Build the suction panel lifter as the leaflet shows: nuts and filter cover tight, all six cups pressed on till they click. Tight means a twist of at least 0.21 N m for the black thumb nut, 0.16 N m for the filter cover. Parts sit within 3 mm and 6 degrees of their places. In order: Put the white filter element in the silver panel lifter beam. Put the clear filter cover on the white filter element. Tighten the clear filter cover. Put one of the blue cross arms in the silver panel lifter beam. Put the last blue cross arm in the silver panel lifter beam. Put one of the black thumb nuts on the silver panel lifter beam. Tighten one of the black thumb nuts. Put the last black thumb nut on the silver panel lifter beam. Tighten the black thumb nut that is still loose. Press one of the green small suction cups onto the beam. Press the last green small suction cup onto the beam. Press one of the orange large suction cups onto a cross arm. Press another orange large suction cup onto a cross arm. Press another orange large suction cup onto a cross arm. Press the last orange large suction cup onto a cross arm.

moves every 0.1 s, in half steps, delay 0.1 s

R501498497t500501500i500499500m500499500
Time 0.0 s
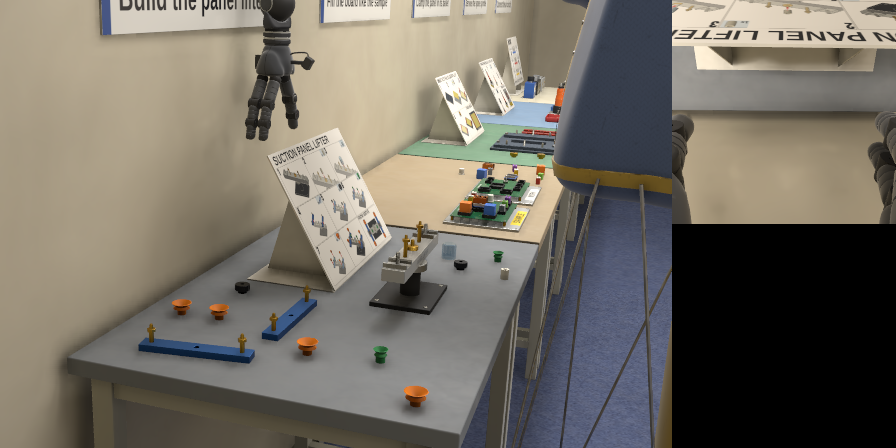C515 R469575716500600500461501408152t500408677i515590678m485590678e555454775

R504484495t500509500i500491500m500491500
R510464493t500512500i500488500m500488500
R514446492t500511500i500489500m500489500
R516438491t500509499i500490499m500490499e515460494
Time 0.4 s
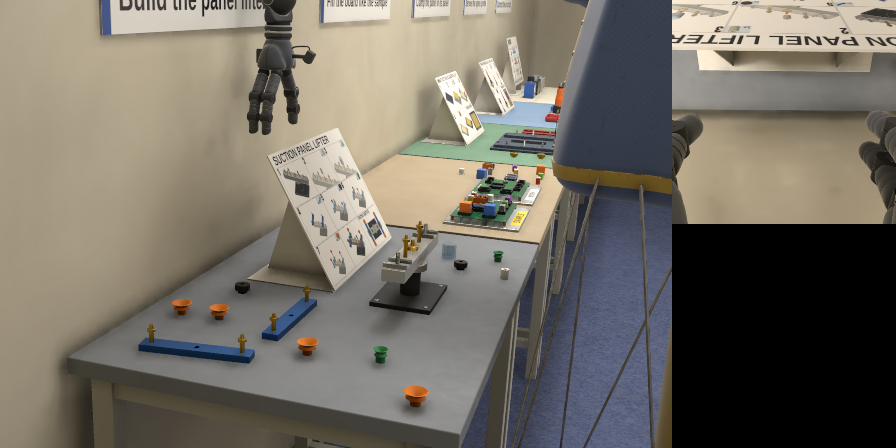C515 R471569715500600500461500408136t500420677i515578679m485578679e557450776

R514442492t500507499i500489499m500489499e516442483
R510456493t500506500i500489500m500489500e511452483
R506474494t500506500i500488500m500488500e504478491
Rt500507500i500488500m500488500
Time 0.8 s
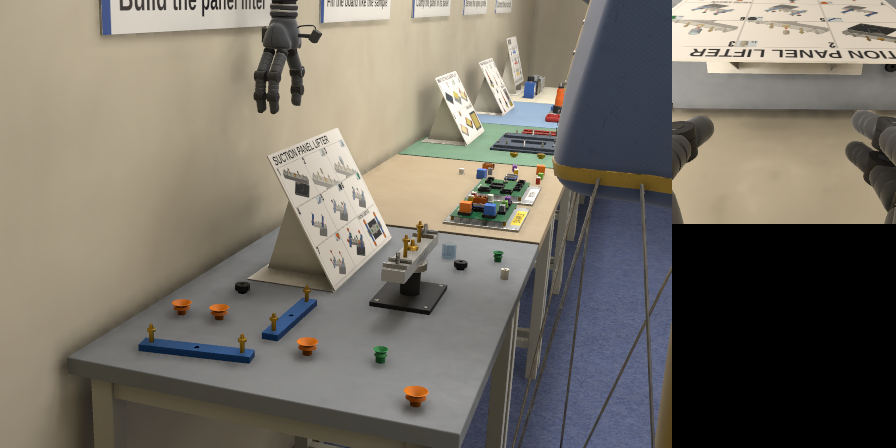C515 R473559714500600500461500408116t500428677i515566678m485566678e560440773

Rt500508500i500488500m500488500
R501498497t500508500i500488500m500488500
Rt500509500i500488500m500488500
Rt500509500i500488500m500488500
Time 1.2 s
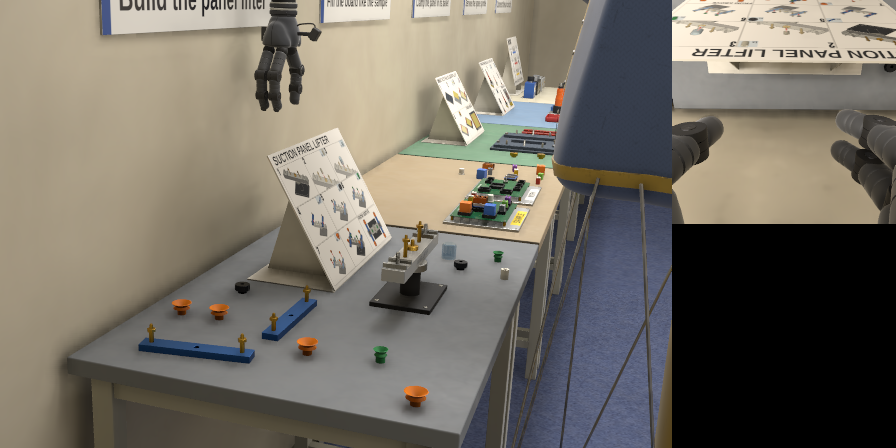C515 R473559714500600500461500408091t500437677i515551678m485551678e560440773

Rt500509500i500488500m500488500
R503496494t500509500i500488500m500488500
R503494494t500510500i500488500m500488500
Rt500511500i500488500m500488500
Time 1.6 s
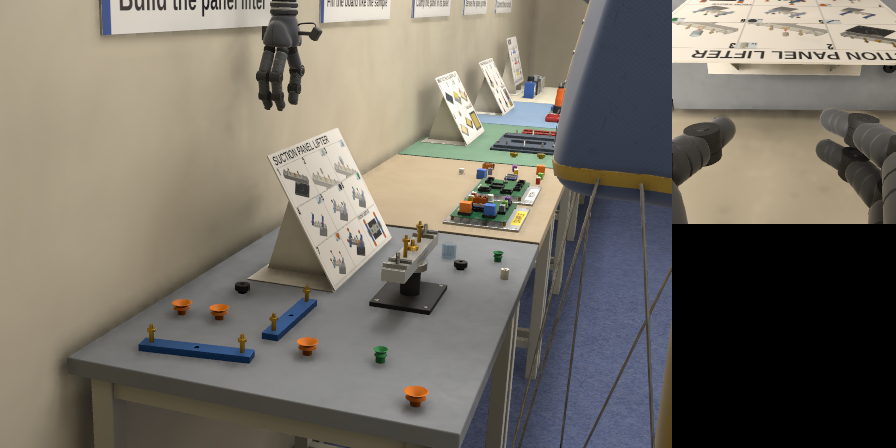C515 R473559714500600500461500408066t500448677i515537678m485537678e560440773

Rt500512500i500488500m500488500
Rt500512500i500495500m500495500
Rt500512500i500495500m500495500
Rt500512500i500498500m500498500
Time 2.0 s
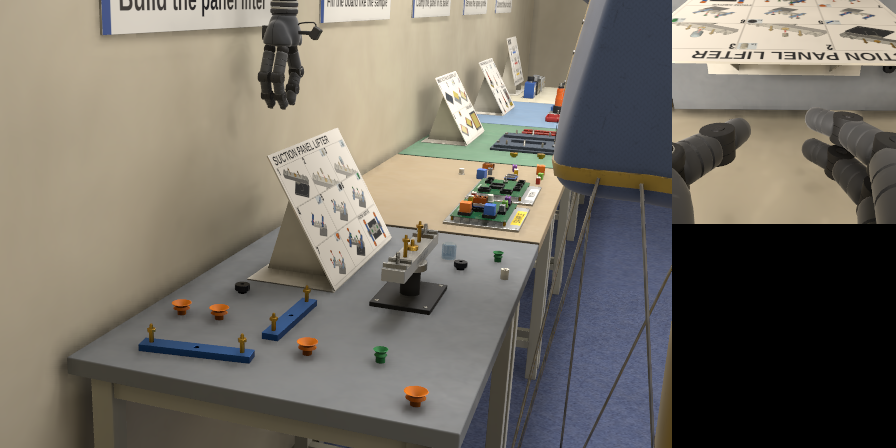C515 R473559714500600500461500408042t500463677i515528678m485528678e560440773

Rt500501500
Rt500506498i500494498m500494498
Rt500505500i500499500m500499500
Rt500507499i500497499m500497499 B498503500
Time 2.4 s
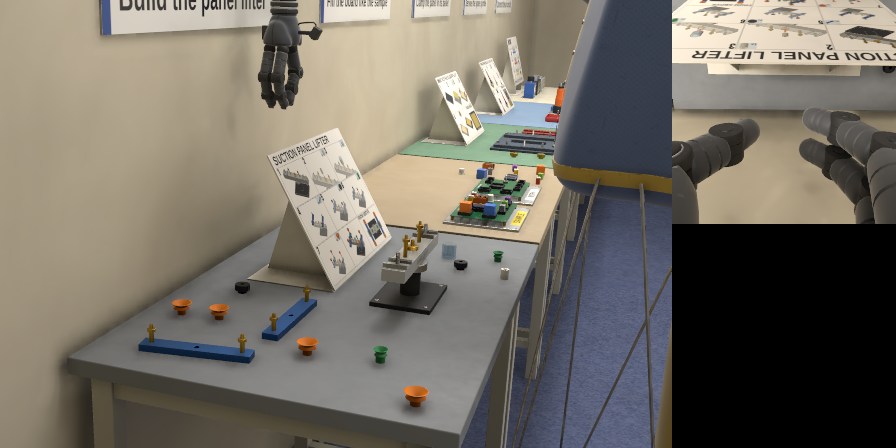C515 R473559714500600500461500408033t500468676i515524677m485524677e560440773

Rt500511497i500493498m500493498 B493510500
Rt500501501i500502501m500502501 B487520500
B481529500
R502494487t500496502 B476537500
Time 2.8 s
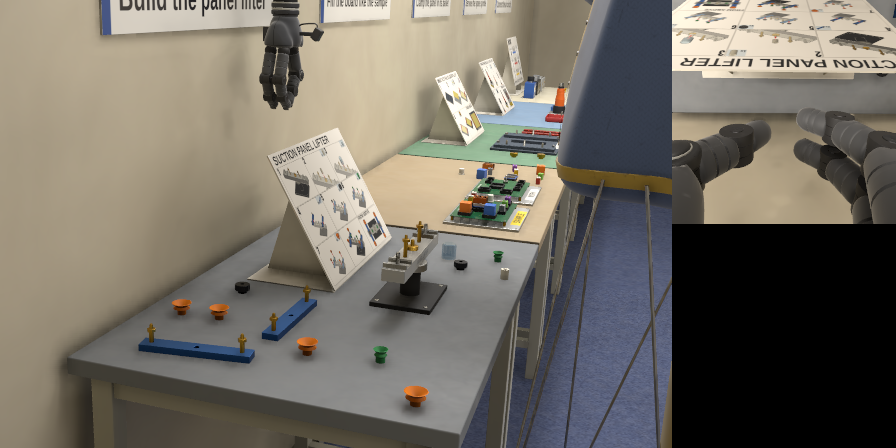C515 R475559707501600500461500408023t500476675i515521677m485521677e561440768

B471544500
Rt500499500i500501500m500501500 B468549499
B465554499
B463556500
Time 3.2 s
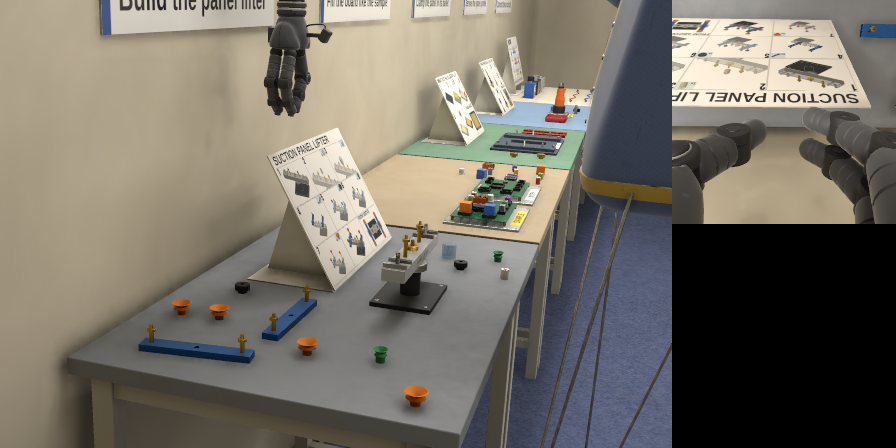C515 R480559680500600500461500408030t500473677i515525678m485525678e567440740

B463556500
B464555500
B466552500
B469548500
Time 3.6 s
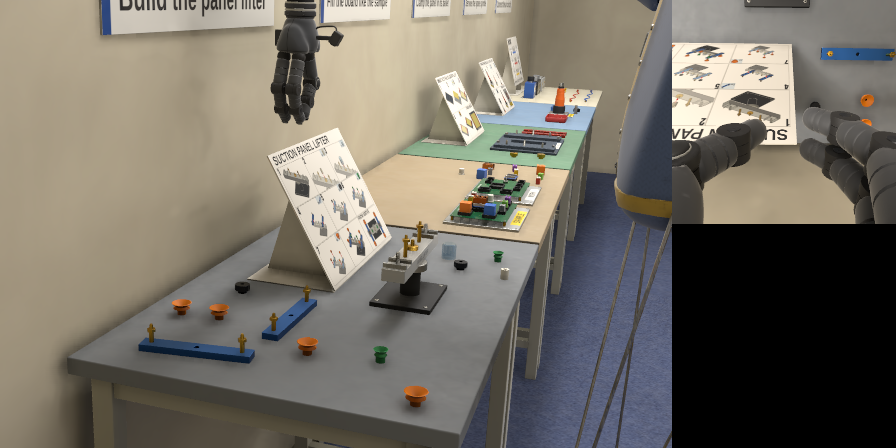C515 R485559653500600500461501408030t500473677i515525678m485525678e572440713

B473540500
B478533500
B484525500
B490515500
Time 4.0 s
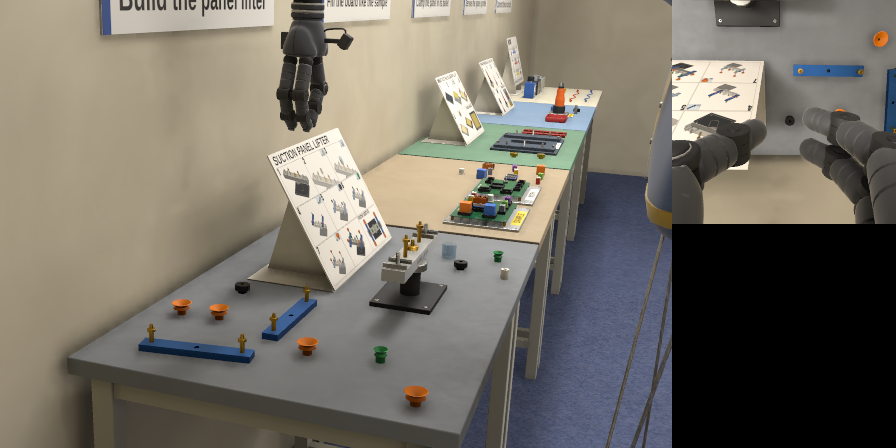C515 R488558635500600501461501408030t500473677i515525678m485525678e575440696

hold
hold
R504496503
R516488505
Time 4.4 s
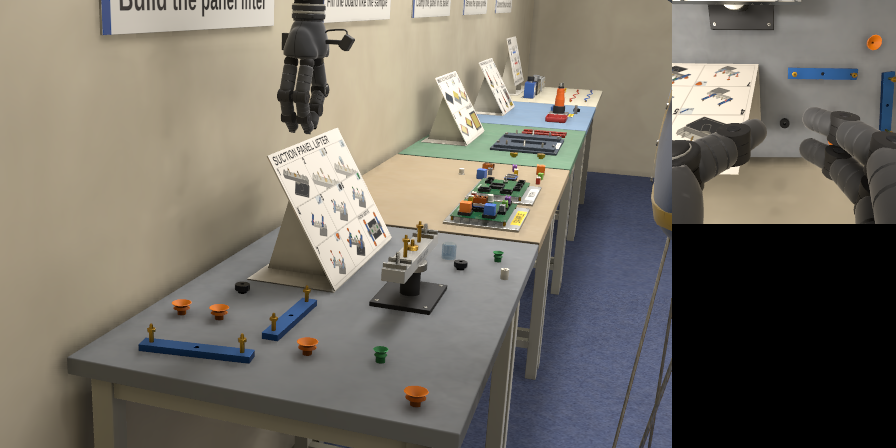C515 R489559635501600500461500408030t500473677i515525678m485525678e576440694

R534480509500498500500
R561482524500494500500
R583494539500492500500
R595510549500490500500e569502565
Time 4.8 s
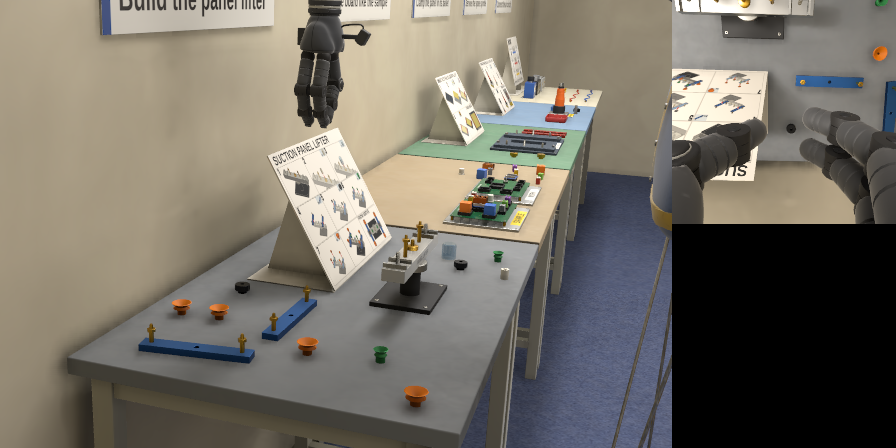C515 R498556639500600500464500407030t500473677i515525678m485525678e582438699

R597526550500488500500e570508562
R596536544502486499500e565518562
R596544539501486497500e562528560
R593548538499486498500e563530557
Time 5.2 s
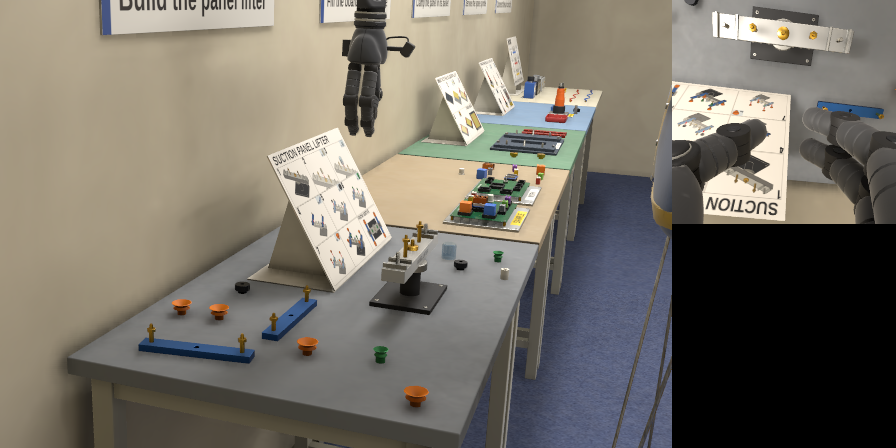C515 R521564652500600501474501403030t500473677i515525678m485525678e601441717

R592552537499484498500
R591552535500484500500
R593558534502484499500
R590558531502484499500e560540545
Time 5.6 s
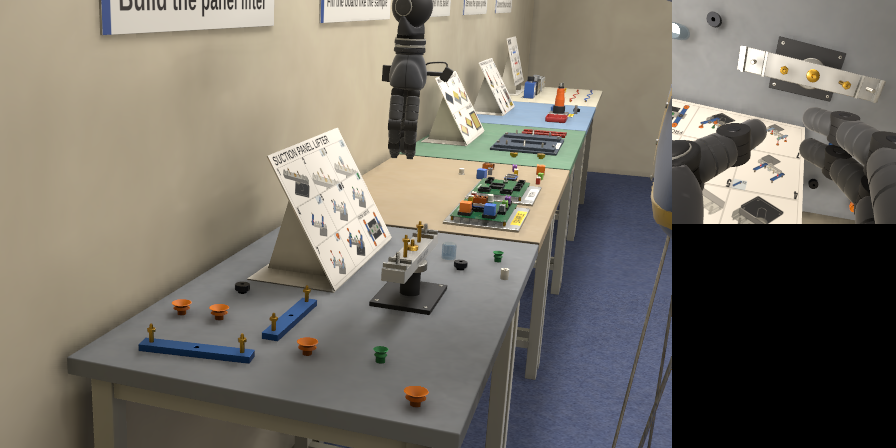C515 R541577660500600501486500401030t500473677i515525678m485525678e614448728

R589560529499484498500e564540543
R588560528499484498500
R589562527500484500500e572570550
R589564527500484500500e578588551
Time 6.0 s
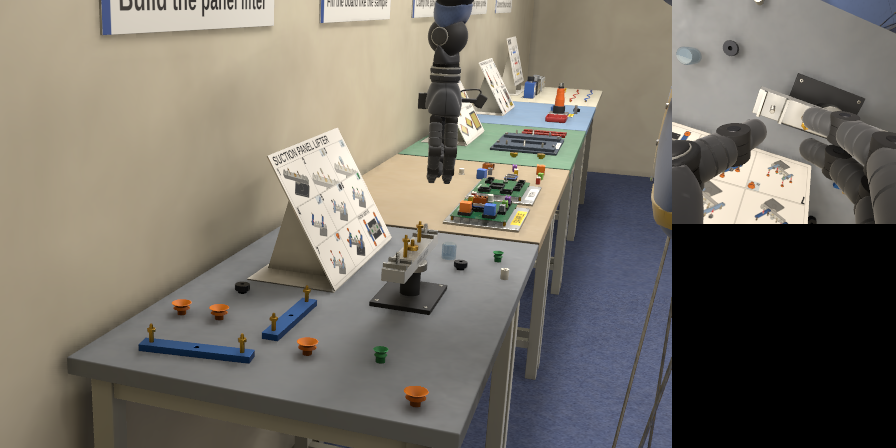C515 R560590668500600500498500400030t500473677i515525678m485525678e628459738

R589564527500484500500
R588566525502486499500
R586566520503488501500
R584568516503488501500
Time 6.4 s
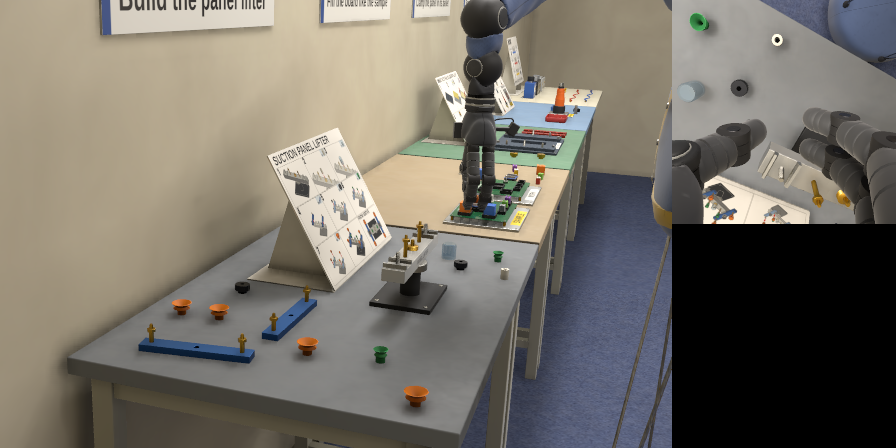C515 R579605674500600500509500400030t500473677i515525678m485525678e644474746

R583570514500488500500e575556521
R572572511500490500500e563552516
R558572507500494500500
R535558502500496500500e534552509
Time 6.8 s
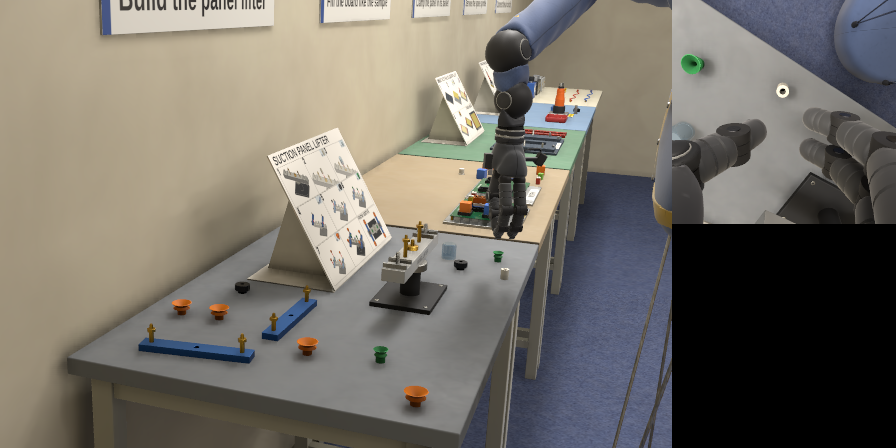C515 R594622677500600500516500401030t500473677i515525678m485525678e655485750

R515540499e526550506
R505520497e515534503
Re517518502
hold
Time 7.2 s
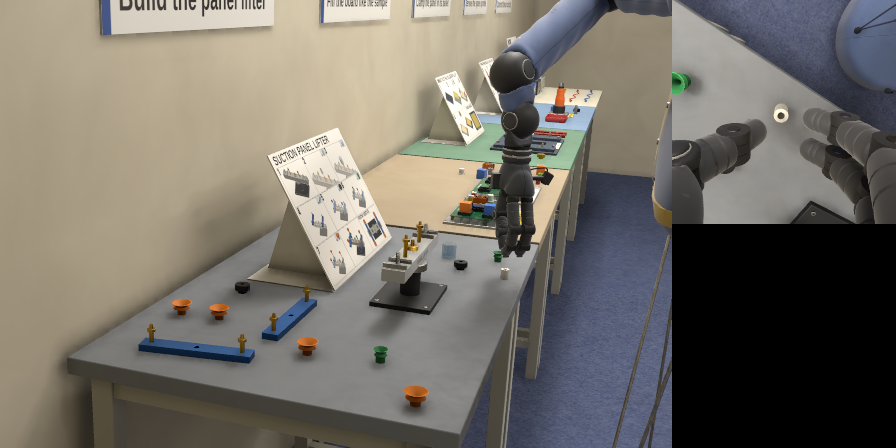C515 R596628677500600500517500401030t500473677i515525678m485525678e658492750

hold
hold
hold
R498498496
hold
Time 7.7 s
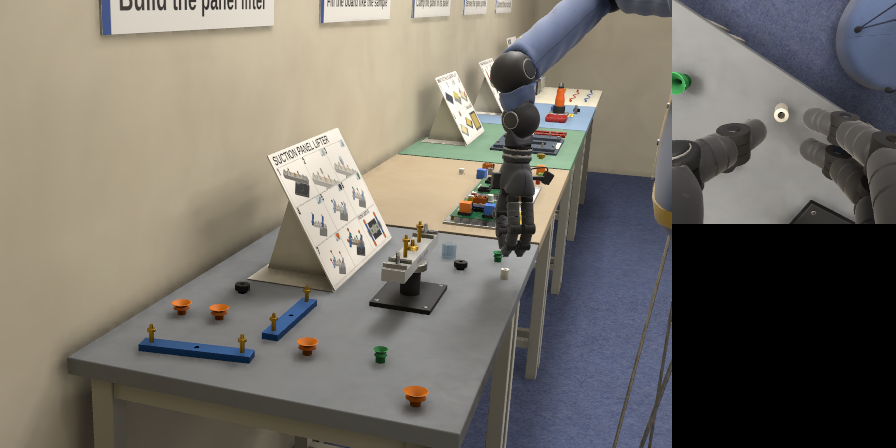C515 R596628677500600500517500401030t500473677i515525678m485525678e658492750

R499498498
hold
hold
hold
R500510500502494499500e513522502
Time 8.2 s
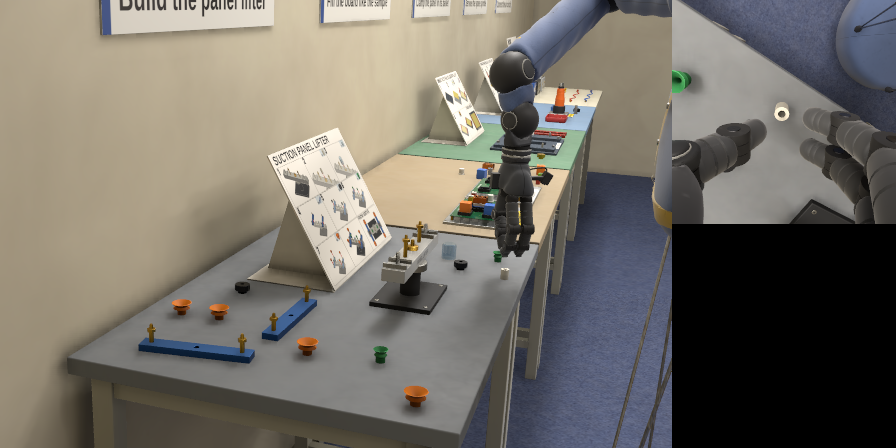C515 R596628677500600500517500401030t500473677i515525678m485525678e658492750

R500524504502490499500e515540503
R501534506500488500500
R501538506500486500500e520542503
R502540504e513542500
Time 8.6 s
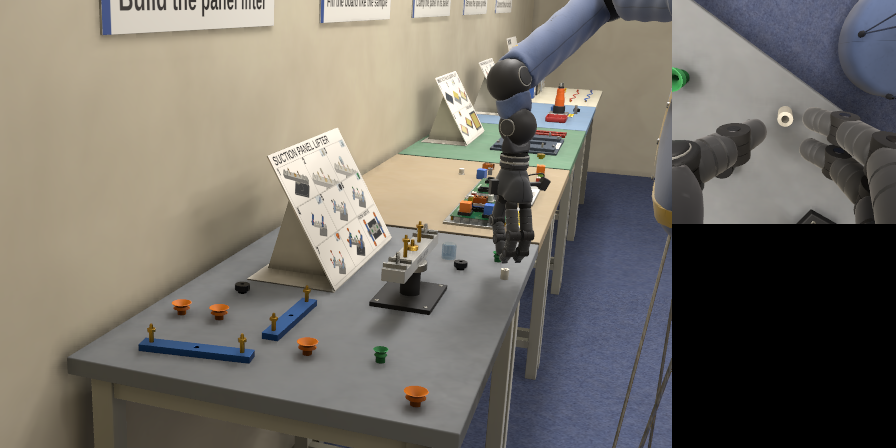C515 R596634679501600500524500403030t500473677i515525678m485525678e659500751

R500532500501496502500t500504500i500495500m500495500e509528500
R499522498t500505500
R501514497t500505500i500495500m500495500
Rt500505500i500494500m500494500
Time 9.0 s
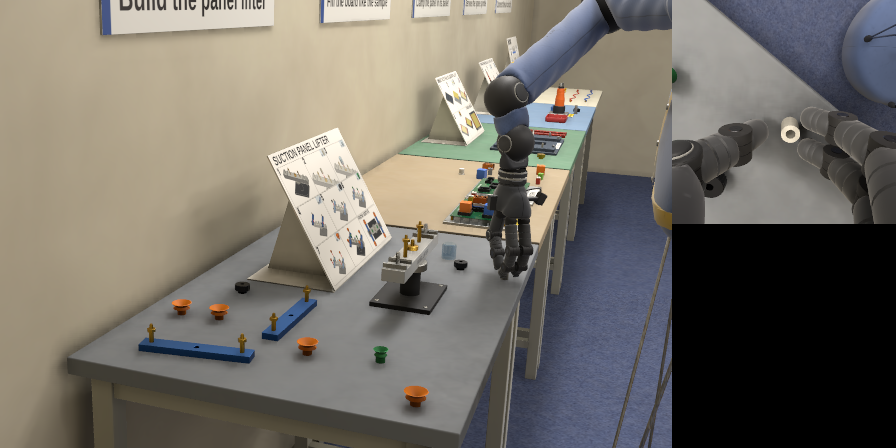C515 R596640679501600501528500404024t500476677i515522678m485522678e659504750

Rt500505500i500495500m500495500
R501498497t500505500i500494500m500494500
Rt500505500i500494500m500494500
Rt500505500i500494500m500494500
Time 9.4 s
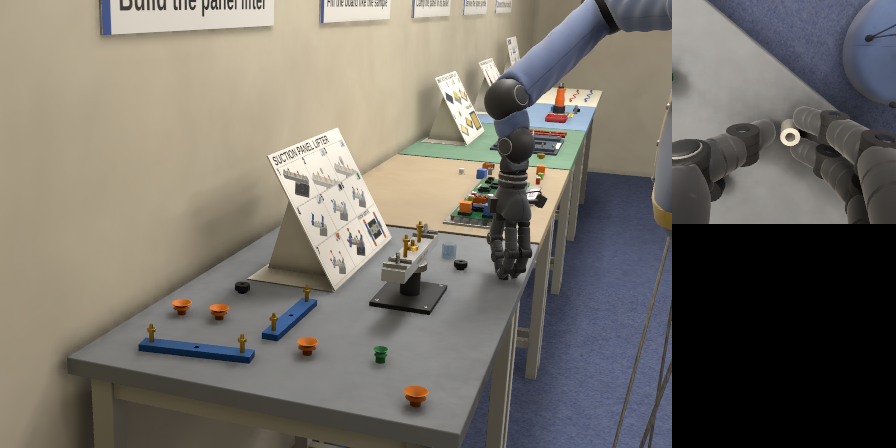C515 R596641679500600501528501404012t500482677i515517678m485517678e659504750

Rt500505500i500494500m500494500
Rt500501500i500494500m500497500
Rt500504498i500497498m500497498
Rt500507496i500495497m500494497
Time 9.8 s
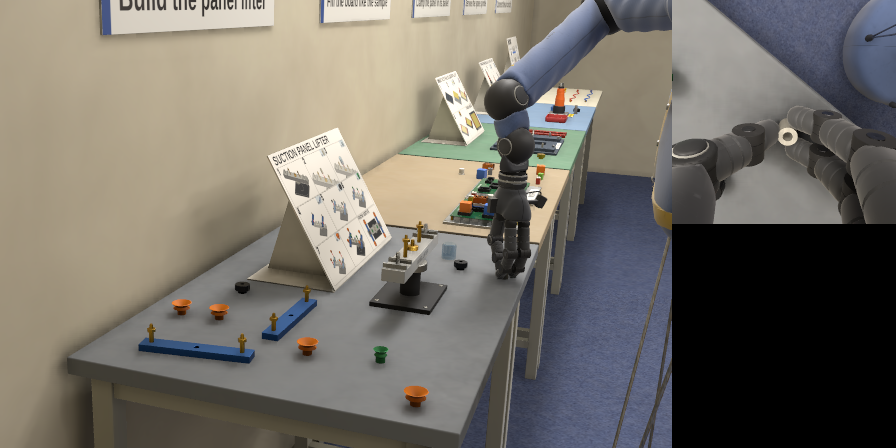C515 R596641679500600501528501404005t500485677i515511679m485512679e659504750

Rt500511495i500494496m500492496
R501494497
R500476496
R496456493i500498499m500491496
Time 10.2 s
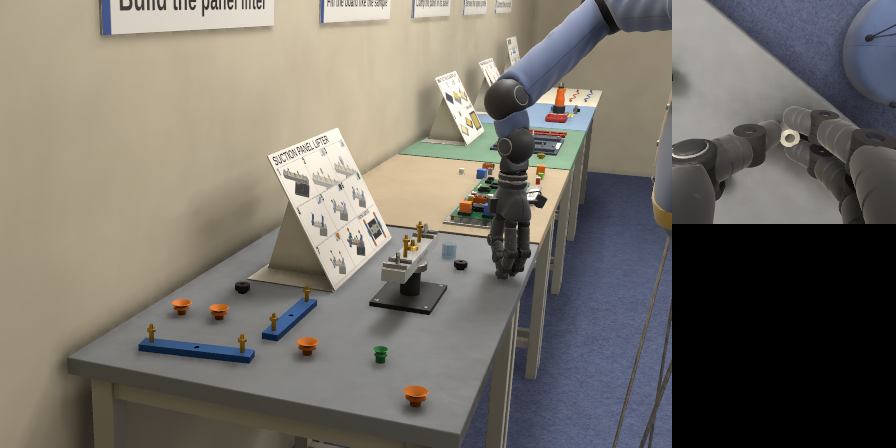C515 R596641679500600501528501404000t500488676i515508676m485512678e659504751

R477434478500496500500i500499500m500490496
R453418464499492498500e447458494
R436414453501488497500
R424418448499486498500
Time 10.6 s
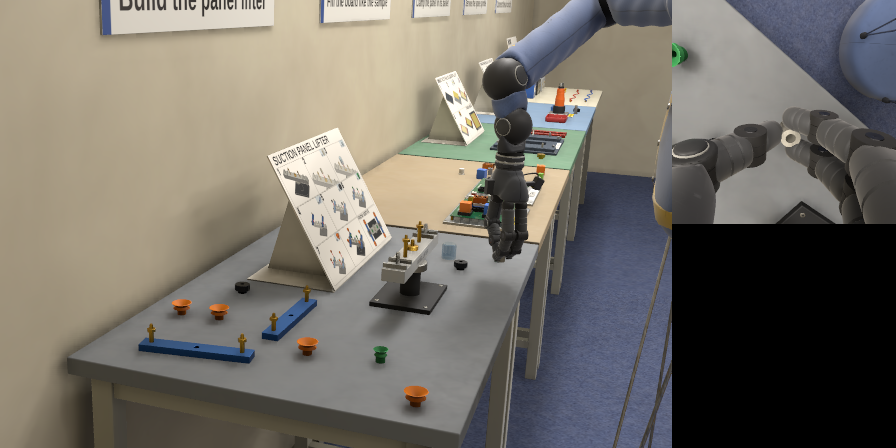C515 R591629675500600500530500405000t500488675i515508676m485512678e654498750

R421426447498484496500
R420428448499482498500e410454476
R417432447499482498500e410456471
R413438445497484499500e410458464
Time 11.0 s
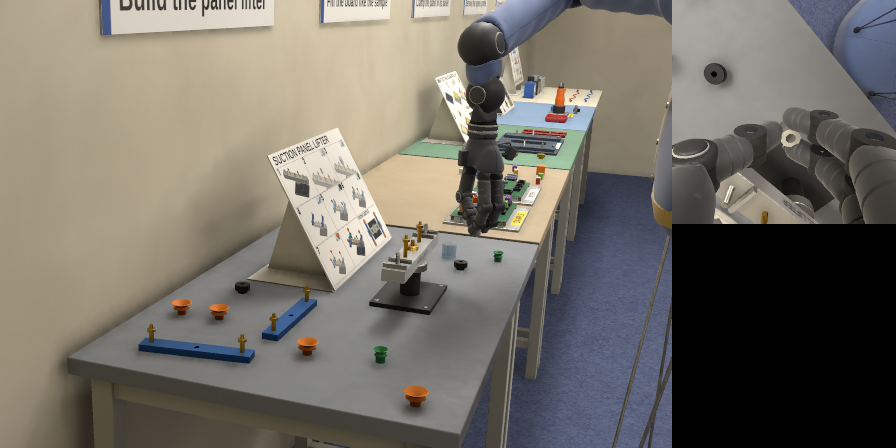C515 R574612664501600500541499409000t500488675i515508677m485512678e633488745

R409446445497484499500e410462460
R406456444499484498500e409462458
R409480445499486498500e403456446
R420504448498490501500e416470450
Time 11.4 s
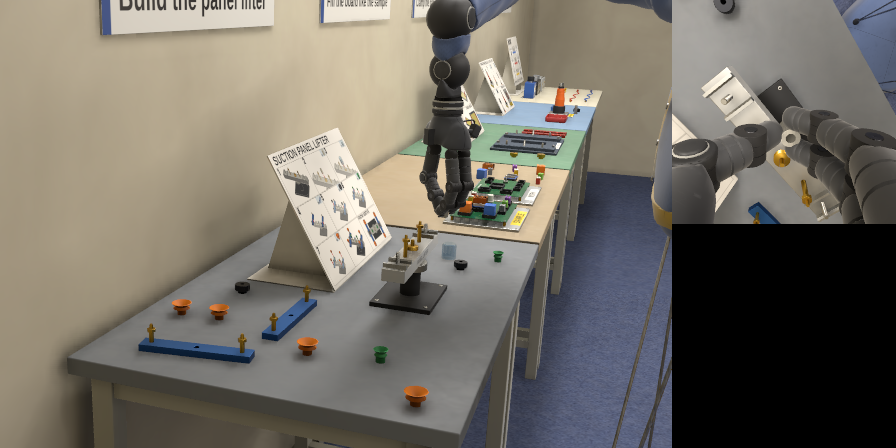C515 R552600651503600498553497415000t500488675i515508677m485512678e606476732

R448524467498494501500
R481538485
R498538496
R502530499
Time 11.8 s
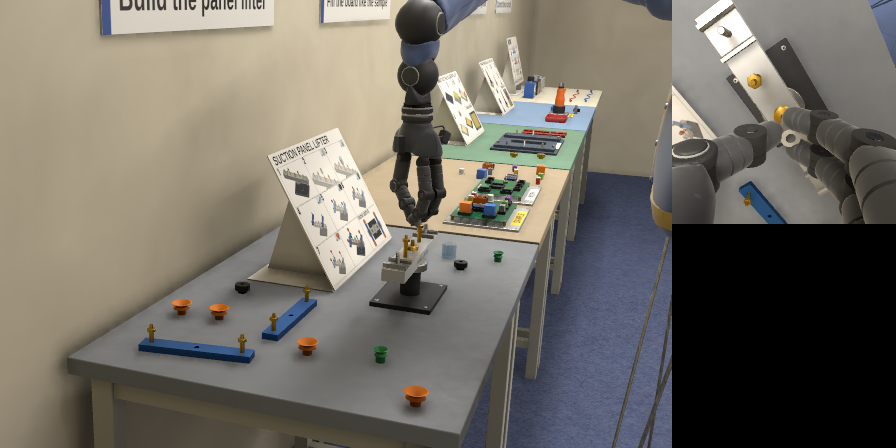C515 R542605645504600498556496417000t500488675i515508677m485512678e598477727

R501514497
hold
R502498495t500507497i500499500m500489495
hold
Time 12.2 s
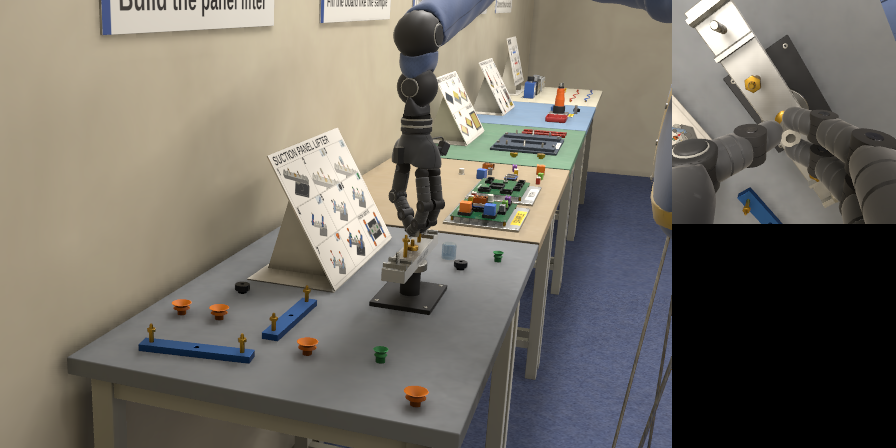C515 R542610645503600498556496417000t500488675i515508677m485512678e597480727

R502498499
hold
R502498499
R502498499
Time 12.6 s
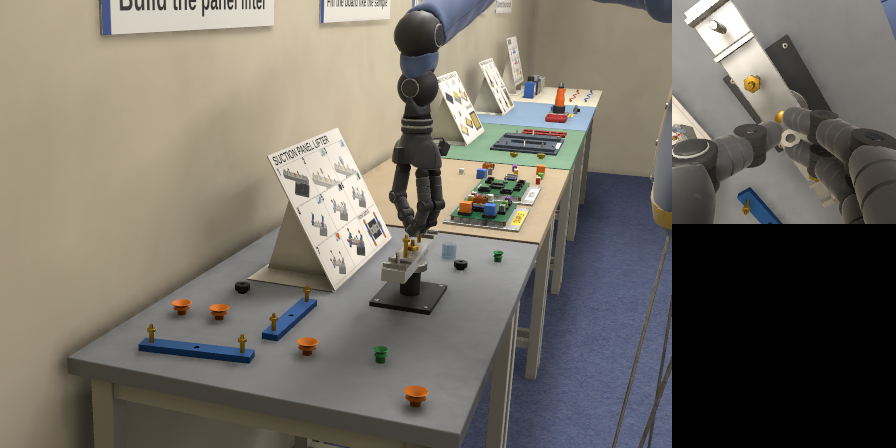C515 R542610645503600498556496417000t500488676i515508677m485512678e597480728

hold
hold
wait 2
R499500498498498501500
R496502497497498499500
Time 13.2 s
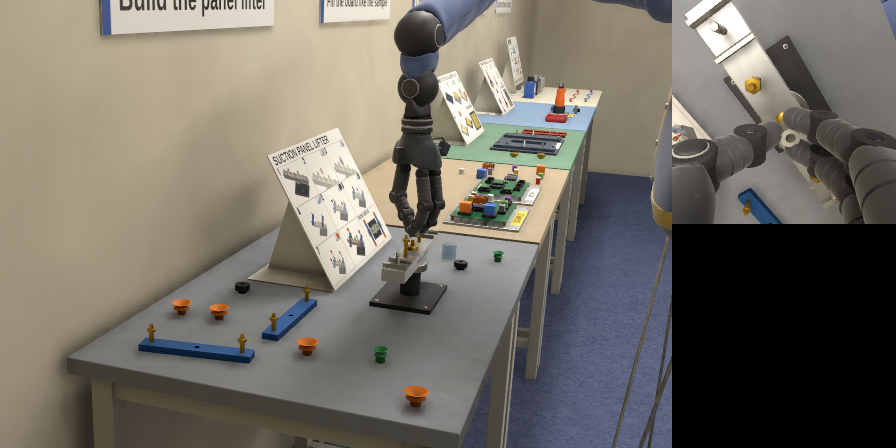C515 R542610645503600497557496418000t500488676i515508677m485512678e598480728

R496504497
R498504496
R501506497
R501506497
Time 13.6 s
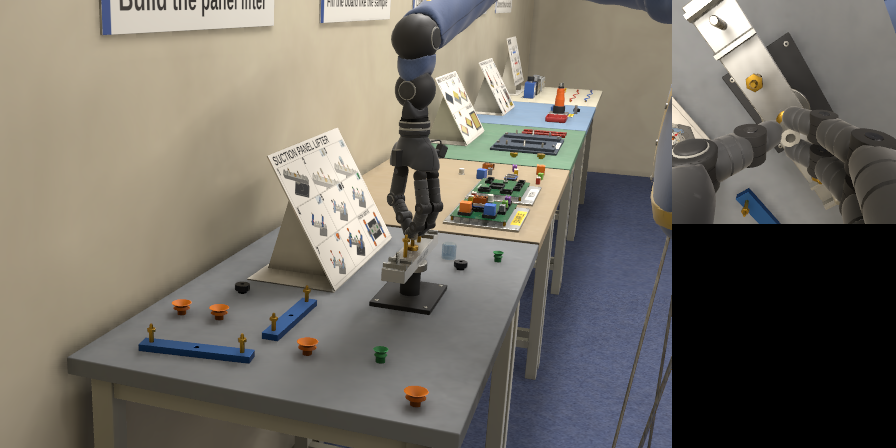C515 R541612645504600496557495418000t500488676i515508677m485512678e597482728

R501508497i500500501
R502508499t500504499i500502501m500492497
R502508499
R502508499t500505498e500504500
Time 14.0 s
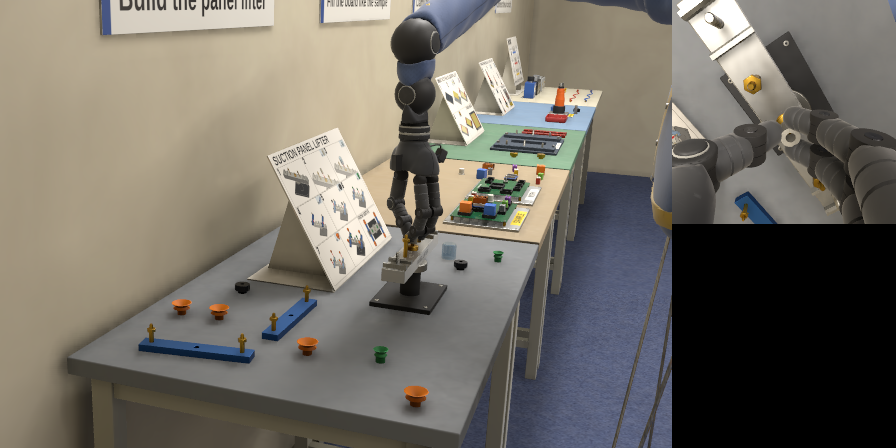C515 R541614645504600496557495418001t500487676i515509678m485512678e597483728

R501508497t500506497i500500499m500491496
R501506497t500507497i500499500m500490496
R503496496t500507497i500499500
R504494498
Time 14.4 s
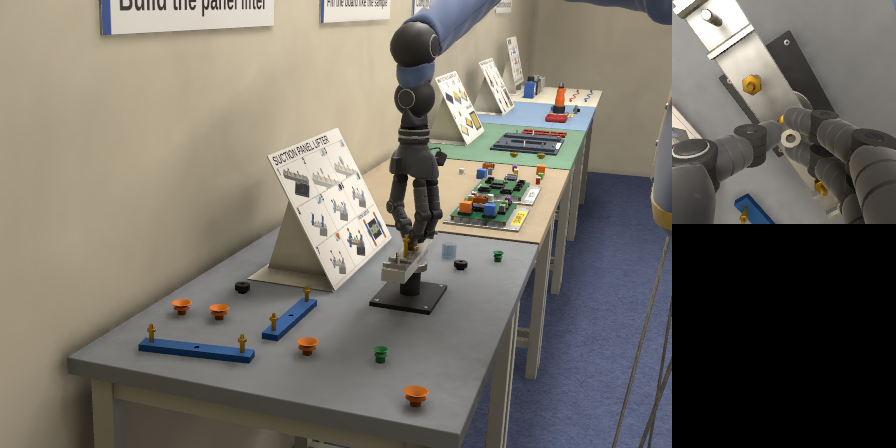C515 R541615645504600496557495418000t500488676i515508677m485512678e596483728

hold
hold
hold
hold
Rt500504499m500494498
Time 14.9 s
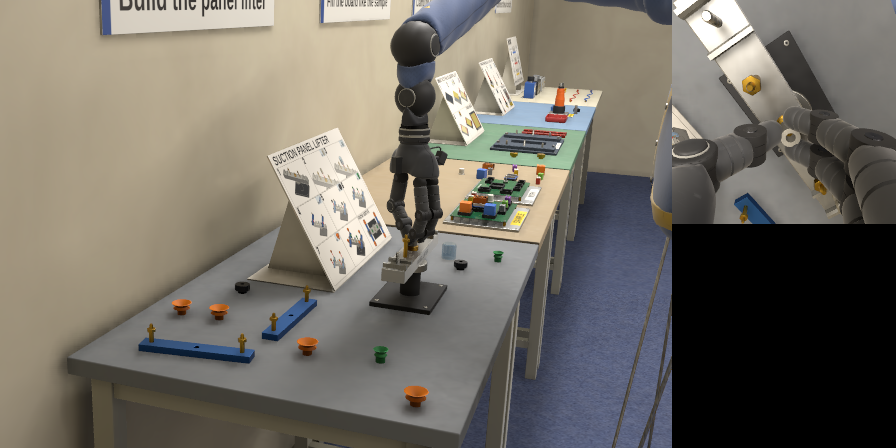C515 R541615645503600496557495418000t500488676i515508677m485512678e597483728

Rt500501500i500499500m500499500
Rt500499500i500502500m500501500
Rt500497500i500503500m500503500
Rt500496499i500505500m500504499
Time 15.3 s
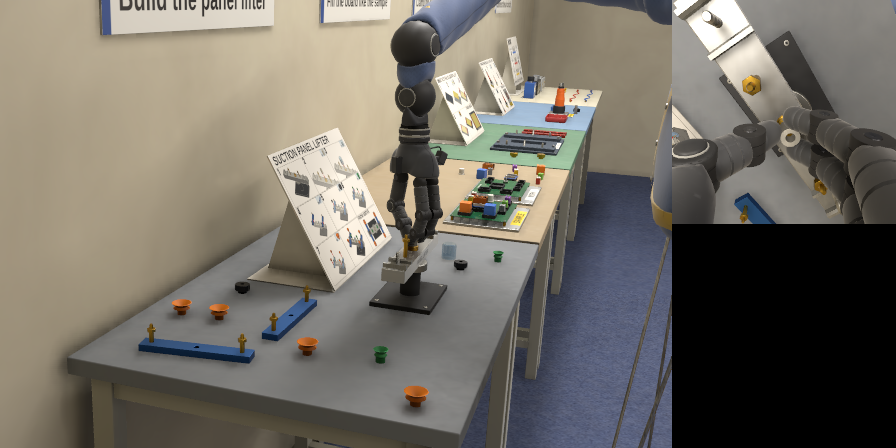C515 R541614645503600496557495418002t500486676i515509677m485513678e597483728

Rt500492500i500511501m500507500
Rt500492501i500515501m500509500
Rt500494501i500515501m500509500
Ri500506500m500504500
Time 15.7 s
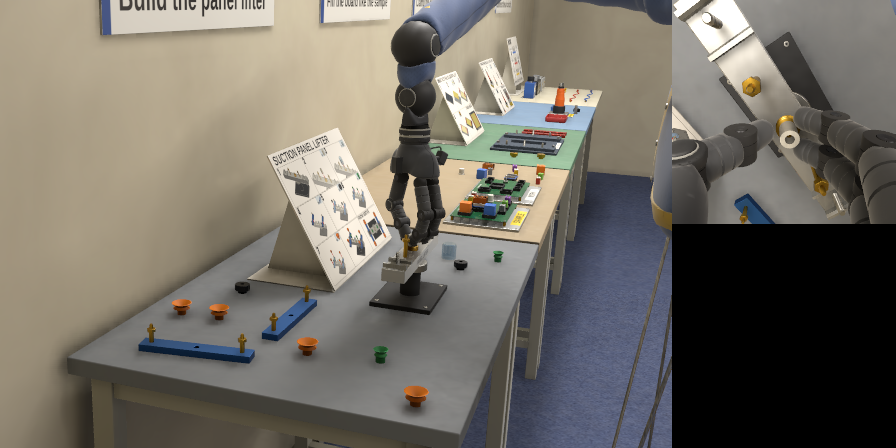C515 R541615645504600496557495418022t500478677i515522678m485522678e597483728

Rt500498500i500501500
Ri500498500m500499500
Ri500498500
Rm500499500
hold
R501488497
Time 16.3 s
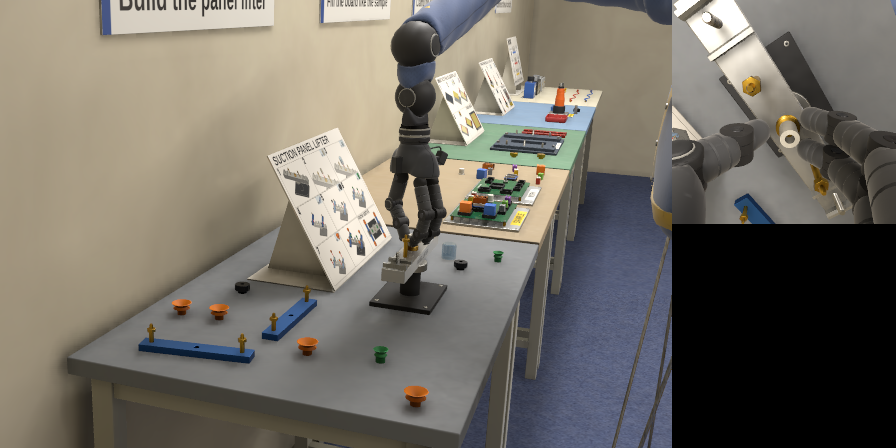C515 R541615645504600496557495418024t500476677i515523678m485523678e597483728

R502470499
R508454514500494500500t500492500i500508500m500508500
R521446543500482500500t500489500i500511500m500511500
R533452569500468500500
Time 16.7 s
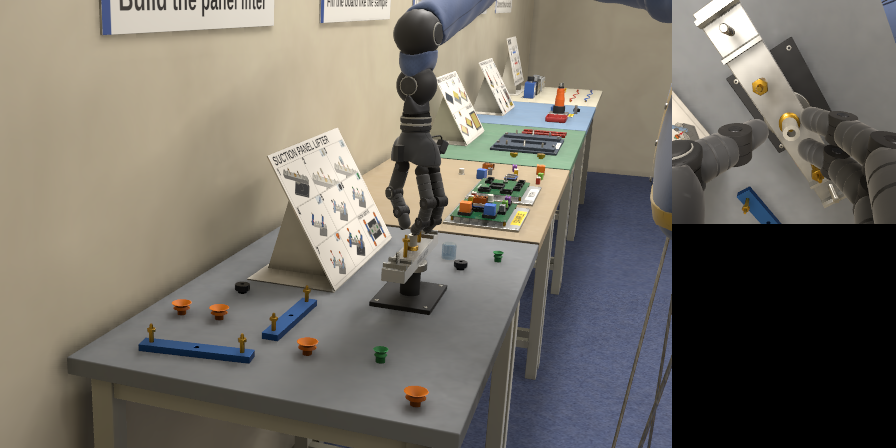C515 R543606650504600496562495422036t500470677i515528678m485528678e603478731

R540470583501458502500m500505500e588478541
R542490591503452501500e587486539
R542504591503448501500e582498533
R541512589503444501500e581508532
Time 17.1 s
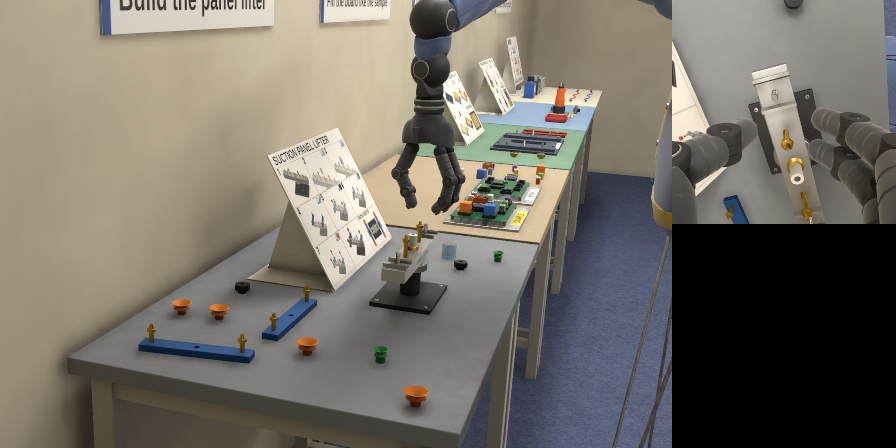C515 R551603667503600498582496443046t500465677i515533678m485533678e617475737

R542518586503442501500e582510531
R542522586504442503500
R540526583504444503500
R539530581501444502500
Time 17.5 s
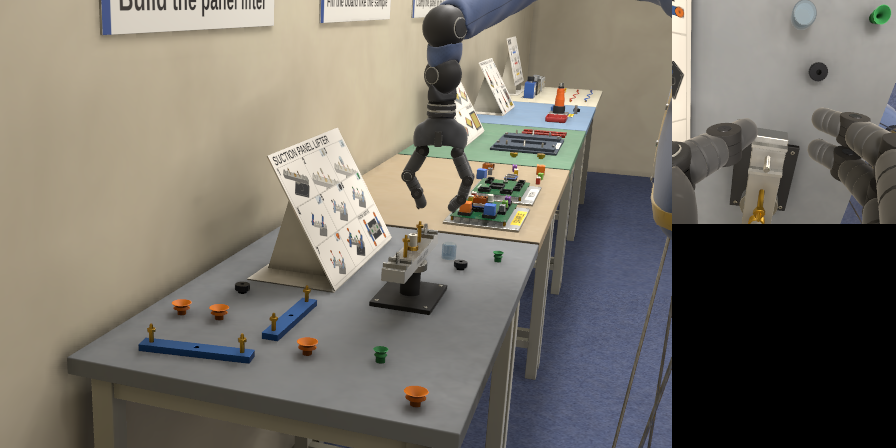C515 R560609689503600500599497488046t500465677i515534678m485533678e639478745

R538536584501446502500
R535540581502452504500e581548520
R532548576504458503500
R525548559503468501500
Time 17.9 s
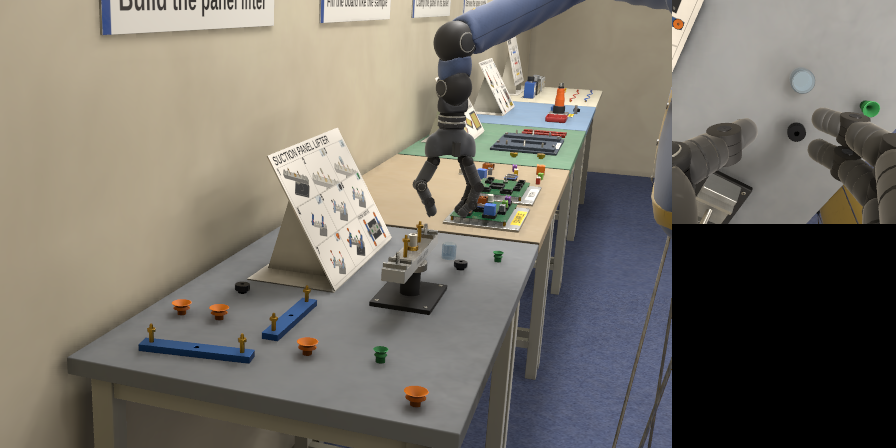C515 R568618707502600500597498525046t500465677i515534678m485533678e655486750

R513542532501478502500e528540505
R504526512501490502500e521538505
R504512503503496501500e508522502
Re505508502
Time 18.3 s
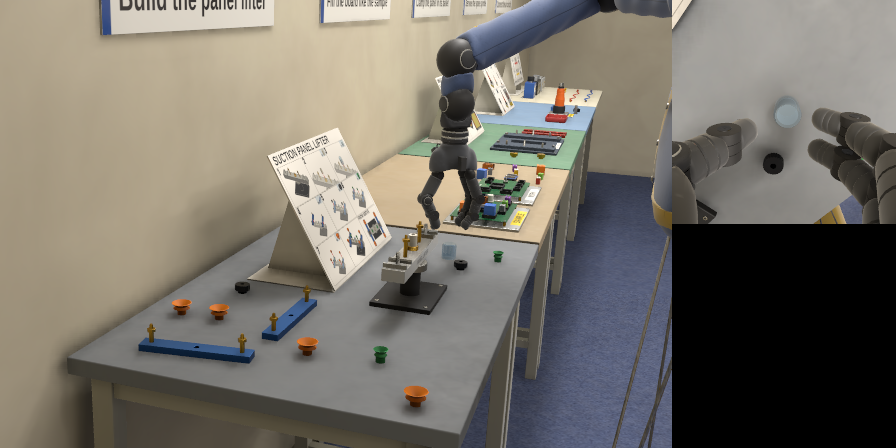C515 R570625713501600501594498535046t500465677i515534678m485533678e659492750

hold
hold
hold
hold
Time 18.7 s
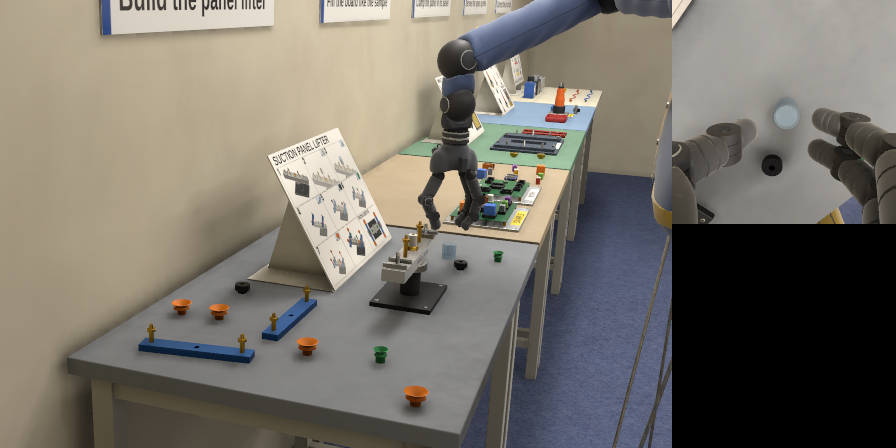C515 R570625713501600501594499535046t500465677i515534678m485533678e659492750

R500496496
hold
hold
hold
R501508497
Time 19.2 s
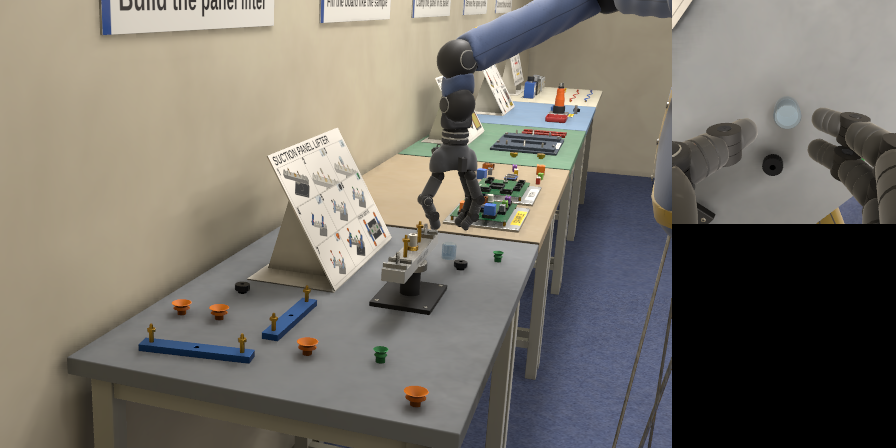C515 R570625712501600501594499535046t500465677i515534678m485533678e658492750

R501522497
R503532496
R503536496
R503534496
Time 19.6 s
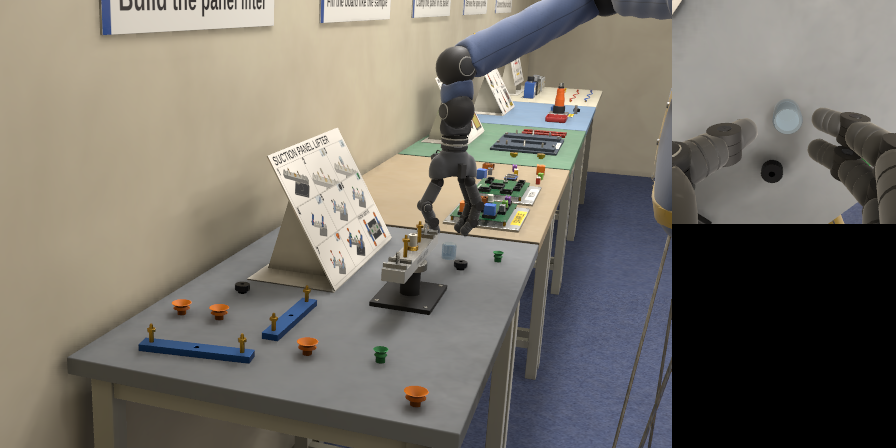C515 R570630712501600501594498535046t500465677i515534678m485533678e657494750

R504532498t500504500i500496500m500496500
R502522499t500505500i500495500m500495500
R503512496t500505500i500495500
R503504496t500505500i500495500m500495500
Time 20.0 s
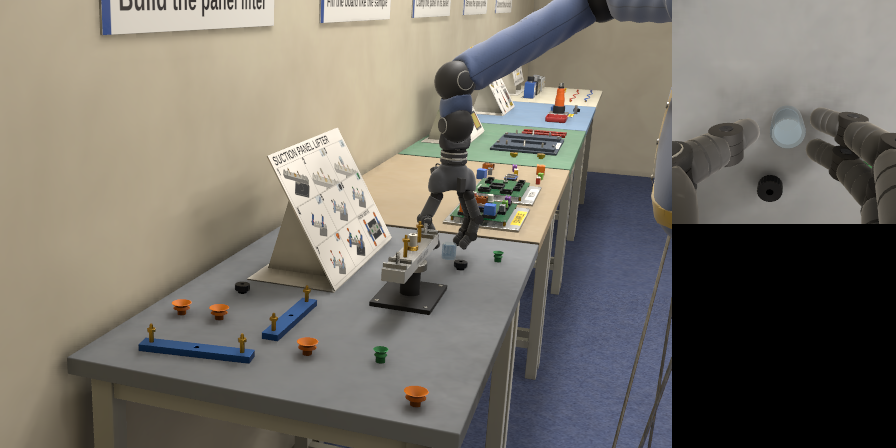C515 R570637712501600501594498535039t500469677i515530678m485530678e655498750

R501498497t500505500i500495500m500495500
Rt500505500i500495500
Rt500505500i500495500m500495500
Rt500505500i500495500m500495500
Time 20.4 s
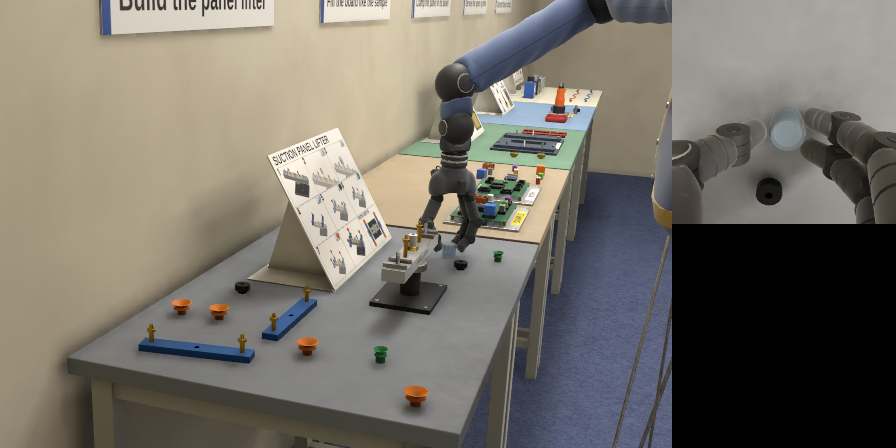C515 R570638712501600501594498535029t500474676i515525678m485525678e655498750

Rt500505500i500495500
Rt500502499i500498499m500499499
Rt500508497i500494498m500495498
Rt500513495i500490496m500490497
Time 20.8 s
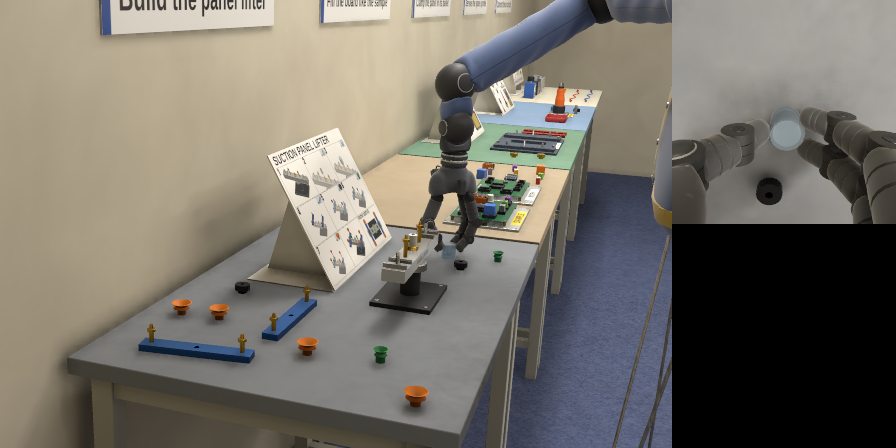C515 R570638712501600501594499535024t500476677i515523678m485523678e655498750

Rt500514494i500489496m500489496
R501494497t500514495i500488496m500489497
R501480497
R499460494500498500500
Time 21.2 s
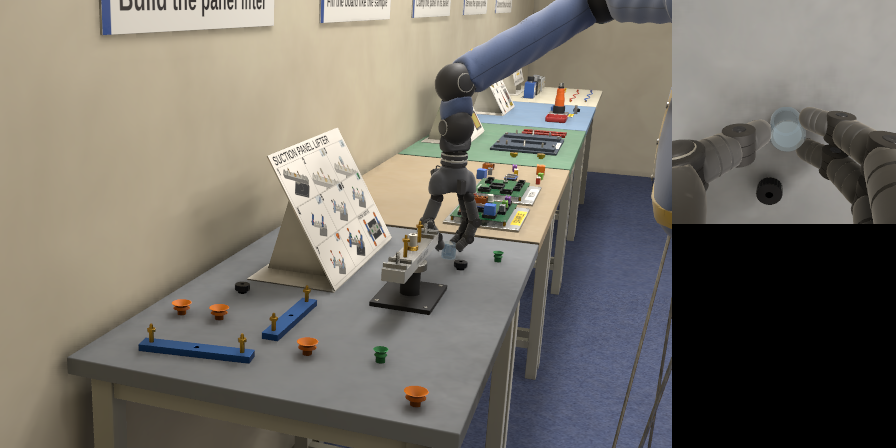C515 R570637712501600501594499535022t500478676i515522678m485522678e655498750

R492440477500488500500m500489496e500470500
R482426455500474500500
R475424436500460500500
R473434428501454497500
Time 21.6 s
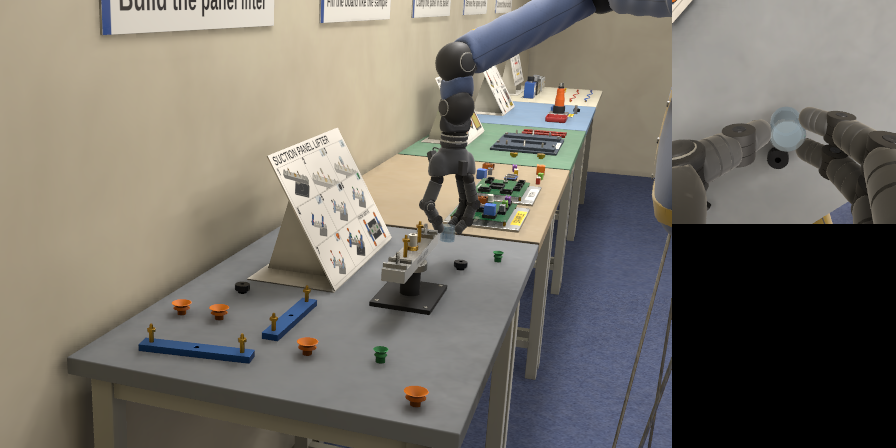C515 R567624706500600501588499547022t500478676i515522678m485522678e655492750

R471440425501448497500
R471444425499444498500e442466486
R473446424500440500500e444464485
R474448426500440500500e446468484
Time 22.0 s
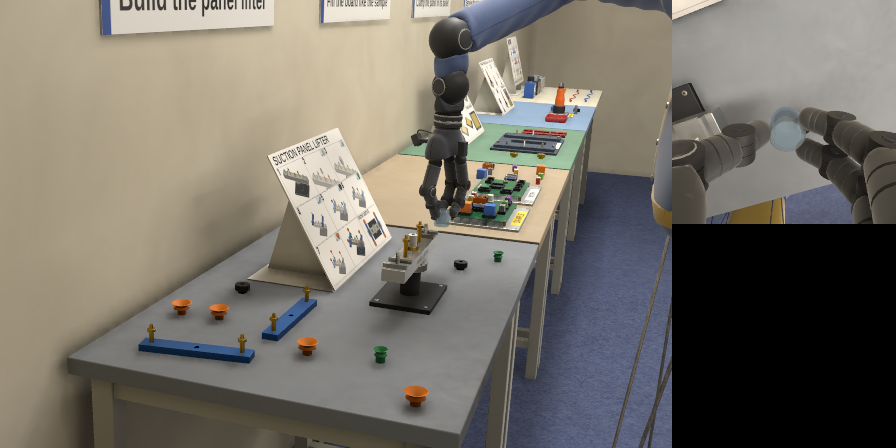C515 R560611688500600502558498581022t500478676i515522678m485522678e640483747

R471450425499440498500e439468480
R470454423499440498500e435470476
R469454421500438500500e437468475
R471458420500440500500e434468470
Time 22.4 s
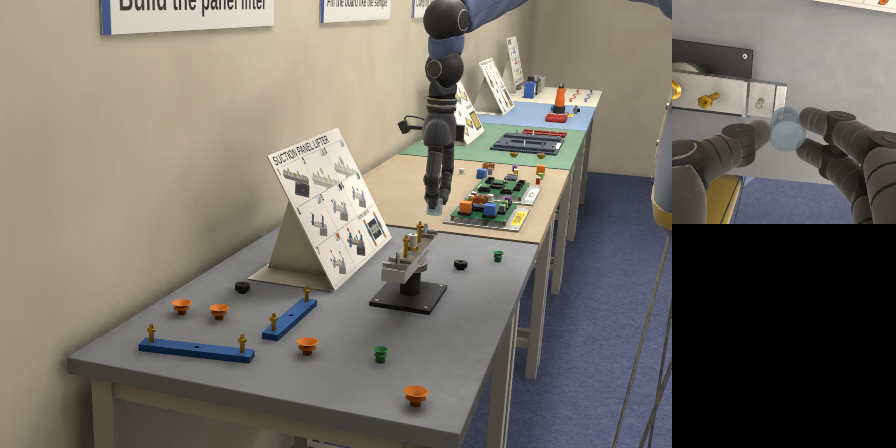C515 R554602674500600502522498598022t500478676i515522678m485522678e629477743

R471464416499442498500
R467468413499444498500
R463484411500450500500
R464500413500456500500
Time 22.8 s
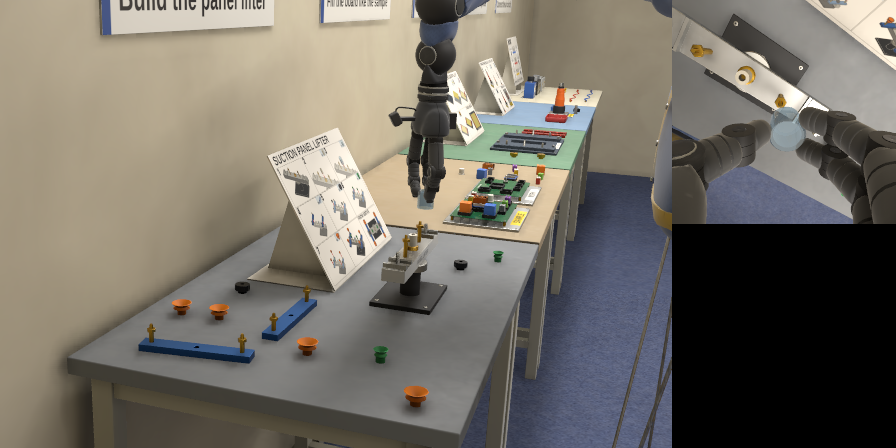C515 R546595654500600502474498597022t500478676i515522678m485522678e608470732

R473522433500466500500e433508464
R483536459500478500500
R495536482498490501500
R502528495498496501500
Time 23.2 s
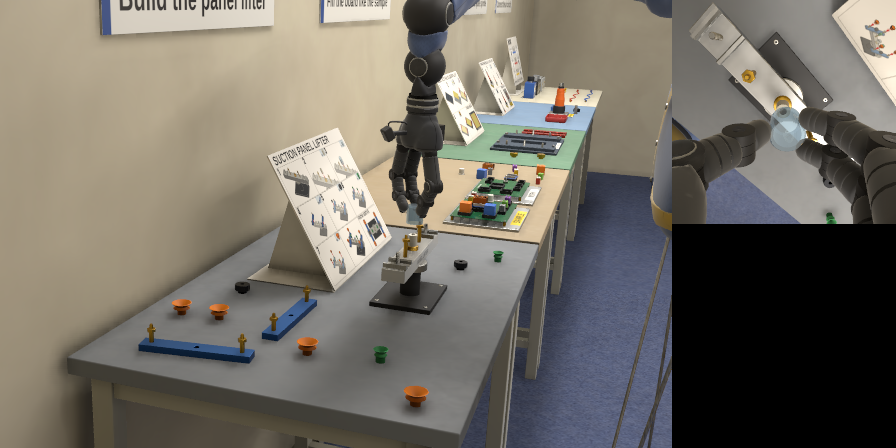C515 R542602644500600502457498590022t500478676i515522678m485522678e596473725

R504514498
hold
hold
hold
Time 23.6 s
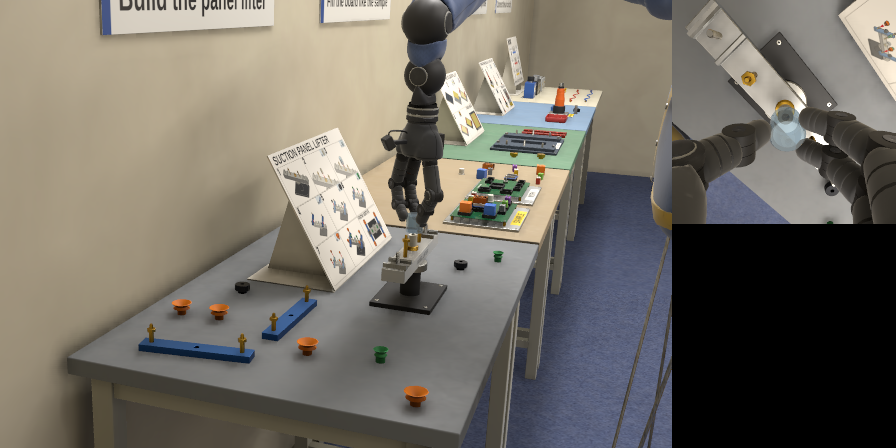C515 R542604644500600502456498590022t500478676i515522678m485522678e595474725

hold
R498502496501502502500
R497506495
R499506494
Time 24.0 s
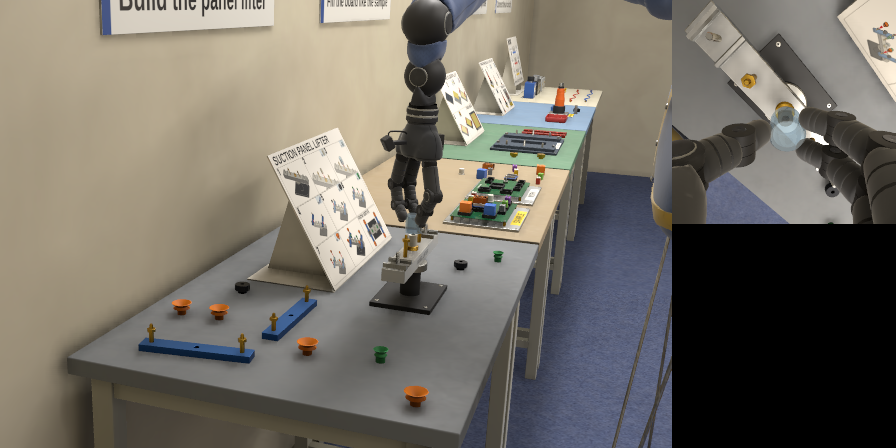C515 R542605643499600502457498590022t500478676i515522678m485522678e595475725

R500506496
R501508497
R501508497
R501508497
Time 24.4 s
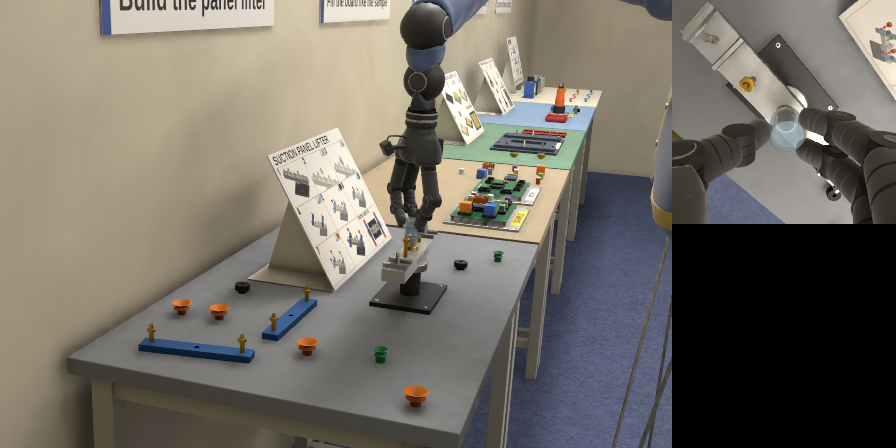C515 R542607643499600502457498590022t500478676i515522678m485522678e594476725

R503508496
R503508496
R503508496
R501508497
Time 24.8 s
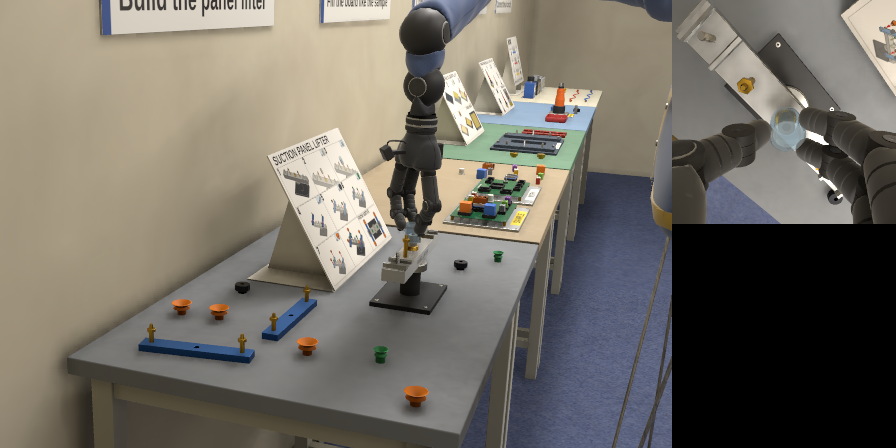C515 R542609643499600502457498590022t500478676i515522678m485522678e594478725

R501506497
R501506497
R501508497
R501508497
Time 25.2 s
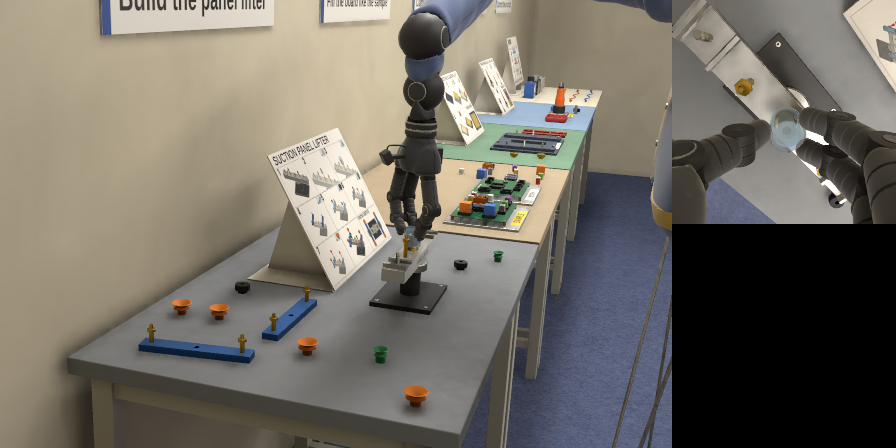C515 R542611643499600502457498590022t500478676i515522678m485522678e593480725

R501506497
R501498497
hold
hold
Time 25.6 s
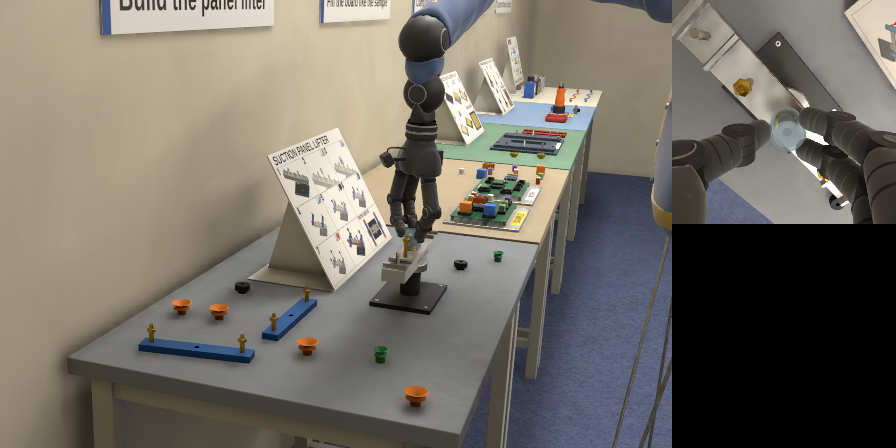C515 R542612643499600502457498590021t500478676i515522678m485522677e593480725

hold
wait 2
R498498496502540499500
R498498496502580499500
R496498497500596500500e502516504
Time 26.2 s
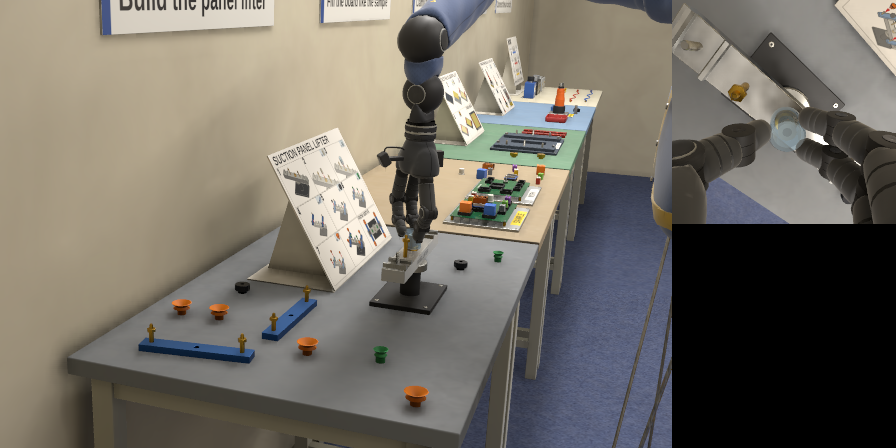C515 R542612643500600503484497599021t500478676i515522678m485522677e592482725

R497498499500596500500
R497498499500596500500
R497498499500600500500e508518507
R497498499500602500500
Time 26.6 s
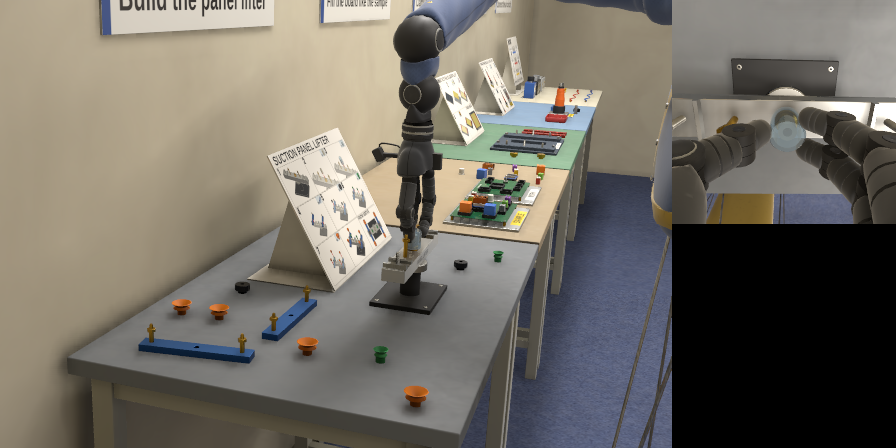C515 R541612643502600502554498584021t500478676i515522678m485522677e593485726

R497498499500600500500
R497498499500600500500e508518507
R498498501500602500500
R500498500500600500500
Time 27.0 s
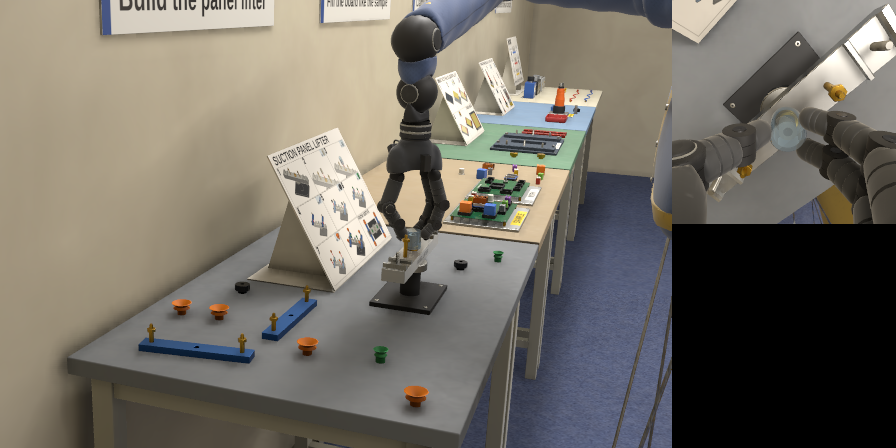C515 R541612644502600501594497533021t500478676i515522678m485523678e594487727

R500498500499598498500e515518510
R500498500499596498500
R500498500500598500500
R502498499500596500500e518518513
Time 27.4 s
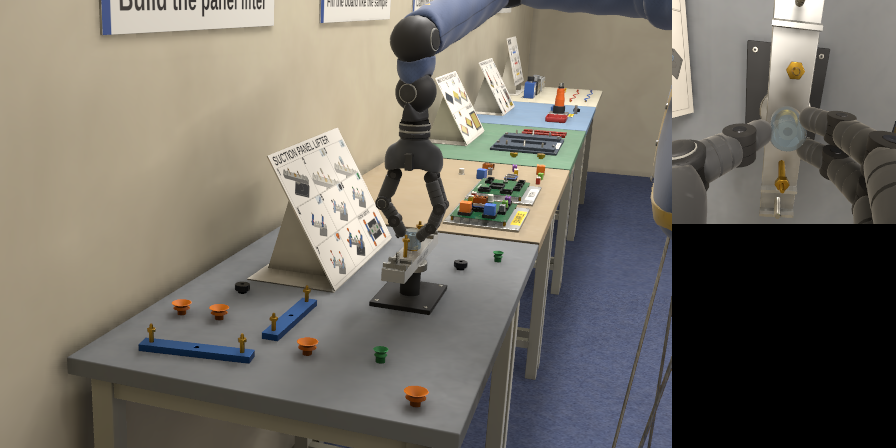C515 R541612644502600498588497453021t500478676i515522678m485522678e597492729

R502498499500596500500
R502498499500598500500
R502498499500596500500e514514513
R501498497500596500500
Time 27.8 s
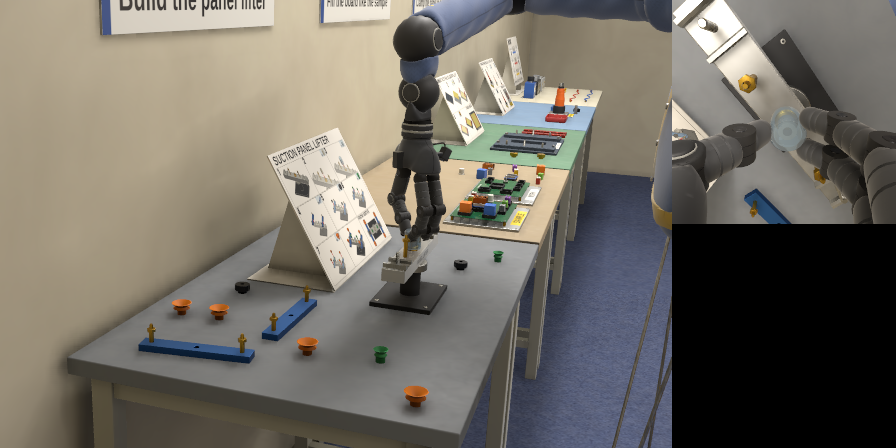C515 R541612645501600497543497410021t500478676i515522678m485522678e600495731

R501498497500596500500
R501498497500594500500e514516509
R501498497498594501500
R500496496498594501500
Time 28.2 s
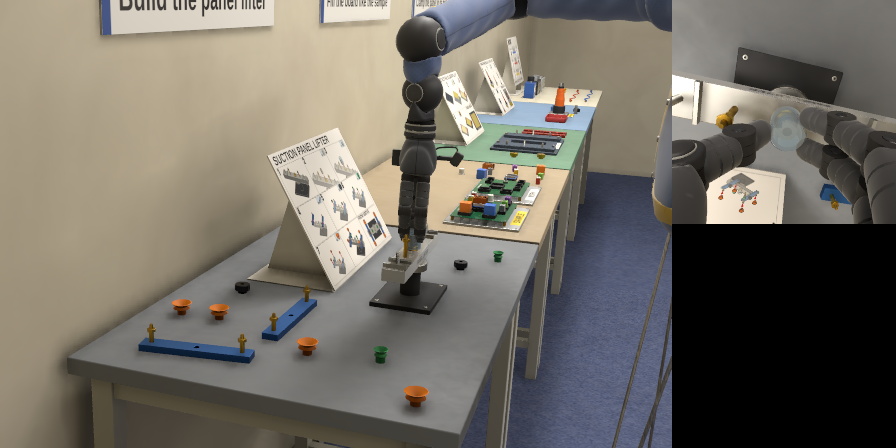C515 R542612645499600498474498403021t500478676i515522678m485522677e601497732

R500498496500592500500e504510503
R500498496500590500500
R500496496500590500500
R500498496500590500500
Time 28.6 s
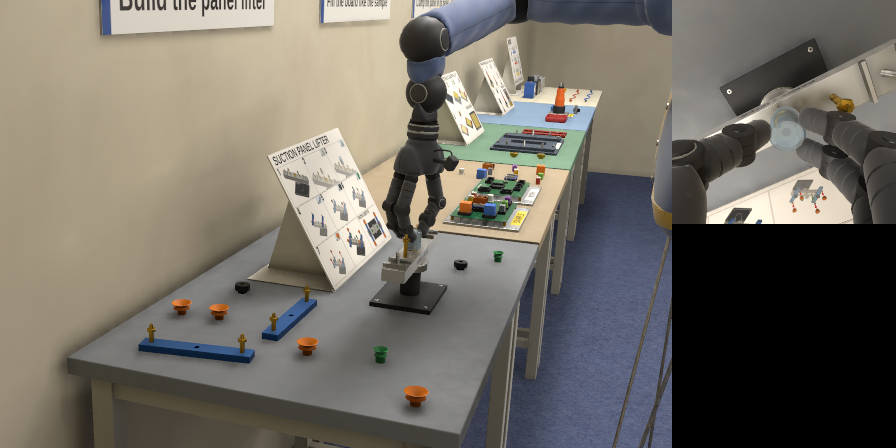C515 R542612644498600499419497442021t500478676i515522678m485522677e602499732

R498498496500590500500t500508497i500493498m500493498
R498498496500590500500t500502500i500499500m500499500
R498498496500588500500t500499500i500502500m500502500
R500498496500558500500t500498500i500503500m500503500e492454498
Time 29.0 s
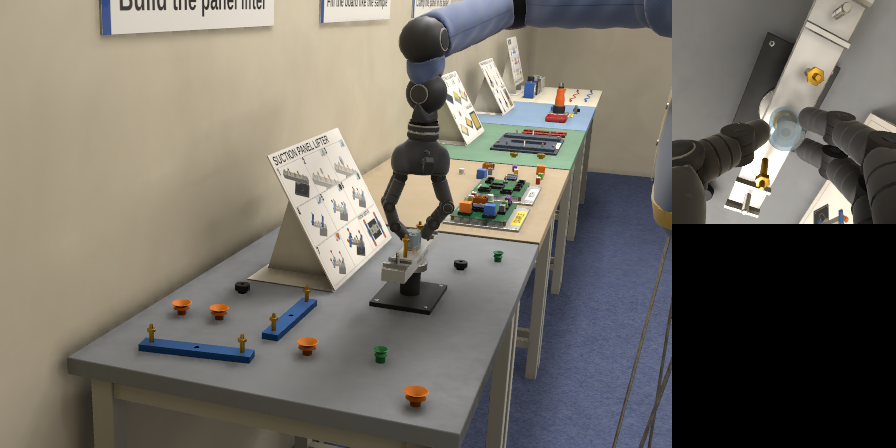C515 R542612643498600500400498506023t500476677i515522678m485522678e601503731

R501498497t500498499i500504500m500504500
Rt500495500i500506500m500506500
Rt500495499
Rt500496500
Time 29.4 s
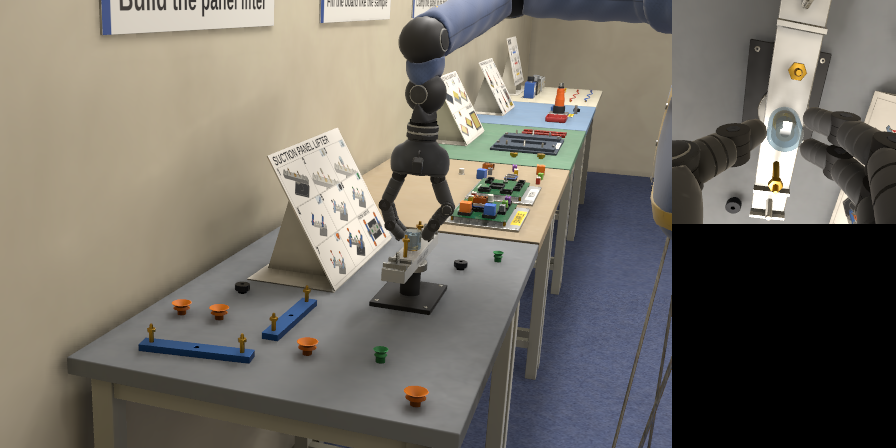C515 R542612644498600501403498523034t500471676i515528678m485528678e599497730

hold
hold
R503498496
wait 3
R502496499500462500500
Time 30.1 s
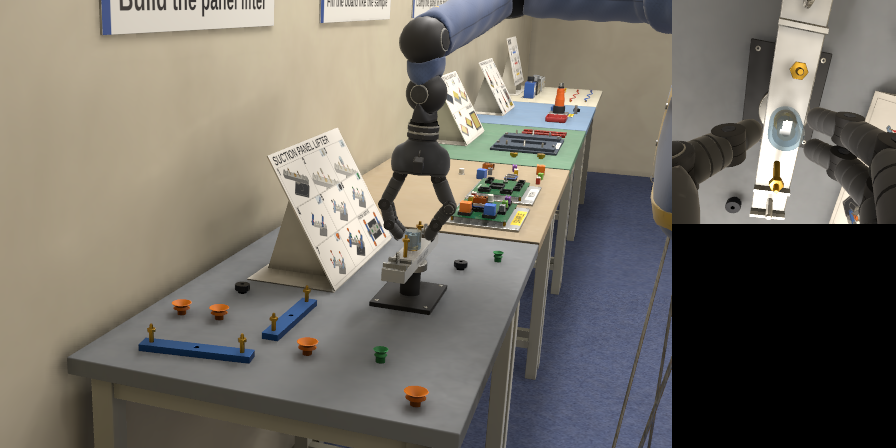C515 R542612644498600501403498523037t500469676i515529678m485529678e599497730

R500492500500422500500e508492502
R500490500502406499500e506488503
R500490500502404499500e502484499
R501492497501406497500e499486498
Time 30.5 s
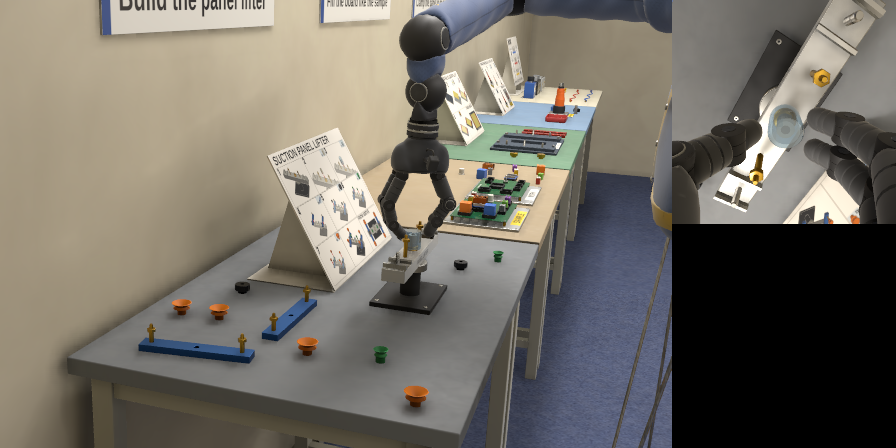C515 R542611644498600500405498468037t500469676i515529678m485529678e599494730

R497492499502406499500e499486498
R499500498504408498500e493492495
R499496498504406498500
R499496498502406499500
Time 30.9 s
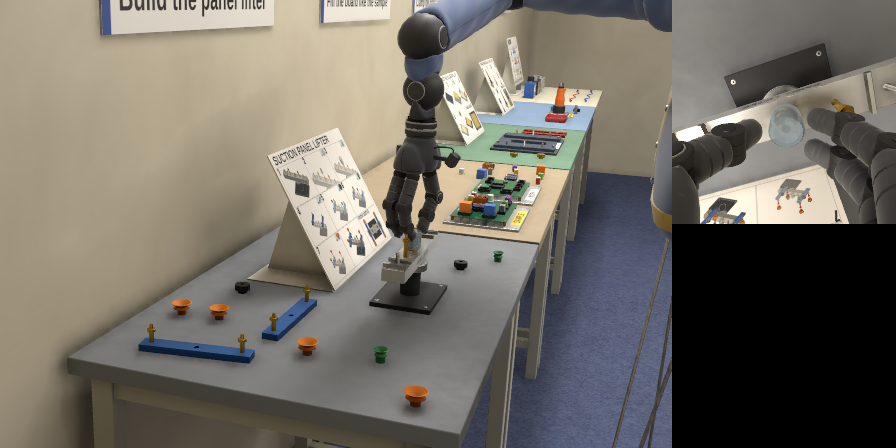C515 R542610644500600501449501414037t500469676i515529678m485529678e597491729

R502500499500406500500e502490499
R499498498500406500500
R498496496500406500500
R500498496502406499500e496490497
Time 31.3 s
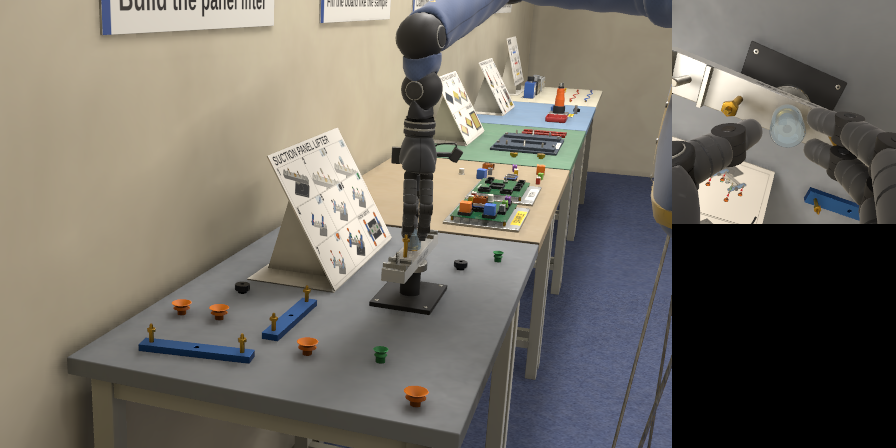C515 R542611644500600501508501400037t500469676i515529678m485529678e597489729

R500496496500406500500
R498496496500406500500
R501498497500404500500e502488499
R500498496500406500500
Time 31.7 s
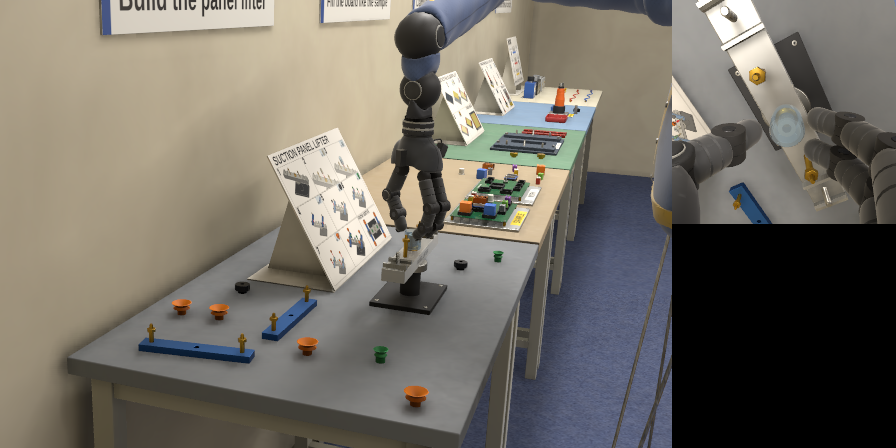C515 R541611644501600501577500436037t500469676i515529678m485529678e596485728

R500496496500406500500
R502496495500404500500e499486498
R502498495500402500500
R502498495501402502500
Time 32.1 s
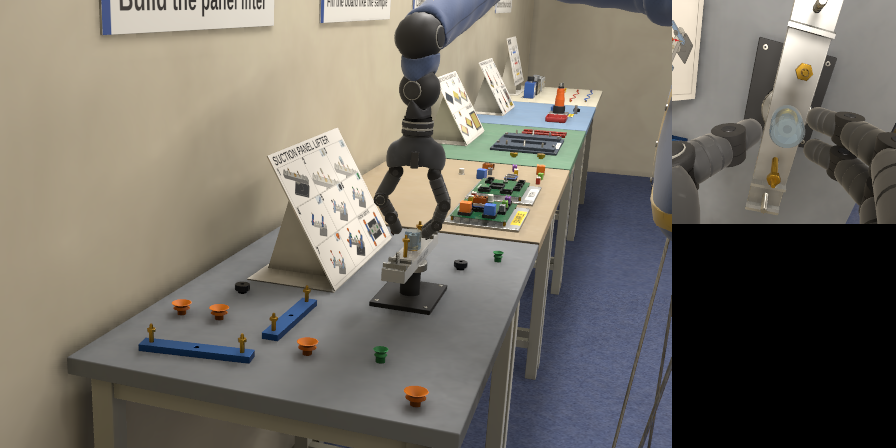C515 R541611644501600501600499503037t500469676i515529678m485529678e595482726

R503498496501404502500e502488499
R503496496500402500500
R502496495500402500500
R503498496500402500500e497486495
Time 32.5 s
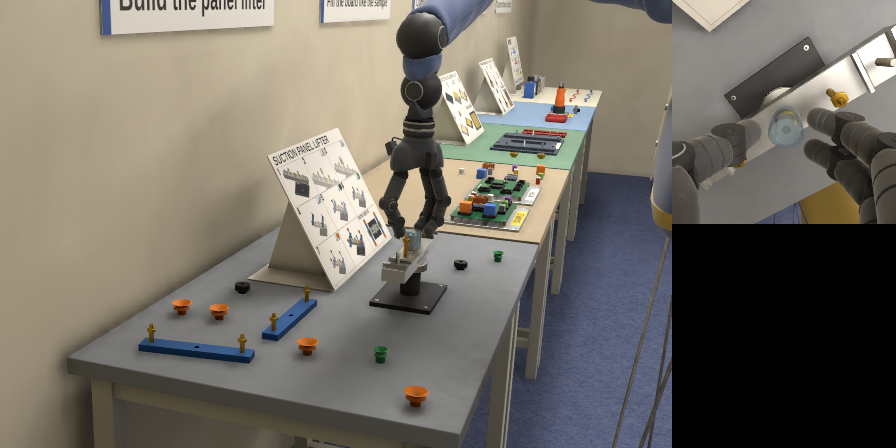C515 R541611644500600501578499563037t500469676i515529678m485529678e594480726

R503498496500400500500
R503496496500402500500
R505500497500406500500e501490497
R504500498500406500500
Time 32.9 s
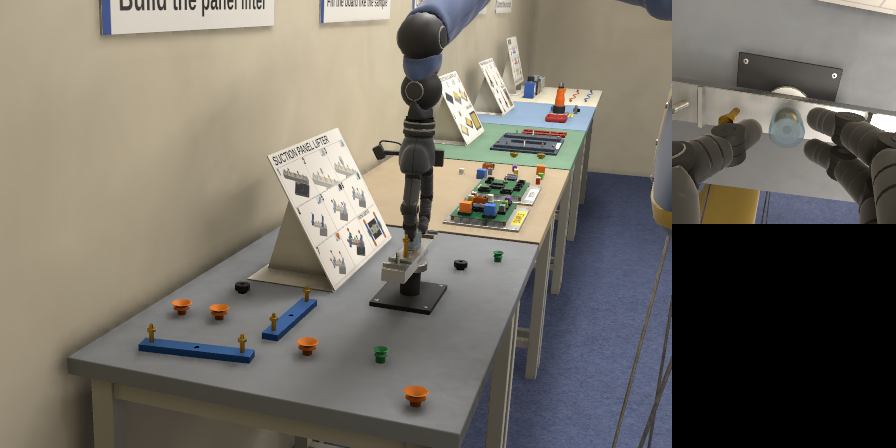C515 R542611643500600501507499600037t500469676i515529678m485529678e593476724

R501502497500406500500t500504500i500495500m500496500
R502502499500406500500e497490495
R504504498500410500500t500504500i500495500
R503500496500442500500t500504500i500495500m500496500
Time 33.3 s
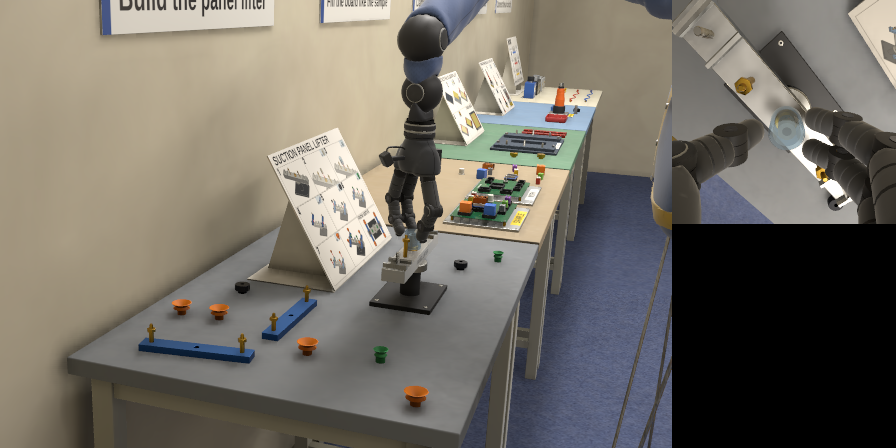C515 R542612643500600501447500585032t500472676i515526678m485527678e592474723

R504500498500478500500t500504500i500495500m500496500
Rt500504500i500495500m500496500
R501498497t500501501i500500499m500496501
R501498497500506500500i500499499m500501500
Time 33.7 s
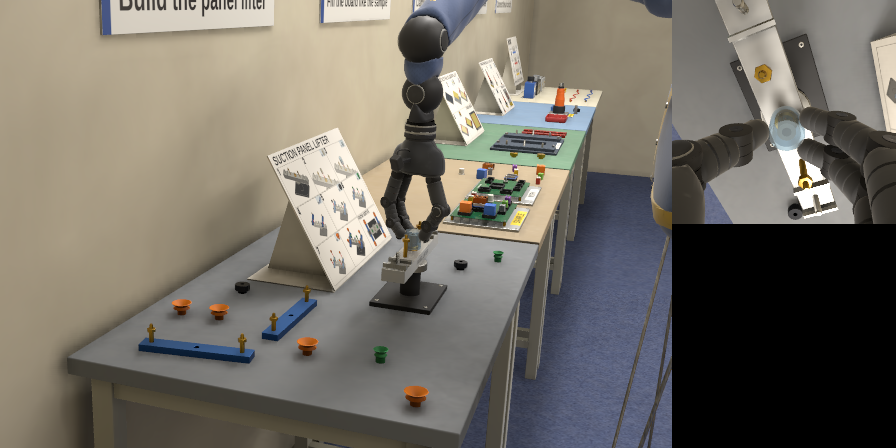C515 R542612644500600501427500568025t500476676i515522678m485523678e592473723

R501498497500538500500t500505498i500495498m500497499
R500498496502576499500t500510496i500491498m500494497e504514507
R500498496502594499500t500511496i500491498m500491497
R498498496500596500500t500511496i500490497m500491497e507518508
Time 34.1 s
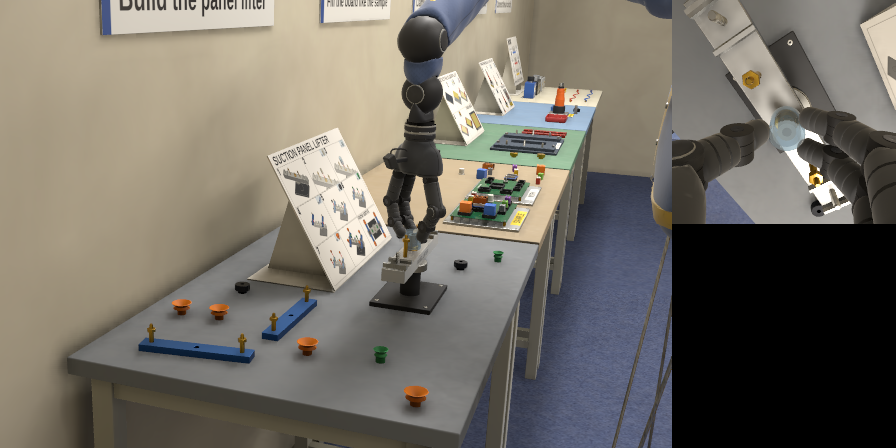C515 R542612643501600501449500586023t500477676i515522678m485523678e592474723

R499498498500598500500t500512496i500489497m500490497
R499498498500600500500t500513495m500490497
R499498498500598500500e510520510
R499498498500598500500
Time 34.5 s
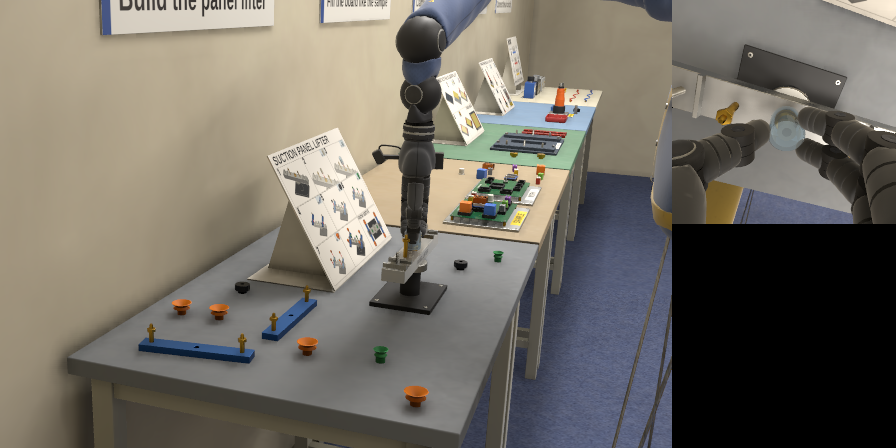C515 R541612643501600500529499596022t500477676i515521678m485522677e593479725

R499496498499600498500
R499496498499598498500e509518509
R500498500500600500500
R500498500500600500500e513516511
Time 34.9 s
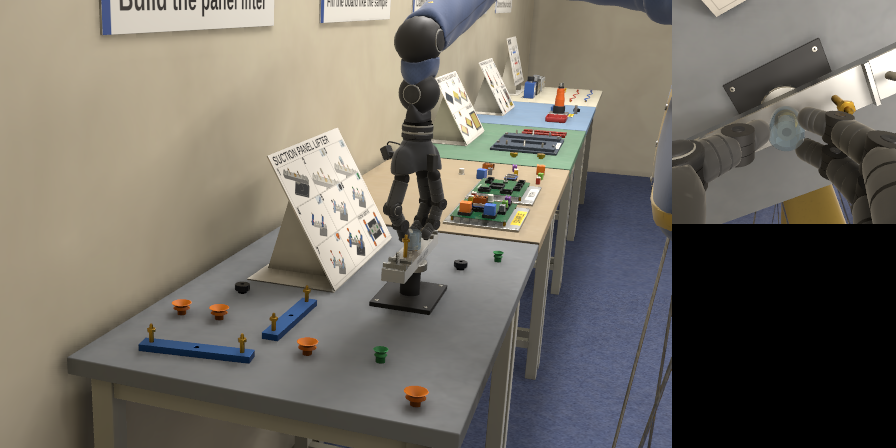C515 R541612644501600499581499559022t500477676i515521678m485522678e595482726

R500496500500598500500
R500498500500598500500
R502498499500598500500e512520509
R502496499500596500500
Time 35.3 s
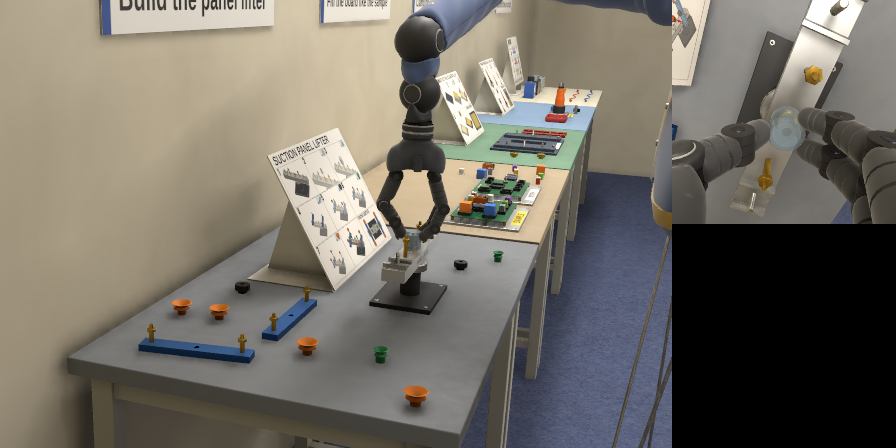C515 R541612644500600499599500489022t500477676i515521678m485522678e596486728

R502498499500594500500e507512505
R502498499500594500500
R502496499500594500500
R502496499500594500500e512518509
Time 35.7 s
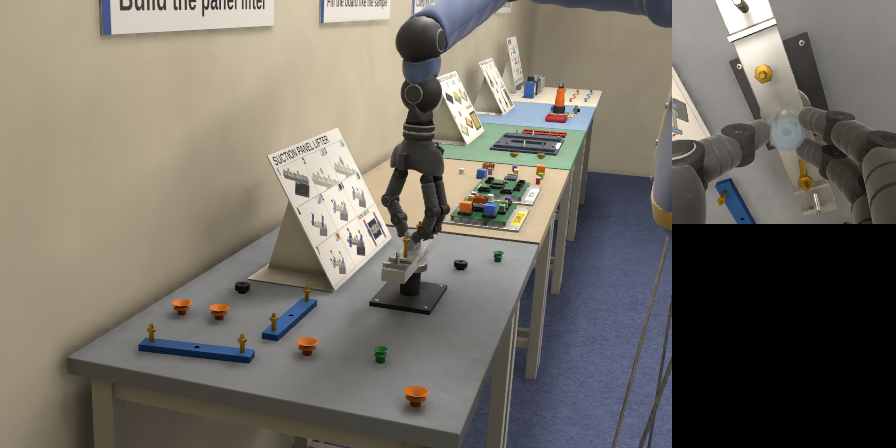C515 R541612644500600499560500420022t500477676i515521678m485522678e598489729

R502498499500594500500
R502496499500596500500e507512505
R501496497500594500500
R501498497500594500500
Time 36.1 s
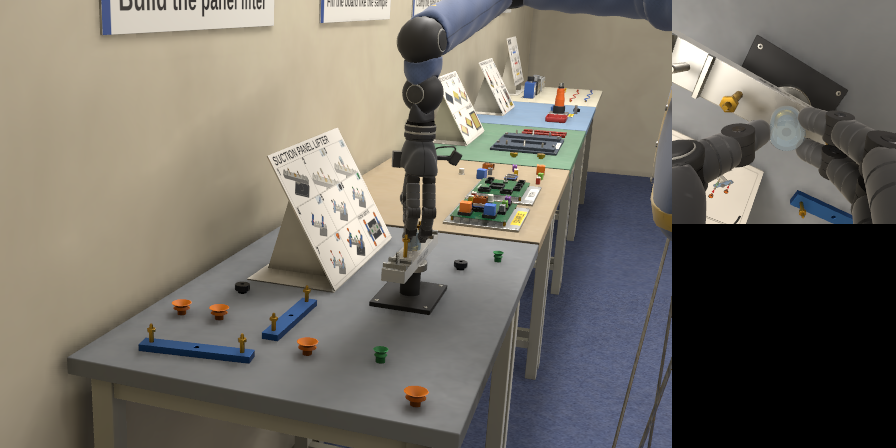C515 R542612644499600500494500400022t500477676i515521678m485522678e598492730

R501498497500594500500e504512503
R501496497500594500500
R501496497500594500500
R501498497500594500500e503512501
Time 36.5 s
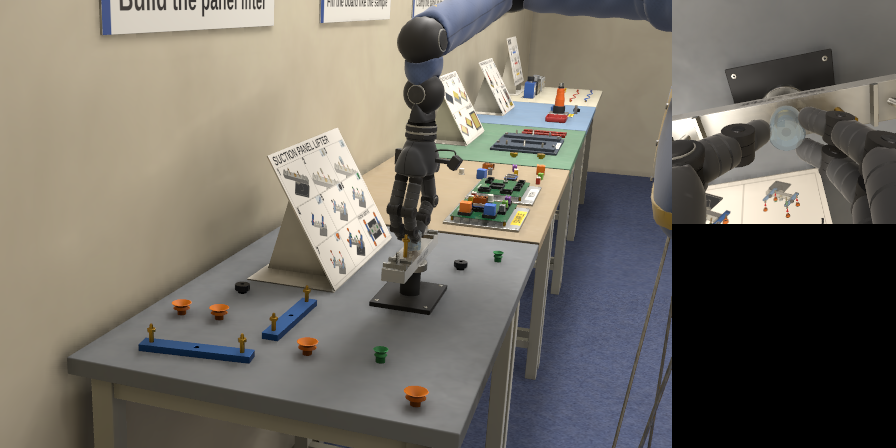C515 R542612644499600500431500428022t500477676i515521678m485522678e599495730

R501498497500594500500
R500496496500596500500t500507498i500494498m500495498
R500496496500596500500t500501500i500500501m500501500
R499498498500586500500t500499500i500502500m500502500
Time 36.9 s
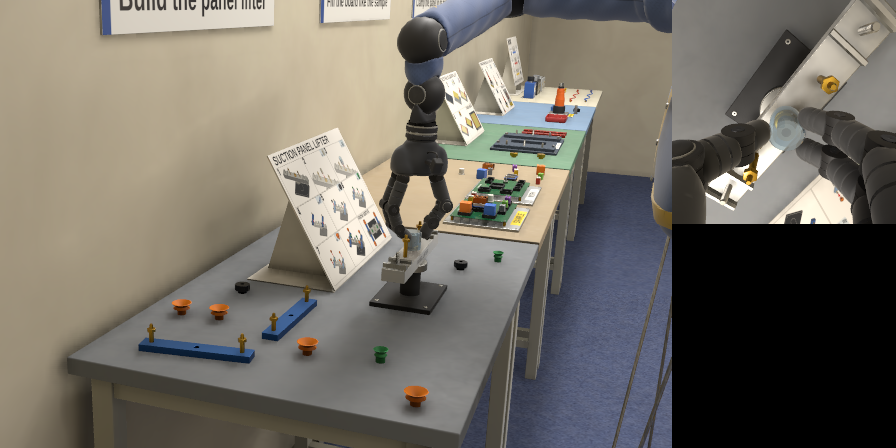C515 R542612644499600501402499482022t500477676i515521678m485522678e599497730

R499498498500554500500t500498500i500503500m500503500
R501498497500520500500t500497499i500504499m500504500
Rt500495499i500507499m500505500e499490498
Rt500494500i500506500m500504500
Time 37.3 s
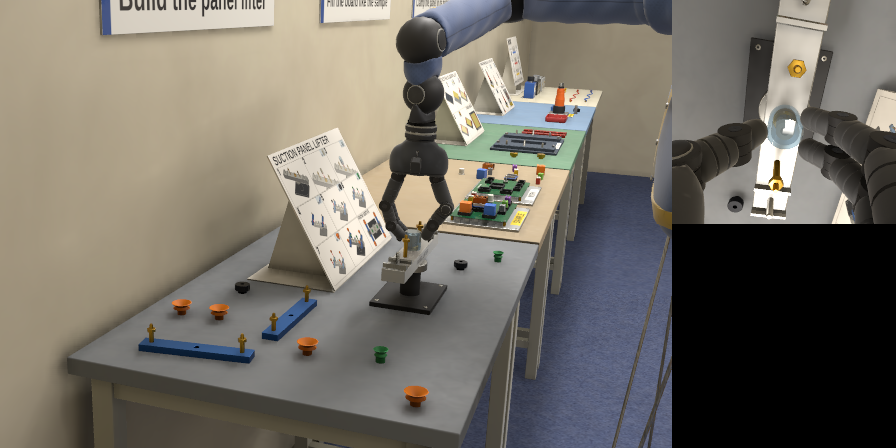C515 R542613644500600501403499525029t500473676i515525678m485526678e599499730

Rt500496500m500503500
R501496497500492500500
R502494499500460500500e504490500
R502494499500426500500
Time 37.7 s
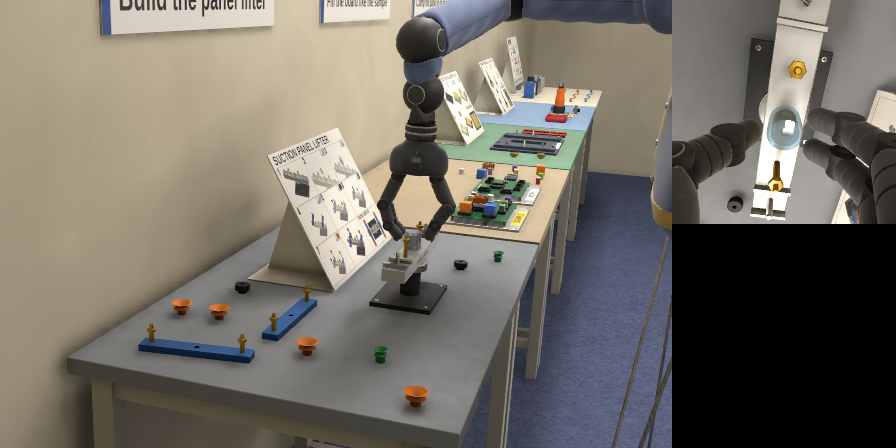C515 R542612644500600501402500518038t500469676i515530678m485529678e598497730

R501492497502410499500
R499488498502406499500e498484501
R501494497502406499500e501484502
R502496499500406500500
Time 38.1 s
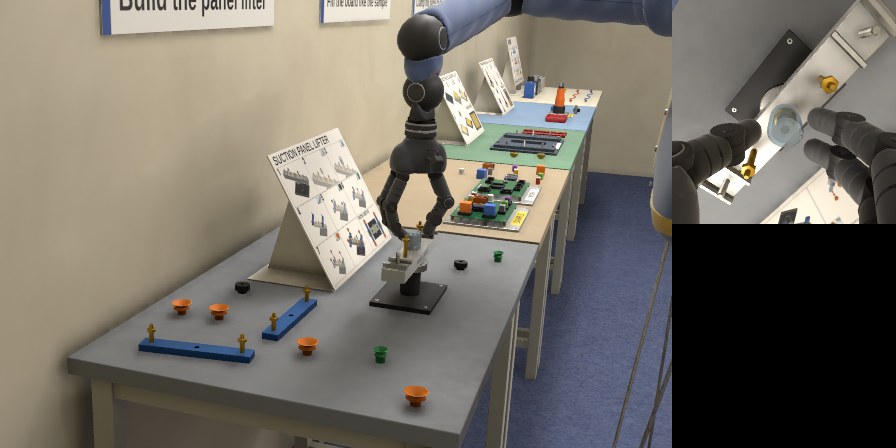C515 R542611644500600501412500453038t500469676i515530678m485529678e598493730

R502500499501406497500e500492500
R497494499502406499500
R498496496500406500500
R501498497500406500500e502490499
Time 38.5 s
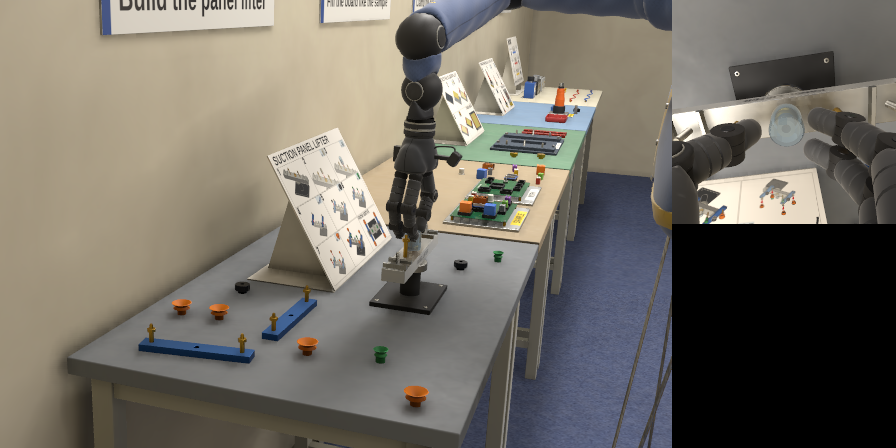C515 R542611644500600501455501410038t500469676i515530678m485529678e597492729

R500496500500406500500
R499496498500406500500
R500498496500404500500e499488498
R500498496500406500500
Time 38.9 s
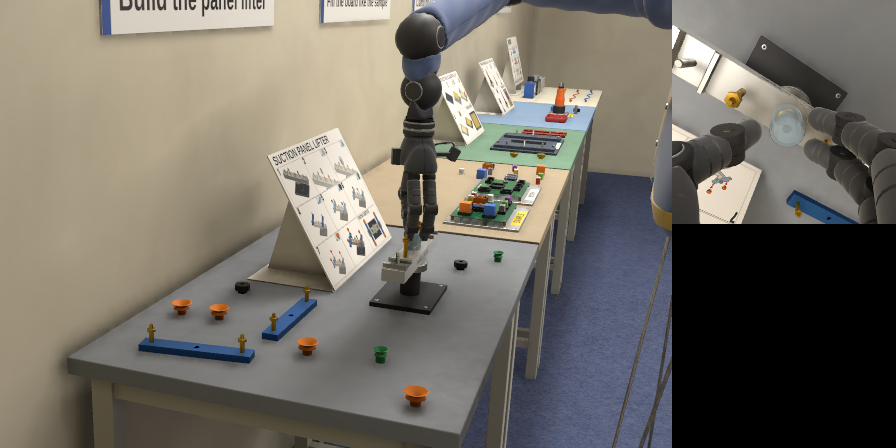C515 R541611644501600500533500406038t500469676i515530678m485529678e597488728

R498496496500406500500
R500498496500406500500e499488498
R500498496501406502500
R502496495501404502500
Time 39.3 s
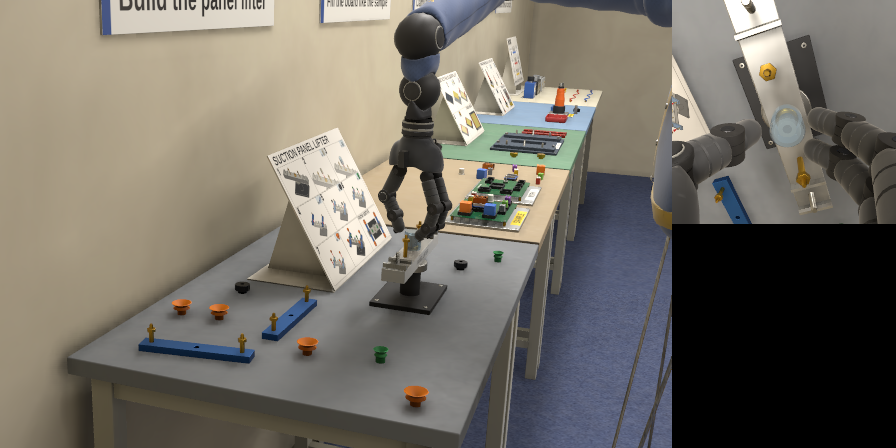C515 R541611644501600500582500442038t500469676i515530678m485529678e596486728

R502496495502404499500e495490496
R500498496502402499500
R500498496500402500500e498488496
R503496496500404500500
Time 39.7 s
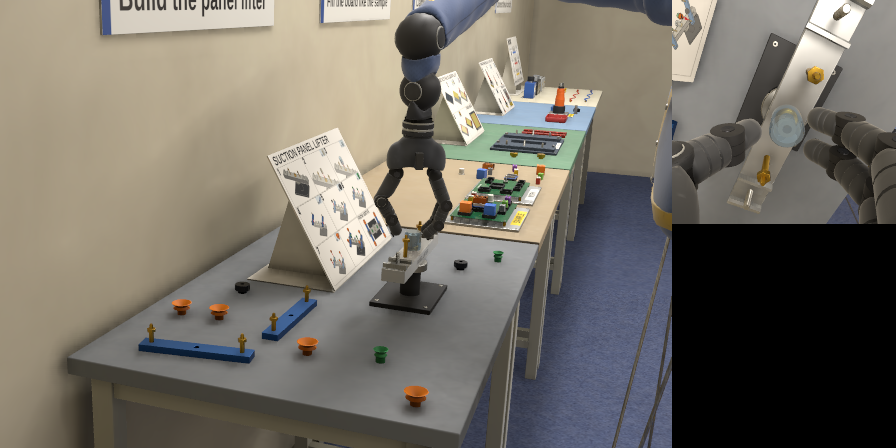C515 R541611644501600501598499521038t500469676i515530678m485529678e594483726

R503496496500404500500e502486499
R503498496500402500500
R503498496500402500500e502488499
R504498495500402500500
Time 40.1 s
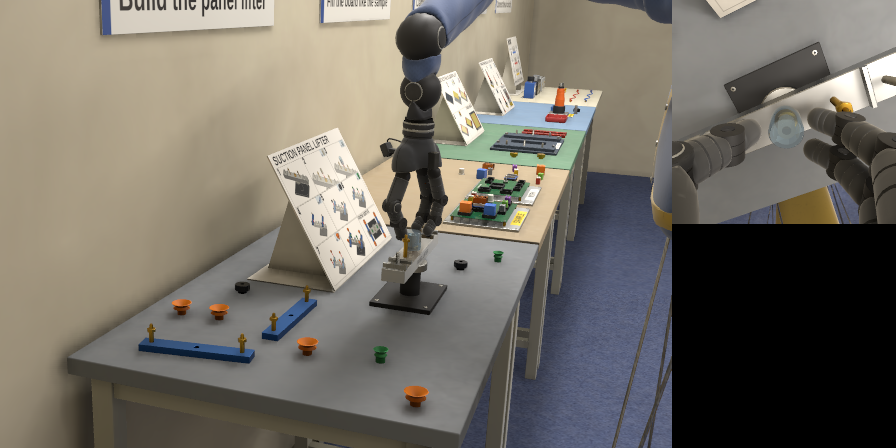C515 R541611644500600501566499575038t500469676i515530678m485529678e594480725

R503498496500402500500
R503498496500404500500e502486499
R503500496500404500500
R503502496500406500500t500504501i500495500m500495500
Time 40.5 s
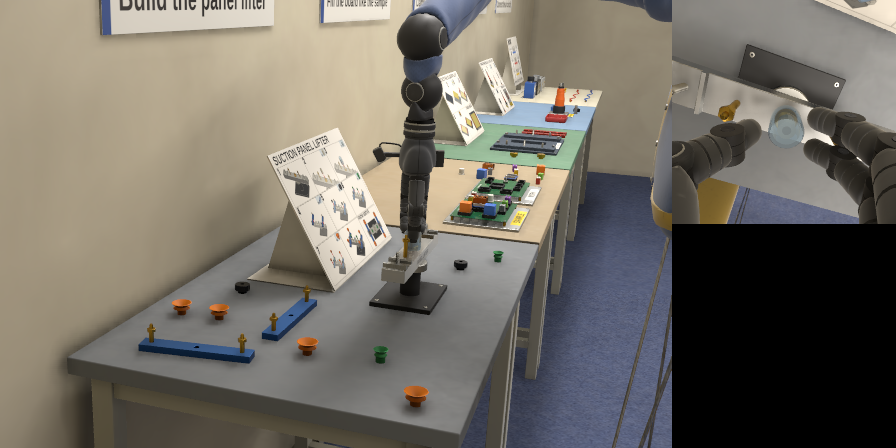C515 R541611643500600501498499600038t500469676i515530678m485529678e593477724

R504502498500408500500e502490499
R504502500500410500500t500504500i500495500
R502502499500442500500t500505500i500495500m500495500
R501500497500478500500t500506500i500495500m500495500
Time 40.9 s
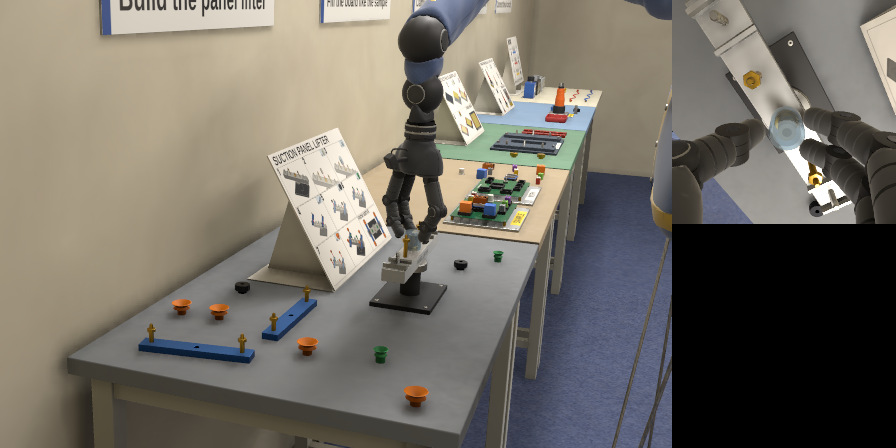C515 R542612643500600501434499575030t500472677i515525678m485525678e592474723

Ri500495500m500499500
Rt500500499i500494500m500501500
R501498497502506499500t500505498i500496499m500496499
R501498497502538499500t500511496i500493497m500491497
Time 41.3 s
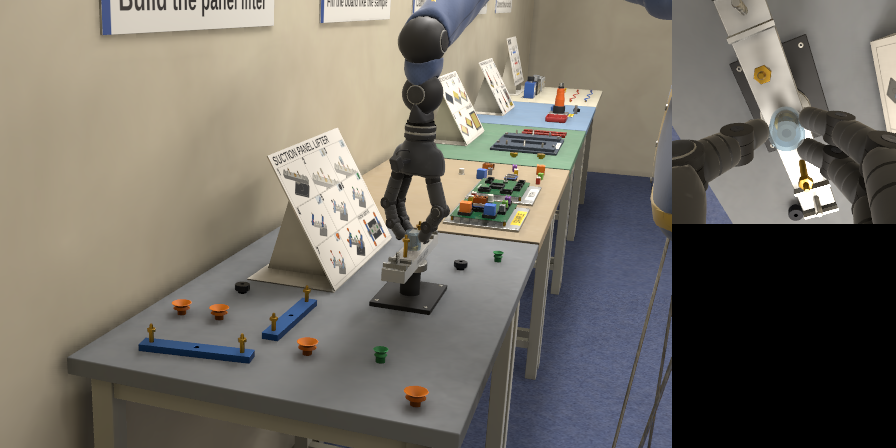C515 R542612643500600501427500569025t500475677i515522679m485524678e592474723

R500498496500574500500t500510497i500494497m500492498e503514505
R500498496500594500500t500510497m500492498
R499498498500598500500t500511496i500492497m500491497
R499498498500598500500t500512496i500491497m500490497e510520510
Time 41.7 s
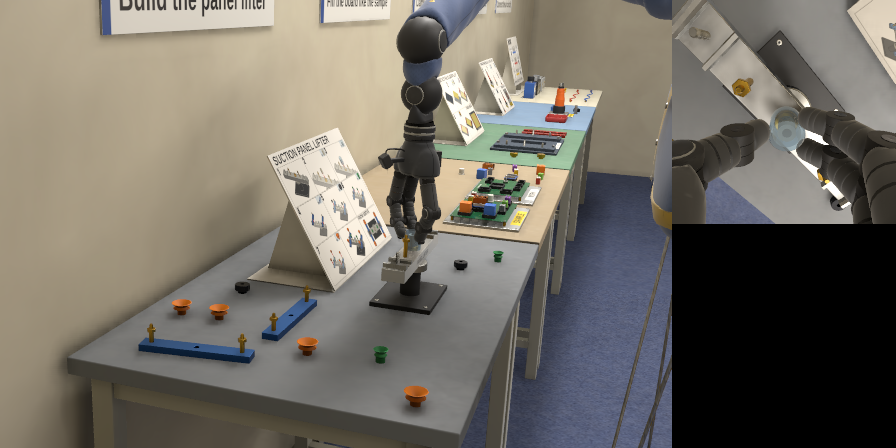C515 R542613643501600501475499597023t500477676i515521678m485523678e592477724

R499496498500598500500t500513495i500490496m500489496
R499496498500600500500t500514495
R499498498500598500500e511518512
R499496498500600500500i500490497
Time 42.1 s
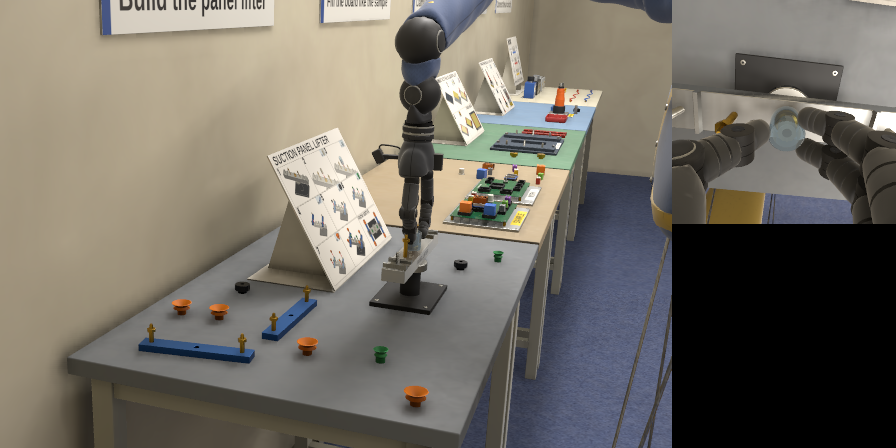C515 R541613643501600500537499593022t500477676i515521678m485522678e594480725

R499496498500598500500
R499496498500600500500e513516511
R500496500500600500500
R502496499499598498500
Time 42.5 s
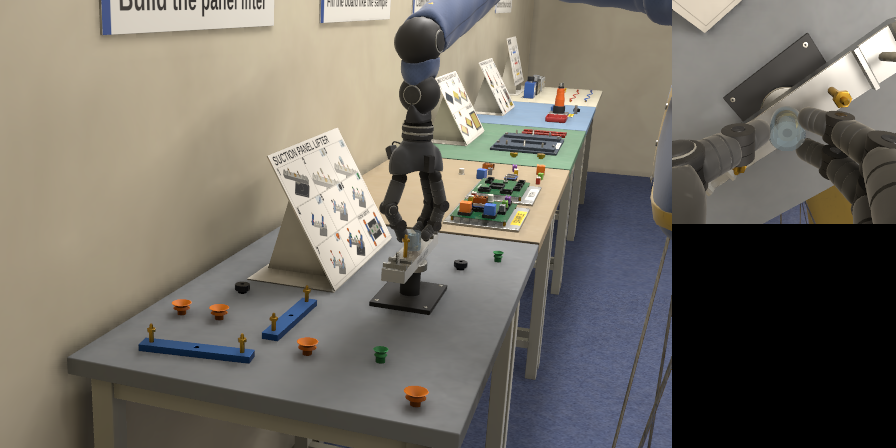C515 R541613644501600499590500543022t500477676i515521678m485522678e595484727

R502496499499598498500e508514507
R502496499500596500500
R502498499500596500500
R502496499500596500500
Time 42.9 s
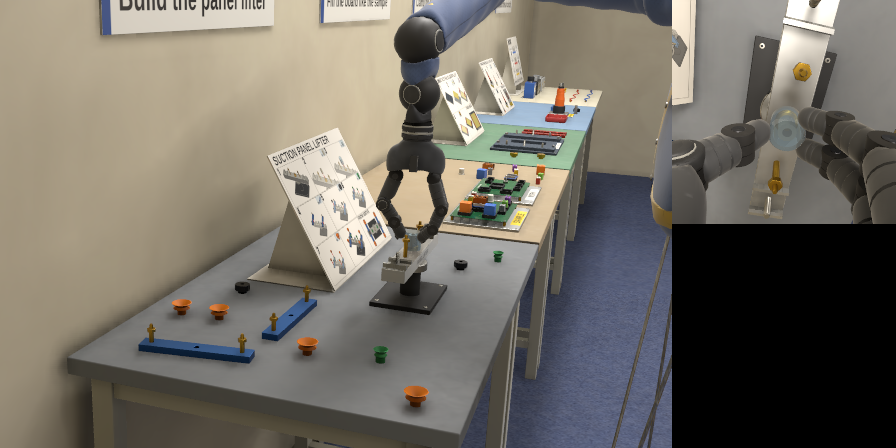C515 R541613644500600499593500463022t500477676i515521678m485522678e597488729

R502496499500594500500e506510503
R502496499500594500500
R501496497500594500500
R501496497499594498500
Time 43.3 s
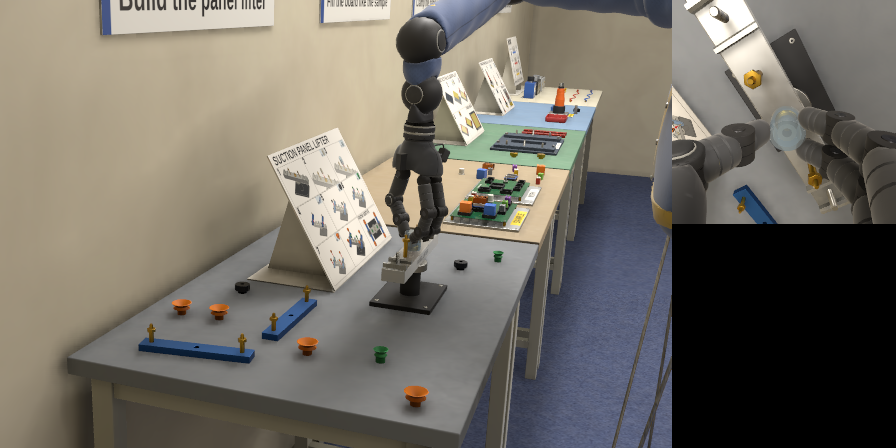C515 R541613644499600499546500411022t500477676i515521678m485522678e598491730

R501496497499596498500e507514505
R501496497500596500500
R503496496500594500500e503508501
R501496497500594500500
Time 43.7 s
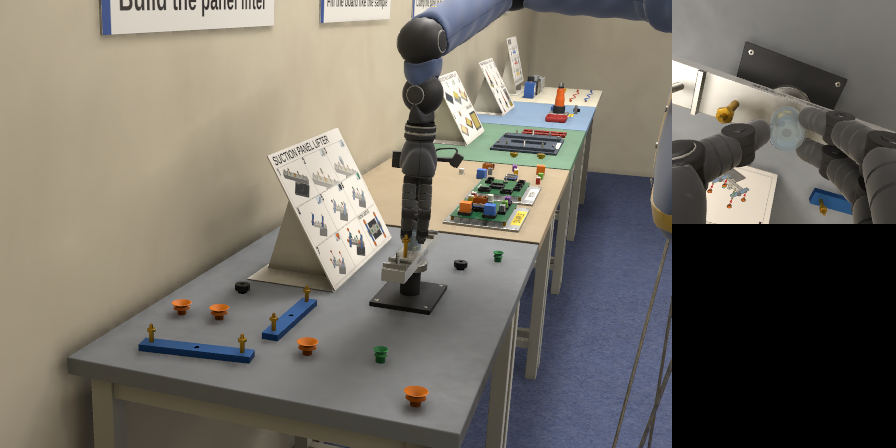C515 R542613644499600500477500403022t500477676i515521678m485522678e599493730

R500498496500596500500
R501496497500594500500
R501496497500594500500
R500496496500594500500
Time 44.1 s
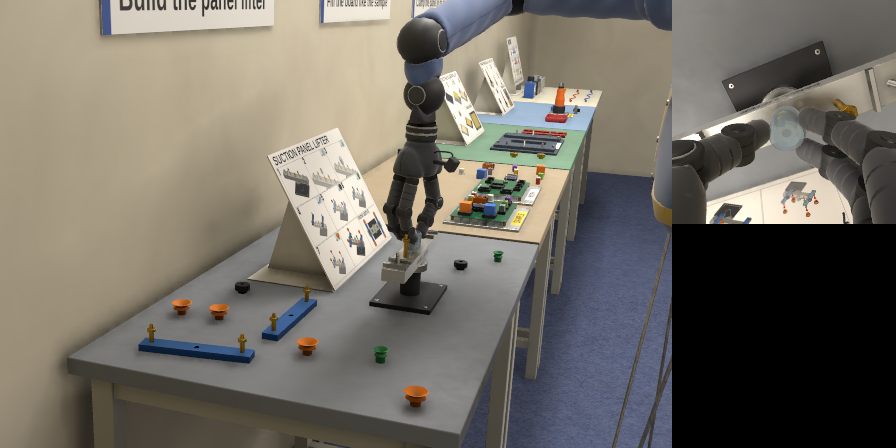C515 R542613644499600501424500434022t500477676i515521678m485522677e599496730

R500496496500594500500t500507497i500494498m500495498e502502504
R498496496500596500500t500501500i500500501m500500501
R498496496500588500500t500499500i500502500m500502500
R501496497500554500500t500498500i500503500m500503500
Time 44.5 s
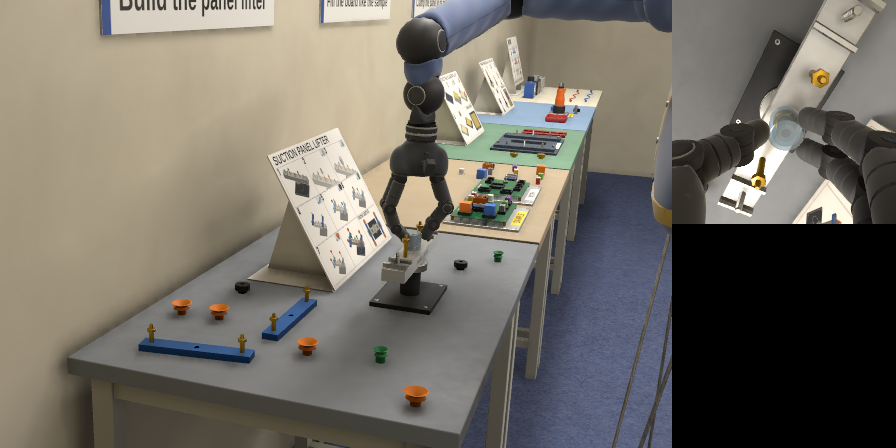C515 R542613644500600501400500508024t500475677i515521678m485522678e598498730

R501498497500520500500t500497499i500505499m500504499
Rt500495500i500507500m500506500
Rt500495500i500506500
Rt500497500
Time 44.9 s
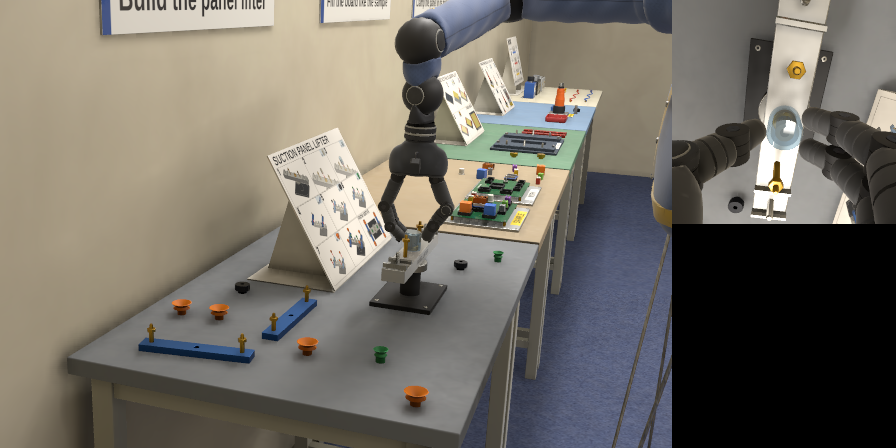C515 R542613644500600501403500524033t500471677i515527678m485527677e598499730

R502496499500492500500
R502494499500460500500e506490506
R502492499500424500500
R501492497500408500500
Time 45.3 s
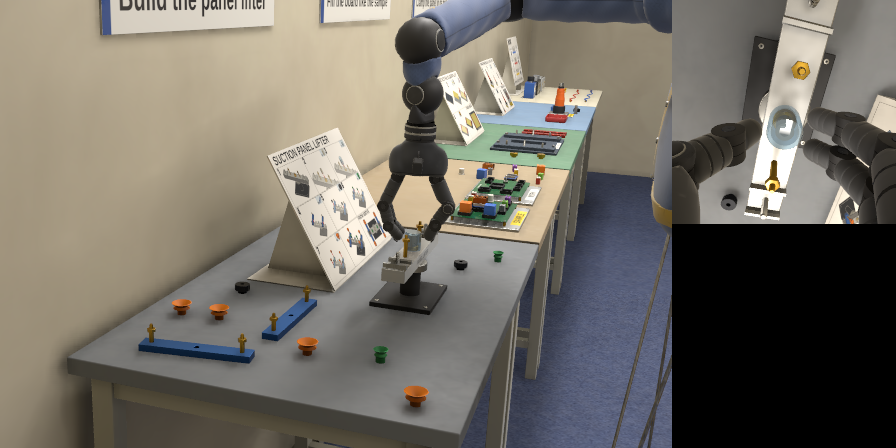C515 R542612644500600501400500504038t500469676i515530678m485529678e598497730

R501492497500404500500e505486502
R500492500502404499500e499482498
R500494500502404499500e499488498
R499494498502404499500
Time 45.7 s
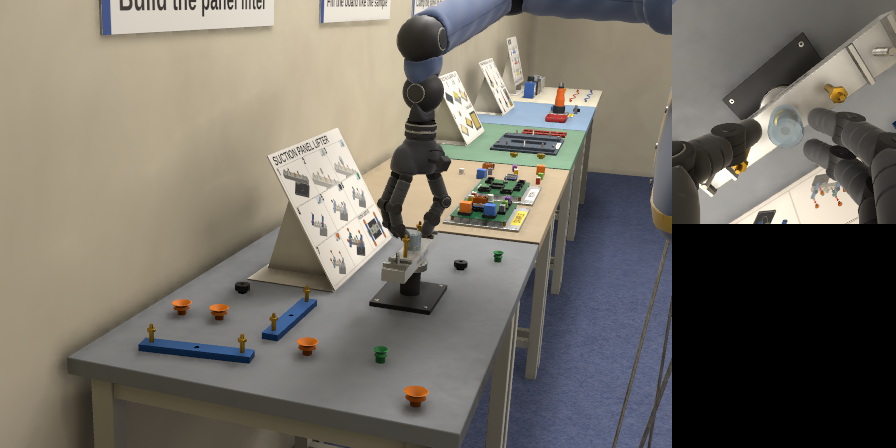C515 R542611644500600501422501437038t500469676i515530678m485529678e598493730

R501500497500404500500
R499498498500404500500e503490501
R499498498500404500500
R499496498502404499500
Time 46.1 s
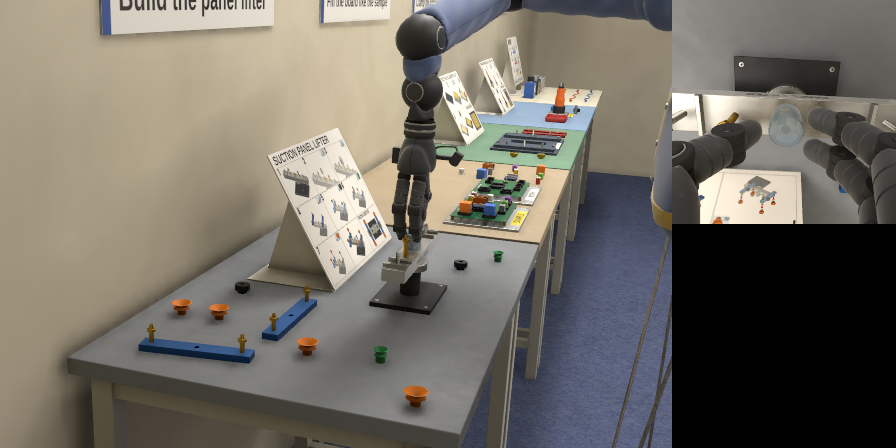C515 R542611644500600501474501403038t500469676i515530678m485529678e598492729

R501498497502406499500e500490500
R500498496500406500500
R500498496500404500500e499484498
R498496496500404500500
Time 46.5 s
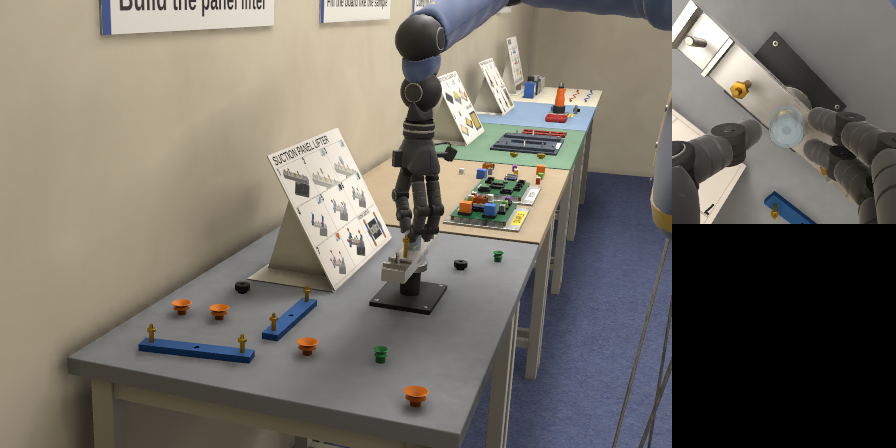C515 R541612644500600501544501410038t500469676i515530678m485529678e597490729

R500496496500406500500
R502498495500404500500
R500498496500404500500e499486498
R500498496500404500500
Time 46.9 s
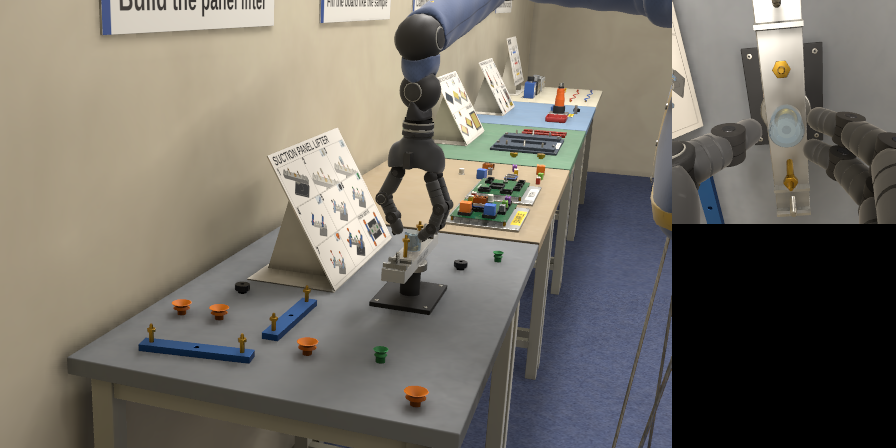C515 R541611644501600501592500462038t500469676i515530678m485529678e596487728

R500498496501404502500
R503502496500404500500t500505500i500495500m500496500e499492498
R503504496500404500500
R502504495500412500500i500495500
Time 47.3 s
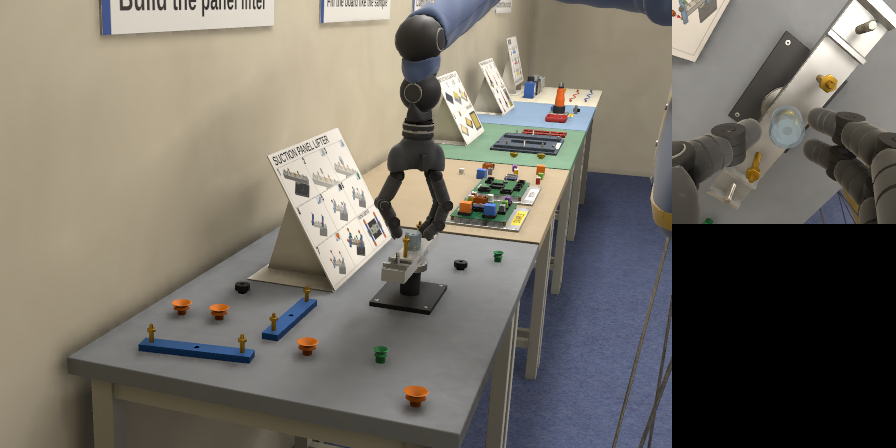C515 R541612644501600501595499532037t500470676i515529678m485528678e595484726

R504502495500444500500t500505500i500495500m500496500
Rt500504500i500495500m500496500
Rt500505500i500495500m500496500
Rt500499500i500500499m500496501
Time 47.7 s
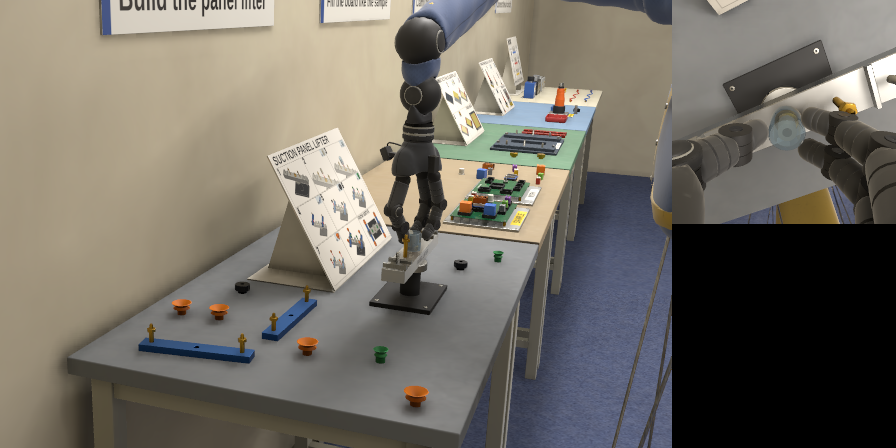C515 R541613643501600501572499569026t500475677i515524678m485523678e594483726

R501498497500506500500t500503499i500497499m500499500
R499498498500540500500t500509497i500492497m500495498e504504503
R499498498500576500500t500513496i500489497m500492497
R500498500500594500500m500492497
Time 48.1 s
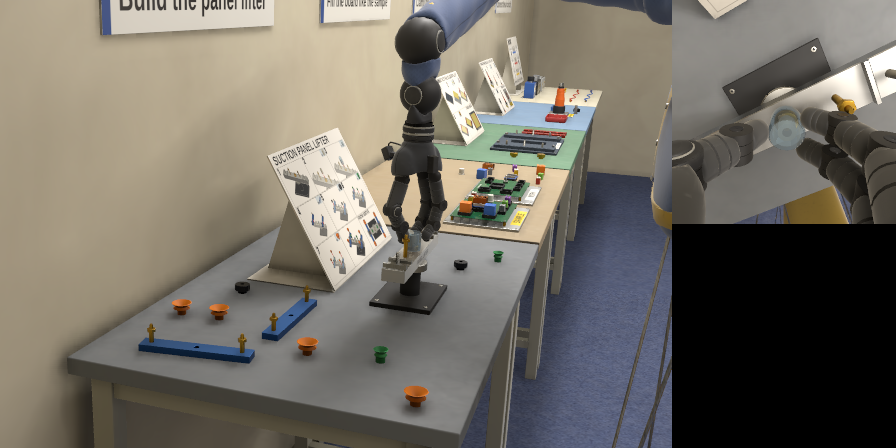C515 R541613643501600500585499553023t500477676i515523678m485522678e594484726

R500498500502596499500t500512496i500489497m500491497e506516506
R502498499502596499500t500514495i500488496m500490496
R502498499500596500500
R502498499500596500500e513518511
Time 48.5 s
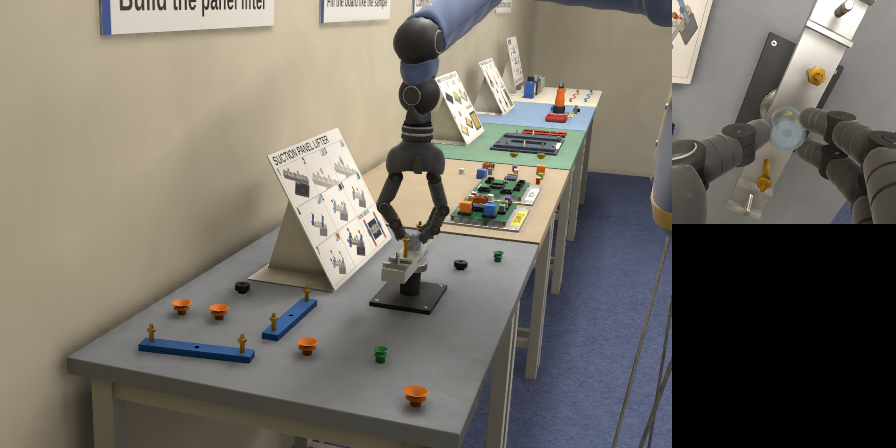C515 R541613644501600501599499484022t500478676i515522678m485522678e596488728

R502496499500596500500t500513495
R502496499500596500500e507510505
R502498499499598498500
R501498497499598498500
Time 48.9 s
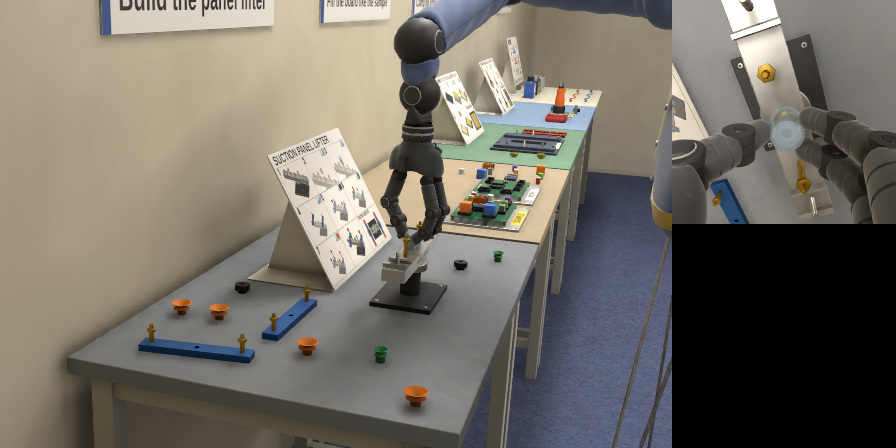C515 R541613644501600500570500429022t500478676i515522678m485522678e596489728

R501496497500596500500e511518508
R502496499500594500500
R503496496500596500500e511512508
R503496496500596500500
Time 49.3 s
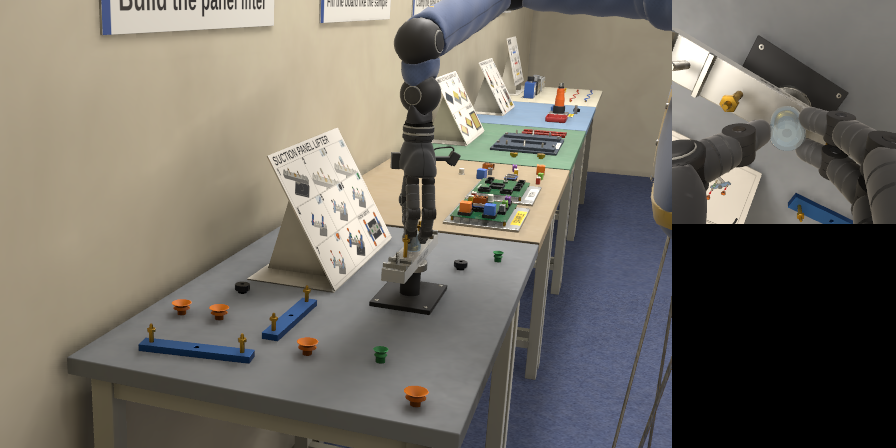C515 R542613644501600499505499400022t500478676i515522678m485522677e598493730

R501496497500594500500
R501498497500484500500i500490497m500489497e503500501
hold
hold
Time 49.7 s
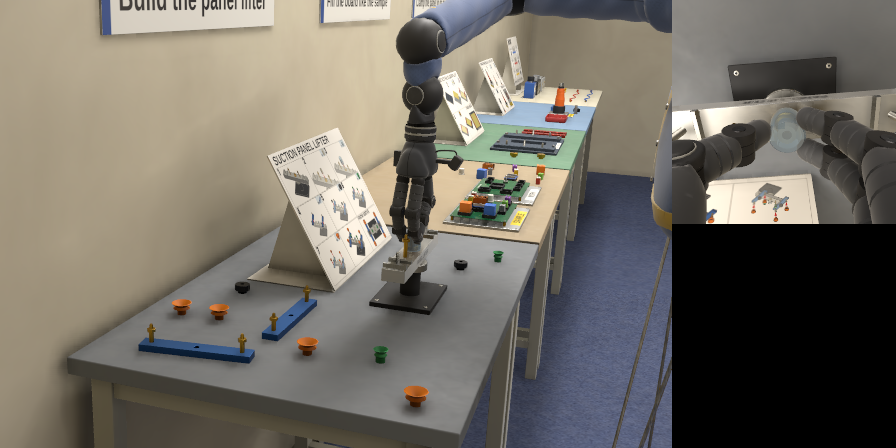C515 R542613644500600499462500408021t500477676i515520678m485523677e599494730

hold
hold
R501498497500514500500e499484498
R503498496500526500500e499472498
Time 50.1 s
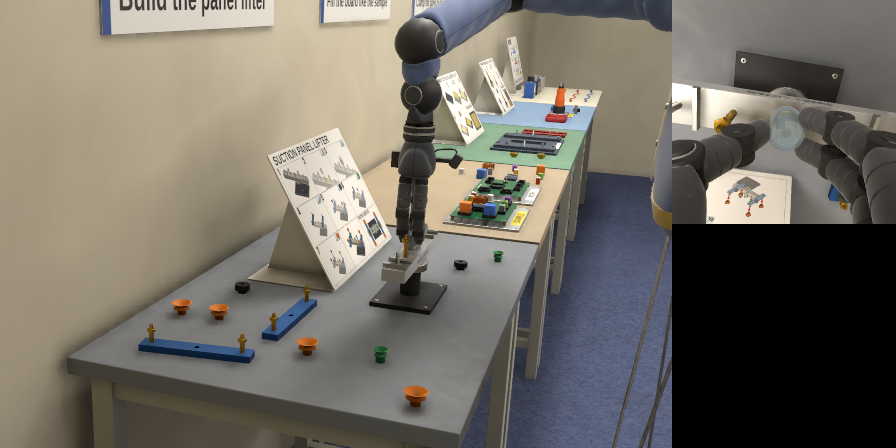C515 R542613644501600499475499403021t500478676i515521678m485521677e598492730

R503498496500528500500
R501498497500524500500
R501498497500514500500
hold
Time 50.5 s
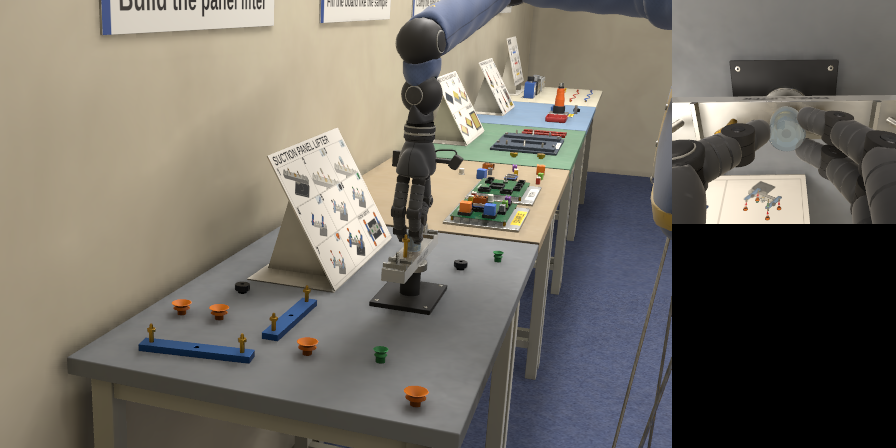C515 R542613644500600499459499409021t500477676i515520678m485522678e598490729

hold
Rt500510496i500494498m500492497
Rt500504499i500498499m500497499
Rt500499500i500501500m500501500
Rt500498500i500502500m500502500
Rt500497500i500504500m500503500
Rt500496500i500505500m500504500
R501496497t500493500i500509500m500507500
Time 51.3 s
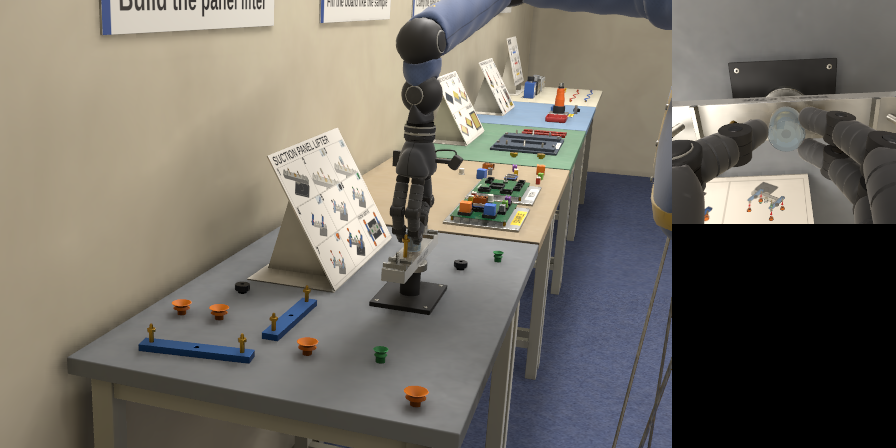C515 R542613644500600499457499410027t500474677i515523678m485525678e598490729

Rt500495500i500508500m500505500
Ri500504500
hold
hold
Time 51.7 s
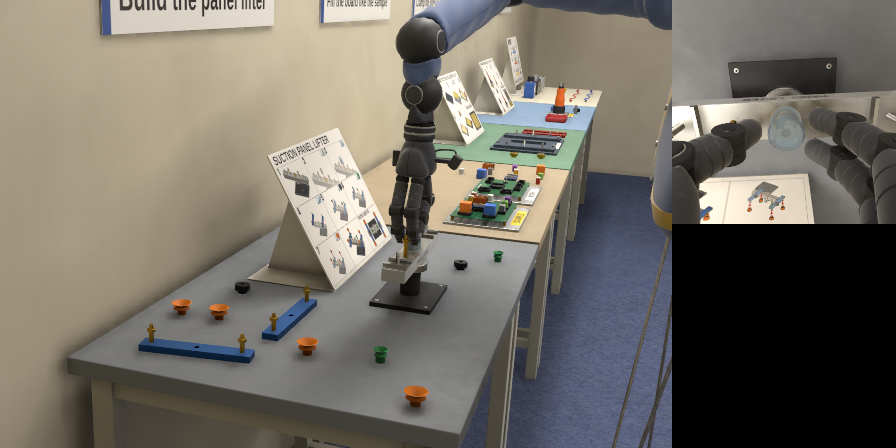C515 R542613644500600499456499410039t500469676i515530678m485530678e598490729

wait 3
R501494497e503496501
R501478497t500499500e505480502
R495462491t500498500i500501500m500501500e496460493
R474454473e475456479
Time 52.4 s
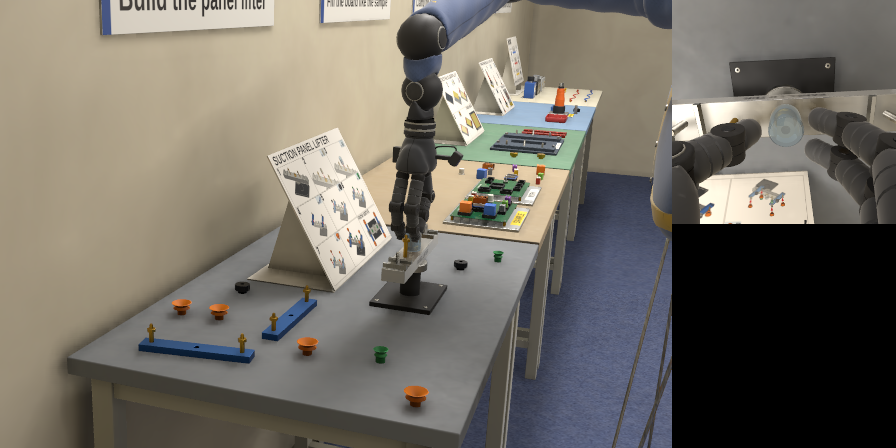C515 R541609644500600499456499410040t500468676i515530678m485530678e597485729

R448454451500498500500e450460461
R428470434502496499500m500501500e422450435
R416486429502494499500e414456426
R412496425500494500500e416486425
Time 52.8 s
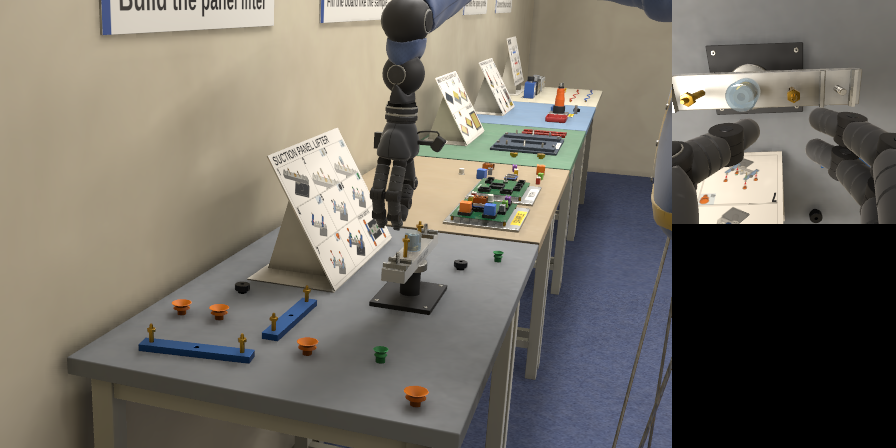C515 R527603632500600500459500409042t500467677i515531678m485531678e582475715

R412502425500494500500e419508426
R414508428501492502500e427512428
R414510428501492502500e430516424
R411512428501492502500e432516421
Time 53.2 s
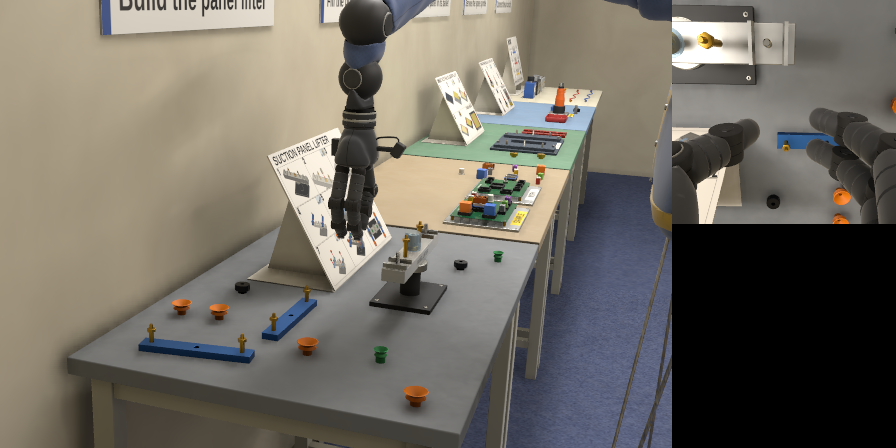C515 R510604618501600500463501407042t500467677i515531678m485532678e569475702

R410514426501492502500e433520418
R411518428501490502500e438522415
R412520429499490503500e444524417
R413522431499492503500e447526410
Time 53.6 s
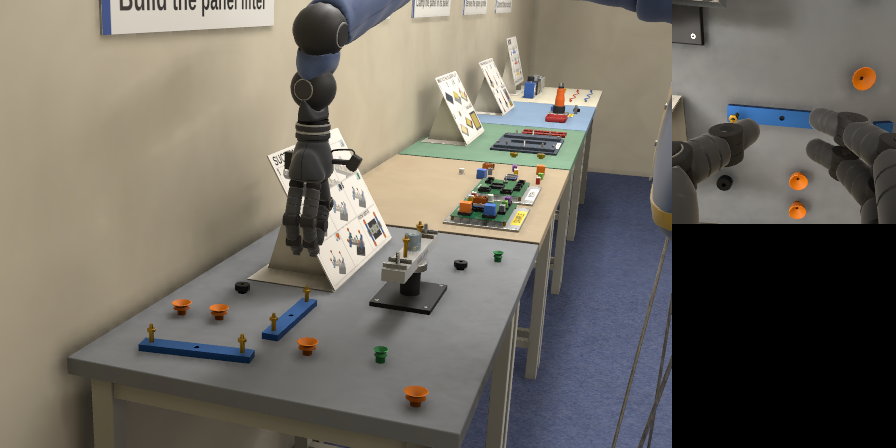C515 R489609600502600500470501405042t500467677i515531678m485532678e551480678

R410522430500492504500
R413528431502492504500
R412528434502492504500
R413534436501492502500
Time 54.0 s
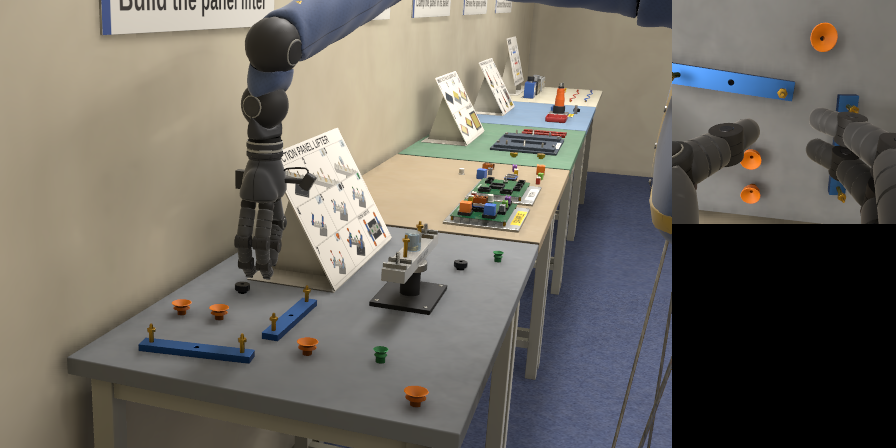C515 R469615585501600501476501403042t500467676i515531678m485532678e540486656

R414538437501494502500
R419540442500494504500
R429540448
R449534464502498504500
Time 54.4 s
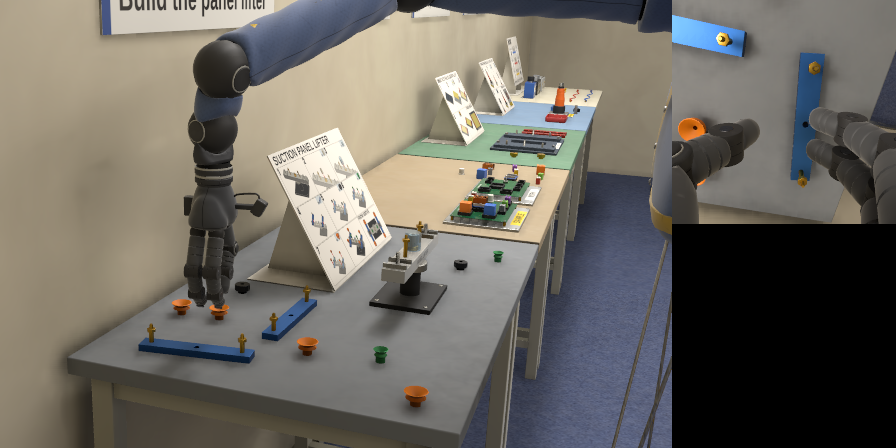C515 R453622574501600501480501402042t500467676i515531678m485532678e535494638

R467524477
R485510492
R496502497
hold
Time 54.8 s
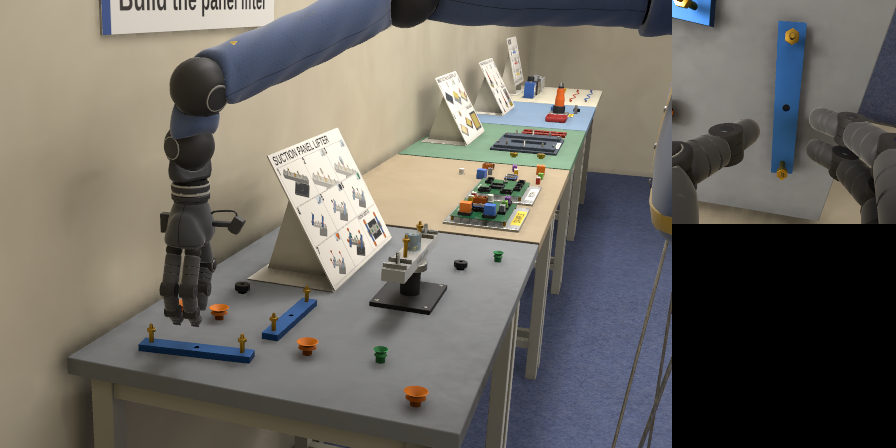C515 R447627569501600501480501402042t500467676i515531678m485532678e533500624

R503498501
hold
hold
hold
R503498501
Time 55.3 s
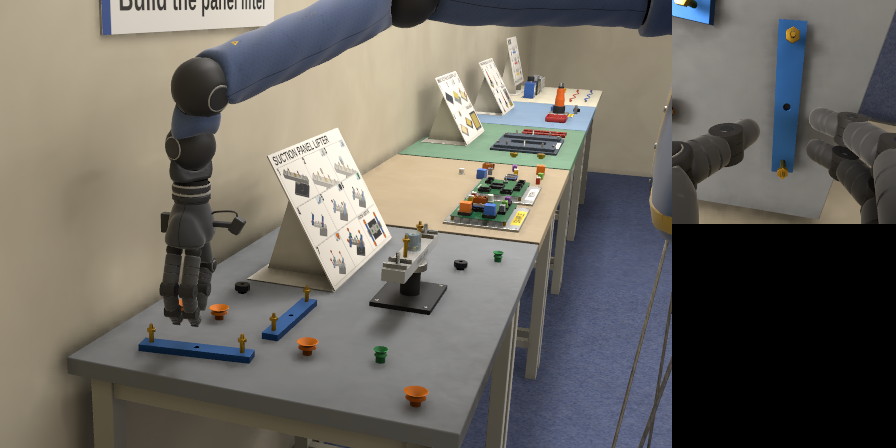C515 R447627569500600501480501402042t500467676i515531678m485532678e533500625

hold
hold
R504498498
hold
R504506498
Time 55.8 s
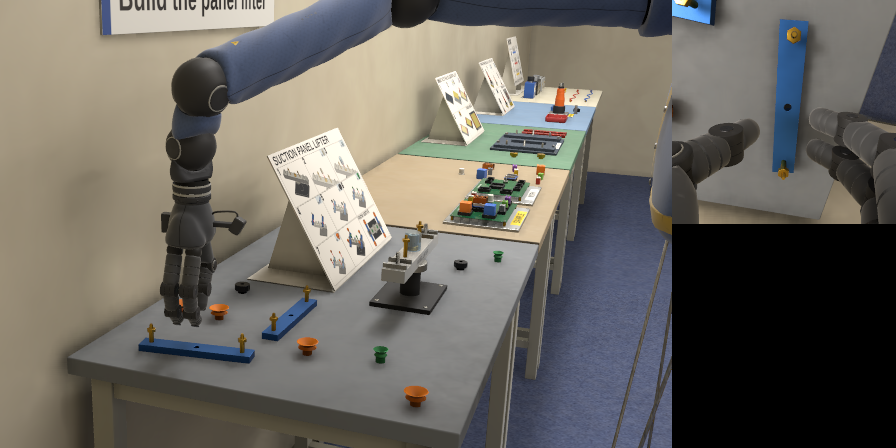C515 R447627570500600501480501402042t500467676i515531678m485532678e533500625

R505520497
R508532493
R508540493
R506544494
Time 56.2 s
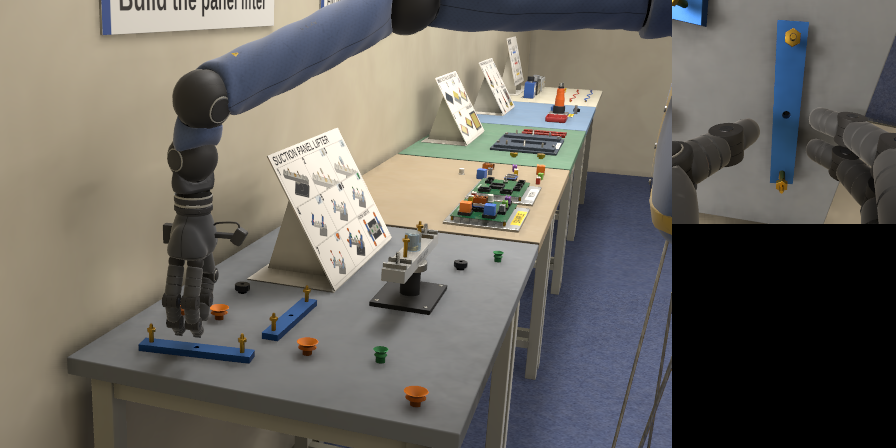C515 R448634569500600501480501402042t500467676i515531678m485532678e533505624

R505544497
R504534498
R504524498
R502510499
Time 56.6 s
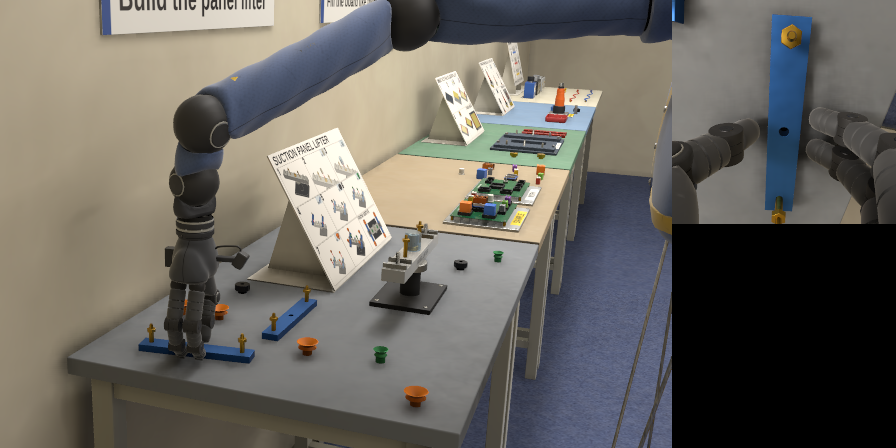C515 R448642568500600501480501402042t500467676i515531678m485531678e533511622

R502502499
hold
R503502501500500500500t500504500i500497500m500497500
Rt500505500i500496500m500496500
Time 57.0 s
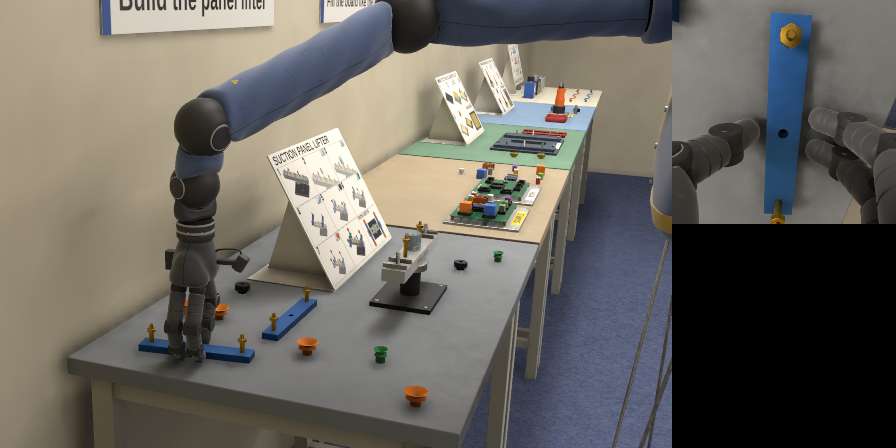C515 R448642568500600501480501402041t500467676i515531678m485531678e533511622

hold
Rt500505500i500496500m500496500
Rt500505500i500496501m500496501
Rt500506500i500496501
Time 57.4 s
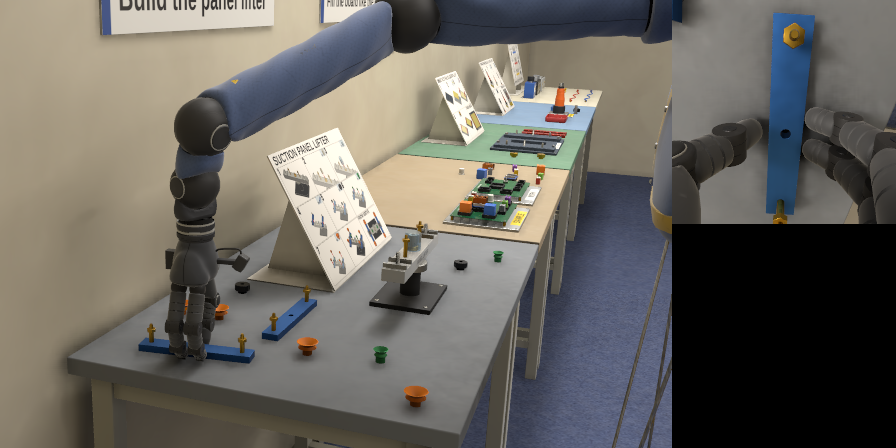C515 R449642569500600501480501402035t500470677i515527678m485528678e533511623

Rt500506499i500495500m500495500
Rt500506500i500495500m500495500
Rt500501500i500494500m500494500
hold
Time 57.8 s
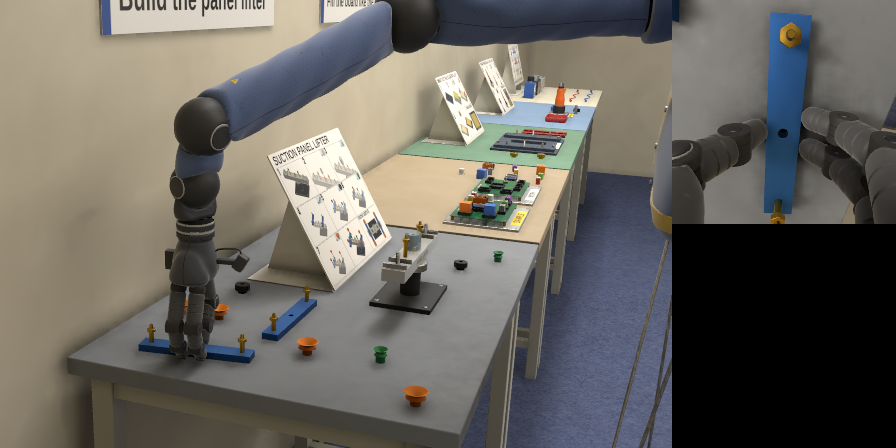C515 R448642568500600501480501402027t500474677i515524679m485524679e533511623

Rt500505498i500496499m500497499
R503504501t500515495i500490497m500491497
Rt500523491i500485494m500486494
Rt500524490i500482493m500483493
Ri500481493m500482493
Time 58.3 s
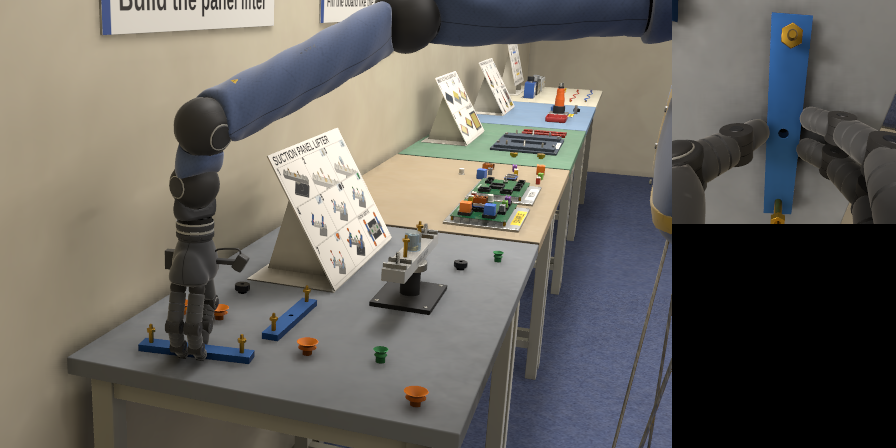C515 R448642568500600500480500402024t500477676i515523678m485523678e533511623

Rt500522491
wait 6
R503490501
R504476503
R508454507
R517434518e503456535
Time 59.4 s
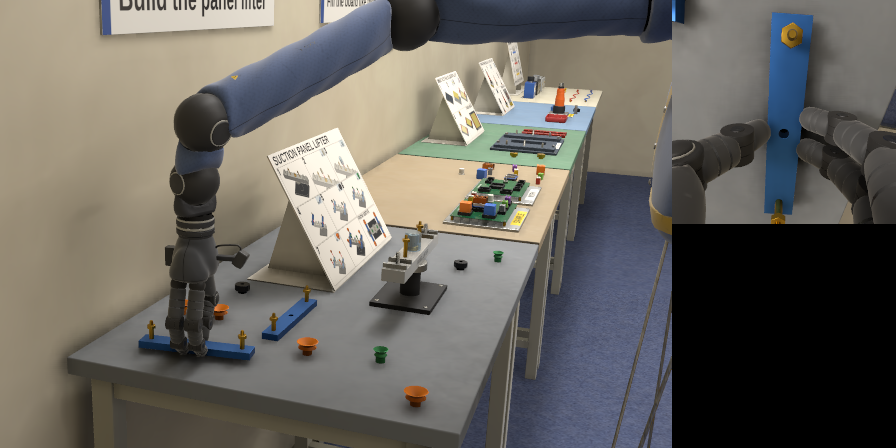C515 R449639569500600501480501402024t500477676i515523678m485523678e533510624

R532422535e505442561
R544418549e512438582
R556422561e521440593
R565426570499502498500
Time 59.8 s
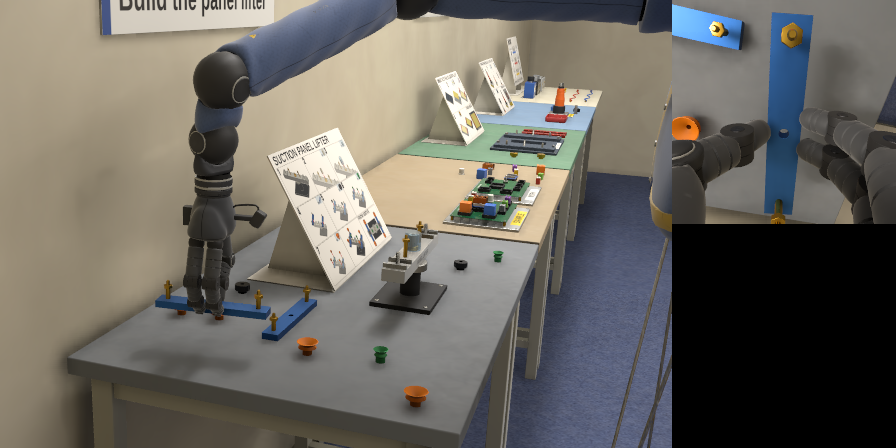C515 R457621579499600501480501402024t500477676i515523678m485523678e536493644

R569434574499504498500
R573442576499504498500
R576448577501504497500e545464601
R578452576501504497500e549462594
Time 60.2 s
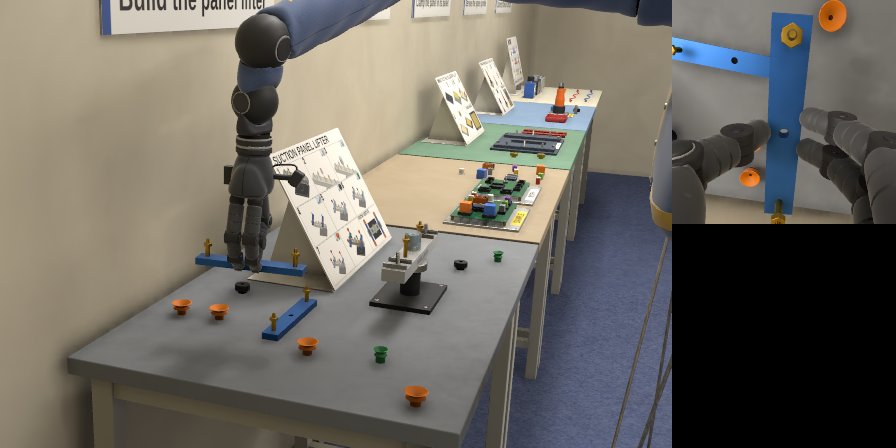C515 R472609596499600501477501403024t500477676i515523678m485523678e545483668

R582458576500504496500e552470592
R583462578500504496500e556476590
R584468580501506497500e564476593
R584472580499506498500e565482587
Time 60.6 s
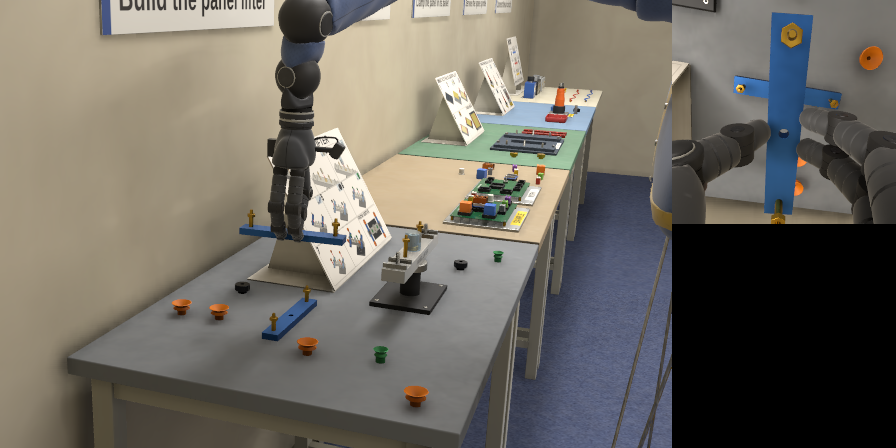C515 R489601613499600501474501403024t500477676i515523678m485523678e558476689

R585476577499504498500e568488584
R585478577501504497500e570490580
R586484576501504497500e578490581
R587488578501506497500e581494579
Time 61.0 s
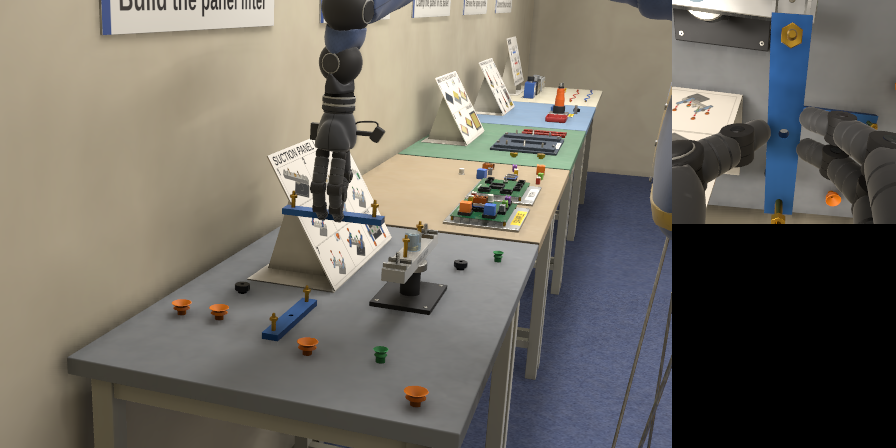C515 R507597631499600501471501404024t500477676i515523678m485523678e574473707

R590492579e584498575
R589494577499504498500e588500571
R588498575e595504571
R590504574501502497500e595510567
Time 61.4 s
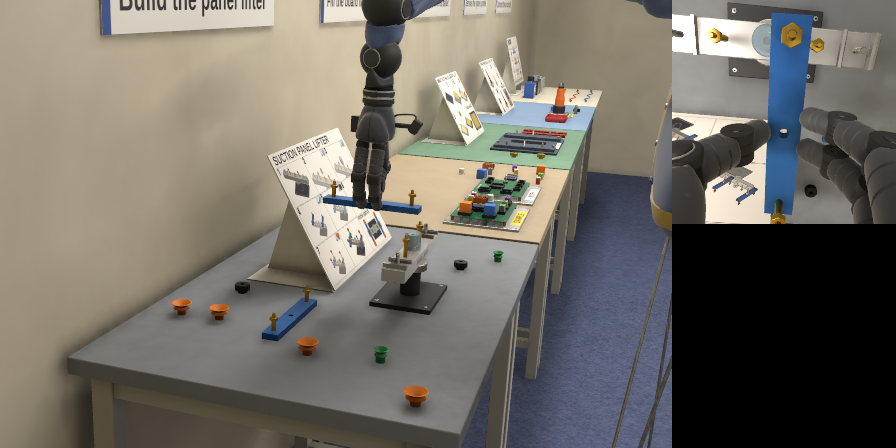C515 R524597646499600501468500405024t500477676i515523678m485523678e589472720

R589510572501502497500e598514563
R585512570e596516555
R579516562e589518547
R570520553e581522540
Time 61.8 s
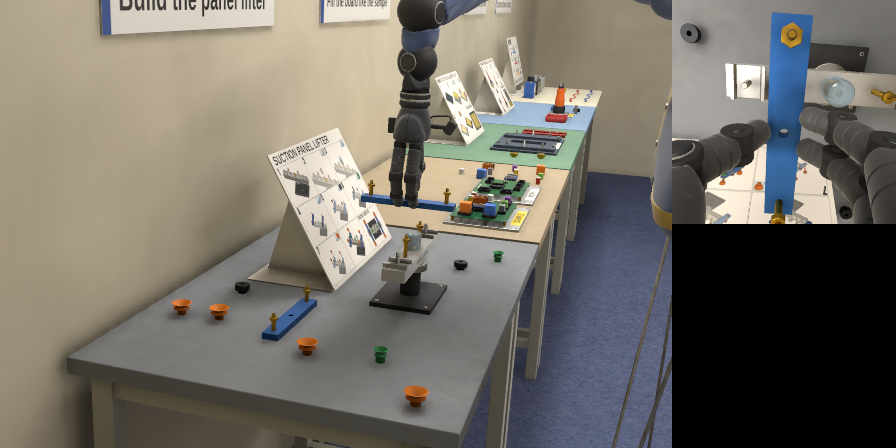C515 R542600663500600501467500405024t500477676i515523678m485523678e610474734

R548524533e553522526
R524526514e523520513
R508526502e505518504
R501524497
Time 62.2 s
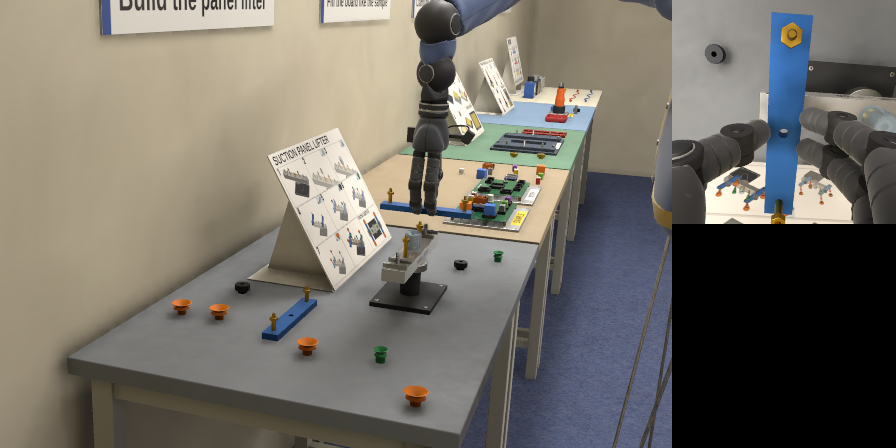C515 R551607670500600501467501405024t500477676i515523678m485523678e621479740

R500514496
hold
R504494498
hold
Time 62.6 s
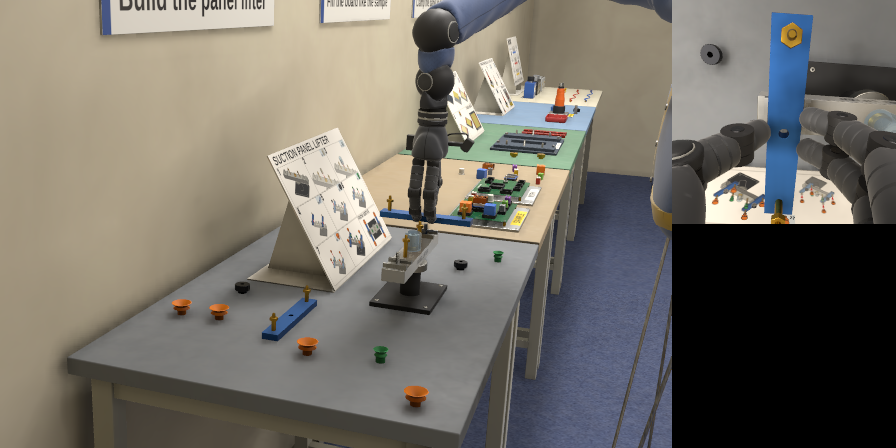C515 R551609670501600501467501405024t500477676i515523678m485523678e620480740

R501496497
hold
R498496496
R497496495
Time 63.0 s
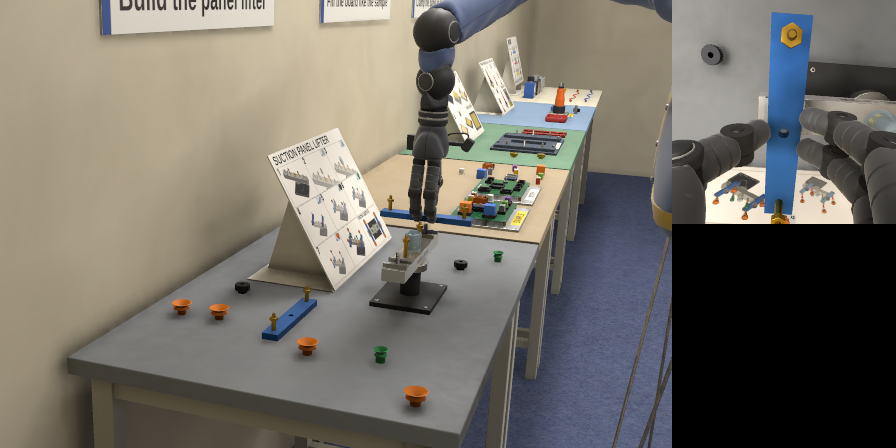C515 R551609670501600501467501405024t500477676i515523678m485523678e620480740

hold
hold
hold
R504498498
R504502498503502501500
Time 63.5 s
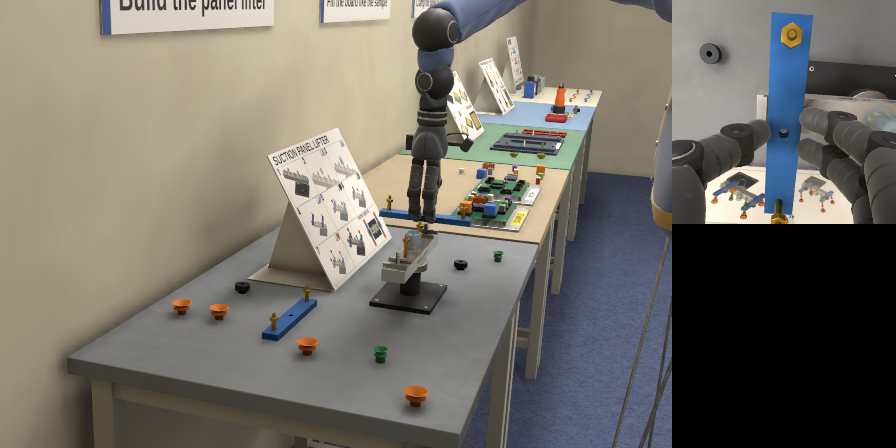C515 R551609670501600501467501405024t500477676i515523678m485523678e620480740

R504506498
R501506497
R501508497
R504508498
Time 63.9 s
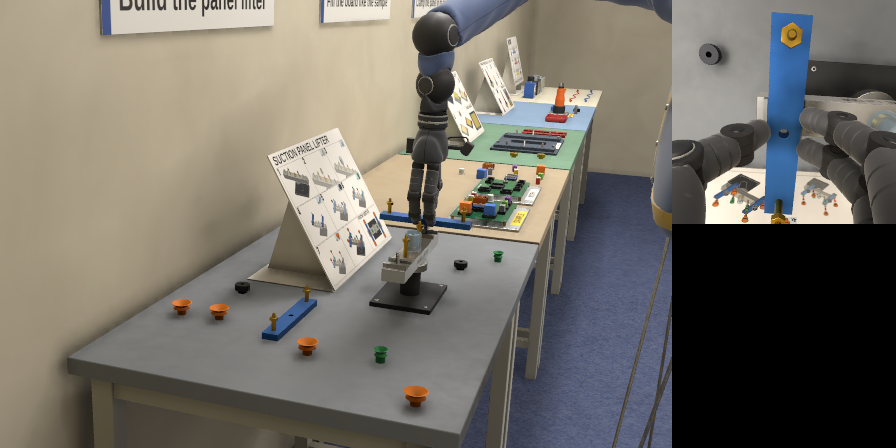C515 R551611670500600502467502406024t500477676i515523678m485523678e619481739

R501496497
hold
R501492497
hold
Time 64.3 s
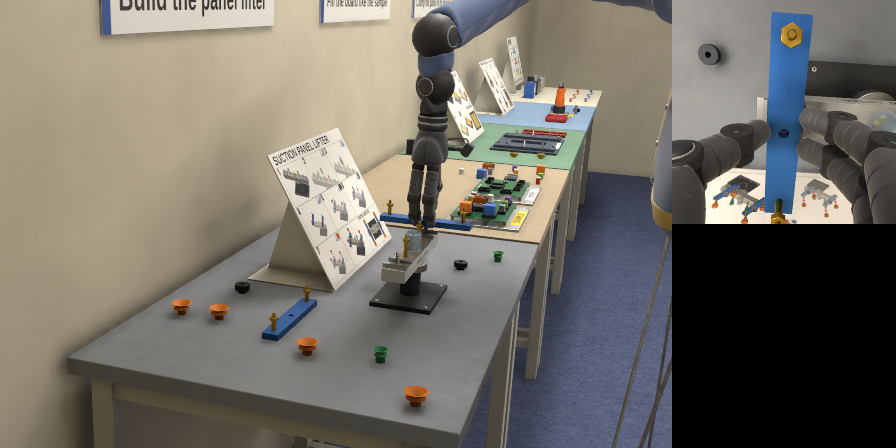C515 R551611670500600502467502406024t500477676i515523678m485523678e619482739

hold
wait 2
R501492497
R501490497
hold
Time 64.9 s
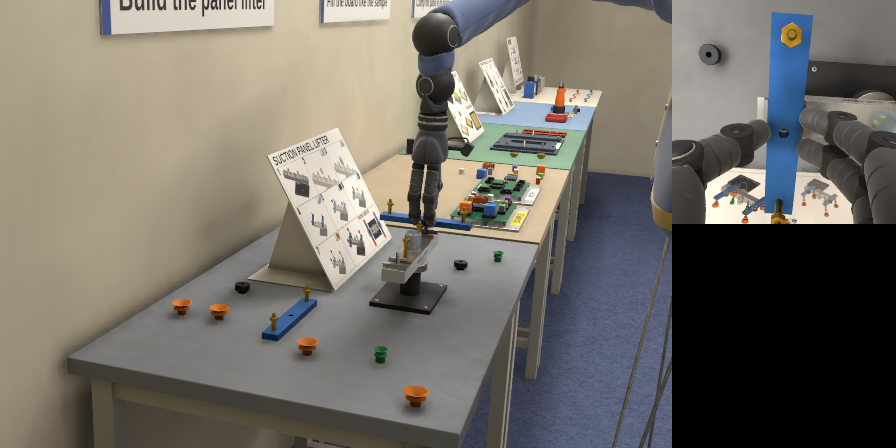C515 R551611670500600502467502406024t500477676i515523678m485523678e619482740

R503496496502500499500
hold
hold
hold
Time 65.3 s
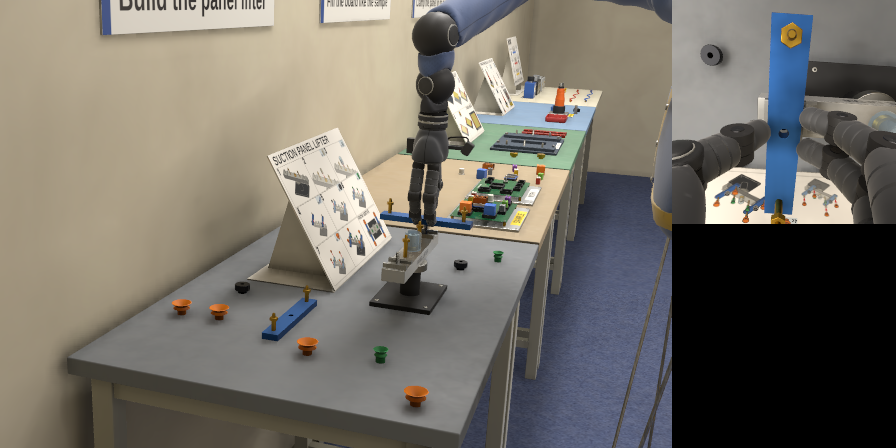C515 R551610670501600503467503406024t500477676i515523678m485523678e619481739

hold
hold
R503494496
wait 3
R502498499
R502504499
R501506497
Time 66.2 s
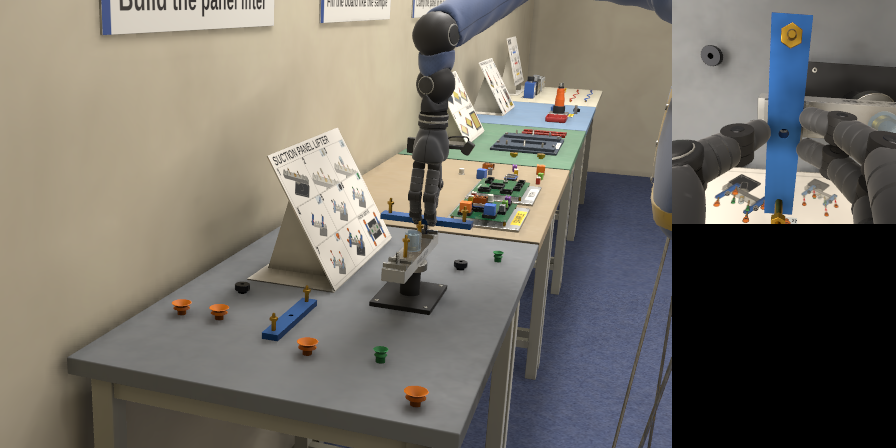C515 R551610670501600503467503406024t500477676i515523678m485523678e619481739

R501506497
R501506497500500500500
R501506497
R501506497
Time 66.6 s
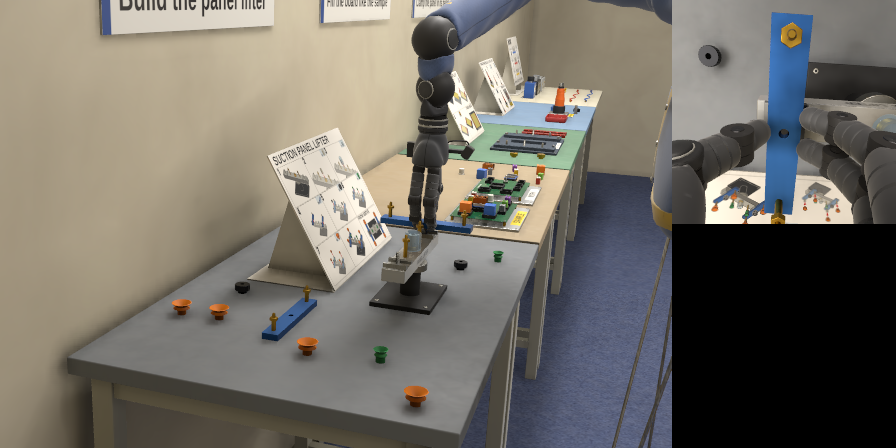C515 R551613670501600502467502406024t500477676i515523678m485523678e618483739

R501506497
R501506497
R501506497
R501504497t500521492
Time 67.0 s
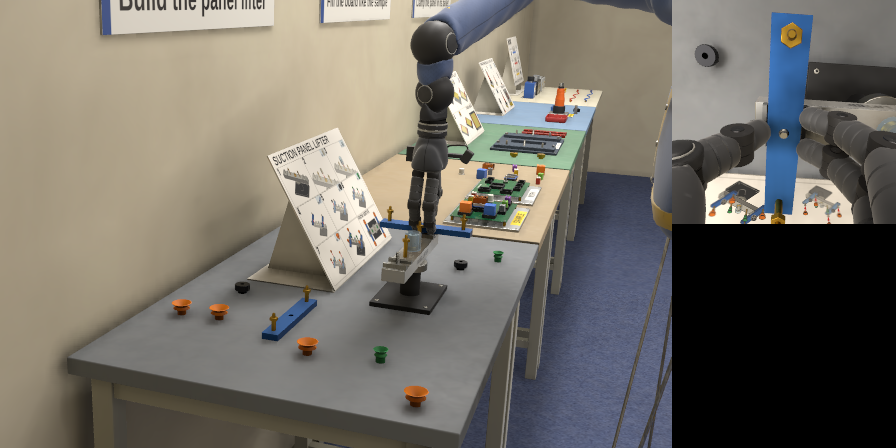C515 R551615670501600502467502406024t500476676i515523678m485523678e618484739

R501496497
hold
hold
hold
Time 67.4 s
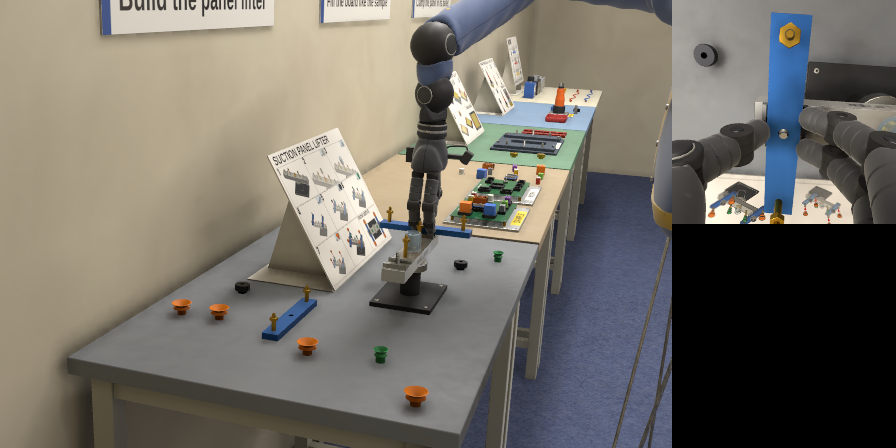C515 R551615670501600502467502406024t500476676i515522678m485522678e618484739

hold
hold
Rt500516495i500487496m500487496
Rt500505499i500496499m500496499
Rt500499500i500501500m500501500
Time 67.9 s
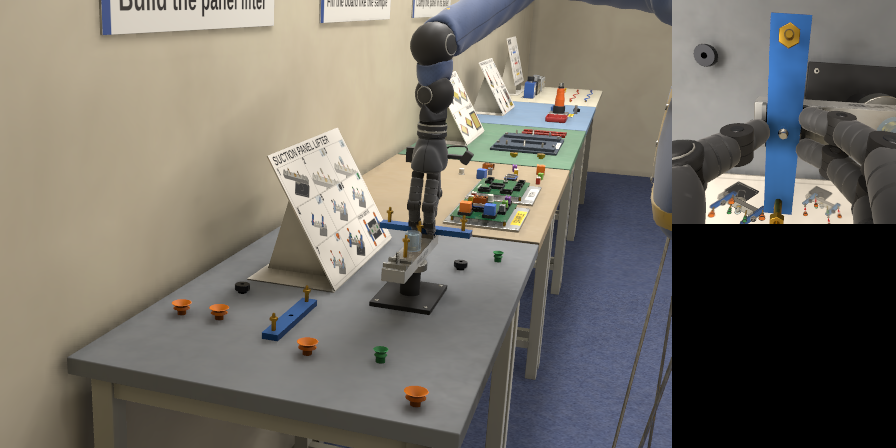C515 R551615670501600502467502406025t500475677i515522678m485522678e618484739

Rt500498499i500503500m500503500
Rt500496500i500504500m500504500
R502498499t500495500i500504500m500504500
Rt500497500m500504500
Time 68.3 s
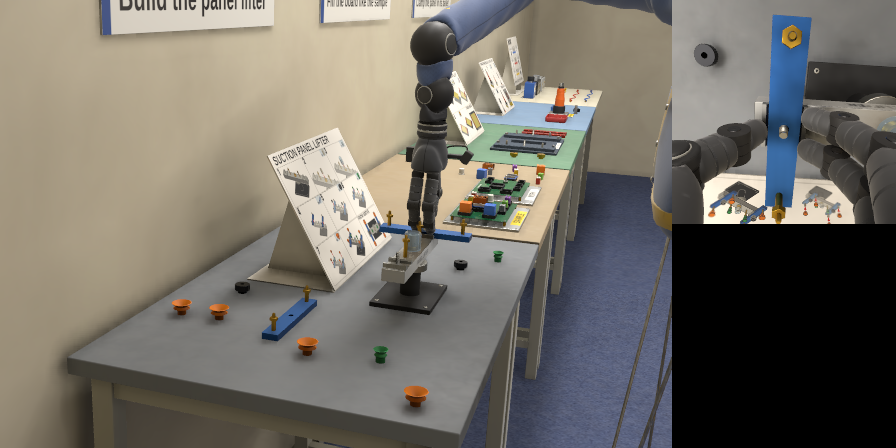C515 R551615670501600502467502406030t500473677i515526678m485524677e618484739

R503498496m500504500
Rm500504500
Rm500505501
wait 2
R502492495m500506501
R502478495
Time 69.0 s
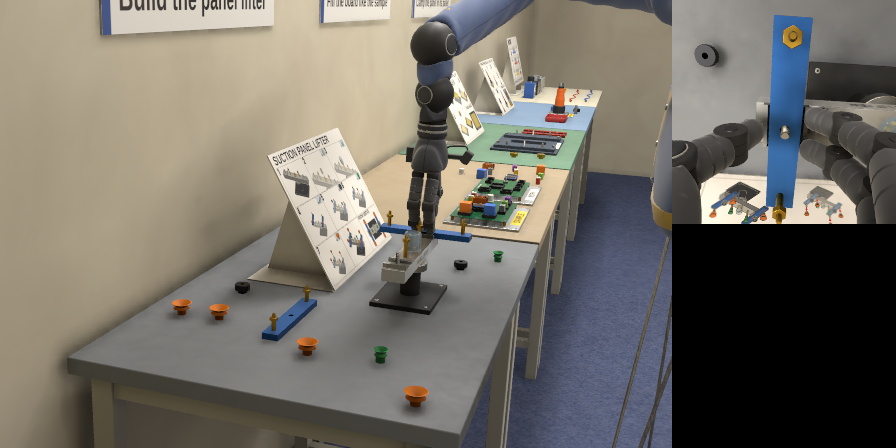C515 R551615670501600502466502406033t500471676i515527678m485526677e618484739

R497460490500496500500t500496500i500504500m500510501
R480446472500486500500m500506500
R460442451500476500500i500504500m500501500
R443456433500466500500e425470458
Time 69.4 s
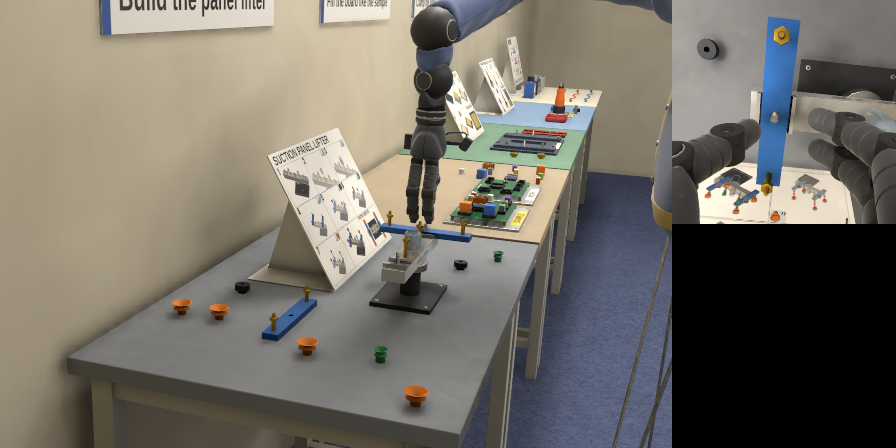C515 R548606666500600502473502404042t500468676i515530678m485534678e617481739

R432476425500460500500e415476453
R427490424500454500500e411488448
R432500428500452500500e418496449
R431504431500450500500e419500446
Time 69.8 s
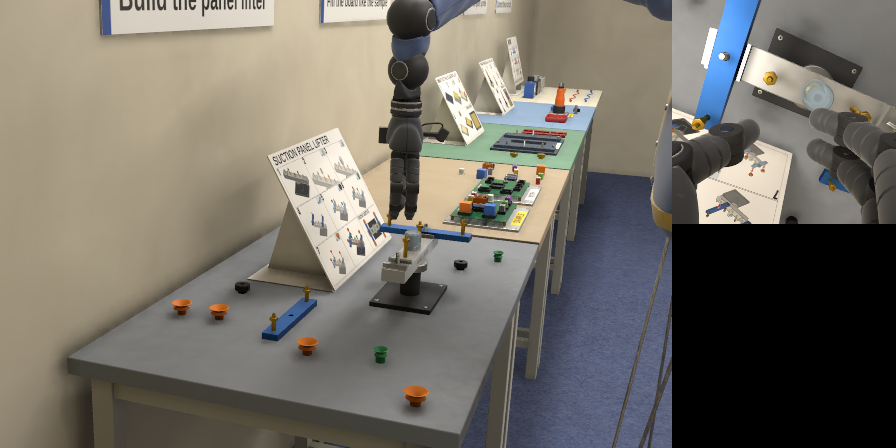C515 R534602650501600502504502400042t500467676i515531678m485532678e599475728

R432508432498448501500e425504445
R432512432498446501500e429504445
R431518435498446501500e429510440
R429520436500448500500e431512439
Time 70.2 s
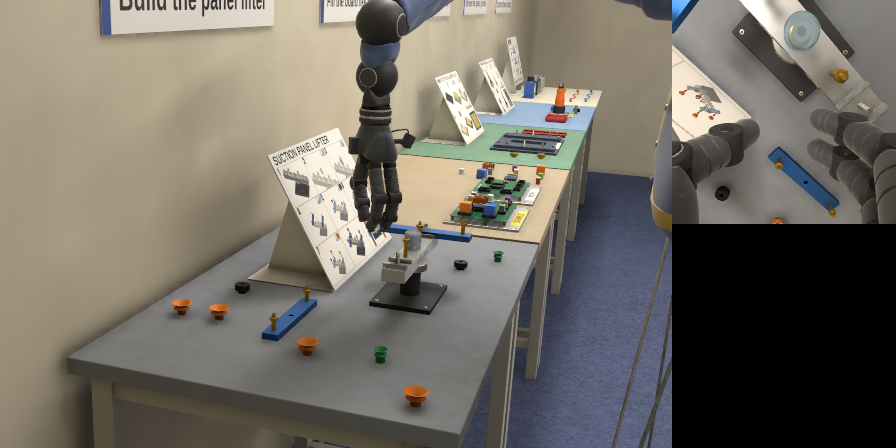C515 R517606634501600501547500412042t500467676i515531678m485532678e577475711

R429522436500448500500e434510436
R430526438499448503500e436514432
R428528439499450503500e437518429
R427534437499452503500e436524423
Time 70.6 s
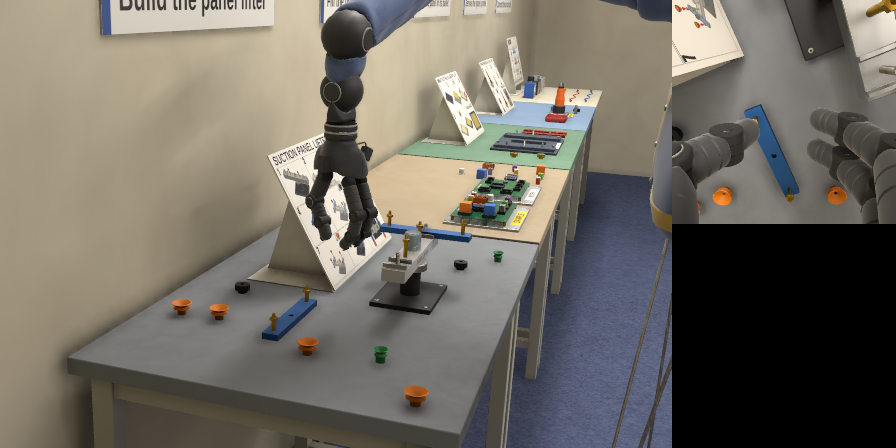C515 R503611623501600501574500433042t500467676i515531678m485532678e566476699

R432542441501456502500e441528425
R438548447501462502500e449532430
R445548457499470503500e458532439
R467544472499480503500e473534462
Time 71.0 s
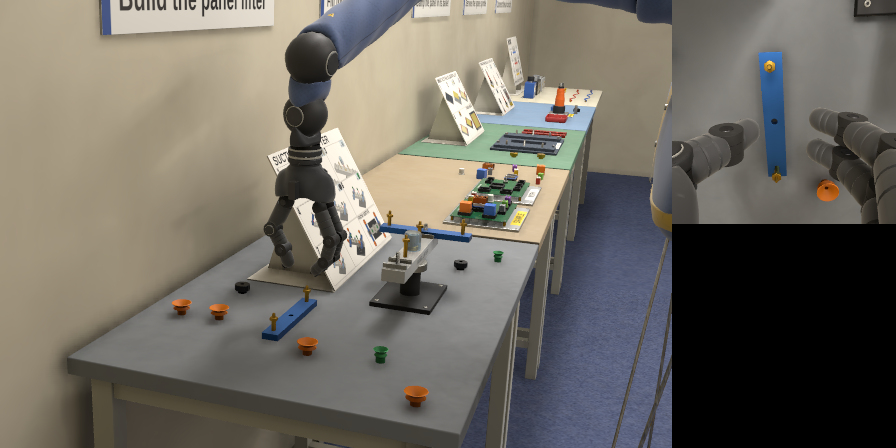C515 R487622610502600501592499461042t500467676i515531678m485532678e551483679

R486532487499490503500e486530483
R497516495499496503500e495518496
hold
hold
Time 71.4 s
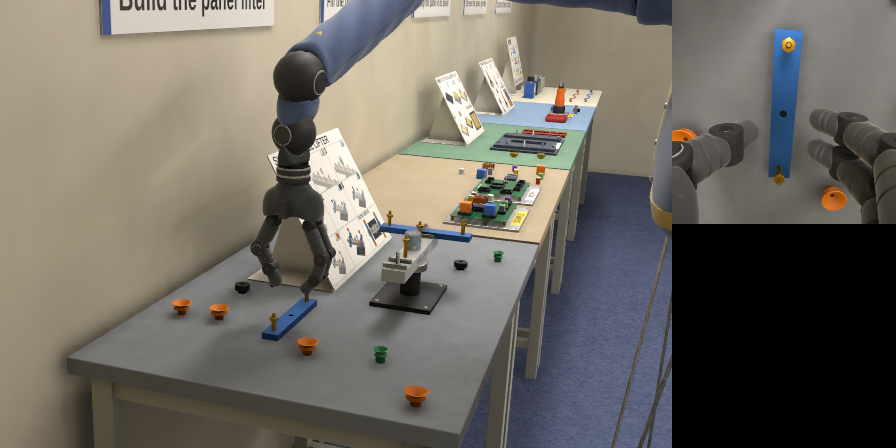C515 R485627608501600501594499466042t500467676i515531678m485532678e549486677

R501496497
R501500497
R499514498
R498528496
R500538496
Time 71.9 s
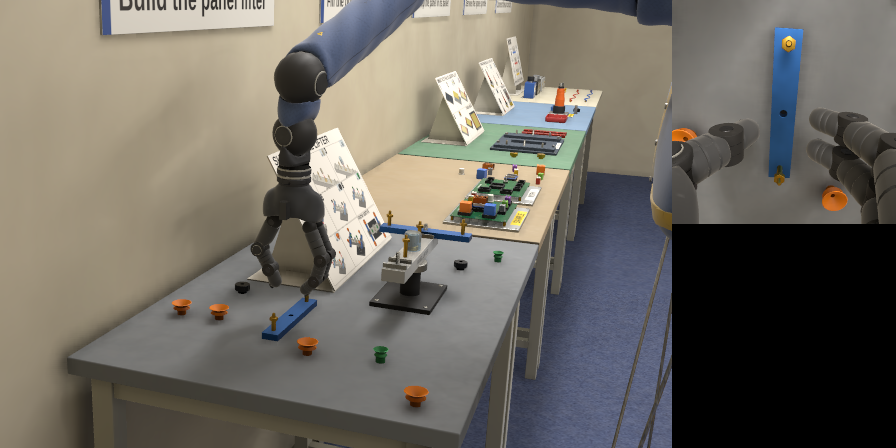C515 R485628608501600501594500466042t500467676i515531678m485532678e549487677

R500544496
R501544497
R501538497
R501526497
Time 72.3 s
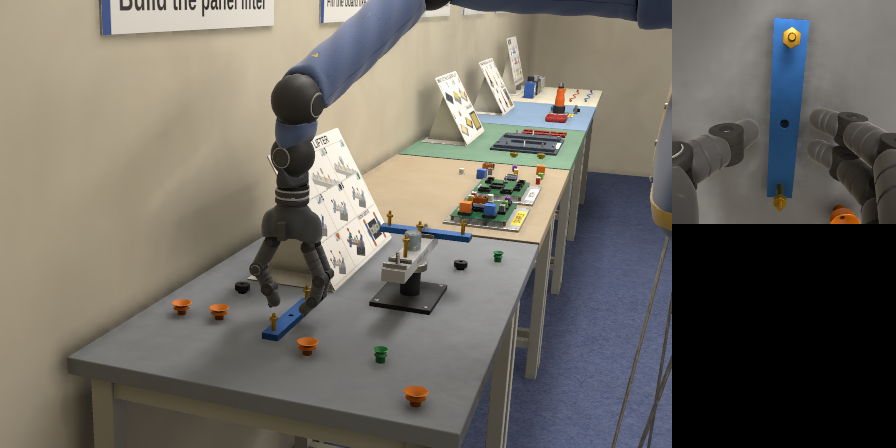C515 R484639608501600501594499466042t500467676i515531678m485532678e548495675

R501516497
R502506499
R502500499
hold
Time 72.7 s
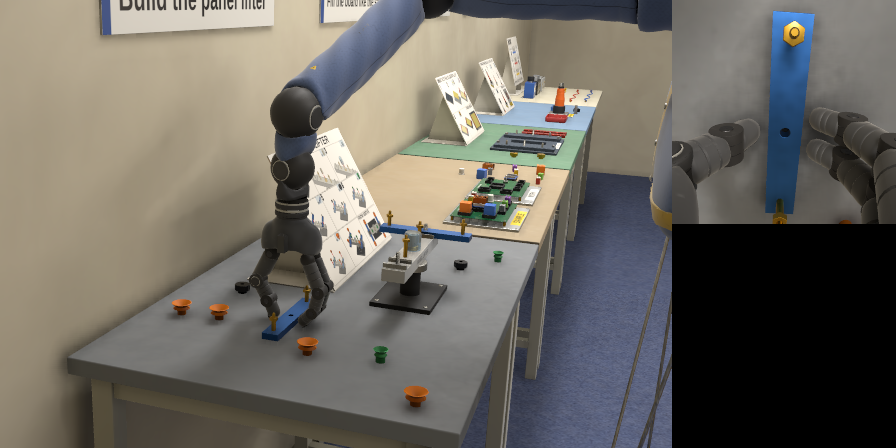C515 R484642607500600501594500466042t500467676i515531678m485532678e547497675

Rt500504500i500496500m500495500
hold
Rt500505500i500496500
Rt500505500i500496500m500495500
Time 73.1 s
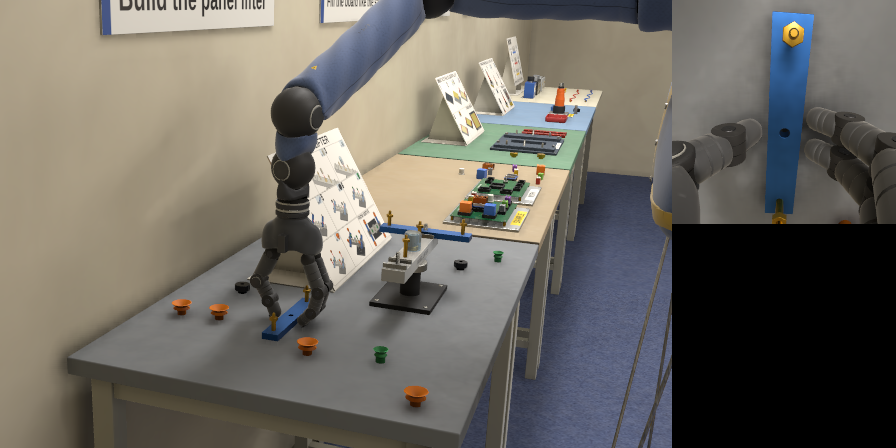C515 R484642607500600501594500466037t500469676i515528678m485529678e548497675

Rt500505500i500496500m500495500
Rt500505500i500496500m500495500
Rt500505500i500501500m500501500
Rt500505500m500501500
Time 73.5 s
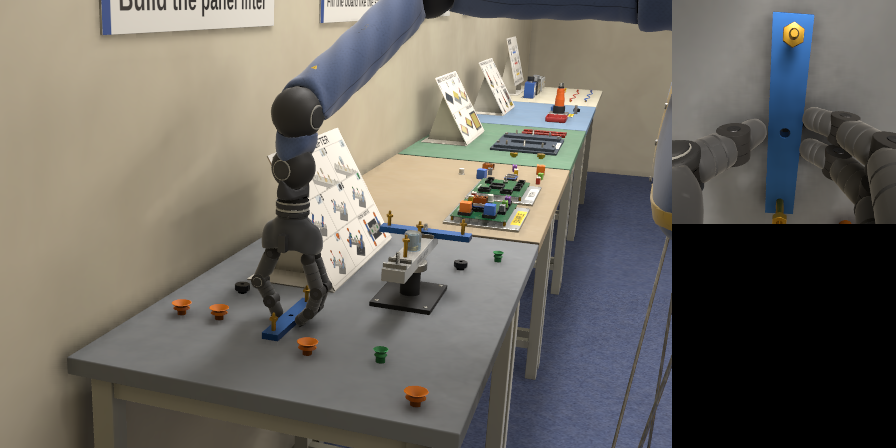C515 R485642607500600501594500466029t500474677i515525678m485525678e548497675

Rt500505500
Rt500506500
Rt500506500
Rt500507499
Rt500507497i500496499m500495498
Rt500514494i500489497m500488497
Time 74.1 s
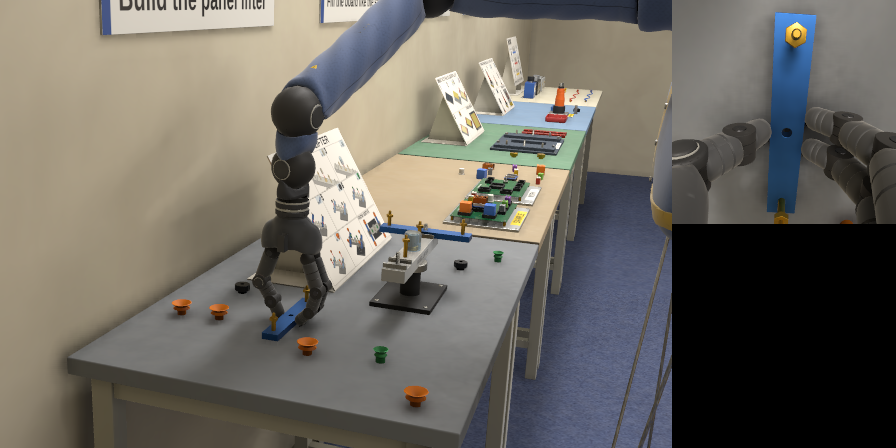C515 R484642608500600501594501466027t500478677i515527678m485527678e548497675

Rt500522490i500483495m500482494
Rt500522490i500483495m500482494
Rt500522490
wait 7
R503488496
R504476498e500484496
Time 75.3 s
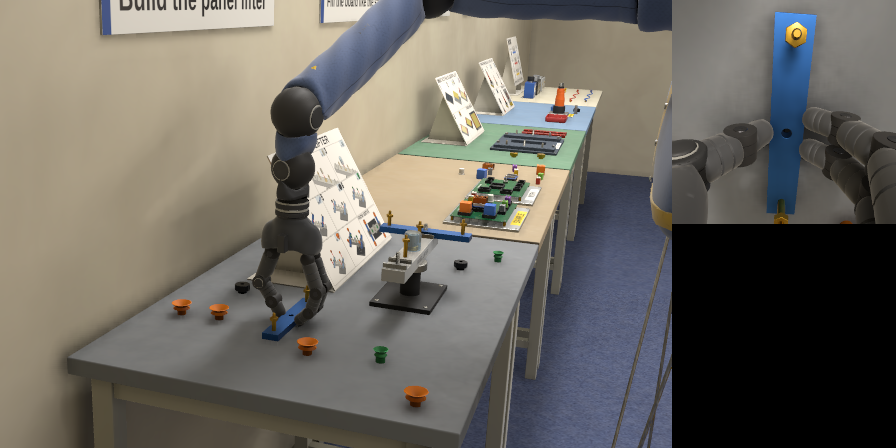C515 R484642608500600501594500466024t500479676i515525678m485525678e548497675

R504456500500496500500
R513442502500488500500
R525428509500474500500
R542428514500458500500
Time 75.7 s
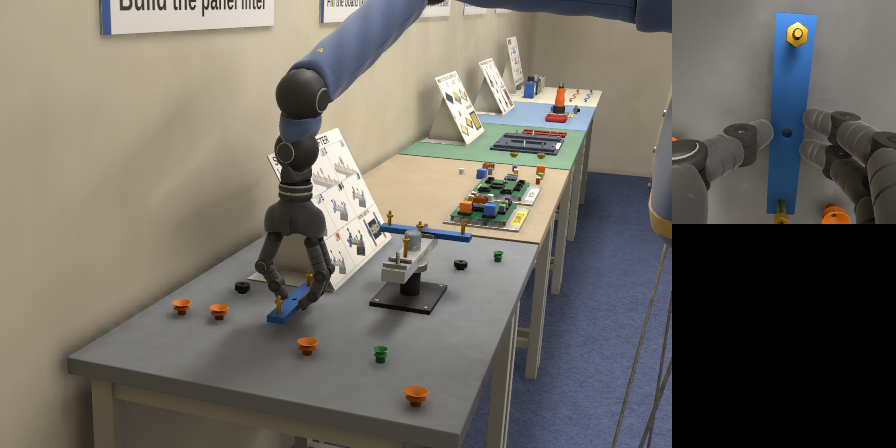C515 R487631609500600501597500476024t500479676i515525678m485525678e550487678

R550430516500446500500
R555432518501440497500e526428527
R557434517501436497500e526428522
R556438515499434498500e530430522
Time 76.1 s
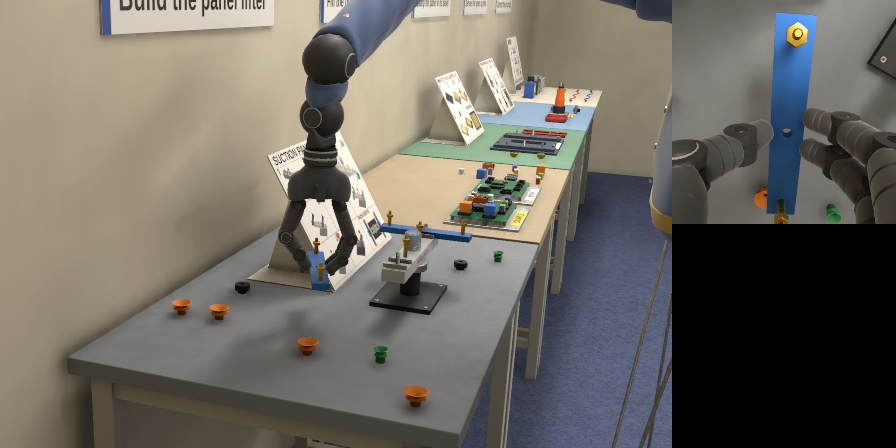C515 R498616613499600501598500519024t500479676i515525678m485525678e556470684

R557446513499432498500e534436520
R559444513499432498500e536436519
R566446512501432497500
R569450510502434499500
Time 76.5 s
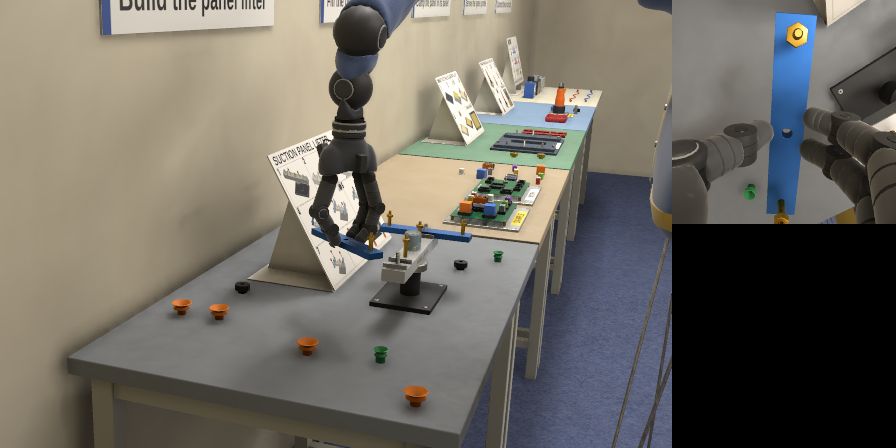C515 R509607616500600500580500559024t500479676i515525678m485525678e562459688

R577458508499436498500
R581470502499442498500e536462519
R575494496501452497500e519480510
R561516490501464497500e503502505
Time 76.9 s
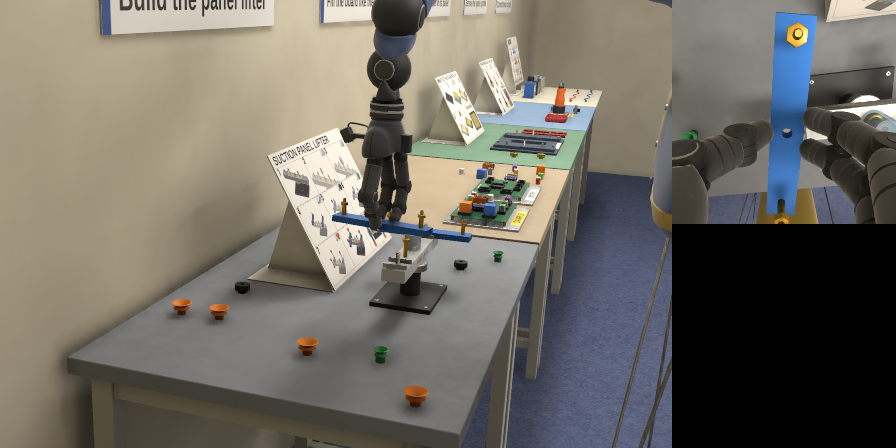C515 R526599618499600500545500589024t500479676i515525678m485525678e571448693

R536528492501480497500e492524507
R517530493e492540515
R504528495500498500500e494554522
R504524498e496550522
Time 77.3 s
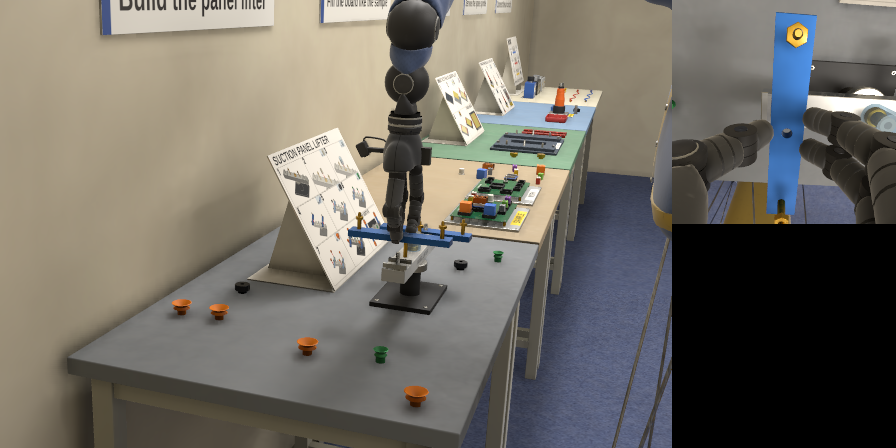C515 R532607617501600501533499594024t500479676i515525678m485525678e570454695

R501512497
hold
hold
R503496496
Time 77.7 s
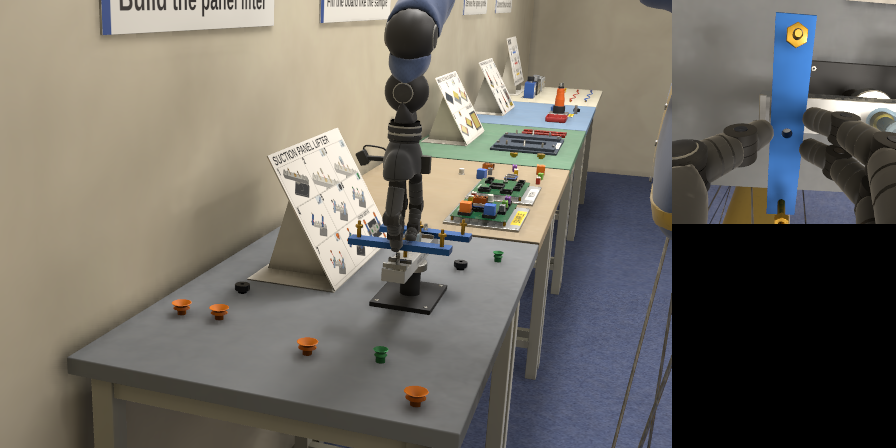C515 R532609617500600501533499594024t500479676i515525678m485525678e569457696

hold
R499502498
R498506496503500501500t500521491i500483494m500482494
R500508496
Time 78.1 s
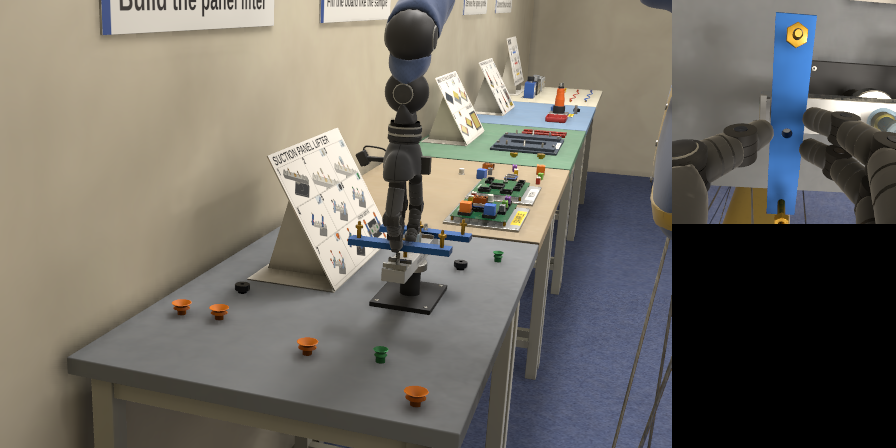C515 R532610617500600501533499594024t500479676i515525678m485525678e568458695

R500506496
R501506497
R502508499
R501508497e499520507
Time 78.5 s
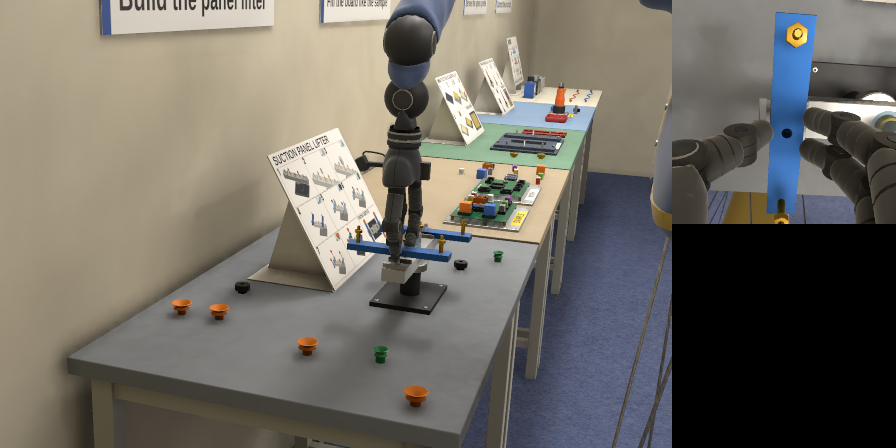C515 R532612617500600502533498594024t500479676i515525678m485525678e567459695

R501508497e500532513
R501508497e502534517
R502508499e504532516
R501508497e501526511
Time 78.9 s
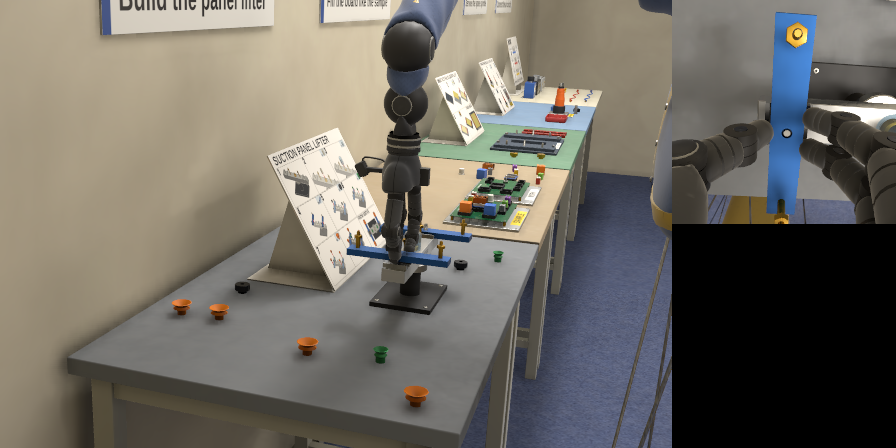C515 R532614617500600502533498594024t500479676i515525678m485525678e567464697

R500506496
R501502497
hold
hold
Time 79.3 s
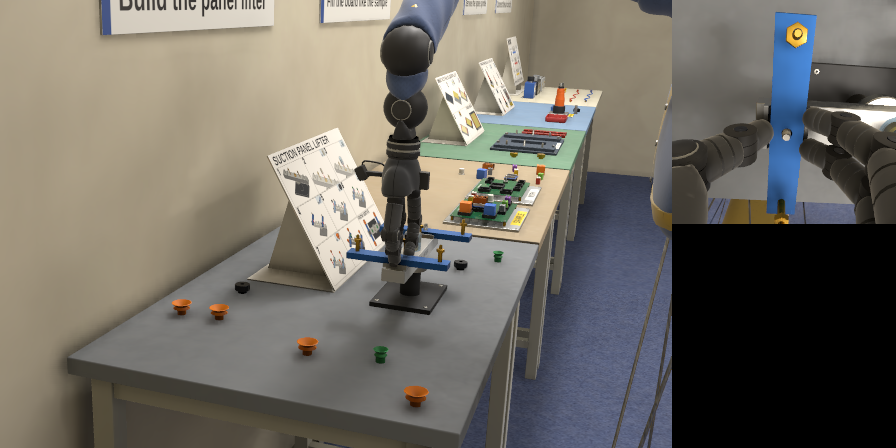C515 R532616617500600502533498594024t500479676i515525678m485525678e567468698

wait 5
Rt500515494i500488496m500487496
Rt500504499i500496499m500496499
Rt500499500i500501500m500501500
Rt500498500i500502500m500503500
Rt500498499i500504500m500504500
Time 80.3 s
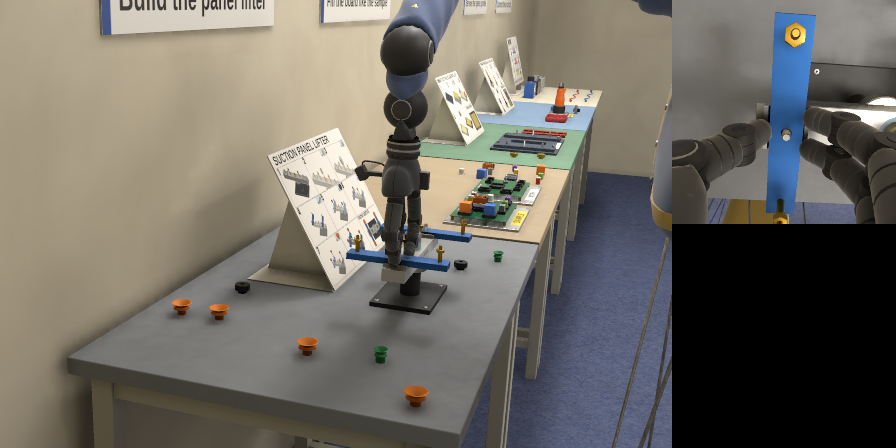C515 R532616617500600502533498594026t500477677i515526678m485526678e567467698

Rt500497500i500503500m500504500
Ri500499500m500504500
Ri500499500m500504500
R501496497t500499500m500504501
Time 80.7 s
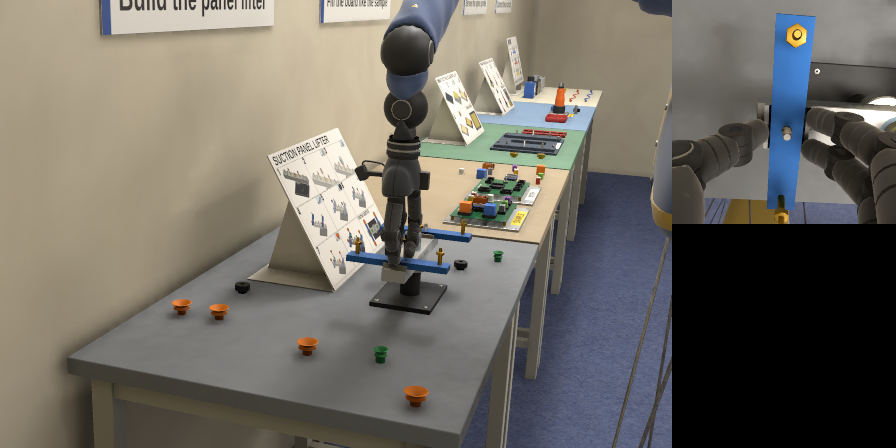C515 R532616617500600502533498594030t500475676i515528678m485527677e567468698

Rm500505501
hold
hold
R502492499m500504501
R500476500
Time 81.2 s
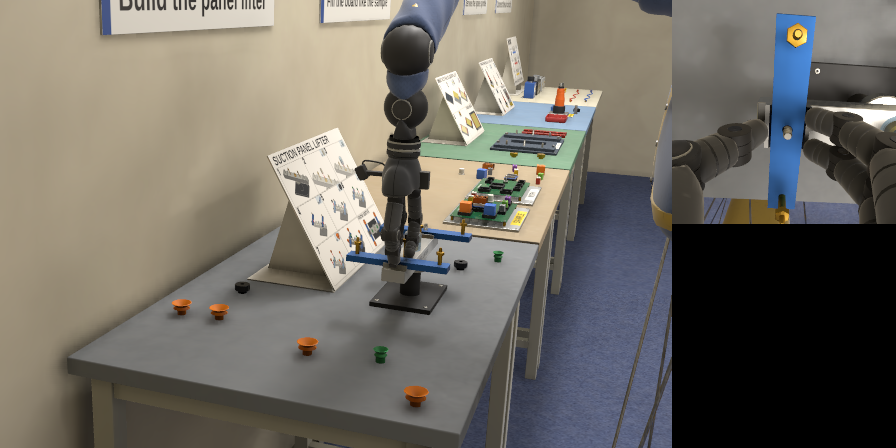C515 R532615617500600502533498594032t500474676i515527678m485529678e567467698

R491456500500496500500t500493500i500504500m500508500
R464440506500486500500m500504500
R433438511500476500500i500504500m500500499
R407458514500466500500t500497500m500497500e494470480
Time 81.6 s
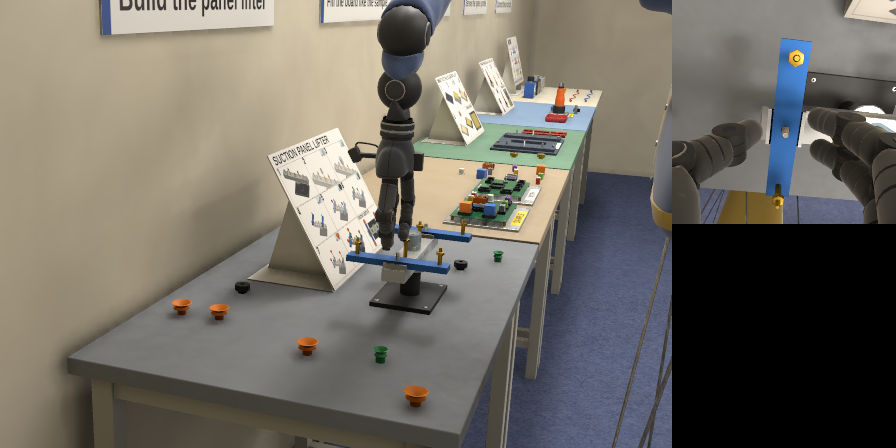C515 R524604619500600502524499597042t500468676i515531678m485535678e569460698

R393482517500460500500e480484468
R388500520500456500500e472498465
R390510523500454500500e468508462
R392518524500454500500
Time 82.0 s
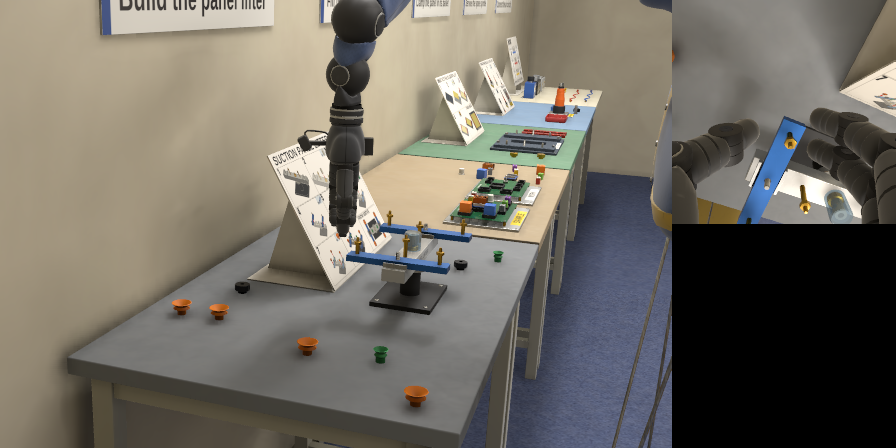C515 R500603623501600501492499600043t500467676i515532678m485532678e564457689

R396524526501456502500
R396530531501462502500
R399536536499470503500
R400546542499482503500
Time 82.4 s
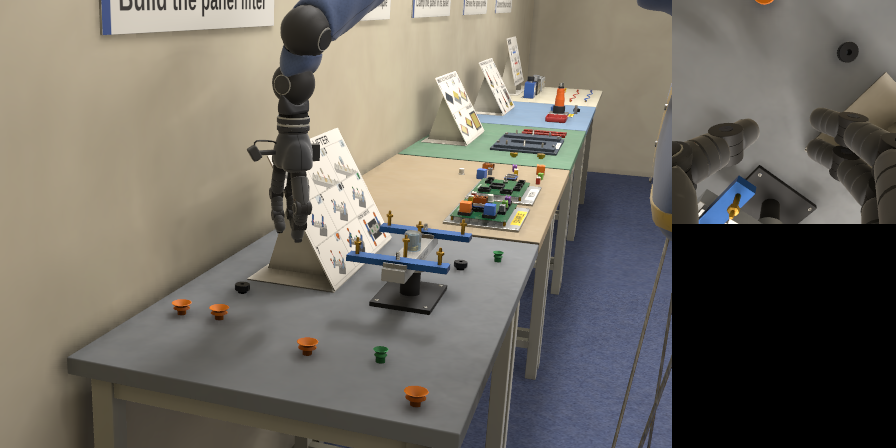C515 R478610630501600500464500593043t500467676i515532678m485532678e556463680

R408554549501492502500
R424560552
R442562549
R467554536
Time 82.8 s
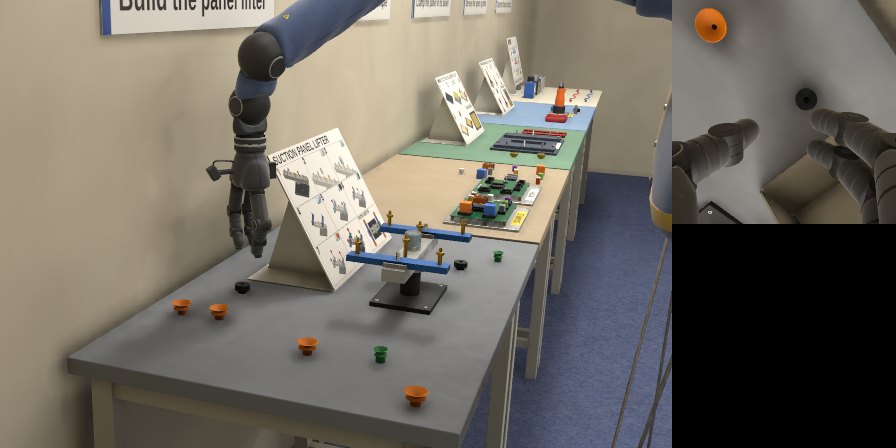C515 R460623641502600500460501592043t500467676i515532678m485532678e549476673

R489540517
R498518505
hold
R502498499
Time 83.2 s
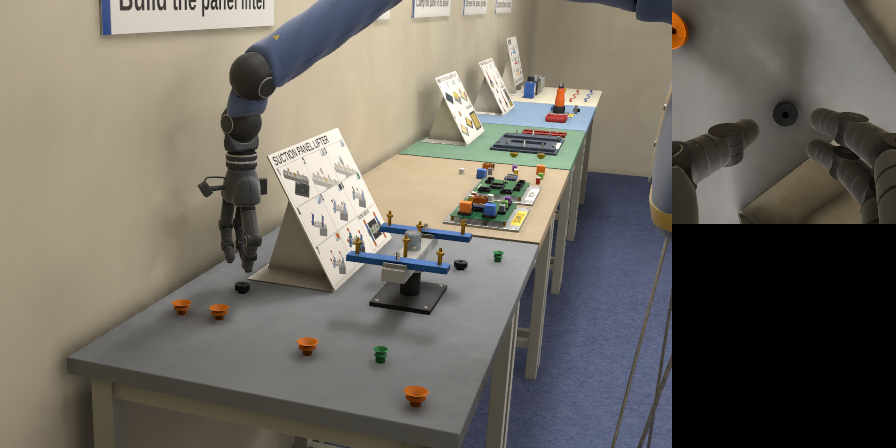C515 R459628643501600500460500592043t500467676i515532678m485532678e548480672

hold
hold
R501498497
R503508496
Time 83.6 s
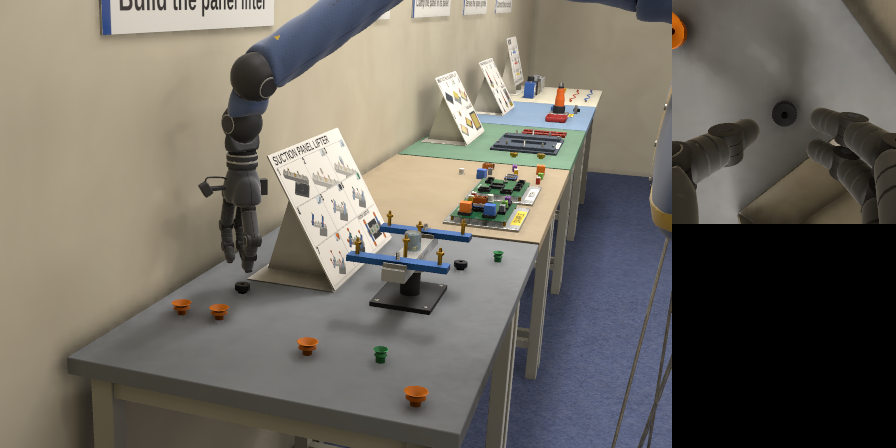C515 R459628643501600501461500592043t500467676i515532678m485532678e548480672

R503520496
R503532496
R502536495
R503538496
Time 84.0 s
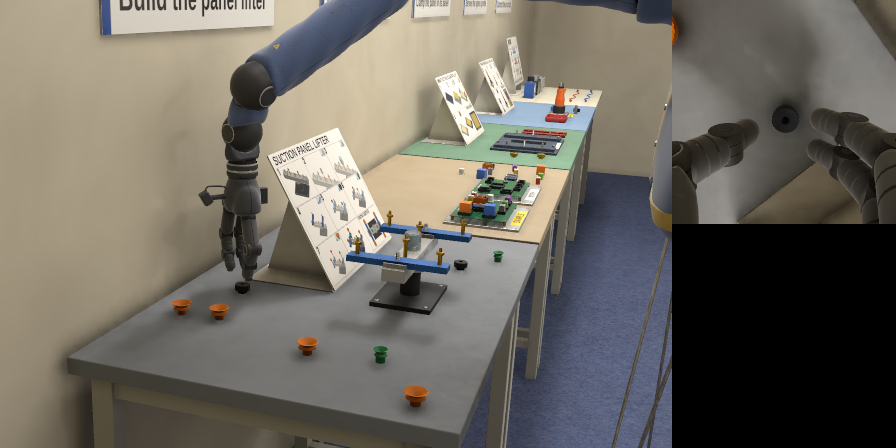C515 R459634643501600501461500592043t500467676i515532678m485532678e547483672

R501532497t500504500i500497500m500496500
R502522499t500505500i500496500m500495500
R504514498i500496500m500495500
R501504497t500505500i500496500m500495500
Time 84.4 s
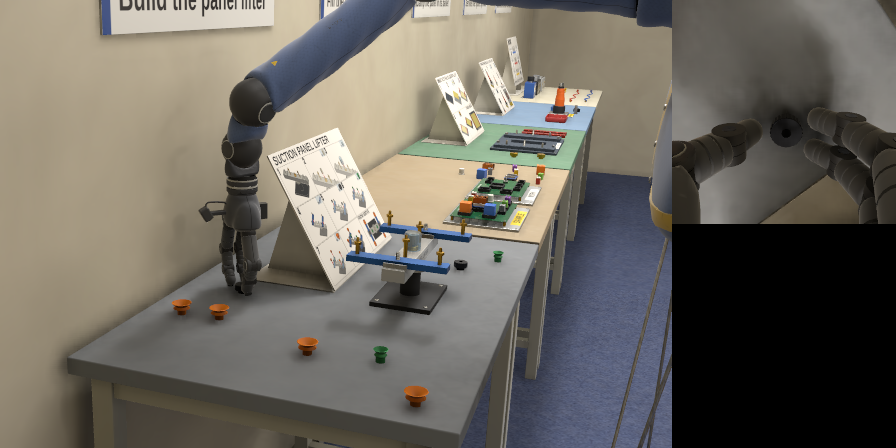C515 R459641643501600501461500592035t500471676i515529678m485528678e546490671

Rt500504500i500496500m500495500
R501498497t500504500i500496500m500495500
Rt500504500i500496500m500495500
Rt500504500i500496500m500495500
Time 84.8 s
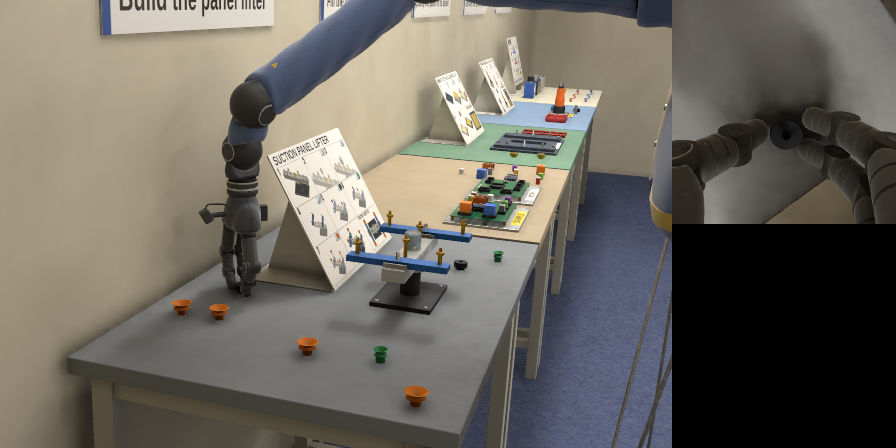C515 R459641643501600501461500592025t500476676i515524678m485523678e546490670

Rt500504500i500496500m500495500
Rt500501500i500496500m500495500
Rt500499500i500496500m500500499
Ri500496500m500500499
Rt500504499i500499500m500496499
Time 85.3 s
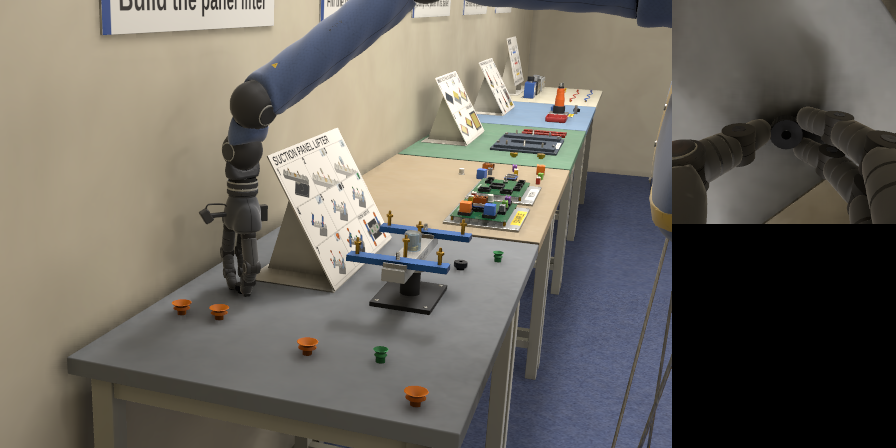C515 R459641643501600501461500592020t500477677i515520678m485520679e546490671

R501494497t500511497i500496499m500492498
R503480496t500510497i500497498
R505460493t500509497i500495498m500492498
R517436482t500510496i500493497m500491497
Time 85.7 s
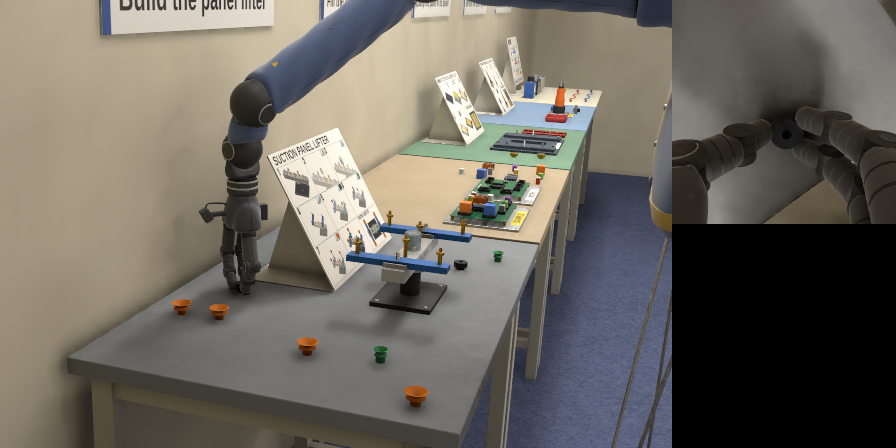C515 R459640643501600501461500592018t500479676i515519678m485519678e546489671

R534422466t500510496i500492497
R551418456500502500500t500511496m500490497
R570426453t500512495i500490497m500489496
R582432458502502499500t500514494i500489496m500488495e528440526
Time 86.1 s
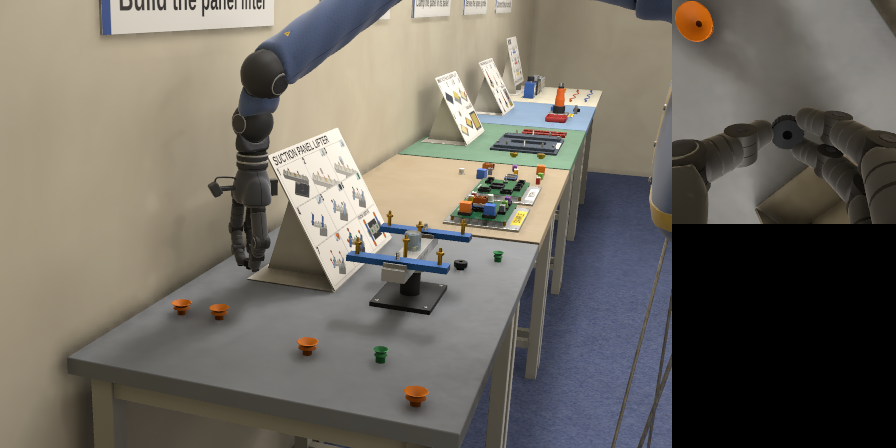C515 R465625637500600501461499592016t500480676i515519677m485518678e550476675

R588436461501502497500t500515494e530442527
R591442467499504498500e532452530
R595446469499504498500m500489496
R598448472501504497500
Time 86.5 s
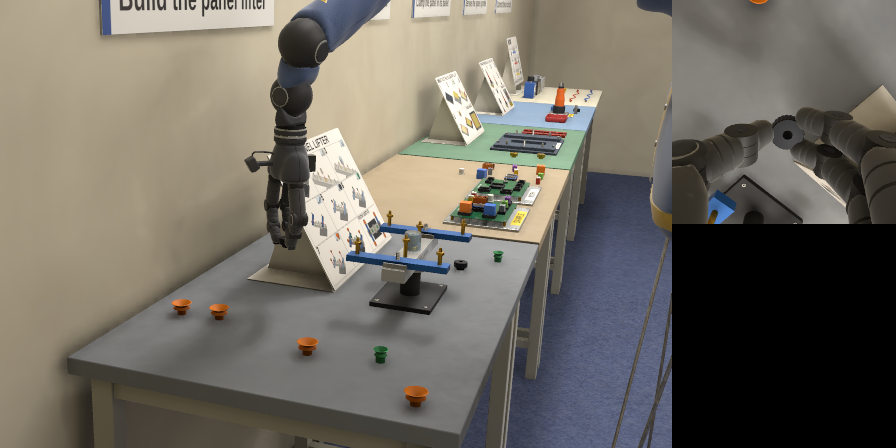C515 R484612630499600502463498593015t500480676i515519677m485517677e558462682

R599454474500504496500
R602460474500504496500
R605468475
R608478473501502497500e529478525
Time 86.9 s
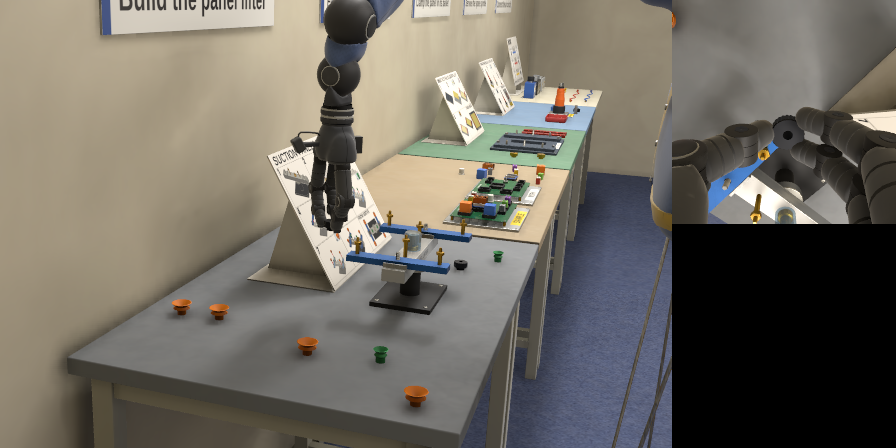C515 R508601624499600502466498594015t500480676i515519677m485517677e568452692

R606488473501504497500e523486522
R591504471e510502515
R572520473e498518508
R544528481t500511495i500490496m500492497e492522502
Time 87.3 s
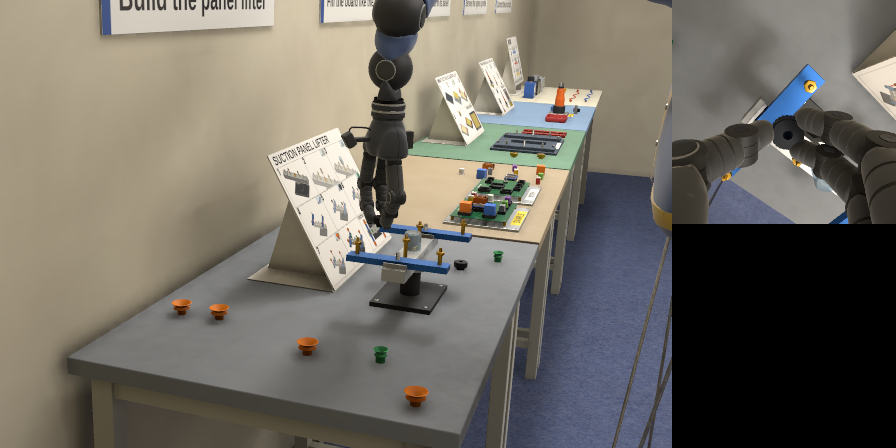C515 R528601619500600503468497595015t500480676i515519677m485516677e570451694

R520530487t500510497i500491497m500493498
R508528493t500509497m500494498
R503524496
R501512497
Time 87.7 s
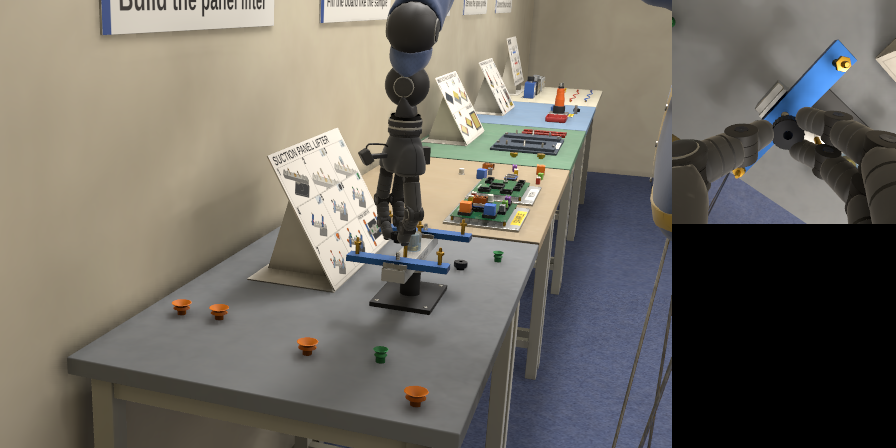C515 R532607617501600503468498595015t500480676i515519677m485516677e568455694

R501502497
hold
hold
R501500497
R500504496503502501500
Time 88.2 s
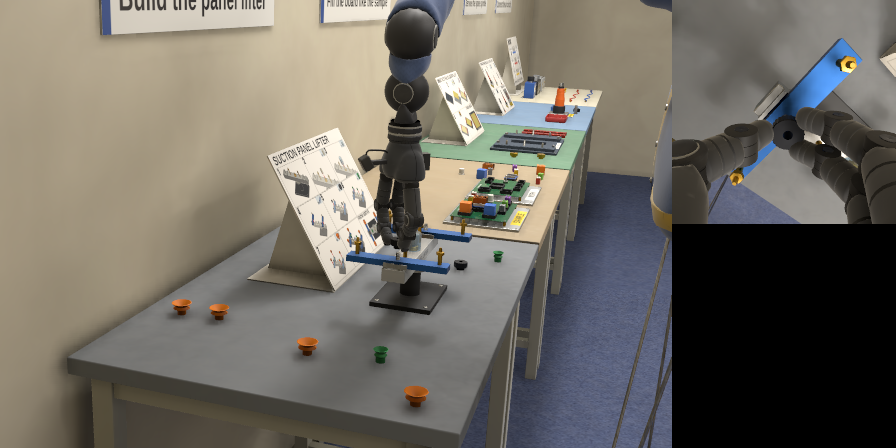C515 R532609617501600503468498595015t500480676i515519677m485515677e568456694

R501508493
R501508493
R501508497
R502508499
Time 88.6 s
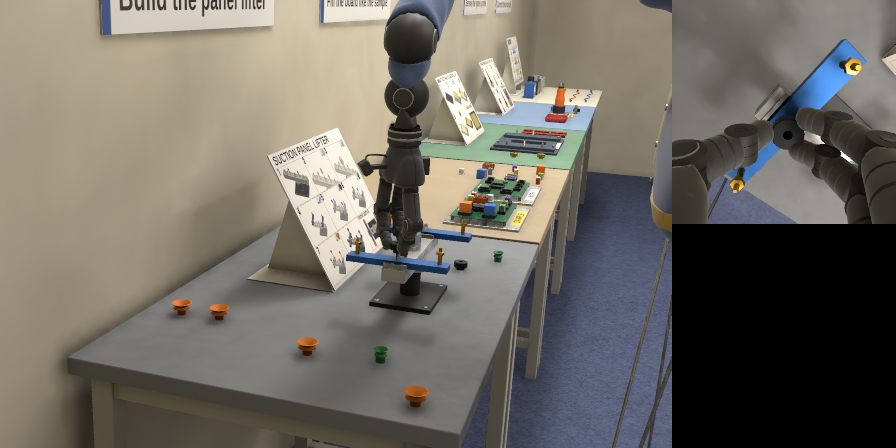C515 R532611617501600504468497595015t500480676i515519677m485515677e566457692

R502508499
R501508497
R500506496
R501498497t500511496i500490497m500493498
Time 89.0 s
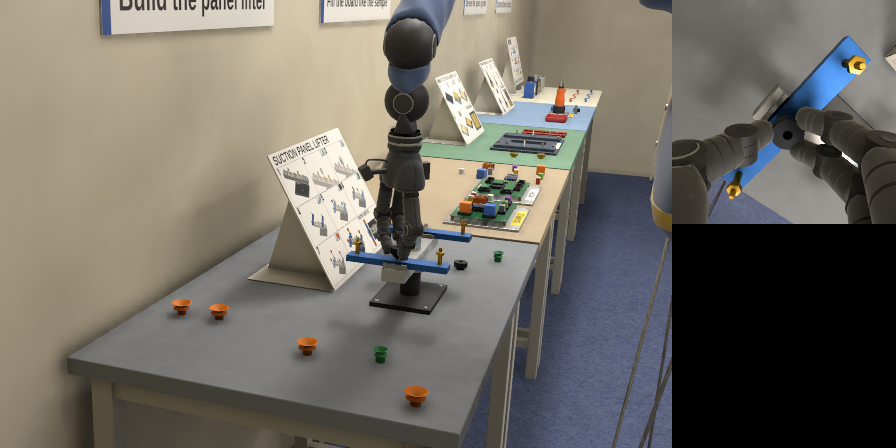C515 R533613617501600504468497595015t500480676i515519677m485517677e566459692

R500496496t500512495i500489496m500491497
hold
hold
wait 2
R497498495500540500500t500513495i500488496m500489496
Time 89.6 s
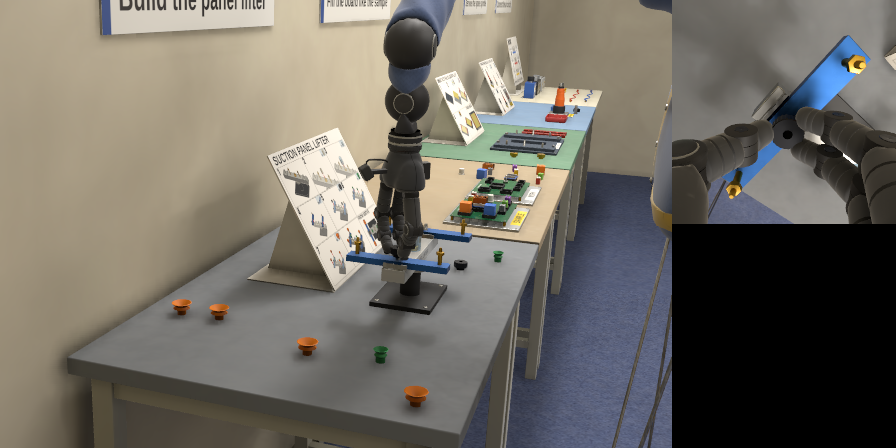C515 R533613617501600504468497595016t500480676i515519677m485517678e566459692

R495498496500580500500t500514495m500488496
R495498496500598500500e505528518
R494498497500600500500
R495498498500602500500
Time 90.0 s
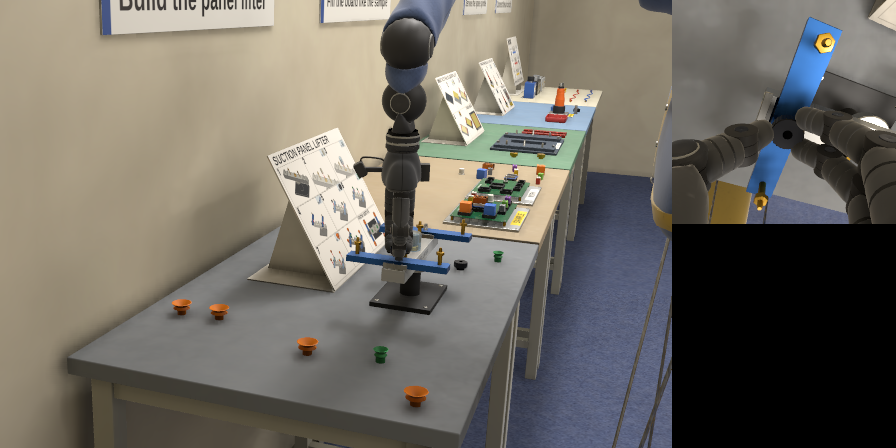C515 R532613617503600503524496597016t500480676i515519677m485518678e566464696

R495498498500604500500
R496498500500604500500e514528526
R496498500500604500500
R496498502500602500500
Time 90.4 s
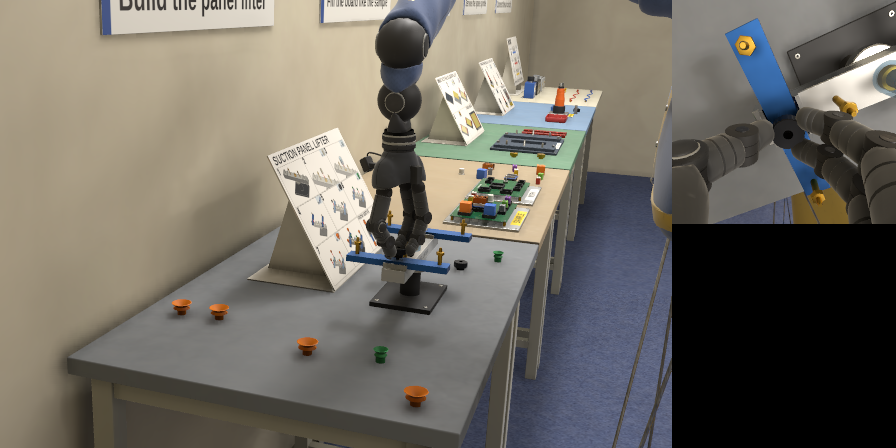C515 R532613617504600501579496561016t500480676i515519678m485518678e568469700

R498498501500602500500e518530529
R498498501500600500500
R500498500500600500500
R501498502500598500500e518530525
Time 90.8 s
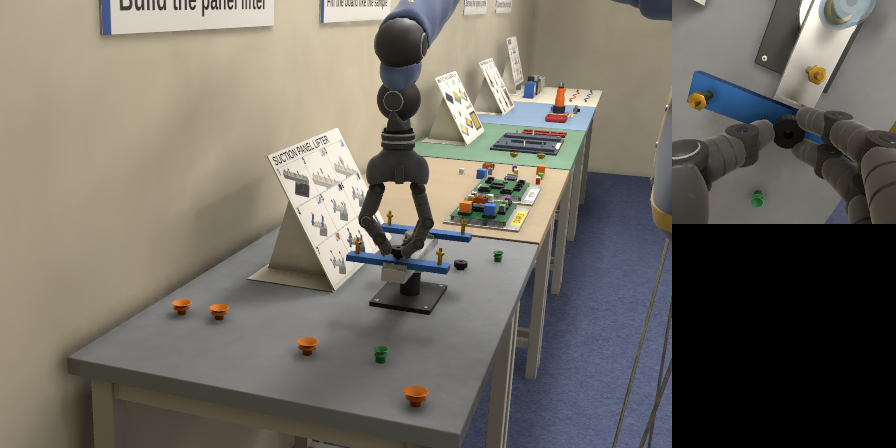C515 R531613618504600498599496491016t500481676i515520678m485518678e571475705

R501498502500598500500
R502498499500598500500
R502498499500598500500e514524517
R502498499500598500500
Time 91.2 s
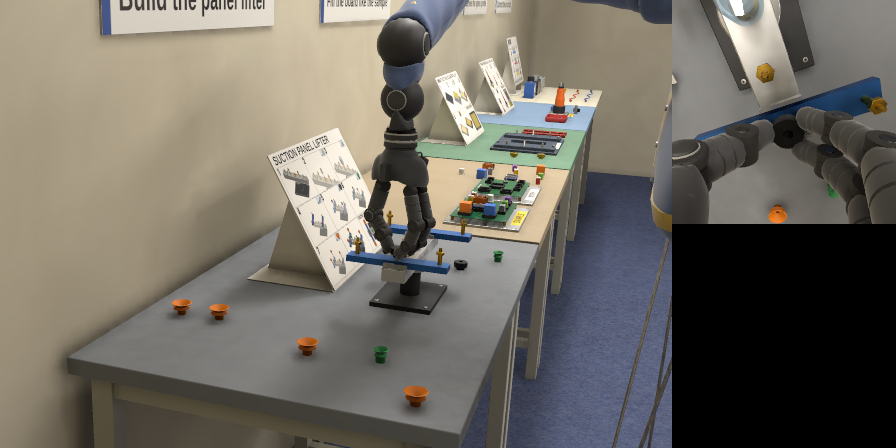C515 R532613618501600496568496427016t500481676i515520678m485518678e575481710

R504498498500596500500
R503498496500594500500e507520510
R503498496499594498500
R503498496499594498500
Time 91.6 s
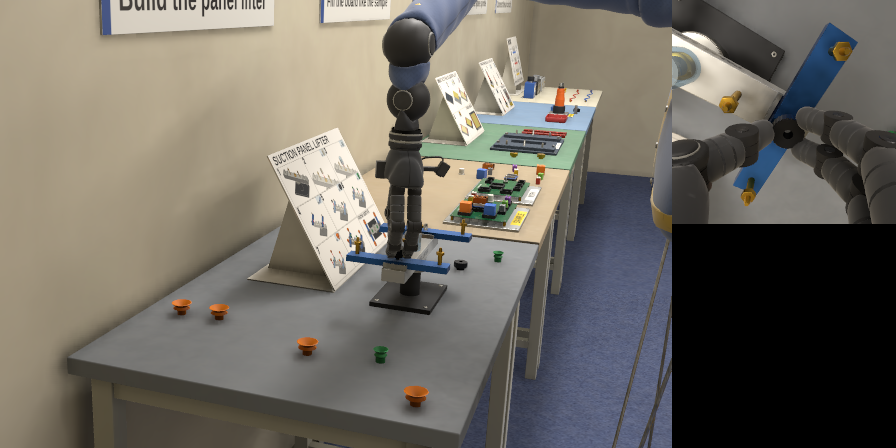C515 R532613619498600496495496400016t500480676i515519678m485517678e577486712

R503498496500594500500e503518505
R502498495500594500500
R502498495500594500500
R501498493500594500500t500513495m500488495e494514497
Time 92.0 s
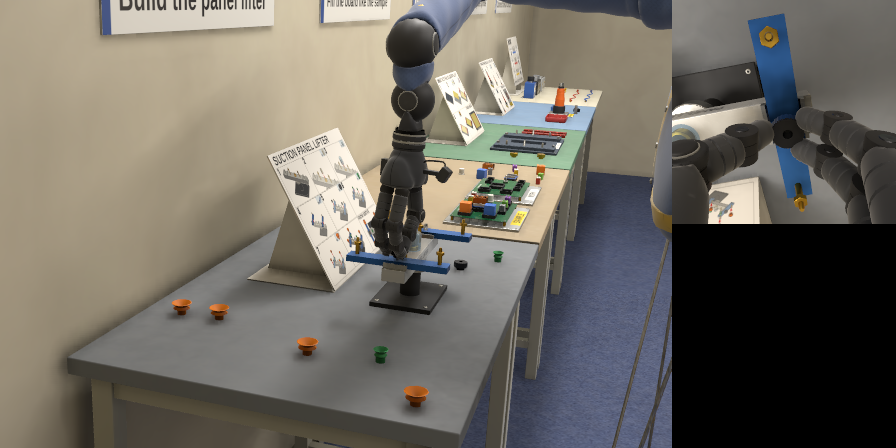C515 R533613618496600499432496427016t500480676i515519678m485517678e576490712

R501498493500594500500t500506498i500494498m500494498
R501498493499594498500t500501500i500501500m500501500
R501498493500582500500t500499500i500502500m500502500e495512496
R500498496500546500500t500498500i500504500m500503500
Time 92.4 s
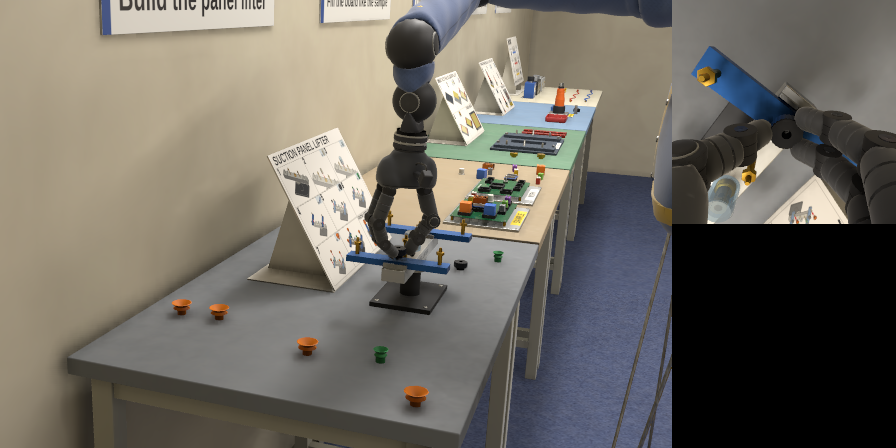C515 R533613618497600501401497488018t500478677i515519678m485518678e574492711

R500498496500516500500t500497499i500504500m500504500
Rt500494499i500508500m500509500
Rt500494499i500506500m500508500
Rt500496500i500504500
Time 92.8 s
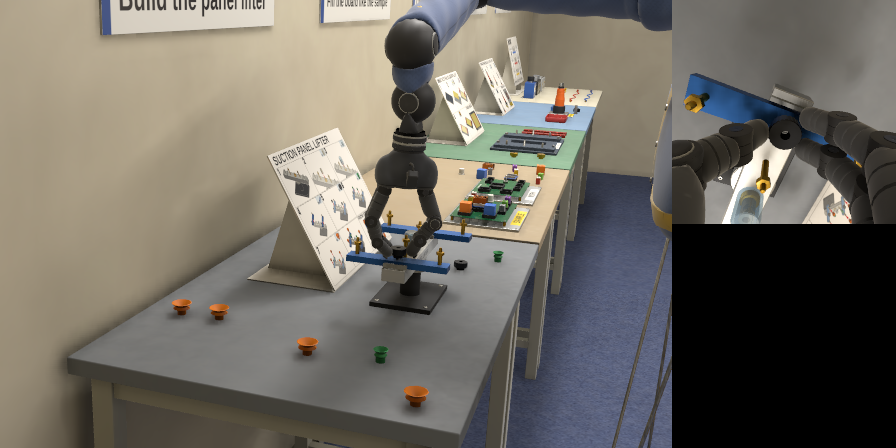C515 R533613617496600502400496502029t500473676i515525678m485524678e574492710

R501496497500488500500m500502500
R502490499500452500500
R500486500501420497500
R500484500501408497500e506478503
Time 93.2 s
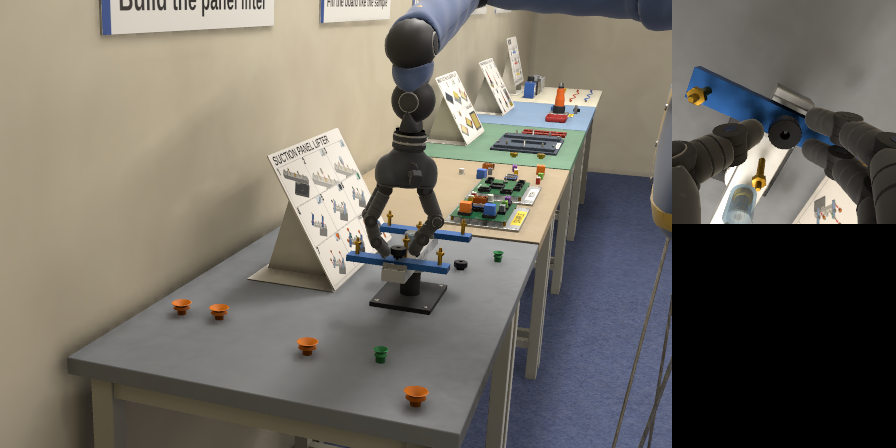C515 R533612618496600501401497486034t500471676i515528678m485528678e574492711

R499486498501406497500e503474501
R499486498503406496500e499476498
R499490498504406498500e497480495
R499496498504406498500e496482493
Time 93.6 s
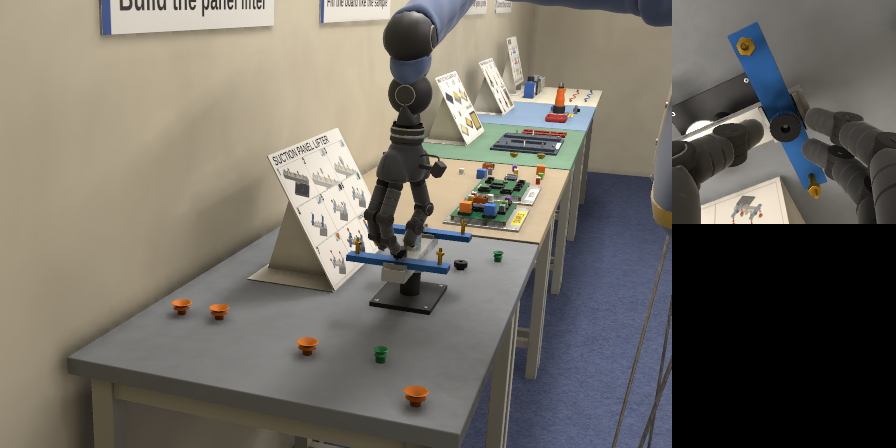C515 R532609618499600500440500420034t500471676i515528678m485528678e574485710

R499496498501404497500
R499494498502404499500e497482495
R499496498502402499500
R500498496500402500500e499480494
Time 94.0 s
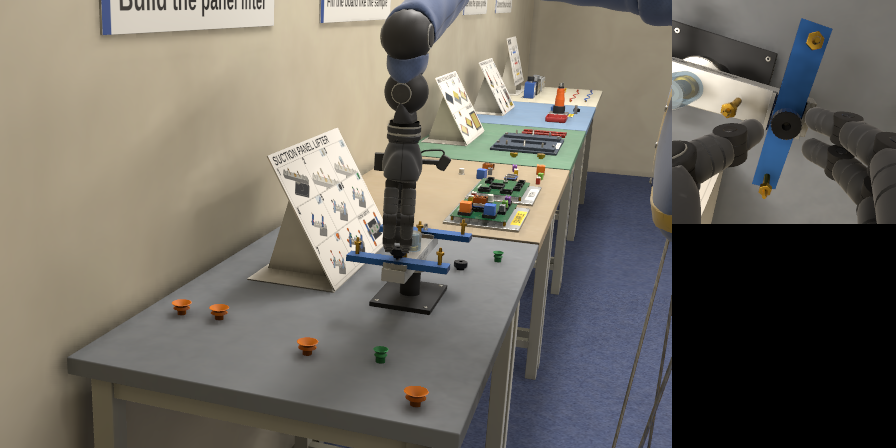C515 R532609618500600501498501400034t500471676i515528678m485528678e573482709

R500500496500402500500
R501496497500402500500
R500496496500404500500e497484495
R500498496500404500500
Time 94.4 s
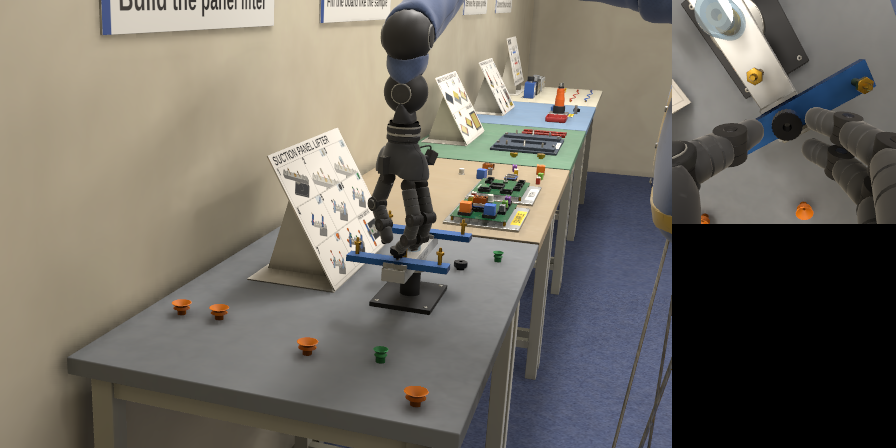C515 R532609618500600501573500431034t500471676i515528678m485528678e572477706

R500498496500402500500e497478490
R500500496500402500500
R500496496501402502500
R502496495500404500500e498480492
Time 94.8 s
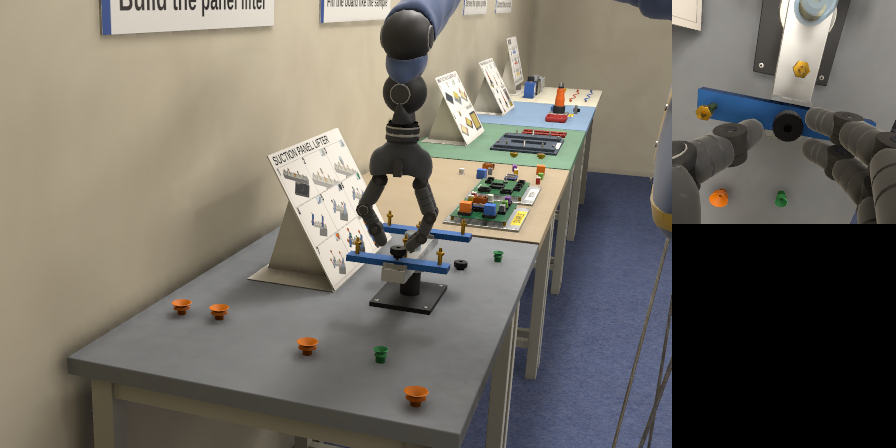C515 R531609618500600501599500489034t500471676i515528678m485528678e571473704

R503496496502402499500
R503498496500402500500
R502498495500404500500e499482494
R503498496500404500500
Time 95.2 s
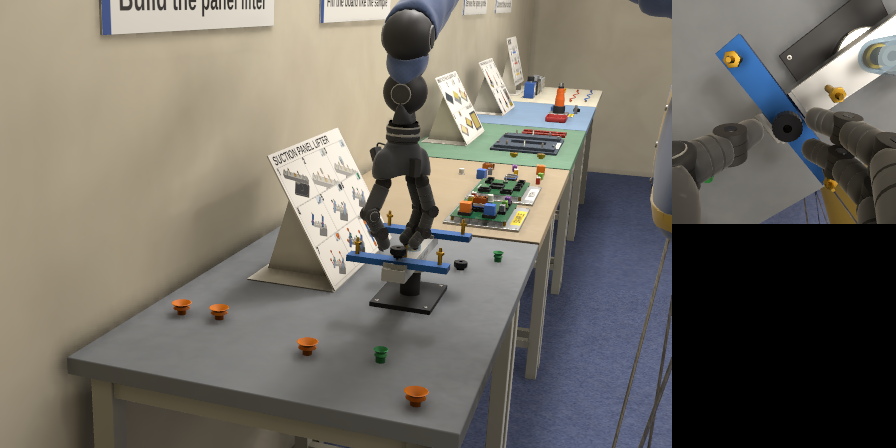C515 R532609617500600501576499566034t500471676i515528678m485528678e570467701

R504498495500404500500e497480490
R504498495500402500500
R504496498500402500500
R502498499500402500500e500482491
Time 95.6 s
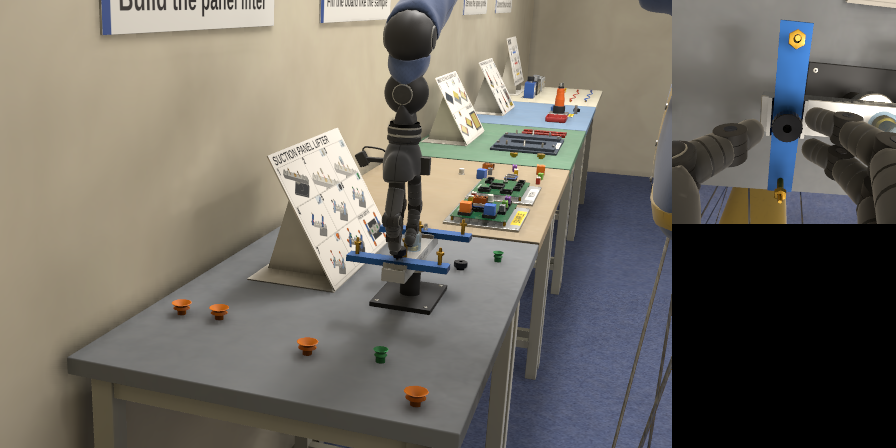C515 R532609617500600501522499598034t500471676i515528678m485528678e569463699

R502502499500402500500
R503506496500402500500t500504500i500496500m500495500e495484487
R504508498500402500500
R504510498500406500500i500496500m500495500e495488487
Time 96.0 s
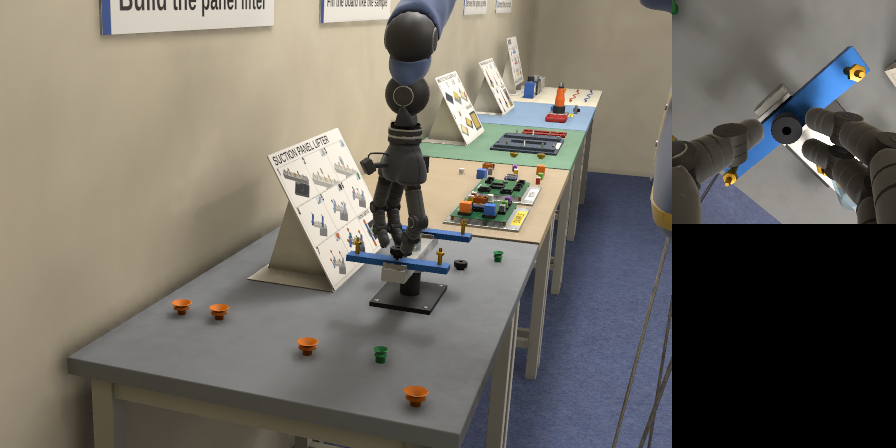C515 R532610617500600501450499587033t500471676i515527678m485527678e568459696

R502508499500434500500t500504500i500496500m500495500e496494493
R502502499500470500500t500504500i500496500m500495500e499498498
R501498497i500496500m500499500
Rt500504501i500496501m500501500
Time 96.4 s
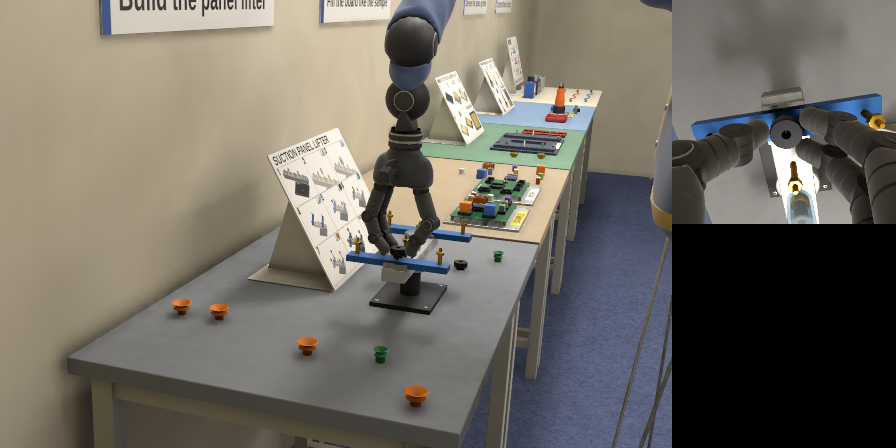C515 R533612617500600501415499553022t500477676i515521678m485521678e567457693

R501498497500502500500t500499500i500496500
R500498496500530500500t500498500i500495500
R500498496500570500500t500505498i500497498m500495498
R501498497500592500500t500512496i500493497m500490497
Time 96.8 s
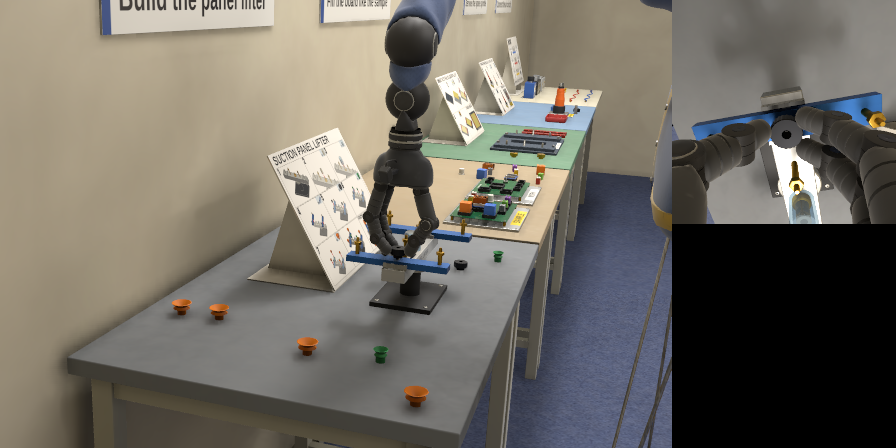C515 R532612617500600501424500565021t500476677i515518678m485523678e568459695

R501500497500598500500t500517493i500489495m500486495e505528518
R499498498502598499500t500516494m500486496
R499498498501600497500i500489496
R501498497499600498500e509526520
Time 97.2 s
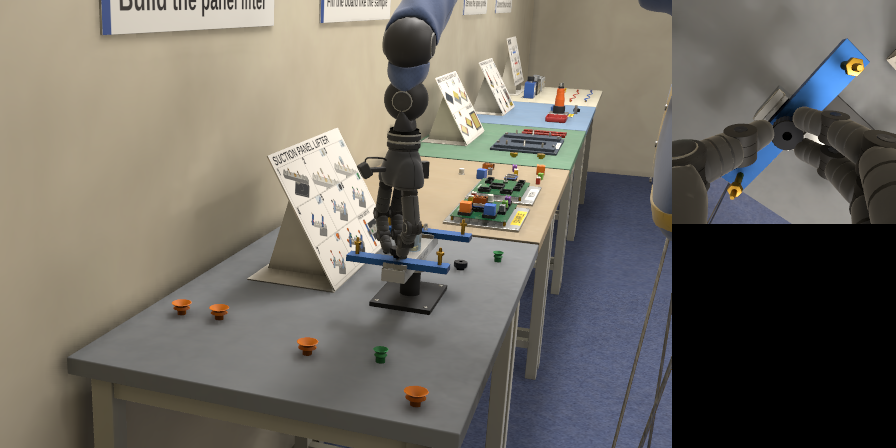C515 R532612617501600501488499599016t500480676i515517677m485520678e568465698

R501498497500598500500
R501498497500598500500
R501498497500598500500
R501498497500598500500e507528517
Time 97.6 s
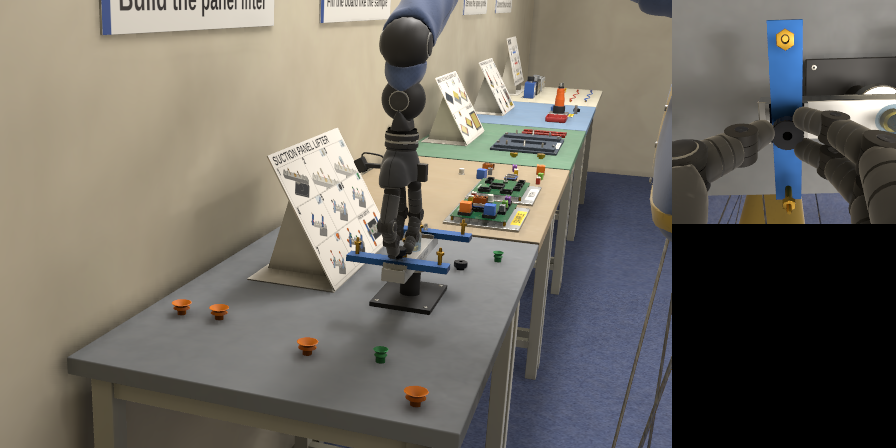C515 R532612617501600500558500581016t500480676i515517677m485520678e570470702

R501498497500598500500
R501498497500598500500
R501498497500598500500e509526516
R503498496500596500500
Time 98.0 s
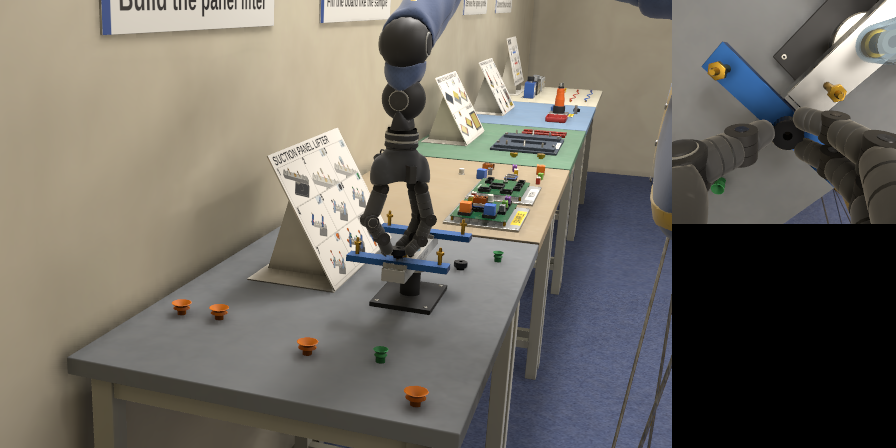C515 R531612618500600499598500521016t500480676i515517677m485520678e571475705

R502498495500598500500
R500498496500598500500e508524514
R500498496500596500500
R500498496500596500500e508522511
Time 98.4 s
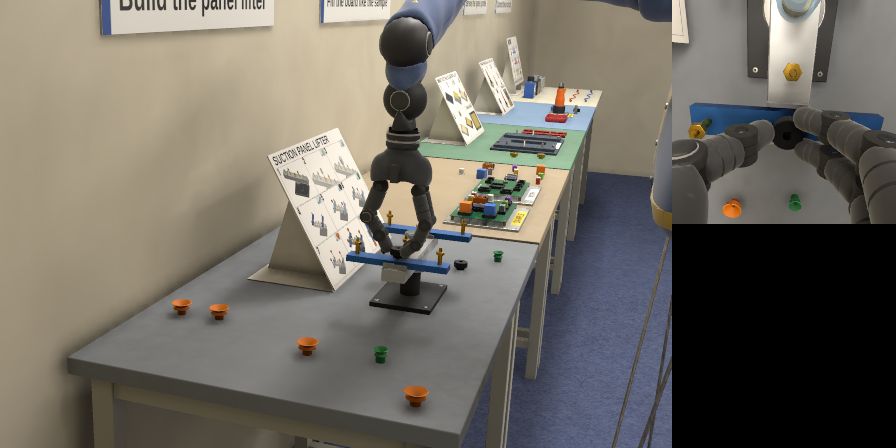C515 R532612618500600499587500450016t500480676i515517677m485520678e573480708

R499498494500594500500
R499496494500594500500e506520511
R497498495500594500500
R497498495500596500500e506520511
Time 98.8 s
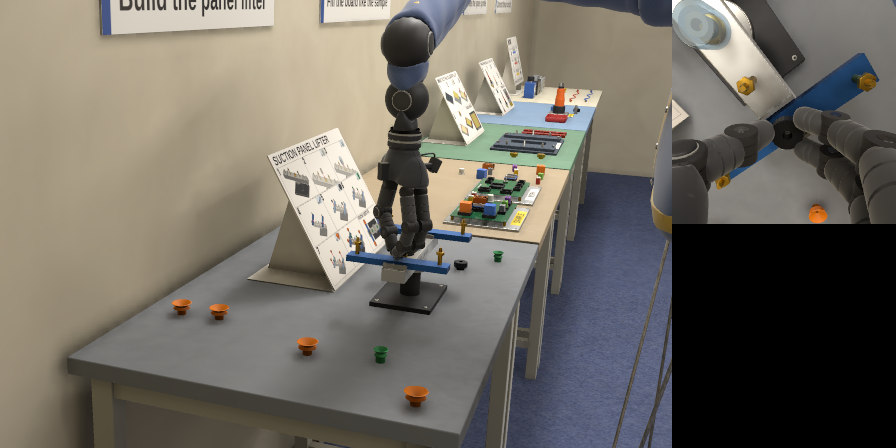C515 R533612619500600500533500406016t500480676i515517677m485520678e574484709

R497496495498594501500
R497498495500594500500e504518507
R497498495500596500500
R495498496501594502500
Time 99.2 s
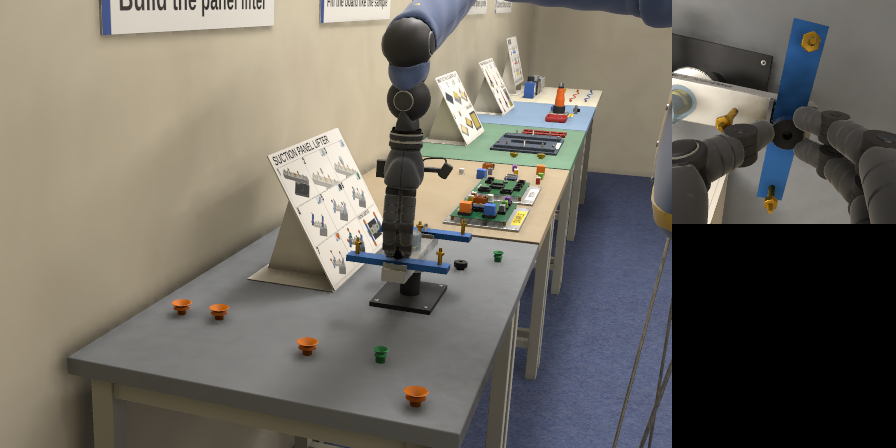C515 R533613618500600500464500407016t500480676i515517677m485520678e574488710

R496498497501594502500e506520506
R496498497500594500500
R496496497500594500500t500508497i500494498m500493498e503514505
R496498497500596500500t500501500i500499500m500499500
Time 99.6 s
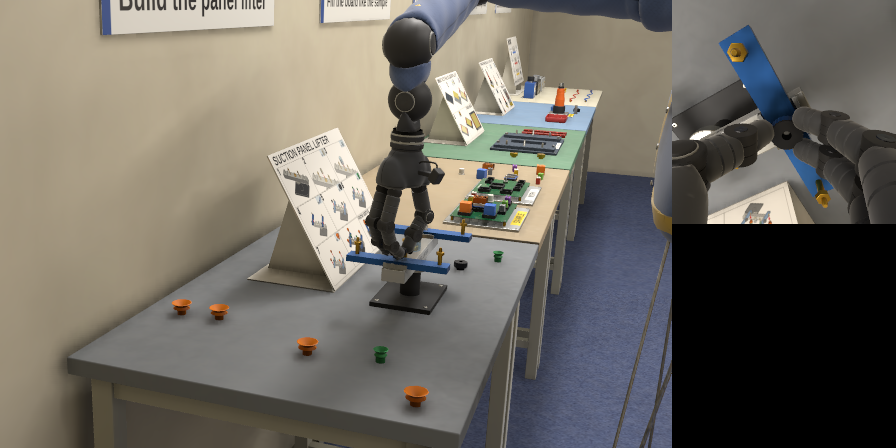C515 R533613618500600501412500452016t500479676i515517677m485519678e574492710

R496498497500590500500t500499500i500501500m500501500
R497498499500560500500t500498500i500503500m500503500e506512506
Rt500498499i500505500m500504500
R501498497501504502500t500495499i500509500m500507500
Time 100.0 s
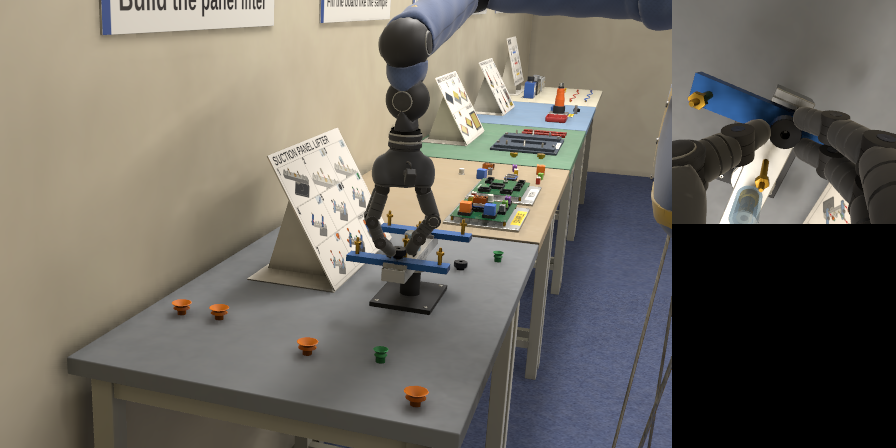C515 R533613617500600501400500503022t500475677i515518677m485521678e574494711

R501496497t500495499i500510500
Rt500495500i500507500
R501498497500494500500t500499501i500503501
R501494497500462500500
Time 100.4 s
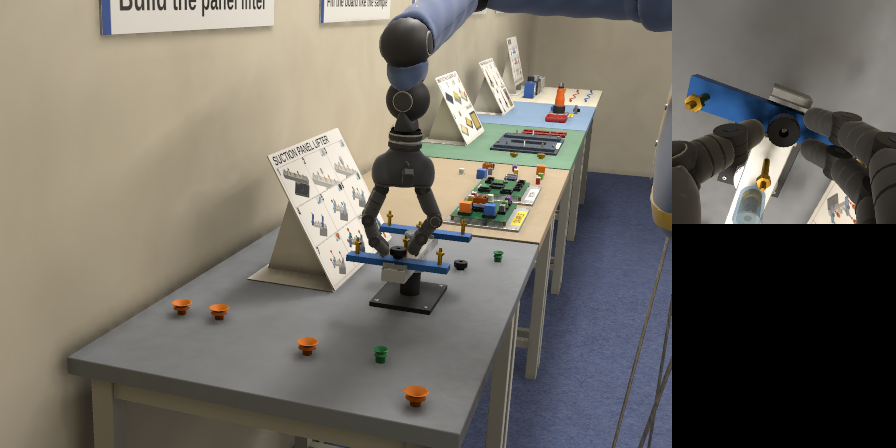C515 R533612618499600501400499504034t500471676i515527678m485527678e574494711

R502488499500426500500e505484502
R502486499500406500500i500499500e503474501
R502486499502400499500e500474500
R499484498502402499500e499478498
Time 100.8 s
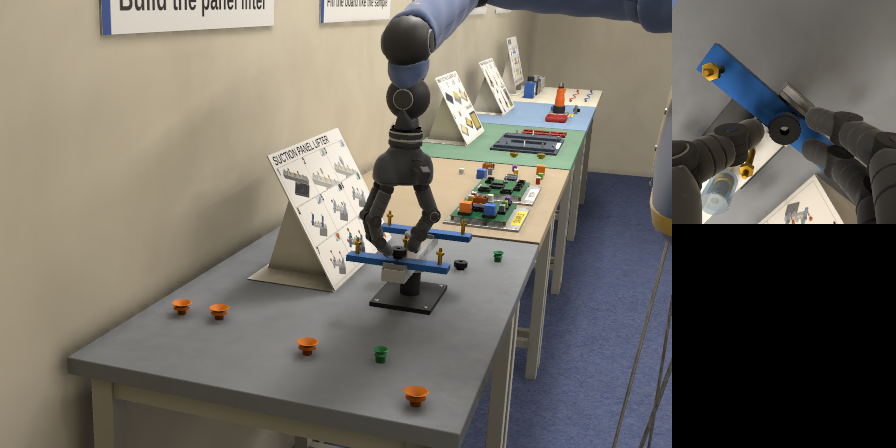C515 R533610618500600500413500451034t500471677i515528678m485527678e574488710

R501496497502404499500e502486499
R499496498500404500500
R499494498502406499500e499482498
R499496498502406499500
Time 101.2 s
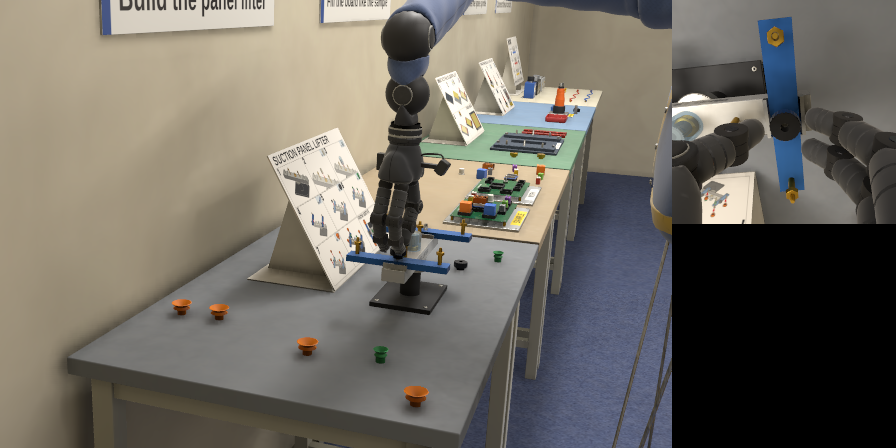C515 R532610618500600501467501405034t500471677i515528678m485527678e574485709

R498498496500402500500e498482496
R501500497500402500500
R499496498500402500500
R500498496500404500500e499484494
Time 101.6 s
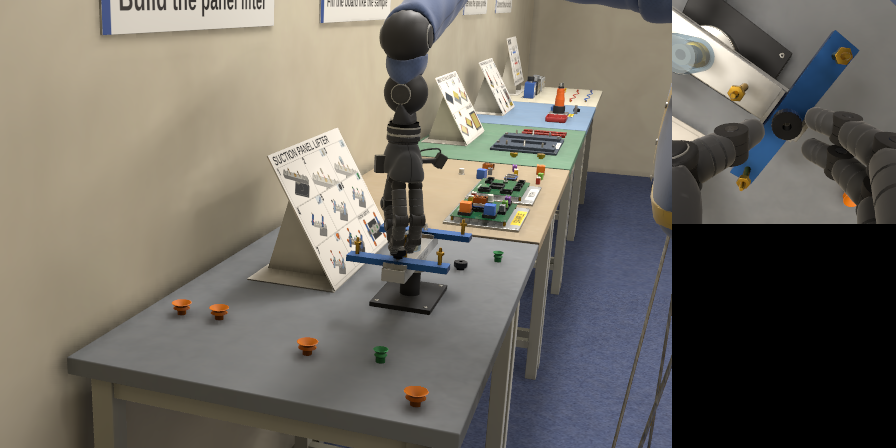C515 R532610618500600501539501408034t500471677i515528678m485527678e573481708

R500496496500402500500
R500498496502402499500
R500496496500402500500e498478492
R502498495500402500500
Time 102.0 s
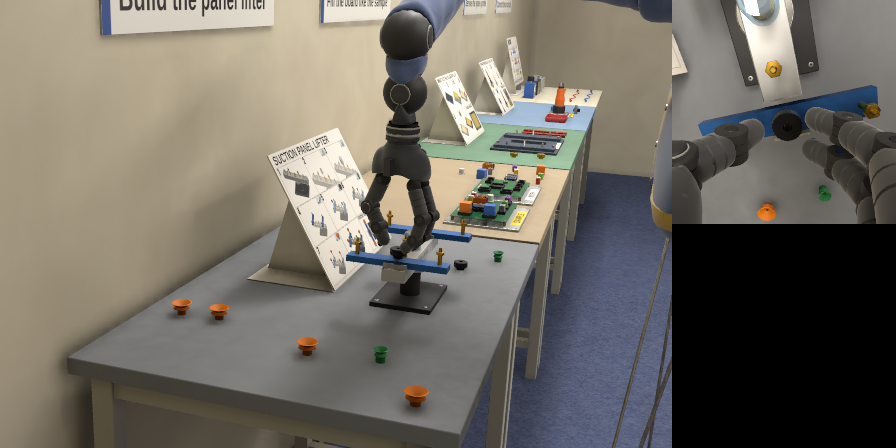C515 R532609618500600501586500449034t500471677i515528678m485527678e572478706

R503498496500404500500
R503498496500402500500e498480492
R502498495500402500500
R502496495500402500500
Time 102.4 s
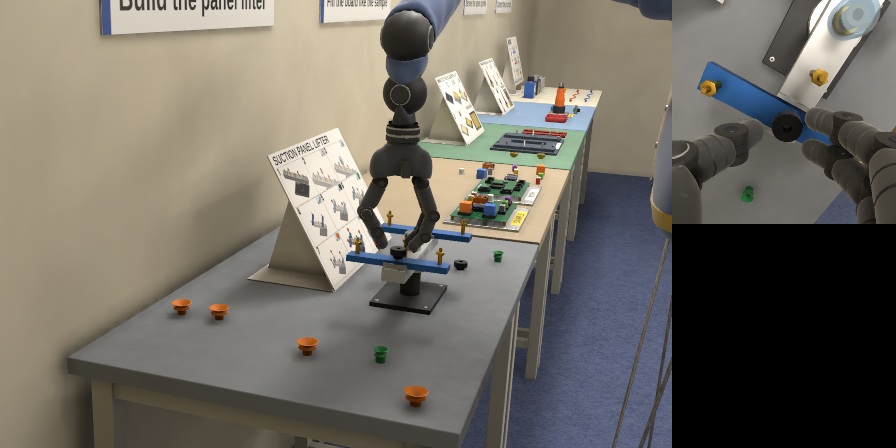C515 R532610617500600501596499529034t500471677i515528678m485527678e571471703

R503498496500402500500
R503498496500402500500e498480492
R503498496500402500500
R503496496500402500500e499474489
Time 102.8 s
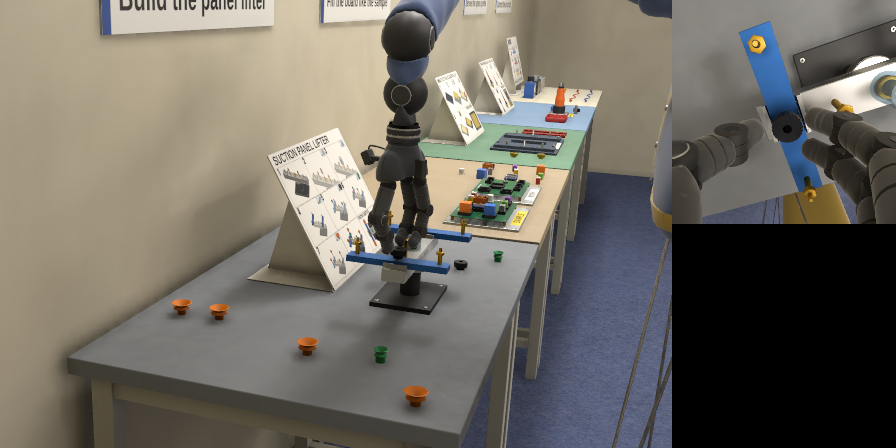C515 R532610617500600501551499586034t500471677i515528678m485527678e570467701

R503498496500404500500
R504498498500402500500
R504500498500402500500e498484492
R504504498500402500500t500505500i500495500m500495500
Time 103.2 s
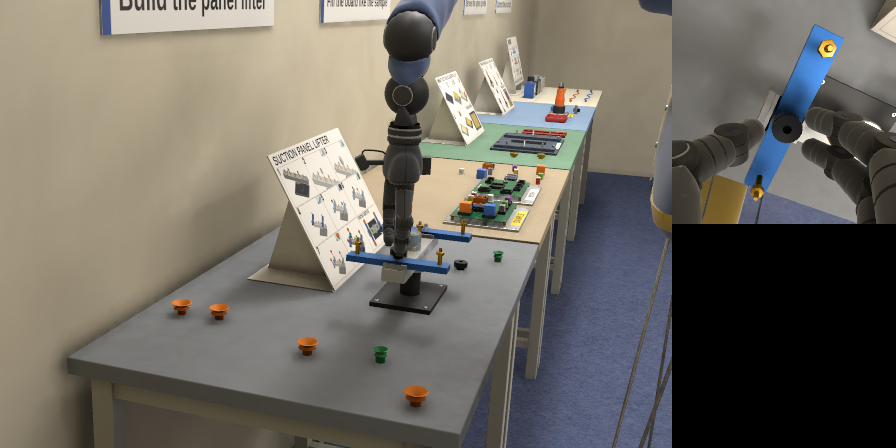C515 R532610617500600501490499599034t500471677i515528678m485527678e569463699

R501510497500402500500e493488488
R502512499500404500500t500506500i500494500m500495500e495486487
R502508499500428500500t500506500i500494500m500495500e498490492
R502502499500468500500t500505500i500494500m500495500
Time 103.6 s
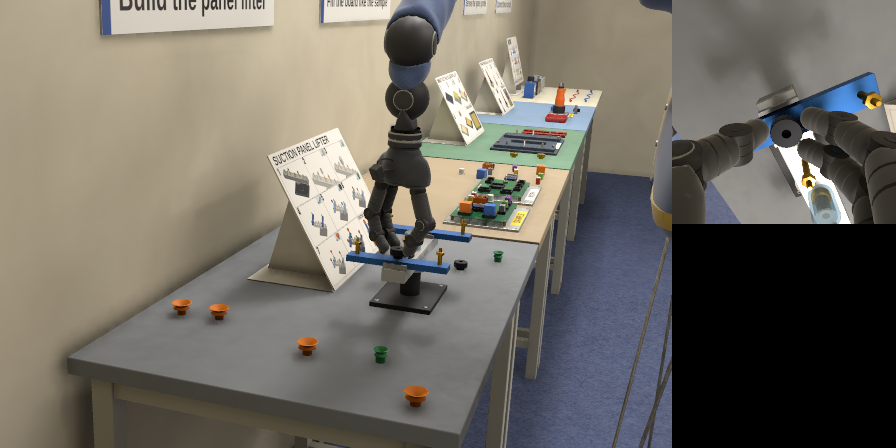C515 R532612617500600501421499561023t500477677i515522678m485523678e568459695

Rt500500499i500494500m500495500
R501498497i500494500m500500499
Rt500506498i500497499m500496499
R503498496500526500500t500513496i500494497m500492497
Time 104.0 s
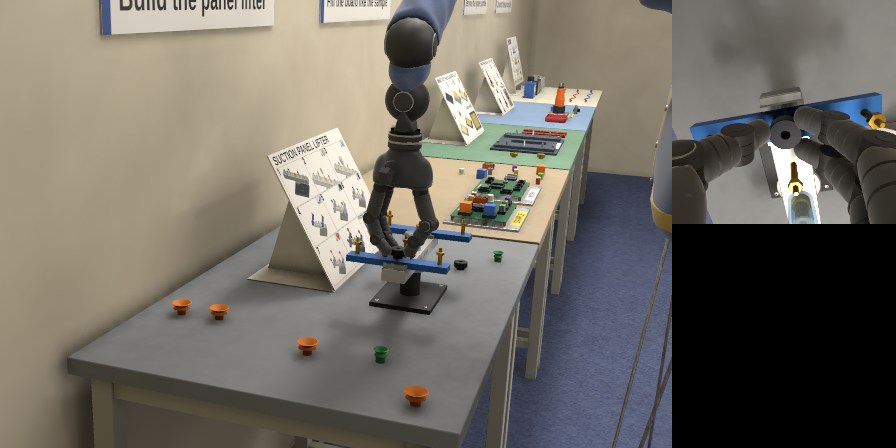C515 R532613617500600501417499555020t500476677i515518679m485521678e568459695

R502498495500564500500t500518494i500491495m500488496
R500498496500590500500t500515495i500491496m500489496
R498496496500598500500t500515495i500489496m500488496e505528518
R498498496500598500500t500516494i500487495m500486495
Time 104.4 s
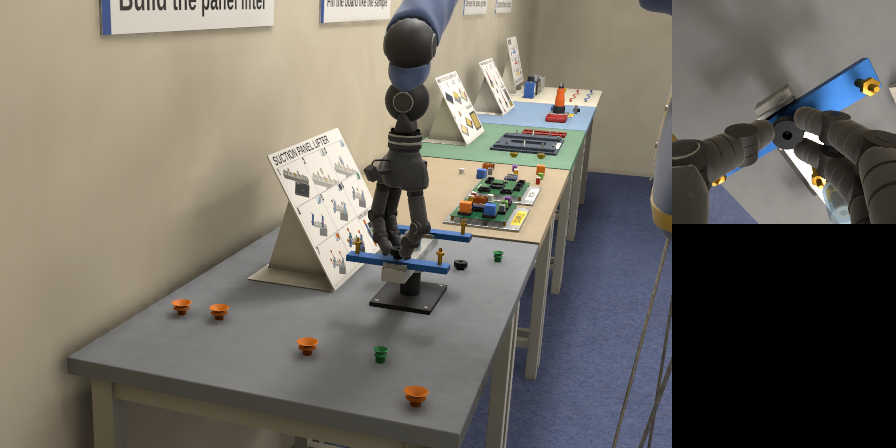C515 R532613617500600501461499592016t500480676i515518678m485520678e568464698

R499498498499598498500
R499496498499598498500e507526517
R499498498502598499500
R499498498502598499500
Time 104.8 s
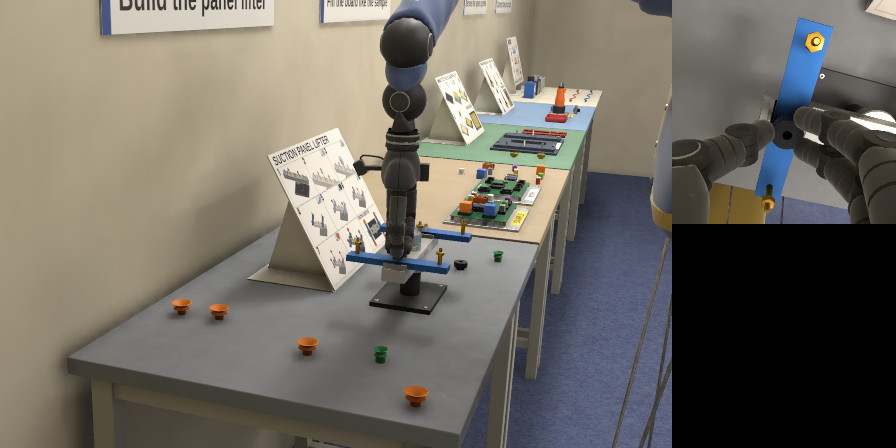C515 R532613617501600500524500597016t500480676i515518678m485520678e569468700

R499496498500598500500e509526518
R499498498500598500500
R499496498500598500500
R501496497500596500500e509526516
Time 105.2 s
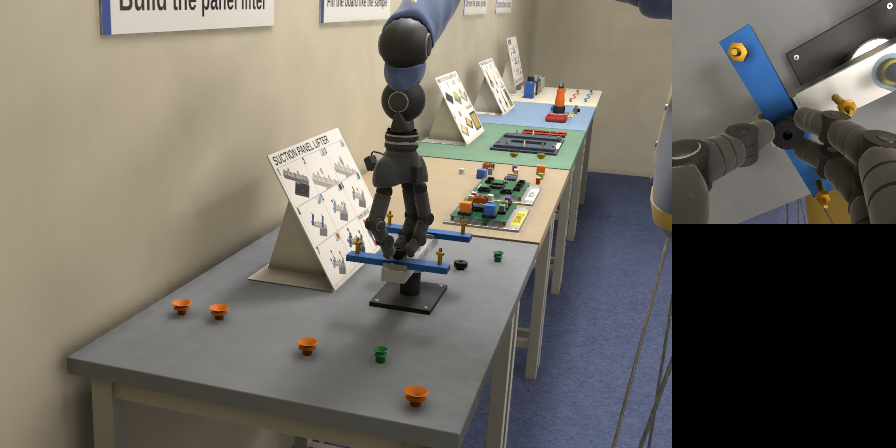C515 R532613618501600499588499548016t500480676i515518678m485520678e571475704

R501498497500598500500
R501496497500598500500e509520513
R501496497500598500500
R501498497500596500500
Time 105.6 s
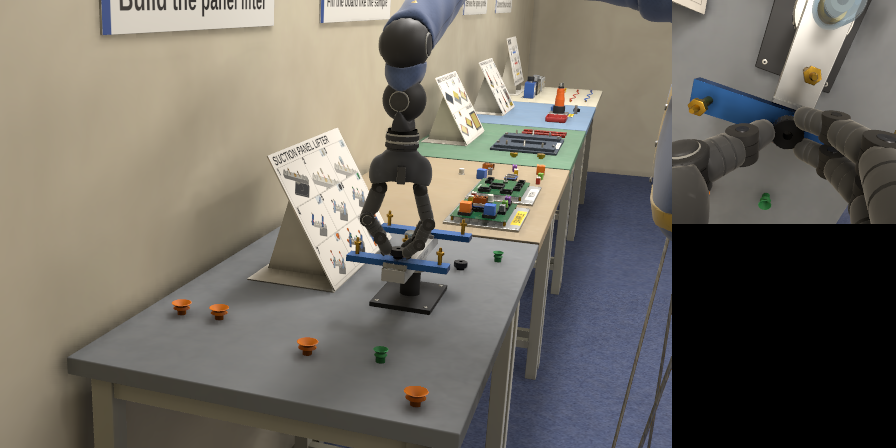C515 R532613618500600499599500486016t500480676i515518678m485520678e572478706

R501498497500598500500e507524512
R500496496499598498500
R500496496499596498500
R500496496500596500500e507524510
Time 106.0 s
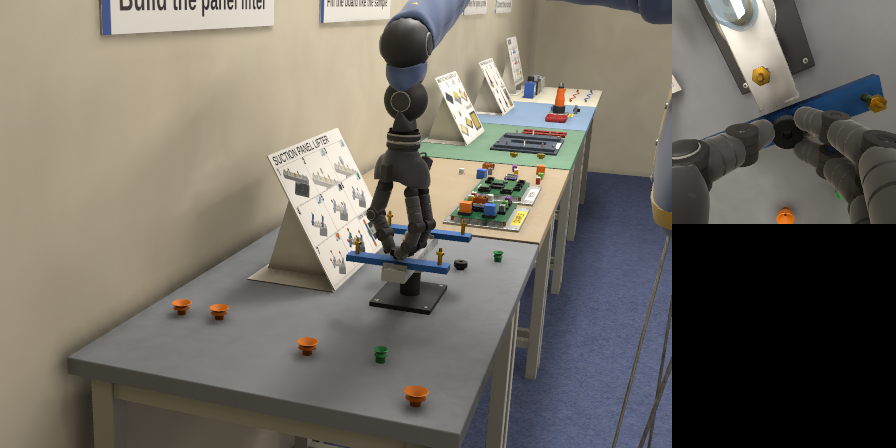C515 R532613618500600499564499423016t500480676i515518678m485519678e573483709

R500496496500594500500
R500496496500594500500e507518508
R498498496500594500500
R497496495500596500500e503518505
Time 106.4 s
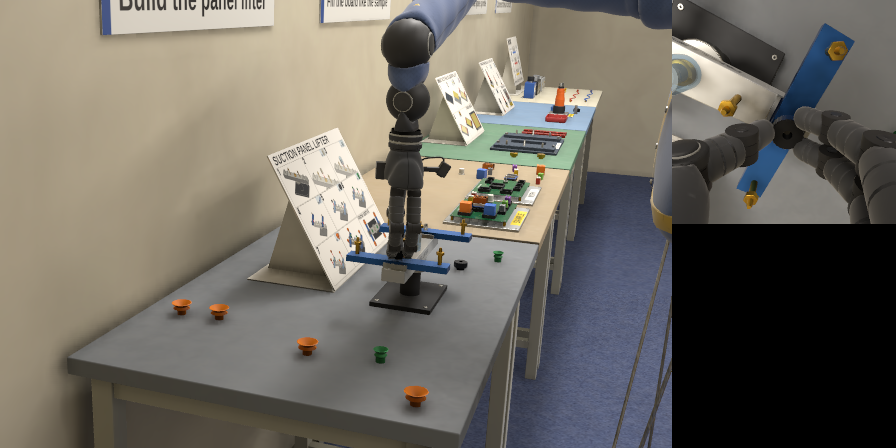C515 R533613618499600500490500401016t500480676i515518678m485519678e574488710

R497496495500596500500
R497498495500594500500e503518505
R498496496500594500500
R498496496500594500500e505518504
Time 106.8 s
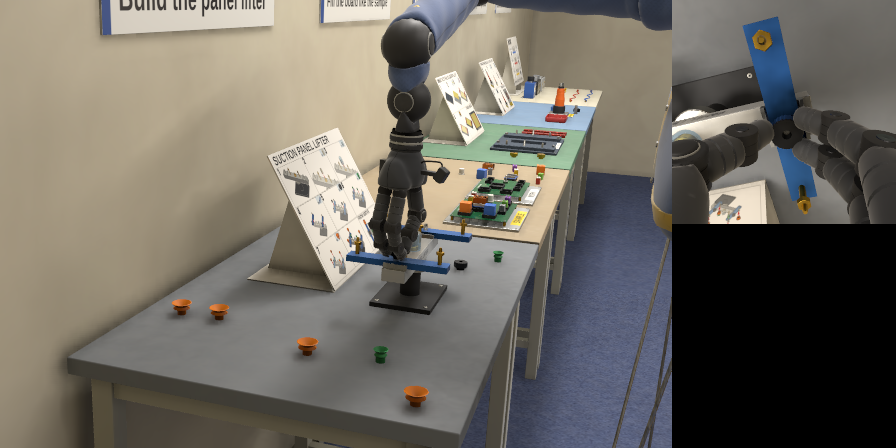C515 R533613618500600500427500431016t500480677i515517678m485519678e574492711

R496498497500594500500t500509497i500493498m500493498
R496496497500594500500t500501500i500499500m500499500e503514505
R496496497501590502500t500499500i500502500m500501500
R498498496501558502500t500498500i500503500m500503500
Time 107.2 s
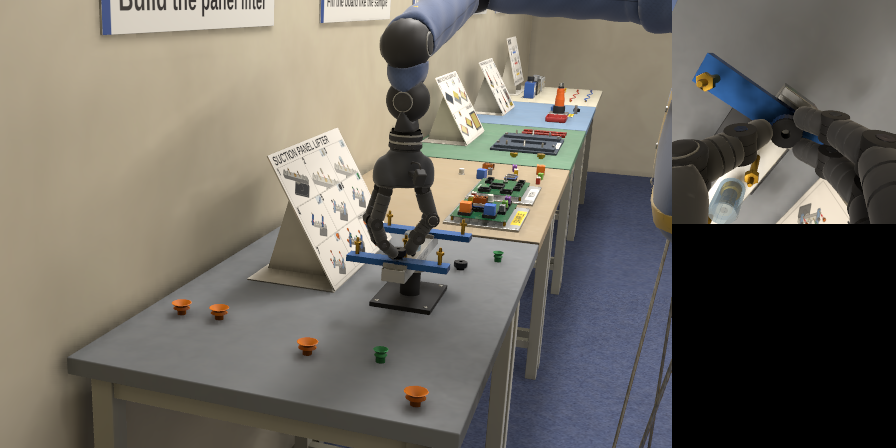C515 R533613618500600501400500494019t500477678i515518678m485519678e574495711

R501500497500522500500t500498499i500504500m500505500
Rt500495499i500509500m500508500
Rt500494499i500509500
Rt500496499i500506500
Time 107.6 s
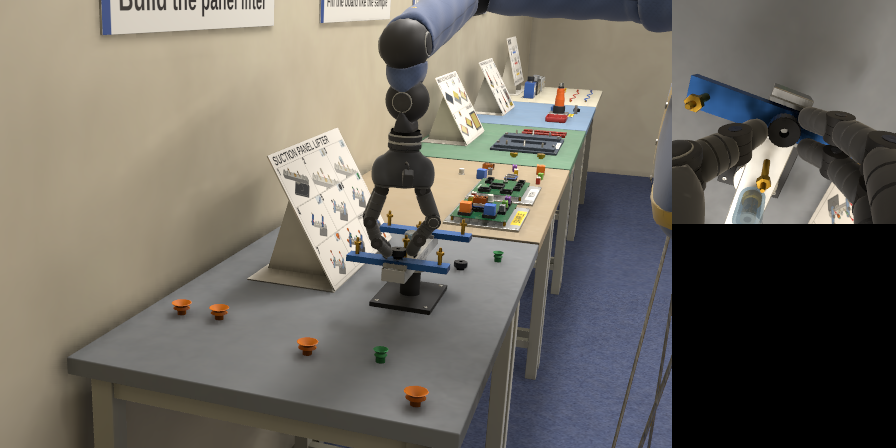C515 R533613618500600501400500504031t500472677i515525678m485526678e574496711

R501498497501496502500t500499500i500502500
R501494497501464502500
R502488499500426500500e505480504
R502486499500406500500e504472500
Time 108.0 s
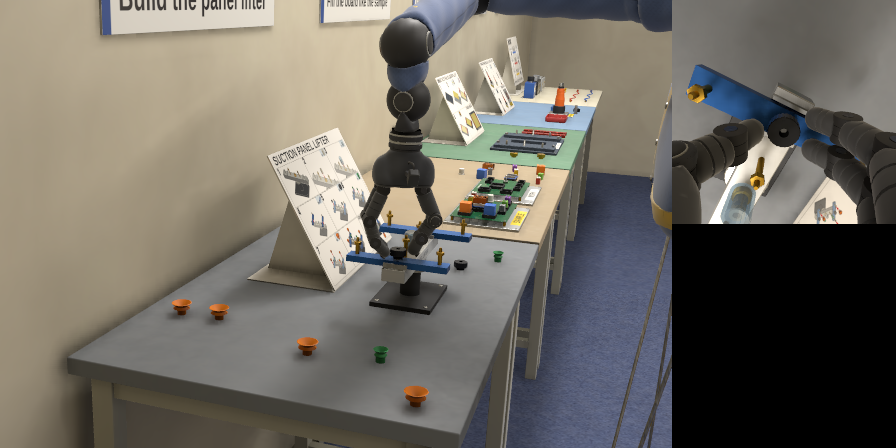C515 R533612618499600501401499485034t500471676i515528678m485527678e574495711

R499484498502400499500e502476499
R501488497502402499500e502484499
R497488499502404499500e499478498
R502496499501406497500e499482498
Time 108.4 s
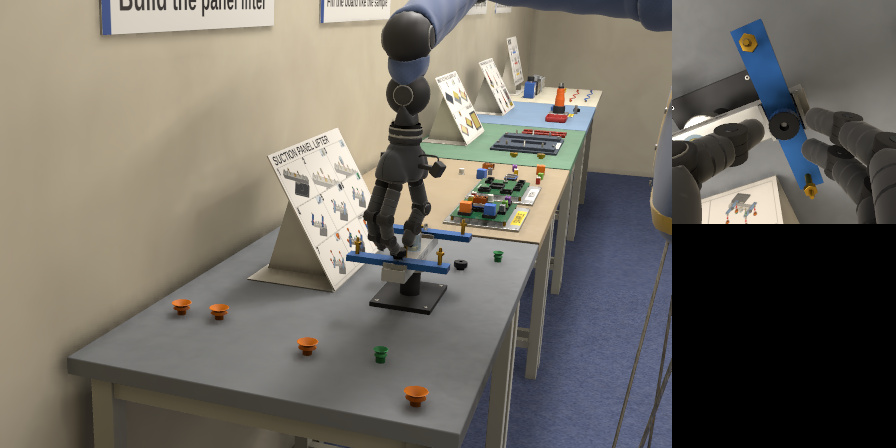C515 R532610618499600501443500418034t500471677i515528678m485527678e574488710

R501498497502404499500
R499498498500406500500
R499498498500404500500e501484497
R499498498502402499500
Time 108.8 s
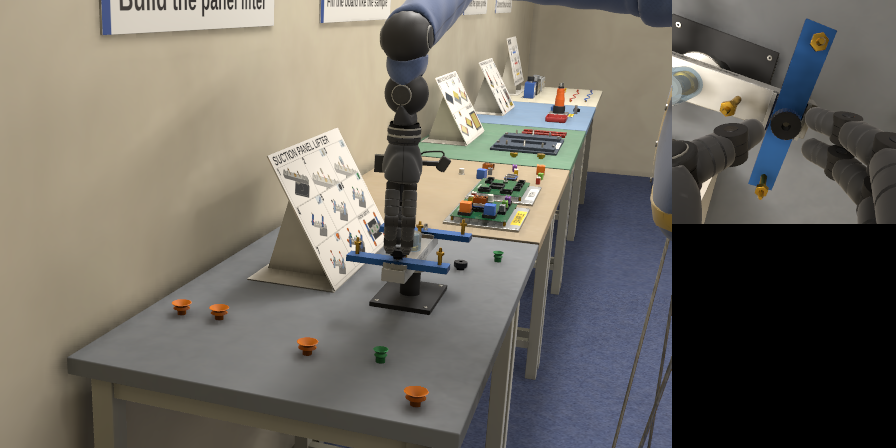C515 R532610618500600501512501401034t500471677i515528678m485527678e573485709

R500496496502402499500
R500496496500402500500e500480496
R500498496500402500500
R500498496500402500500
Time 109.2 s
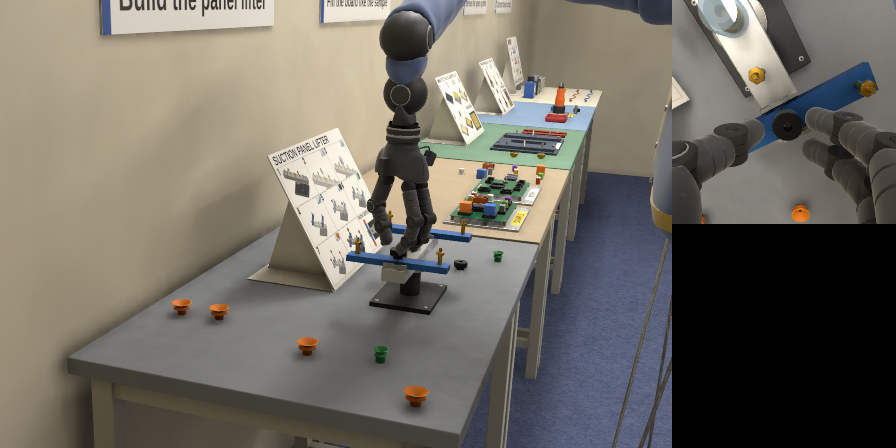C515 R532610618500600501575501434034t500471677i515528678m485527678e572480707

R500498496500402500500e498484496
R500498496500402500500
R502496495500402500500
R503498496500402500500e501480493
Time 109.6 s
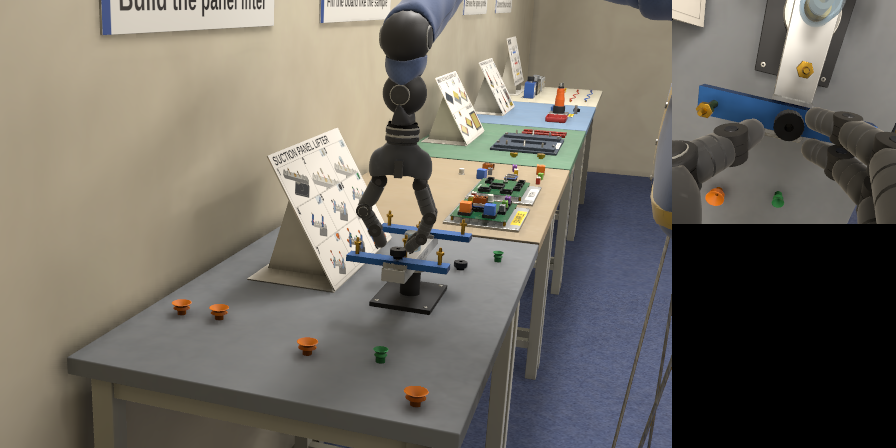C515 R531610618500600501600500493034t500471677i515528678m485527678e571477706

R503496496500404500500
R503496496500402500500
R502498495500402500500e496482493
R502498495500402500500
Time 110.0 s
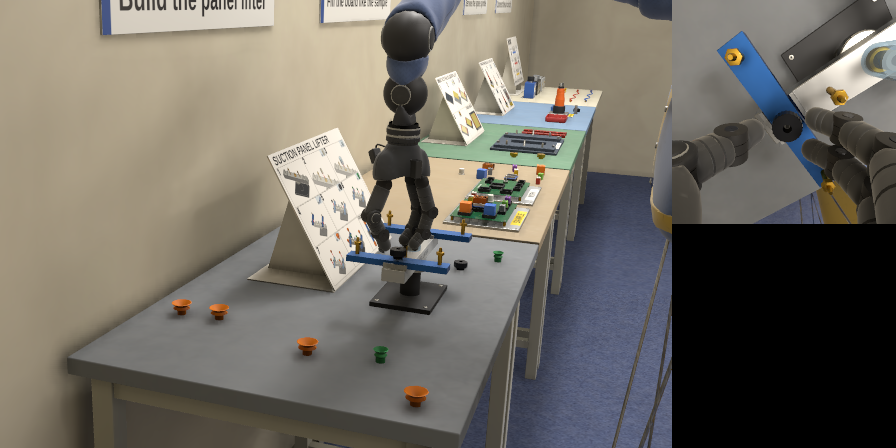C515 R532610617500600501573499569034t500471677i515528678m485527678e570471703

R503498496500404500500
R504498498500404500500e500480491
R504496498500404500500
R503498496500402500500
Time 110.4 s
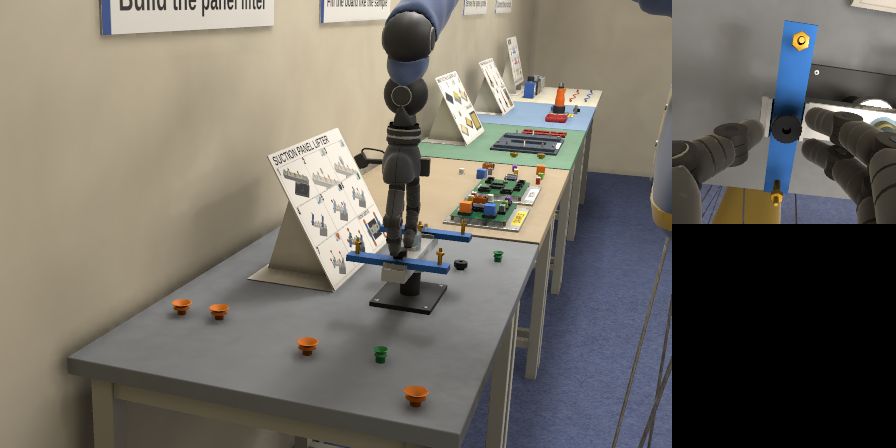C515 R532610617500600501518499598034t500471677i515528678m485527678e570468701

R503502496500402500500e497484490
R504506498500402500500t500504500i500496500m500496500
R504508498500404500500t500505500i500495500m500495500
R504512498500402500500t500505500i500495500e493488488
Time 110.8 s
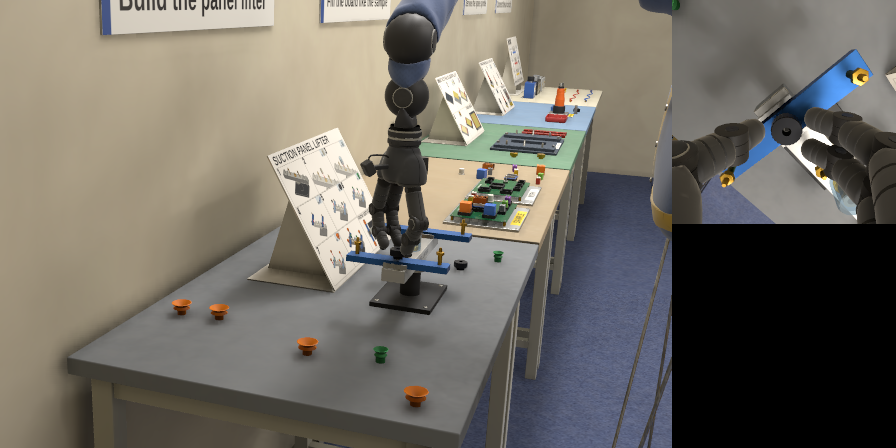C515 R532611617500600501447499585031t500473677i515526678m485526678e569463698

R502508499500428500500t500505500i500495500m500495500
R501502497500466500500t500505500i500495500m500495500
Rt500505500i500495500m500495500
Rt500499500i500495500m500501500
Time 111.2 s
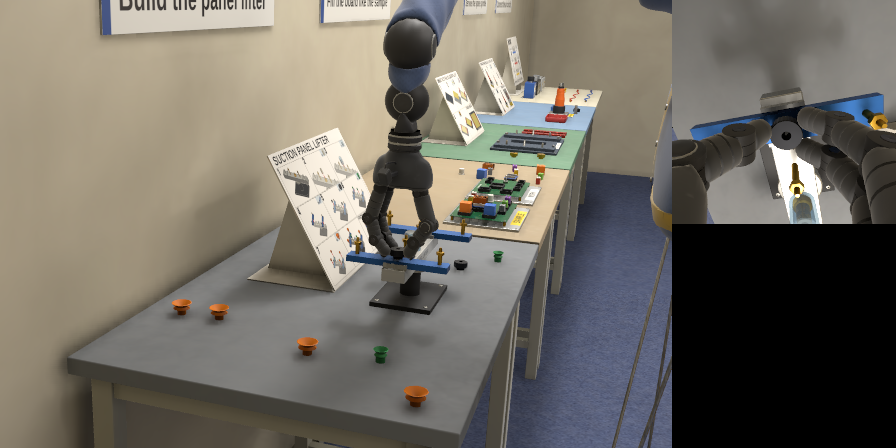C515 R533613617500600501417500555020t500478677i515520678m485522678e568461696

Ri500495500
R501498497500526500500t500506498i500497499m500495499
R501498497500566500500t500513496i500494497m500490497
R501498497500590500500t500516494i500492496m500487496e506524515
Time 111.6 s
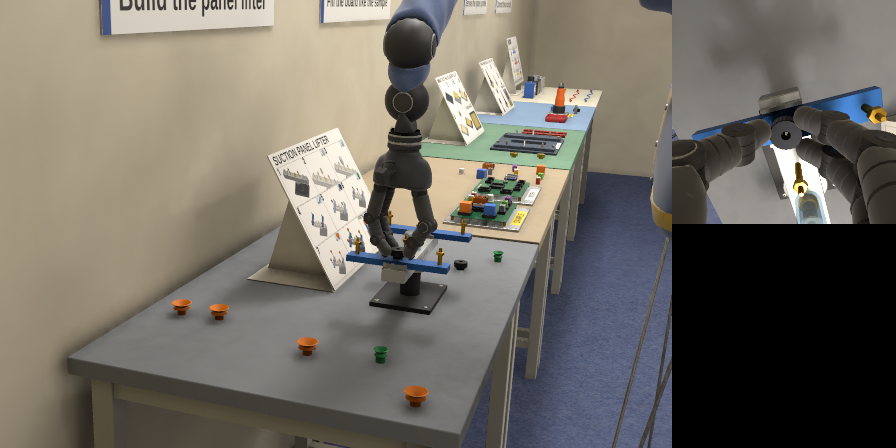C515 R532613617500600501431500573018t500479677i515517678m485521678e568463697

R499498498500598500500t500516494i500490496m500488496
R498498496502598499500t500517493i500489495m500487495
R499498498502598499500i500489496
R499498498500598500500e507526517
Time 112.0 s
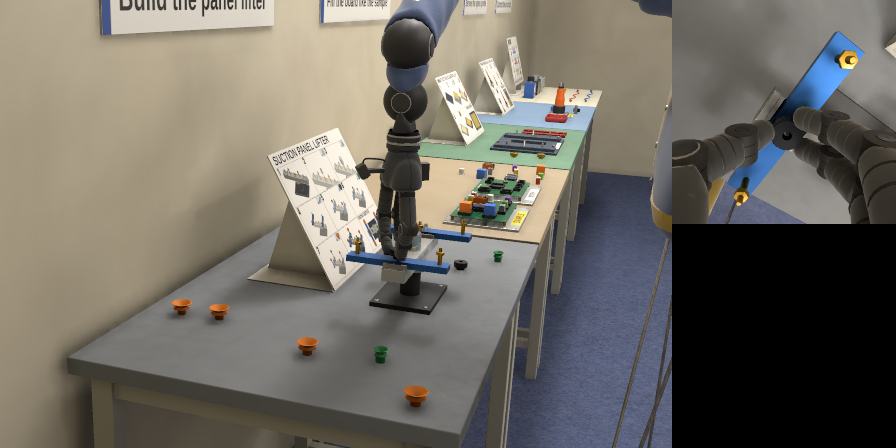C515 R532613617501600501498499600016t500480676i515517678m485520678e569468700

R499498498500598500500
R499496498500598500500
R499496498500600500500e509524518
R501498497500598500500
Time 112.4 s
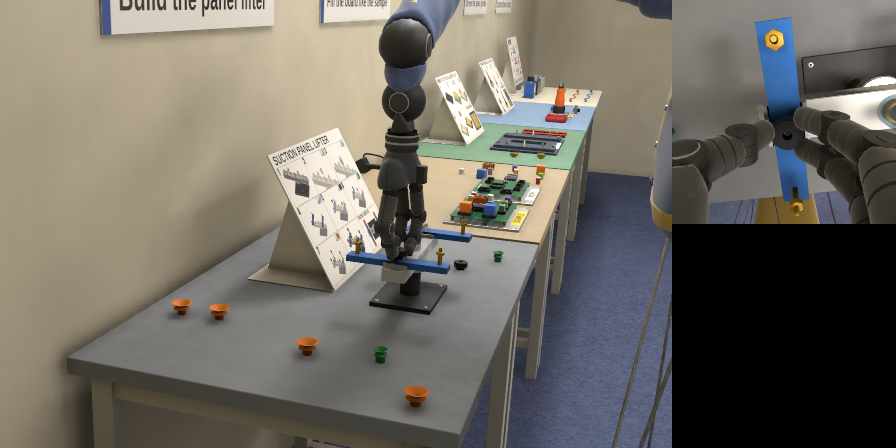C515 R532613617501600500566499575016t500480676i515517678m485520678e570473703

R501498497500598500500
R501496497500598500500e509526518
R501496497500598500500
R501498497500598500500
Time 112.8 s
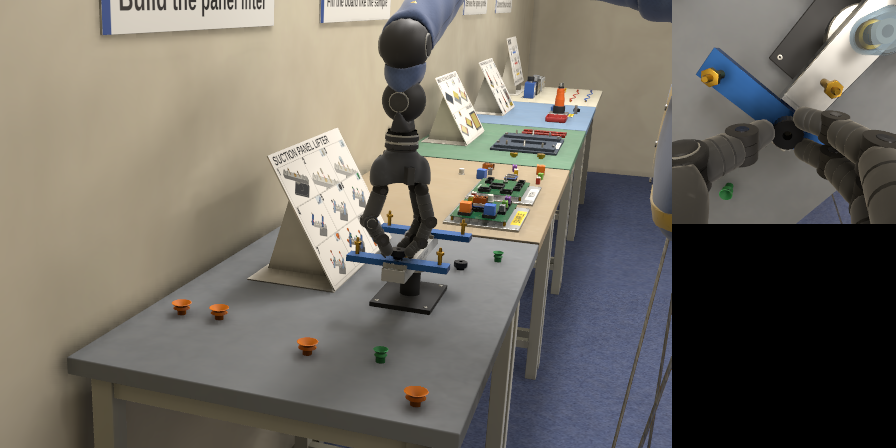C515 R532613618500600500598500521016t500480676i515517678m485520678e571477706

R501496497500598500500e509522513
R500496496500598500500
R500496496500598500500
R500496496498596501500e509522513
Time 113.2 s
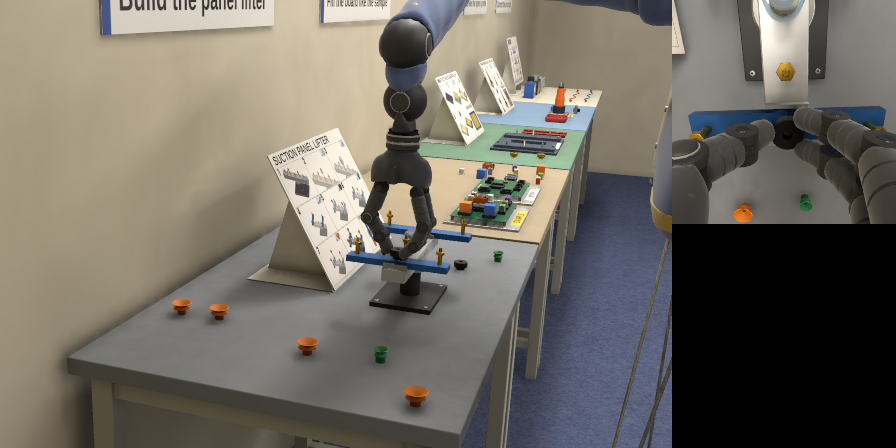C515 R532613618500600500587500450016t500480676i515518678m485520678e573482708

R500498496498598501500
R500498496500596500500
R498496496500596500500e507520508
R497496495500594500500
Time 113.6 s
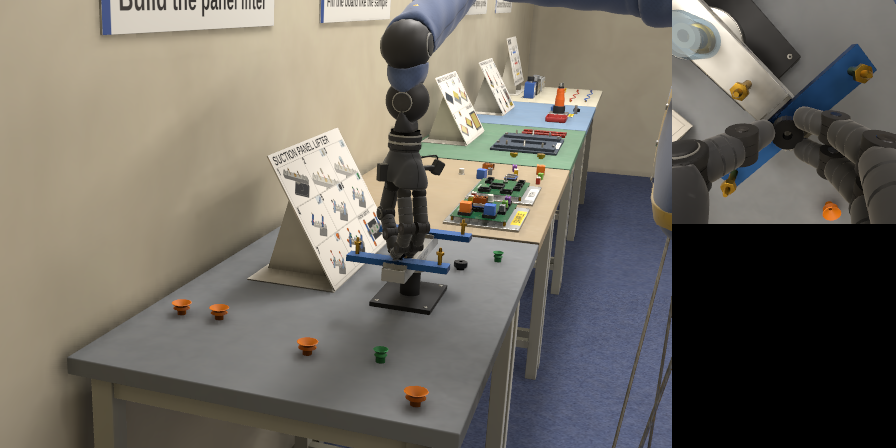C515 R533613618499600500532500405016t500480676i515518678m485520678e574487710

R497496495500594500500e504514507
R497496495500592500500
R497498495500592500500
R497496495498596501500e508522507
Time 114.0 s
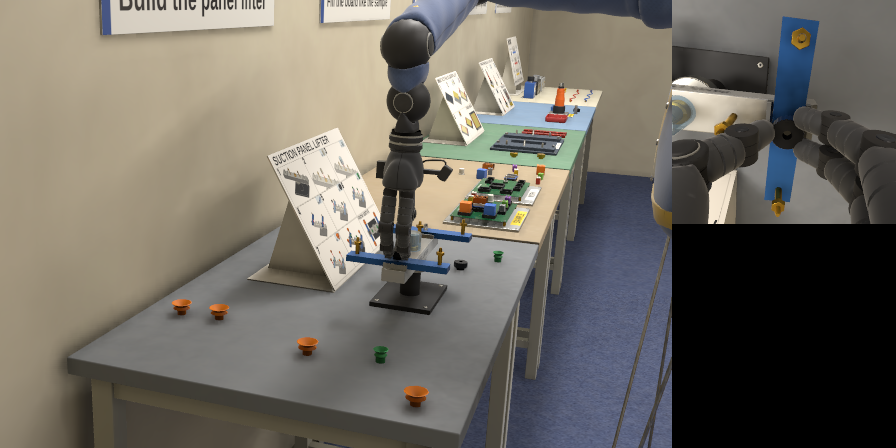C515 R533613618500600500455500411016t500480676i515517678m485520677e574492711

R495496496499594503500
R496496497500594500500e502514504
R495496496500594500500t500509497i500494498m500493498
R495498496500594500500t500501500i500499500m500499500
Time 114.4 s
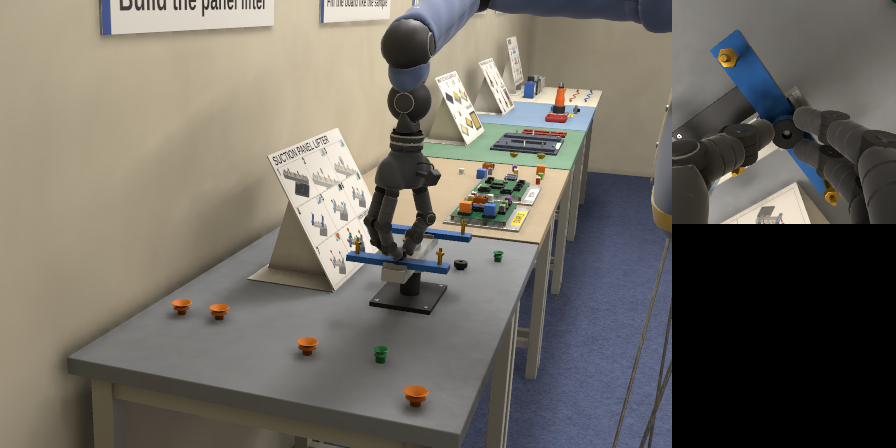C515 R533613618500600500408500461016t500479676i515517678m485519677e574495711

R496496497500590500500t500499500i500502500m500502500
R497498499501558502500t500498499i500503500m500503500
R499498498501522502500t500498499i500504500m500504500
Rt500495499i500509500m500507500
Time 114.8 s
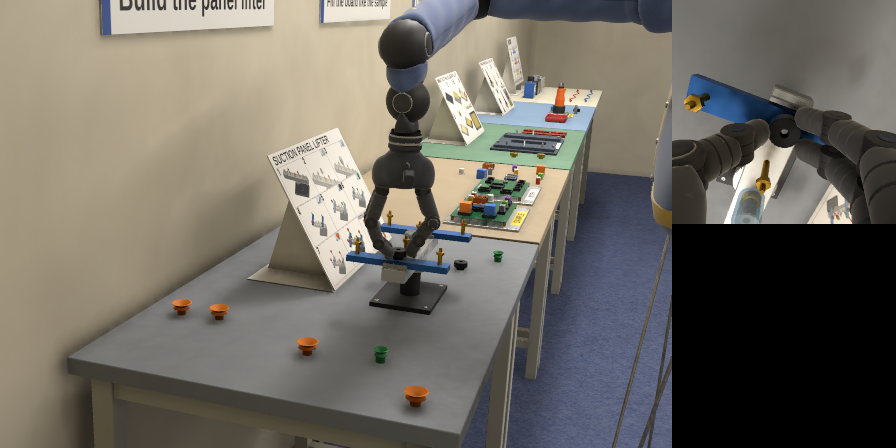C515 R533613618500600501400499504023t500475676i515520678m485522678e575498711

R501498497500500500500t500495500i500510500m500505500
Rt500495500i500506500m500504500
R501496497500496500500t500498500
R501492497500464500500e502484499
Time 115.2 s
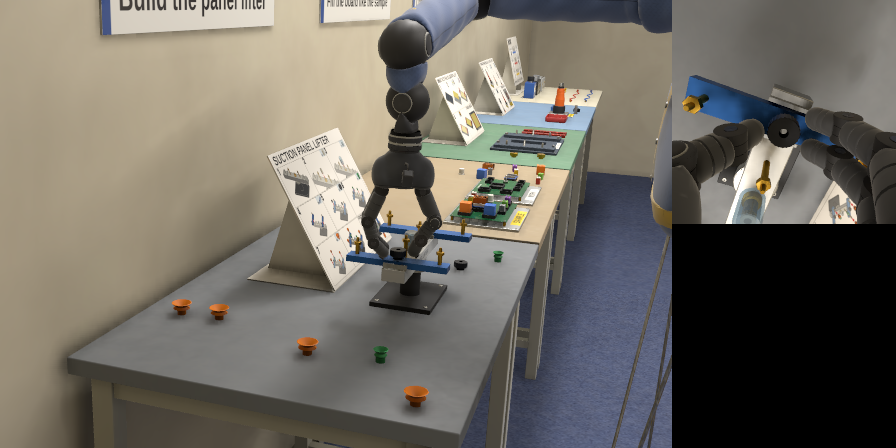C515 R533613618500600501400500504034t500470676i515528678m485527678e575498712

R501490497500426500500t500501500e500474500
R502486499502406499500e501474502
R500484500502402499500e503476501
R504492498502402499500e503486501
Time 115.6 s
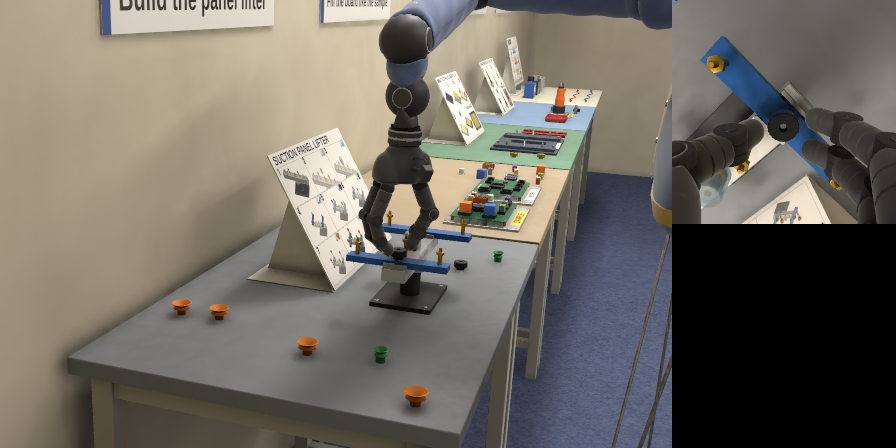C515 R532611618500600501418500443034t500471676i515528678m485527678e574492711

R501490497500406500500e503482501
R497492499500406500500
R499500498502404499500
R501500497502404499500e498486496
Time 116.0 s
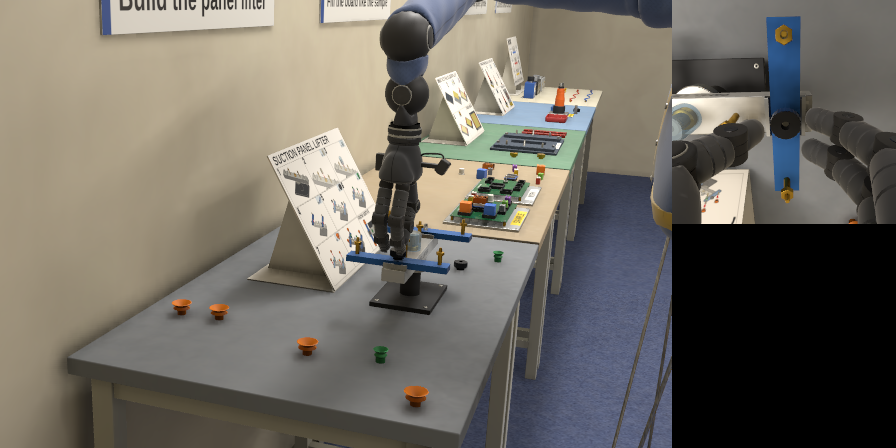C515 R532610618500600501467501406034t500471676i515528678m485527678e574488710

R498496496502404499500
R499496498500404500500
R501498497500404500500e502482499
R501498497500404500500
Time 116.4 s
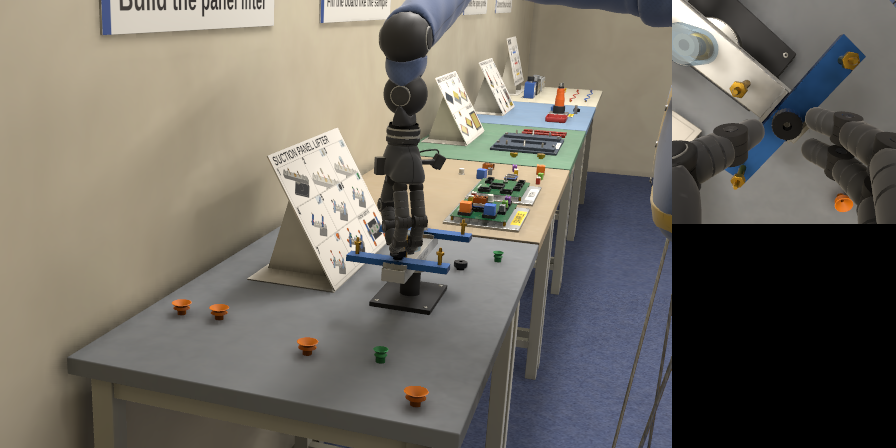C515 R532610618500600501538501408034t500471676i515528678m485527678e573485709

R500496496500404500500
R499496494500402500500e497484495
R500498496502402499500
R500498496502404499500
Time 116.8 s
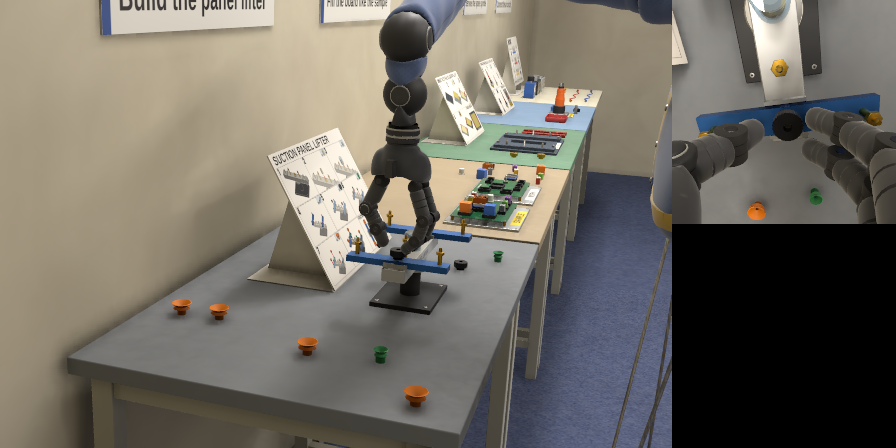C515 R531610618500600501590500457034t500471676i515528678m485527678e572481707

R502498495500402500500e500482496
R500496496500404500500
R503498496500402500500e500480496
R503498496500402500500
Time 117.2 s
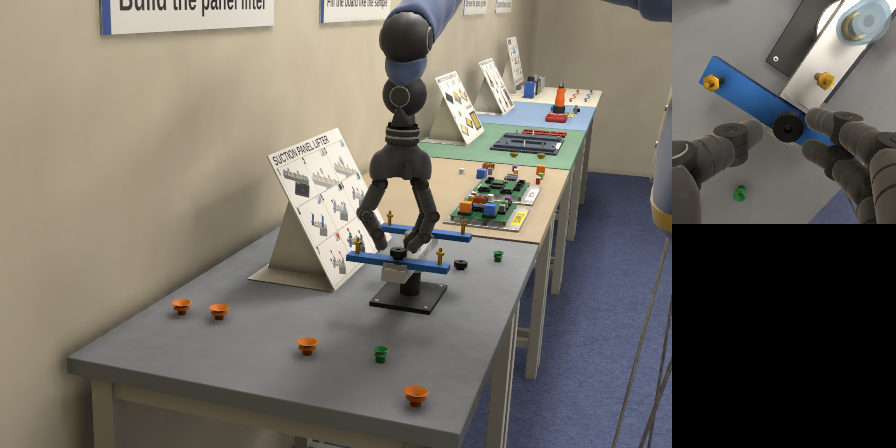C515 R531610617500600501593499537034t500471676i515528678m485527678e571475705

R503496496500402500500
R504498495500402500500e499480494
R502498495500404500500
R503496496500404500500
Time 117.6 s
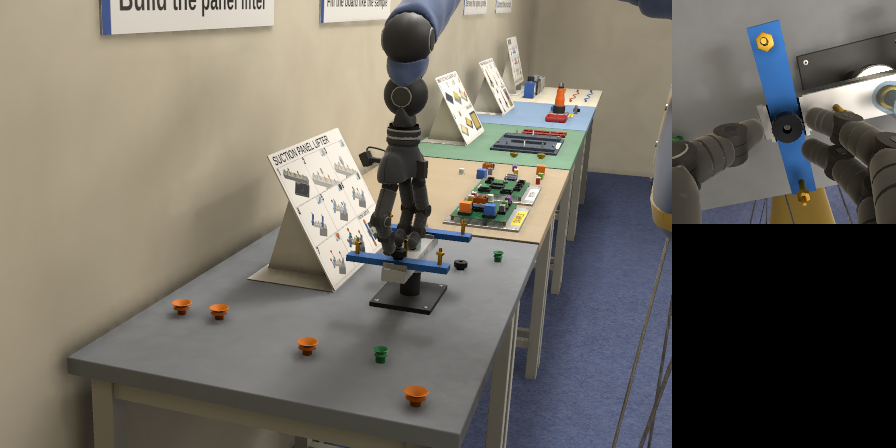C515 R532610617500600501552499586034t500471676i515528678m485527678e570472703

R503498496500402500500e502478495
R504498498500402500500
R504502498500404500500
R504504498500402500500t500503500i500496500m500497500e498484492
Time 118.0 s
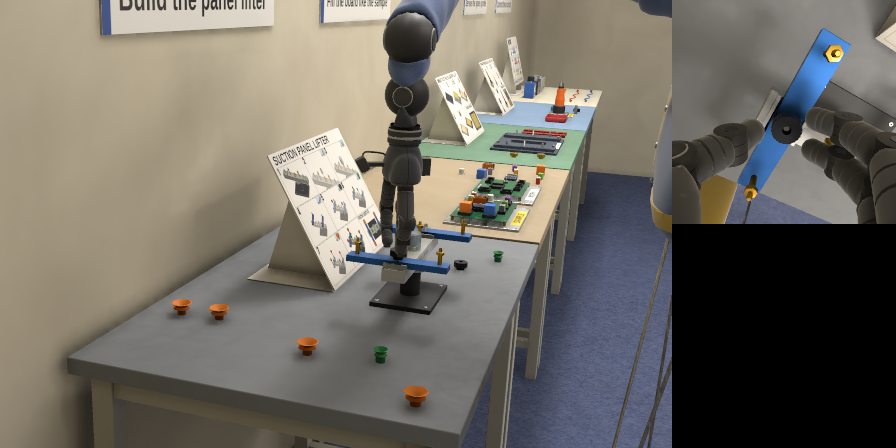C515 R532611617500600501473499596034t500471676i515528678m485527678e570466700

R504510498500402500500t500504500i500495500m500496500
R502510499500402500500t500504500
R502508499502428499500t500504500i500495500m500496500
R501502497500468500500t500504500i500495500m500496500
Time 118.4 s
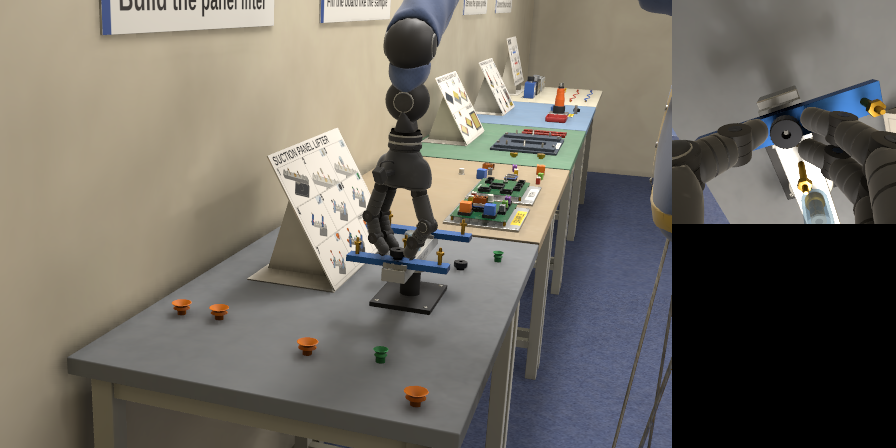C515 R532613617500600501419499559025t500475676i515523678m485523678e568463697

Rt500504500i500495500m500496500
Rt500499500i500495500m500501500
Ri500495500
R501498497502526499500t500501500i500499500m500499500
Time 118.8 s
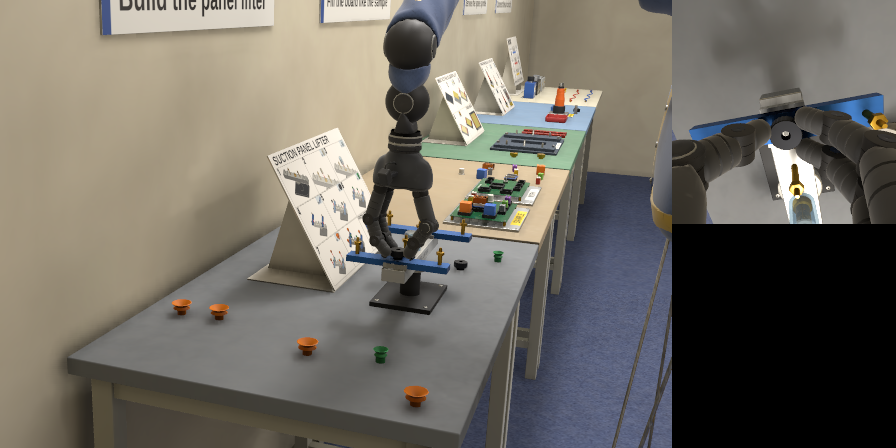C515 R532613617500600501417499556021t500477676i515518678m485522678e568463698

R501498497502566499500t500507498i500496498m500494499e499516507
R501498497500590500500t500512497i500493497m500491498
R498498496500598500500t500515495i500490496m500489497e507524517
R499498498500598500500t500516494i500488495m500488496
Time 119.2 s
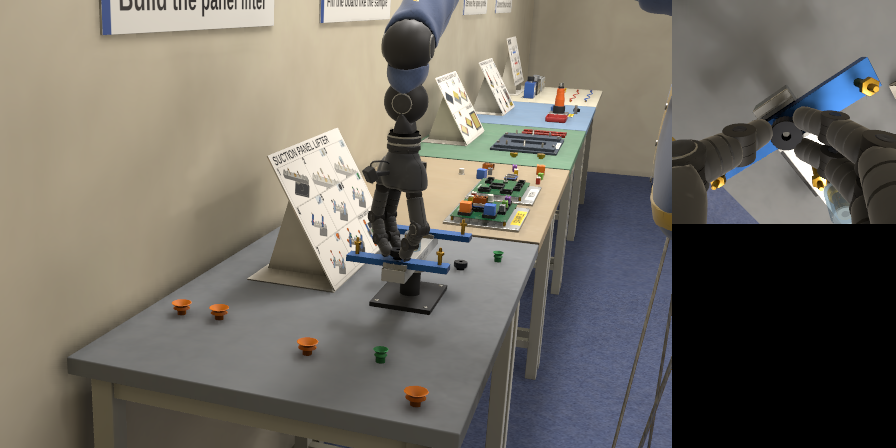C515 R532613617501600501463500593017t500479676i515517678m485520678e569467700

R499496498500598500500t500515494
R499498498500598500500t500516494i500487495m500488496e507526517
R499498498500598500500
R499496498500596500500i500488496
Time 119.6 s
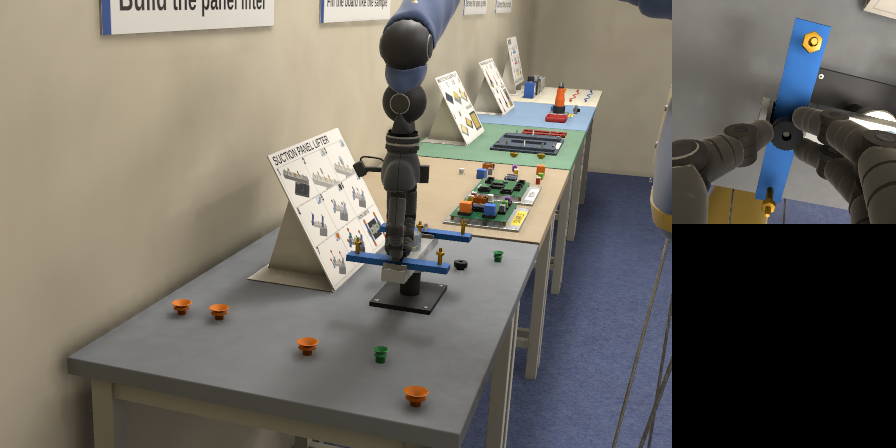C515 R532613617501600500526500597016t500480676i515517677m485520678e569471702

R499496498500598500500e509526516
R499498498500598500500
R499496498500598500500
R499496498499598498500e509524513
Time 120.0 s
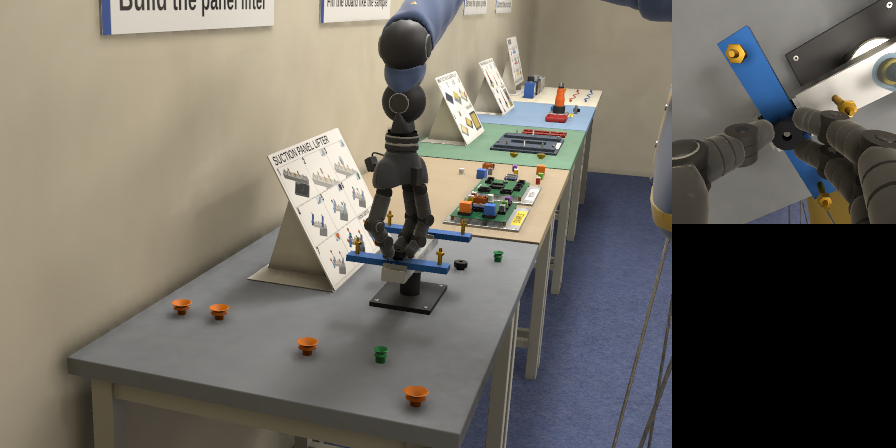C515 R532613618501600500584500555016t500480676i515517678m485520678e571477705

R501498497499600498500
R501496497500598500500
R501496497500598500500e508522511
R500498496500596500500
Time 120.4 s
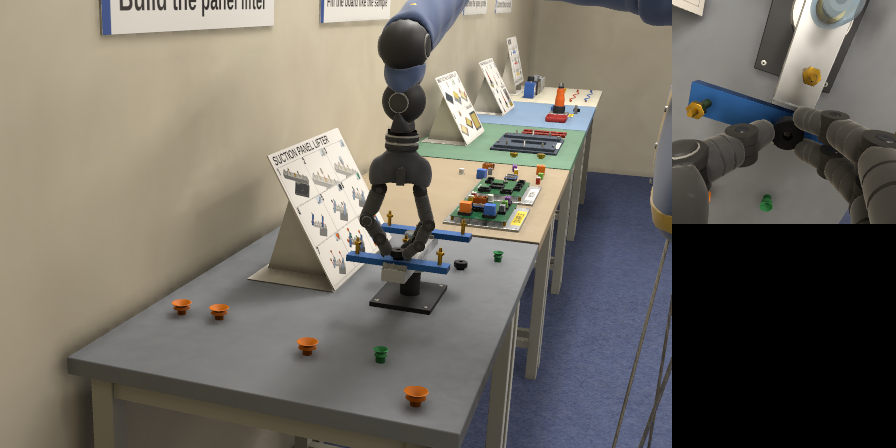C515 R532613618500600499597499475016t500480676i515517678m485520678e573483708

R500498496500598500500
R500496496500600500500e509522513
R500496496500598500500
R498498496500596500500
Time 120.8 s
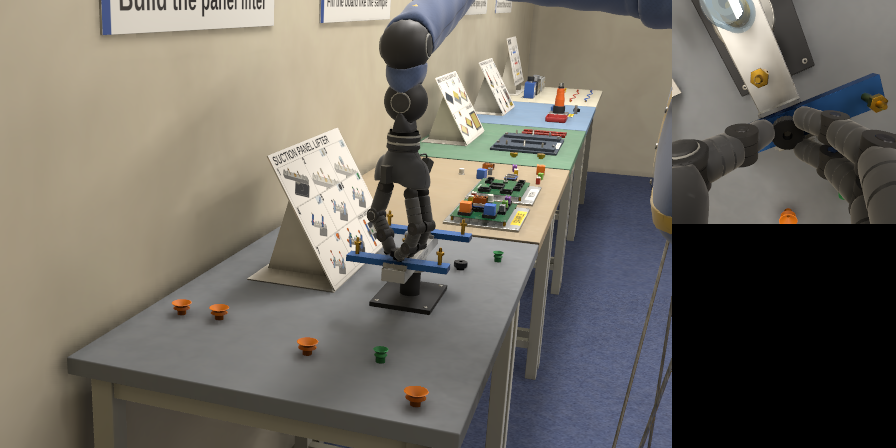C515 R532613618500600499555499416016t500480676i515517678m485520678e574487710

R498498496500594500500e504516507
R498496496500594500500
R497498495500594500500
R498498496500594500500e505518504
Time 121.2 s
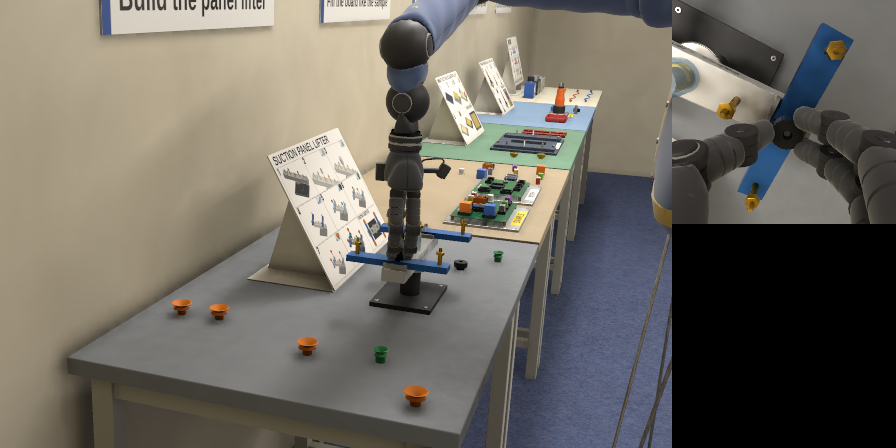C515 R533614618500600499488499401016t500480676i515517678m485520678e575491711

R498496496501596502500
R495496496501594502500
R495498496500594500500
R496498497500594500500
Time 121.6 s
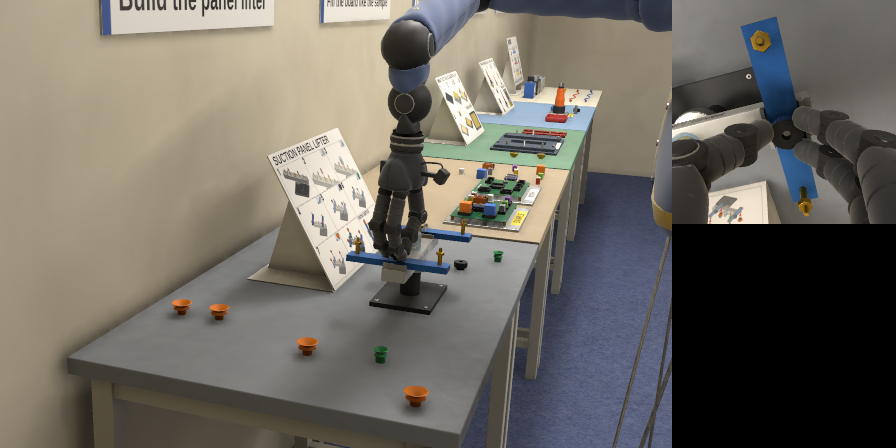C515 R533614618499600500433500426016t500479676i515516678m485519678e575494711

R496498497500584500500
R501498497500496500500
Re503492501
hold
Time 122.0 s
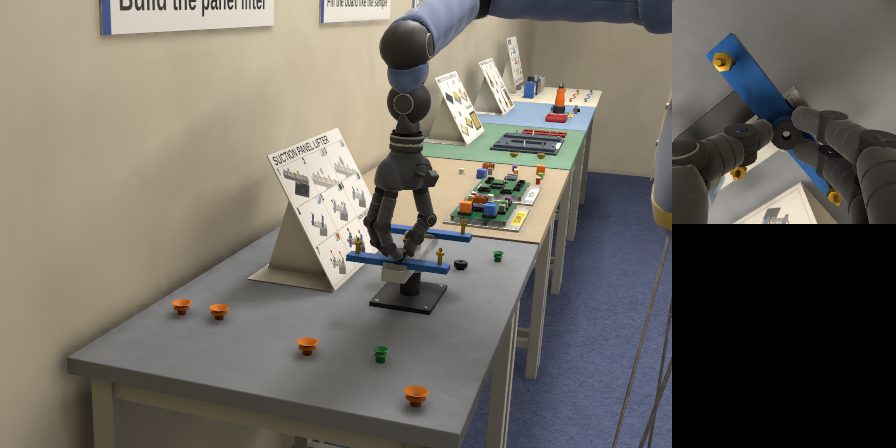C515 R533614618500600500417500445016t500479676i515516678m485519677e575497712

hold
hold
R501498497500514500500e500480500
R501498497500528500500e497466495
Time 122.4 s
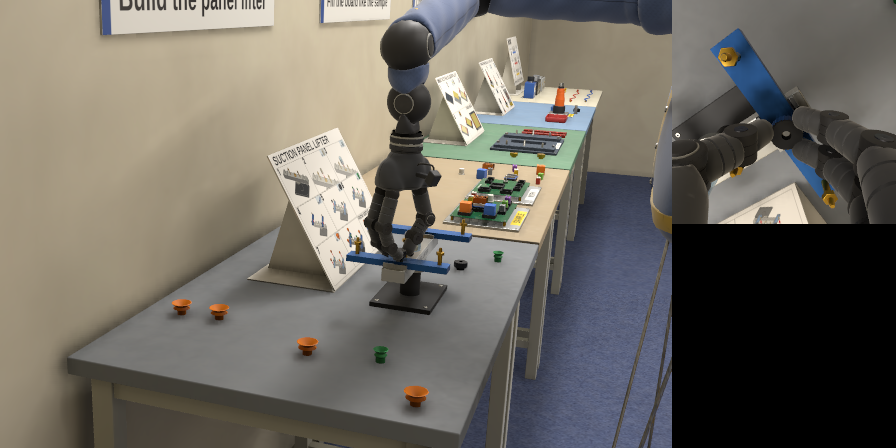C515 R533614618500600500414500448016t500479676i515516678m485519678e575494711

R503498496500528500500e494460489
R501498497500524500500e494458489
R501498497500516500500
hold
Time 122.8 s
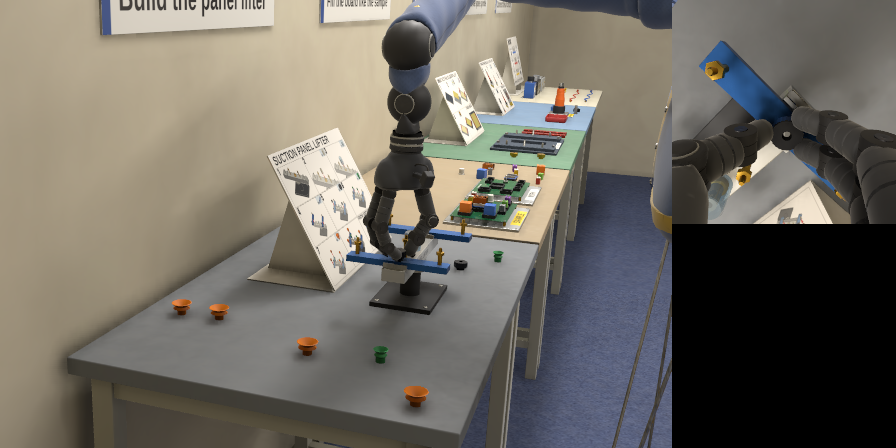C515 R533614617500600501407500462016t500479676i515516678m485520678e573487709

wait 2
Rt500508497i500495498m500493498
Rt500499500i500499500m500499500
Rt500498500i500502500m500501500
Rt500498500i500503500m500503500
Rt500497500i500505500m500504500
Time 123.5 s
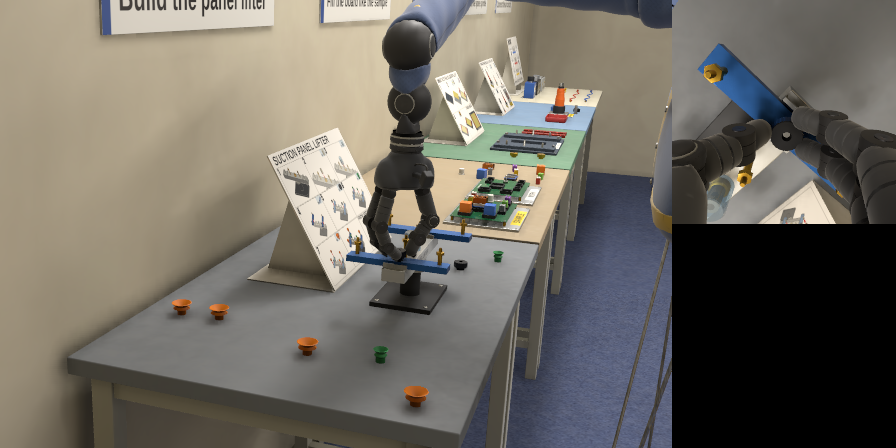C515 R533613617500600500407500464020t500477677i515517678m485522678e573486709

Rt500493500i500511500m500508500
Ri500512500m500506500
Rt500496500i500511500m500503500
Ri500504500
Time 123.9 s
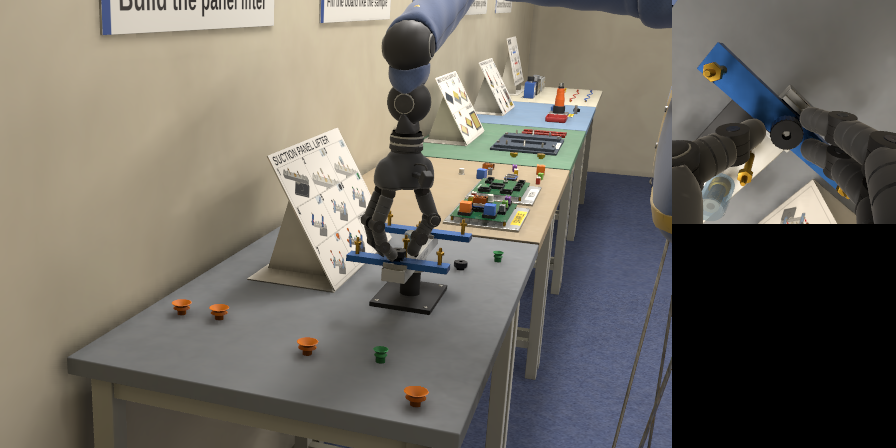C515 R533614618500600500407500464035t500470677i515527678m485528678e573486709

Ri500499500
Ri500498500
hold
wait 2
R501486497
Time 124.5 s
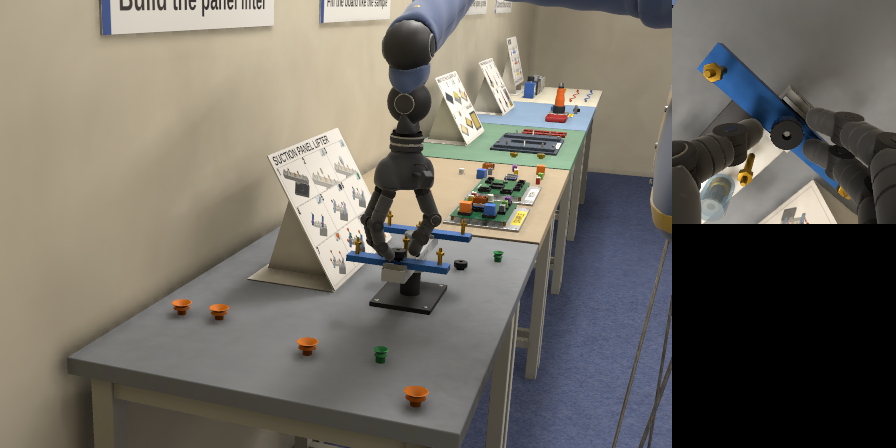C515 R533614618500600500407500464036t500470677i515528678m485528678e573487709

R502468499
R511452517500488500500t500497500i500504500m500504500e526464518
R525444546500468500500e553452540
R534448568500450500500t500497500i500503500
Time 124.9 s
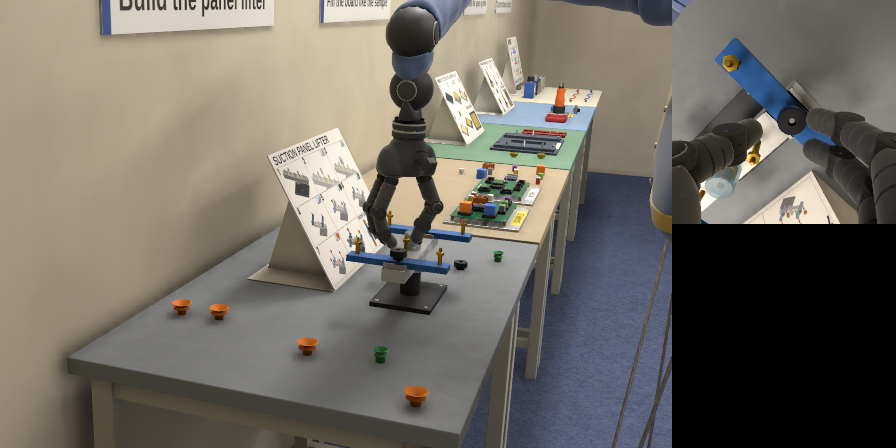C515 R535606621499600500409500458039t500469677i515530678m485530678e575482711

R537464578500440500500
R534476579502434499500
R531486579502430499500e577486550
R529492575502428499500e578486547
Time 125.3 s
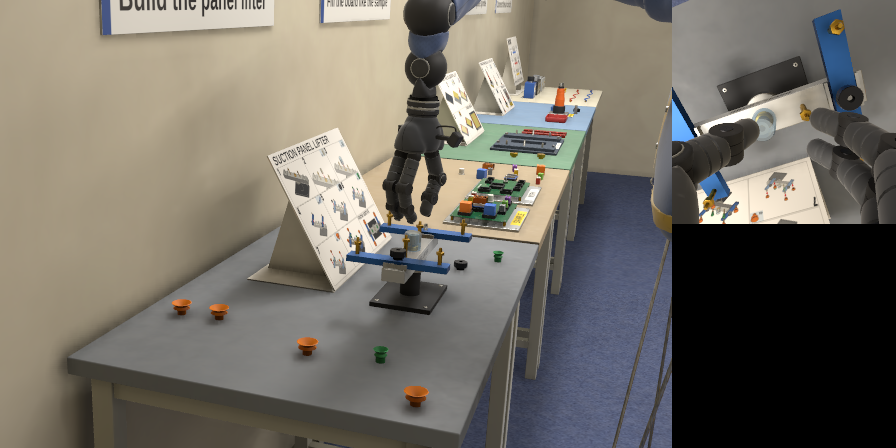C515 R542599638499600500438499422043t500467677i515532678m485532678e592475723

R530496572502426499500e576492543
R531500570502426499500e575496542
R531504570502424499500
R533510569502424499500
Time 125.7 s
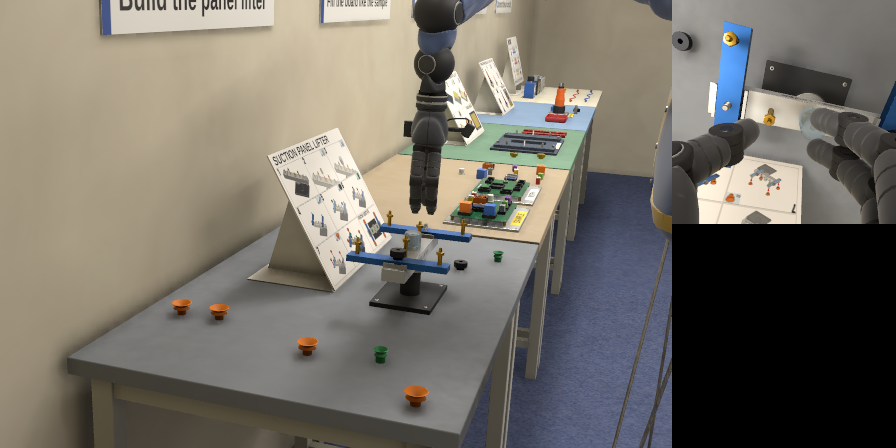C515 R549600657500600500496500400043t500467677i515532678m485532678e612473735

R532514567503424501500e570510533
R532518564503424501500e569510531
R536522562502424499500e568516529
R538528561502426499500e567520527
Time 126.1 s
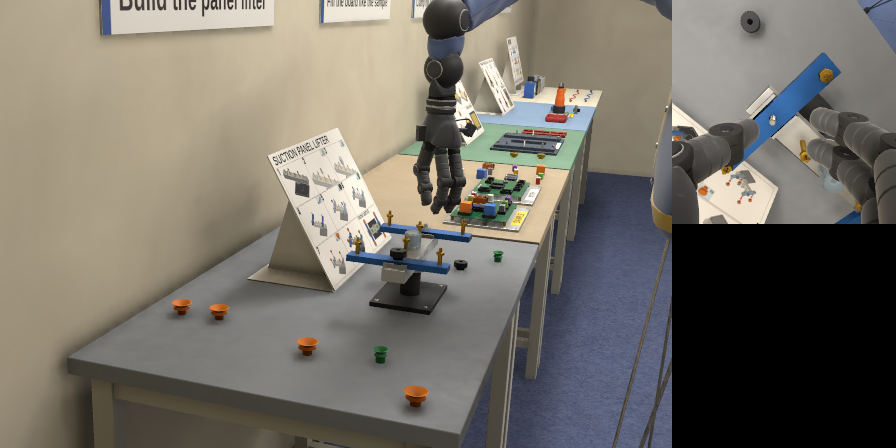C515 R555603670500600500544500410043t500467677i515532678m485532678e623474740

R539534559503426501500e565520524
R543542554503426501500e562524521
R545548550503430501500e571546526
R547556545501436502500e569560522
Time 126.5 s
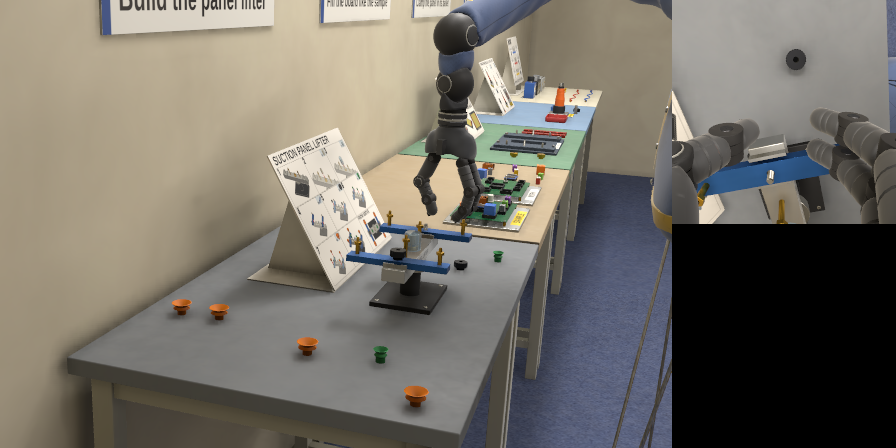C515 R565614685501600501588500452043t500467677i515532678m485532678e640481746

R546564539501442502500e559560516
R537560526503454501500e543548513
R524546510503470501500e530548509
R513526502501484502500e523536506
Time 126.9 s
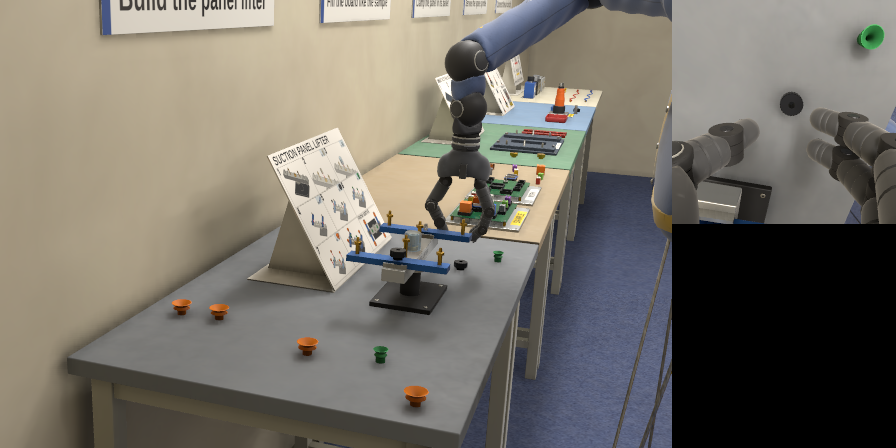C515 R573627691500600501599500485043t500467677i515532678m485532678e649492749

R506510499e515520503
Re510510501
R501496497500500500500
hold
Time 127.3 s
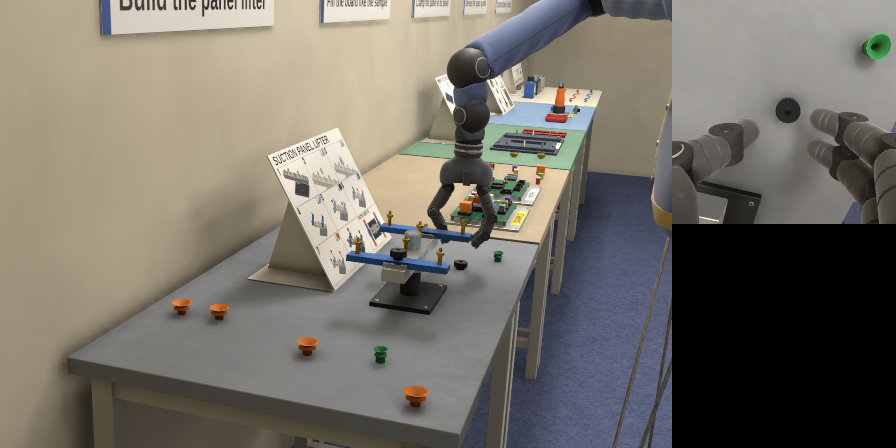C515 R573628691500600501599500488043t500467677i515532678m485532678e651495749

hold
hold
R502510499
R502522499
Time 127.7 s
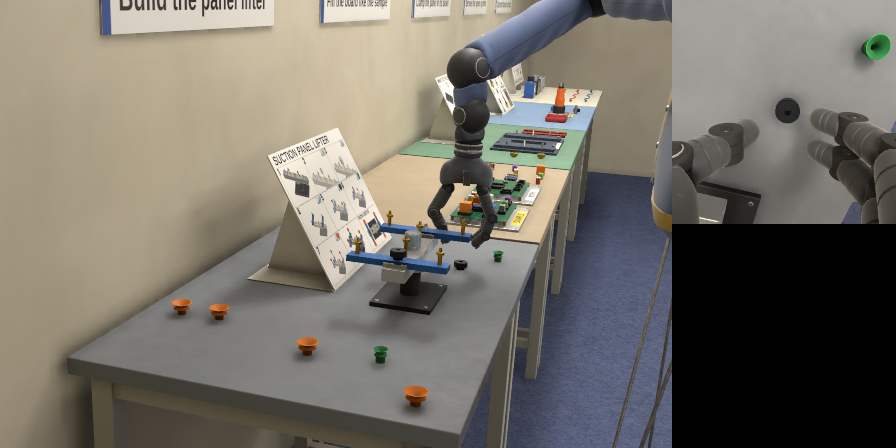C515 R573629691500600501599500488043t500467677i515532678m485532678e651495749

R503532501
R504538503
R503538501
R501534497t500505500i500496500m500495500
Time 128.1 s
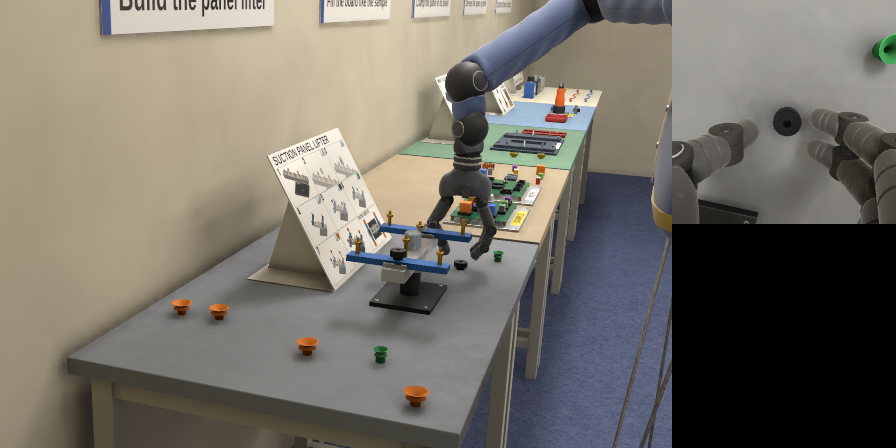C515 R574636692500600501599500488043t500467677i515532678m485532678e650498749

R501522497t500506500i500495500
R501512497m500495500
R501504497t500506500i500495500m500495500
Rt500506500i500495500m500495500
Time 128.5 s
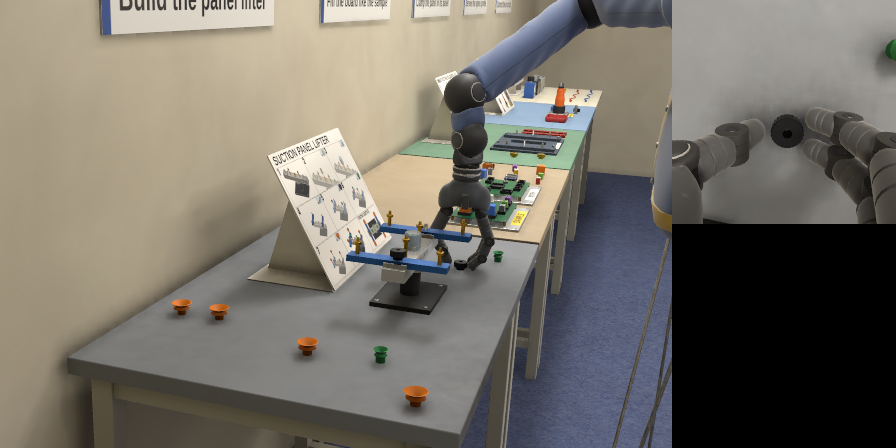C515 R574641692500600501599500488031t500473677i515527678m485527678e648501749

Rt500506500i500495500m500495500
Rt500506500i500495500m500495500
Rt500506500i500495500m500495500
Rt500501500i500495500m500495500
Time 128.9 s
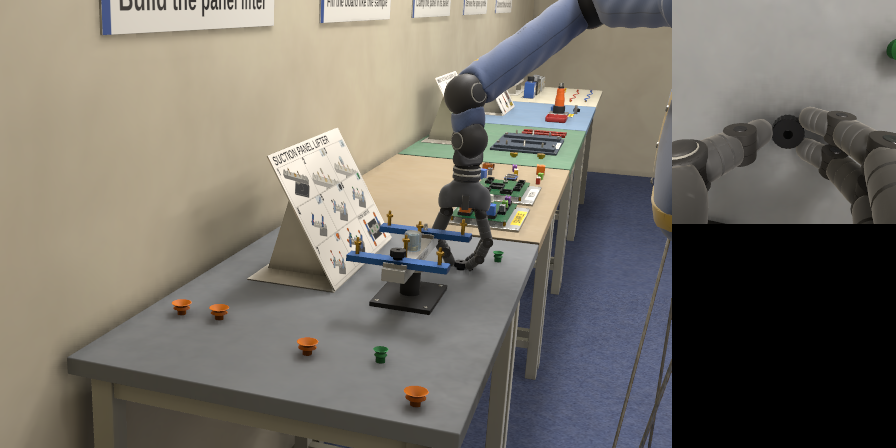C515 R574641692500600501599500488021t500479677i515522678m485522678e648501749

Rt500504498i500498499m500497499
Rt500510496i500494497m500493497
Rt500517493i500490496m500489495
Rt500517493i500488496m500488495
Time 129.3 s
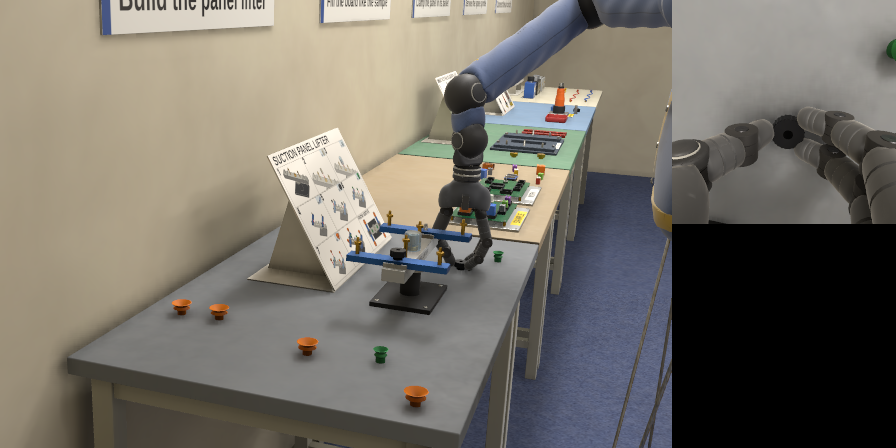C515 R574641692500600501599500488018t500480677i515520678m485521678e648501749

R501494497m500487495
R501478497
R500456496500494500500e505478502
R493434490500474500500e502466499
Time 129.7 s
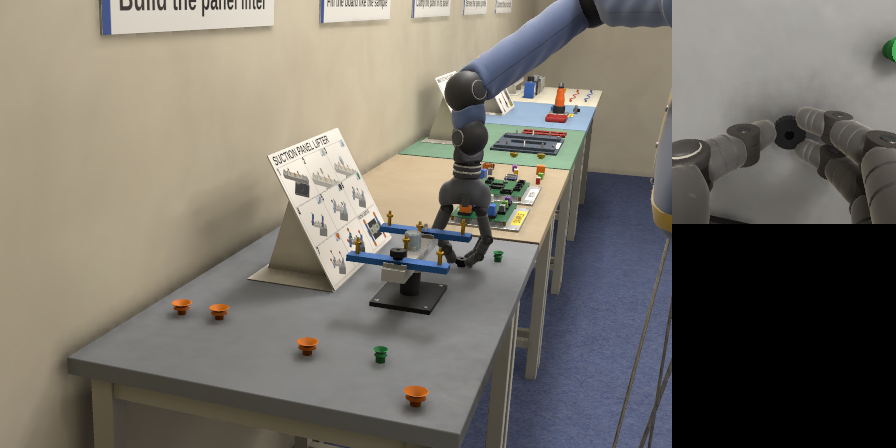C515 R574637692500600501599500489016t500482676i515519677m485521678e649499749

R487420484500450500500e499456498
R485418481499434498500e494458497
R480422479501424497500
R479432477501420497500
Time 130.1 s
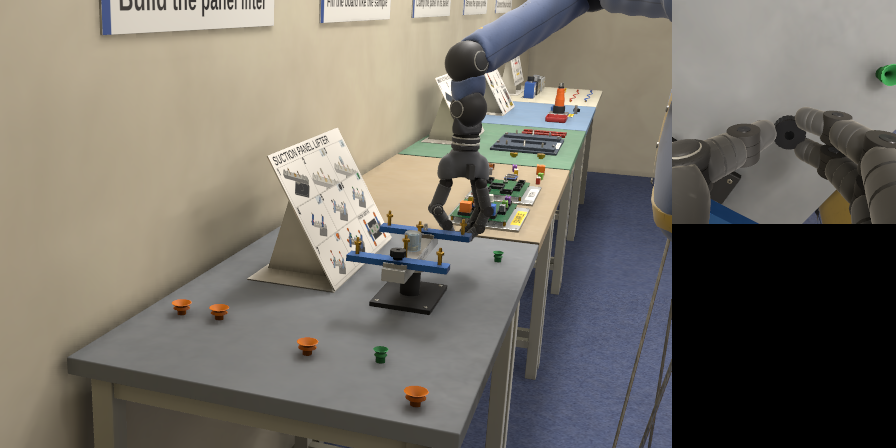C515 R571622689500600500596500527015t500482676i515519677m485521678e649491749

R479440477501422497500
R477442474499422498500e475464491
R475442470499418498500e466460487
R472446470501418497500e461464487
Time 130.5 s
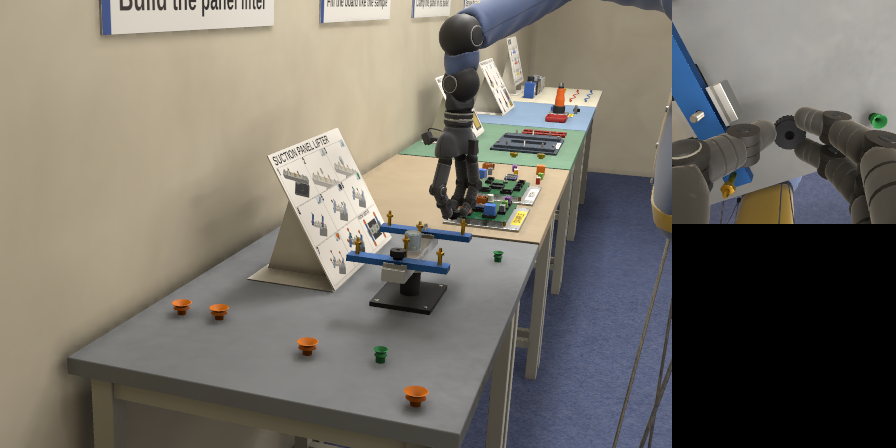C515 R565608684501600500558499581015t500482676i515518677m485521678e641481746

R468448465501420497500e455466484
R462456459501422497500e446466479
R457466455502426499500e439470476
R456488453502434499500e435484476
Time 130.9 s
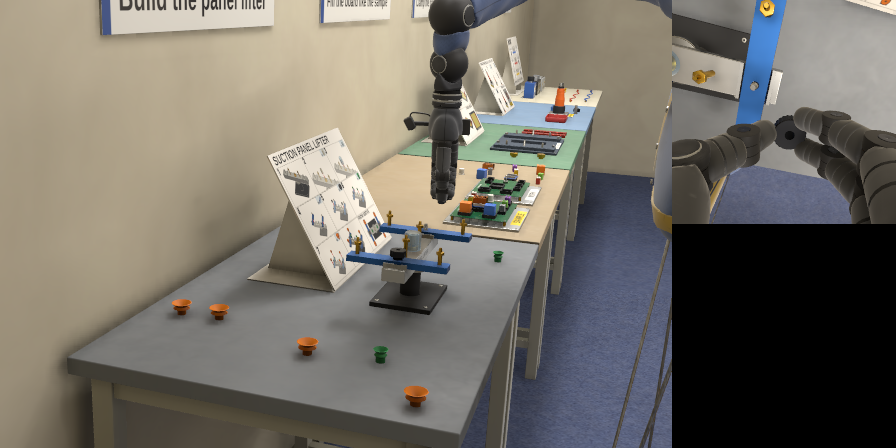C515 R558600677502600502510498600014t500482676i515517677m485521678e632475743

R462512455500444500500e438500477
R477528469500464500500
R491536487500480500500i500493497m500486495
R500534496
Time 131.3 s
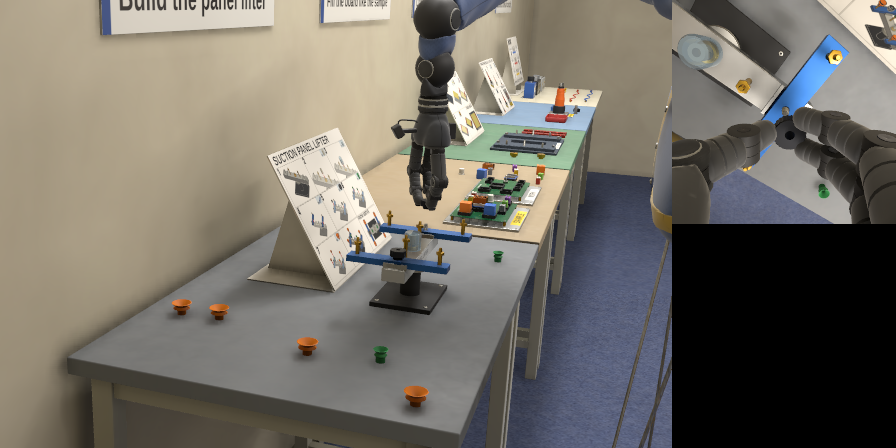C515 R551605669503600503473498596014t500482676i515517677m485521678e618475738

R504528498t500513495i500495498m500487495
R503514496t500510496i500498499m500489496
R501502497
hold
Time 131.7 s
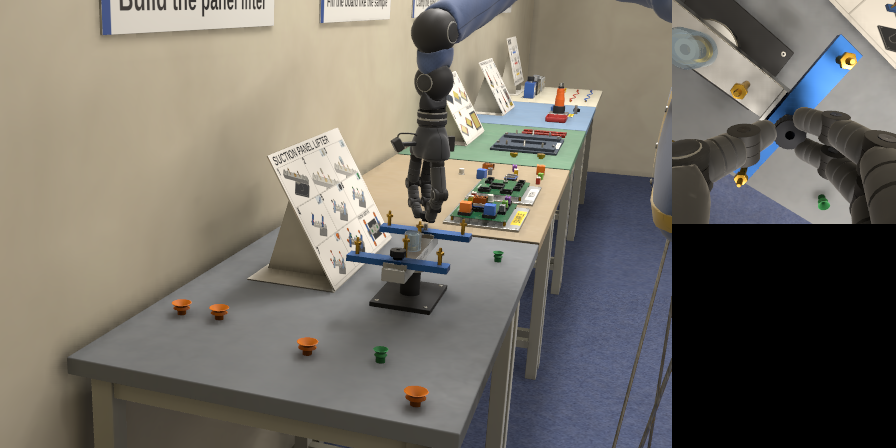C515 R551609669502600503472498596014t500482676i515517677m485521678e617477738

hold
R503498496
R502502495504500498500
R501504493506500499500
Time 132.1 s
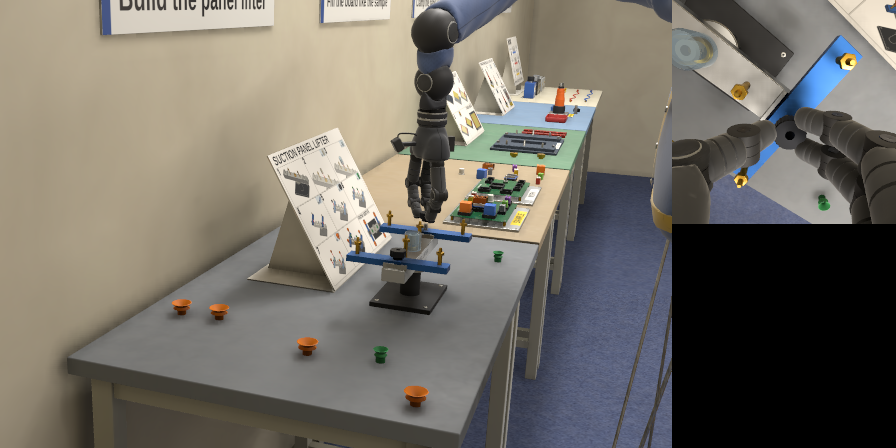C515 R551609669503600504473497596015t500482676i515518677m485521678e616477737

R499506494
R500508496
R503508496
R503506496t500510497i500494499
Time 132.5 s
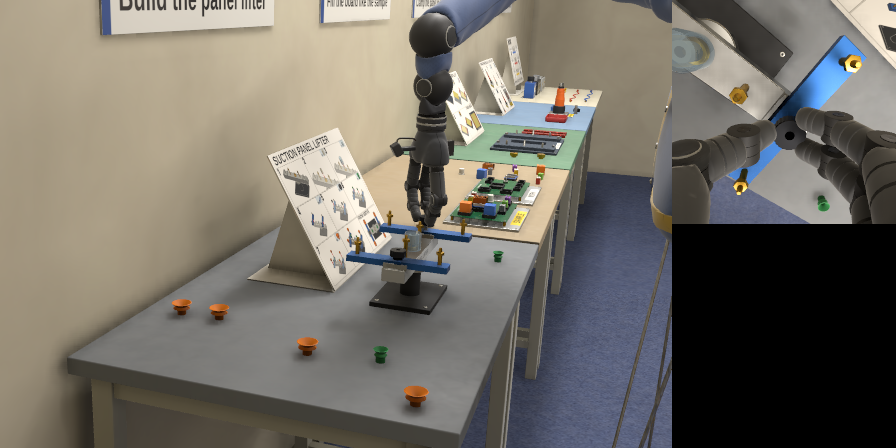C515 R551611669503600506473495596016t500482676i515519677m485521678e614478736

R501506497
R501506497
R501504497t500511496i500492498m500488496
R501496497t500513495i500490497m500486495
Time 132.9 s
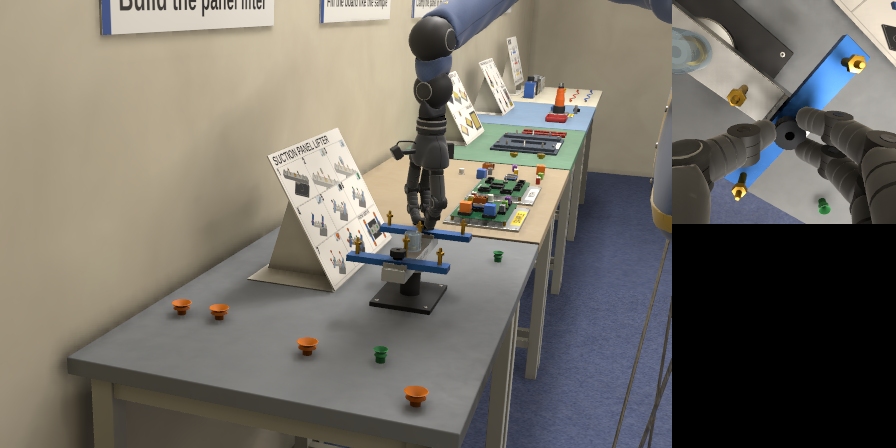C515 R551612669502600506473495596016t500482676i515520677m485521678e613479736

hold
hold
hold
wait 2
R501498497499540498500
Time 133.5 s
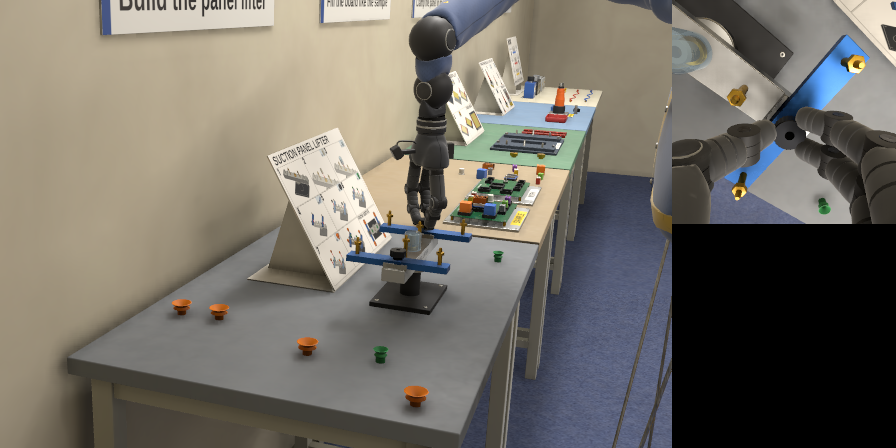C515 R551612669502600505473495596016t500482676i515519677m485521678e613479736

R496498497499582498500t500514494m500485494
R496498497499600498500e505516504
R497498499500602500500
R497498499500600500500
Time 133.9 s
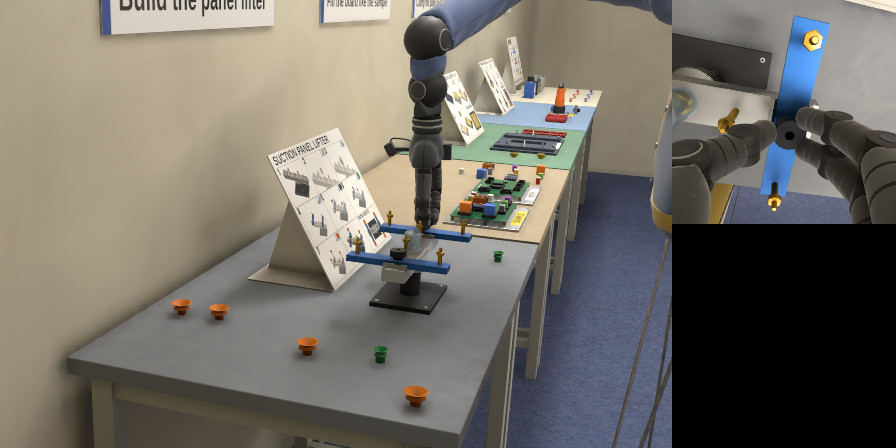C515 R550612669505600503530496595016t500482676i515519677m485521678e614481737

R498498501500600500500e519518510
R498498501500600500500
R498496501499600498500
R499498503499602498500e525520512
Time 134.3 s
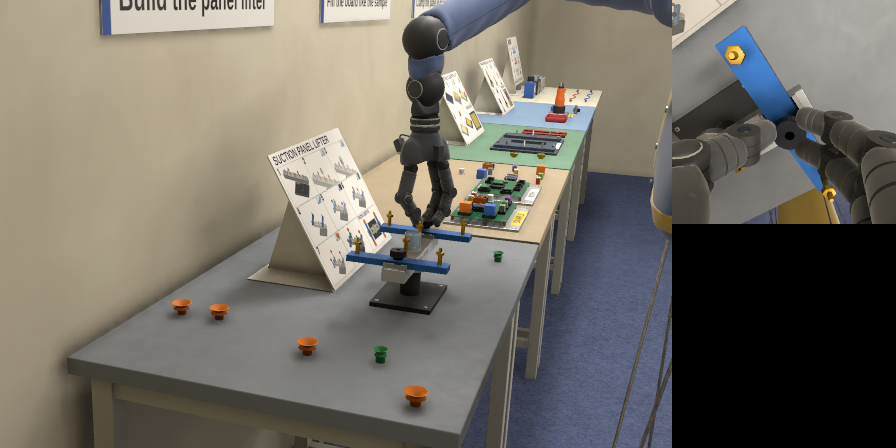C515 R550612669506600499587496549016t500482676i515519677m485521678e617485739

R501498502500602500500
R501496502500600500500
R501496502498600501500e532516512
R503496501498598501500
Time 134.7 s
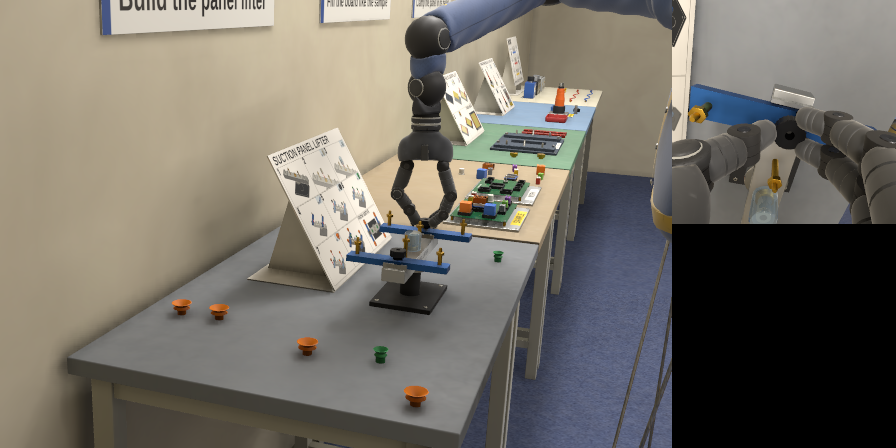C515 R550612671503600495597496476016t500482676i515519677m485521678e622489741

R503496501500596500500
R503496501500596500500
R504496500500594500500e526512511
R504496498498594501500
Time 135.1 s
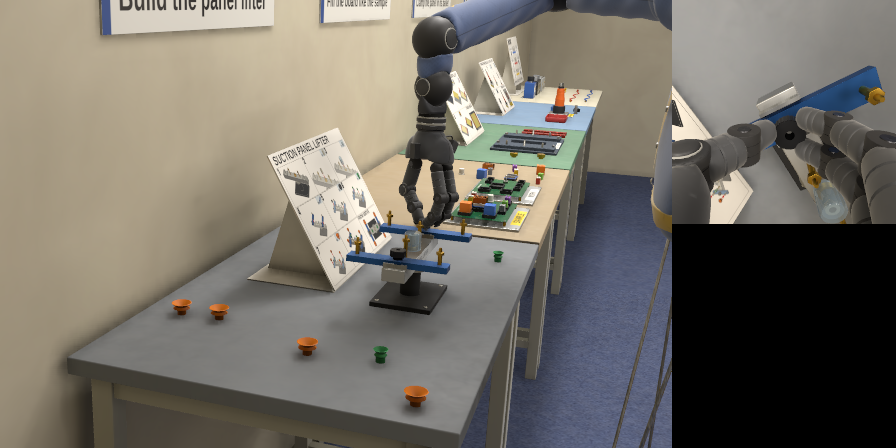C515 R551613671498600495550496413016t500482676i515519677m485521678e628492744

R504496498498592501500
R504496498500592500500e514510506
R504496498500592500500
R503496496500592500500
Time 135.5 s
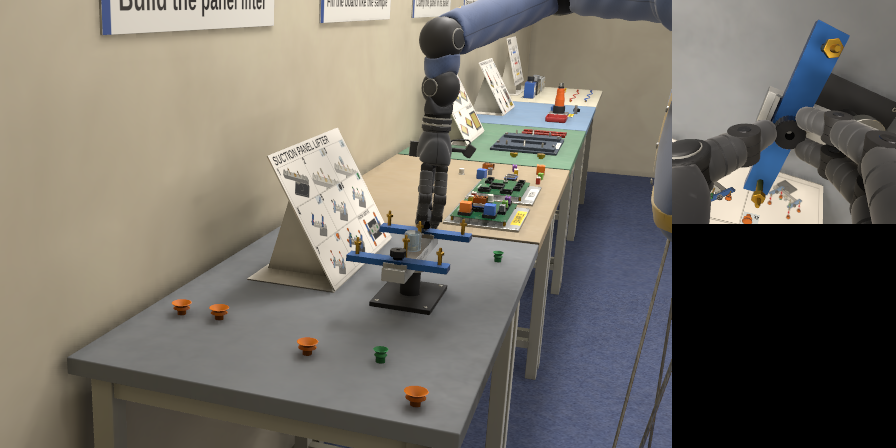C515 R551613671495600496491496400016t500482676i515519677m485521678e630494745

R504496495500590500500e504504503
R503496496500590500500
R502496495500588500500
R502496495500588500500e496508500
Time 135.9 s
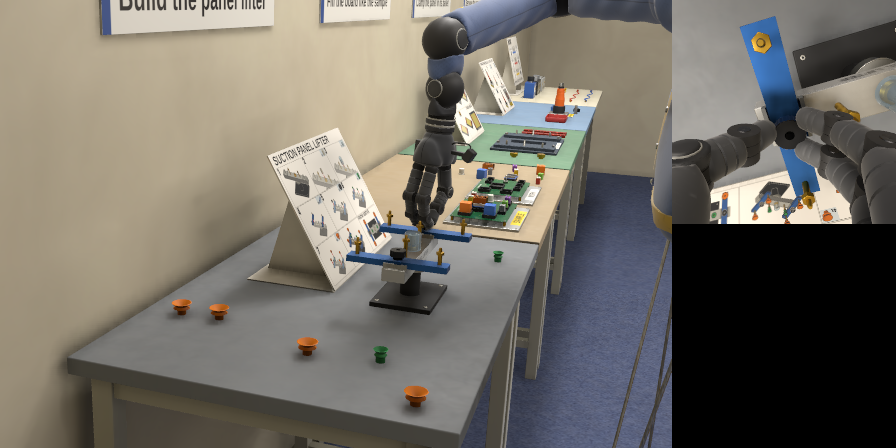C515 R552613671494600501425496434016t500482676i515519678m485521678e629496744

R502496495500588500500
R502496495500590500500
R500496496500590500500t500510496i500492497m500489496
R499496494500590500500t500503499i500498499m500497499
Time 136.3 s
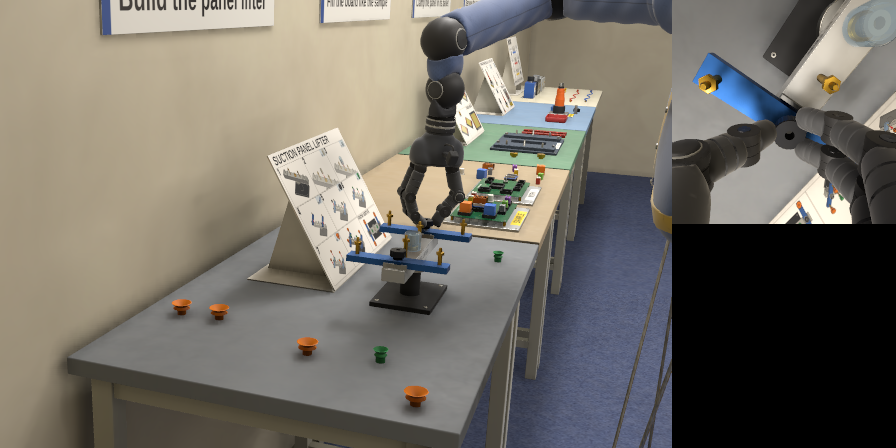C515 R552613670495600503401496486016t500482676i515519678m485521678e626497743

R499496494500590500500t500499500i500501500m500501500
R500496496500564500500t500498500i500503500m500502500
R501498497501528502500t500497500i500504500m500503500e496486497
Rt500495500i500504500m500504500
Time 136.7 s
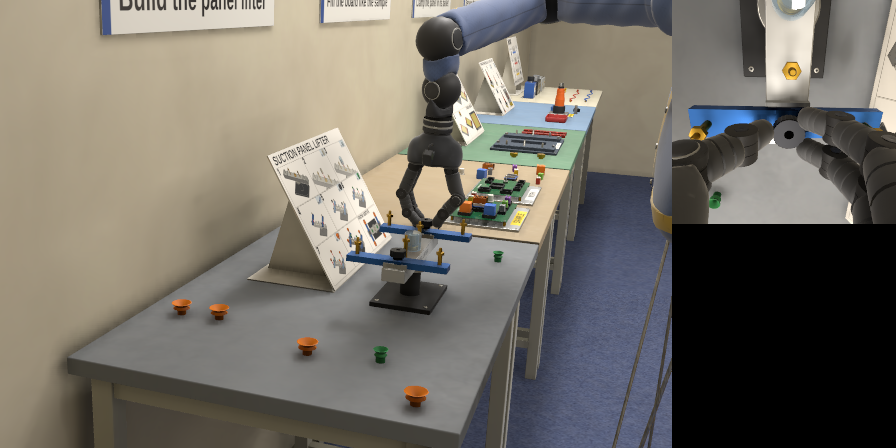C515 R552613669498600505408496539021t500479676i515522678m485523678e623498742

R501496497502500499500t500491500i500507500m500506500
Rt500493500m500503500
R501498497500500500500t500496500i500503500
hold
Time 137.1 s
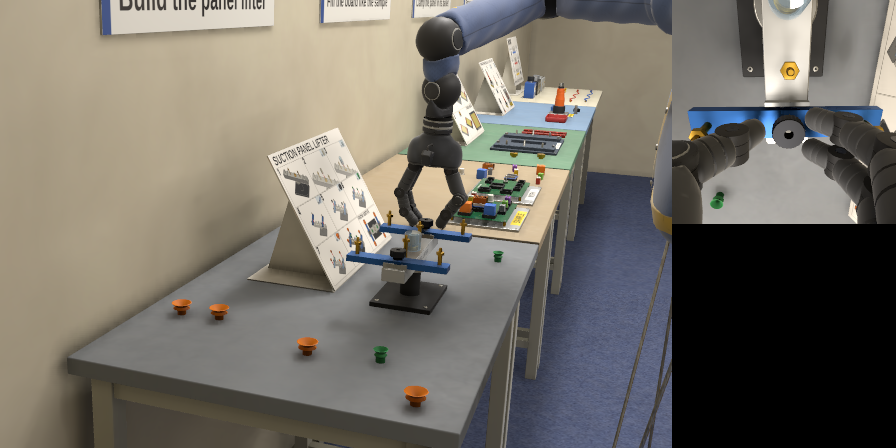C515 R552613669498600506408496539034t500471676i515528678m485528678e622496742

R502494499500472500500
R500488500499436498500
R501486502498414496500e523494508
R501486502498410496500e520486507
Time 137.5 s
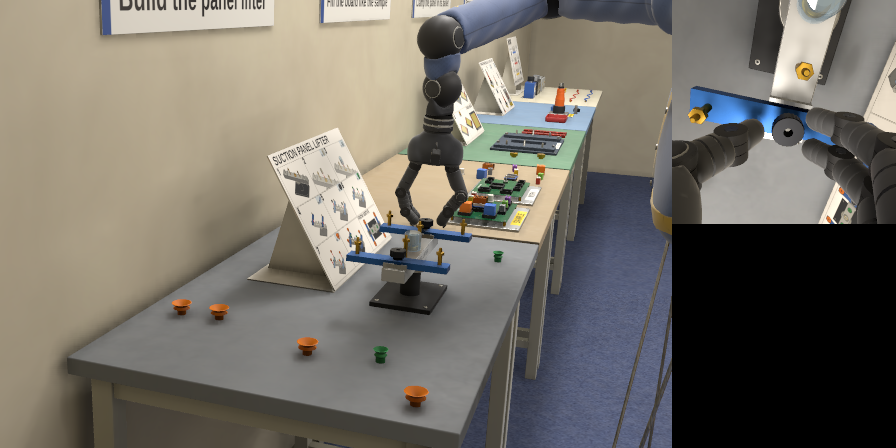C515 R552611670497600504400497501034t500471677i515528678m485528678e624496743

R498484501498410496500
R497488499500408496500
R497494499500406496500e499492498
R497494499500406496500
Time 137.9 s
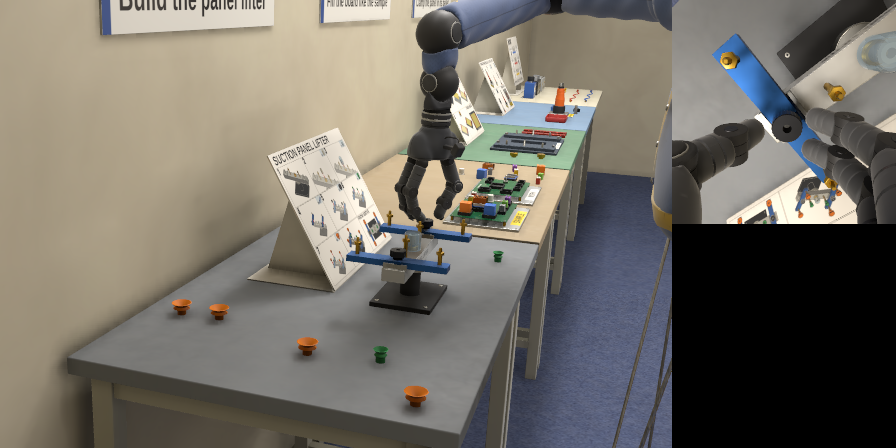C515 R551609670499600501423500437034t500471677i515528678m485528678e625493743

R499496498501406497500
R499498498502406499500e500496500
R499498498502404499500
R498496496502404499500e497490499
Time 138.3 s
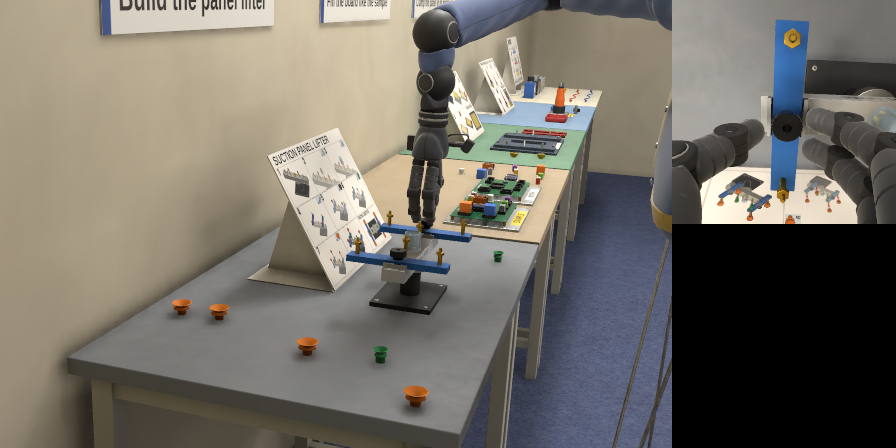C515 R551609671500600501473501404034t500471677i515528678m485528678e624492742

R498496496500406500500
R498498496500406500500
R501498497500406500500e502492499
R501498497502404499500
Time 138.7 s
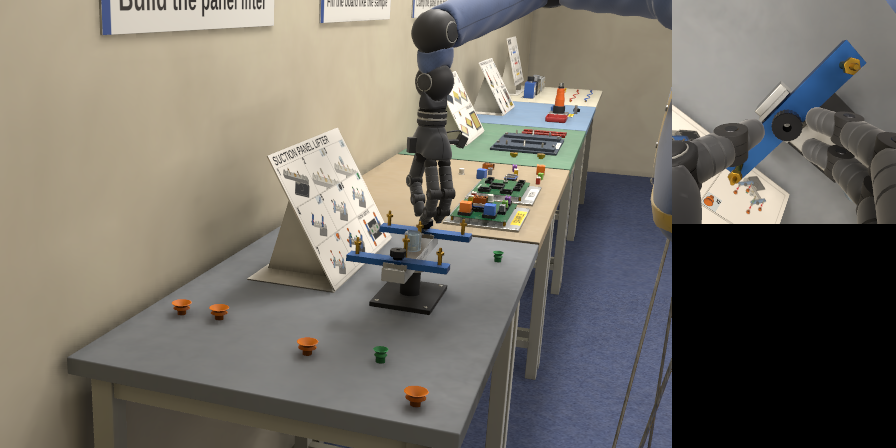C515 R550609670500600501543501410034t500471677i515528678m485528678e623490742

R500496496502406499500
R500496496500406500500e502494499
R500496496500406500500
R502498495500406500500
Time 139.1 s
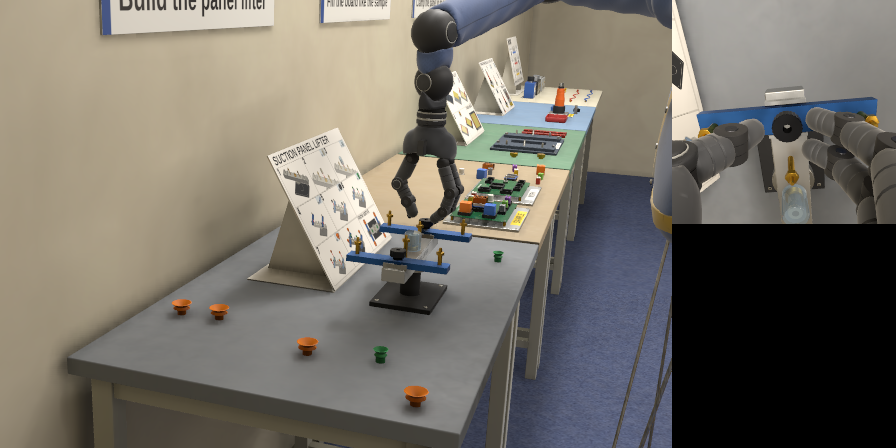C515 R550609670500600501595500469034t500471677i515528678m485528678e622487741

R502498495500406500500e499492498
R502498495500406500500
R500496496500406500500
R503498496500408500500e502494499
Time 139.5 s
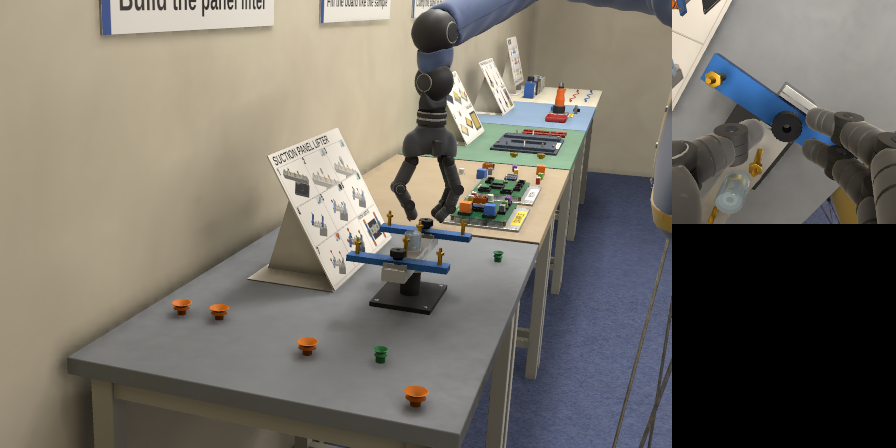C515 R550609670500600501596499530034t500471677i515528678m485528678e621485741

R503496496500406500500
R503496496500404500500
R503496496500406500500e502492499
R503498496502406499500
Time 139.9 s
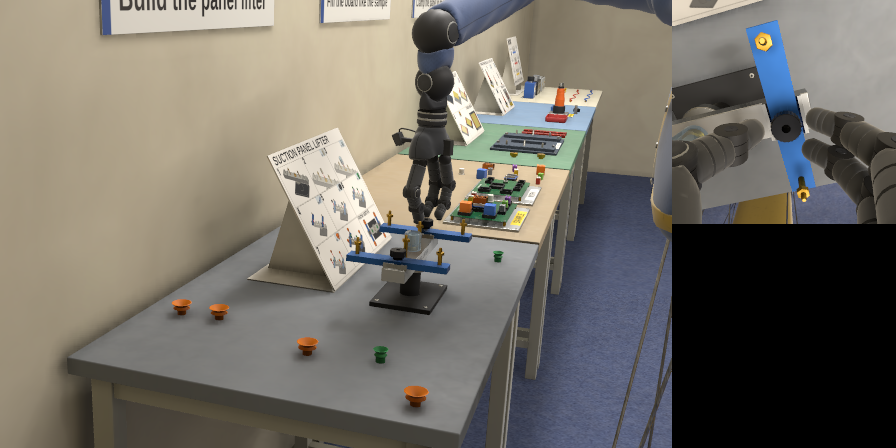C515 R551609670501600501553499585034t500471677i515528678m485528678e621484740

R503500496502404499500
R503504496500404500500e503498501
R503506496500406500500t500505500i500496500m500495500
R504508498500406500500e503496501
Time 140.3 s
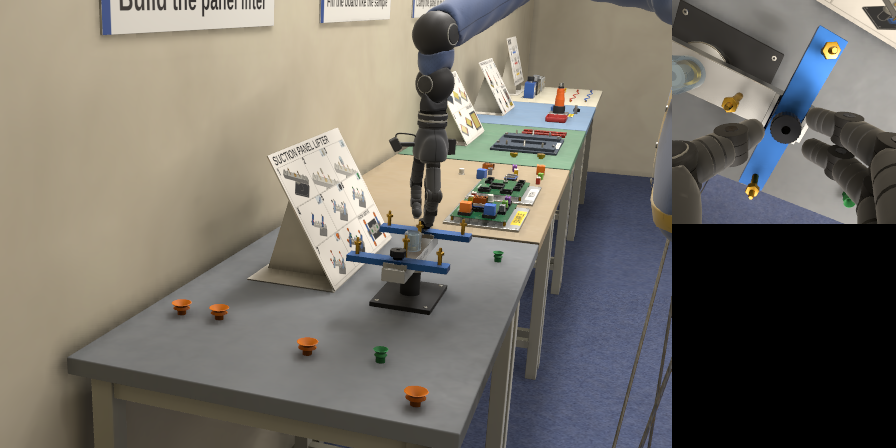C515 R551610669500600501485499599034t500471677i515528678m485528678e620482740

R504510498500414500500t500505500m500495500e503498501
R504506498500446500500t500505500i500496500m500495500e503500501
R501500497500480500500t500505500i500496500m500495500
Rt500502500m500495500
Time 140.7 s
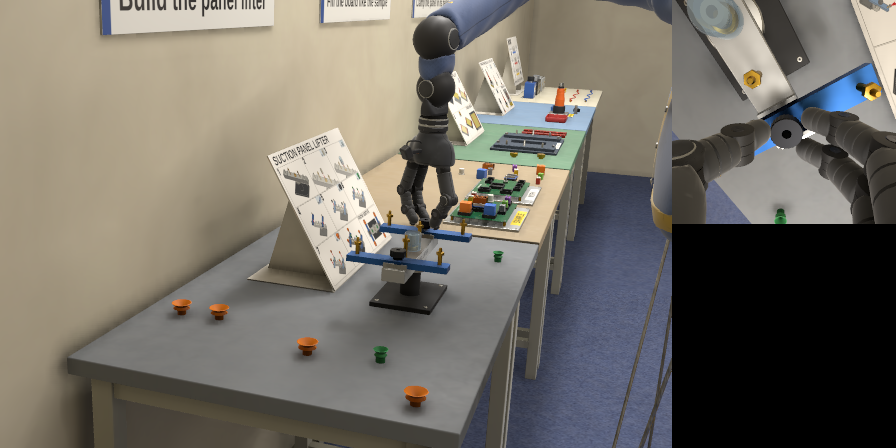C515 R551612670500600501438499579022t500478677i515523678m485521678e619481739

Rt500499500i500496501m500500499
R501498497500508500500i500496500m500500499
R501498497500540500500i500496500
R500498496500576500500t500502499i500499499m500498499
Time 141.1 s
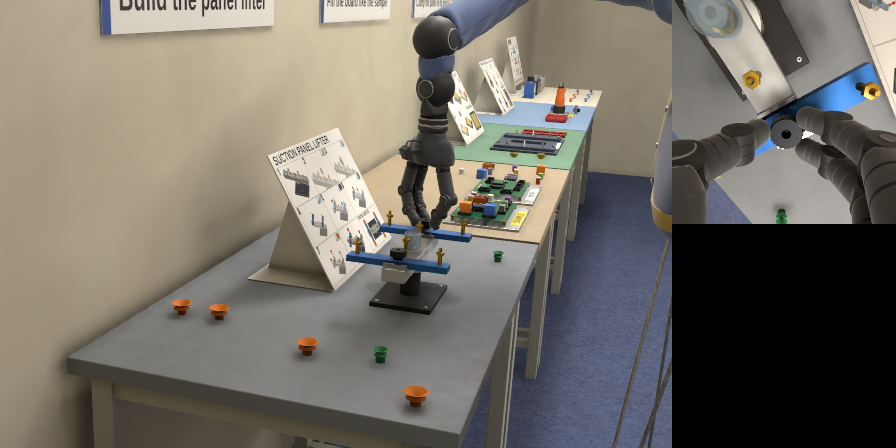C515 R551612670500600501443499582022t500476677i515520678m485522678e619481739

R500498496500592500500t500509497i500495498m500494498e504514503
R501498497499596498500t500515495i500491497m500489497
R501496497499596498500t500517494i500488496m500487496
R500496500500596500500t500515494m500487496e510512506
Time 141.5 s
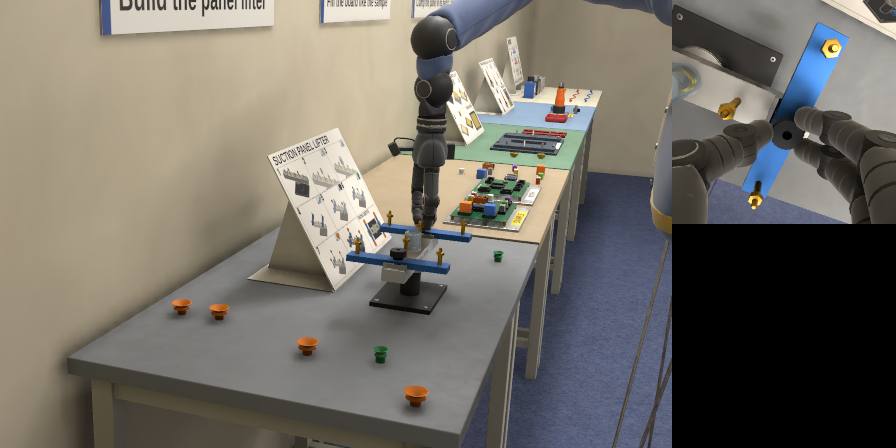C515 R551612669501600500517500599017t500479676i515518677m485520678e620484740

R500496500500596500500t500515494i500488496
R501496497500596500500
R501496497500596500500e510514506
R502496499500596500500
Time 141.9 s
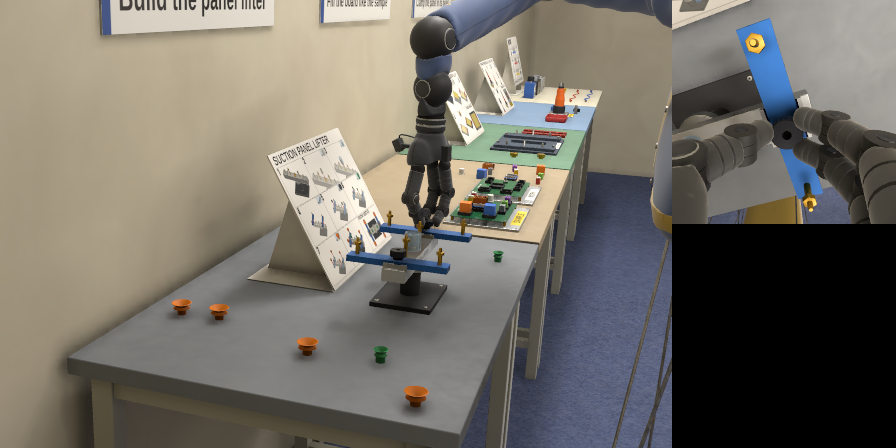C515 R550613670501600500572500569016t500479676i515517677m485519678e621486741

R501496497500596500500
R502496499499596498500e513512507
R502496499499596498500
R501496497500596500500
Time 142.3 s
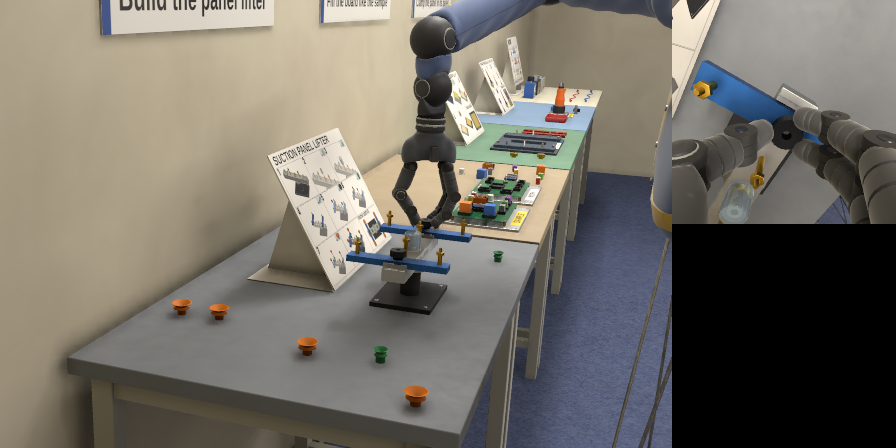C515 R550613670501600499600499495016t500479676i515517677m485519678e622489742

R501496497500596500500e512514505
R501496497500596500500
R501496497500598500500e509506504
R501496497500596500500
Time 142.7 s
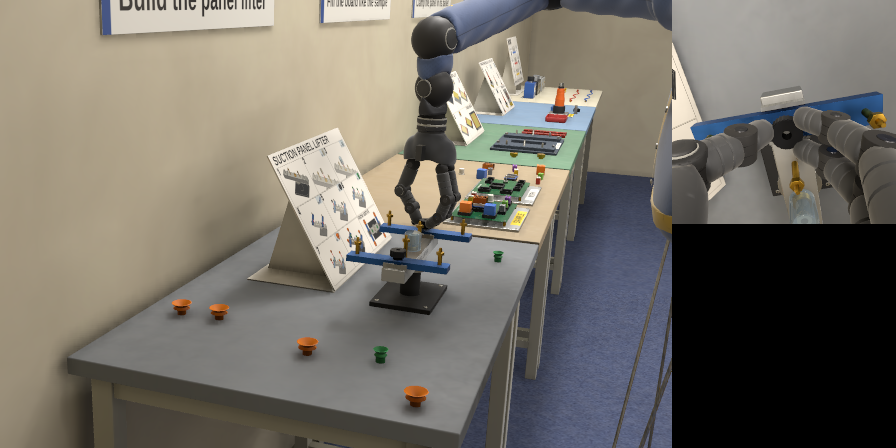C515 R551613670500600499578499437016t500479676i515517678m485519678e624491742

R501496497500596500500
R501496497500596500500
R501496497500598500500e509512504
R501496497500596500500
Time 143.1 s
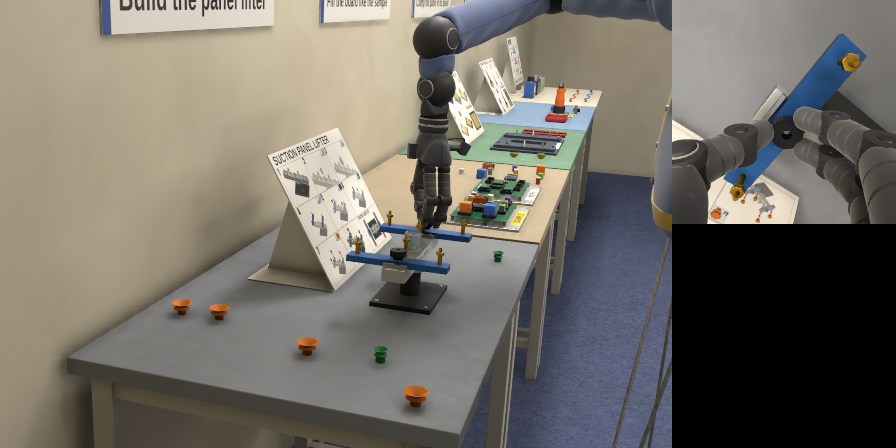C515 R551613671499600499517500401016t500479676i515517678m485519678e625493743

R501496497500596500500e506504503
R501496497500596500500
R499496498500596500500
R499496498500598500500e506514503
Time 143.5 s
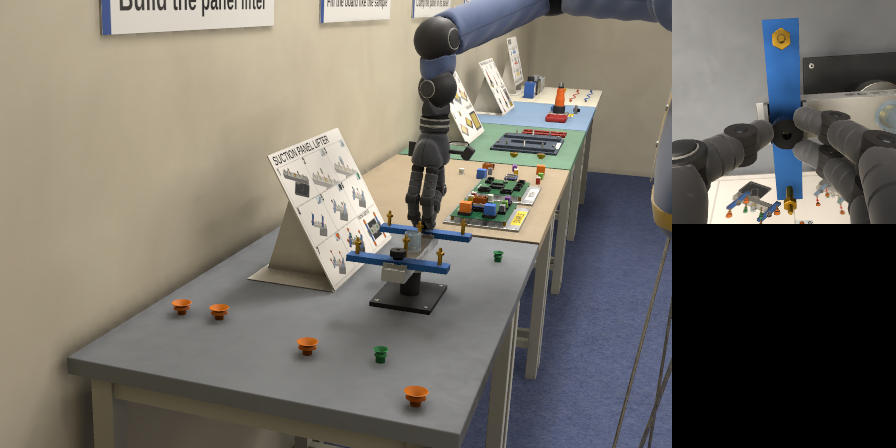C515 R552613670499600500440500420016t500479676i515517678m485519678e625495743

R499496498500598500500
R499496498500598500500e503506501
R499496498500596500500
R499496498500596500500t500511496i500492497m500491497
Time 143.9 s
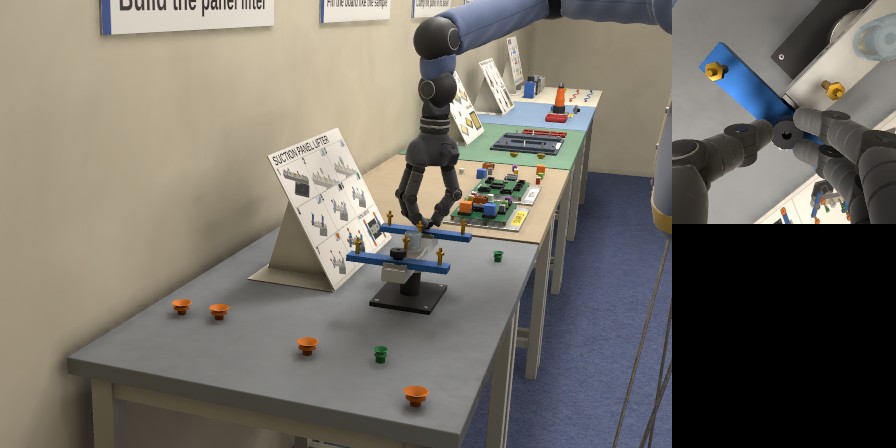C515 R552613670500600501402500480016t500479676i515517678m485519678e624497743

R499496498500596500500t500503499i500498499m500497499e504506503
R499496498500594500500t500499500i500501500m500501500
R499496498500564500500t500498500i500502500m500502500
R500496500500528500500t500497500i500504500m500504500
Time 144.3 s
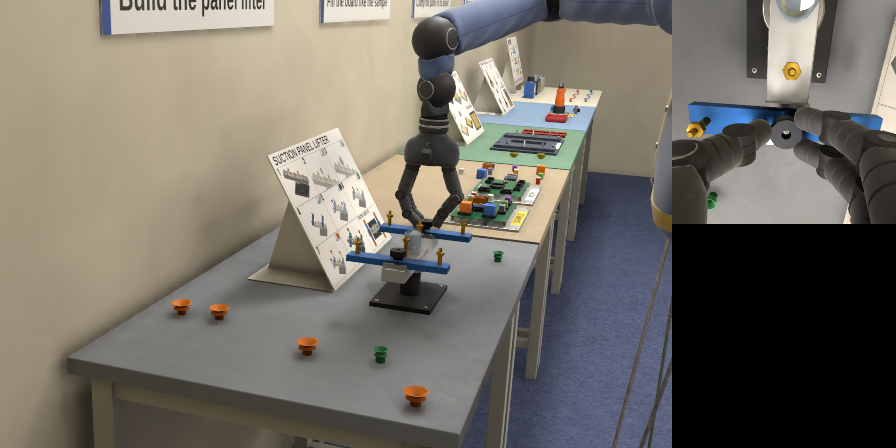C515 R551613669500600501408500539019t500477677i515518678m485520678e624498742

Rt500496500i500506500m500505500
Rt500494500i500509500m500506500
R501498497
Rt500498500i500504500
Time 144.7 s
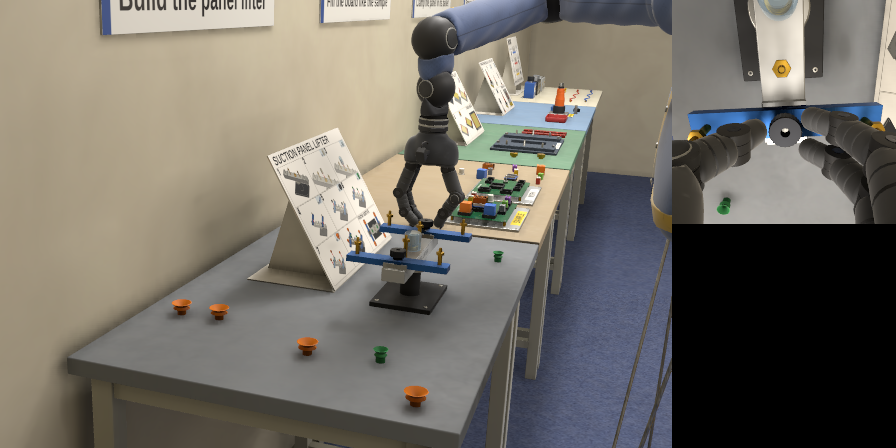C515 R551613670500600501410500544033t500471677i515527678m485526678e624499743

R501498497501496502500i500501500
R501494497501468502500
R504488498502430499500e506492503
R502486499502410499500e506486503
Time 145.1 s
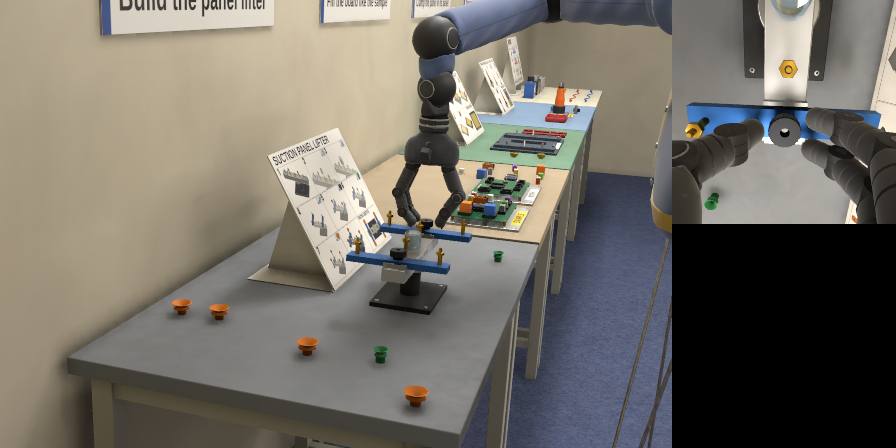C515 R551612670500600501404499528034t500471677i515528678m485527678e625499743

R499486498500406500500e504484500
R501486497501406497500e504484503
R502492499502406499500e502494499
R500494500502406499500e503496501
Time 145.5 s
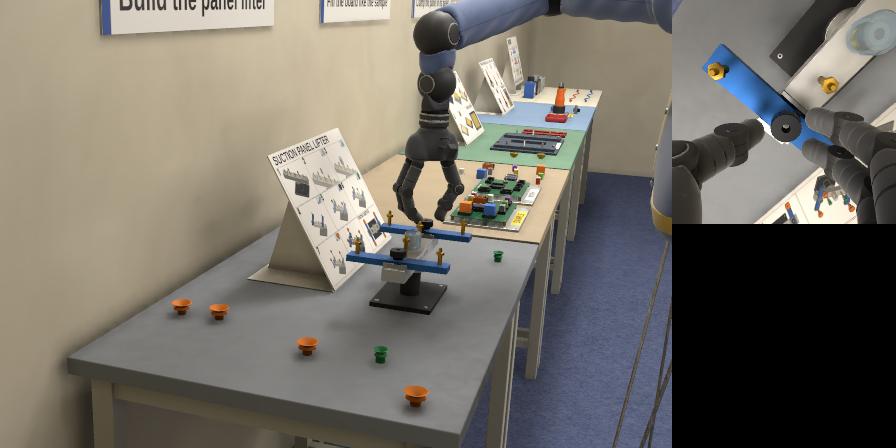C515 R551610670500600501409500459034t500471677i515528678m485527678e624495743

R499494498501406497500
R501498497501404497500e501492502
R499496498500406500500
R499498498500406500500
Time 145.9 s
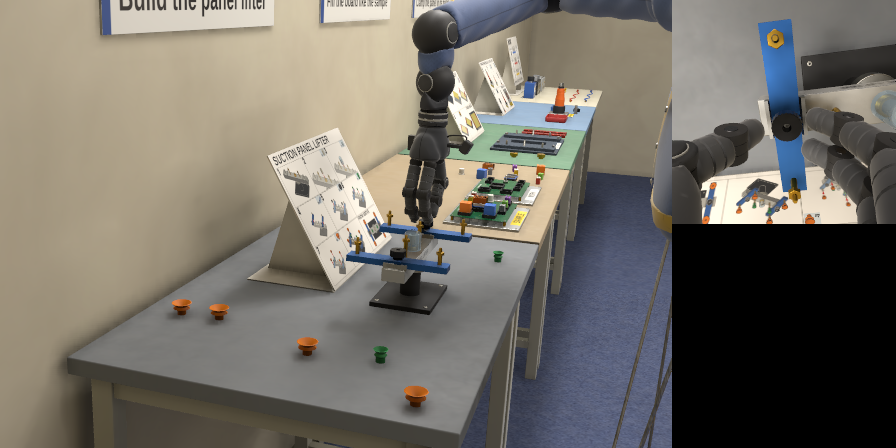C515 R551609670500600501465501406034t500471677i515528678m485527678e624493742

R499498498500404500500e503494501
R499498498500406500500
R498496496502406499500
R500498496502404499500e497490499
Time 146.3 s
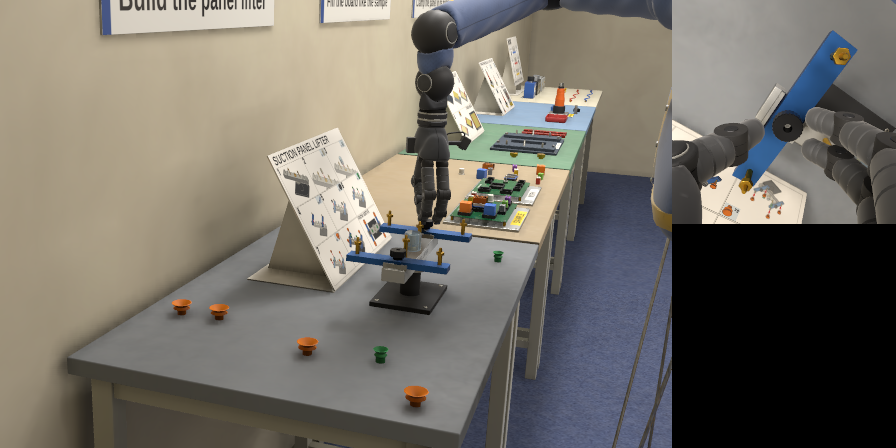C515 R551610671501600501527500404034t500471677i515528678m485527678e624491742

R500496496500404500500
R500496496500406500500
R500496496500406500500e499494498
R500498496500406500500
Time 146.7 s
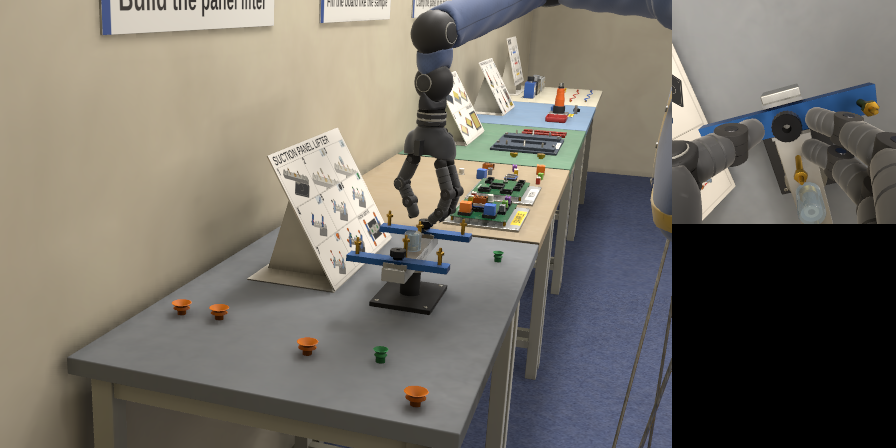C515 R550610670501600501583500445034t500471677i515528678m485527678e622490742

R500498496500406500500
R502498495500406500500e503492501
R502496495500406500500
R502496495500404500500
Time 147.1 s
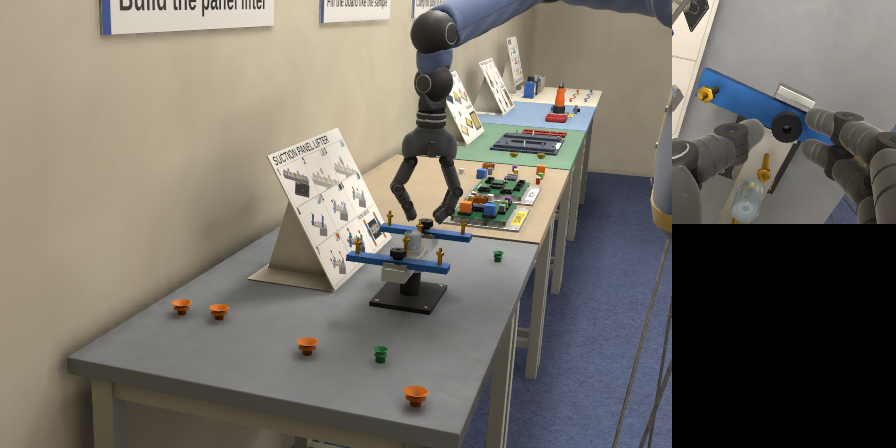C515 R550610670501600501599499512034t500471677i515528678m485527678e621487741

R503498496500406500500e502492499
R503498496500406500500
R503496496500406500500
R503496496500404500500e502492499
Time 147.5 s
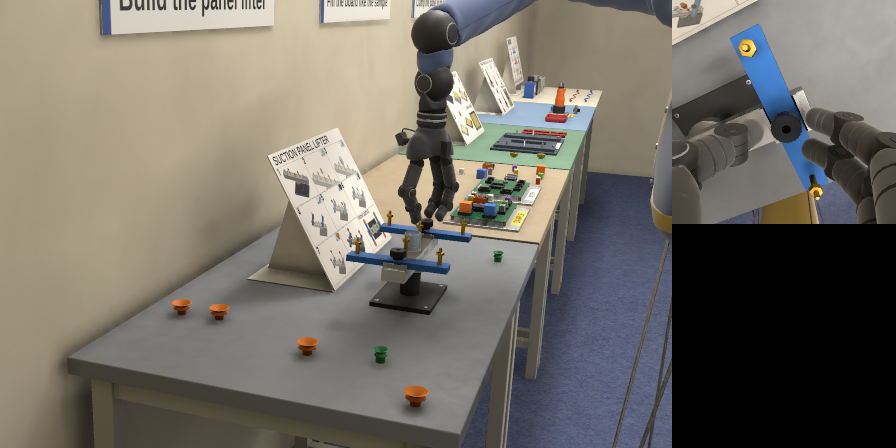C515 R550610670501600501567499574034t500471677i515528678m485527678e621485740

R503498496500406500500
R503500496500406500500
R503504496500406500500t500503500i500498500m500498500e499496498
R503508496500406500500t500505500i500495500m500495500
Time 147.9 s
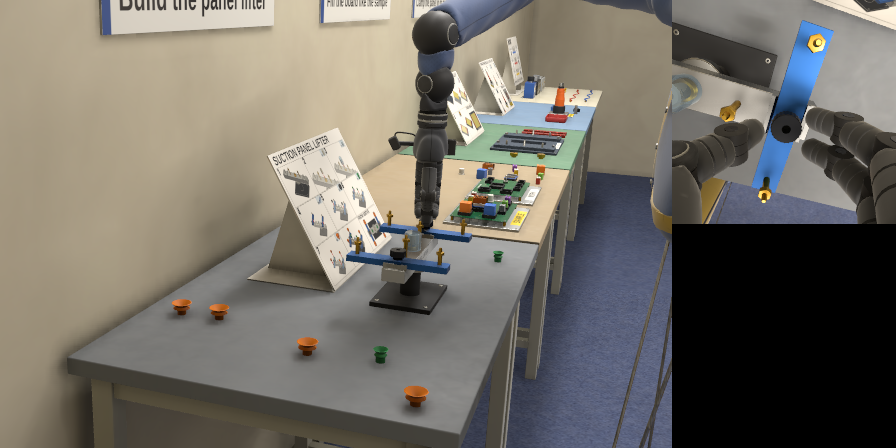C515 R551610669501600501493499600033t500472677i515528678m485527678e620483740

R503510496500406500500t500505500
R504510498500420500500t500505500i500495500m500495500e500500500
R502504499501456502500t500505500i500495500m500495500
R502498499501486502500t500505500i500495500m500495500
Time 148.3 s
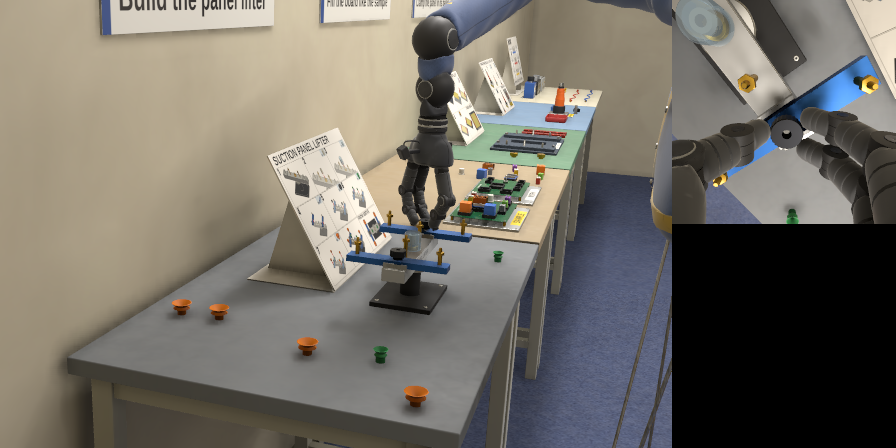C515 R551613670500600501443499582022t500477677i515522678m485522678e619482739

Rt500500499i500495500m500500501
Ri500495500m500501500
R501498497500516500500t500507498i500497499m500495499
R500498496500552500500t500514496i500493497m500490497
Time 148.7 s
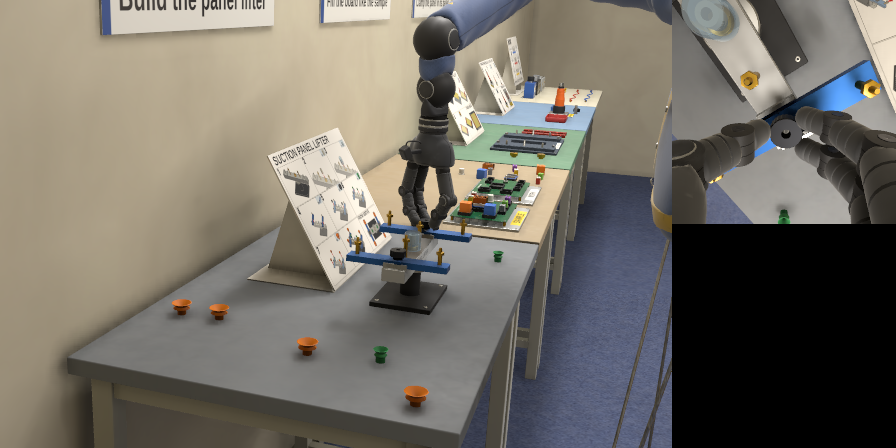C515 R551613670500600501443499582021t500477676i515519678m485521679e620482740

R500498496499582498500t500516495i500492496m500489496
R499496498499594498500t500515494i500490496m500489496e504512503
R497496499500598500500t500516494i500489496m500488496
R499496498500598500500i500489496m500488496
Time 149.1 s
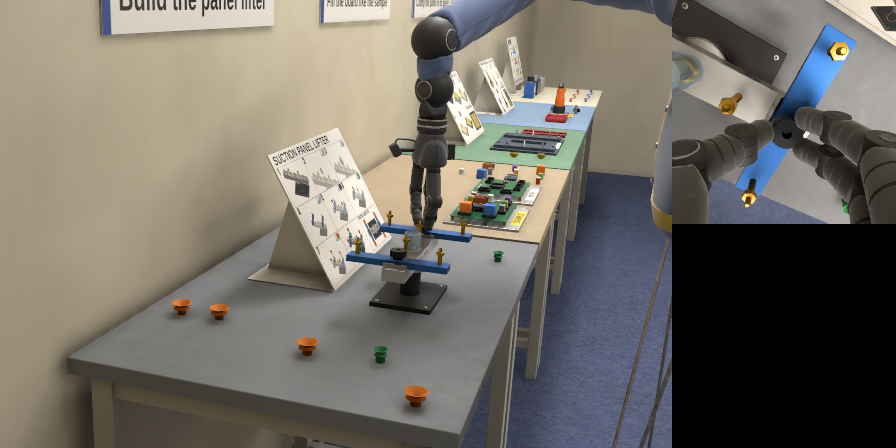C515 R551613669501600500500500600016t500480676i515519678m485519678e620484740

R499496498500598500500e506512503
R500496500500598500500
R500496500500600500500
R500496500500598500500e509510504
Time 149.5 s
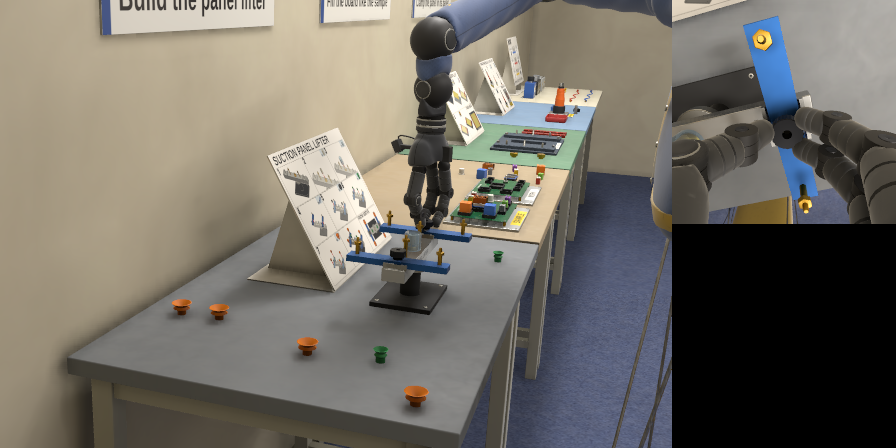C515 R550613669501600500568500574016t500480676i515518678m485519678e621487741

R500496500500598500500
R500496500500598500500
R500496500499598498500
R502496499499598498500e509508504
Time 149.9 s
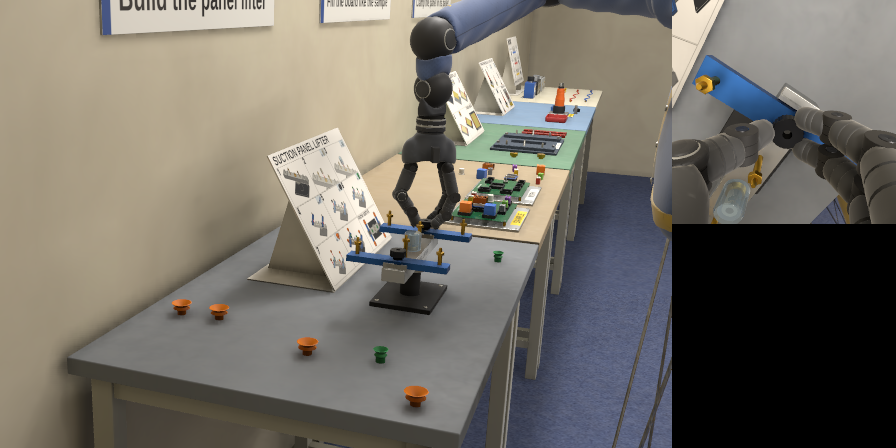C515 R550613670500600499600500509016t500480676i515519678m485519678e622490741

R502496499500596500500
R502496499500596500500
R502496499500594500500
R502496499500594500500e508510502
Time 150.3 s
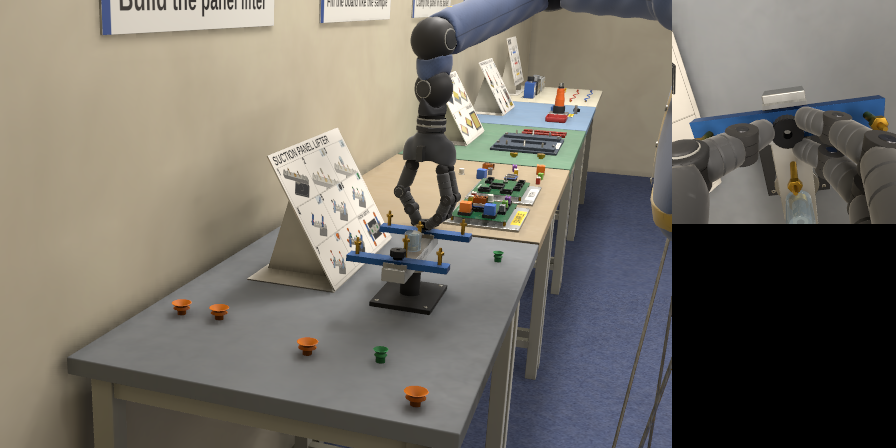C515 R550613670500600499575499434016t500480676i515519678m485519678e624493742

R504496498500594500500
R503496496500594500500
R503496496499594498500e506508503
R503496496499594498500
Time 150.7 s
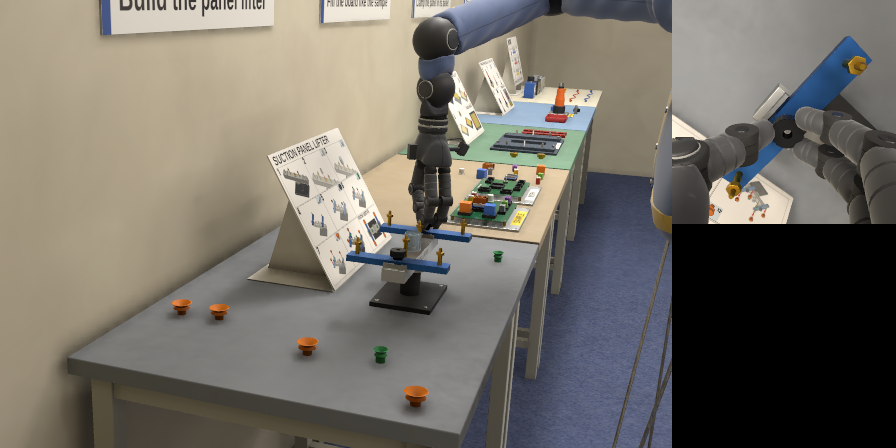C515 R551613671499600499514500401016t500480676i515519678m485519678e625494743

R503496496500594500500
R501496497500594500500e509512504
R501496497500594500500
R500496496500596500500e504506503
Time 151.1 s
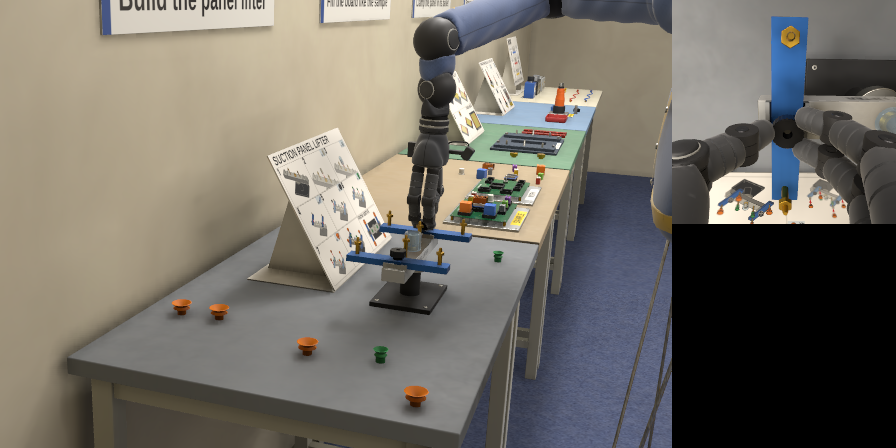C515 R551613670499600500446500416016t500480676i515519678m485519678e625497743

R500496496500596500500
R500496496500594500500
R500496496498594501500
R498496496498594501500t500514494m500489495
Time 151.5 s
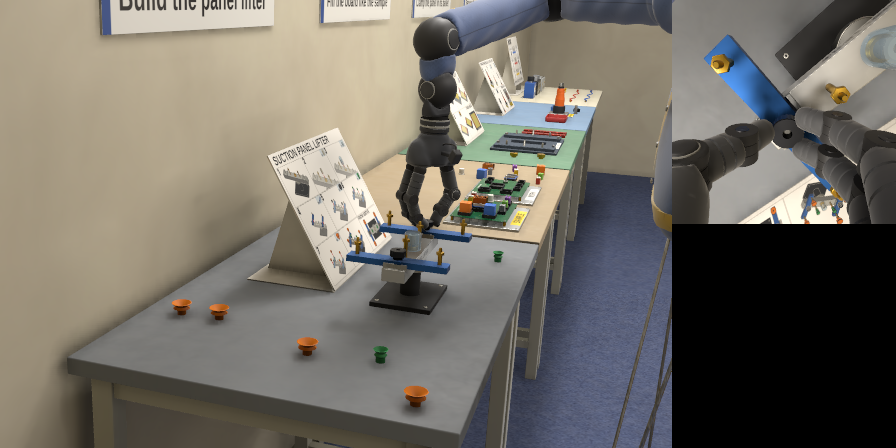C515 R552613670499600501404500471016t500480676i515519678m485519678e625499743

R498496496500596500500t500506497i500495498m500495498e501502502
R498496496500596500500t500499500i500501500m500501500
R498496496500582500500t500499500i500502500m500502500e501504502
R499496498500548500500t500498500i500504500m500504500
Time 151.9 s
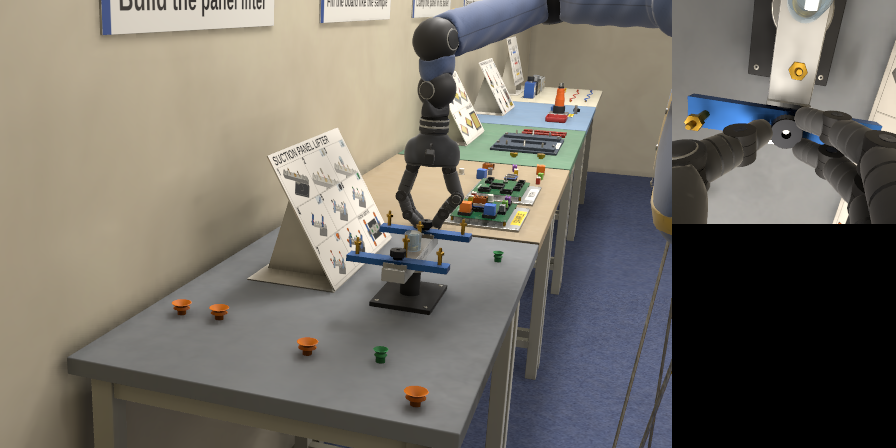C515 R551613670500600501405499532019t500478677i515519678m485519678e624499743

Rt500498500i500505500m500504500
Rt500494499i500507500m500507500
Rt500494499
hold
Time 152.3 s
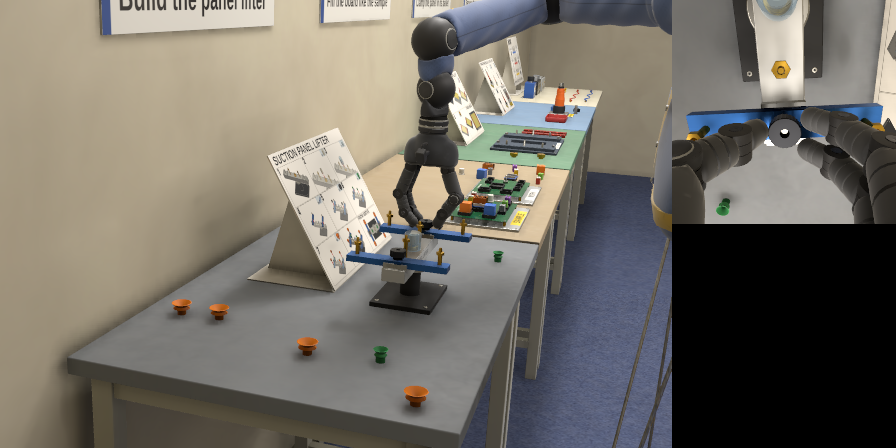C515 R551613670500600501410499544031t500472676i515526678m485526678e624499743

R504496498500488500500t500499500
R504492498500454500500
R502488499500422500500e508488502
R502486499502408499500e503486501
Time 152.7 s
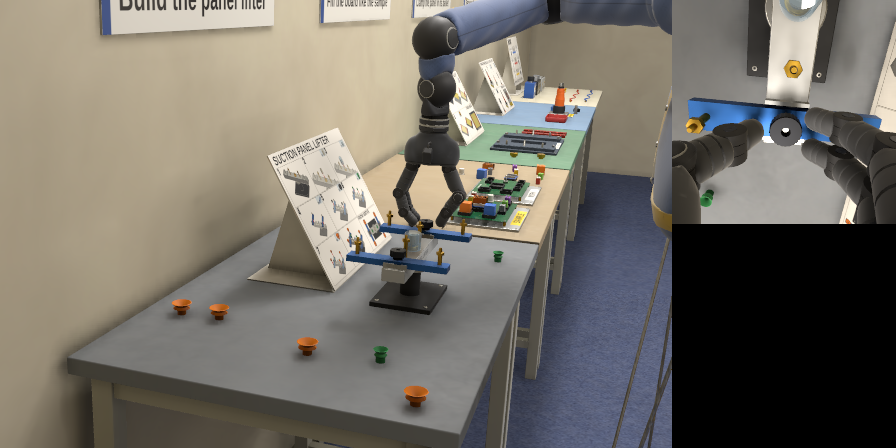C515 R551612670500600501401500514034t500471676i515527678m485527678e625498743

R499486498502404499500e504490503
R499486498502404499500e504486503
R502494499502406499500e503490501
R501496497501408497500
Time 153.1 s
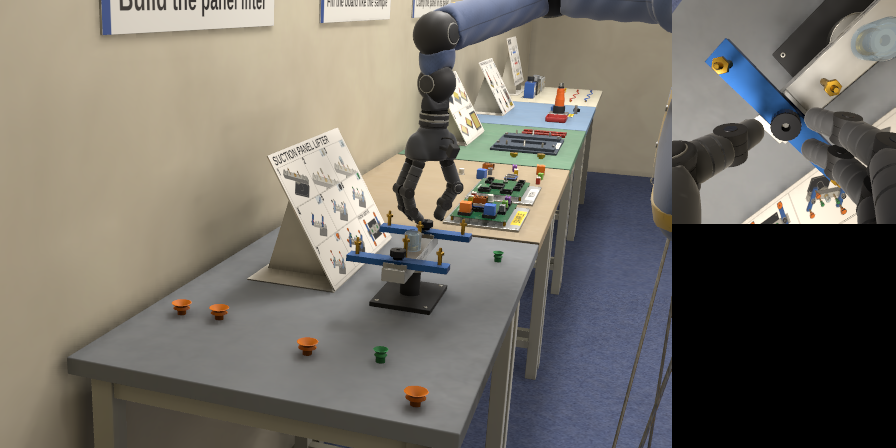C515 R551610670500600501412500453034t500471676i515527678m485527678e625496743

R499496498501406497500
R497496499500406500500e502492499
R499498498500406500500
R499496498500404500500
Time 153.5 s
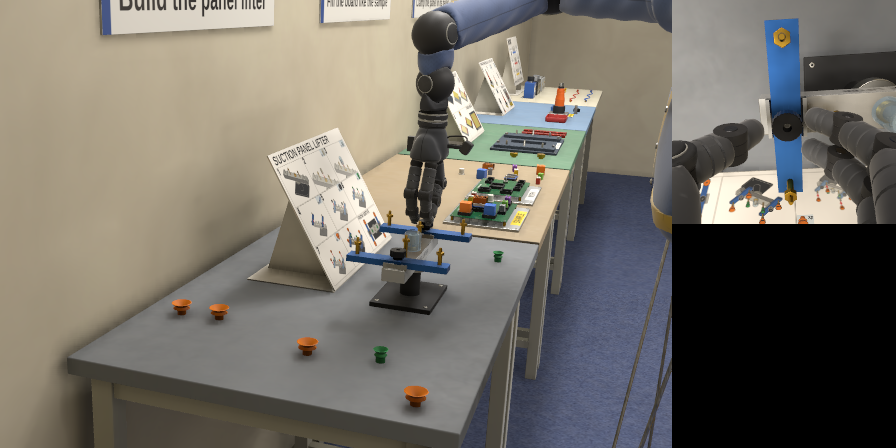C515 R551610671500600501472501404034t500471676i515527678m485527678e624493742

R501498497502406499500e500496500
R501498497502404499500
R498498496500406500500e499490498
R498496496500406500500
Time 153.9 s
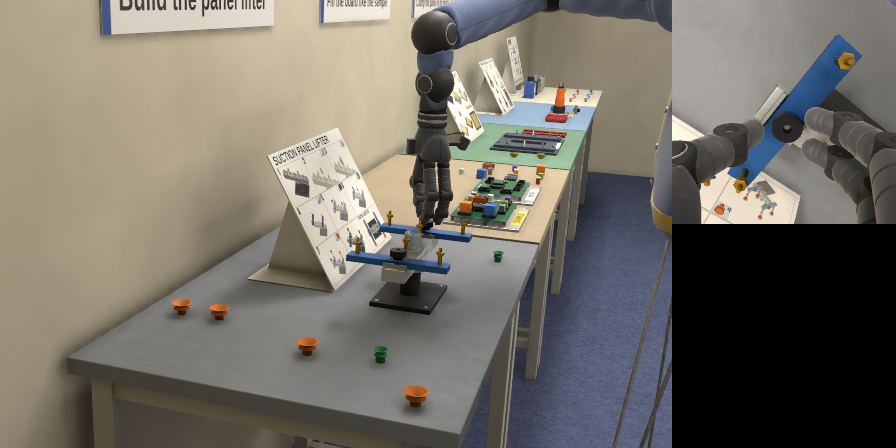C515 R551610671501600501542501409034t500471676i515527678m485527678e623492742

R500496496500406500500
R502498495500406500500e503496501
R500498496500406500500
R500496496500406500500
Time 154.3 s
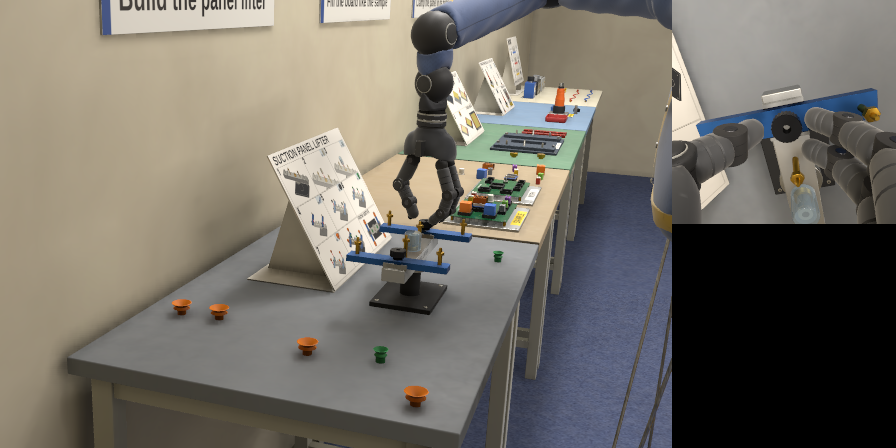C515 R550610670500600501591500458034t500471676i515527678m485527678e622490742

R500496496502406499500e496492497
R500496496502404499500
R502498495500404500500e503490501
R503498496500406500500
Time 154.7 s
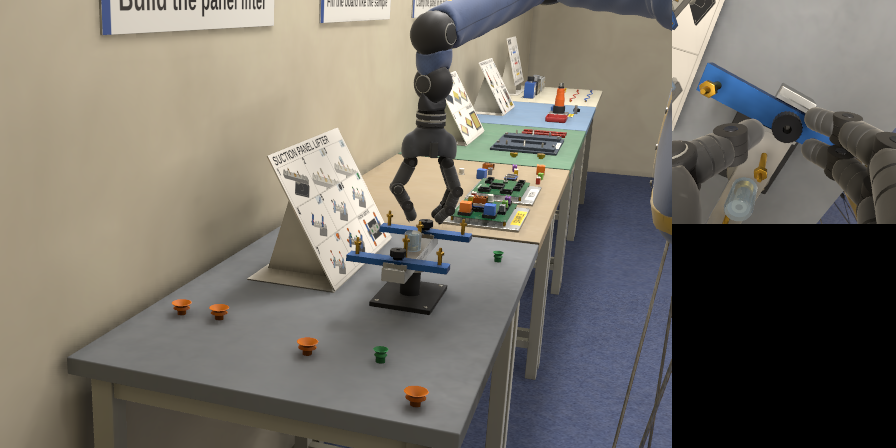C515 R550610670501600501596499528034t500471676i515527678m485527678e621488741

R503498496500406500500
R503498496500406500500e505494502
R503496496500406500500
R502496495500406500500
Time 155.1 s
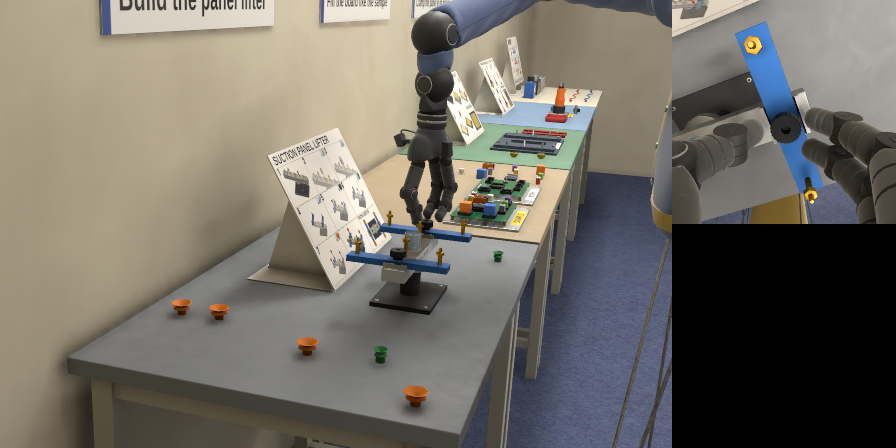C515 R550610670500600501562499579034t500471676i515527678m485527678e621486741

R502498495500406500500e503492501
R503502496500406500500
R504506498502406499500t500504500i500496500m500495500
R504510498502406499500e496498497
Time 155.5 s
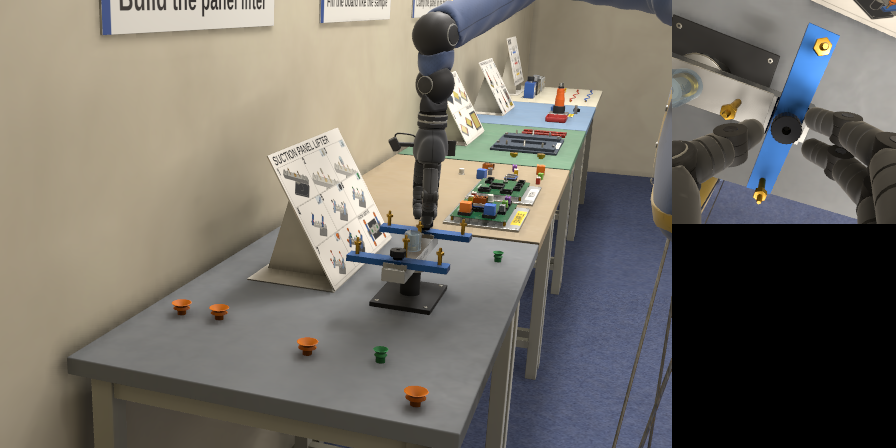C515 R551611669500600501487499599033t500472676i515527678m485527678e620484740

R504510498500408500500t500504500m500495500e503496501
R503506496500434500500t500504500i500496500m500495500e503498501
R501500497500470500500t500504500i500496500m500495500
Rt500504500i500496500m500499500
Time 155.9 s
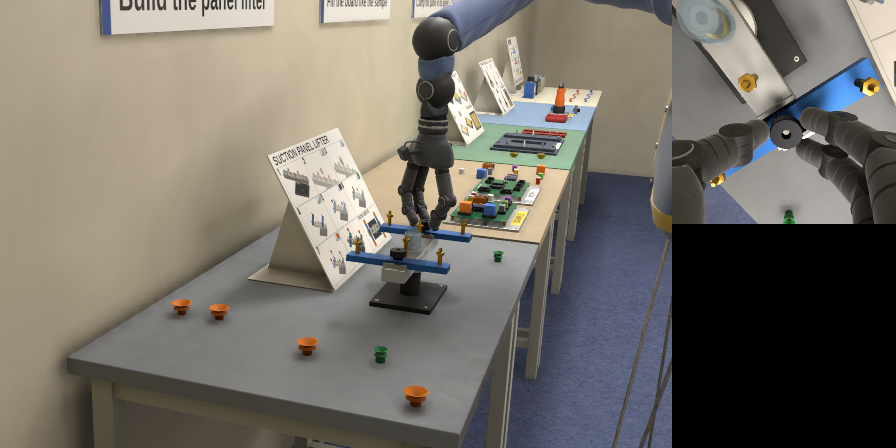C515 R551613669500600501443499582022t500477676i515522678m485521678e619483740

Rt500499500i500496500m500501500
R501498497500502500500i500496501
R501498497500530500500t500501500i500501500m500499500
R501498497500566500500t500508498i500496498m500493498
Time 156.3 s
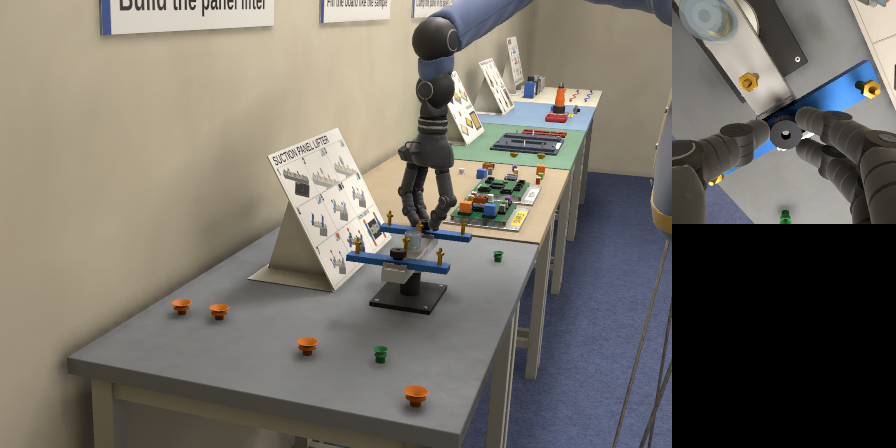C515 R551613669500600501450499586022t500476676i515519678m485522678e620484740

R501498497500590500500t500514495i500492496m500489496
R498496496500598500500t500517493i500488495m500487495e504512503
R499496498500598500500t500515494i500489496m500489496
R499496498500598500500t500515494i500489496
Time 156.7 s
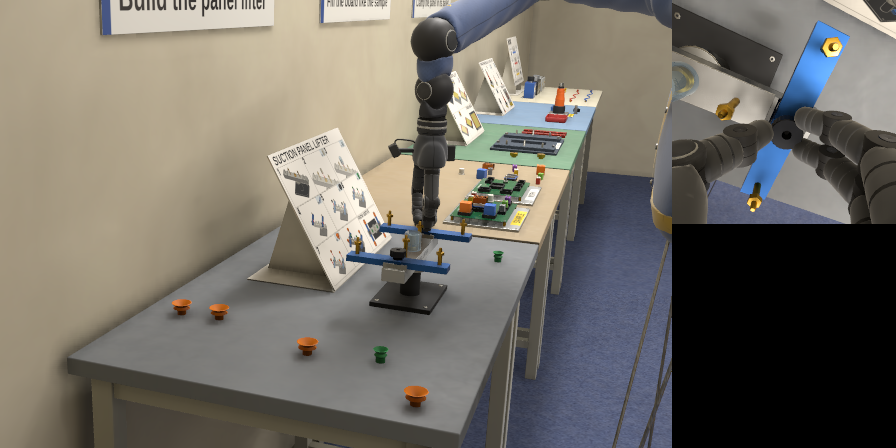C515 R551613669501600501508499600017t500479676i515518677m485519677e620486740

R499496498500598500500e506512503
R499496498500598500500
R499496498500598500500
R500496500498600501500e514512506
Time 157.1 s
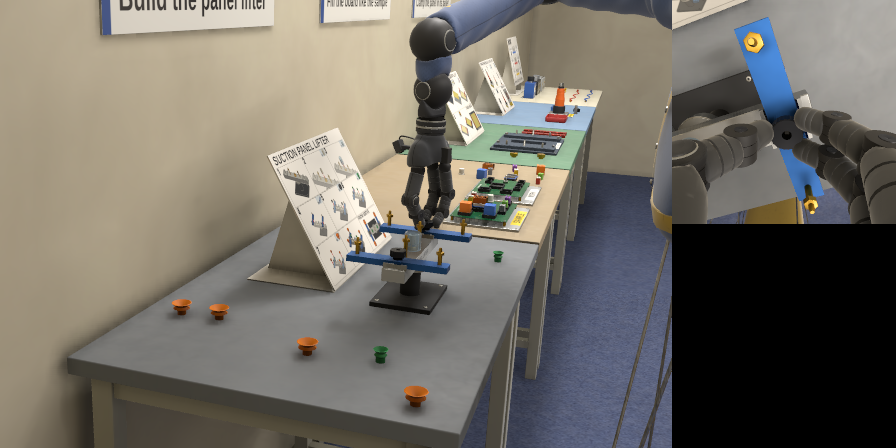C515 R550613670501600500573499568016t500479676i515518677m485519677e621488741

R500496500498598501500
R500496500500598500500
R500496500499598498500
R502496499499596498500e513508507
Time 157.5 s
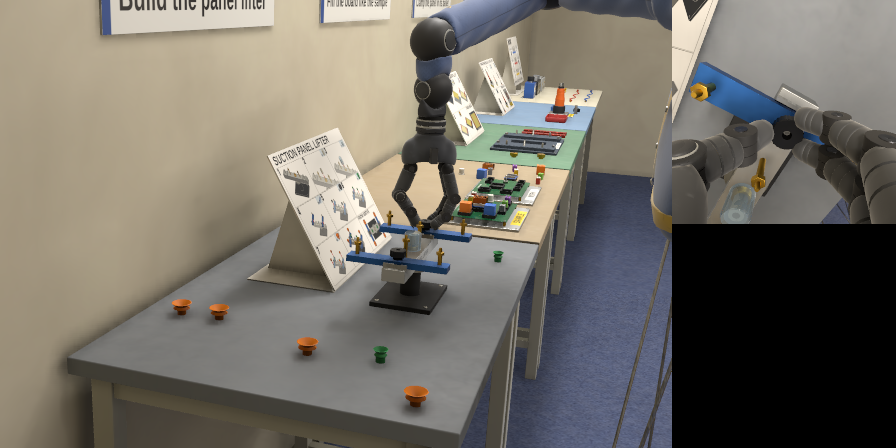C515 R550613670501600499600499492016t500480676i515518677m485519677e623492742

R502496499500596500500
R502496499500596500500
R502496499500594500500e512510505
R502496499500594500500
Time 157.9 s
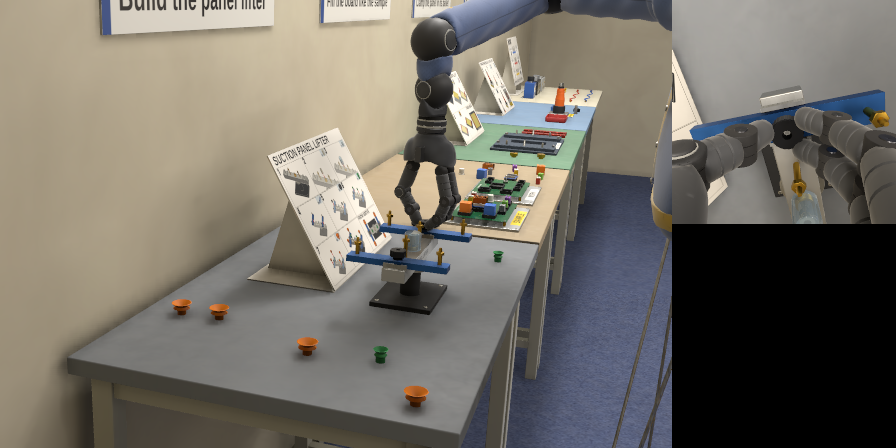C515 R550613670500600499576499435016t500480676i515518677m485519677e624493742

R501496497500594500500
R501496497500596500500e509514504
R501496497500596500500
R501496497500594500500e506506503
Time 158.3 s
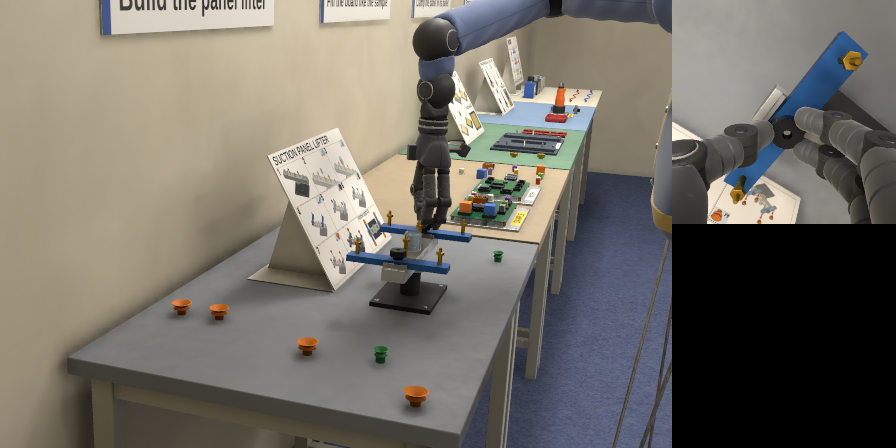C515 R551613671499600500507500400016t500480676i515518677m485519677e625496743

R501496497500594500500
R501496497500594500500
R501496497498594501500
R501496497498596501500
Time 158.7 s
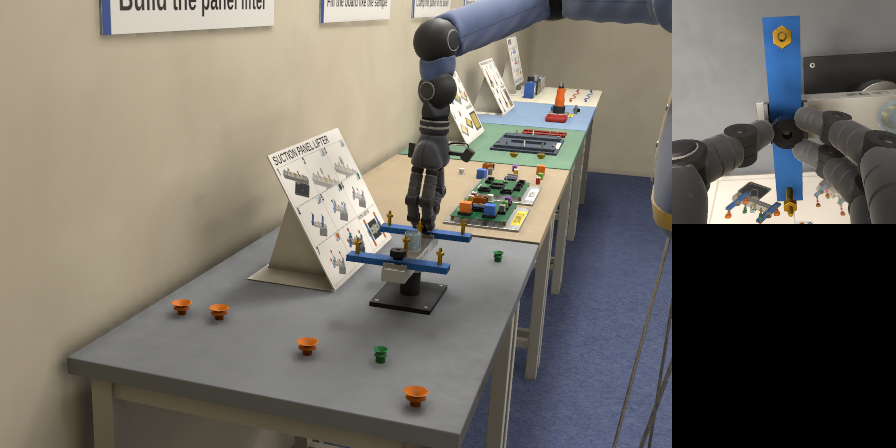C515 R551613670499600500440499420016t500480676i515518677m485519677e626498743

R501496497499594498500e501500502
R498496496499596498500
R498496496500596500500
R498496496500594500500t500510496i500492497m500492497e502508504
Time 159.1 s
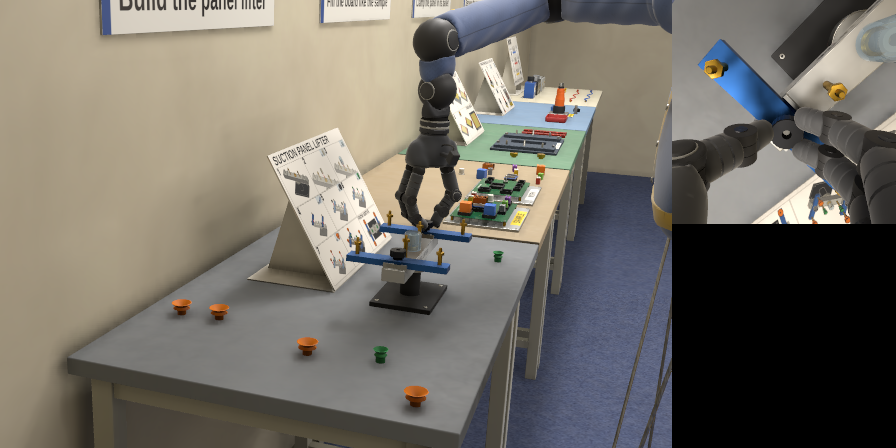C515 R552614670499600501402500478016t500480676i515518677m485518677e625500743

R499496498500596500500t500503499i500498499m500498499
R499496498500594500500t500499500i500501500m500501500
R499496498500570500500t500498500i500503500m500503500
R501496497500532500500t500497500i500504500m500504500
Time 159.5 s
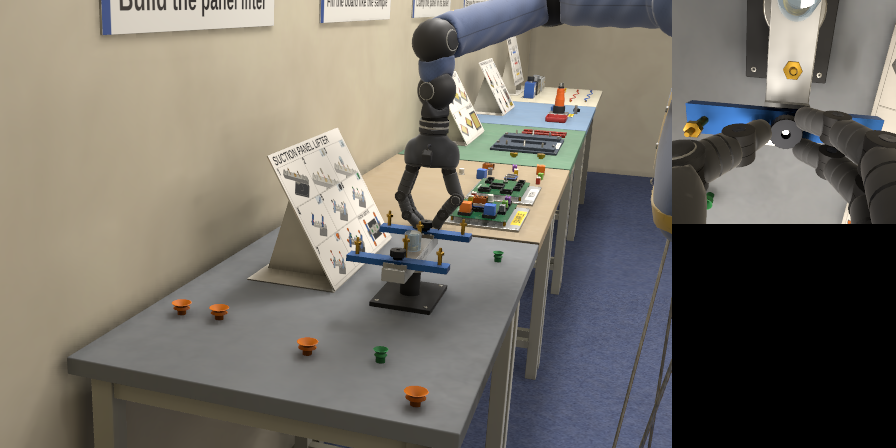C515 R551613670500600501409499541020t500477676i515519677m485520677e625501743

Rt500497500i500506500m500506500e501496502
Rt500495500i500507501m500506501
R501496497t500496500
hold
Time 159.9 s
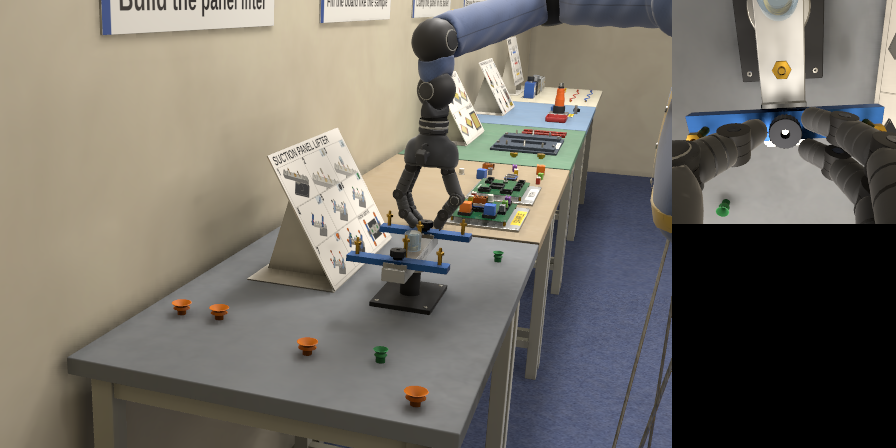C515 R551613670500600501410499544032t500472676i515526678m485526678e624500743

R502494499500476500500m500502500
R502490499500438500500
R502486499502412499500e505488504
R502486499502406499500e504482503
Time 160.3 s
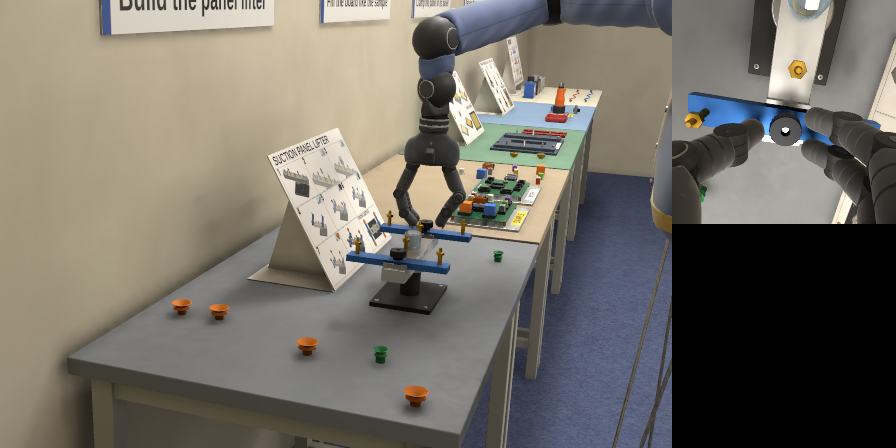C515 R551612670500600501400500506034t500471676i515527678m485527678e625499743

R499486498502406499500
R500490500502404499500
R500492500502406499500e503490501
R500496500501406497500
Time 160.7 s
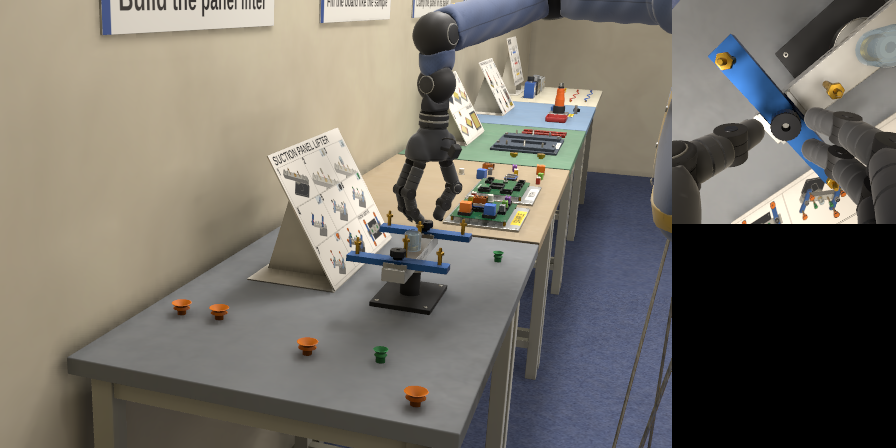C515 R551610670500600501415501447034t500471676i515527678m485528678e625497743

R499498498499406498500
R500498496500406500500e502496499
R501498497500406500500
R498496496502404499500
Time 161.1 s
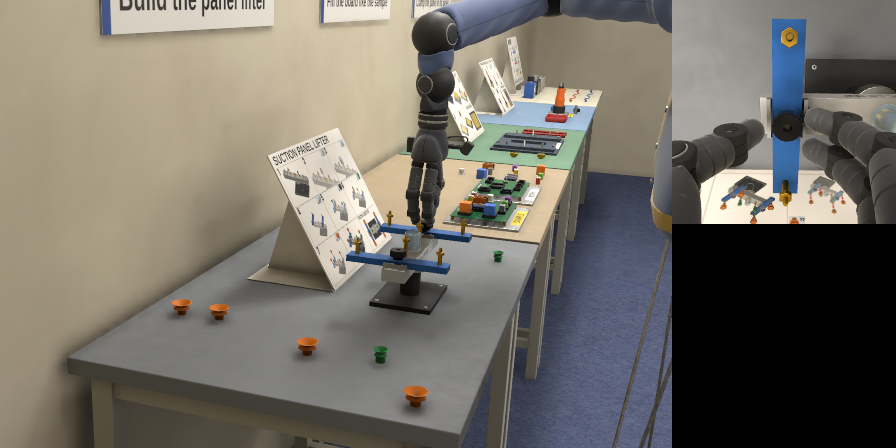C515 R551610671500600501479501402034t500471676i515527678m485528678e624495742

R498496496502406499500e497492499
R498496496500406500500
R501498497500406500500
R501498497500406500500e503492501
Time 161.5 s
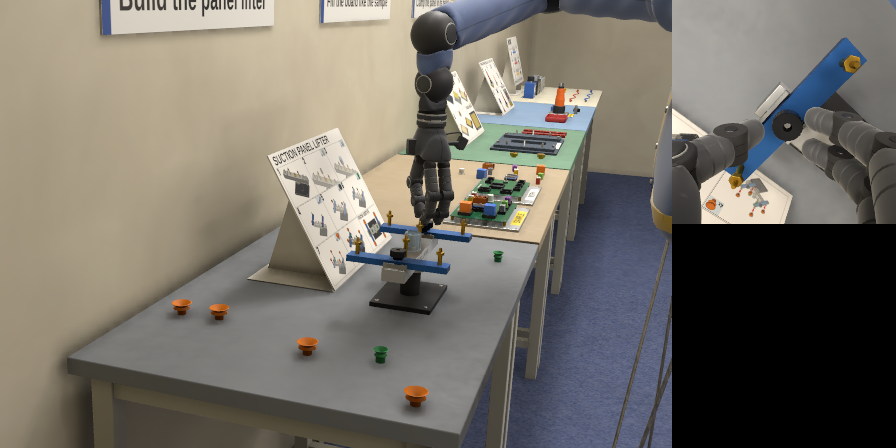C515 R550610670501600501540501408034t500471676i515527678m485528678e623493742

R500498496500404500500
R499496494500406500500
R500498496502406499500e497492499
R500496496502406499500
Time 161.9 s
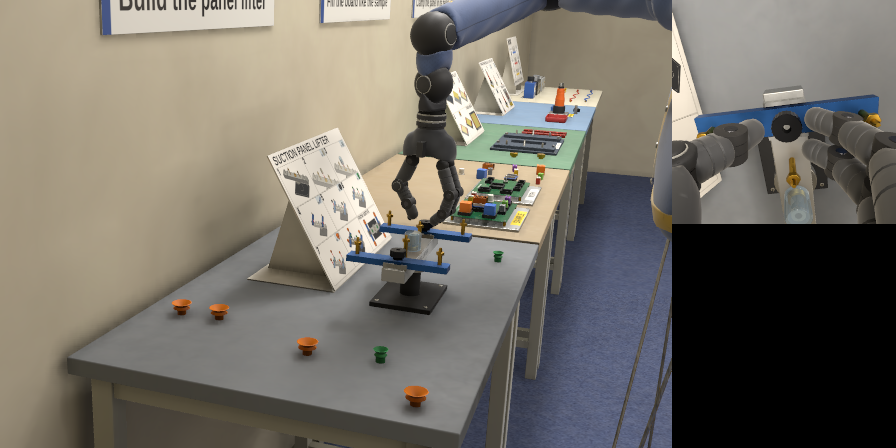C515 R550610670501600501594500465034t500471676i515527678m485528678e622491742

R500496496500404500500
R503498496500406500500e505496502
R503498496500406500500
R502496495500406500500e503490501
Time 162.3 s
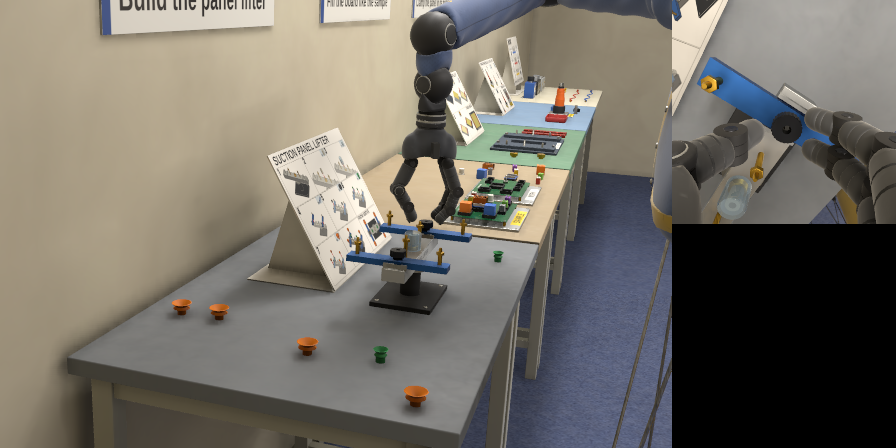C515 R550610670501600501594499535034t500471676i515527678m485528678e621489741

R502496495500406500500
R503496496500406500500
R503498496500406500500e502492499
R503498496500406500500
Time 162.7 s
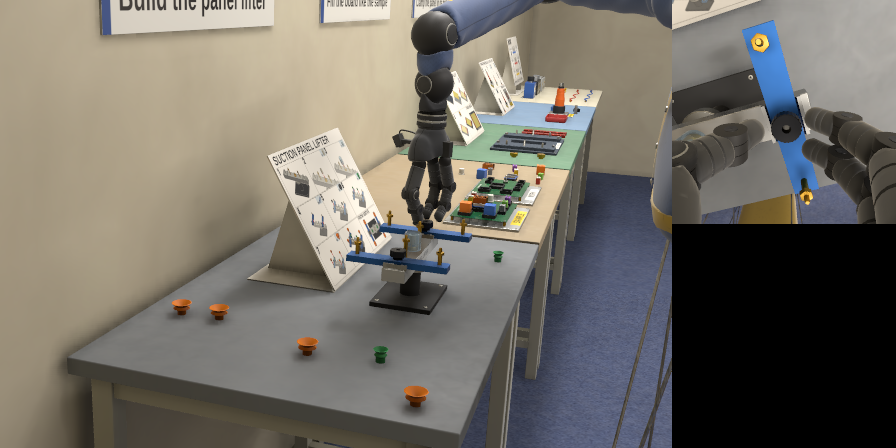C515 R550610670500600501556499583034t500471676i515527678m485528678e621488741

R503500496500406500500
R503504496500406500500i500499500m500499500e503496501
R504506498500404500500t500504500i500495500m500495500
R504508498502404499500
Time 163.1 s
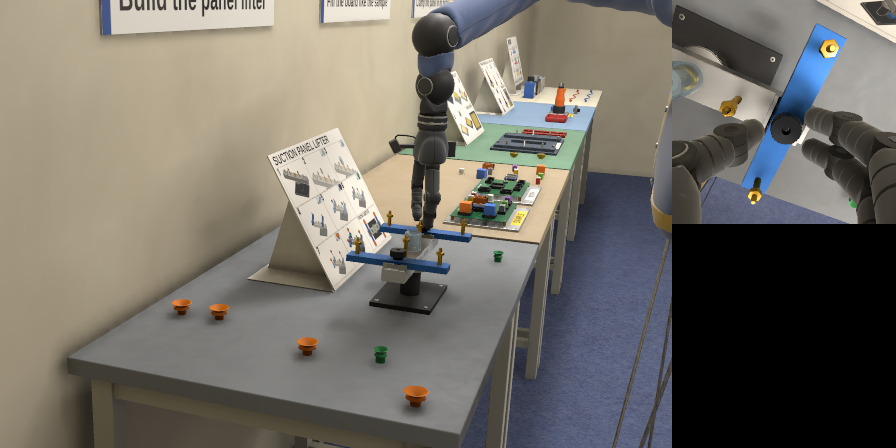C515 R551611669500600501479499598032t500472676i515526678m485527678e621485740

R504510498502416499500t500504500i500495500m500495500e497500499
R501506497500448500500t500504500i500495500m500495500
R501500497t500504500i500495500m500495500
Rt500504500i500495500m500495500
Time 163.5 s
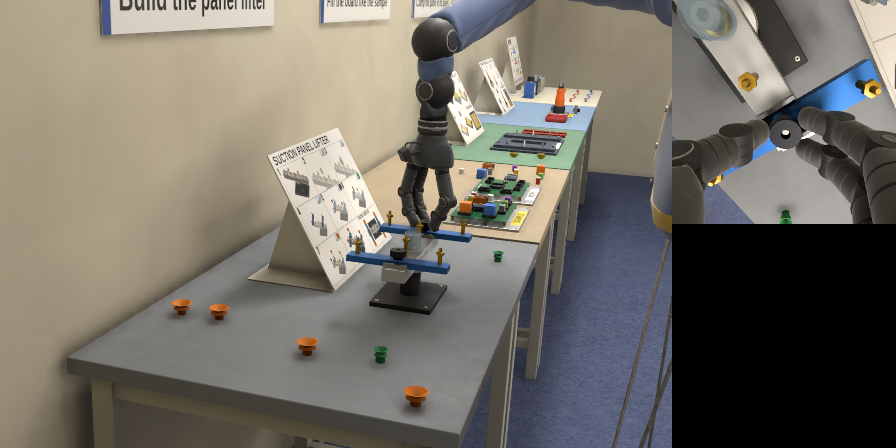C515 R551613670501600501442499582021t500477676i515520678m485521678e620485740

Rt500499500i500495500m500500499
R501498497500510500500t500504499i500497499m500496499
R500498496500544500500t500510496i500492497m500492497
R500498496500578500500t500515494i500490495m500489496
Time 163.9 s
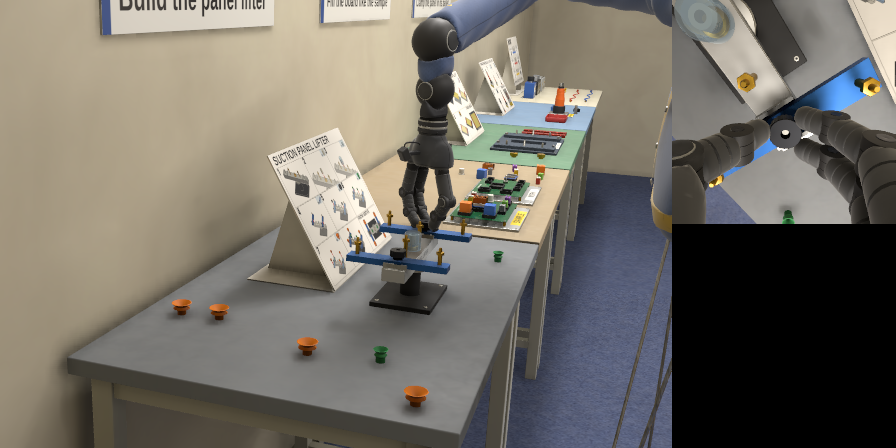C515 R551613670501600501454499589018t500478676i515518678m485519678e620486740

R501498497500594500500t500511496i500492497m500491497e503510501
R499496498500596500500t500512496i500491497m500490497
R499496498500598500500t500514495i500489496m500489496
R499496498500600500500e506514503
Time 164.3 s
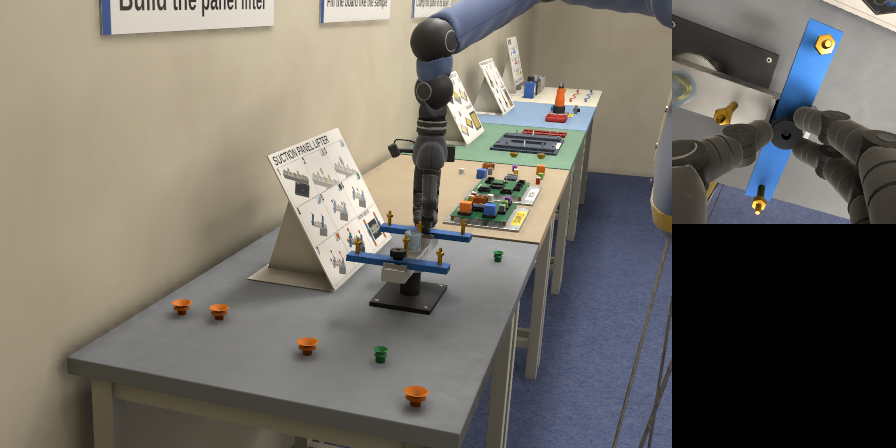C515 R551613669501600501515499599017t500479676i515517678m485519678e620487740

R499496498500600500500
R499496498500598500500
R499496498498600501500e511514503
R500496500498598501500
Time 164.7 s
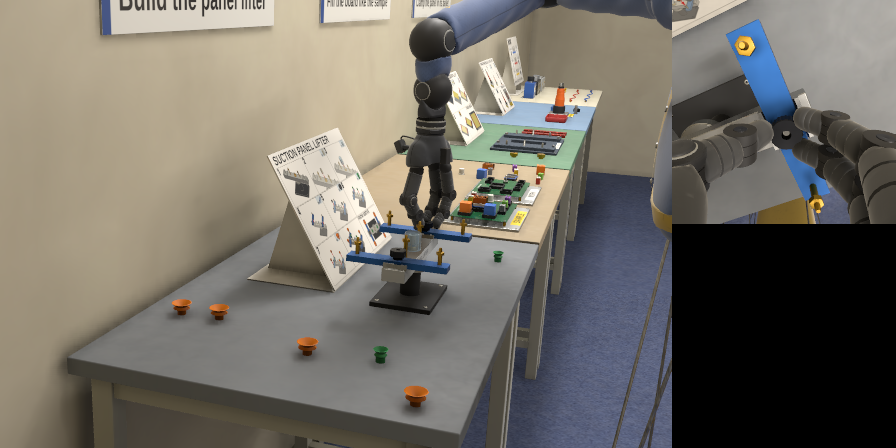C515 R550614670501600500578499563016t500479676i515517678m485519677e621490741

R500496500500598500500
R500496500499598498500e508514502
R499496498499596498500
R499496498500596500500e513510507
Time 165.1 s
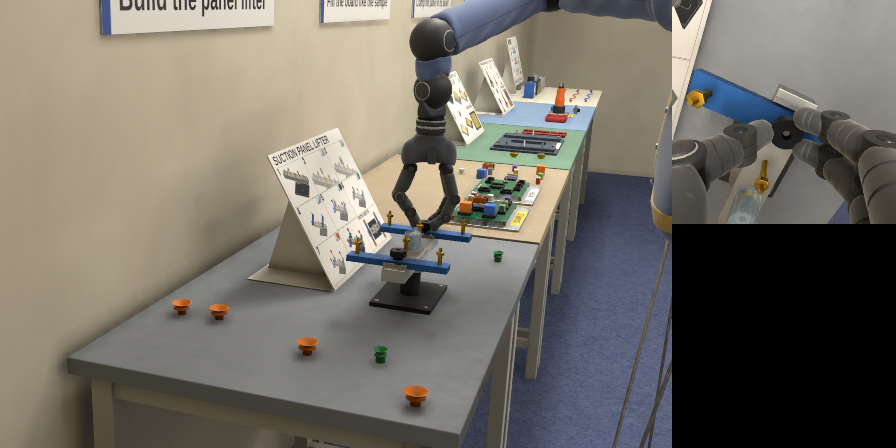C515 R550614670501600499599499485016t500479676i515517678m485519677e623493742

R500496500500596500500
R502496499500596500500
R502496499500594500500e512508505
R502496499500594500500
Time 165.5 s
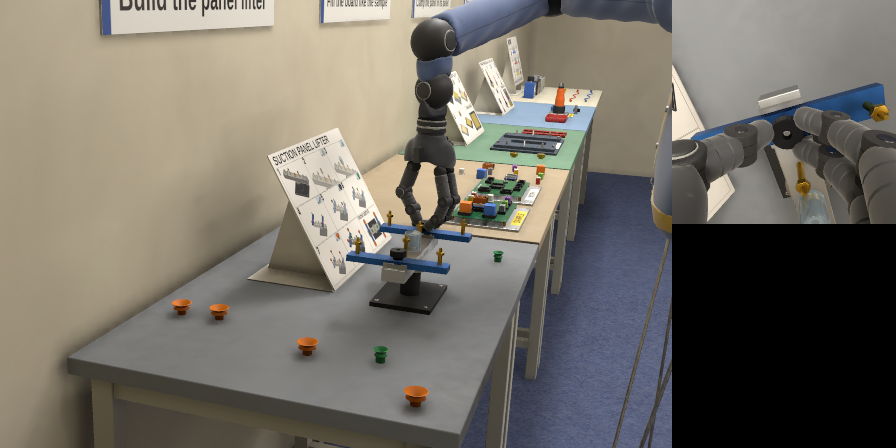C515 R551614670500600499564499424016t500480676i515518678m485519678e625495743

R501496497500594500500
R501496497500594500500e509510504
R501496497500596500500
R501496497500596500500
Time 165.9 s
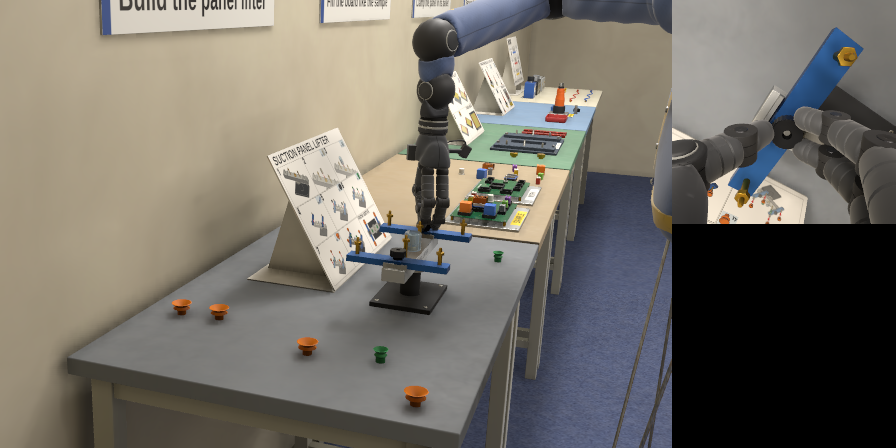C515 R551614671499600499508499400016t500480676i515518678m485519678e625497743

R501496497500594500500e506506503
R501496497500594500500
R501496497500594500500
R501496497500596500500
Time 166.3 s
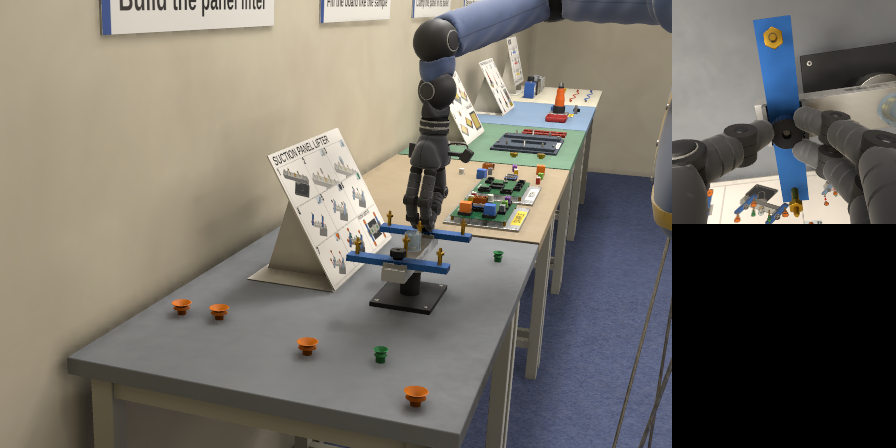C515 R551614670499600500441500419016t500480676i515517678m485519677e625498743

R499496498500596500500e504506503
R501498497500500500500
hold
hold
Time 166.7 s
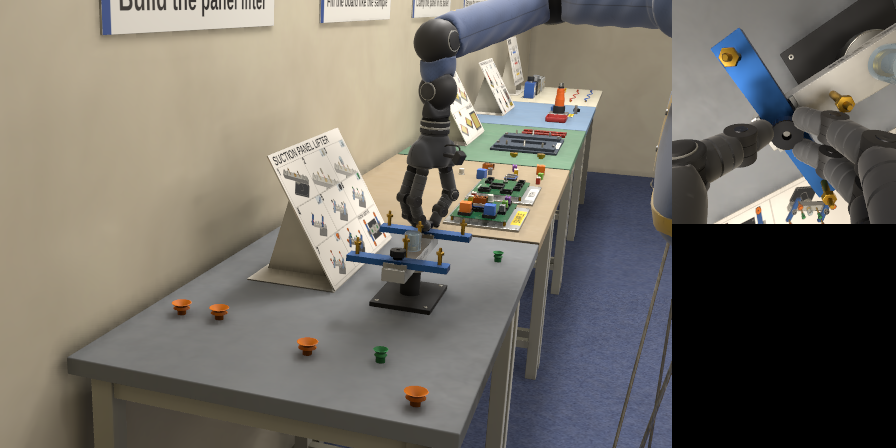C515 R552614670499600501421500439016t500479676i515517678m485519677e625500743

hold
hold
R501496497500502500500
R501496497500514500500
R501498497500526500500
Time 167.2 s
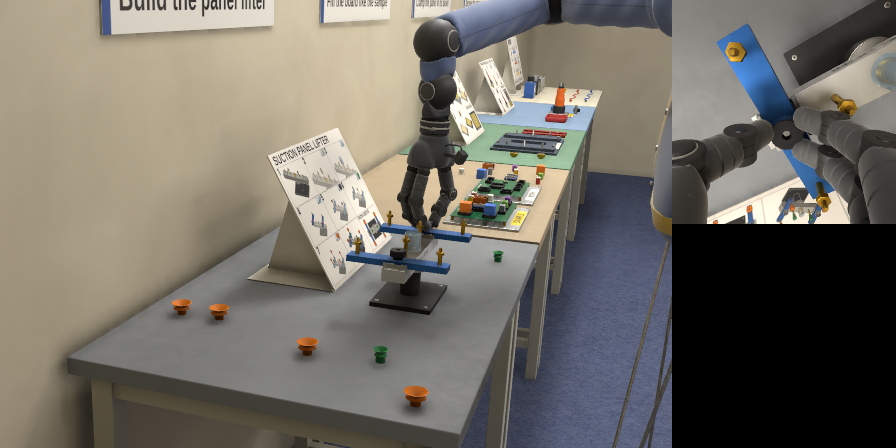C515 R552614670499600500421500439016t500479676i515517678m485518677e626500743

R501498497500528500500
R501498497500524500500
R501498497500514500500
Re484430491
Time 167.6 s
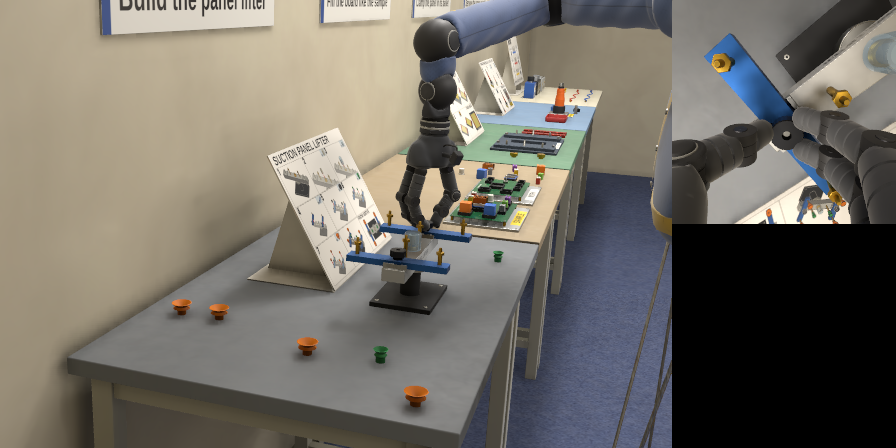C515 R552614670499600500411500455016t500479676i515516677m485519677e626501743

Re484430491
hold
Rt500511496i500493497m500491497
Rt500504499i500497499m500497499
R501496497t500499500i500501500m500501500
Rt500498500i500502500m500502500e497484499
Rt500497500i500504500m500503500e501486502
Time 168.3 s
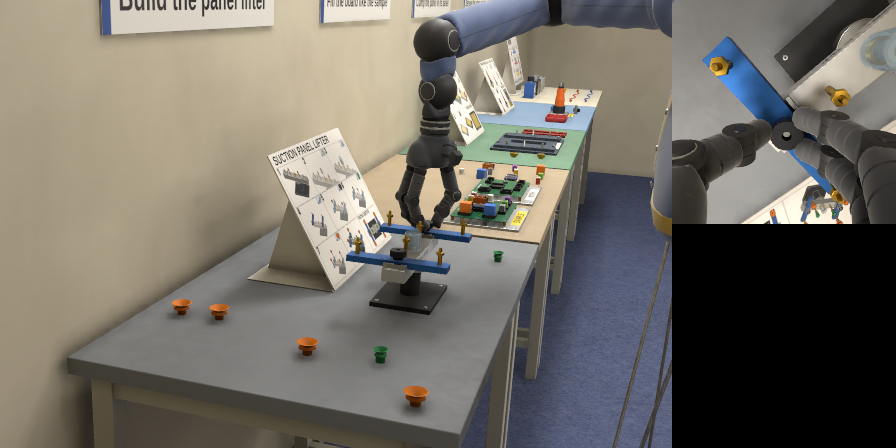C515 R552614670499600500411500455019t500477676i515517678m485521678e626501743

Rt500496500i500505500m500504500
Rt500493500i500510500m500507500
Rt500495500i500511500m500505500
Ri500507500
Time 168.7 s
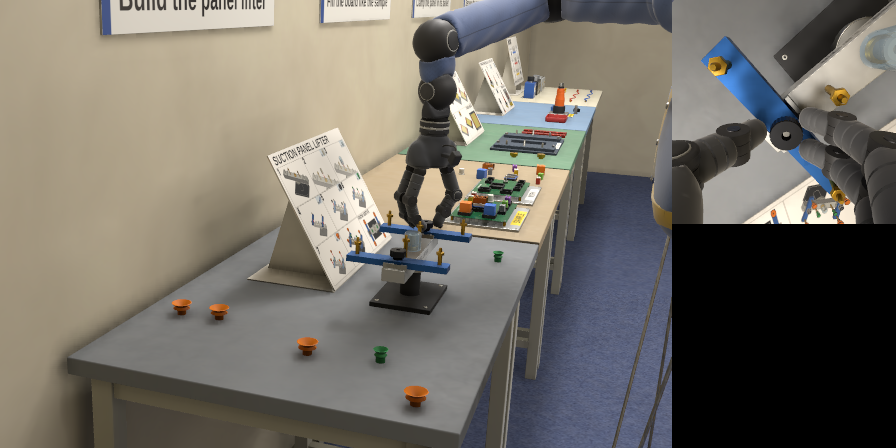C515 R552614670499600500410500456033t500471676i515526678m485527678e625498743

Ri500502500
hold
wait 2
Re499474498
R501494497e496464497
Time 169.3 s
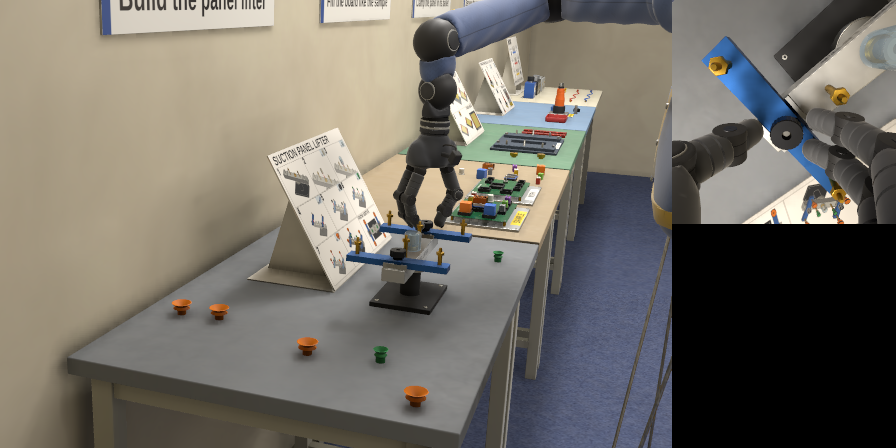C515 R552614670499600500410500456036t500470676i515529678m485528678e625498743

R501478497e502458499
R507464501t500502500i500498500m500498500e509448500
R530458518500498500500t500503500e541460508
R553456540502494499500t500502500e581478524
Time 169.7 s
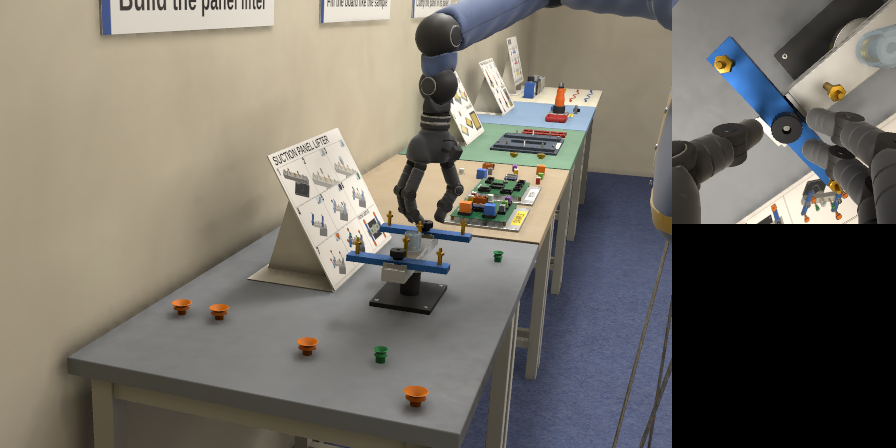C515 R553609671499600501410499456034t500471676i515528678m485527678e627486743

R573472556500492500500t500503499i500498499m500497499e609498530
R579492562499492498500t500499500i500499500m500500501e615510529
R582512563501490497500e613522523
R581522561502488499500i500500501m500501501e611528515
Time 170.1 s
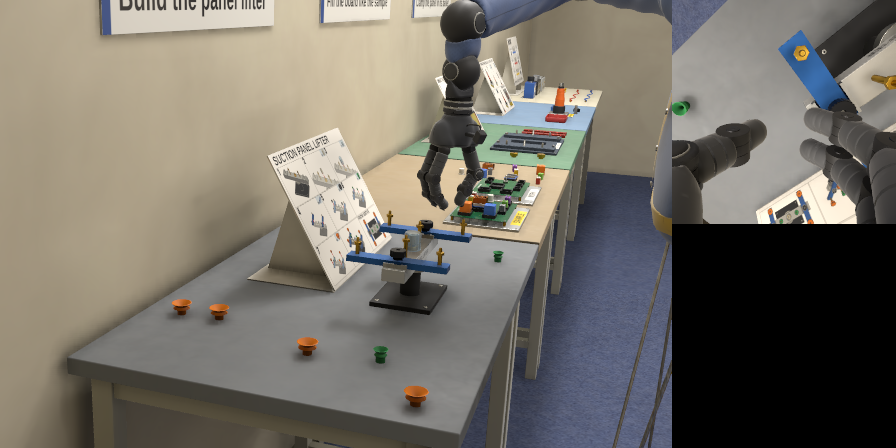C515 R568605684499600500413499451030t500473676i515526677m485526678e651487749

R577528558502488499500e611528513
R576534557502490499500
R575542555502490499500
R572548554502490499500
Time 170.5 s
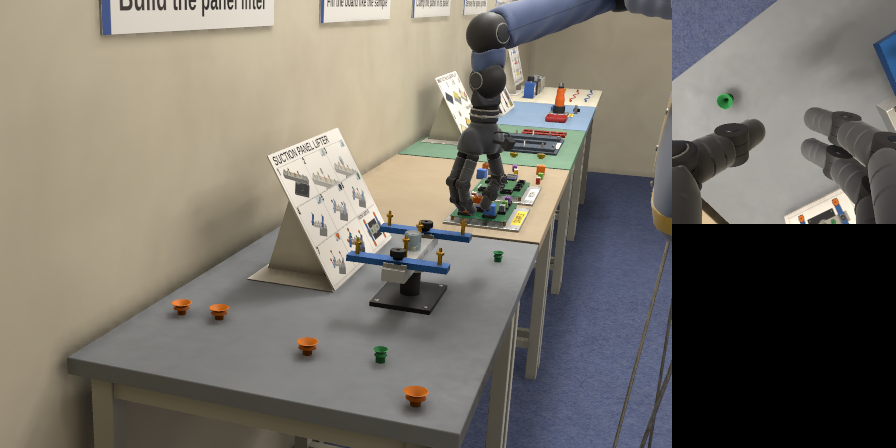C515 R585612697500600501418500443032t500472676i515526678m485526679e674494751

R562552548502490499500
R550552539502492499500
R533544523
R516532509
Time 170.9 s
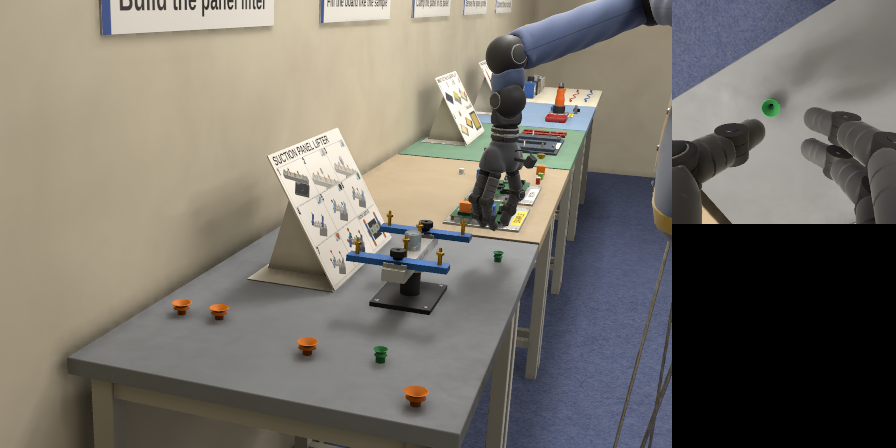C515 R596623707500600501421501438032t500472676i515526678m485526679e686499751

R505516502
hold
hold
hold
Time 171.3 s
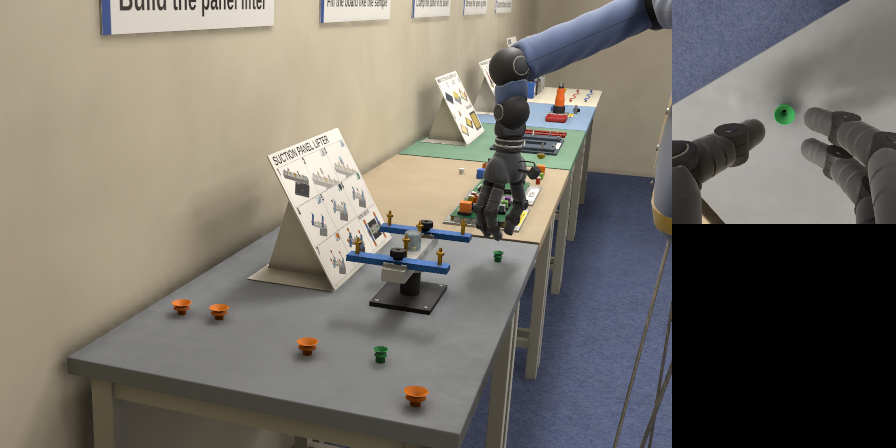C515 R599628708501600501422501438032t500472676i515526678m485526679e688501750

R501508497e497494499
R502522499e494496501
R502532499500498500500
R504538498
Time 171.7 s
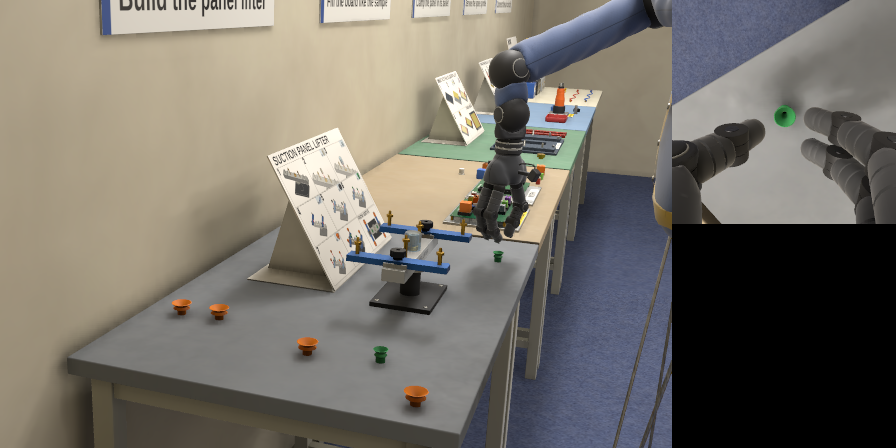C515 R599630709501600501422501438032t500472676i515526678m485526679e687499751

R504536498
R502530499t500503501i500496500m500495500
R501522497t500504501i500495500m500494500
R501512497t500505500i500495500m500494500
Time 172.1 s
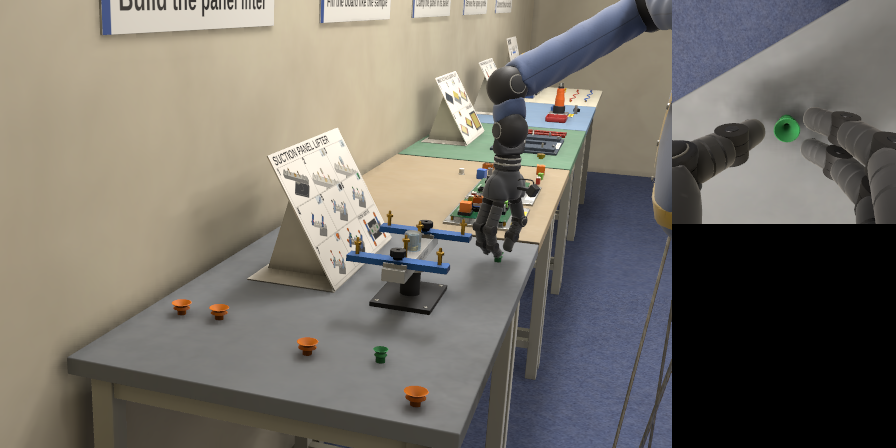C515 R599639709501600501422501437029t500473677i515525678m485525679e684503751

R501504497t500506500i500495500m500494500
Rt500506500i500495500m500494500
Rt500506500i500495500m500494500
Rt500506500i500495500m500494500
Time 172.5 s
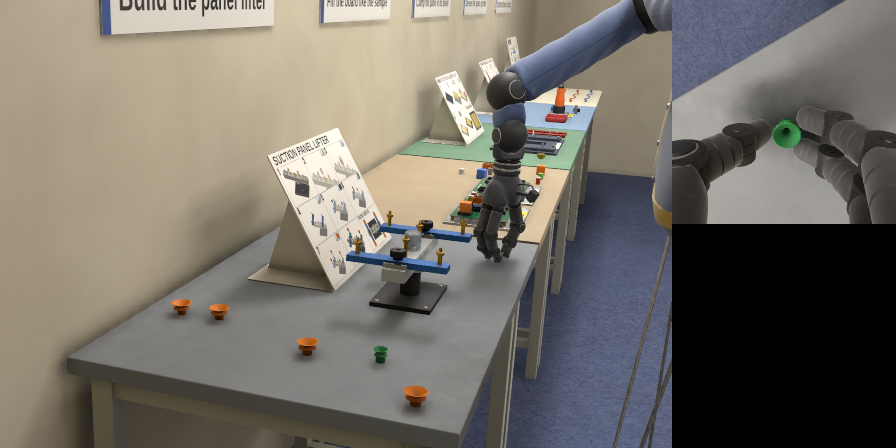C515 R599641709501600501422501437016t500480677i515519678m485517679e684503751

Rt500506500i500495500m500494500
Rt500502499i500499499m500498499
Rt500506497i500495498m500495497
Rt500511494i500492496m500491495
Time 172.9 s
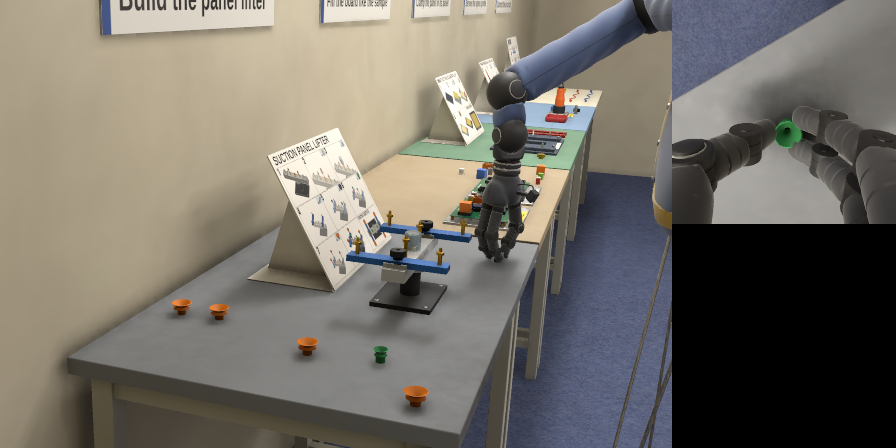C515 R599641709501600501422501437011t500482677i515517678m485515679e684503751

Rt500514494i500489496m500489495
Rt500512495
R501494497
R501478497
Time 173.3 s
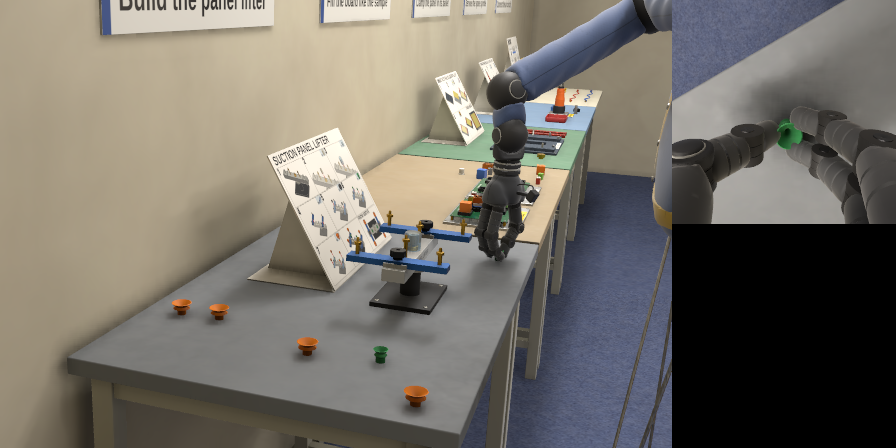C515 R599641709501600501422501437005t500486675i515514677m485512677e684503751

R499456494m500491497
R490428481e505478502
R477410462e483472502
R460410447500496500500e461472503
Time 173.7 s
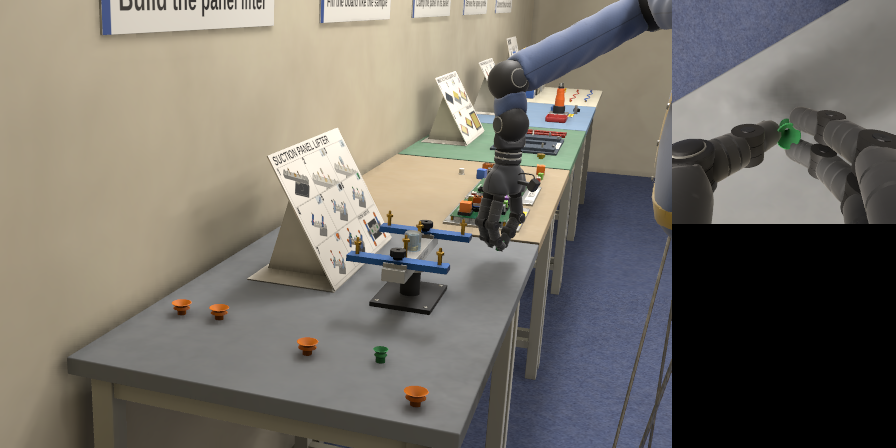C515 R597630706500600501422501437004t500486675i515514677m485512677e684499751

R446418434500490500500e434474504
R438426427498486501500e419472501
R432432425496482502500e415468498
R431436426495480503500e418468496
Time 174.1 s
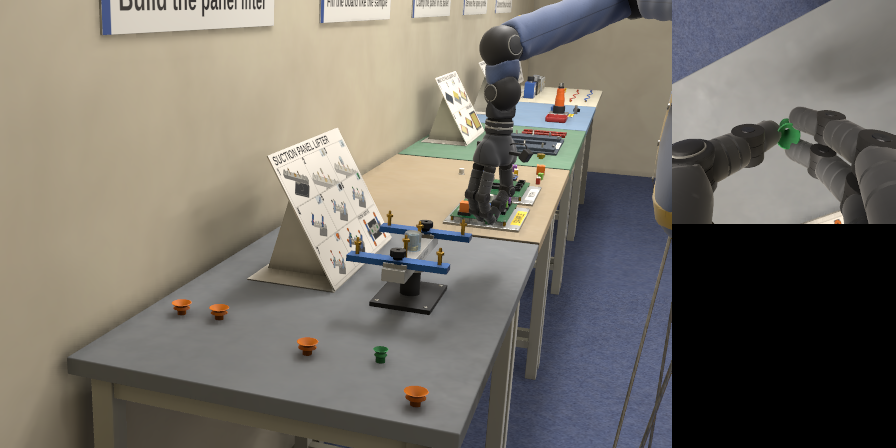C515 R587615694499600501426499433004t500486675i515514677m485512677e672494751

R430438424495480503500e414470492
R427444424496482502500e408470490
R422450424496484502500e403470484
R416458425496490502500e396472476
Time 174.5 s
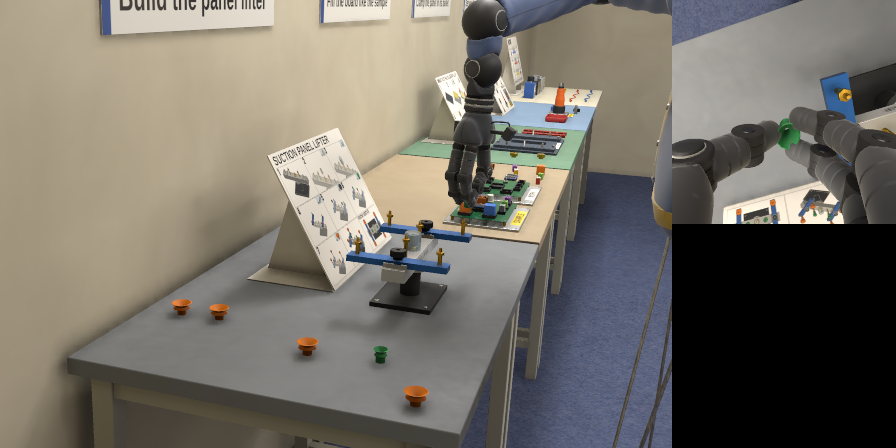C515 R572602678497600498436496423004t500486675i515514677m485512677e651486749

R417470427e396478472
R421488434498498501500e402490471
R428504443e414500471
R455518463
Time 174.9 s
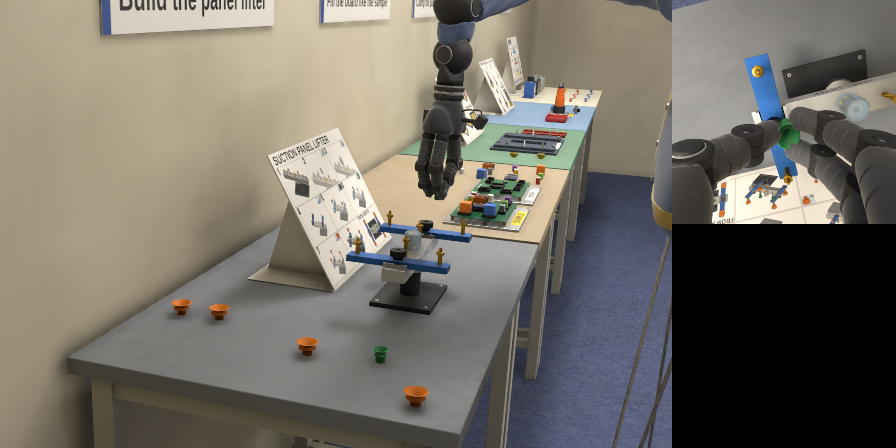C515 R552596661497600496440495420004t500486675i515514677m485512677e622481740

R479526482
R494528494
R501526497
R503516496
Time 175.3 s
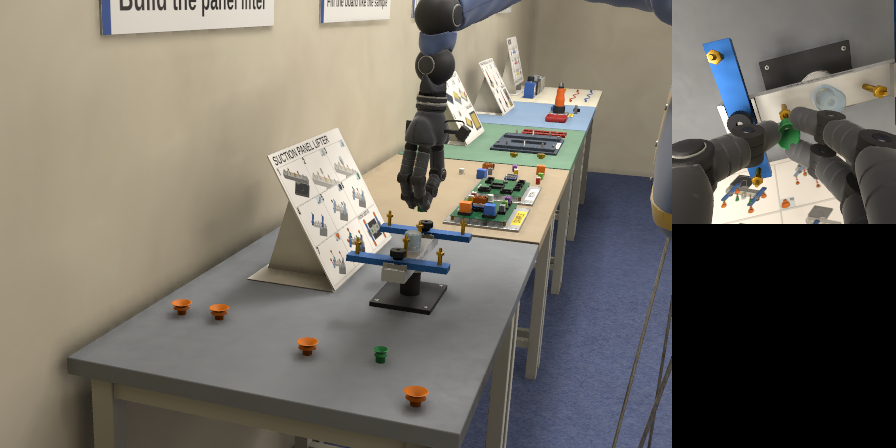C515 R547601658497600496440495420004t500486675i515514677m485512677e618483739

hold
hold
hold
R501502497
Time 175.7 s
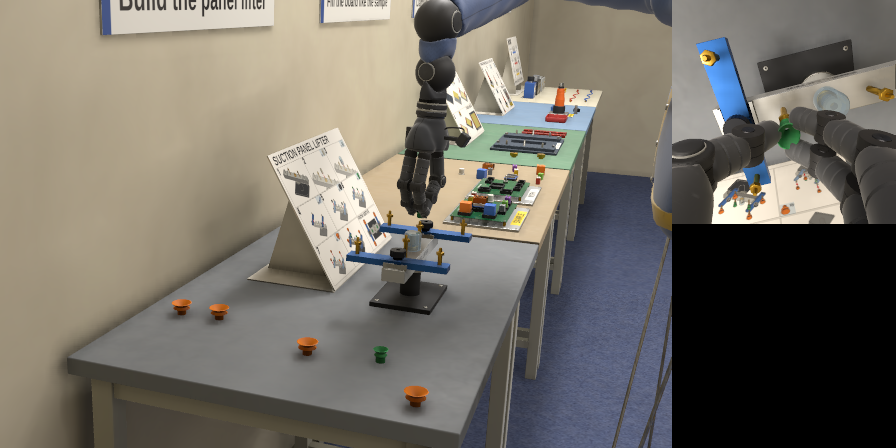C515 R547604658496600496440494420004t500486675i515514677m485512677e617485739

R499506498501500502500
R499508498
R501506497
R503504496
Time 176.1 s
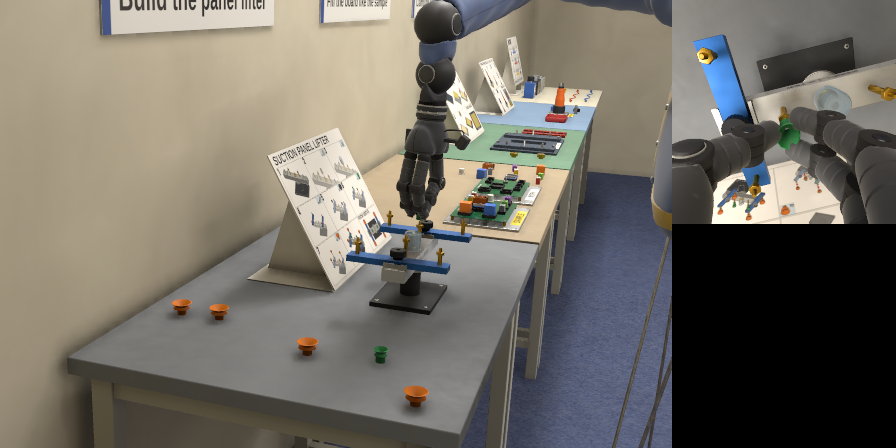C515 R546605658496600496440494420004t500486675i515513677m485512677e617486739

R503504496
R501502497
hold
hold
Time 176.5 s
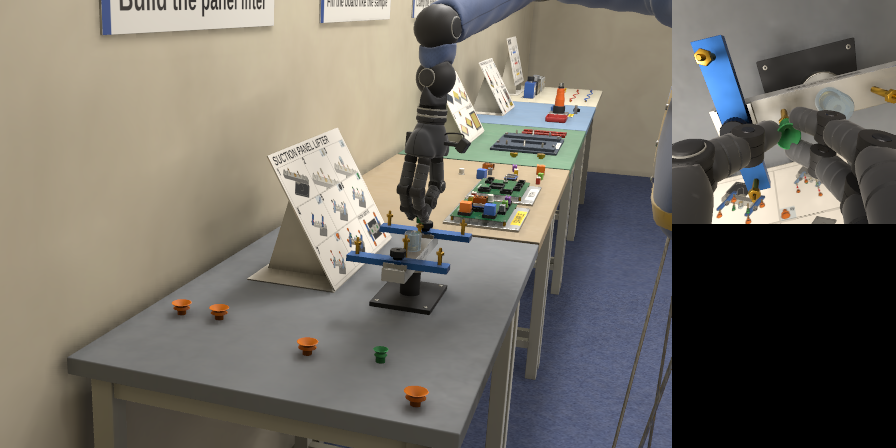C515 R547606658496600496441494420004t500486675i515514677m485512677e617487739

R501502497t500512495i500490496m500489496
R501508497t500518491i500485493m500485493
R501508497t500519491i500484493m500484493
R501506497m500484493
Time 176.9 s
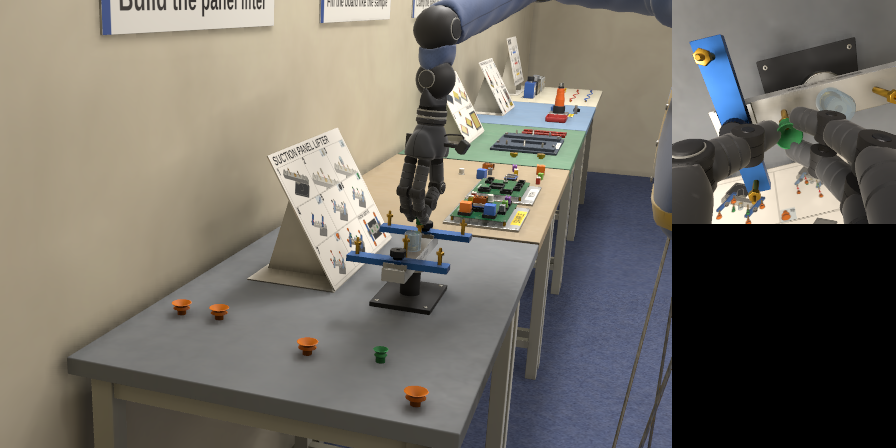C515 R547608658496600496441494420004t500486675i515514677m485512677e617487739

R501508497t500519491
R501510497
hold
hold
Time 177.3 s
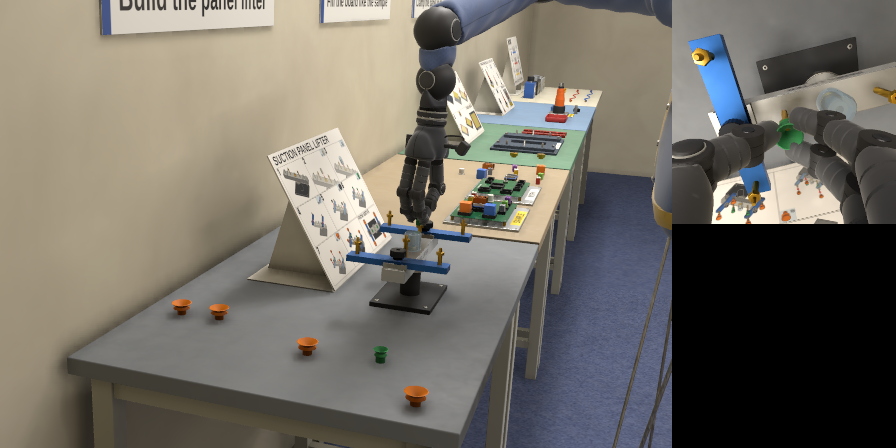C515 R547608658495600496441494420004t500486675i515513677m485511677e617488739

Rt500520490
hold
Rt500515493i500488495m500488495
R501506497t500505498i500496499m500496499
R501502497t500499500i500501500m500501500
R501500497t500498500i500502500m500502500
R501498497t500497500i500503500m500503500
Rt500496500i500504500m500504500
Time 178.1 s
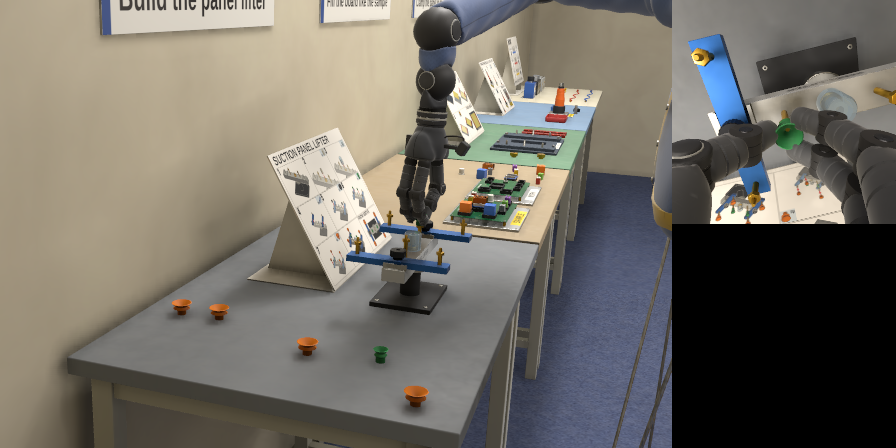C515 R547608658496600496441494420008t500484675i515515677m485513677e617488739

R500494496t500490501i500511501m500512501
R500478496i500512501m500513501e505486502
R498462488t500495501i500507501m500507501e498476496
R490454456500496500500t500497500i500503500m500504500e471472484
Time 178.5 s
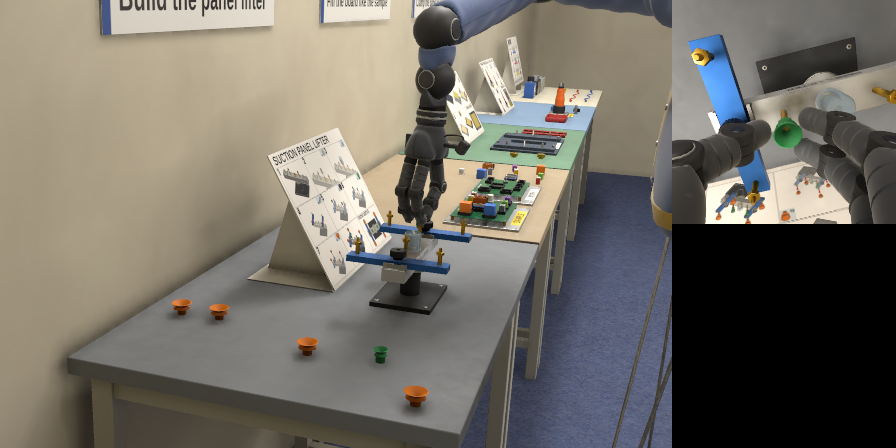C515 R546606658496600496440494420025t500476676i515524678m485523678e617487739

R481458422501490497500t500498500
R473472399503486496500
R471492391502484499500e401494442
R471506388502482499500e396502433
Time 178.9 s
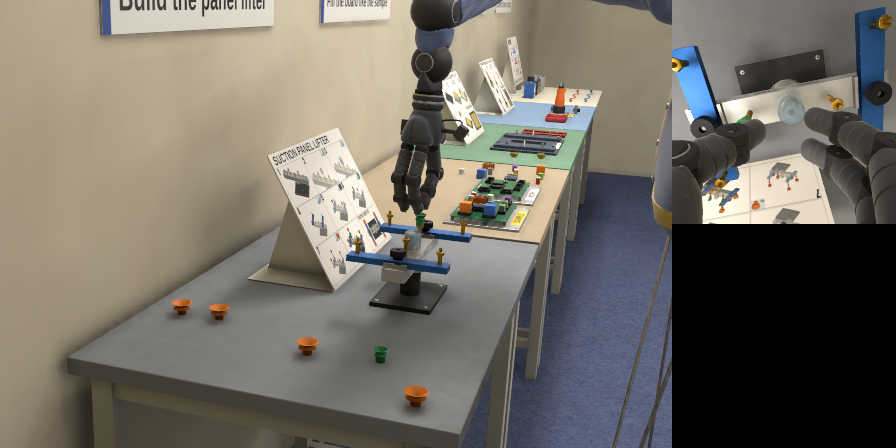C515 R543598644497600496445495416031t500472676i515527678m485526678e603481732

R471512388502480499500e398506430
R473520387501480497500e399514423
R472524390502478499500e404520420
R472526390502478499500e409522415
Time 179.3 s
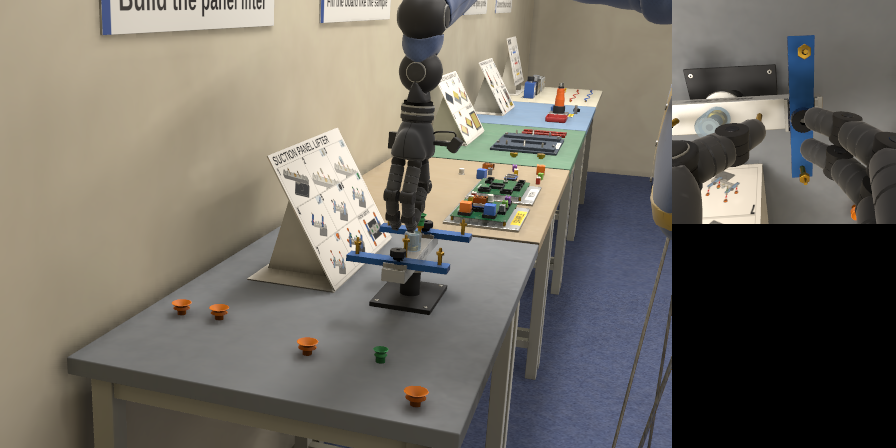C515 R536602617499600498460497409032t500472676i515527678m485526678e574482710

R473532392502478499500e415526410
R474536393502478499500e422530410
R474538393500480500500e429532411
R473542394501480502500
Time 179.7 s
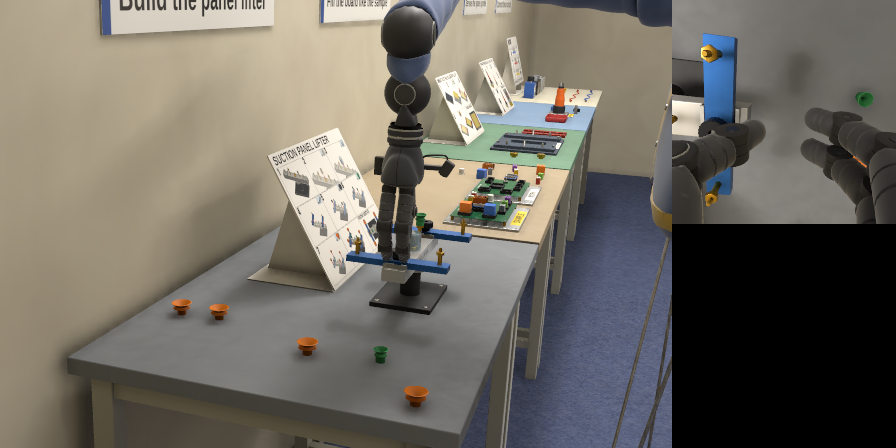C515 R530610593501600499476500403032t500472676i515527678m485526678e556487688

R473548399503482501500
R477554408503486501500
R481554422501488502500
R489548449499490503500e478538455
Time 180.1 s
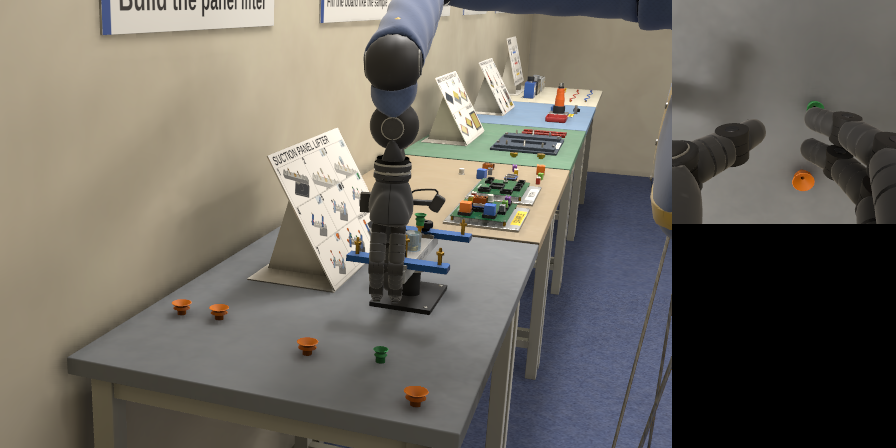C515 R525620575501600501487501401032t500472676i515527678m485526678e546494672

R496538475e491528480
R499520494e497514495
R501504497
R501496497500500500500
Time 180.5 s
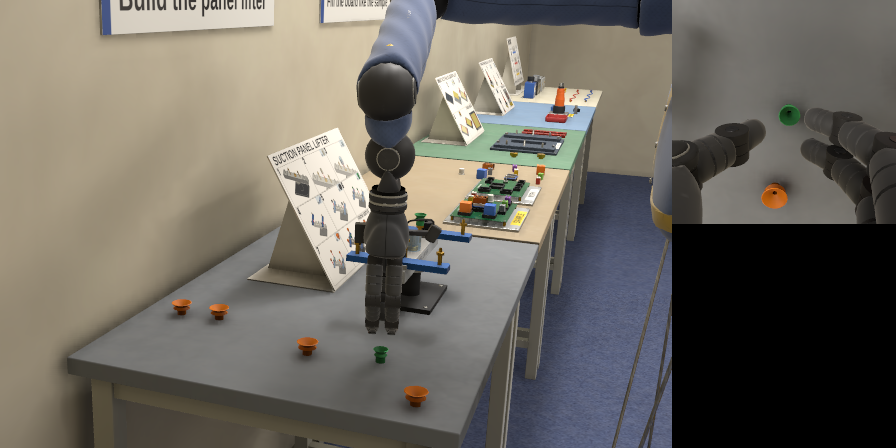C515 R523628568500600501491501400032t500472676i515527678m485526678e543500664

hold
hold
R501510497
R500524496
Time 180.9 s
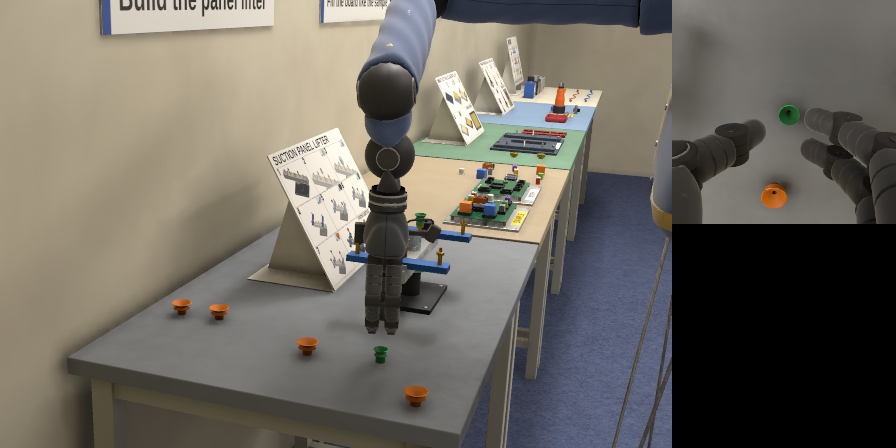C515 R523628568501600501491501400032t500472676i515527678m485526678e543500664

R502534495
R502536495
R503536496
R501532497t500504500i500497500m500496500
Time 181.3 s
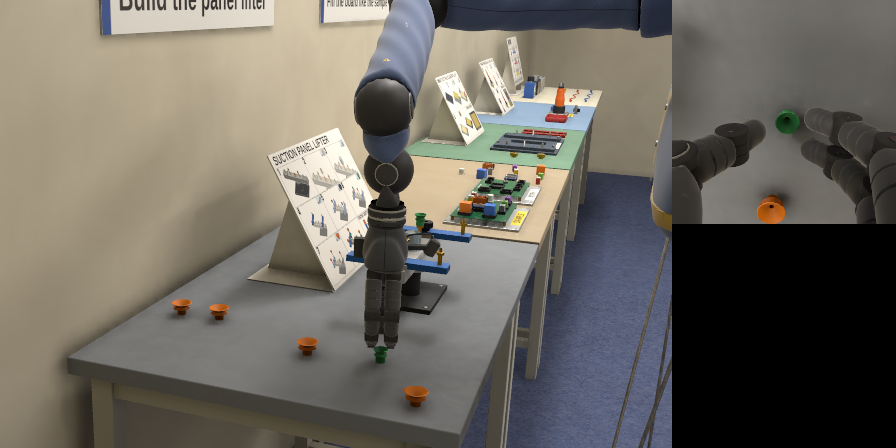C515 R523636567501600501491501400032t500472676i515527678m485526678e542506663

R501524497i500496500m500495500
R501514497t500504500i500496500
R501506497t500504500i500496500m500495500
Rt500504500i500496500m500495500
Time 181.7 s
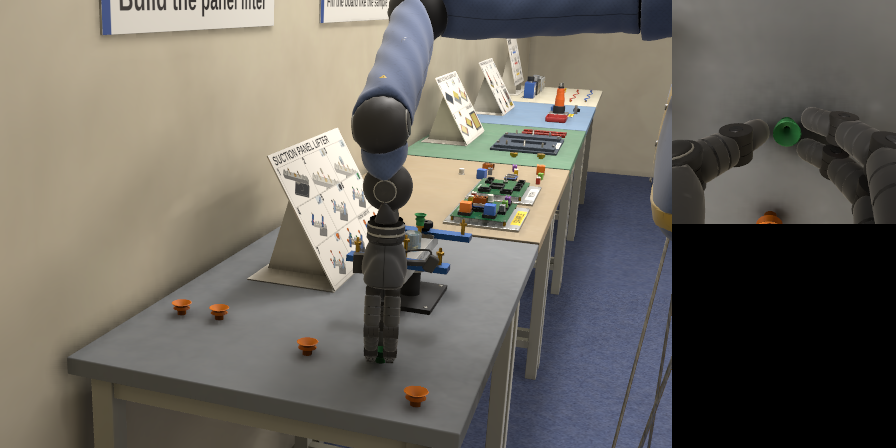C515 R523640567501600501491501400025t500476676i515524678m485522678e542509662

Rt500504500i500496500m500495500
Rt500504500i500496500m500495500
Rt500504500i500496500m500495500
Rt500504500i500496500m500495500
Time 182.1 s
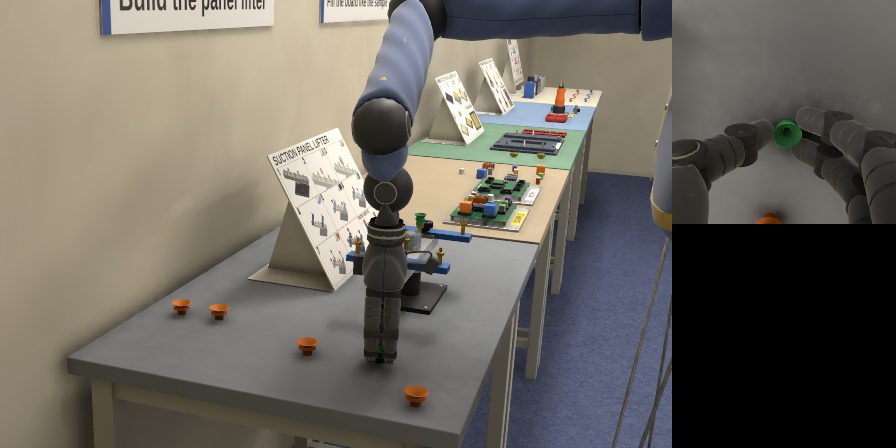C515 R523641567501600501491501400015t500480676i515519678m485517678e542510662

Rt500499500i500496500m500495500
Rt500502499i500499499m500498499
Rt500507497i500496498m500495497
Rt500514495i500493497m500493496
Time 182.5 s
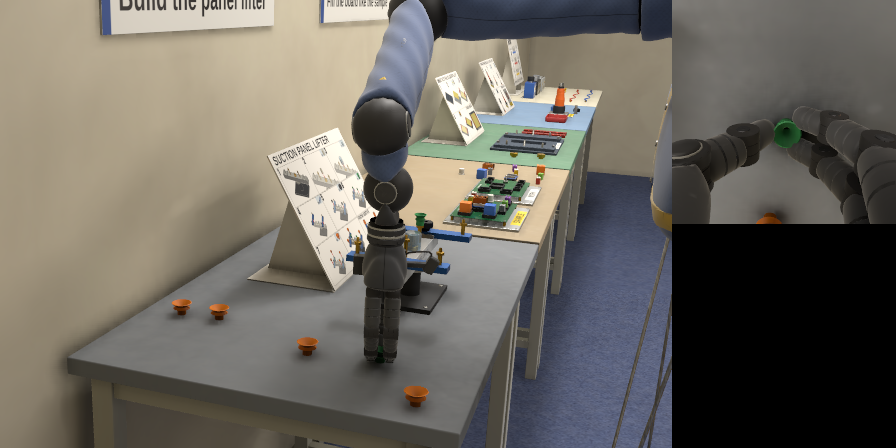C515 R523641567501600501491501400012t500481677i515517678m485513679e542510662

R502494499t500513495i500492497m500492496
R502480499m500491497
R501462502i500491497e503472514
R503438523498496501500e513452532
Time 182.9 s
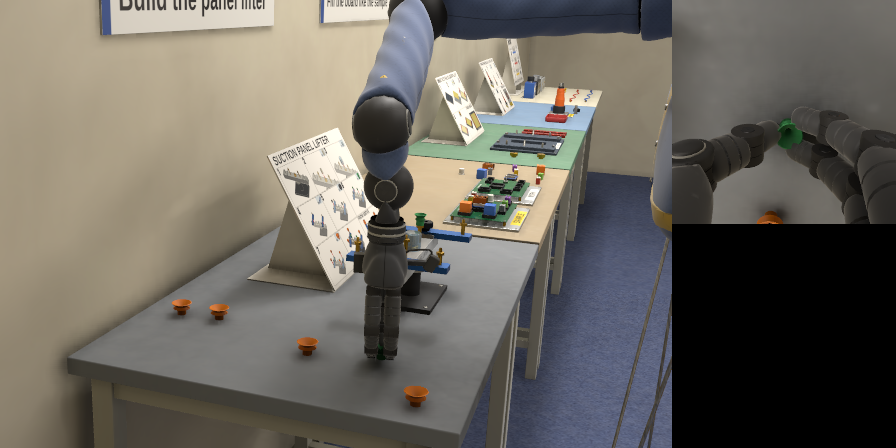C515 R523638567500600501491501400006t500486675i515515677m485513677e543507663

R509422545498494501500e524440557
R511416567497490499500
R518426576499488498500
R517422582499486498500
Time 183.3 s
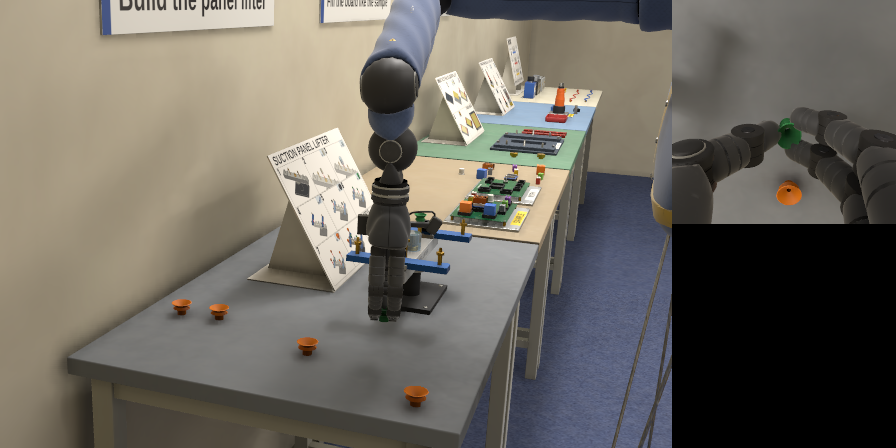C515 R525622579500600499497499400005t500486675i515514677m485512677e550493679

R519428581497484499500
R521432582497484499500e565444587
R523432585499482498500
R522434588499482498500
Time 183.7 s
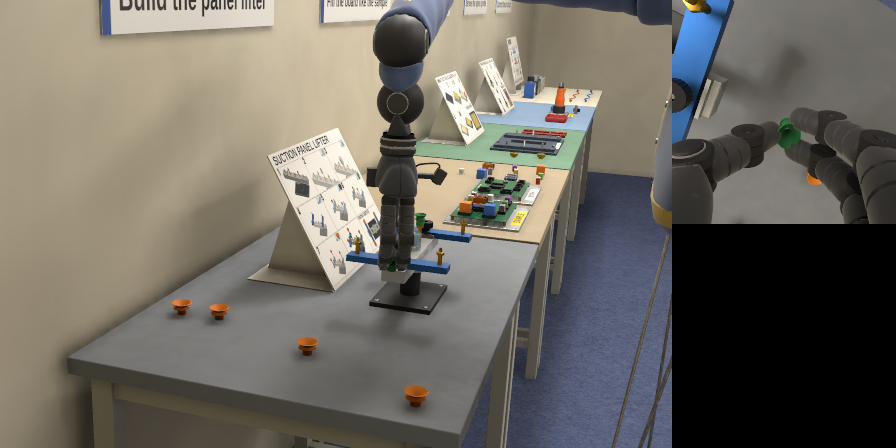C515 R528609595500600497507497400004t500486675i515514677m485512677e559484693

R523440590496484497500
R525448593496484497500e588468580
R524458596499484498500e588472575
R522486588499488498500e576492561
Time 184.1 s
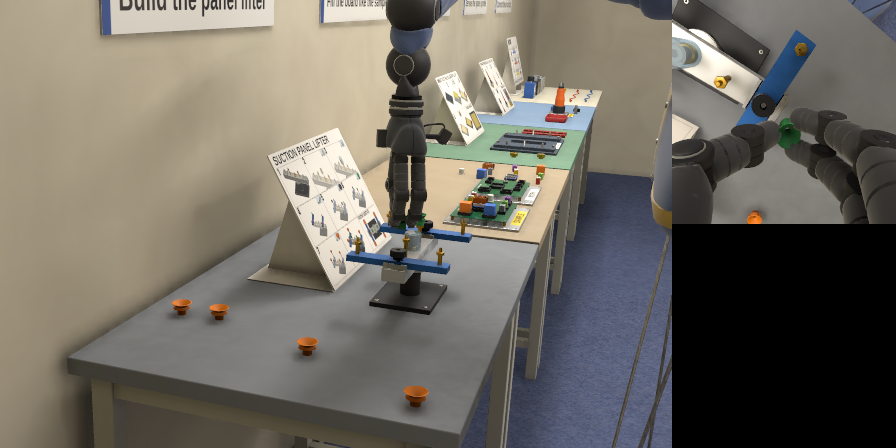C515 R534595618501600495521495402004t500486675i515514677m485512677e582473715

R519514574499492498500e565510553
R510532544
R502534517502498499500
R500532500
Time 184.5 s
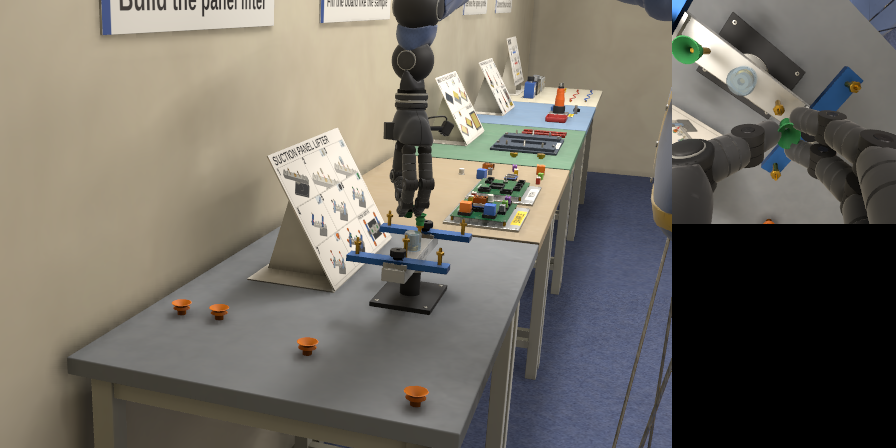C515 R537599631502600494526493404004t500486675i515514677m485511677e590476722

R503528496
R503514496
hold
hold
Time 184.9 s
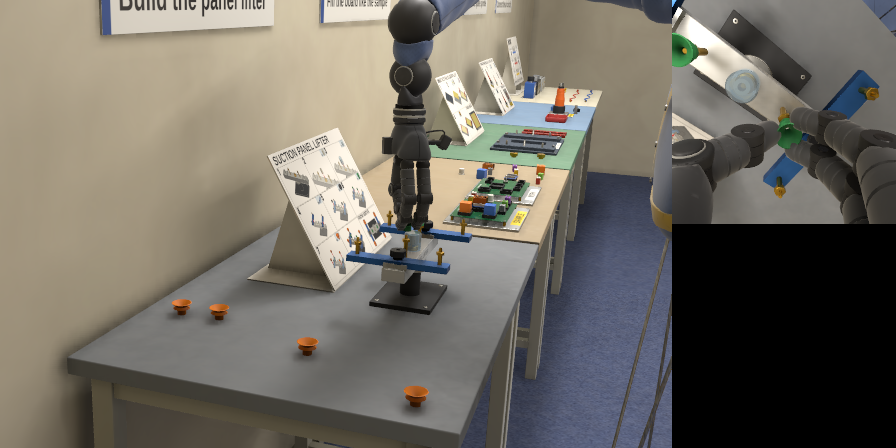C515 R537604632502600494526494404005t500486675i515514677m485512677e589479722

R501502497
R499508498499500503500
R499508498
R501506497
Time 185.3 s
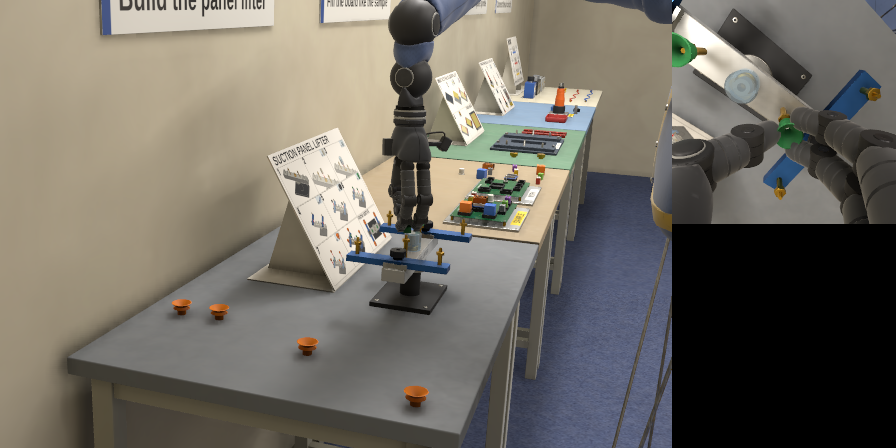C515 R537605632502600494526494404005t500486675i515515677m485512677e589480722

R501506497
R501504497
R501502497m500491496
hold
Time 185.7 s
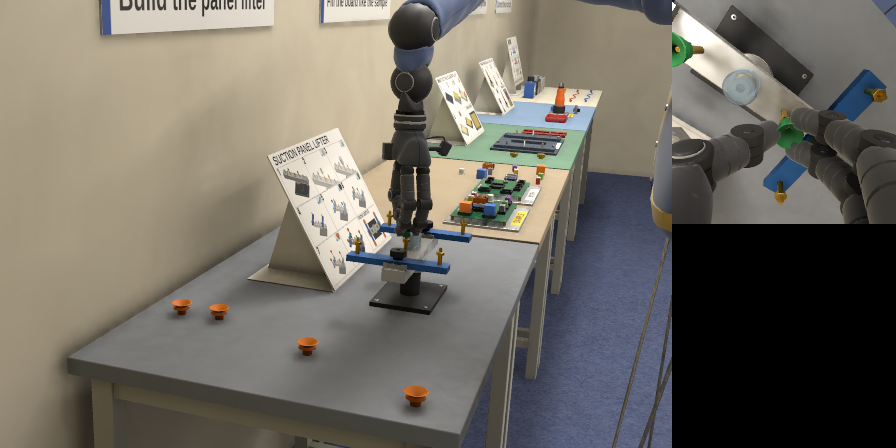C515 R536607632501600494527494404005t500485675i515515677m485512677e589481722

hold
R501496497
Rt500513494i500490496m500489495
R501502497t500519491i500486494m500484493
R501506497i500485494
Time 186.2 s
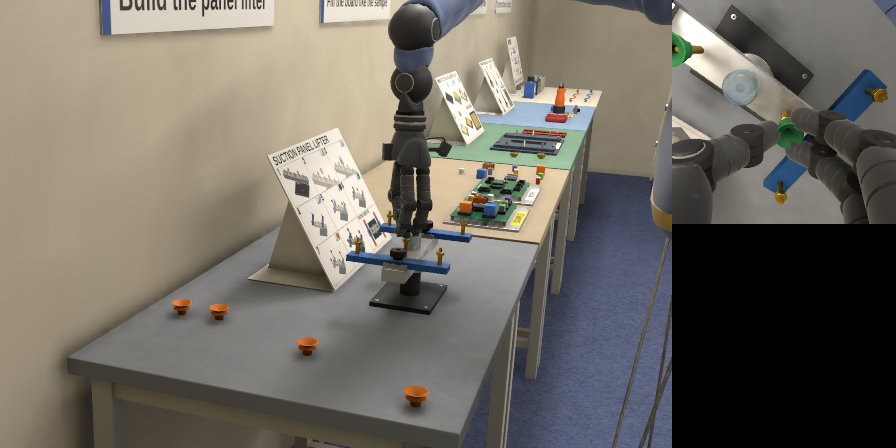C515 R536607632501600494527494404005t500486675i515515677m485512677e589482722

R501506497t500519491
R501506497
R501508497
R501508497
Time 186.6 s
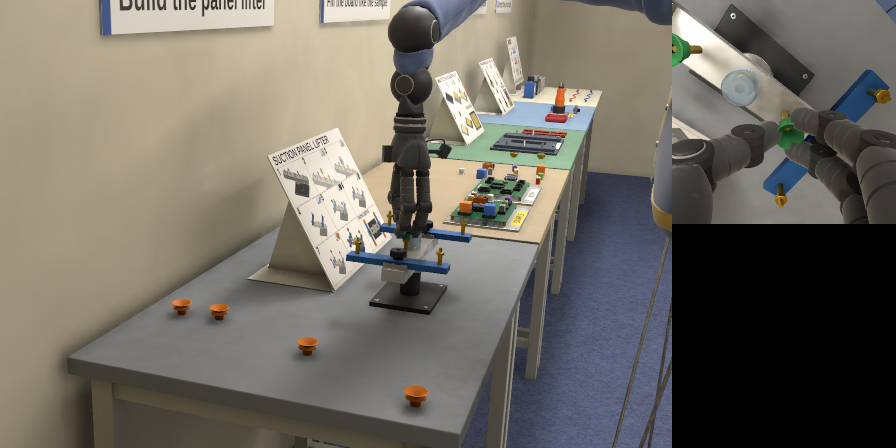C515 R536608632501600494527494404004t500486675i515514677m485511677e589482722

hold
hold
R501512497
R503514496
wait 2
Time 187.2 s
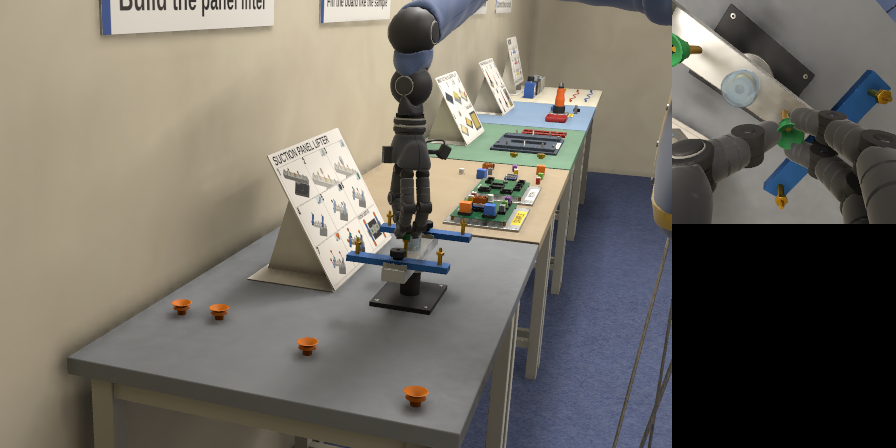C515 R536608632501600494527494404004t500486675i515514677m485511677e589483722

R500508496t500510496i500492497m500492497
R501504497t500499500i500499500m500499500e500500500
R503502496t500498500i500501500m500501500
R501500497t500497500i500503500m500502500
R501500497t500497500i500504500m500504500
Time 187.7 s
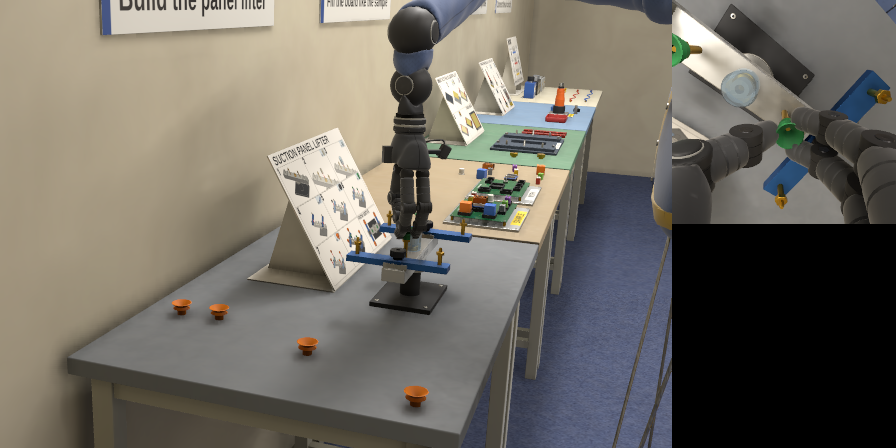C515 R536608632501600494527494404008t500484675i515515677m485512677e589482722

R501496497500500500500t500492500i500509500m500511500
R501482497t500491501i500511501m500514501
R493466495t500494501i500507501m500509501
R464456488t500490501i500510501m500511501
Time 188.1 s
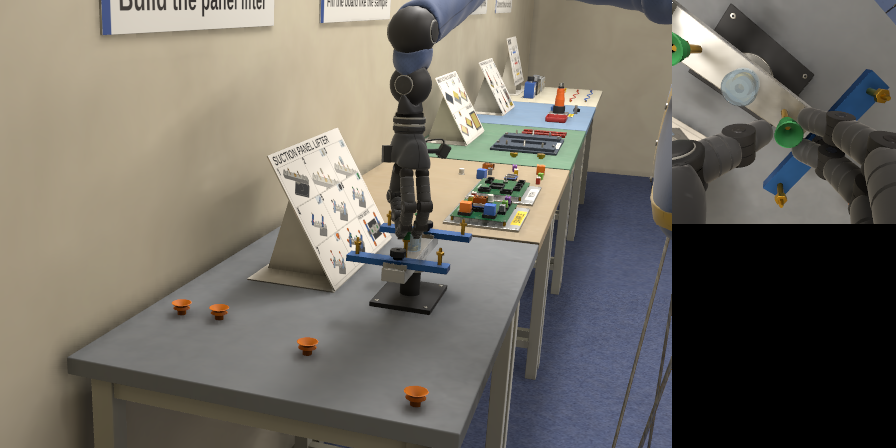C515 R536607632501600493527493404022t500477675i515523677m485521677e589481722

R432456480i500506501
R411474473502500499500e448480453
R397492469504500500500i500502500
R393506469t500499500
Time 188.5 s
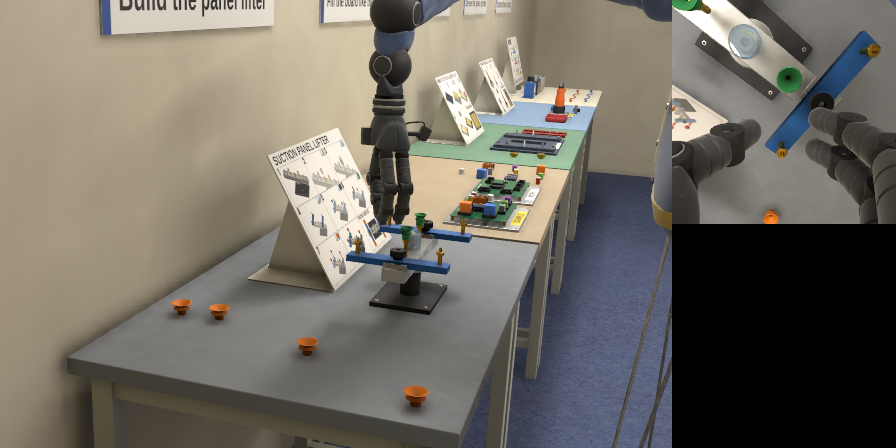C515 R524599628501600494527494404041t500468676i515531678m485531678e582476716

R395514470
R399520473504500503500e436516437
R401524472e434518429
R400528470504502503500e439522429
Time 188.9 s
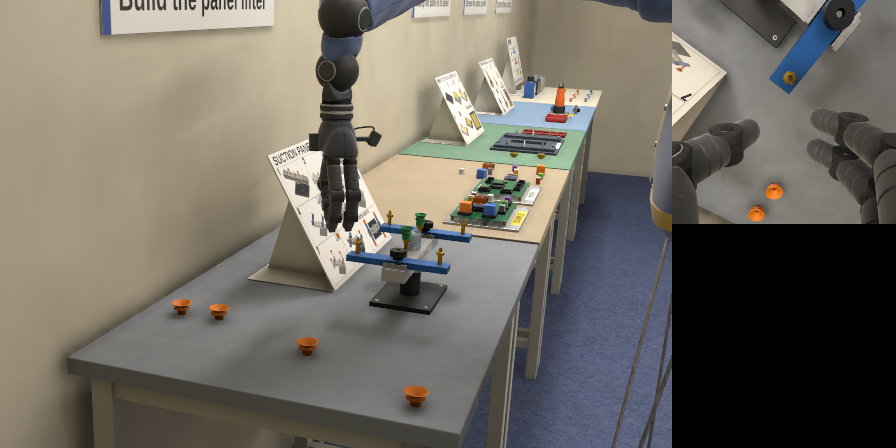C515 R498603621502600496527496404042t500467676i515532678m485532678e564478697

R400534470505502504500
R401536472
R402540474504500503500
R402544474504500503500
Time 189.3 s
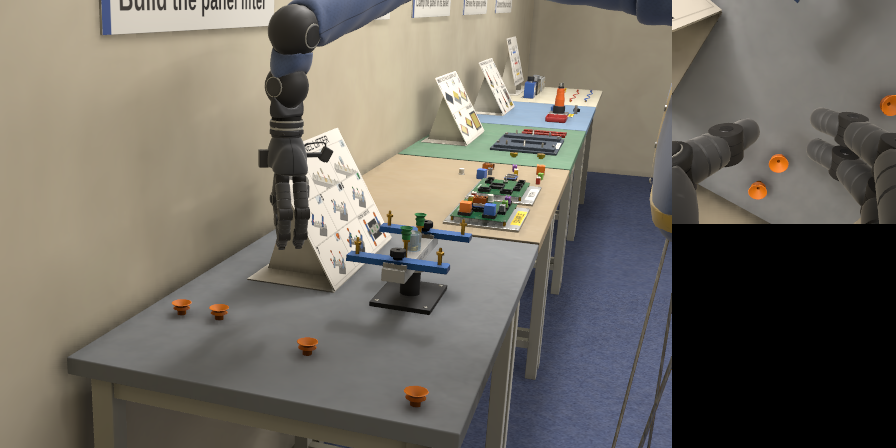C515 R476611615502600498526497403042t500467676i515532678m485532678e551485680

R405548472505500504500
R414552476e454542411
R432554480e464546421
R458546489502502504500
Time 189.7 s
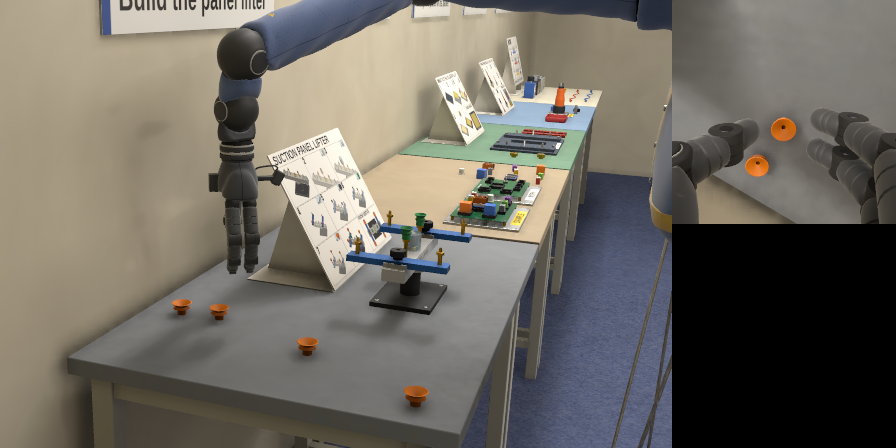C515 R458620610502600499526499403042t500467676i515532678m485532678e543492665

R481538494
R493518499502500504500
hold
hold
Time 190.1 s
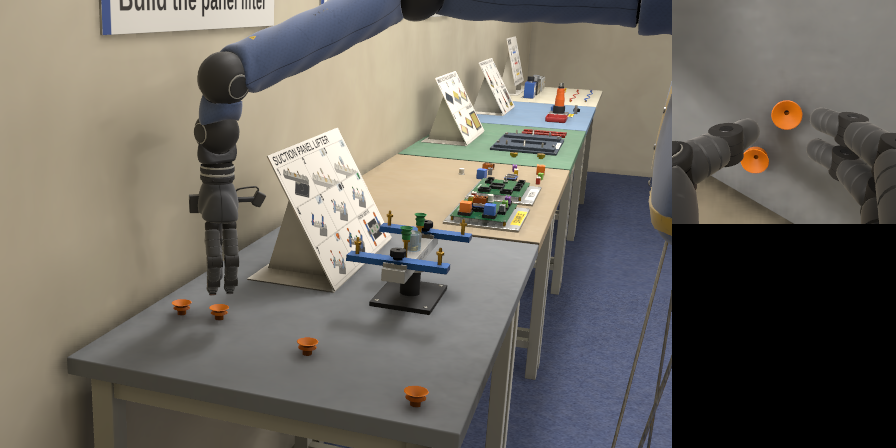C515 R452628608501600500525500403042t500467676i515532678m485532678e540498658

hold
R504510498
R504524498
R503534496
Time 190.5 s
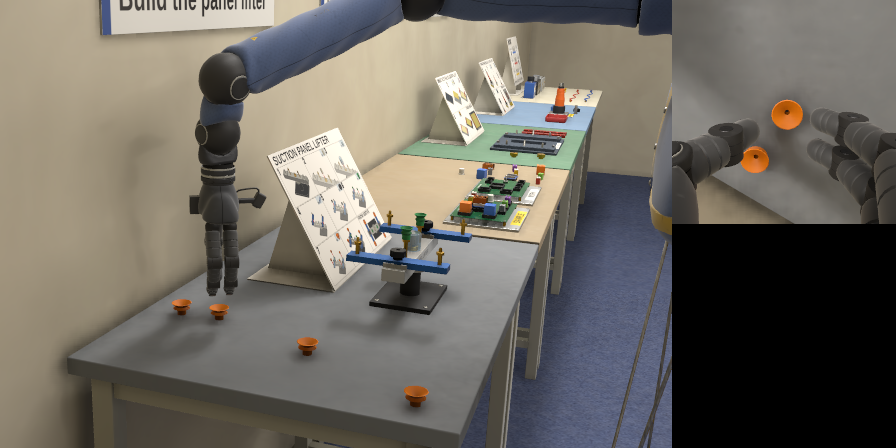C515 R452630608500600501525500403042t500467676i515532678m485532678e540500657

R503538496
R503536496
R500530496t500504500i500496500m500496500
R502524495i500495500m500495500
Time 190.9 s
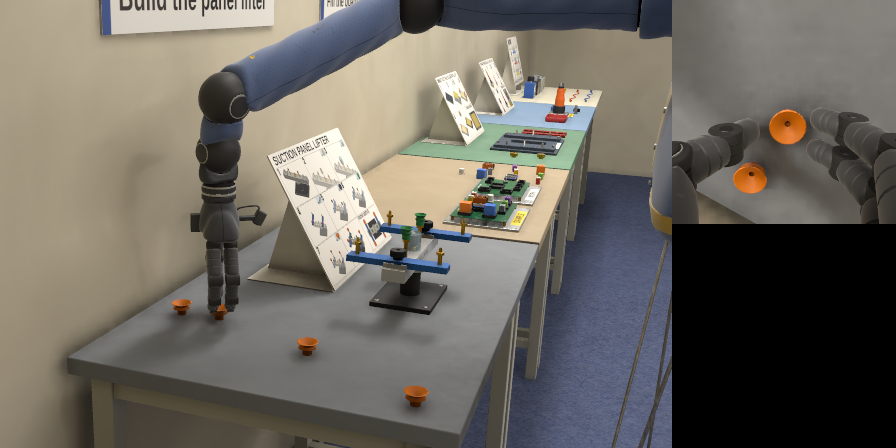C515 R452637608500600501525500403042t500467676i515532678m485532678e540504656

R501514497t500505500m500495500
R500504500t500504500i500495500m500495500
Rt500504500i500495500m500495500
Rt500504500i500495500m500495500
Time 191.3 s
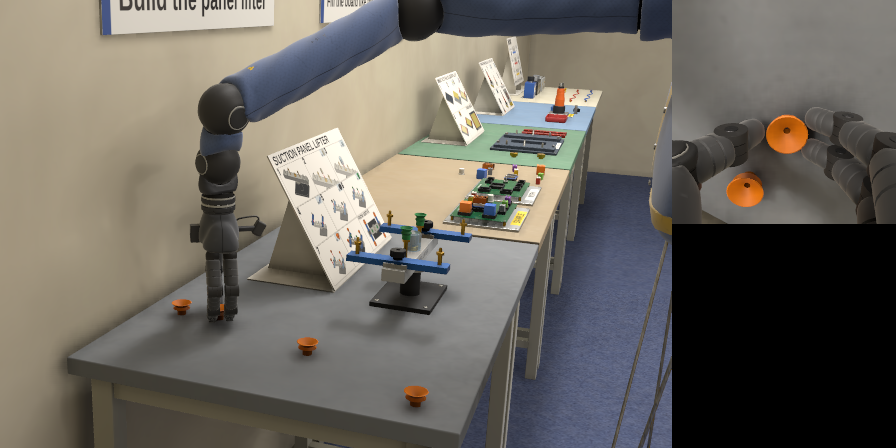C515 R452641608500600500525500403031t500473676i515526678m485526678e540507655

Rt500504500i500495500m500495500
Rt500504500i500495500m500495500
Rt500499500i500499500m500495500
Rt500504499i500497499m500496499
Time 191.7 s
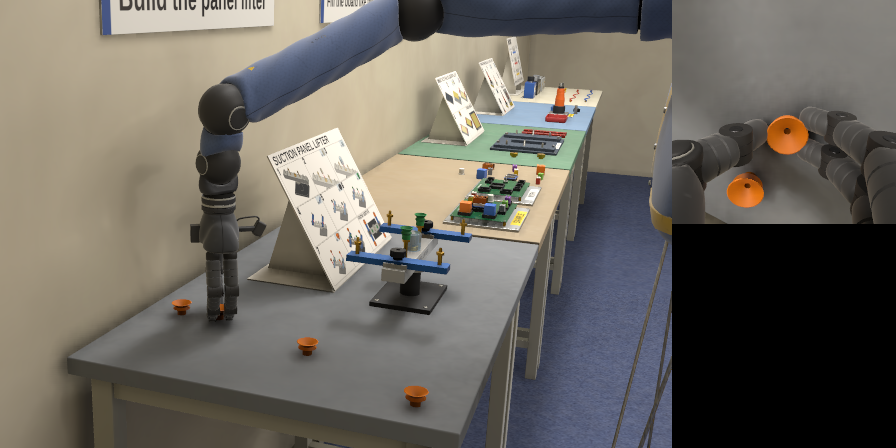C515 R452641608500600501525500403023t500476677i515522678m485521679e540507655

Rt500513495i500491496m500491496
Rt500521492i500486495m500488495
Rt500515494i500489496m500491496
R504494498t500514495i500488496m500490496
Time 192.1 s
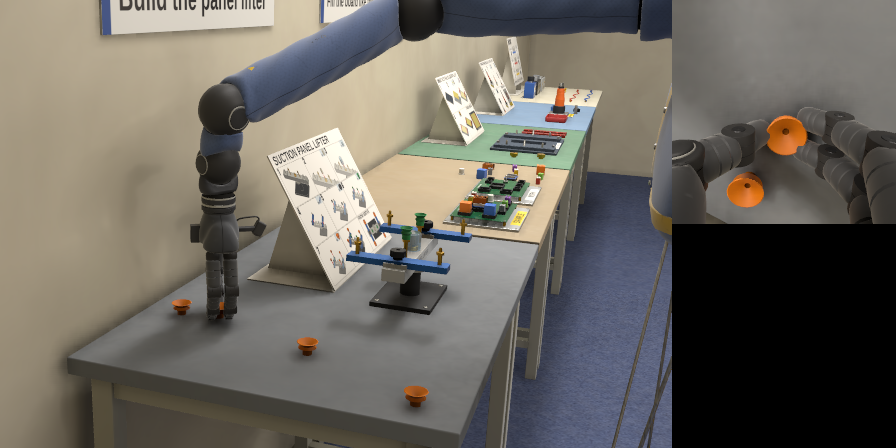C515 R452641608500600501525500403017t500479675i515520677m485518677e540507655

R504480498
R506460499
R526438506m500489497
R551426518
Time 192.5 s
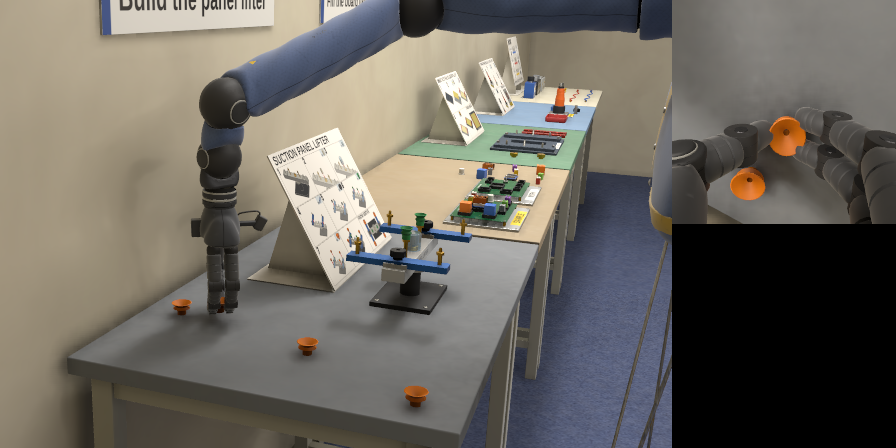C515 R453635609500600501525501403015t500481675i515518677m485518677e541502660

R571426534499500498500t500514495i500489497m500488496e535442581
R582434542t500516494i500488496m500487495e542444582
R584440550496500497500t500518492i500486495m500485494
R586444554t500518492m500484494
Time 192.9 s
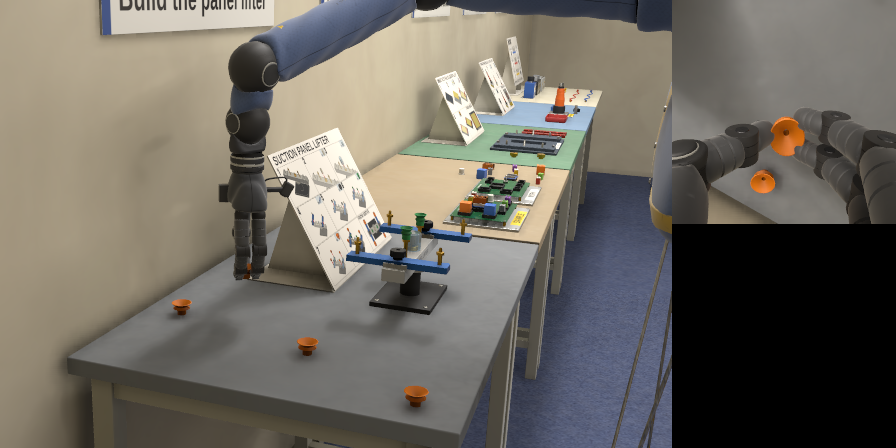C515 R466622615499600501525501403013t500481675i515517677m485517677e548491674

R581444558t500519492i500485495m500483494
R580448557498498496500
R580448559497498495500e565464579
R581450566e568466575
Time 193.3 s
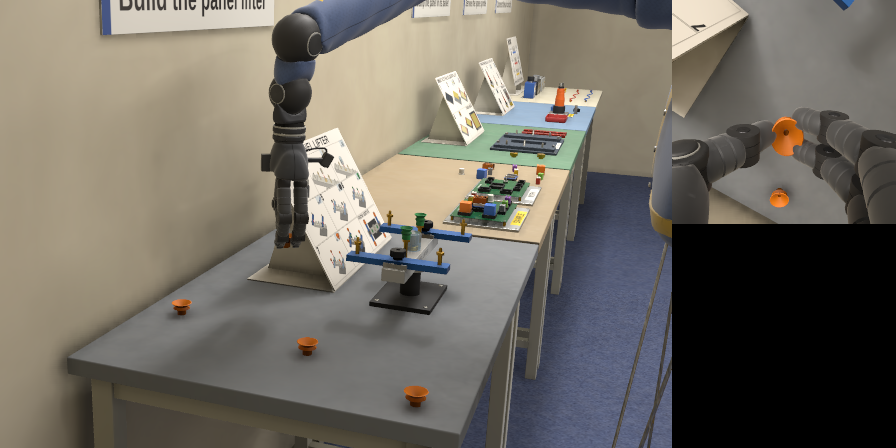C515 R485609630500600499526499403011t500482675i515516677m485516677e565481699

R579452566498500496500e575468576
R579456566496500497500e577478572
R581456570e584478571
R580462573498498496500e587480569
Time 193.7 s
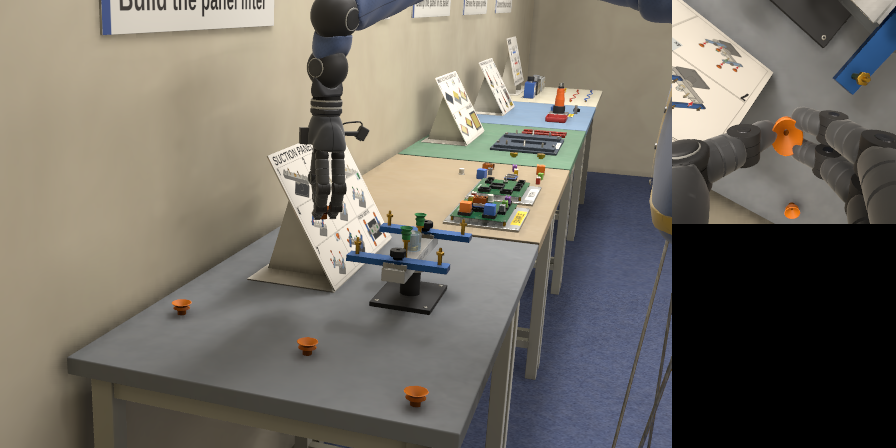C515 R500601643500600497526497403011t500483675i515515677m485516677e578475711

R578466574498498496500e590484565
R578470574e590492561
R578480576498500496500e592496557
R576492577e593502554
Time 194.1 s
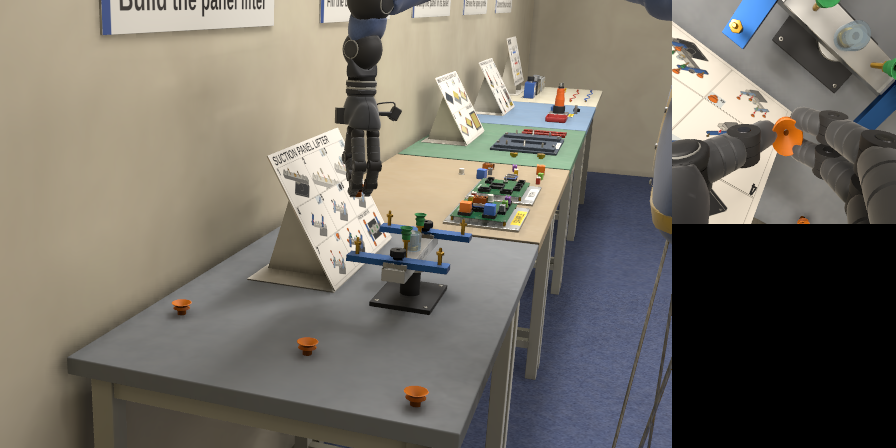C515 R518593661501600495527495404010t500483675i515515677m485516677e603471729

R569512569e582514547
R555528556e562522535
R531536533e531524520
R514536513e510524510
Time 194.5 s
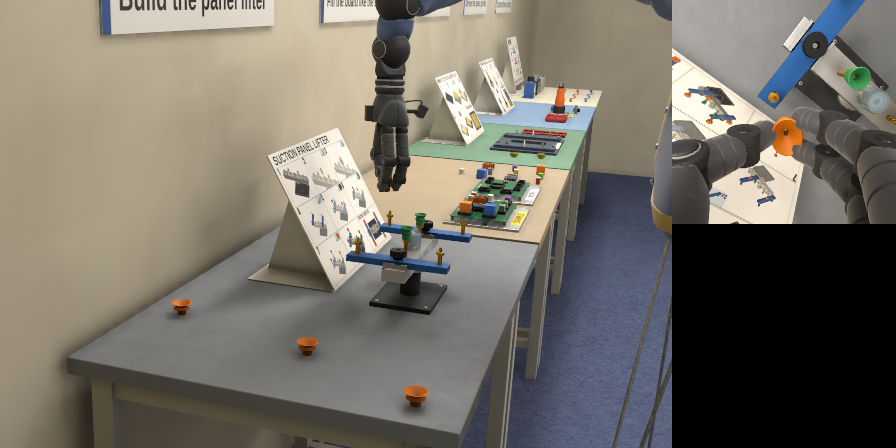C515 R532597676502600494527494404010t500483675i515515677m485516677e616474737

R504532500e497522504
R503528496e497520504
R501514497e499512503
Re501504502
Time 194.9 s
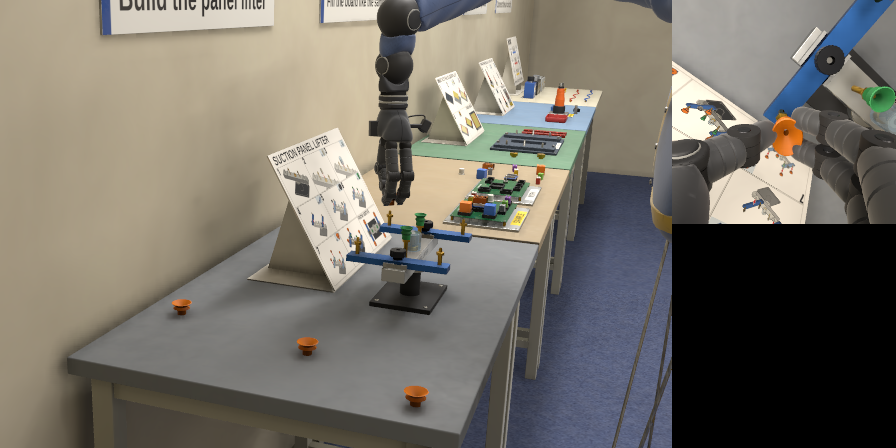C515 R532604677503600495527494404010t500483675i515515677m485516677e615477737

hold
hold
hold
hold
hold
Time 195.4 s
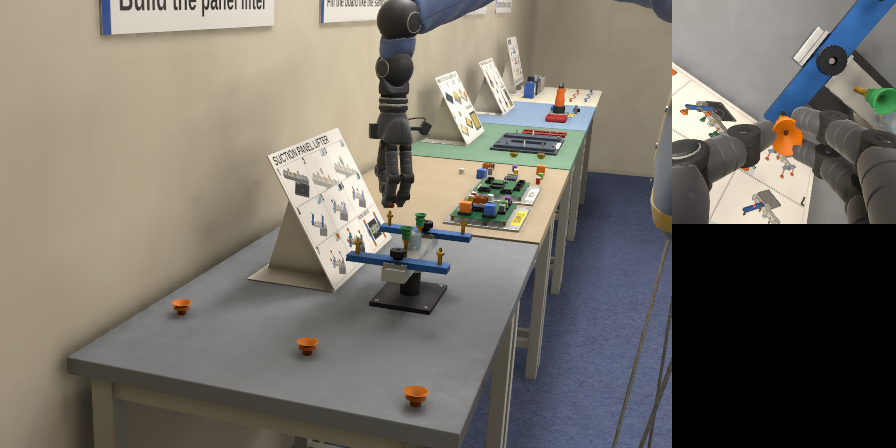C515 R532604677502600495527494404010t500483675i515515677m485516677e615477737

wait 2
R499502498499500503500
R499506498
R502508499
R502506499
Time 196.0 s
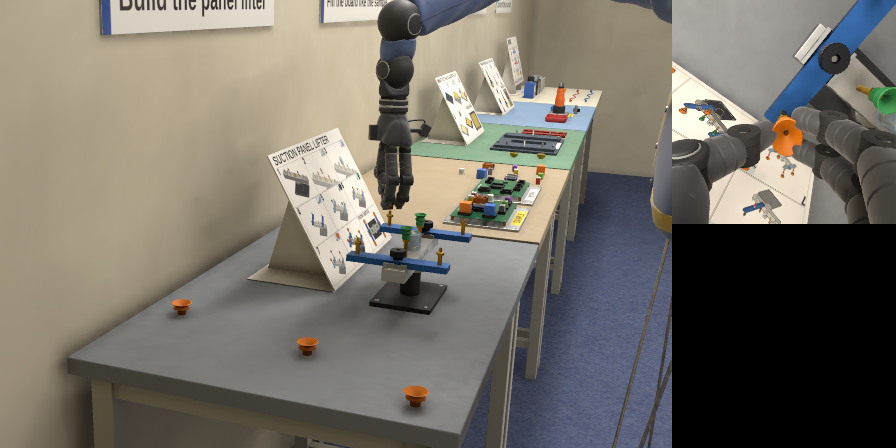C515 R532605677501600494527494404010t500483675i515515677m485516677e616478737

R501504497m500483493
R501504497
hold
hold
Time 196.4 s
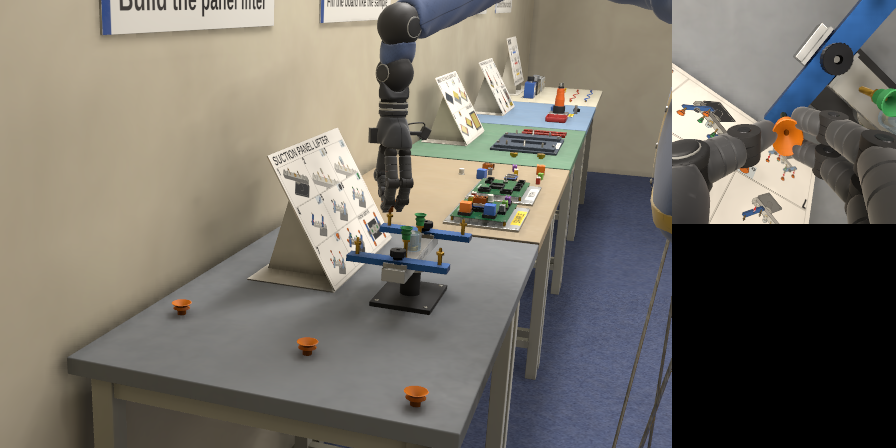C515 R532607677501600494527494404010t500483675i515515677m485516677e615479737

R501506497
R501510497
R501508497
R501510497
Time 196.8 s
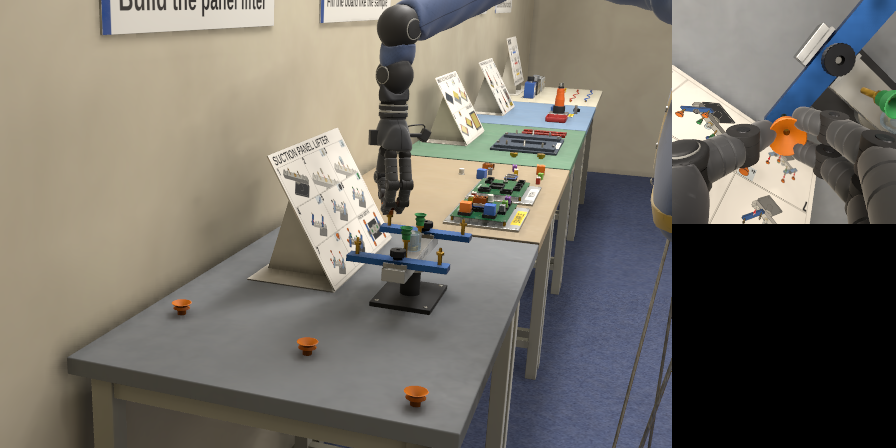C515 R532608677501600494527494404012t500482675i515516677m485517678e615480737

R501512497
R501514497
hold
hold
R500508496500500500500t500511496i500492497m500491497
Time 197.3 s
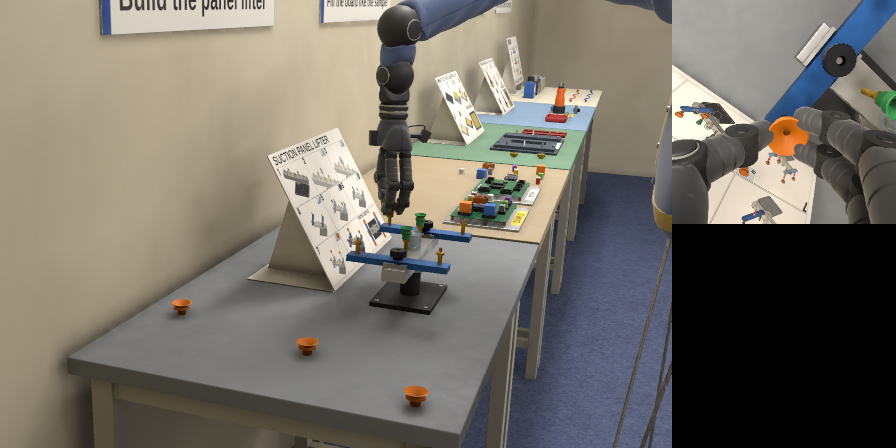C515 R532608677501600494527494404015t500480676i515517677m485517678e615480737

R500506496t500501500i500499500m500499500
R500502496t500499500i500501500m500501500
R500500496t500498500i500502500m500502500
Rt500497500i500503500m500503500
R500496496t500492500i500509500m500509500
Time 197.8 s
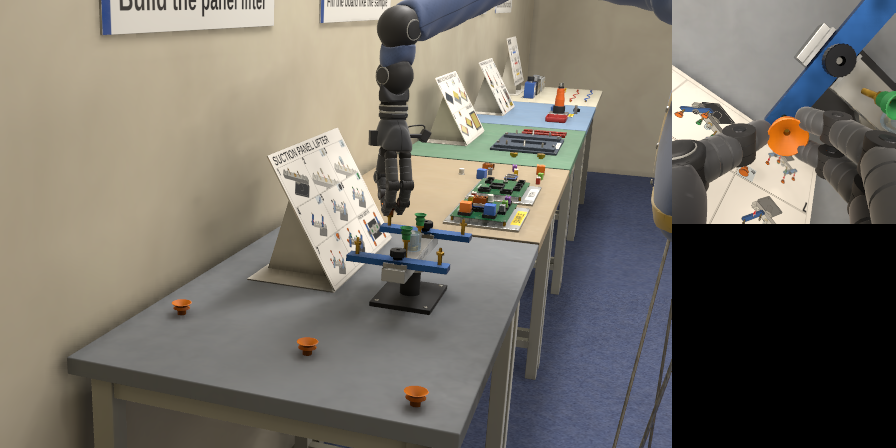C515 R532608677501600494527494404019t500478676i515519677m485520678e615480737

R499478494t500488500i500513501m500513500
R493458488t500495501i500509501m500507500
R476446463t500495500i500508500m500506500e475472484
R454446436i500503500e443468467
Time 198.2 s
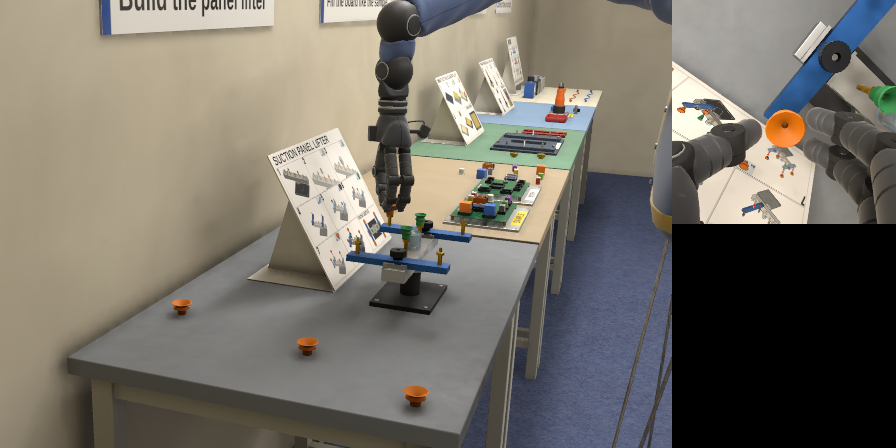C515 R531603676501600494527494404039t500468676i515530678m485530678e613476736

R434458420502500499500t500498500i500501500m500502500e418476453
R422474415e407488446
R418490415503500501500e404498440
R416498420503500501500e402502432
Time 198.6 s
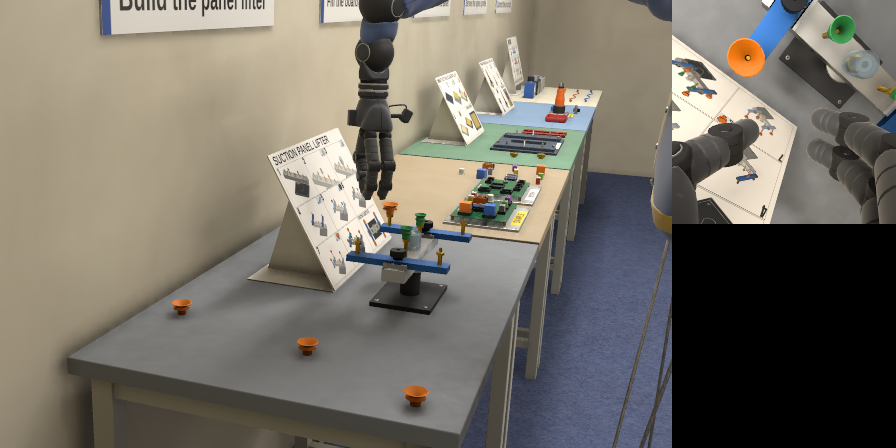C515 R516595659501600495527494404043t500466676i515532678m485532678e594472724

R413502422503500501500e405506429
R412506425e411512428
R410512426503500501500e414516426
R407516429504500503500e416520420
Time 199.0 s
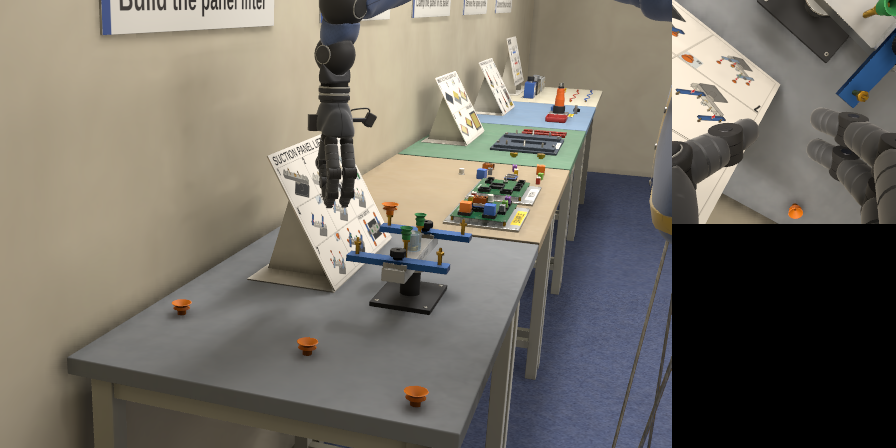C515 R497597642502600496527496404043t500466677i515532678m485532678e574473707

R405520433e418526415
R405524438504500503500e423528412
R403528443e425534407
R403532446e431536405
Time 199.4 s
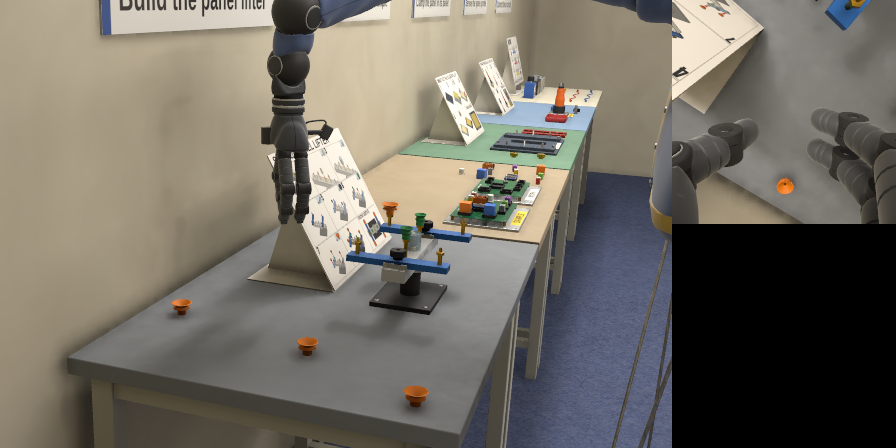C515 R476602628502600498527498404043t500466677i515532678m485532678e556479687

R401538451502500504500
R398542455505500504500
R400548463
R402554469
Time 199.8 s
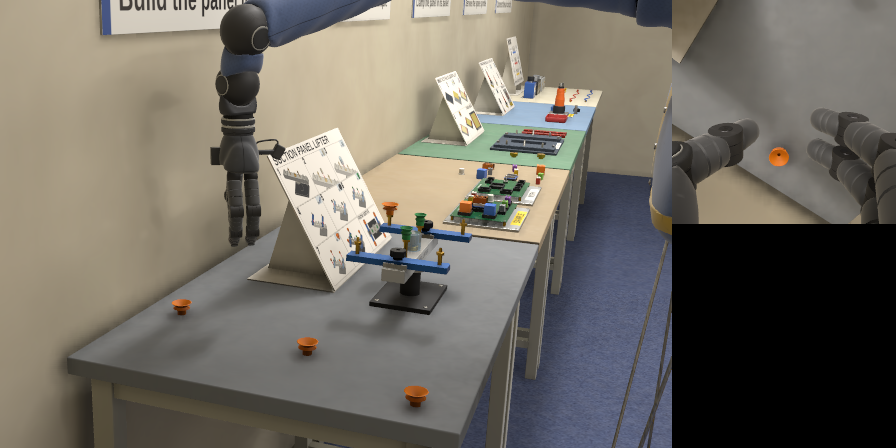C515 R454611617502600500527499404043t500466677i515532678m485532678e543488664

R412562479
R423562487
R447552494
R470538500504500503500
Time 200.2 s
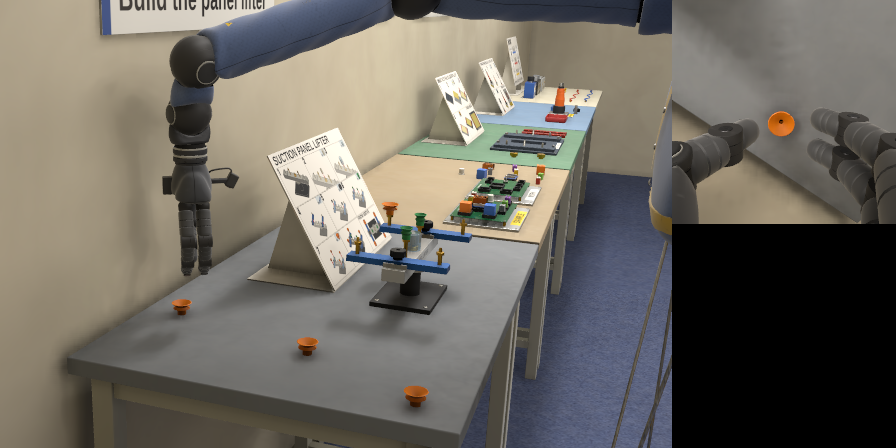C515 R436624613502600499527499404043t500466677i515532678m485532678e535502641

R490518503
hold
R504498503
hold
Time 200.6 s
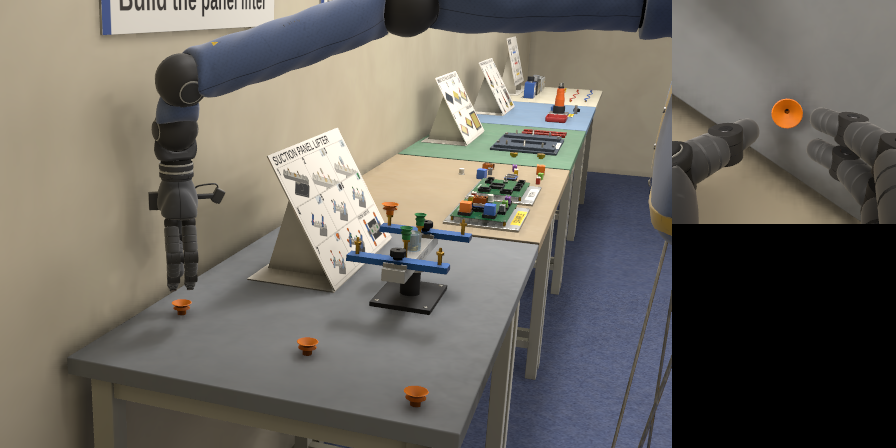C515 R434628613501600501527500404043t500466677i515532678m485532678e535504638

hold
hold
R504500498
R504500500
hold
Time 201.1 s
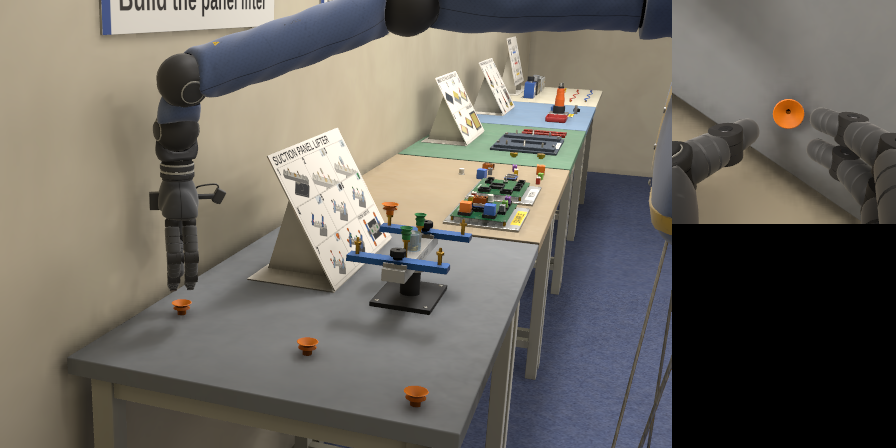C515 R434628613501600501527501404043t500466677i515532678m485532678e535504639

hold
hold
R503508496
R504522495
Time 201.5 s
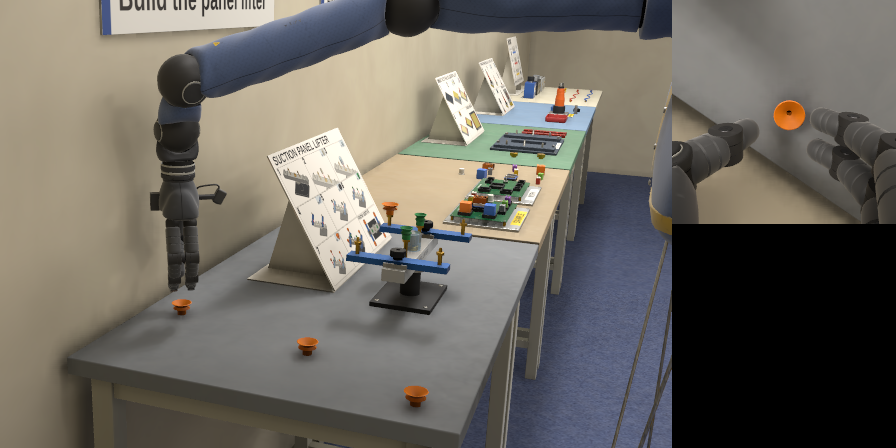C515 R434628613501600501527501404043t500466677i515532678m485532678e535504639

R506534494
R504536495
R503534496
R503532496t500504500i500496500m500496500
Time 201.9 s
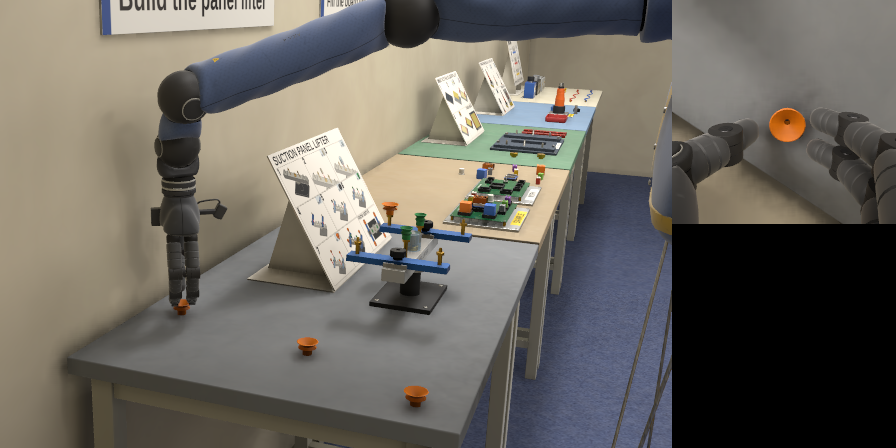C515 R434637613501600501527500404043t500466677i515532678m485532678e535511636

R503522496t500505500i500495500m500495500
R504512498t500505500i500495500m500495500
R504506498t500505500i500495500m500495500
Rt500505500i500495500m500495500
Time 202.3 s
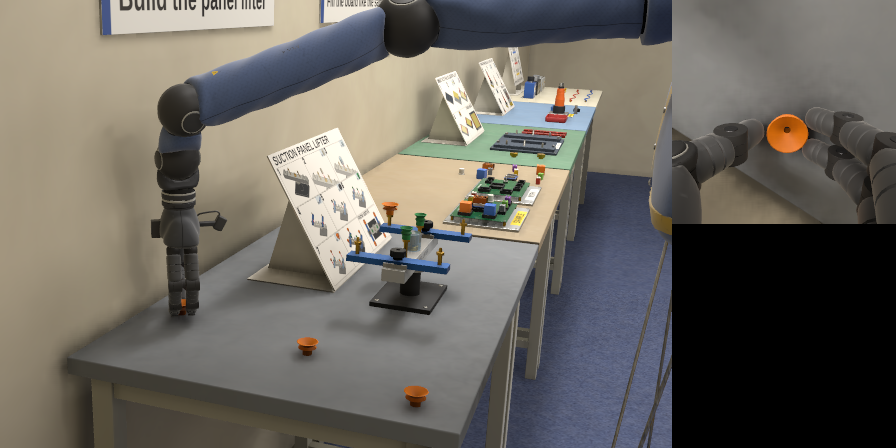C515 R434641613501600501527500404033t500471676i515527678m485527678e535513635

Rt500505500i500495500m500495500
Rt500505500i500495500m500495500
Rt500505500i500495500m500495500
Rt500499500i500499500m500495500
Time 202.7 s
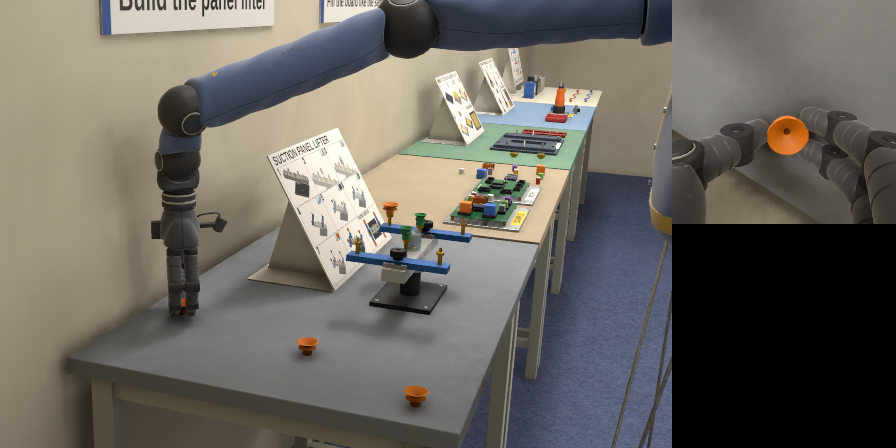C515 R434641613501600501527501404023t500477677i515523679m485522678e535514635

Rt500504499i500496499m500497499
Rt500513495i500490496m500491496
Rt500522491i500485494m500486494
Rt500517494i500488496m500489496
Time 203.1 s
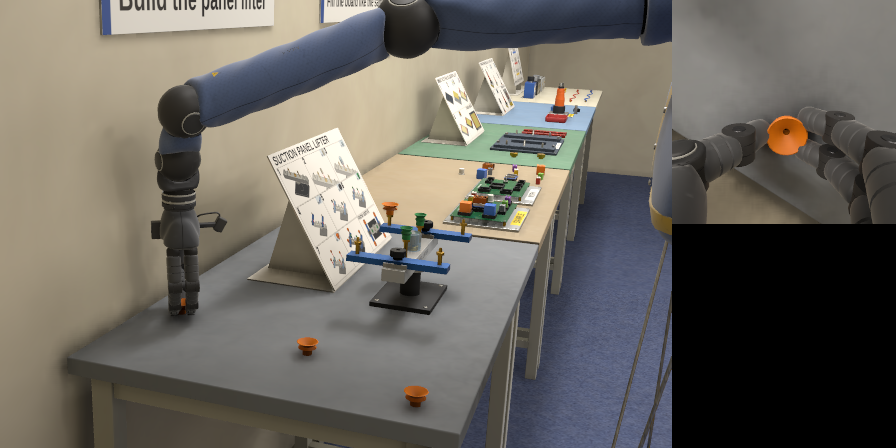C515 R434641613501600501527501404019t500478676i515521678m485519678e535514635

Ri500488496m500489496
Rt500513495
R504488498e500494491
R504470498e499482498
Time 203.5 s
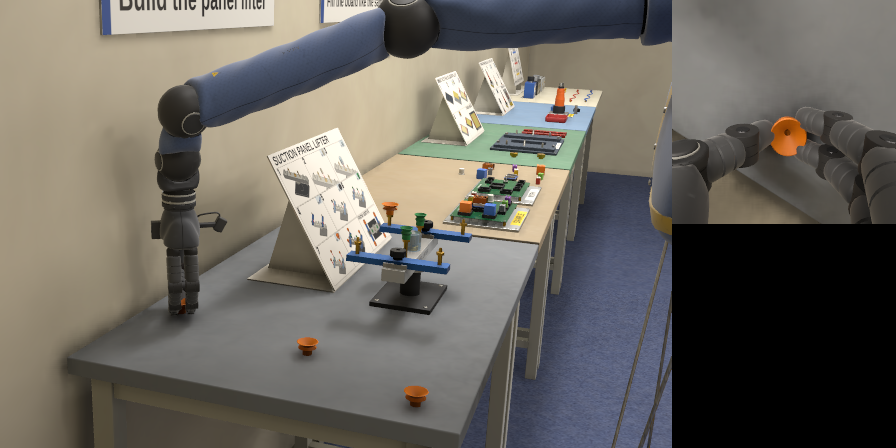C515 R434640613501600501527501404015t500481675i515518677m485519677e535512636

R515444503t500514494m500488496e504464525
R534420509
R557412517t500515494i500489496m500487496
R579420521t500517493i500487496m500485495
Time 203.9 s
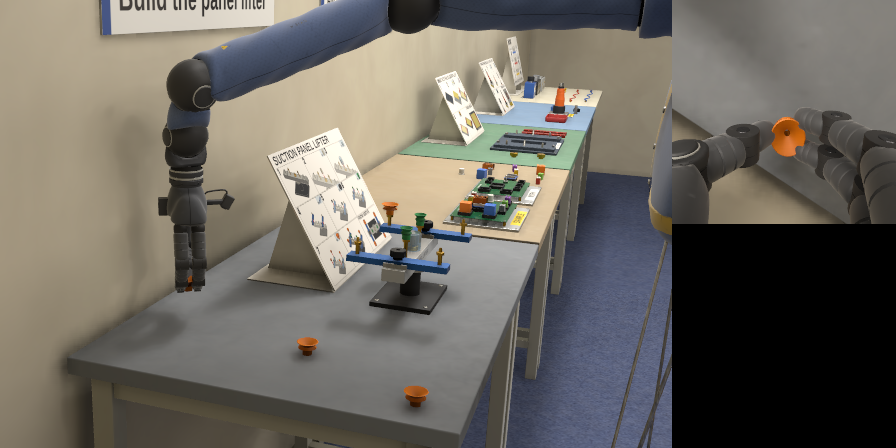C515 R441626615500600501527501404013t500482675i515518677m485518677e538499650

R589426522t500519492i500486495m500484494
R593432520497500499500i500486495e543448597
R596436521t500519492i500485495m500483494e548450592
R597440520496502497500e551454586
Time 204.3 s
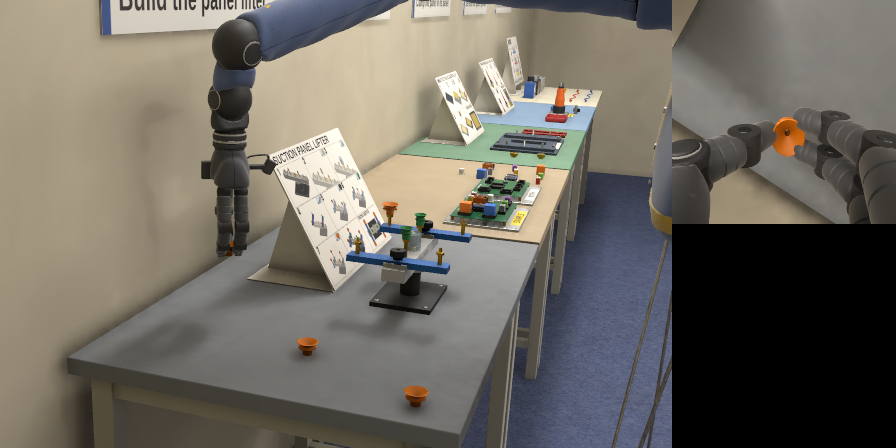C515 R460611620499600501527501404011t500483675i515516677m485517677e548485674

R601440518495502496500
R600442517494502494500
R603450515494502494500
R607456513495502496500
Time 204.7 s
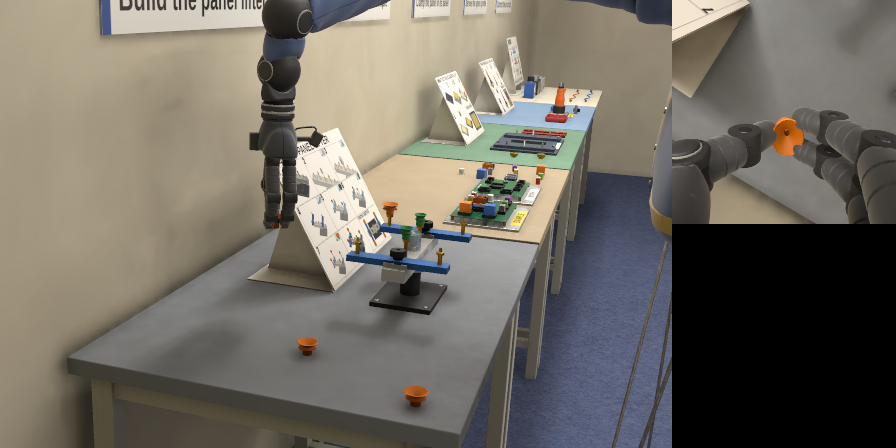C515 R481600624500600498525498403010t500483675i515516677m485517677e561477693

R609464509495502496500e560484570
R612474505495502496500e560488565
R605492500495502496500e549504553
R594512493e540514544
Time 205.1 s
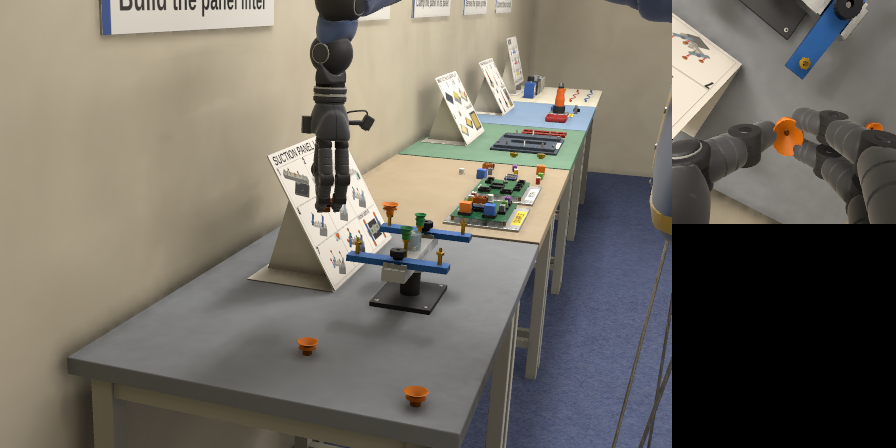C515 R504594627500600495524495403010t500483675i515516677m485517677e574474707

R568526491
R536532492
R515530494
R504528495
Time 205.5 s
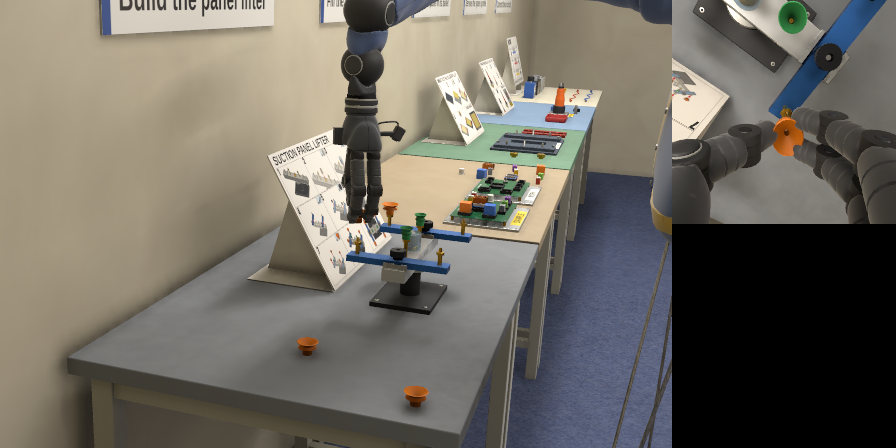C515 R514601626502600495524494403010t500483675i515516677m485517677e576478710

R503520496
hold
hold
R501498497
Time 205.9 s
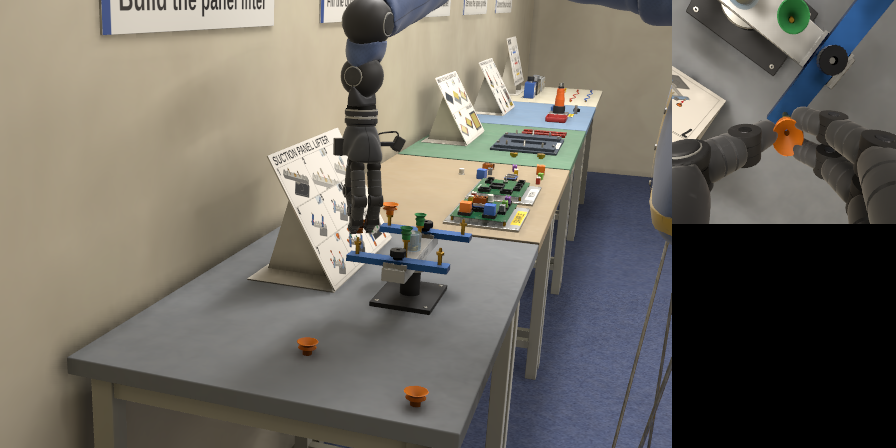C515 R514604626502600495524494403010t500483675i515516677m485517677e576480710

Rm500483493
hold
hold
R500496496
hold
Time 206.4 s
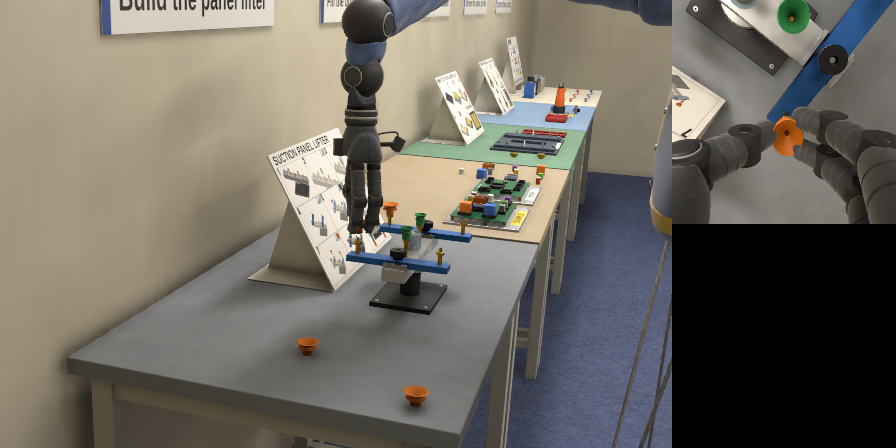C515 R514604625502600494524494403010t500483675i515516677m485517677e576480710

hold
hold
R501502497498500501500
R501508497
R501508497
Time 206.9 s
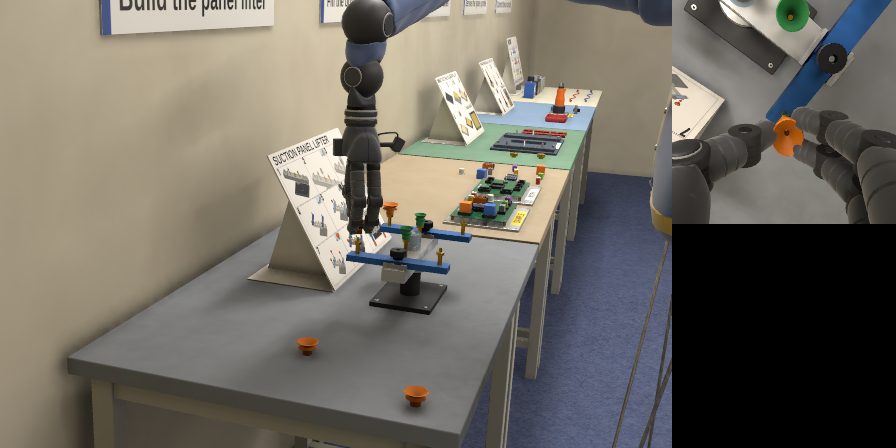C515 R514605625502600494524494403010t500483675i515516677m485517677e576480710

R500506496
R500506496
R501506497
R502504499
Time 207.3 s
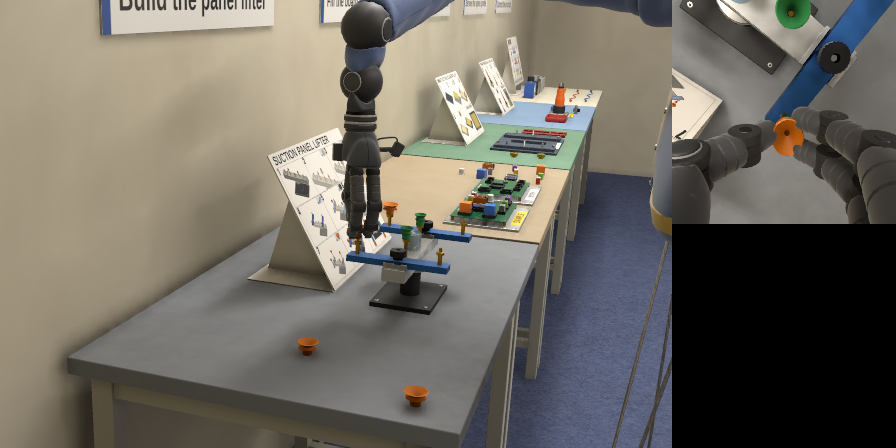C515 R514607625502600494524493403010t500483675i515516677m485517677e575482711

hold
hold
R501506497
R501508497
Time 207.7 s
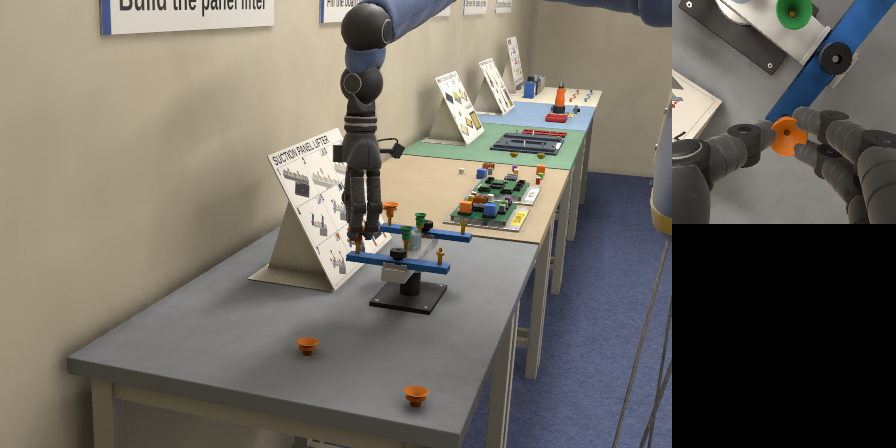C515 R514608625502600494524493403012t500482676i515517678m485518678e575483711

R501508497
R501512497
R501514497
R501516497
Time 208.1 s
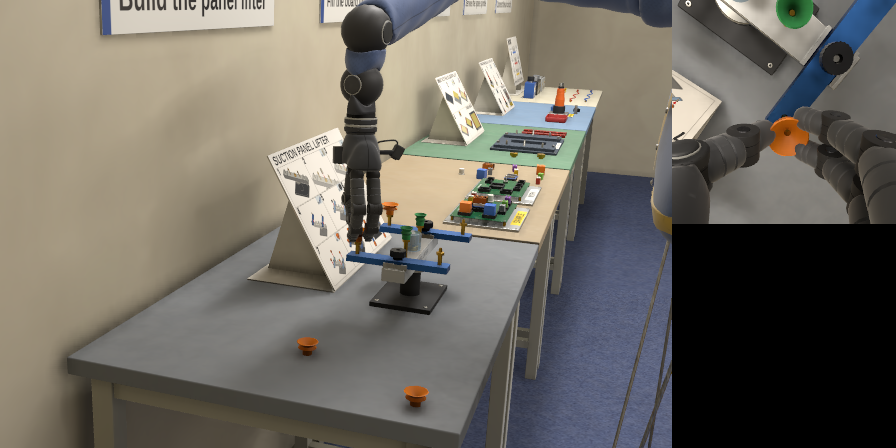C515 R514608625501600494524493403014t500481676i515518678m485518678e575483711

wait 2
R501510497t500511496i500491497m500491497
R501506497t500501500i500499500m500499500
R501504497t500499500i500501500m500501500
R500502496t500497500i500502500m500502500
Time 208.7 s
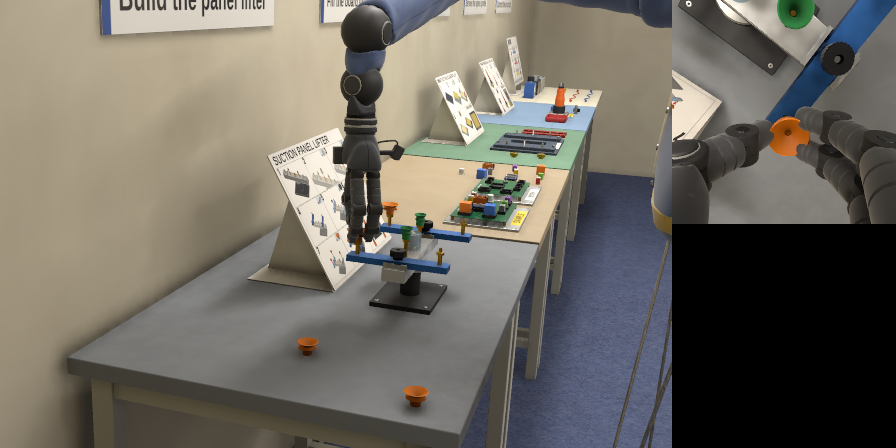C515 R514608625502600494524493403017t500480676i515519678m485520678e575483711

Rt500497500i500503500m500503500
R500498496t500492500i500509500m500507500
R499480494t500488500i500513500m500511500
R496460484t500495500i500508500m500505500
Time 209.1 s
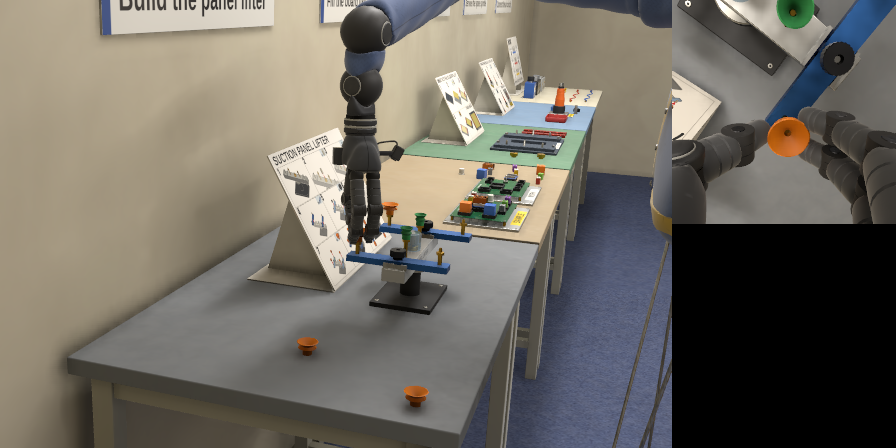C515 R514608625502600494524493403028t500474676i515525678m485525678e575483710

R484454454t500495500i500507500m500506500
R471460420t500498500i500502500e449484443
R458488397503500501500m500502500e430492420
R455516390505498502500
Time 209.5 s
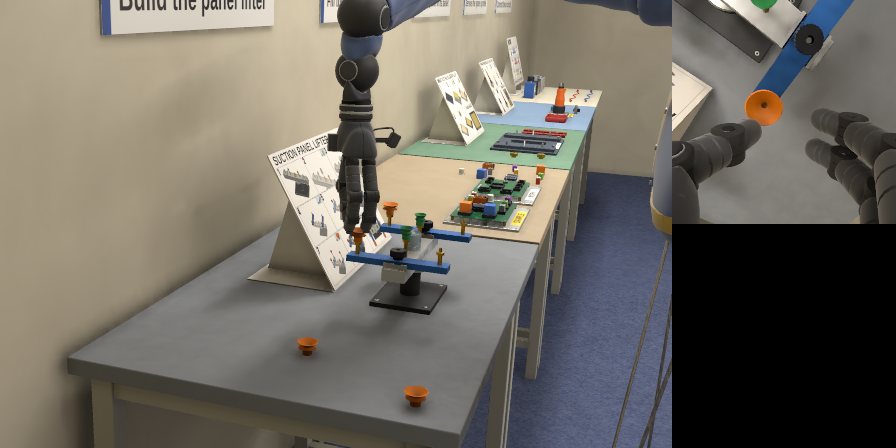C515 R510600616501600493524493403041t500468676i515532678m485531678e570479704

R458538393507498501500
R460546397507498501500
R463556402506496503500e432538396
R466564407506496503500e441544403
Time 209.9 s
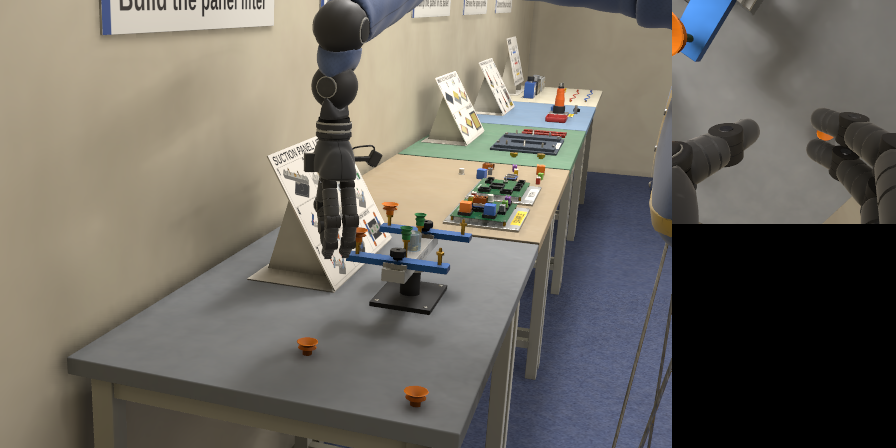C515 R500609591502600499525498403043t500467676i515533678m485532678e549485676

R468568415e452554415
R473570428e464554429
R483562452
R492544477
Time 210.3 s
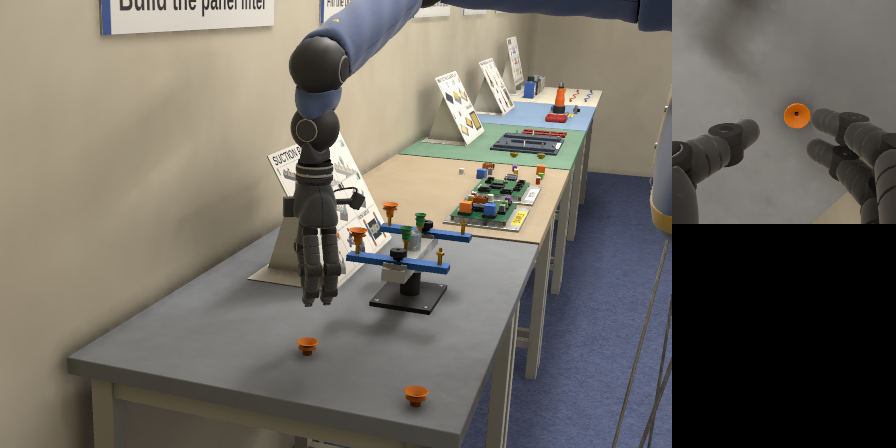C515 R493624574501600501527501404043t500467676i515533678m485532678e541495660

R499522494
R502506499
hold
hold
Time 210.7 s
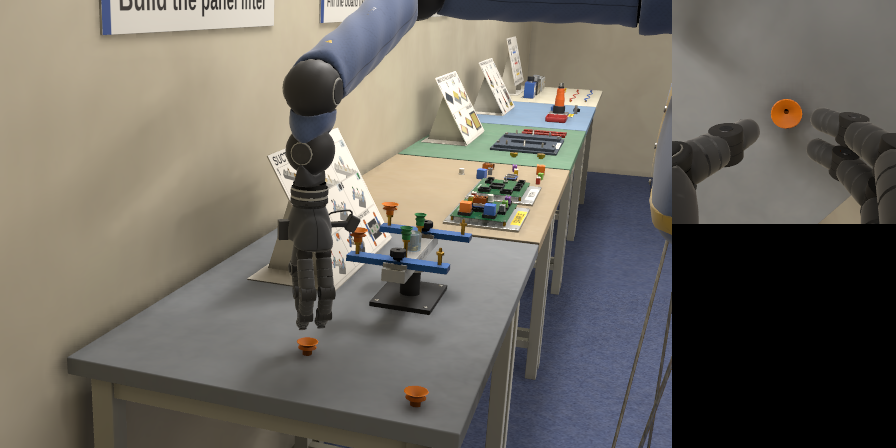C515 R493628572500600501527501404043t500467676i515532678m485532678e541498659

hold
hold
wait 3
R504510498
R504524498
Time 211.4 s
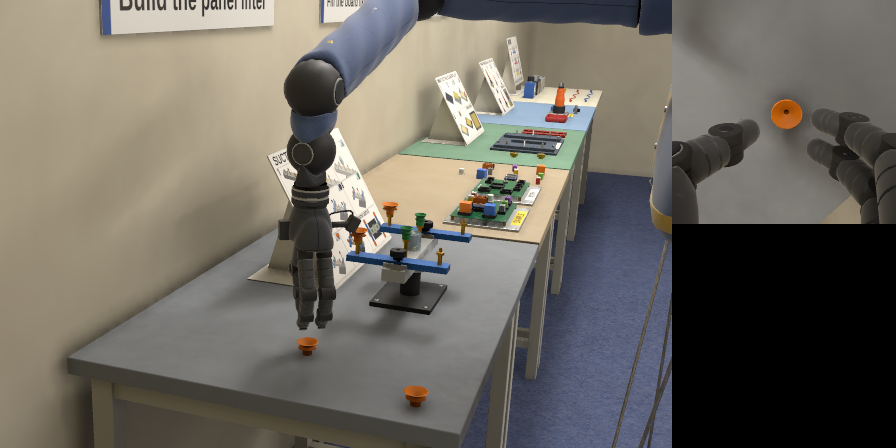C515 R493628572500600501527501404043t500467676i515532678m485532678e541498659

R502534499
R502536499
R501536497
R501534497t500504500i500496500m500495500
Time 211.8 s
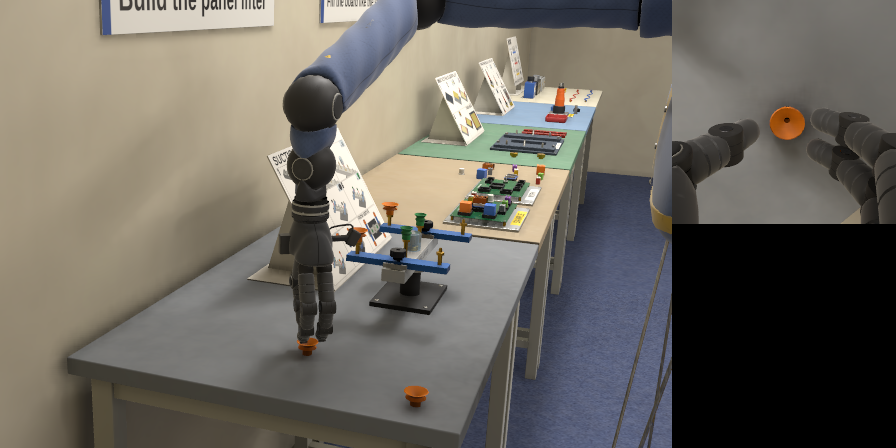C515 R493636573500600501527501404043t500467676i515532678m485532678e540504658

R501524497i500495500
R502514499t500504500m500495500e498510496
Rt500504500i500495500m500494500e498502496
Rt500504500i500495500m500495500
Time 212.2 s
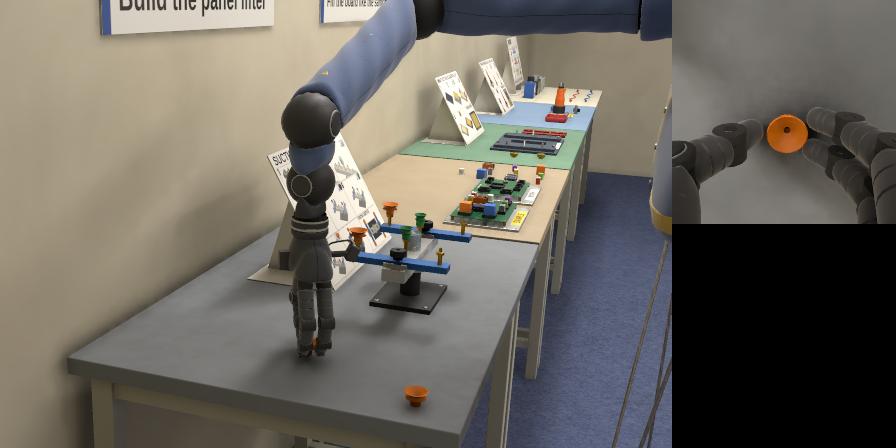C515 R493641573500600501527501404035t500471676i515528678m485528678e540506657

Rt500504500m500495500
R503502496t500504500i500495500m500494500
Rt500504500i500495500m500495500
Rt500504500m500494500
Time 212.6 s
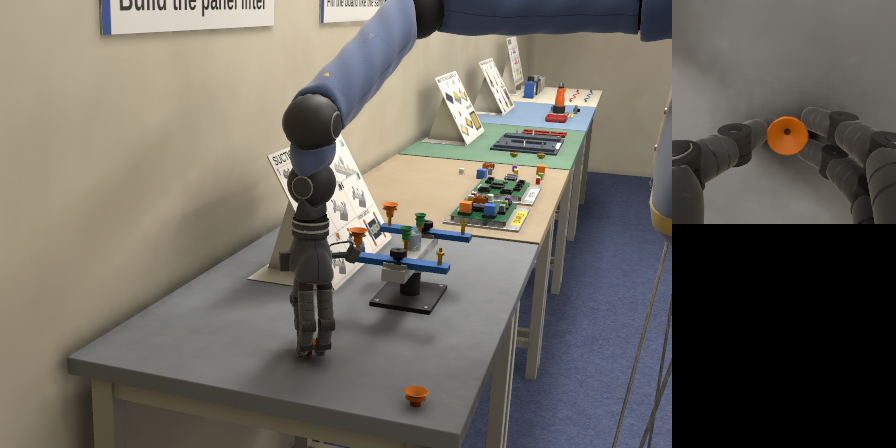C515 R493641573500600501527501404024t500476676i515523678m485521678e540506657

Rt500499500i500495500m500494499
Rt500507497i500495498m500494497
Rt500516494i500489496m500488495
Rt500521492i500488495m500487495
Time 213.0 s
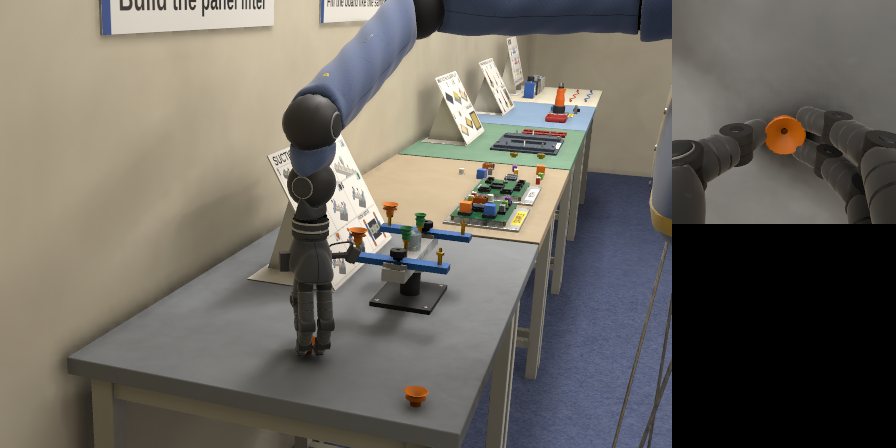C515 R493641573500600501527501404020t500476676i515519678m485517678e540506657

R501494497t500515494i500491496m500490496
R502478499t500514495i500490497m500488496
R505458502
R523436513t500513495i500490497m500487495
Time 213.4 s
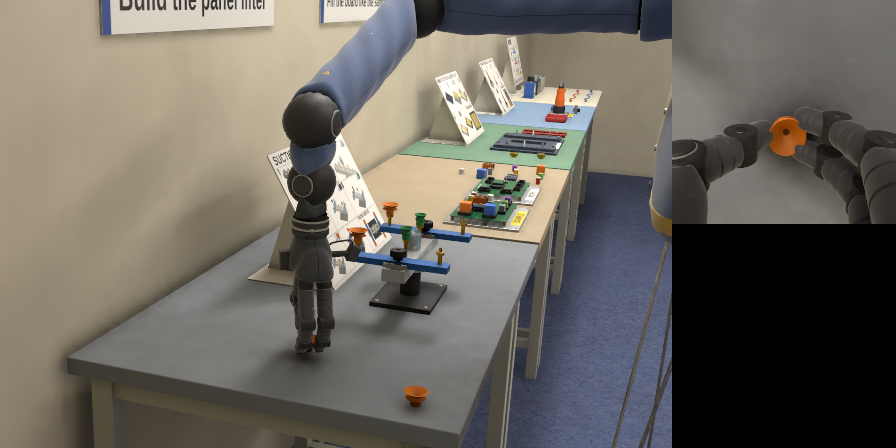C515 R493638573500600501527501404014t500481675i515518677m485517678e541504659

R544420526e520448555
R559414538497502499500t500516494i500489496m500485495e532442572
R568418545496502497500t500518493i500487495m500484494
R574422549495502496500t500520491i500486494m500483493
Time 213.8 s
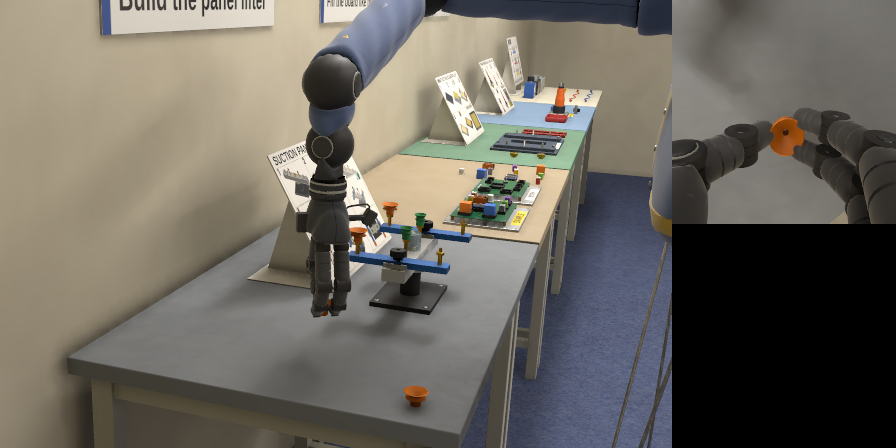C515 R501624578499600500526500403013t500481675i515517677m485516677e545494668

R577428550494504497500t500519492
R578432551495504496500t500519492i500485495m500482493
R580432552495502496500e561458579
R585436552
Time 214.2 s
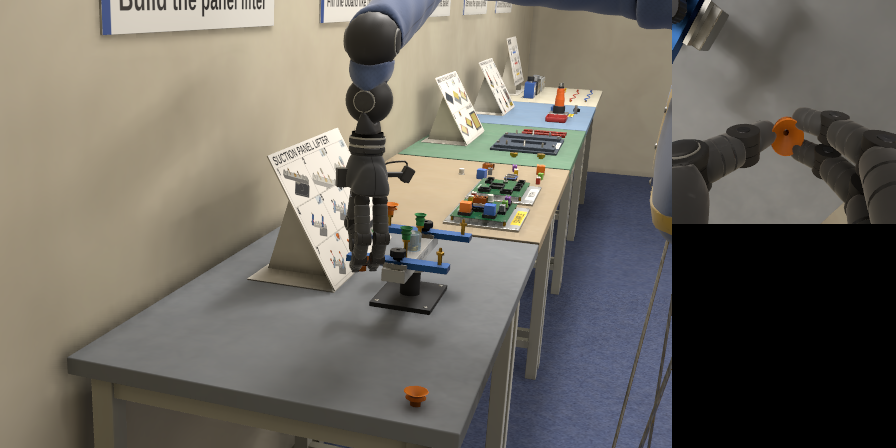C515 R519606591500600496524496403011t500482675i515516677m485515677e559483691

R588442553498500496500
R589452556
R592464557e570478571
R587490551e562490560
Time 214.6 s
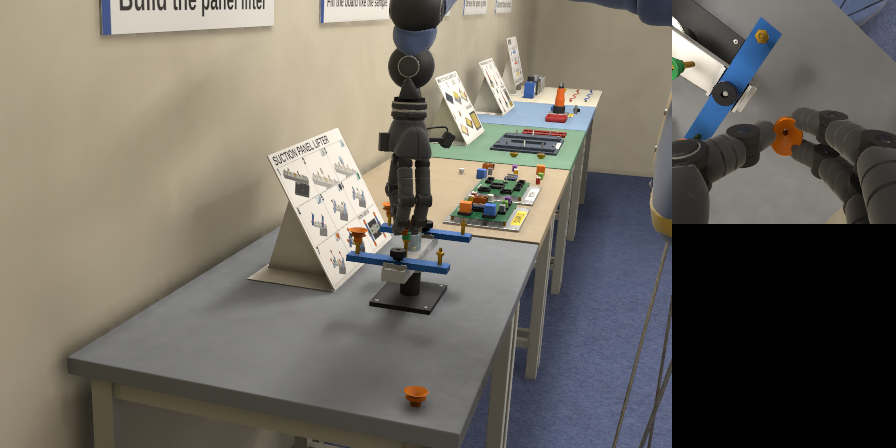C515 R535596602500600494523494403010t500482675i515515677m485515677e570477704

R577514542
R550532525
R520536507
R504536498
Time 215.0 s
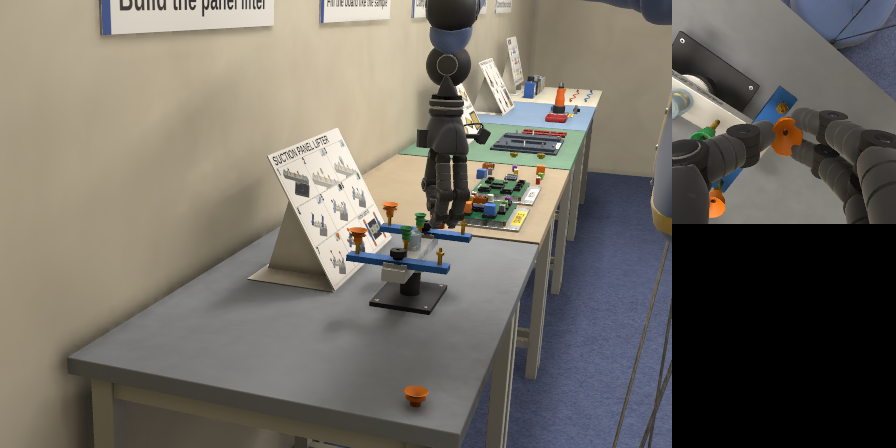C515 R550599612501600494523494403010t500482675i515515677m485515677e580480714

R503528496
R501514497
hold
hold
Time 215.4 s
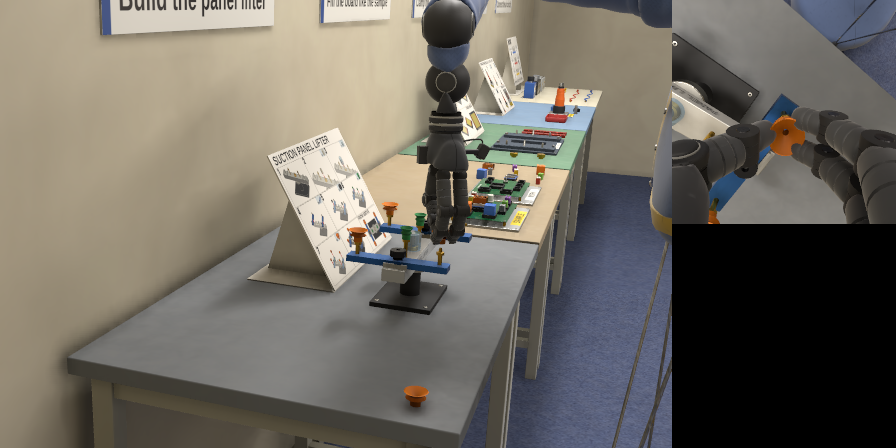C515 R551604612502600494523494403012t500481675i515516677m485515678e579483714

hold
hold
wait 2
R502498495
hold
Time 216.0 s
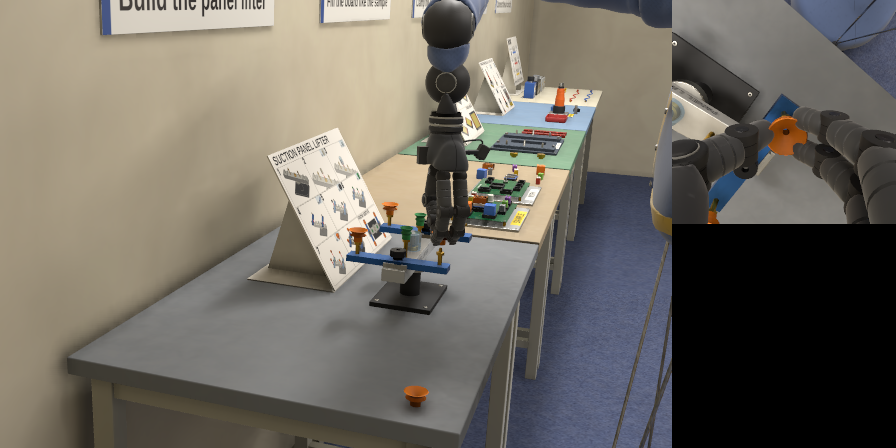C515 R551604612502600494523494403014t500480676i515517678m485517678e579483714

hold
hold
R502502499
R500506500499502503500
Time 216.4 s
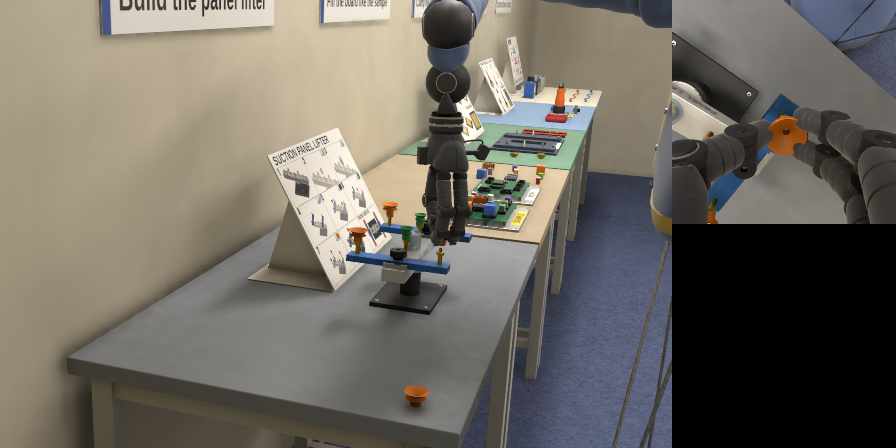C515 R551604612502600494523494403015t500480676i515517678m485517678e579483714

R499508498
R501506497
R501504497
R501502497
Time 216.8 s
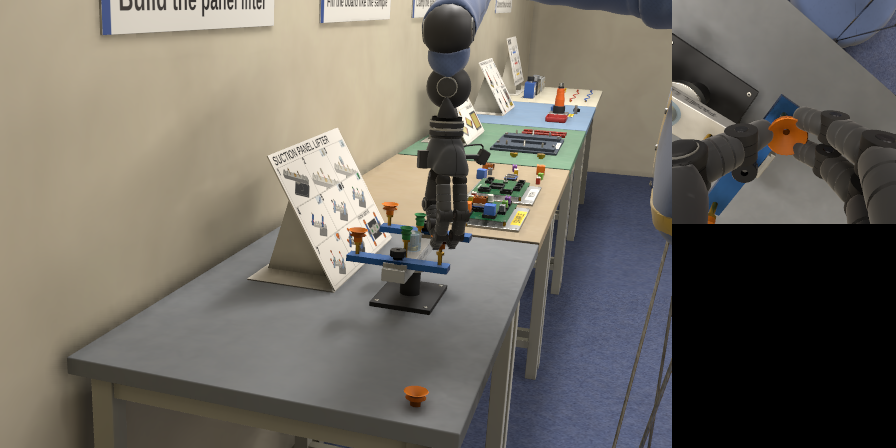C515 R550606612501600494523494403015t500480676i515517678m485517678e579485714

R501502497
hold
hold
hold
R501502497
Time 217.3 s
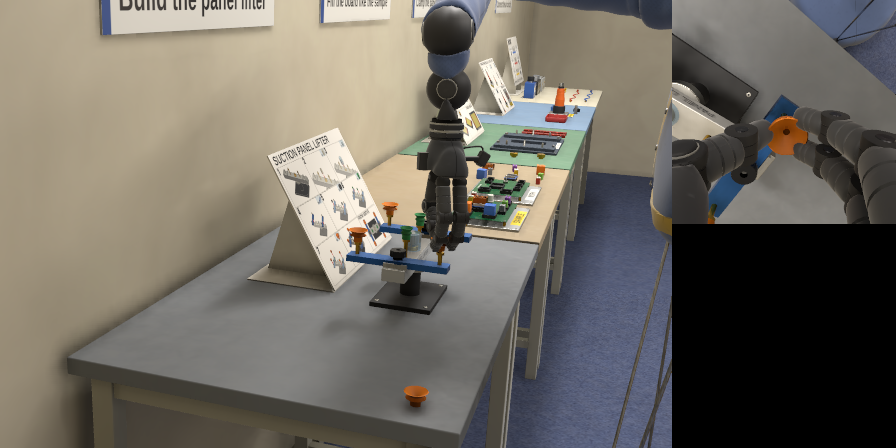C515 R550607612501600494523494403015t500480676i515517678m485517678e579486715

R501506497
R501508497
R501508497
R501510497
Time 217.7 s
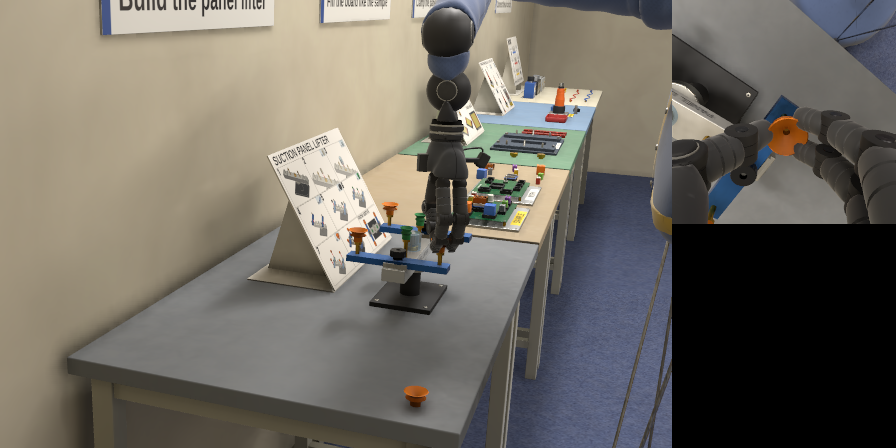C515 R550608612500600494523494403015t500480676i515517678m485517678e579486714

hold
R501512497
hold
hold
hold
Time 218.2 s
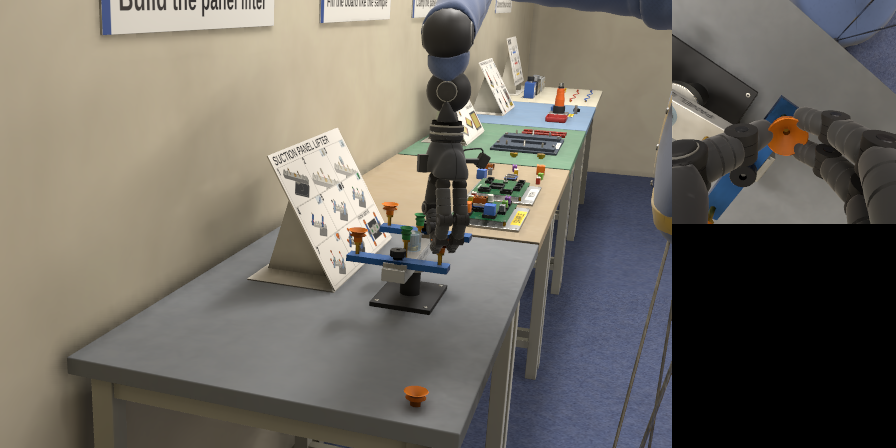C515 R551608612501600494523494403015t500480676i515517678m485517678e579487715

R501506497t500511496i500492497m500490497
R501504497t500501500i500499500m500499500
R501502497t500498500i500501500m500501500
R501500497t500497500i500502500m500502500
Rt500497500i500504500m500503500
R501496497t500492500i500509500m500510500
R502480495t500490500i500513500m500514499
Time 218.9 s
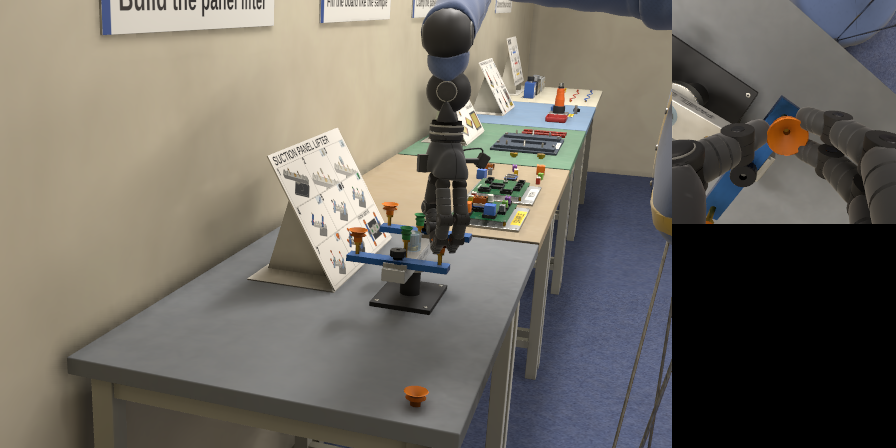C515 R550608612501600494523494403022t500476676i515521678m485520679e579487715

R501462486t500498500i500507500m500507499
R497454452t500496500i500507500m500507500
R491460416503500501500i500502500m500502500e438470436
R483478393e417480406
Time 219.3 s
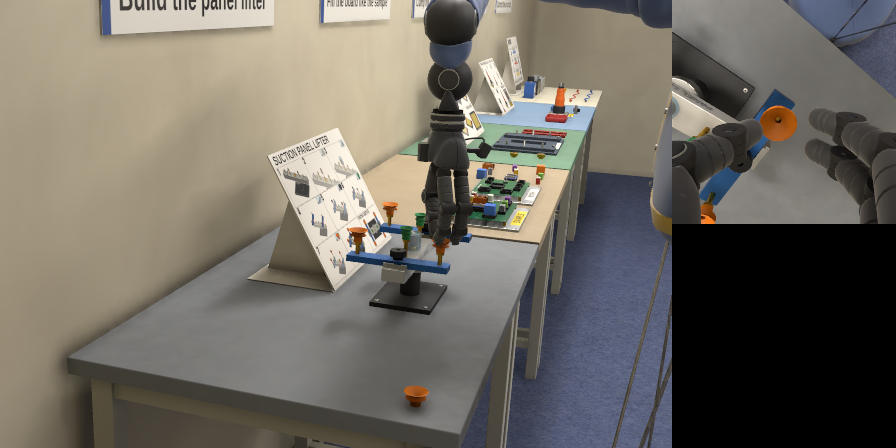C515 R550602608500600494523494403038t500470676i515530678m485530678e576483711

R478494383504500498500t500498500e413494397
R474510384
R474518389503500501500
R475528391
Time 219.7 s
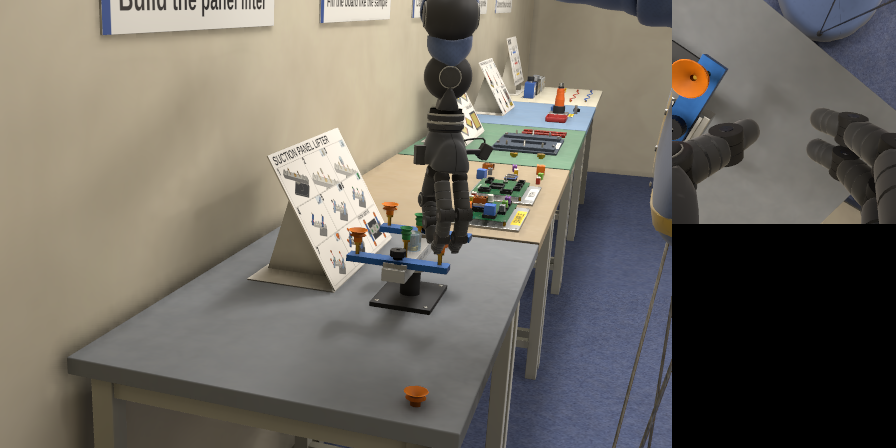C515 R545601581501600497522496403043t500467677i515532678m485532678e553481683

R474536389501502502500e438532393
R472542390503502501500e442534388
R473546392503502501500e450538391
R475552395
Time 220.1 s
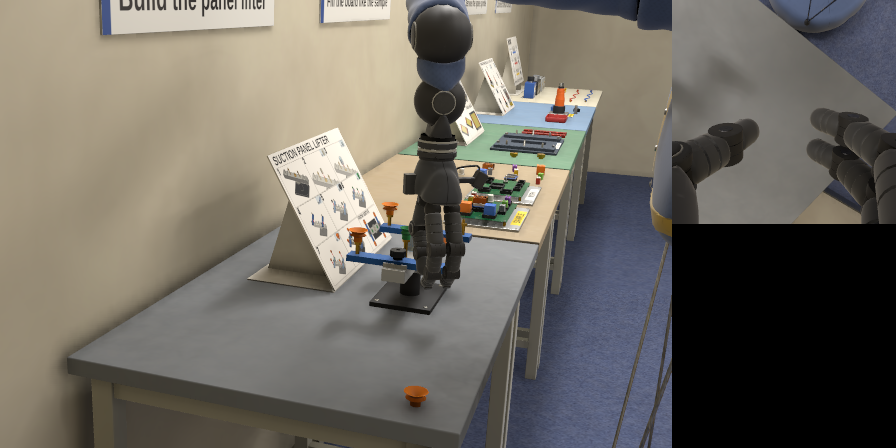C515 R539609557501600499521499402043t500467677i515532678m485532678e540489657

R476556401501500502500e466538398
R481560410502500504500e471508391
R486558419e478506400
R493548440e488524431
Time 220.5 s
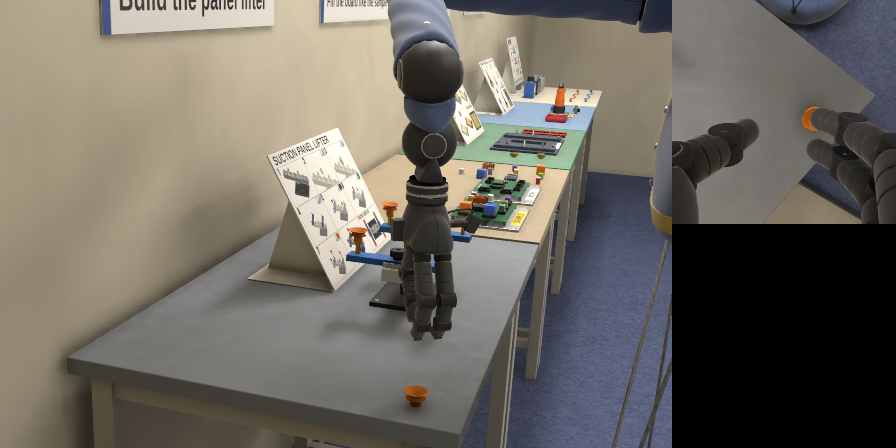C515 R535620539501600501521500402043t500466677i515532678m485532678e535492638

R496530463
R499516485498502501500
hold
hold
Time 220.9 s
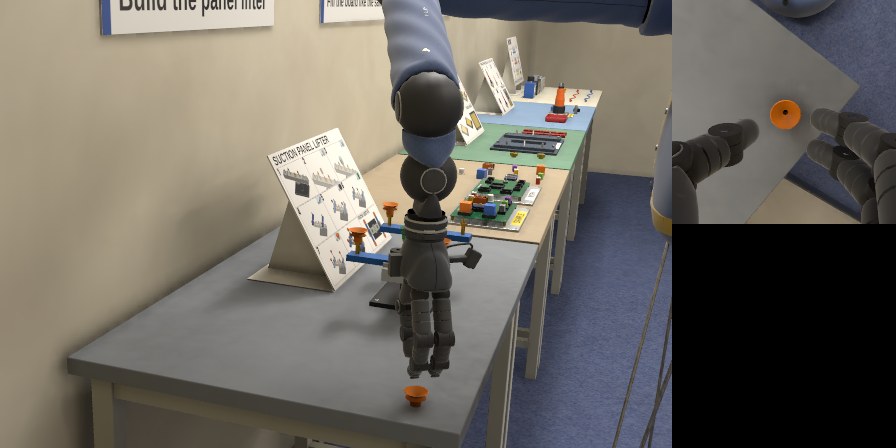C515 R534628530500600501520501402043t500466677i515532678m485532678e533496628

R503498501
hold
hold
hold
R503500501
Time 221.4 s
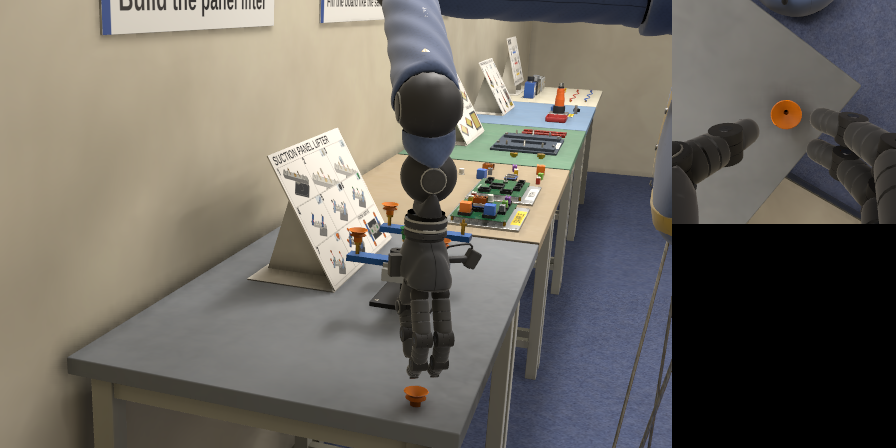C515 R534628530500600500520500402043t500466677i515532678m485532678e533496628

hold
R503498501
hold
hold
R502510499
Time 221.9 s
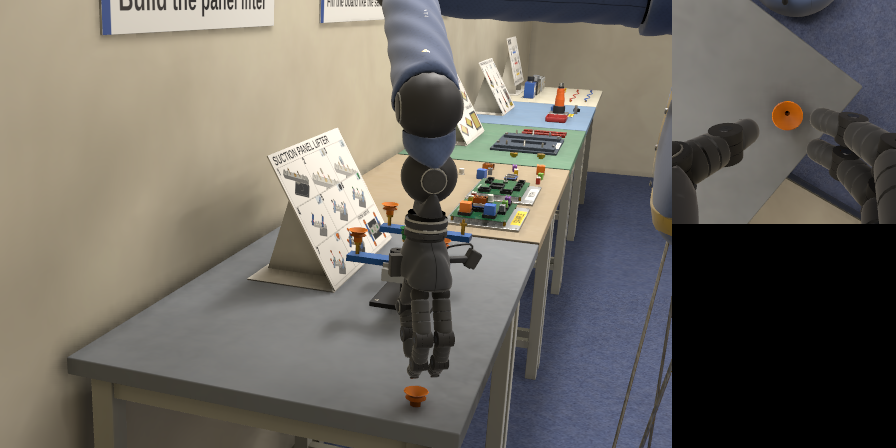C515 R534628530500600500520500402043t500466677i515532678m485532678e533497628

R501524497
R501534497
R501536497
R501536497
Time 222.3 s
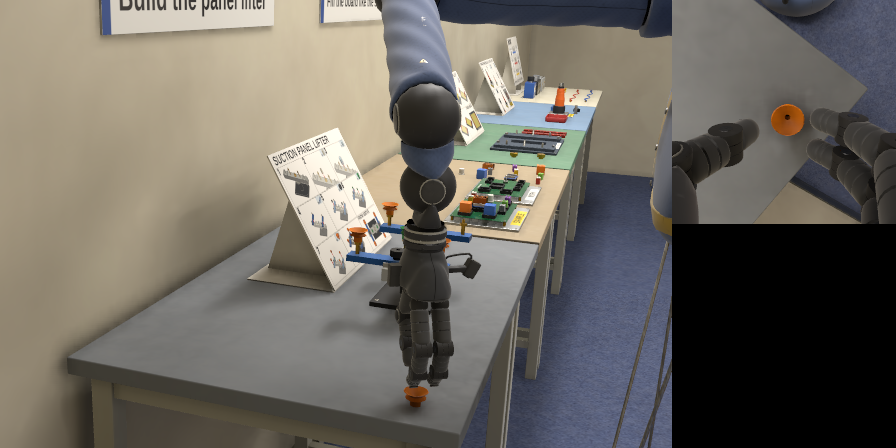C515 R534634530500600501520500402043t500466677i515532678m485532678e533502627

R502532499t500504500i500496500m500496500
R504524498t500505500i500495500m500495500
R504514498t500505500i500495500m500495500
R502506499t500505500i500495500m500495500
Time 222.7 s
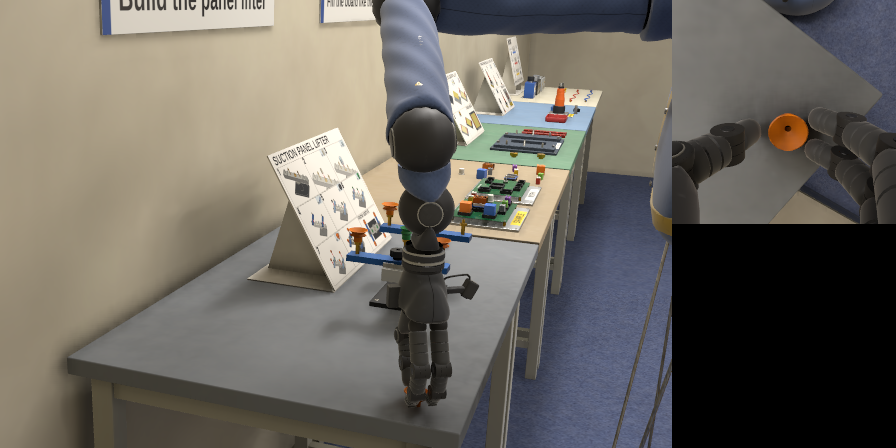C515 R534640530500600500520500402038t500469677i515529678m485529678e533506627

Rt500505500i500495500m500495500
Rt500505500i500495500m500495500
Rt500505500i500495500m500495500
Rt500499500i500495500m500500499
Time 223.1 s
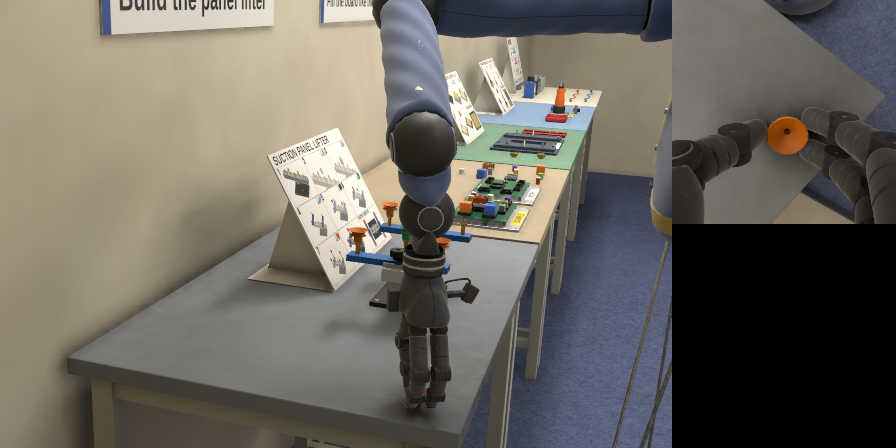C515 R534641530500600500520500402027t500475677i515524678m485524678e533506627

Rt500499500i500499500m500501500
Rt500509497i500494498m500493498
Rt500518493i500488495m500486496
Rt500524490i500484493m500481493
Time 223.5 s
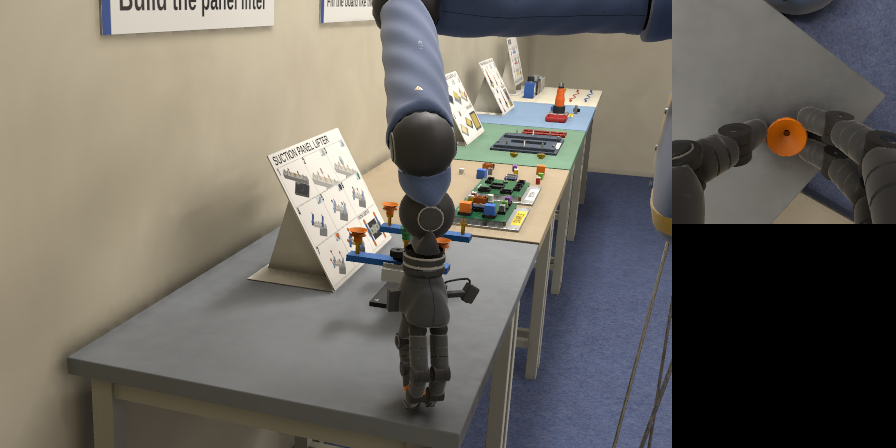C515 R534641530500600500520500402024t500476676i515521678m485523678e533506627

Ri500485494
R502496499t500517494i500487496m500484495
R502480499t500511496i500490497m500488496e499482498
R502460504
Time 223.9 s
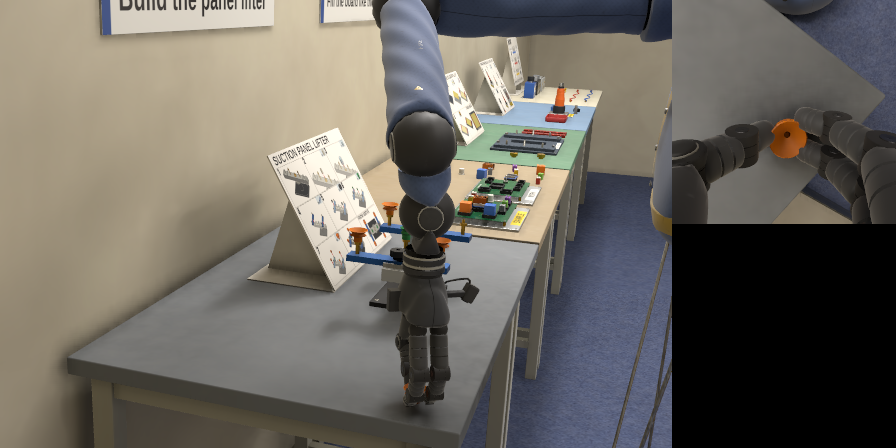C515 R534641530500600500520500402015t500482675i515518677m485520677e533506627

R507436521t500511496
R511418542
R514414560t500513495i500489496m500488496
R517416573t500516494i500488496m500487496e520434580
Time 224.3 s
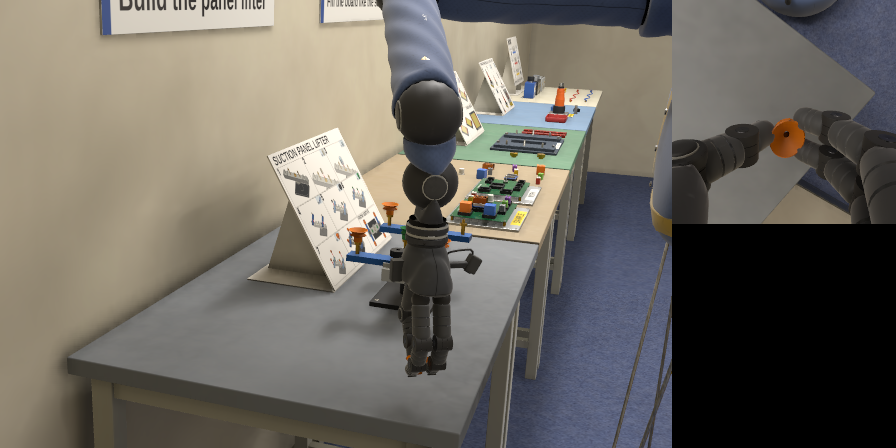C515 R535626536500600500520500402014t500481675i515517677m485519677e535493637

R519424581t500518493i500486495m500485495e527436588
R519430585t500518492i500486494e532446594
R521438589499498498500t500519492i500484494m500484494e540456603
R521440593e546452602
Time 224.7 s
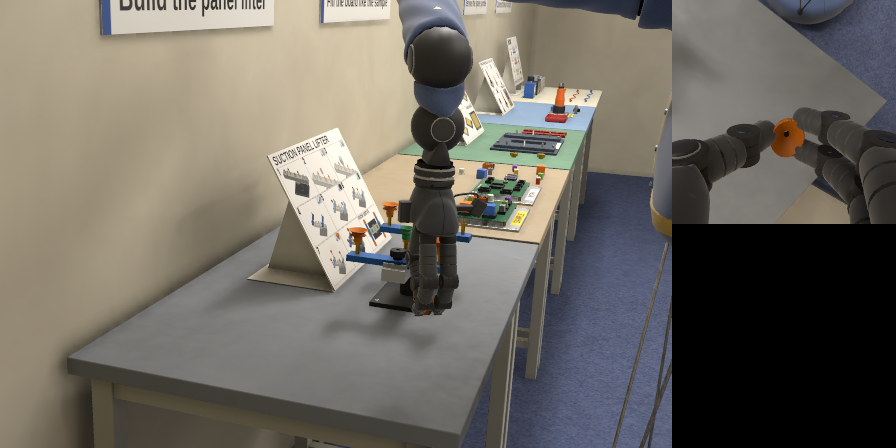C515 R539610554499600500520500402012t500483675i515516677m485517677e541480657

R523448597499500498500e553456608
R523454597e558464607
R524460599e563472609
R525464600498500496500e573472606
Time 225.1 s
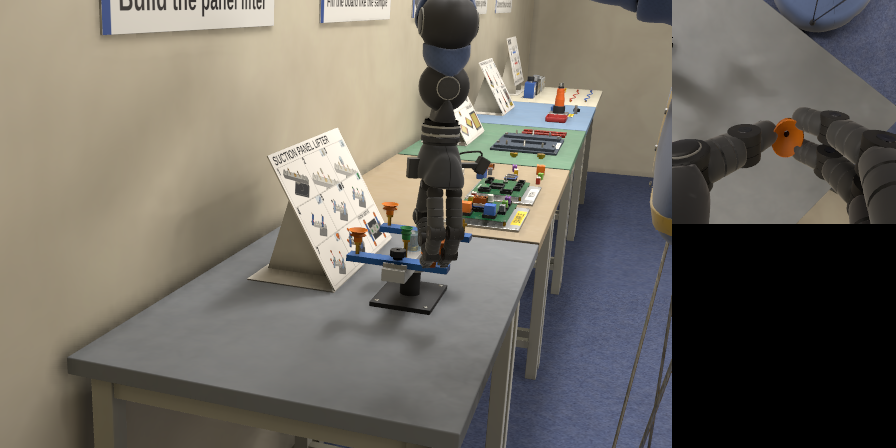C515 R543600576499600498521498402011t500483675i515516677m485517677e554472680

R526468602e579478605
R526472602e583482603
R528476603499500498500e590490599
R528480603e596492598
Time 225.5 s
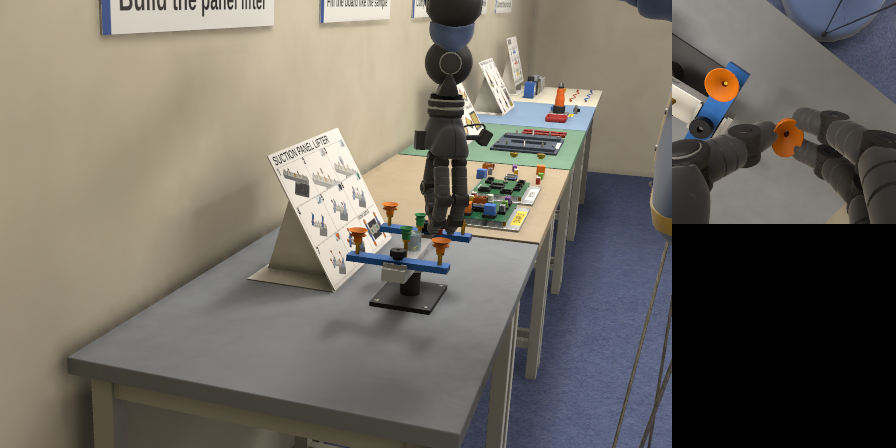C515 R547594596500600497521497402011t500483675i515516677m485517677e567468697

R529484605e602496597
R528490603499500498500e606504591
R530496602e607508585
R530498602e609514580
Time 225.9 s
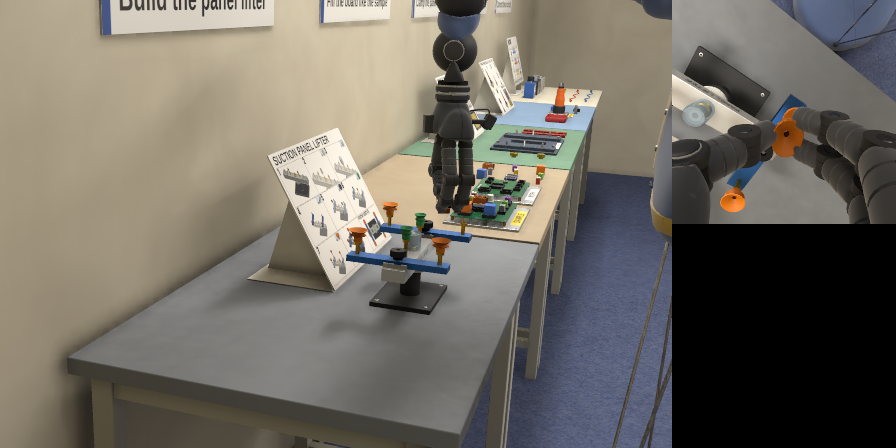C515 R554591622501600495521495402011t500483675i515516677m485517677e594467722

R534504602500500500500e614520573
R536508601e618520568
R538514600e616522560
R539520597e612528551
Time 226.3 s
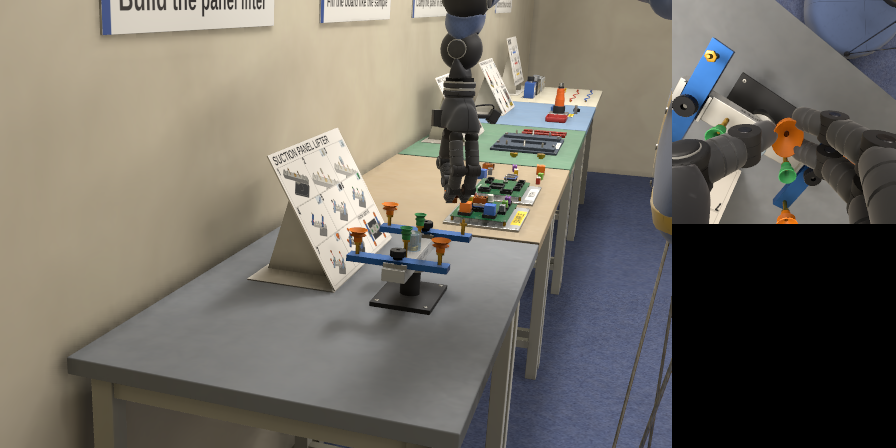C515 R561592645501600494521494402011t500483675i515516677m485517677e619471737

R536524583e598530543
R532526567e581528532
R521526539
R510526515
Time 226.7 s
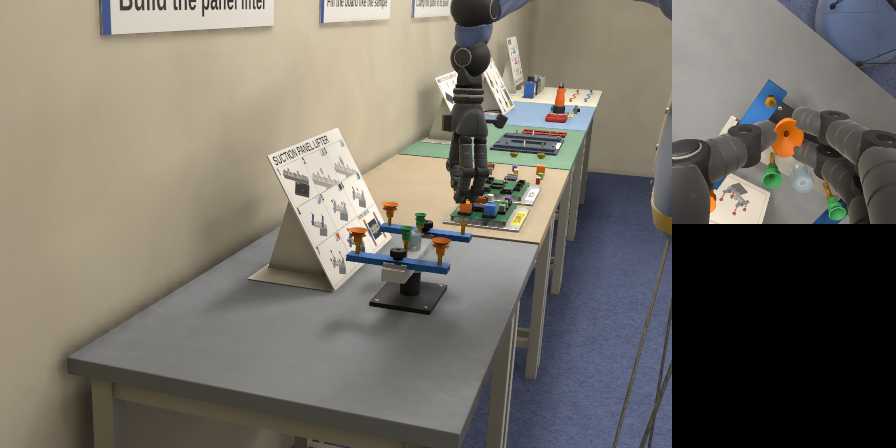C515 R568597662501600494521494402011t500483675i515516677m485517677e634476743

R504526503
R502524499
R503512496
R503502496
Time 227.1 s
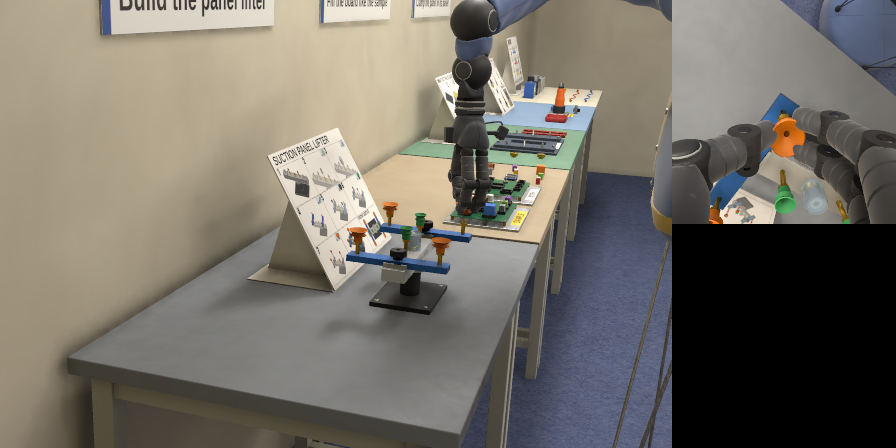C515 R569604664502600494521494402011t500483675i515516677m485517677e635480744

hold
hold
hold
hold
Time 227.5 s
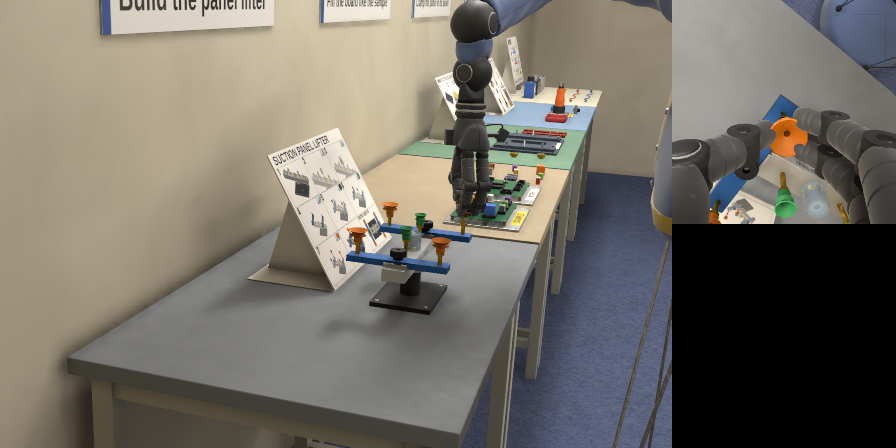C515 R569604664501600494521494402013t500482676i515517677m485518677e635480744

R500496496
hold
R500496496
hold
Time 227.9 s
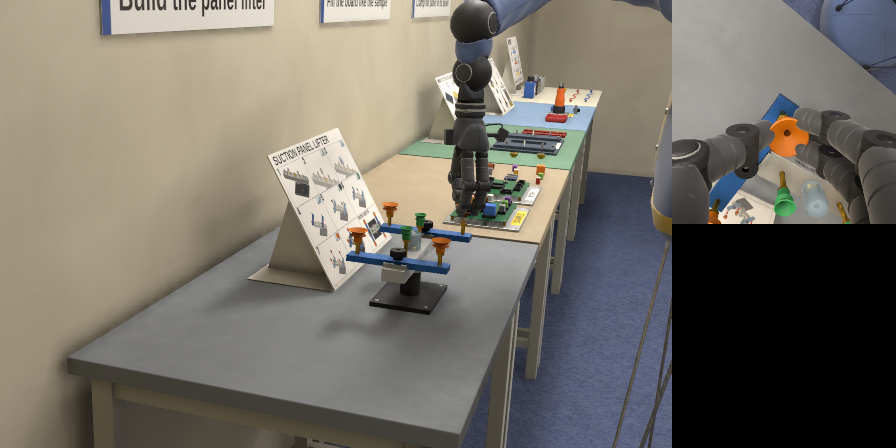C515 R569604664501600495521494402015t500481676i515517678m485519677e634480744

hold
R502502499
R501508502502500499500e496500500
R501508502e496500500
R501506497
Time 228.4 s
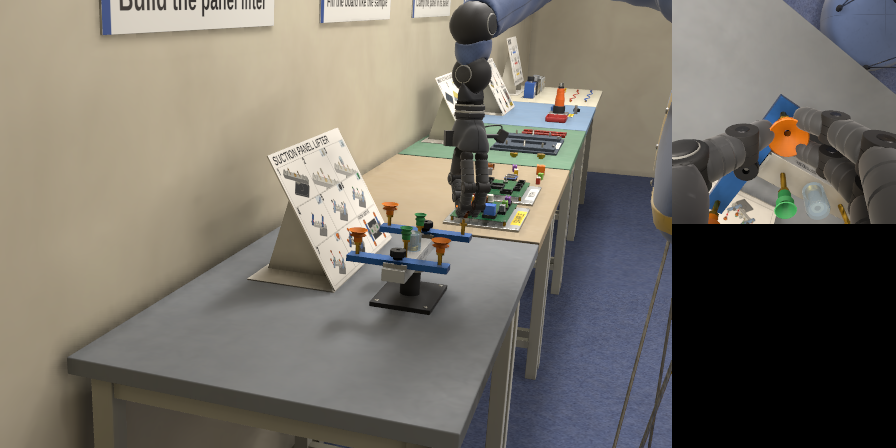C515 R569605664502600495521495402015t500481676i515517678m485519677e634480744

R501506497
R501502497
R501500497
hold
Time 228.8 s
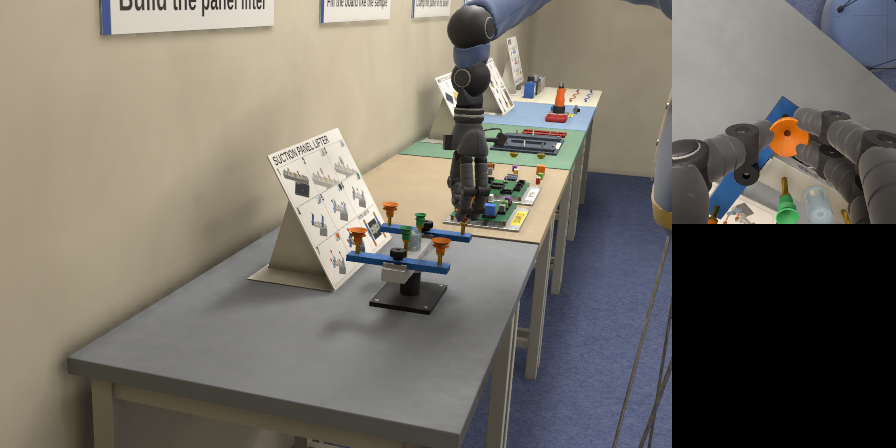C515 R569607665502600495521495402015t500481676i515517678m485519677e633480744

hold
R501502497
R501506497
R501508497
R501508497
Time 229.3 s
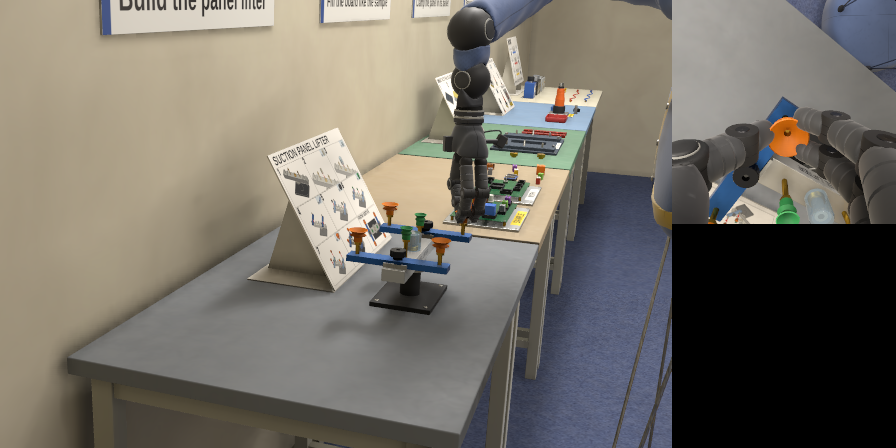C515 R569608665502600495521495402015t500481676i515518678m485519677e633481744

R501510497
hold
hold
R501512497
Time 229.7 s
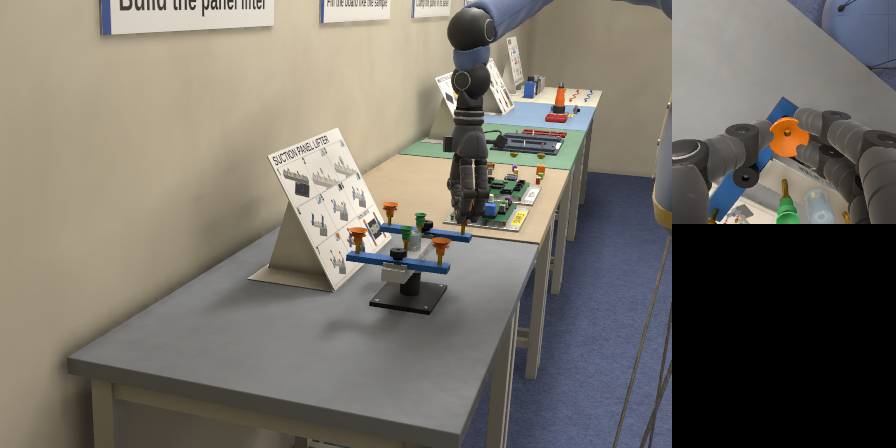C515 R569608665502600495521495402015t500481676i515518677m485519677e633481744

R501514497
R501514497
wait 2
R501510497t500511496i500491497m500491497
R501506497t500499500i500499500m500499500
R501504497t500498500i500501500m500501500
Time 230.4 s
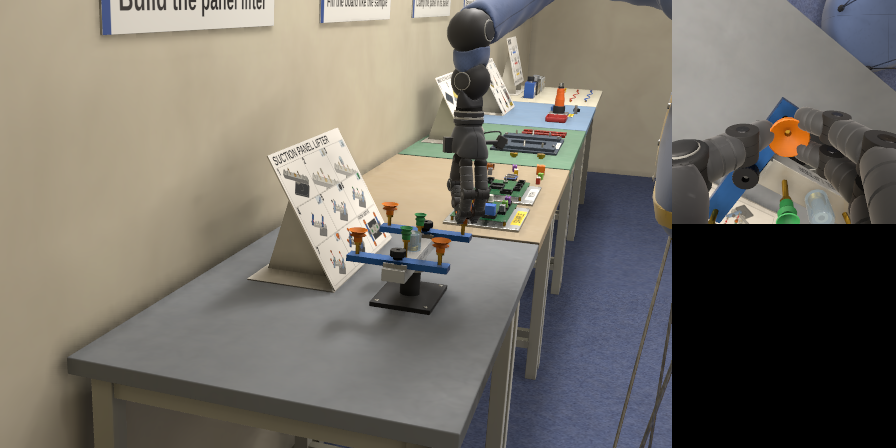C515 R569608665502600495521495402016t500481676i515518677m485520677e633481744

R503502496t500497500i500502500m500502500
R503500496t500497500i500503500m500503500
R503496496t500492500i500508500m500508500
R504482498t500490500i500511500m500511500
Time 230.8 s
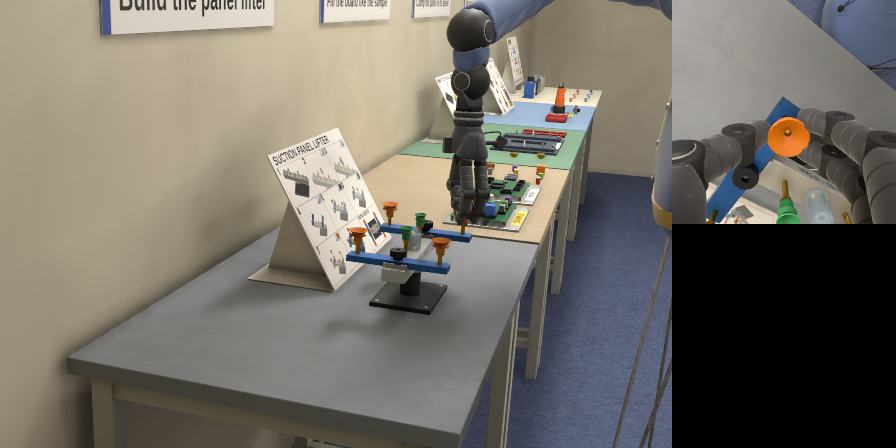C515 R569608665502600495521495402023t500477676i515522678m485523677e633482744

R506460499t500495500i500506500m500508500
R521434505502500499500t500491500i500510500m500511500e541468508
R537416510504500500500t500485500i500515500m500515500e557456508
R538404511505500502500t500479500i500520500m500518500e562454505
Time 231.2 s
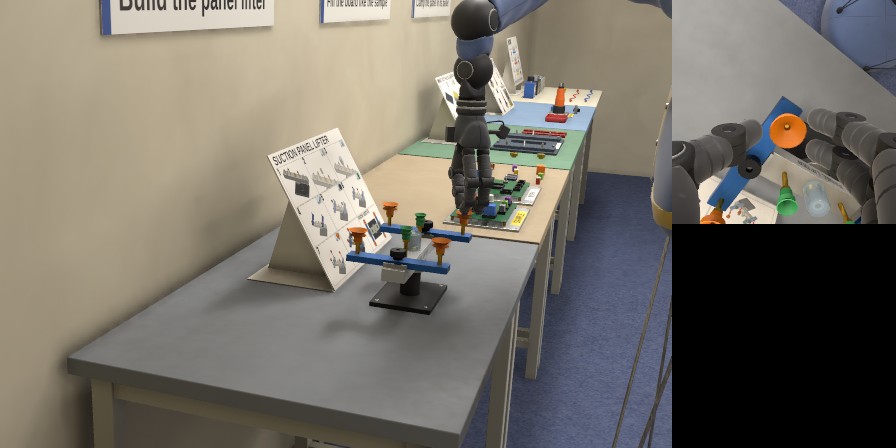C515 R571601665502600495521495402040t500469676i515530678m485532677e637478745

R525404505505500502500e548454501
R493426492t500491500e504438486
R465456482504500498500e466438480
R461490482504500498500e457470483
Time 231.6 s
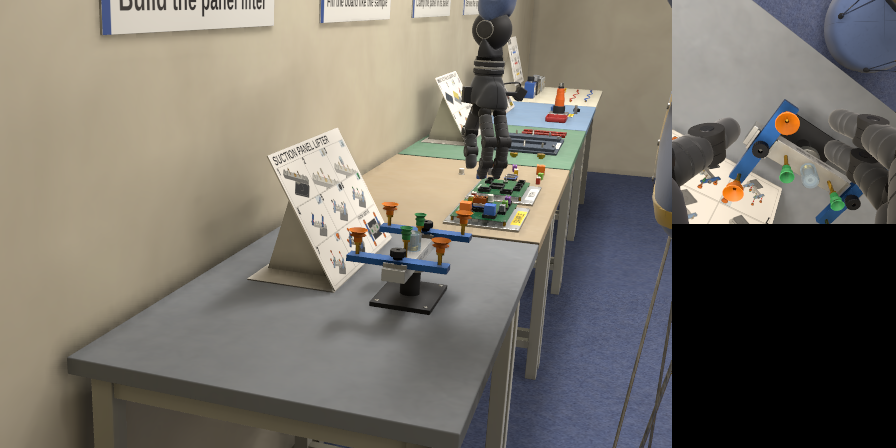C515 R574581666499600499520499402078t500449676i515550678m485550677e641462743

R475514486e472502495
R490514494
hold
hold
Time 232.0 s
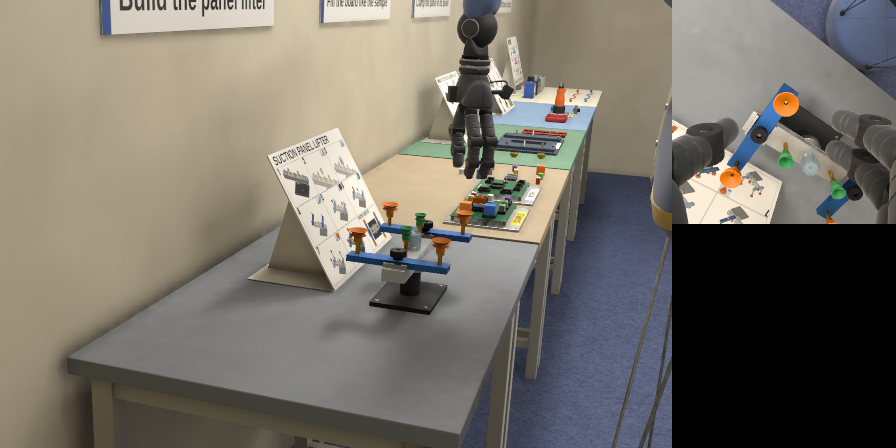C515 R569583665501600500520500402079t500448676i515550678m485550677e636462741

hold
hold
hold
hold
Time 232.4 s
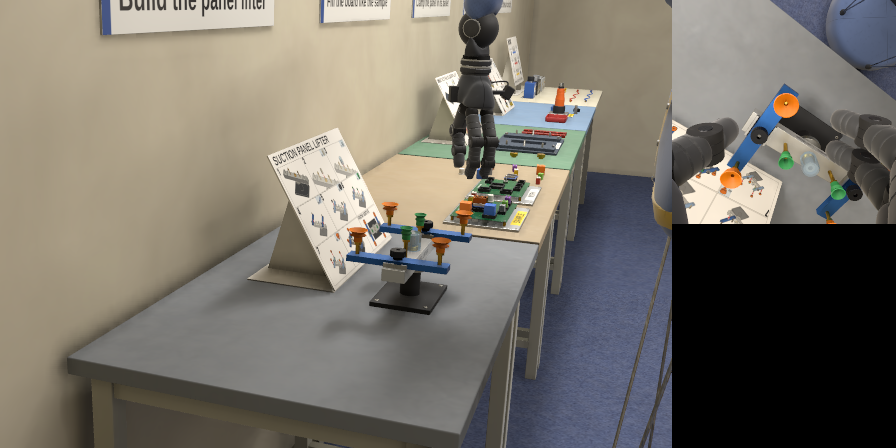C515 R569583665500600500520500402079t500448676i515550678m485550677e636462741

hold
hold
hold
hold
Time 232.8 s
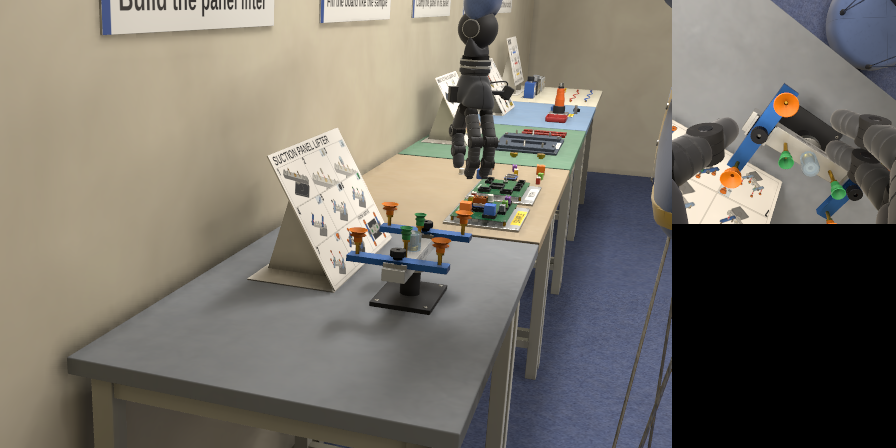C515 R569583665500600500520500402079t500448676i515550678m485550677e636462741

hold
hold
hold
hold
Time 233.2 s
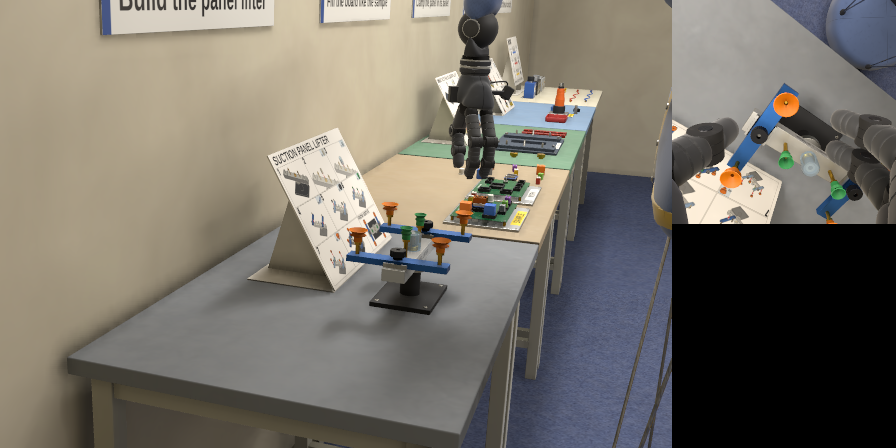C515 R569583665500600500520500402079t500448676i515550678m485550677e636462741

done
